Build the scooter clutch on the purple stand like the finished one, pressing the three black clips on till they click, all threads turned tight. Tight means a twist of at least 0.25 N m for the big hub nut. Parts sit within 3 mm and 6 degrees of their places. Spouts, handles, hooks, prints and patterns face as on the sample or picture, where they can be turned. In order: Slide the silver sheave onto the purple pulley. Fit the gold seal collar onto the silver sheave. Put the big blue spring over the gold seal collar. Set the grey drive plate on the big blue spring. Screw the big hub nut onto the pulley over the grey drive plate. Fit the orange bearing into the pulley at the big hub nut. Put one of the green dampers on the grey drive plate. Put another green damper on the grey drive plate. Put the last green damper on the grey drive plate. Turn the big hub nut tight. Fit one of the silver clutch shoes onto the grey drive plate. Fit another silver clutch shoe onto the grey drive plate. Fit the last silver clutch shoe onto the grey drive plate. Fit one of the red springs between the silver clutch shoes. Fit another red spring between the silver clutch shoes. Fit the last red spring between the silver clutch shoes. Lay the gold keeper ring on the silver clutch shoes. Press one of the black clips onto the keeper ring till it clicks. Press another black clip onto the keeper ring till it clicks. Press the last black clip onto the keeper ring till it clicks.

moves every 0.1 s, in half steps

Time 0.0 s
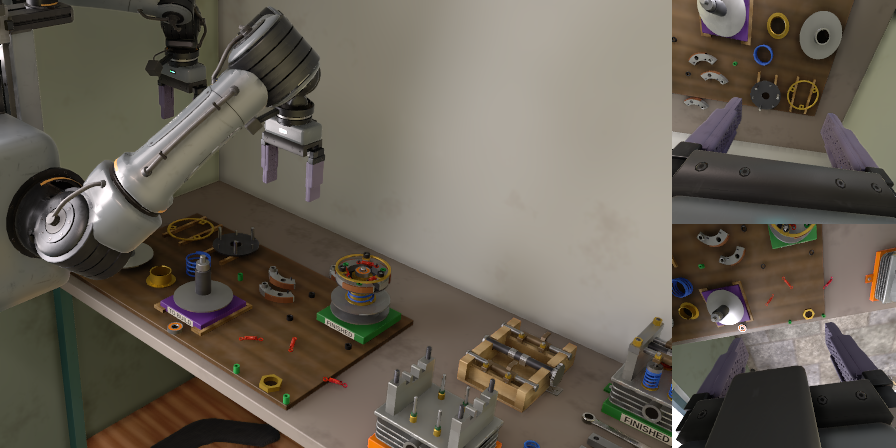C528 R489667596500600500576500435094e485586521 L429669674500600500424500565094e360593643

hold
R500498500 L500498500
R500490500e500490500 L500490500e500490500
R500478500e500478500 L500480500e500478500
R501470502e500468500 L501470502e500470500
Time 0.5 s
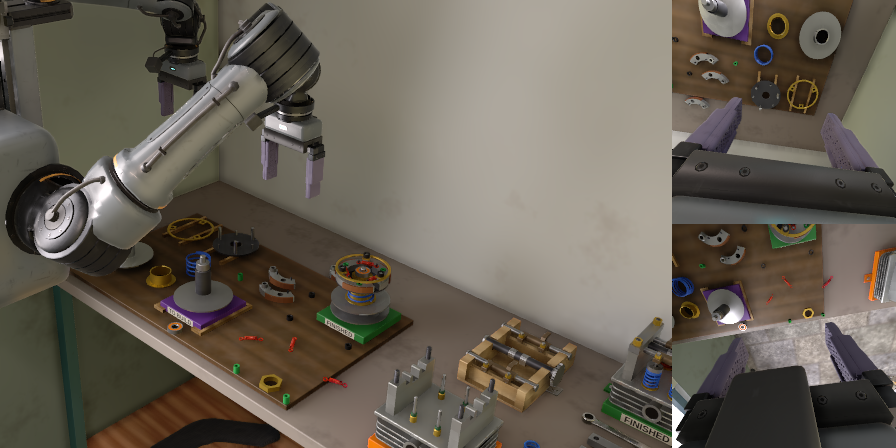C528 R489665595500600500576500435094e485584521 L429667674500600500424500565094e360590643

R500464500e500464500 L500462500e500464500
R500454500e500460500 L500454500e500458497
R500450500e497456500 L500450500e502456496
R500456500e497458500 L500456500e502458499
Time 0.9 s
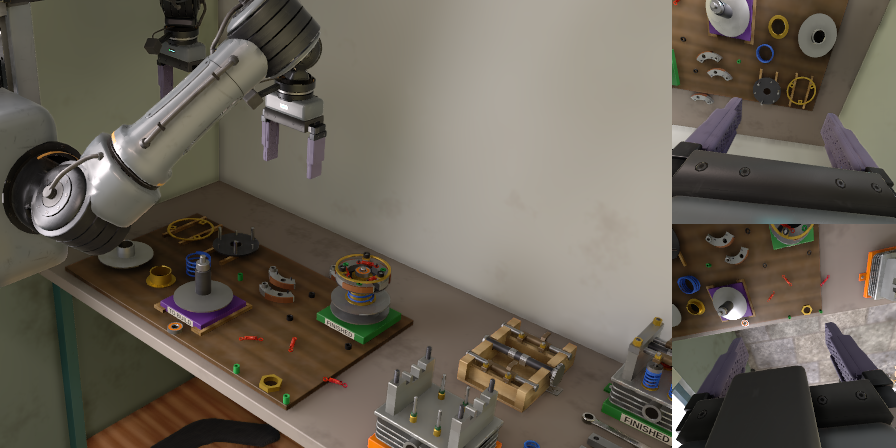C528 R489655596500600500576500435094e484575521 L429657674500600500424500565094e361581642

R500462500e500460500 L500462500e500460500
R500458500e500460500 L500458500e500460500
R500460500e500460500 L500460500e500460500
R500460500e500460500 L500460500e500460500
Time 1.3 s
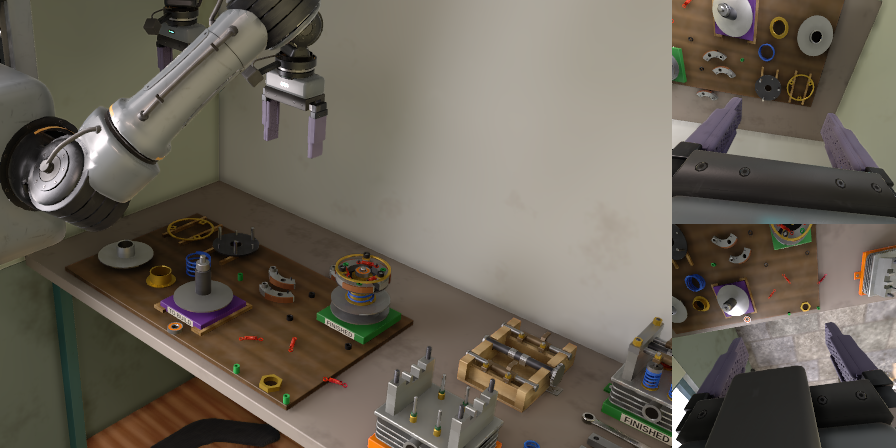C528 R489646596500600500576500435094e484566521 L429648674500600500424500565094e361572642

R500462500e501460502 L500462500e500460500
R500460500e500460500 L500460500e500460500
R500462500e500462500 L500462500e500462500
R500464500e500462500 L500462500e500462500
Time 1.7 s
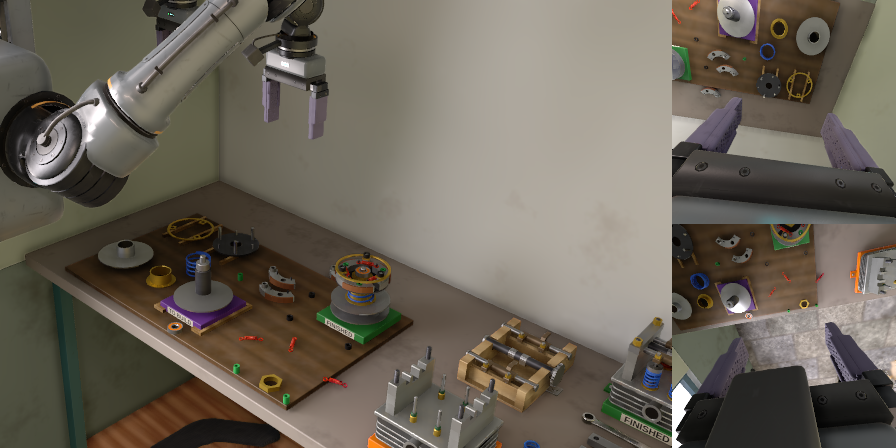C528 R489637596500600500576500435094e484557521 L429639674500600500424500565094e361563642

R500462500e500460500 L500460500e500462500
R500462500e500460500 L500462500e498462501
R500460500e500462500 L500462500e500460500
R500460500e500462500 L500460500e500460500
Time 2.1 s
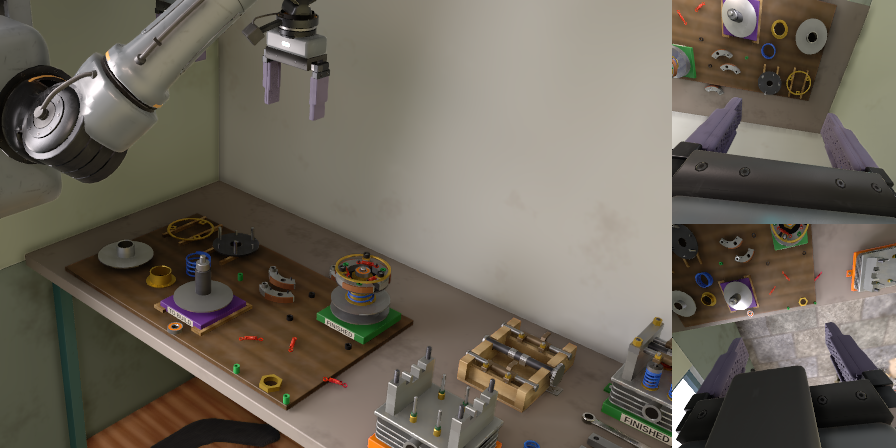C528 R489628596500600500576500435094e484548521 L429630674500600500424500565094e361555642

R500460500e500460500 L500460500e500460500
R500462500e500460500 L500462500e500462503
R500460500e500460500 L500460500e500460500
R500460500e500462500 L500460500e500460500
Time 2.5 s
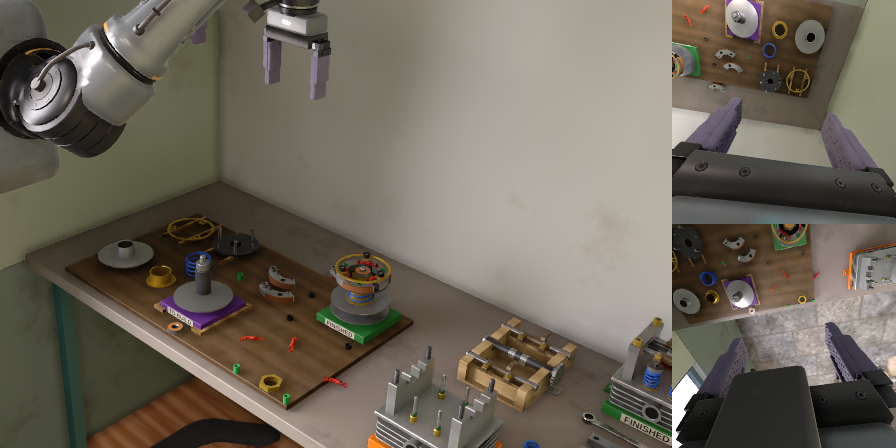C528 R489619596500600500576500435094e484539521 L429622674500600500424500565094e361546642

R500462500e500462500 L500462500e500460500
R500464500e500462500 L500464500e500462500
R500466500e503464500 L500466500e500464503
R500472500e506466501 L500472500e499466506
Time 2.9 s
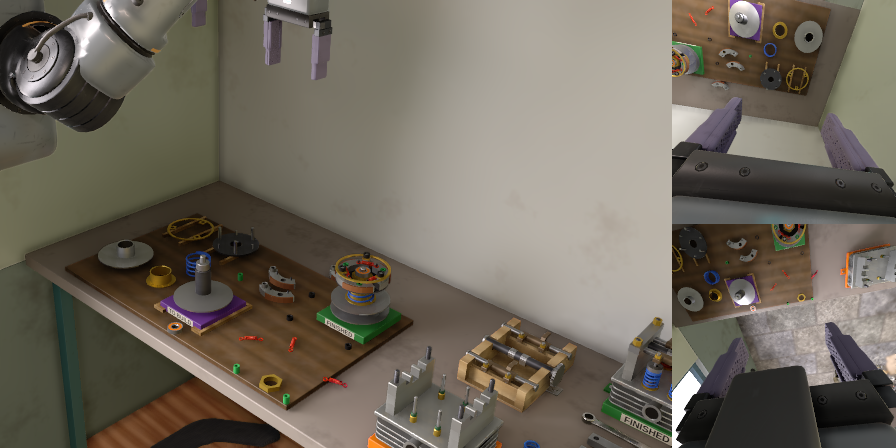C528 R489611596500600500576500435094e484531521 L429613674500600500424500565094e361538642

R500484500e503476500 L500484500e498476504
R500494500
hold
hold
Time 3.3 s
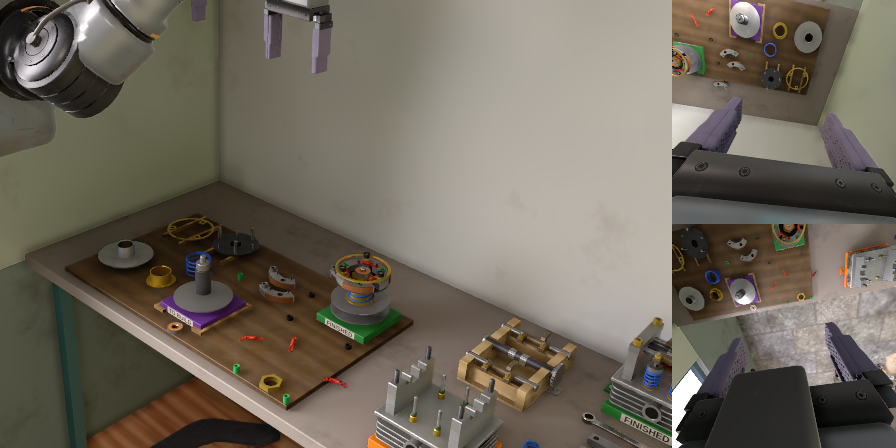C528 R489609595500600500576500435094e485528521 L429612674500600500424500565094e360535643

L500496500
hold
hold
B504495496
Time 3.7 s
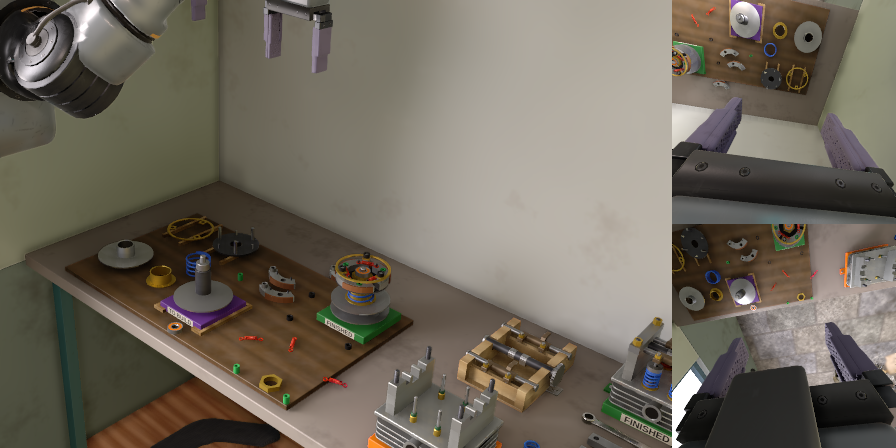C528 R489609596500600500576500435094e485528521 L429611674500600500424500565094e360535643

B511487488
B519478479
B526470472
B532463466
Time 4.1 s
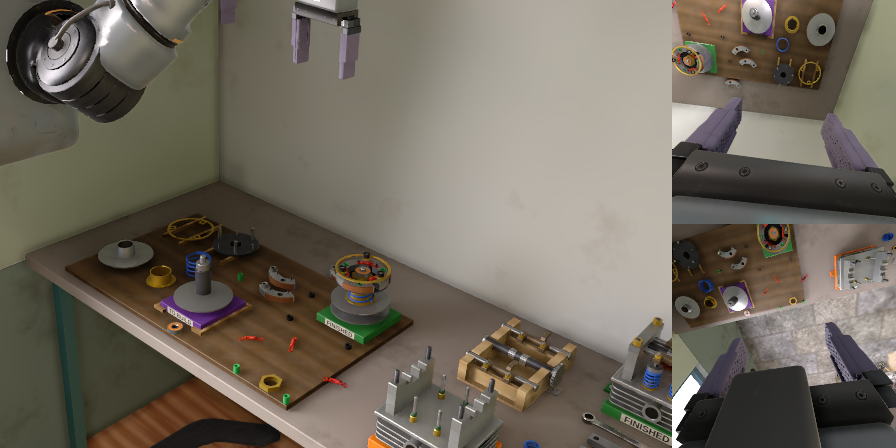C528 R504609589500600500572500431094e495528514 L448611670500600500428500569094e378534643

B536458461
B539454458
B541452456
B540451455
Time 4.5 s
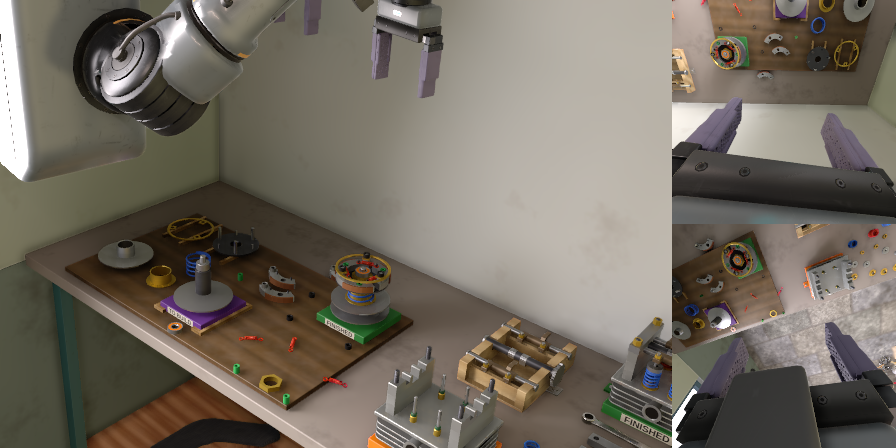C528 R537609571500600500563500422094e518528498 L492611659500600500437500578094e419534641

B539453457
B536456460
B532462465
B527469471
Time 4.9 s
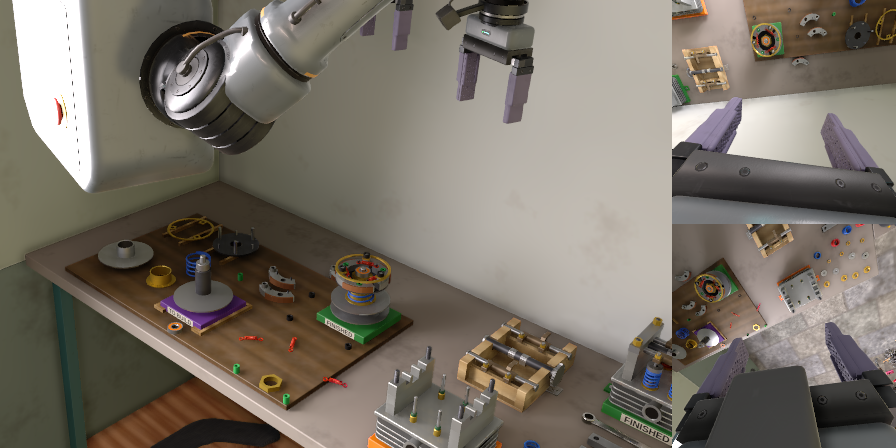C528 R566609548500600500553500415094e538528479 L532611641500600500447500585094e457534633

B520477478
B513485485
B506493494
hold
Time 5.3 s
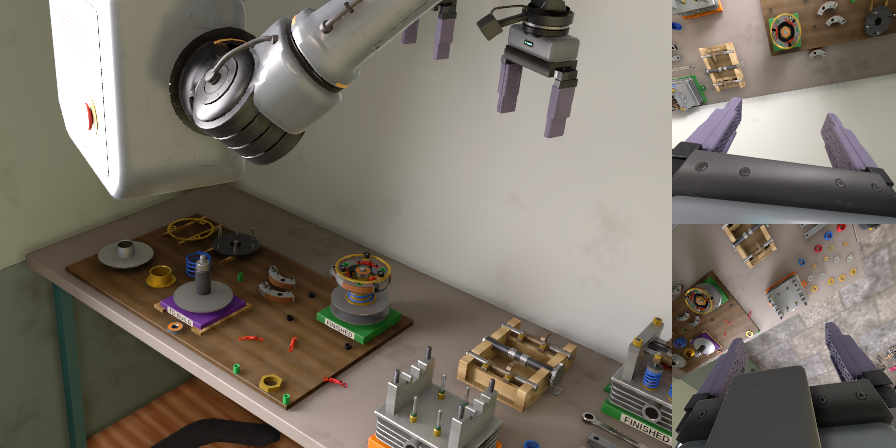C528 R576609539500600500548500413094e545528471 L547611634500600500451500587094e472534628

hold
hold
hold
L500500500
L500504500
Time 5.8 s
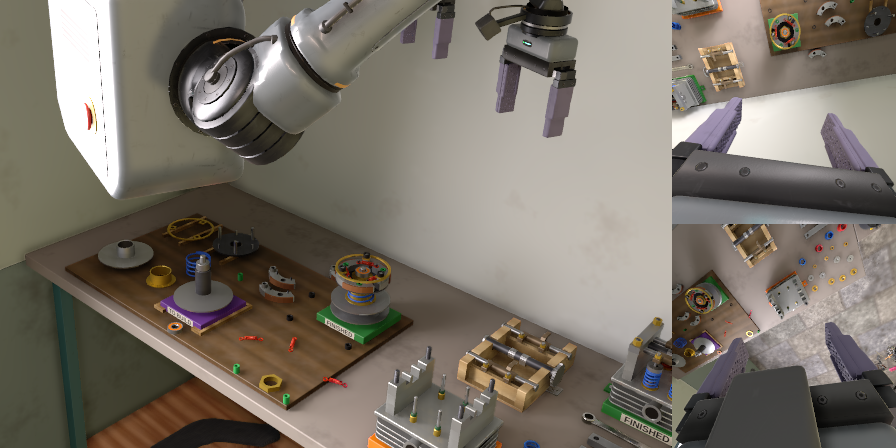C528 R575609540500600500549500413094e545528471 L546611634500600500451500587094e471534629

L497514501499504502500
L493530500498508503500
L487548499495512504500e501526524
L483562496495516504500e500538533
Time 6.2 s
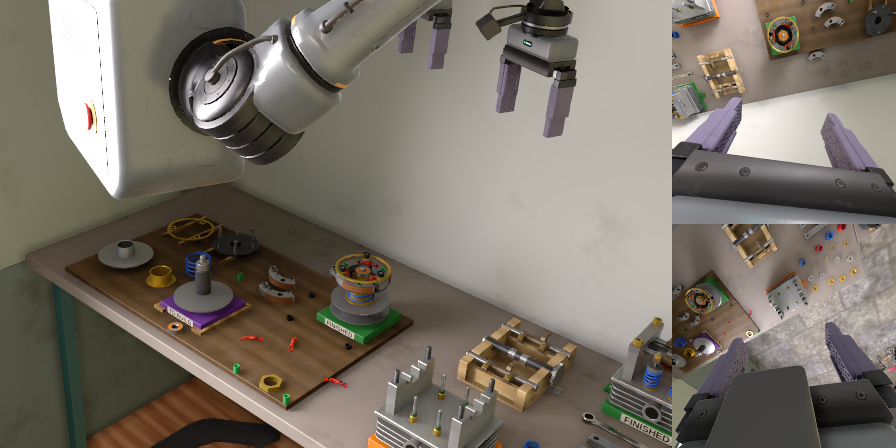C528 R575609540500600500549500413094e545528471 L545618634498600498456501590094e471538632

L479576496494520506500e499548539
L473588494492524505500e498554544
L465596492491526504500e491560547
L458604487491528504500e488570549
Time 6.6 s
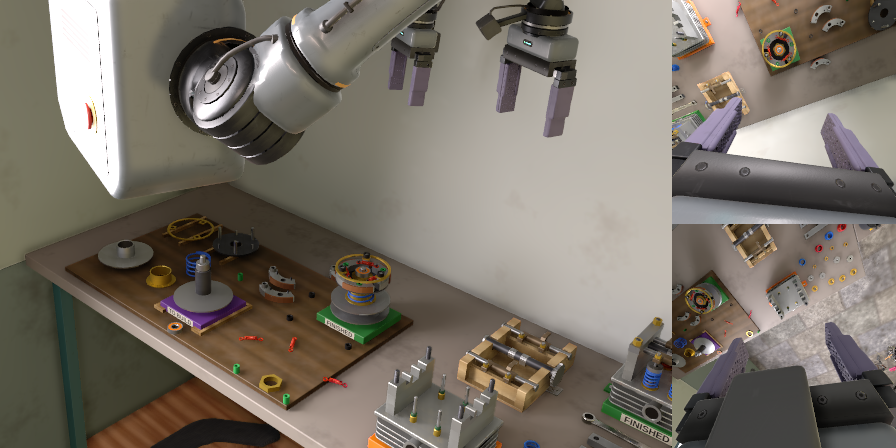C528 R575609540500600500549500413094e545528471 L539637633494600493473505596094e471549641

L451608483489530502500e485578550
L446610480487532501500e475582550
L440610478487534499500e466588549
L434608477489534495500e455590547
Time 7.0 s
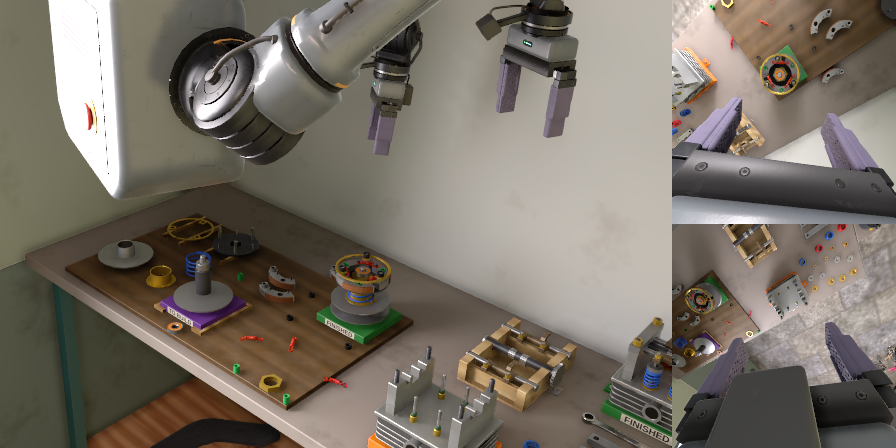C528 R575609540500600500549500413094e545528471 L527661628490599486497513599094e466568652

L427602477490532494500e447592542
L422594476490530494500e439590539
L421586478493530493500e434586529
L419578482495528490500e427580525
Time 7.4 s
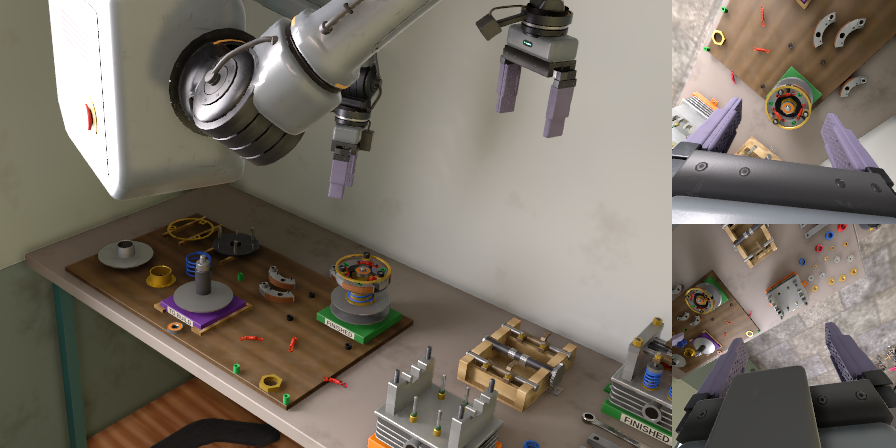C528 R575609540500600500549500413094e545528471 L510682623491598482522519596094e453588660

L417568485498526489500e419570519
L417558489499524490500e418558514
L417550492502524489500e416550508
L420540499505522492500e419538505
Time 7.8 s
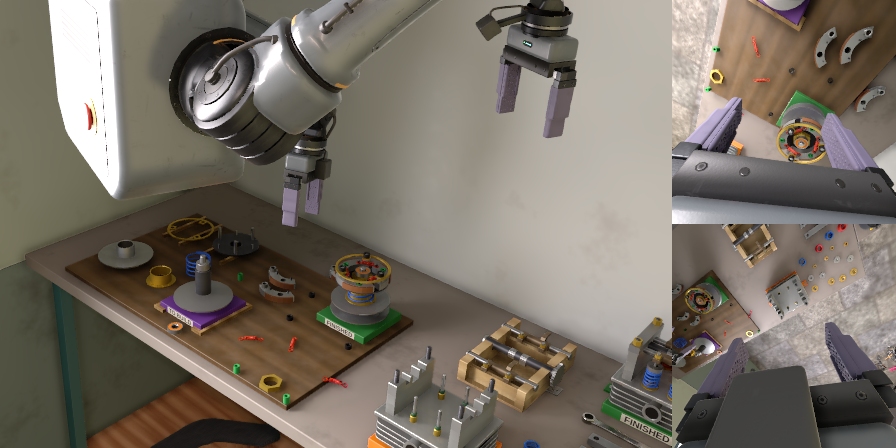C528 R575609540500600500549500413094e545528471 L492696621496598483542517589094e434601663

L422532503507520493500e422530500
L427524503509520494500e425520499
L430518505510518495500e433510497
L438512508510516495500e437506495
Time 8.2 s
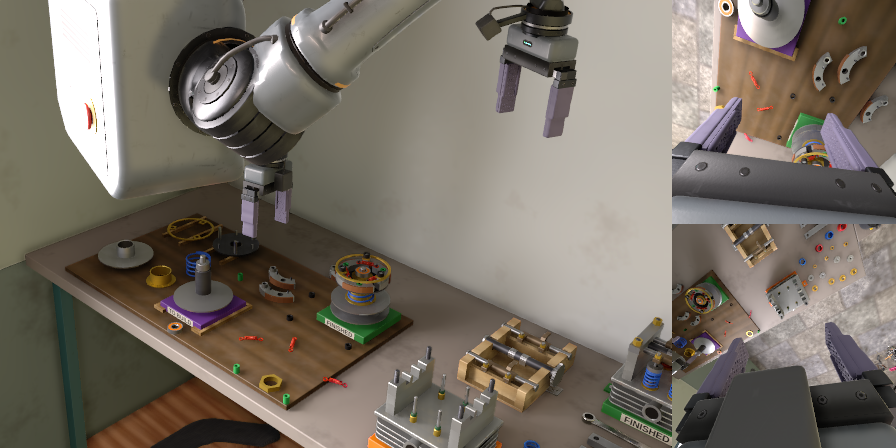C528 R575609540500600500549500413094e545528471 L475701621499600490555509583094e418606663

L444506509509516496500e444500495
L450502508508514498500e454496494
L461500508508512498500e463496495
L467500507507510500500e472496496
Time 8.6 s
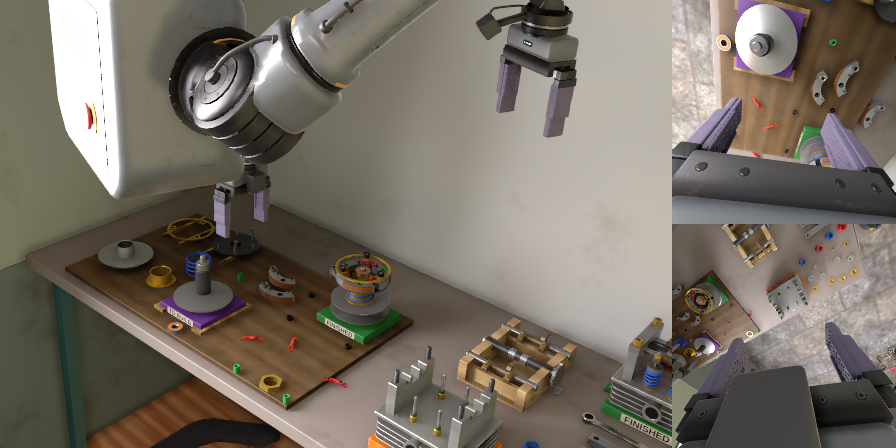C528 R575609540500600500549500413094e545528471 L464702623500600497564502577094e407605662

L475500505504506500500e481494497
L486500503504504500500e489500498
L494500501e494500501
L498500499500500500500
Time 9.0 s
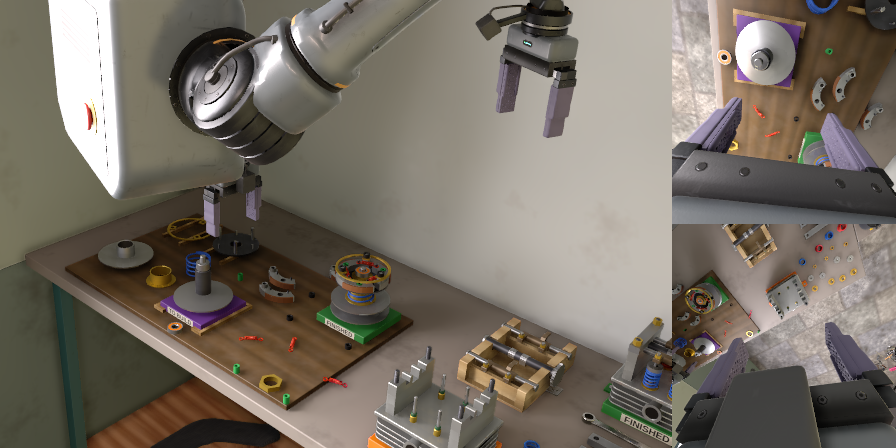C528 R575609540500600500549500413094e545528471 L461702624500600500567500574094e404605662

hold
hold
L490506508500500500469
L476512518
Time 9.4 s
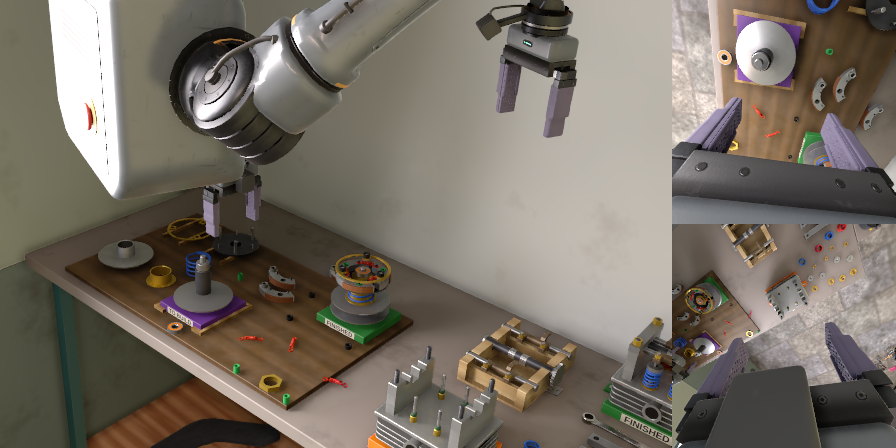C528 R576609540500600500549500413094e545528471 L460703625500600500567500574094e403604662

L457522530
L441532540
L428538549
L422540552
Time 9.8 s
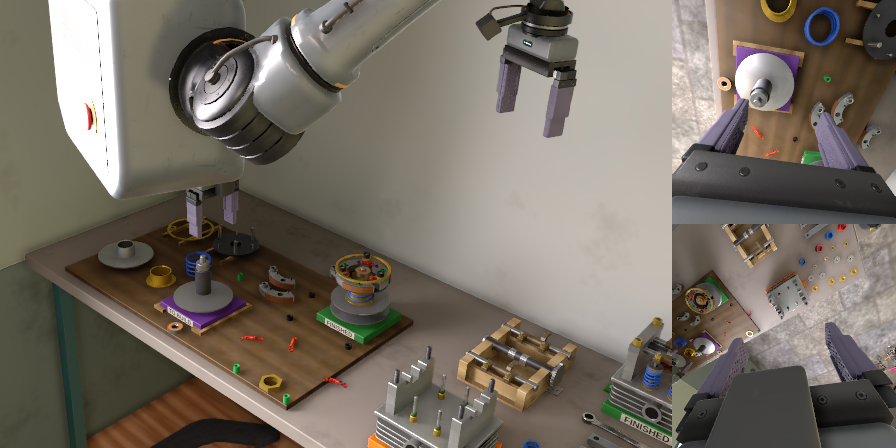C528 R575609540500600500549500413094e545528471 L448709633500600500567500574073e392597660

L419542555
L419544555
L419542555
L418542554
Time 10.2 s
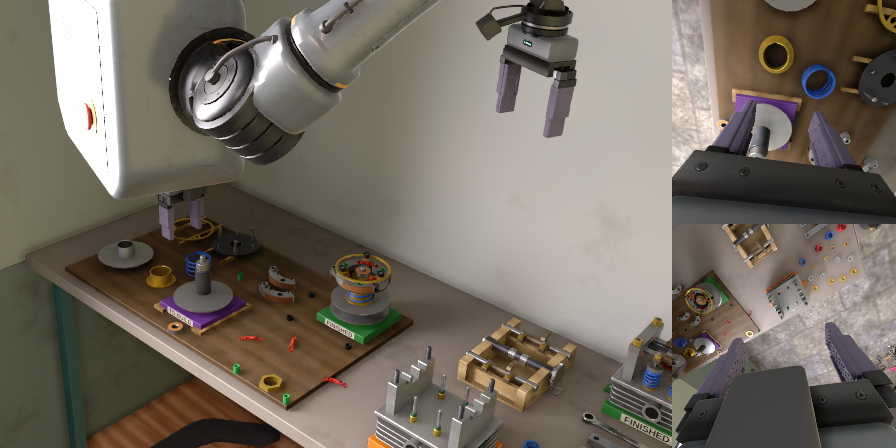C528 R575609540500600500549500413094e545528471 L430719645500600500567500574063e384590657

L418542554
L419542555
L419544555
L421542554
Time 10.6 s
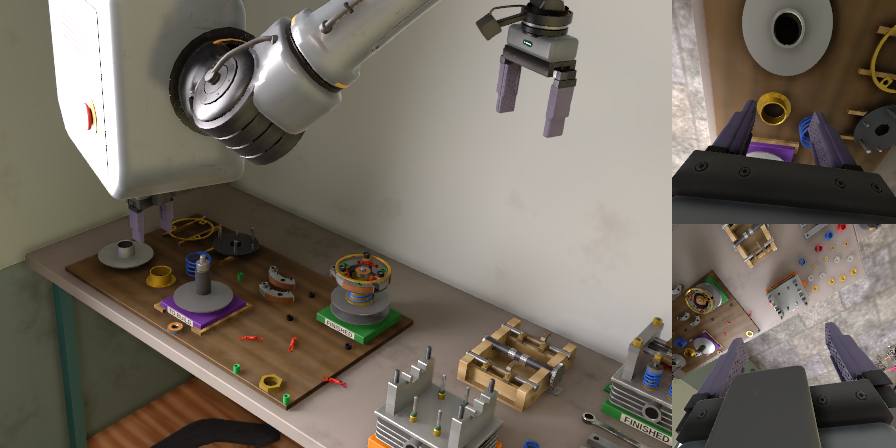C528 R575609540500600500549500413094e545528471 L411729658500600500567500574063e382589656

L428538549
L436534544
L452526531
L470516521
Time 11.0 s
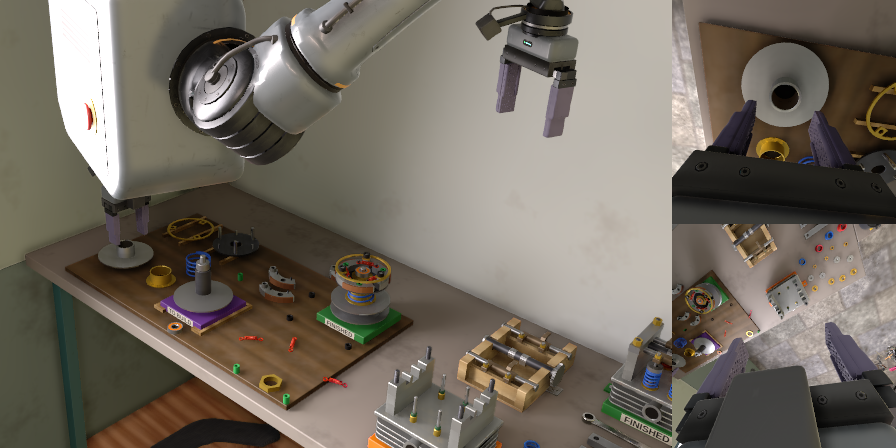C528 R575609540500600500549500413094e545528471 L397736667500600500567500574063e383593656

L486508510
hold
hold
hold
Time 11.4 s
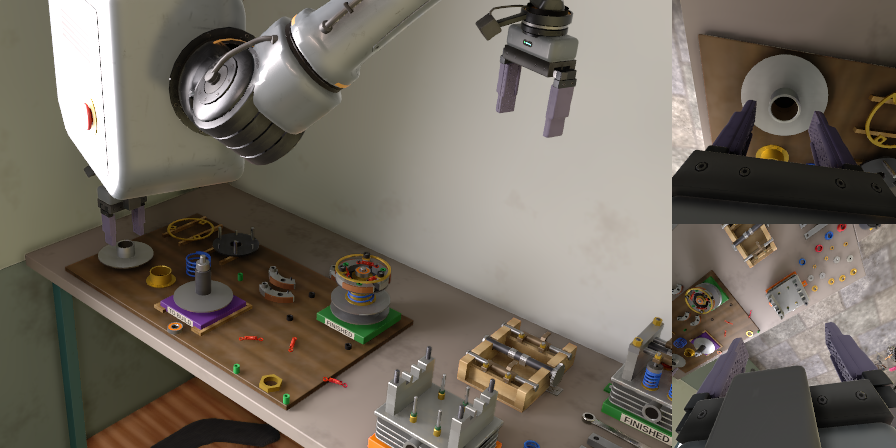C528 R575609540500600500549500413094e545528471 L396737668500600500567500574063e383594656

L499508502
L499520502
L500528500
L500528500
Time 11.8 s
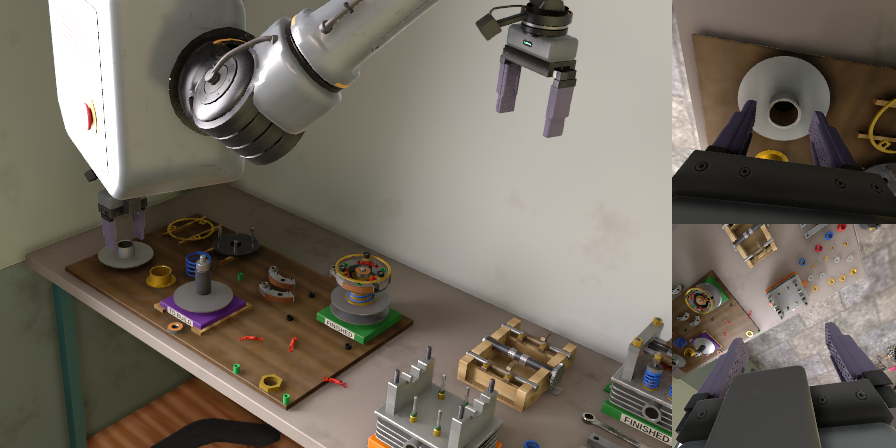C528 R575609540500600500549500413094e545528471 L396741669500600500567500574063e384597656

L500526500
L500522500
L500512500
L500504500
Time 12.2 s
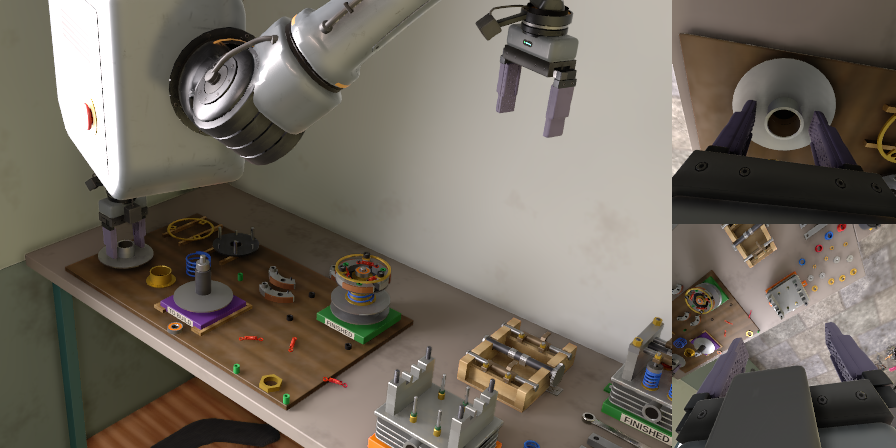C528 R575609540500600500549500413094e545528471 L396745669500600500567500574063e386601656

hold
L500500500500500500460
L500500500500500500460
L500500500500500500460
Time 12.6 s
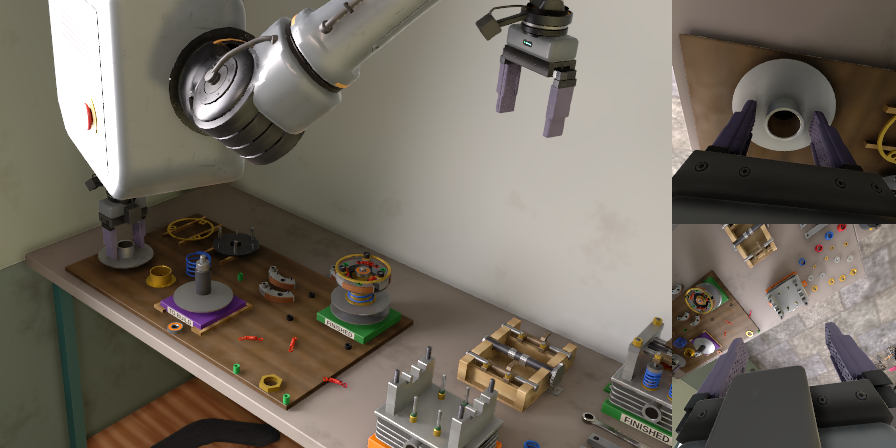C528 R575609540500600500549500413094e545528471 L396745669500600500567500574056e386602656

L500500500
L500500500500500500460
L500500500500500500490
L500492500500500500490
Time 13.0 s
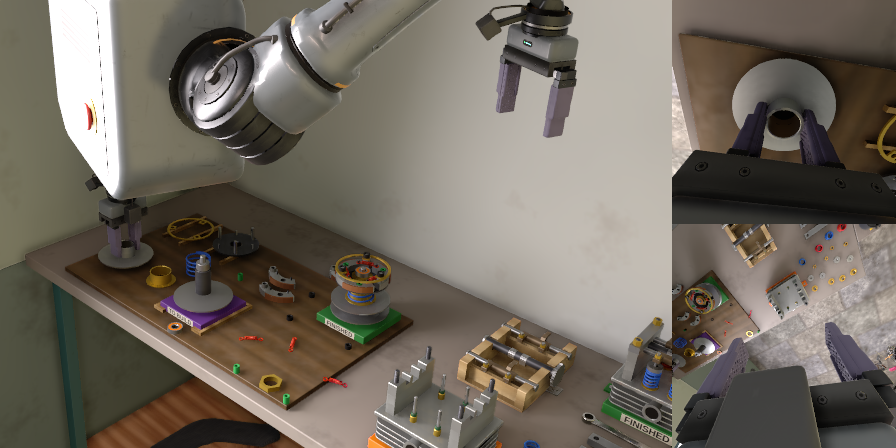C528 R575609540500600500549500413094e545528471 L396745669500600500567500574040e386602656

L500480500500500500490
L507468497
L518462487
L534458469
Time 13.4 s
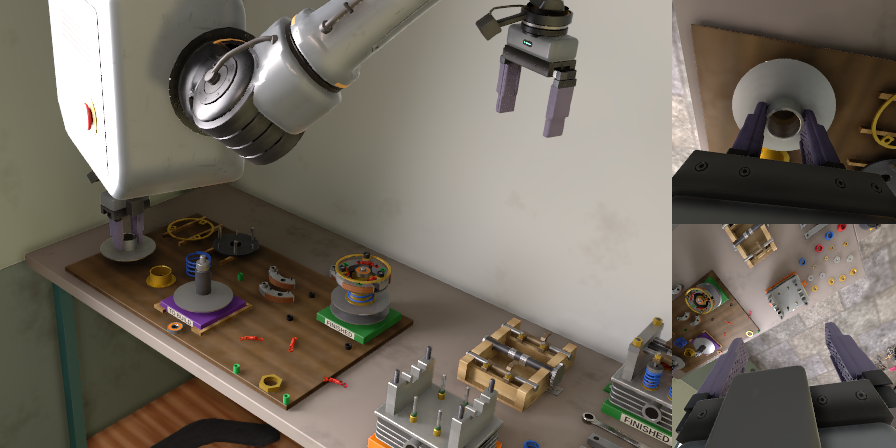C528 R575609540500600500549500413094e545528471 L398739666500600500567500574040e384596656

L547456456
L558454447
L564452441
L567452441
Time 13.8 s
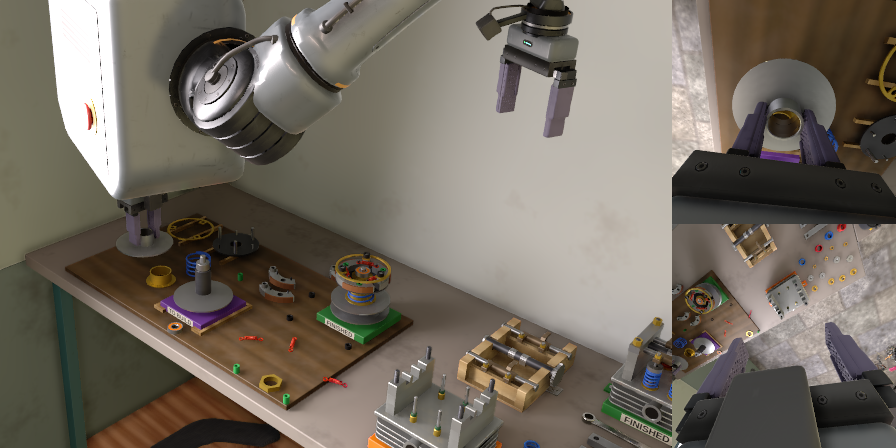C528 R575609540500600500549500413094e545528471 L411729654500600500567500574040e382590656

L567450441
L567450441
L565452439
L567452441
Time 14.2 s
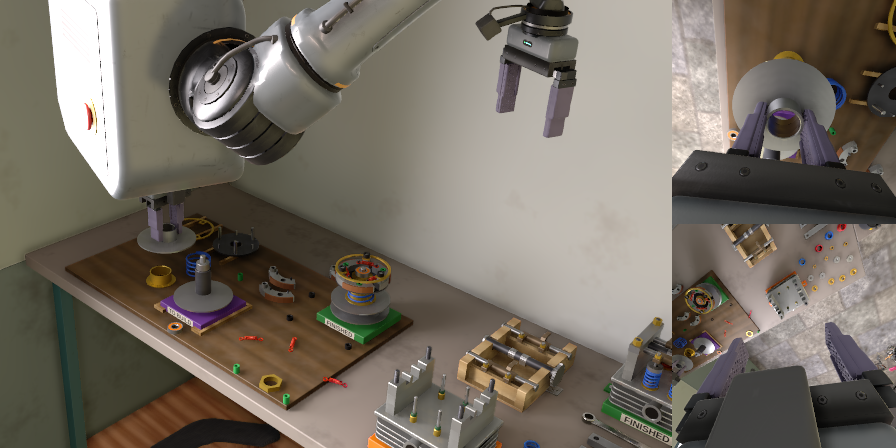C528 R575609540500600500549500413094e545528471 L426718641500600500567500574040e382588656

L565450439
L564454441
L560460443
L554474454
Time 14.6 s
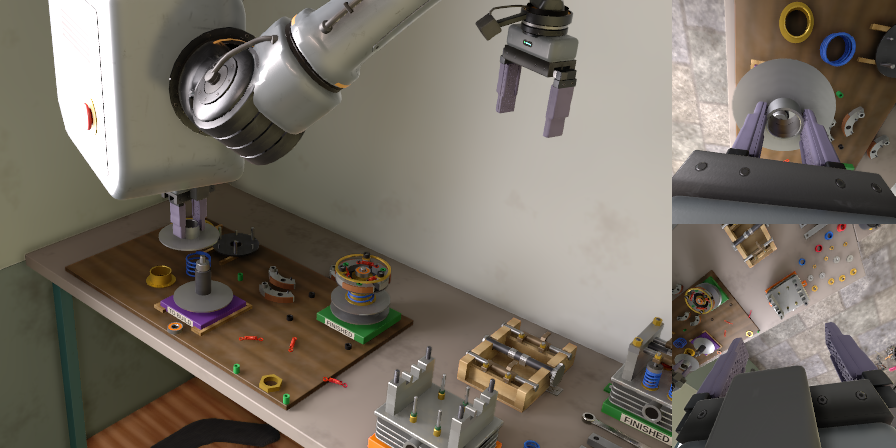C528 R575609540500600500549500413094e545528471 L440709628500600500567500574040e386593658

L543494463e540540509
L529520473e538538508
L518542483
L506548490
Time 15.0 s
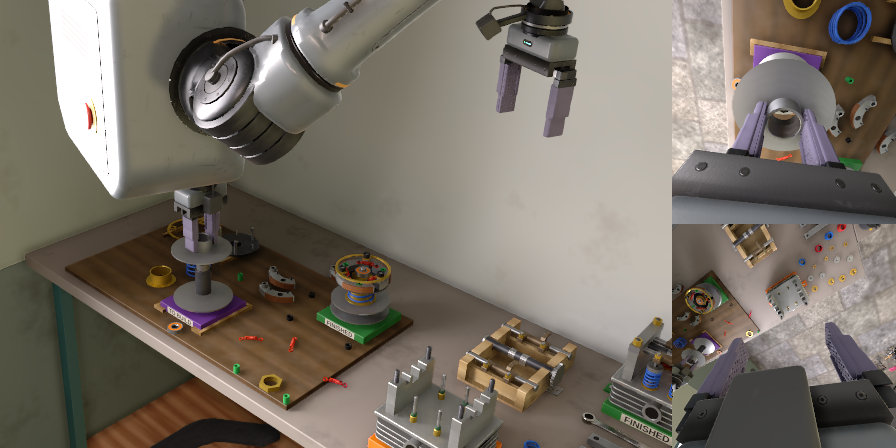C528 R575609540500600500549500413094e545528471 L445715623500600500567500574040e394602659

L502538497
L502522501
L499508502
hold
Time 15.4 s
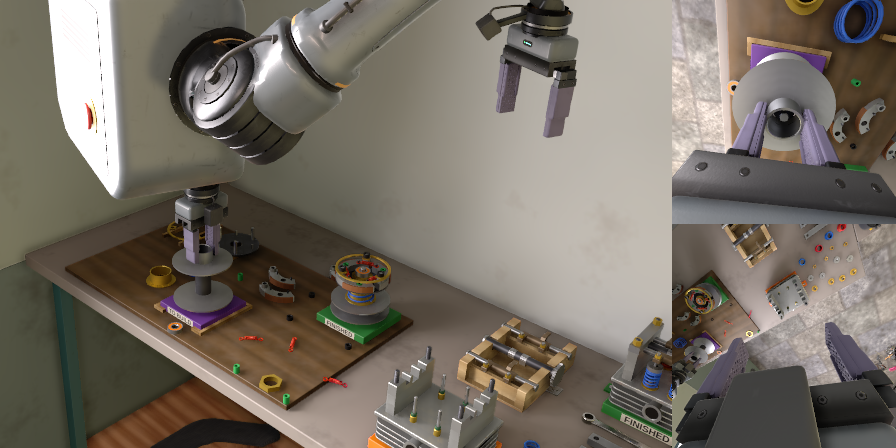C528 R575609540500600500549500413094e545528471 L445720623500600500567500574040e396605659

hold
hold
L503502499
L503506499
L503508499
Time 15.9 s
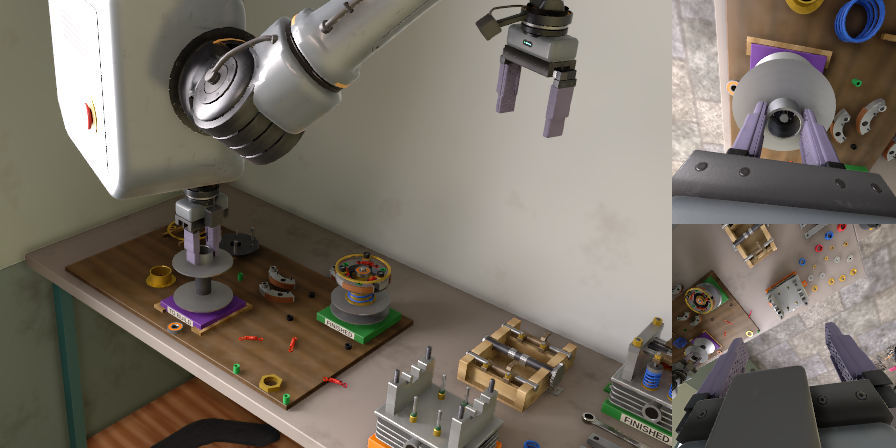C528 R575609540500600500549500413094e545528471 L446721622500600500567500574040e396606659

L500510500
L499516502
L500522500
L500530500
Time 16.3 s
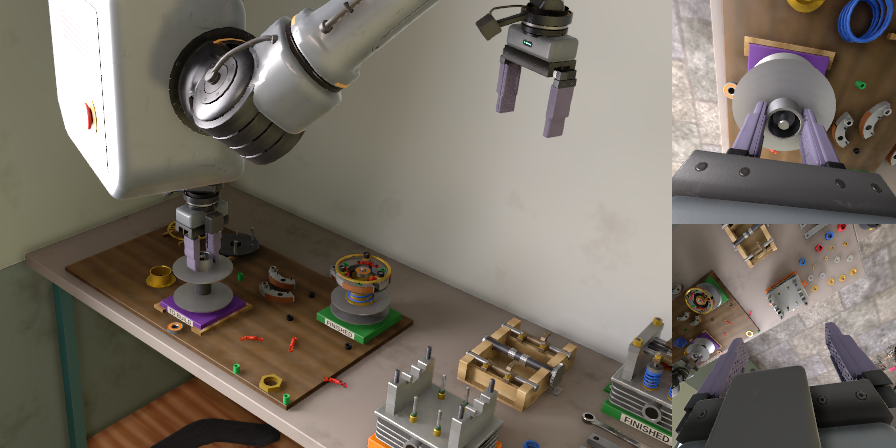C528 R575609540500600500549500413094e545528471 L446725623500600500567500574040e397608659

L500536500
L500536500
L500530500
L500522500
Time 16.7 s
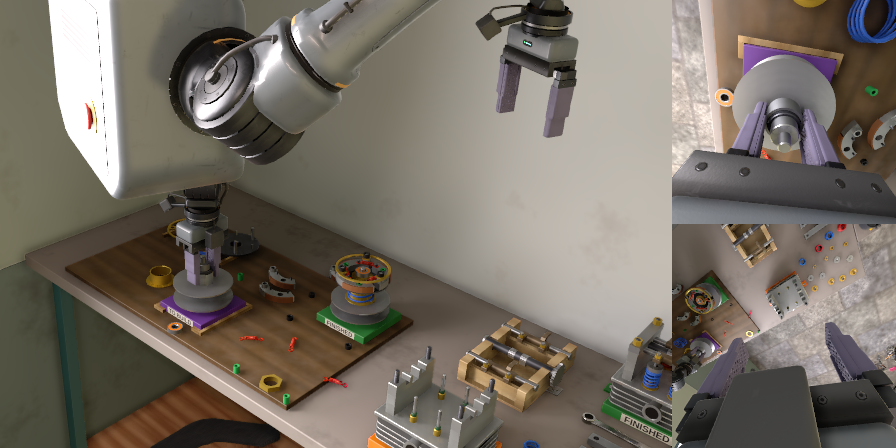C528 R575609540500600500549500413094e545528471 L446733622500600500567500574040e399613658

L500514500
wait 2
L500498500
hold
L500500500499500502511
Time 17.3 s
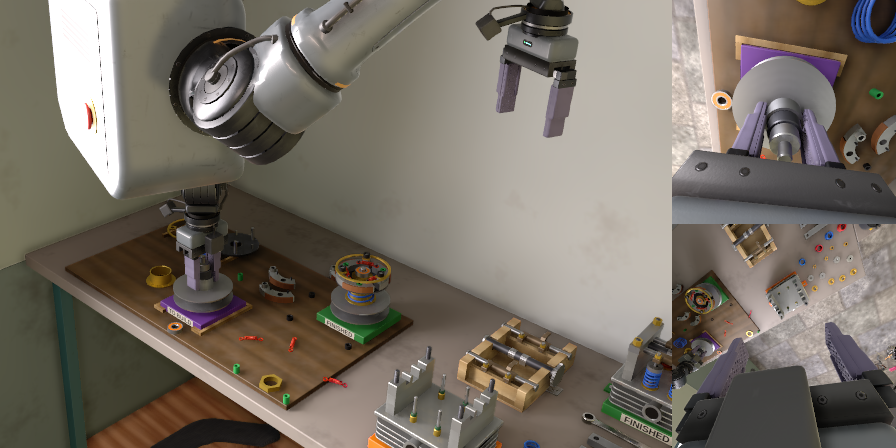C528 R575609540500600500549500413094e545528471 L446735622500600500567500574040e400614657

hold
hold
hold
hold
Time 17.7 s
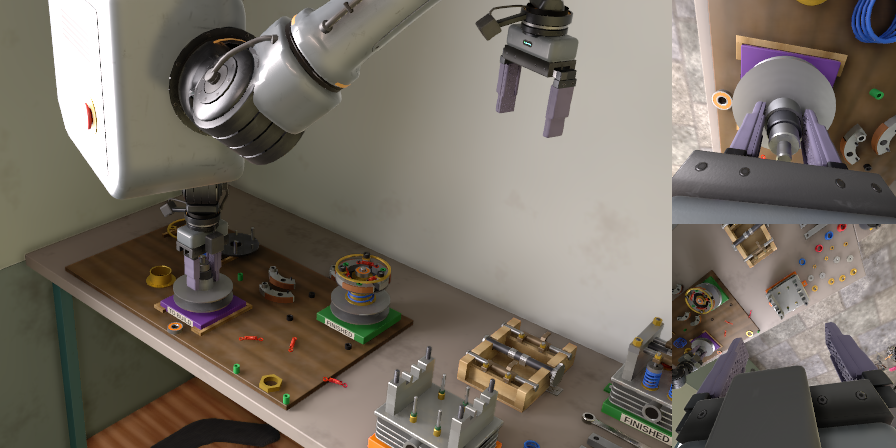C528 R575609540500600500549500413094e545528471 L446735622500600500567501574050e400615657

hold
L500498500
L500488500
L500474500
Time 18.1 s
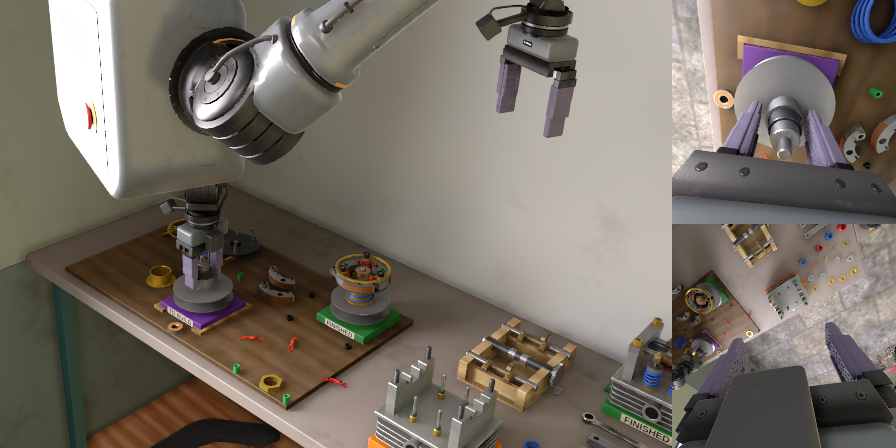C528 R575609540500600500549500413094e545528471 L446733622499600499567501574051e400614658

L501456503
L498444503500500500513
L489448510
L479462518
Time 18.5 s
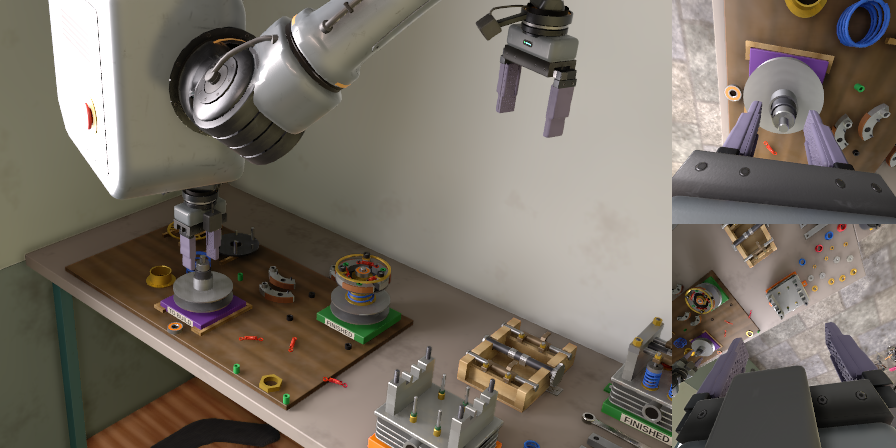C528 R575609540500600500549500413094e545528471 L444722624499600500567501574051e396607659

L467482533
L454500546
L446522551
L446542551
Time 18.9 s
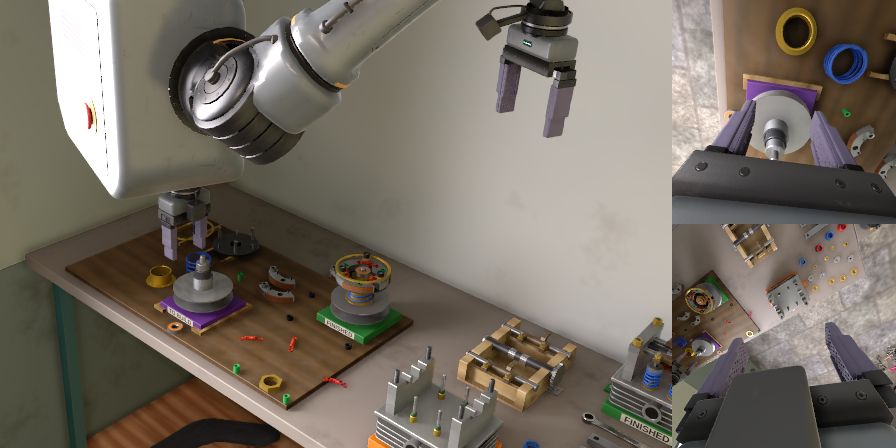C528 R575609540500600500549500413094e545528471 L434724634499600499567501574064e389599658

L447556549
L444560550501500498500
L452556545
L459548538
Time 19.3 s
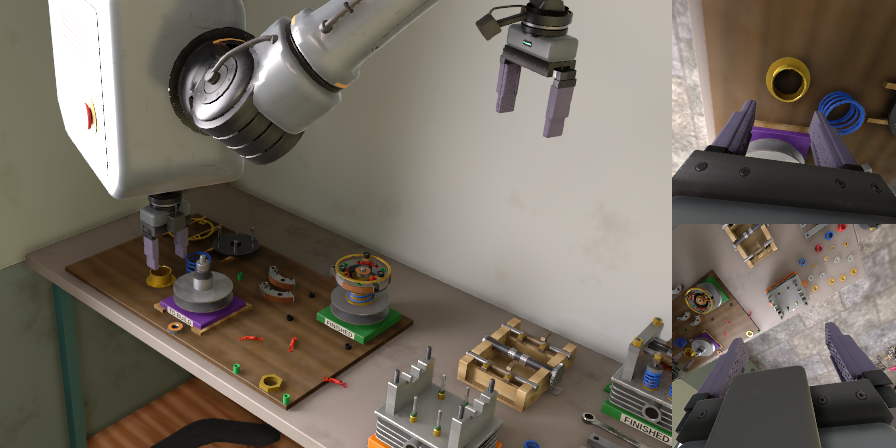C528 R575609540500600500549500413094e545528471 L423737644500600500567500574064e388600657

L473534528
L479522518
L489510510
hold
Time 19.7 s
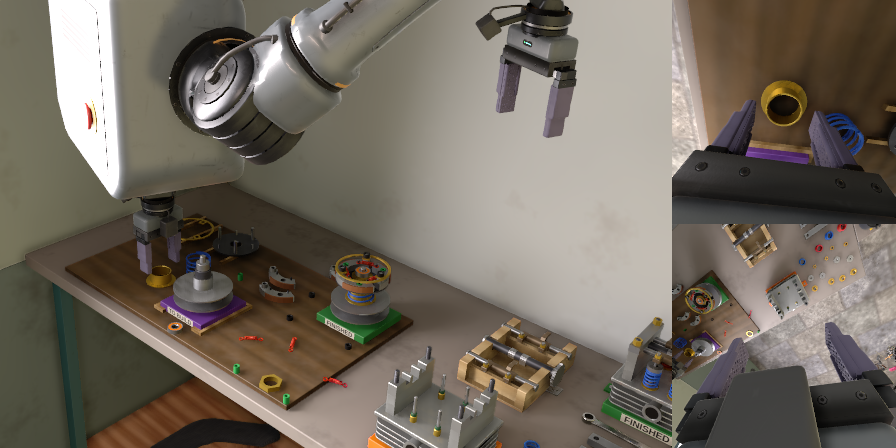C528 R575609540500600500549500413094e545528471 L419741648500600500567500574064e388603657

L500500500
hold
L500502500
L500510500
L500518500500498500500
L501526498
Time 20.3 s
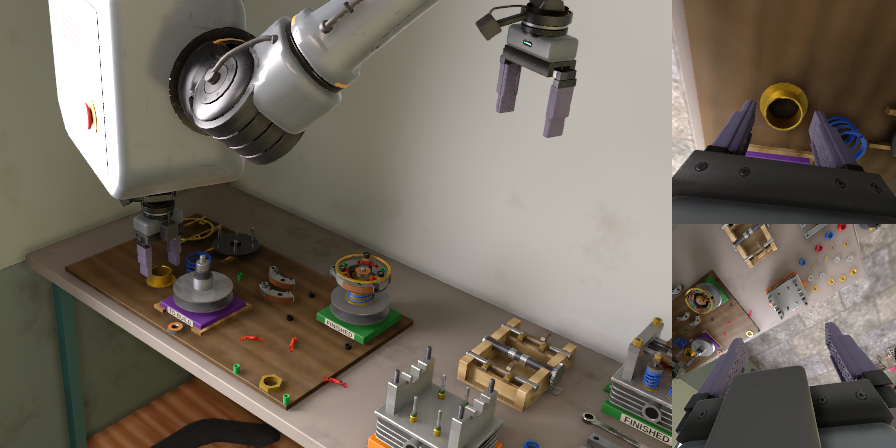C528 R575609540500600500549500413094e545528471 L419744648500600500566500575064e389604657

L501530498e518522502
L500526500
L502520501
L498512499
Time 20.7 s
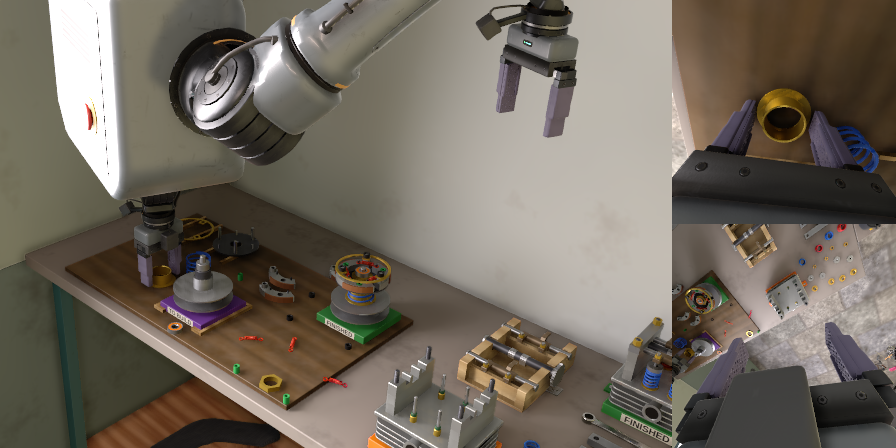C528 R575609540500600500549500413094e545528471 L419749648500600500566500575064e392609657

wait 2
L499500502500500500460
L500500500500500500460
L500500500500500500460
hold
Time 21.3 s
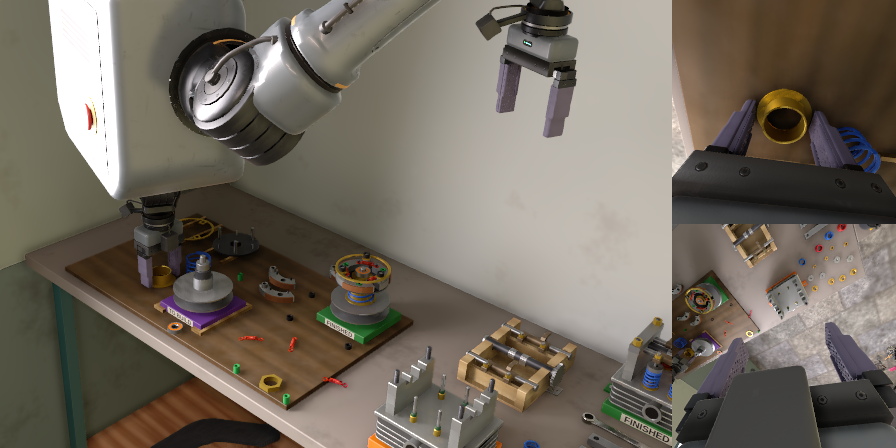C528 R575609540500600500549500413094e545528471 L419750648500600500566500575063e392609657

hold
L500500500500500500460
L500498500500500500490
L501488498500500500490
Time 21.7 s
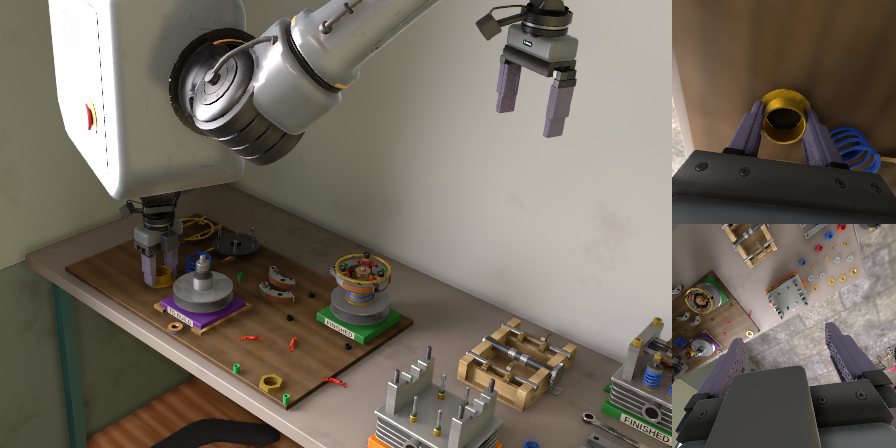C528 R575609540500600500549500413094e545528471 L419750648500600500566500575045e392609657

L505476496500500500490
L515460488
L525446476
L534430469
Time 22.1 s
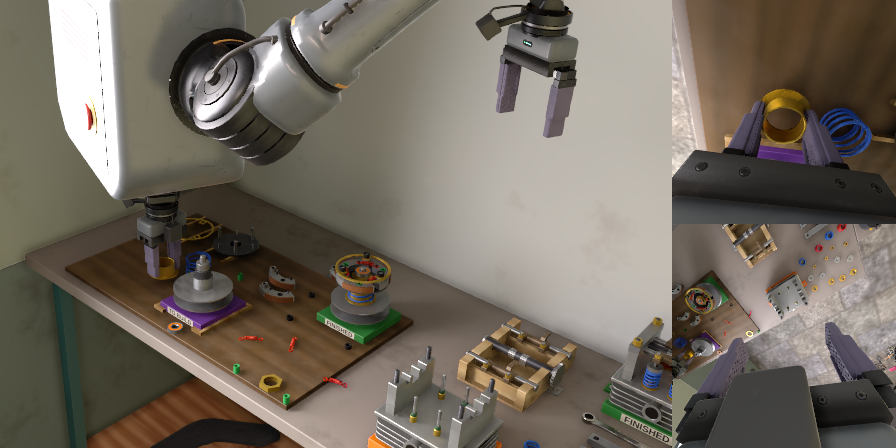C528 R575609540500600500549500413094e545528471 L422741645500600500566500575045e389604657

L540418464
L542414460
L542416460
L542422460
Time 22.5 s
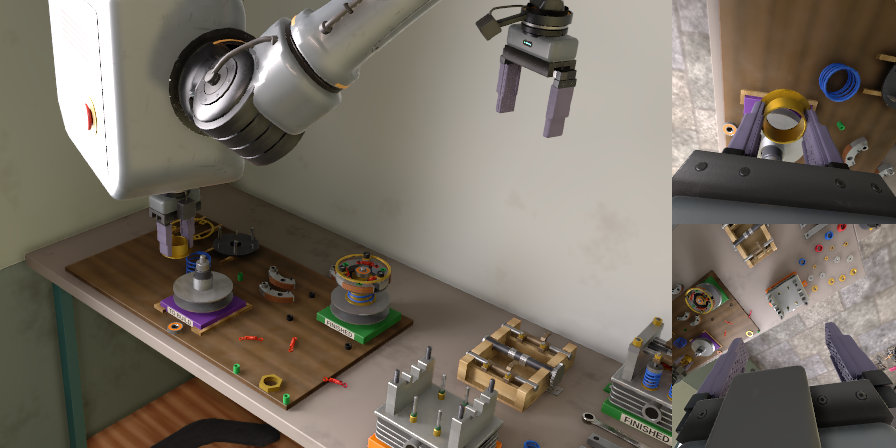C528 R575609540500600500549500413094e545528471 L431722636500600500566500575045e386595657

L542434460
L547458456
L551482454
L545508460
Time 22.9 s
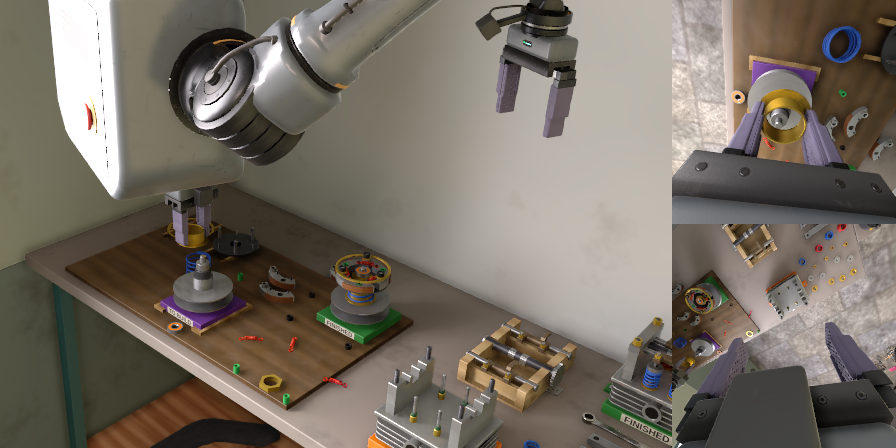C528 R575609540500600500549500413094e545528471 L441712627500600500566500575045e390597659

L530530472
L515552484
L504562493
L501554498
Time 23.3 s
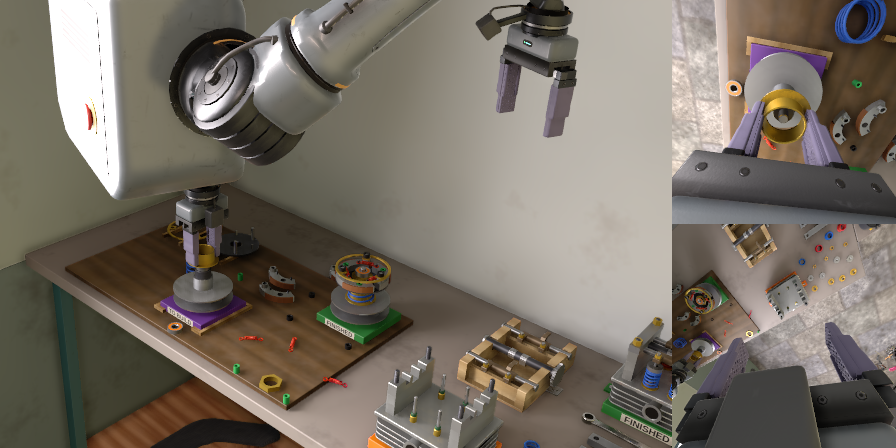C528 R575609540500600500549500413094e545528471 L446723623500600500566500575045e396607659

L500538500
L500518500
hold
hold
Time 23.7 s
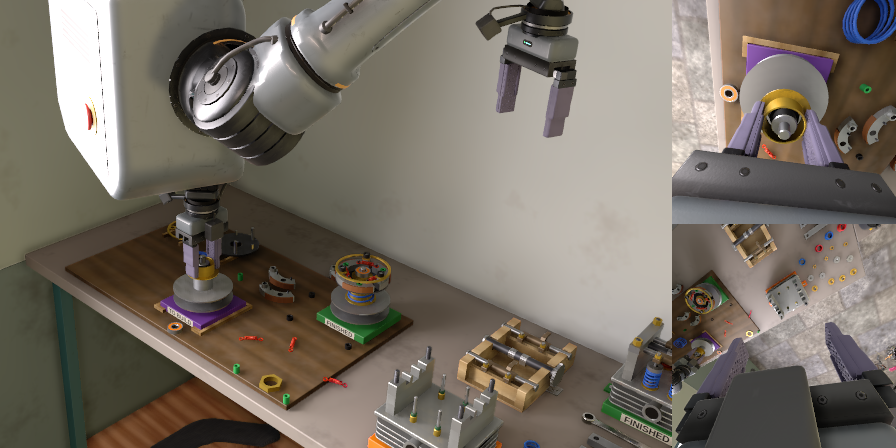C528 R575609540500600500549500413094e545528471 L446728623500600500566500575045e397610658

hold
L502504501
L502510501
L500512500
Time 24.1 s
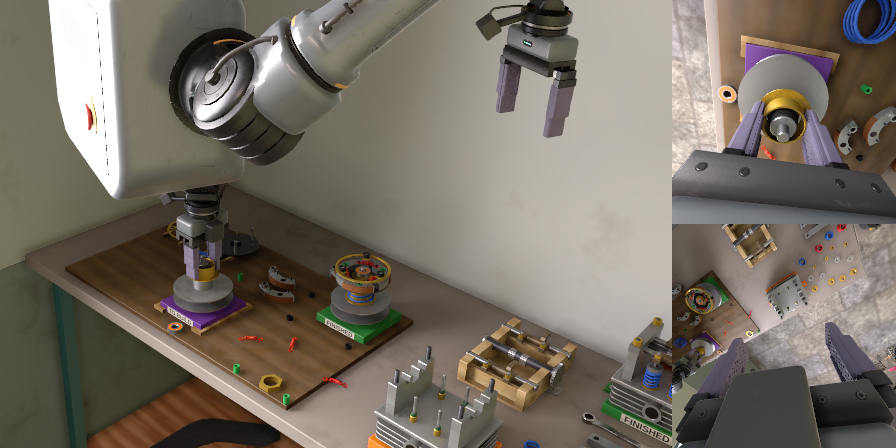C528 R575609540500600500549500413094e545528471 L446729623500600500566500575045e398611658

L500514500
L500522500e512508500
L500530500
L500530500
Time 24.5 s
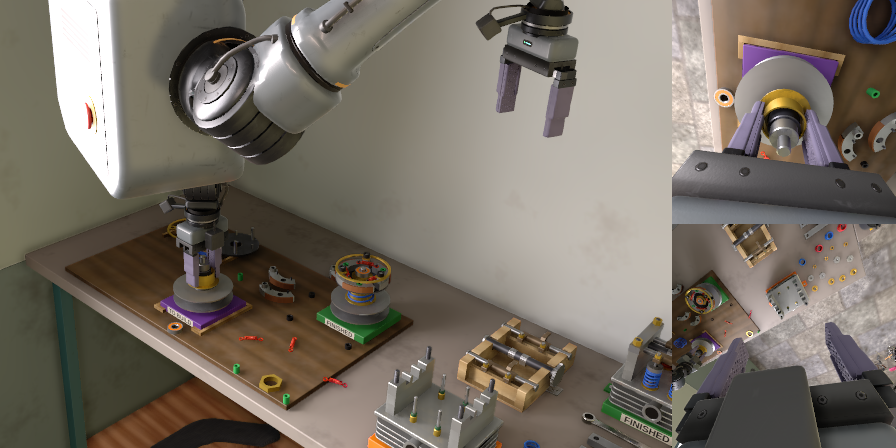C528 R575609540500600500549500413094e545528471 L446734622500600500566500575045e400613658

L500528500
L501526503
L500522500
L499522502
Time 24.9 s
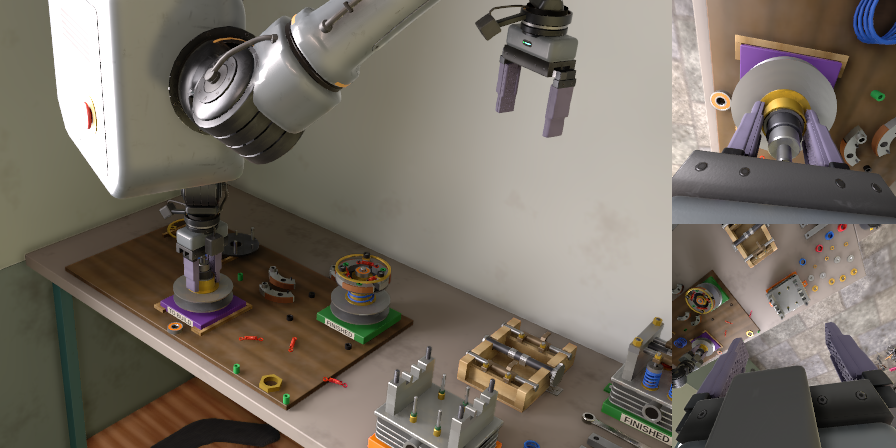C528 R575609540500600500549500413094e545528471 L446736622500600500566500575045e400615657

hold
L499522502
hold
L499520502
L499512502
L499504502502500501513
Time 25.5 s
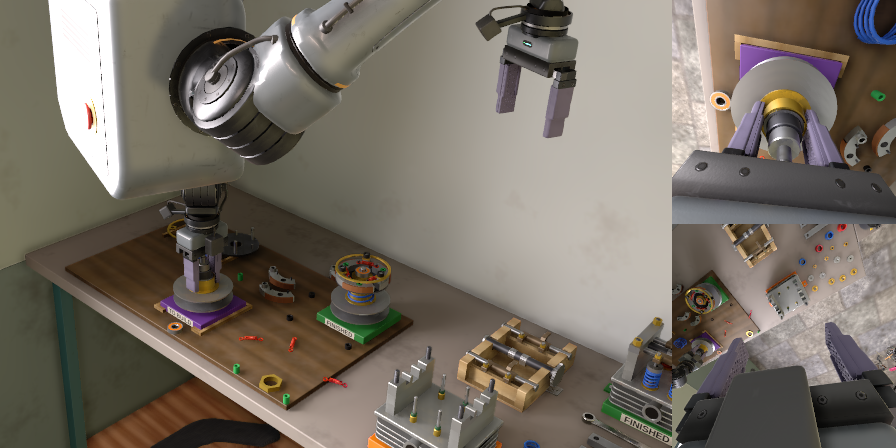C528 R575609540500600500549500413094e545528471 L446736622500600500566500575045e400615657

L499502502
hold
hold
hold
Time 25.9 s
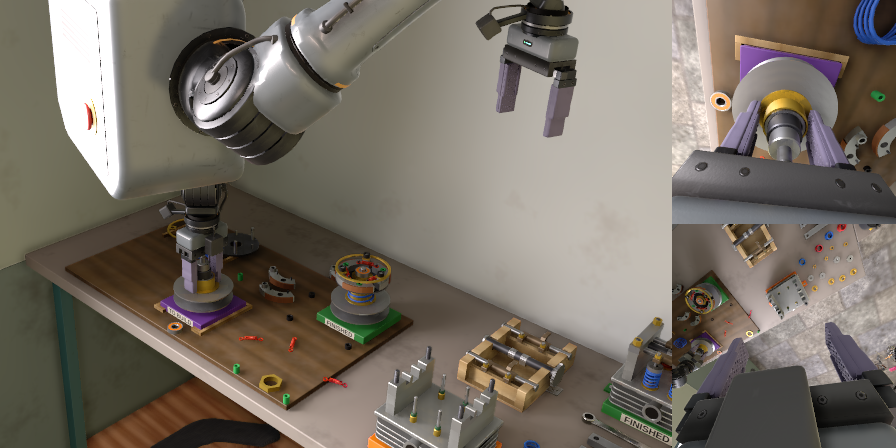C528 R575609540500600500549500413094e545528471 L445736622500600500566500575057e400615657

L502502501
L502498501
L502486501
L502470501
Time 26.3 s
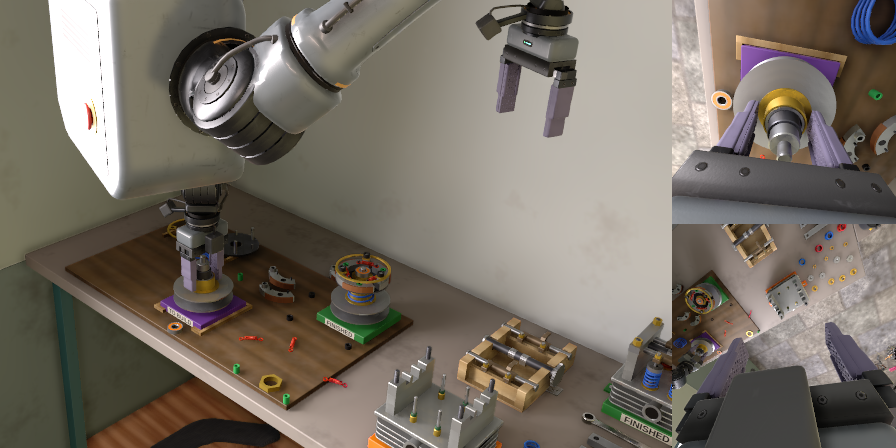C528 R575609540500600500549500413094e545528471 L446734623500600500566500575058e400614658

L502448501
L499430502500500500519
L497430508
L496444517
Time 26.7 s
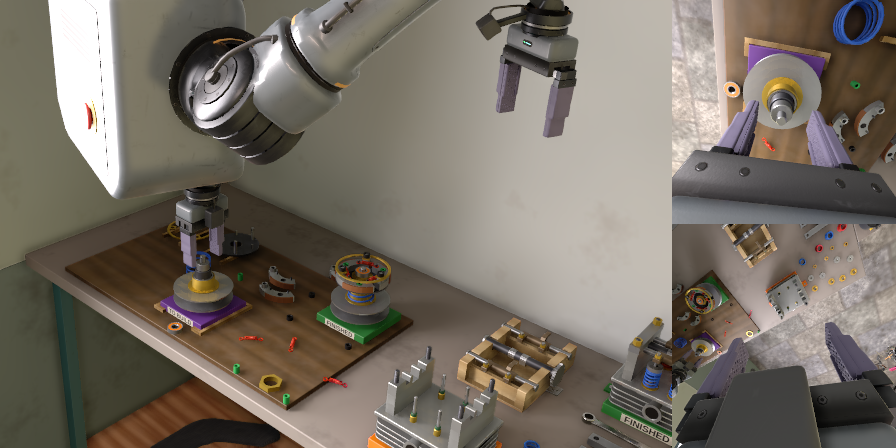C528 R575609540500600500549500413094e545528471 L446720624500600500566500575065e396606659

L492464535
L488486556
L484512570
L482536576
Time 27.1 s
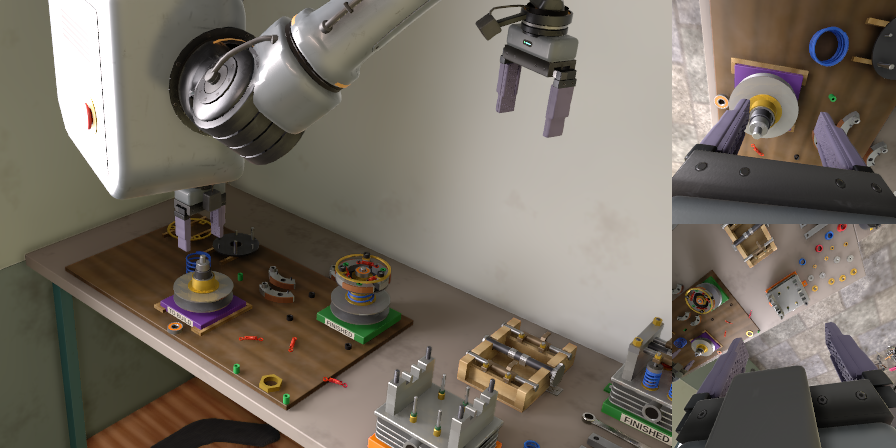C528 R575609540500600500549500413094e545528471 L443719637500600500566500575077e391599659

L483554579
L484566577
L486564570
L486556560
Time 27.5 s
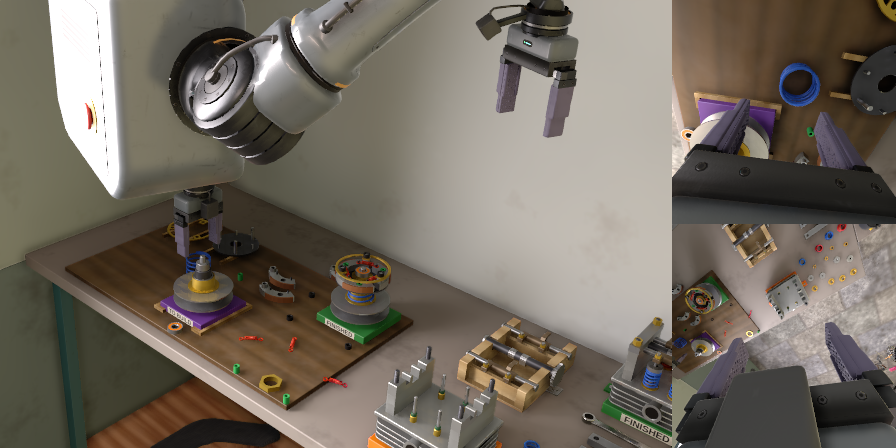C528 R575609540500600500549500413094e545528471 L439733653500600500566500575077e393603659

L490542546500500500500
L493528529
L496512514
hold
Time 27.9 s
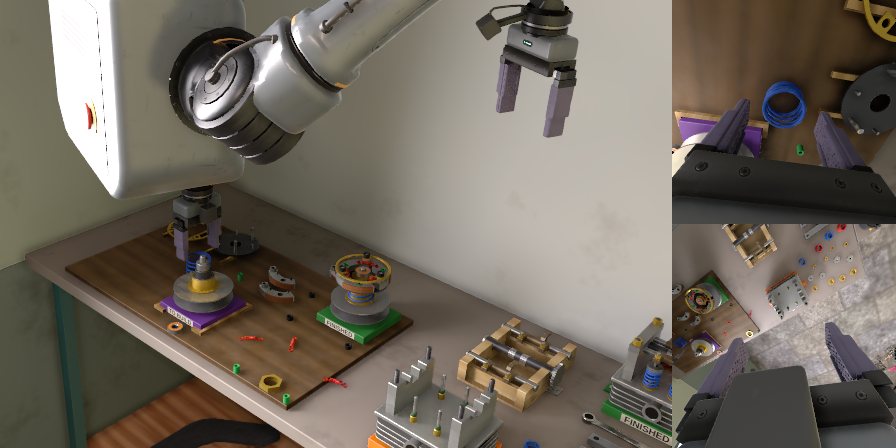C528 R575609540500600500549500413094e545528471 L438738658500600500566500575077e395606659

L500500500
hold
L500502500
L500512500
L503522499
L501530498
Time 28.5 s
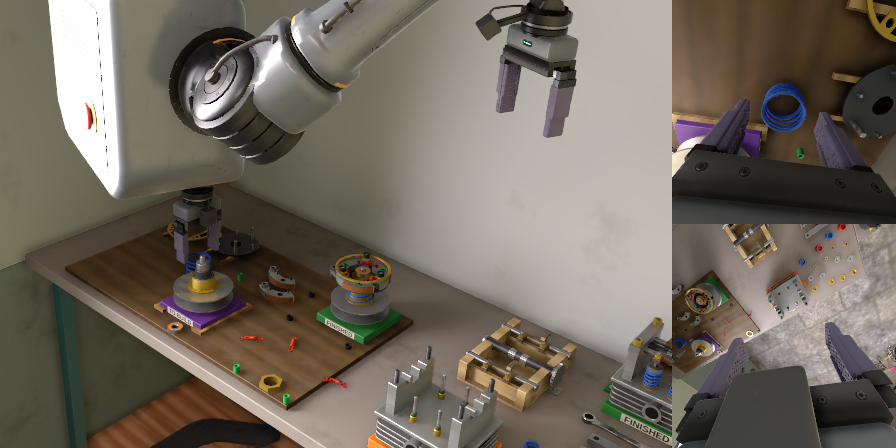C528 R575609540500600500549500413094e545528471 L438740658500600500566500575077e396608658

L500532500e519518500
L500530500
L502524501
L498514499
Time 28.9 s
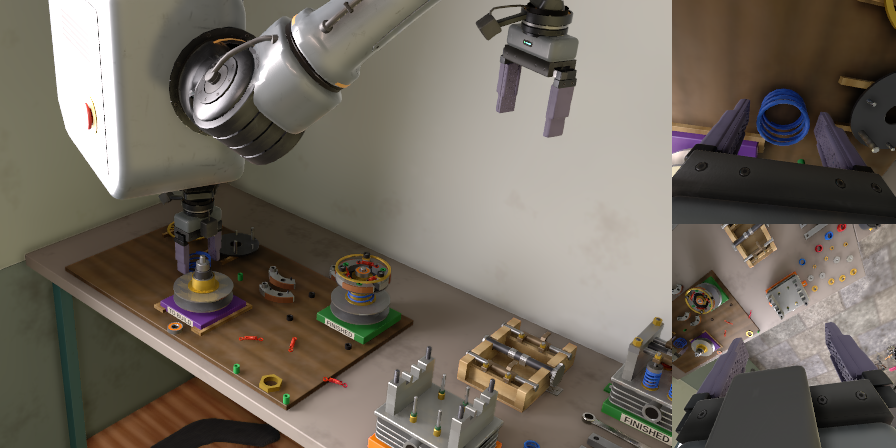C528 R575609540500600500549500413094e545528471 L438747658500600500566500575077e399612658

L500504500
hold
L500500500500500500460
L500500500500500500460
L500500500500500500460
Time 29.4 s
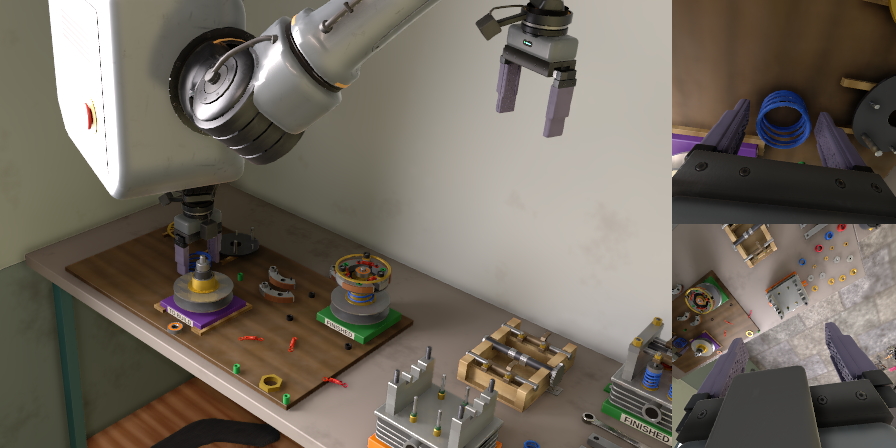C528 R575609540500600500549500413094e545528471 L438747658500600500566500575077e399613658

hold
L500500500500500500460
L500500500500500500460
L500500500500500500490
L500500500500500500490
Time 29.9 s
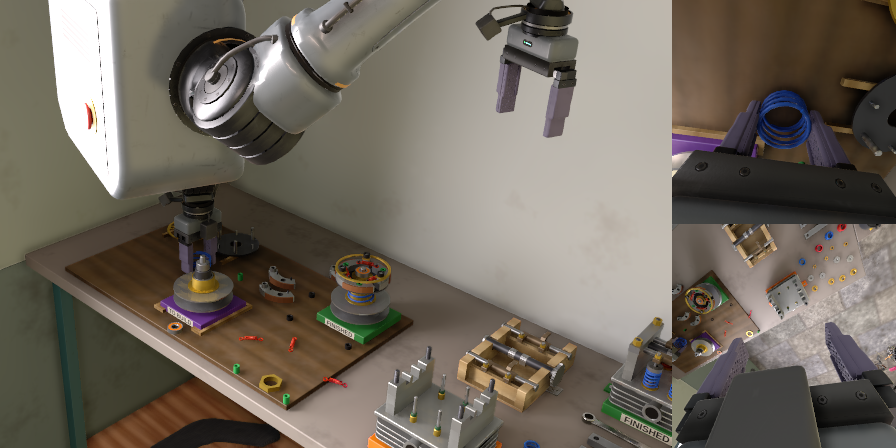C528 R575609540500600500549500413094e545528471 L438747658500600500566500575054e399613658

L499494497500500500490
L500484496
L502468489500496500500
L506452475500492500500
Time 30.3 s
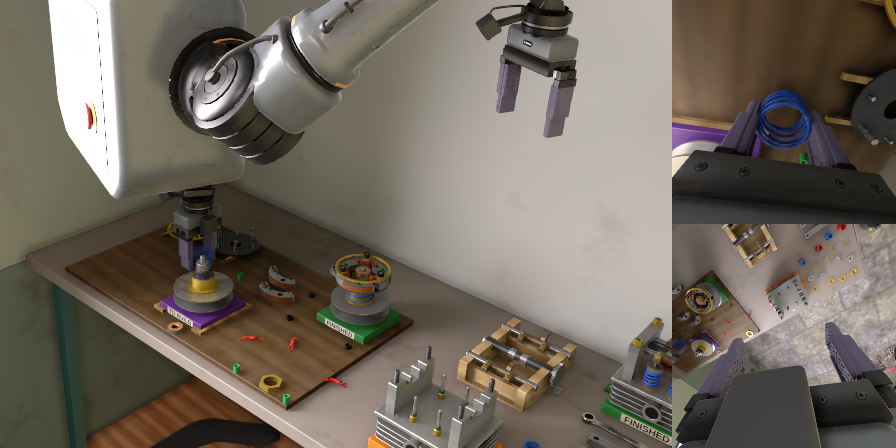C528 R575609540500600500549500413094e545528471 L438742656500600500565500576054e398610658

L510438462500488500500
L511424450500484500500
L511414445500480500500
L512414444500476500500
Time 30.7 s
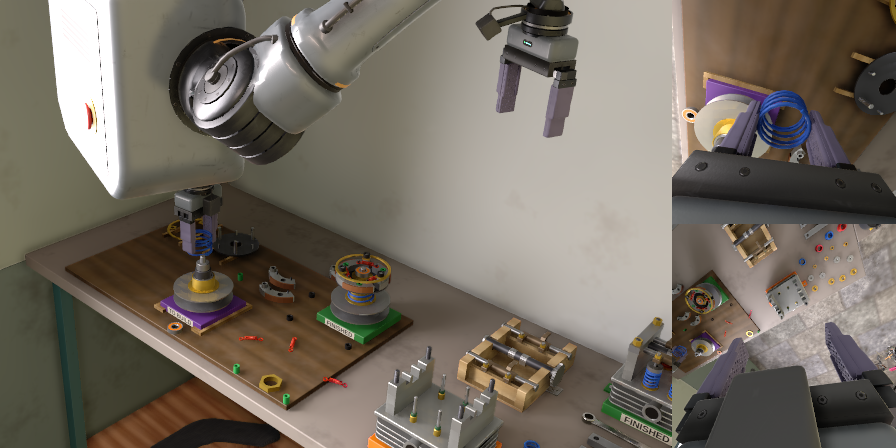C528 R575609540500600500549500413094e545528471 L441725645500600501554499584054e392601659

L512418444500474500500
L512426444499476502500
L512446441499478502500
L514470433498478499500
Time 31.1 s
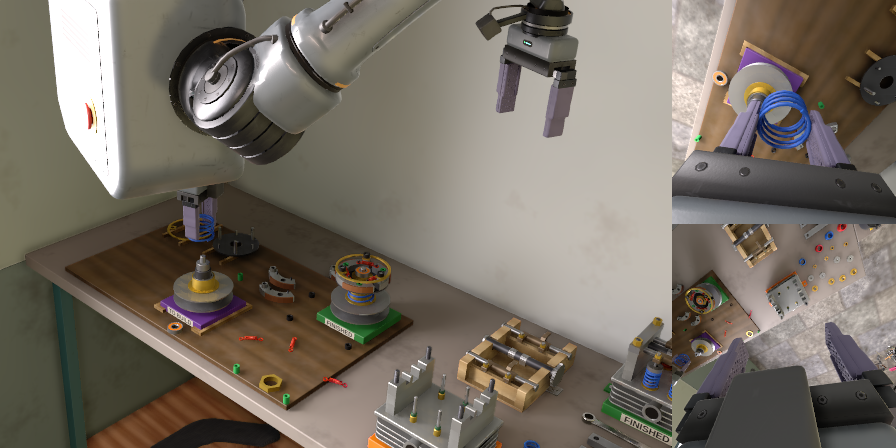C528 R575609540500600500549500413094e545528471 L444711632500600500537500593054e389596659

L514496438498480499500
L511518450500484500500
L506540468500486500500
L502560485500488500500
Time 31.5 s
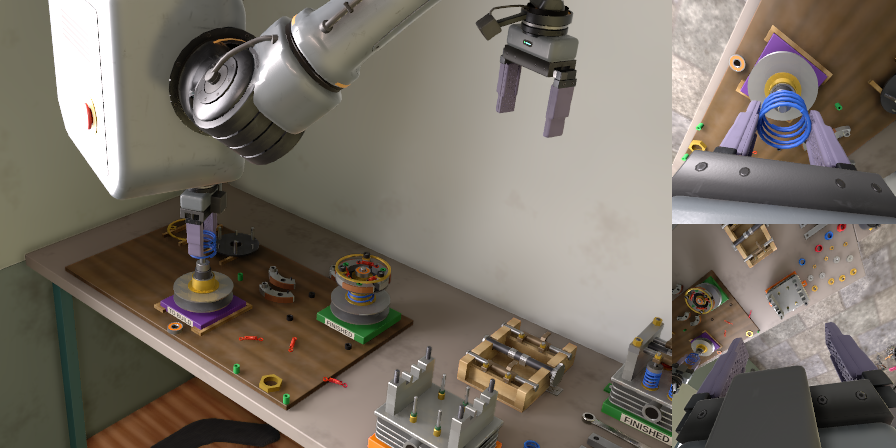C528 R575609540500600500549500413094e545528471 L446716623500600500526500597054e394603659

L502560497500490500500
L500546500
L499528502500498500500
hold
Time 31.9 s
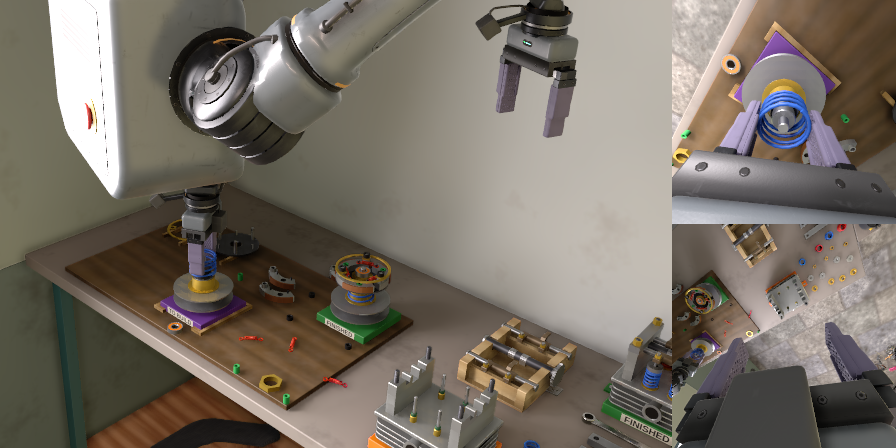C528 R575609540500600500549500413094e545528471 L446725623500600500522500598054e396609658

hold
L500500500
L500500500
L498500499501500503500
L497498501500500507500
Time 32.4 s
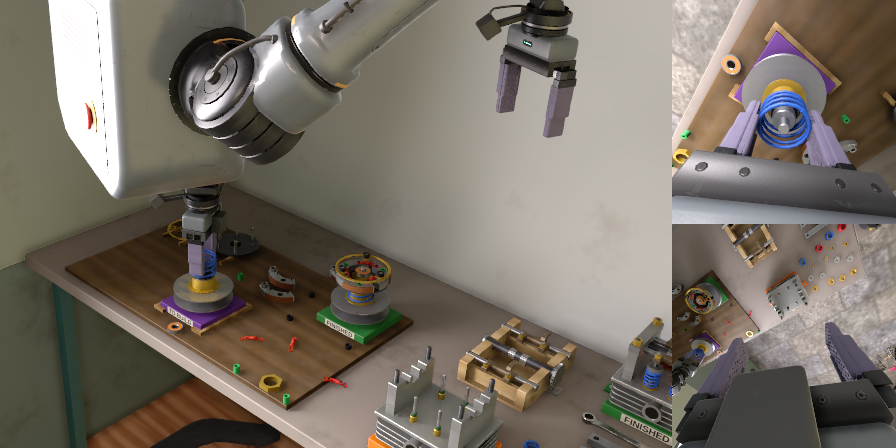C528 R575609540500600500549500413094e545528471 L445725623499600500522500598054e397610658

L498496499501500510500e524510503
L498496499502500511500
L499498502502500511500
L499500502
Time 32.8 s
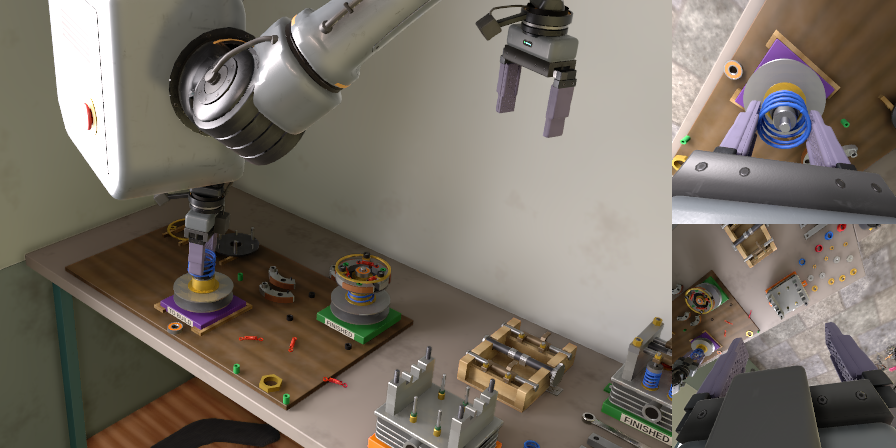C528 R575609540500600500549500413094e545528471 L445725623492600501522500598054e402612659

hold
hold
hold
L500504500
L497508501
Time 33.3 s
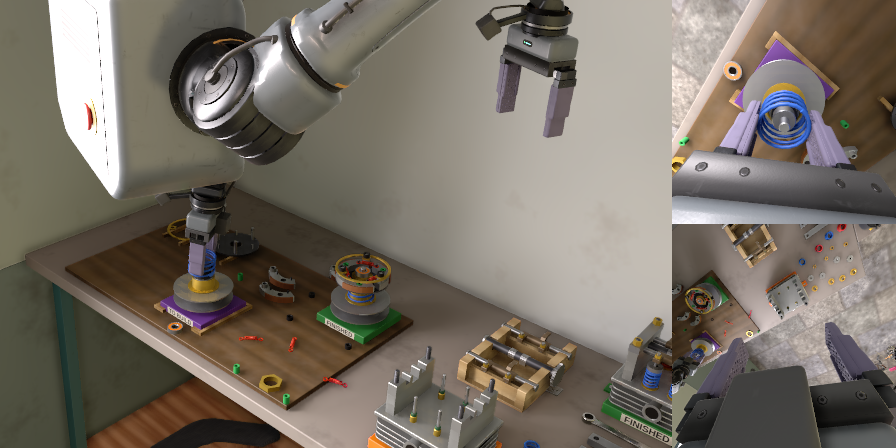C528 R575609540500600500549500413094e545528471 L445725623491600502522500598054e402613659

L498510499
L500512500501500498500
L500520500
L500528500
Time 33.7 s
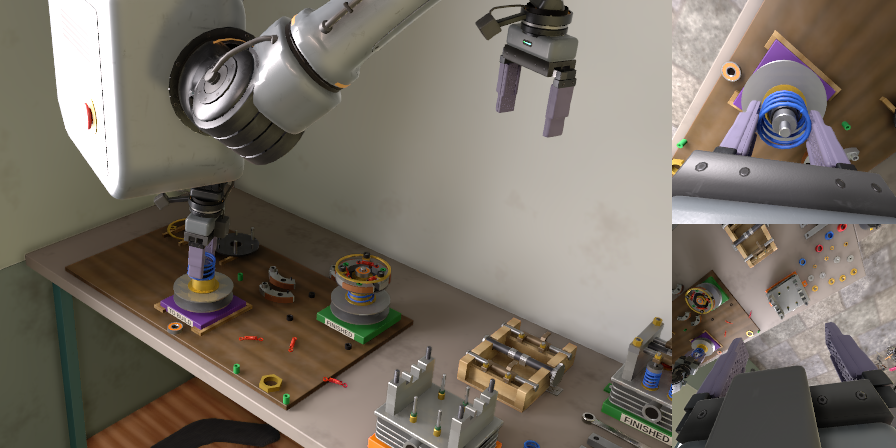C528 R575609540500600500549500413094e545528471 L445727623492600502522500598055e402613658

L500534500
L499528497
L498512499
hold
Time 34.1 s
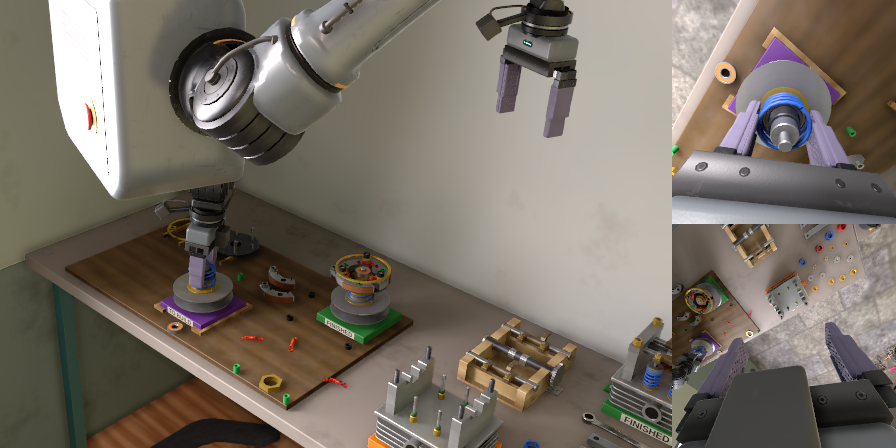C528 R575609540500600500549500413094e545528471 L445732623492600502522500598054e403616658

hold
hold
L498498499499500502512
hold
hold
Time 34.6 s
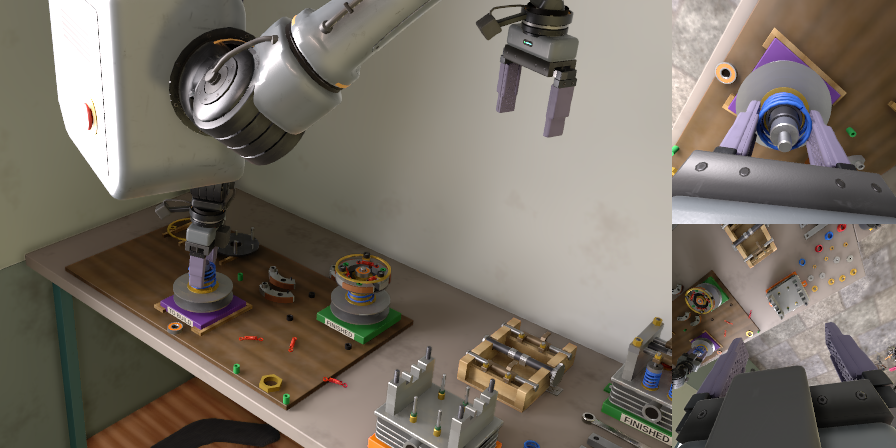C528 R576609540500600500549500413094e545528471 L445732623491600502522500598054e403616658

hold
L500500500
hold
L502492501
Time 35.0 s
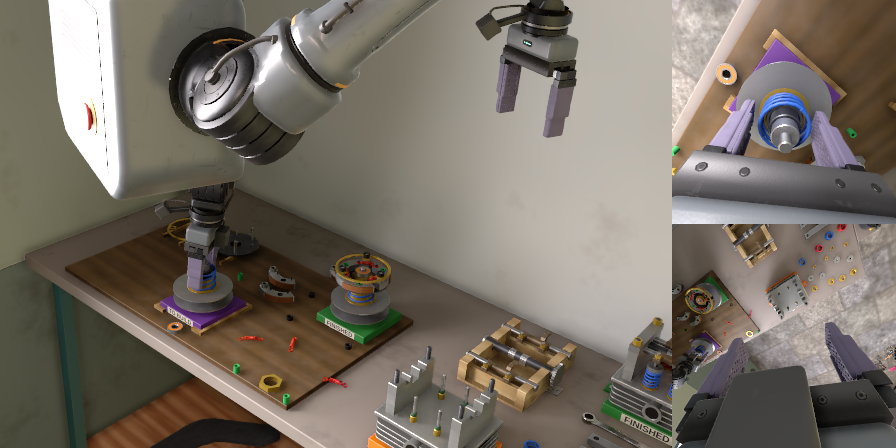C528 R575609540500600500549500413094e545528471 L445732622491600502522500598066e403616658

L500480500
L499460502
L502436501499502497500
L504428509499504497528
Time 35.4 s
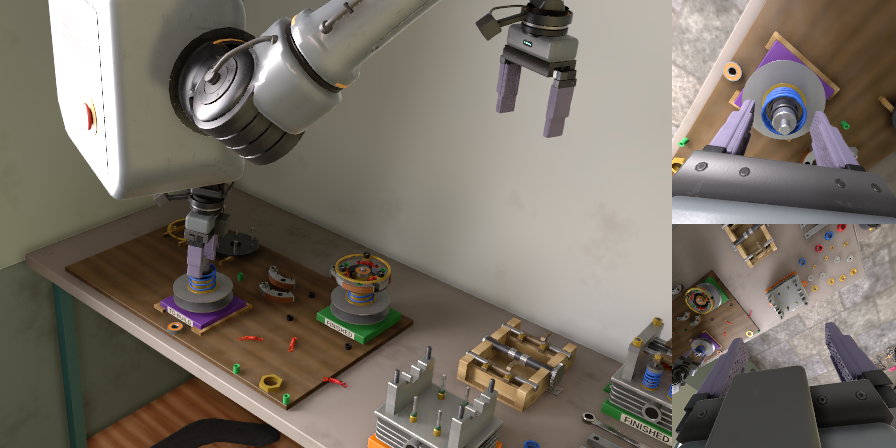C528 R575609540500600500549500413094e545528471 L445723622492600502522500597066e401611659

L503432521500504500500
L510446537498506499500
L515466557499508497500
L520488577499508497500
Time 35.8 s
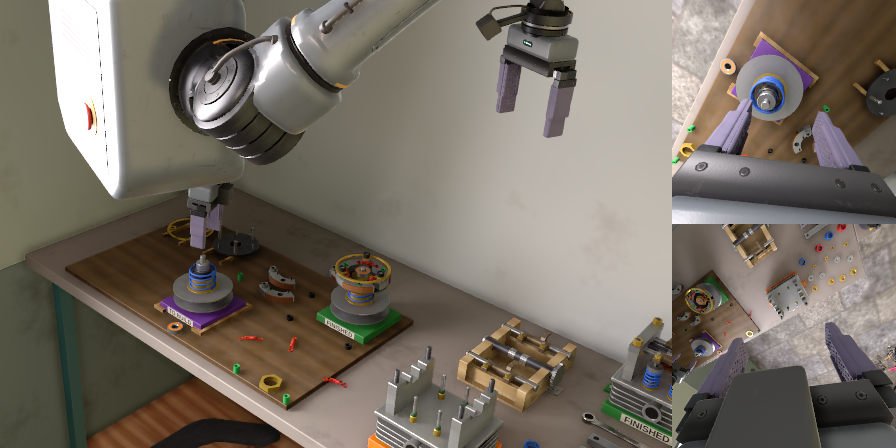C528 R575609540500600500549500413094e545528471 L447712631494600502527500596079e396603660

L524506592499508497500
L524520596499510497500
L523534593499510497500
L524546589499510494500
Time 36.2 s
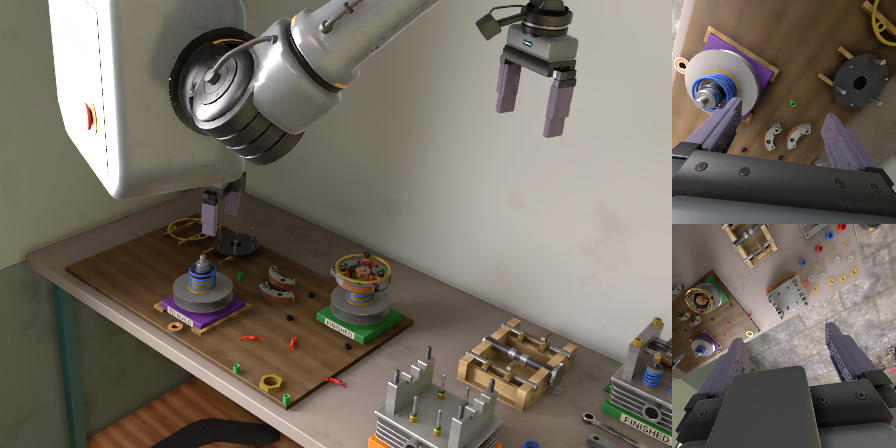C528 R575609540500600500549500413094e545528471 L452716651496600501534501594094e397602660

L523552586499510494500
L520552587499508497500
L522552585499508497500e541530503
L521550582500506496500e547532501
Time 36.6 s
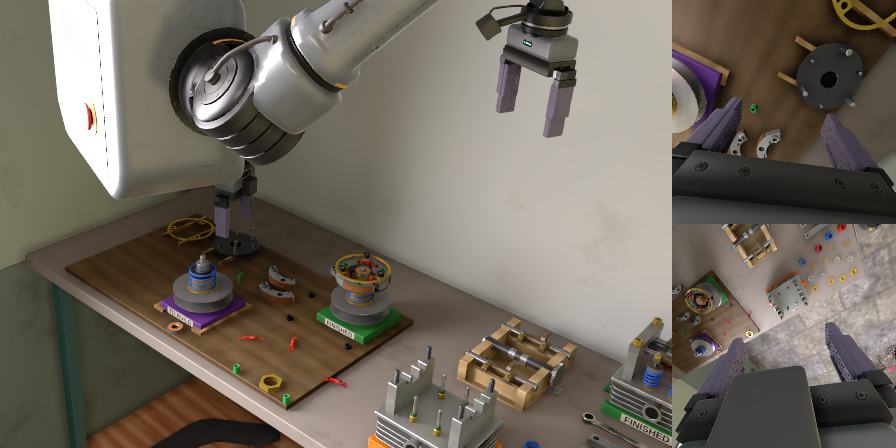C528 R575609540500600500549500413094e545528471 L457727670498600499540501592094e404608661

L518546576501506498500
L513538558501504498500
L510526540
L504514524
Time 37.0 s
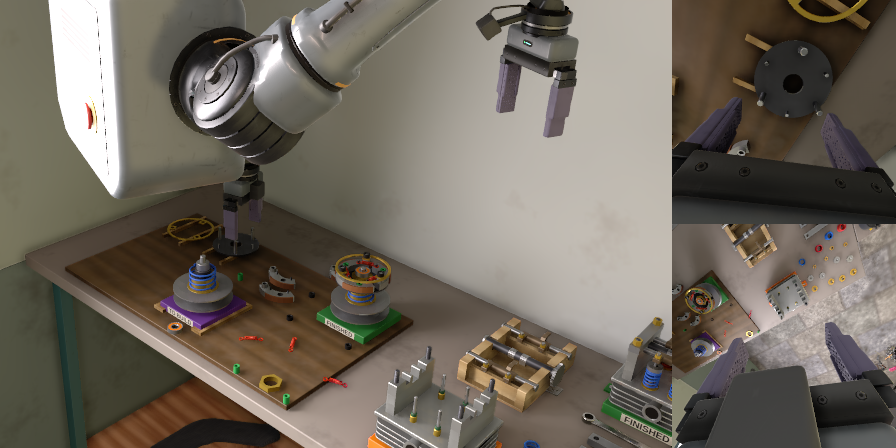C528 R575609540500600500549500413094e545528471 L460736684500600499543500590094e412615660

hold
hold
hold
hold
L500512500
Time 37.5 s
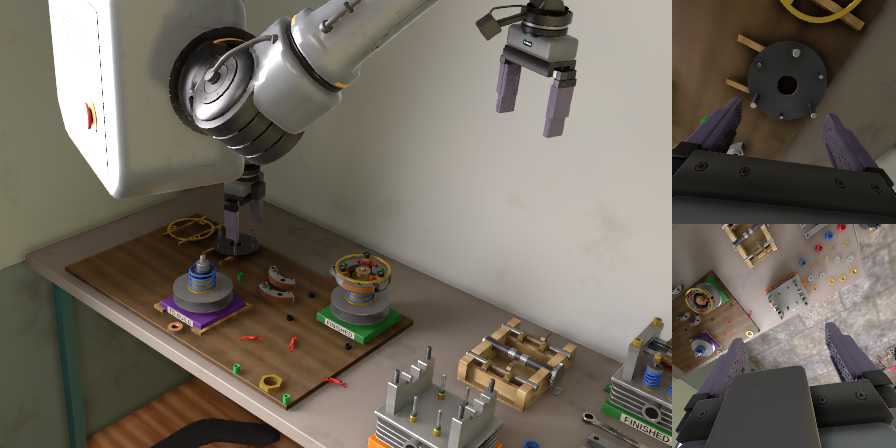C528 R575609540500600500549500413094e545528471 L461736685500600500543500590094e413615660

L499522502
L500530500
L500532500
L500530500
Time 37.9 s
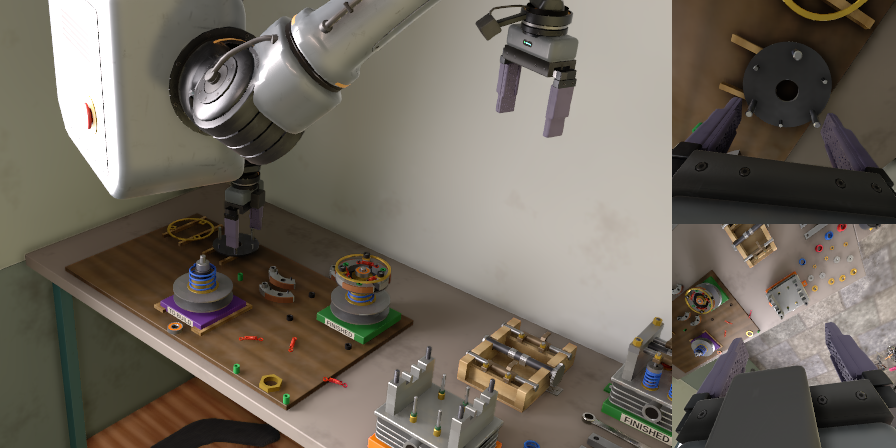C528 R575609540500600500549500413094e545528471 L461742685500600500543500590094e416619658

L500524500500502500460
L500514500500500500460
L500504500500500500460
hold
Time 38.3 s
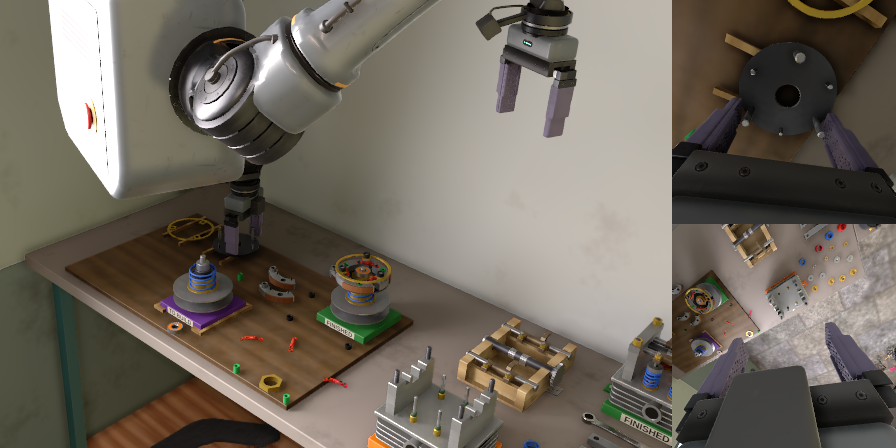C528 R575609540500600500549500413094e545528471 L461746685500600500543500590094e418621657

hold
L500500500500500500460
L498498499500500500490
L499490497500500500490
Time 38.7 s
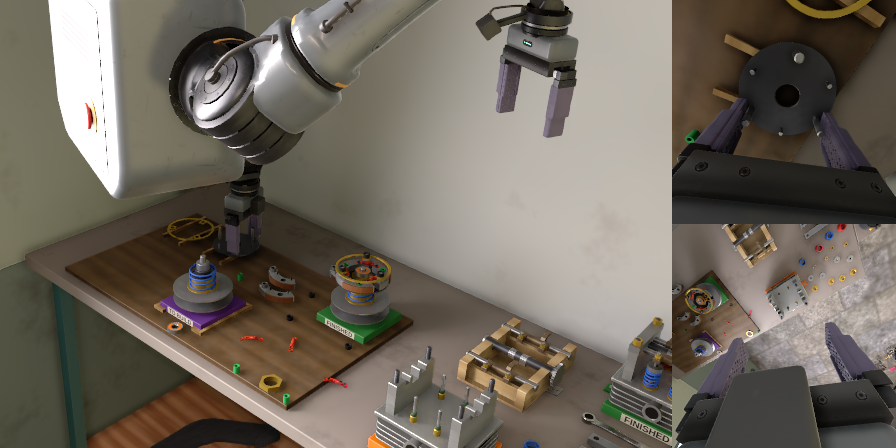C528 R575609540500600500549500413094e545528471 L460746685500600500544500590084e418621658

L498480492500502500490
L497468479500508500500
L489458462500514500500
L485448443500524500500
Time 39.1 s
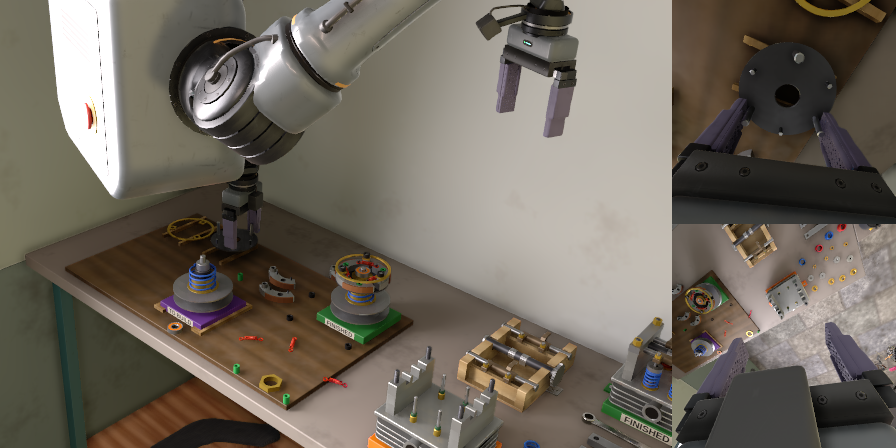C528 R575609540500600500549500413094e545528471 L459739680500600500549500587084e412616659

L481440429500534500500
L482434420499542502500
L482432417499546502500
L482432417500550500500
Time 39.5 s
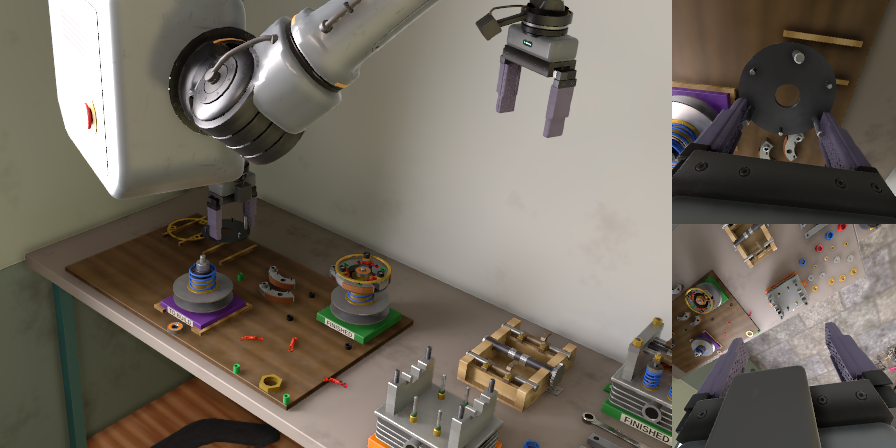C528 R575609540500600500549500413094e545528471 L455725663500600500573500569084e400605661

L480432416500554500500
L481436414497556501500
L481444412497556501500
L478458405500556500500
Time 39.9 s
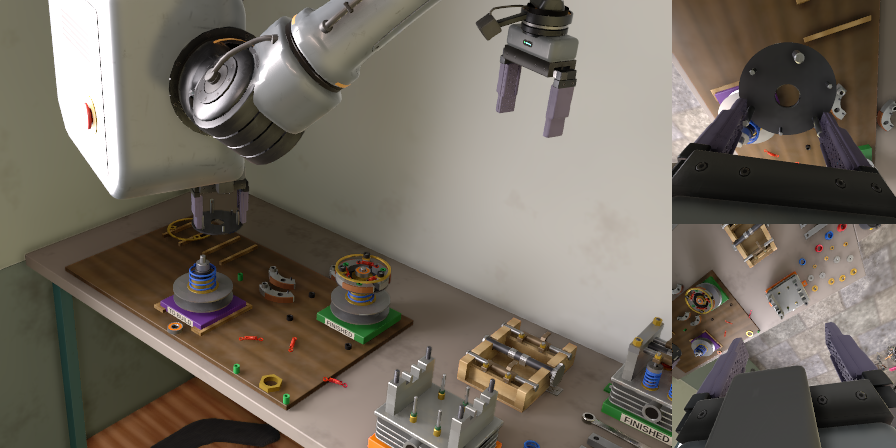C528 R575609540500600500549500413094e545528471 L451711644500600500595500533084e393598660

L475472401500554500500
L478490405500546500500
L481506414500540500500
L485528434499534502500
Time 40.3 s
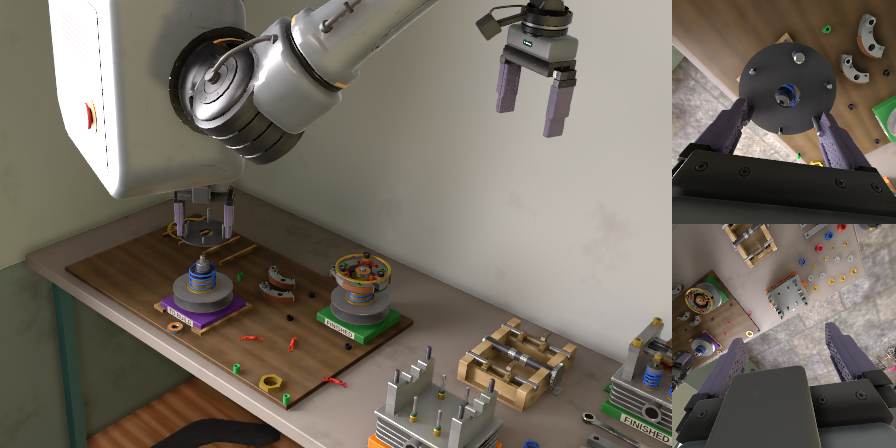C528 R575609540500600500549500413094e545528471 L446709623500600500600500496084e393600660

L490542460499526502500e523532501
L494542480500516500500e519524500
L499532494501508498500
L498518499500504500500
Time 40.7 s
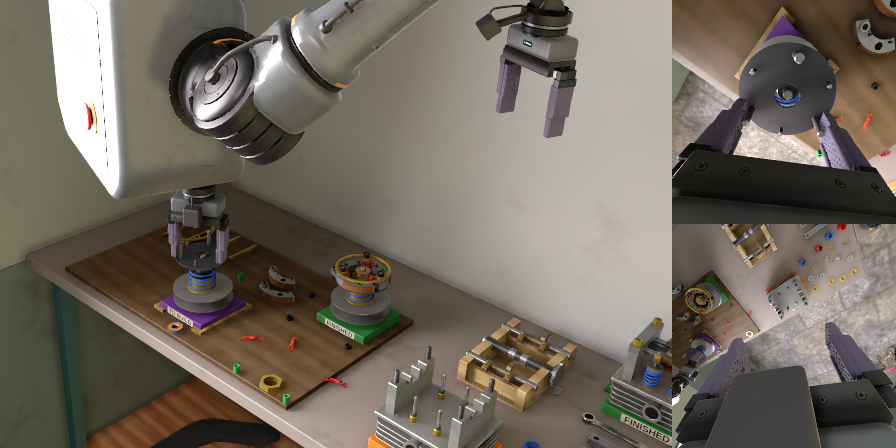C528 R575609540500600500549500413094e545528471 L444718617500600500598500482084e397606660

hold
hold
hold
hold
L503502502501500498500
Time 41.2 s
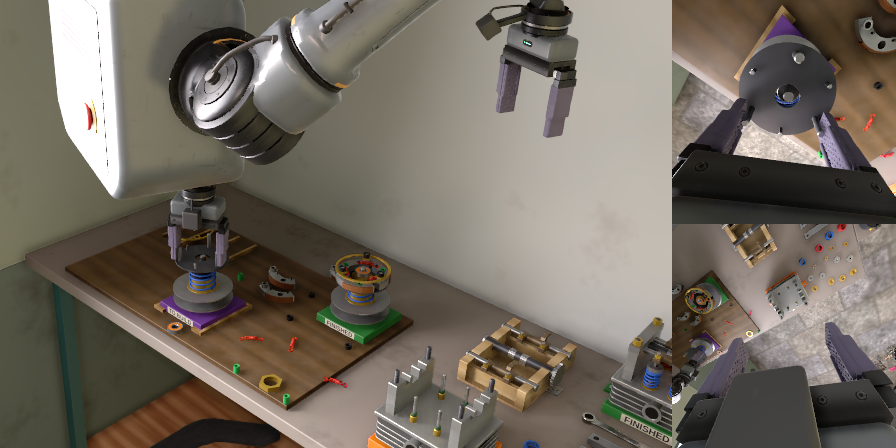C528 R575609540500600500549500413094e545528471 L445718617500600500598500481084e397606660

L502506504
L501510503
L500510500
L501510498
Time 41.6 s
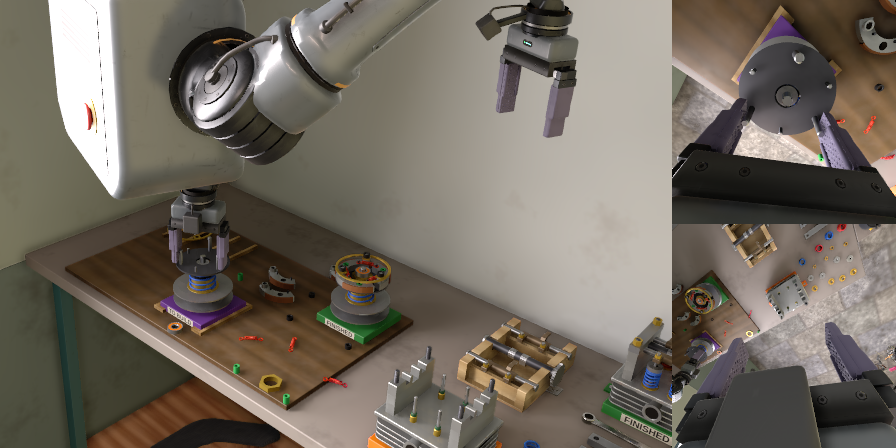C528 R575609540500600500549500413094e545528471 L445721617500600500598500481084e398607659

L500512500
L500514500
L500512500
hold
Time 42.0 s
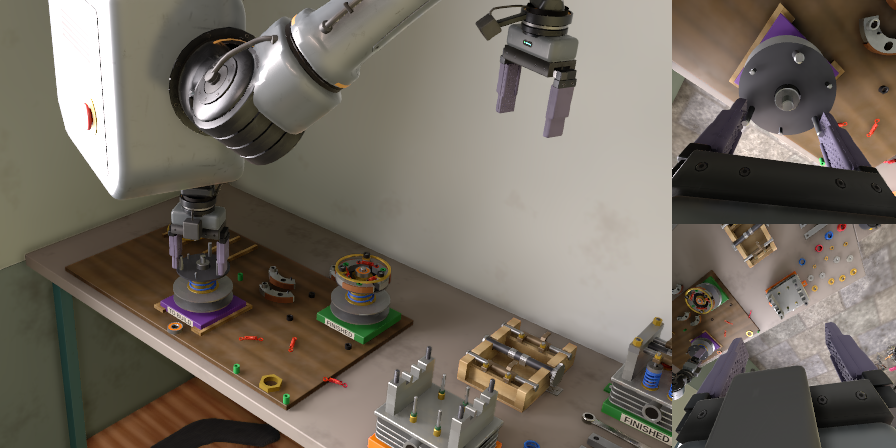C528 R575609540500600500549500413094e545528471 L445724617500600500598500481084e398609659

hold
L499502502500500500510
hold
hold
hold
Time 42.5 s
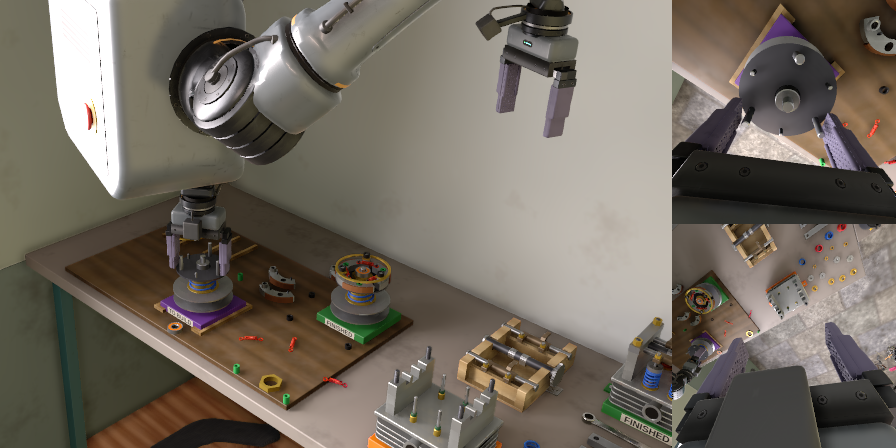C528 R575609540500600500549500413094e545528471 L445724617500600500598500481094e398609659

L500498500
L500486500
L502470501
L500450500500496500500
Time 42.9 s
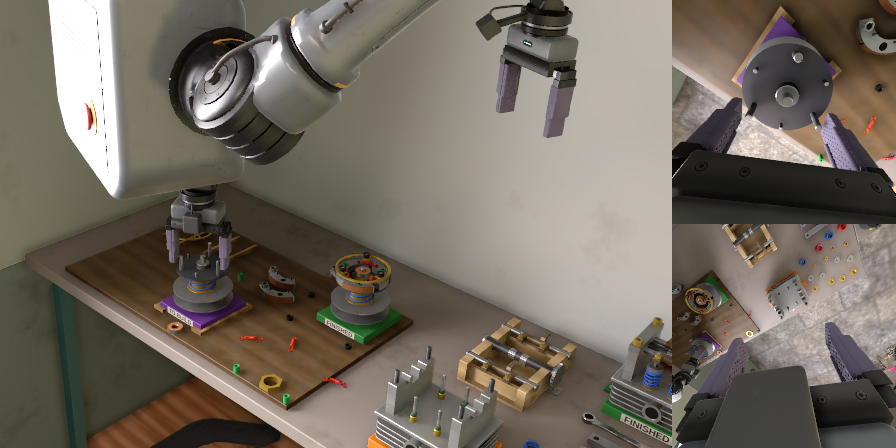C528 R575609540500600500549500413094e545528471 L445719618500600500598500482094e397607659

L502436497500492500460
L506440490500486500460
L515454481500478500460
L523478467500474500463
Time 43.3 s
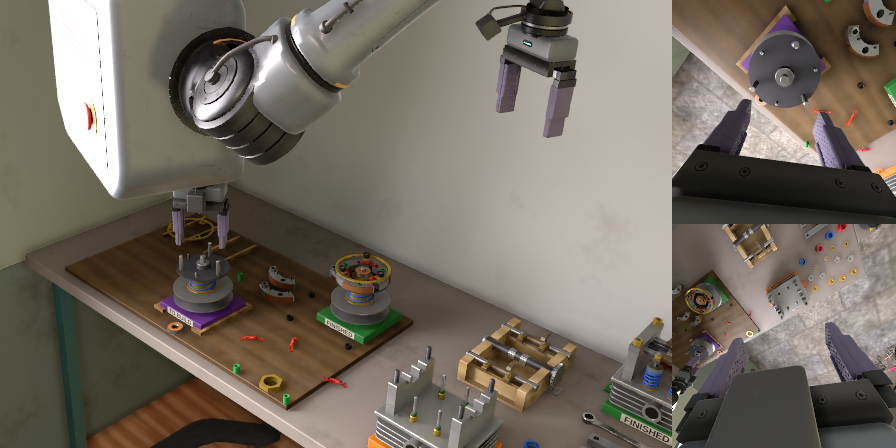C528 R575609540500600500549500413094e545528471 L447707614501600500600499495067e396603660

L532502457500472500500
L541526443499468502500
L546544435499464502500e593578488
L551550428500460500500e595582478
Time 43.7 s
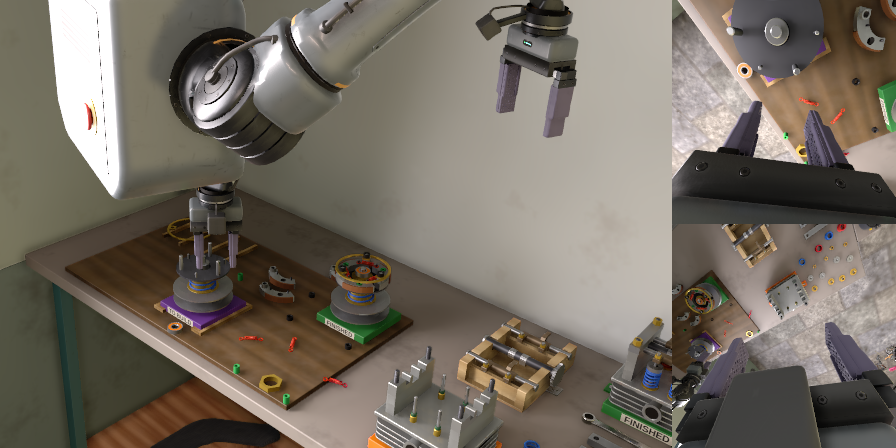C528 R575609540500600500549500413094e545528471 L456714602500600500598500520051e412617659

L551550428500458500500
L549552427500460500500
L551552428500460500500
L554550427500460500500
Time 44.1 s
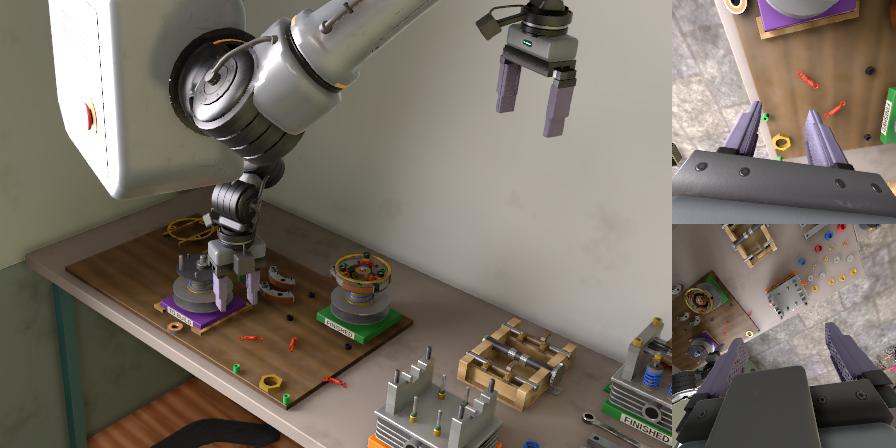C528 R575609540500600500549500413094e545528471 L468726585500600500587500549051e430634650

L551550428500462500500
L551550428500466500500
L550550430500470500500
L545544436500474500500
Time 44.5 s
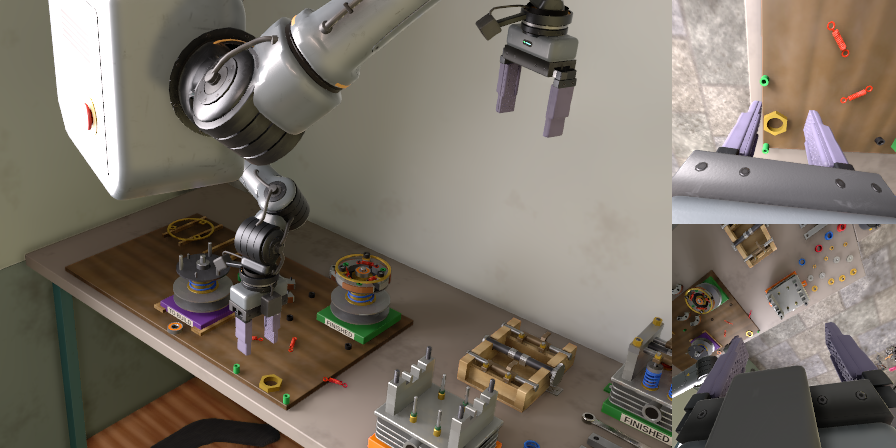C528 R575609540500600500549500413094e545528471 L479737570500600500572500570051e442647635

L537538445500480500500e536528447
L528528461500488500500
L520518477
L509508489
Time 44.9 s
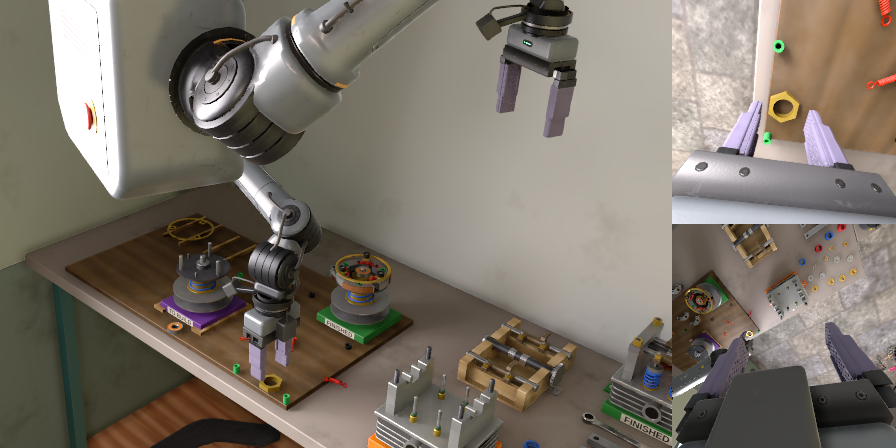C528 R575609540500600500549500413094e545528471 L484742562499600500566500575051e448652625

hold
hold
hold
hold
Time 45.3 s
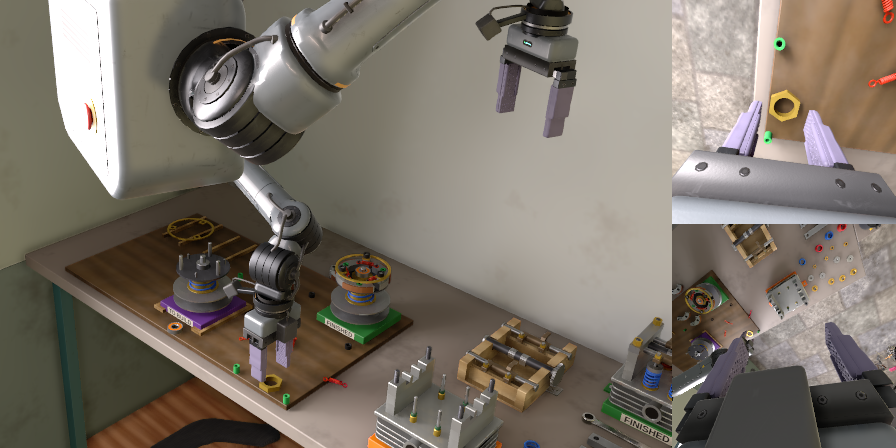C528 R575609540500600500549500413094e545528471 L484742562500600500566500575051e448652625

L499514502498498499500
L499528502
L499532502
L501530498501500498460
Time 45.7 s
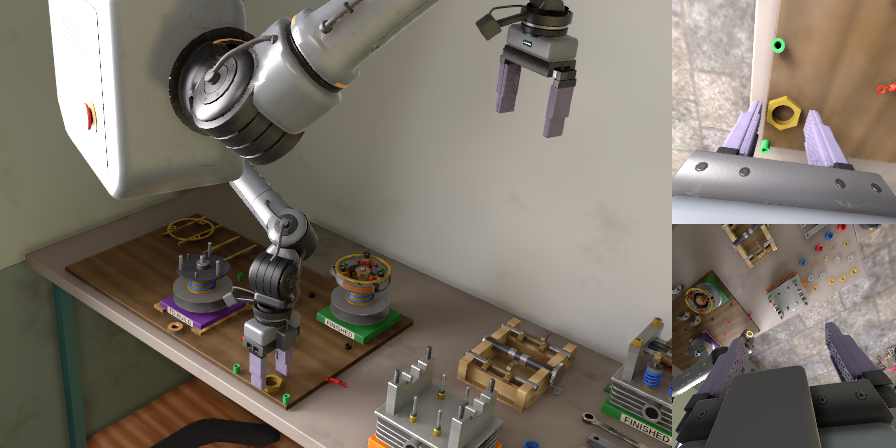C528 R575609540500600500549500413094e545528471 L485748562500600500566500575051e447653625

L501518498501500498460
L500506500500500500460
hold
hold
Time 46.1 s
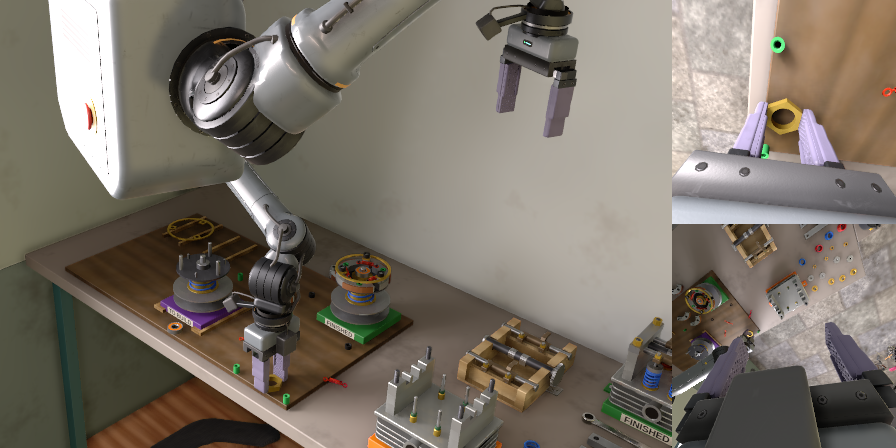C528 R575609540500600500549500413094e545528471 L485750562500600500566500575037e447653624

L500498500500500500461
hold
L499490502
L497482505500498500500
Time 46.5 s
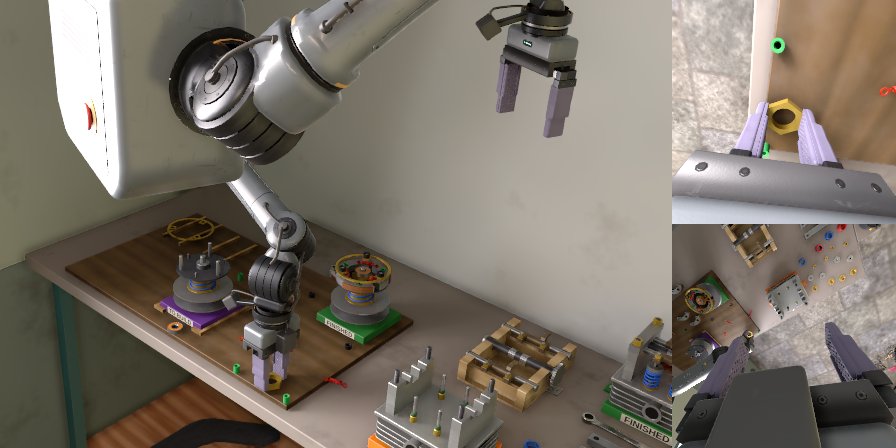C528 R575609540500600500549500413094e545528471 L484748562500600500566500575037e447653625

L489474517500494500500
L479468529500490500500
L470456547500484500500e466478545
L463446557500478500500e458470554
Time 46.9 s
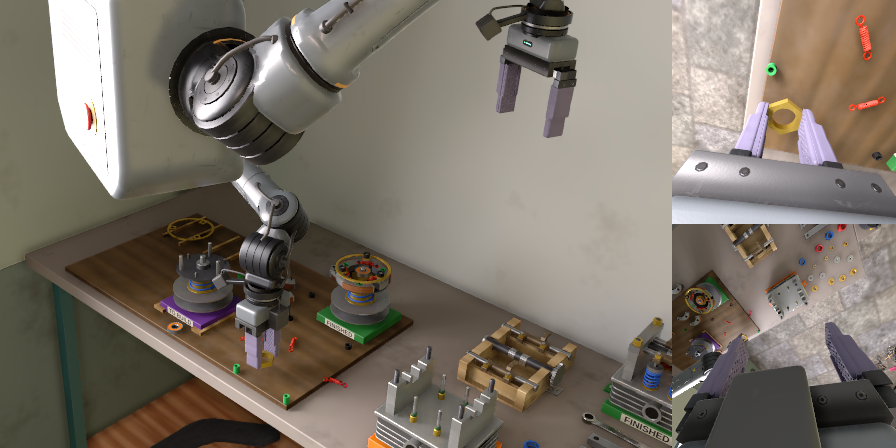C528 R575609540500600500549500413094e545528471 L479739570501600500558500582037e442650631

L461440565500472500500
L458438566499468502500
L458438566499466502500
L458438566502464501500e457446556
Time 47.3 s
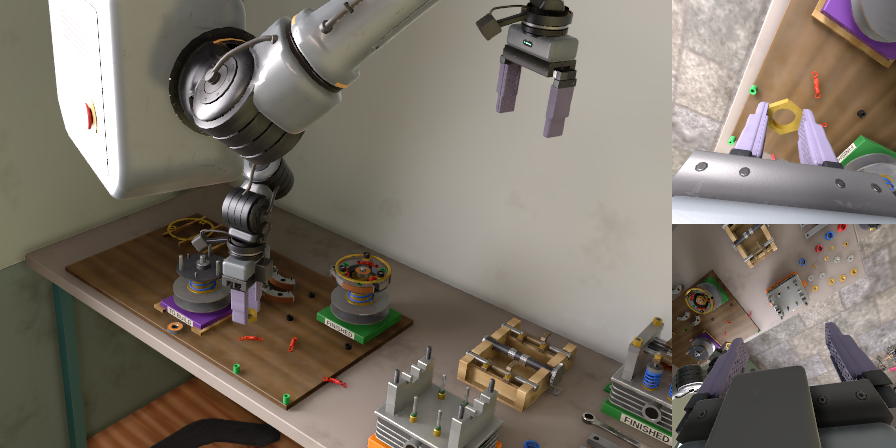C528 R575609540500600500549500413094e545528471 L470726585501600499536500593037e429642644

L457438567502462501500e461432558
L459438568500460500500e445428553
L453446570499460502500e427430544
L450458575499460502500e417424537
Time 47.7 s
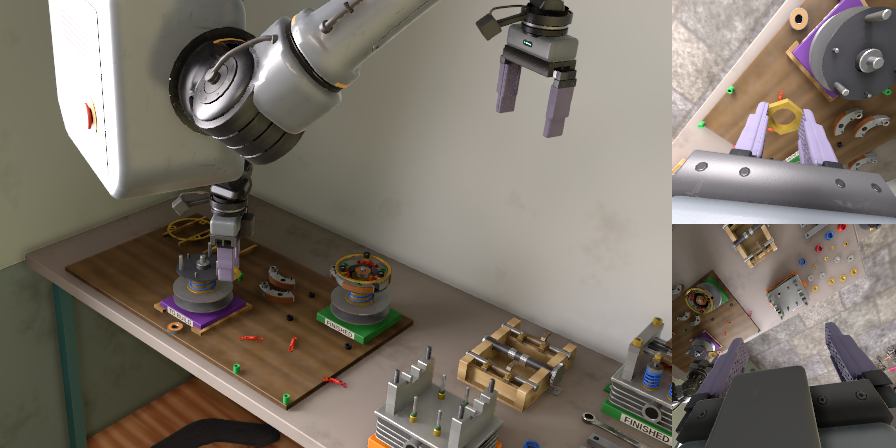C528 R575609540500600500549500413094e545528471 L460713600500600500506500600037e417626655

L449472579500460500500e406418528
L450484582500464500500e405418515
L453500574500470500500
L459512564500472500500
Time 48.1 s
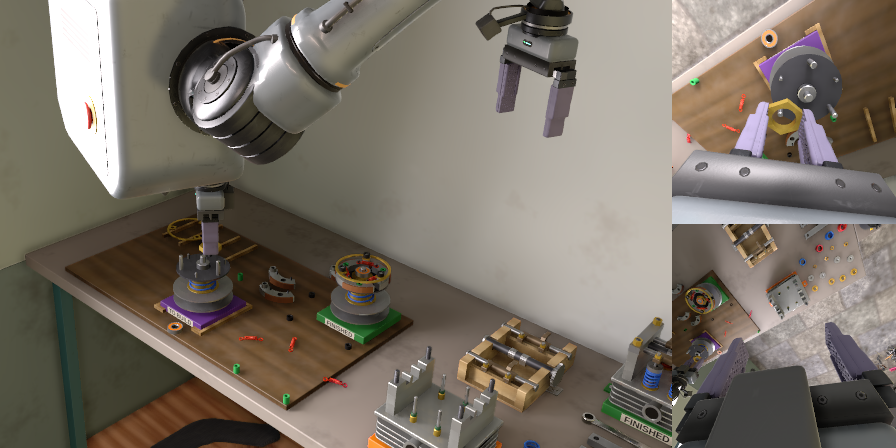C528 R575609540500600500549500413094e545528471 L449711617500600500480500598037e398609659

L471530545500476500500
L482544529500482500500
L491542513501490498500
L497532505501494498500
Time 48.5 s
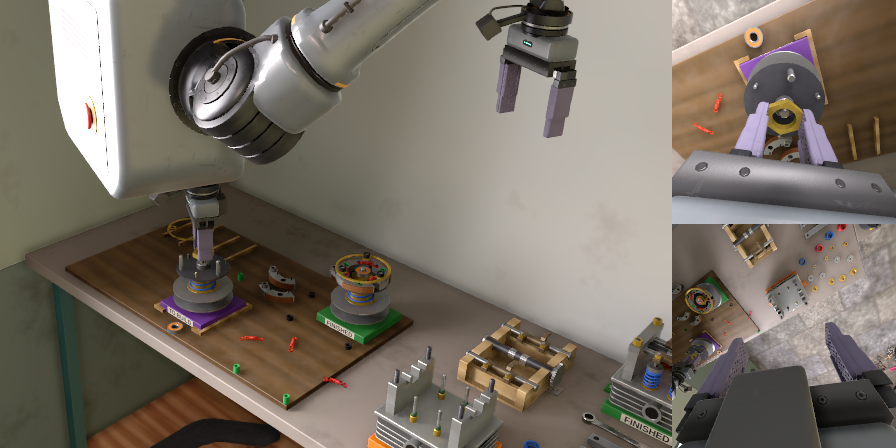C528 R575609540500600500549500413094e545528471 L446719623501600500468500595037e393606658

L499518502
hold
hold
hold
L498502499499500502500
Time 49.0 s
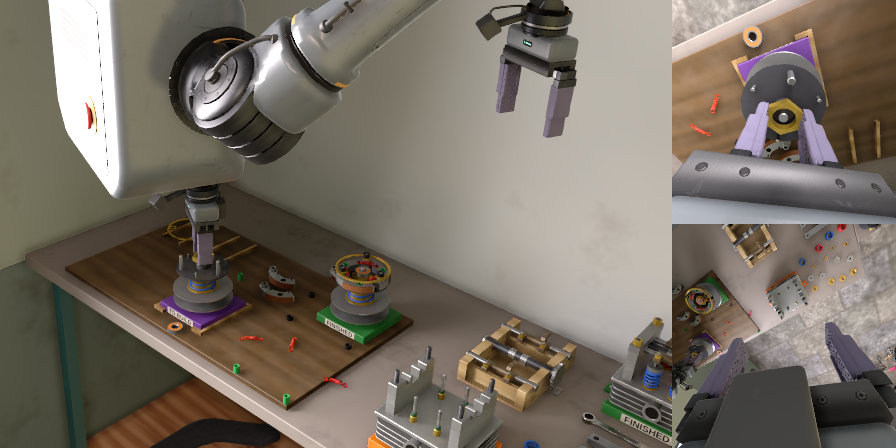C528 R575609540500600500549500413094e545528471 L446720623501600500467500595037e393607658

L498506499
L501508498
L500510500
L500510500
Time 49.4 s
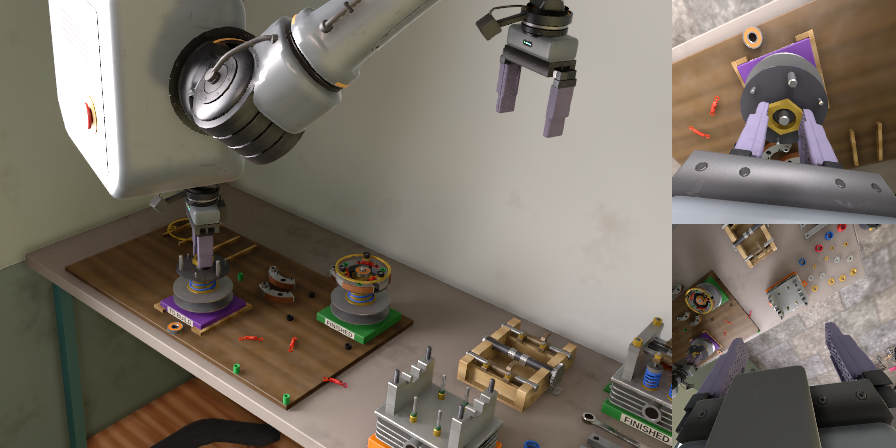C528 R575609540500600500549500413094e545528471 L446722623500600499467500595037e394608658

L498508499
L498506499
L500502500
hold
hold
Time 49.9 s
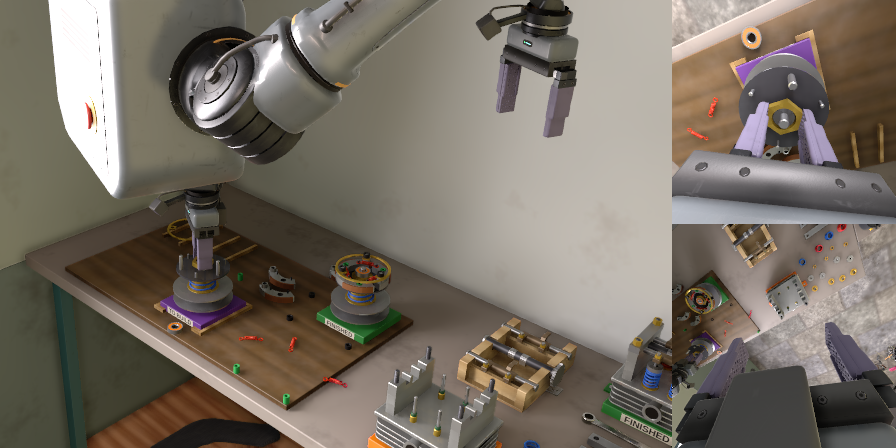C528 R575609540500600500549500413094e545528471 L445723623500600500467500595037e394609658

L500502500500548500500
L500502500500598500500
L500502500500614500500
L500502500500616500500
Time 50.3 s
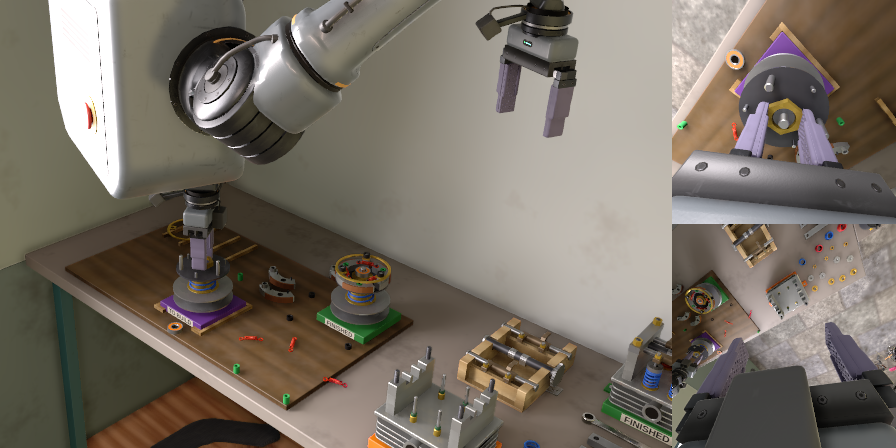C528 R575609540500600500549500413094e545528471 L445723623500600500524500597037e395609658

L500502500500616500500
L500502500500616500500
L500502500500616500500
L500502500500616500500e506494506
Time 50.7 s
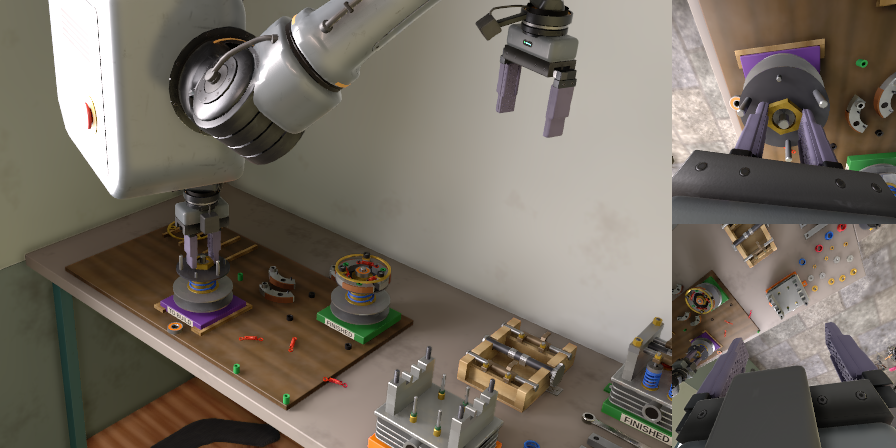C528 R575609540500600500549500413094e545528471 L446723623500600500590500544037e395609658

L498502499498616499500
L498502499498616499500
L498502499500616500500
L498502499500616500500
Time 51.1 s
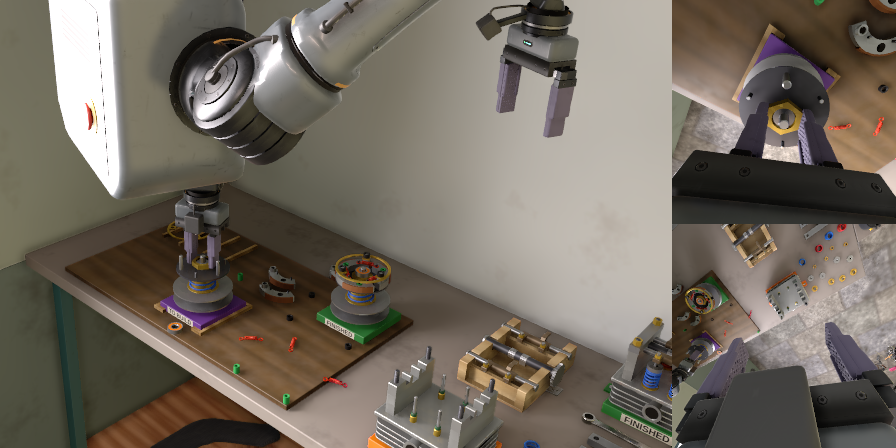C528 R575609540500600500549500413094e545528471 L446723623500600500591500458037e396608659

L498502499498616499500
L498502499498616499500
L498502499500616500500
L498502499500616500500
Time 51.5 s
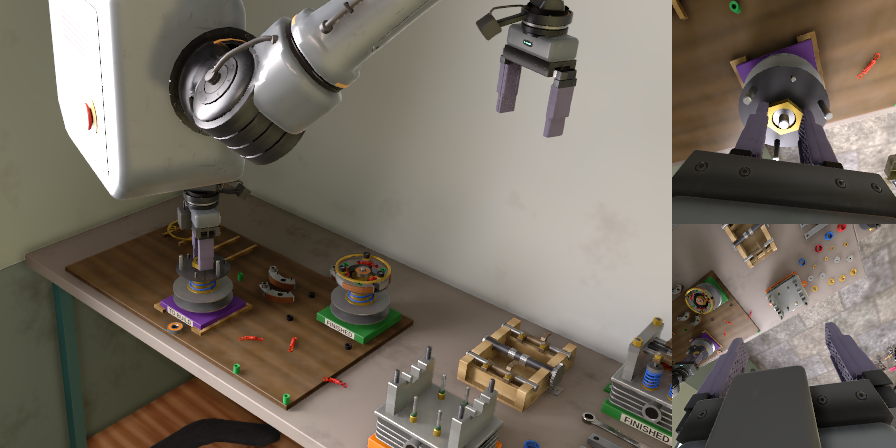C528 R575609540500600500549500413094e545528471 L446724623500600500525500403037e396608659

L498502499497614501500e507494504
L498502499499614502500
L498502499500616500500
L497502501498616499500
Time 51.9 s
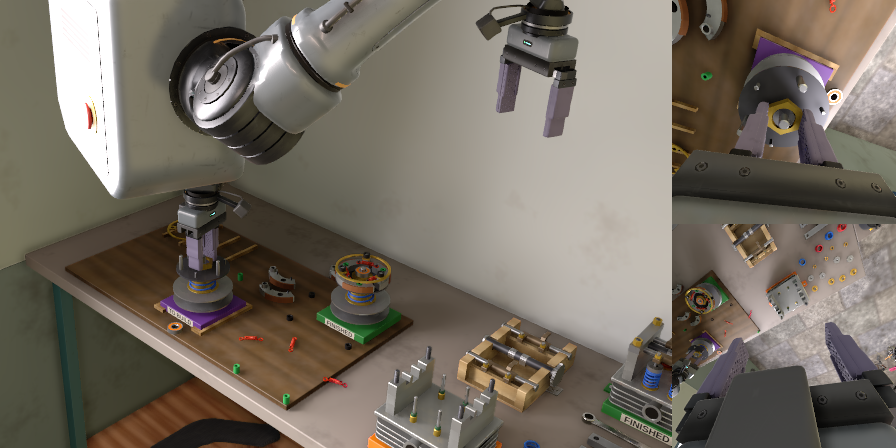C528 R575609540500600500549500413094e545528471 L446724622500600500442500419037e397607659

L497502501499614502500
L497502501499606502512
L499502502500568500500
L499502502500524500500
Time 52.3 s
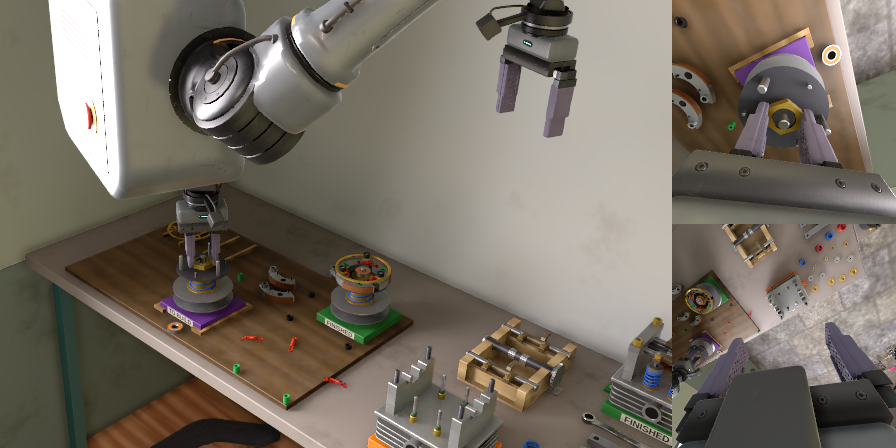C528 R575609540500600500549500413094e545528471 L446724622500600500403500477037e398607659

L499502502499504502500
L501500498
hold
hold
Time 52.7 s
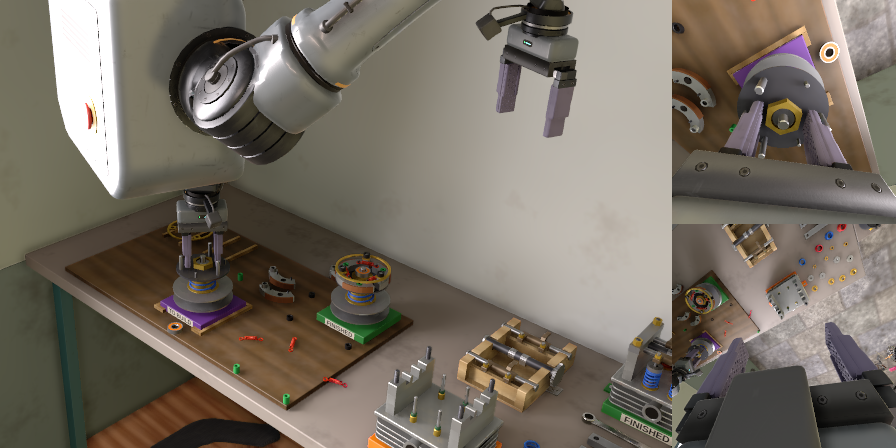C528 R575609540500600500549500413094e545528471 L445724622500600500402500479049e398607659

hold
hold
L500500500500452500500
L500500500500404500500
L500500500500386500500
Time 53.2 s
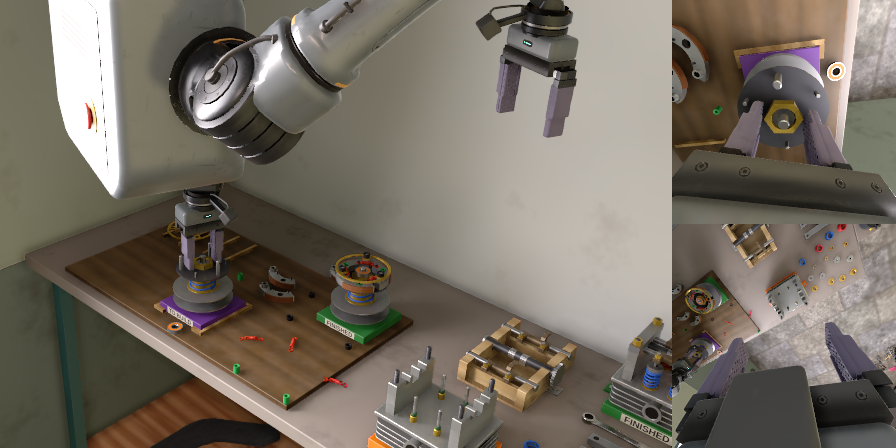C528 R575609540500600500549500413094e545528471 L445724622500600499422499438049e397607659

L500500500500386500500e502498501
L500500500502386501500
L500500500502386501500
L498500499500386500500
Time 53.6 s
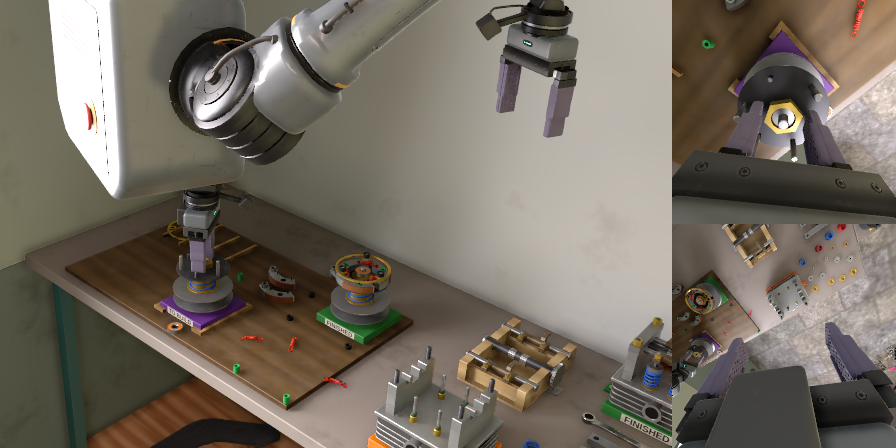C528 R575609540500600500549500413094e545528471 L445724622500600500497500400049e397608659

L499500502500386500500
L500500500500384500500
L503500499500386500500
L500500500500386500500
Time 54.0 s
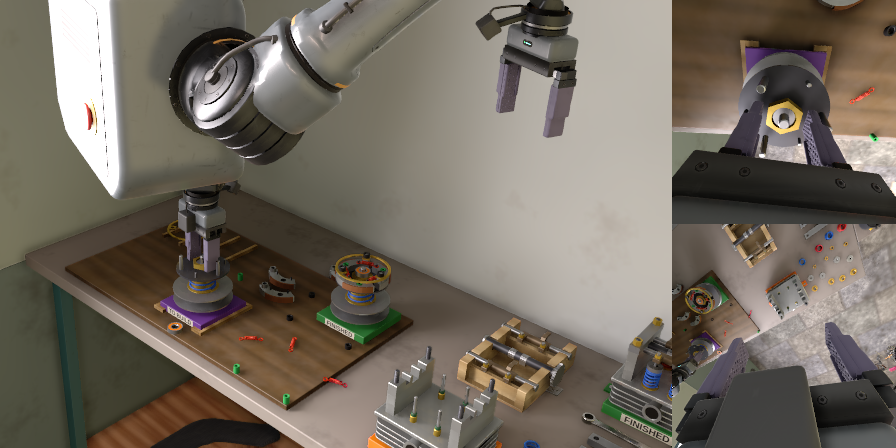C528 R575609540500600500549500413094e545528471 L446724622500600500575500434049e396608659

L500500500500386500500
L500500500500386500500
L500500500500386500500
L500500500500386500500e502498501
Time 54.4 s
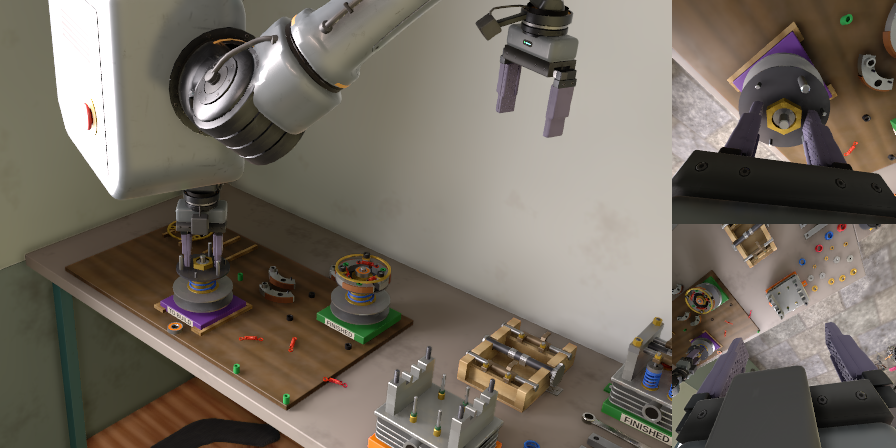C528 R575609540500600500549500413094e545528471 L445724622500600500599500515049e395609658

L500500500499386502500
L502500501499386502500
L498500499500386500500
L498500499502386501500
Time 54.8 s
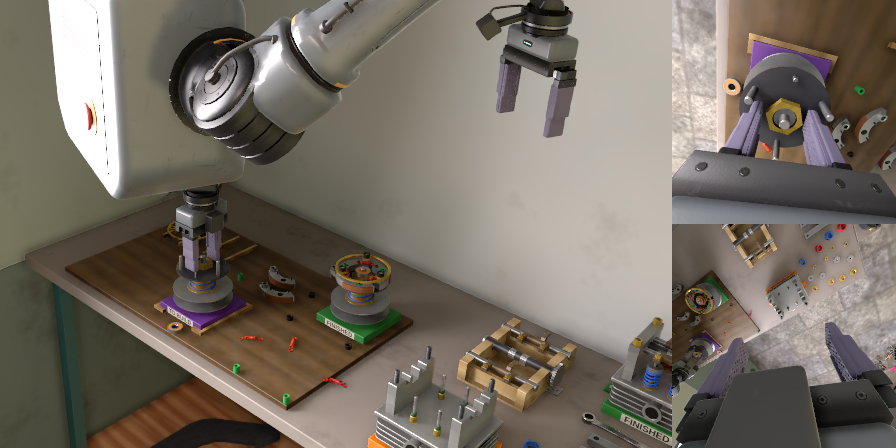C528 R575609540500600500549500413094e545528471 L445724622500600500552500585049e395609658

L500500500499386502500
L502500501500386500500
L499500502500386500500
L500500500500386500500
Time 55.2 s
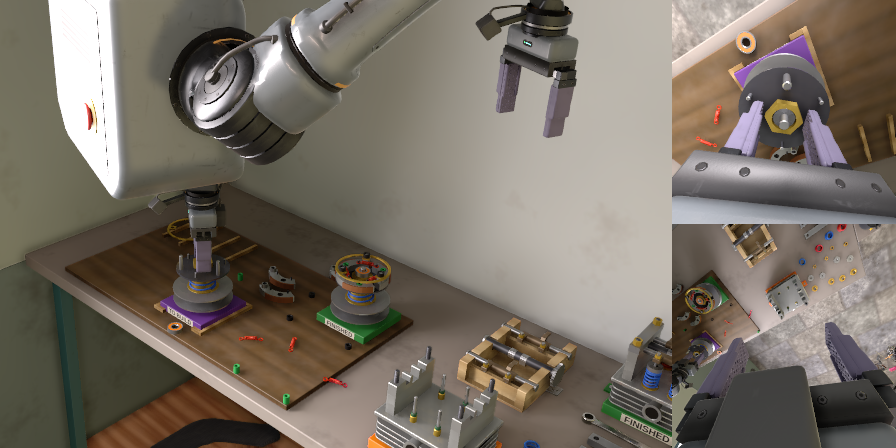C528 R575609540500600500549500413094e545528471 L445724623500600500468500595049e394609657

L500500500500394500460
L500500500500432500460
L500500500500476500460
hold
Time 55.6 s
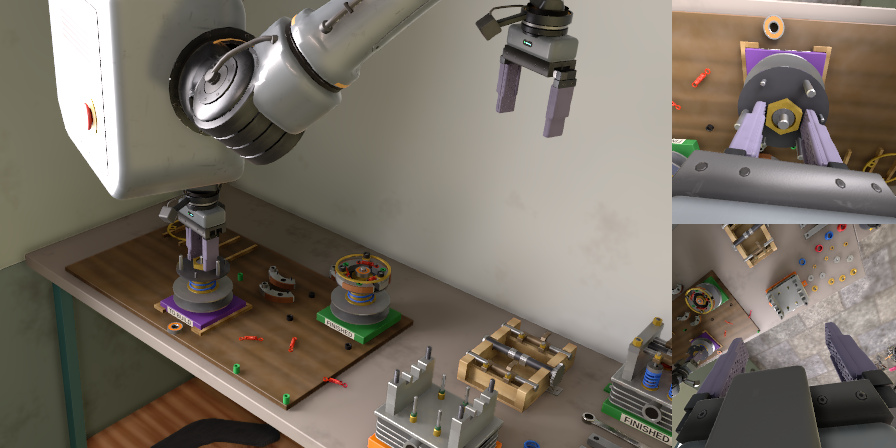C528 R575609540500600500549500413094e545528471 L446724623500600500433500574038e393610657

L500500500500500500460
L500500500500500500490
L500500500500500500490
L500500500500500500490
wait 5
L500500500500550500500e507496504
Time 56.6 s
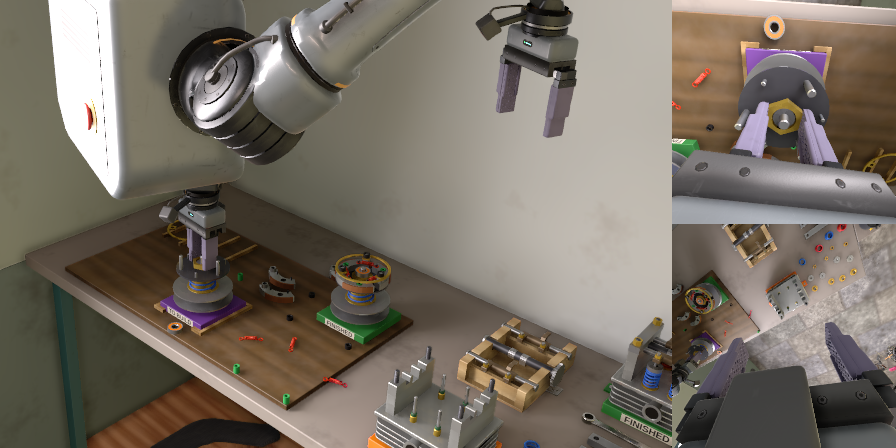C528 R575609540500600500549500413094e545528471 L446724623500600500437500577037e394610657

L500500500500598500500
L500500500500612500500
L500500500500614500500
L500500500500614500500
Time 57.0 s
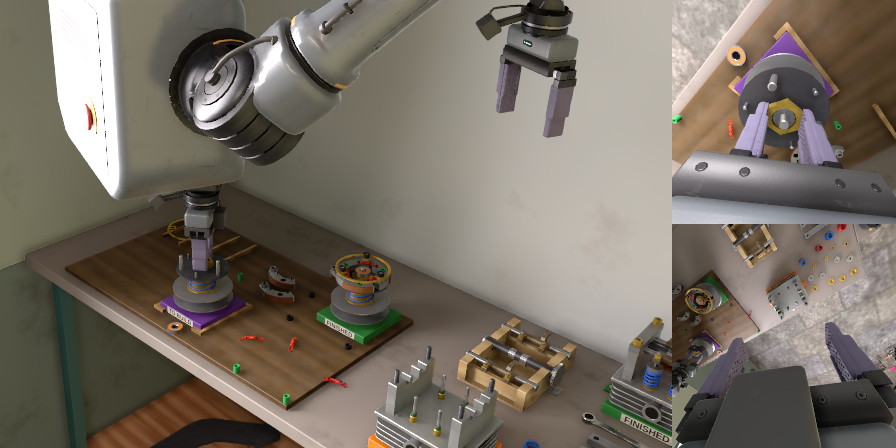C528 R575609540500600500549500413094e545528471 L446724623500600500517500598037e395609658

L500500500500614500500
L500500500500616500500
L500500500500616500500
L500500500500614500500
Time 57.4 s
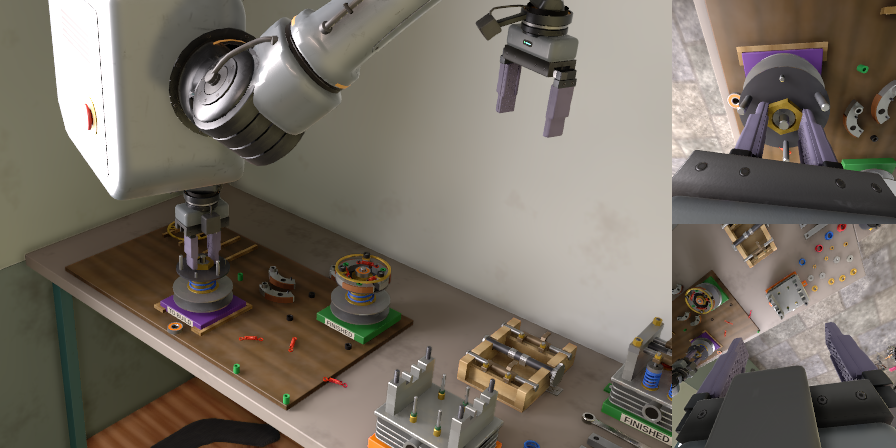C528 R575609540500600500549500413094e545528471 L446724623500600500587500550037e395609658

L500500500500614500500e507494504
L498500499498616499500
L498500499498616499500
L498500499498614499500
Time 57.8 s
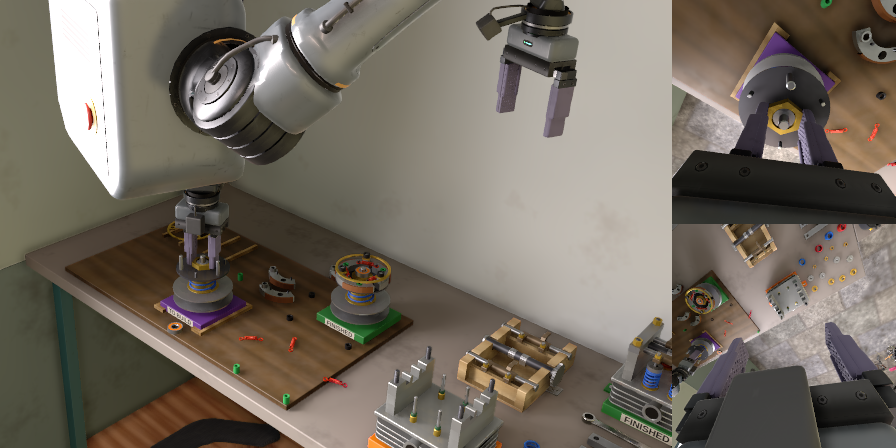C528 R575609540500600500549500413094e545528471 L446724623500600500594500465037e396608659

L498500499498616499500
L498500499498616499500
L498500499498614499500
L498500499498614499500
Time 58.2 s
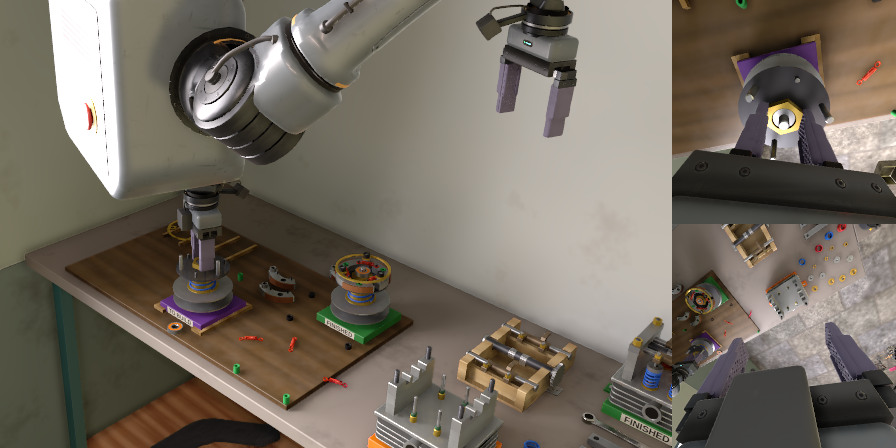C528 R575609540500600500549500413094e545528471 L446724623500600500533500406037e397608659

L498500499498614499500
L498500499498616499500e508494503
L498500499499616502500
L498500499499614502500
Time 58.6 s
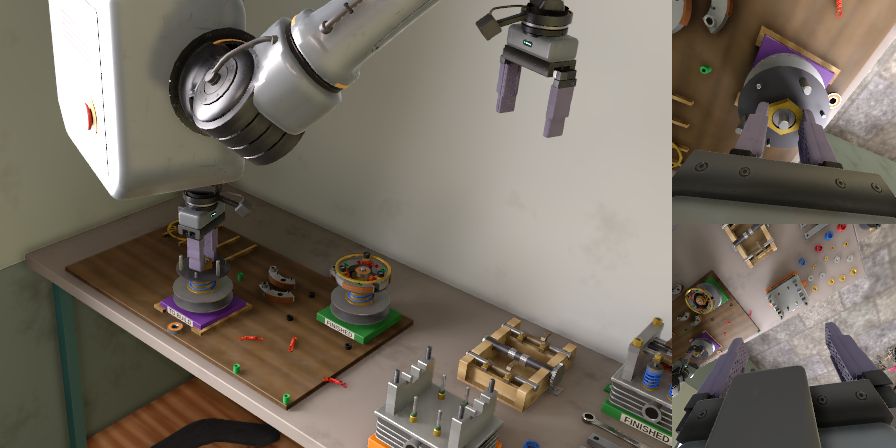C528 R575609540500600500549500413094e545528471 L446724623500600500449500414037e398607659

L498500499499614502500
L498500499500616500500
L498500499499608502512
L500500500499566502500
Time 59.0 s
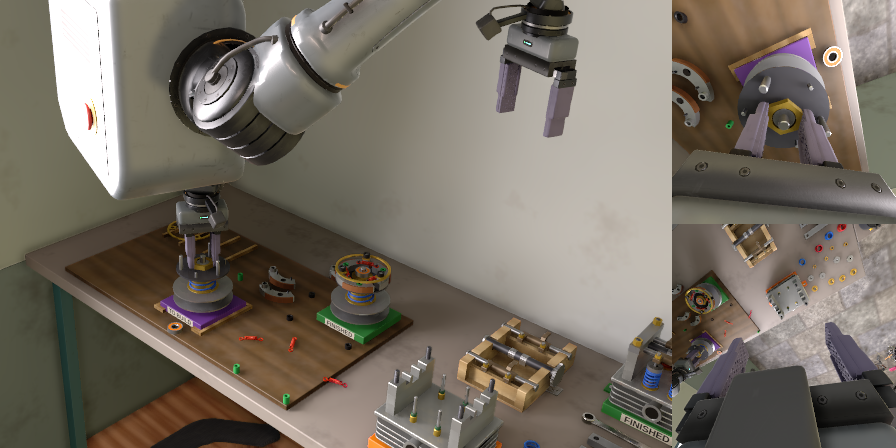C528 R575609540500600500549500413094e545528471 L446724622500600500403500477037e398607659

L500500500500524500500
hold
hold
hold
L500500500
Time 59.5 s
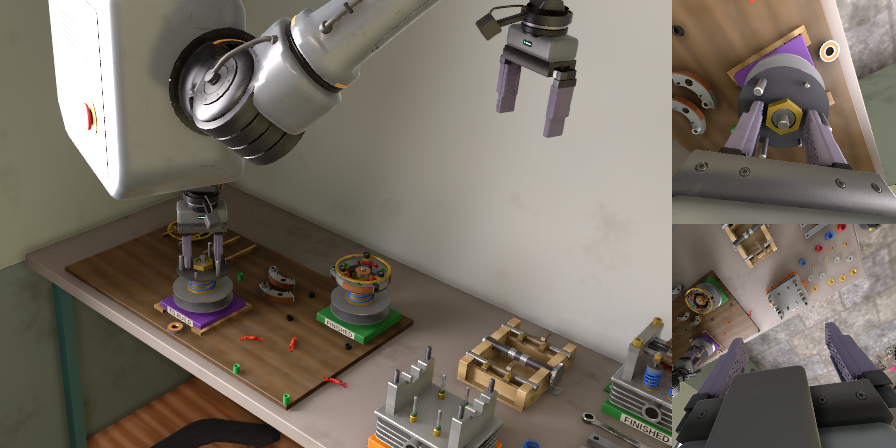C528 R575609540500600500549500413094e545528471 L445724622500600500402500482049e398607659

hold
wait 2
L500500500500452500500
L500500500500404500500
L500500500500388500500
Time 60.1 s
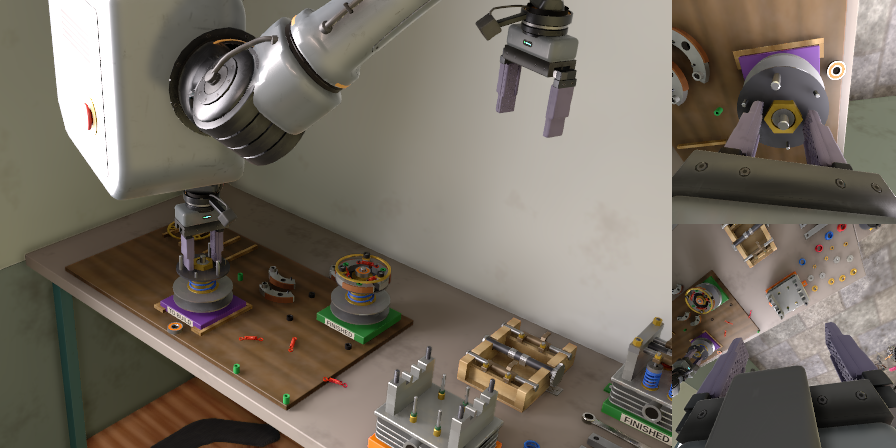C528 R575609540500600500549500413094e545528471 L446724622500600500421500439049e398607659

L500500500500386500500
L499500502500386500500
L499500502500386500500e500498500
L500500500500386500500
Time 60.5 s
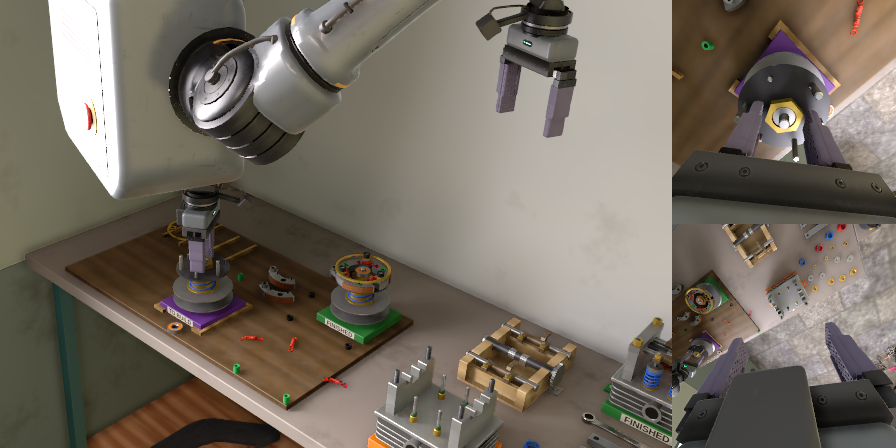C528 R575609540500600500549500413094e545528471 L445724623500600500495500400049e397608659

L503500499500384500500
L498500499499386502500
L500500500500386500500
L502500501500386500500
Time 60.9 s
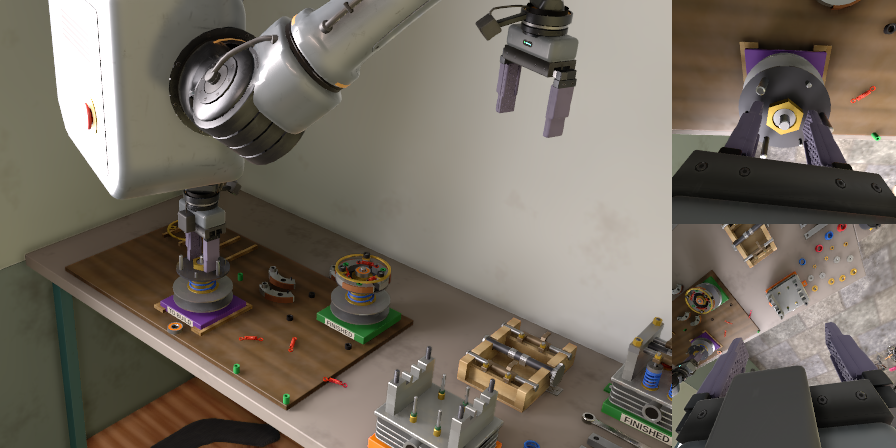C528 R575609540500600500549500413094e545528471 L445724623500600500574500432049e396608659

L500500500500386500500
L500500500500386500500
L498500499500386500500e503500499
L500500500500386500500
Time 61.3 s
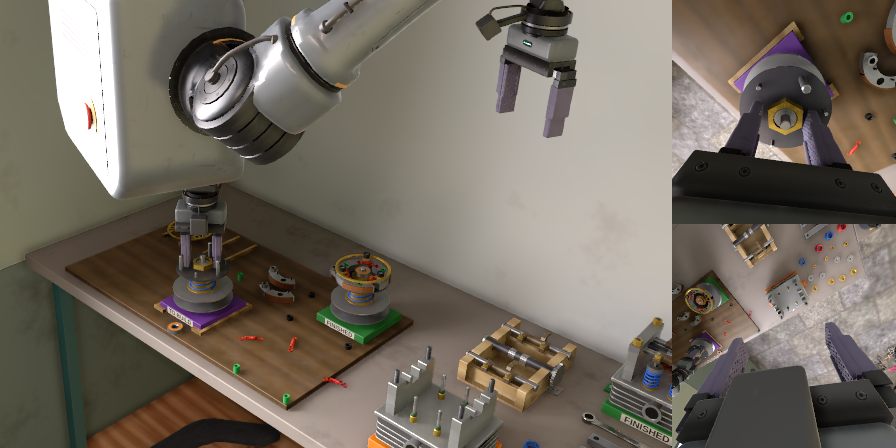C528 R575609540500600500549500413094e545528471 L445724623500600500599500513049e396608658

L502500501500386500500
L498500499499386502500
L502500501499386502500
L500500500500386500500
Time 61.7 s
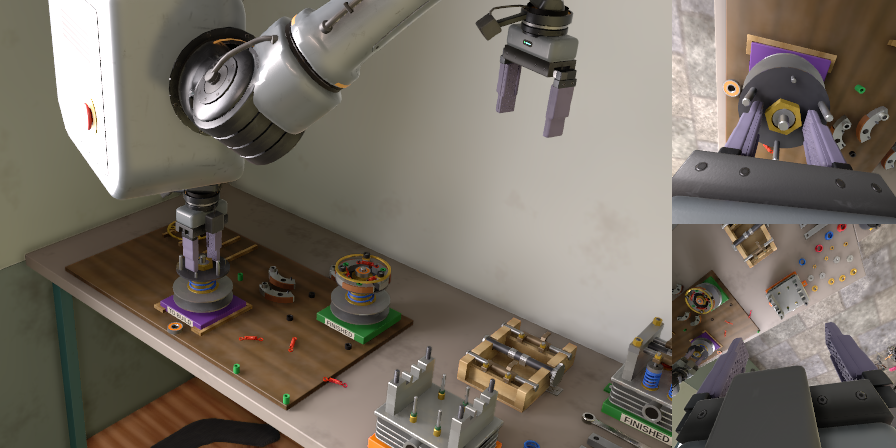C528 R575609540500600500549500413094e545528471 L446724623500600499554500584049e395609658

L500500500502386501500
L500500500499386502500
L502500501500386500500
L500500500500386500500
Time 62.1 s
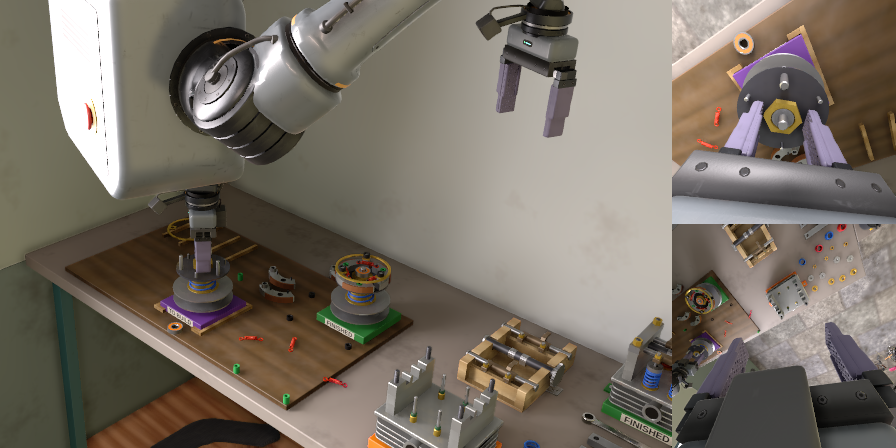C528 R575609540500600500549500413094e545528471 L446724623500600500471500596049e394610657

L501500498500392500460e503498502
L500500500500432500460
L502500501500476500460
L498500499
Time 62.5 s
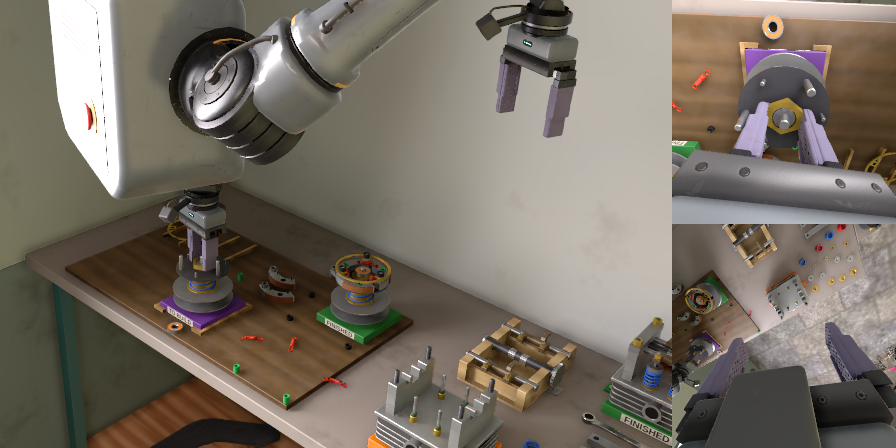C528 R575609540500600500549500413094e545528471 L446724623500600500434500576037e394610658

L498500499500500500463
hold
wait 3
L498500499500550500500
L498500499500598500500
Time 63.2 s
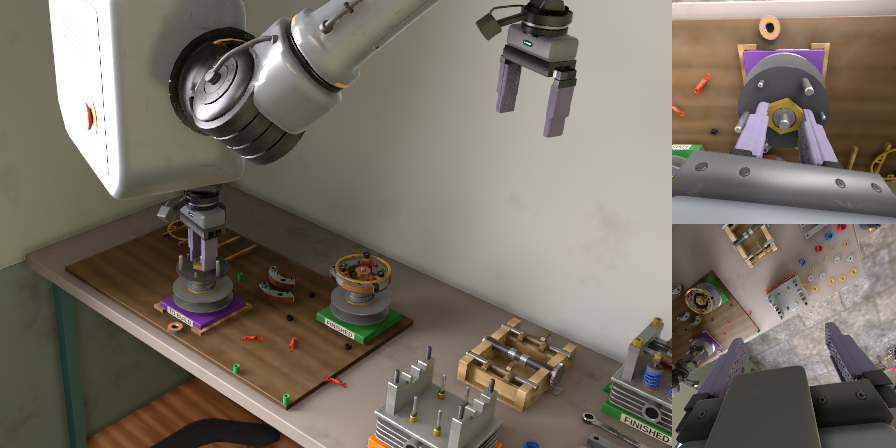C528 R575609540500600500549500413094e545528471 L446724623500600500447500585037e394609658

L498500499500614500500
L498500499500616500500
L498500499500616500500
L497500501500614500500
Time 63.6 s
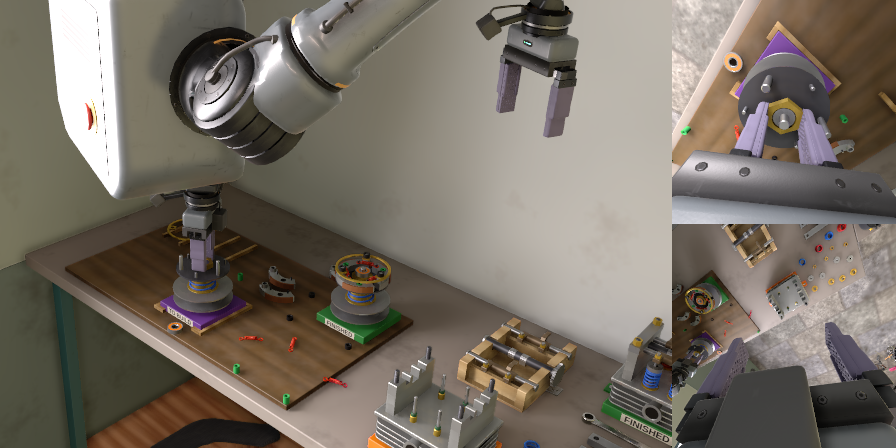C528 R575609540500600500549500413094e545528471 L446724623500600500530500595037e395609658

L499500502500614500500
L499500502500614500500
L499500502500614500500
L499500502500616500500
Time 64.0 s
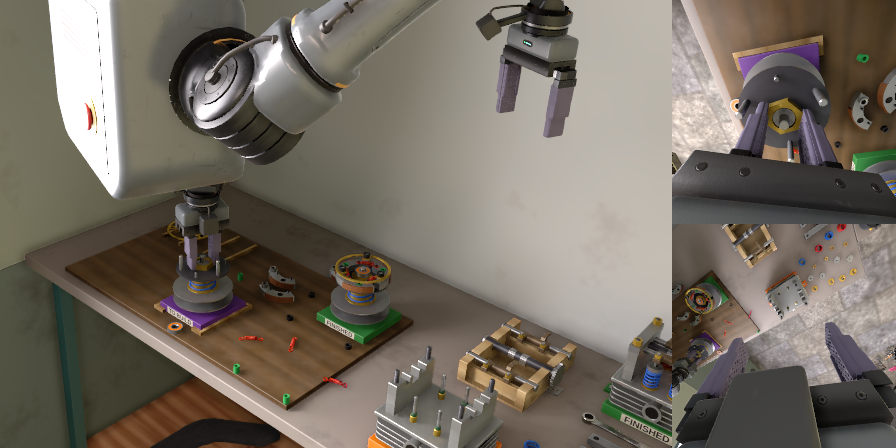C528 R575609540500600500549500413094e545528471 L446724622500600500592500538037e395609658

L499500502498616499500
L499500502498614499500e507492504
L499500502498614499500
L499500502498614499500
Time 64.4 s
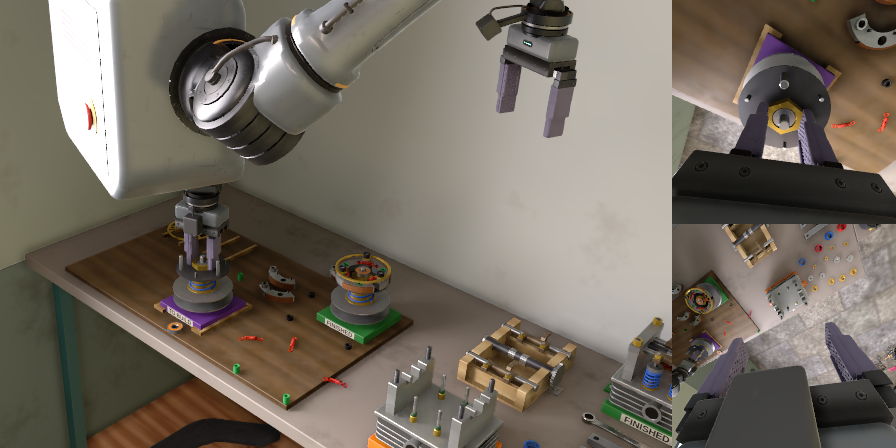C528 R575609540500600500549500413094e545528471 L446724622500600500588500453037e397608659

L500500500498614499500
L500500500498616499500
L500500500498616499500
L500500500498614499500
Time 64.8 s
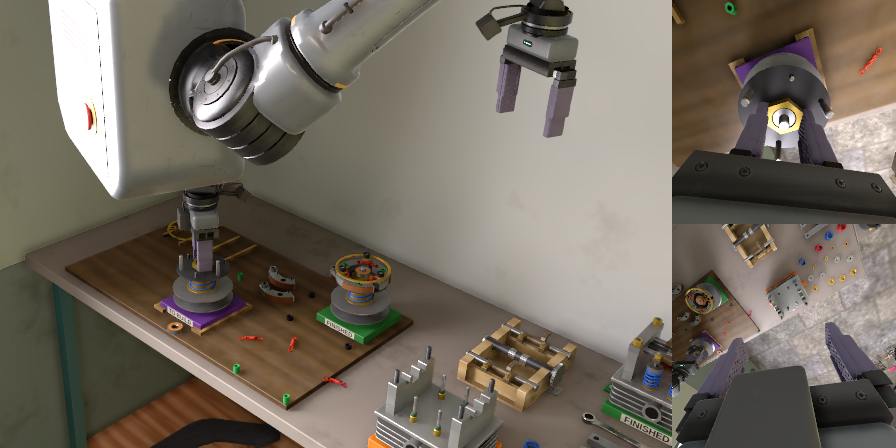C528 R575609540500600500549500413094e545528471 L445724623500600500521500402037e397608659

L500500500498614499500
L500500500497614501500
L500500500499614502500
L500500500499616502500e508494505
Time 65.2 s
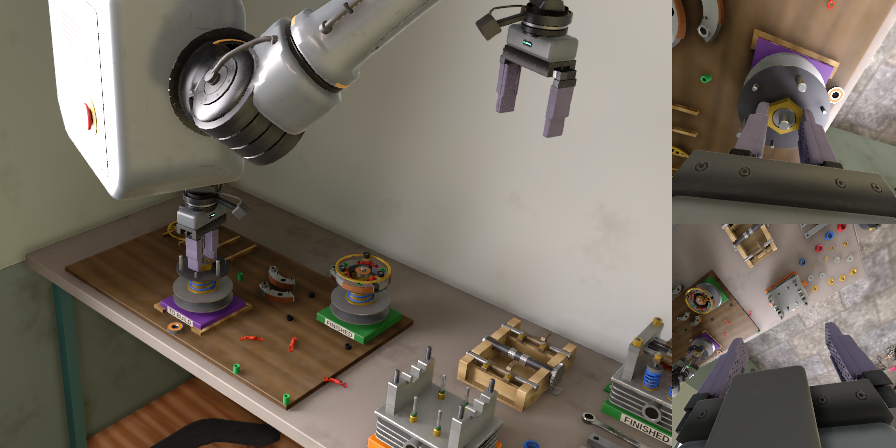C528 R575609540500600500549500413094e545528471 L445724623500600500439500421037e397608659

L500500500499616502500
L500500500499606502512
L500500500499566502500
L500500500499524502500
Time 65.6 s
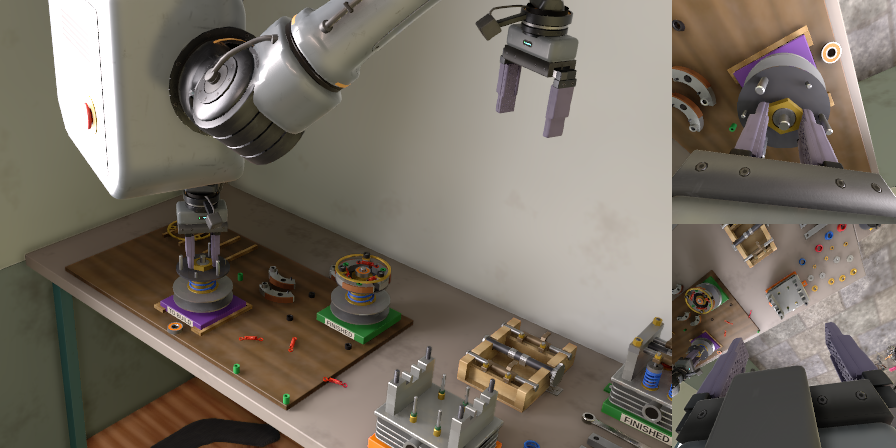C528 R575609540500600500549500413094e545528471 L446724623500600500402500481037e398607660

hold
hold
L500500500500500500500
hold
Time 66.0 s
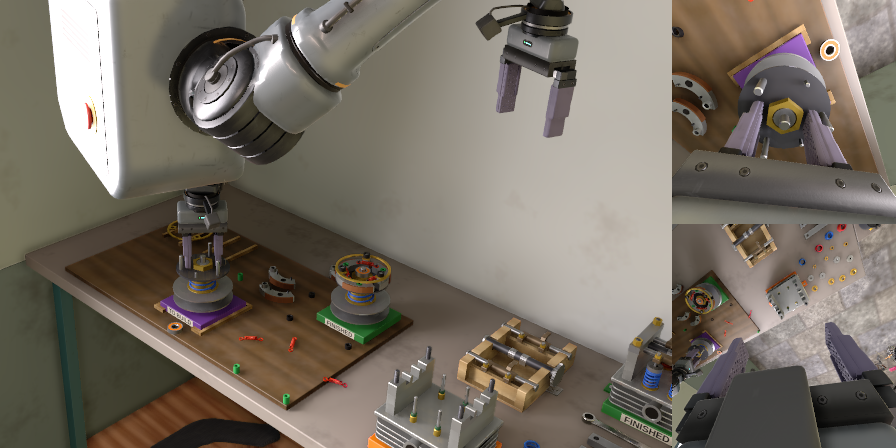C528 R575609540500600500549500413094e545528471 L446724623500600500401500483049e398607660

L498500499
hold
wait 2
L500500500500452500500
L500500500500402500500
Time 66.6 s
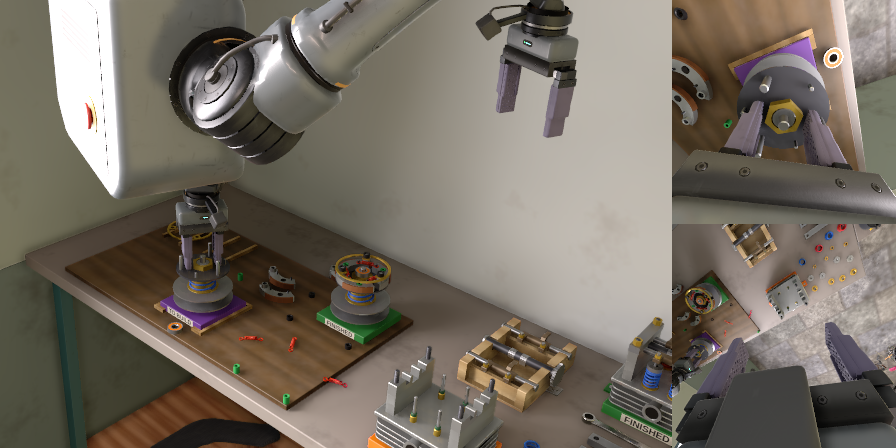C528 R575609540500600500549500413094e545528471 L445724623500600500409500459049e398607659

L500500500500386500500
L500500500500386500500
L500500500500386500500
L500500500500386500500
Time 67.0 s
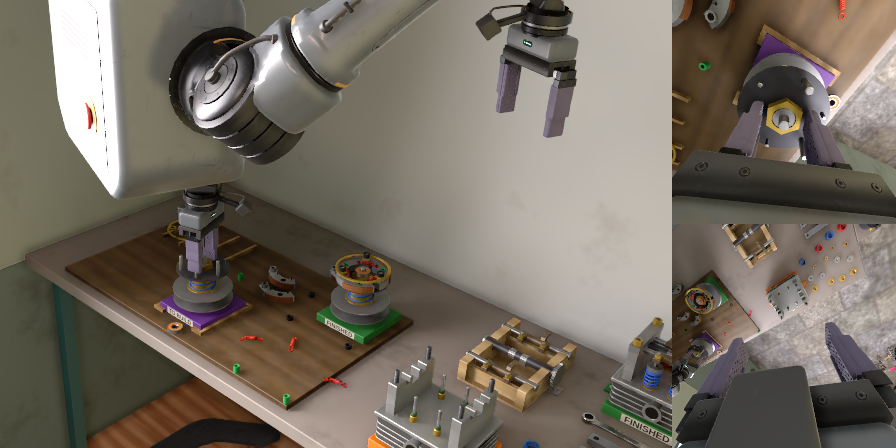C528 R575609540500600500549500413094e545528471 L445724623500600500473500404049e397608659

L500500500500386500500e504500500
L500500500499386502500
L502500501500386500500
L498500499500386500500
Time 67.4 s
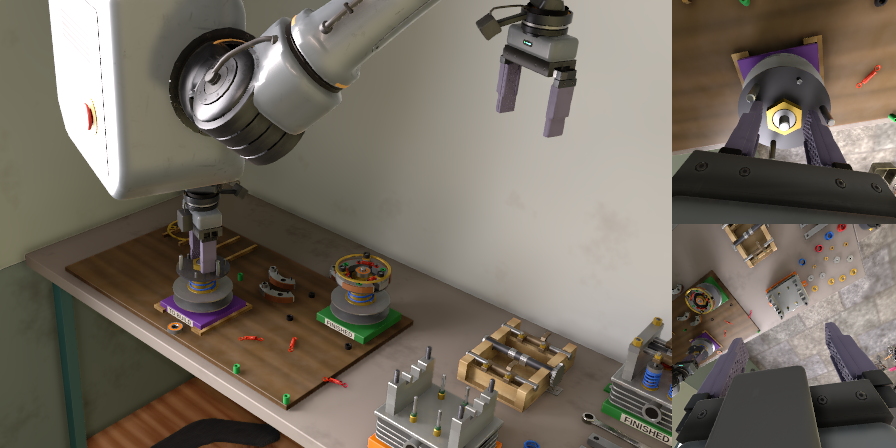C528 R575609540500600500549500413094e545528471 L445724623500600500556500417049e397608659

L500500500500386500500
L500500500499386502500
L500500500499386502500
L500500500502386501500
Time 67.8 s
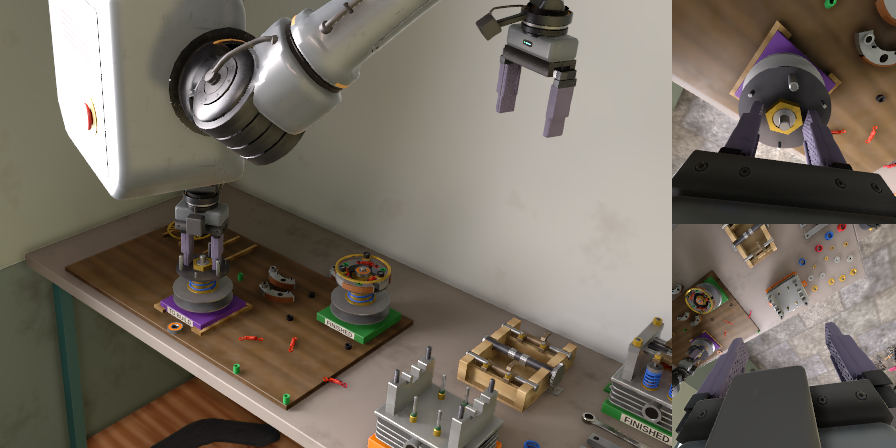C528 R575609540500600500549500413094e545528471 L445724623500600499599500490049e396609658

L500500500502386501500
L501500498500386500500
L500500500500386500500
L500500500500386500500
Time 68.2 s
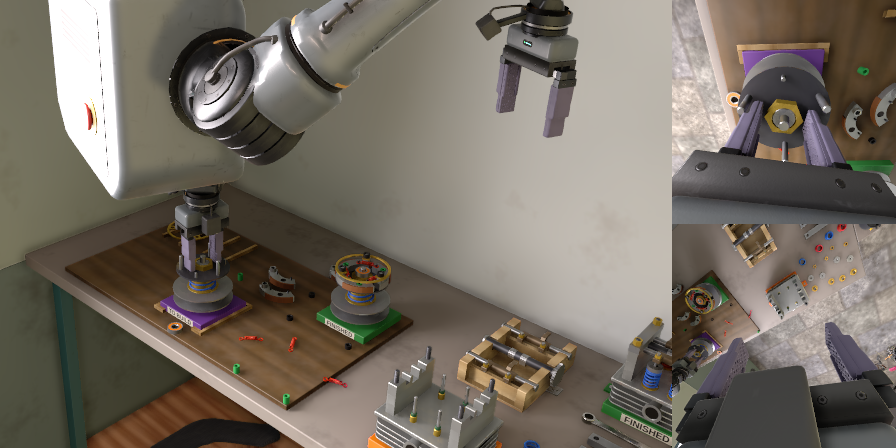C528 R575609540500600500549500413094e545528471 L446724623500600500572500569049e395609658

L500500500500386500500e502498501
L500500500500386500500
L502500501500386500500
L498500499499386502500
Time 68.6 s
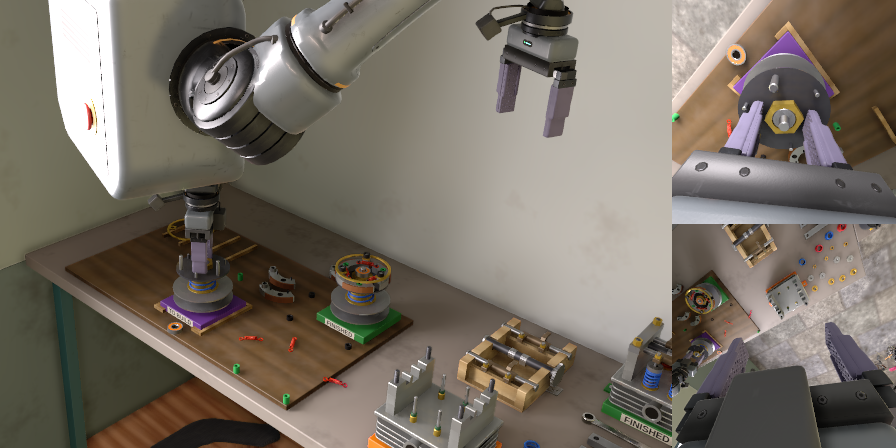C528 R575609540500600500549500413094e545528471 L446724622500600500493500600049e395609658

L500500500499386502500
L500500500500394500460
L500500500500434500460
L500500500500476500460
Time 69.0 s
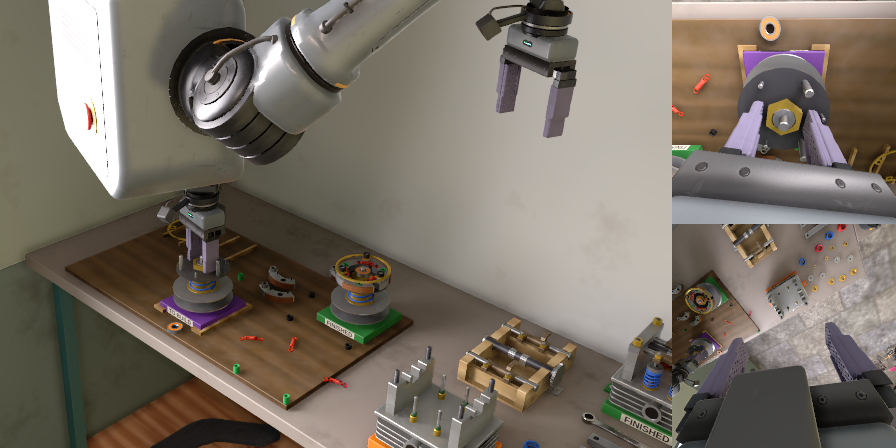C528 R575609540500600500549500413094e545528471 L445724623500600500436500577049e394610657

hold
L500500500500500500460
L500500500500500500490
L500500500500500500490
L500500500500500500490
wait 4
L500500500500548500500
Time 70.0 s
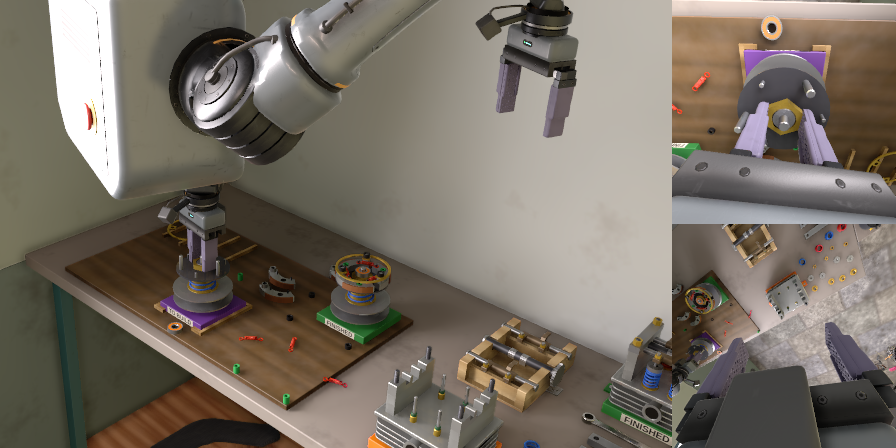C528 R575609540500600500549500413094e545528471 L446724623500600500436500577037e394610657

L500500500500598500500
L500500500500614500500
L500500500500614500500
L500500500500614500500e508494505
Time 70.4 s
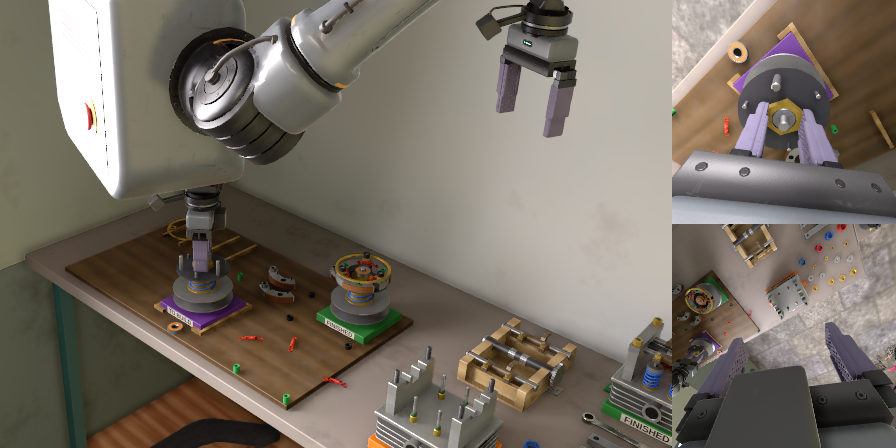C528 R575609540500600500549500413094e545528471 L445724623500600500510500599037e394610657

L500500500500612500500
L500500500498614499500
L500500500498614499500
L500500500498614499500
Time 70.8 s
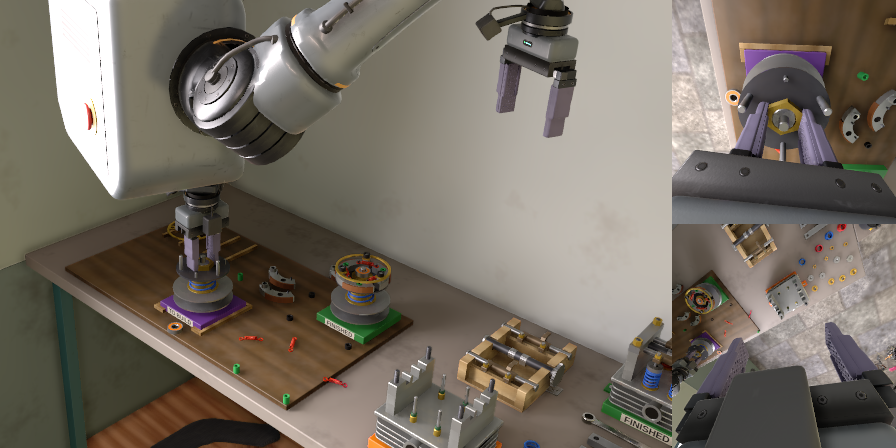C528 R575609540500600500549500413094e545528471 L446725623500600500582500557037e396609658

L500500500498614499500
L500500500498614499500
L500500500498614499500
L500500500498614499500
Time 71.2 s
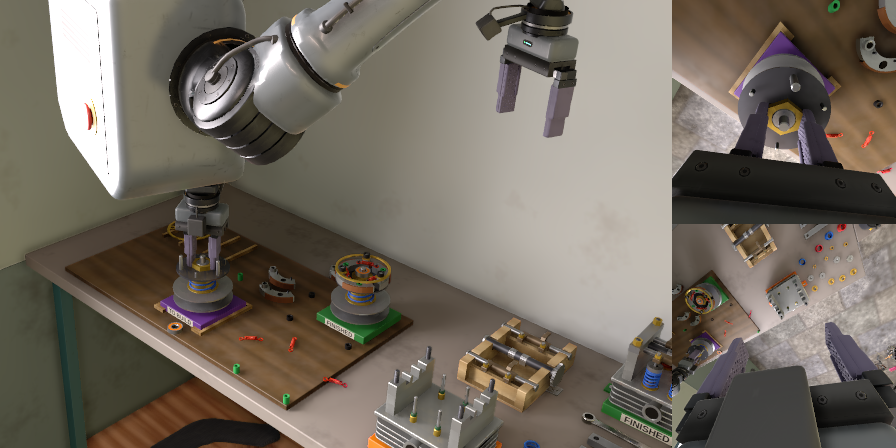C528 R575609540500600500549500413094e545528471 L446725623500600500596500474037e396609658

L500500500498614499500
L500500500498614499500
L500500500497614501500e506492506
L500500500497614501500
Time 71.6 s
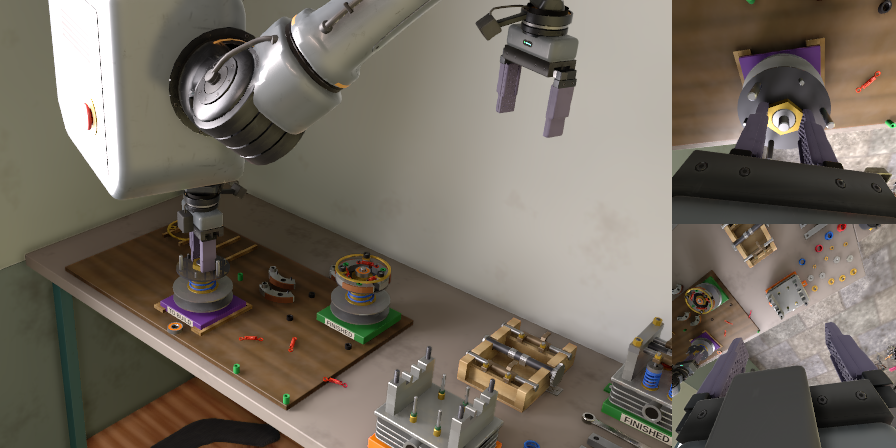C528 R575609540500600500549500413094e545528471 L446725623500600500542500409037e397608659

L500500500497614501500
L498500499499614502500
L498500499499614502500
L500500500499614502500
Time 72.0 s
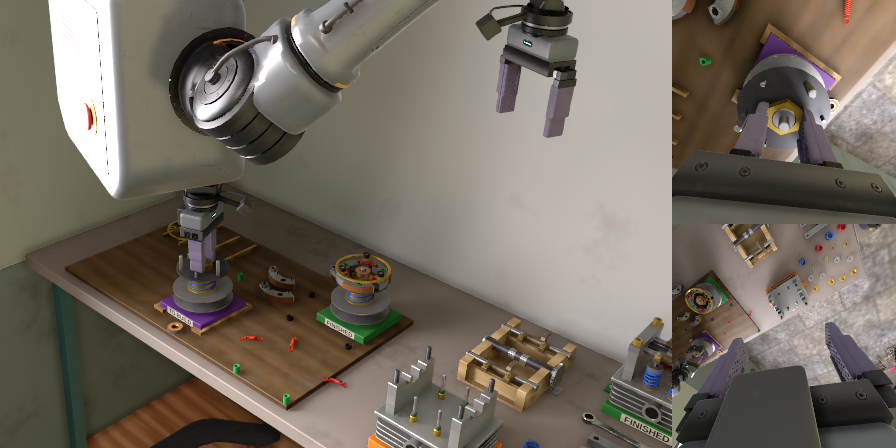C528 R575609540500600500549500413094e545528471 L446725623500600500458500409037e397608659

L499500502499614502500
L499500502499614502500
L499500502499606502500
L499500502499566502500
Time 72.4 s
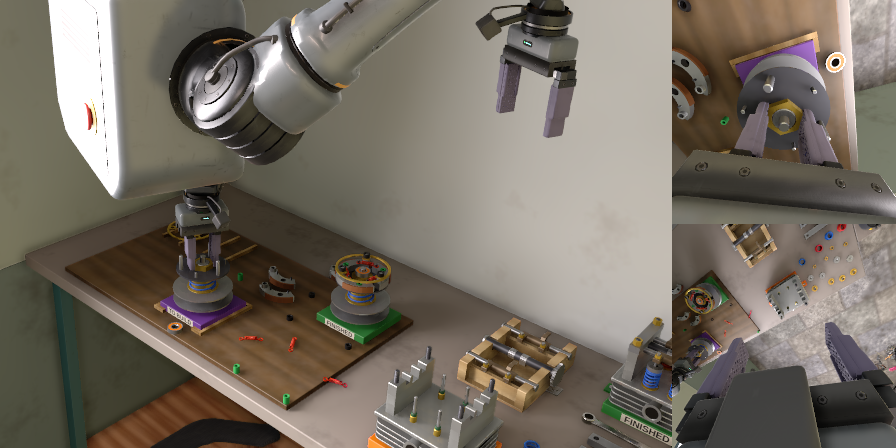C528 R575609540500600500549500413094e545528471 L446725622500600500404500471037e398608659

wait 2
L500500500499500502500
hold
L499500502499500502512
hold
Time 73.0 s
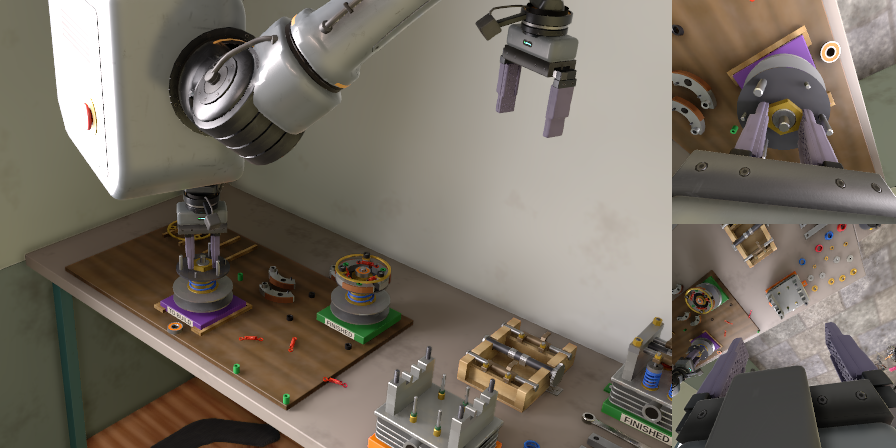C528 R575609540500600500549500413094e545528471 L446725622500600500402500481037e398608659

hold
hold
L501500498500492500500e508498503
L501500498500460500500
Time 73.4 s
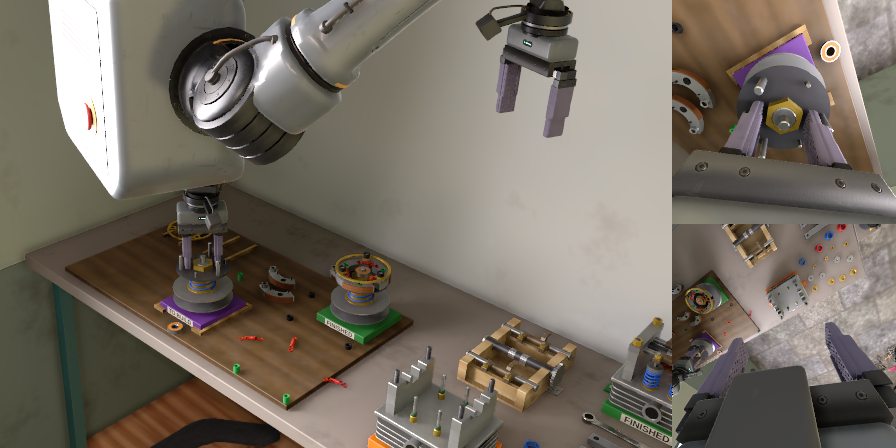C528 R575609540500600500549500413094e545528471 L445725623500600500402500479049e398607660

L500500500500428500500
L498500499500412500500
L500500500500410500500
L500500500500410500500
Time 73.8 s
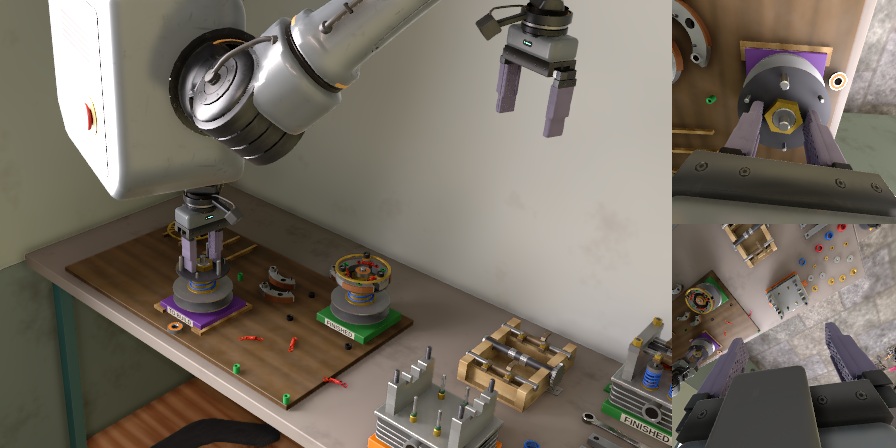C528 R575609540500600500549500413094e545528471 L446725623500600500432500426049e398608659

L500500500499416502460
L500500500500446500460
L500500500500480500460
hold
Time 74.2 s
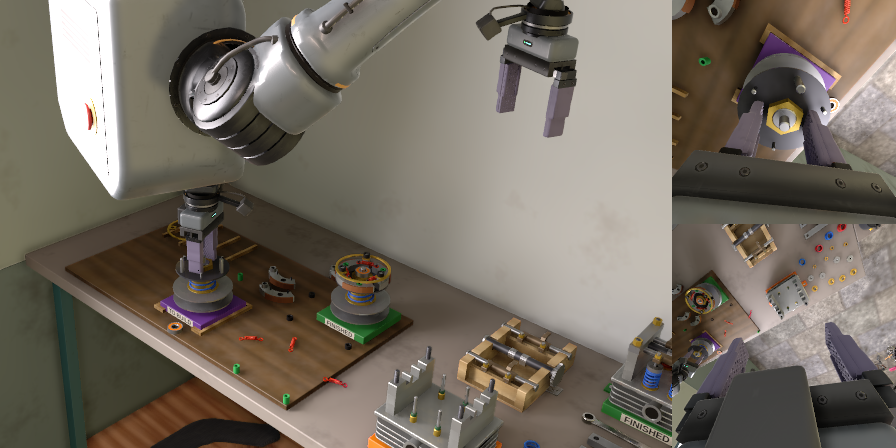C528 R575609540500600500549500413094e545528471 L445725623500600500468500405042e397608659

L500500500500500500460
L500500500500502500490
L500500500500502500490
L500500500500500500490
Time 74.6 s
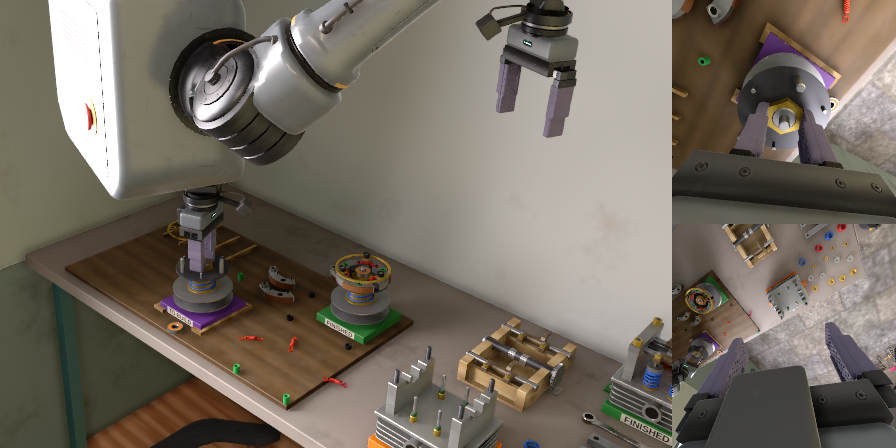C528 R575609540500600500549500413094e545528471 L445725623500600499468499405037e397608659

hold
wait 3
L500500500500522500500
L500500500500540500500
L500500500500530500500
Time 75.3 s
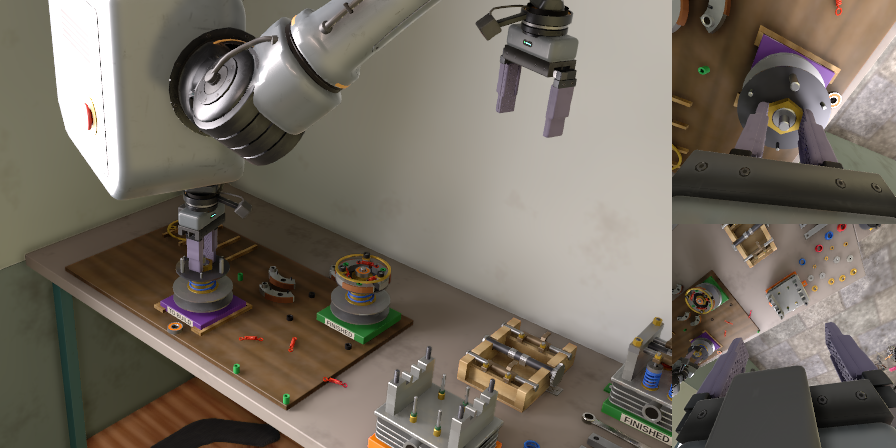C528 R575609540500600500549500413094e545528471 L445725623500600500454499411037e397608659

hold
hold
L500500500500518500500
L500500500500530500500
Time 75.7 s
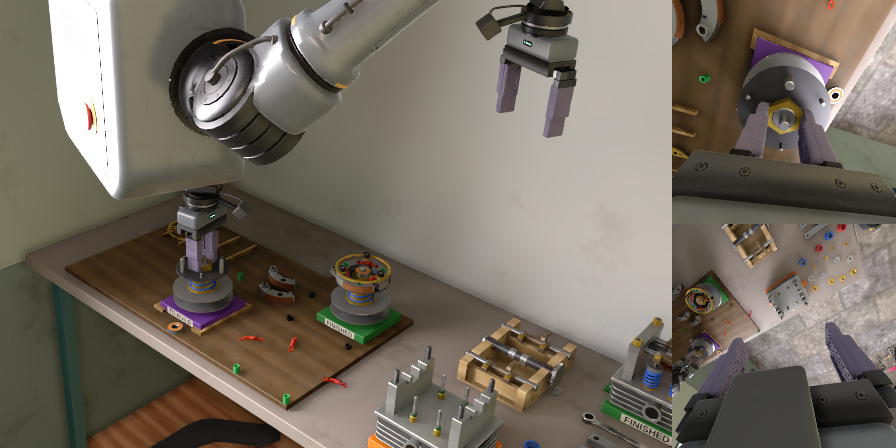C528 R575609540500600500549500413094e545528471 L445725623500600500446499416037e398608659

L500500500500522500500
hold
hold
L500500500500516500500
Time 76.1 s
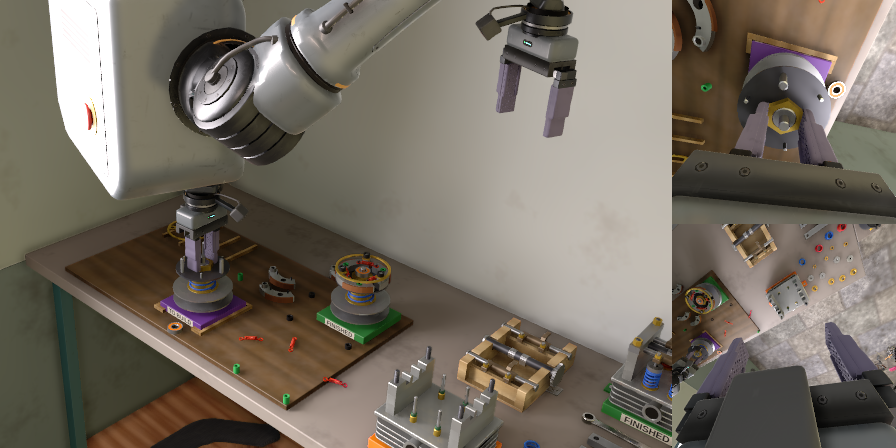C528 R575609540500600500549500413094e545528471 L445725623500600500439499421037e398608659

L500500500500526500500
L500500500500520500500
hold
hold
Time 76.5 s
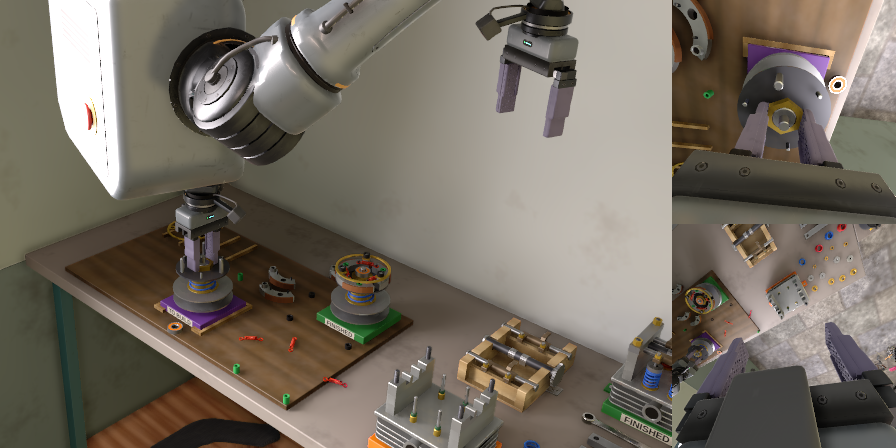C528 R575609540500600500549500413094e545528471 L445725623500600500431500427037e398608659

L501500498500506500512
hold
hold
hold
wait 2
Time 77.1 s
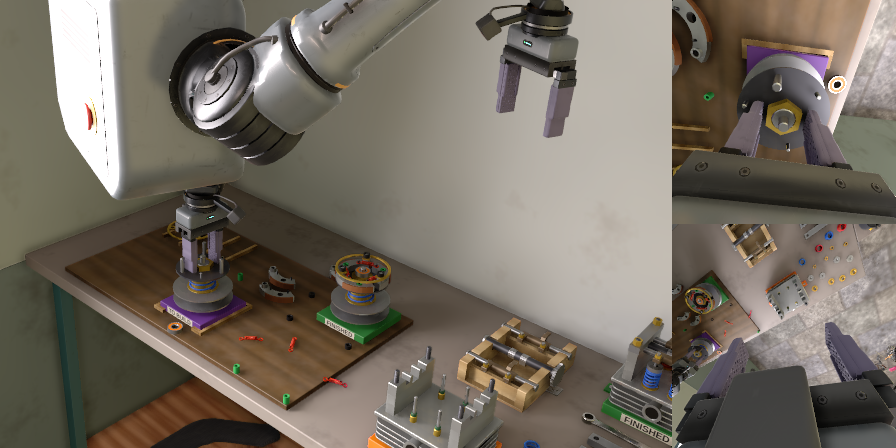C528 R575609540500600500549500413094e545528471 L446725622500600500430499428049e398608659

L499498502
L500486500500498500500
L498472496498494499496
L490462482499482497500
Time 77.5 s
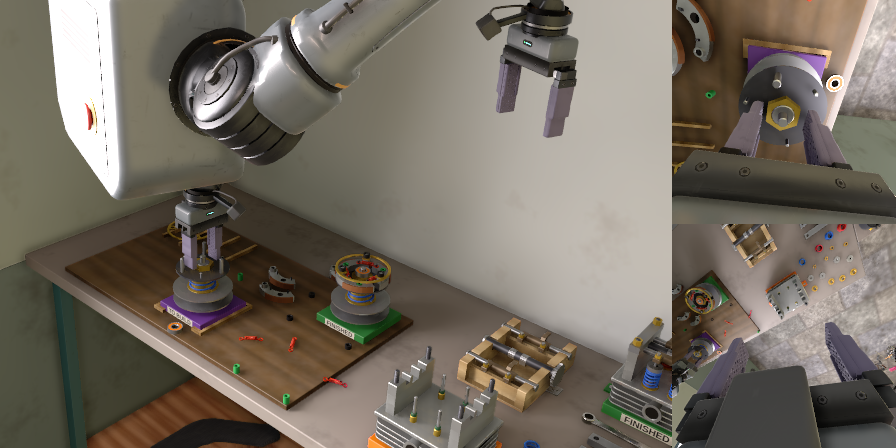C528 R575609540500600500549500413094e545528471 L445722622500600499431499427049e397606659

L479458465499470497500
L469452445495456497500
L461446435494442494500
L464458437497434493500
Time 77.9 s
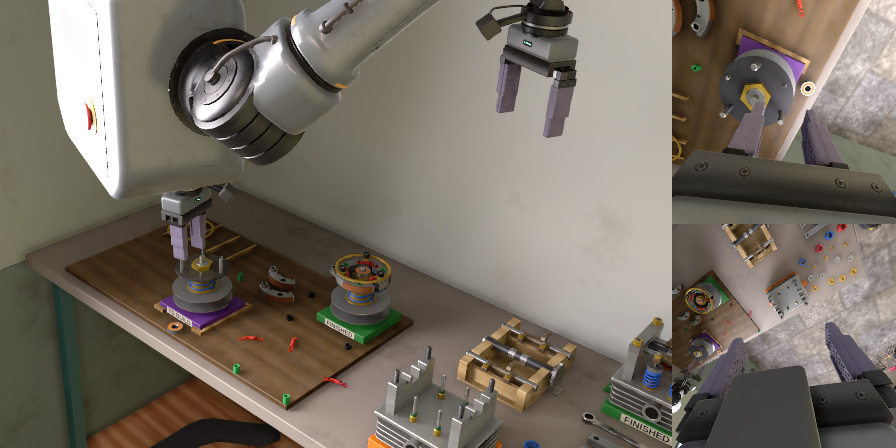C528 R575609540500600500549500413094e545528471 L440711612504600498458500409045e390599658

L466478438497434493500
L475502451498440492500
L483522468500444493500
L491548485500442493500
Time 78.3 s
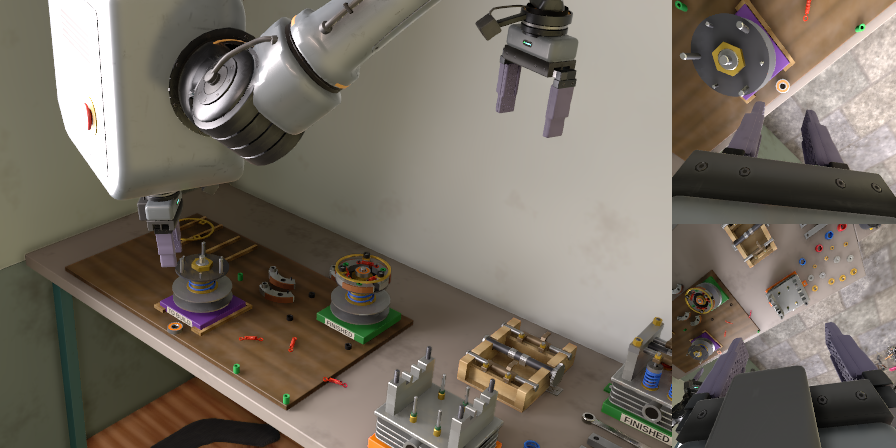C528 R575609540500600500549500413094e545528471 L434710601510599501505500400045e386600657

L498572496501438491500e516554494
L501588503504432490500
L504592505505432492500
L501588503504444493500
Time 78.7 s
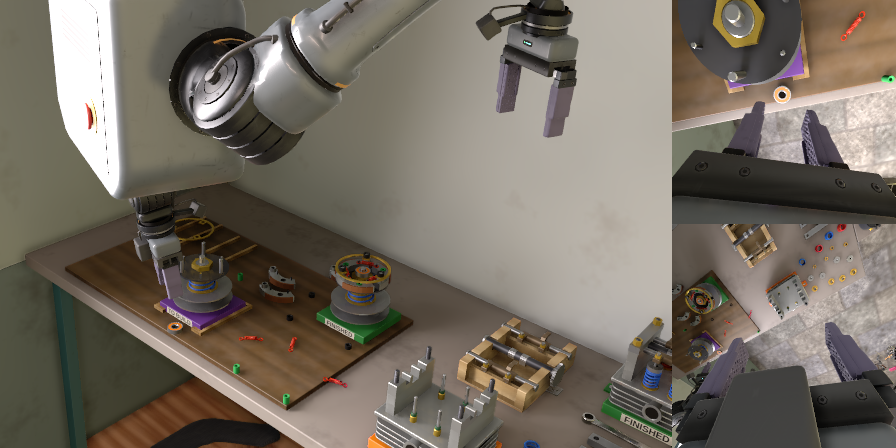C528 R575609540500600500549500413094e545528471 L433729601514599509552500415045e391615654

L501576503503456495500
L501556503502472497500
L502536501501486498500
L500518500
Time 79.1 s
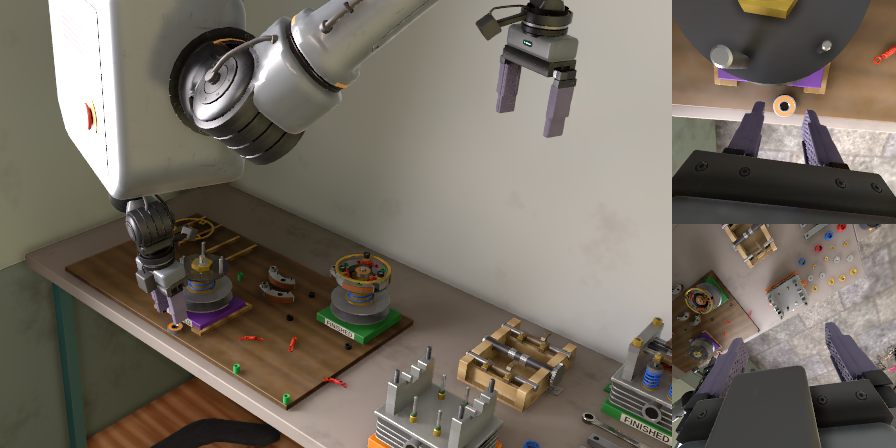C528 R575609540500600500549500413094e545528471 L433742601514598514571500429045e394625650

L500506500
hold
hold
L502512501
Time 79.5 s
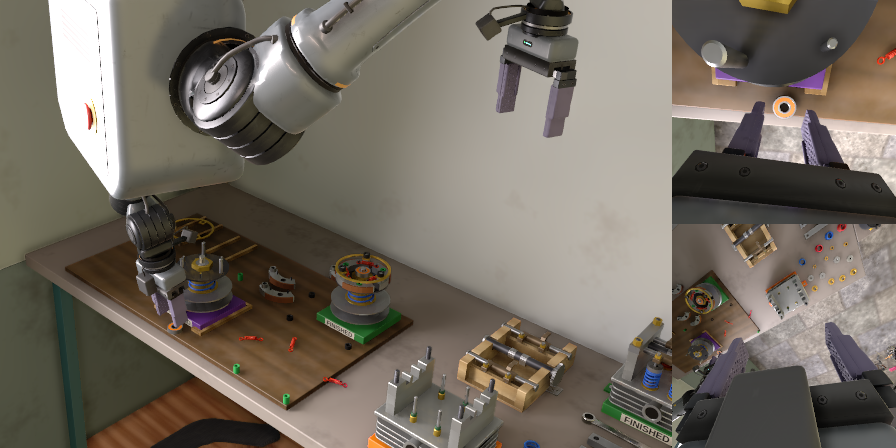C528 R575609540500600500549500413094e545528471 L433743601514598514571500429045e394626650

L502526501
L501532498
L500528500
L500516500
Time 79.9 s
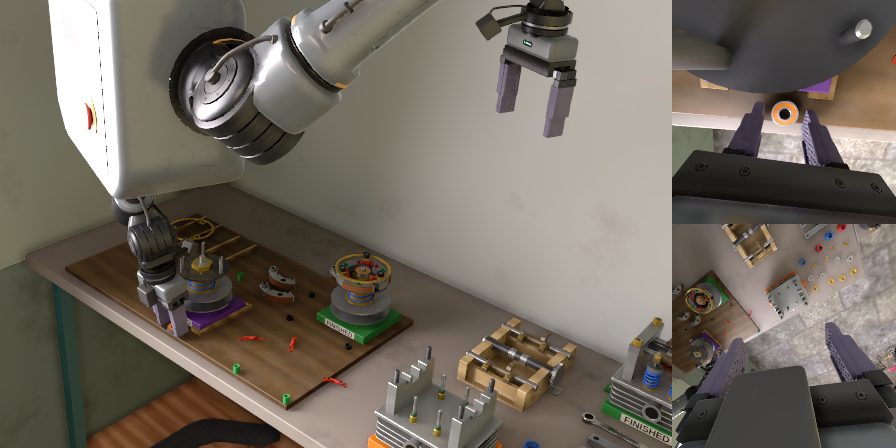C528 R575609540500600500549500413094e545528471 L434749601514598514571500429045e396630648

L500504500501498498500
L500500500
L500500500500500500460
L502500501500500500460
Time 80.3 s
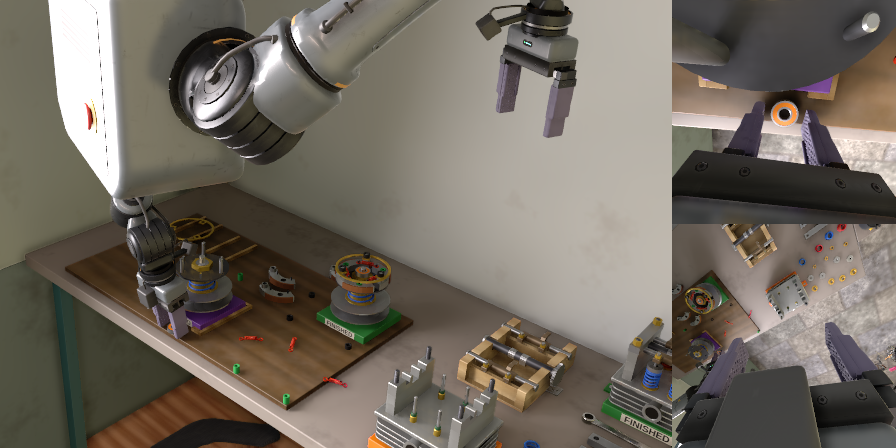C528 R575609540500600500549500413094e545528471 L434749601514598514571500430045e396630648

L502500501500500500460
L500500500500500500461
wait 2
L500498500
L500486500
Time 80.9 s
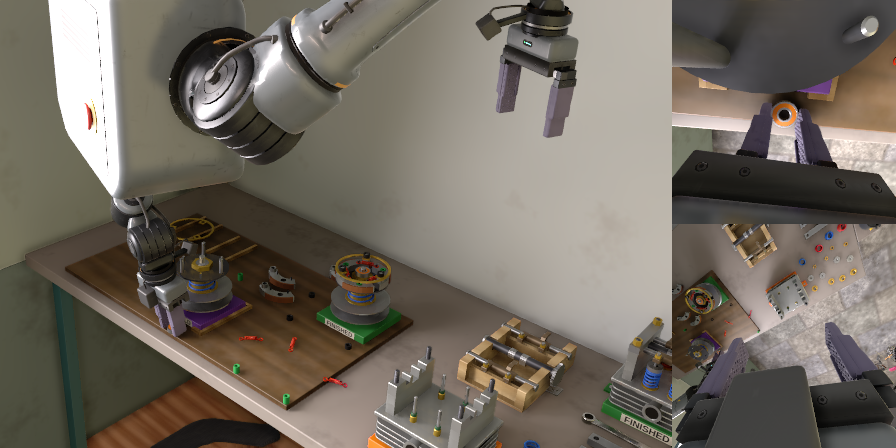C528 R575609540500600500549500413094e545528471 L434749601514598514571500430030e396630648

L500472500
L501450503
L503432507
L507416514
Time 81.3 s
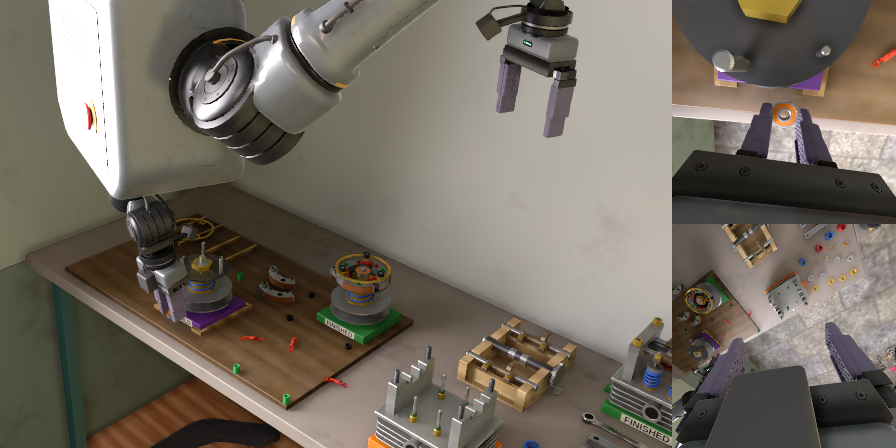C528 R575609540500600500549500413094e545528471 L434739602514598514571500430030e393623651

L511408519
L514406526
L515410529
L518426531
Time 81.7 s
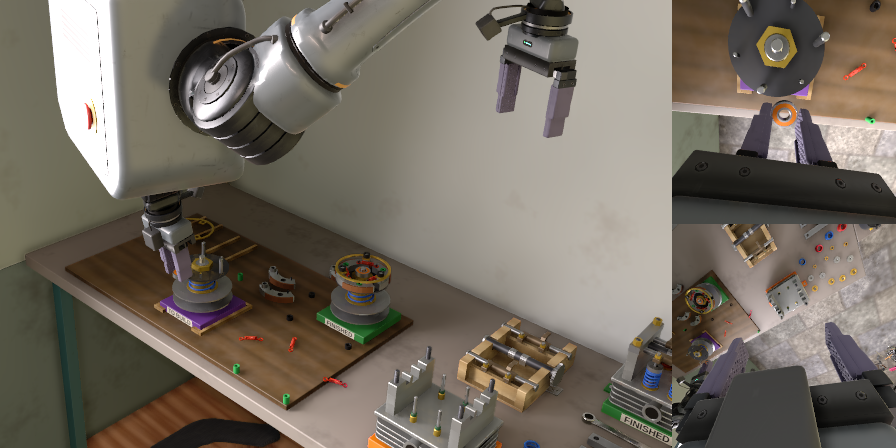C528 R575609540500600500549500413094e545528471 L437718607514598514571500430030e387607656

L520446536
L525470547
L528490553
L525510547
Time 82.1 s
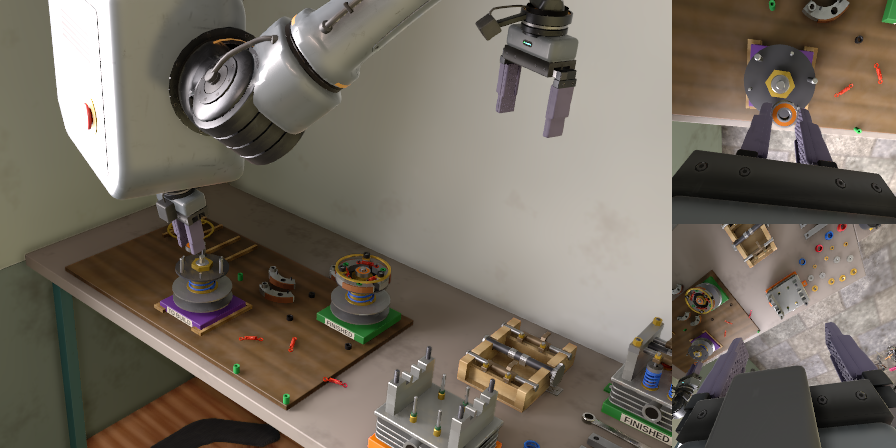C528 R575609540500600500549500413094e545528471 L442711617514598514571500430030e387598657

L519524533
L510530518
L505528508
L499518502
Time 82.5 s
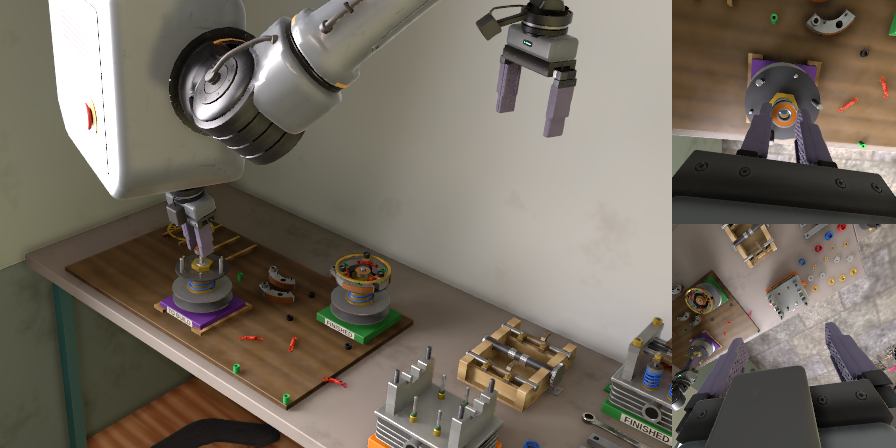C528 R575609540500600500549500413094e545528471 L445716622514598514571500430030e389601657

hold
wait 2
L500500500
hold
L500504500
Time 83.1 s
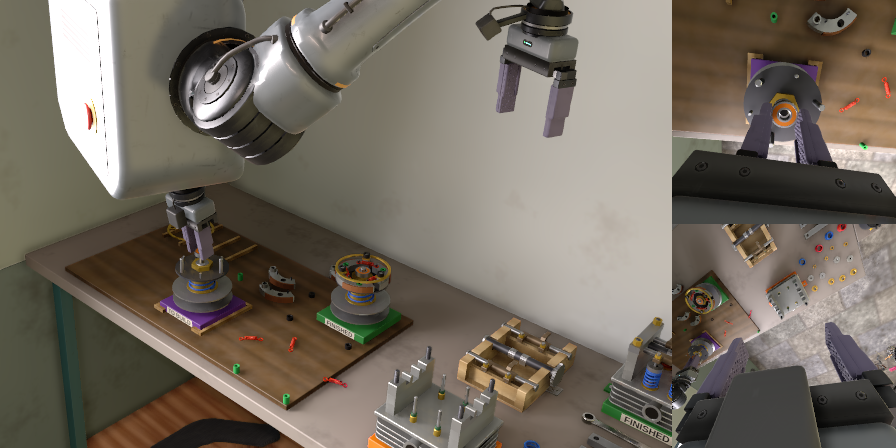C528 R575609540500600500549500413094e545528471 L445717622514598514571500430030e389602657

L500508500
L498510499
L498510499
L500512500
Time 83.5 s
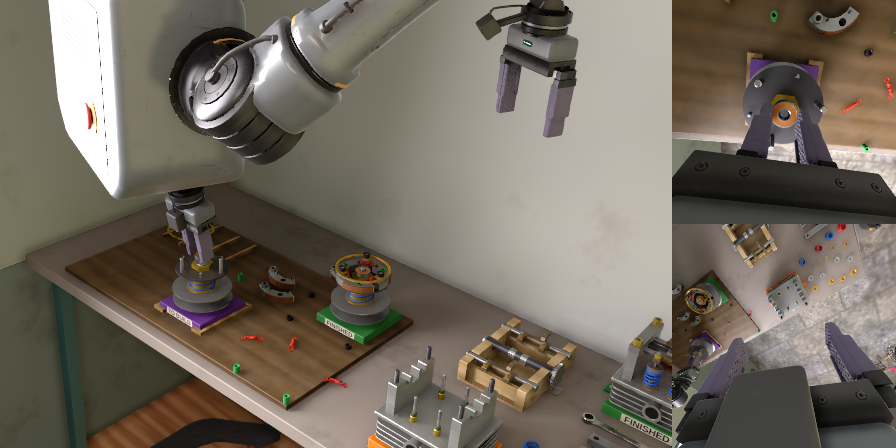C528 R575609540500600500549500413094e545528471 L445719622514598514571500430030e389603657

L500518500499500502500
L500524500
L500524500
L500524500
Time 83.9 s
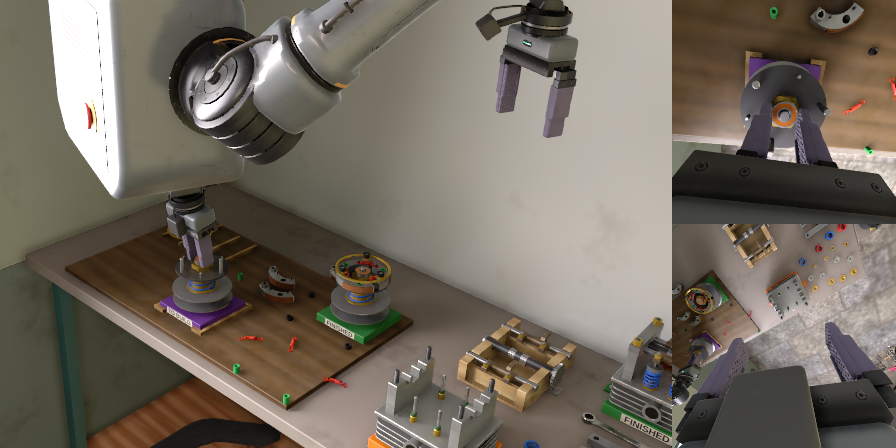C528 R575609540500600500549500413094e545528471 L445722622514598514571500430030e390605657

L500524500
L500524500
hold
hold
L498512499
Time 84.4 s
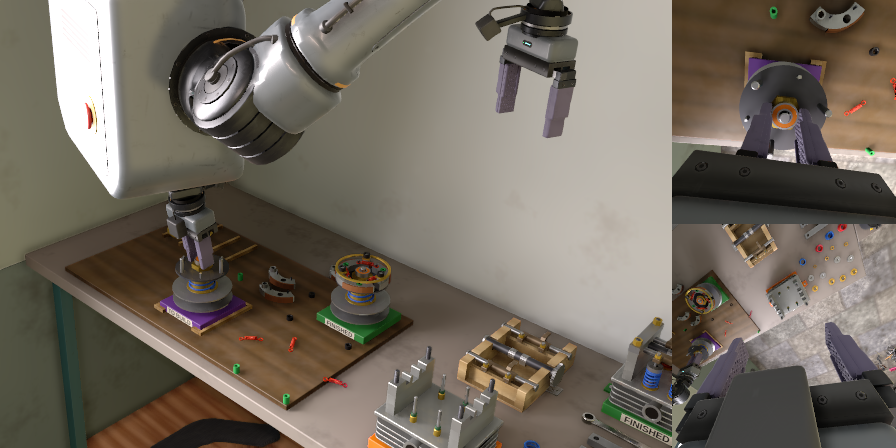C528 R575609540500600500549500413094e545528471 L445723622514598514571500430030e390606657

L498506499499500502510
L498504499499500502509
hold
hold
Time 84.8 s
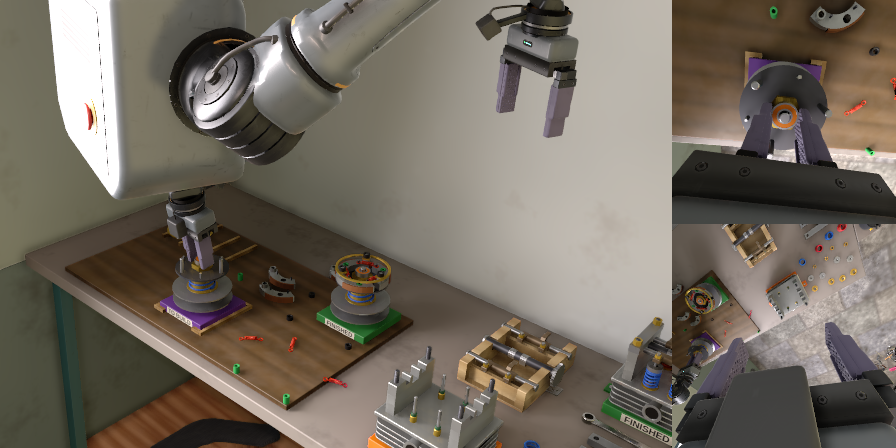C528 R575609540500600500549500413094e545528471 L445723622514598514571500430030e390605657

hold
hold
L502498501
L502486501
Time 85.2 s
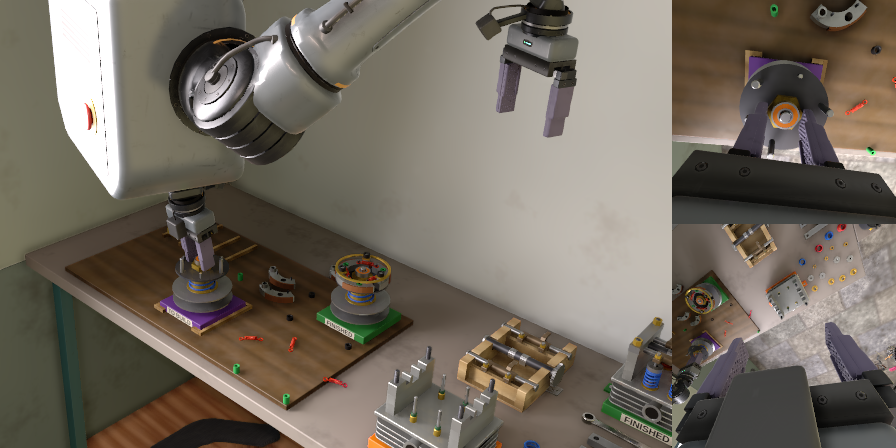C528 R575609540500600500549500413094e545528471 L445723622514598514571500430039e390606657

L502472497
L506460490
L514454478499500502489
L526462460496500502500e531516508
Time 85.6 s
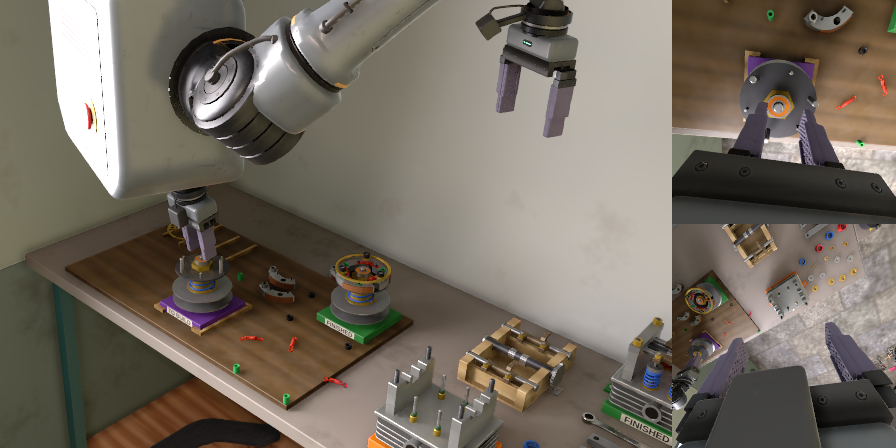C528 R575609540500600500549500413094e545528471 L446715620513598514571500430039e390603658

L537478443495500504500
L548492429497500505500
L555504419497500505500
L557514415495500504500
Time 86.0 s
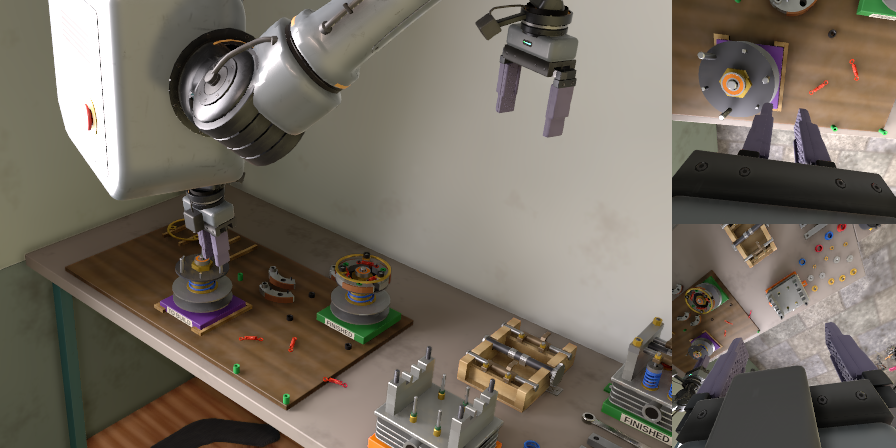C528 R575609540500600500549500413094e545528471 L456712604511599510571500430028e407619658

L557522415494500506500e632588464
L554532416496500507500e643564458
L553538420496500507500e641538457
L549544420494500506500e633520455
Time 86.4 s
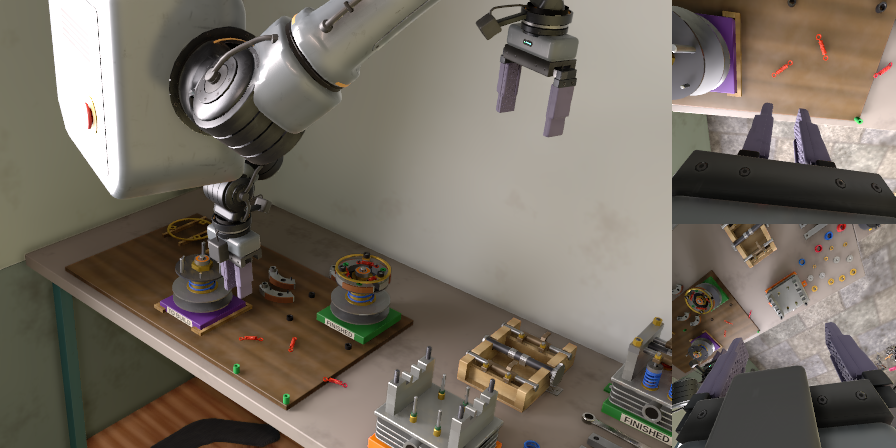C528 R575609540500600500549500413094e545528471 L468718586507600506571500429028e437633649

L549548424494500506500e612520448
L549548424496500507500e582530439
L550548423495500504500e560538432
L551548421495500504500
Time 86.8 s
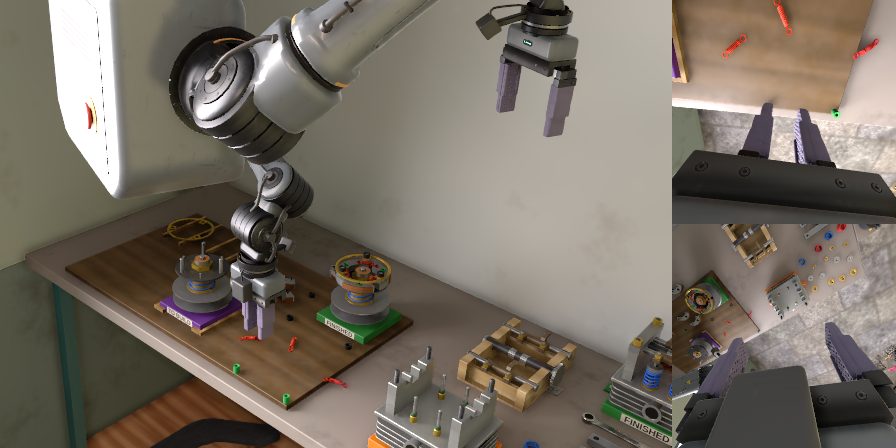C528 R575609540500600500549500413094e545528471 L479729569503600503571500430028e457639636

L549546424495500504500
L544542431496500502500
L538536441497500501500
L528526456497500501500
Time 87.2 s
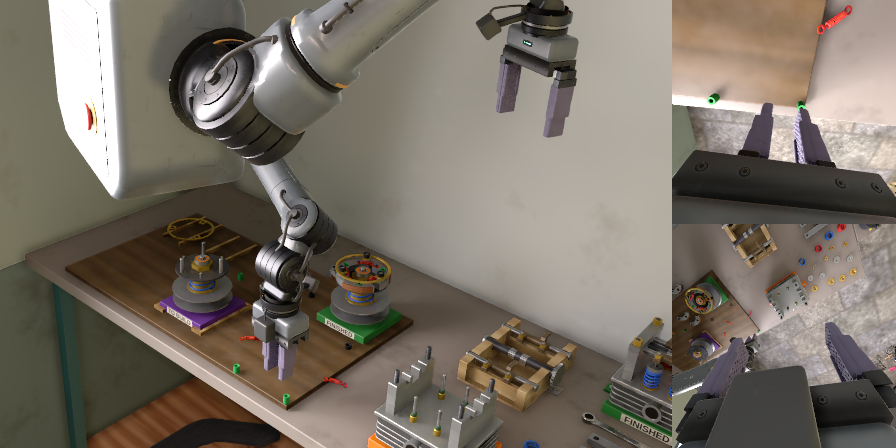C528 R575609540500600500549500413094e545528471 L489739554500600500571500430028e466646621

L520518472
L509508489
hold
hold
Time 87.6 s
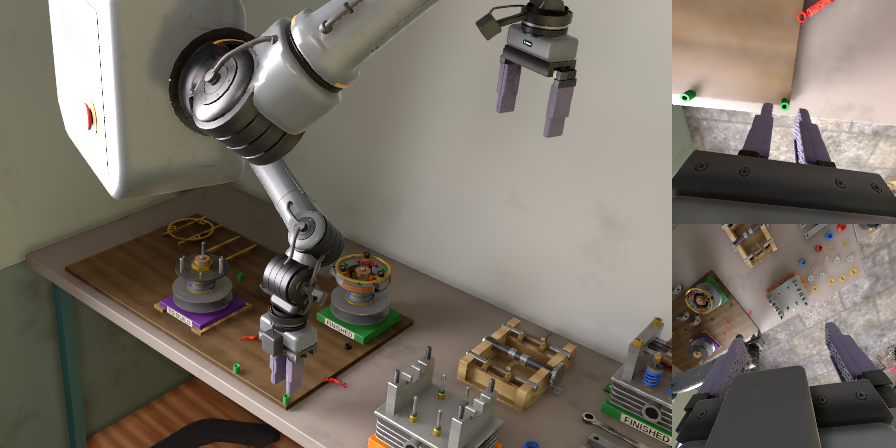C528 R575609540500600500549500413094e545528471 L492741550500600500571500430028e467647617

hold
hold
L500510500
L502520501
L500526500
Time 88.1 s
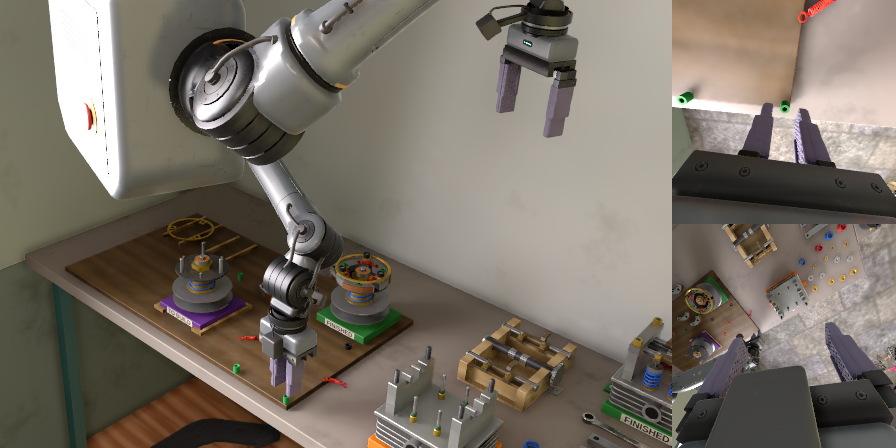C528 R575609540500600500549500413094e545528471 L492743550500600500571500430028e467647617

L503530499500498500500
L501526498
L500520500
L499512502
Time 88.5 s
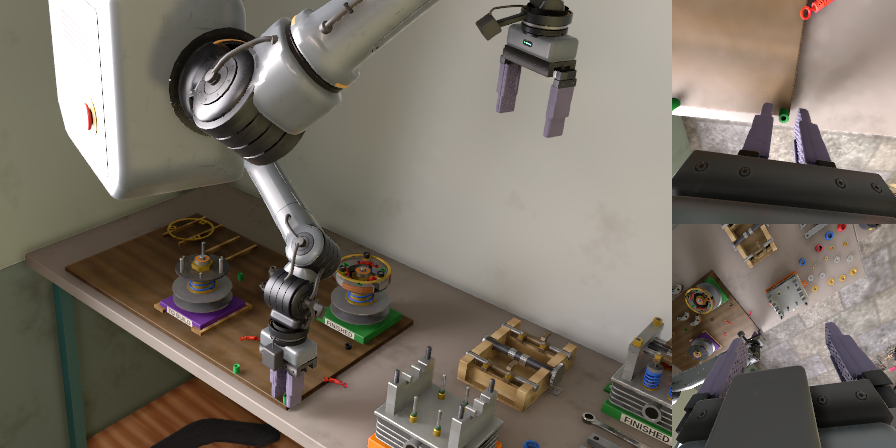C528 R575609540500600500549500413094e545528471 L492749550500600500572500430028e466649615

hold
hold
L502500501500500500472
hold
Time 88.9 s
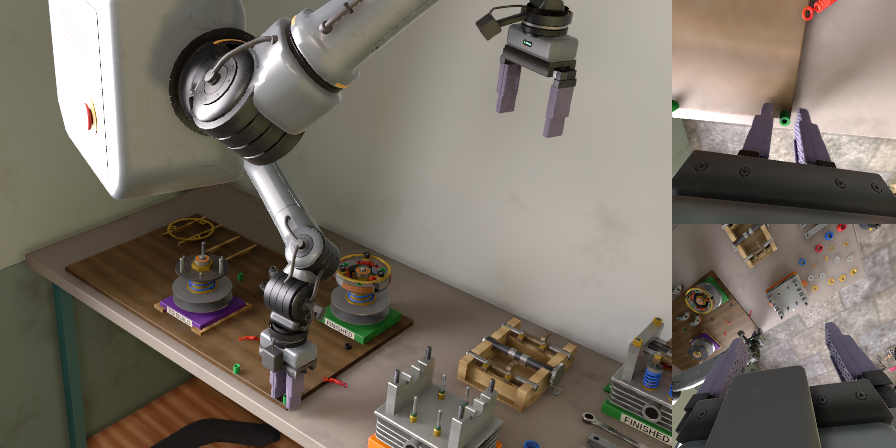C528 R575609540500600500549500413094e545528471 L492749550500600500572500430028e466649615

hold
hold
hold
hold
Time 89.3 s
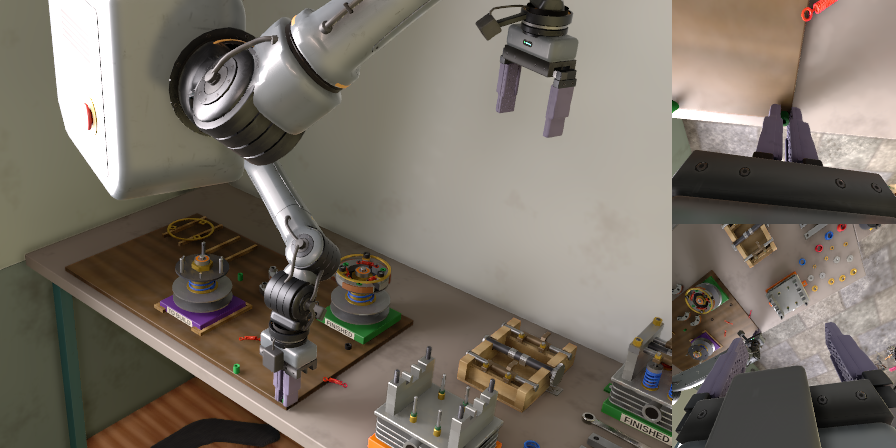C528 R575609540500600500549500413094e545528471 L492749550500600500572500430010e466649615

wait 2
L498498499
L497490501
L496484507
L484480521
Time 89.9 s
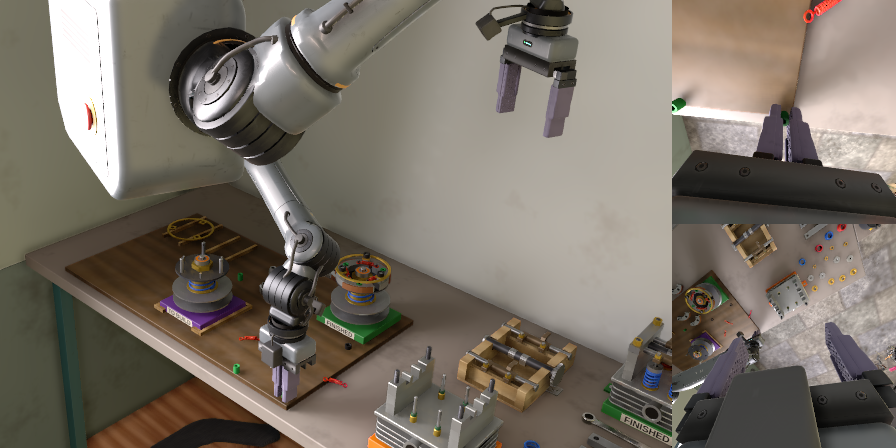C528 R575609540500600500549500413094e545528471 L491747551500600500572500430010e466648616

L469478537
L454474556
L445466571
L438462579
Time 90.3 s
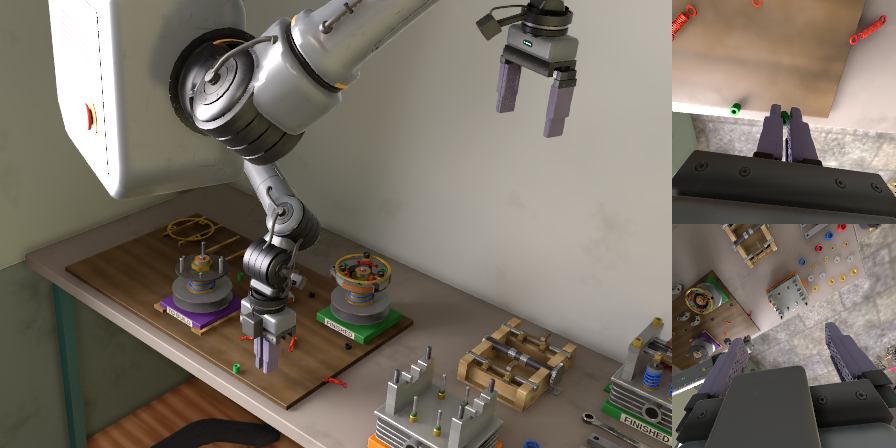C528 R575609540500600500549500413094e545528471 L481740565500600500572500430010e458644629

L438462579e445458579
L438462579e442450577
L437460581
L435460579
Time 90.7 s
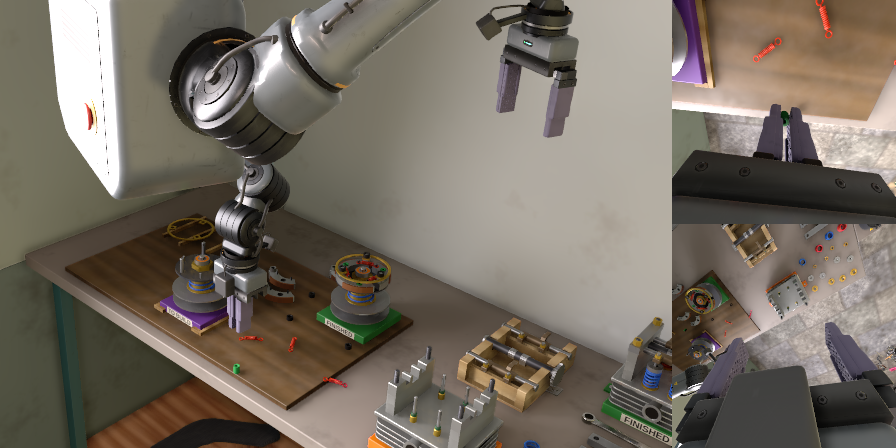C528 R575609540500600500549500413094e545528471 L467731582500600500572500430010e444634647

L435462579
L437462581
L438462579
L440462575
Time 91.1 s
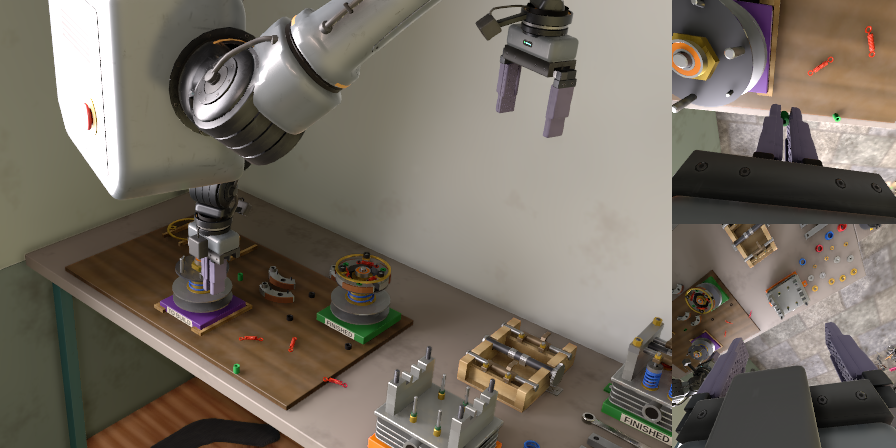C528 R575609540500600500549500413094e545528471 L453722600500600500572500430010e422619659

L443466570
L454476556
L470488540
L484504521
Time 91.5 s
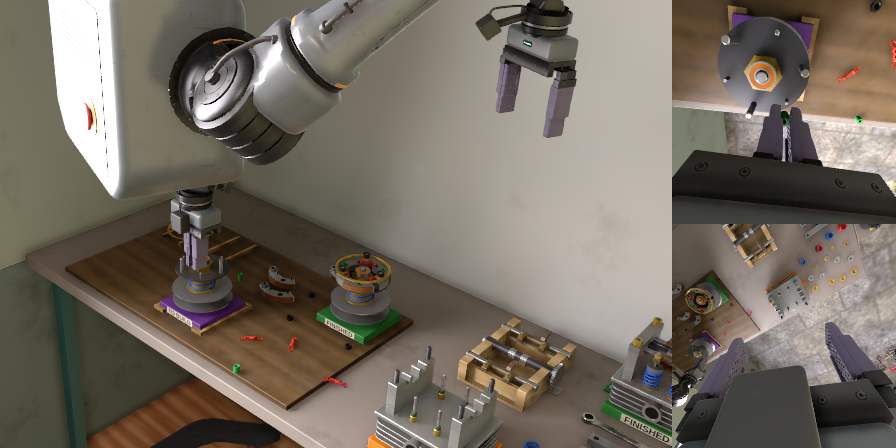C528 R575609540500600500549500413094e545528471 L444718611500600500572500430010e404607661

L492518509
L498516503
hold
hold
hold
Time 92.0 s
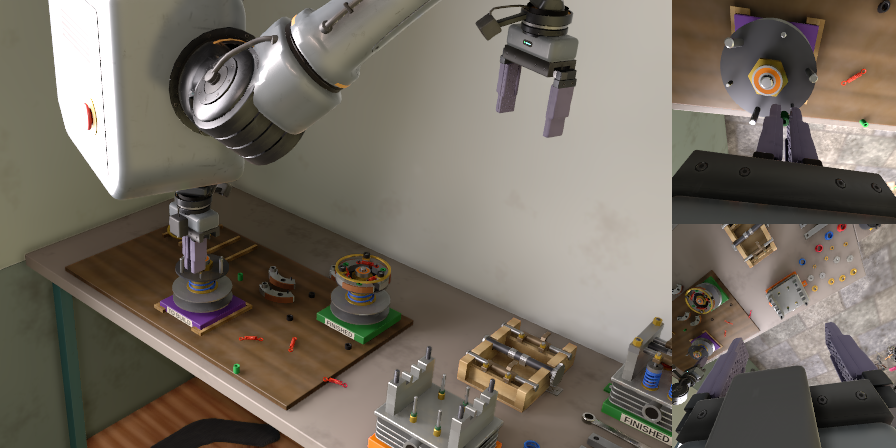C528 R575609540500600500549500413094e545528471 L443720612500600500572500430010e403607661

L500504500
L502508501
L500510500
L500512500
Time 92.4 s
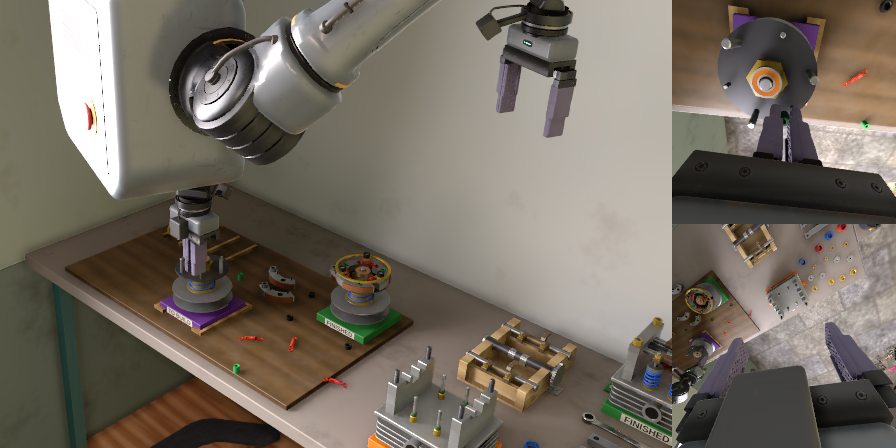C528 R575609540500600500549500413094e545528471 L443722612500600500572500430010e403607661

L500516500
L500520500
L500528500502500501500
L500536500
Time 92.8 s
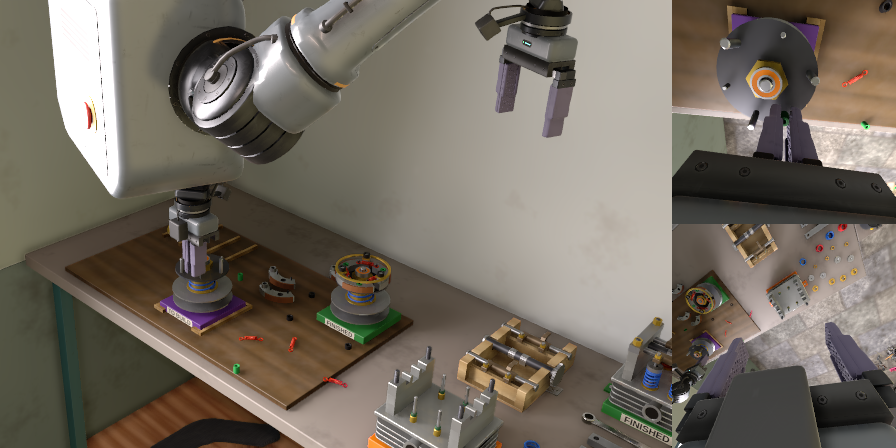C528 R575609540500600500549500413094e545528471 L443723612501600500571499430010e403608661

hold
L503502495500500500500
hold
hold
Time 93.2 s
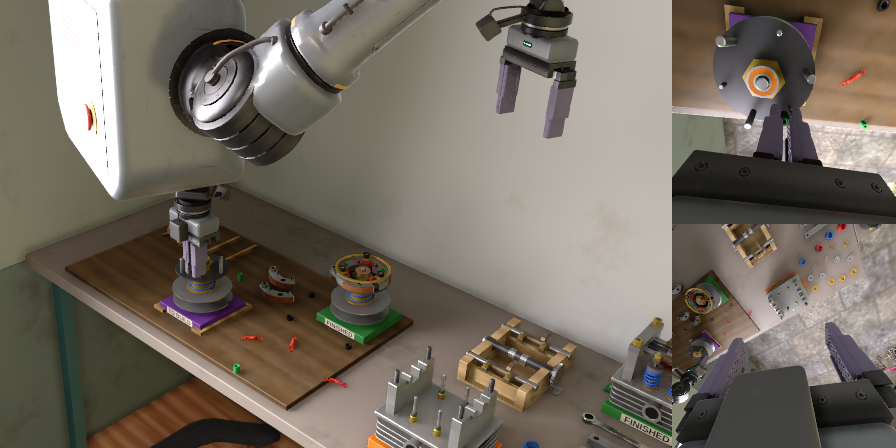C528 R575609540500600500549500413094e545528471 L444723611501600500571499430010e403608661

L500502500
R500500500
L500502500500500500510
L500502500500500500509
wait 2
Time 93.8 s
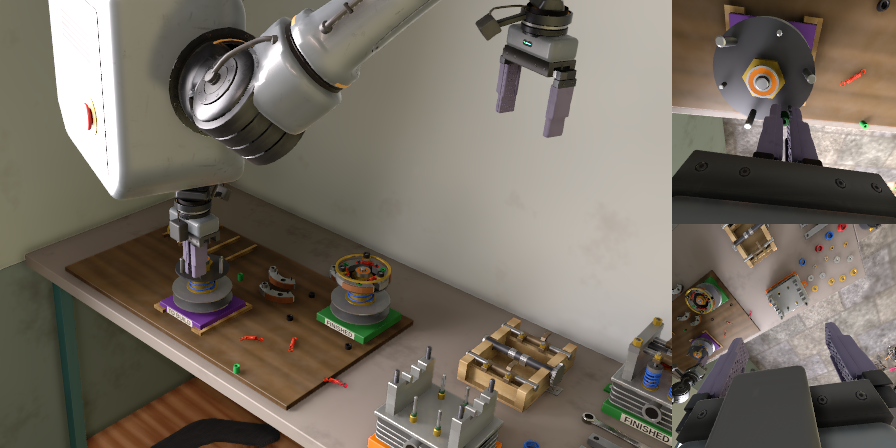C528 R575609540500600500549500413094e545528471 L444723611501600500571499430011e403608661

hold
hold
L499498502
L499492502
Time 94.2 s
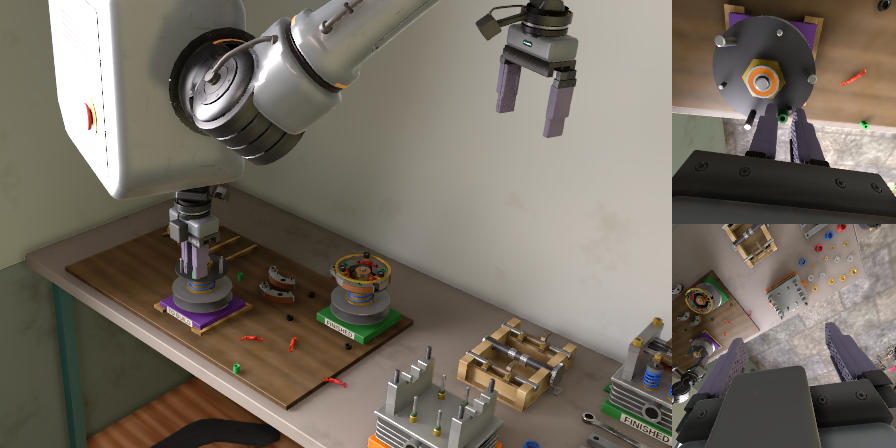C528 R575609540500600500549500413094e545528471 L444723611501600500571499430019e403608661

L500484500
L499484502501500503500
L495488504
hold
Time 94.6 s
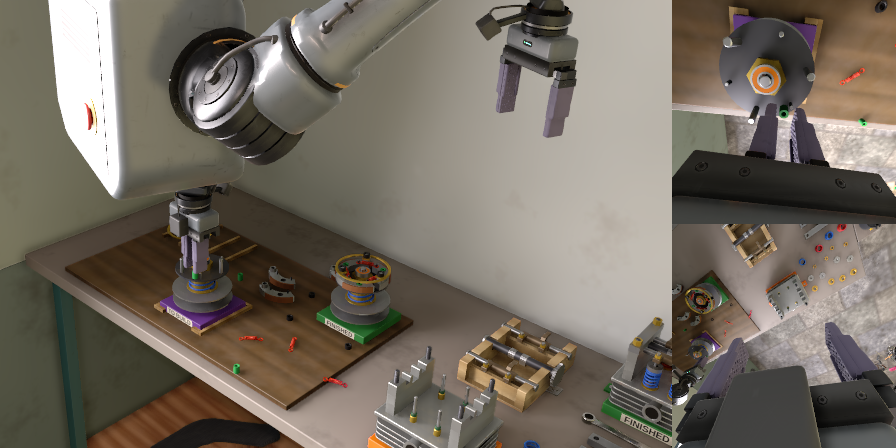C528 R575609540500600500549500413094e545528471 L443720612500600500571500430019e402607661

L497498501
L501498498500500500481
hold
hold
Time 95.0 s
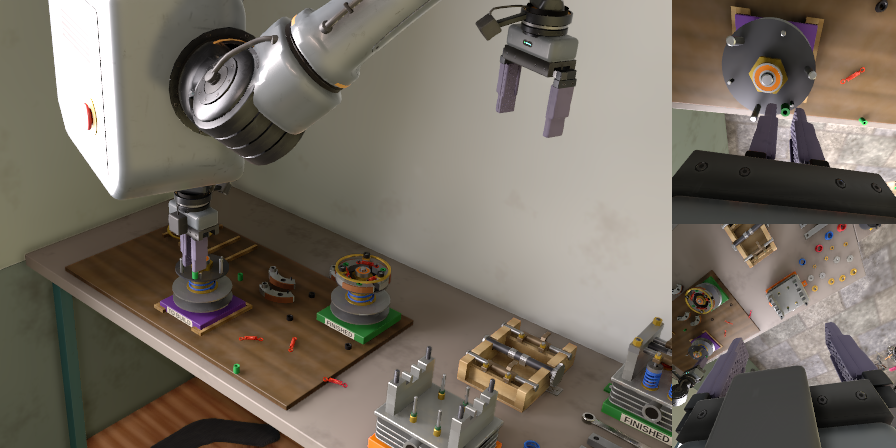C528 R575609540500600500549500413094e545528471 L443719611500600500571500430019e402606661

hold
hold
hold
L500502500
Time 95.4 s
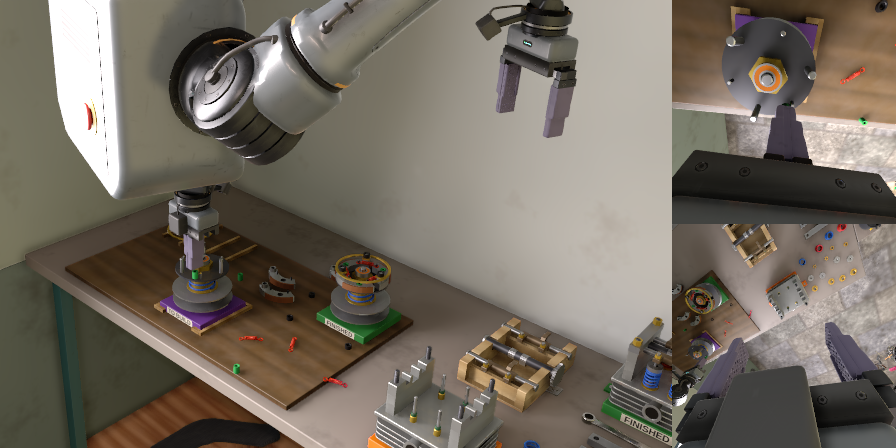C528 R575609540500600500549500413094e545528471 L443719612500600500571500430000e402606661

L500508500
L500514500
L500518500
L498518499
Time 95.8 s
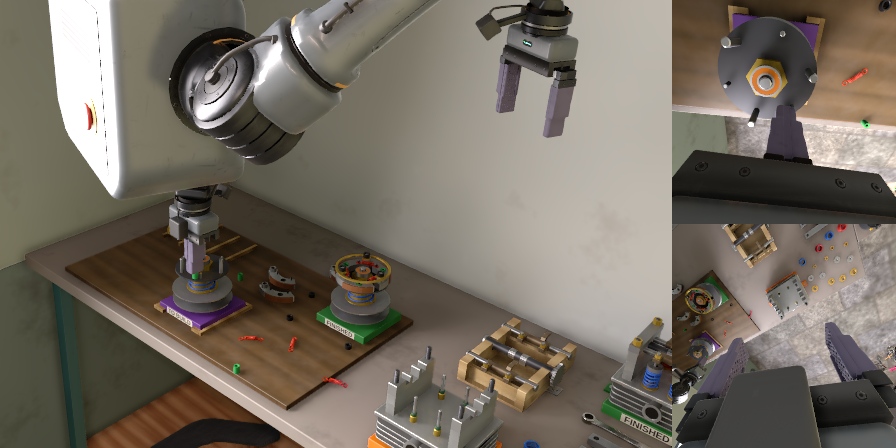C528 R575609540500600500549500413094e545528471 L443722612500600500571500430000e403608661

L499520502
L499526502
L499528502
hold
L497522501
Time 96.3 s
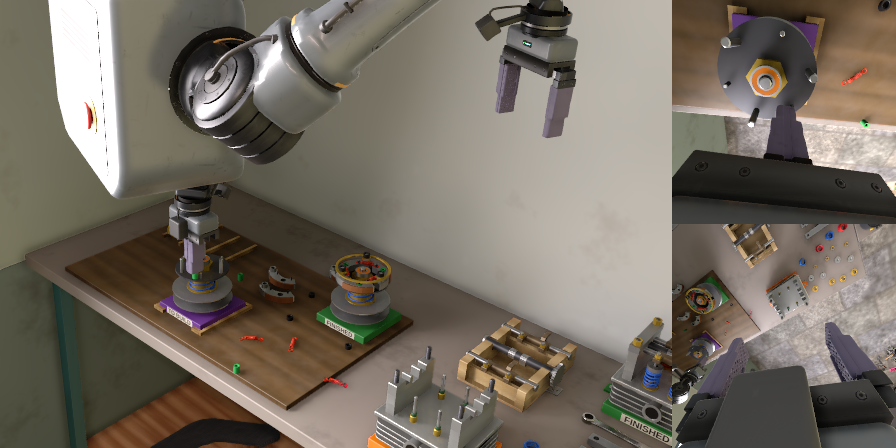C528 R575609540500600500549500413094e545528471 L443722612500600500571499430000e403608661

L497516501
L499510502
L499506502
hold
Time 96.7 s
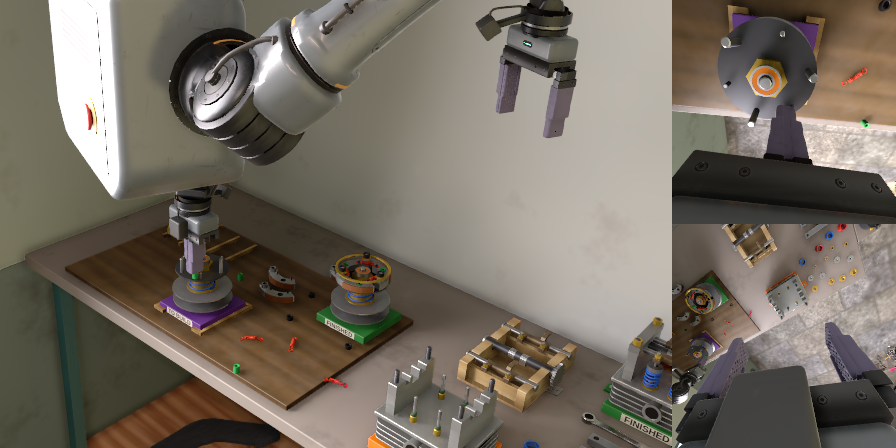C528 R575609540500600500549500413094e545528471 L443722612500600500571500430000e402608661

hold
hold
L502500497
L506498487
L517498470
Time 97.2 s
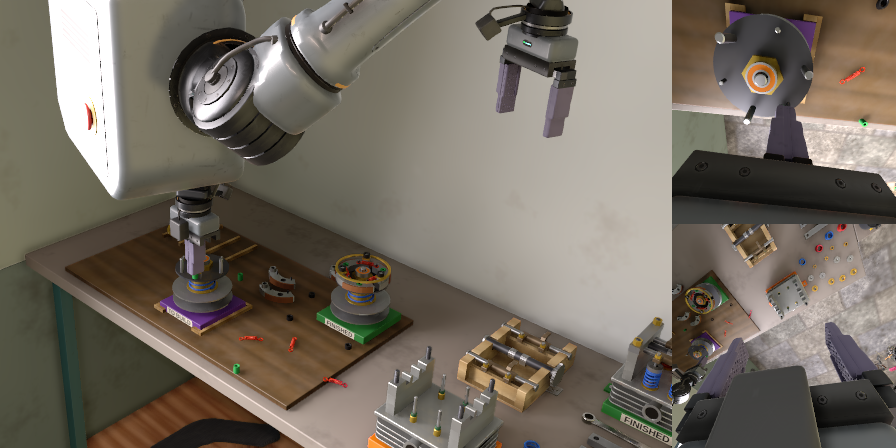C528 R575609540500600500549500413094e545528471 L444721610500600500571500430000e404608661

L529500452500500500528
L543506433e584552492
L550514418
L552530415
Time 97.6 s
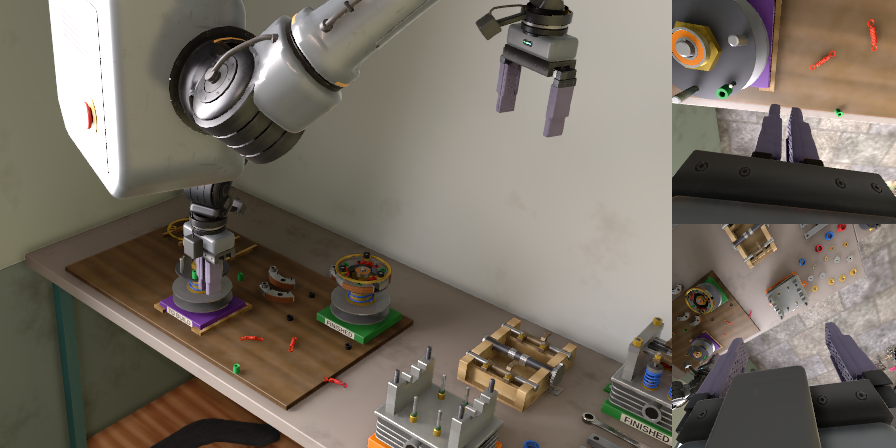C528 R575609540500600500549500413094e545527471 L454724594500600500571500430019e420620658

L548544417
L546548420
L545548422
L540544433
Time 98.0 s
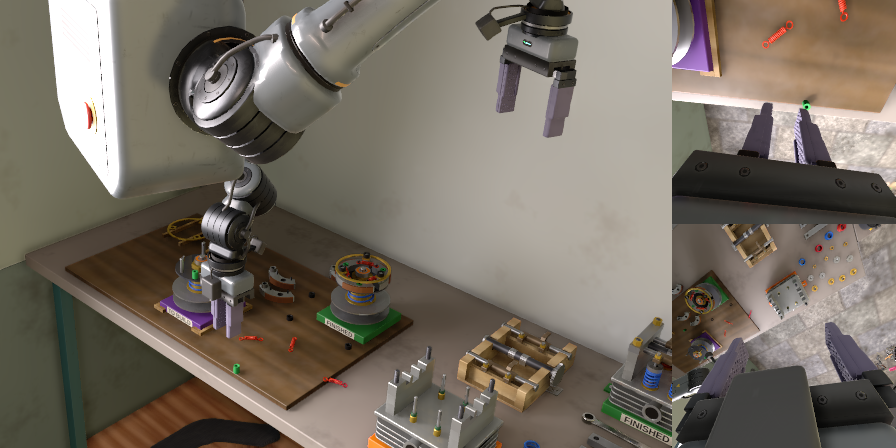C528 R575609540500600500549500413094e545528471 L464734576500600500571500430028e439636646

L533536448e549536453
L519532467
L510528485
L502518497
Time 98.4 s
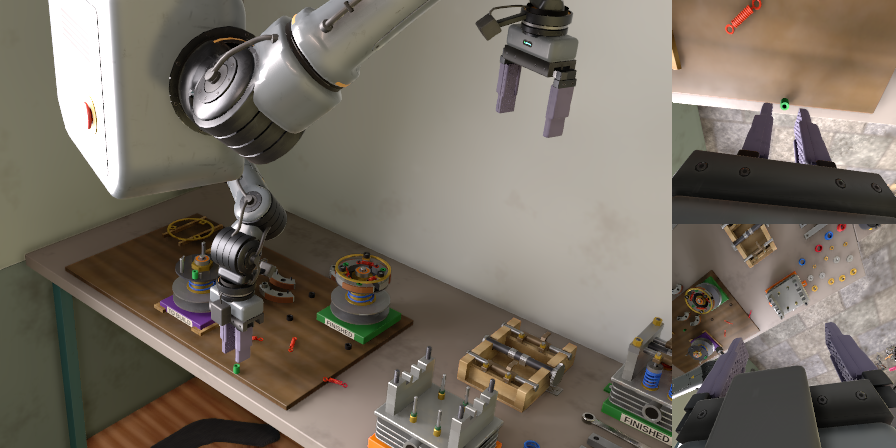C528 R575609540500600500549500413094e545528471 L468741570500600500571500430028e446642638

hold
L500500500
hold
hold
L500508500
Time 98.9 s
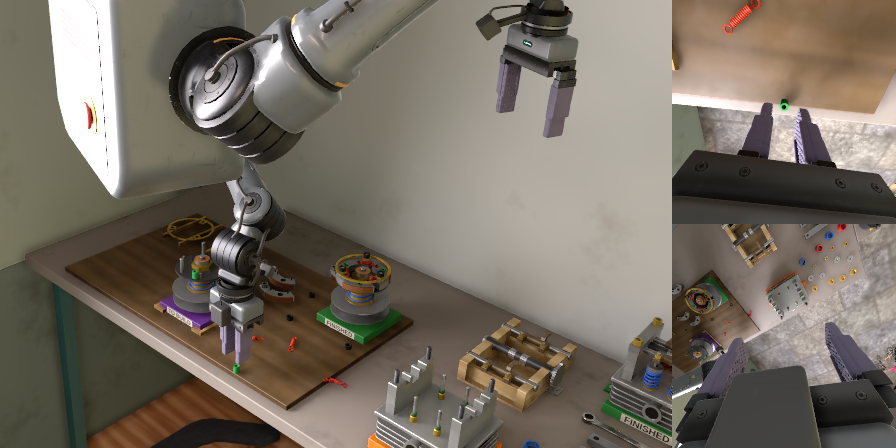C528 R575609540500600500549500413094e545528471 L468741570500600500571500430028e446642638

L500518500
L500526500
L500528500
L500526500
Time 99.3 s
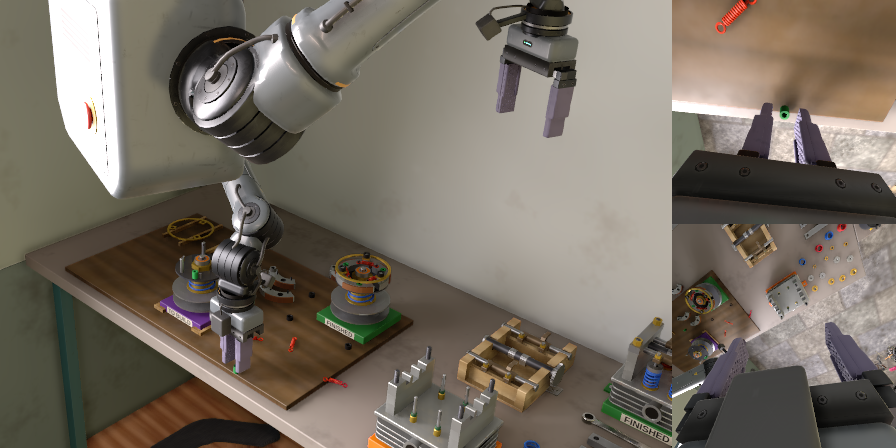C528 R575609540500600500549500413094e545528471 L468747570500600500571500430028e446644637

L502520501
L502512501
L500504500
hold
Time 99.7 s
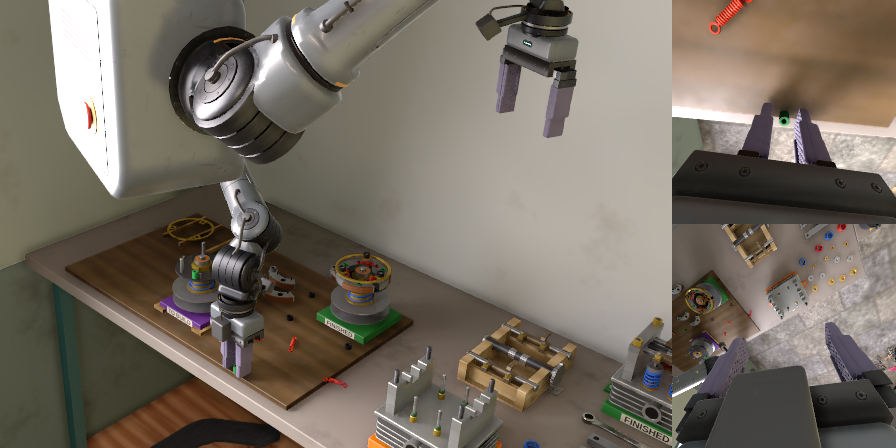C528 R575609540500600500549500413094e545528471 L468749570500600500571500430028e446644636

L500500500500500500472
L500500500
hold
hold
hold
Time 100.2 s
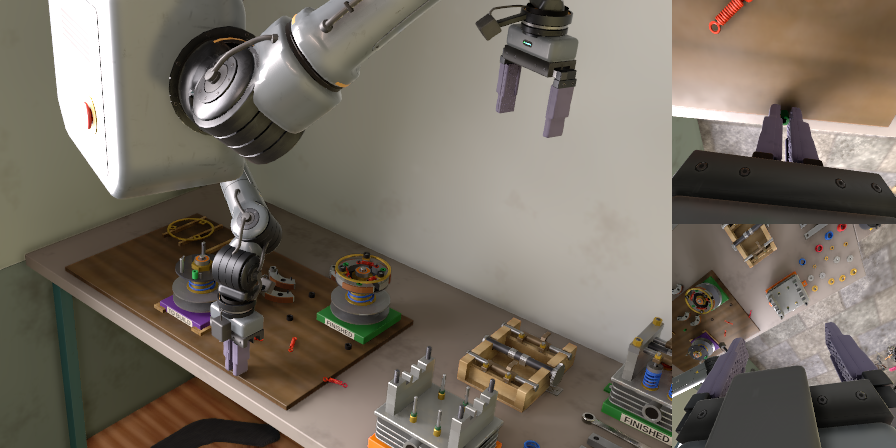C528 R575609540500600500549500413094e545528471 L468749570500600500571500430011e446644636

hold
L500498500
L501490503
L499480509
L495470523
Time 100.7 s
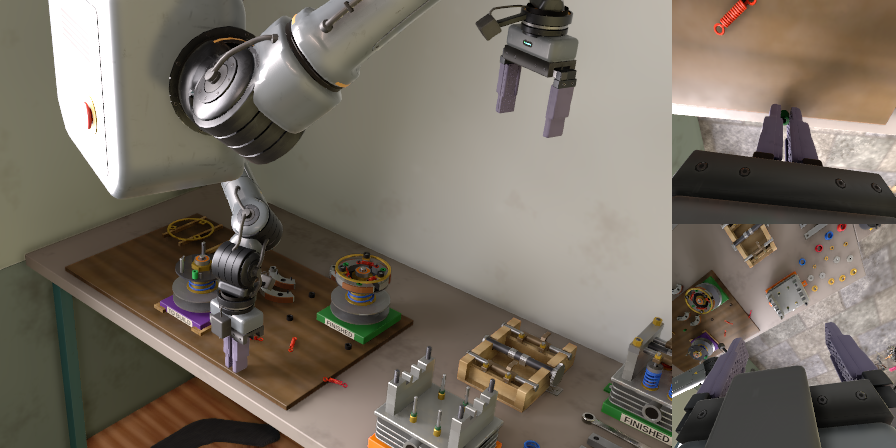C528 R575609540500600500549500413094e545528471 L468747571500600500571500430010e445643637

L491460540
L488448556
L485436569
L483432575
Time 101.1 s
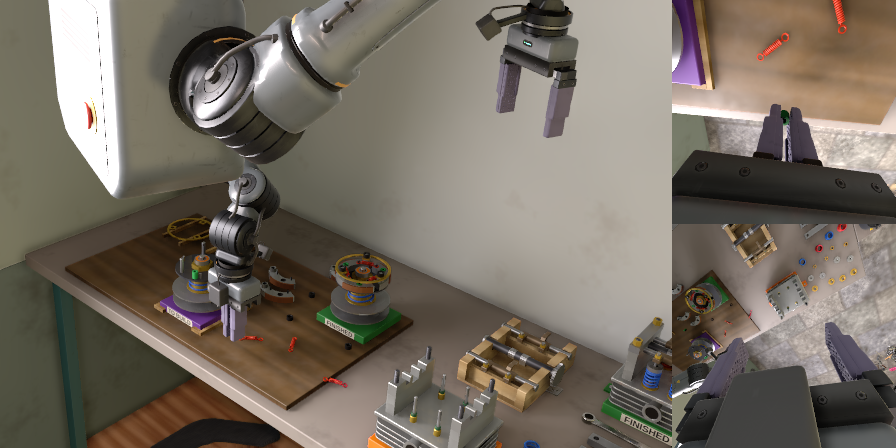C528 R575609540500600500549500413094e545528471 L465735583500600500571500430010e438634648

L482430576
L484430577
L483432579e441424543
L482442584e432424535
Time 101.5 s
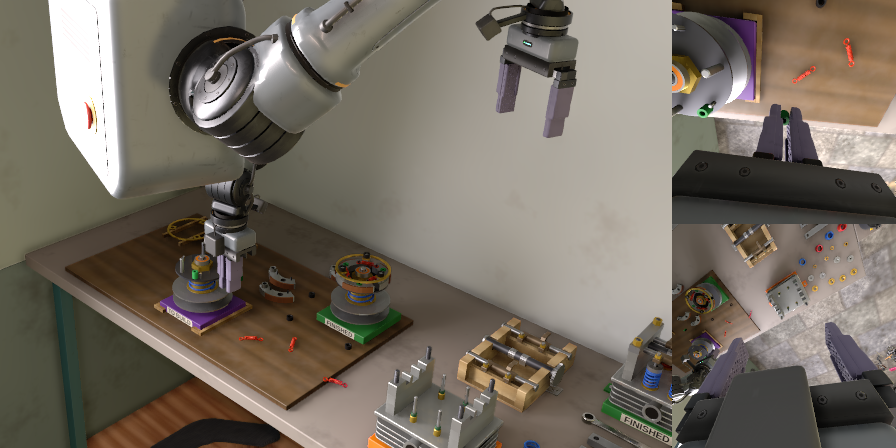C528 R575609540500600500549500413094e545528471 L462720600500600500571500430010e426618659

L479456589e422430526
L478474590
L480492587
L487510568
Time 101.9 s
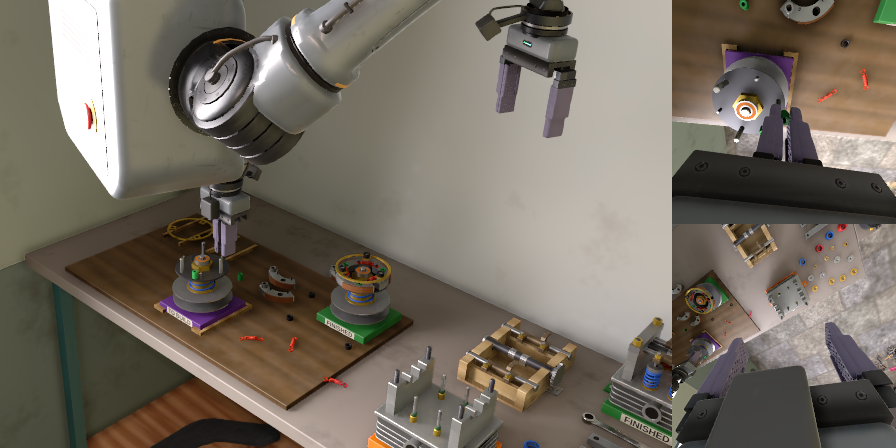C528 R575609540500600500549500413094e545528471 L457713619500600500571500430010e409605662

L491524547
L494532525
L496532510
L499520502
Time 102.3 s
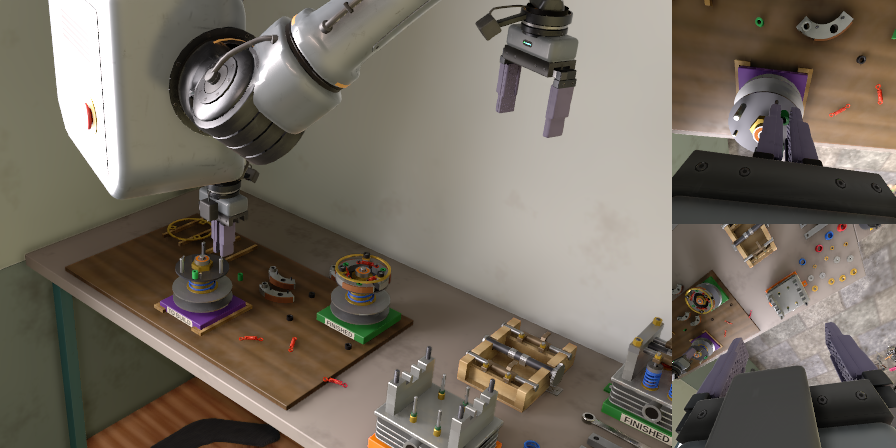C528 R575609540500600500549500413094e545528471 L455719626500600500571500430010e406605662

hold
hold
hold
L501504498
L503508499
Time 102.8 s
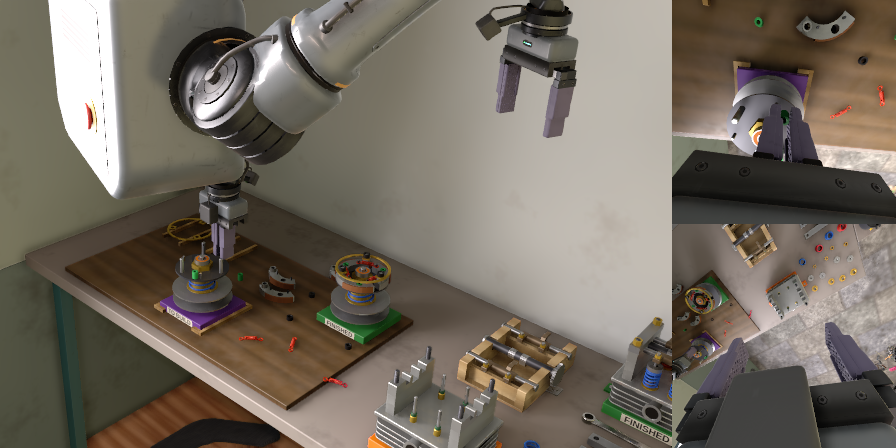C528 R575609540500600500549500413094e545528471 L456720626500600500571500430010e407606662

L502512501
L500512500
L498516499
L500520500
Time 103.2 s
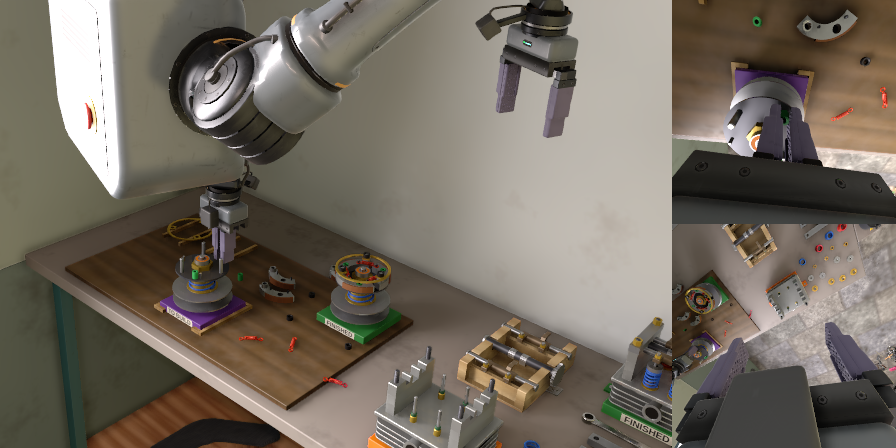C528 R575609540500600500549500413094e545528471 L456723626500600500571500430010e408607662

L500528500
L500534500
L500536500
hold
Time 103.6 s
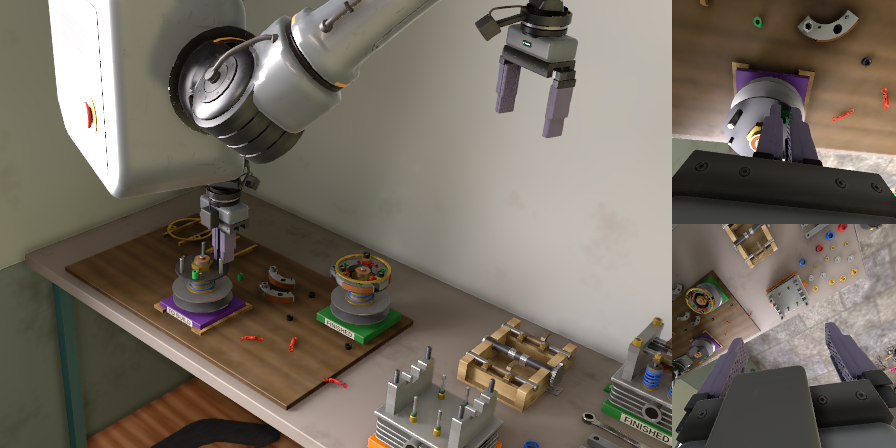C528 R575609540500600500549500413094e545528471 L456723626499600501571501430010e408607662

hold
R501500498 L500502496500500500500
hold
hold
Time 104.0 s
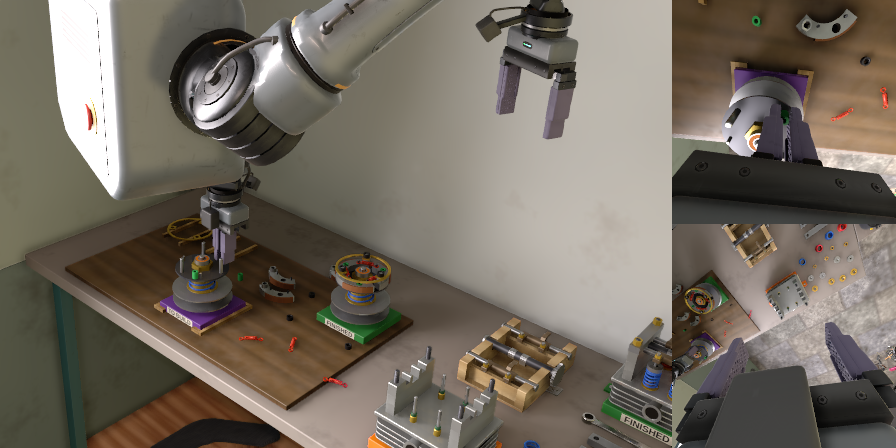C528 R576610540500600500549500413094e545528471 L456723626499600501571501430010e409608662

hold
hold
L500500500500500500510
L500500500500500500509
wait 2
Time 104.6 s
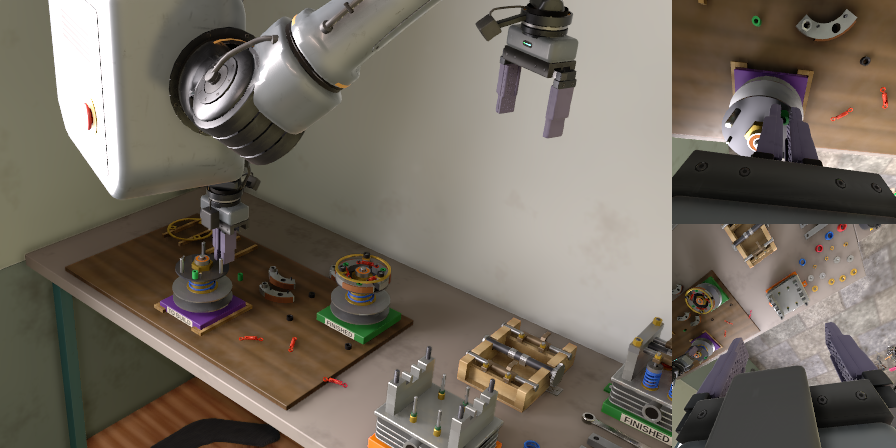C528 R575609540500600500549500413094e545528471 L456723625499600501571501430011e408608662

hold
hold
hold
L500494500
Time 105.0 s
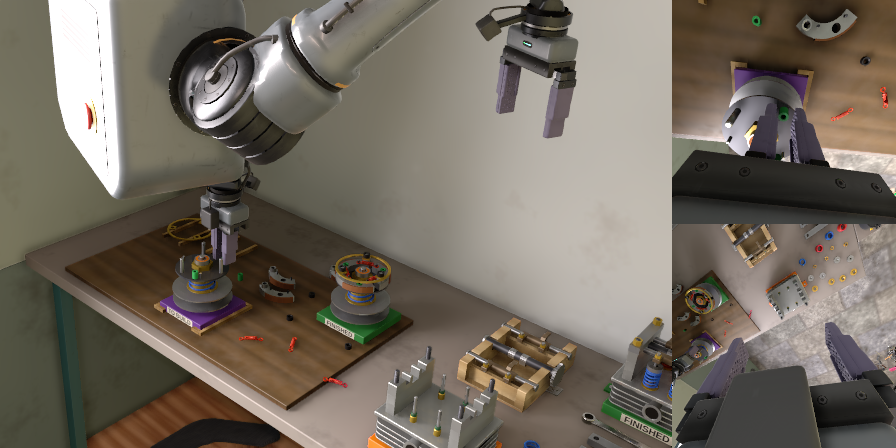C528 R575609540500600500549500413094e545528471 L456722625499600501571501430019e408608662

L500486500498500499500
L499484502
L498488503498500499500
L498492503
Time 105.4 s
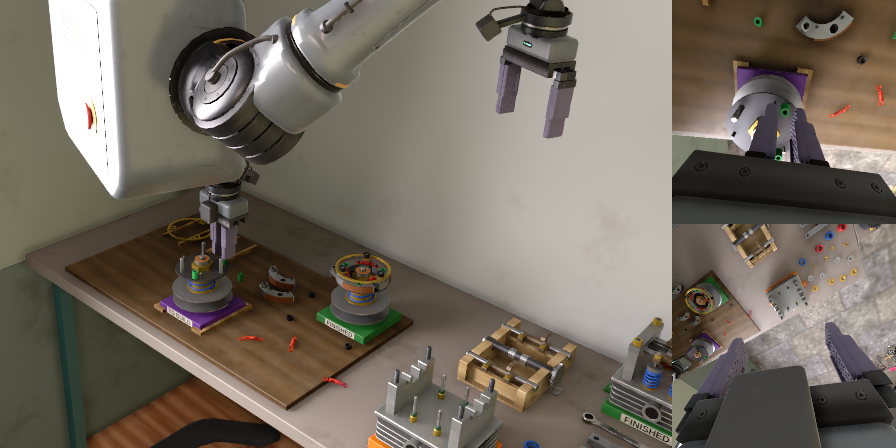C528 R575609540500600500549500413094e545528471 L456719626500600500571500430019e406606662

hold
hold
L500500500500500500481
hold
hold
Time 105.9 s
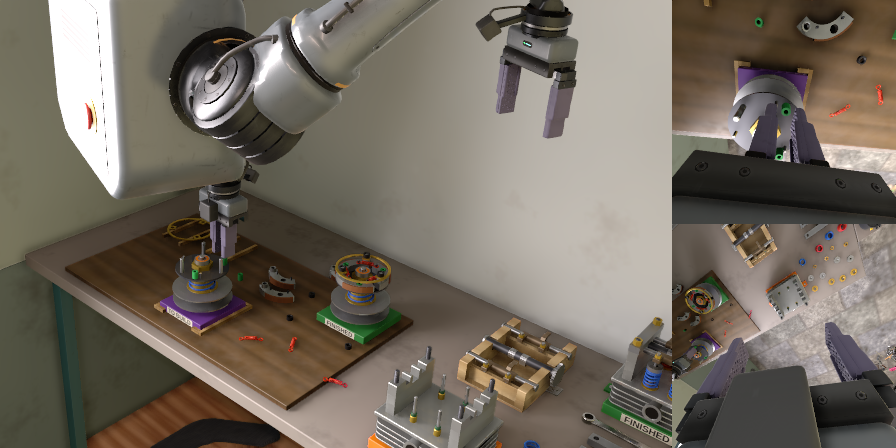C528 R575609540500600500549500413094e545528471 L456719626500600500571500430014e406605662

hold
hold
hold
hold
L500506500
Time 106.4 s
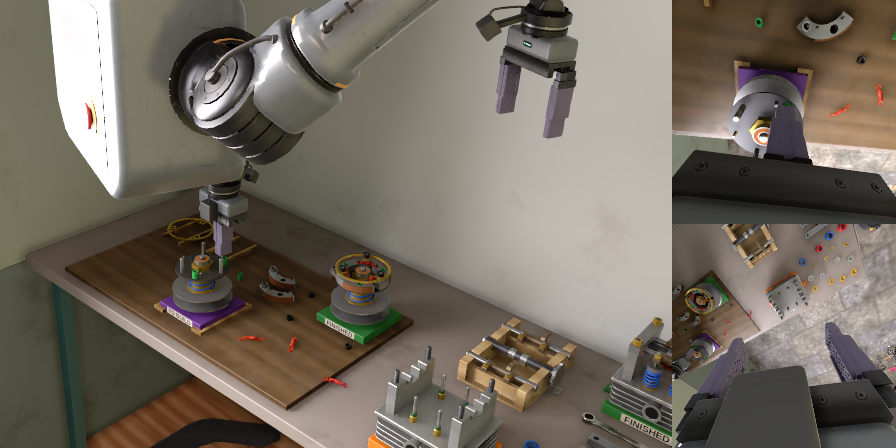C528 R575609540500600500549500413094e545528471 L456719626500600500571500430000e406605662

L500514500
L500518500
L500518500
L500518500
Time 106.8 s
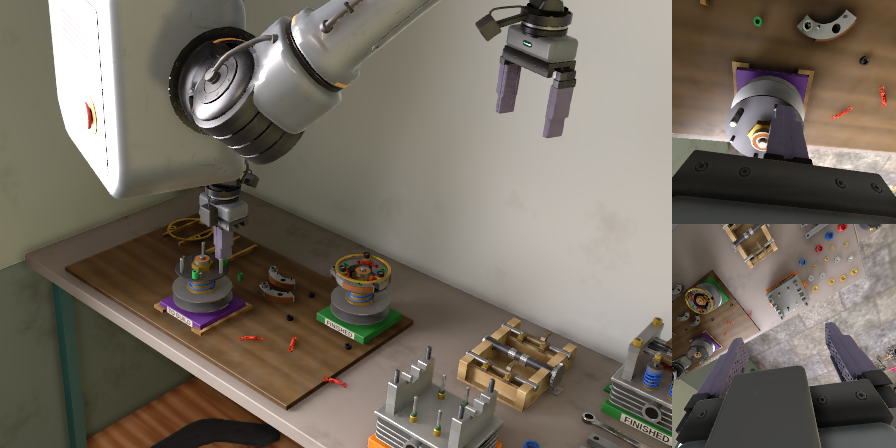C528 R575609540500600500549500413094e545528471 L456722626500600500571500430000e407606662

L500524500
L500526500
hold
L500522500
L500516500
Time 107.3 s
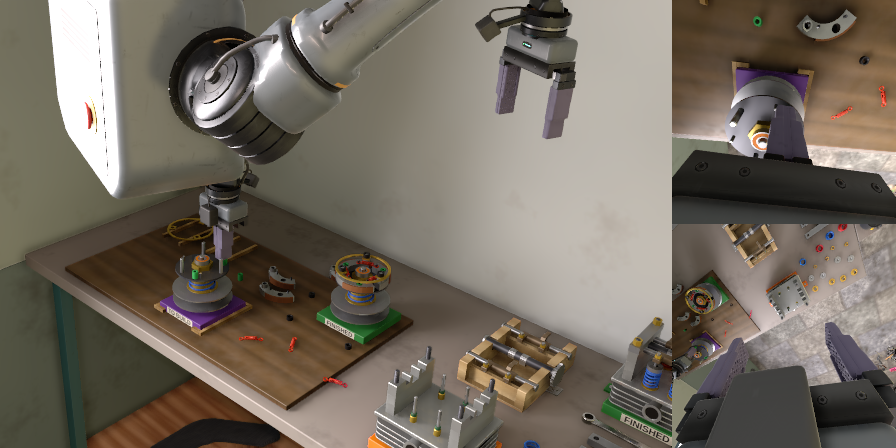C528 R575610540500600500549500413094e545528471 L456722626500600500571500430000e407606662

L500510500
L500504500
hold
hold
hold
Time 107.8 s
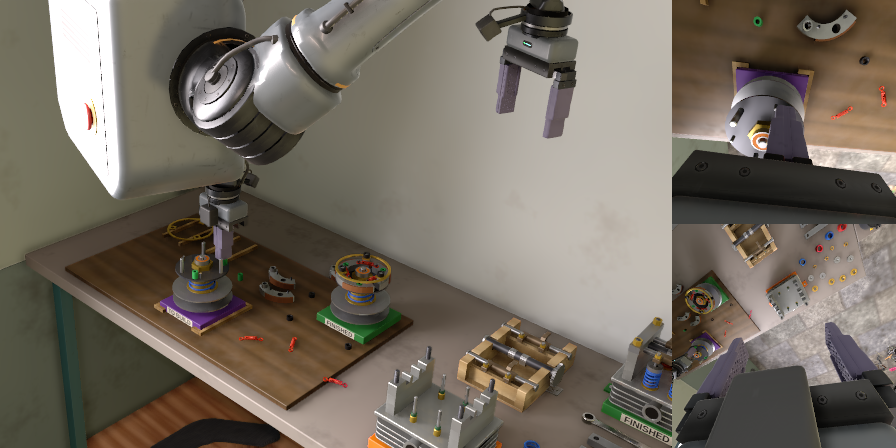C528 R575609540500600500549500413094e545528471 L456722626500600500571500430000e407606662

L501492503
L502480508500500500528
L505480522
L510492540
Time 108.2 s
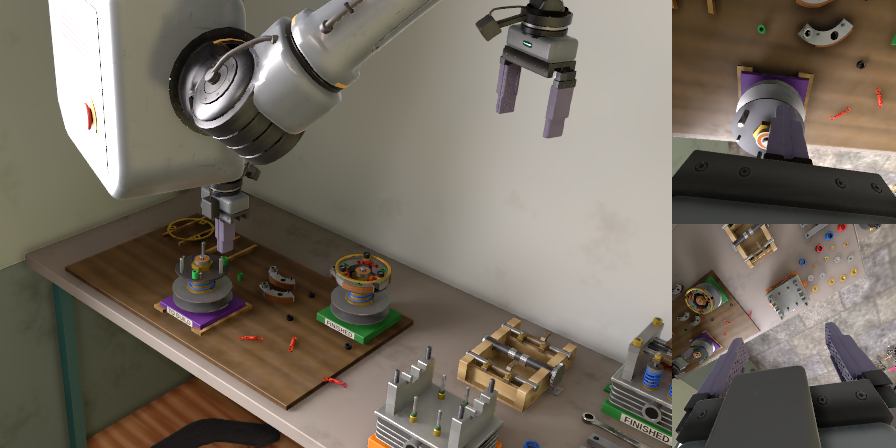C528 R575609540500600500549500413094e545528471 L456718630500600500571500430000e405604662

L511512550
L512530555
L514552556
L514570556
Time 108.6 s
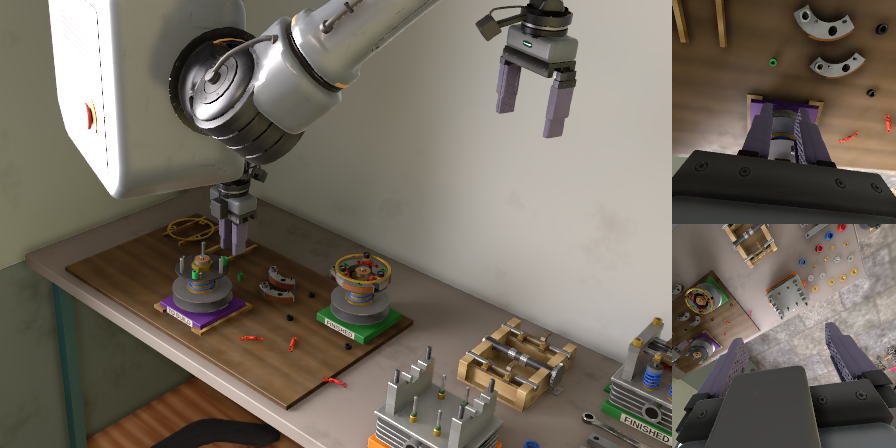C528 R575609540500600500549500413094e545528471 L459727642500600500571500430028e407606662

L512574552e537528498
L509566549
R500500500 L508548539
L505532522
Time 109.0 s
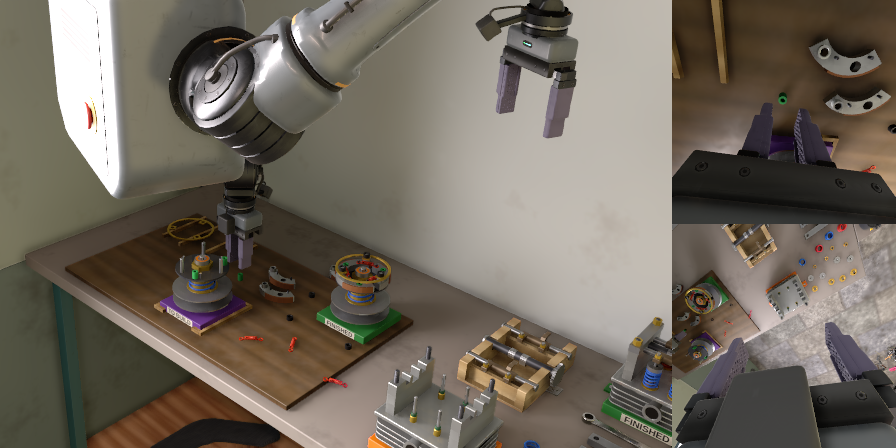C528 R575609540500600500549500413094e545528471 L461740651500600499571500430028e414612661

L502516511
hold
hold
hold
L502508501
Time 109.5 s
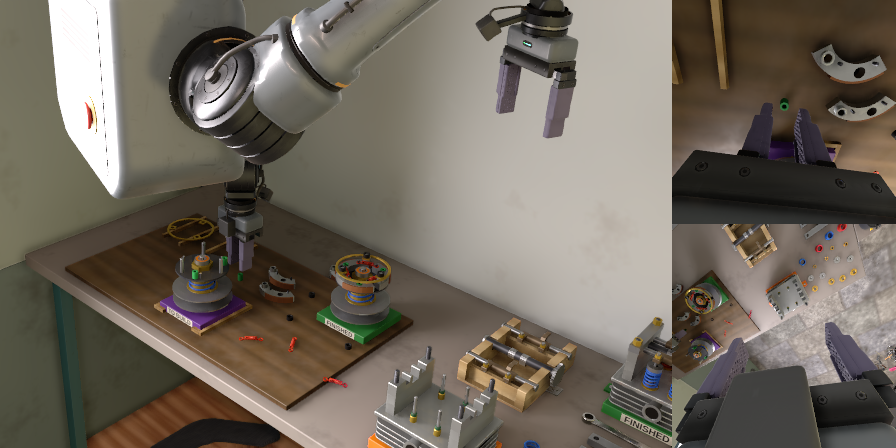C528 R575609540500600500549500413094e545528471 L461741652500600500571500430028e415613661

L502518501
L501526498
L500528500
L500526500
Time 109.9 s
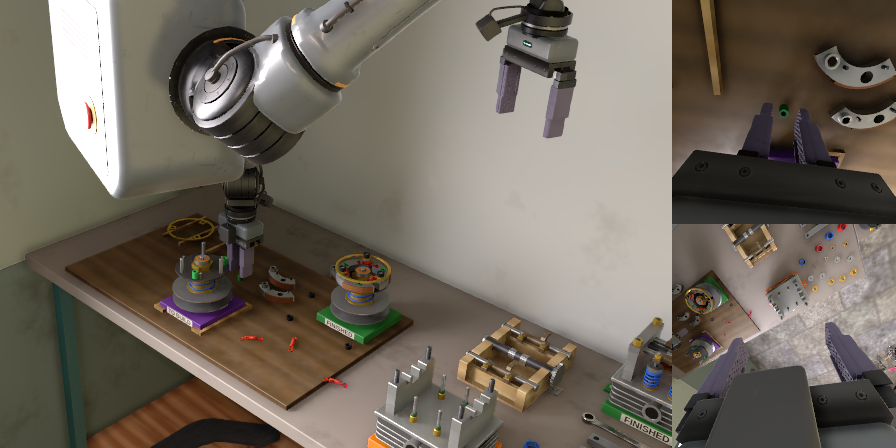C528 R575609540500600500549500413094e545528471 L462746652500600500571500430028e417616660

L500520500
L500512500
hold
hold
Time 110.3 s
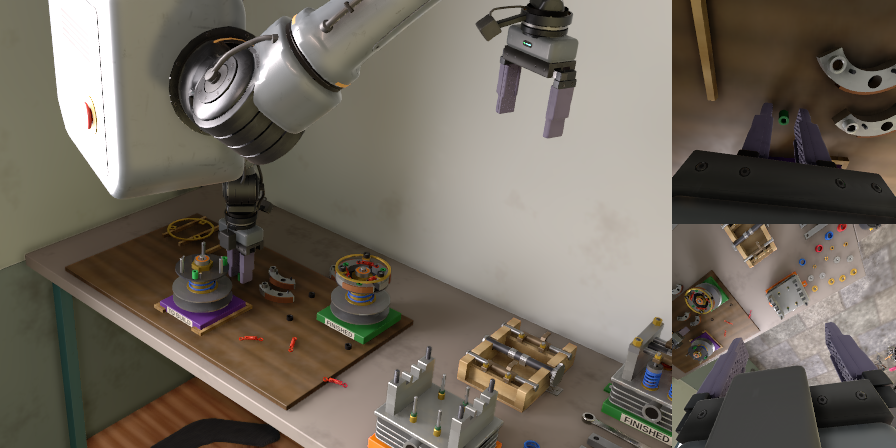C528 R575609540500600500549500413094e545528471 L462749652500600500571500430028e419618659

L500500500500500500472
hold
hold
hold
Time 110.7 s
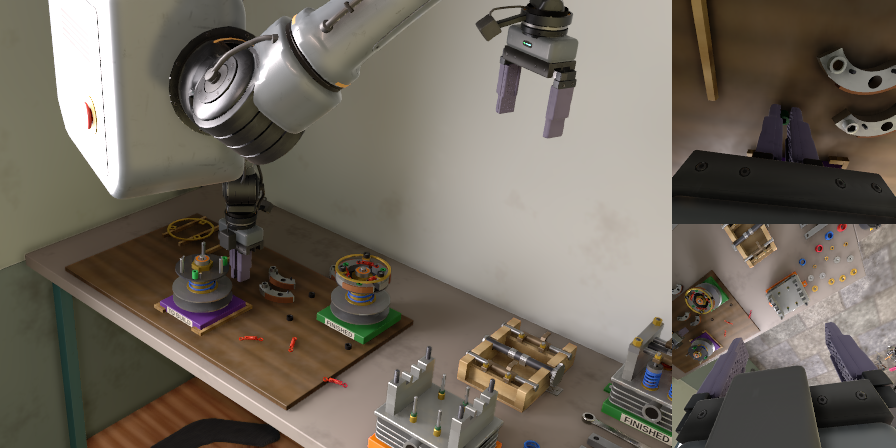C528 R575609540500600500549500413094e545528471 L462749652500600500571500430010e419618659

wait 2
L500498500
L498486499
L496472495
L489454491
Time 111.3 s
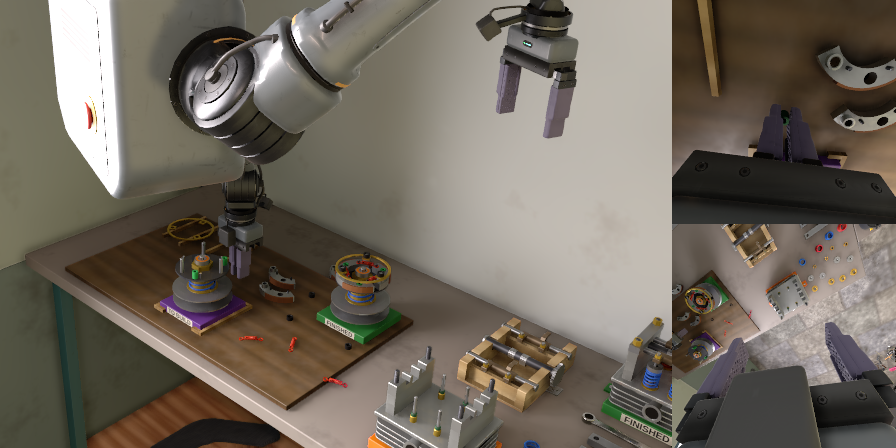C528 R575609540500600500549500413094e545528471 L461746652500600500571500430010e417616660

L484438485
L477422480
L473412476
L471408474
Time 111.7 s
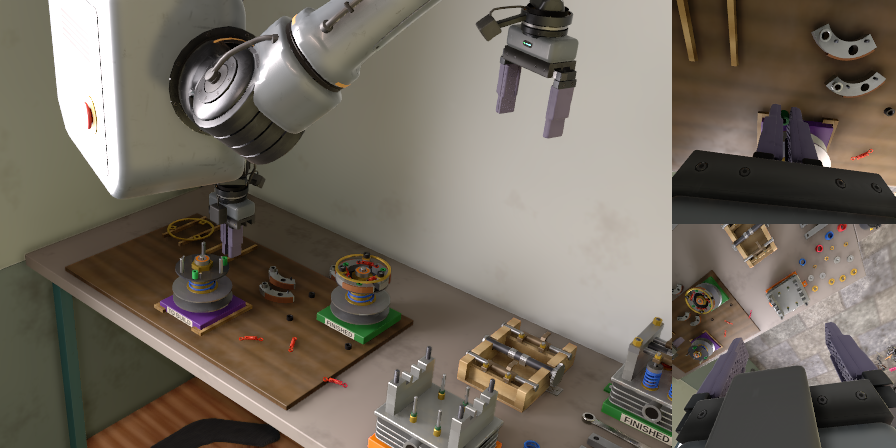C528 R575609540500600500549500413094e545528471 L457729648500600500571500430010e406606662

L468414472
L461434465
L451454457
L445476448
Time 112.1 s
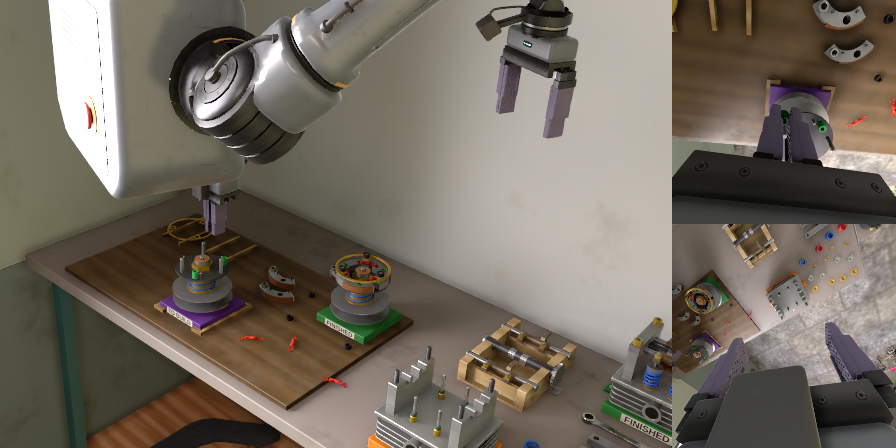C528 R575609540500600500549500413094e545528471 L448714640500600500571500430010e394596660

L444494447
L454512456
L466526471
L482532484
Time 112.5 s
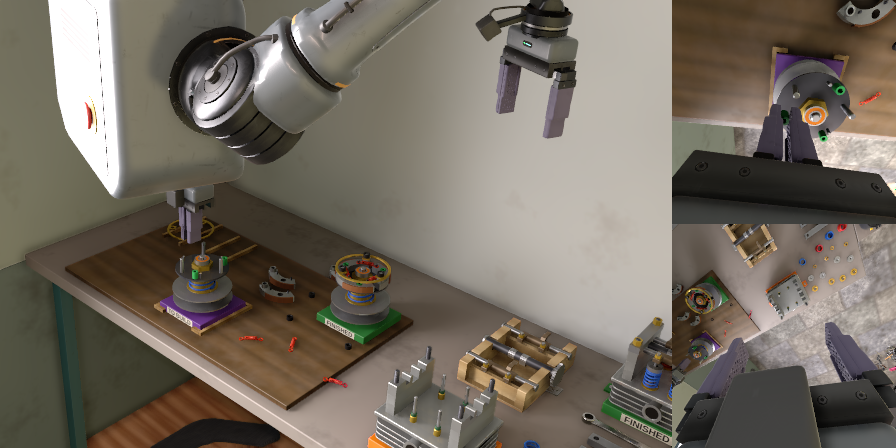C528 R575609540500600500549500413094e545528471 L438716631500600500571500430010e389595659

L493530493
L498518499
hold
hold
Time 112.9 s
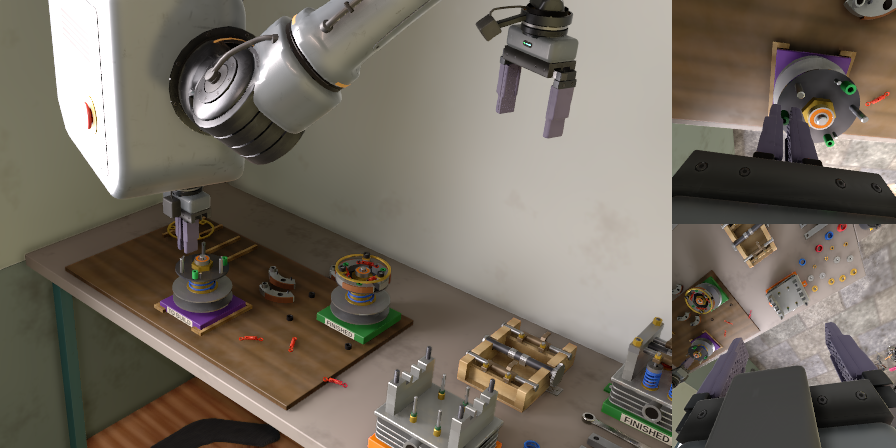C528 R575609540500600500549500413094e545528471 L437720630500600500571500430010e390597659

hold
L500504500
L500508500
L501512498
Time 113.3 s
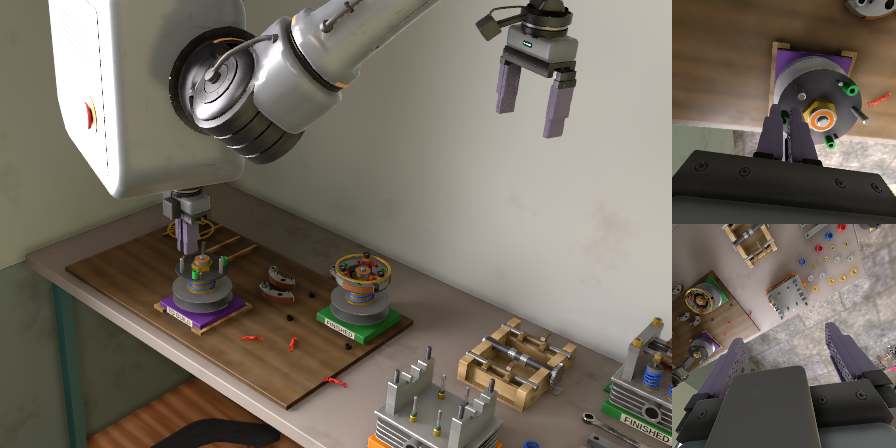C528 R575609540500600500549500413094e545528471 L437721630500600500571500430010e391597659

L500514500
L500518500
L500520500
L500520500
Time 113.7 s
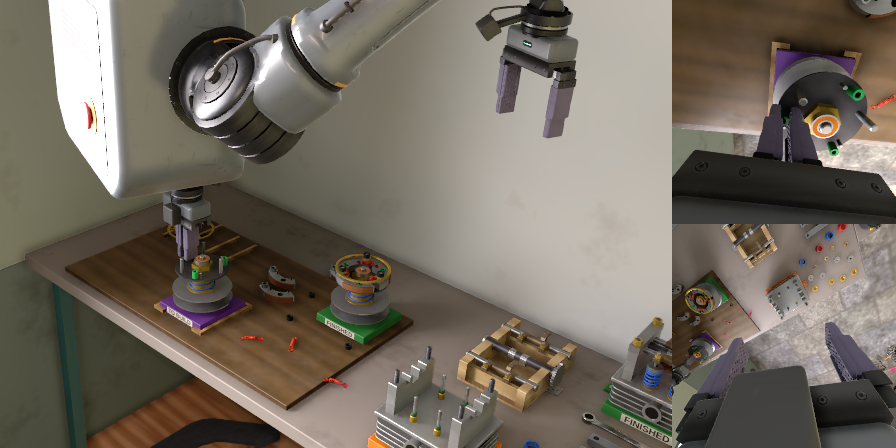C528 R575609540500600500549500413094e545528471 L437724630500600500571500430010e392600659

L500522500
L500524500
hold
hold
hold
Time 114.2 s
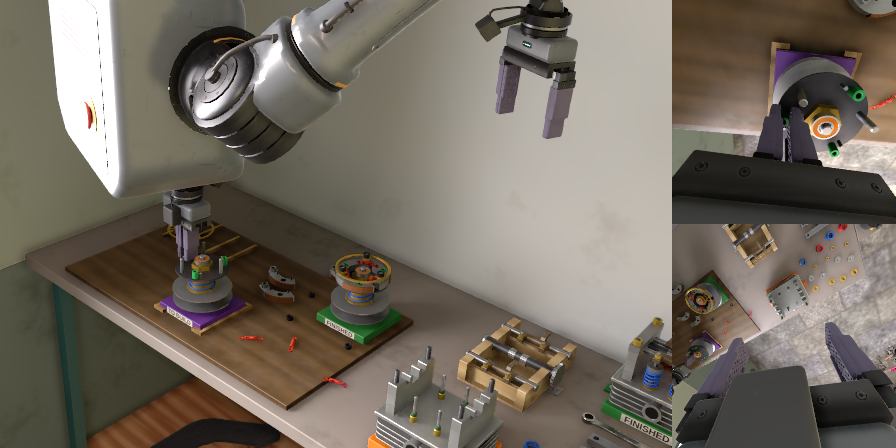C528 R575610540500600500549500413094e545528471 L437725630500600499571500430010e393600659

L500512500
L500500500
L500488500
L498478499502496501500
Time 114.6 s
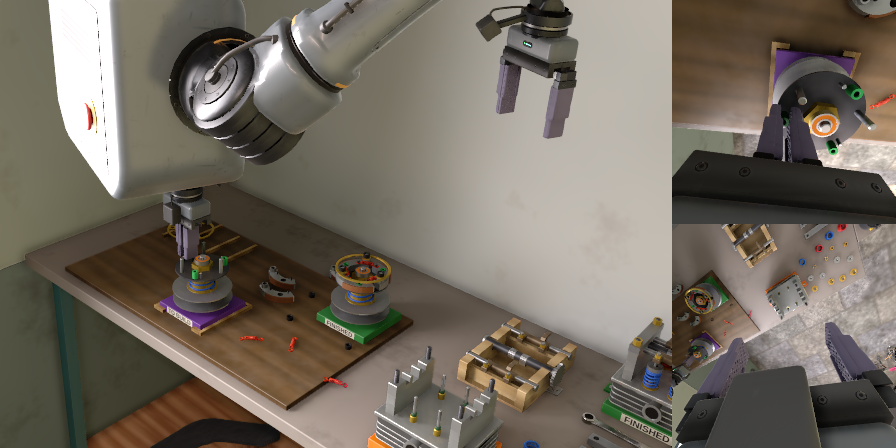C528 R575609540500600500549500413094e545528471 L437723630500600500572500430010e392599659

L496480495500486500500
L495490490500478500500
L493496488500476500500
L495498490500478500500
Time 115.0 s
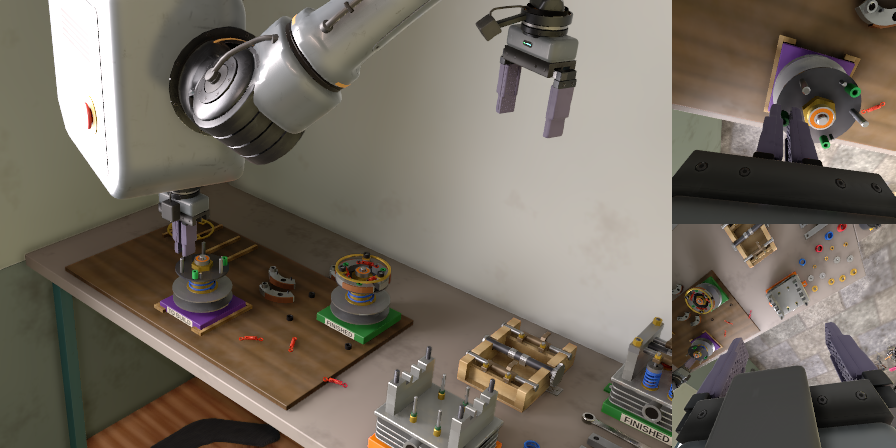C528 R575609540500600500549500413094e545528471 L436721628500600500582500442010e390598659

L496498495500486500500
hold
hold
hold
L500506500
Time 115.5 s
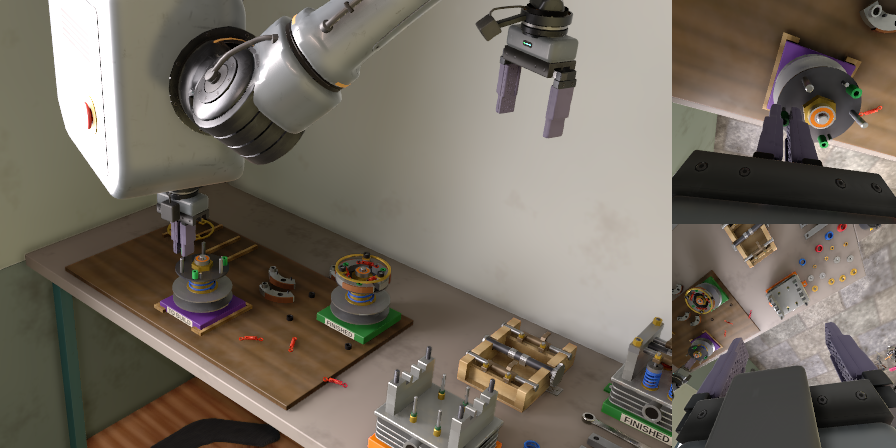C528 R575609540500600500549500413094e545528471 L435721627500600500584500446010e390597659

L499510502
L500512500
L500514500
L500518500
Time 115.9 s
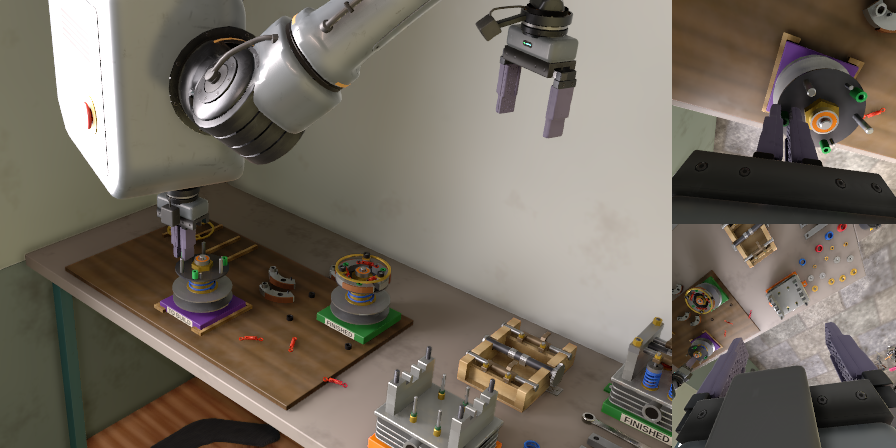C528 R575609540500600500549500413094e545528471 L435723627500600500584500446010e391599659

L500522500e516508505
L500522500
L500524500
L500526500
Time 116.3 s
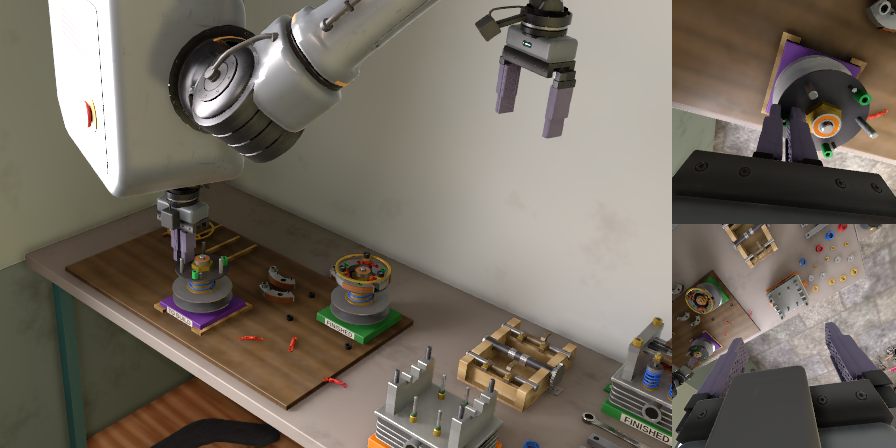C528 R575609540500600500549500413094e545527471 L435725627500600500584500445011e393600659

hold
hold
hold
L500512500
L500504500500500500510
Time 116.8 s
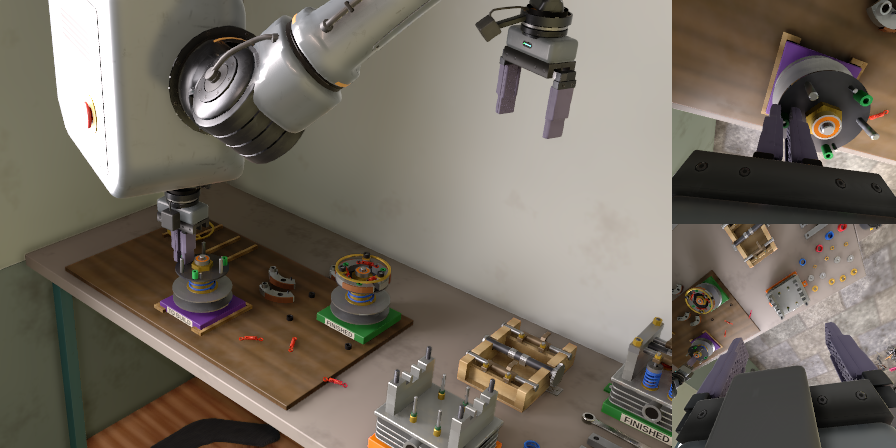C528 R575610540500600500549500413094e545528471 L435725627500600500584500445010e393600659

L500502500
hold
hold
L498498499
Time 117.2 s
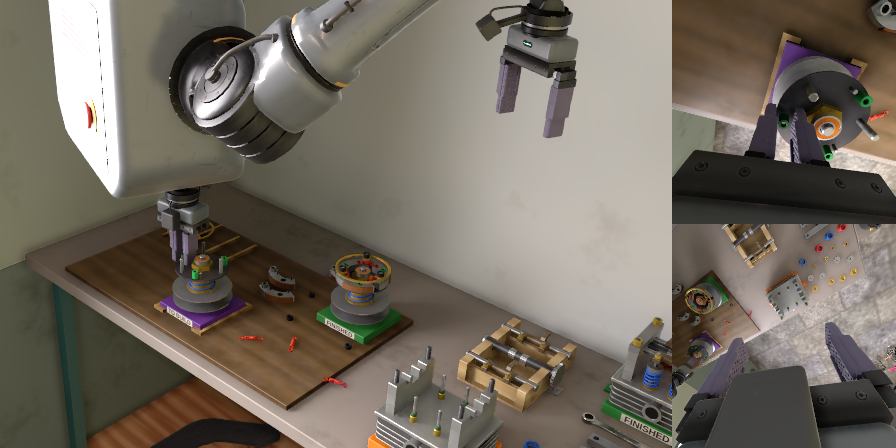C528 R575609540500600500549500413094e545528471 L435725628500600500584500445020e393600659

L500488500500498500500
L502474501500492500500
L509466501500470500500
L517464499500448500500
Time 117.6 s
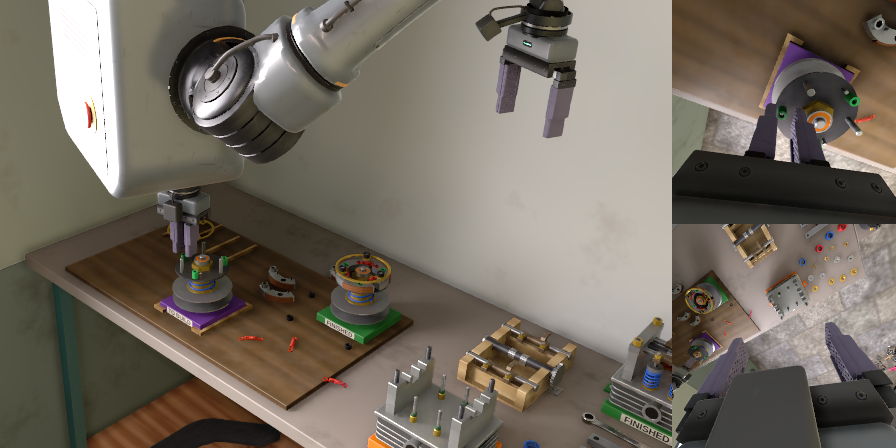C528 R575609540500600500549500413094e545528471 L437719627500600500591500460020e391597659

L528472497500436500500
L537484498500430500500
L544494498500426500500
L550498496499426502500
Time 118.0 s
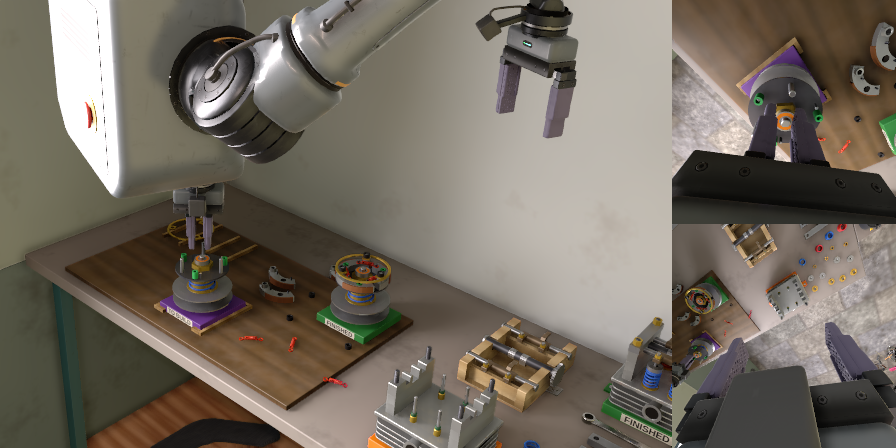C528 R575609540500600500549500413094e545528471 L445716627500600500599500512020e394599660

L550498496499432502500
L550498496500442500500
L540500497500460500500e539514506
L530500498500478500500
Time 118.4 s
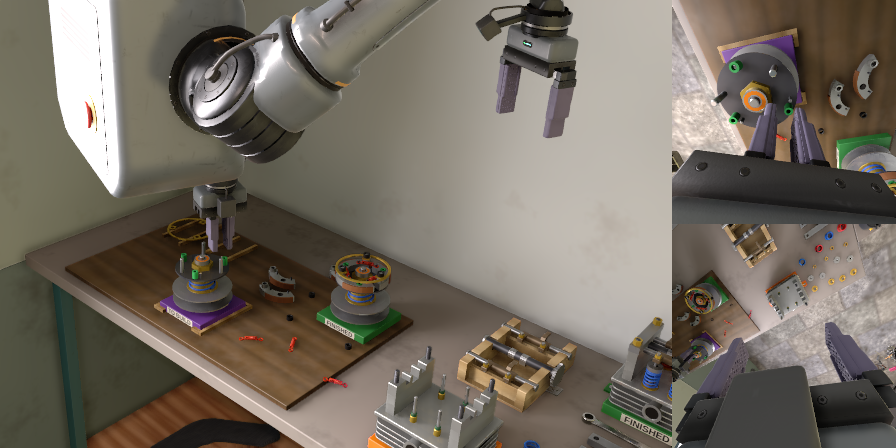C528 R575609540500600500549500413094e545528471 L455716626500600500588500548020e403603662

L517498499500490500500
hold
hold
hold
L500510500
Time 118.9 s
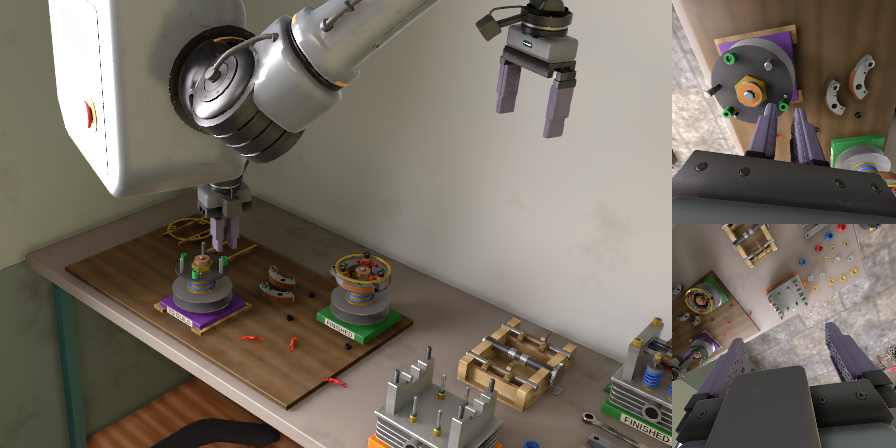C528 R575609540500600500549500413094e545528471 L456716626500600499587500550020e405604662

L498522499
L498528499
L500530500
L500528500
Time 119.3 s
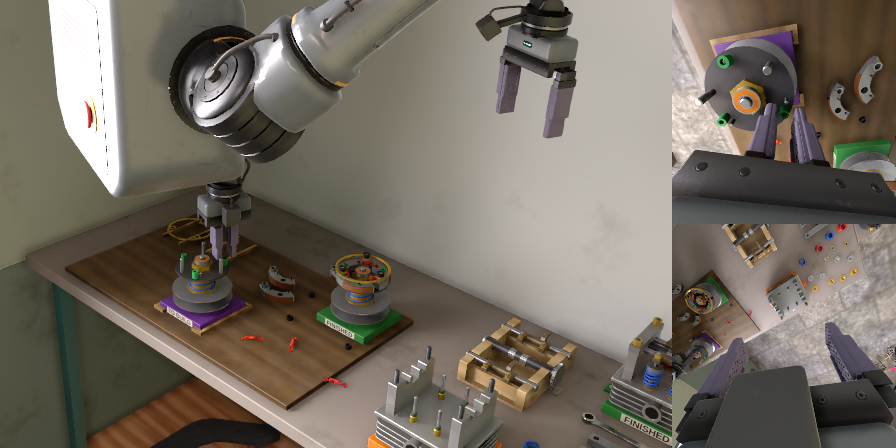C528 R575609540500600500549500413094e545528471 L456721626500600499587500550020e407607662

L500520500
L499512502
L500504500
hold
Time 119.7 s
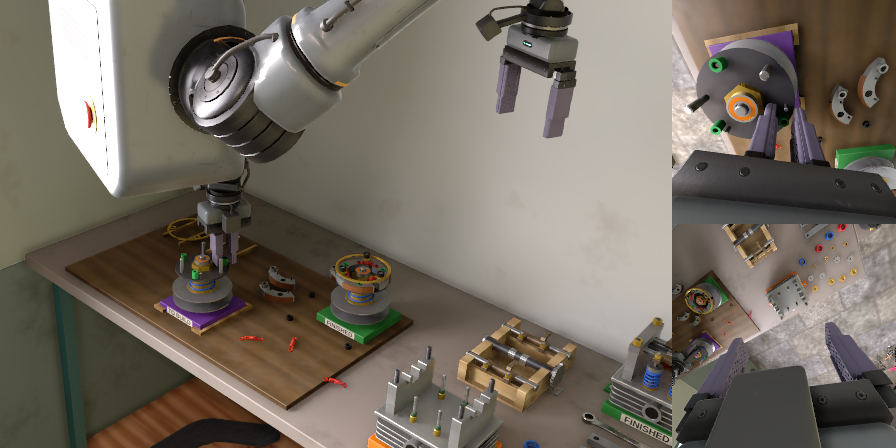C528 R575609540500600500549500413094e545528471 L456724626500600499587500550020e407608661

L500500500503500499480
L500500500
L499500497500500500500
hold
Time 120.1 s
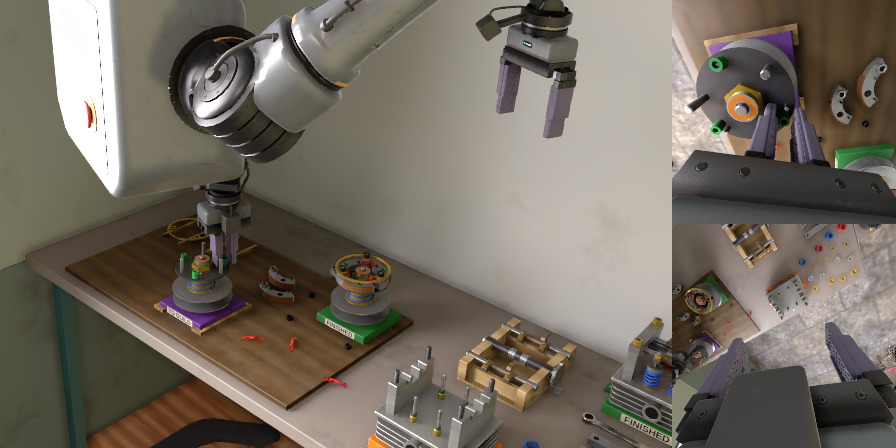C528 R575609540500600500549500413094e545528471 L456724626500600501587500550020e407608661

hold
hold
L499498502
L499492502
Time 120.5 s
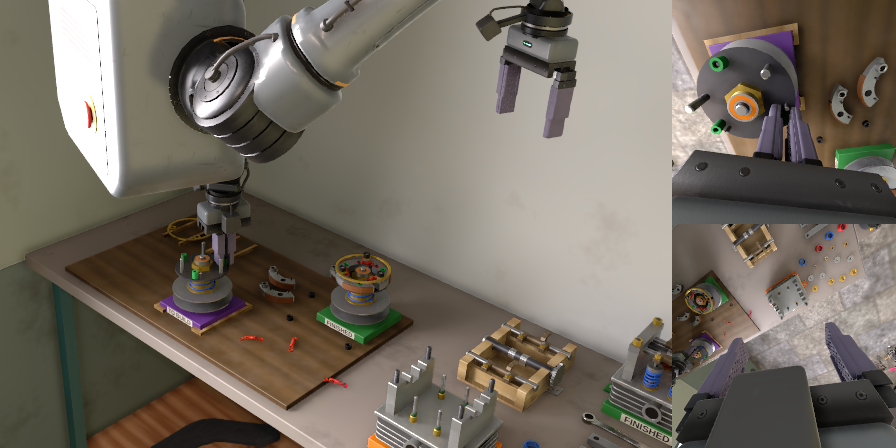C528 R575609540500600500549500413094e545528471 L456724626500600500587500550010e407608661

L501484503
L496482510
L492484516
L491490513
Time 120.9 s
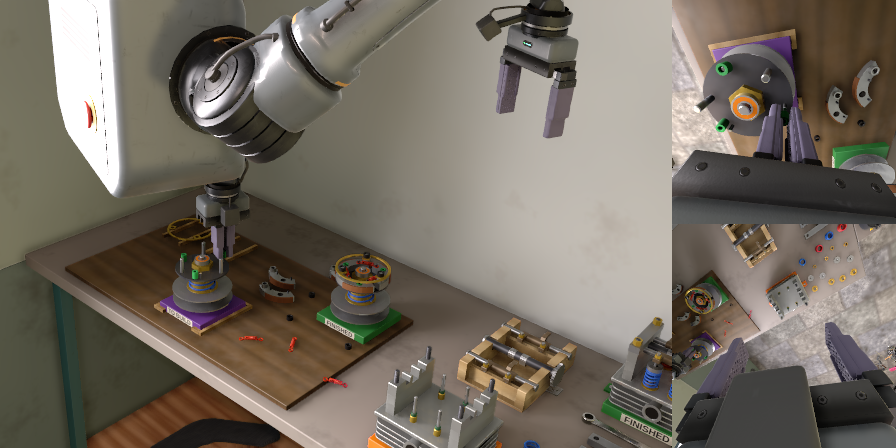C528 R575609540500600500549500413094e545528471 L455721628500600500587500550010e405606661

L496498507
L498500503
L499500502
hold
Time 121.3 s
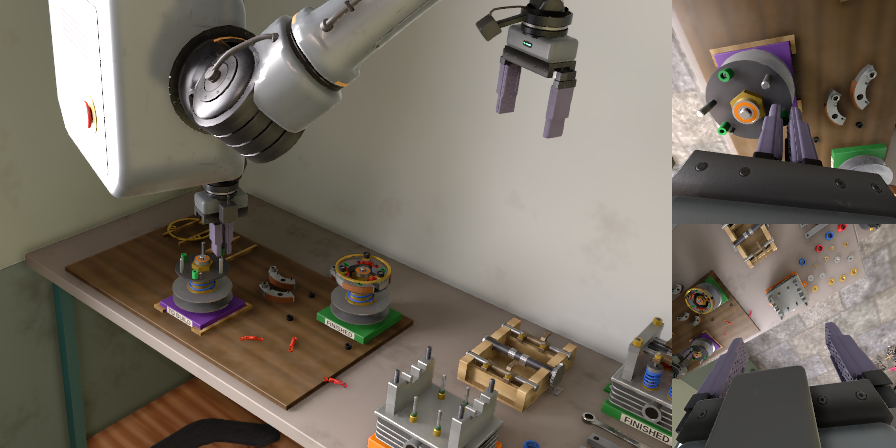C528 R575609540500600500549500413094e545528471 L454720629500600500587500550010e404605661

hold
L500504500
L499508502502500501500
L500512500
L500514500
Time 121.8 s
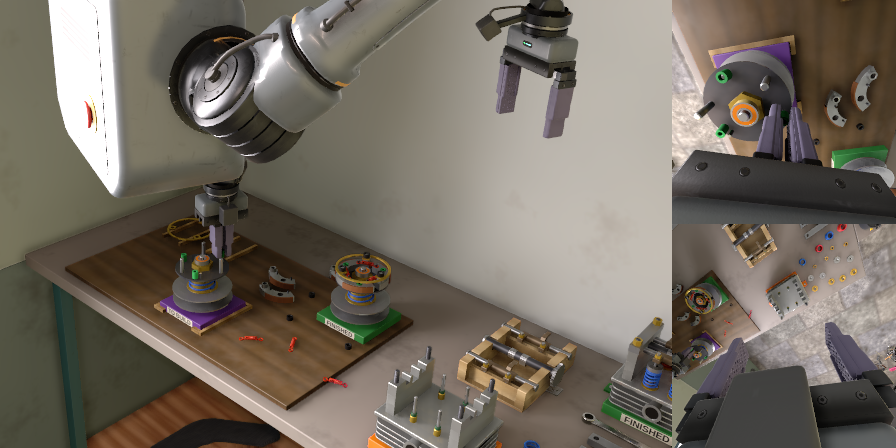C528 R575609540500600500549500413094e545528471 L454722629500600501587500550010e405606661

L499516502
L499520502
L499522502
L499522502
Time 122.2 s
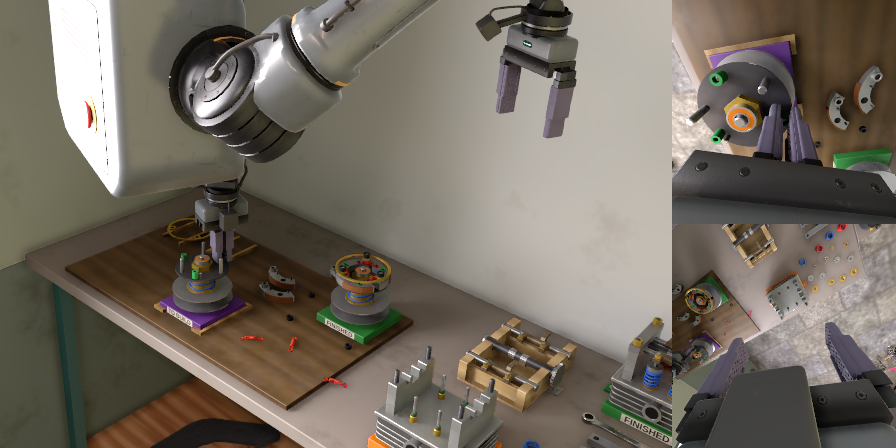C528 R575609540500600500549500413094e545527471 L454724629500600501587500550010e406607661

L499522502
hold
hold
L499512502
L499504502500500500510
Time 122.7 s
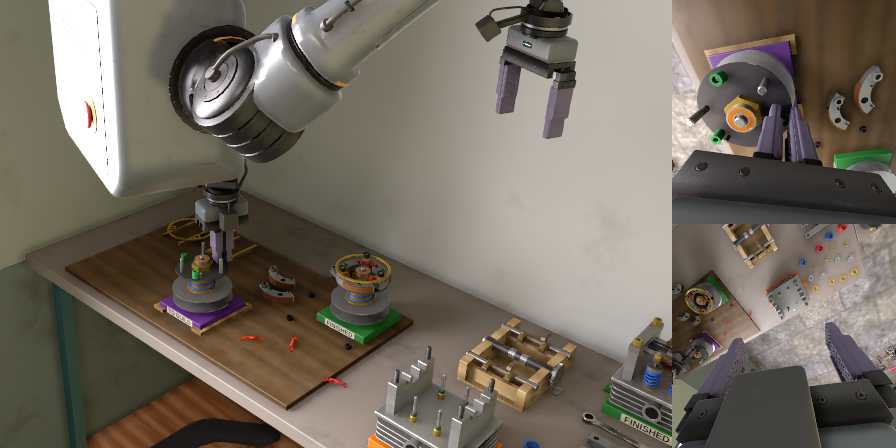C528 R575610540500600500549500413094e545528471 L454724629500600501587500550010e406607661

L499502502500500500509
hold
hold
L500498500
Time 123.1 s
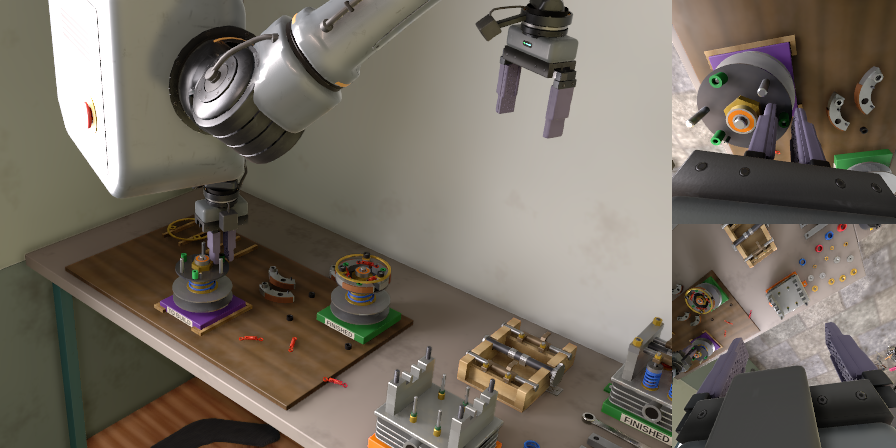C528 R575609540500600500549500413094e545528471 L454725629500600501587500550019e405607661

L500486500500498500500
L500472500500492500500
L498462496500472500500
L493458488500450500500
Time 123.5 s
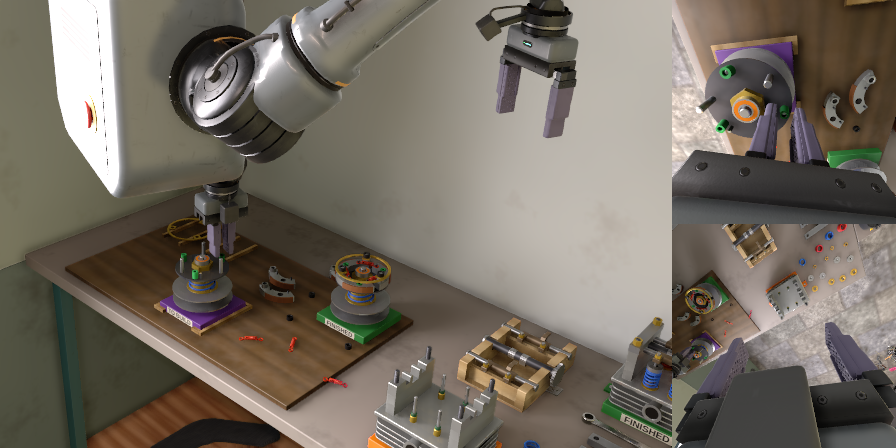C528 R575609540500600500549500413094e545528471 L454719629500600501581500558019e403605661

L487466480500436500500
L482478472500428500500
L479490463498424499500
L475500458498426499500e498500499
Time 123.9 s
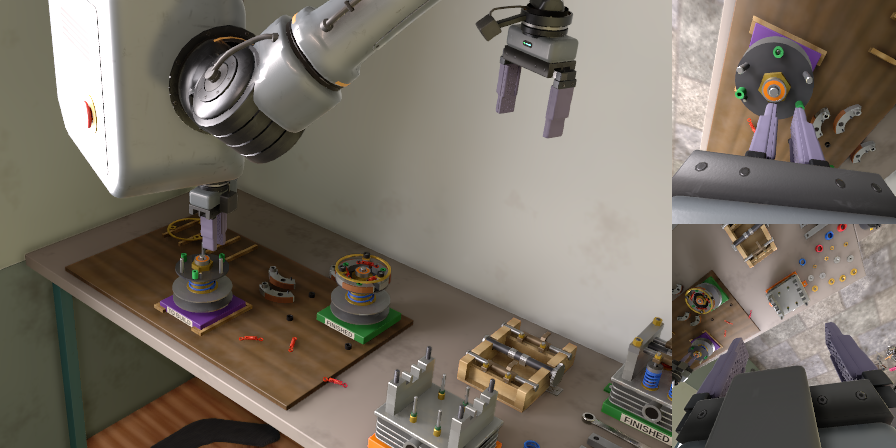C528 R575609540500600500549500413094e545528471 L451714623500600500540500591019e400603661

L473508454499432502500e503510499
L474510455500442500500e499514497
L475508461500462500500
L482506472500480500500
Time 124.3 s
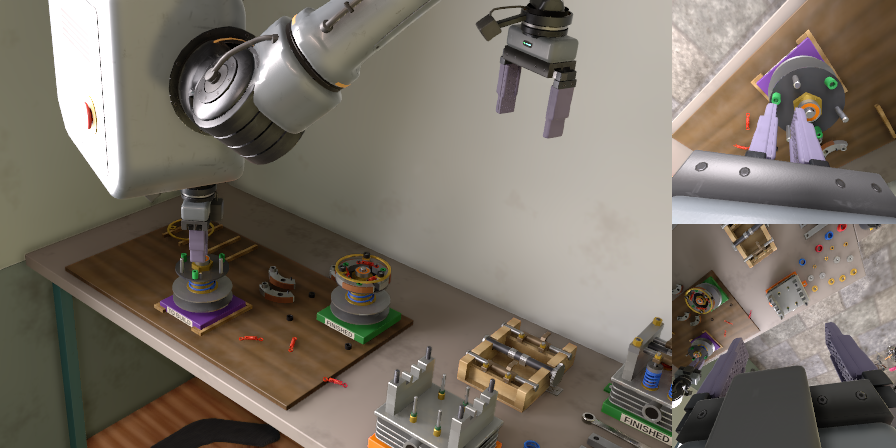C528 R575609540500600500549500413094e545528471 L445715613500600500499500600019e400605660

L493504486498492499500
hold
hold
L500500500
L500502500
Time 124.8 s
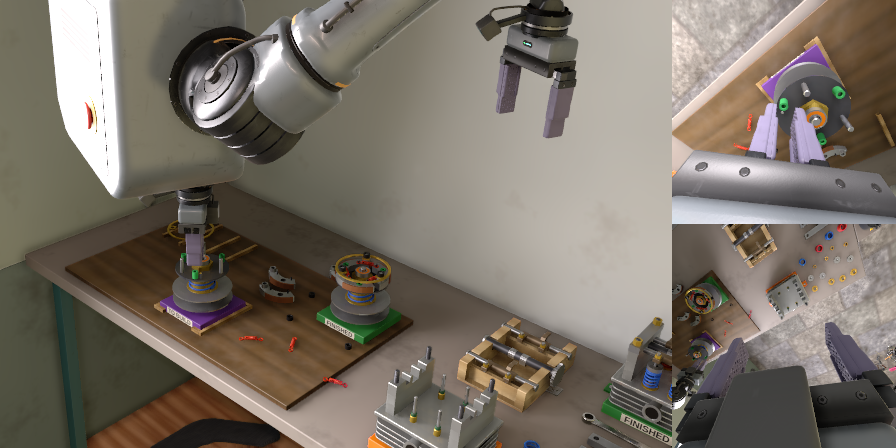C528 R575609540500600500549500413094e545528471 L444716611500600499496501600019e399606660

L498510499
L498518499502500501500
L498526499
L500528500
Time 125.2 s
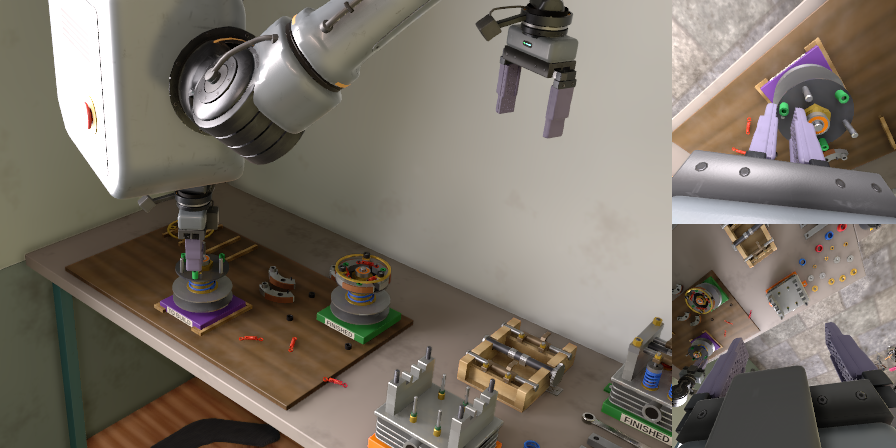C528 R575609540500600500549500413094e545528471 L443720611500600500496500600019e401608660

L500526500
L500522500
hold
hold
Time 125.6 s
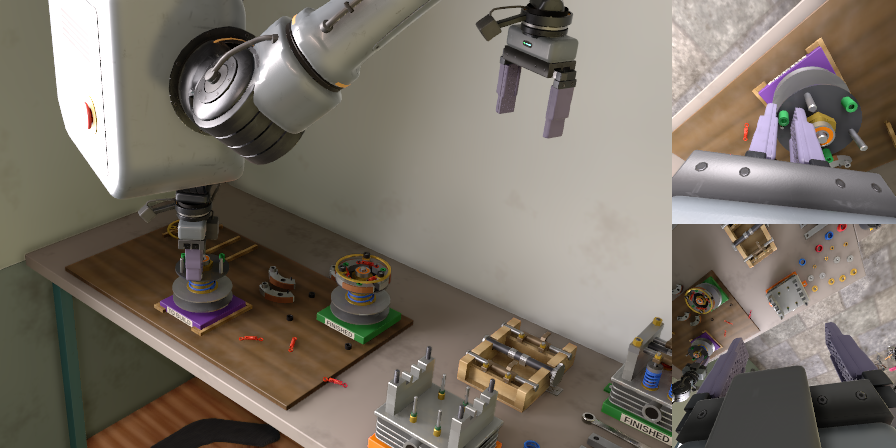C528 R575609540500600500549500413094e545528471 L443724611500600500496500600019e402610660

L500500500
L500500500500498500481
hold
hold
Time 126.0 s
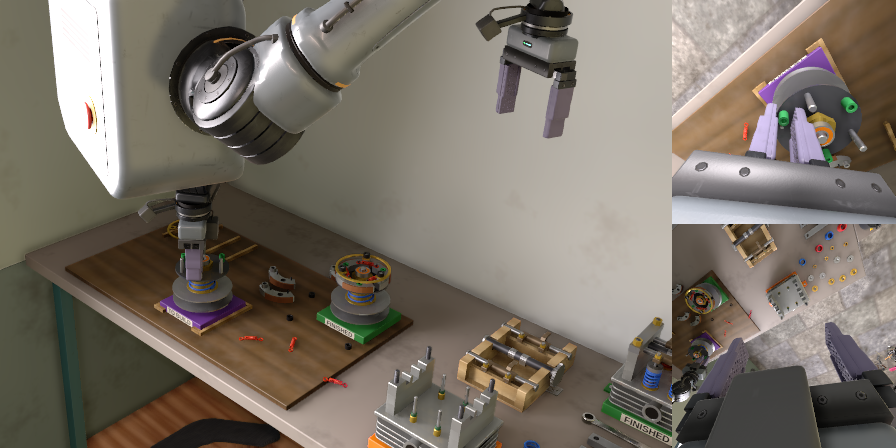C528 R575609540500600500549500413094e545528471 L443724611500600500495500600019e402610660

hold
hold
hold
L502496501
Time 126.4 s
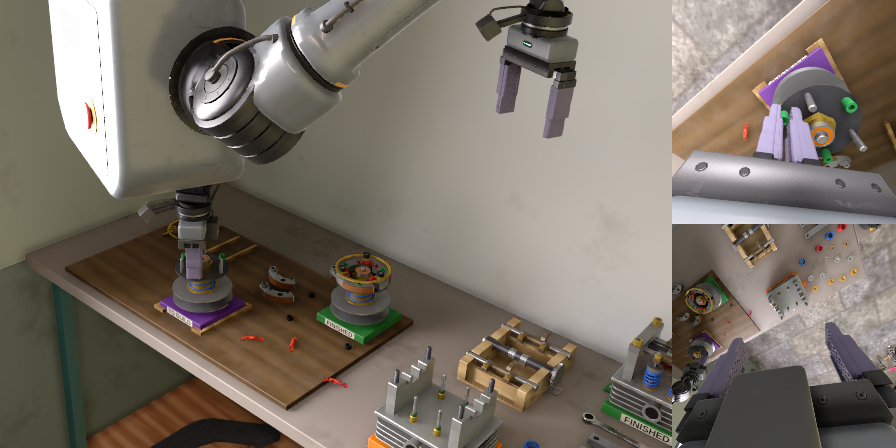C528 R575609540500600500549500413094e545528471 L443724611500600500495500600010e402610660

L502490501
L504484500
L512480500
L515484502
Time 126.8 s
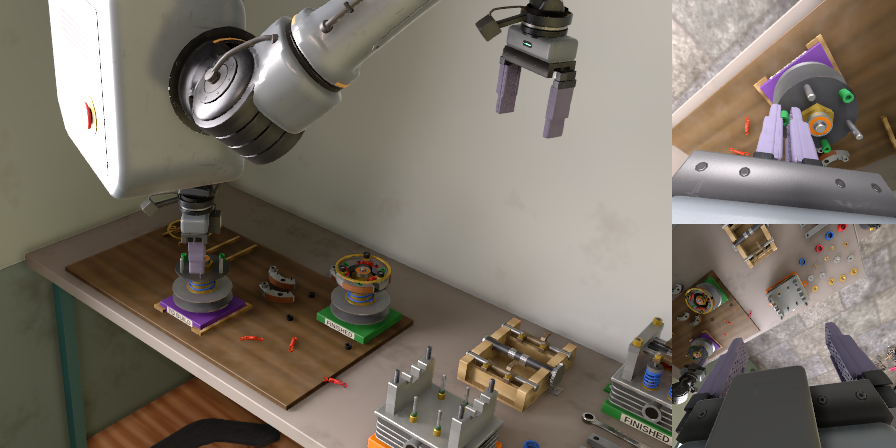C528 R575609540500600500549500413094e545528471 L445720611500600500495500600010e402609660

L512494500
hold
L503502499
hold
hold
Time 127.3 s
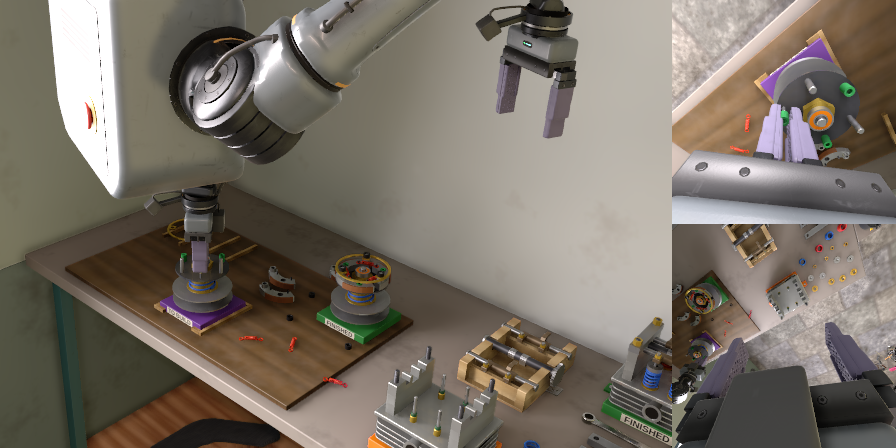C528 R575609540500600500549500413094e545528471 L446720611500600500495500600010e403609660

hold
L498504499
L498508499
L498512499
L499514502
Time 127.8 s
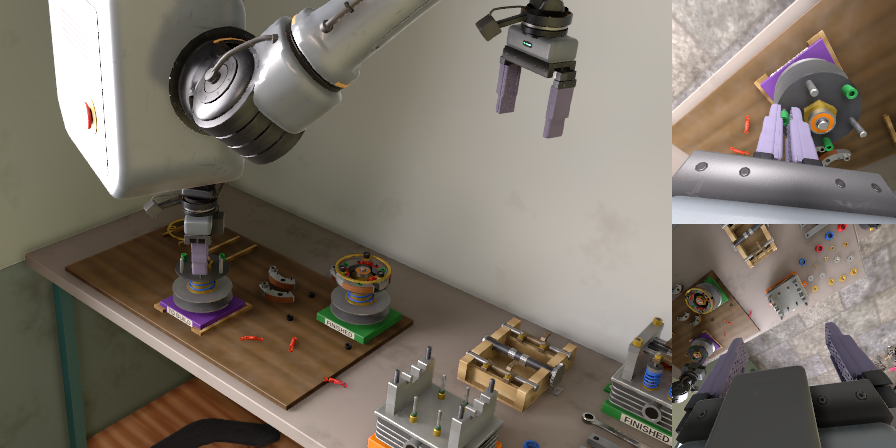C528 R575609540500600500549500413094e545528471 L446722611500600500495500600010e403610660

L500518500
L500522500
L500524500
L500524500
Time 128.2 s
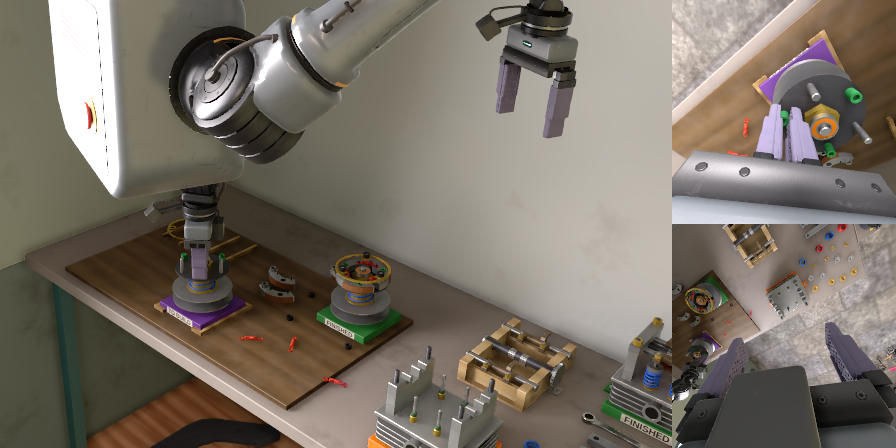C528 R575609540500600500549500413094e545528471 L446724611500600500495500600010e404611660

hold
L498524499500500500500
hold
hold
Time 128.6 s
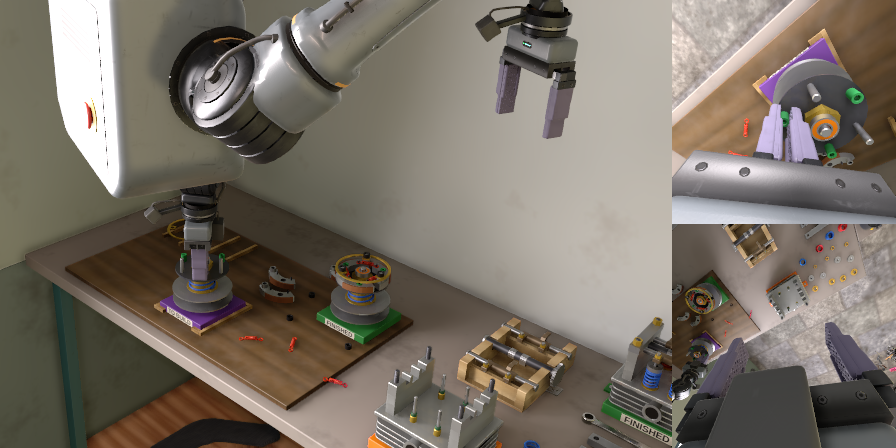C528 R575610540500600500549500413094e545528471 L446725611500600500496500600011e404612659

L498512499
L498504499500500500510
L498502499500500500509
hold
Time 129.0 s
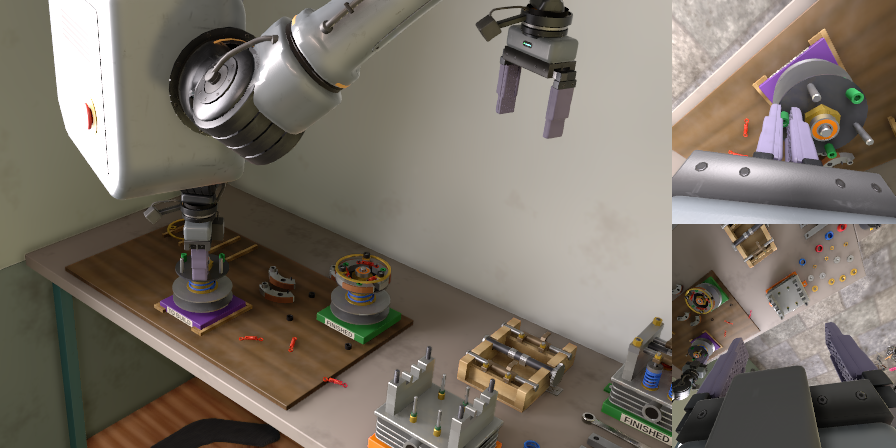C528 R575609540500600500549500413094e545528471 L446725611500600500496500600010e403611659

hold
L500500500
hold
L500498500
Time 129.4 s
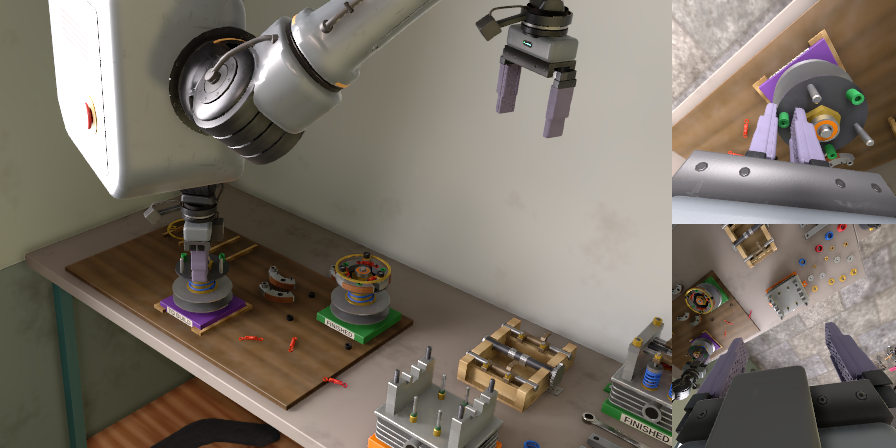C528 R575609540500600500549500413094e545528471 L446725611500600500496500600019e403612659

L500486500
L500472500500504500500
L501454503500514500500
L501438503500526500526
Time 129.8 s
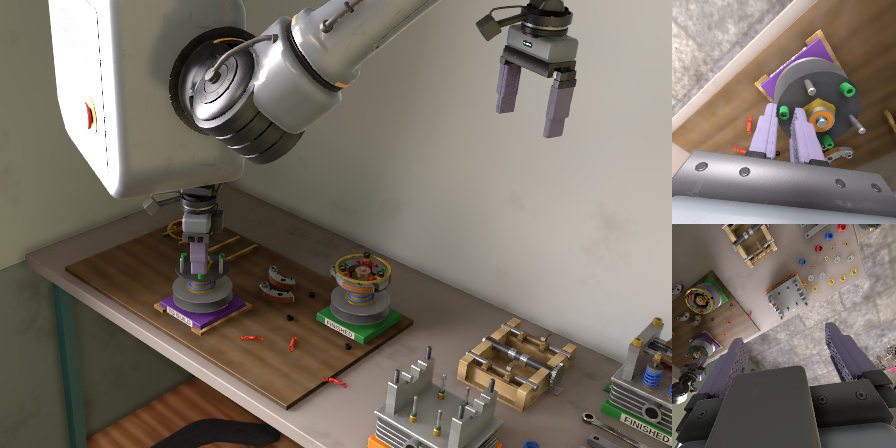C528 R575609540500600500549500413094e545528471 L446719611500600500501500600019e402608660

L499438509500536500500
L499446516500542500500
L500462533500546500500
L499480547499546502500
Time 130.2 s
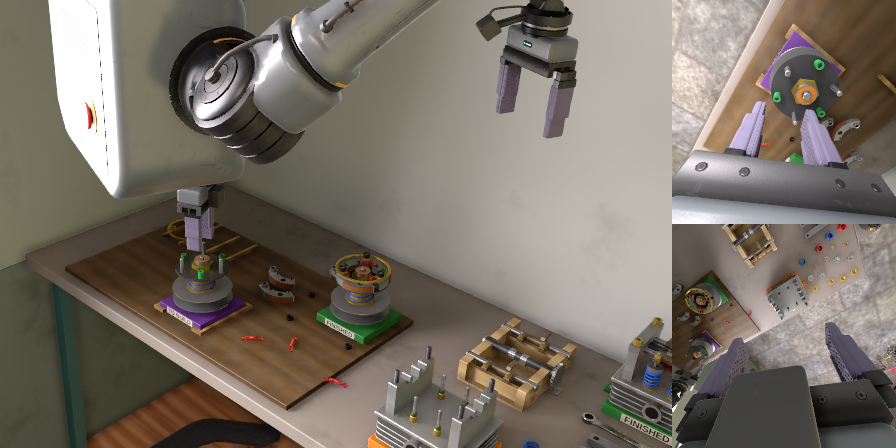C528 R575609540500600500549500413094e545528471 L446707616501600500531500595045e397601661

L498504544500544500500
L498524529500540500500
L499544513500536500500
L500556504500532500500
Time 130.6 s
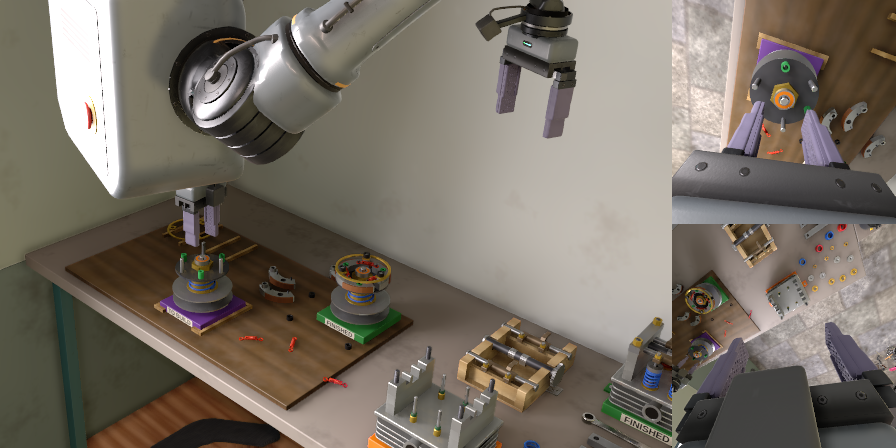C528 R575609540500600500549500413094e545528471 L445711623500600499559501581045e395599660

L498550499500522500500e522520502
L500534500500512500500
L502516501
L498506499
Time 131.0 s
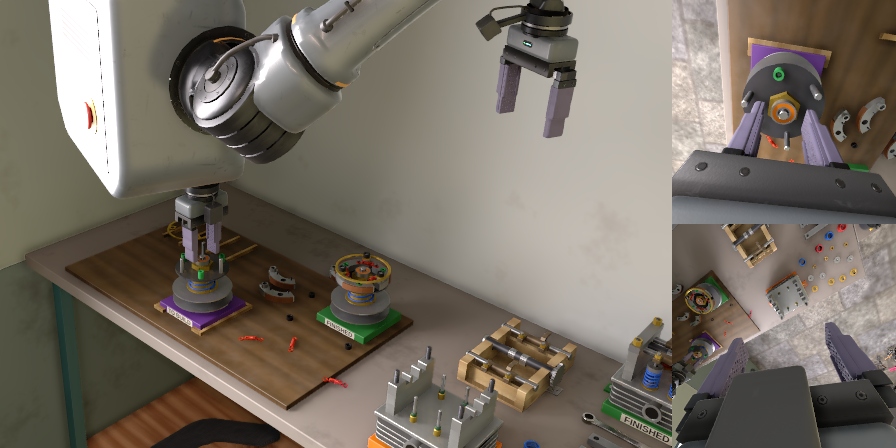C528 R575609540500600500549500413094e545528471 L445719623500600499568501574045e398603661

hold
hold
L502510501
L502520501503500499500
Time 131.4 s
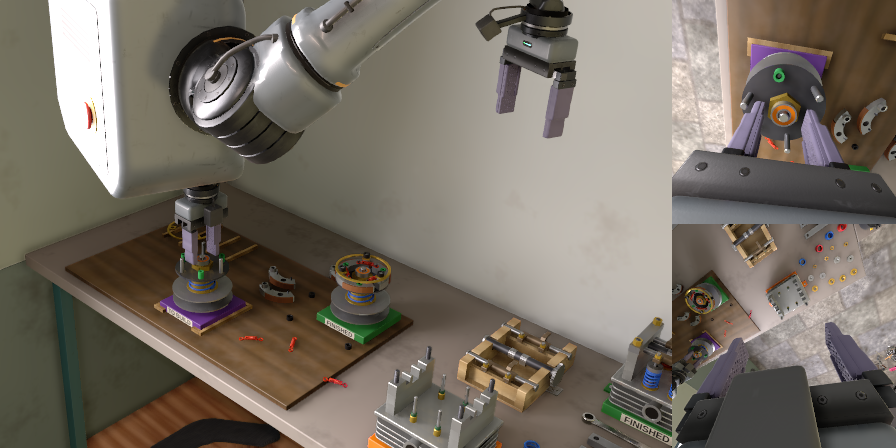C528 R575609540500600500549500413094e545528471 L445721623500600499567500574045e399603661

L500522500
L498520499501498498460
L500512500500498500460
L500504500500500500460
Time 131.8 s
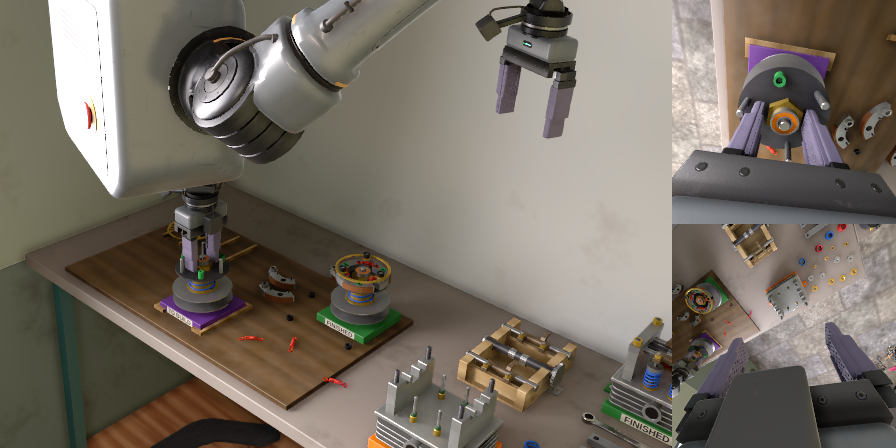C528 R575609540500600500549500413094e545528471 L445724623500600500567500574045e400606660

hold
L497500501500500500460
L499500502
L499500502500496500500
L499500502500472500500
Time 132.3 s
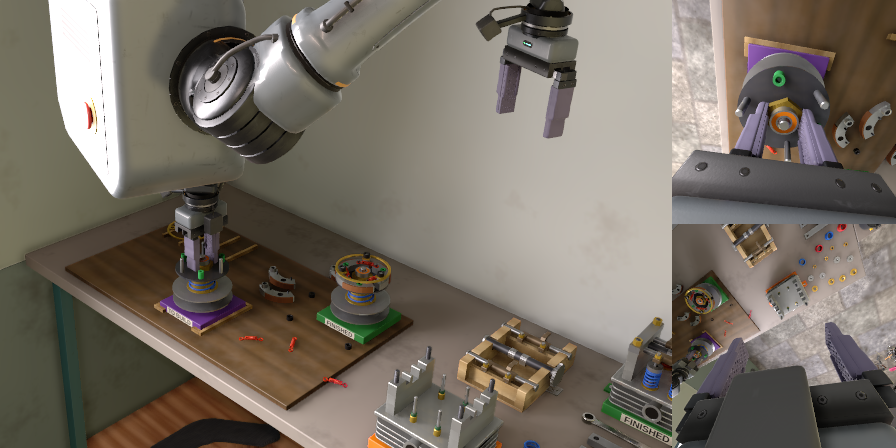C528 R575609540500600500549500413094e545528471 L445724622500600500565499576037e400606660

L500500500500444500500
L500500500500420500500
L500500500500408500500
L500500500500406500500
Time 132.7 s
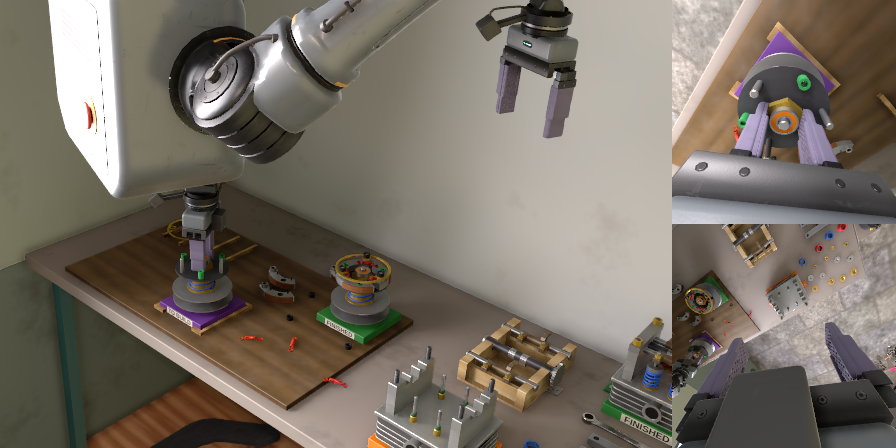C528 R575609540500600500549500413094e545528471 L445724623500600501509499600037e399606660

L500500500500406500500
L500500500498406499500
L500500500498412499500e502496501
L500500500500444500500
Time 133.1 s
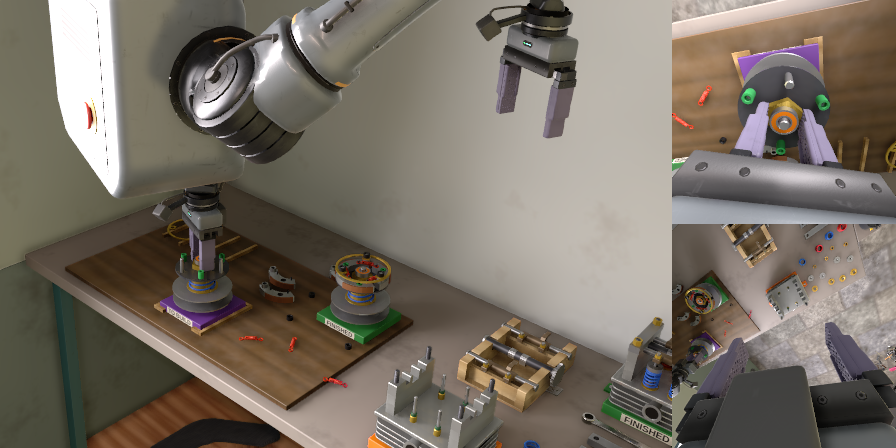C528 R575609540500600500549500413094e545528471 L445724623500600501446499584037e399607660

hold
hold
hold
L500500500501500498533
hold
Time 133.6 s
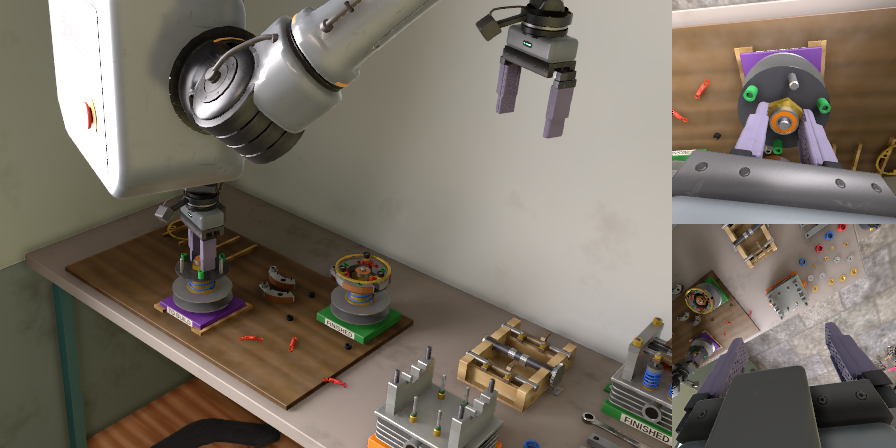C528 R575609540500600500549500413094e545528471 L445724623500600501443499582037e399606660

hold
hold
hold
hold
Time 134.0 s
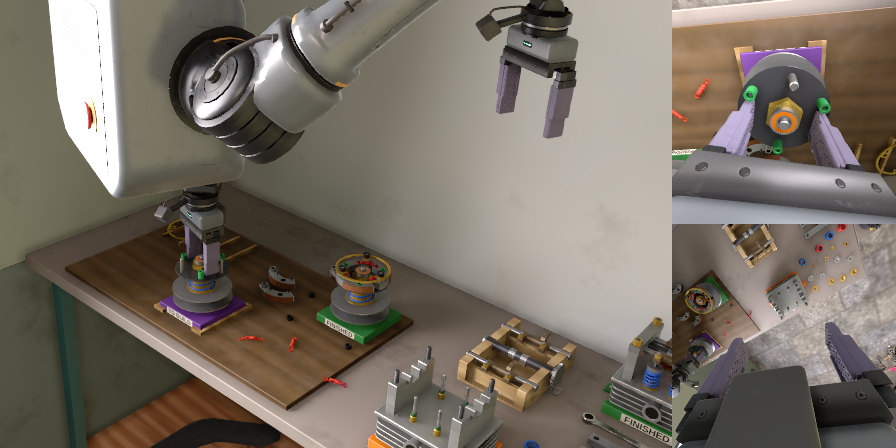C528 R575609540500600500549500413094e545528471 L445724623500600501443499582070e399606660

hold
hold
L500500500500502500500
L500500500500506500500
L502500501500510500500
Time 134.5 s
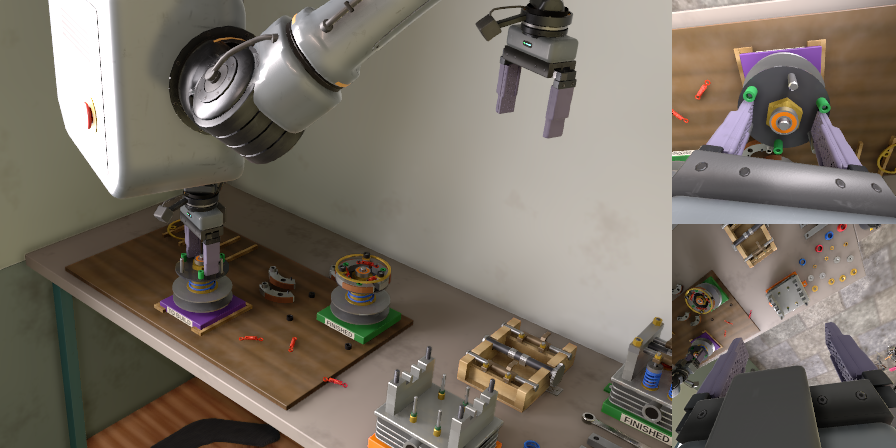C528 R575609540500600500549500413094e545528471 L445724623500600501445499584070e399606660

L502500501500512500500
L502500501500512500500
L500500500500512500500
L500500500500510500500
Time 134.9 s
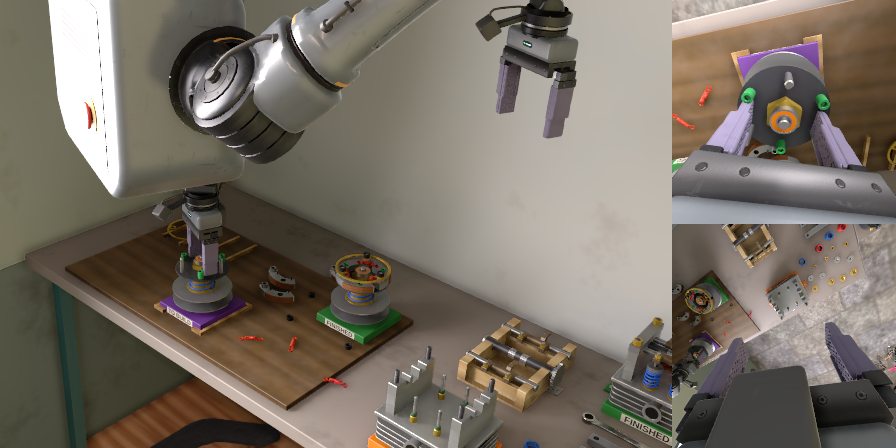C528 R575609540500600500549500413094e545528471 L446724623500600501453499588070e399606660

hold
hold
L500500500500508500500
L500500500500516500500
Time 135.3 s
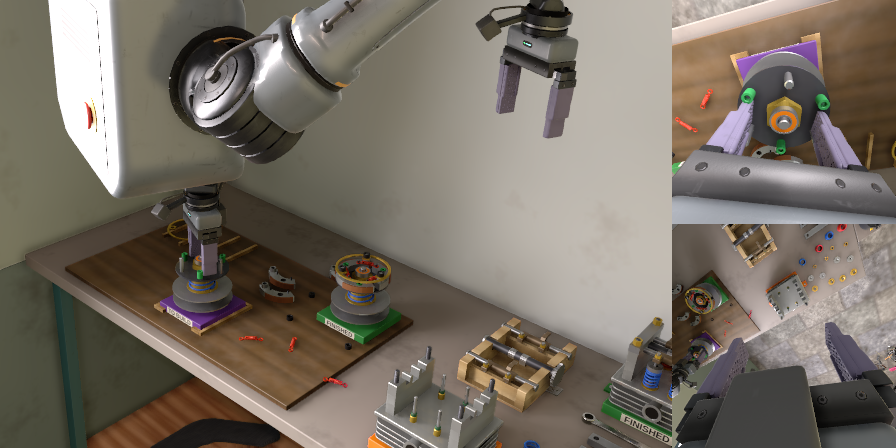C528 R575609540500600500549500413094e545528471 L446724623501600501457499590070e399606660

L500500500500520500500
L500500500500520500500
L500500500500520500500
L500500500500518500500
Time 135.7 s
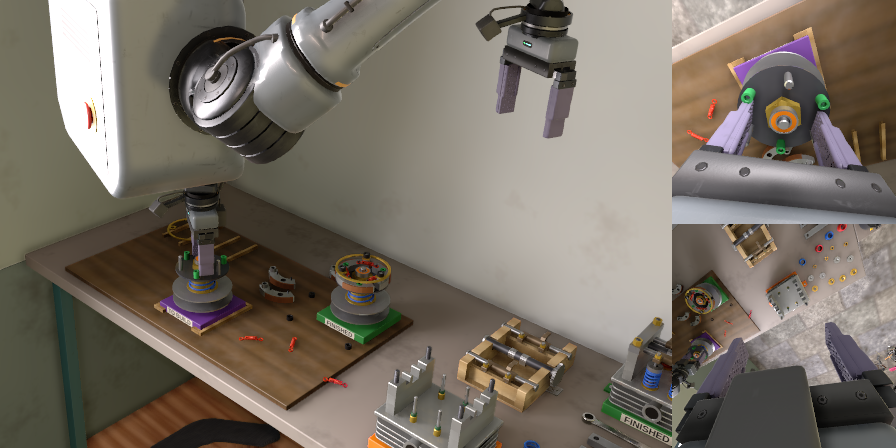C528 R575609540500600500549500413094e545528471 L446724623501600501471499596070e399606660

L500500500500510500500
hold
hold
L500500500500494500500
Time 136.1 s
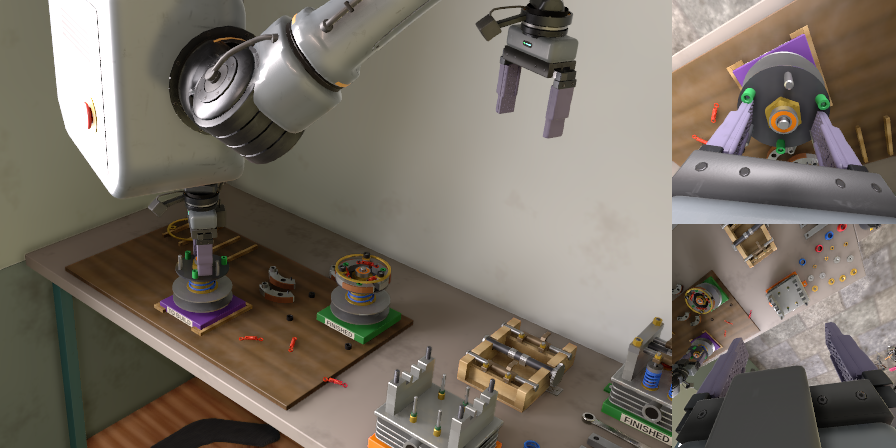C528 R575609540500600500549500413094e545528471 L446724623501600501476499597070e399606660

L500500500500490500475
L500500500500492500500
hold
hold
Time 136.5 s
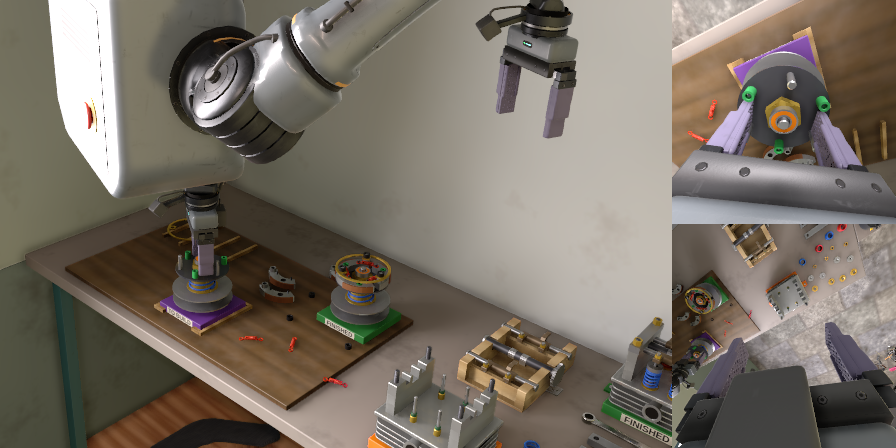C528 R575609540500600500549500413094e545528471 L446724623501600501471499596070e399606660

hold
hold
hold
hold
hold
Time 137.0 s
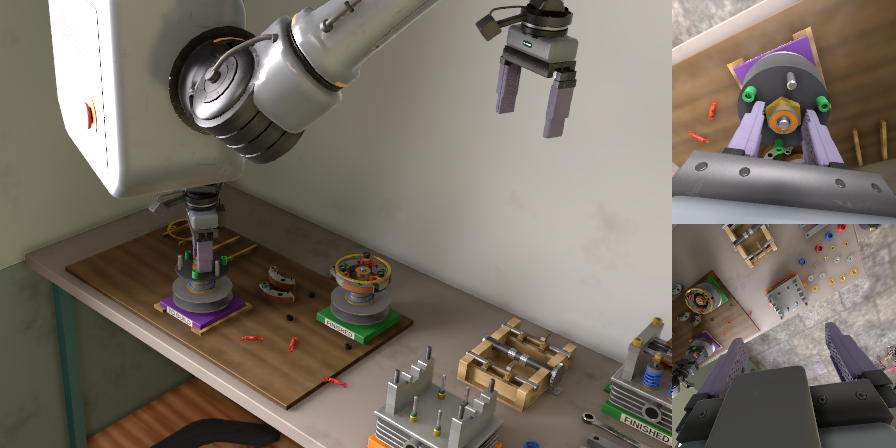C528 R575609540500600500549500413094e545528471 L446724623501600501471499596045e399606660

L500500500500492500500
L500500500500482500500
L500500500500472500500
L498500499500466500500
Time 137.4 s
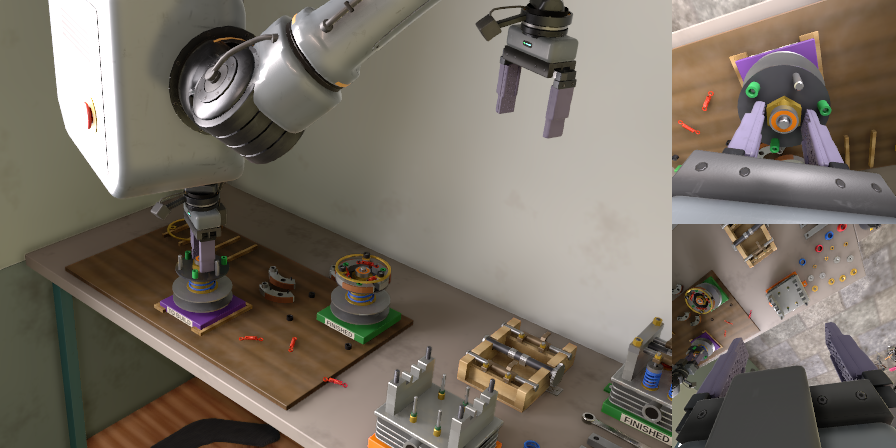C528 R575609540500600500549500413094e545528471 L446724623501600501456499590045e399606660

L498500499500470500500
L498500499500476500460
L500500500500486500460
L500500500500496500460
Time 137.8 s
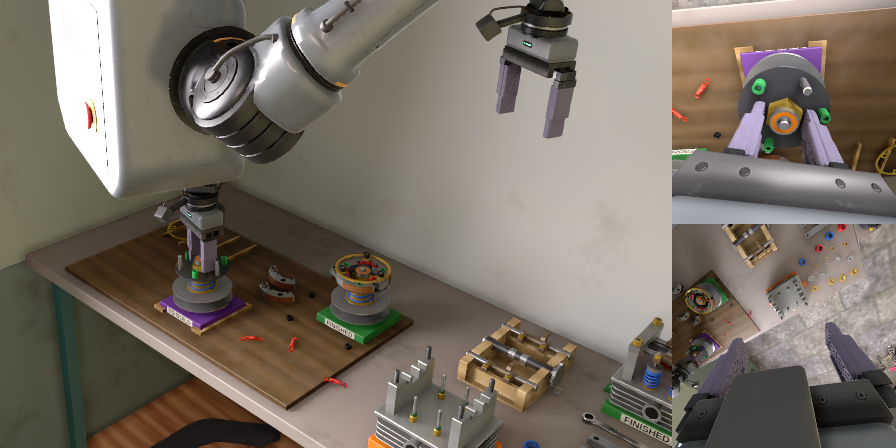C528 R575609540500600500549500413094e545528471 L445724623500600501443500582041e398607660

hold
L500500500500502500463
hold
L500500500500508500500
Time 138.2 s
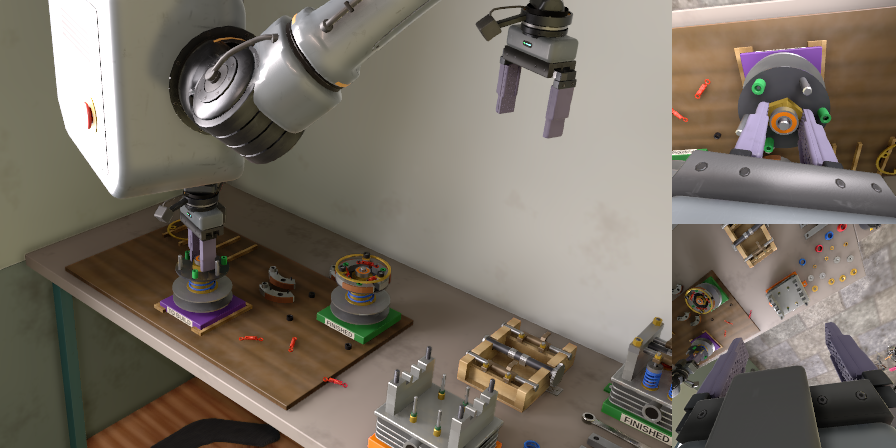C528 R575609540500600500549500413094e545528471 L445724623500600501444500583037e398607660

L500500500500548500500
L500500500500592500500
L500500500499612502500
L500500500499616502500e510496504
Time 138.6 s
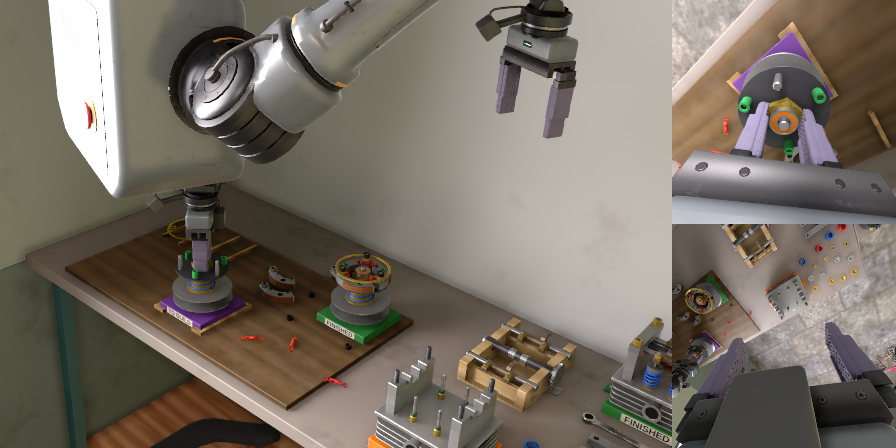C528 R575609540500600500549500413094e545528471 L445724623501600500509500600037e398606660

L500500500502618501500
L500500500502608501500
L500500500502566501500
L500500500502524501500
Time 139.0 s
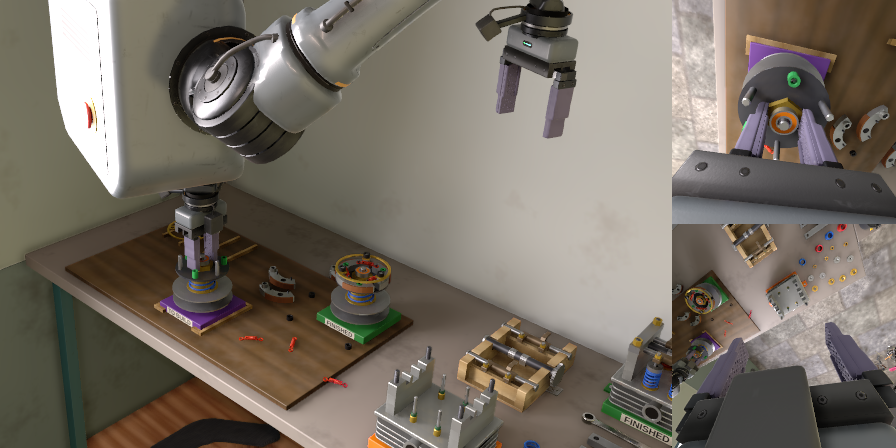C528 R575609540500600500549500413094e545528471 L445724623501600500564499577037e399606660

hold
hold
L500500500500506500510
L500500500500506500508
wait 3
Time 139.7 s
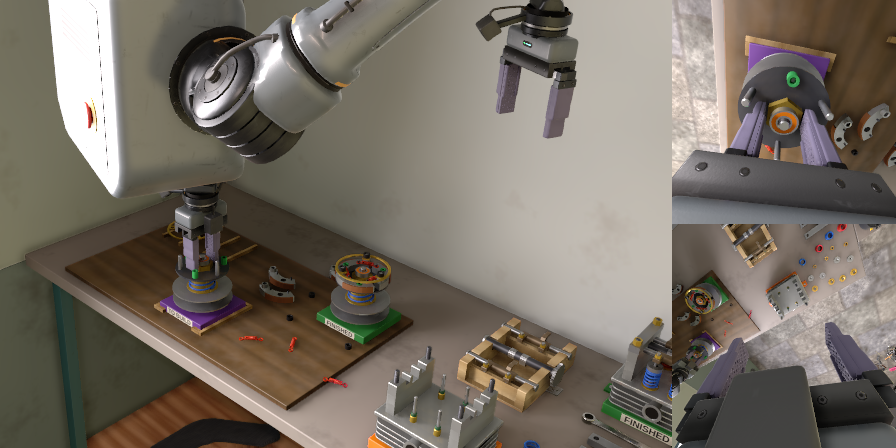C528 R575609540500600500549500413094e545528471 L445724623501600500565499576045e399606660

hold
L502492501
L502480501500504500500
L504468505500512500500
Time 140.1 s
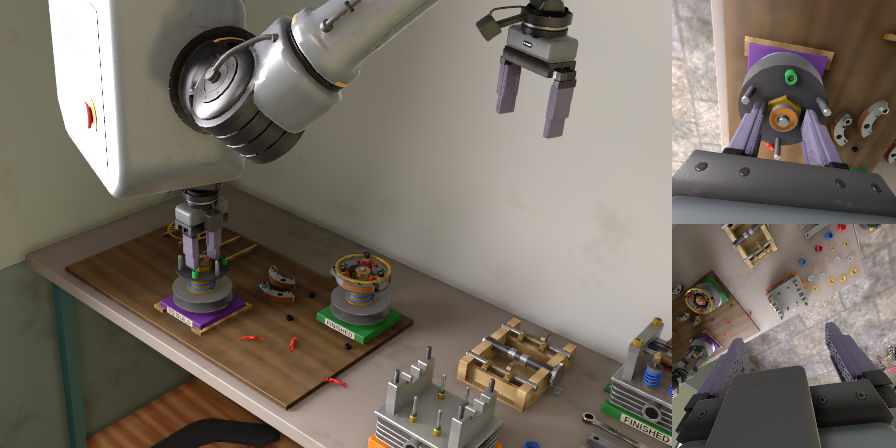C528 R575609540500600500549500413094e545528471 L446722623501600500567499574045e399605660

L511456509500524500500
L525456521500534500500
L541468533500544500500
L555484544500554500533
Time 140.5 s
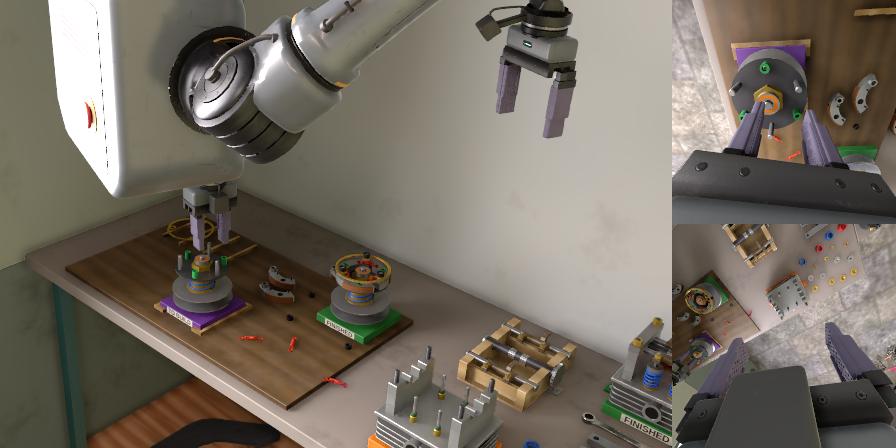C528 R575609540500600500549500413094e545528471 L451714627501600500583499555045e398601661

L565496554500564500500
L570510554500570500500e553510510
L566522552502572501500
L561536549502572501500
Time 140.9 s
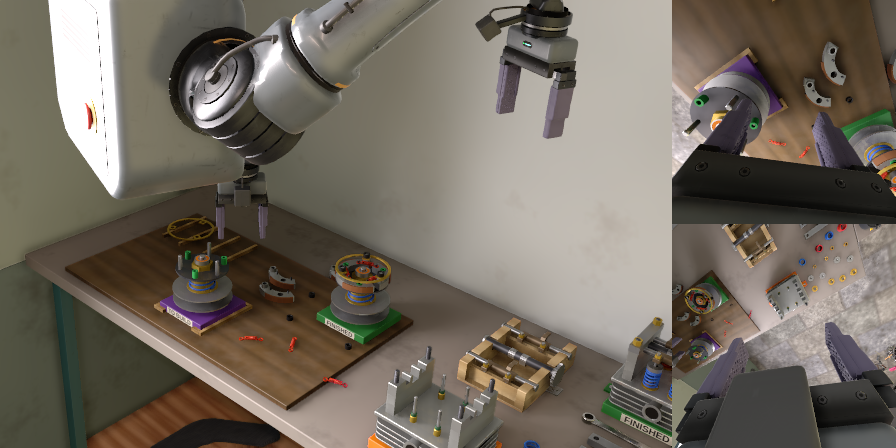C528 R575609540500600500549500413094e545528471 L465715639500600500600500506078e409603663

L553550543500570500500
L549564538500568500500
L544574535500566500500
L540574530501556498500
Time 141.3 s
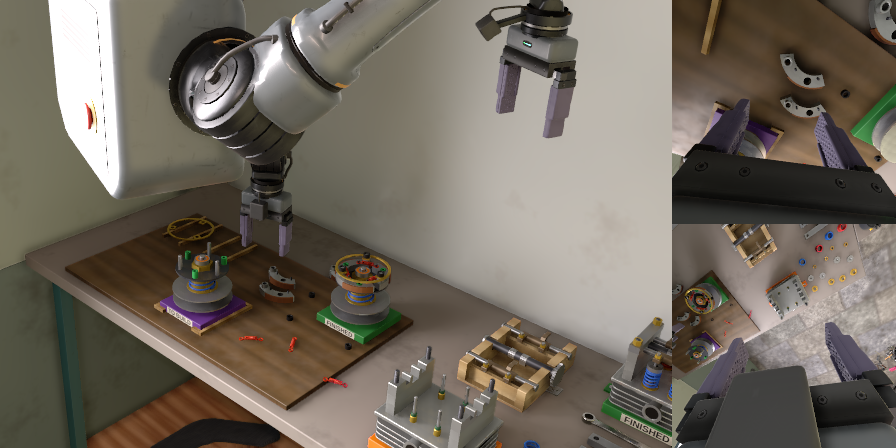C528 R575609540500600500549500413094e545528471 L477729648500600499590500456078e422611662

L534566529501542498500
L524552522500528500500
L519534515500516500500
L511520509
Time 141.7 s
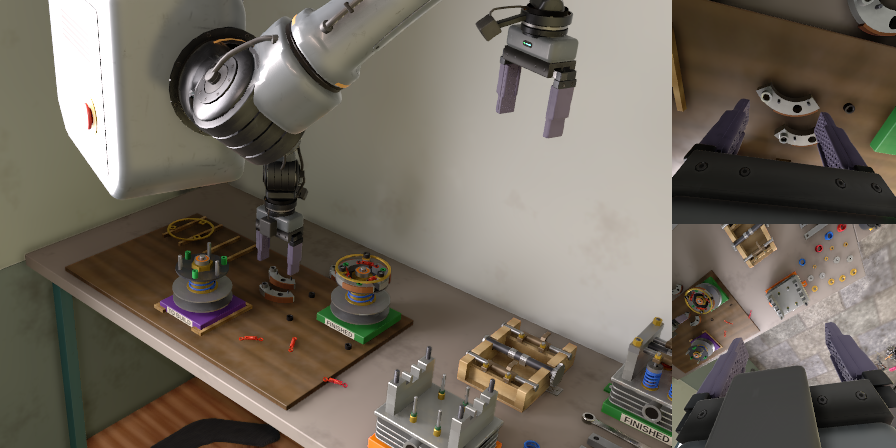C528 R575609540500600500549500413094e545528471 L483741653500600499577500436078e432617659

hold
L500502500501500498500
L500500500
hold
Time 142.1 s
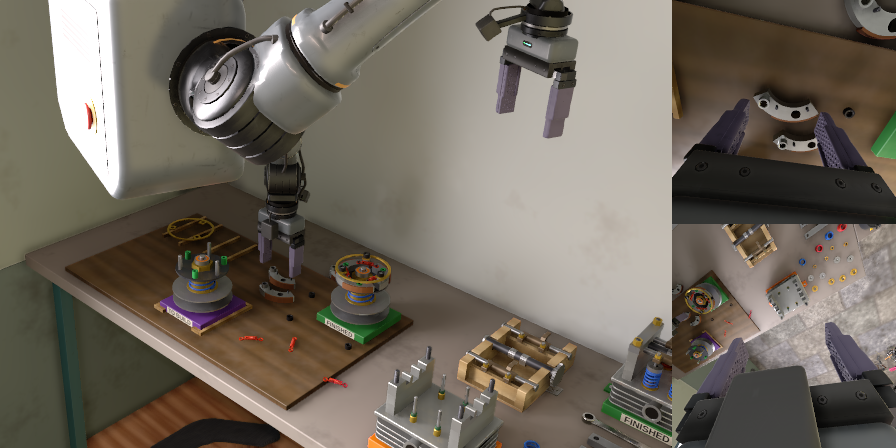C528 R575609540500600500549500413094e545528471 L483742653500600500576499435078e432618658

L500504500
L499514502502500501500
L500520500
L500522500
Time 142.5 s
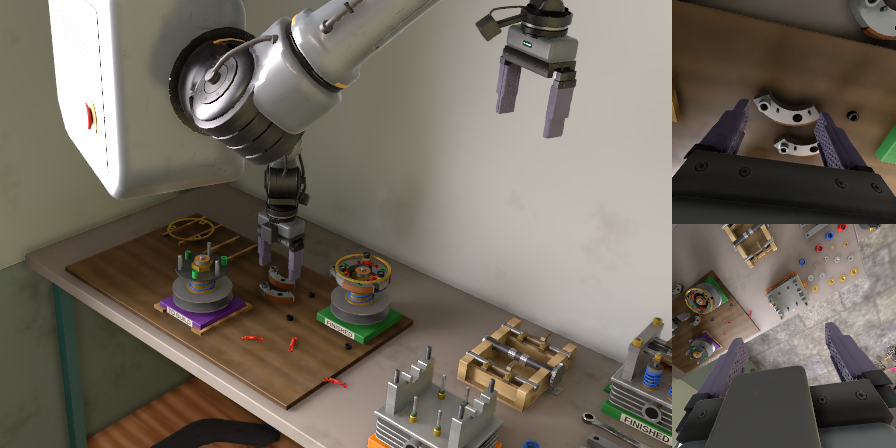C528 R575609540500600500549500413094e545528471 L483745653500600500576500435078e433620658

L500516500
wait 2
L500500500500500500460
L499500502500500500460
L500500500500500500460
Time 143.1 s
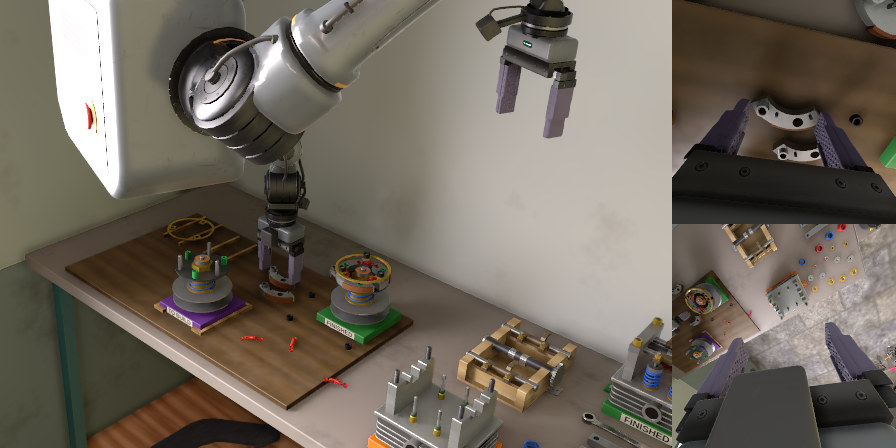C528 R575609540500600500549500413094e545528471 L483747653500600500576500435078e434621657

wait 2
L500500500500500500460
L500500500500500500490
L500500500500500500490
L500498500500500500490
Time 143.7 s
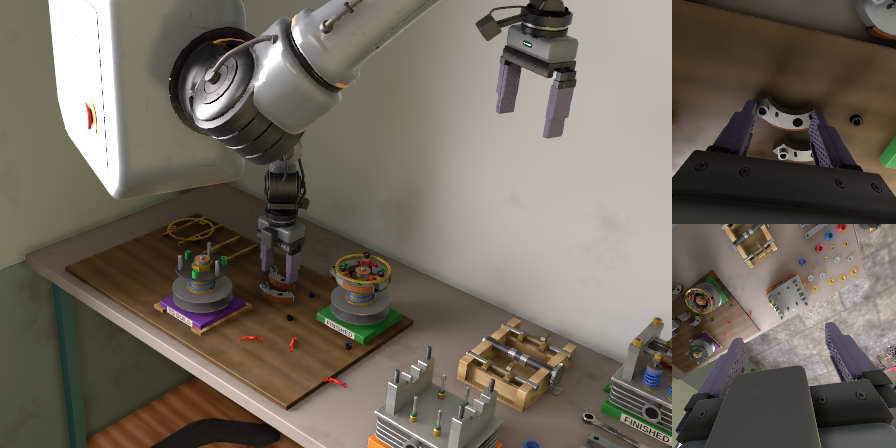C528 R575609540500600500549500413094e545528471 L483747653500600500576500435063e434621657

L498488499e500488504
L495474497
R500500500 L486458489500498500500
L474444478500494500500
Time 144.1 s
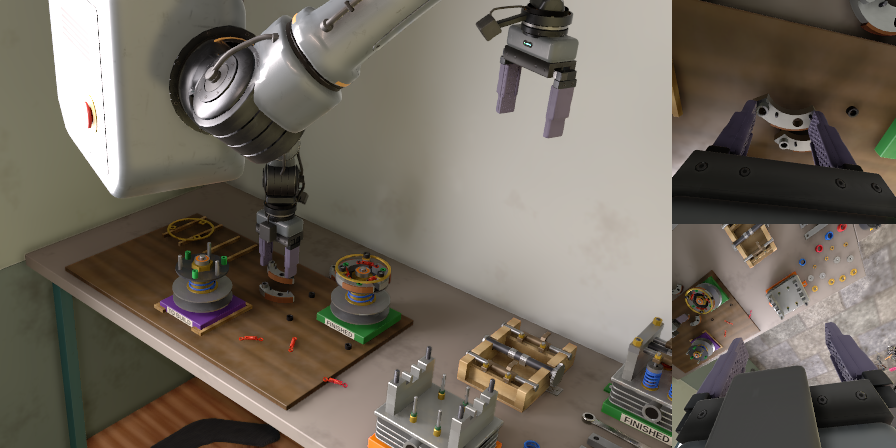C528 R576609540500600500549500413094e545528471 L481741652500600501577500436063e431617659

L464426470500492500500
L459414464499492502500
L455410462497490501500
L453412458498488499500
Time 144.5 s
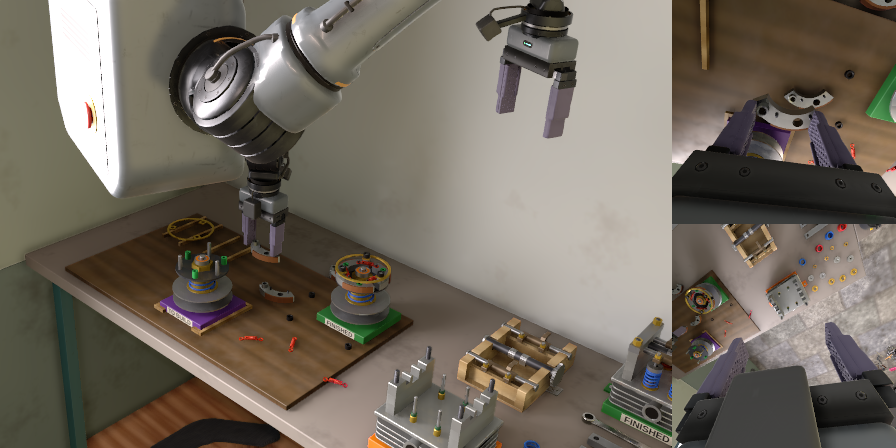C528 R575609540500600500549500413094e545528471 L473723644500600500581500441063e418607663

L445424453500488500500
L437440443499486502500
L429460436499486502500
L423480432500488500500
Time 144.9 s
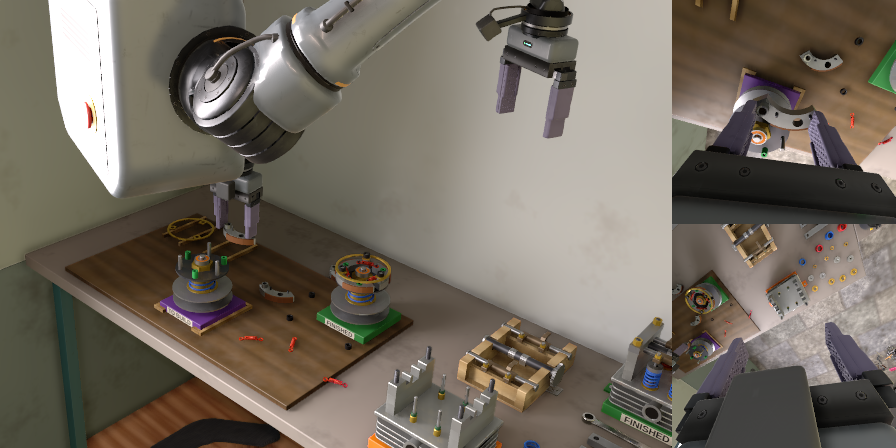C528 R575609540500600500549500413094e545528471 L459710632500600500587500450063e404600663

L421492430500490500500
L427498436500490500500
L441502448
L457506460497496501500
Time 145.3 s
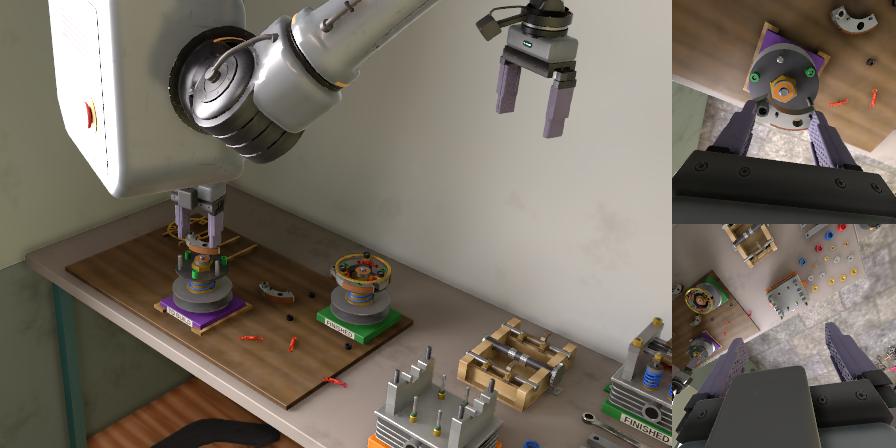C528 R575609540500600500549500413094e545528471 L443709618500600501590500456063e395598661

L476516478
L489522491500498500500
L497514498
hold
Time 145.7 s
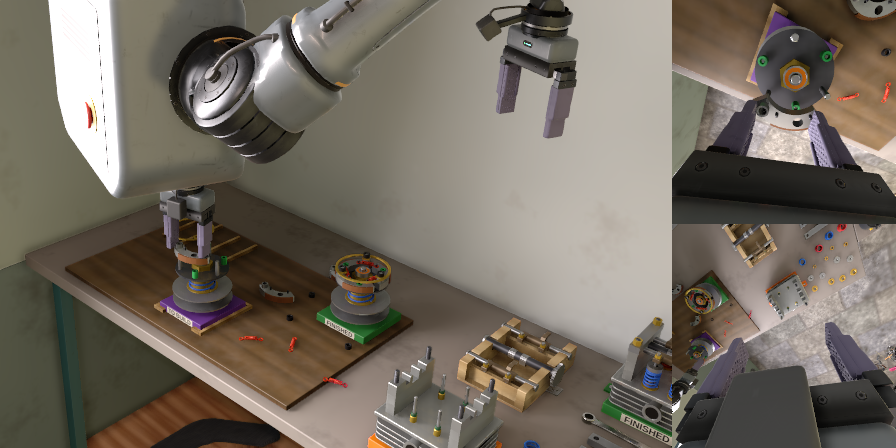C528 R575609540500600500549500413094e545528471 L440712615500600500590500457063e395600660

hold
L500500500
hold
L500504500
L500508500e513502501
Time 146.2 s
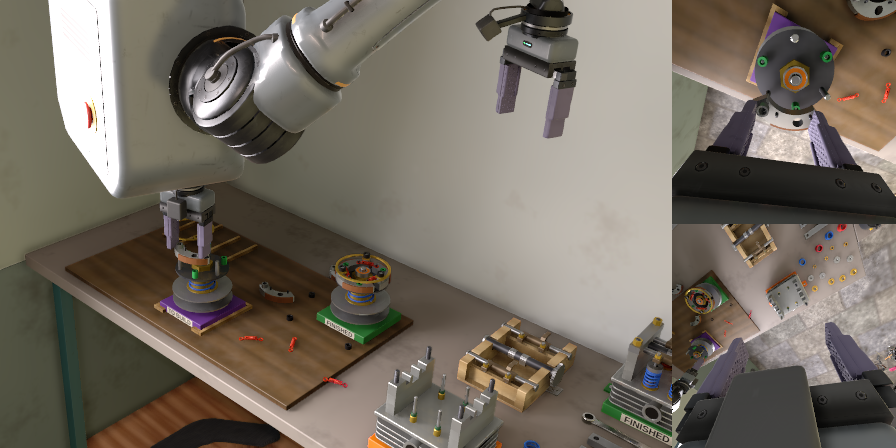C528 R575609540500600500549500413094e545528471 L440713615500600500590500457063e395600660

L500510500
L503510502
L500514500
L500516500
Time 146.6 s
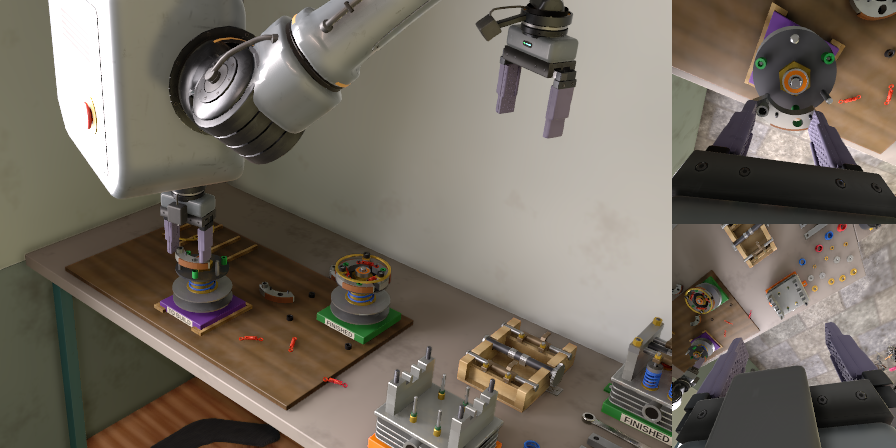C528 R575609540500600500549500413094e545528471 L440716615500600500590500457063e397601661

L500518500
L500518500
L500518500
L500520500
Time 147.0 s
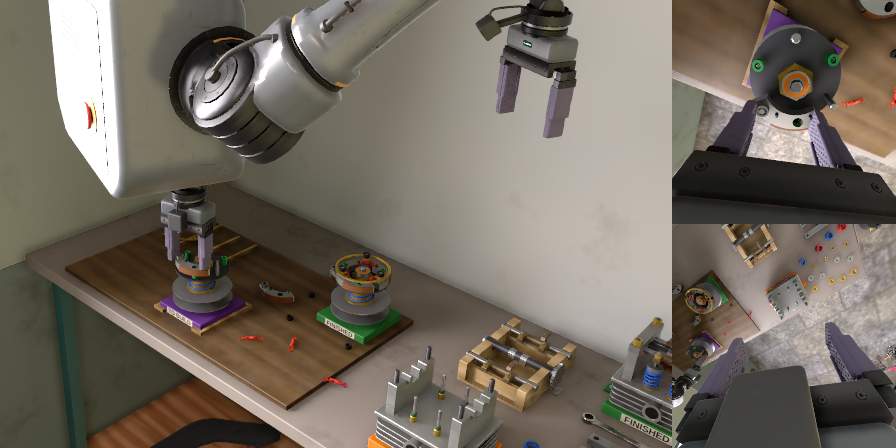C528 R575609540500600500549500413094e545528471 L440719615500600500590500457063e398603661

L500522500
L500522500
L500516500
hold
hold
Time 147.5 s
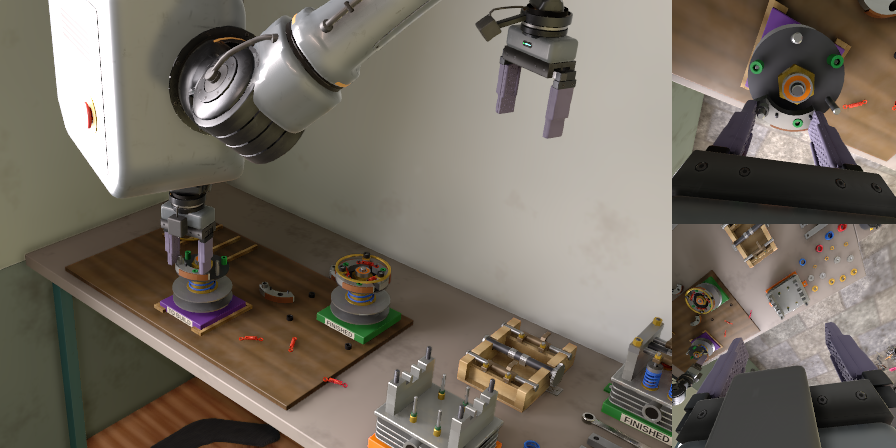C528 R575609540500600500549500413094e545528471 L440722615500600500590500457063e399604661

L500506500
L500502500500500500510
L500502500500500500505
hold
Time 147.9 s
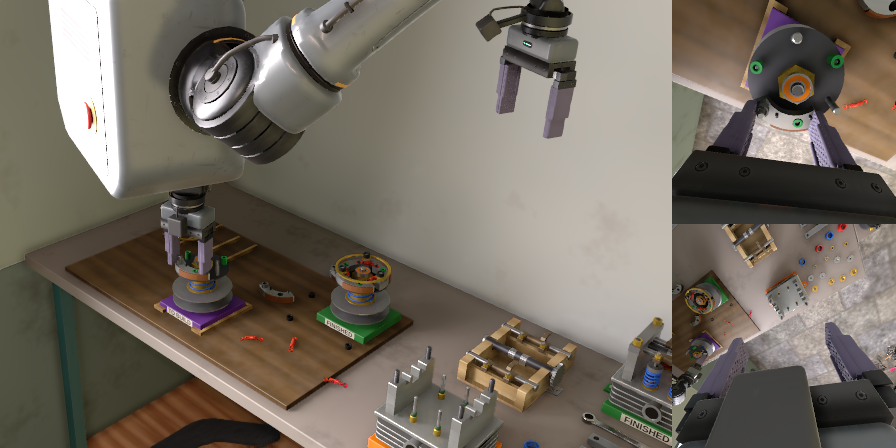C528 R575609540500600500549500413094e545528471 L440722615500600500590500457063e399604661

hold
hold
hold
L500496500
L500484500
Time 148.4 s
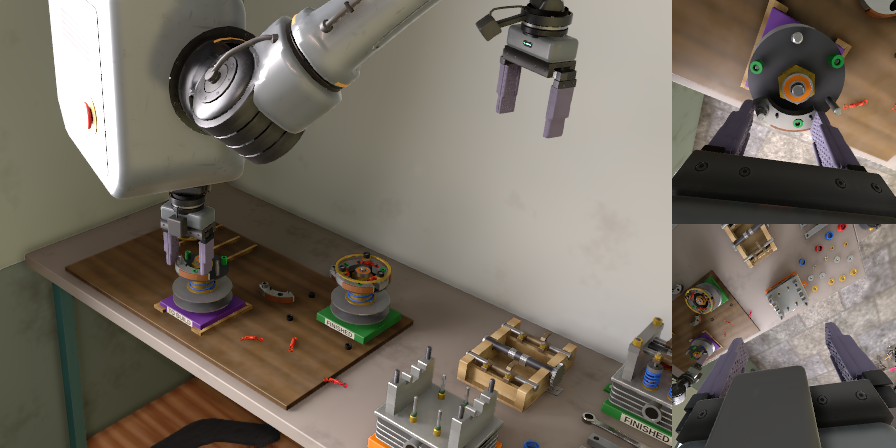C528 R575609540500600500549500413094e545528471 L440722615500600500590500457068e399604661

L503472502
L515466510
L530466517499498502510
L552478526
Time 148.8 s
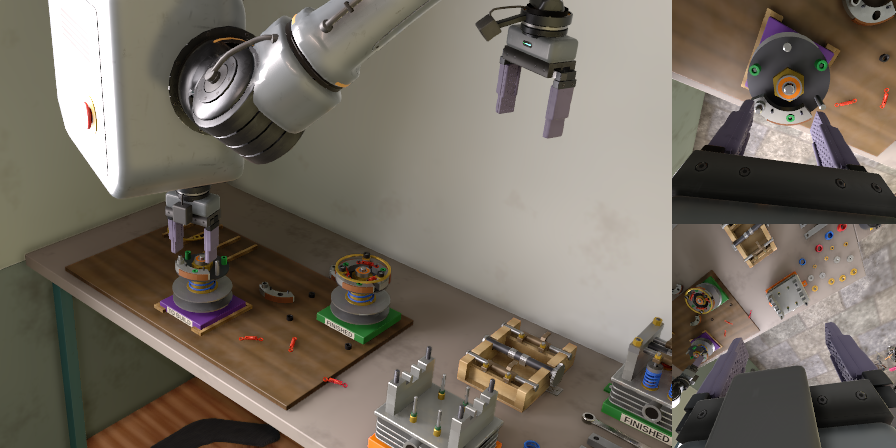C528 R575609540500600500549500413094e545528471 L443715617500600500591500458068e398601661

L571494538
L585504545500498500500
L592512549
L592526549500498500500e573520504
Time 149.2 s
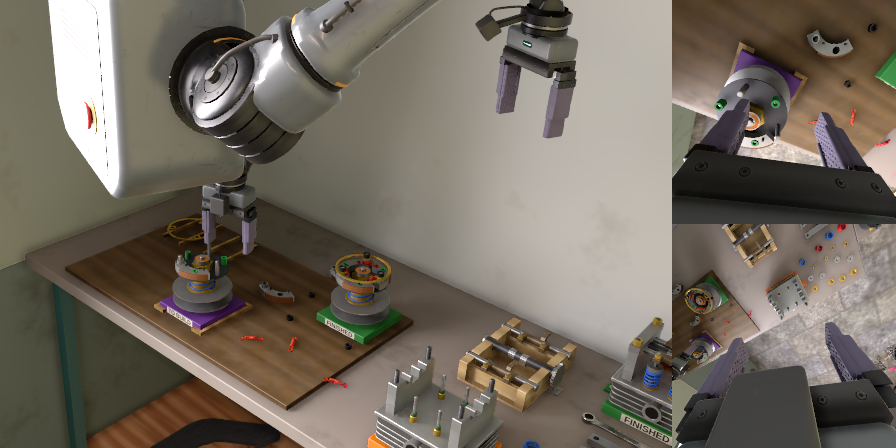C528 R575609540500600500549500413094e545528471 L461715627500600500591500459078e410605663

L587540546500496500500
L577558540
L562574533501498498500
L541580521501498498500
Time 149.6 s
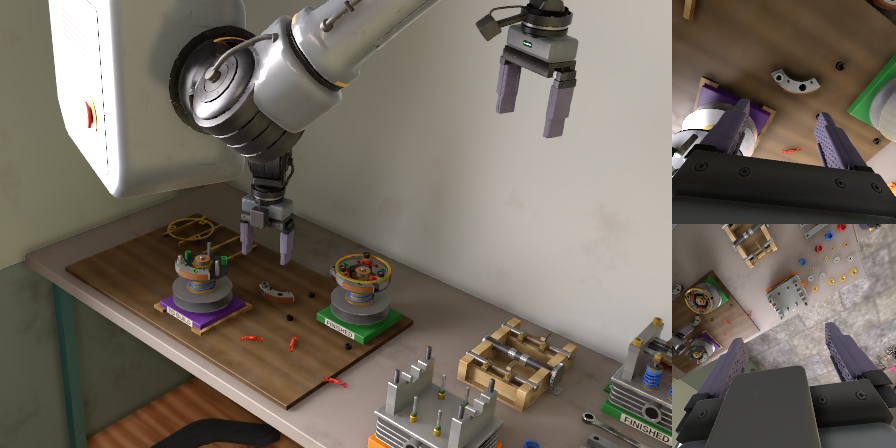C528 R575609540500600500549500413094e545528471 L478727636500600499592500461078e425612661

L523580512
L508564505
L502540501
L499518502
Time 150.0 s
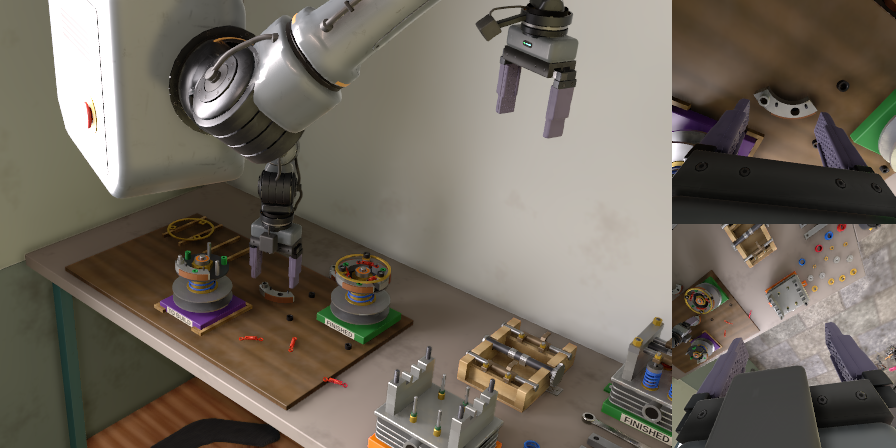C528 R575609540500600500549500413094e545528471 L481741637500600500592500462078e431620658

hold
L500500500500498500500
hold
hold
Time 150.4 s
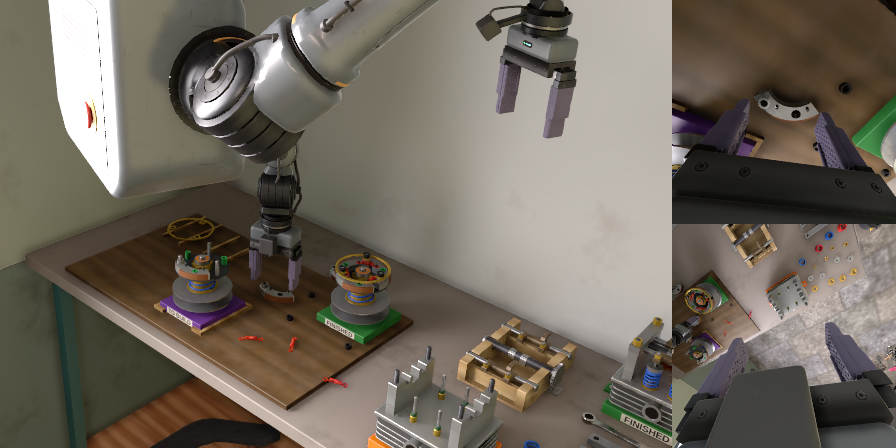C528 R575609540500600500549500413094e545528471 L481742637500600500593500462078e431620658

L499510502
L499518502
L498522499
L500520500500500500460
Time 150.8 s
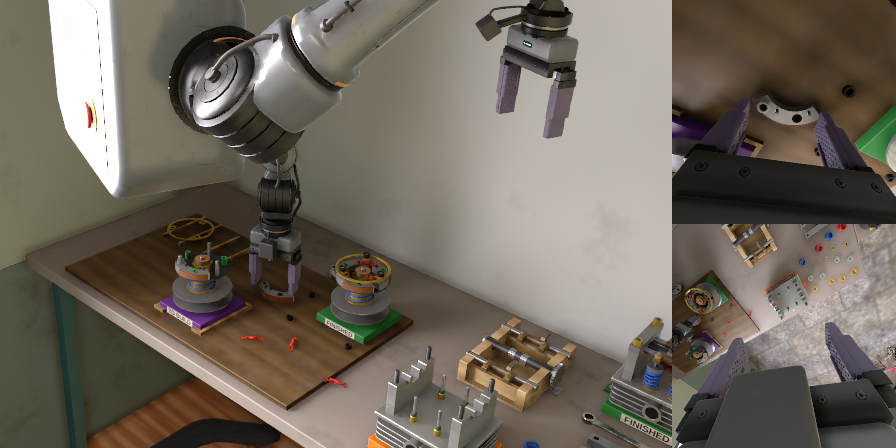C528 R575609540500600500549500413094e545528471 L481745637500600500593500462078e432622657

L499512502500500500460
L500502500500502500460
L500500500e506496502
hold
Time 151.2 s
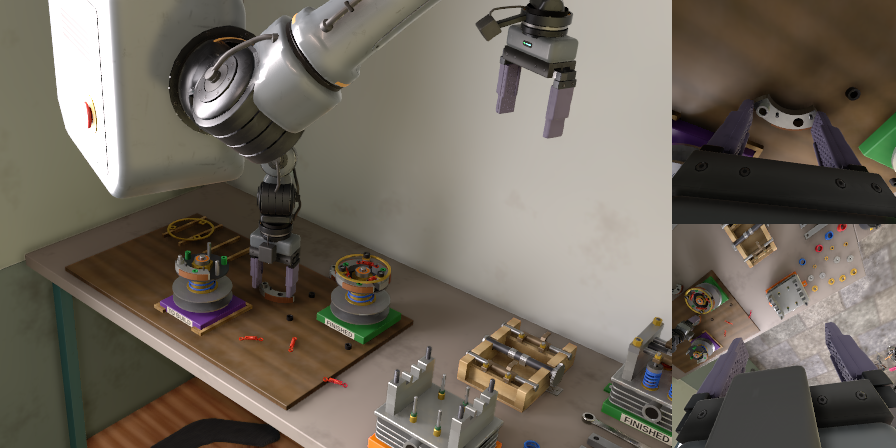C528 R575609540500600500549500413094e545528471 L481747638500600500592500462063e433622656

L500500500500500500460
L500498500500498500490
L500488500500496500490
L500474500500492500490
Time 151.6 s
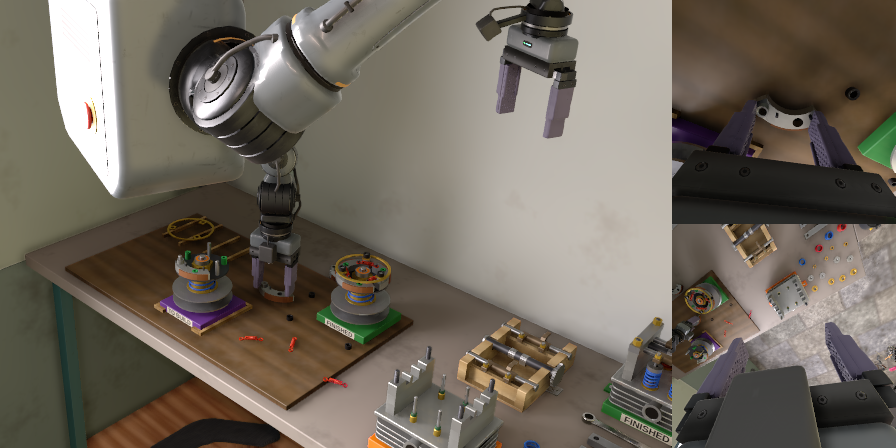C528 R575609540500600500549500413094e545528471 L481746637500600500593500463063e433622657

L497456498500476500500
L493444496500460500500
L485440493500444500500
L480440490500434500500
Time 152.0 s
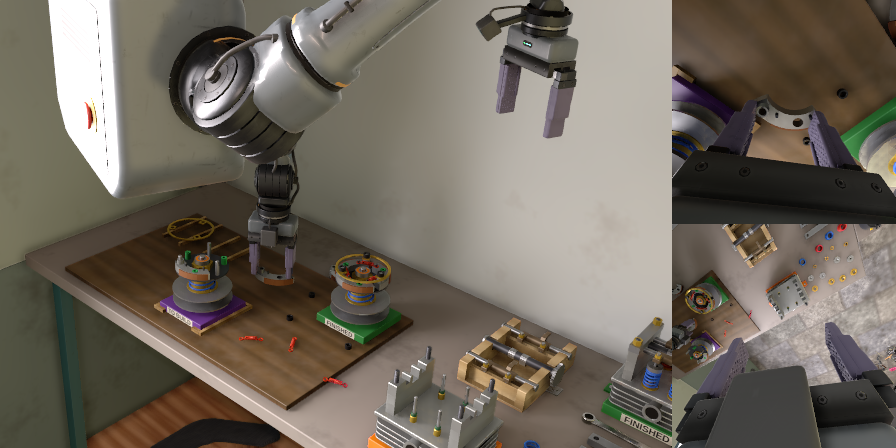C528 R575609540500600500549500413094e545528471 L479734637500600500600500491063e426617659

L474446486500430500500
L472452484500428500500
L471456482499428502500e471478508
L471456482499428502500
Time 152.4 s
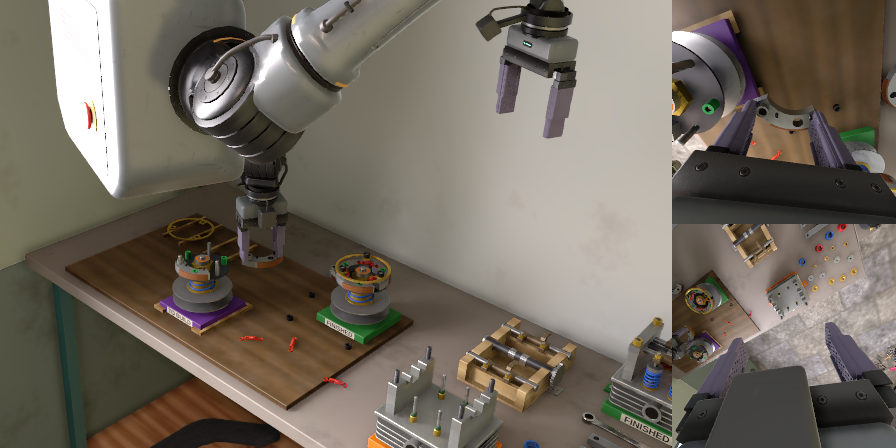C528 R575609540500600500549500413094e545528471 L473723633500600500590500544063e418612661

L473456483500428500500
L470458483500428500500
L469458482500428500500
L465458480497428501500
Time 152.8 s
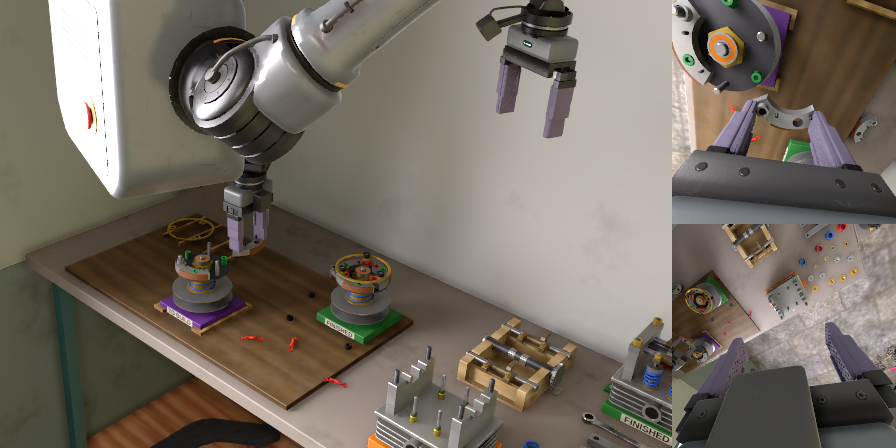C528 R575609540500600500549500413094e545528471 L467714629500600501554499584063e411608662

L460468477497428501500
L455482474500434500500
L458496473500446500500
L465506477500456500500
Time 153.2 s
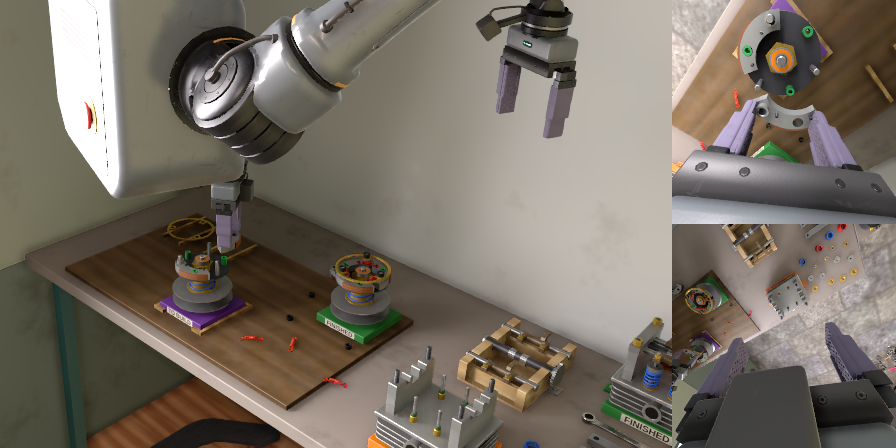C528 R575609540500600500549500413094e545528471 L458709624500600500507500600063e403605661

L478514486500470500500
L489520495500484500500
L497514501
hold
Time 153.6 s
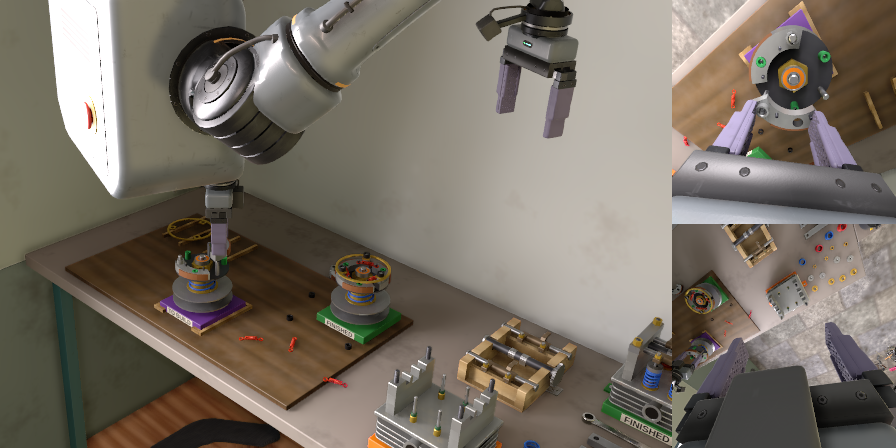C528 R575609540500600500549500413094e545528471 L454712622500600500492500600063e402606661

L500500500500500500500
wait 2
L501502498
L502506497
L501508498498500499500
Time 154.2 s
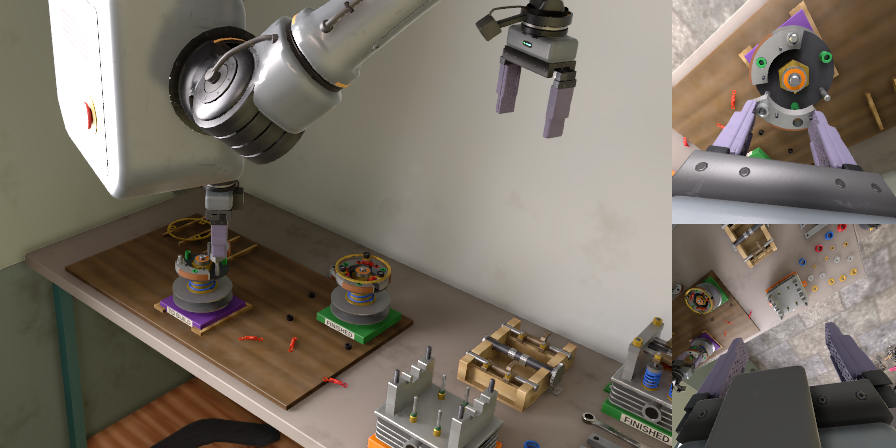C528 R575609540500600500549500413094e545528471 L454713622500600500492500600063e402606661

L502510501
L499514502
L501516498
L500518500
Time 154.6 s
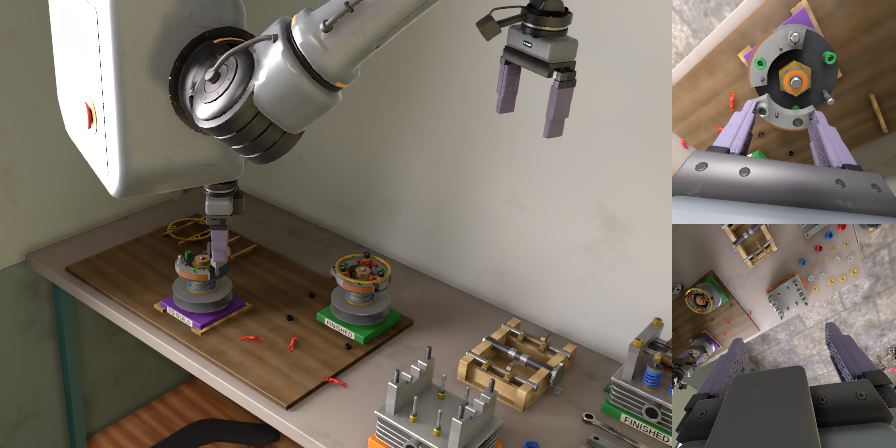C528 R575609540500600500549500413094e545528471 L455716622501600499492501600063e402608660

L500518500e509504501
L500520500
L500520500
L501520498
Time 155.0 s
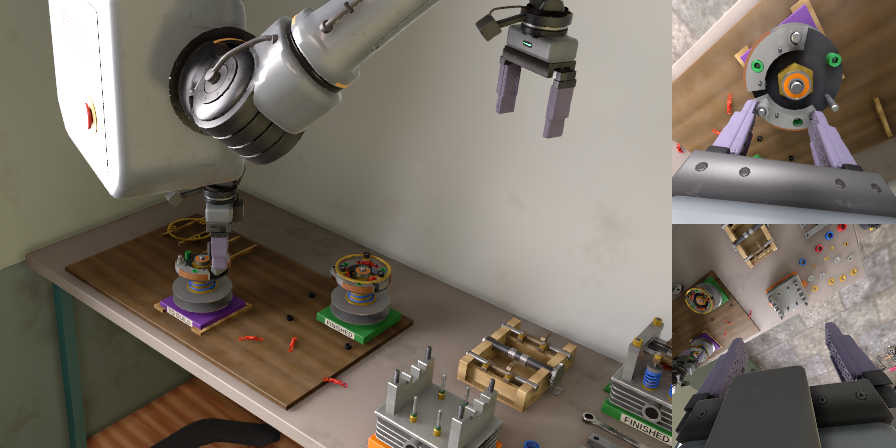C528 R575609540500600500549500413094e545528471 L455720622501600500492500600063e404609660

L501520498
L500514500
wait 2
L500506500
L500502500500500500510
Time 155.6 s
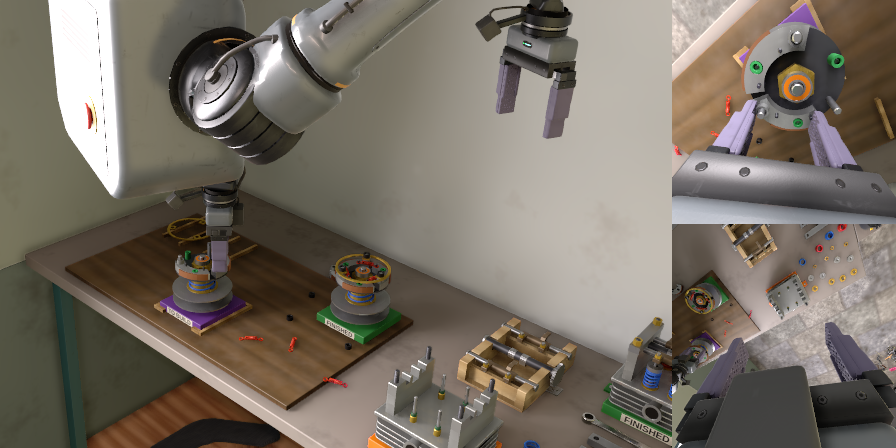C528 R575609540500600500549500413094e545528471 L455722622501600500492500600063e404610660

L500502500500500500505
hold
hold
hold
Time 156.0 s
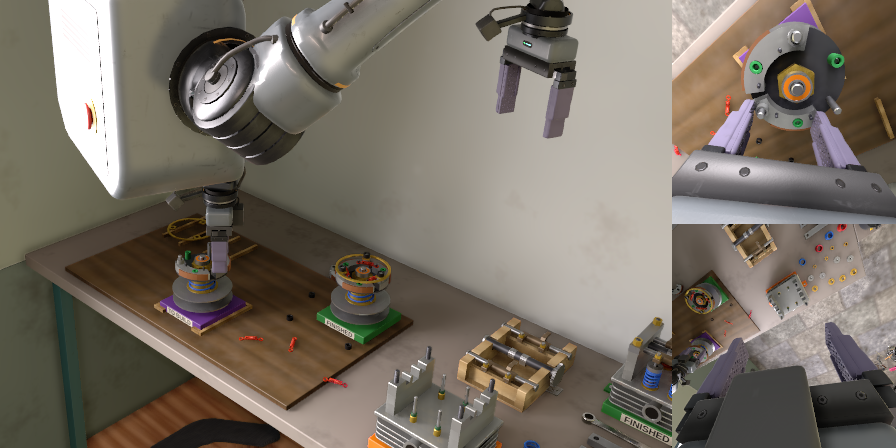C528 R575609540500600500549500413094e545528471 L455722622501600500492500600068e404610660

hold
L498496499
L500486500
L503474502500498500500
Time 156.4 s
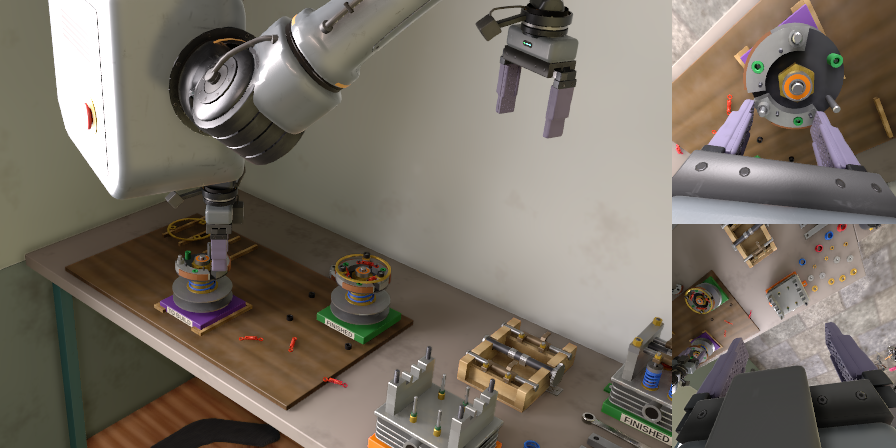C528 R575609540500600500549500413094e545528471 L455720622501600500492500600068e404609660

L512472508500494500500
L520476513500490500510
L535496523500486500500
L552516533500482500500
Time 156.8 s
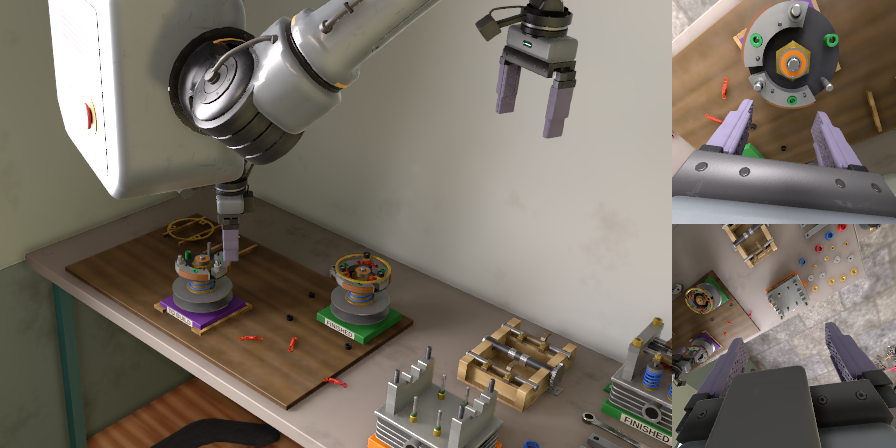C528 R575609540500600500549500413094e545528471 L461717626501600500483500599077e405608661

L566530542500478500500
L576536549500474500500
L579538551500470500500
L581540552500468500500e565528492
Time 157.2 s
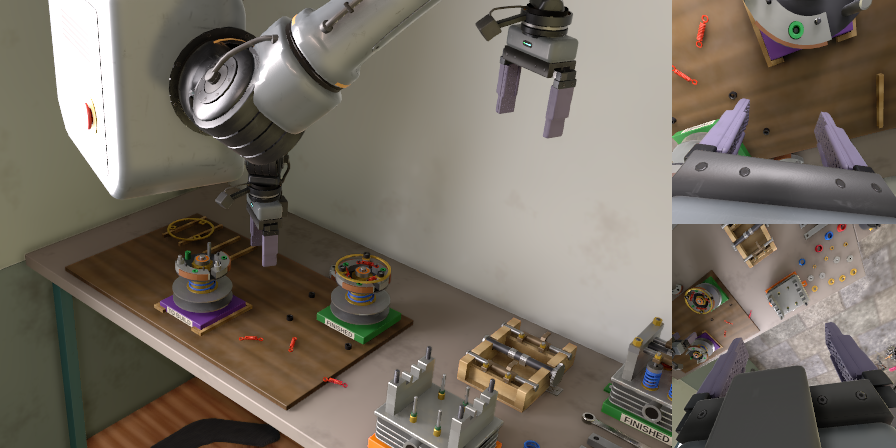C528 R575609540500600500549500413094e545528471 L477725636500600500463500593078e417615660

L580540553500466500500e569528489
L581538555500466500500e569530485
L579538551500468500500
L581538552500470500500
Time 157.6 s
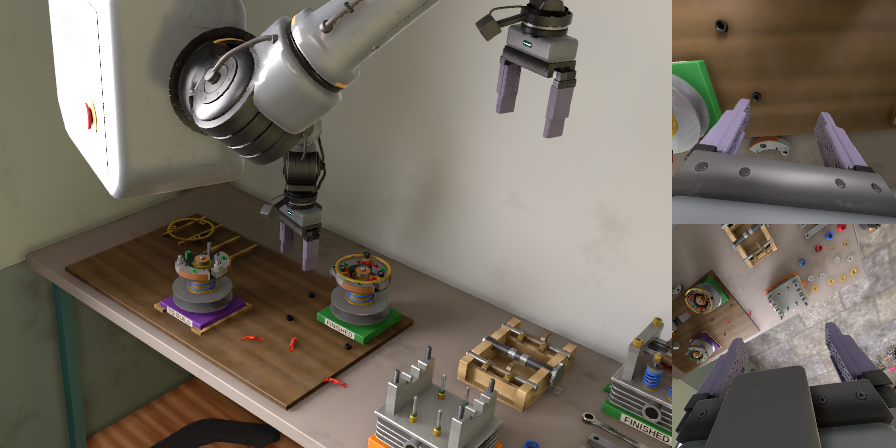C528 R575609540500600500549500413094e545528471 L495734648500600499441501581078e432622657

L580540553502470501500
L577540554502472501500
L571536548501478498500
L561530542501484498500
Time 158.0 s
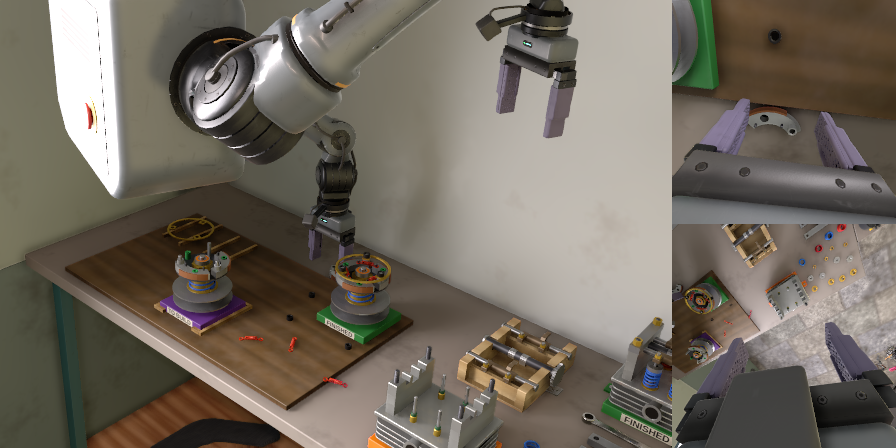C528 R575609540500600500549500413094e545528471 L512742659500600499427501568078e451629647

L543522532502490501500
L528514523
L513508513503498499500
hold
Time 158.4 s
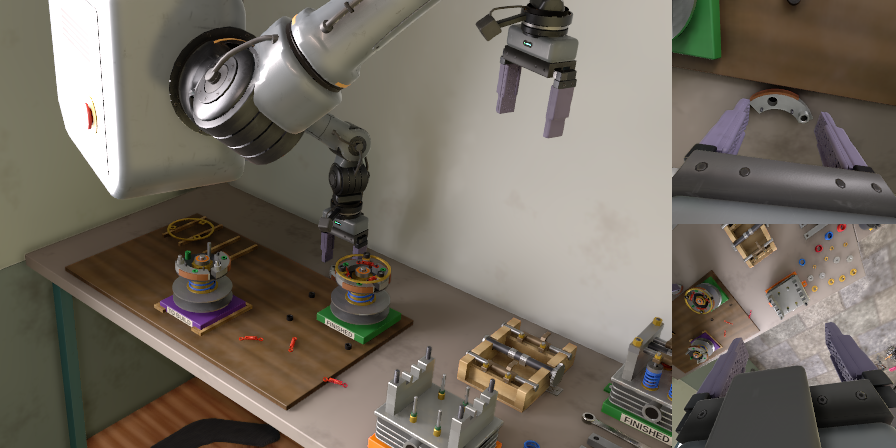C528 R575609540500600500549500413094e545528471 L517745662500600500424500565078e463631639

hold
hold
L499508502
L498518503
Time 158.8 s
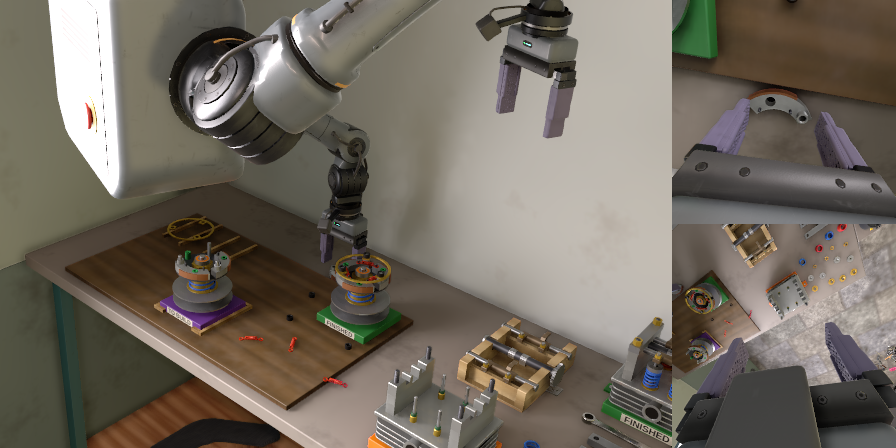C528 R575609540500600500549500413094e545528471 L517746663500600500424500565078e463631639

L498522499
L501520498500502500460
L500512500500500500460
L500504500500500500460
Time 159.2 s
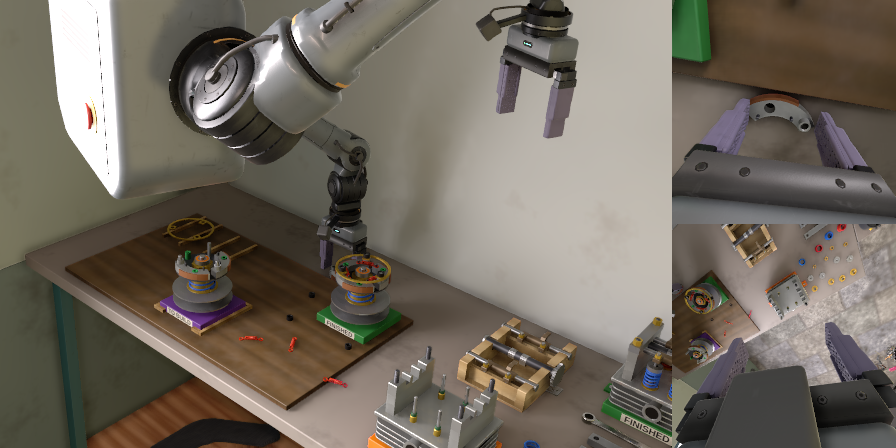C528 R575609540500600500549500413094e545528471 L517749663500600500424500565074e467633634

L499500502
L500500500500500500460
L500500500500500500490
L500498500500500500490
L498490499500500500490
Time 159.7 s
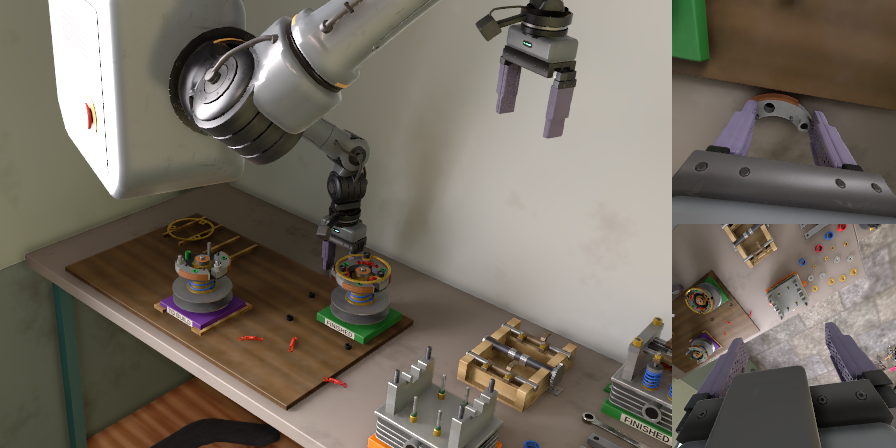C528 R575609540500600500549500413094e545528471 L517749663500600500424500565063e467633634

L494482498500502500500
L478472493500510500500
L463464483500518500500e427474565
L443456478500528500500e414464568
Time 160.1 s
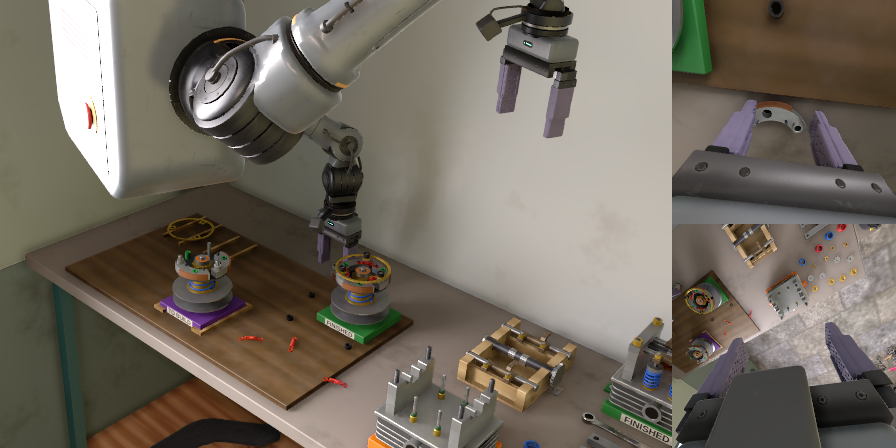C528 R575609540500600500549500413094e545528471 L512744661500600501429499571063e456630645

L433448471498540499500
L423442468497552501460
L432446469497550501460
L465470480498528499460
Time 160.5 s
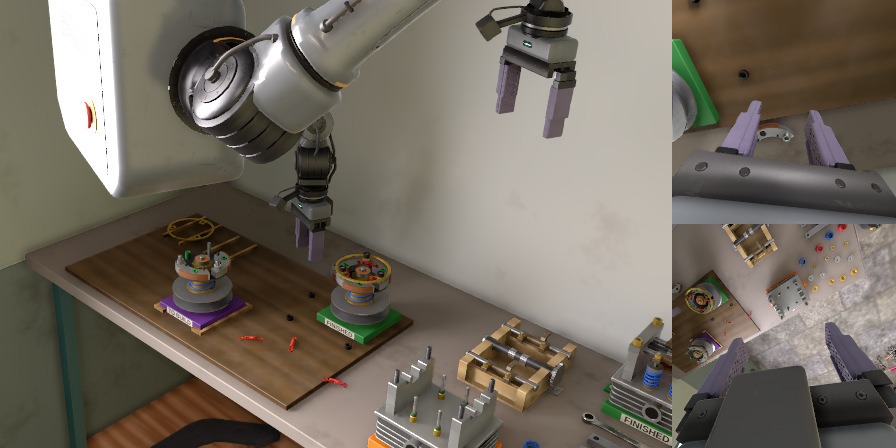C528 R575609540500600500549500413094e545528471 L497732655500600500457500590053e436620657

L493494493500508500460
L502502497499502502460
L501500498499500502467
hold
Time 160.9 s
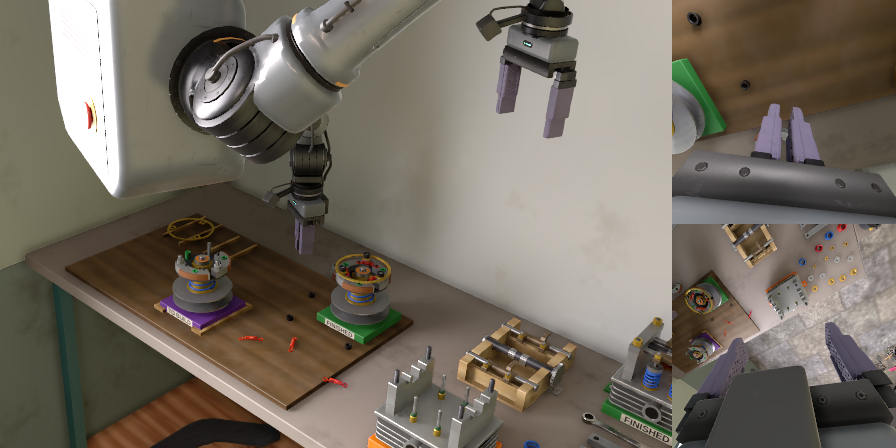C528 R575609540500600500549500413094e545528471 L496731654500600500461500592013e435620657

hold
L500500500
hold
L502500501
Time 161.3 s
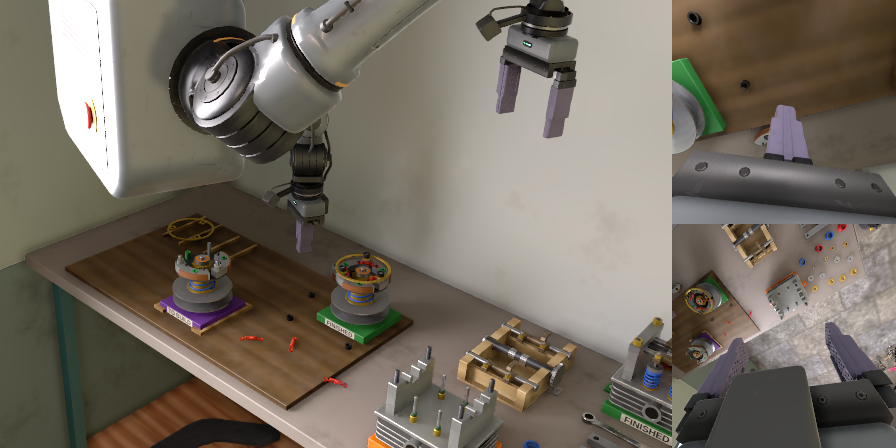C528 R575609540500600500549500413094e545528471 L496731654500600500460500592000e435620657

L506498502
L515502507500496500500
L527516513500488500500
L543530518500478500500
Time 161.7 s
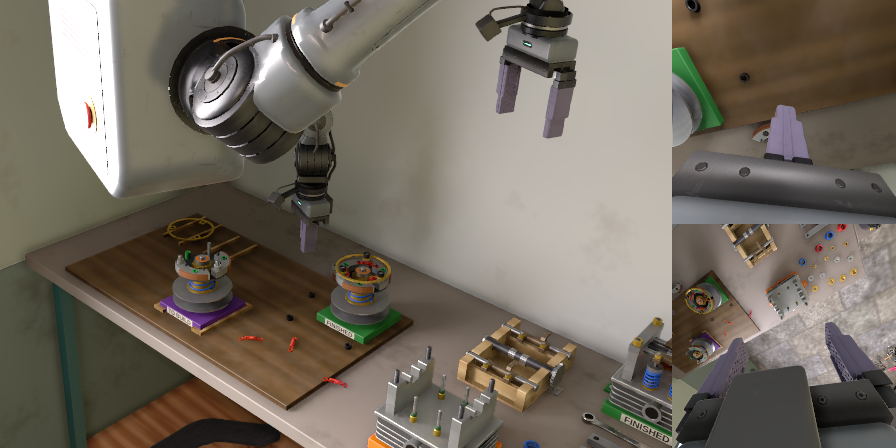C528 R575609540500600500549500413094e545528471 L499732656500600500457500590000e438621656

L558540525500466500500
L564542529500460500500
L561540527500462500500
L549534524501470498540
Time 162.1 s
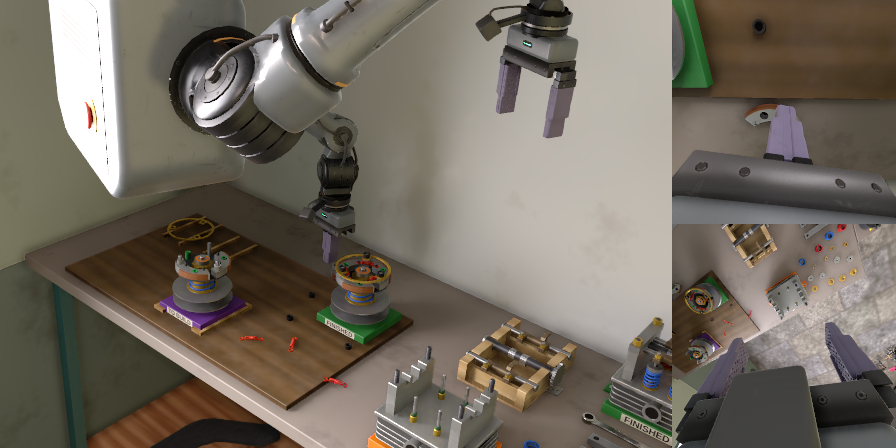C528 R575609540500600500549500413094e545528471 L512741661500600499434500575000e455628646

L536524518503482499540
L520514513502492501540
L510506506500498500540
L501502503501500498540
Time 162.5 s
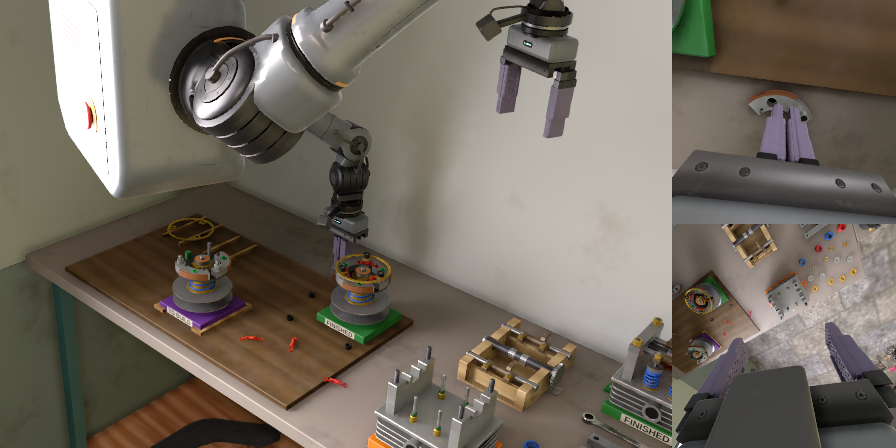C528 R576609540500600500549500413094e545528471 L518745664500600499428500569013e465631637

L497500501503500499540
L497500501500500500540
L501500498500500500535
hold
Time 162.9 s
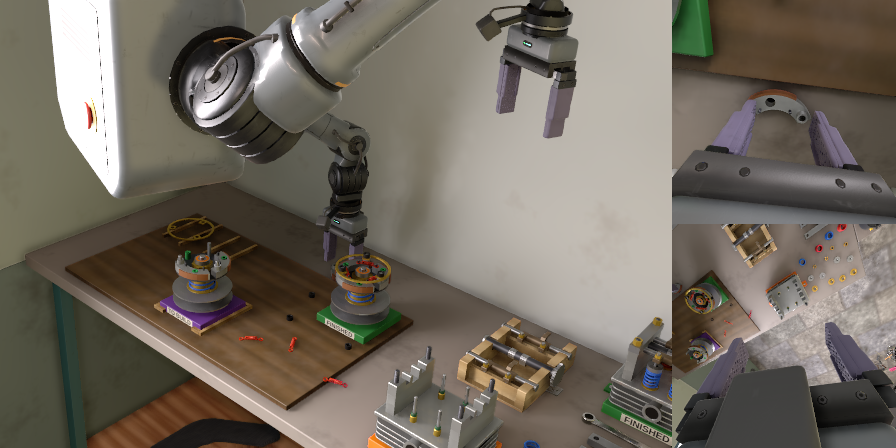C528 R575609540500600500549500413094e545528471 L517745664500600500428500569071e464631638

L500500500
hold
hold
L502508501
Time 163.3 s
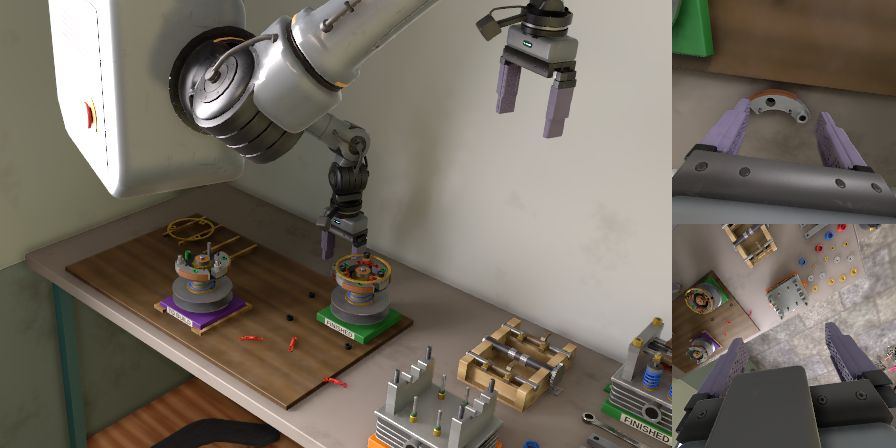C528 R575609540500600500549500413094e545528471 L517745664500600500428500569077e464631638

L501518503497496501500
L500524500
L502520501500500500460
L501510503503500499460e518506476
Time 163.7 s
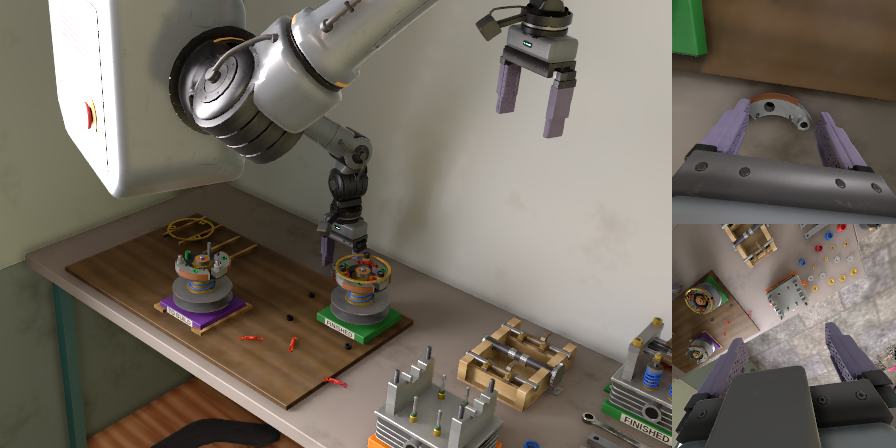C528 R575609540500600500549500413094e545528471 L517749664500600499427501568077e472633629

L502502501501500498460e499500502
L498500503500500500500e498498503
L500500500500500500460e502500501
L500500500500500500490e500500500
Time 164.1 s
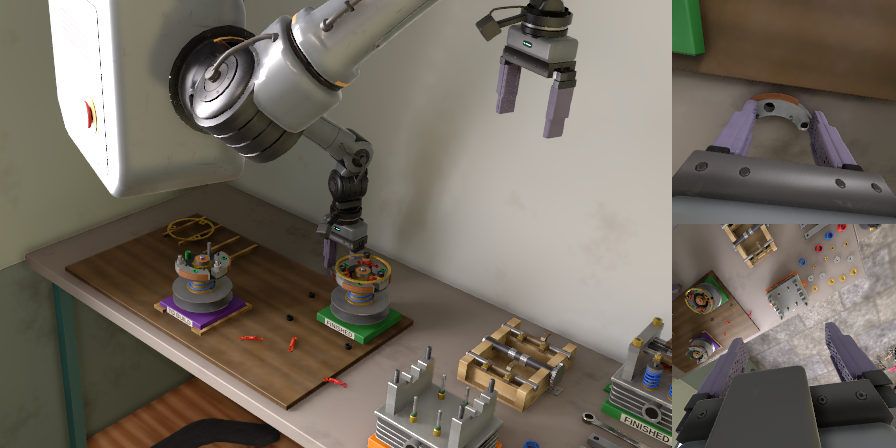C528 R575609540500600500549500413094e545528471 L518749664500600500427500568063e472633629

L498498499500500500490e495502508
L498488499500500500490e471494538
L497472501e456482562
L489462498500504500500e442478568
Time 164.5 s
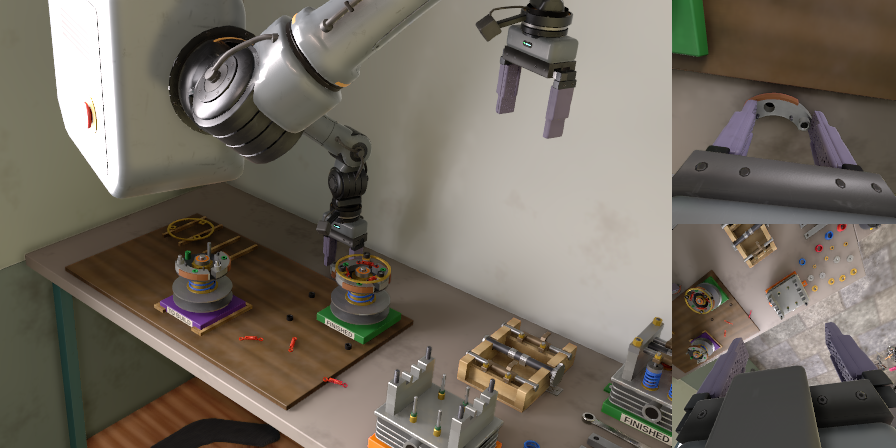C528 R575609540500600500549500413094e545528471 L517747664500600500427500568063e467631636

L476462489500510500500e431482563
L454460480499522502500e409488561
L439452473498532499500e396482562
L426446467498544499500
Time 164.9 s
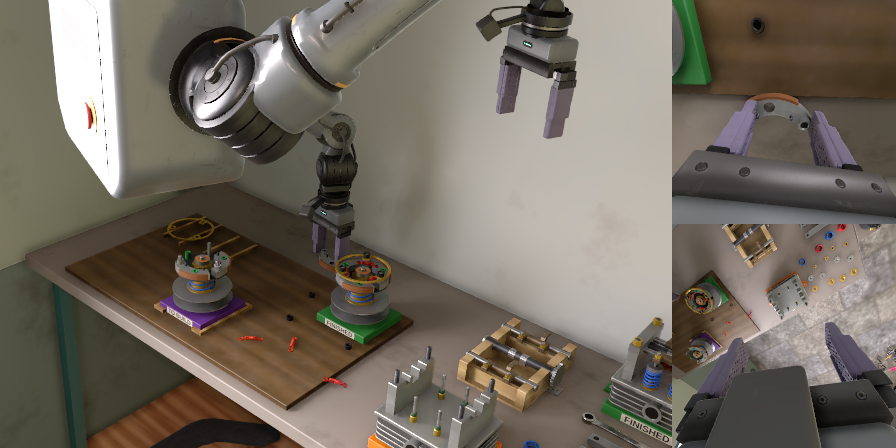C528 R575609540500600500549500413094e545528471 L508737661500600500438500578063e447627650

L419440463498556499500
L417440459499564502500
L414440459499568502500
L416442461497572501500
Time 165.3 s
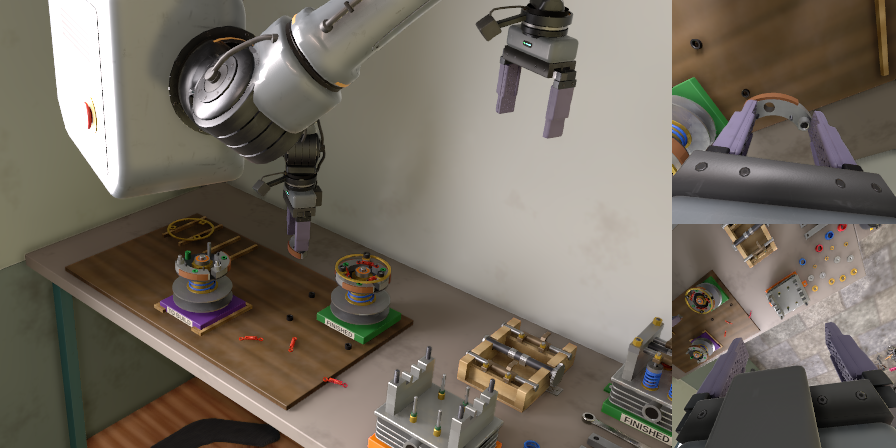C528 R575609540500600500549500413094e545528471 L490724653500600501480499598063e426617659

L416442461497574501500
L413446458500574500500
L410452459500574500500
L407464457497572501500
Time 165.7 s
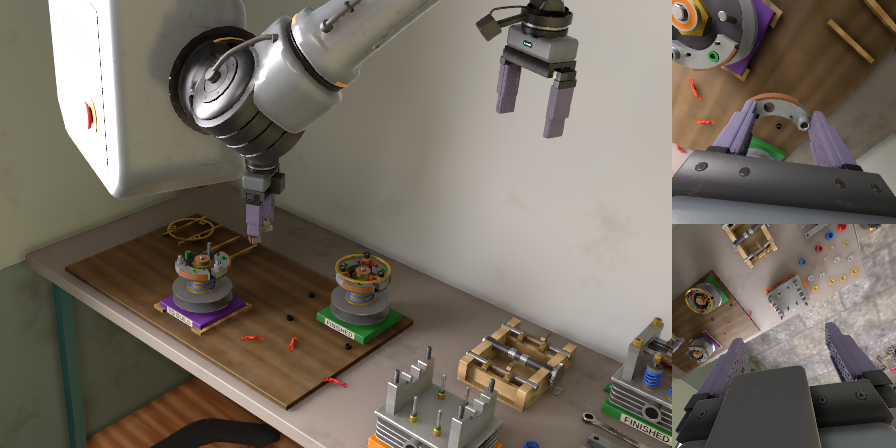C528 R575609540500600500549500413094e545528471 L470712644500600501535499594063e408606662

L405476456497568501500
L405488456499558502500
L411496462500548500500
L428502468500538500500
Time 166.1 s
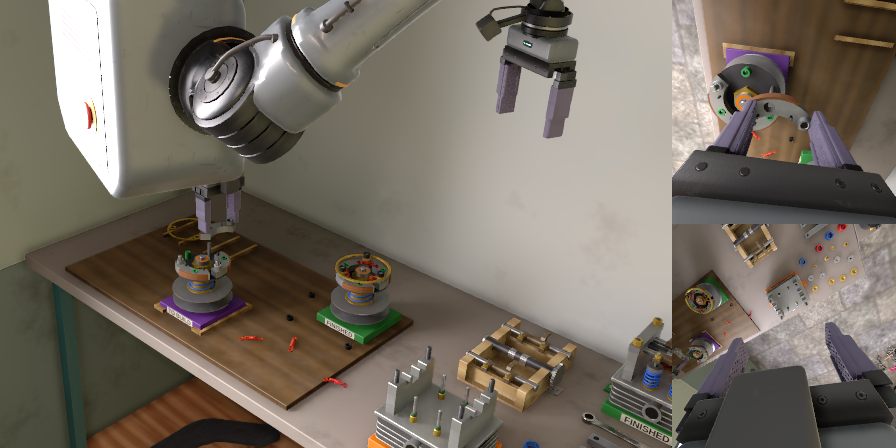C528 R575609540500600500549500413094e545528471 L450709635500600500573500569063e393597660

L446506477500526500500
L469516485500516500500
L486522496500510500500
L497516498
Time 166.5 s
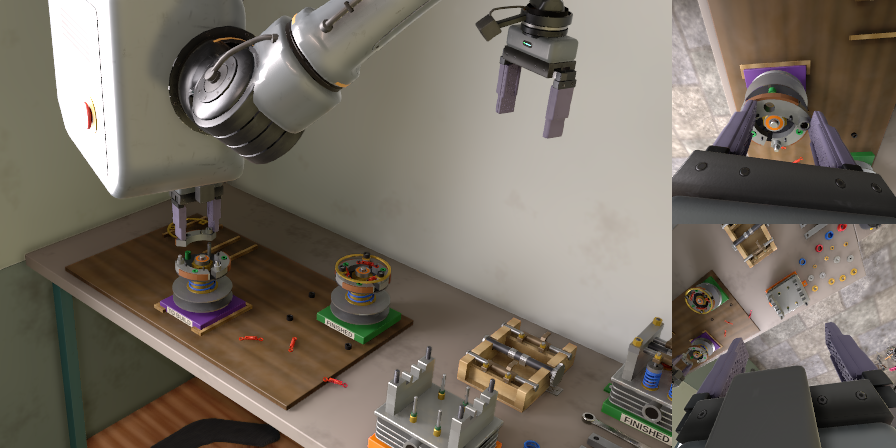C528 R575609540500600500549500413094e545528471 L442712631500600500582500557063e389595659

hold
hold
hold
L500502500
L500506500497502501500
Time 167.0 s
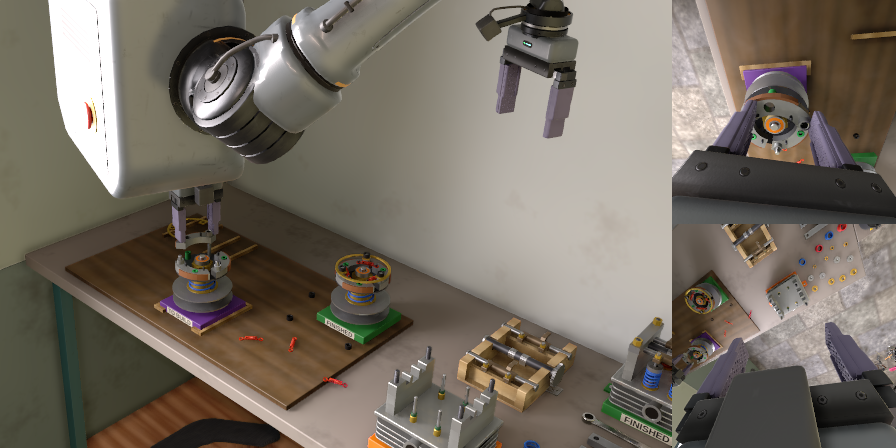C528 R575609540500600500549500413094e545528471 L442713631500600500582500557063e389596659

L500510500
L502512501
L500514500
L500516500
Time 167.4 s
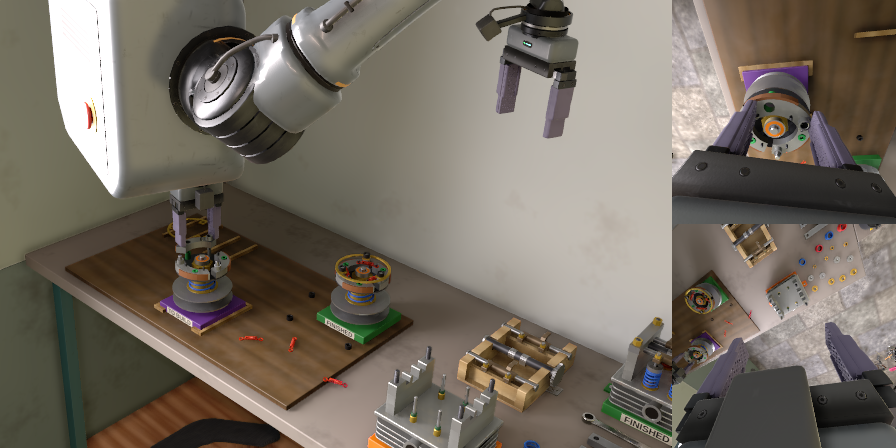C528 R575609540500600500549500413094e545528471 L442716631500600499583501556063e390597659

L500516500
L500518500
L500518500
L500518500
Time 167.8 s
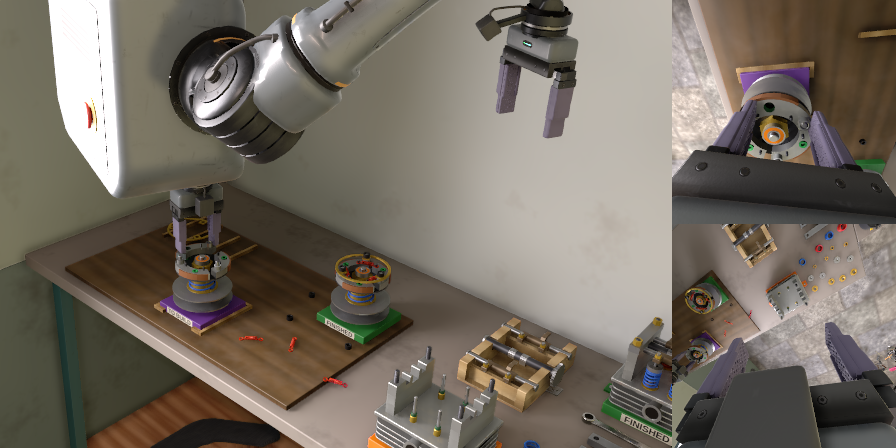C528 R575609540500600500549500413094e545528471 L442719631500600499583501556063e392600659

L500522500
L499522502
L499516502503500499500
hold
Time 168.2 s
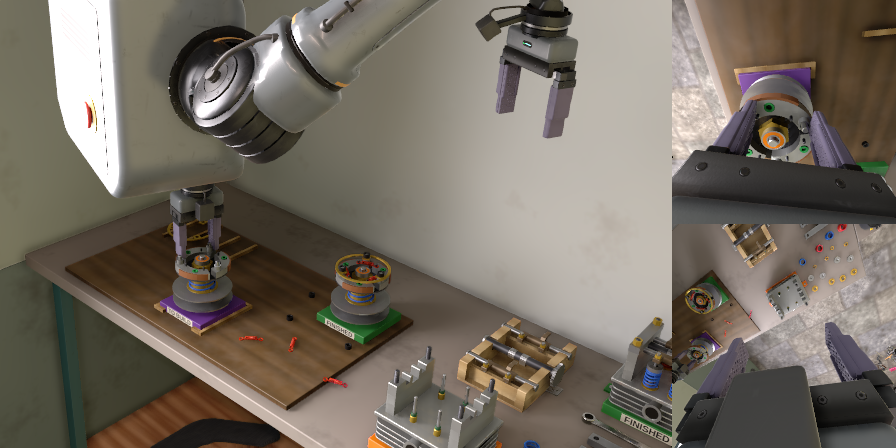C528 R575609540500600500549500413094e545528471 L442721631500600499583501556063e392601659

hold
L499506502
L499504502502500501510
L499502502500500500505
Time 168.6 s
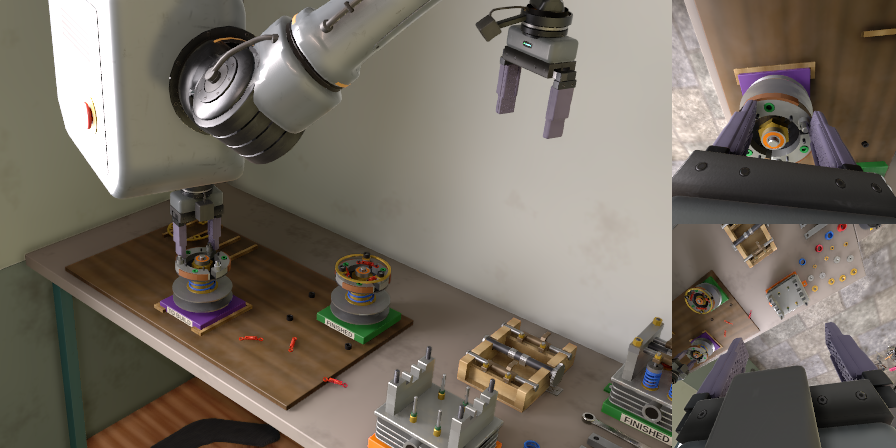C528 R575609540500600500549500413094e545528471 L442721631500600499583501556063e392601659

hold
hold
L500498500
L501484498
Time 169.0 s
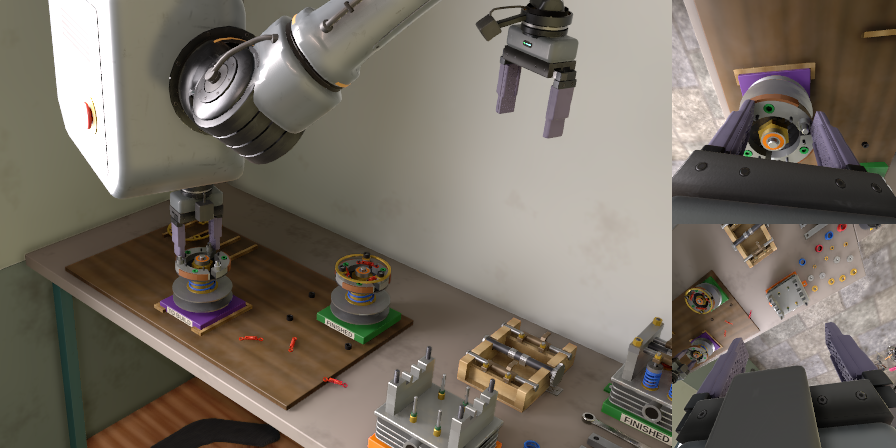C528 R575609540500600500549500413094e545528471 L442721631500600499583501556068e392601659

L504470498502502501500
L514464490502508501500
L527468480500512500460
L548480462500516500460e540522511
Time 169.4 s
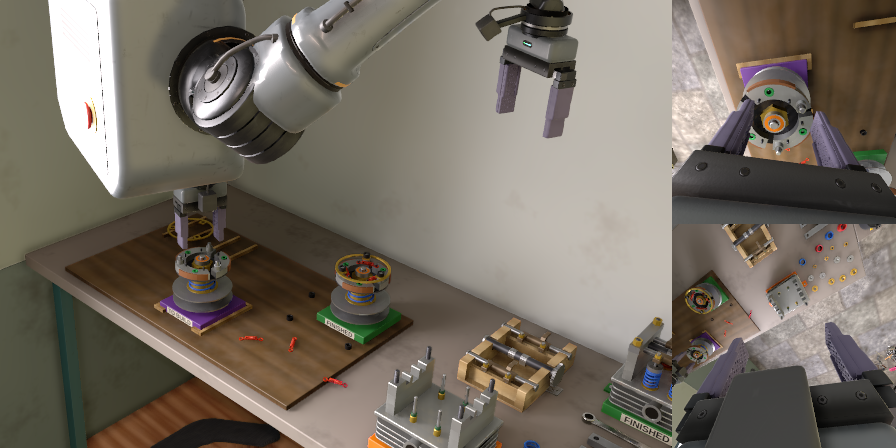C528 R575609540500600500549500413094e545528471 L445715629500600499586501551068e393600659

L564492448500522500460e569544511
L578500438500526500500e590558508
L581504433500530500500
L584512432500534500469
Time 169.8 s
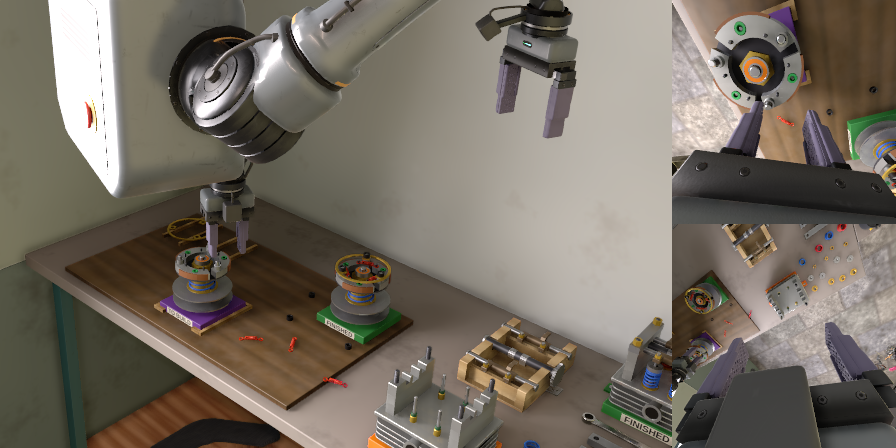C528 R575609540500600500549500413094e545528471 L461714616500600499594500534040e411611661

L583524434500536500500
L578542438500538500500
L570558443500536500500
L562572447500532500500
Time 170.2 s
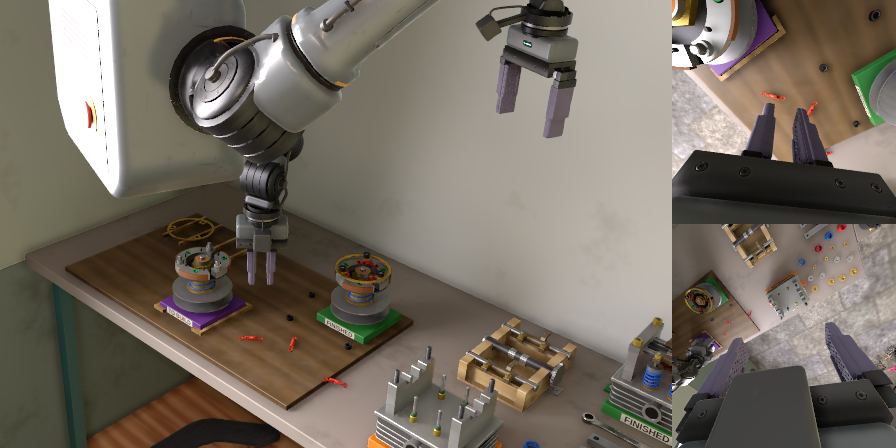C528 R575609540500600500549500413094e545528471 L478723602499600500600501506024e433625655

L557578451501528498500e572548454
L551572457501524498500
L546562465501518498500
L532548476500510500500
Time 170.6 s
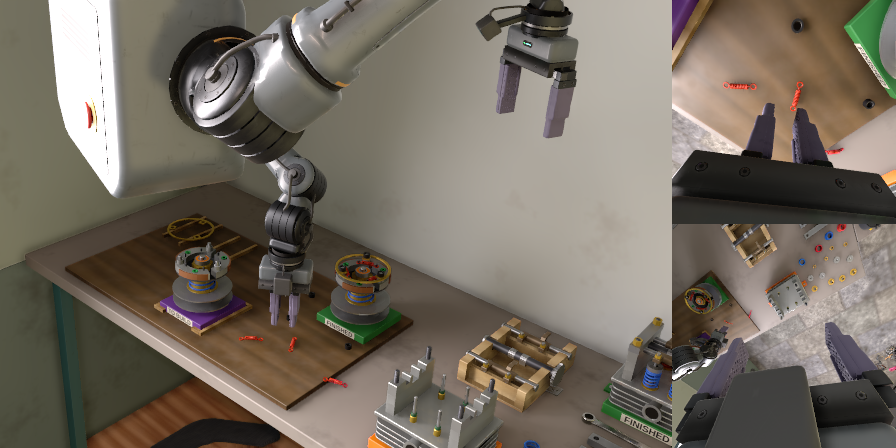C528 R575609540500600500549500413094e545528471 L490739592500600500599500488024e448635644

L521532482500506500500
L510514492
hold
hold
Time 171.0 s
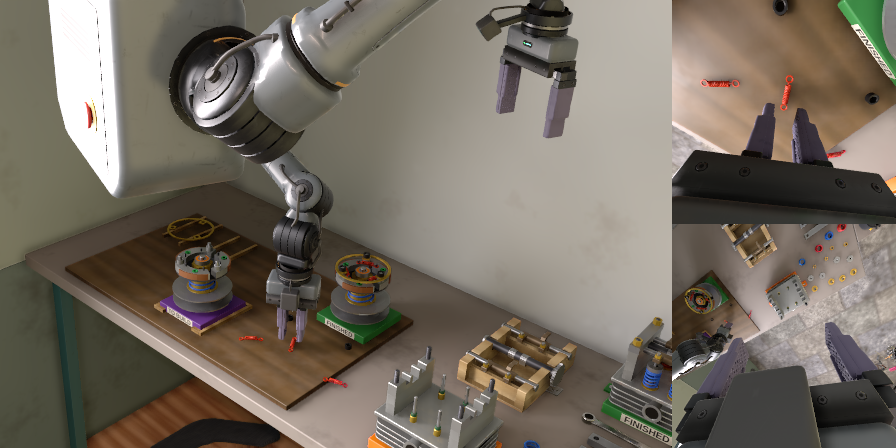C528 R575609540500600500549500413094e545528471 L492743590500600500599500485024e451637641

L500500500
L501502498
L501514498498500499500
L500526500
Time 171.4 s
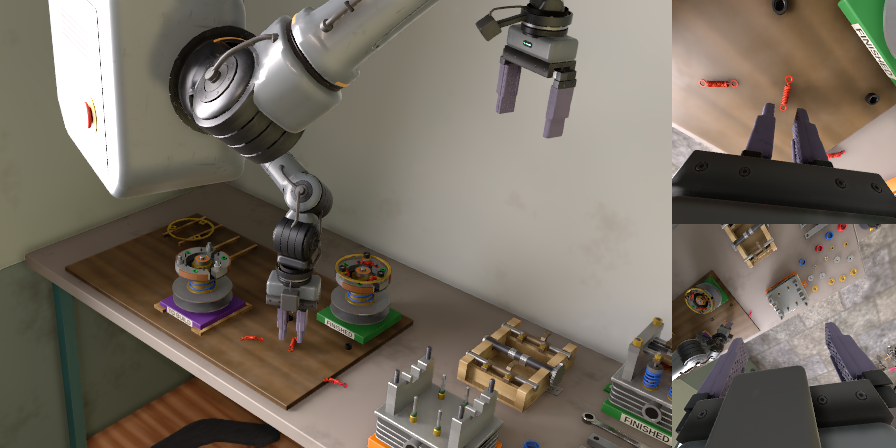C528 R575609540500600500549500413094e545528471 L493744590500600500599500485024e450638641

L499530502
L500528500500498500500
L500518500
hold
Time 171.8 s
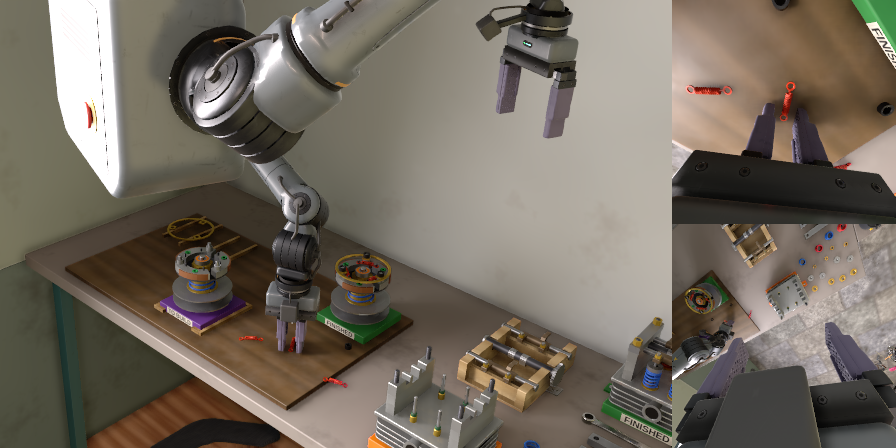C528 R575609540500600500549500413094e545528471 L492750590500600500599500486024e450640639

hold
L501498498500500500476
hold
hold
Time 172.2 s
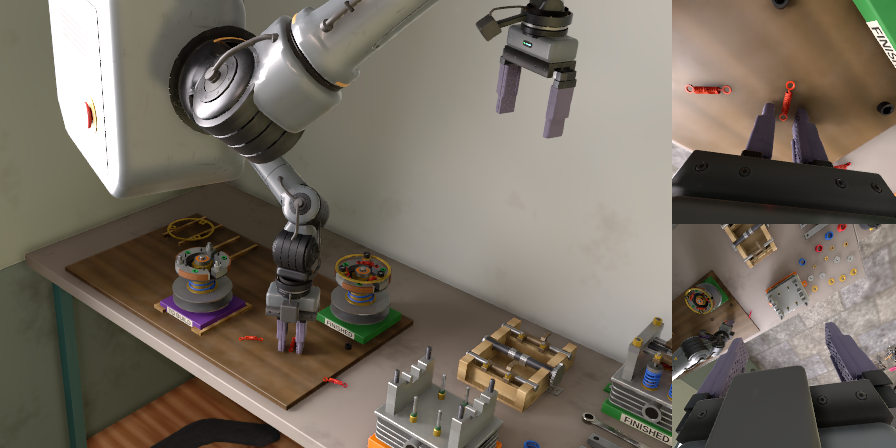C528 R575609540500600500549500413094e545528471 L493750590500600500599500486024e450640638

hold
hold
hold
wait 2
L499498502
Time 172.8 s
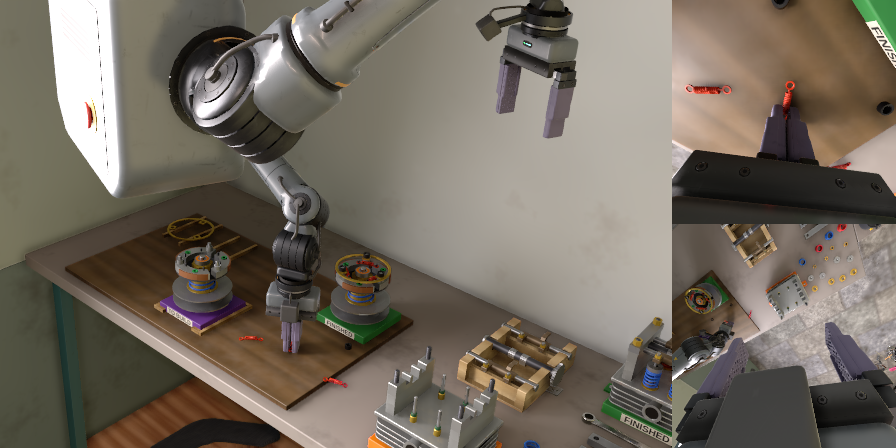C528 R575609540500600500549500413094e545528471 L493750590500600500599500486006e450640638

L499490502
L495480504500502500500
L482468510500506500500
L468458517500510500500
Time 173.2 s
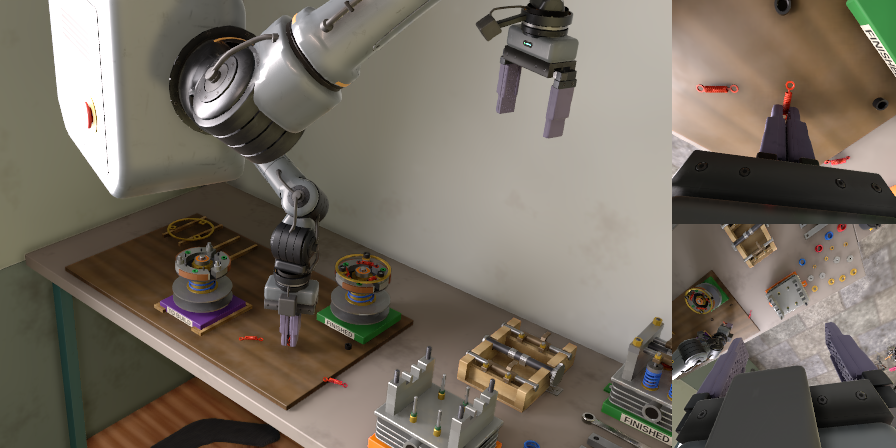C528 R576609540500600500549500413094e545528471 L491745591500600500599500484006e449638641

L454446523500516500500
L446434529500524500500
L441426533500528500500
L439424532500532500500e453440548
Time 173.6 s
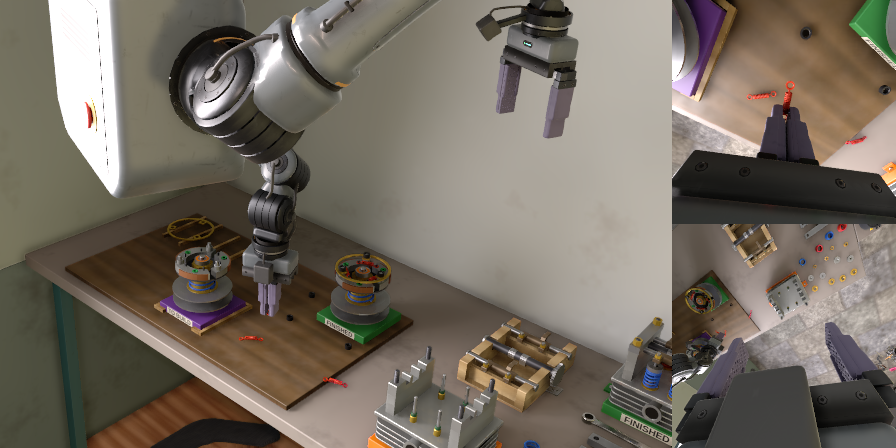C528 R575609540500600500549500413094e545528471 L480731597501600500595499468006e439628652

L439424532500534500500
L438426534499536502500
L431436537499536502500
L427452539502534501500
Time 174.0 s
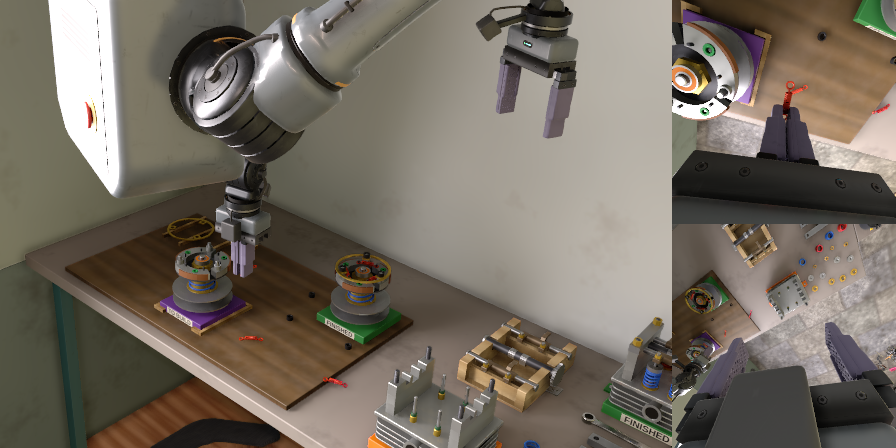C528 R576609540500600500549500413094e545528471 L466715605501600499583499444006e425615660

L426472538502530501500
L429490537500526500500
L443510530500520500500
L460526522500514500500
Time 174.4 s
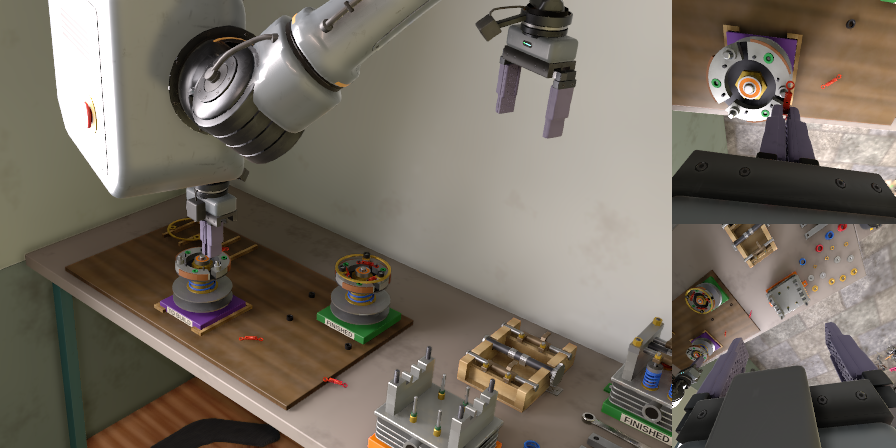C528 R575609540500600500549500413094e545528471 L450712612500600500570500429006e406606662

L479532510500510500500
L492530505500506500500
L500518500
hold
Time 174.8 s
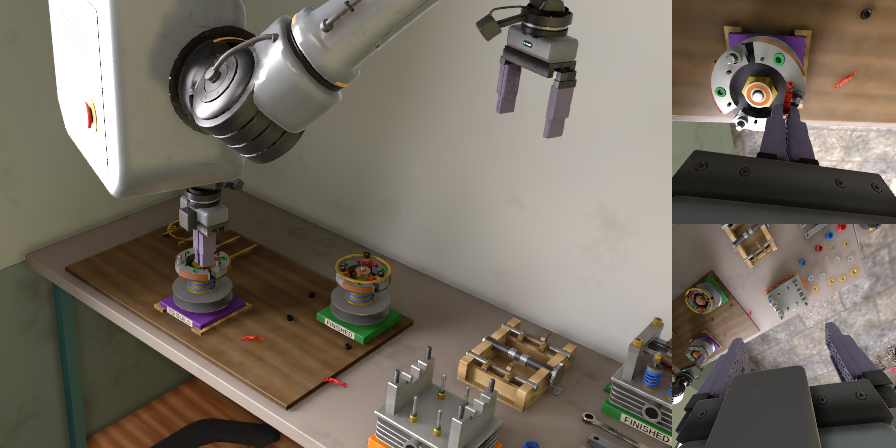C528 R575609540500600500549500413094e545528471 L448718614500600500566500425006e404607661

hold
hold
L500504500500502500500
L500508500
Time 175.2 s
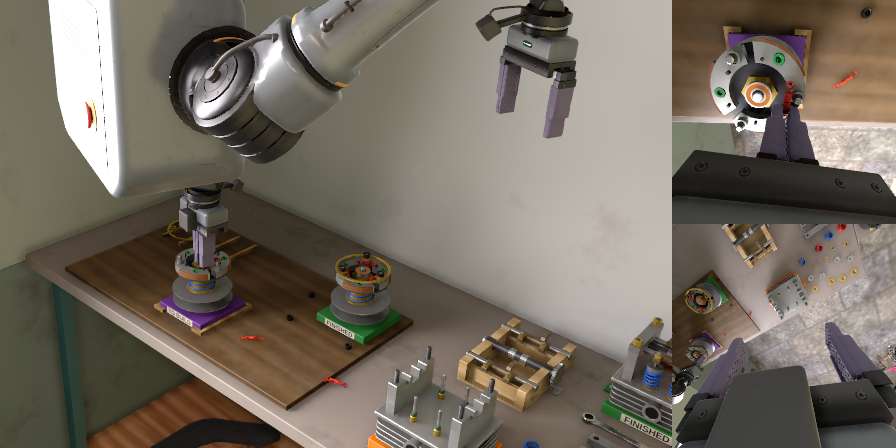C528 R575609540500600500549500413094e545528471 L448719614500600500565500424006e404607661

L498512499
L500512500
L500512500
L500516500
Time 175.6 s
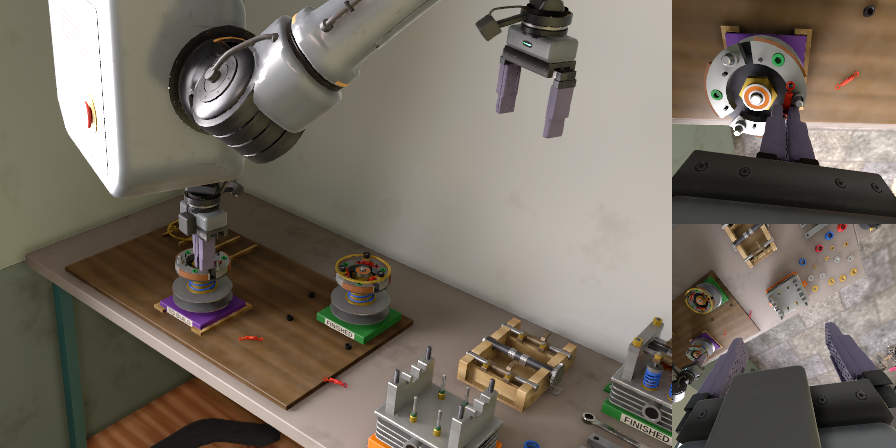C528 R575609540500600500549500413094e545528471 L448721614501600500565500424006e404608661

L500512500
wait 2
L500506500
L500502500499500502510
L500502500499500502506
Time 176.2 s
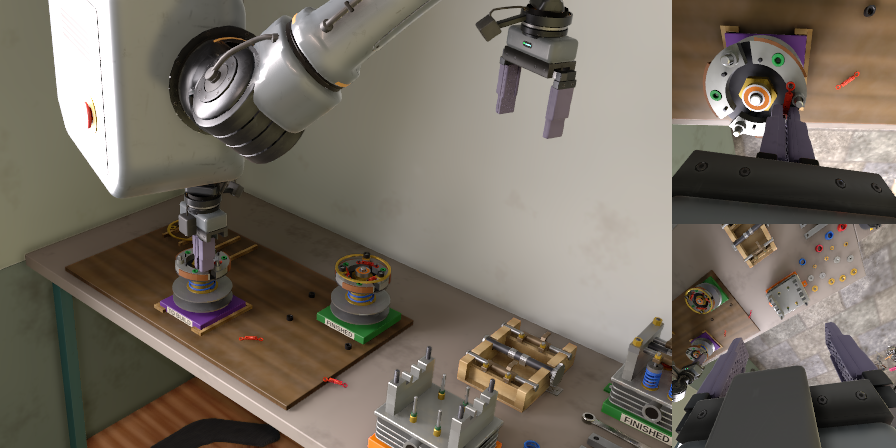C528 R575609540500600500549500413094e545528471 L448721614500600500565500424006e405608661

hold
hold
L499498502
L500488500500498500500
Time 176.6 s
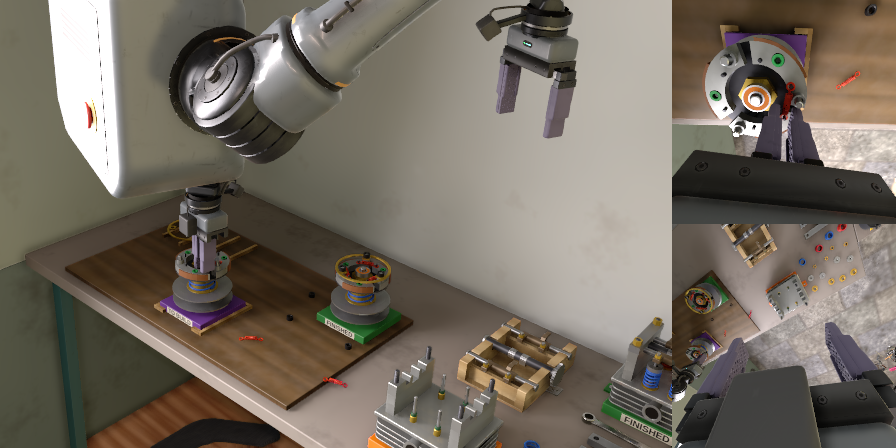C528 R575609540500600500549500413094e545528471 L448721614500600500565500424012e405608661

L500478500500490500500
L500470500500472500500
L500466500500452500532
L502466501500440500500
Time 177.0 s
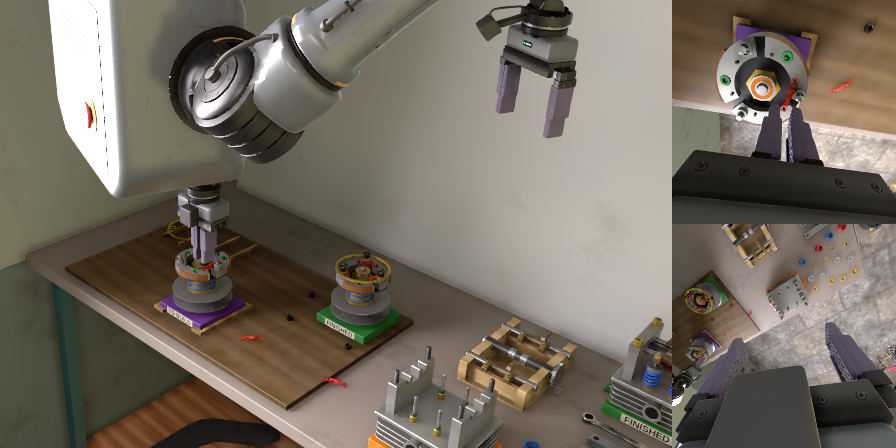C528 R575609540500600500549500413094e545528471 L448715614500600500580500440012e403605661

L504470500500434500500
L509476501500432500500
L514484500500430500500e514496504
L521492501500430500500
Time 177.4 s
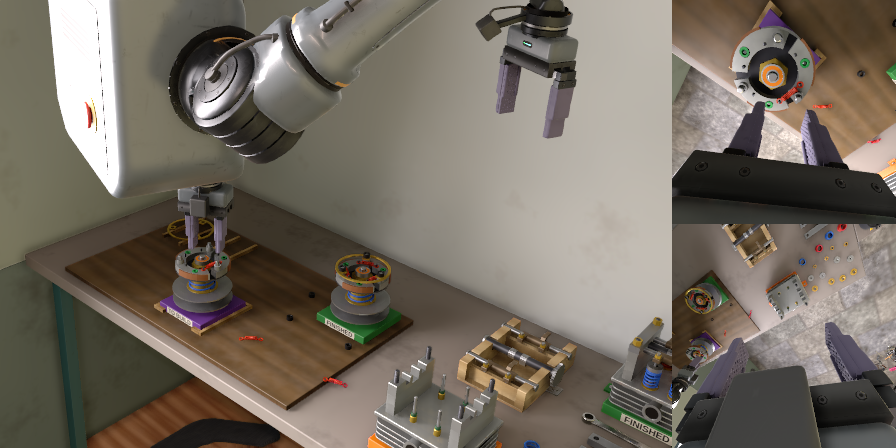C528 R575609540500600500549500413094e545528471 L449709614500600500599499487044e403604662

L522500502500432500500
L513512501500432500500
L507522500500432500500
L503530499500436500500
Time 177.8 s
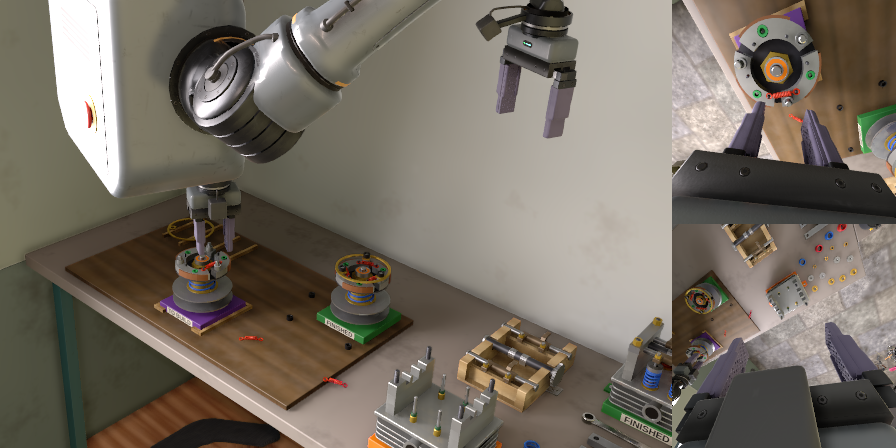C528 R575609540500600500549500413094e545528471 L453712614501600500592499538044e406606662

L502534501500444500500
L500530500500460500500
L500522500500478500500
L500512500
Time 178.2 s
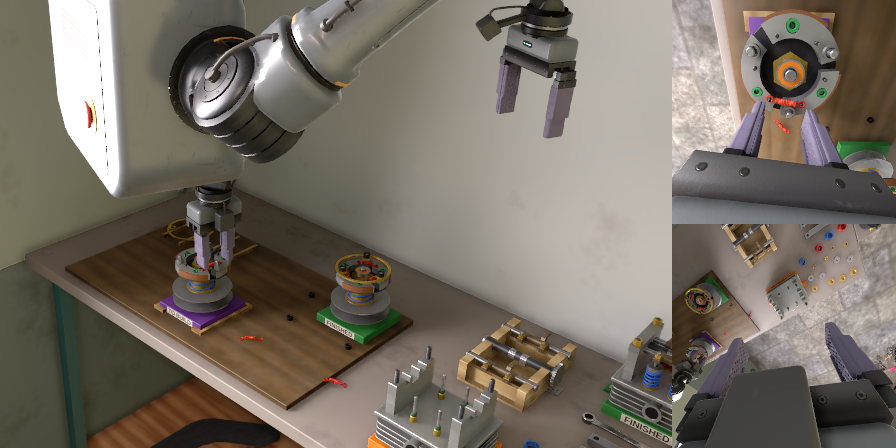C528 R575609540500600500549500413094e545528471 L453718614500600500576499565044e407609661

L500504500500498500500
hold
hold
L500504500
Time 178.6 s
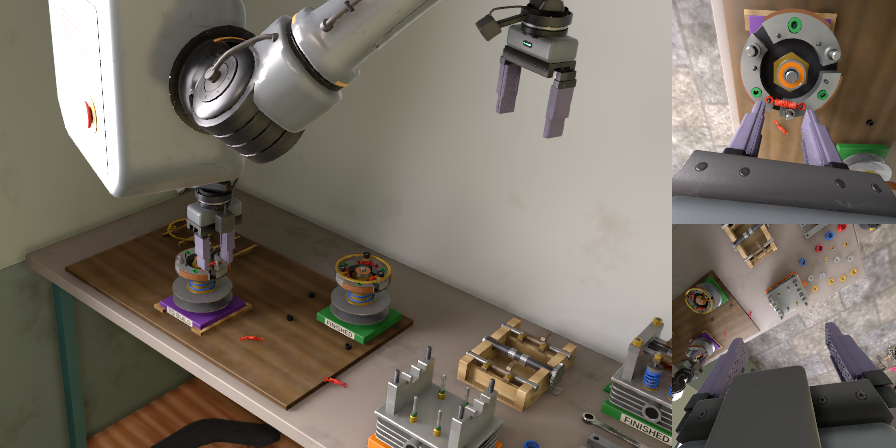C528 R575609540500600500549500413094e545528471 L453719614500600500575499566044e407610661

L500510500498498499500
L500518500
L500522500
L501522498
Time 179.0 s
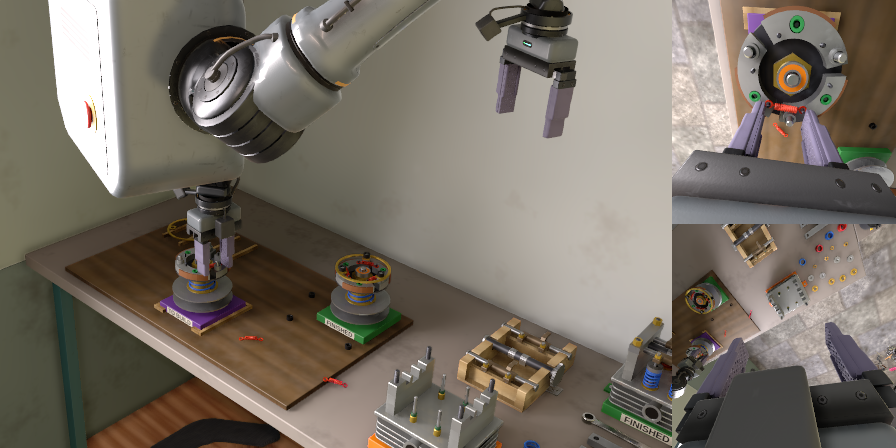C528 R575609540500600500549500413094e545528471 L453722614501600500575500567044e407611660

L500524500
L500526500
L500524500501500498500
L501518498
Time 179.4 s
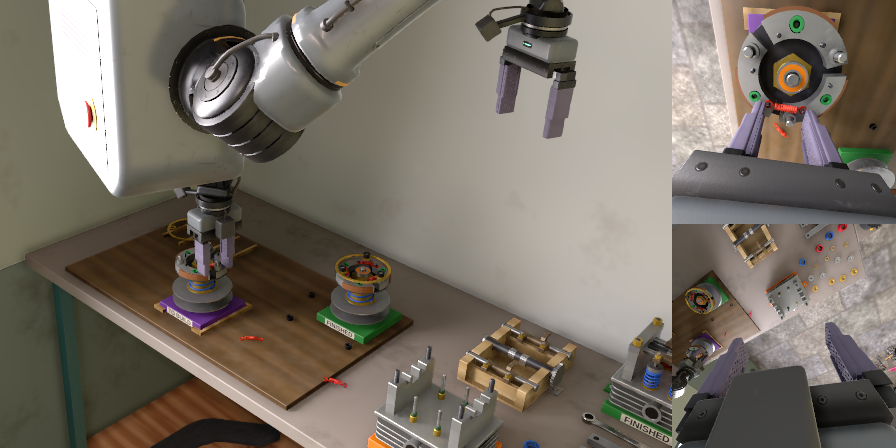C528 R575610540500600500549500413094e545528471 L453722614500600500575500567044e408611660

L501510498
L501506498
L501502498
L501500498
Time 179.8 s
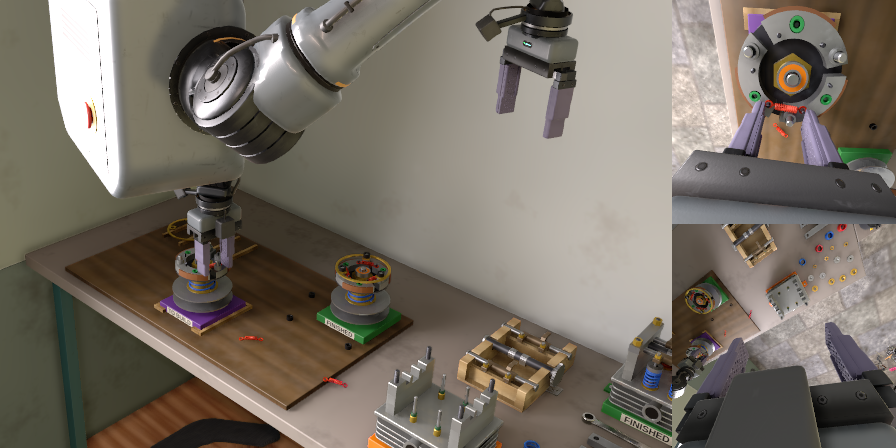C528 R575609540500600500549500413094e545528471 L453722614500600500575500566044e407611660

hold
hold
L505490496500498500500e508496503
L513482491500492500500e514496504
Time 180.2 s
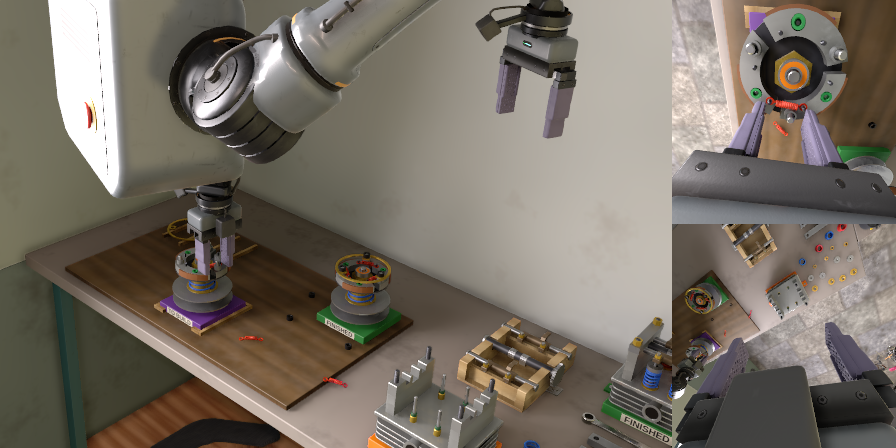C528 R575609540500600500549500413094e545528471 L454720614501600500574499568044e408611660

L529486481500482500500e532512502
L541500469500470500479e552530497
L549522465500456500500
L549542465500446500500
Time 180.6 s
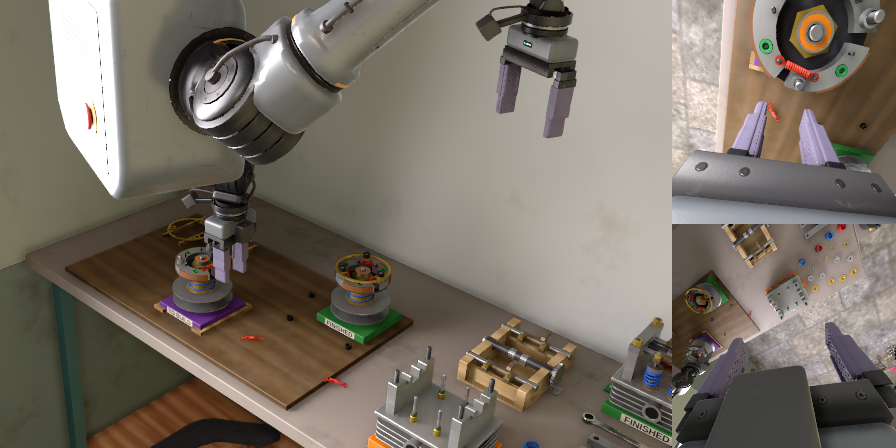C528 R575609540500600500549500413094e545528471 L463722607501600500553500585033e417617660

L550560463500436500500
L550572463499430502500
L543570466499440502500
L537562472500454500500
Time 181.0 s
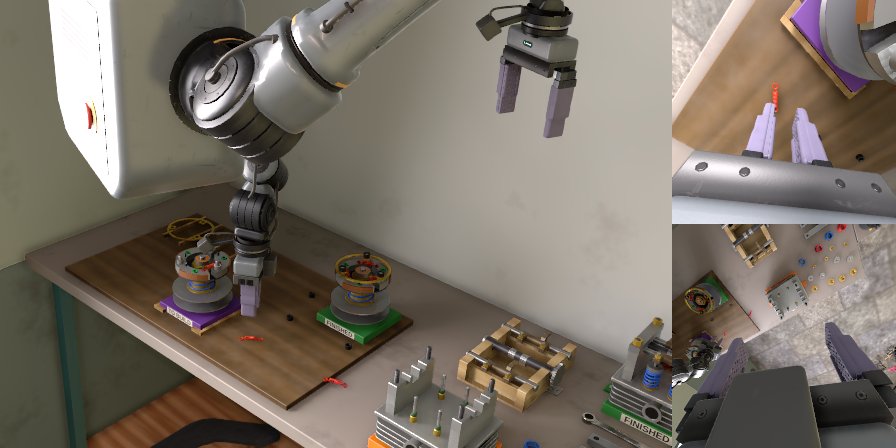C528 R575609540500600500549500413094e545528471 L473737599500600500509500600023e429631652

L530546479500470500500
L520530487500486500500
L510514495501494498500
L501504498
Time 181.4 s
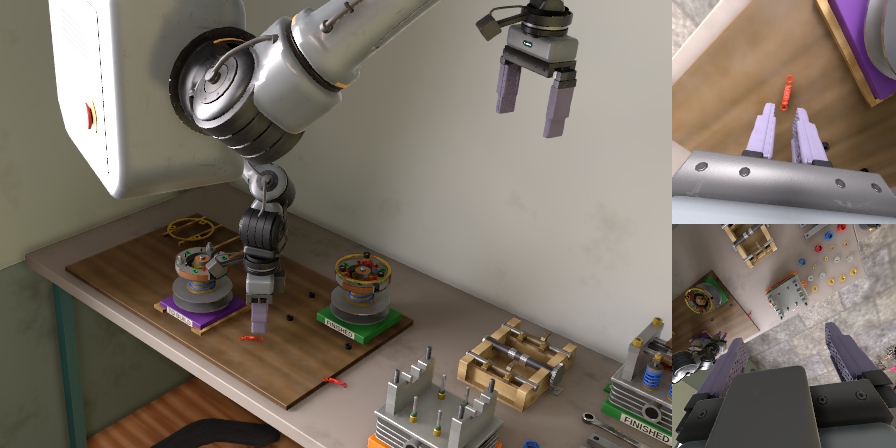C528 R575609540500600500549500413094e545528471 L477743597500600500497500600023e433637647

hold
hold
L502514501e508498498
L502526501
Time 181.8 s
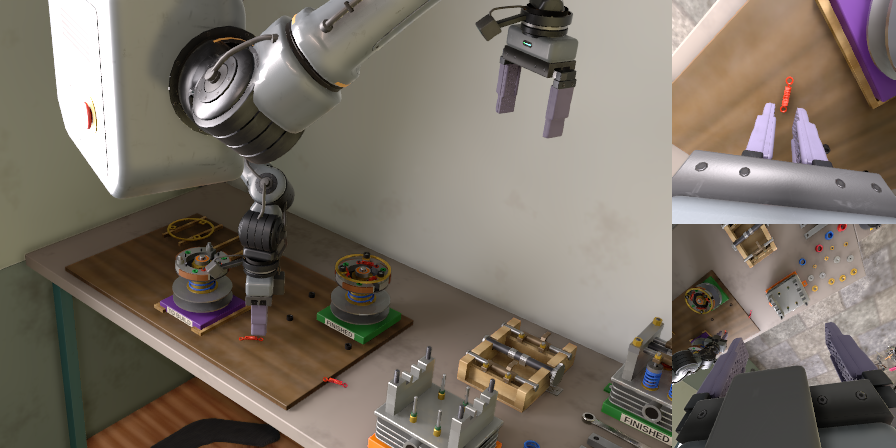C528 R575609540500600500549500413094e545528471 L477745597500600500498500600023e433636647

L502530501497502501500
L497528501
L499516502500500500500
hold
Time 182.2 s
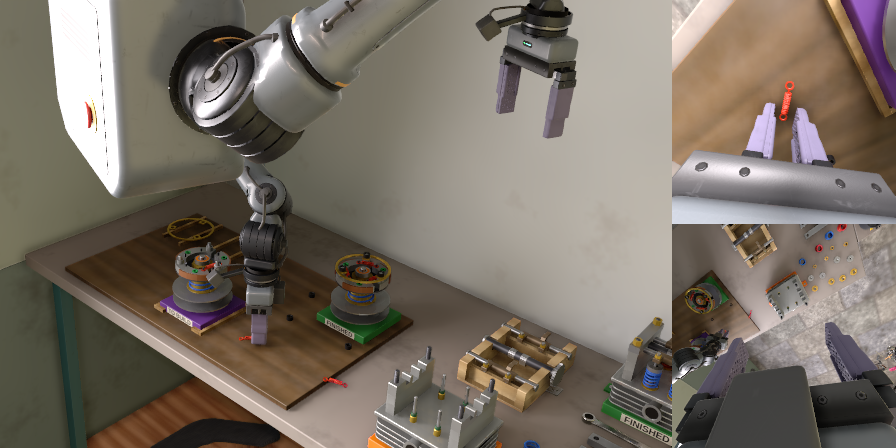C528 R575609540500600500549500413094e545528471 L477750597500600499498501600023e434638645

hold
L500500500500500500477
hold
hold
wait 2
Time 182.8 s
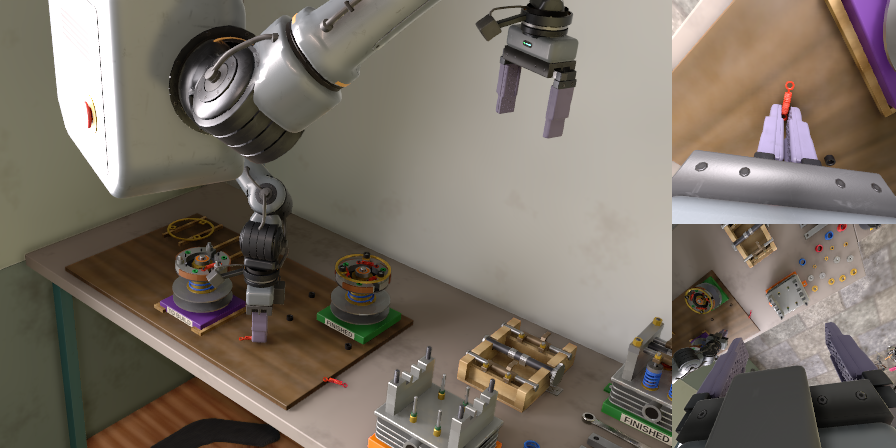C528 R575609540500600500549500413094e545528471 L477750597500600499498501600007e434638645

hold
L500498500
L500486500
L499468502500502500500
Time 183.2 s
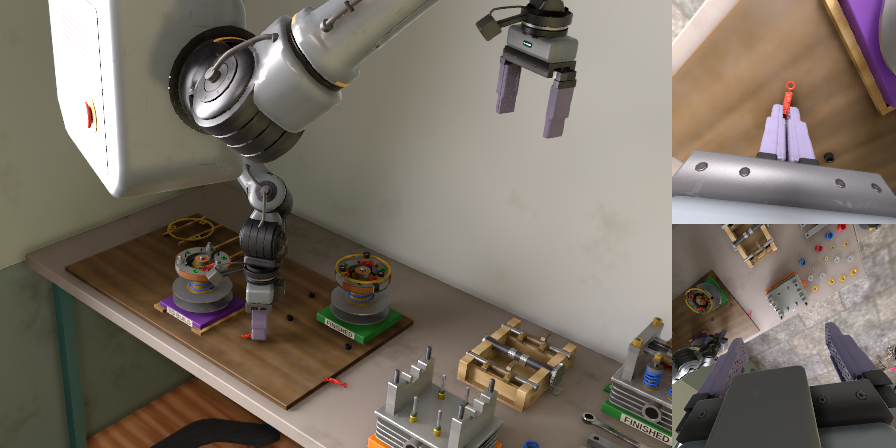C528 R575609540500600500549500413094e545528471 L477747597500600499498501600006e434638646

L500442504500504500500
L495422508500508500500
L485410519500512500500
L475406532500516500500e474442540
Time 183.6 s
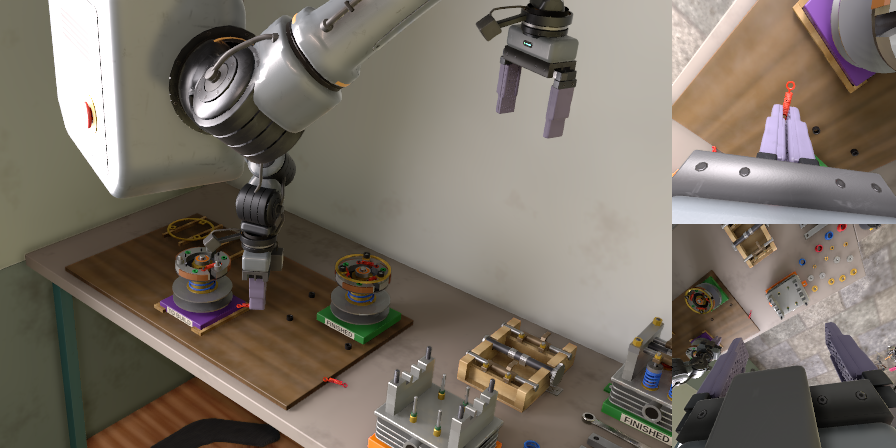C528 R575609540500600500549500413094e545528471 L474730600501600499506501600006e430631652

L465410544500518500500
L458418554501520503500
L448434566501520503500
L443454575500520500500
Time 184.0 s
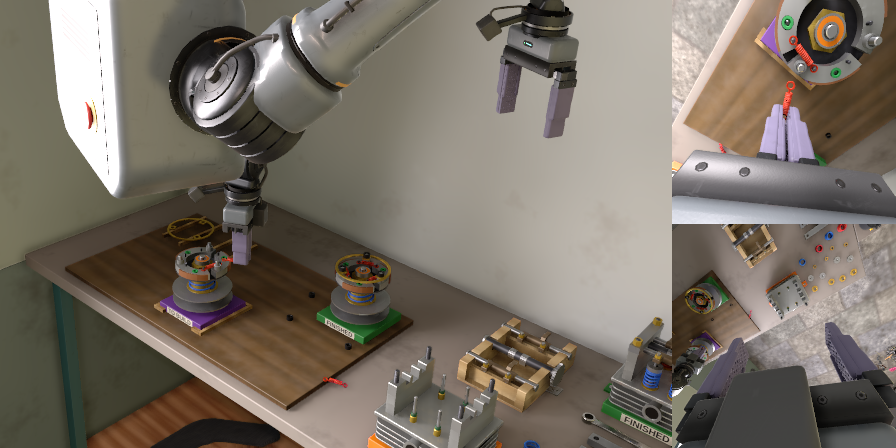C528 R576609540500600500549500413094e545528471 L465713613500600500520500598006e418616660

L439476577500518500500
L442494572500514500500
L454510556500510500500
L469524542500508500500
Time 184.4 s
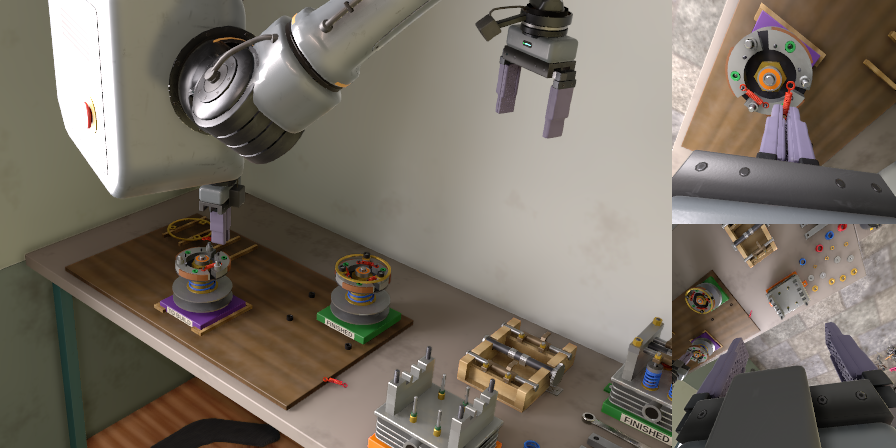C528 R575609540500600500549500413094e545528471 L453713627500600500530500595006e401604661

L483532523500506500500
L492532509
L497520501
hold
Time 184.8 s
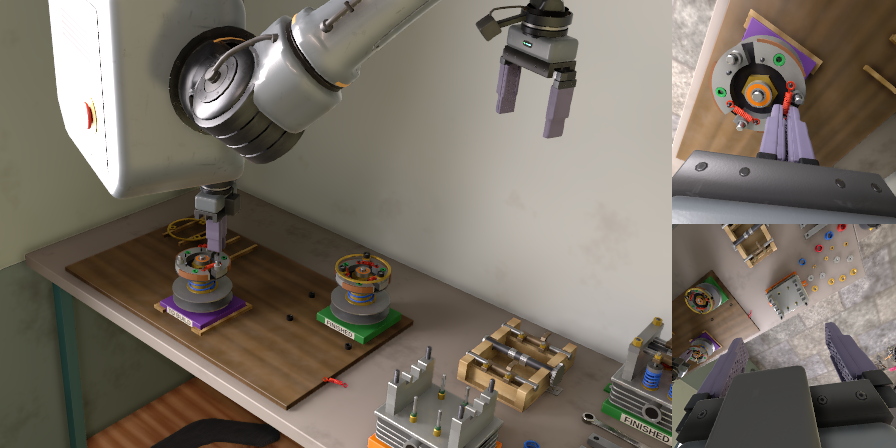C528 R575609540500600500549500413094e545528471 L452718629500600500532500595006e399604660

hold
hold
L503504499
L503508499
L503510499
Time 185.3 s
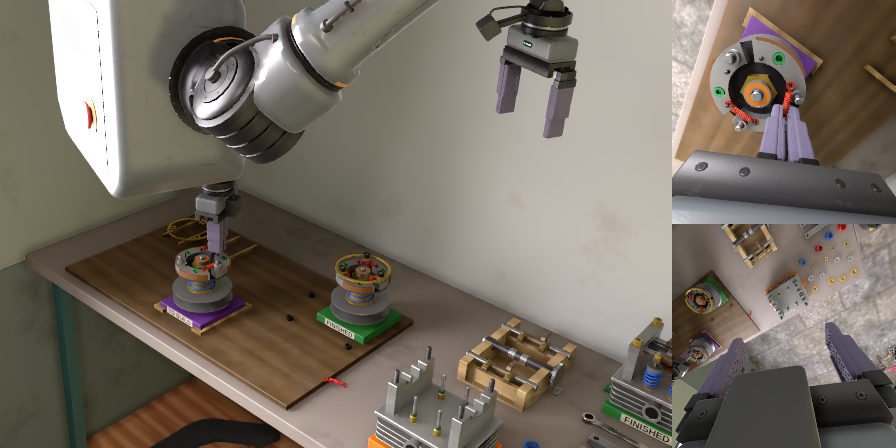C528 R575609540500600500549500413094e545528471 L452719629500600500532500595006e400605660

L500512500
L500514500
L500516500
hold
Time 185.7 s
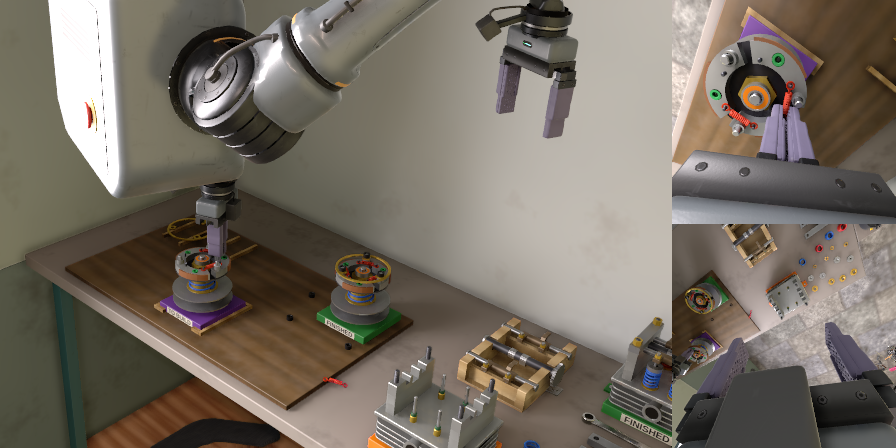C528 R575609540500600500549500413094e545528471 L452721629499600500532500595006e401606660

L500508500
hold
hold
L500508500498498499510
L500508500498498499506
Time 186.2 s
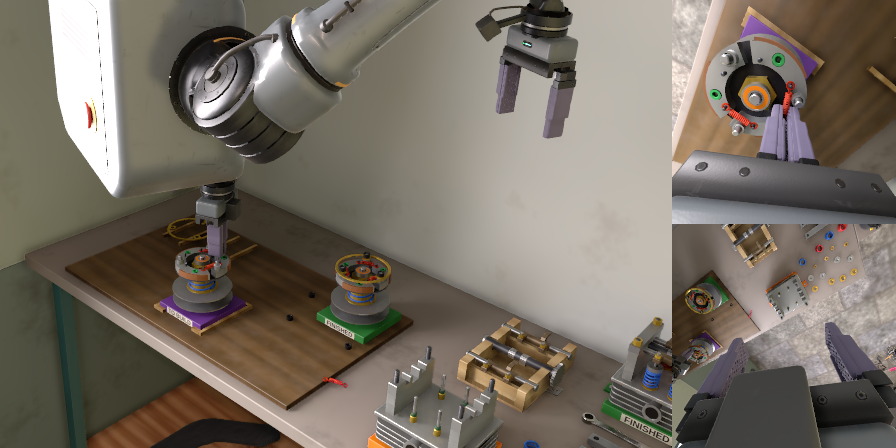C528 R575609540500600500549500413094e545528471 L452721629500600499532501595006e400606660

hold
L500506500501500498500
hold
hold
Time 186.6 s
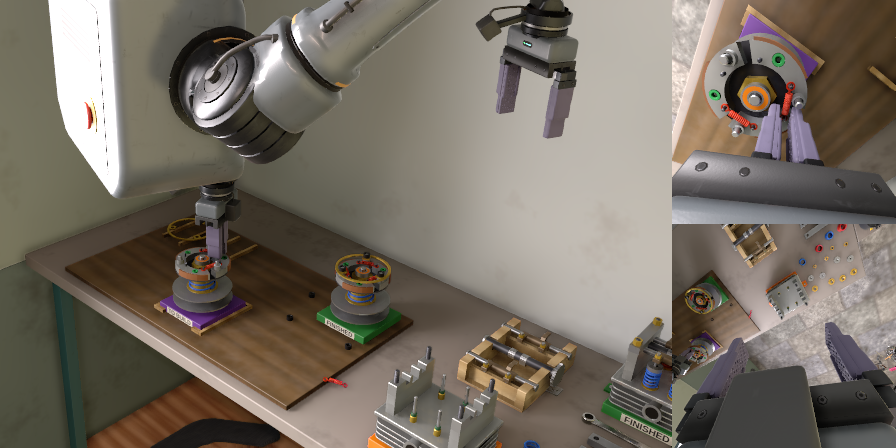C528 R575609540500600500549500413094e545528471 L452722629500600500532500595012e400606660

L500496500
L501482498
L507470493502498501500
L517466485503498502500
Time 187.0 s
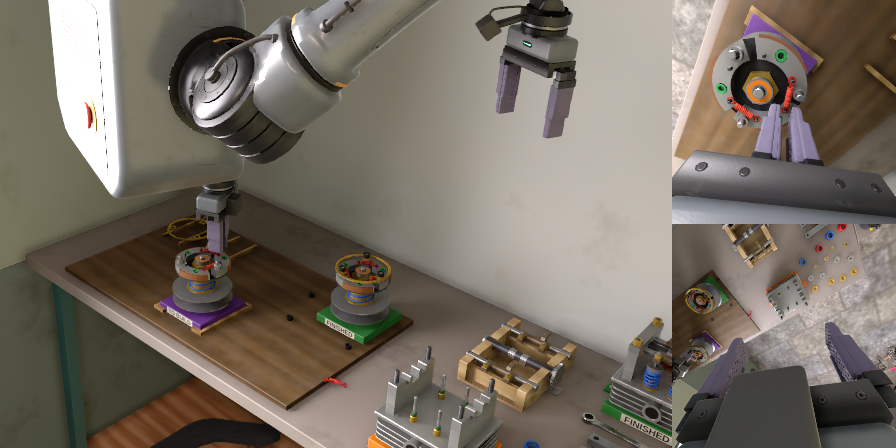C528 R575609540500600500549500413094e545528471 L453717628500600501531499595012e400605660

L529474469504498505511e543516506
L545488453504496505500e572538503
L558498440507494504500e598556496
L563504431507492507500
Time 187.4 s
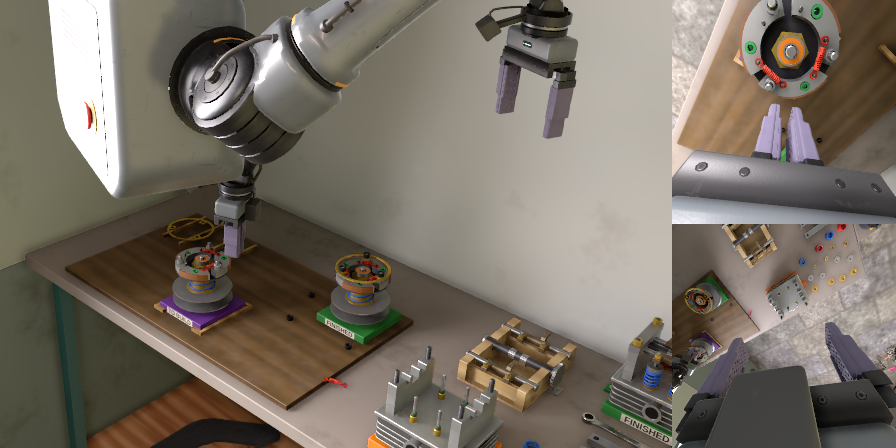C528 R575609540500600500549500413094e545528471 L463715617496600504528497596015e414613661

L568510427509492508500e640560474
L569518425509492508500e660540462
L565526428509490508500e664520451
L562534433510490511500e657510437
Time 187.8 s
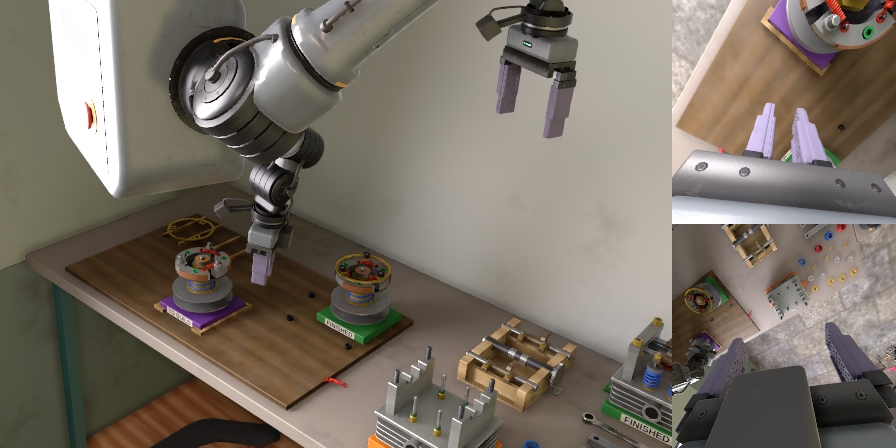C528 R575609540500600500549500413094e545528471 L478719601490599511521491597023e447622653

L560540432510492511500e647504423
L560544432509492508500e634498410
L559546433509490508500e620494401
L561546435506492509500e597504393
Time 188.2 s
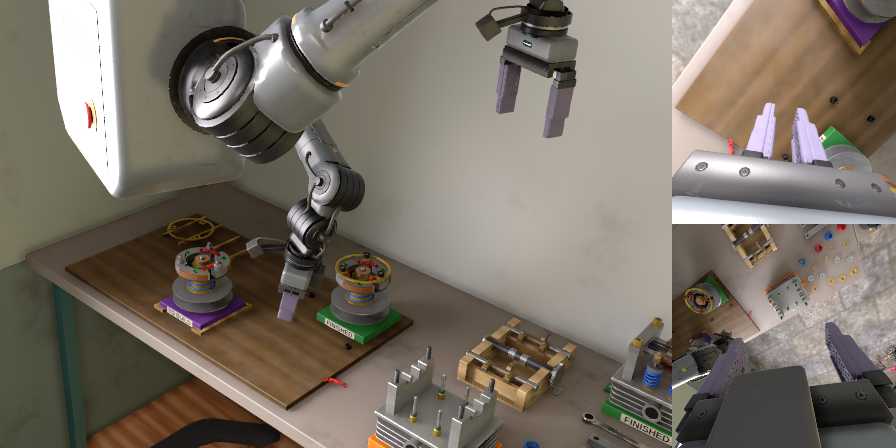C528 R575609540500600500549500413094e545528471 L492729587481597517515486598023e477622633

L562544433506494509500e569520392
L559544431506494506500e550532389
L556544434506494506500
L550540444504494505500
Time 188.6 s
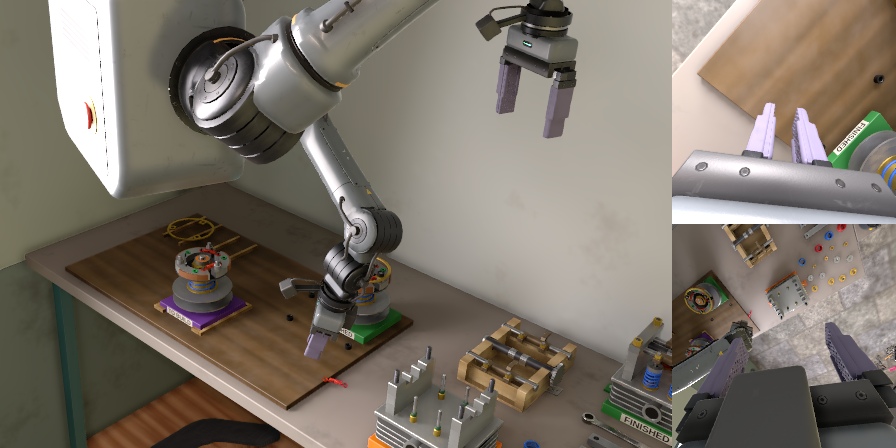C528 R575609540500600500549500413094e545528471 L505739572475595520512482598023e490628609

L542530456503496502500
L528522471502498501500
L518512483
hold
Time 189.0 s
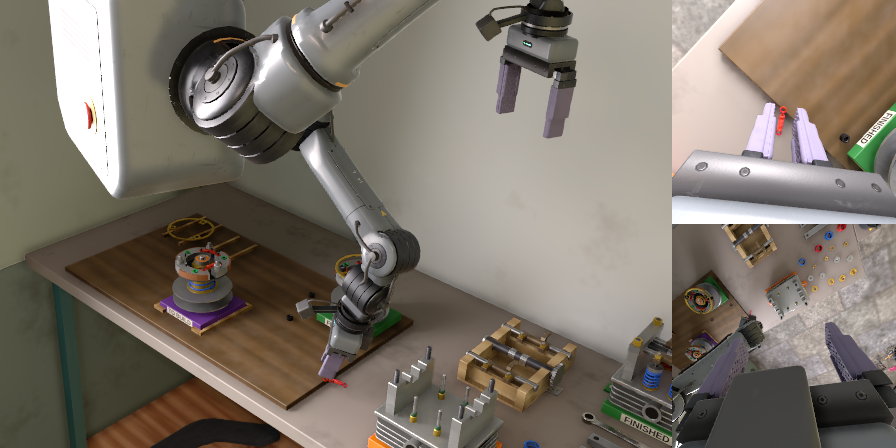C528 R575609540500600500549500413094e545528471 L510743566474594521510481598023e491631594

hold
hold
L501514503501500498500
L501528506
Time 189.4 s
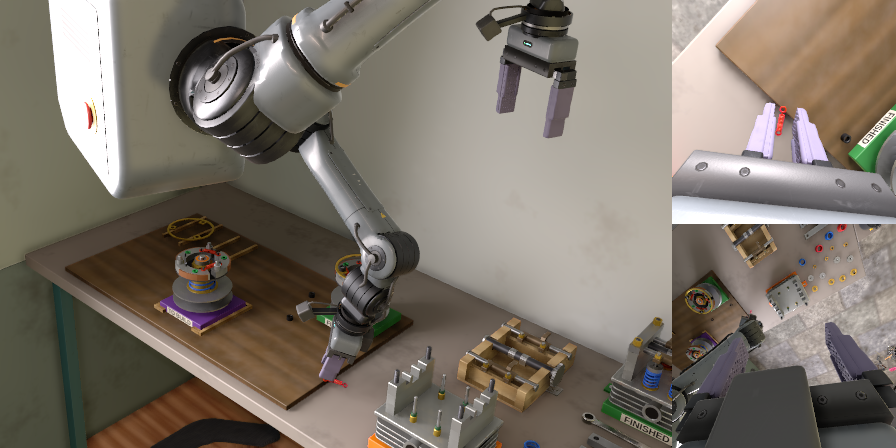C528 R575609540500600500549500413094e545528471 L510745567474594521510481598023e491632593

L501532506501500498500
L500528507501500498477
L500518504
hold
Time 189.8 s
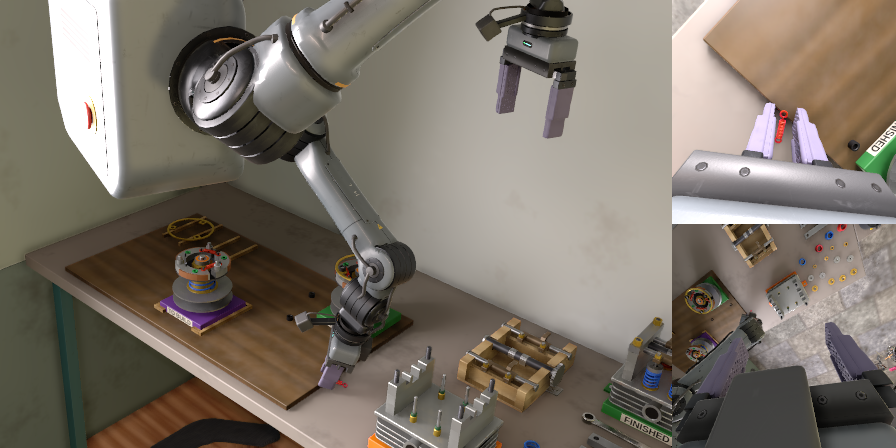C528 R575609540500600500549500413094e545528471 L510750568475594522510480598023e490635590

hold
hold
L500500500
L498498499
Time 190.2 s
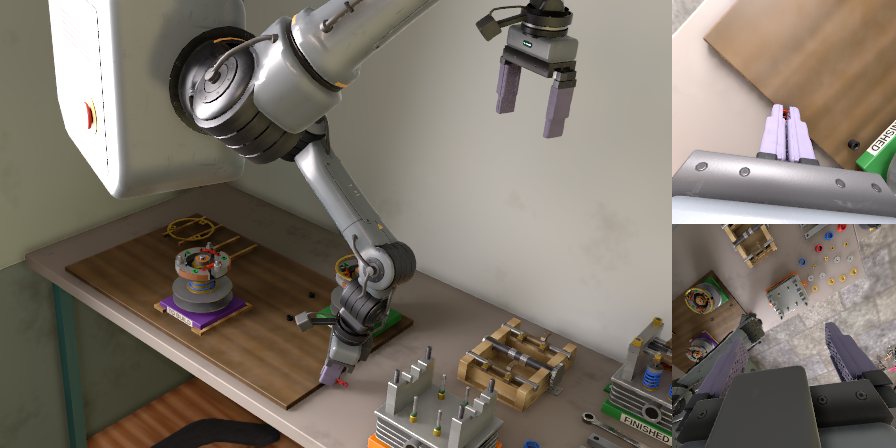C528 R575609540500600500549500413094e545528471 L510750568475594522510480598006e490635590

L500486500
L499474502
L496470507498502499500
L484470514498504499500
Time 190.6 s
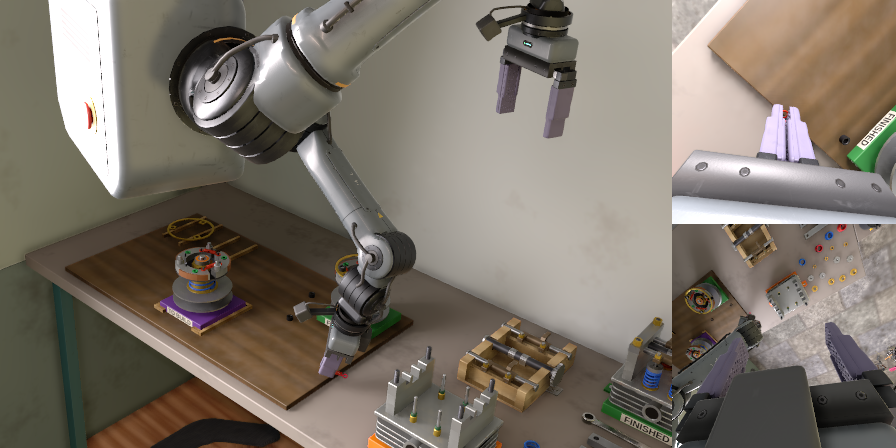C528 R575609540500600500549500413094e545528471 L509745568476595521511481598006e490633595

L469468526498508499500e499476561
L455466537497516498500e494472577
L443460549497522498500
L435454553496528495500
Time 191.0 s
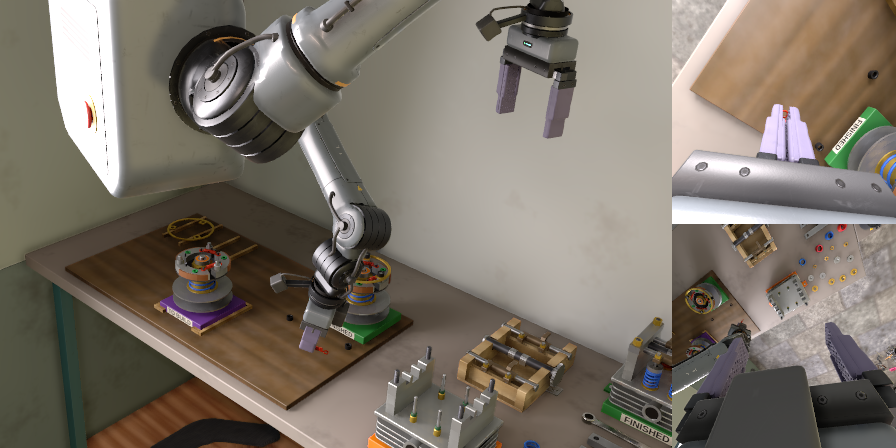C528 R575609540500600500549500413094e545528471 L499736577481596522524483596006e489627612

L432452554493532496500
L432454554492536497500
L432454554492538495500e462452585
L431452553490540496500
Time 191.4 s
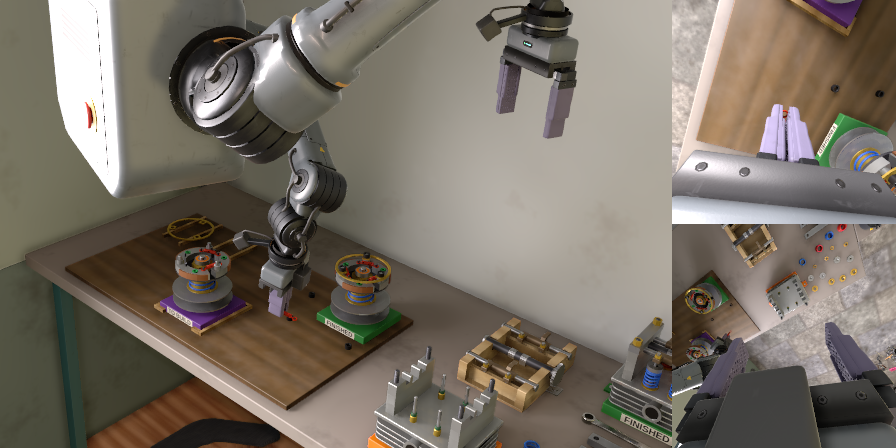C528 R575609540500600500549500413094e545528471 L484726590491598520549486586006e481617633

L431452553489542498500
L432454551489544498500e406468592
L431458553489544498500e364486594
L427462555489542498500e334486589
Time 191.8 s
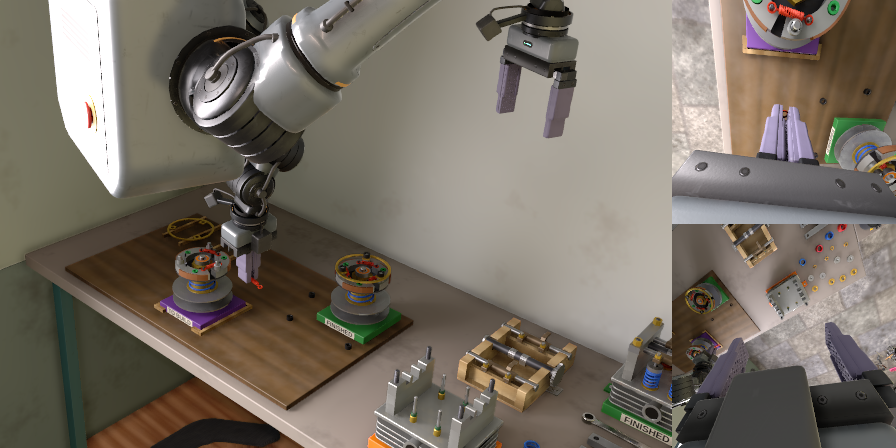C528 R575609540500600500549500413094e545528471 L468715601499599514575492566006e460610653

L425470559488542500500e326468571
L422478559490542501500
L425488559490540501500e317454530
L422496559490538501500e310464500
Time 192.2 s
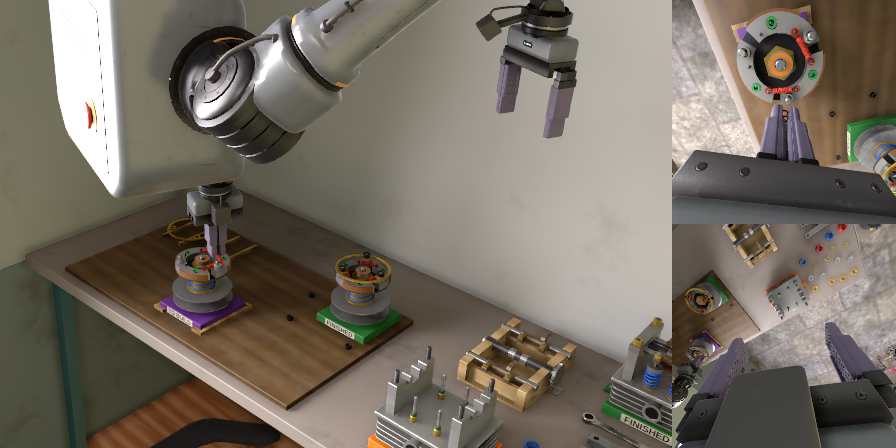C528 R575609540500600500549500413094e545528471 L452711614501600505591497541006e421601664

L424498556493532500500e328464483
L432502551494526501500
L451514540496522502500
L467526526496518502500
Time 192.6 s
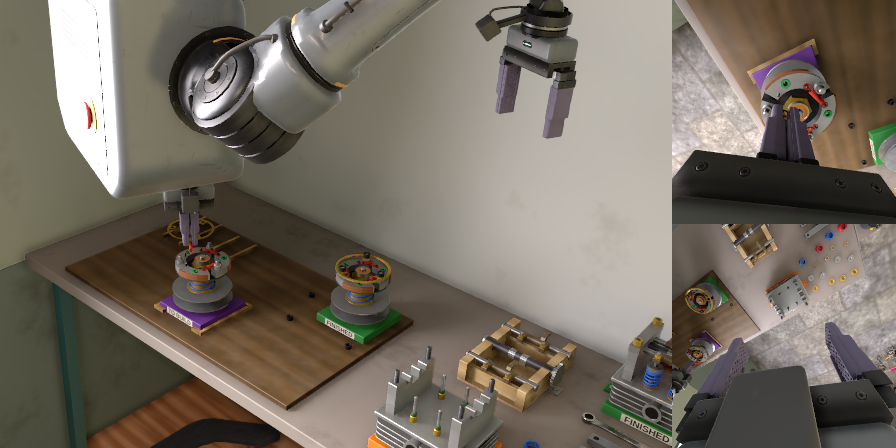C528 R575609540500600500549500413094e545528471 L438713624501600501597499524006e393595660

L481532514497512501500
L491528506499506502500
L498516499
L501506498
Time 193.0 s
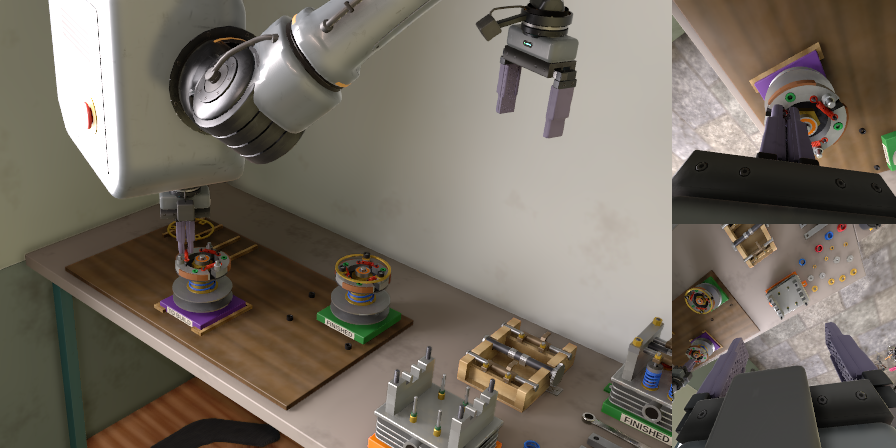C528 R576609540500600500549500413094e545528471 L437718625500600500598500519006e394596660

hold
hold
L500504500503502499500
L500506500507502500500
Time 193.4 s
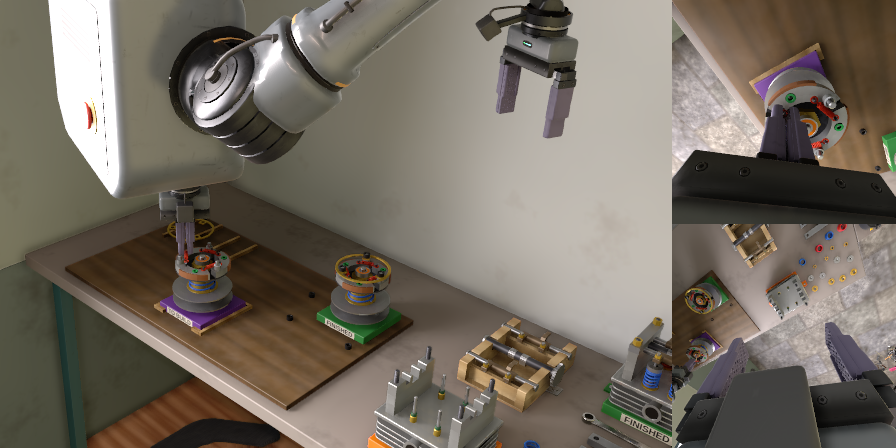C528 R575609540500600500549500413094e545528471 L437719625500600502598500519006e394596660

L500510500
L500512500
L499514502
L500516500
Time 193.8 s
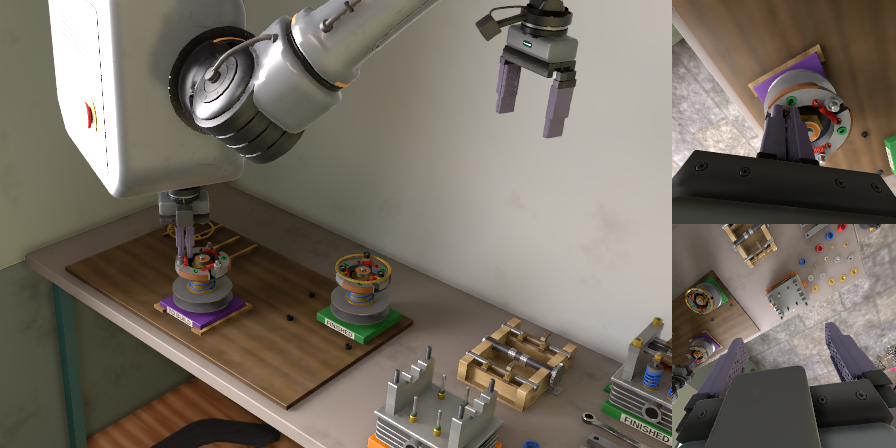C528 R575609540500600500549500413094e545528471 L437721625500600503598500519006e396597661

L500512500502500501500
hold
hold
L500504500
L500502500501500498510
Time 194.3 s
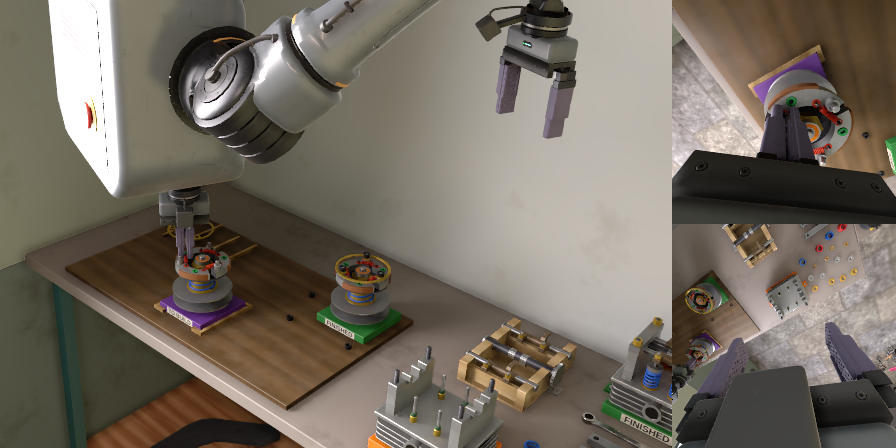C528 R575609540500600500549500413094e545528471 L437721625500600503598500519006e396598661

L500502500500500500506
hold
hold
hold
hold
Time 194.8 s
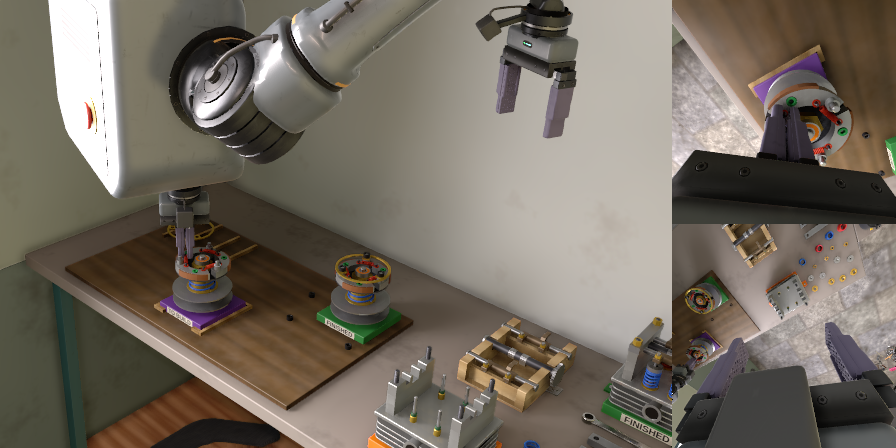C528 R575609540500600500549500413094e545528471 L437721625500600503598500518006e396598661

hold
hold
L500498500
L501486503
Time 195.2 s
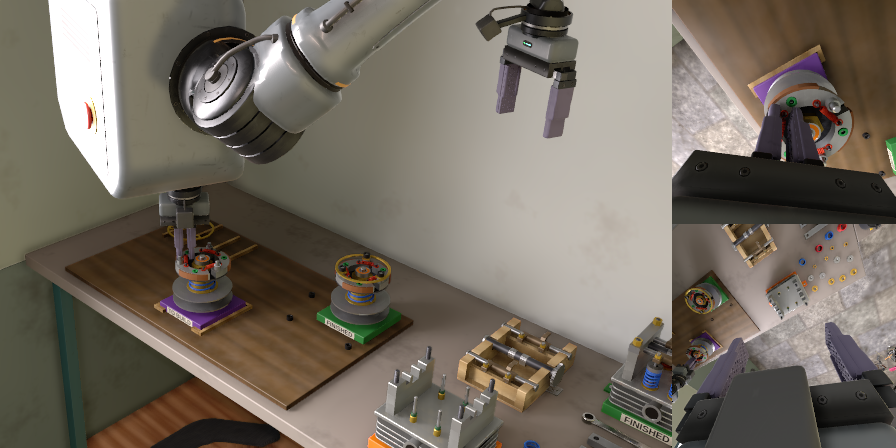C528 R575609540500600500549500413094e545528471 L437721625499600503598500519012e396598661

L499476509501498498500
L493480522500494500500
L490488538500490500509
L484496566500486500500
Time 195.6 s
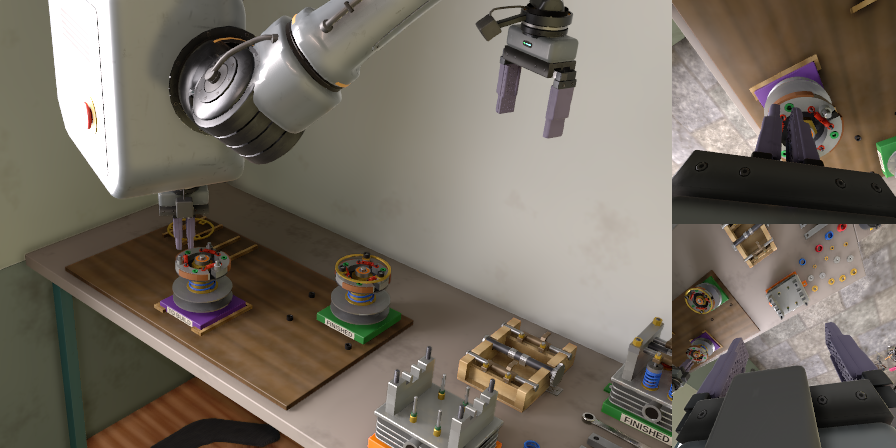C528 R576609540500600500549500413094e545528471 L435717630500600504597499523012e390594659

L477502585500480500500
L475510595498474499500
L474518600498470499500
L474530600498468499500
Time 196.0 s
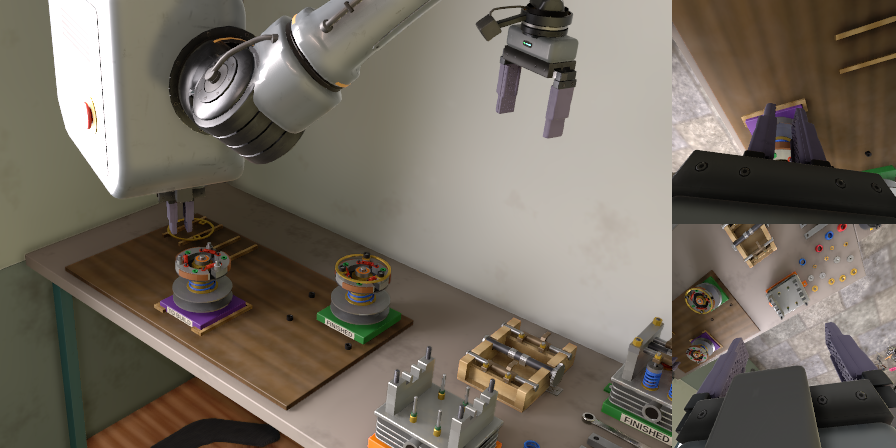C528 R575609540500600500549500413094e545528471 L430719650500600502591499541021e384590657

L475540595497468501500
L475546591498468499500
L477550592500468500500
L476550589500470500500
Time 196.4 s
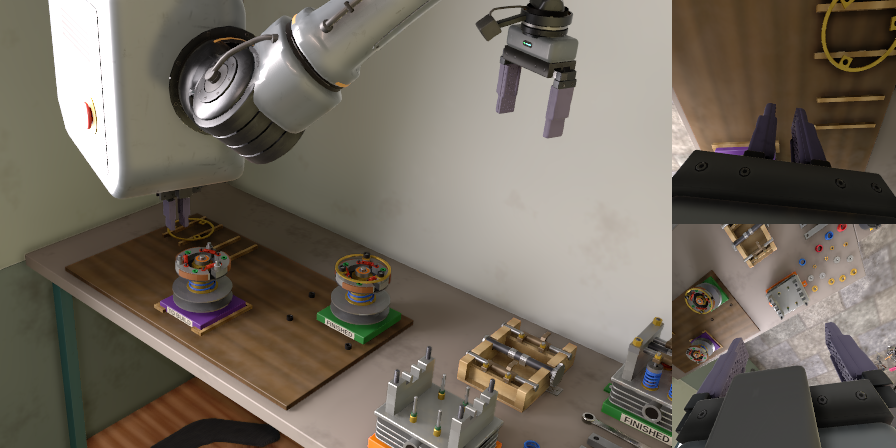C528 R575609540500600500549500413094e545528471 L424729671499600501579500562021e390594659

L479548589500474500500
L478546583500478500500
L481540574501484498500
L484528554501490498500
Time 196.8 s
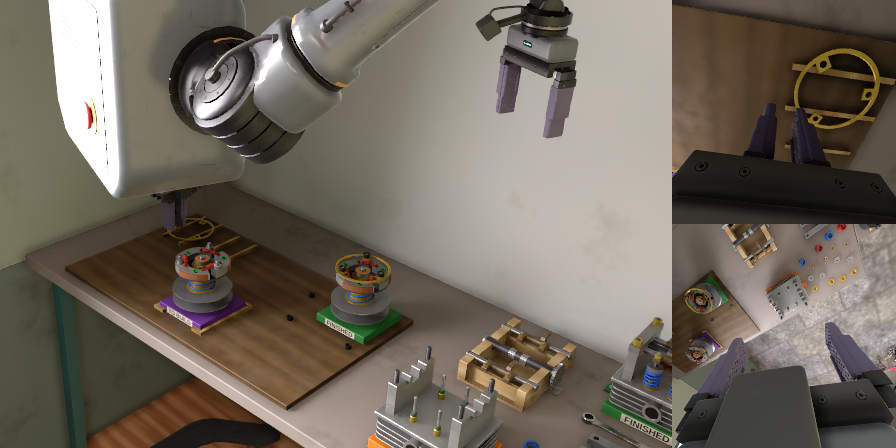C528 R575609540500600500549500413094e545528471 L420739689500600500567500574021e399602661

L489518536500494500500
L496510517
hold
hold
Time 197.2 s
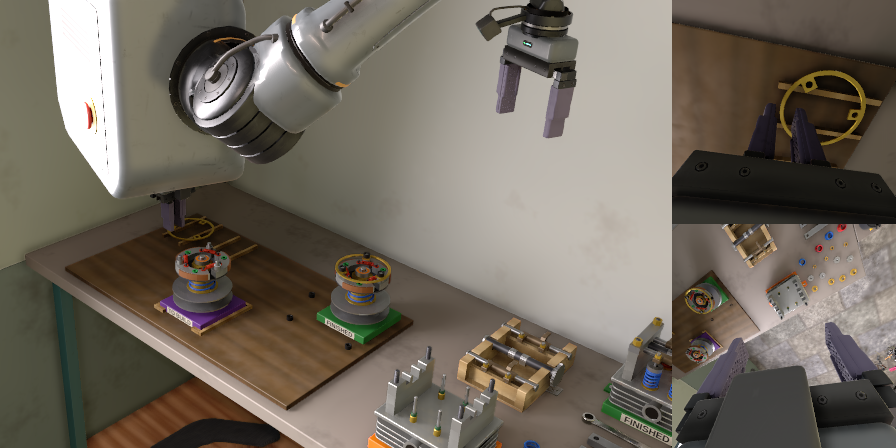C528 R575609540500600500549500413094e545528471 L419742694500600500565500576021e402606661

hold
L498512499
L498526499
L499532497
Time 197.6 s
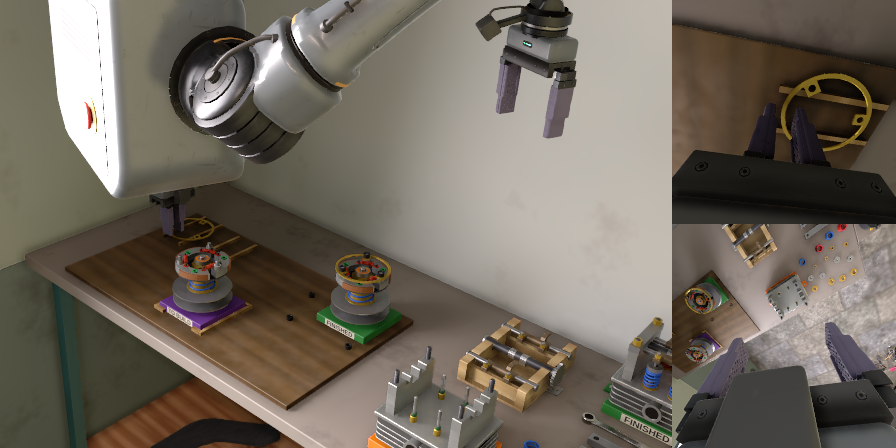C528 R575609540500600500549500413094e545528471 L418746694500600500565500576021e404608661

L500528500
L499516502
hold
hold
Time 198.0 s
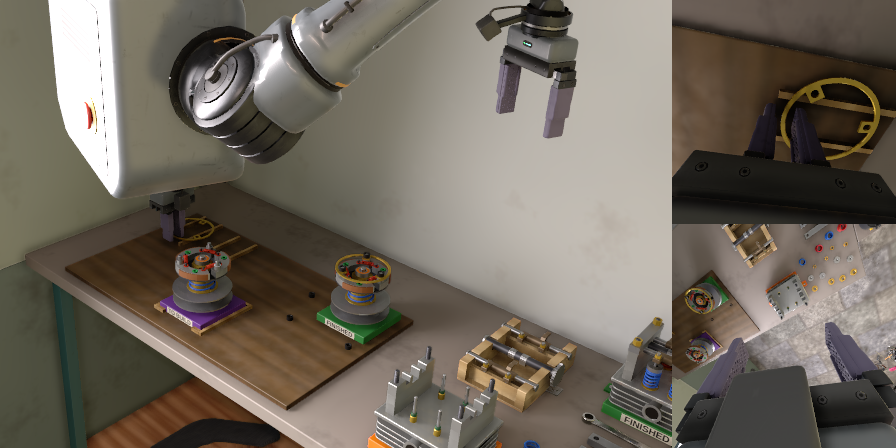C528 R575609540500600500549500413094e545528471 L418749694500600500565500576021e406612660

L502500501502500501479
hold
hold
hold
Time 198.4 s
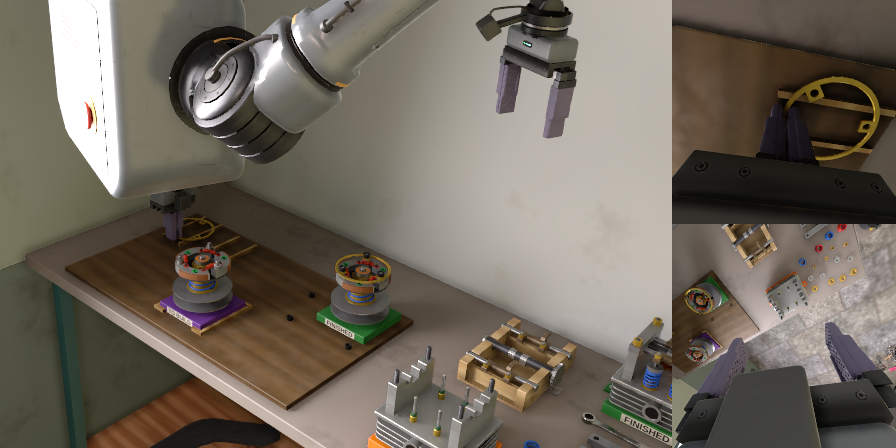C528 R575609540500600500549500413094e545528471 L418749694500600500565500576006e406612660

hold
hold
L498498499
L499490497
L503480492e491480506
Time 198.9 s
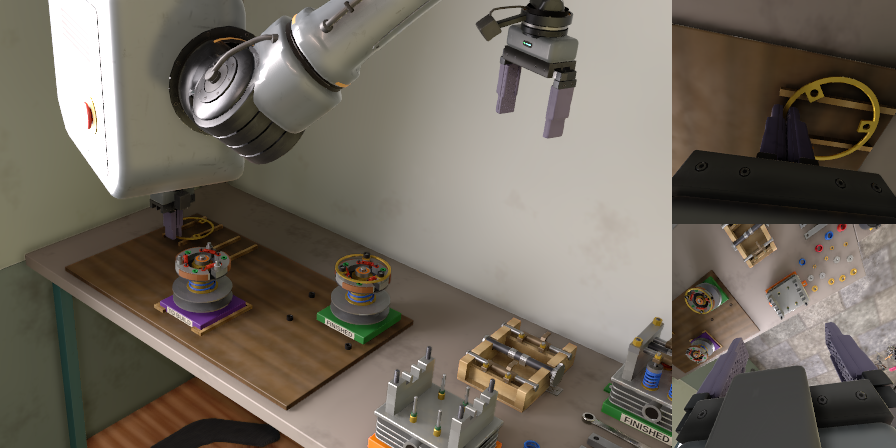C528 R575609540500600500549500413094e545528471 L418747693499600501565500576006e405611660

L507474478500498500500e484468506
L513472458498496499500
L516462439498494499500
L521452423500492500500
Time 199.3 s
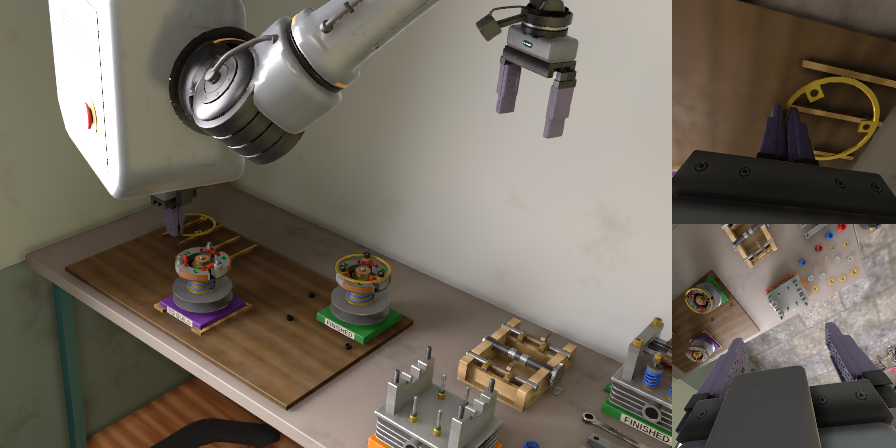C528 R575609540500600500549500413094e545528471 L421740683500600500562500578006e399603661

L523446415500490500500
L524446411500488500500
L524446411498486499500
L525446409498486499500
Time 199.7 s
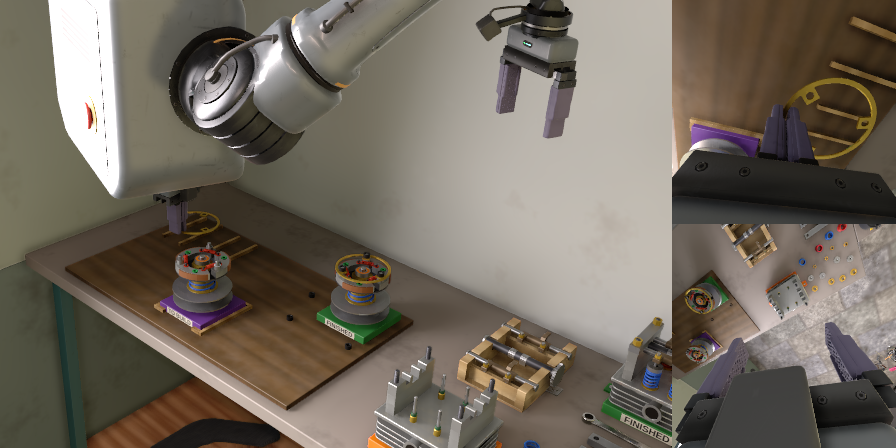C528 R575609540500600500549500413094e545528471 L426727663500600501554500584000e389594659

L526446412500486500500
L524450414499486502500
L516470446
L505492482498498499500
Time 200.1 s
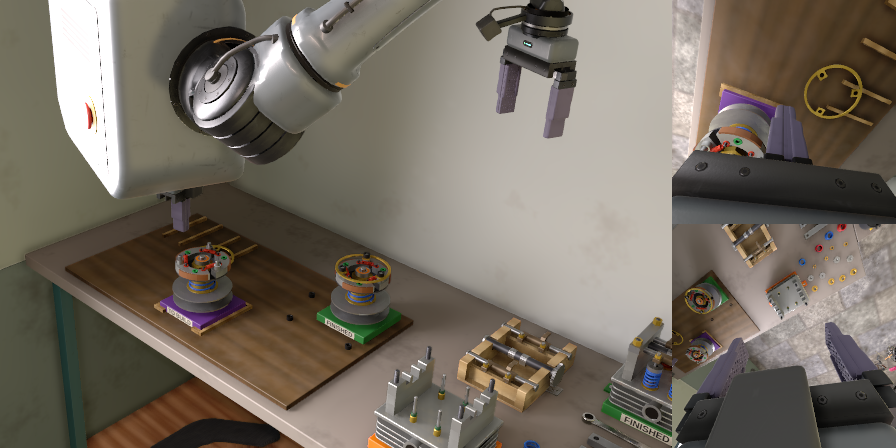C528 R575609540500600500549500413094e545528471 L431719649500600501548500588000e384591657

hold
hold
L502498504
L506500509
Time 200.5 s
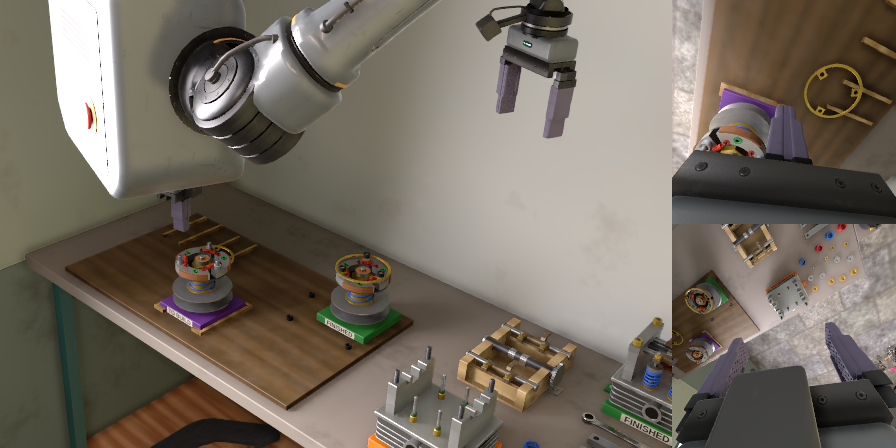C528 R575609540500600500549500413094e545528471 L431719649500600500548500588000e384590657

L515512524503504499500
L526528538503508499500
L537542554504516498500
L544550564507522497500
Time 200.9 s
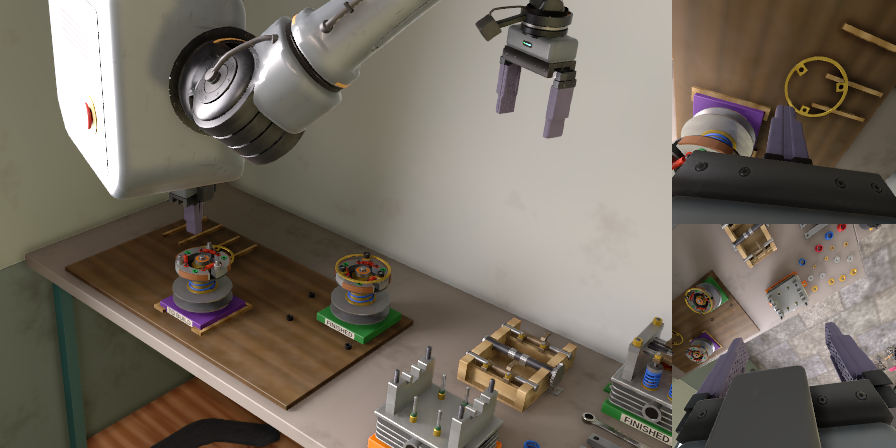C528 R575609540500600500549500413094e545528471 L437726659501600503555497583000e390594659

L547554571508524498500
L549556572508524498500
L545550567507522497500
L539542558505518496521
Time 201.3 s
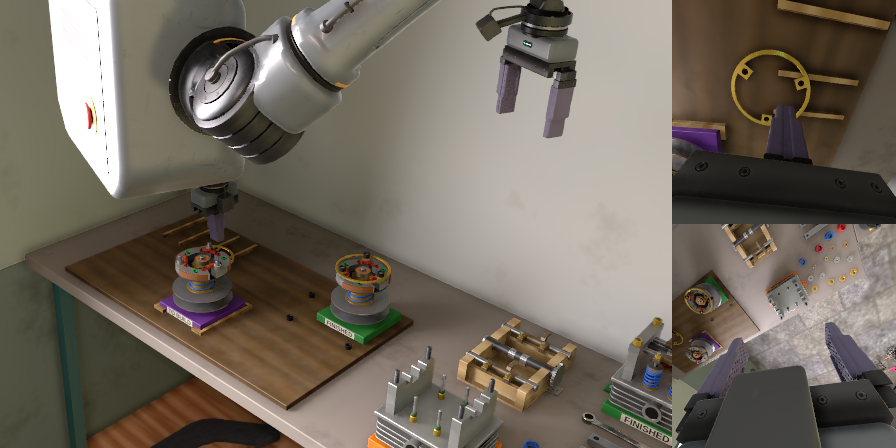C528 R575609540500600500549500413094e545528471 L448737674504600507569492572000e404603662

L528532542504510498500
L519522526503504499500
L509510513
hold
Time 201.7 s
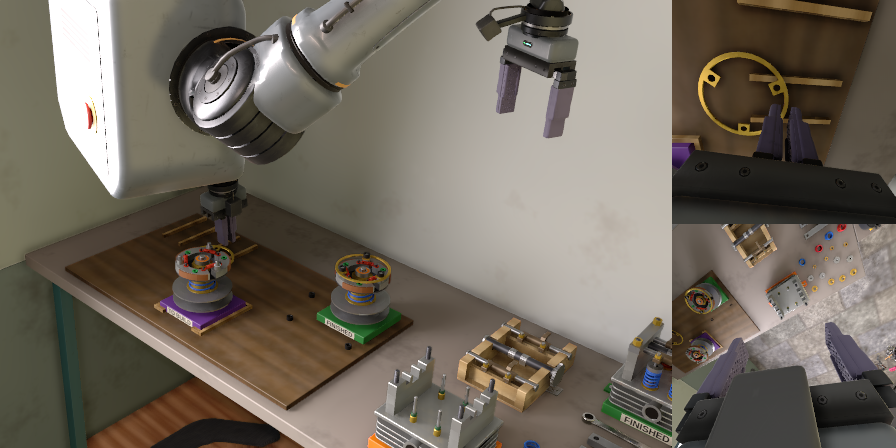C528 R575609540500600500549500413094e545528471 L451741679505600508571490570018e410608662

L499498502
hold
L500500500
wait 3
L502514501498502499500e516506501
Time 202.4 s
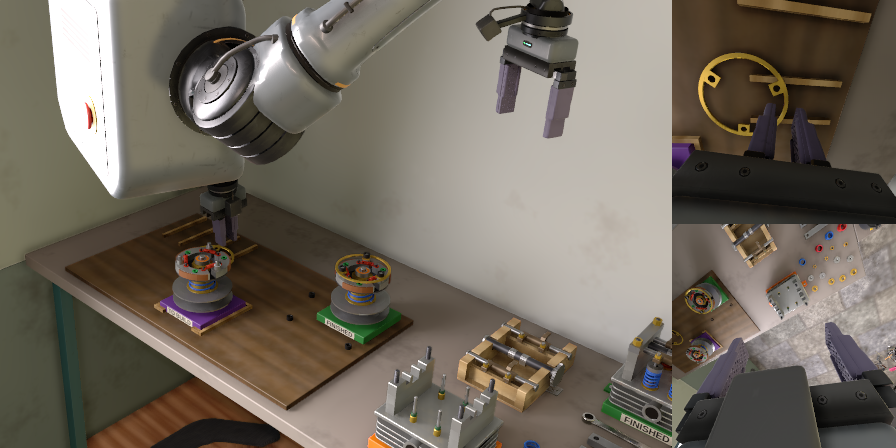C528 R575609540500600500549500413094e545528471 L451741679505599509571490570021e410608662

L502528504
L505530503
L502528501
L503516502
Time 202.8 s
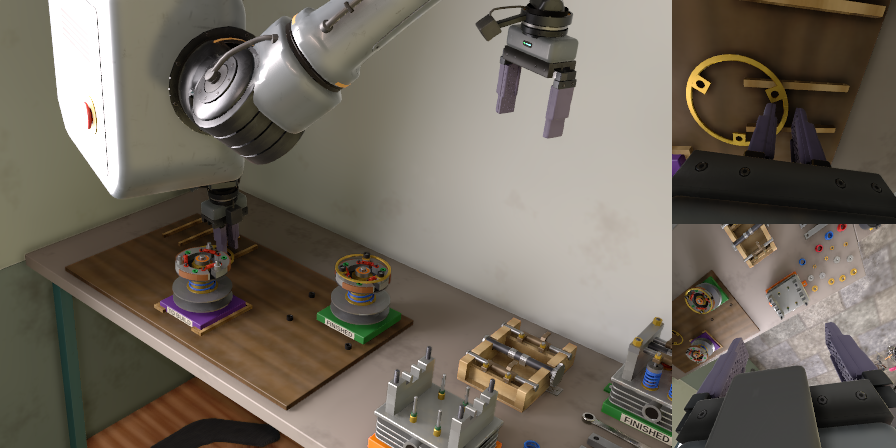C528 R575609540500600500549500413094e545528471 L452748680506600508572491569021e414612661

hold
hold
L498500499498500499479
hold
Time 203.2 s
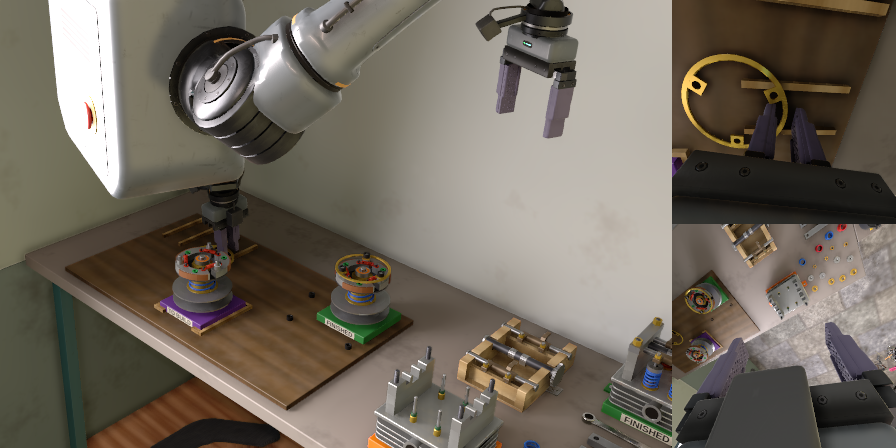C528 R575609540500600500549500413094e545528471 L452748680506600507572491569021e415612661

L499500502
hold
hold
hold
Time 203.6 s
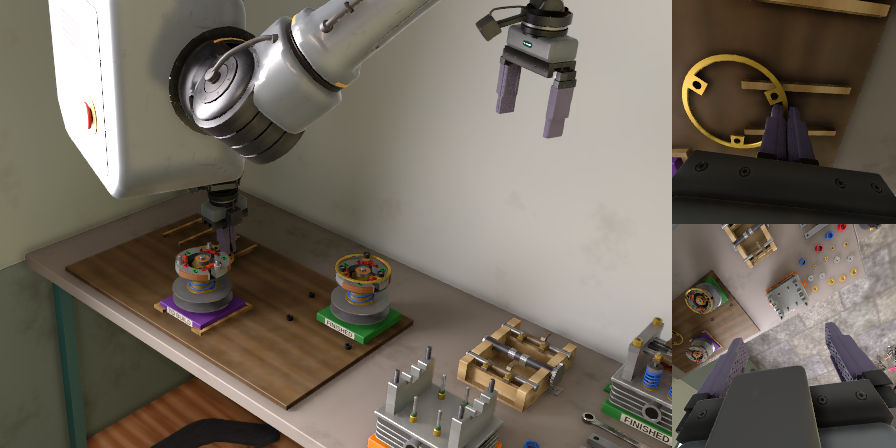C528 R575609540500600500549500413094e545528471 L452748680506600507572491569006e414612661

L500498500
L499488497
L502476494
L501460484499500502500
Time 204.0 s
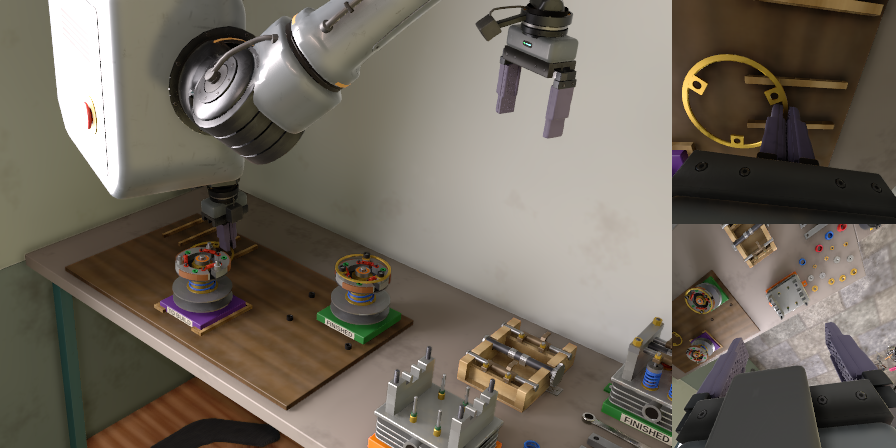C528 R575609540500600500549500413094e545528471 L452744679506600507572491569006e413610661

L500444474
L502428463499498502500
L502416456496498502500
L501412453496498502500
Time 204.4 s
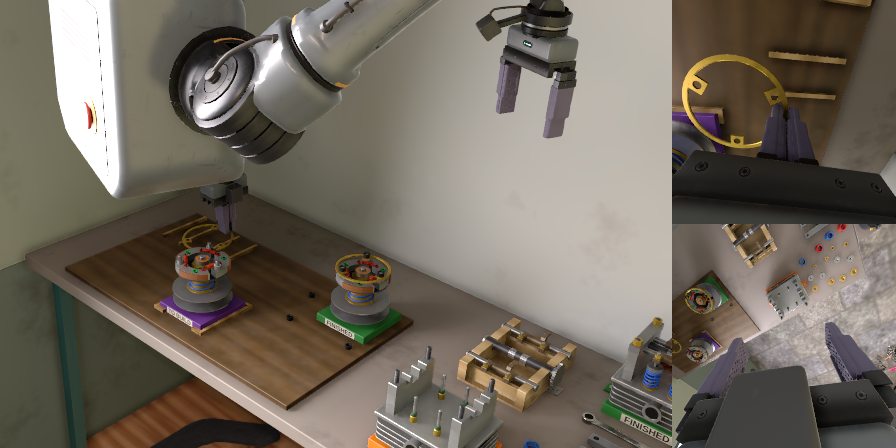C528 R575609540500600500549500413094e545528471 L452728670505600506571492570006e403601662

L502414452496498502500
L504422438495498504500
L504434427495498504500
L505456415495496504500
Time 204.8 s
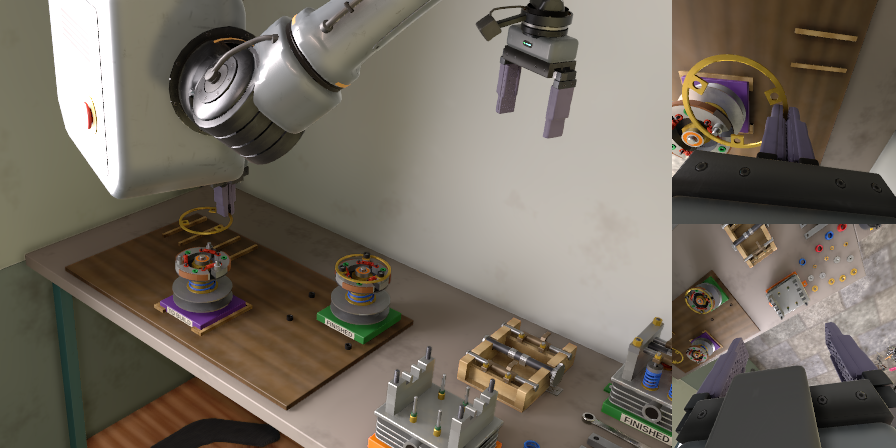C528 R575609540500600500549500413094e545528471 L453712656503600504570496572006e395594661

L504474405493496503500
L507490407
L506502416496500502500e530510509
L503514436496498502500
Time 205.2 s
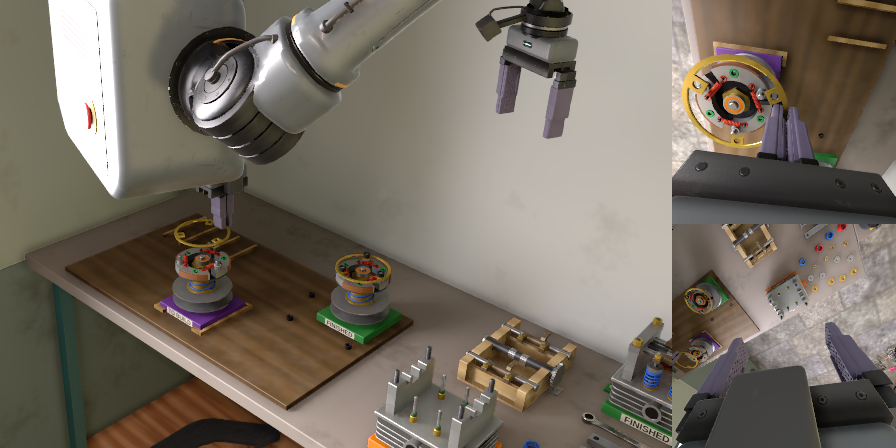C528 R575609540500600500549500413094e545528471 L454710637501600501569499573006e398595662

L504524457
L499532476
L499530490
L500516500
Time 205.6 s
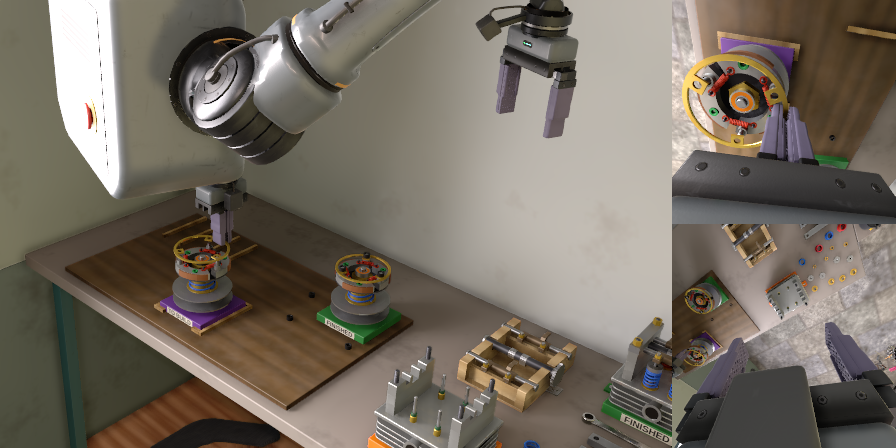C528 R575609540500600500549500413094e545528471 L454716632501600500568500573006e403599663

hold
L502500501
hold
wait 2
L498504499499500502500
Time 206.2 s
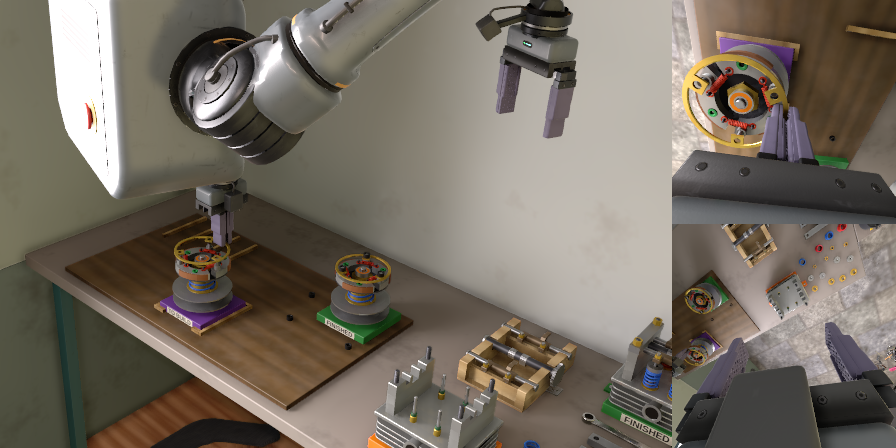C528 R575609540500600500549500413094e545528471 L454717632501600500568500573006e404599663

L498508499499498502500
L500508500
L500510500
L500512500
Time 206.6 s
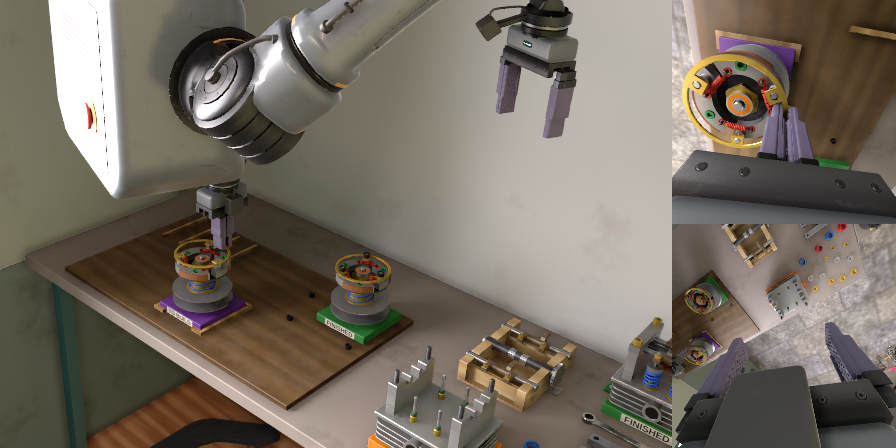C528 R575609540500600500549500413094e545528471 L454719632500600500567500574006e405600663

L498510499
L498506499
L500502500
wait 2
L500500500500500500510
L500500500500500500507
hold
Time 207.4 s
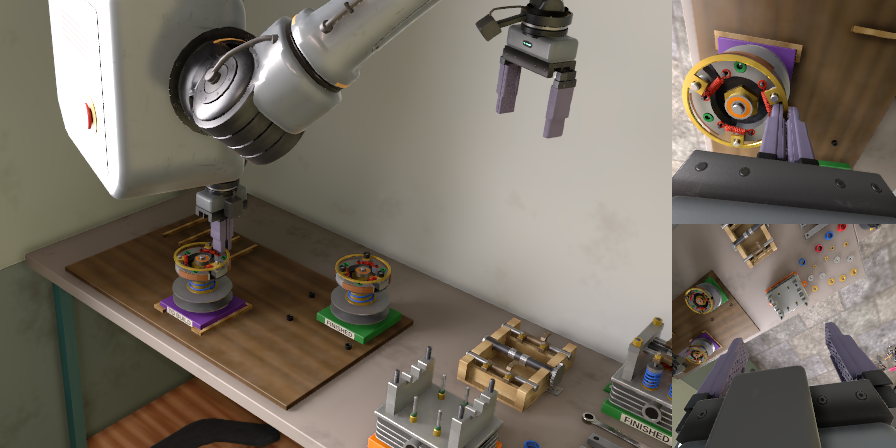C528 R575609540500600500549500413094e545528471 L454720632500600500567500574006e405601663

hold
hold
hold
L502494501
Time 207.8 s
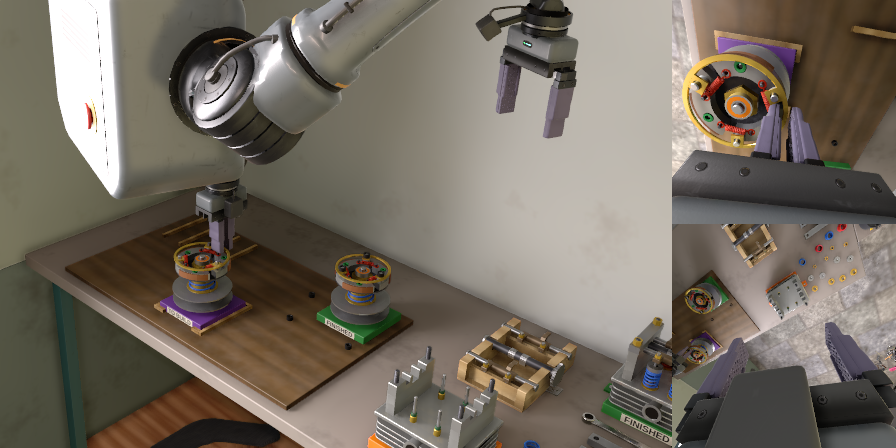C528 R575609540500600500549500413094e545528471 L454720632500600500568500574013e405601663

L502484501
L511480502500500500515
L526484505
L546492506
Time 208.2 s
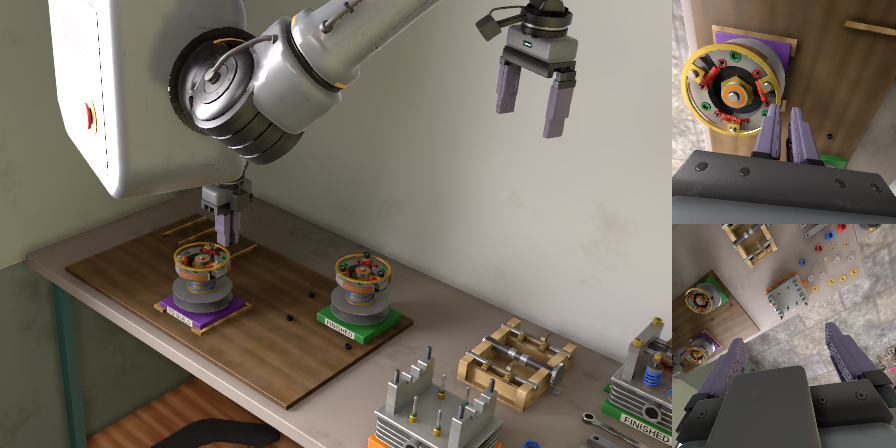C528 R575609540500600500549500413094e545528471 L458716633500600500568500574013e406600663

L566498509
L578512512
L582530512e584524499
L581546511
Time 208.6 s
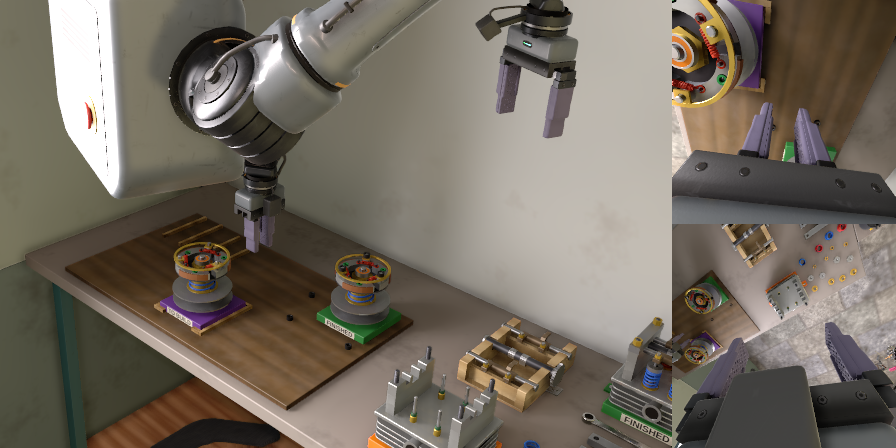C528 R575609540500600500549500413094e545528471 L475721635500600499568500574028e421605664

L579556510
L573564509
L572564510
L567558510
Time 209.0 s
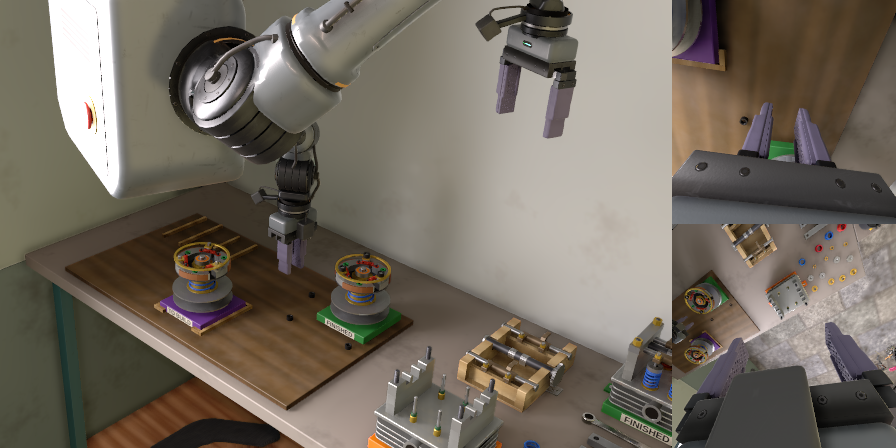C528 R575609540500600500549500413094e545528471 L492735638500600499567501574028e438614659

L559550507
L547540509
L532528506
L518516502
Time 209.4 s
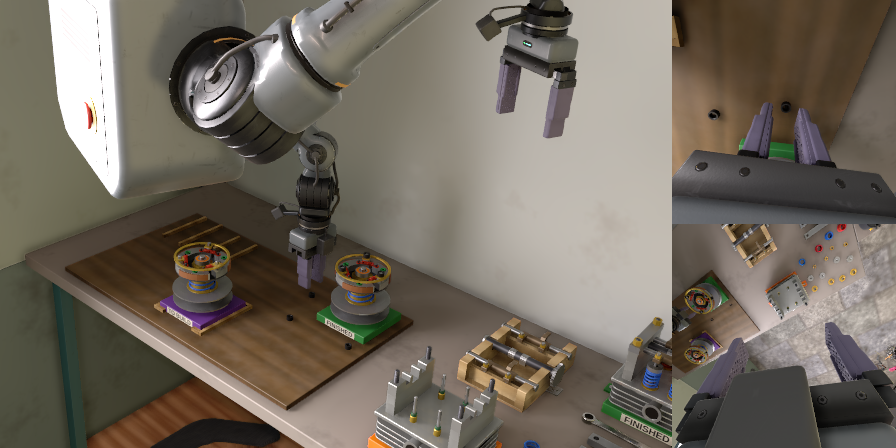C528 R575609540500600500549500413094e545528471 L501742639500600499568501574028e449621653

L507506500
hold
hold
L499514502502500501500
L499528502
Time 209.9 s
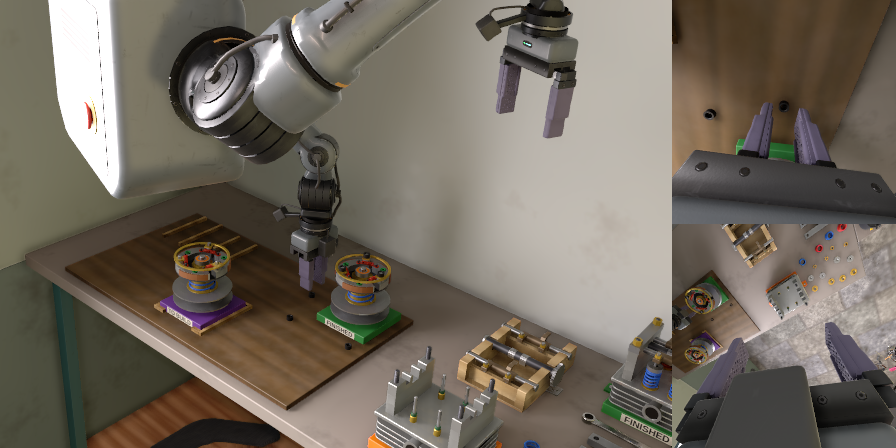C528 R575609540500600500549500413094e545528471 L501744639500600500567500574028e450622652

L500532500
L499526502
L500516500
Le506498499
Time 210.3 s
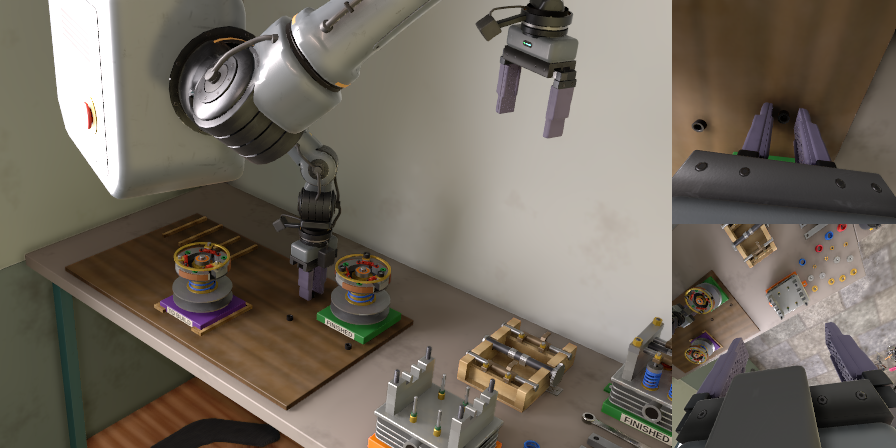C528 R575609540500600500549500413094e545528471 L501750639499600500568500574028e452625649

hold
L502498501501500498472
hold
hold
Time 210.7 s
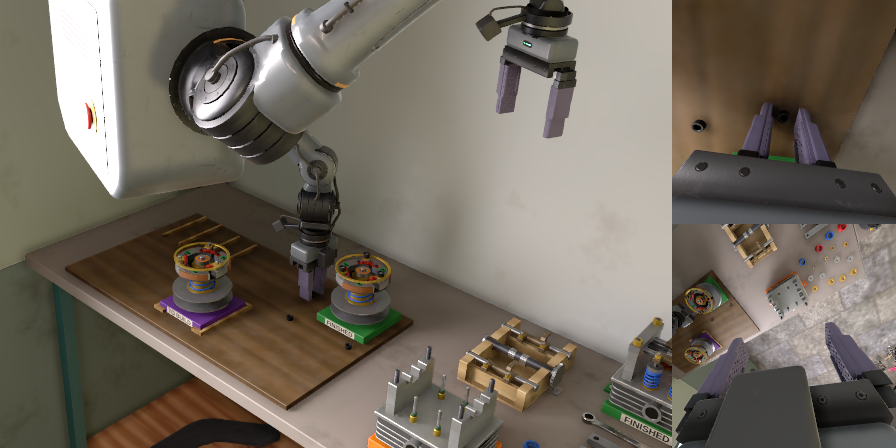C528 R575609540500600500549500413094e545528471 L501750639500600501568499574028e452625649

hold
hold
hold
L499498502
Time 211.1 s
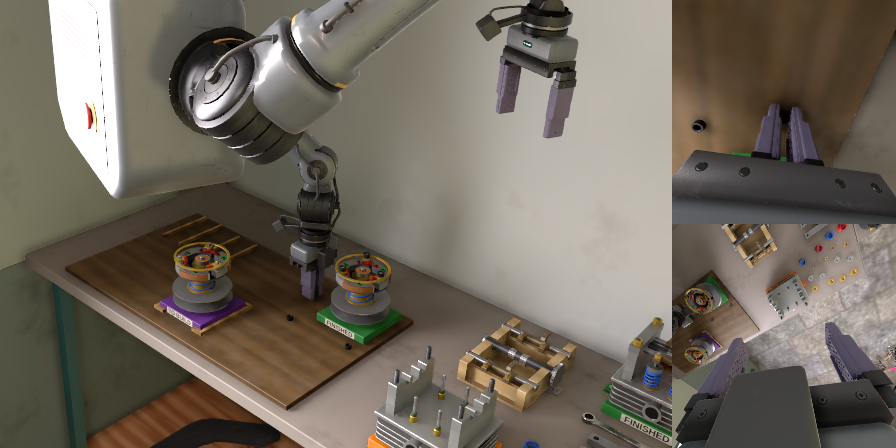C528 R575609540500600500549500413094e545528471 L501750639500600501568499574013e452625650

L499486502
L498470499
L490450496
L478436493
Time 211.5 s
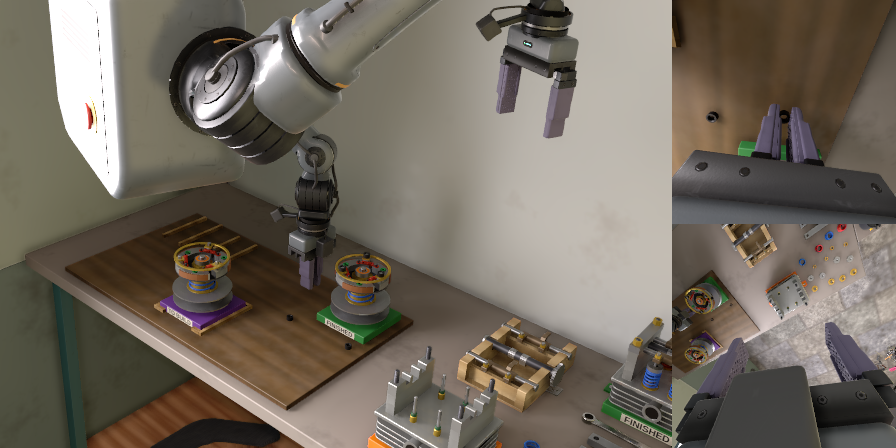C528 R576609540500600500549500413094e545528471 L500741639500600501568499574013e449621653

L455434488
L436438481
L421444475e431462530
L415448474e429460526
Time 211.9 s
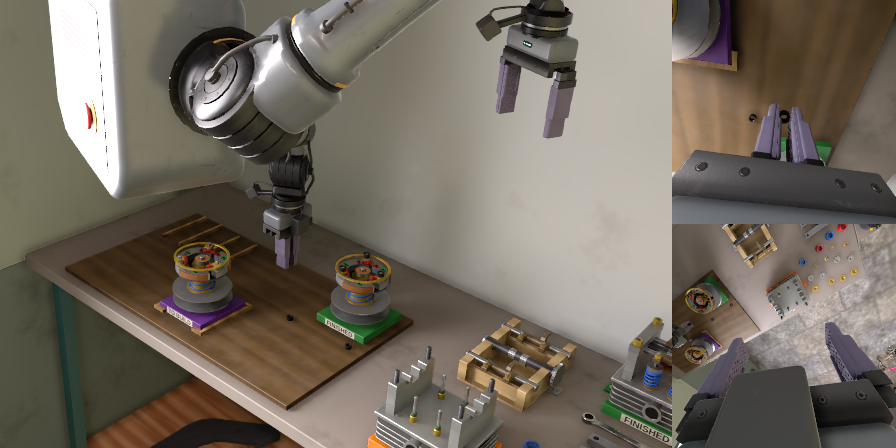C528 R575609540500600500549500413094e545528471 L485728634500600501568499574013e435612660

L412450474
L413450473
L411452472
L410454473499500502500
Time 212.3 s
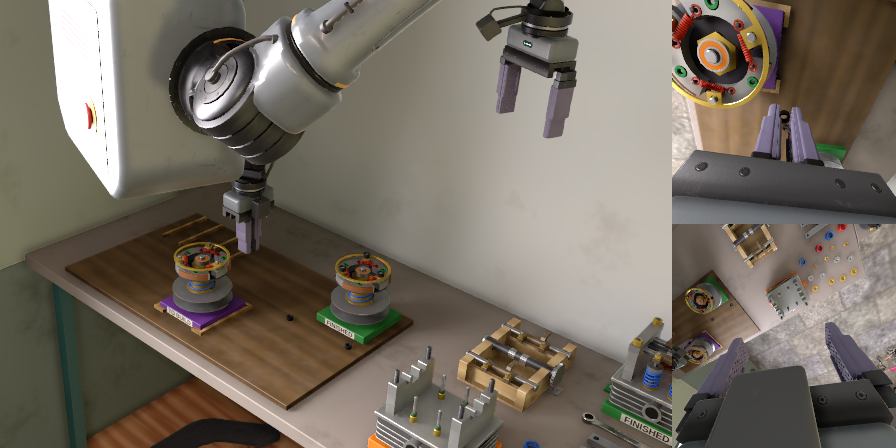C528 R575609540500600500549500413094e545528471 L465717628500600501568499574013e418605663

L406464473
L405476470
L407488471
L413496473
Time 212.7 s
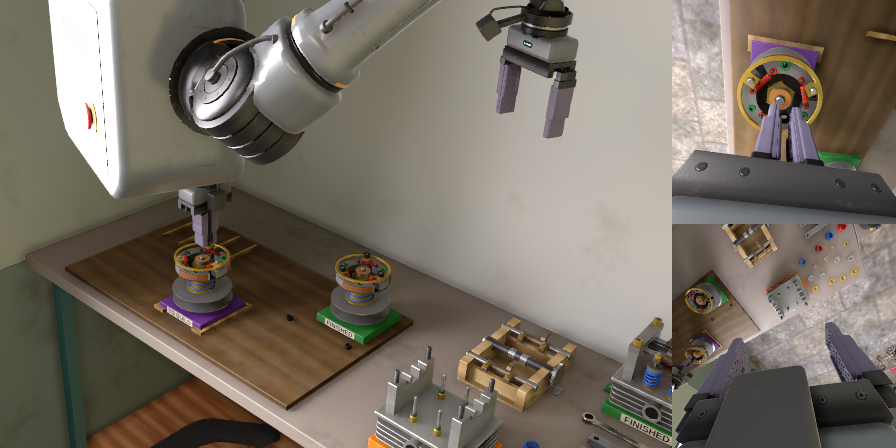C528 R575609540500600500549500413094e545528471 L445712622500600500567500574013e399599662

L429502478
L450506485
L472516492
L488522497
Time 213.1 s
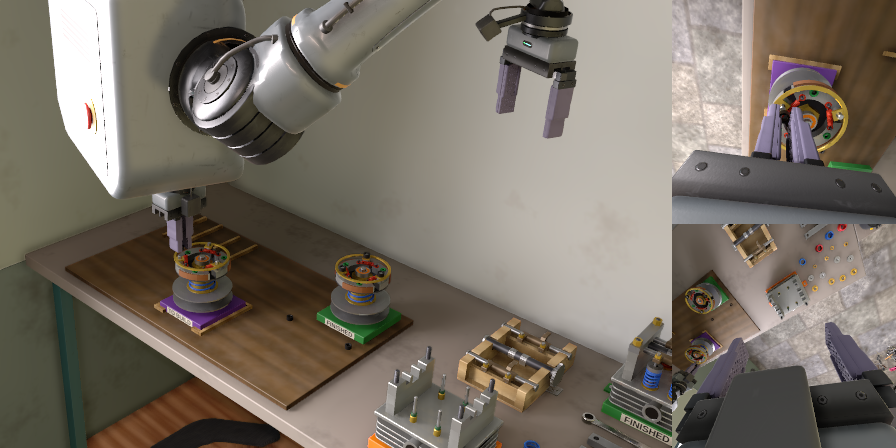C528 R575609540500600500549500413094e545528471 L435714619500600500567500574013e391596659

L496516500
hold
hold
hold
L500504500
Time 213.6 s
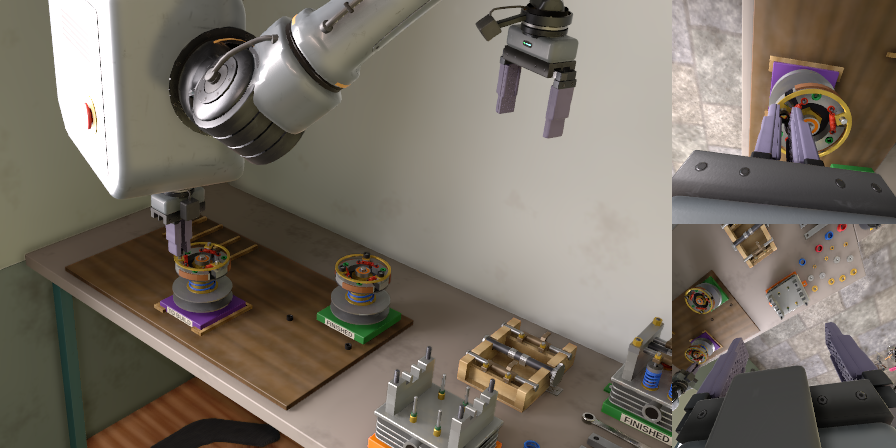C528 R575609540500600500549500413094e545528471 L435716619500600500567500574013e391597659

L501508498
L501510498
L501510498
L500512500
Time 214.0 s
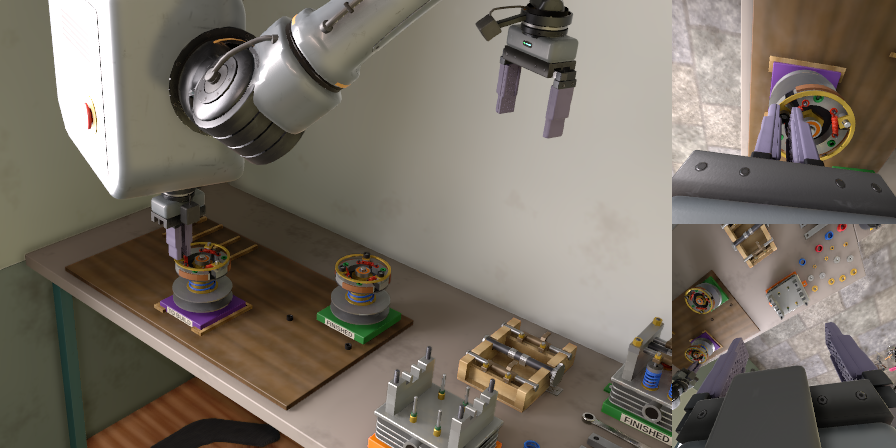C528 R575609540500600500549500413094e545528471 L435718619500600500567500574013e392598660

L500514500
L500518500
L500524500
L500526500
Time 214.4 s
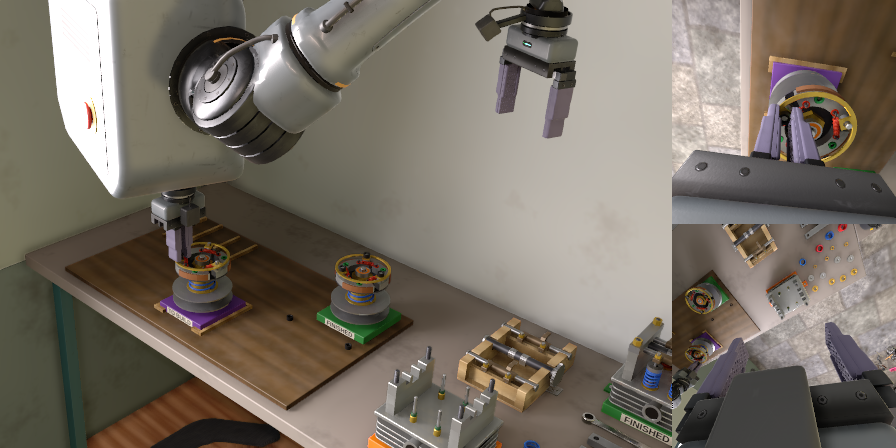C528 R575609540500600500549500413094e545528471 L435719619500600500568500574013e393599660

hold
hold
hold
L500510500
L500504500500500500510
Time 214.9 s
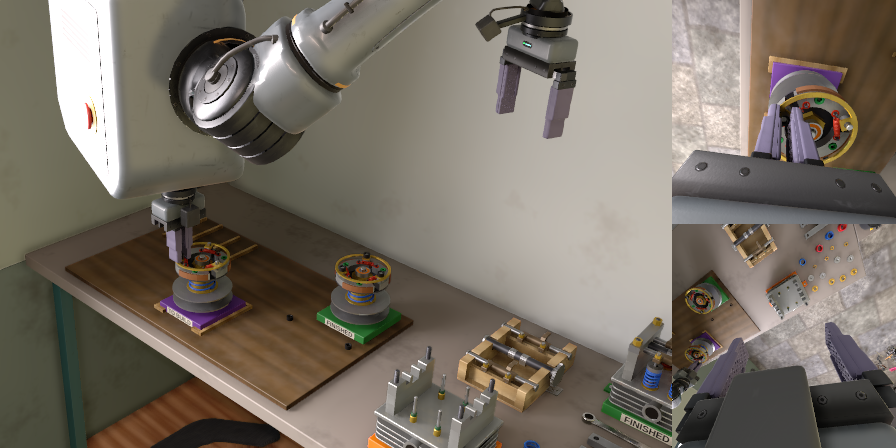C528 R575609540500600500549500413094e545528471 L435719619500600500568500574013e393599660

L500502500500500500509
hold
hold
L498500499
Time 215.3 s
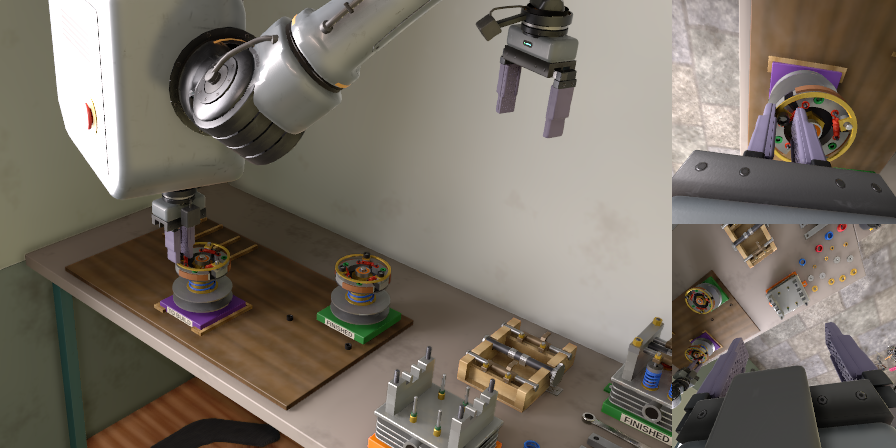C528 R575609540500600500549500413094e545528471 L435719619500600500568500574021e393599660

L498494499
L500488500
L502486501
L500486500
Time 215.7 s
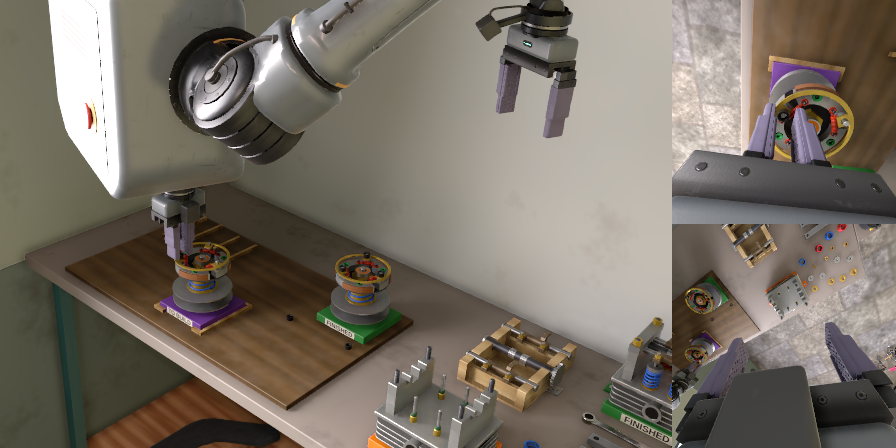C528 R575609540500600500549500413094e545528471 L435717619500600500568500574022e392598659

hold
L500496500
L502500501500500500478
hold
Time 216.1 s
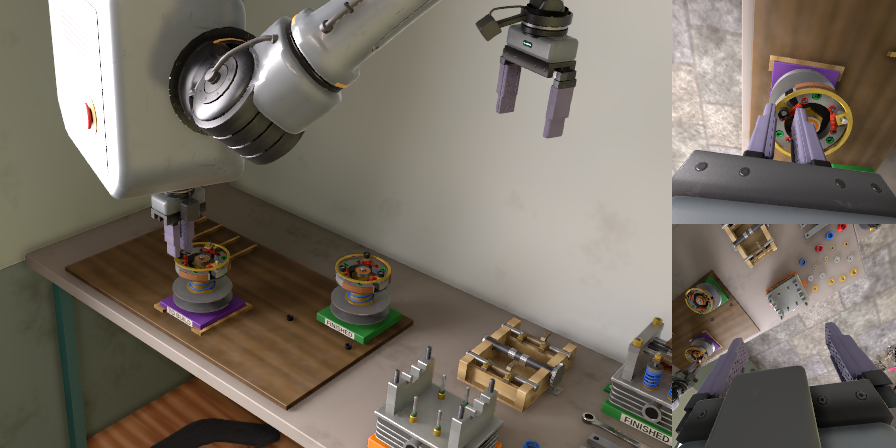C528 R575609540500600500549500413094e545528471 L435716619500600500568500574022e391597659

hold
hold
hold
hold
hold
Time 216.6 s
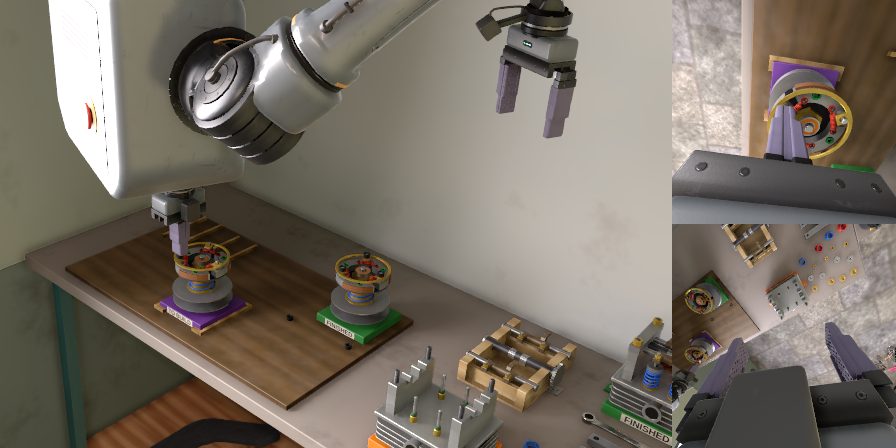C528 R575609540500600500549500413094e545528471 L435716619500600500568500574000e391597659

L500508500
L500516500
L501520498e516508505
L501526498e518512505
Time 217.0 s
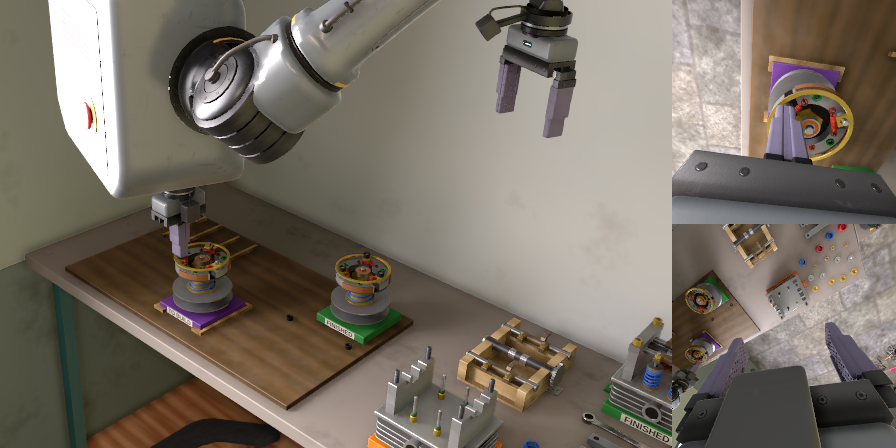C528 R575609540500600500549500413094e545528471 L435717619500600500568500574000e392597660

L501528498e516512505
L499526497500498500500
L501520498
L501512498
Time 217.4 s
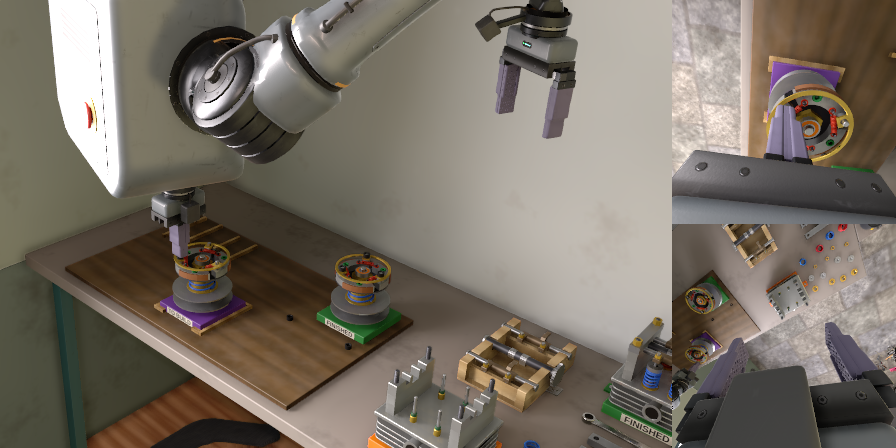C528 R575610540500600500549500413094e545528471 L435717619500600500567500574000e393597660

L501508498
L501504498
L501502498
hold
hold
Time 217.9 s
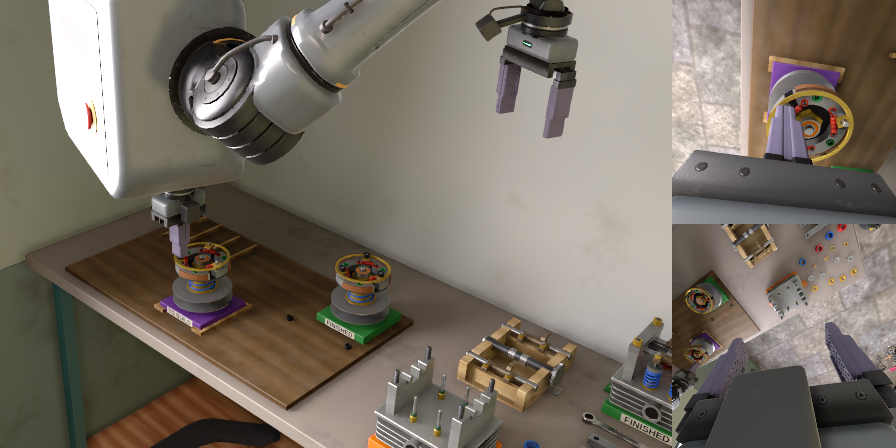C528 R575609540500600500549500413094e545528471 L435717619500600500567500574000e393597660

L501498498498500499520
L501494498
L500494500500500500500
L500496500500500500522
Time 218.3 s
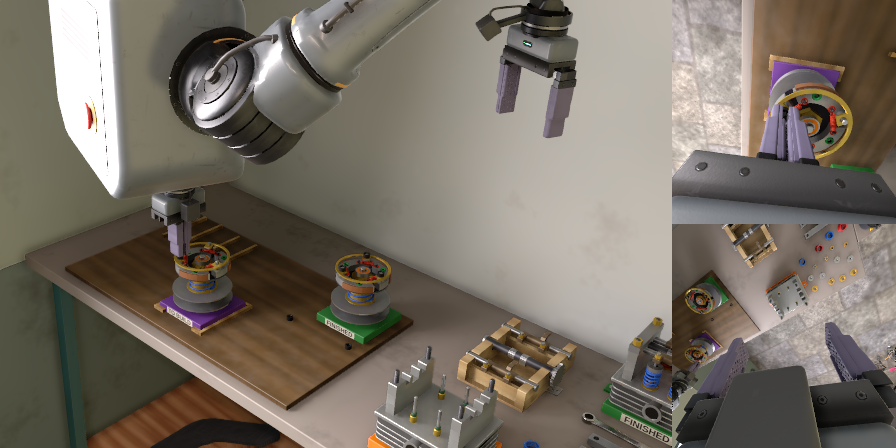C528 R575609540500600500549500413094e545528471 L435716619500600500567500574013e392597660

hold
hold
hold
L500502500
L500506500
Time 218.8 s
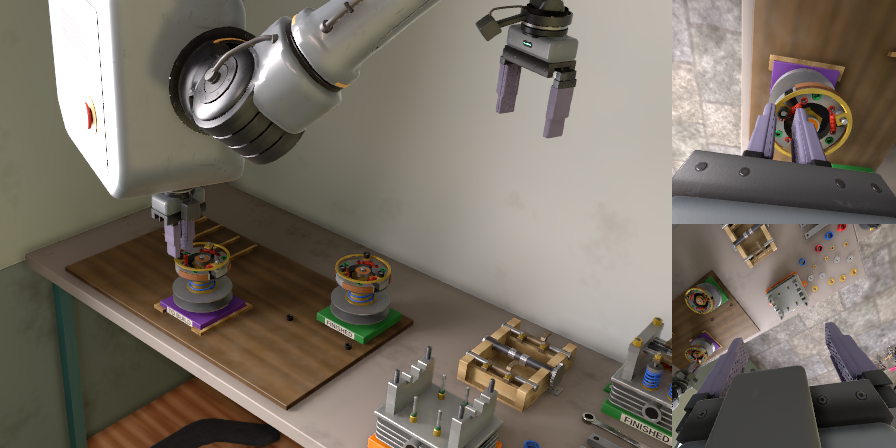C528 R575609540500600500549500413094e545528471 L435716619500600500567500574022e392597660

L498508499
L498510499
L500510500
hold
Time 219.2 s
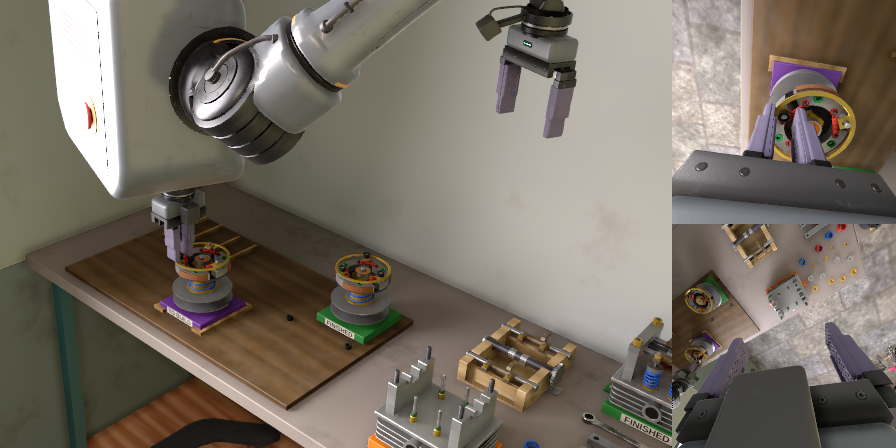C528 R575609540500600500549500413094e545528471 L435718619500600500567500574022e393598660

L500502500
L500500500500500500478
L500500500
hold
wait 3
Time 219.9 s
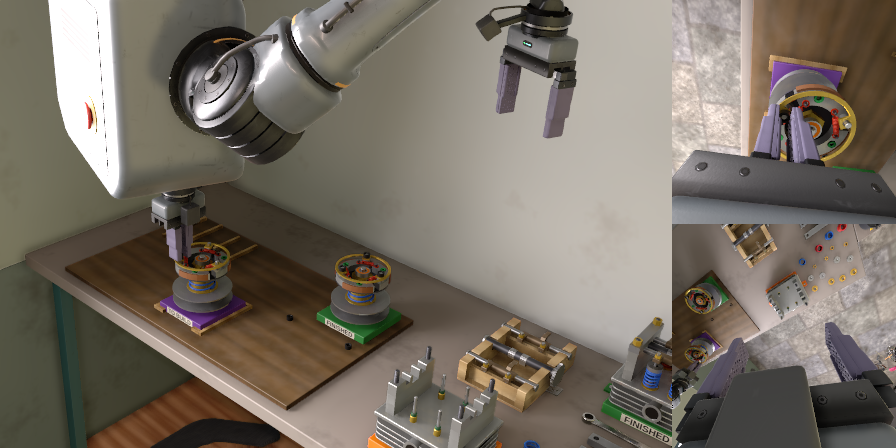C528 R575609540500600500549500413094e545528471 L435718619500600500567500574013e393598660

hold
hold
L500498500
hold
hold
L500496500500500500510
L500496500500500500509
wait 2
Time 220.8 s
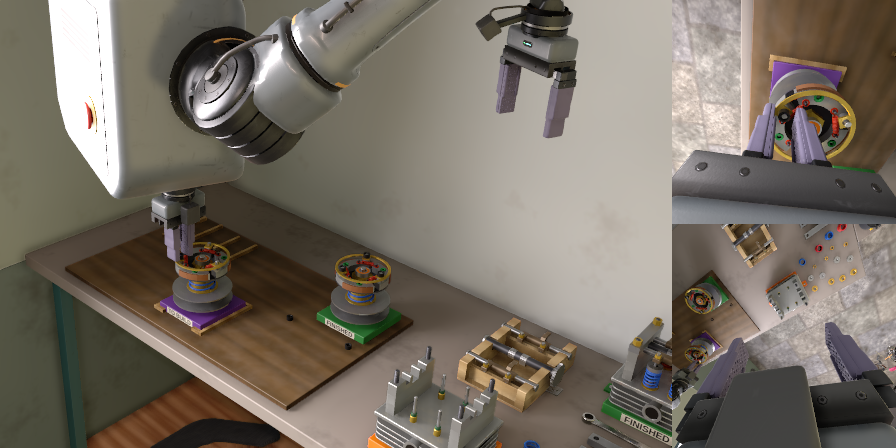C528 R575609540500600500549500413094e545528471 L435718619500600500567500574023e393598660

hold
L500502500
L500494500
L502482501
L512478500500500500506
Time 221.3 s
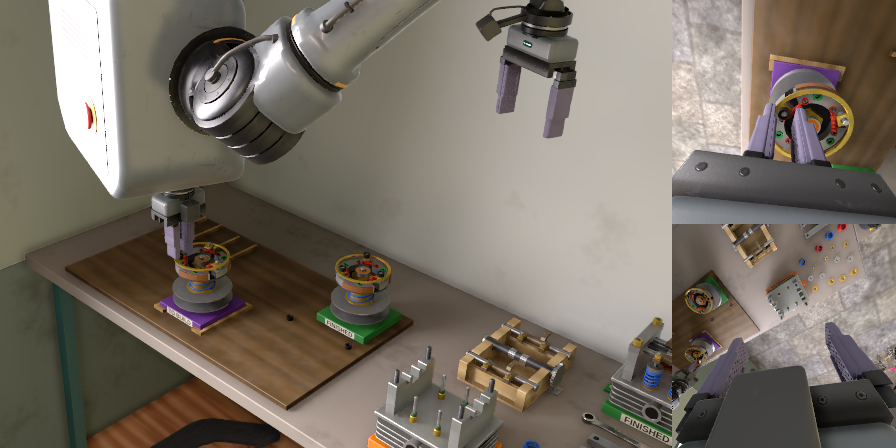C528 R575609540500600500549500413094e545528471 L435716619500600500567500574022e392597660

L529484499
L552492497
L571498496
L589500495
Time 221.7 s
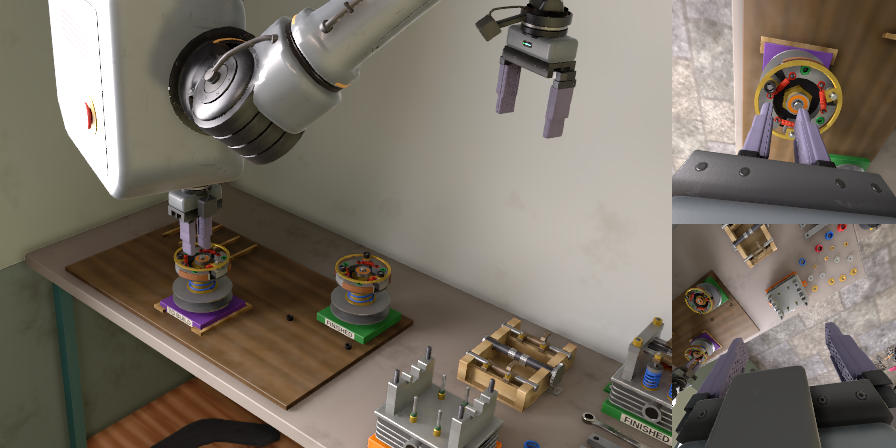C528 R575609540500600500549500413094e545528471 L446714619500600500567500574028e400600662

L599502494e607530511
L601508494
L600518495
L596530495
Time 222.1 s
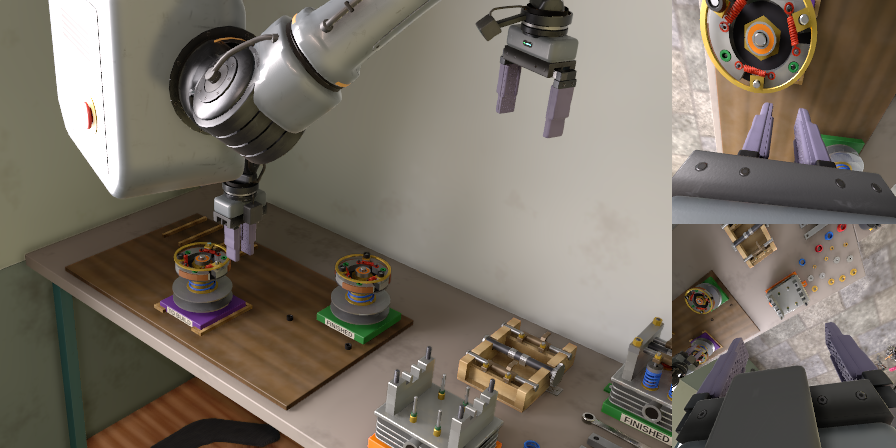C528 R575609540500600500549500413094e545528471 L468716617500600500567500574028e423607663

L593540495
L583554496
L571568496
L552574497e560540469
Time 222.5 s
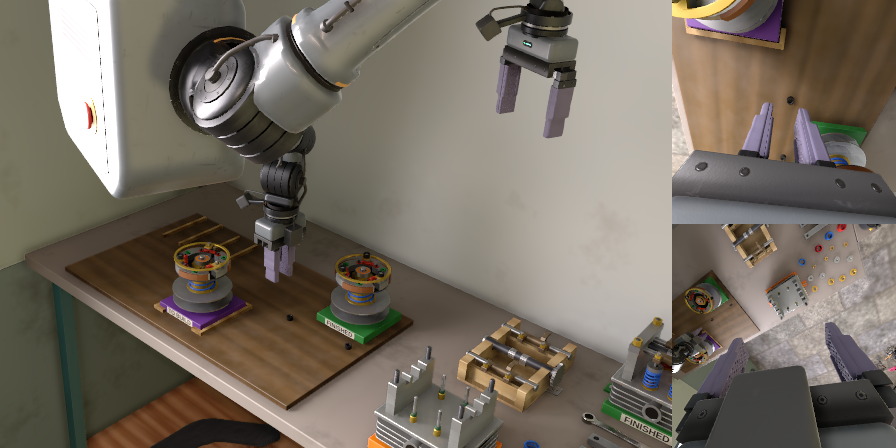C528 R575609540500600500549500413094e545528471 L486728616500600500567500574028e440616658

L532576499
L514564500
L503546499
L500526500
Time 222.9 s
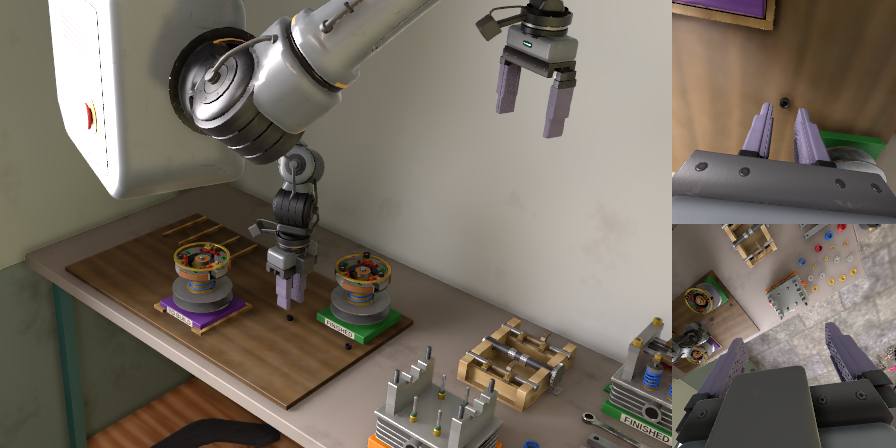C528 R575609540500600500549500413094e545528471 L491742616500600500567500574028e447623653

L500510500
hold
hold
L499514502502500501500
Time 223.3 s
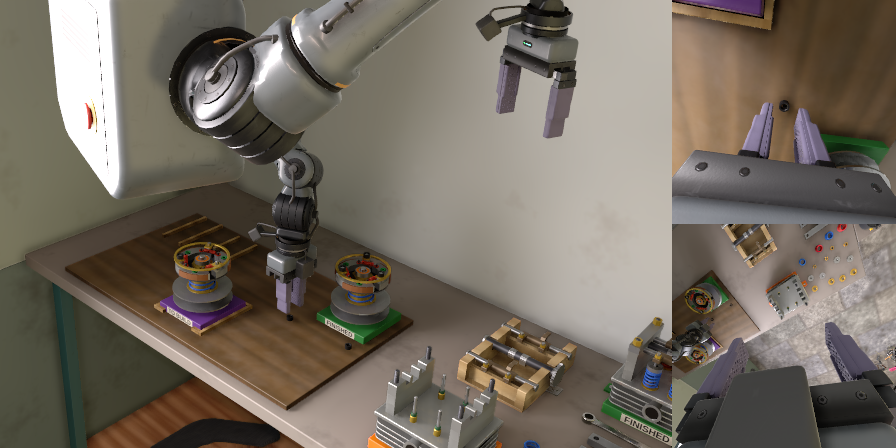C528 R575609540500600500549500413094e545528471 L491743616500600500567500574028e447624652

L499528502
L500530500
L500526500
L500516500
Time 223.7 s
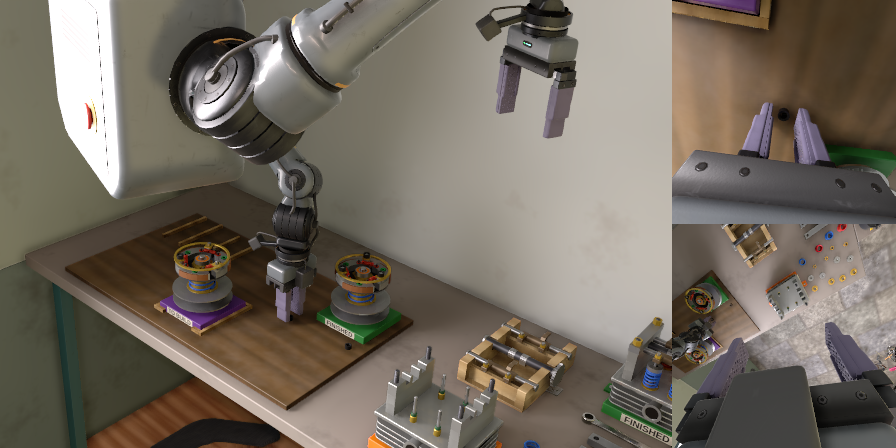C528 R575609540500600500549500413094e545528471 L491749616500600500567500574028e448627650

hold
hold
L500500500500498500472
hold
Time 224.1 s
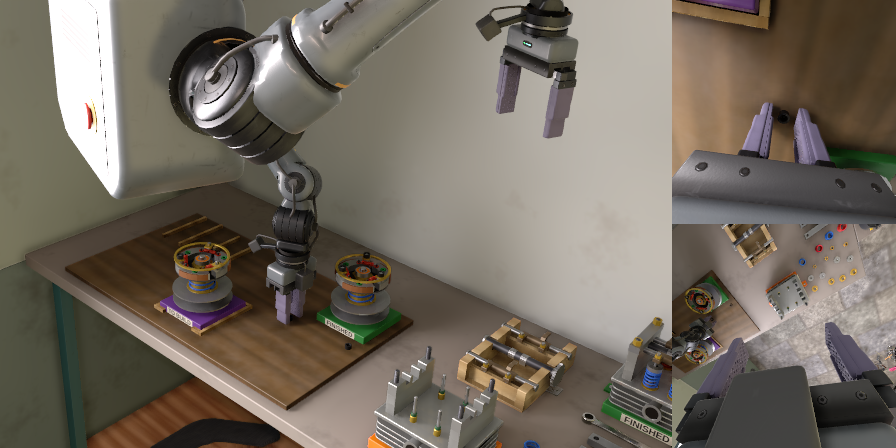C528 R575609540500600500549500413094e545528471 L491750616500600500567500574028e448628649

L500500500500500500500
hold
hold
hold
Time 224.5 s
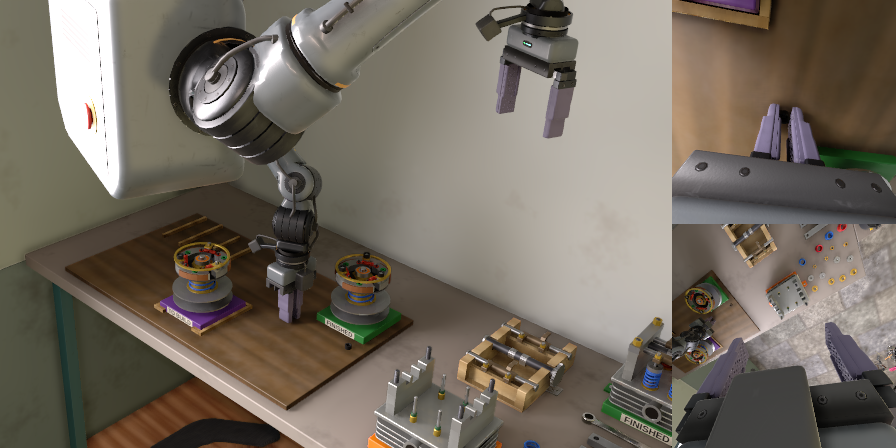C528 R575609540500600500549500413094e545528471 L491750616500600500567500574013e448628649

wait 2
L499498502
L496488502
L493476503
L480464509e480472523
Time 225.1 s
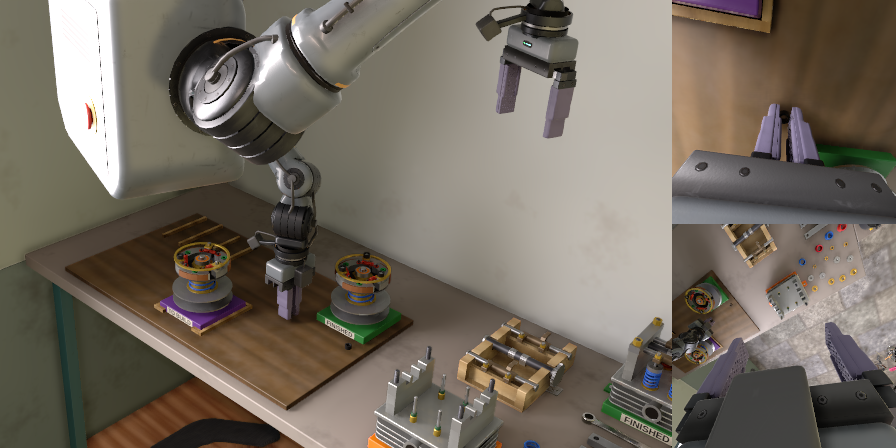C528 R575609540500600500549500413094e545528471 L490747617500600500567500574013e447626651

L463450514e465462532
L445436522e444452540
L439424525e429444540
L435418527e422440536
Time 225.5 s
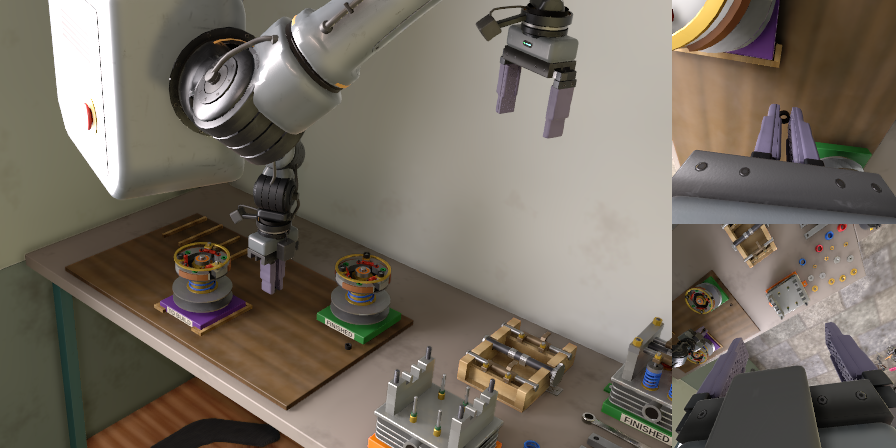C528 R575609540500600500549500413094e545528471 L479733621500600500567500574013e435616659

L435418527
L432422525
L431428527
L424450530
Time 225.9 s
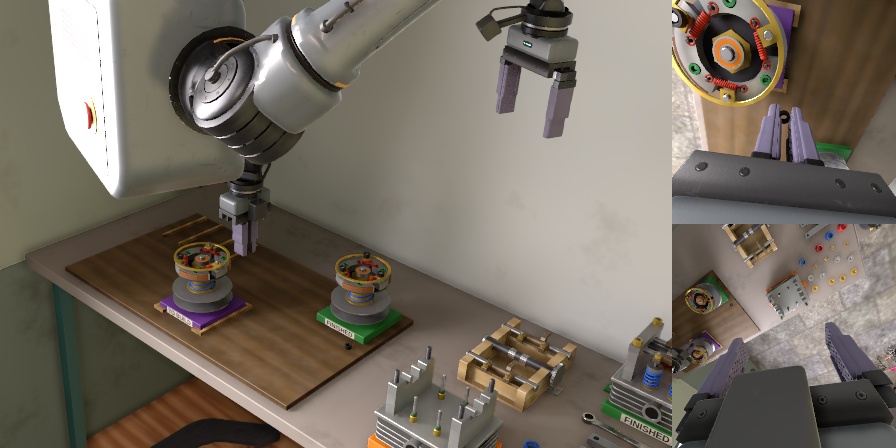C528 R575609540500600500549500413094e545528471 L464716627500600500567500574013e416603664

L420472532
L430490528
L445504522
L468516513
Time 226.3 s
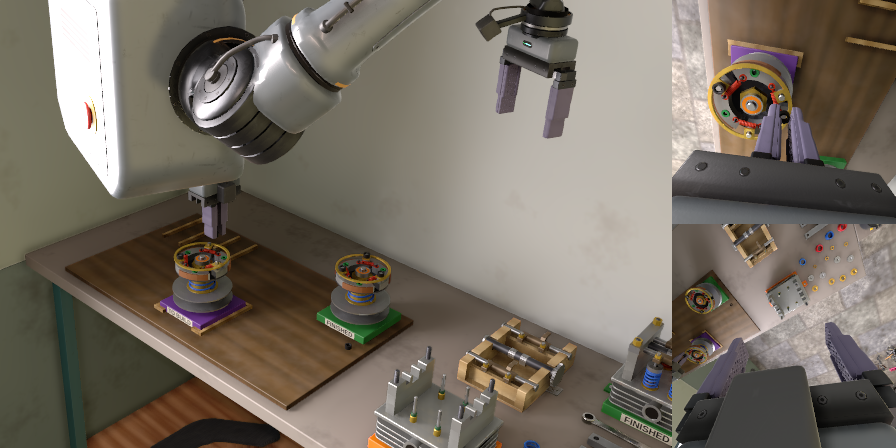C528 R575609540500600500549500413094e545528471 L449712633500600500567500574013e398596662

L484522506
L495516504
hold
hold
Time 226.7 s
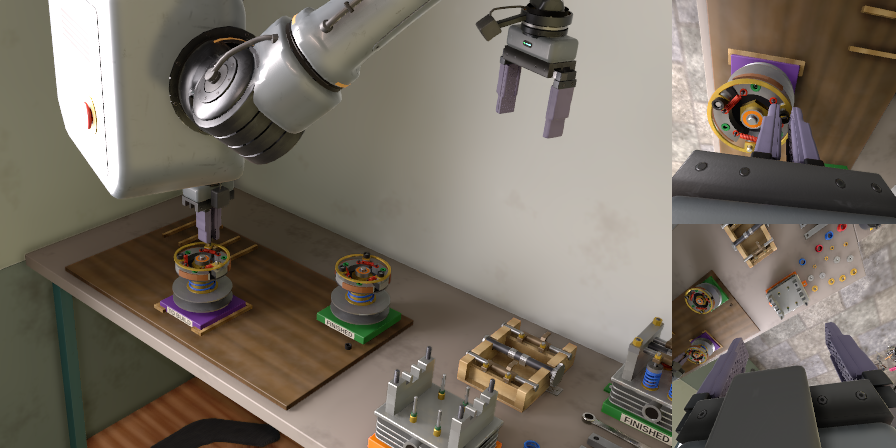C528 R575609540500600500549500413094e545528471 L447716634500600500567500574013e397597661

hold
L501504498
L501508498498500499500
L500510500
L500510500
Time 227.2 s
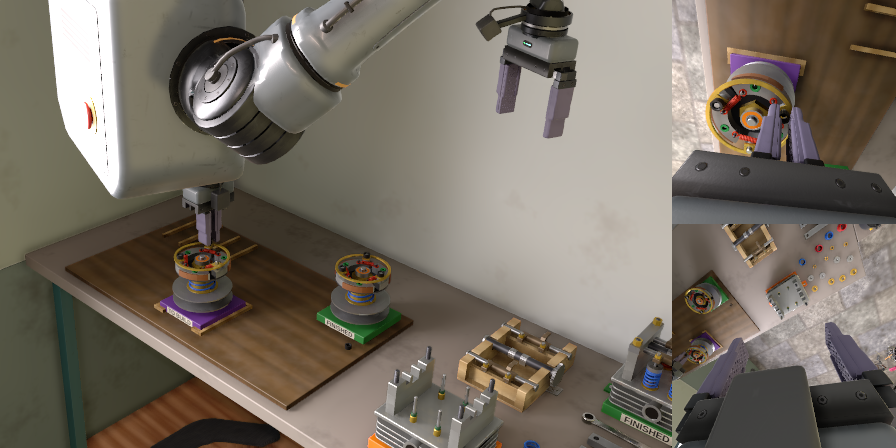C528 R575609540500600500549500413094e545528471 L447717634500600500567500574013e398597661

L500512500
L500516500
L500520500
L500524500
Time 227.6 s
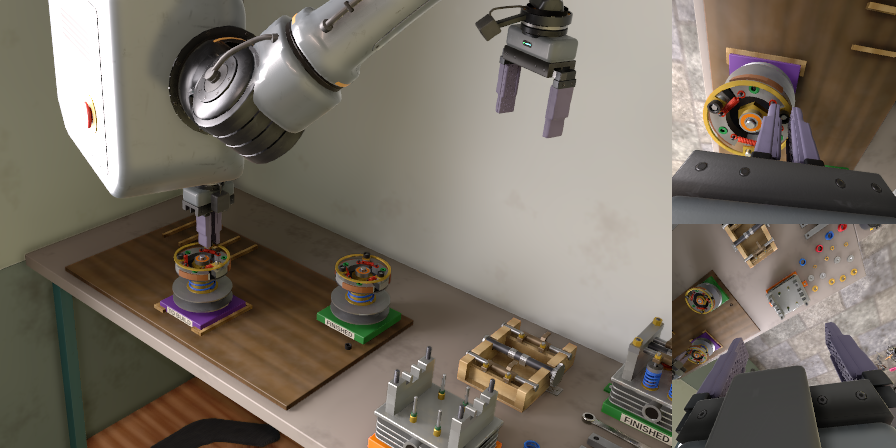C528 R575609540500600500549500413094e545528471 L447718634500600499567500574013e398598662

L500524500
hold
hold
L500510500
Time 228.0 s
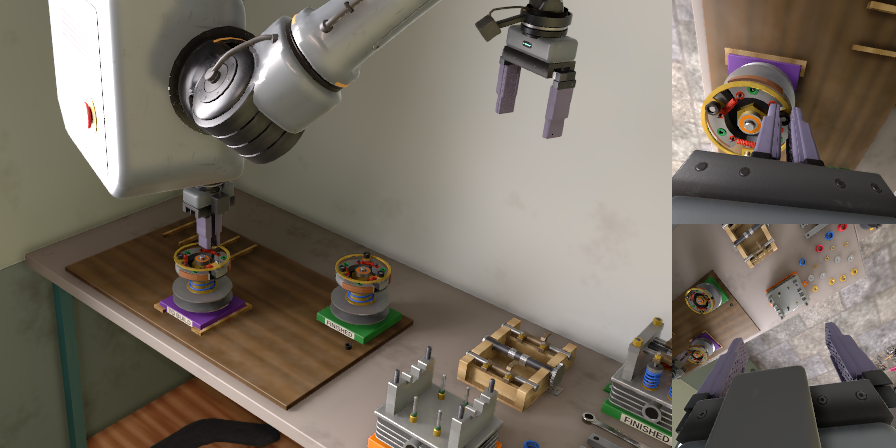C528 R575610540500600500549500413094e545528471 L447719634500600499567500574013e399599662

L498504499502500501510
L500502500500500500509
L500502500500500500500
hold
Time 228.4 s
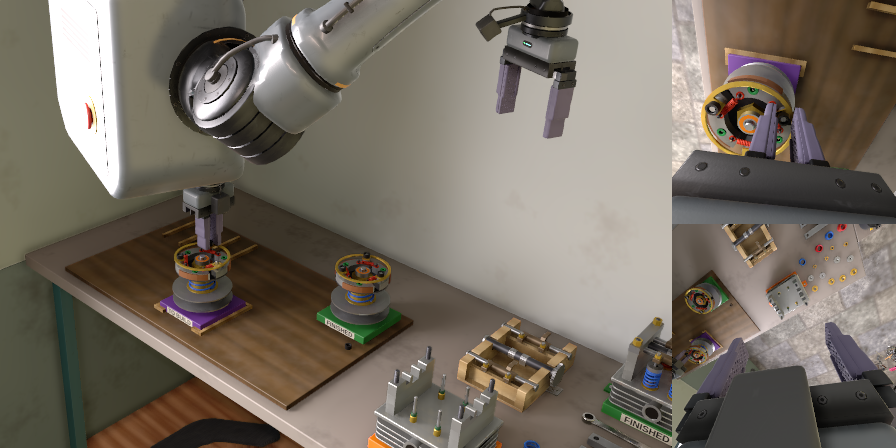C528 R575609540500600500549500413094e545528471 L447719634500600500567500574022e399599662

hold
L500496500
L500488500
L500484500
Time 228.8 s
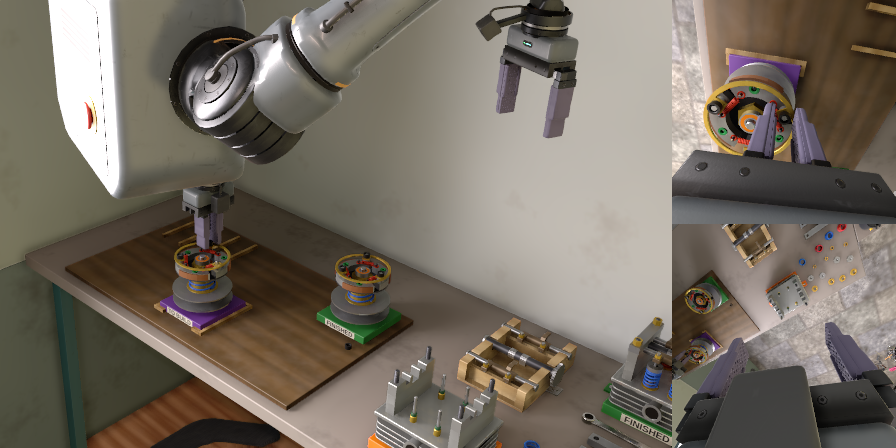C528 R575609540500600500549500413094e545528471 L447718634500600500567500574022e398598662

L501486498
hold
L502498501
L502500501500500500478
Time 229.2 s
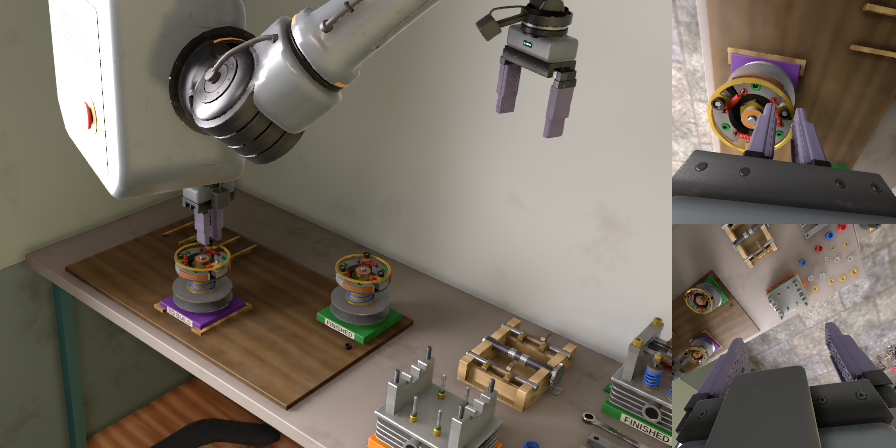C528 R575609540500600500549500413094e545528471 L447716633500600500567500574022e397597661

hold
L500500500
hold
hold
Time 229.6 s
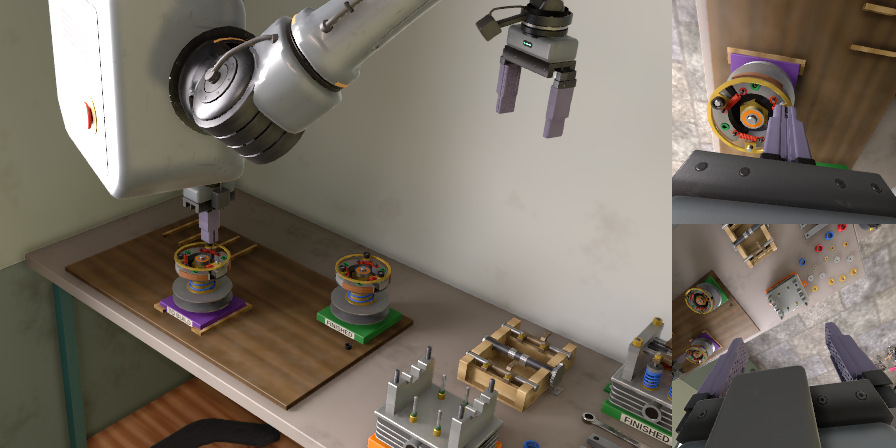C528 R575609540500600500549500413094e545528471 L448716633500600500567500574000e397597661

hold
L500502500
L500508500
L500516500
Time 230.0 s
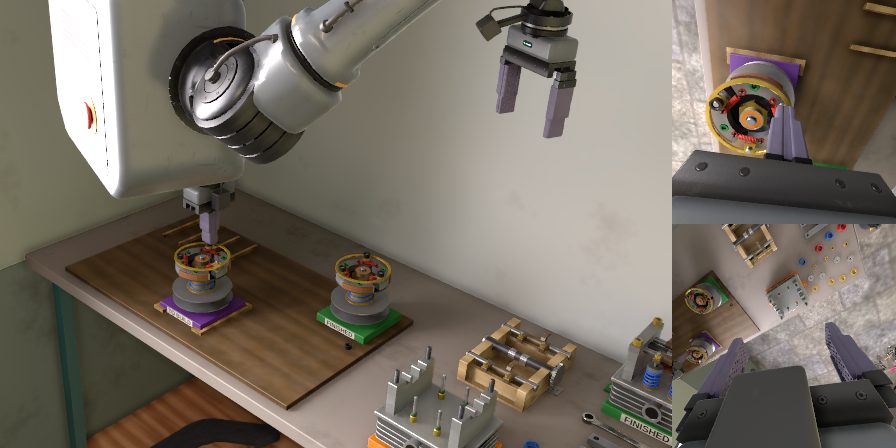C528 R575609540500600500549500413094e545528471 L448717634500600500567500574000e398598661

L500520500
L498526499
L498528499
hold
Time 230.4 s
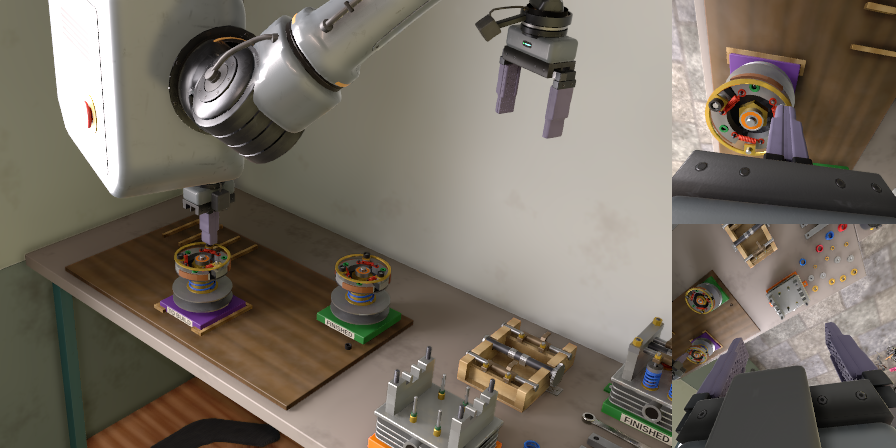C528 R575609540500600500549500413094e545528471 L448717634500600500567500574000e398598661

L500520500
L500514500
L500508500
L500504500
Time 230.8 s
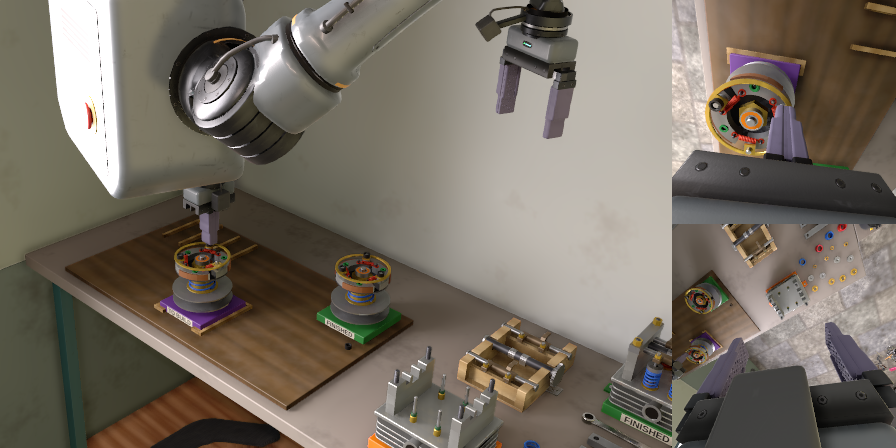C528 R575609540500600500549500413094e545528471 L448717634500600500567500574000e398598661

hold
L500502500
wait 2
L500498500500500500520
L500494500
L500494500
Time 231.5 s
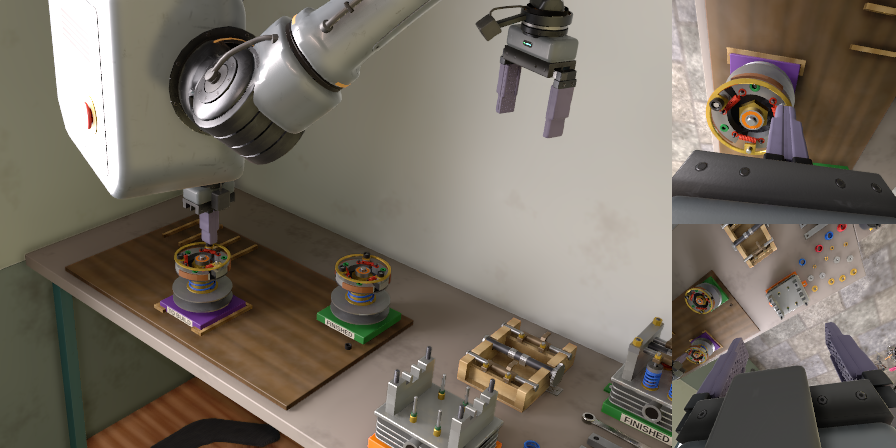C528 R575609540500600500549500413094e545528471 L448716634500600500567500574000e398598661

L500498500500500500522
hold
L500500500
hold
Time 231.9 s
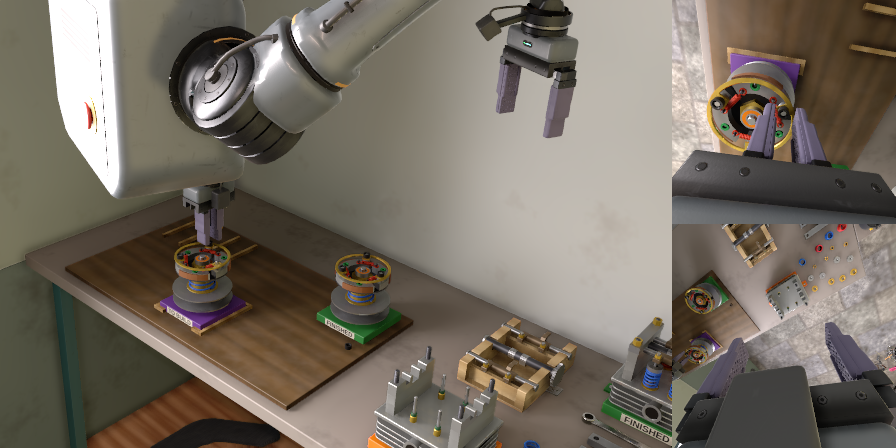C528 R575609540500600500549500413094e545528471 L448716634500600500567500574022e397597661

hold
L500504500
L500508500
L500510500
L500510500
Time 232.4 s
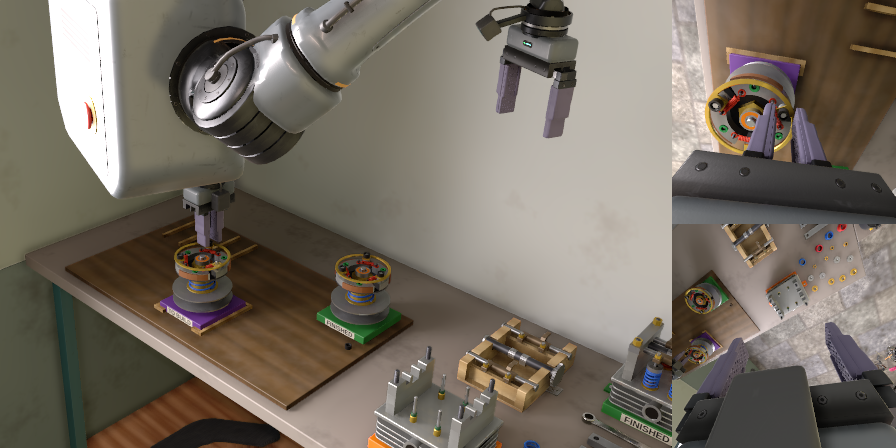C528 R575609540500600500549500413094e545528471 L448717634500600500567500574022e398598661

hold
hold
L500500500500500500478
hold
hold
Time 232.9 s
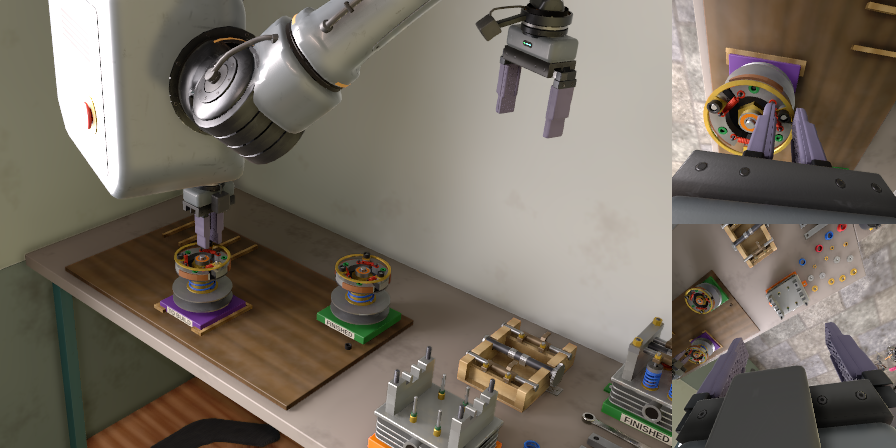C528 R575609540500600500549500413094e545528471 L448718634500600500567500574022e398598662

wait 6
L500498500
hold
hold
L500498500500500500510
L500498500500500500509
hold
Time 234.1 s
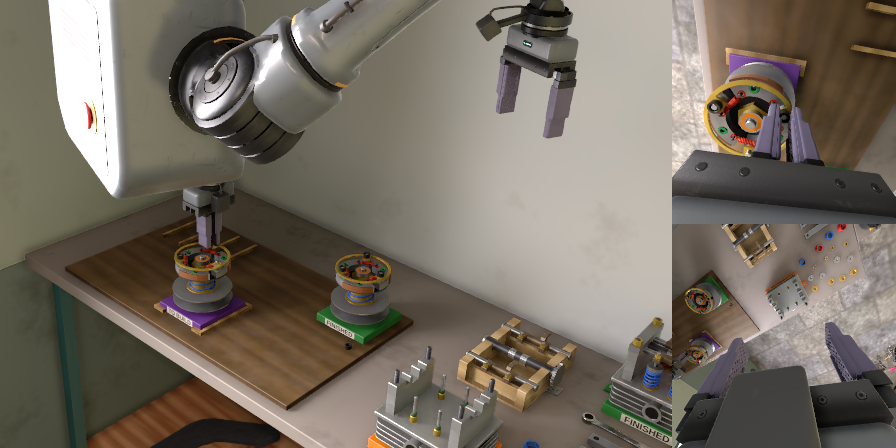C528 R575609540500600500549500413094e545528471 L447718633500600500567500574013e398598661

hold
hold
hold
L500492500
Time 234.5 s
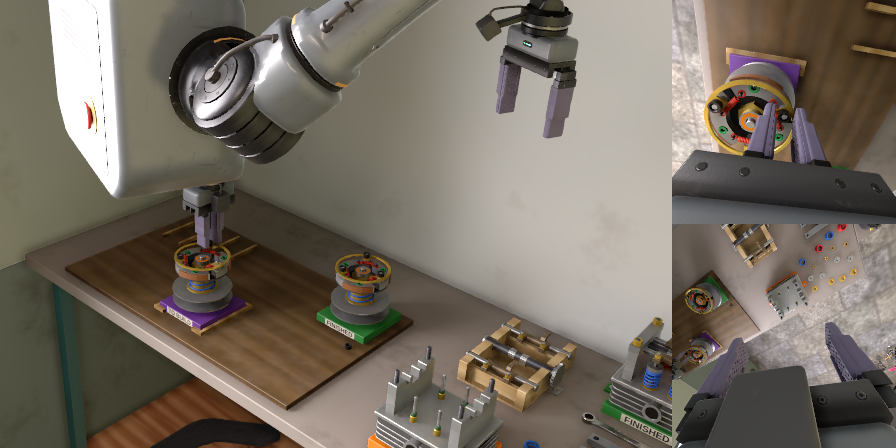C528 R575609540500600500549500413094e545528471 L447718633500600500567500574022e398598661

L503480499
L513478494
L529486485500502500500e528502508
L546492473502504501500
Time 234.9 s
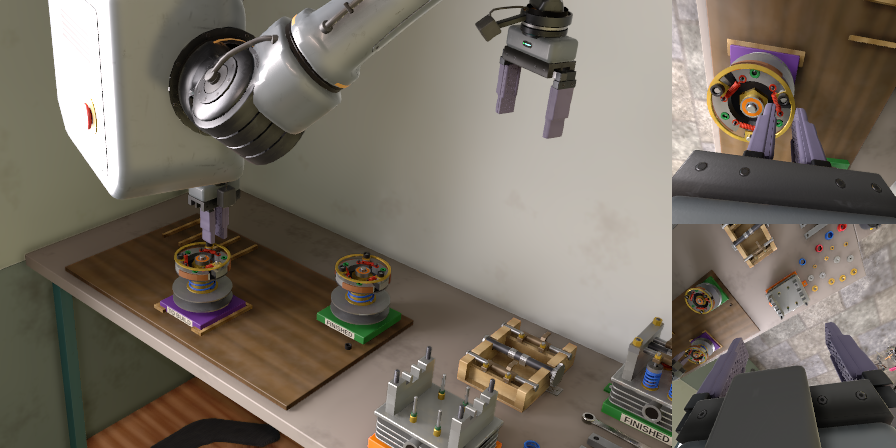C528 R575609540500600500549500413094e545528471 L452714631500600500568500574022e400598662

L567496462502506501500
L582502453502508501500
L589506450503510502500
L592508449502512504500
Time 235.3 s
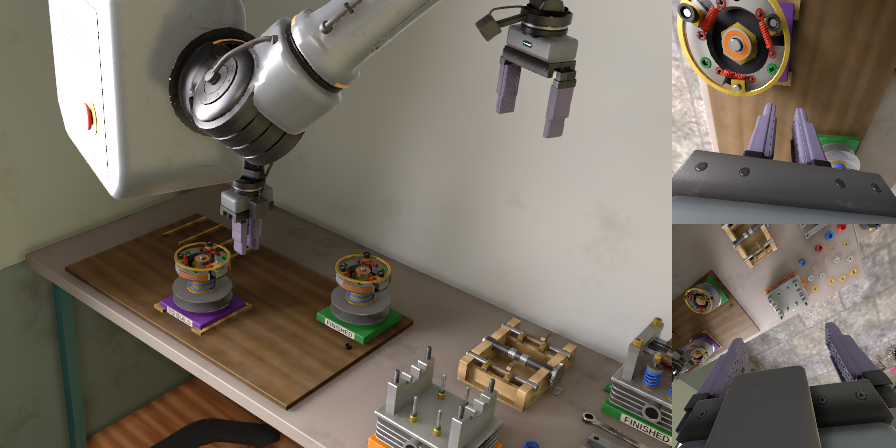C528 R575609540500600500549500413094e545528471 L470714621499600502573500569022e421605664

L592514449502512504500e626530481
L592518449503512502500
L589522450503514502500
L589526450502514501500
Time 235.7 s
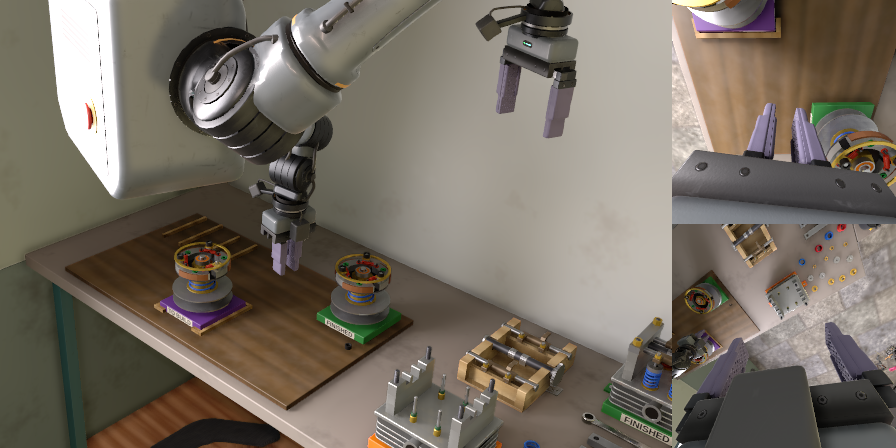C528 R575609540500600500549500413094e545528471 L490719610497600504579500561022e448612657

L589528450502512501500
L589526450503512502500
L589526450503512502500e592520431
L584532454503512502500e581518429
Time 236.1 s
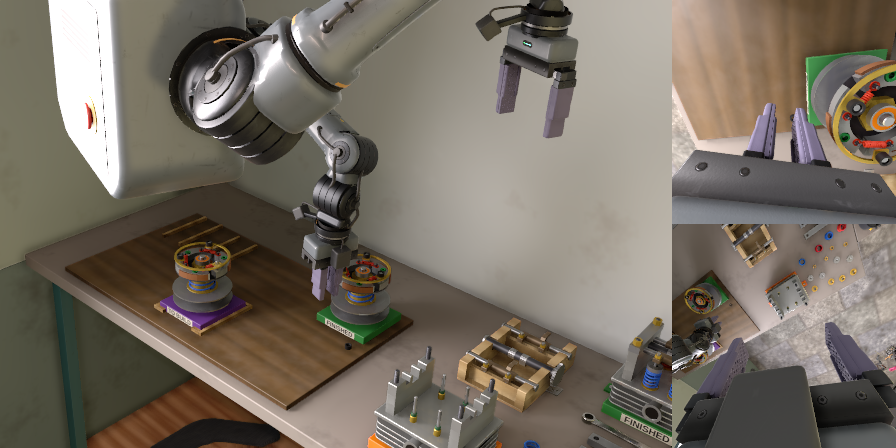C528 R575609540500600500549500413094e545528471 L510725599496600506584500554022e469618643

L571542463503510502500e564522429
L553556470502508501500
L535566482503508499500
L517562492501506498500
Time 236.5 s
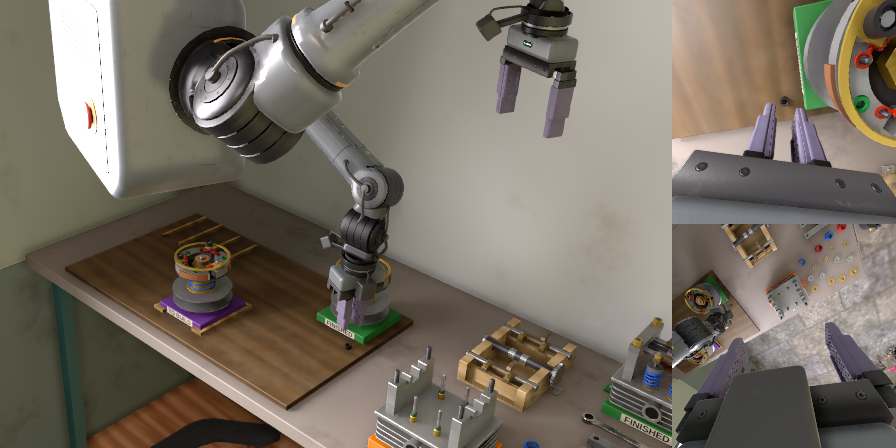C528 R575609540500600500549500413094e545528471 L520738593495599509588500548022e480624629

L505548496501504498500
L502528501
L500510500500500500500
hold
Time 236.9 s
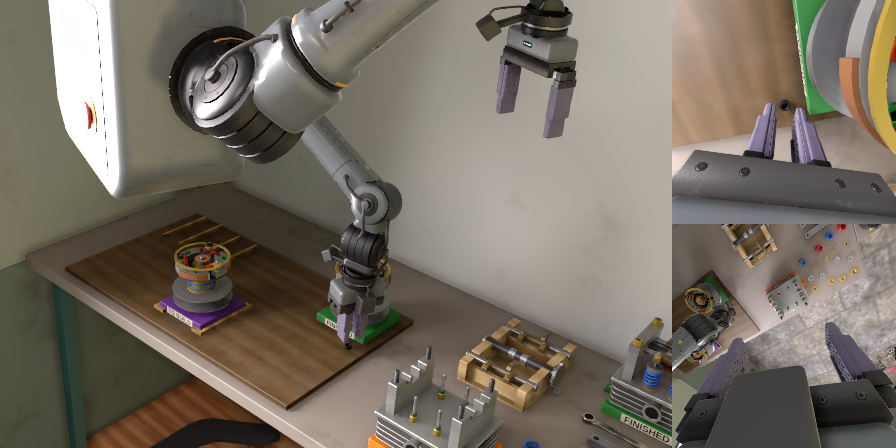C528 R575609540500600500549500413094e545528471 L521743593495599509588500547022e480628625

hold
hold
L499514502
L501528503
L498532499
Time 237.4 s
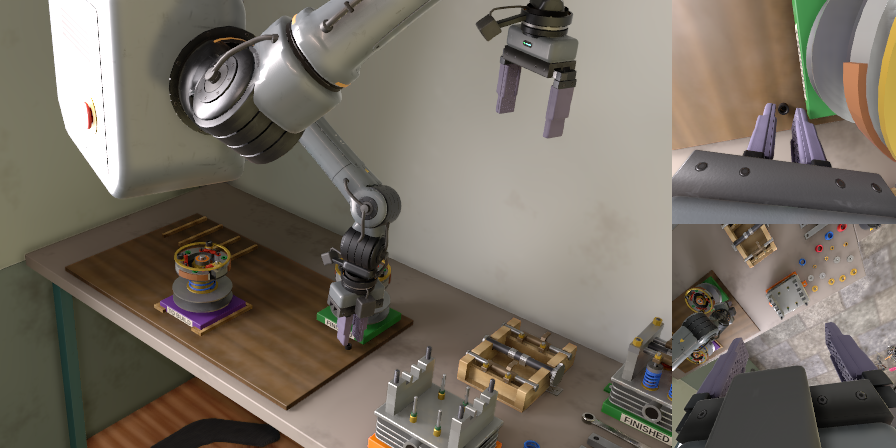C528 R575609540500600500549500413094e545528471 L521746593495599509588500547022e480630623

L498528499
L499516502
hold
hold
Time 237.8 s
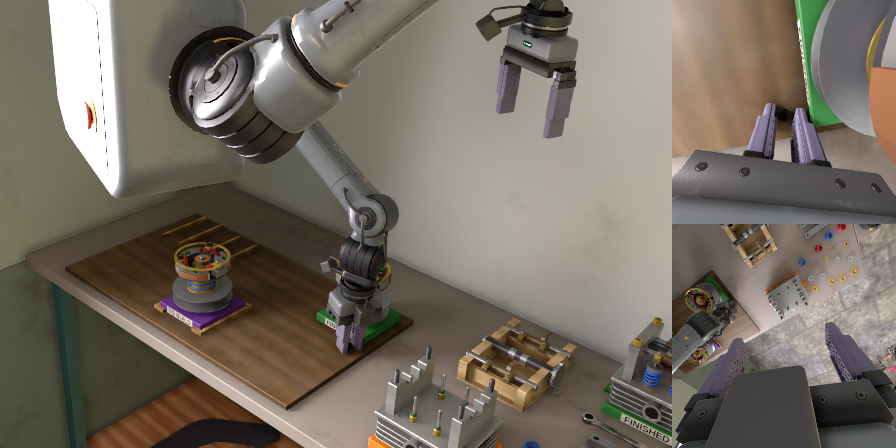C528 R575609540500600500549500413094e545528471 L521750593495599509588500547022e480632621

L501500498500500500478
hold
hold
hold
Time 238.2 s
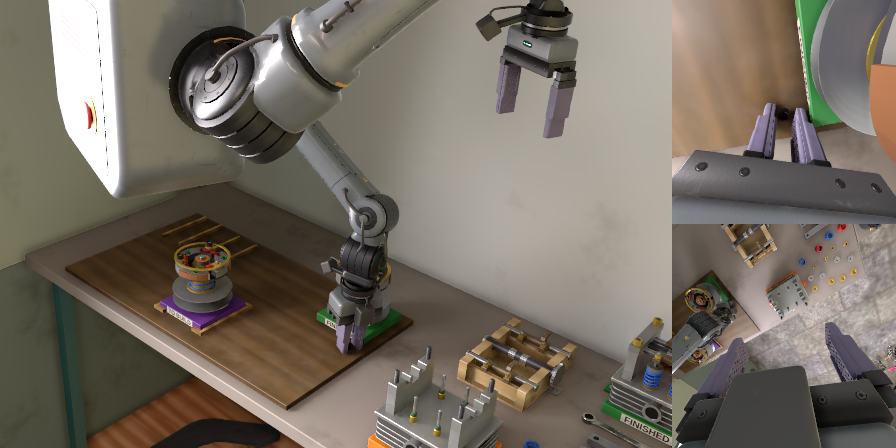C528 R575609540500600500549500413094e545528471 L521750593495599509588500547018e480632621

hold
hold
L500498500
L500486500
L499470502
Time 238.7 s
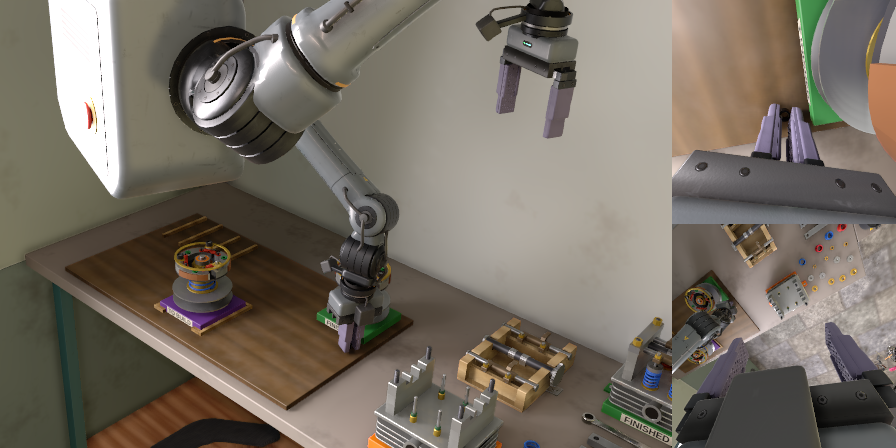C528 R575609540500600500549500413094e545528471 L521749593495599509588500547013e480631622

L490450505e497468538
L477434509
L454434516500500500500
L434438522
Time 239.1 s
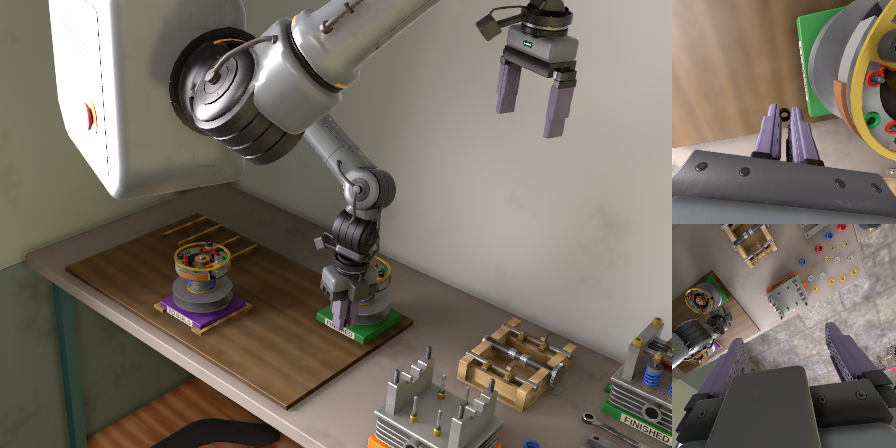C528 R576609540500600500549500413094e545528471 L516736595496600509588499547013e477624633

L419444526
L415448529
L413450528
L411450528e438464556
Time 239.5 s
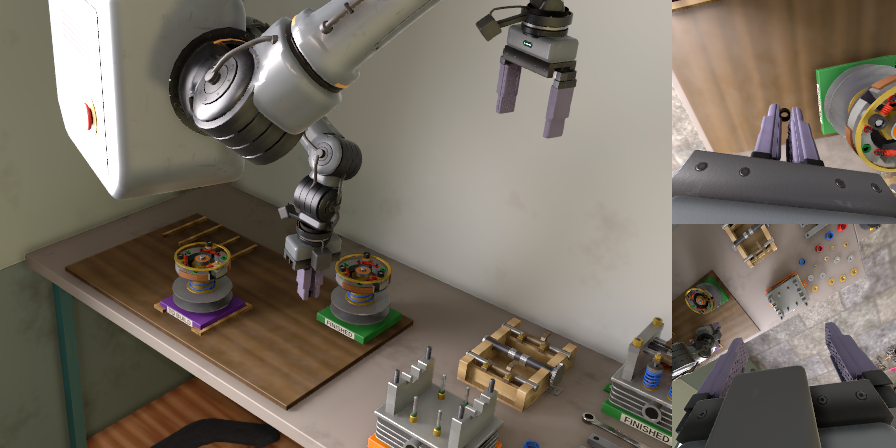C528 R575609540500600500549500413094e545528471 L497723601496600509588499547013e464617647

L411452528e436462552
L411456528
L407464531
L404476531
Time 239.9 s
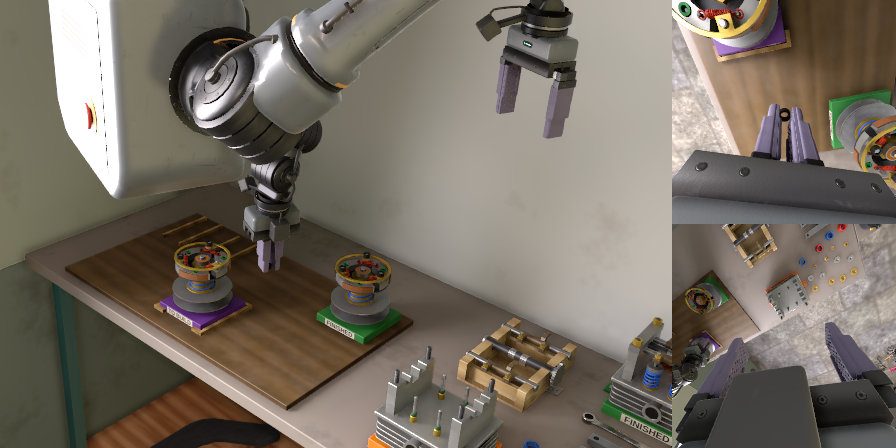C528 R575609540500600500549500413094e545528471 L477714607496600509588500547013e447610658

L405488530
L412496527
L428502523
L449508517
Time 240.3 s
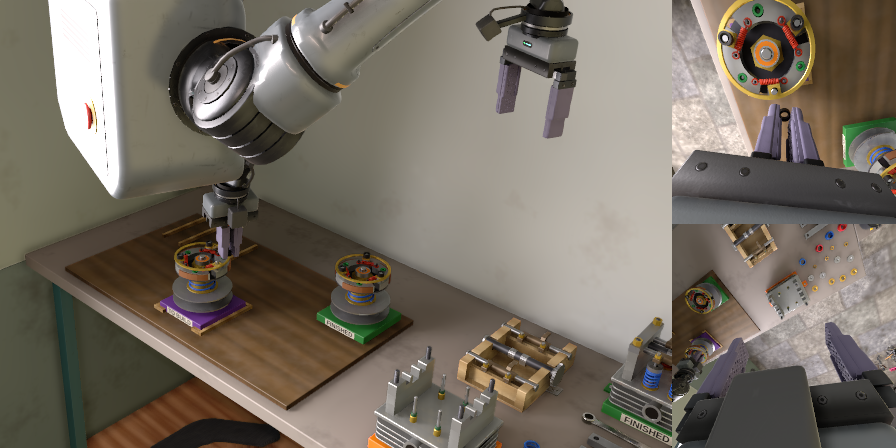C528 R575609540500600500549500413094e545528471 L458712613496600509588500547013e427606663

L472516511
L487522506
L496516502
hold
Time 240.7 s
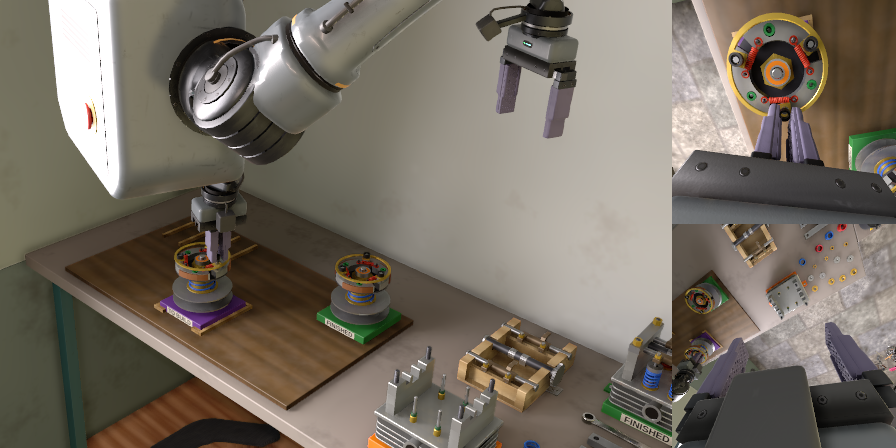C528 R575609540500600500549500413094e545528471 L454716615496600509588500547013e422607663

hold
L502502501
L502506501
L501510498
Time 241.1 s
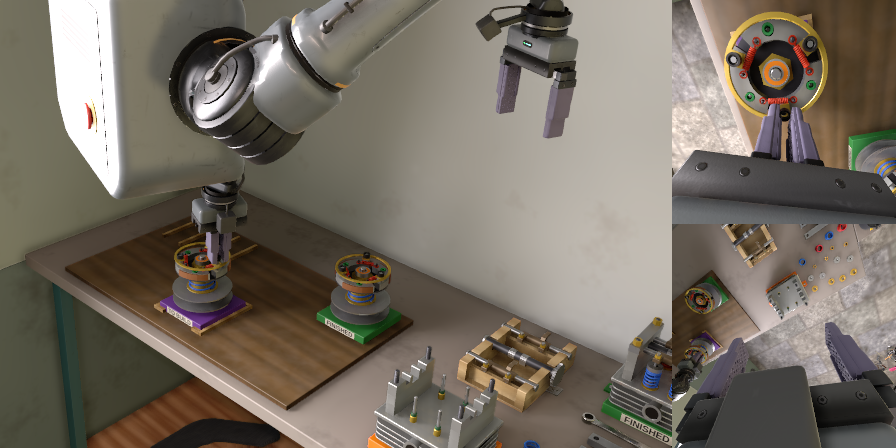C528 R575609540500600500549500413094e545528471 L454717615496600509588500547013e422607663

L501512498
L500512500e508502498
L500514500
L500518500
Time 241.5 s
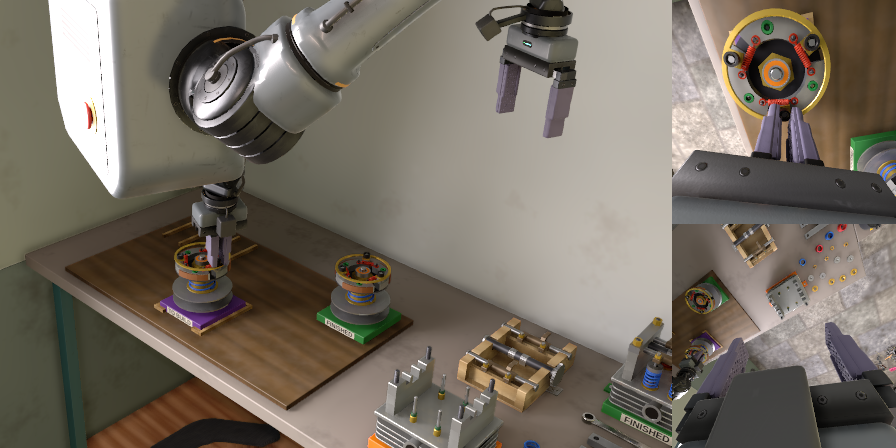C528 R575609540500600500549500413094e545528471 L454718615495599509588500547013e424608663

L500524500
hold
hold
L500518500
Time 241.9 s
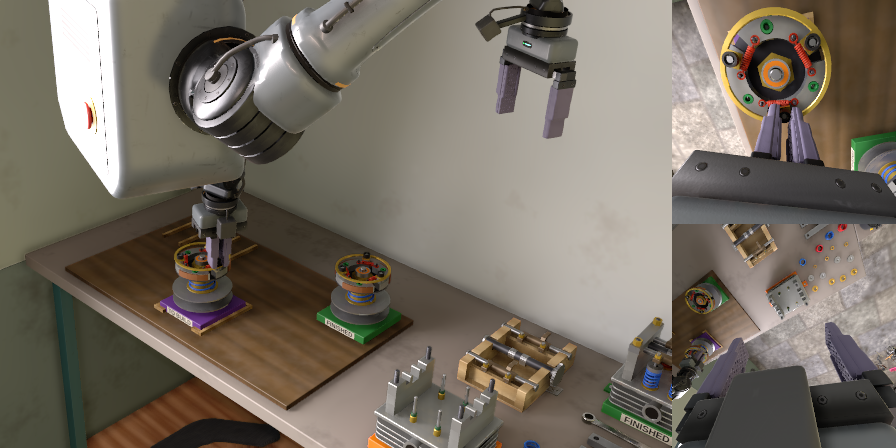C528 R575609540500600500549500413094e545528471 L454719615495599509588500547013e424608663

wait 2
L500510500
L500504500500500500510
L500502500500500500509
hold
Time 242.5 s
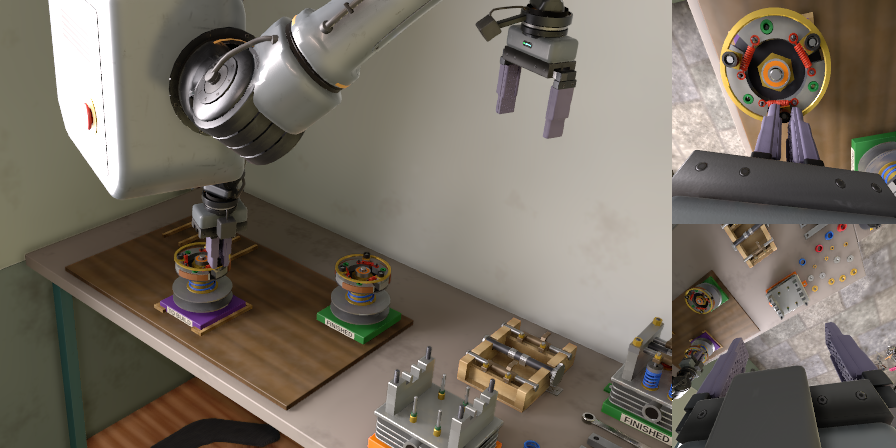C528 R575609540500600500549500413094e545528471 L454719615495599509588500547013e424608663

hold
hold
hold
L498500499498500499500
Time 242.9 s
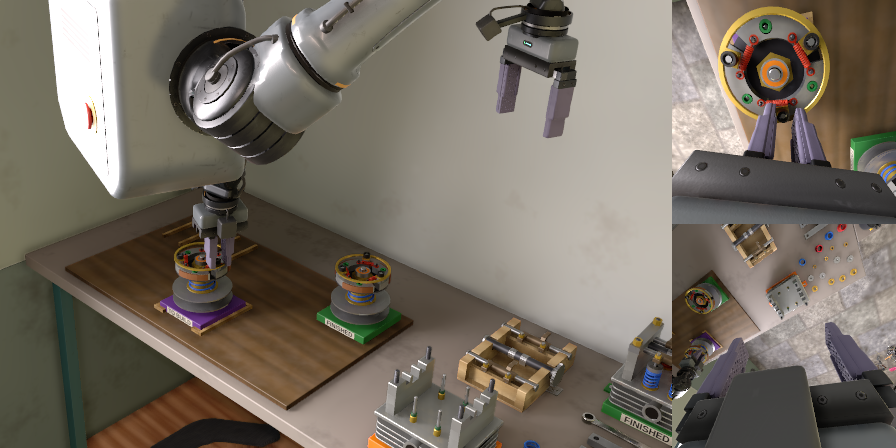C528 R576609540500600500549500413094e545528471 L454719615495599509588500547021e424608663

L497494498495500497500
L499486497490500496500
L501484503489500495500
L500488504490500494500
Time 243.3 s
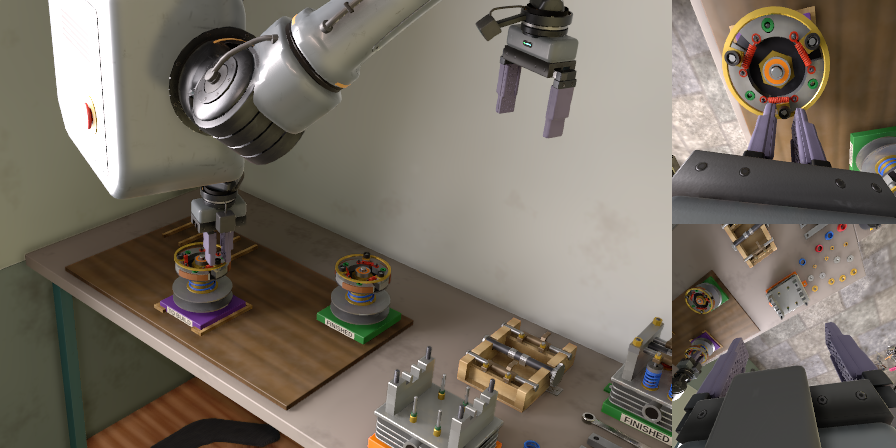C528 R576609540500600500549500413094e545528471 L454717615498600503588500547022e417605663

L498496503493500496500
hold
L502500501
hold
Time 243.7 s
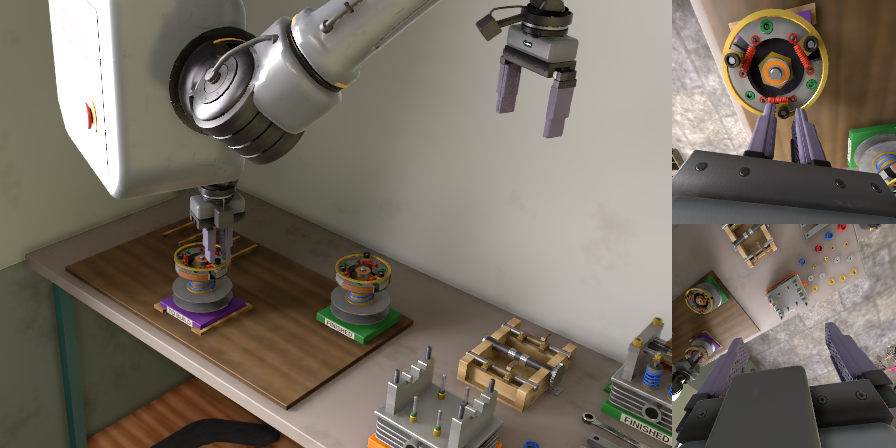C528 R575609540500600500549500413094e545528471 L454716615500600500588500547022e413603663

L500500500500500500478
hold
hold
hold
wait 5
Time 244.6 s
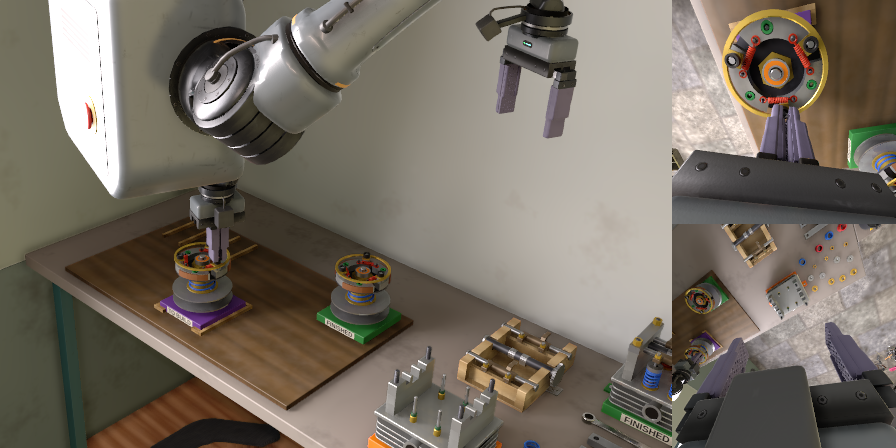C528 R575609540500600500549500413094e545528471 L454716615500600500588500547000e413603663

hold
hold
hold
L500504500
L499512502
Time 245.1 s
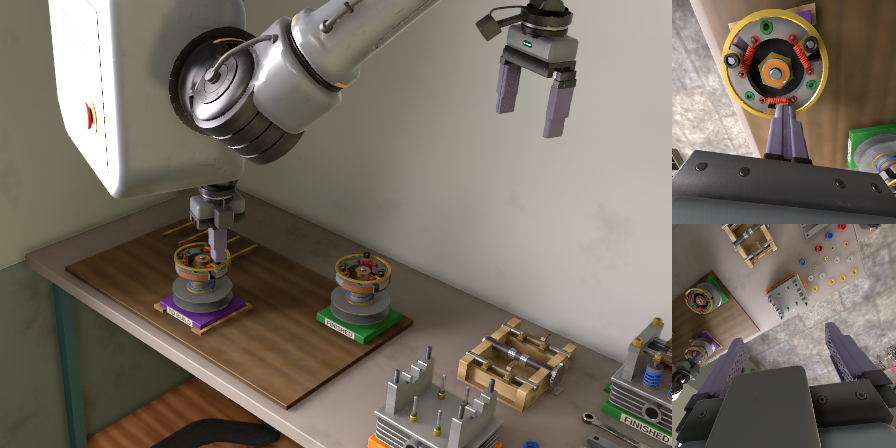C528 R575609540500600500549500413094e545528471 L454717615500600500588500547000e414604663

L497520501
L498524499
L498528499
hold
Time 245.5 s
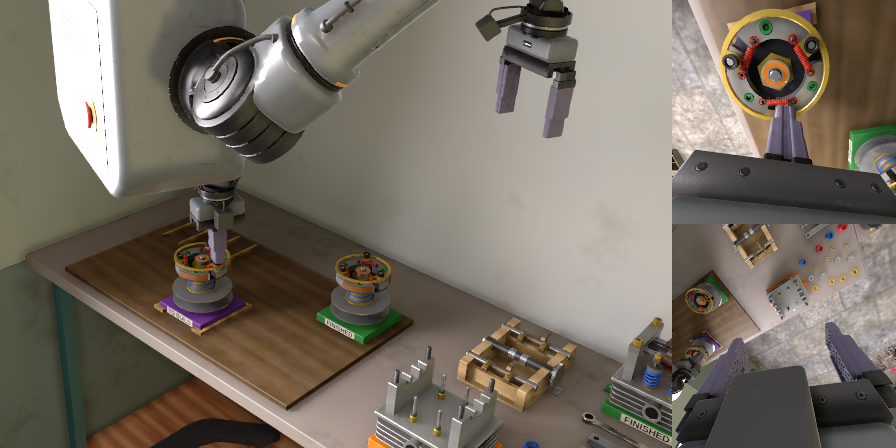C528 R575609540500600500549500413094e545528471 L454717615500600500588500547000e414604663

L500522500
L500516500
L500510500
L500504500
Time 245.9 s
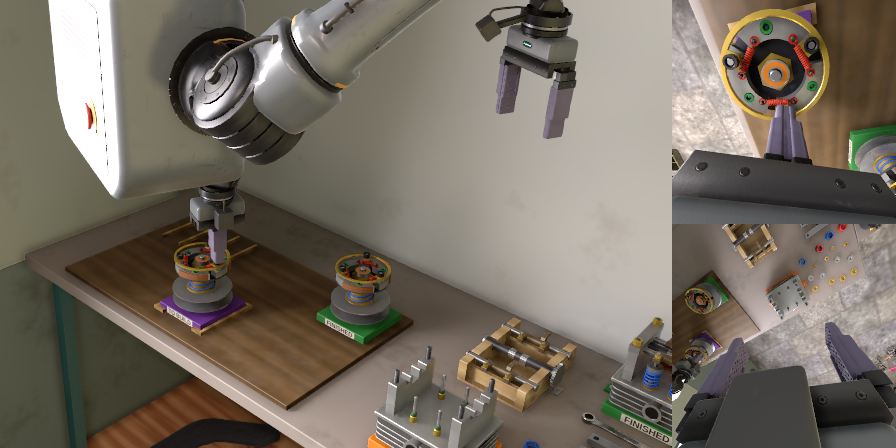C528 R575609540500600500549500413094e545528471 L454717615500600500588500547000e414604663

L500502500
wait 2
L500498500500500500520
L500492500
hold
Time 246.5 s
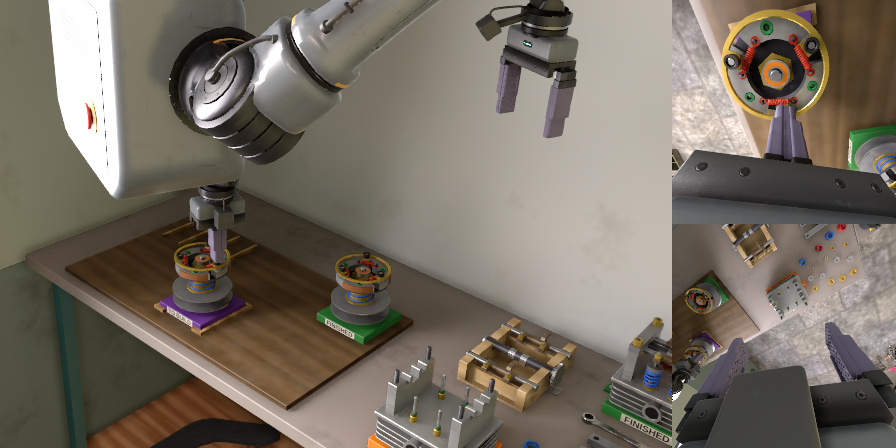C528 R575609540500600500549500413094e545528471 L454716615500600500588500547000e413604663

L500498500500498500522
hold
hold
L500504500
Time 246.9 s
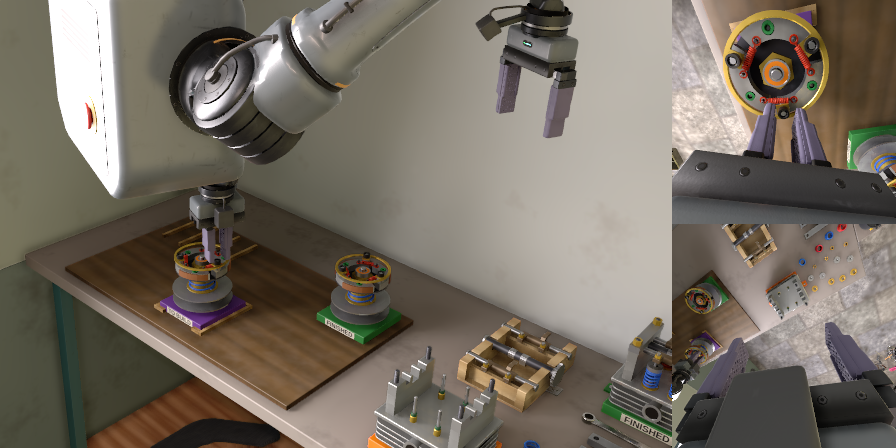C528 R575609540500600500549500413094e545528471 L454716615500600500588500548022e413604663

L500508500
L500510500
L500510500
hold
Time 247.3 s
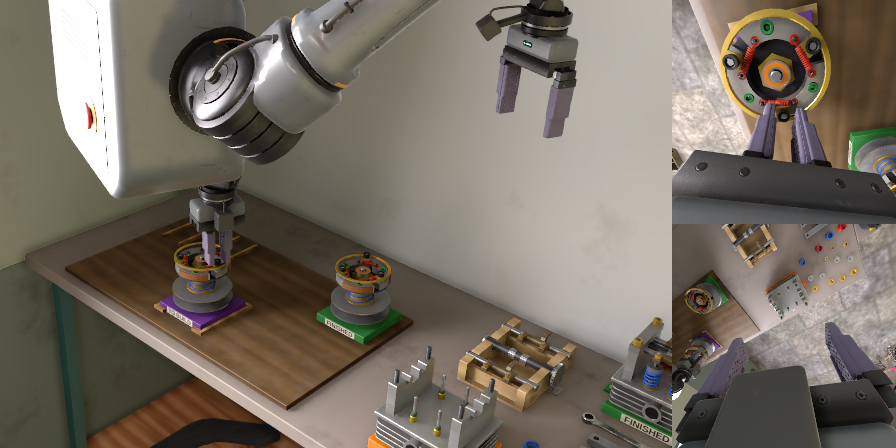C528 R575609540500600500549500413094e545528471 L454718615500600500588500548022e414605663

hold
L500500500500500500478
hold
hold
hold
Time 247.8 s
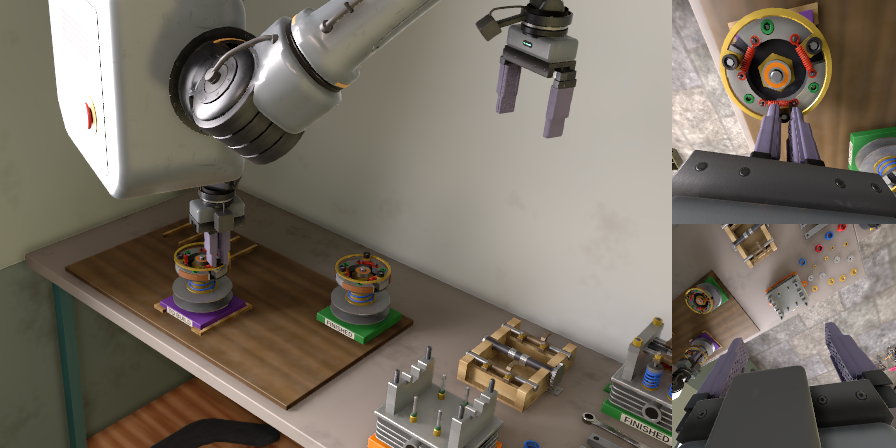C528 R575609540500600500549500413094e545528471 L454718615500600500588500548013e414605663

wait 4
L500498500
hold
L500496500
hold
hold
L500496500500500500510
L500496500500500500509
hold
hold
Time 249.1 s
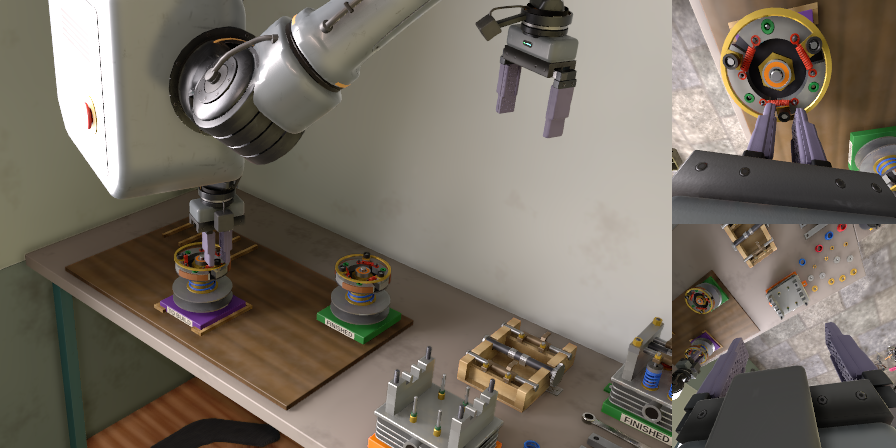C528 R575609540500600500549500413094e545528471 L454718615500600500588500548022e414605663

L500494500
L500482500
L502464501500500500540e495480504
L500446500500502500540
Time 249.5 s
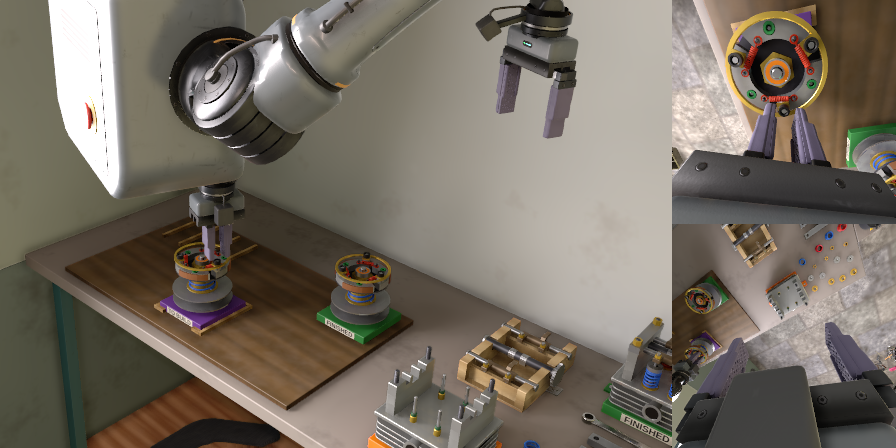C528 R575609540500600500549500413094e545528471 L454713615500600500588500548022e413602664

L500434500500500500540
L497430501500500500540
L500440500500500500540
L500458500502500501533
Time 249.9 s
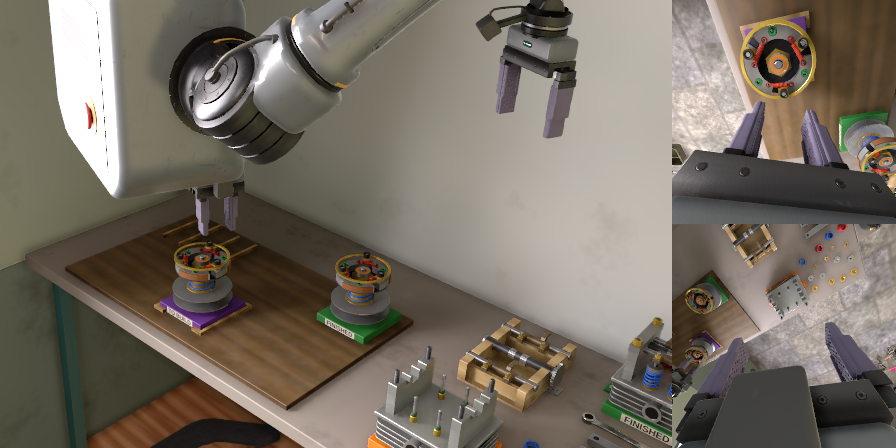C528 R575609540500600500549500413094e545528471 L454699615501600500588500547051e408596664

L500476500
L500490500499500502500
hold
hold
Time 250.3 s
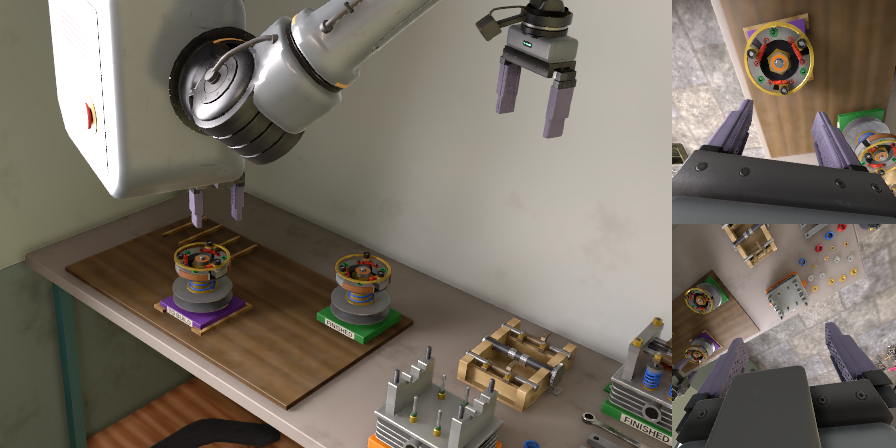C528 R575609540500600500549500413094e545528471 L454696615500600500588500547070e408595664

hold
hold
hold
hold
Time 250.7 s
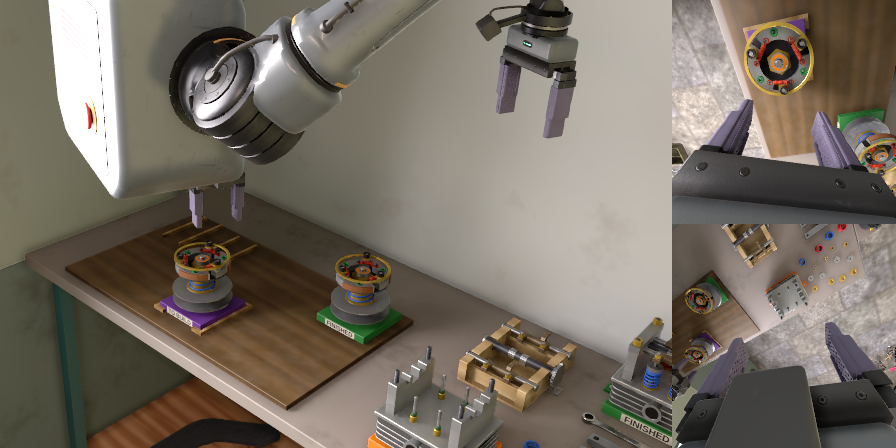C528 R575609540500600500549500413094e545528471 L454696615500600500588500547070e408595664

hold
hold
hold
hold
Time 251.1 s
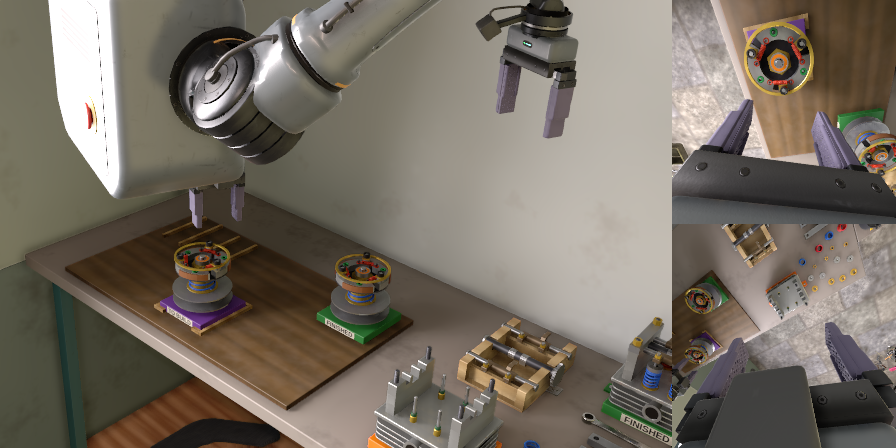C528 R575609540500600500549500413094e545528471 L454696615500600500588500547070e408595664

done
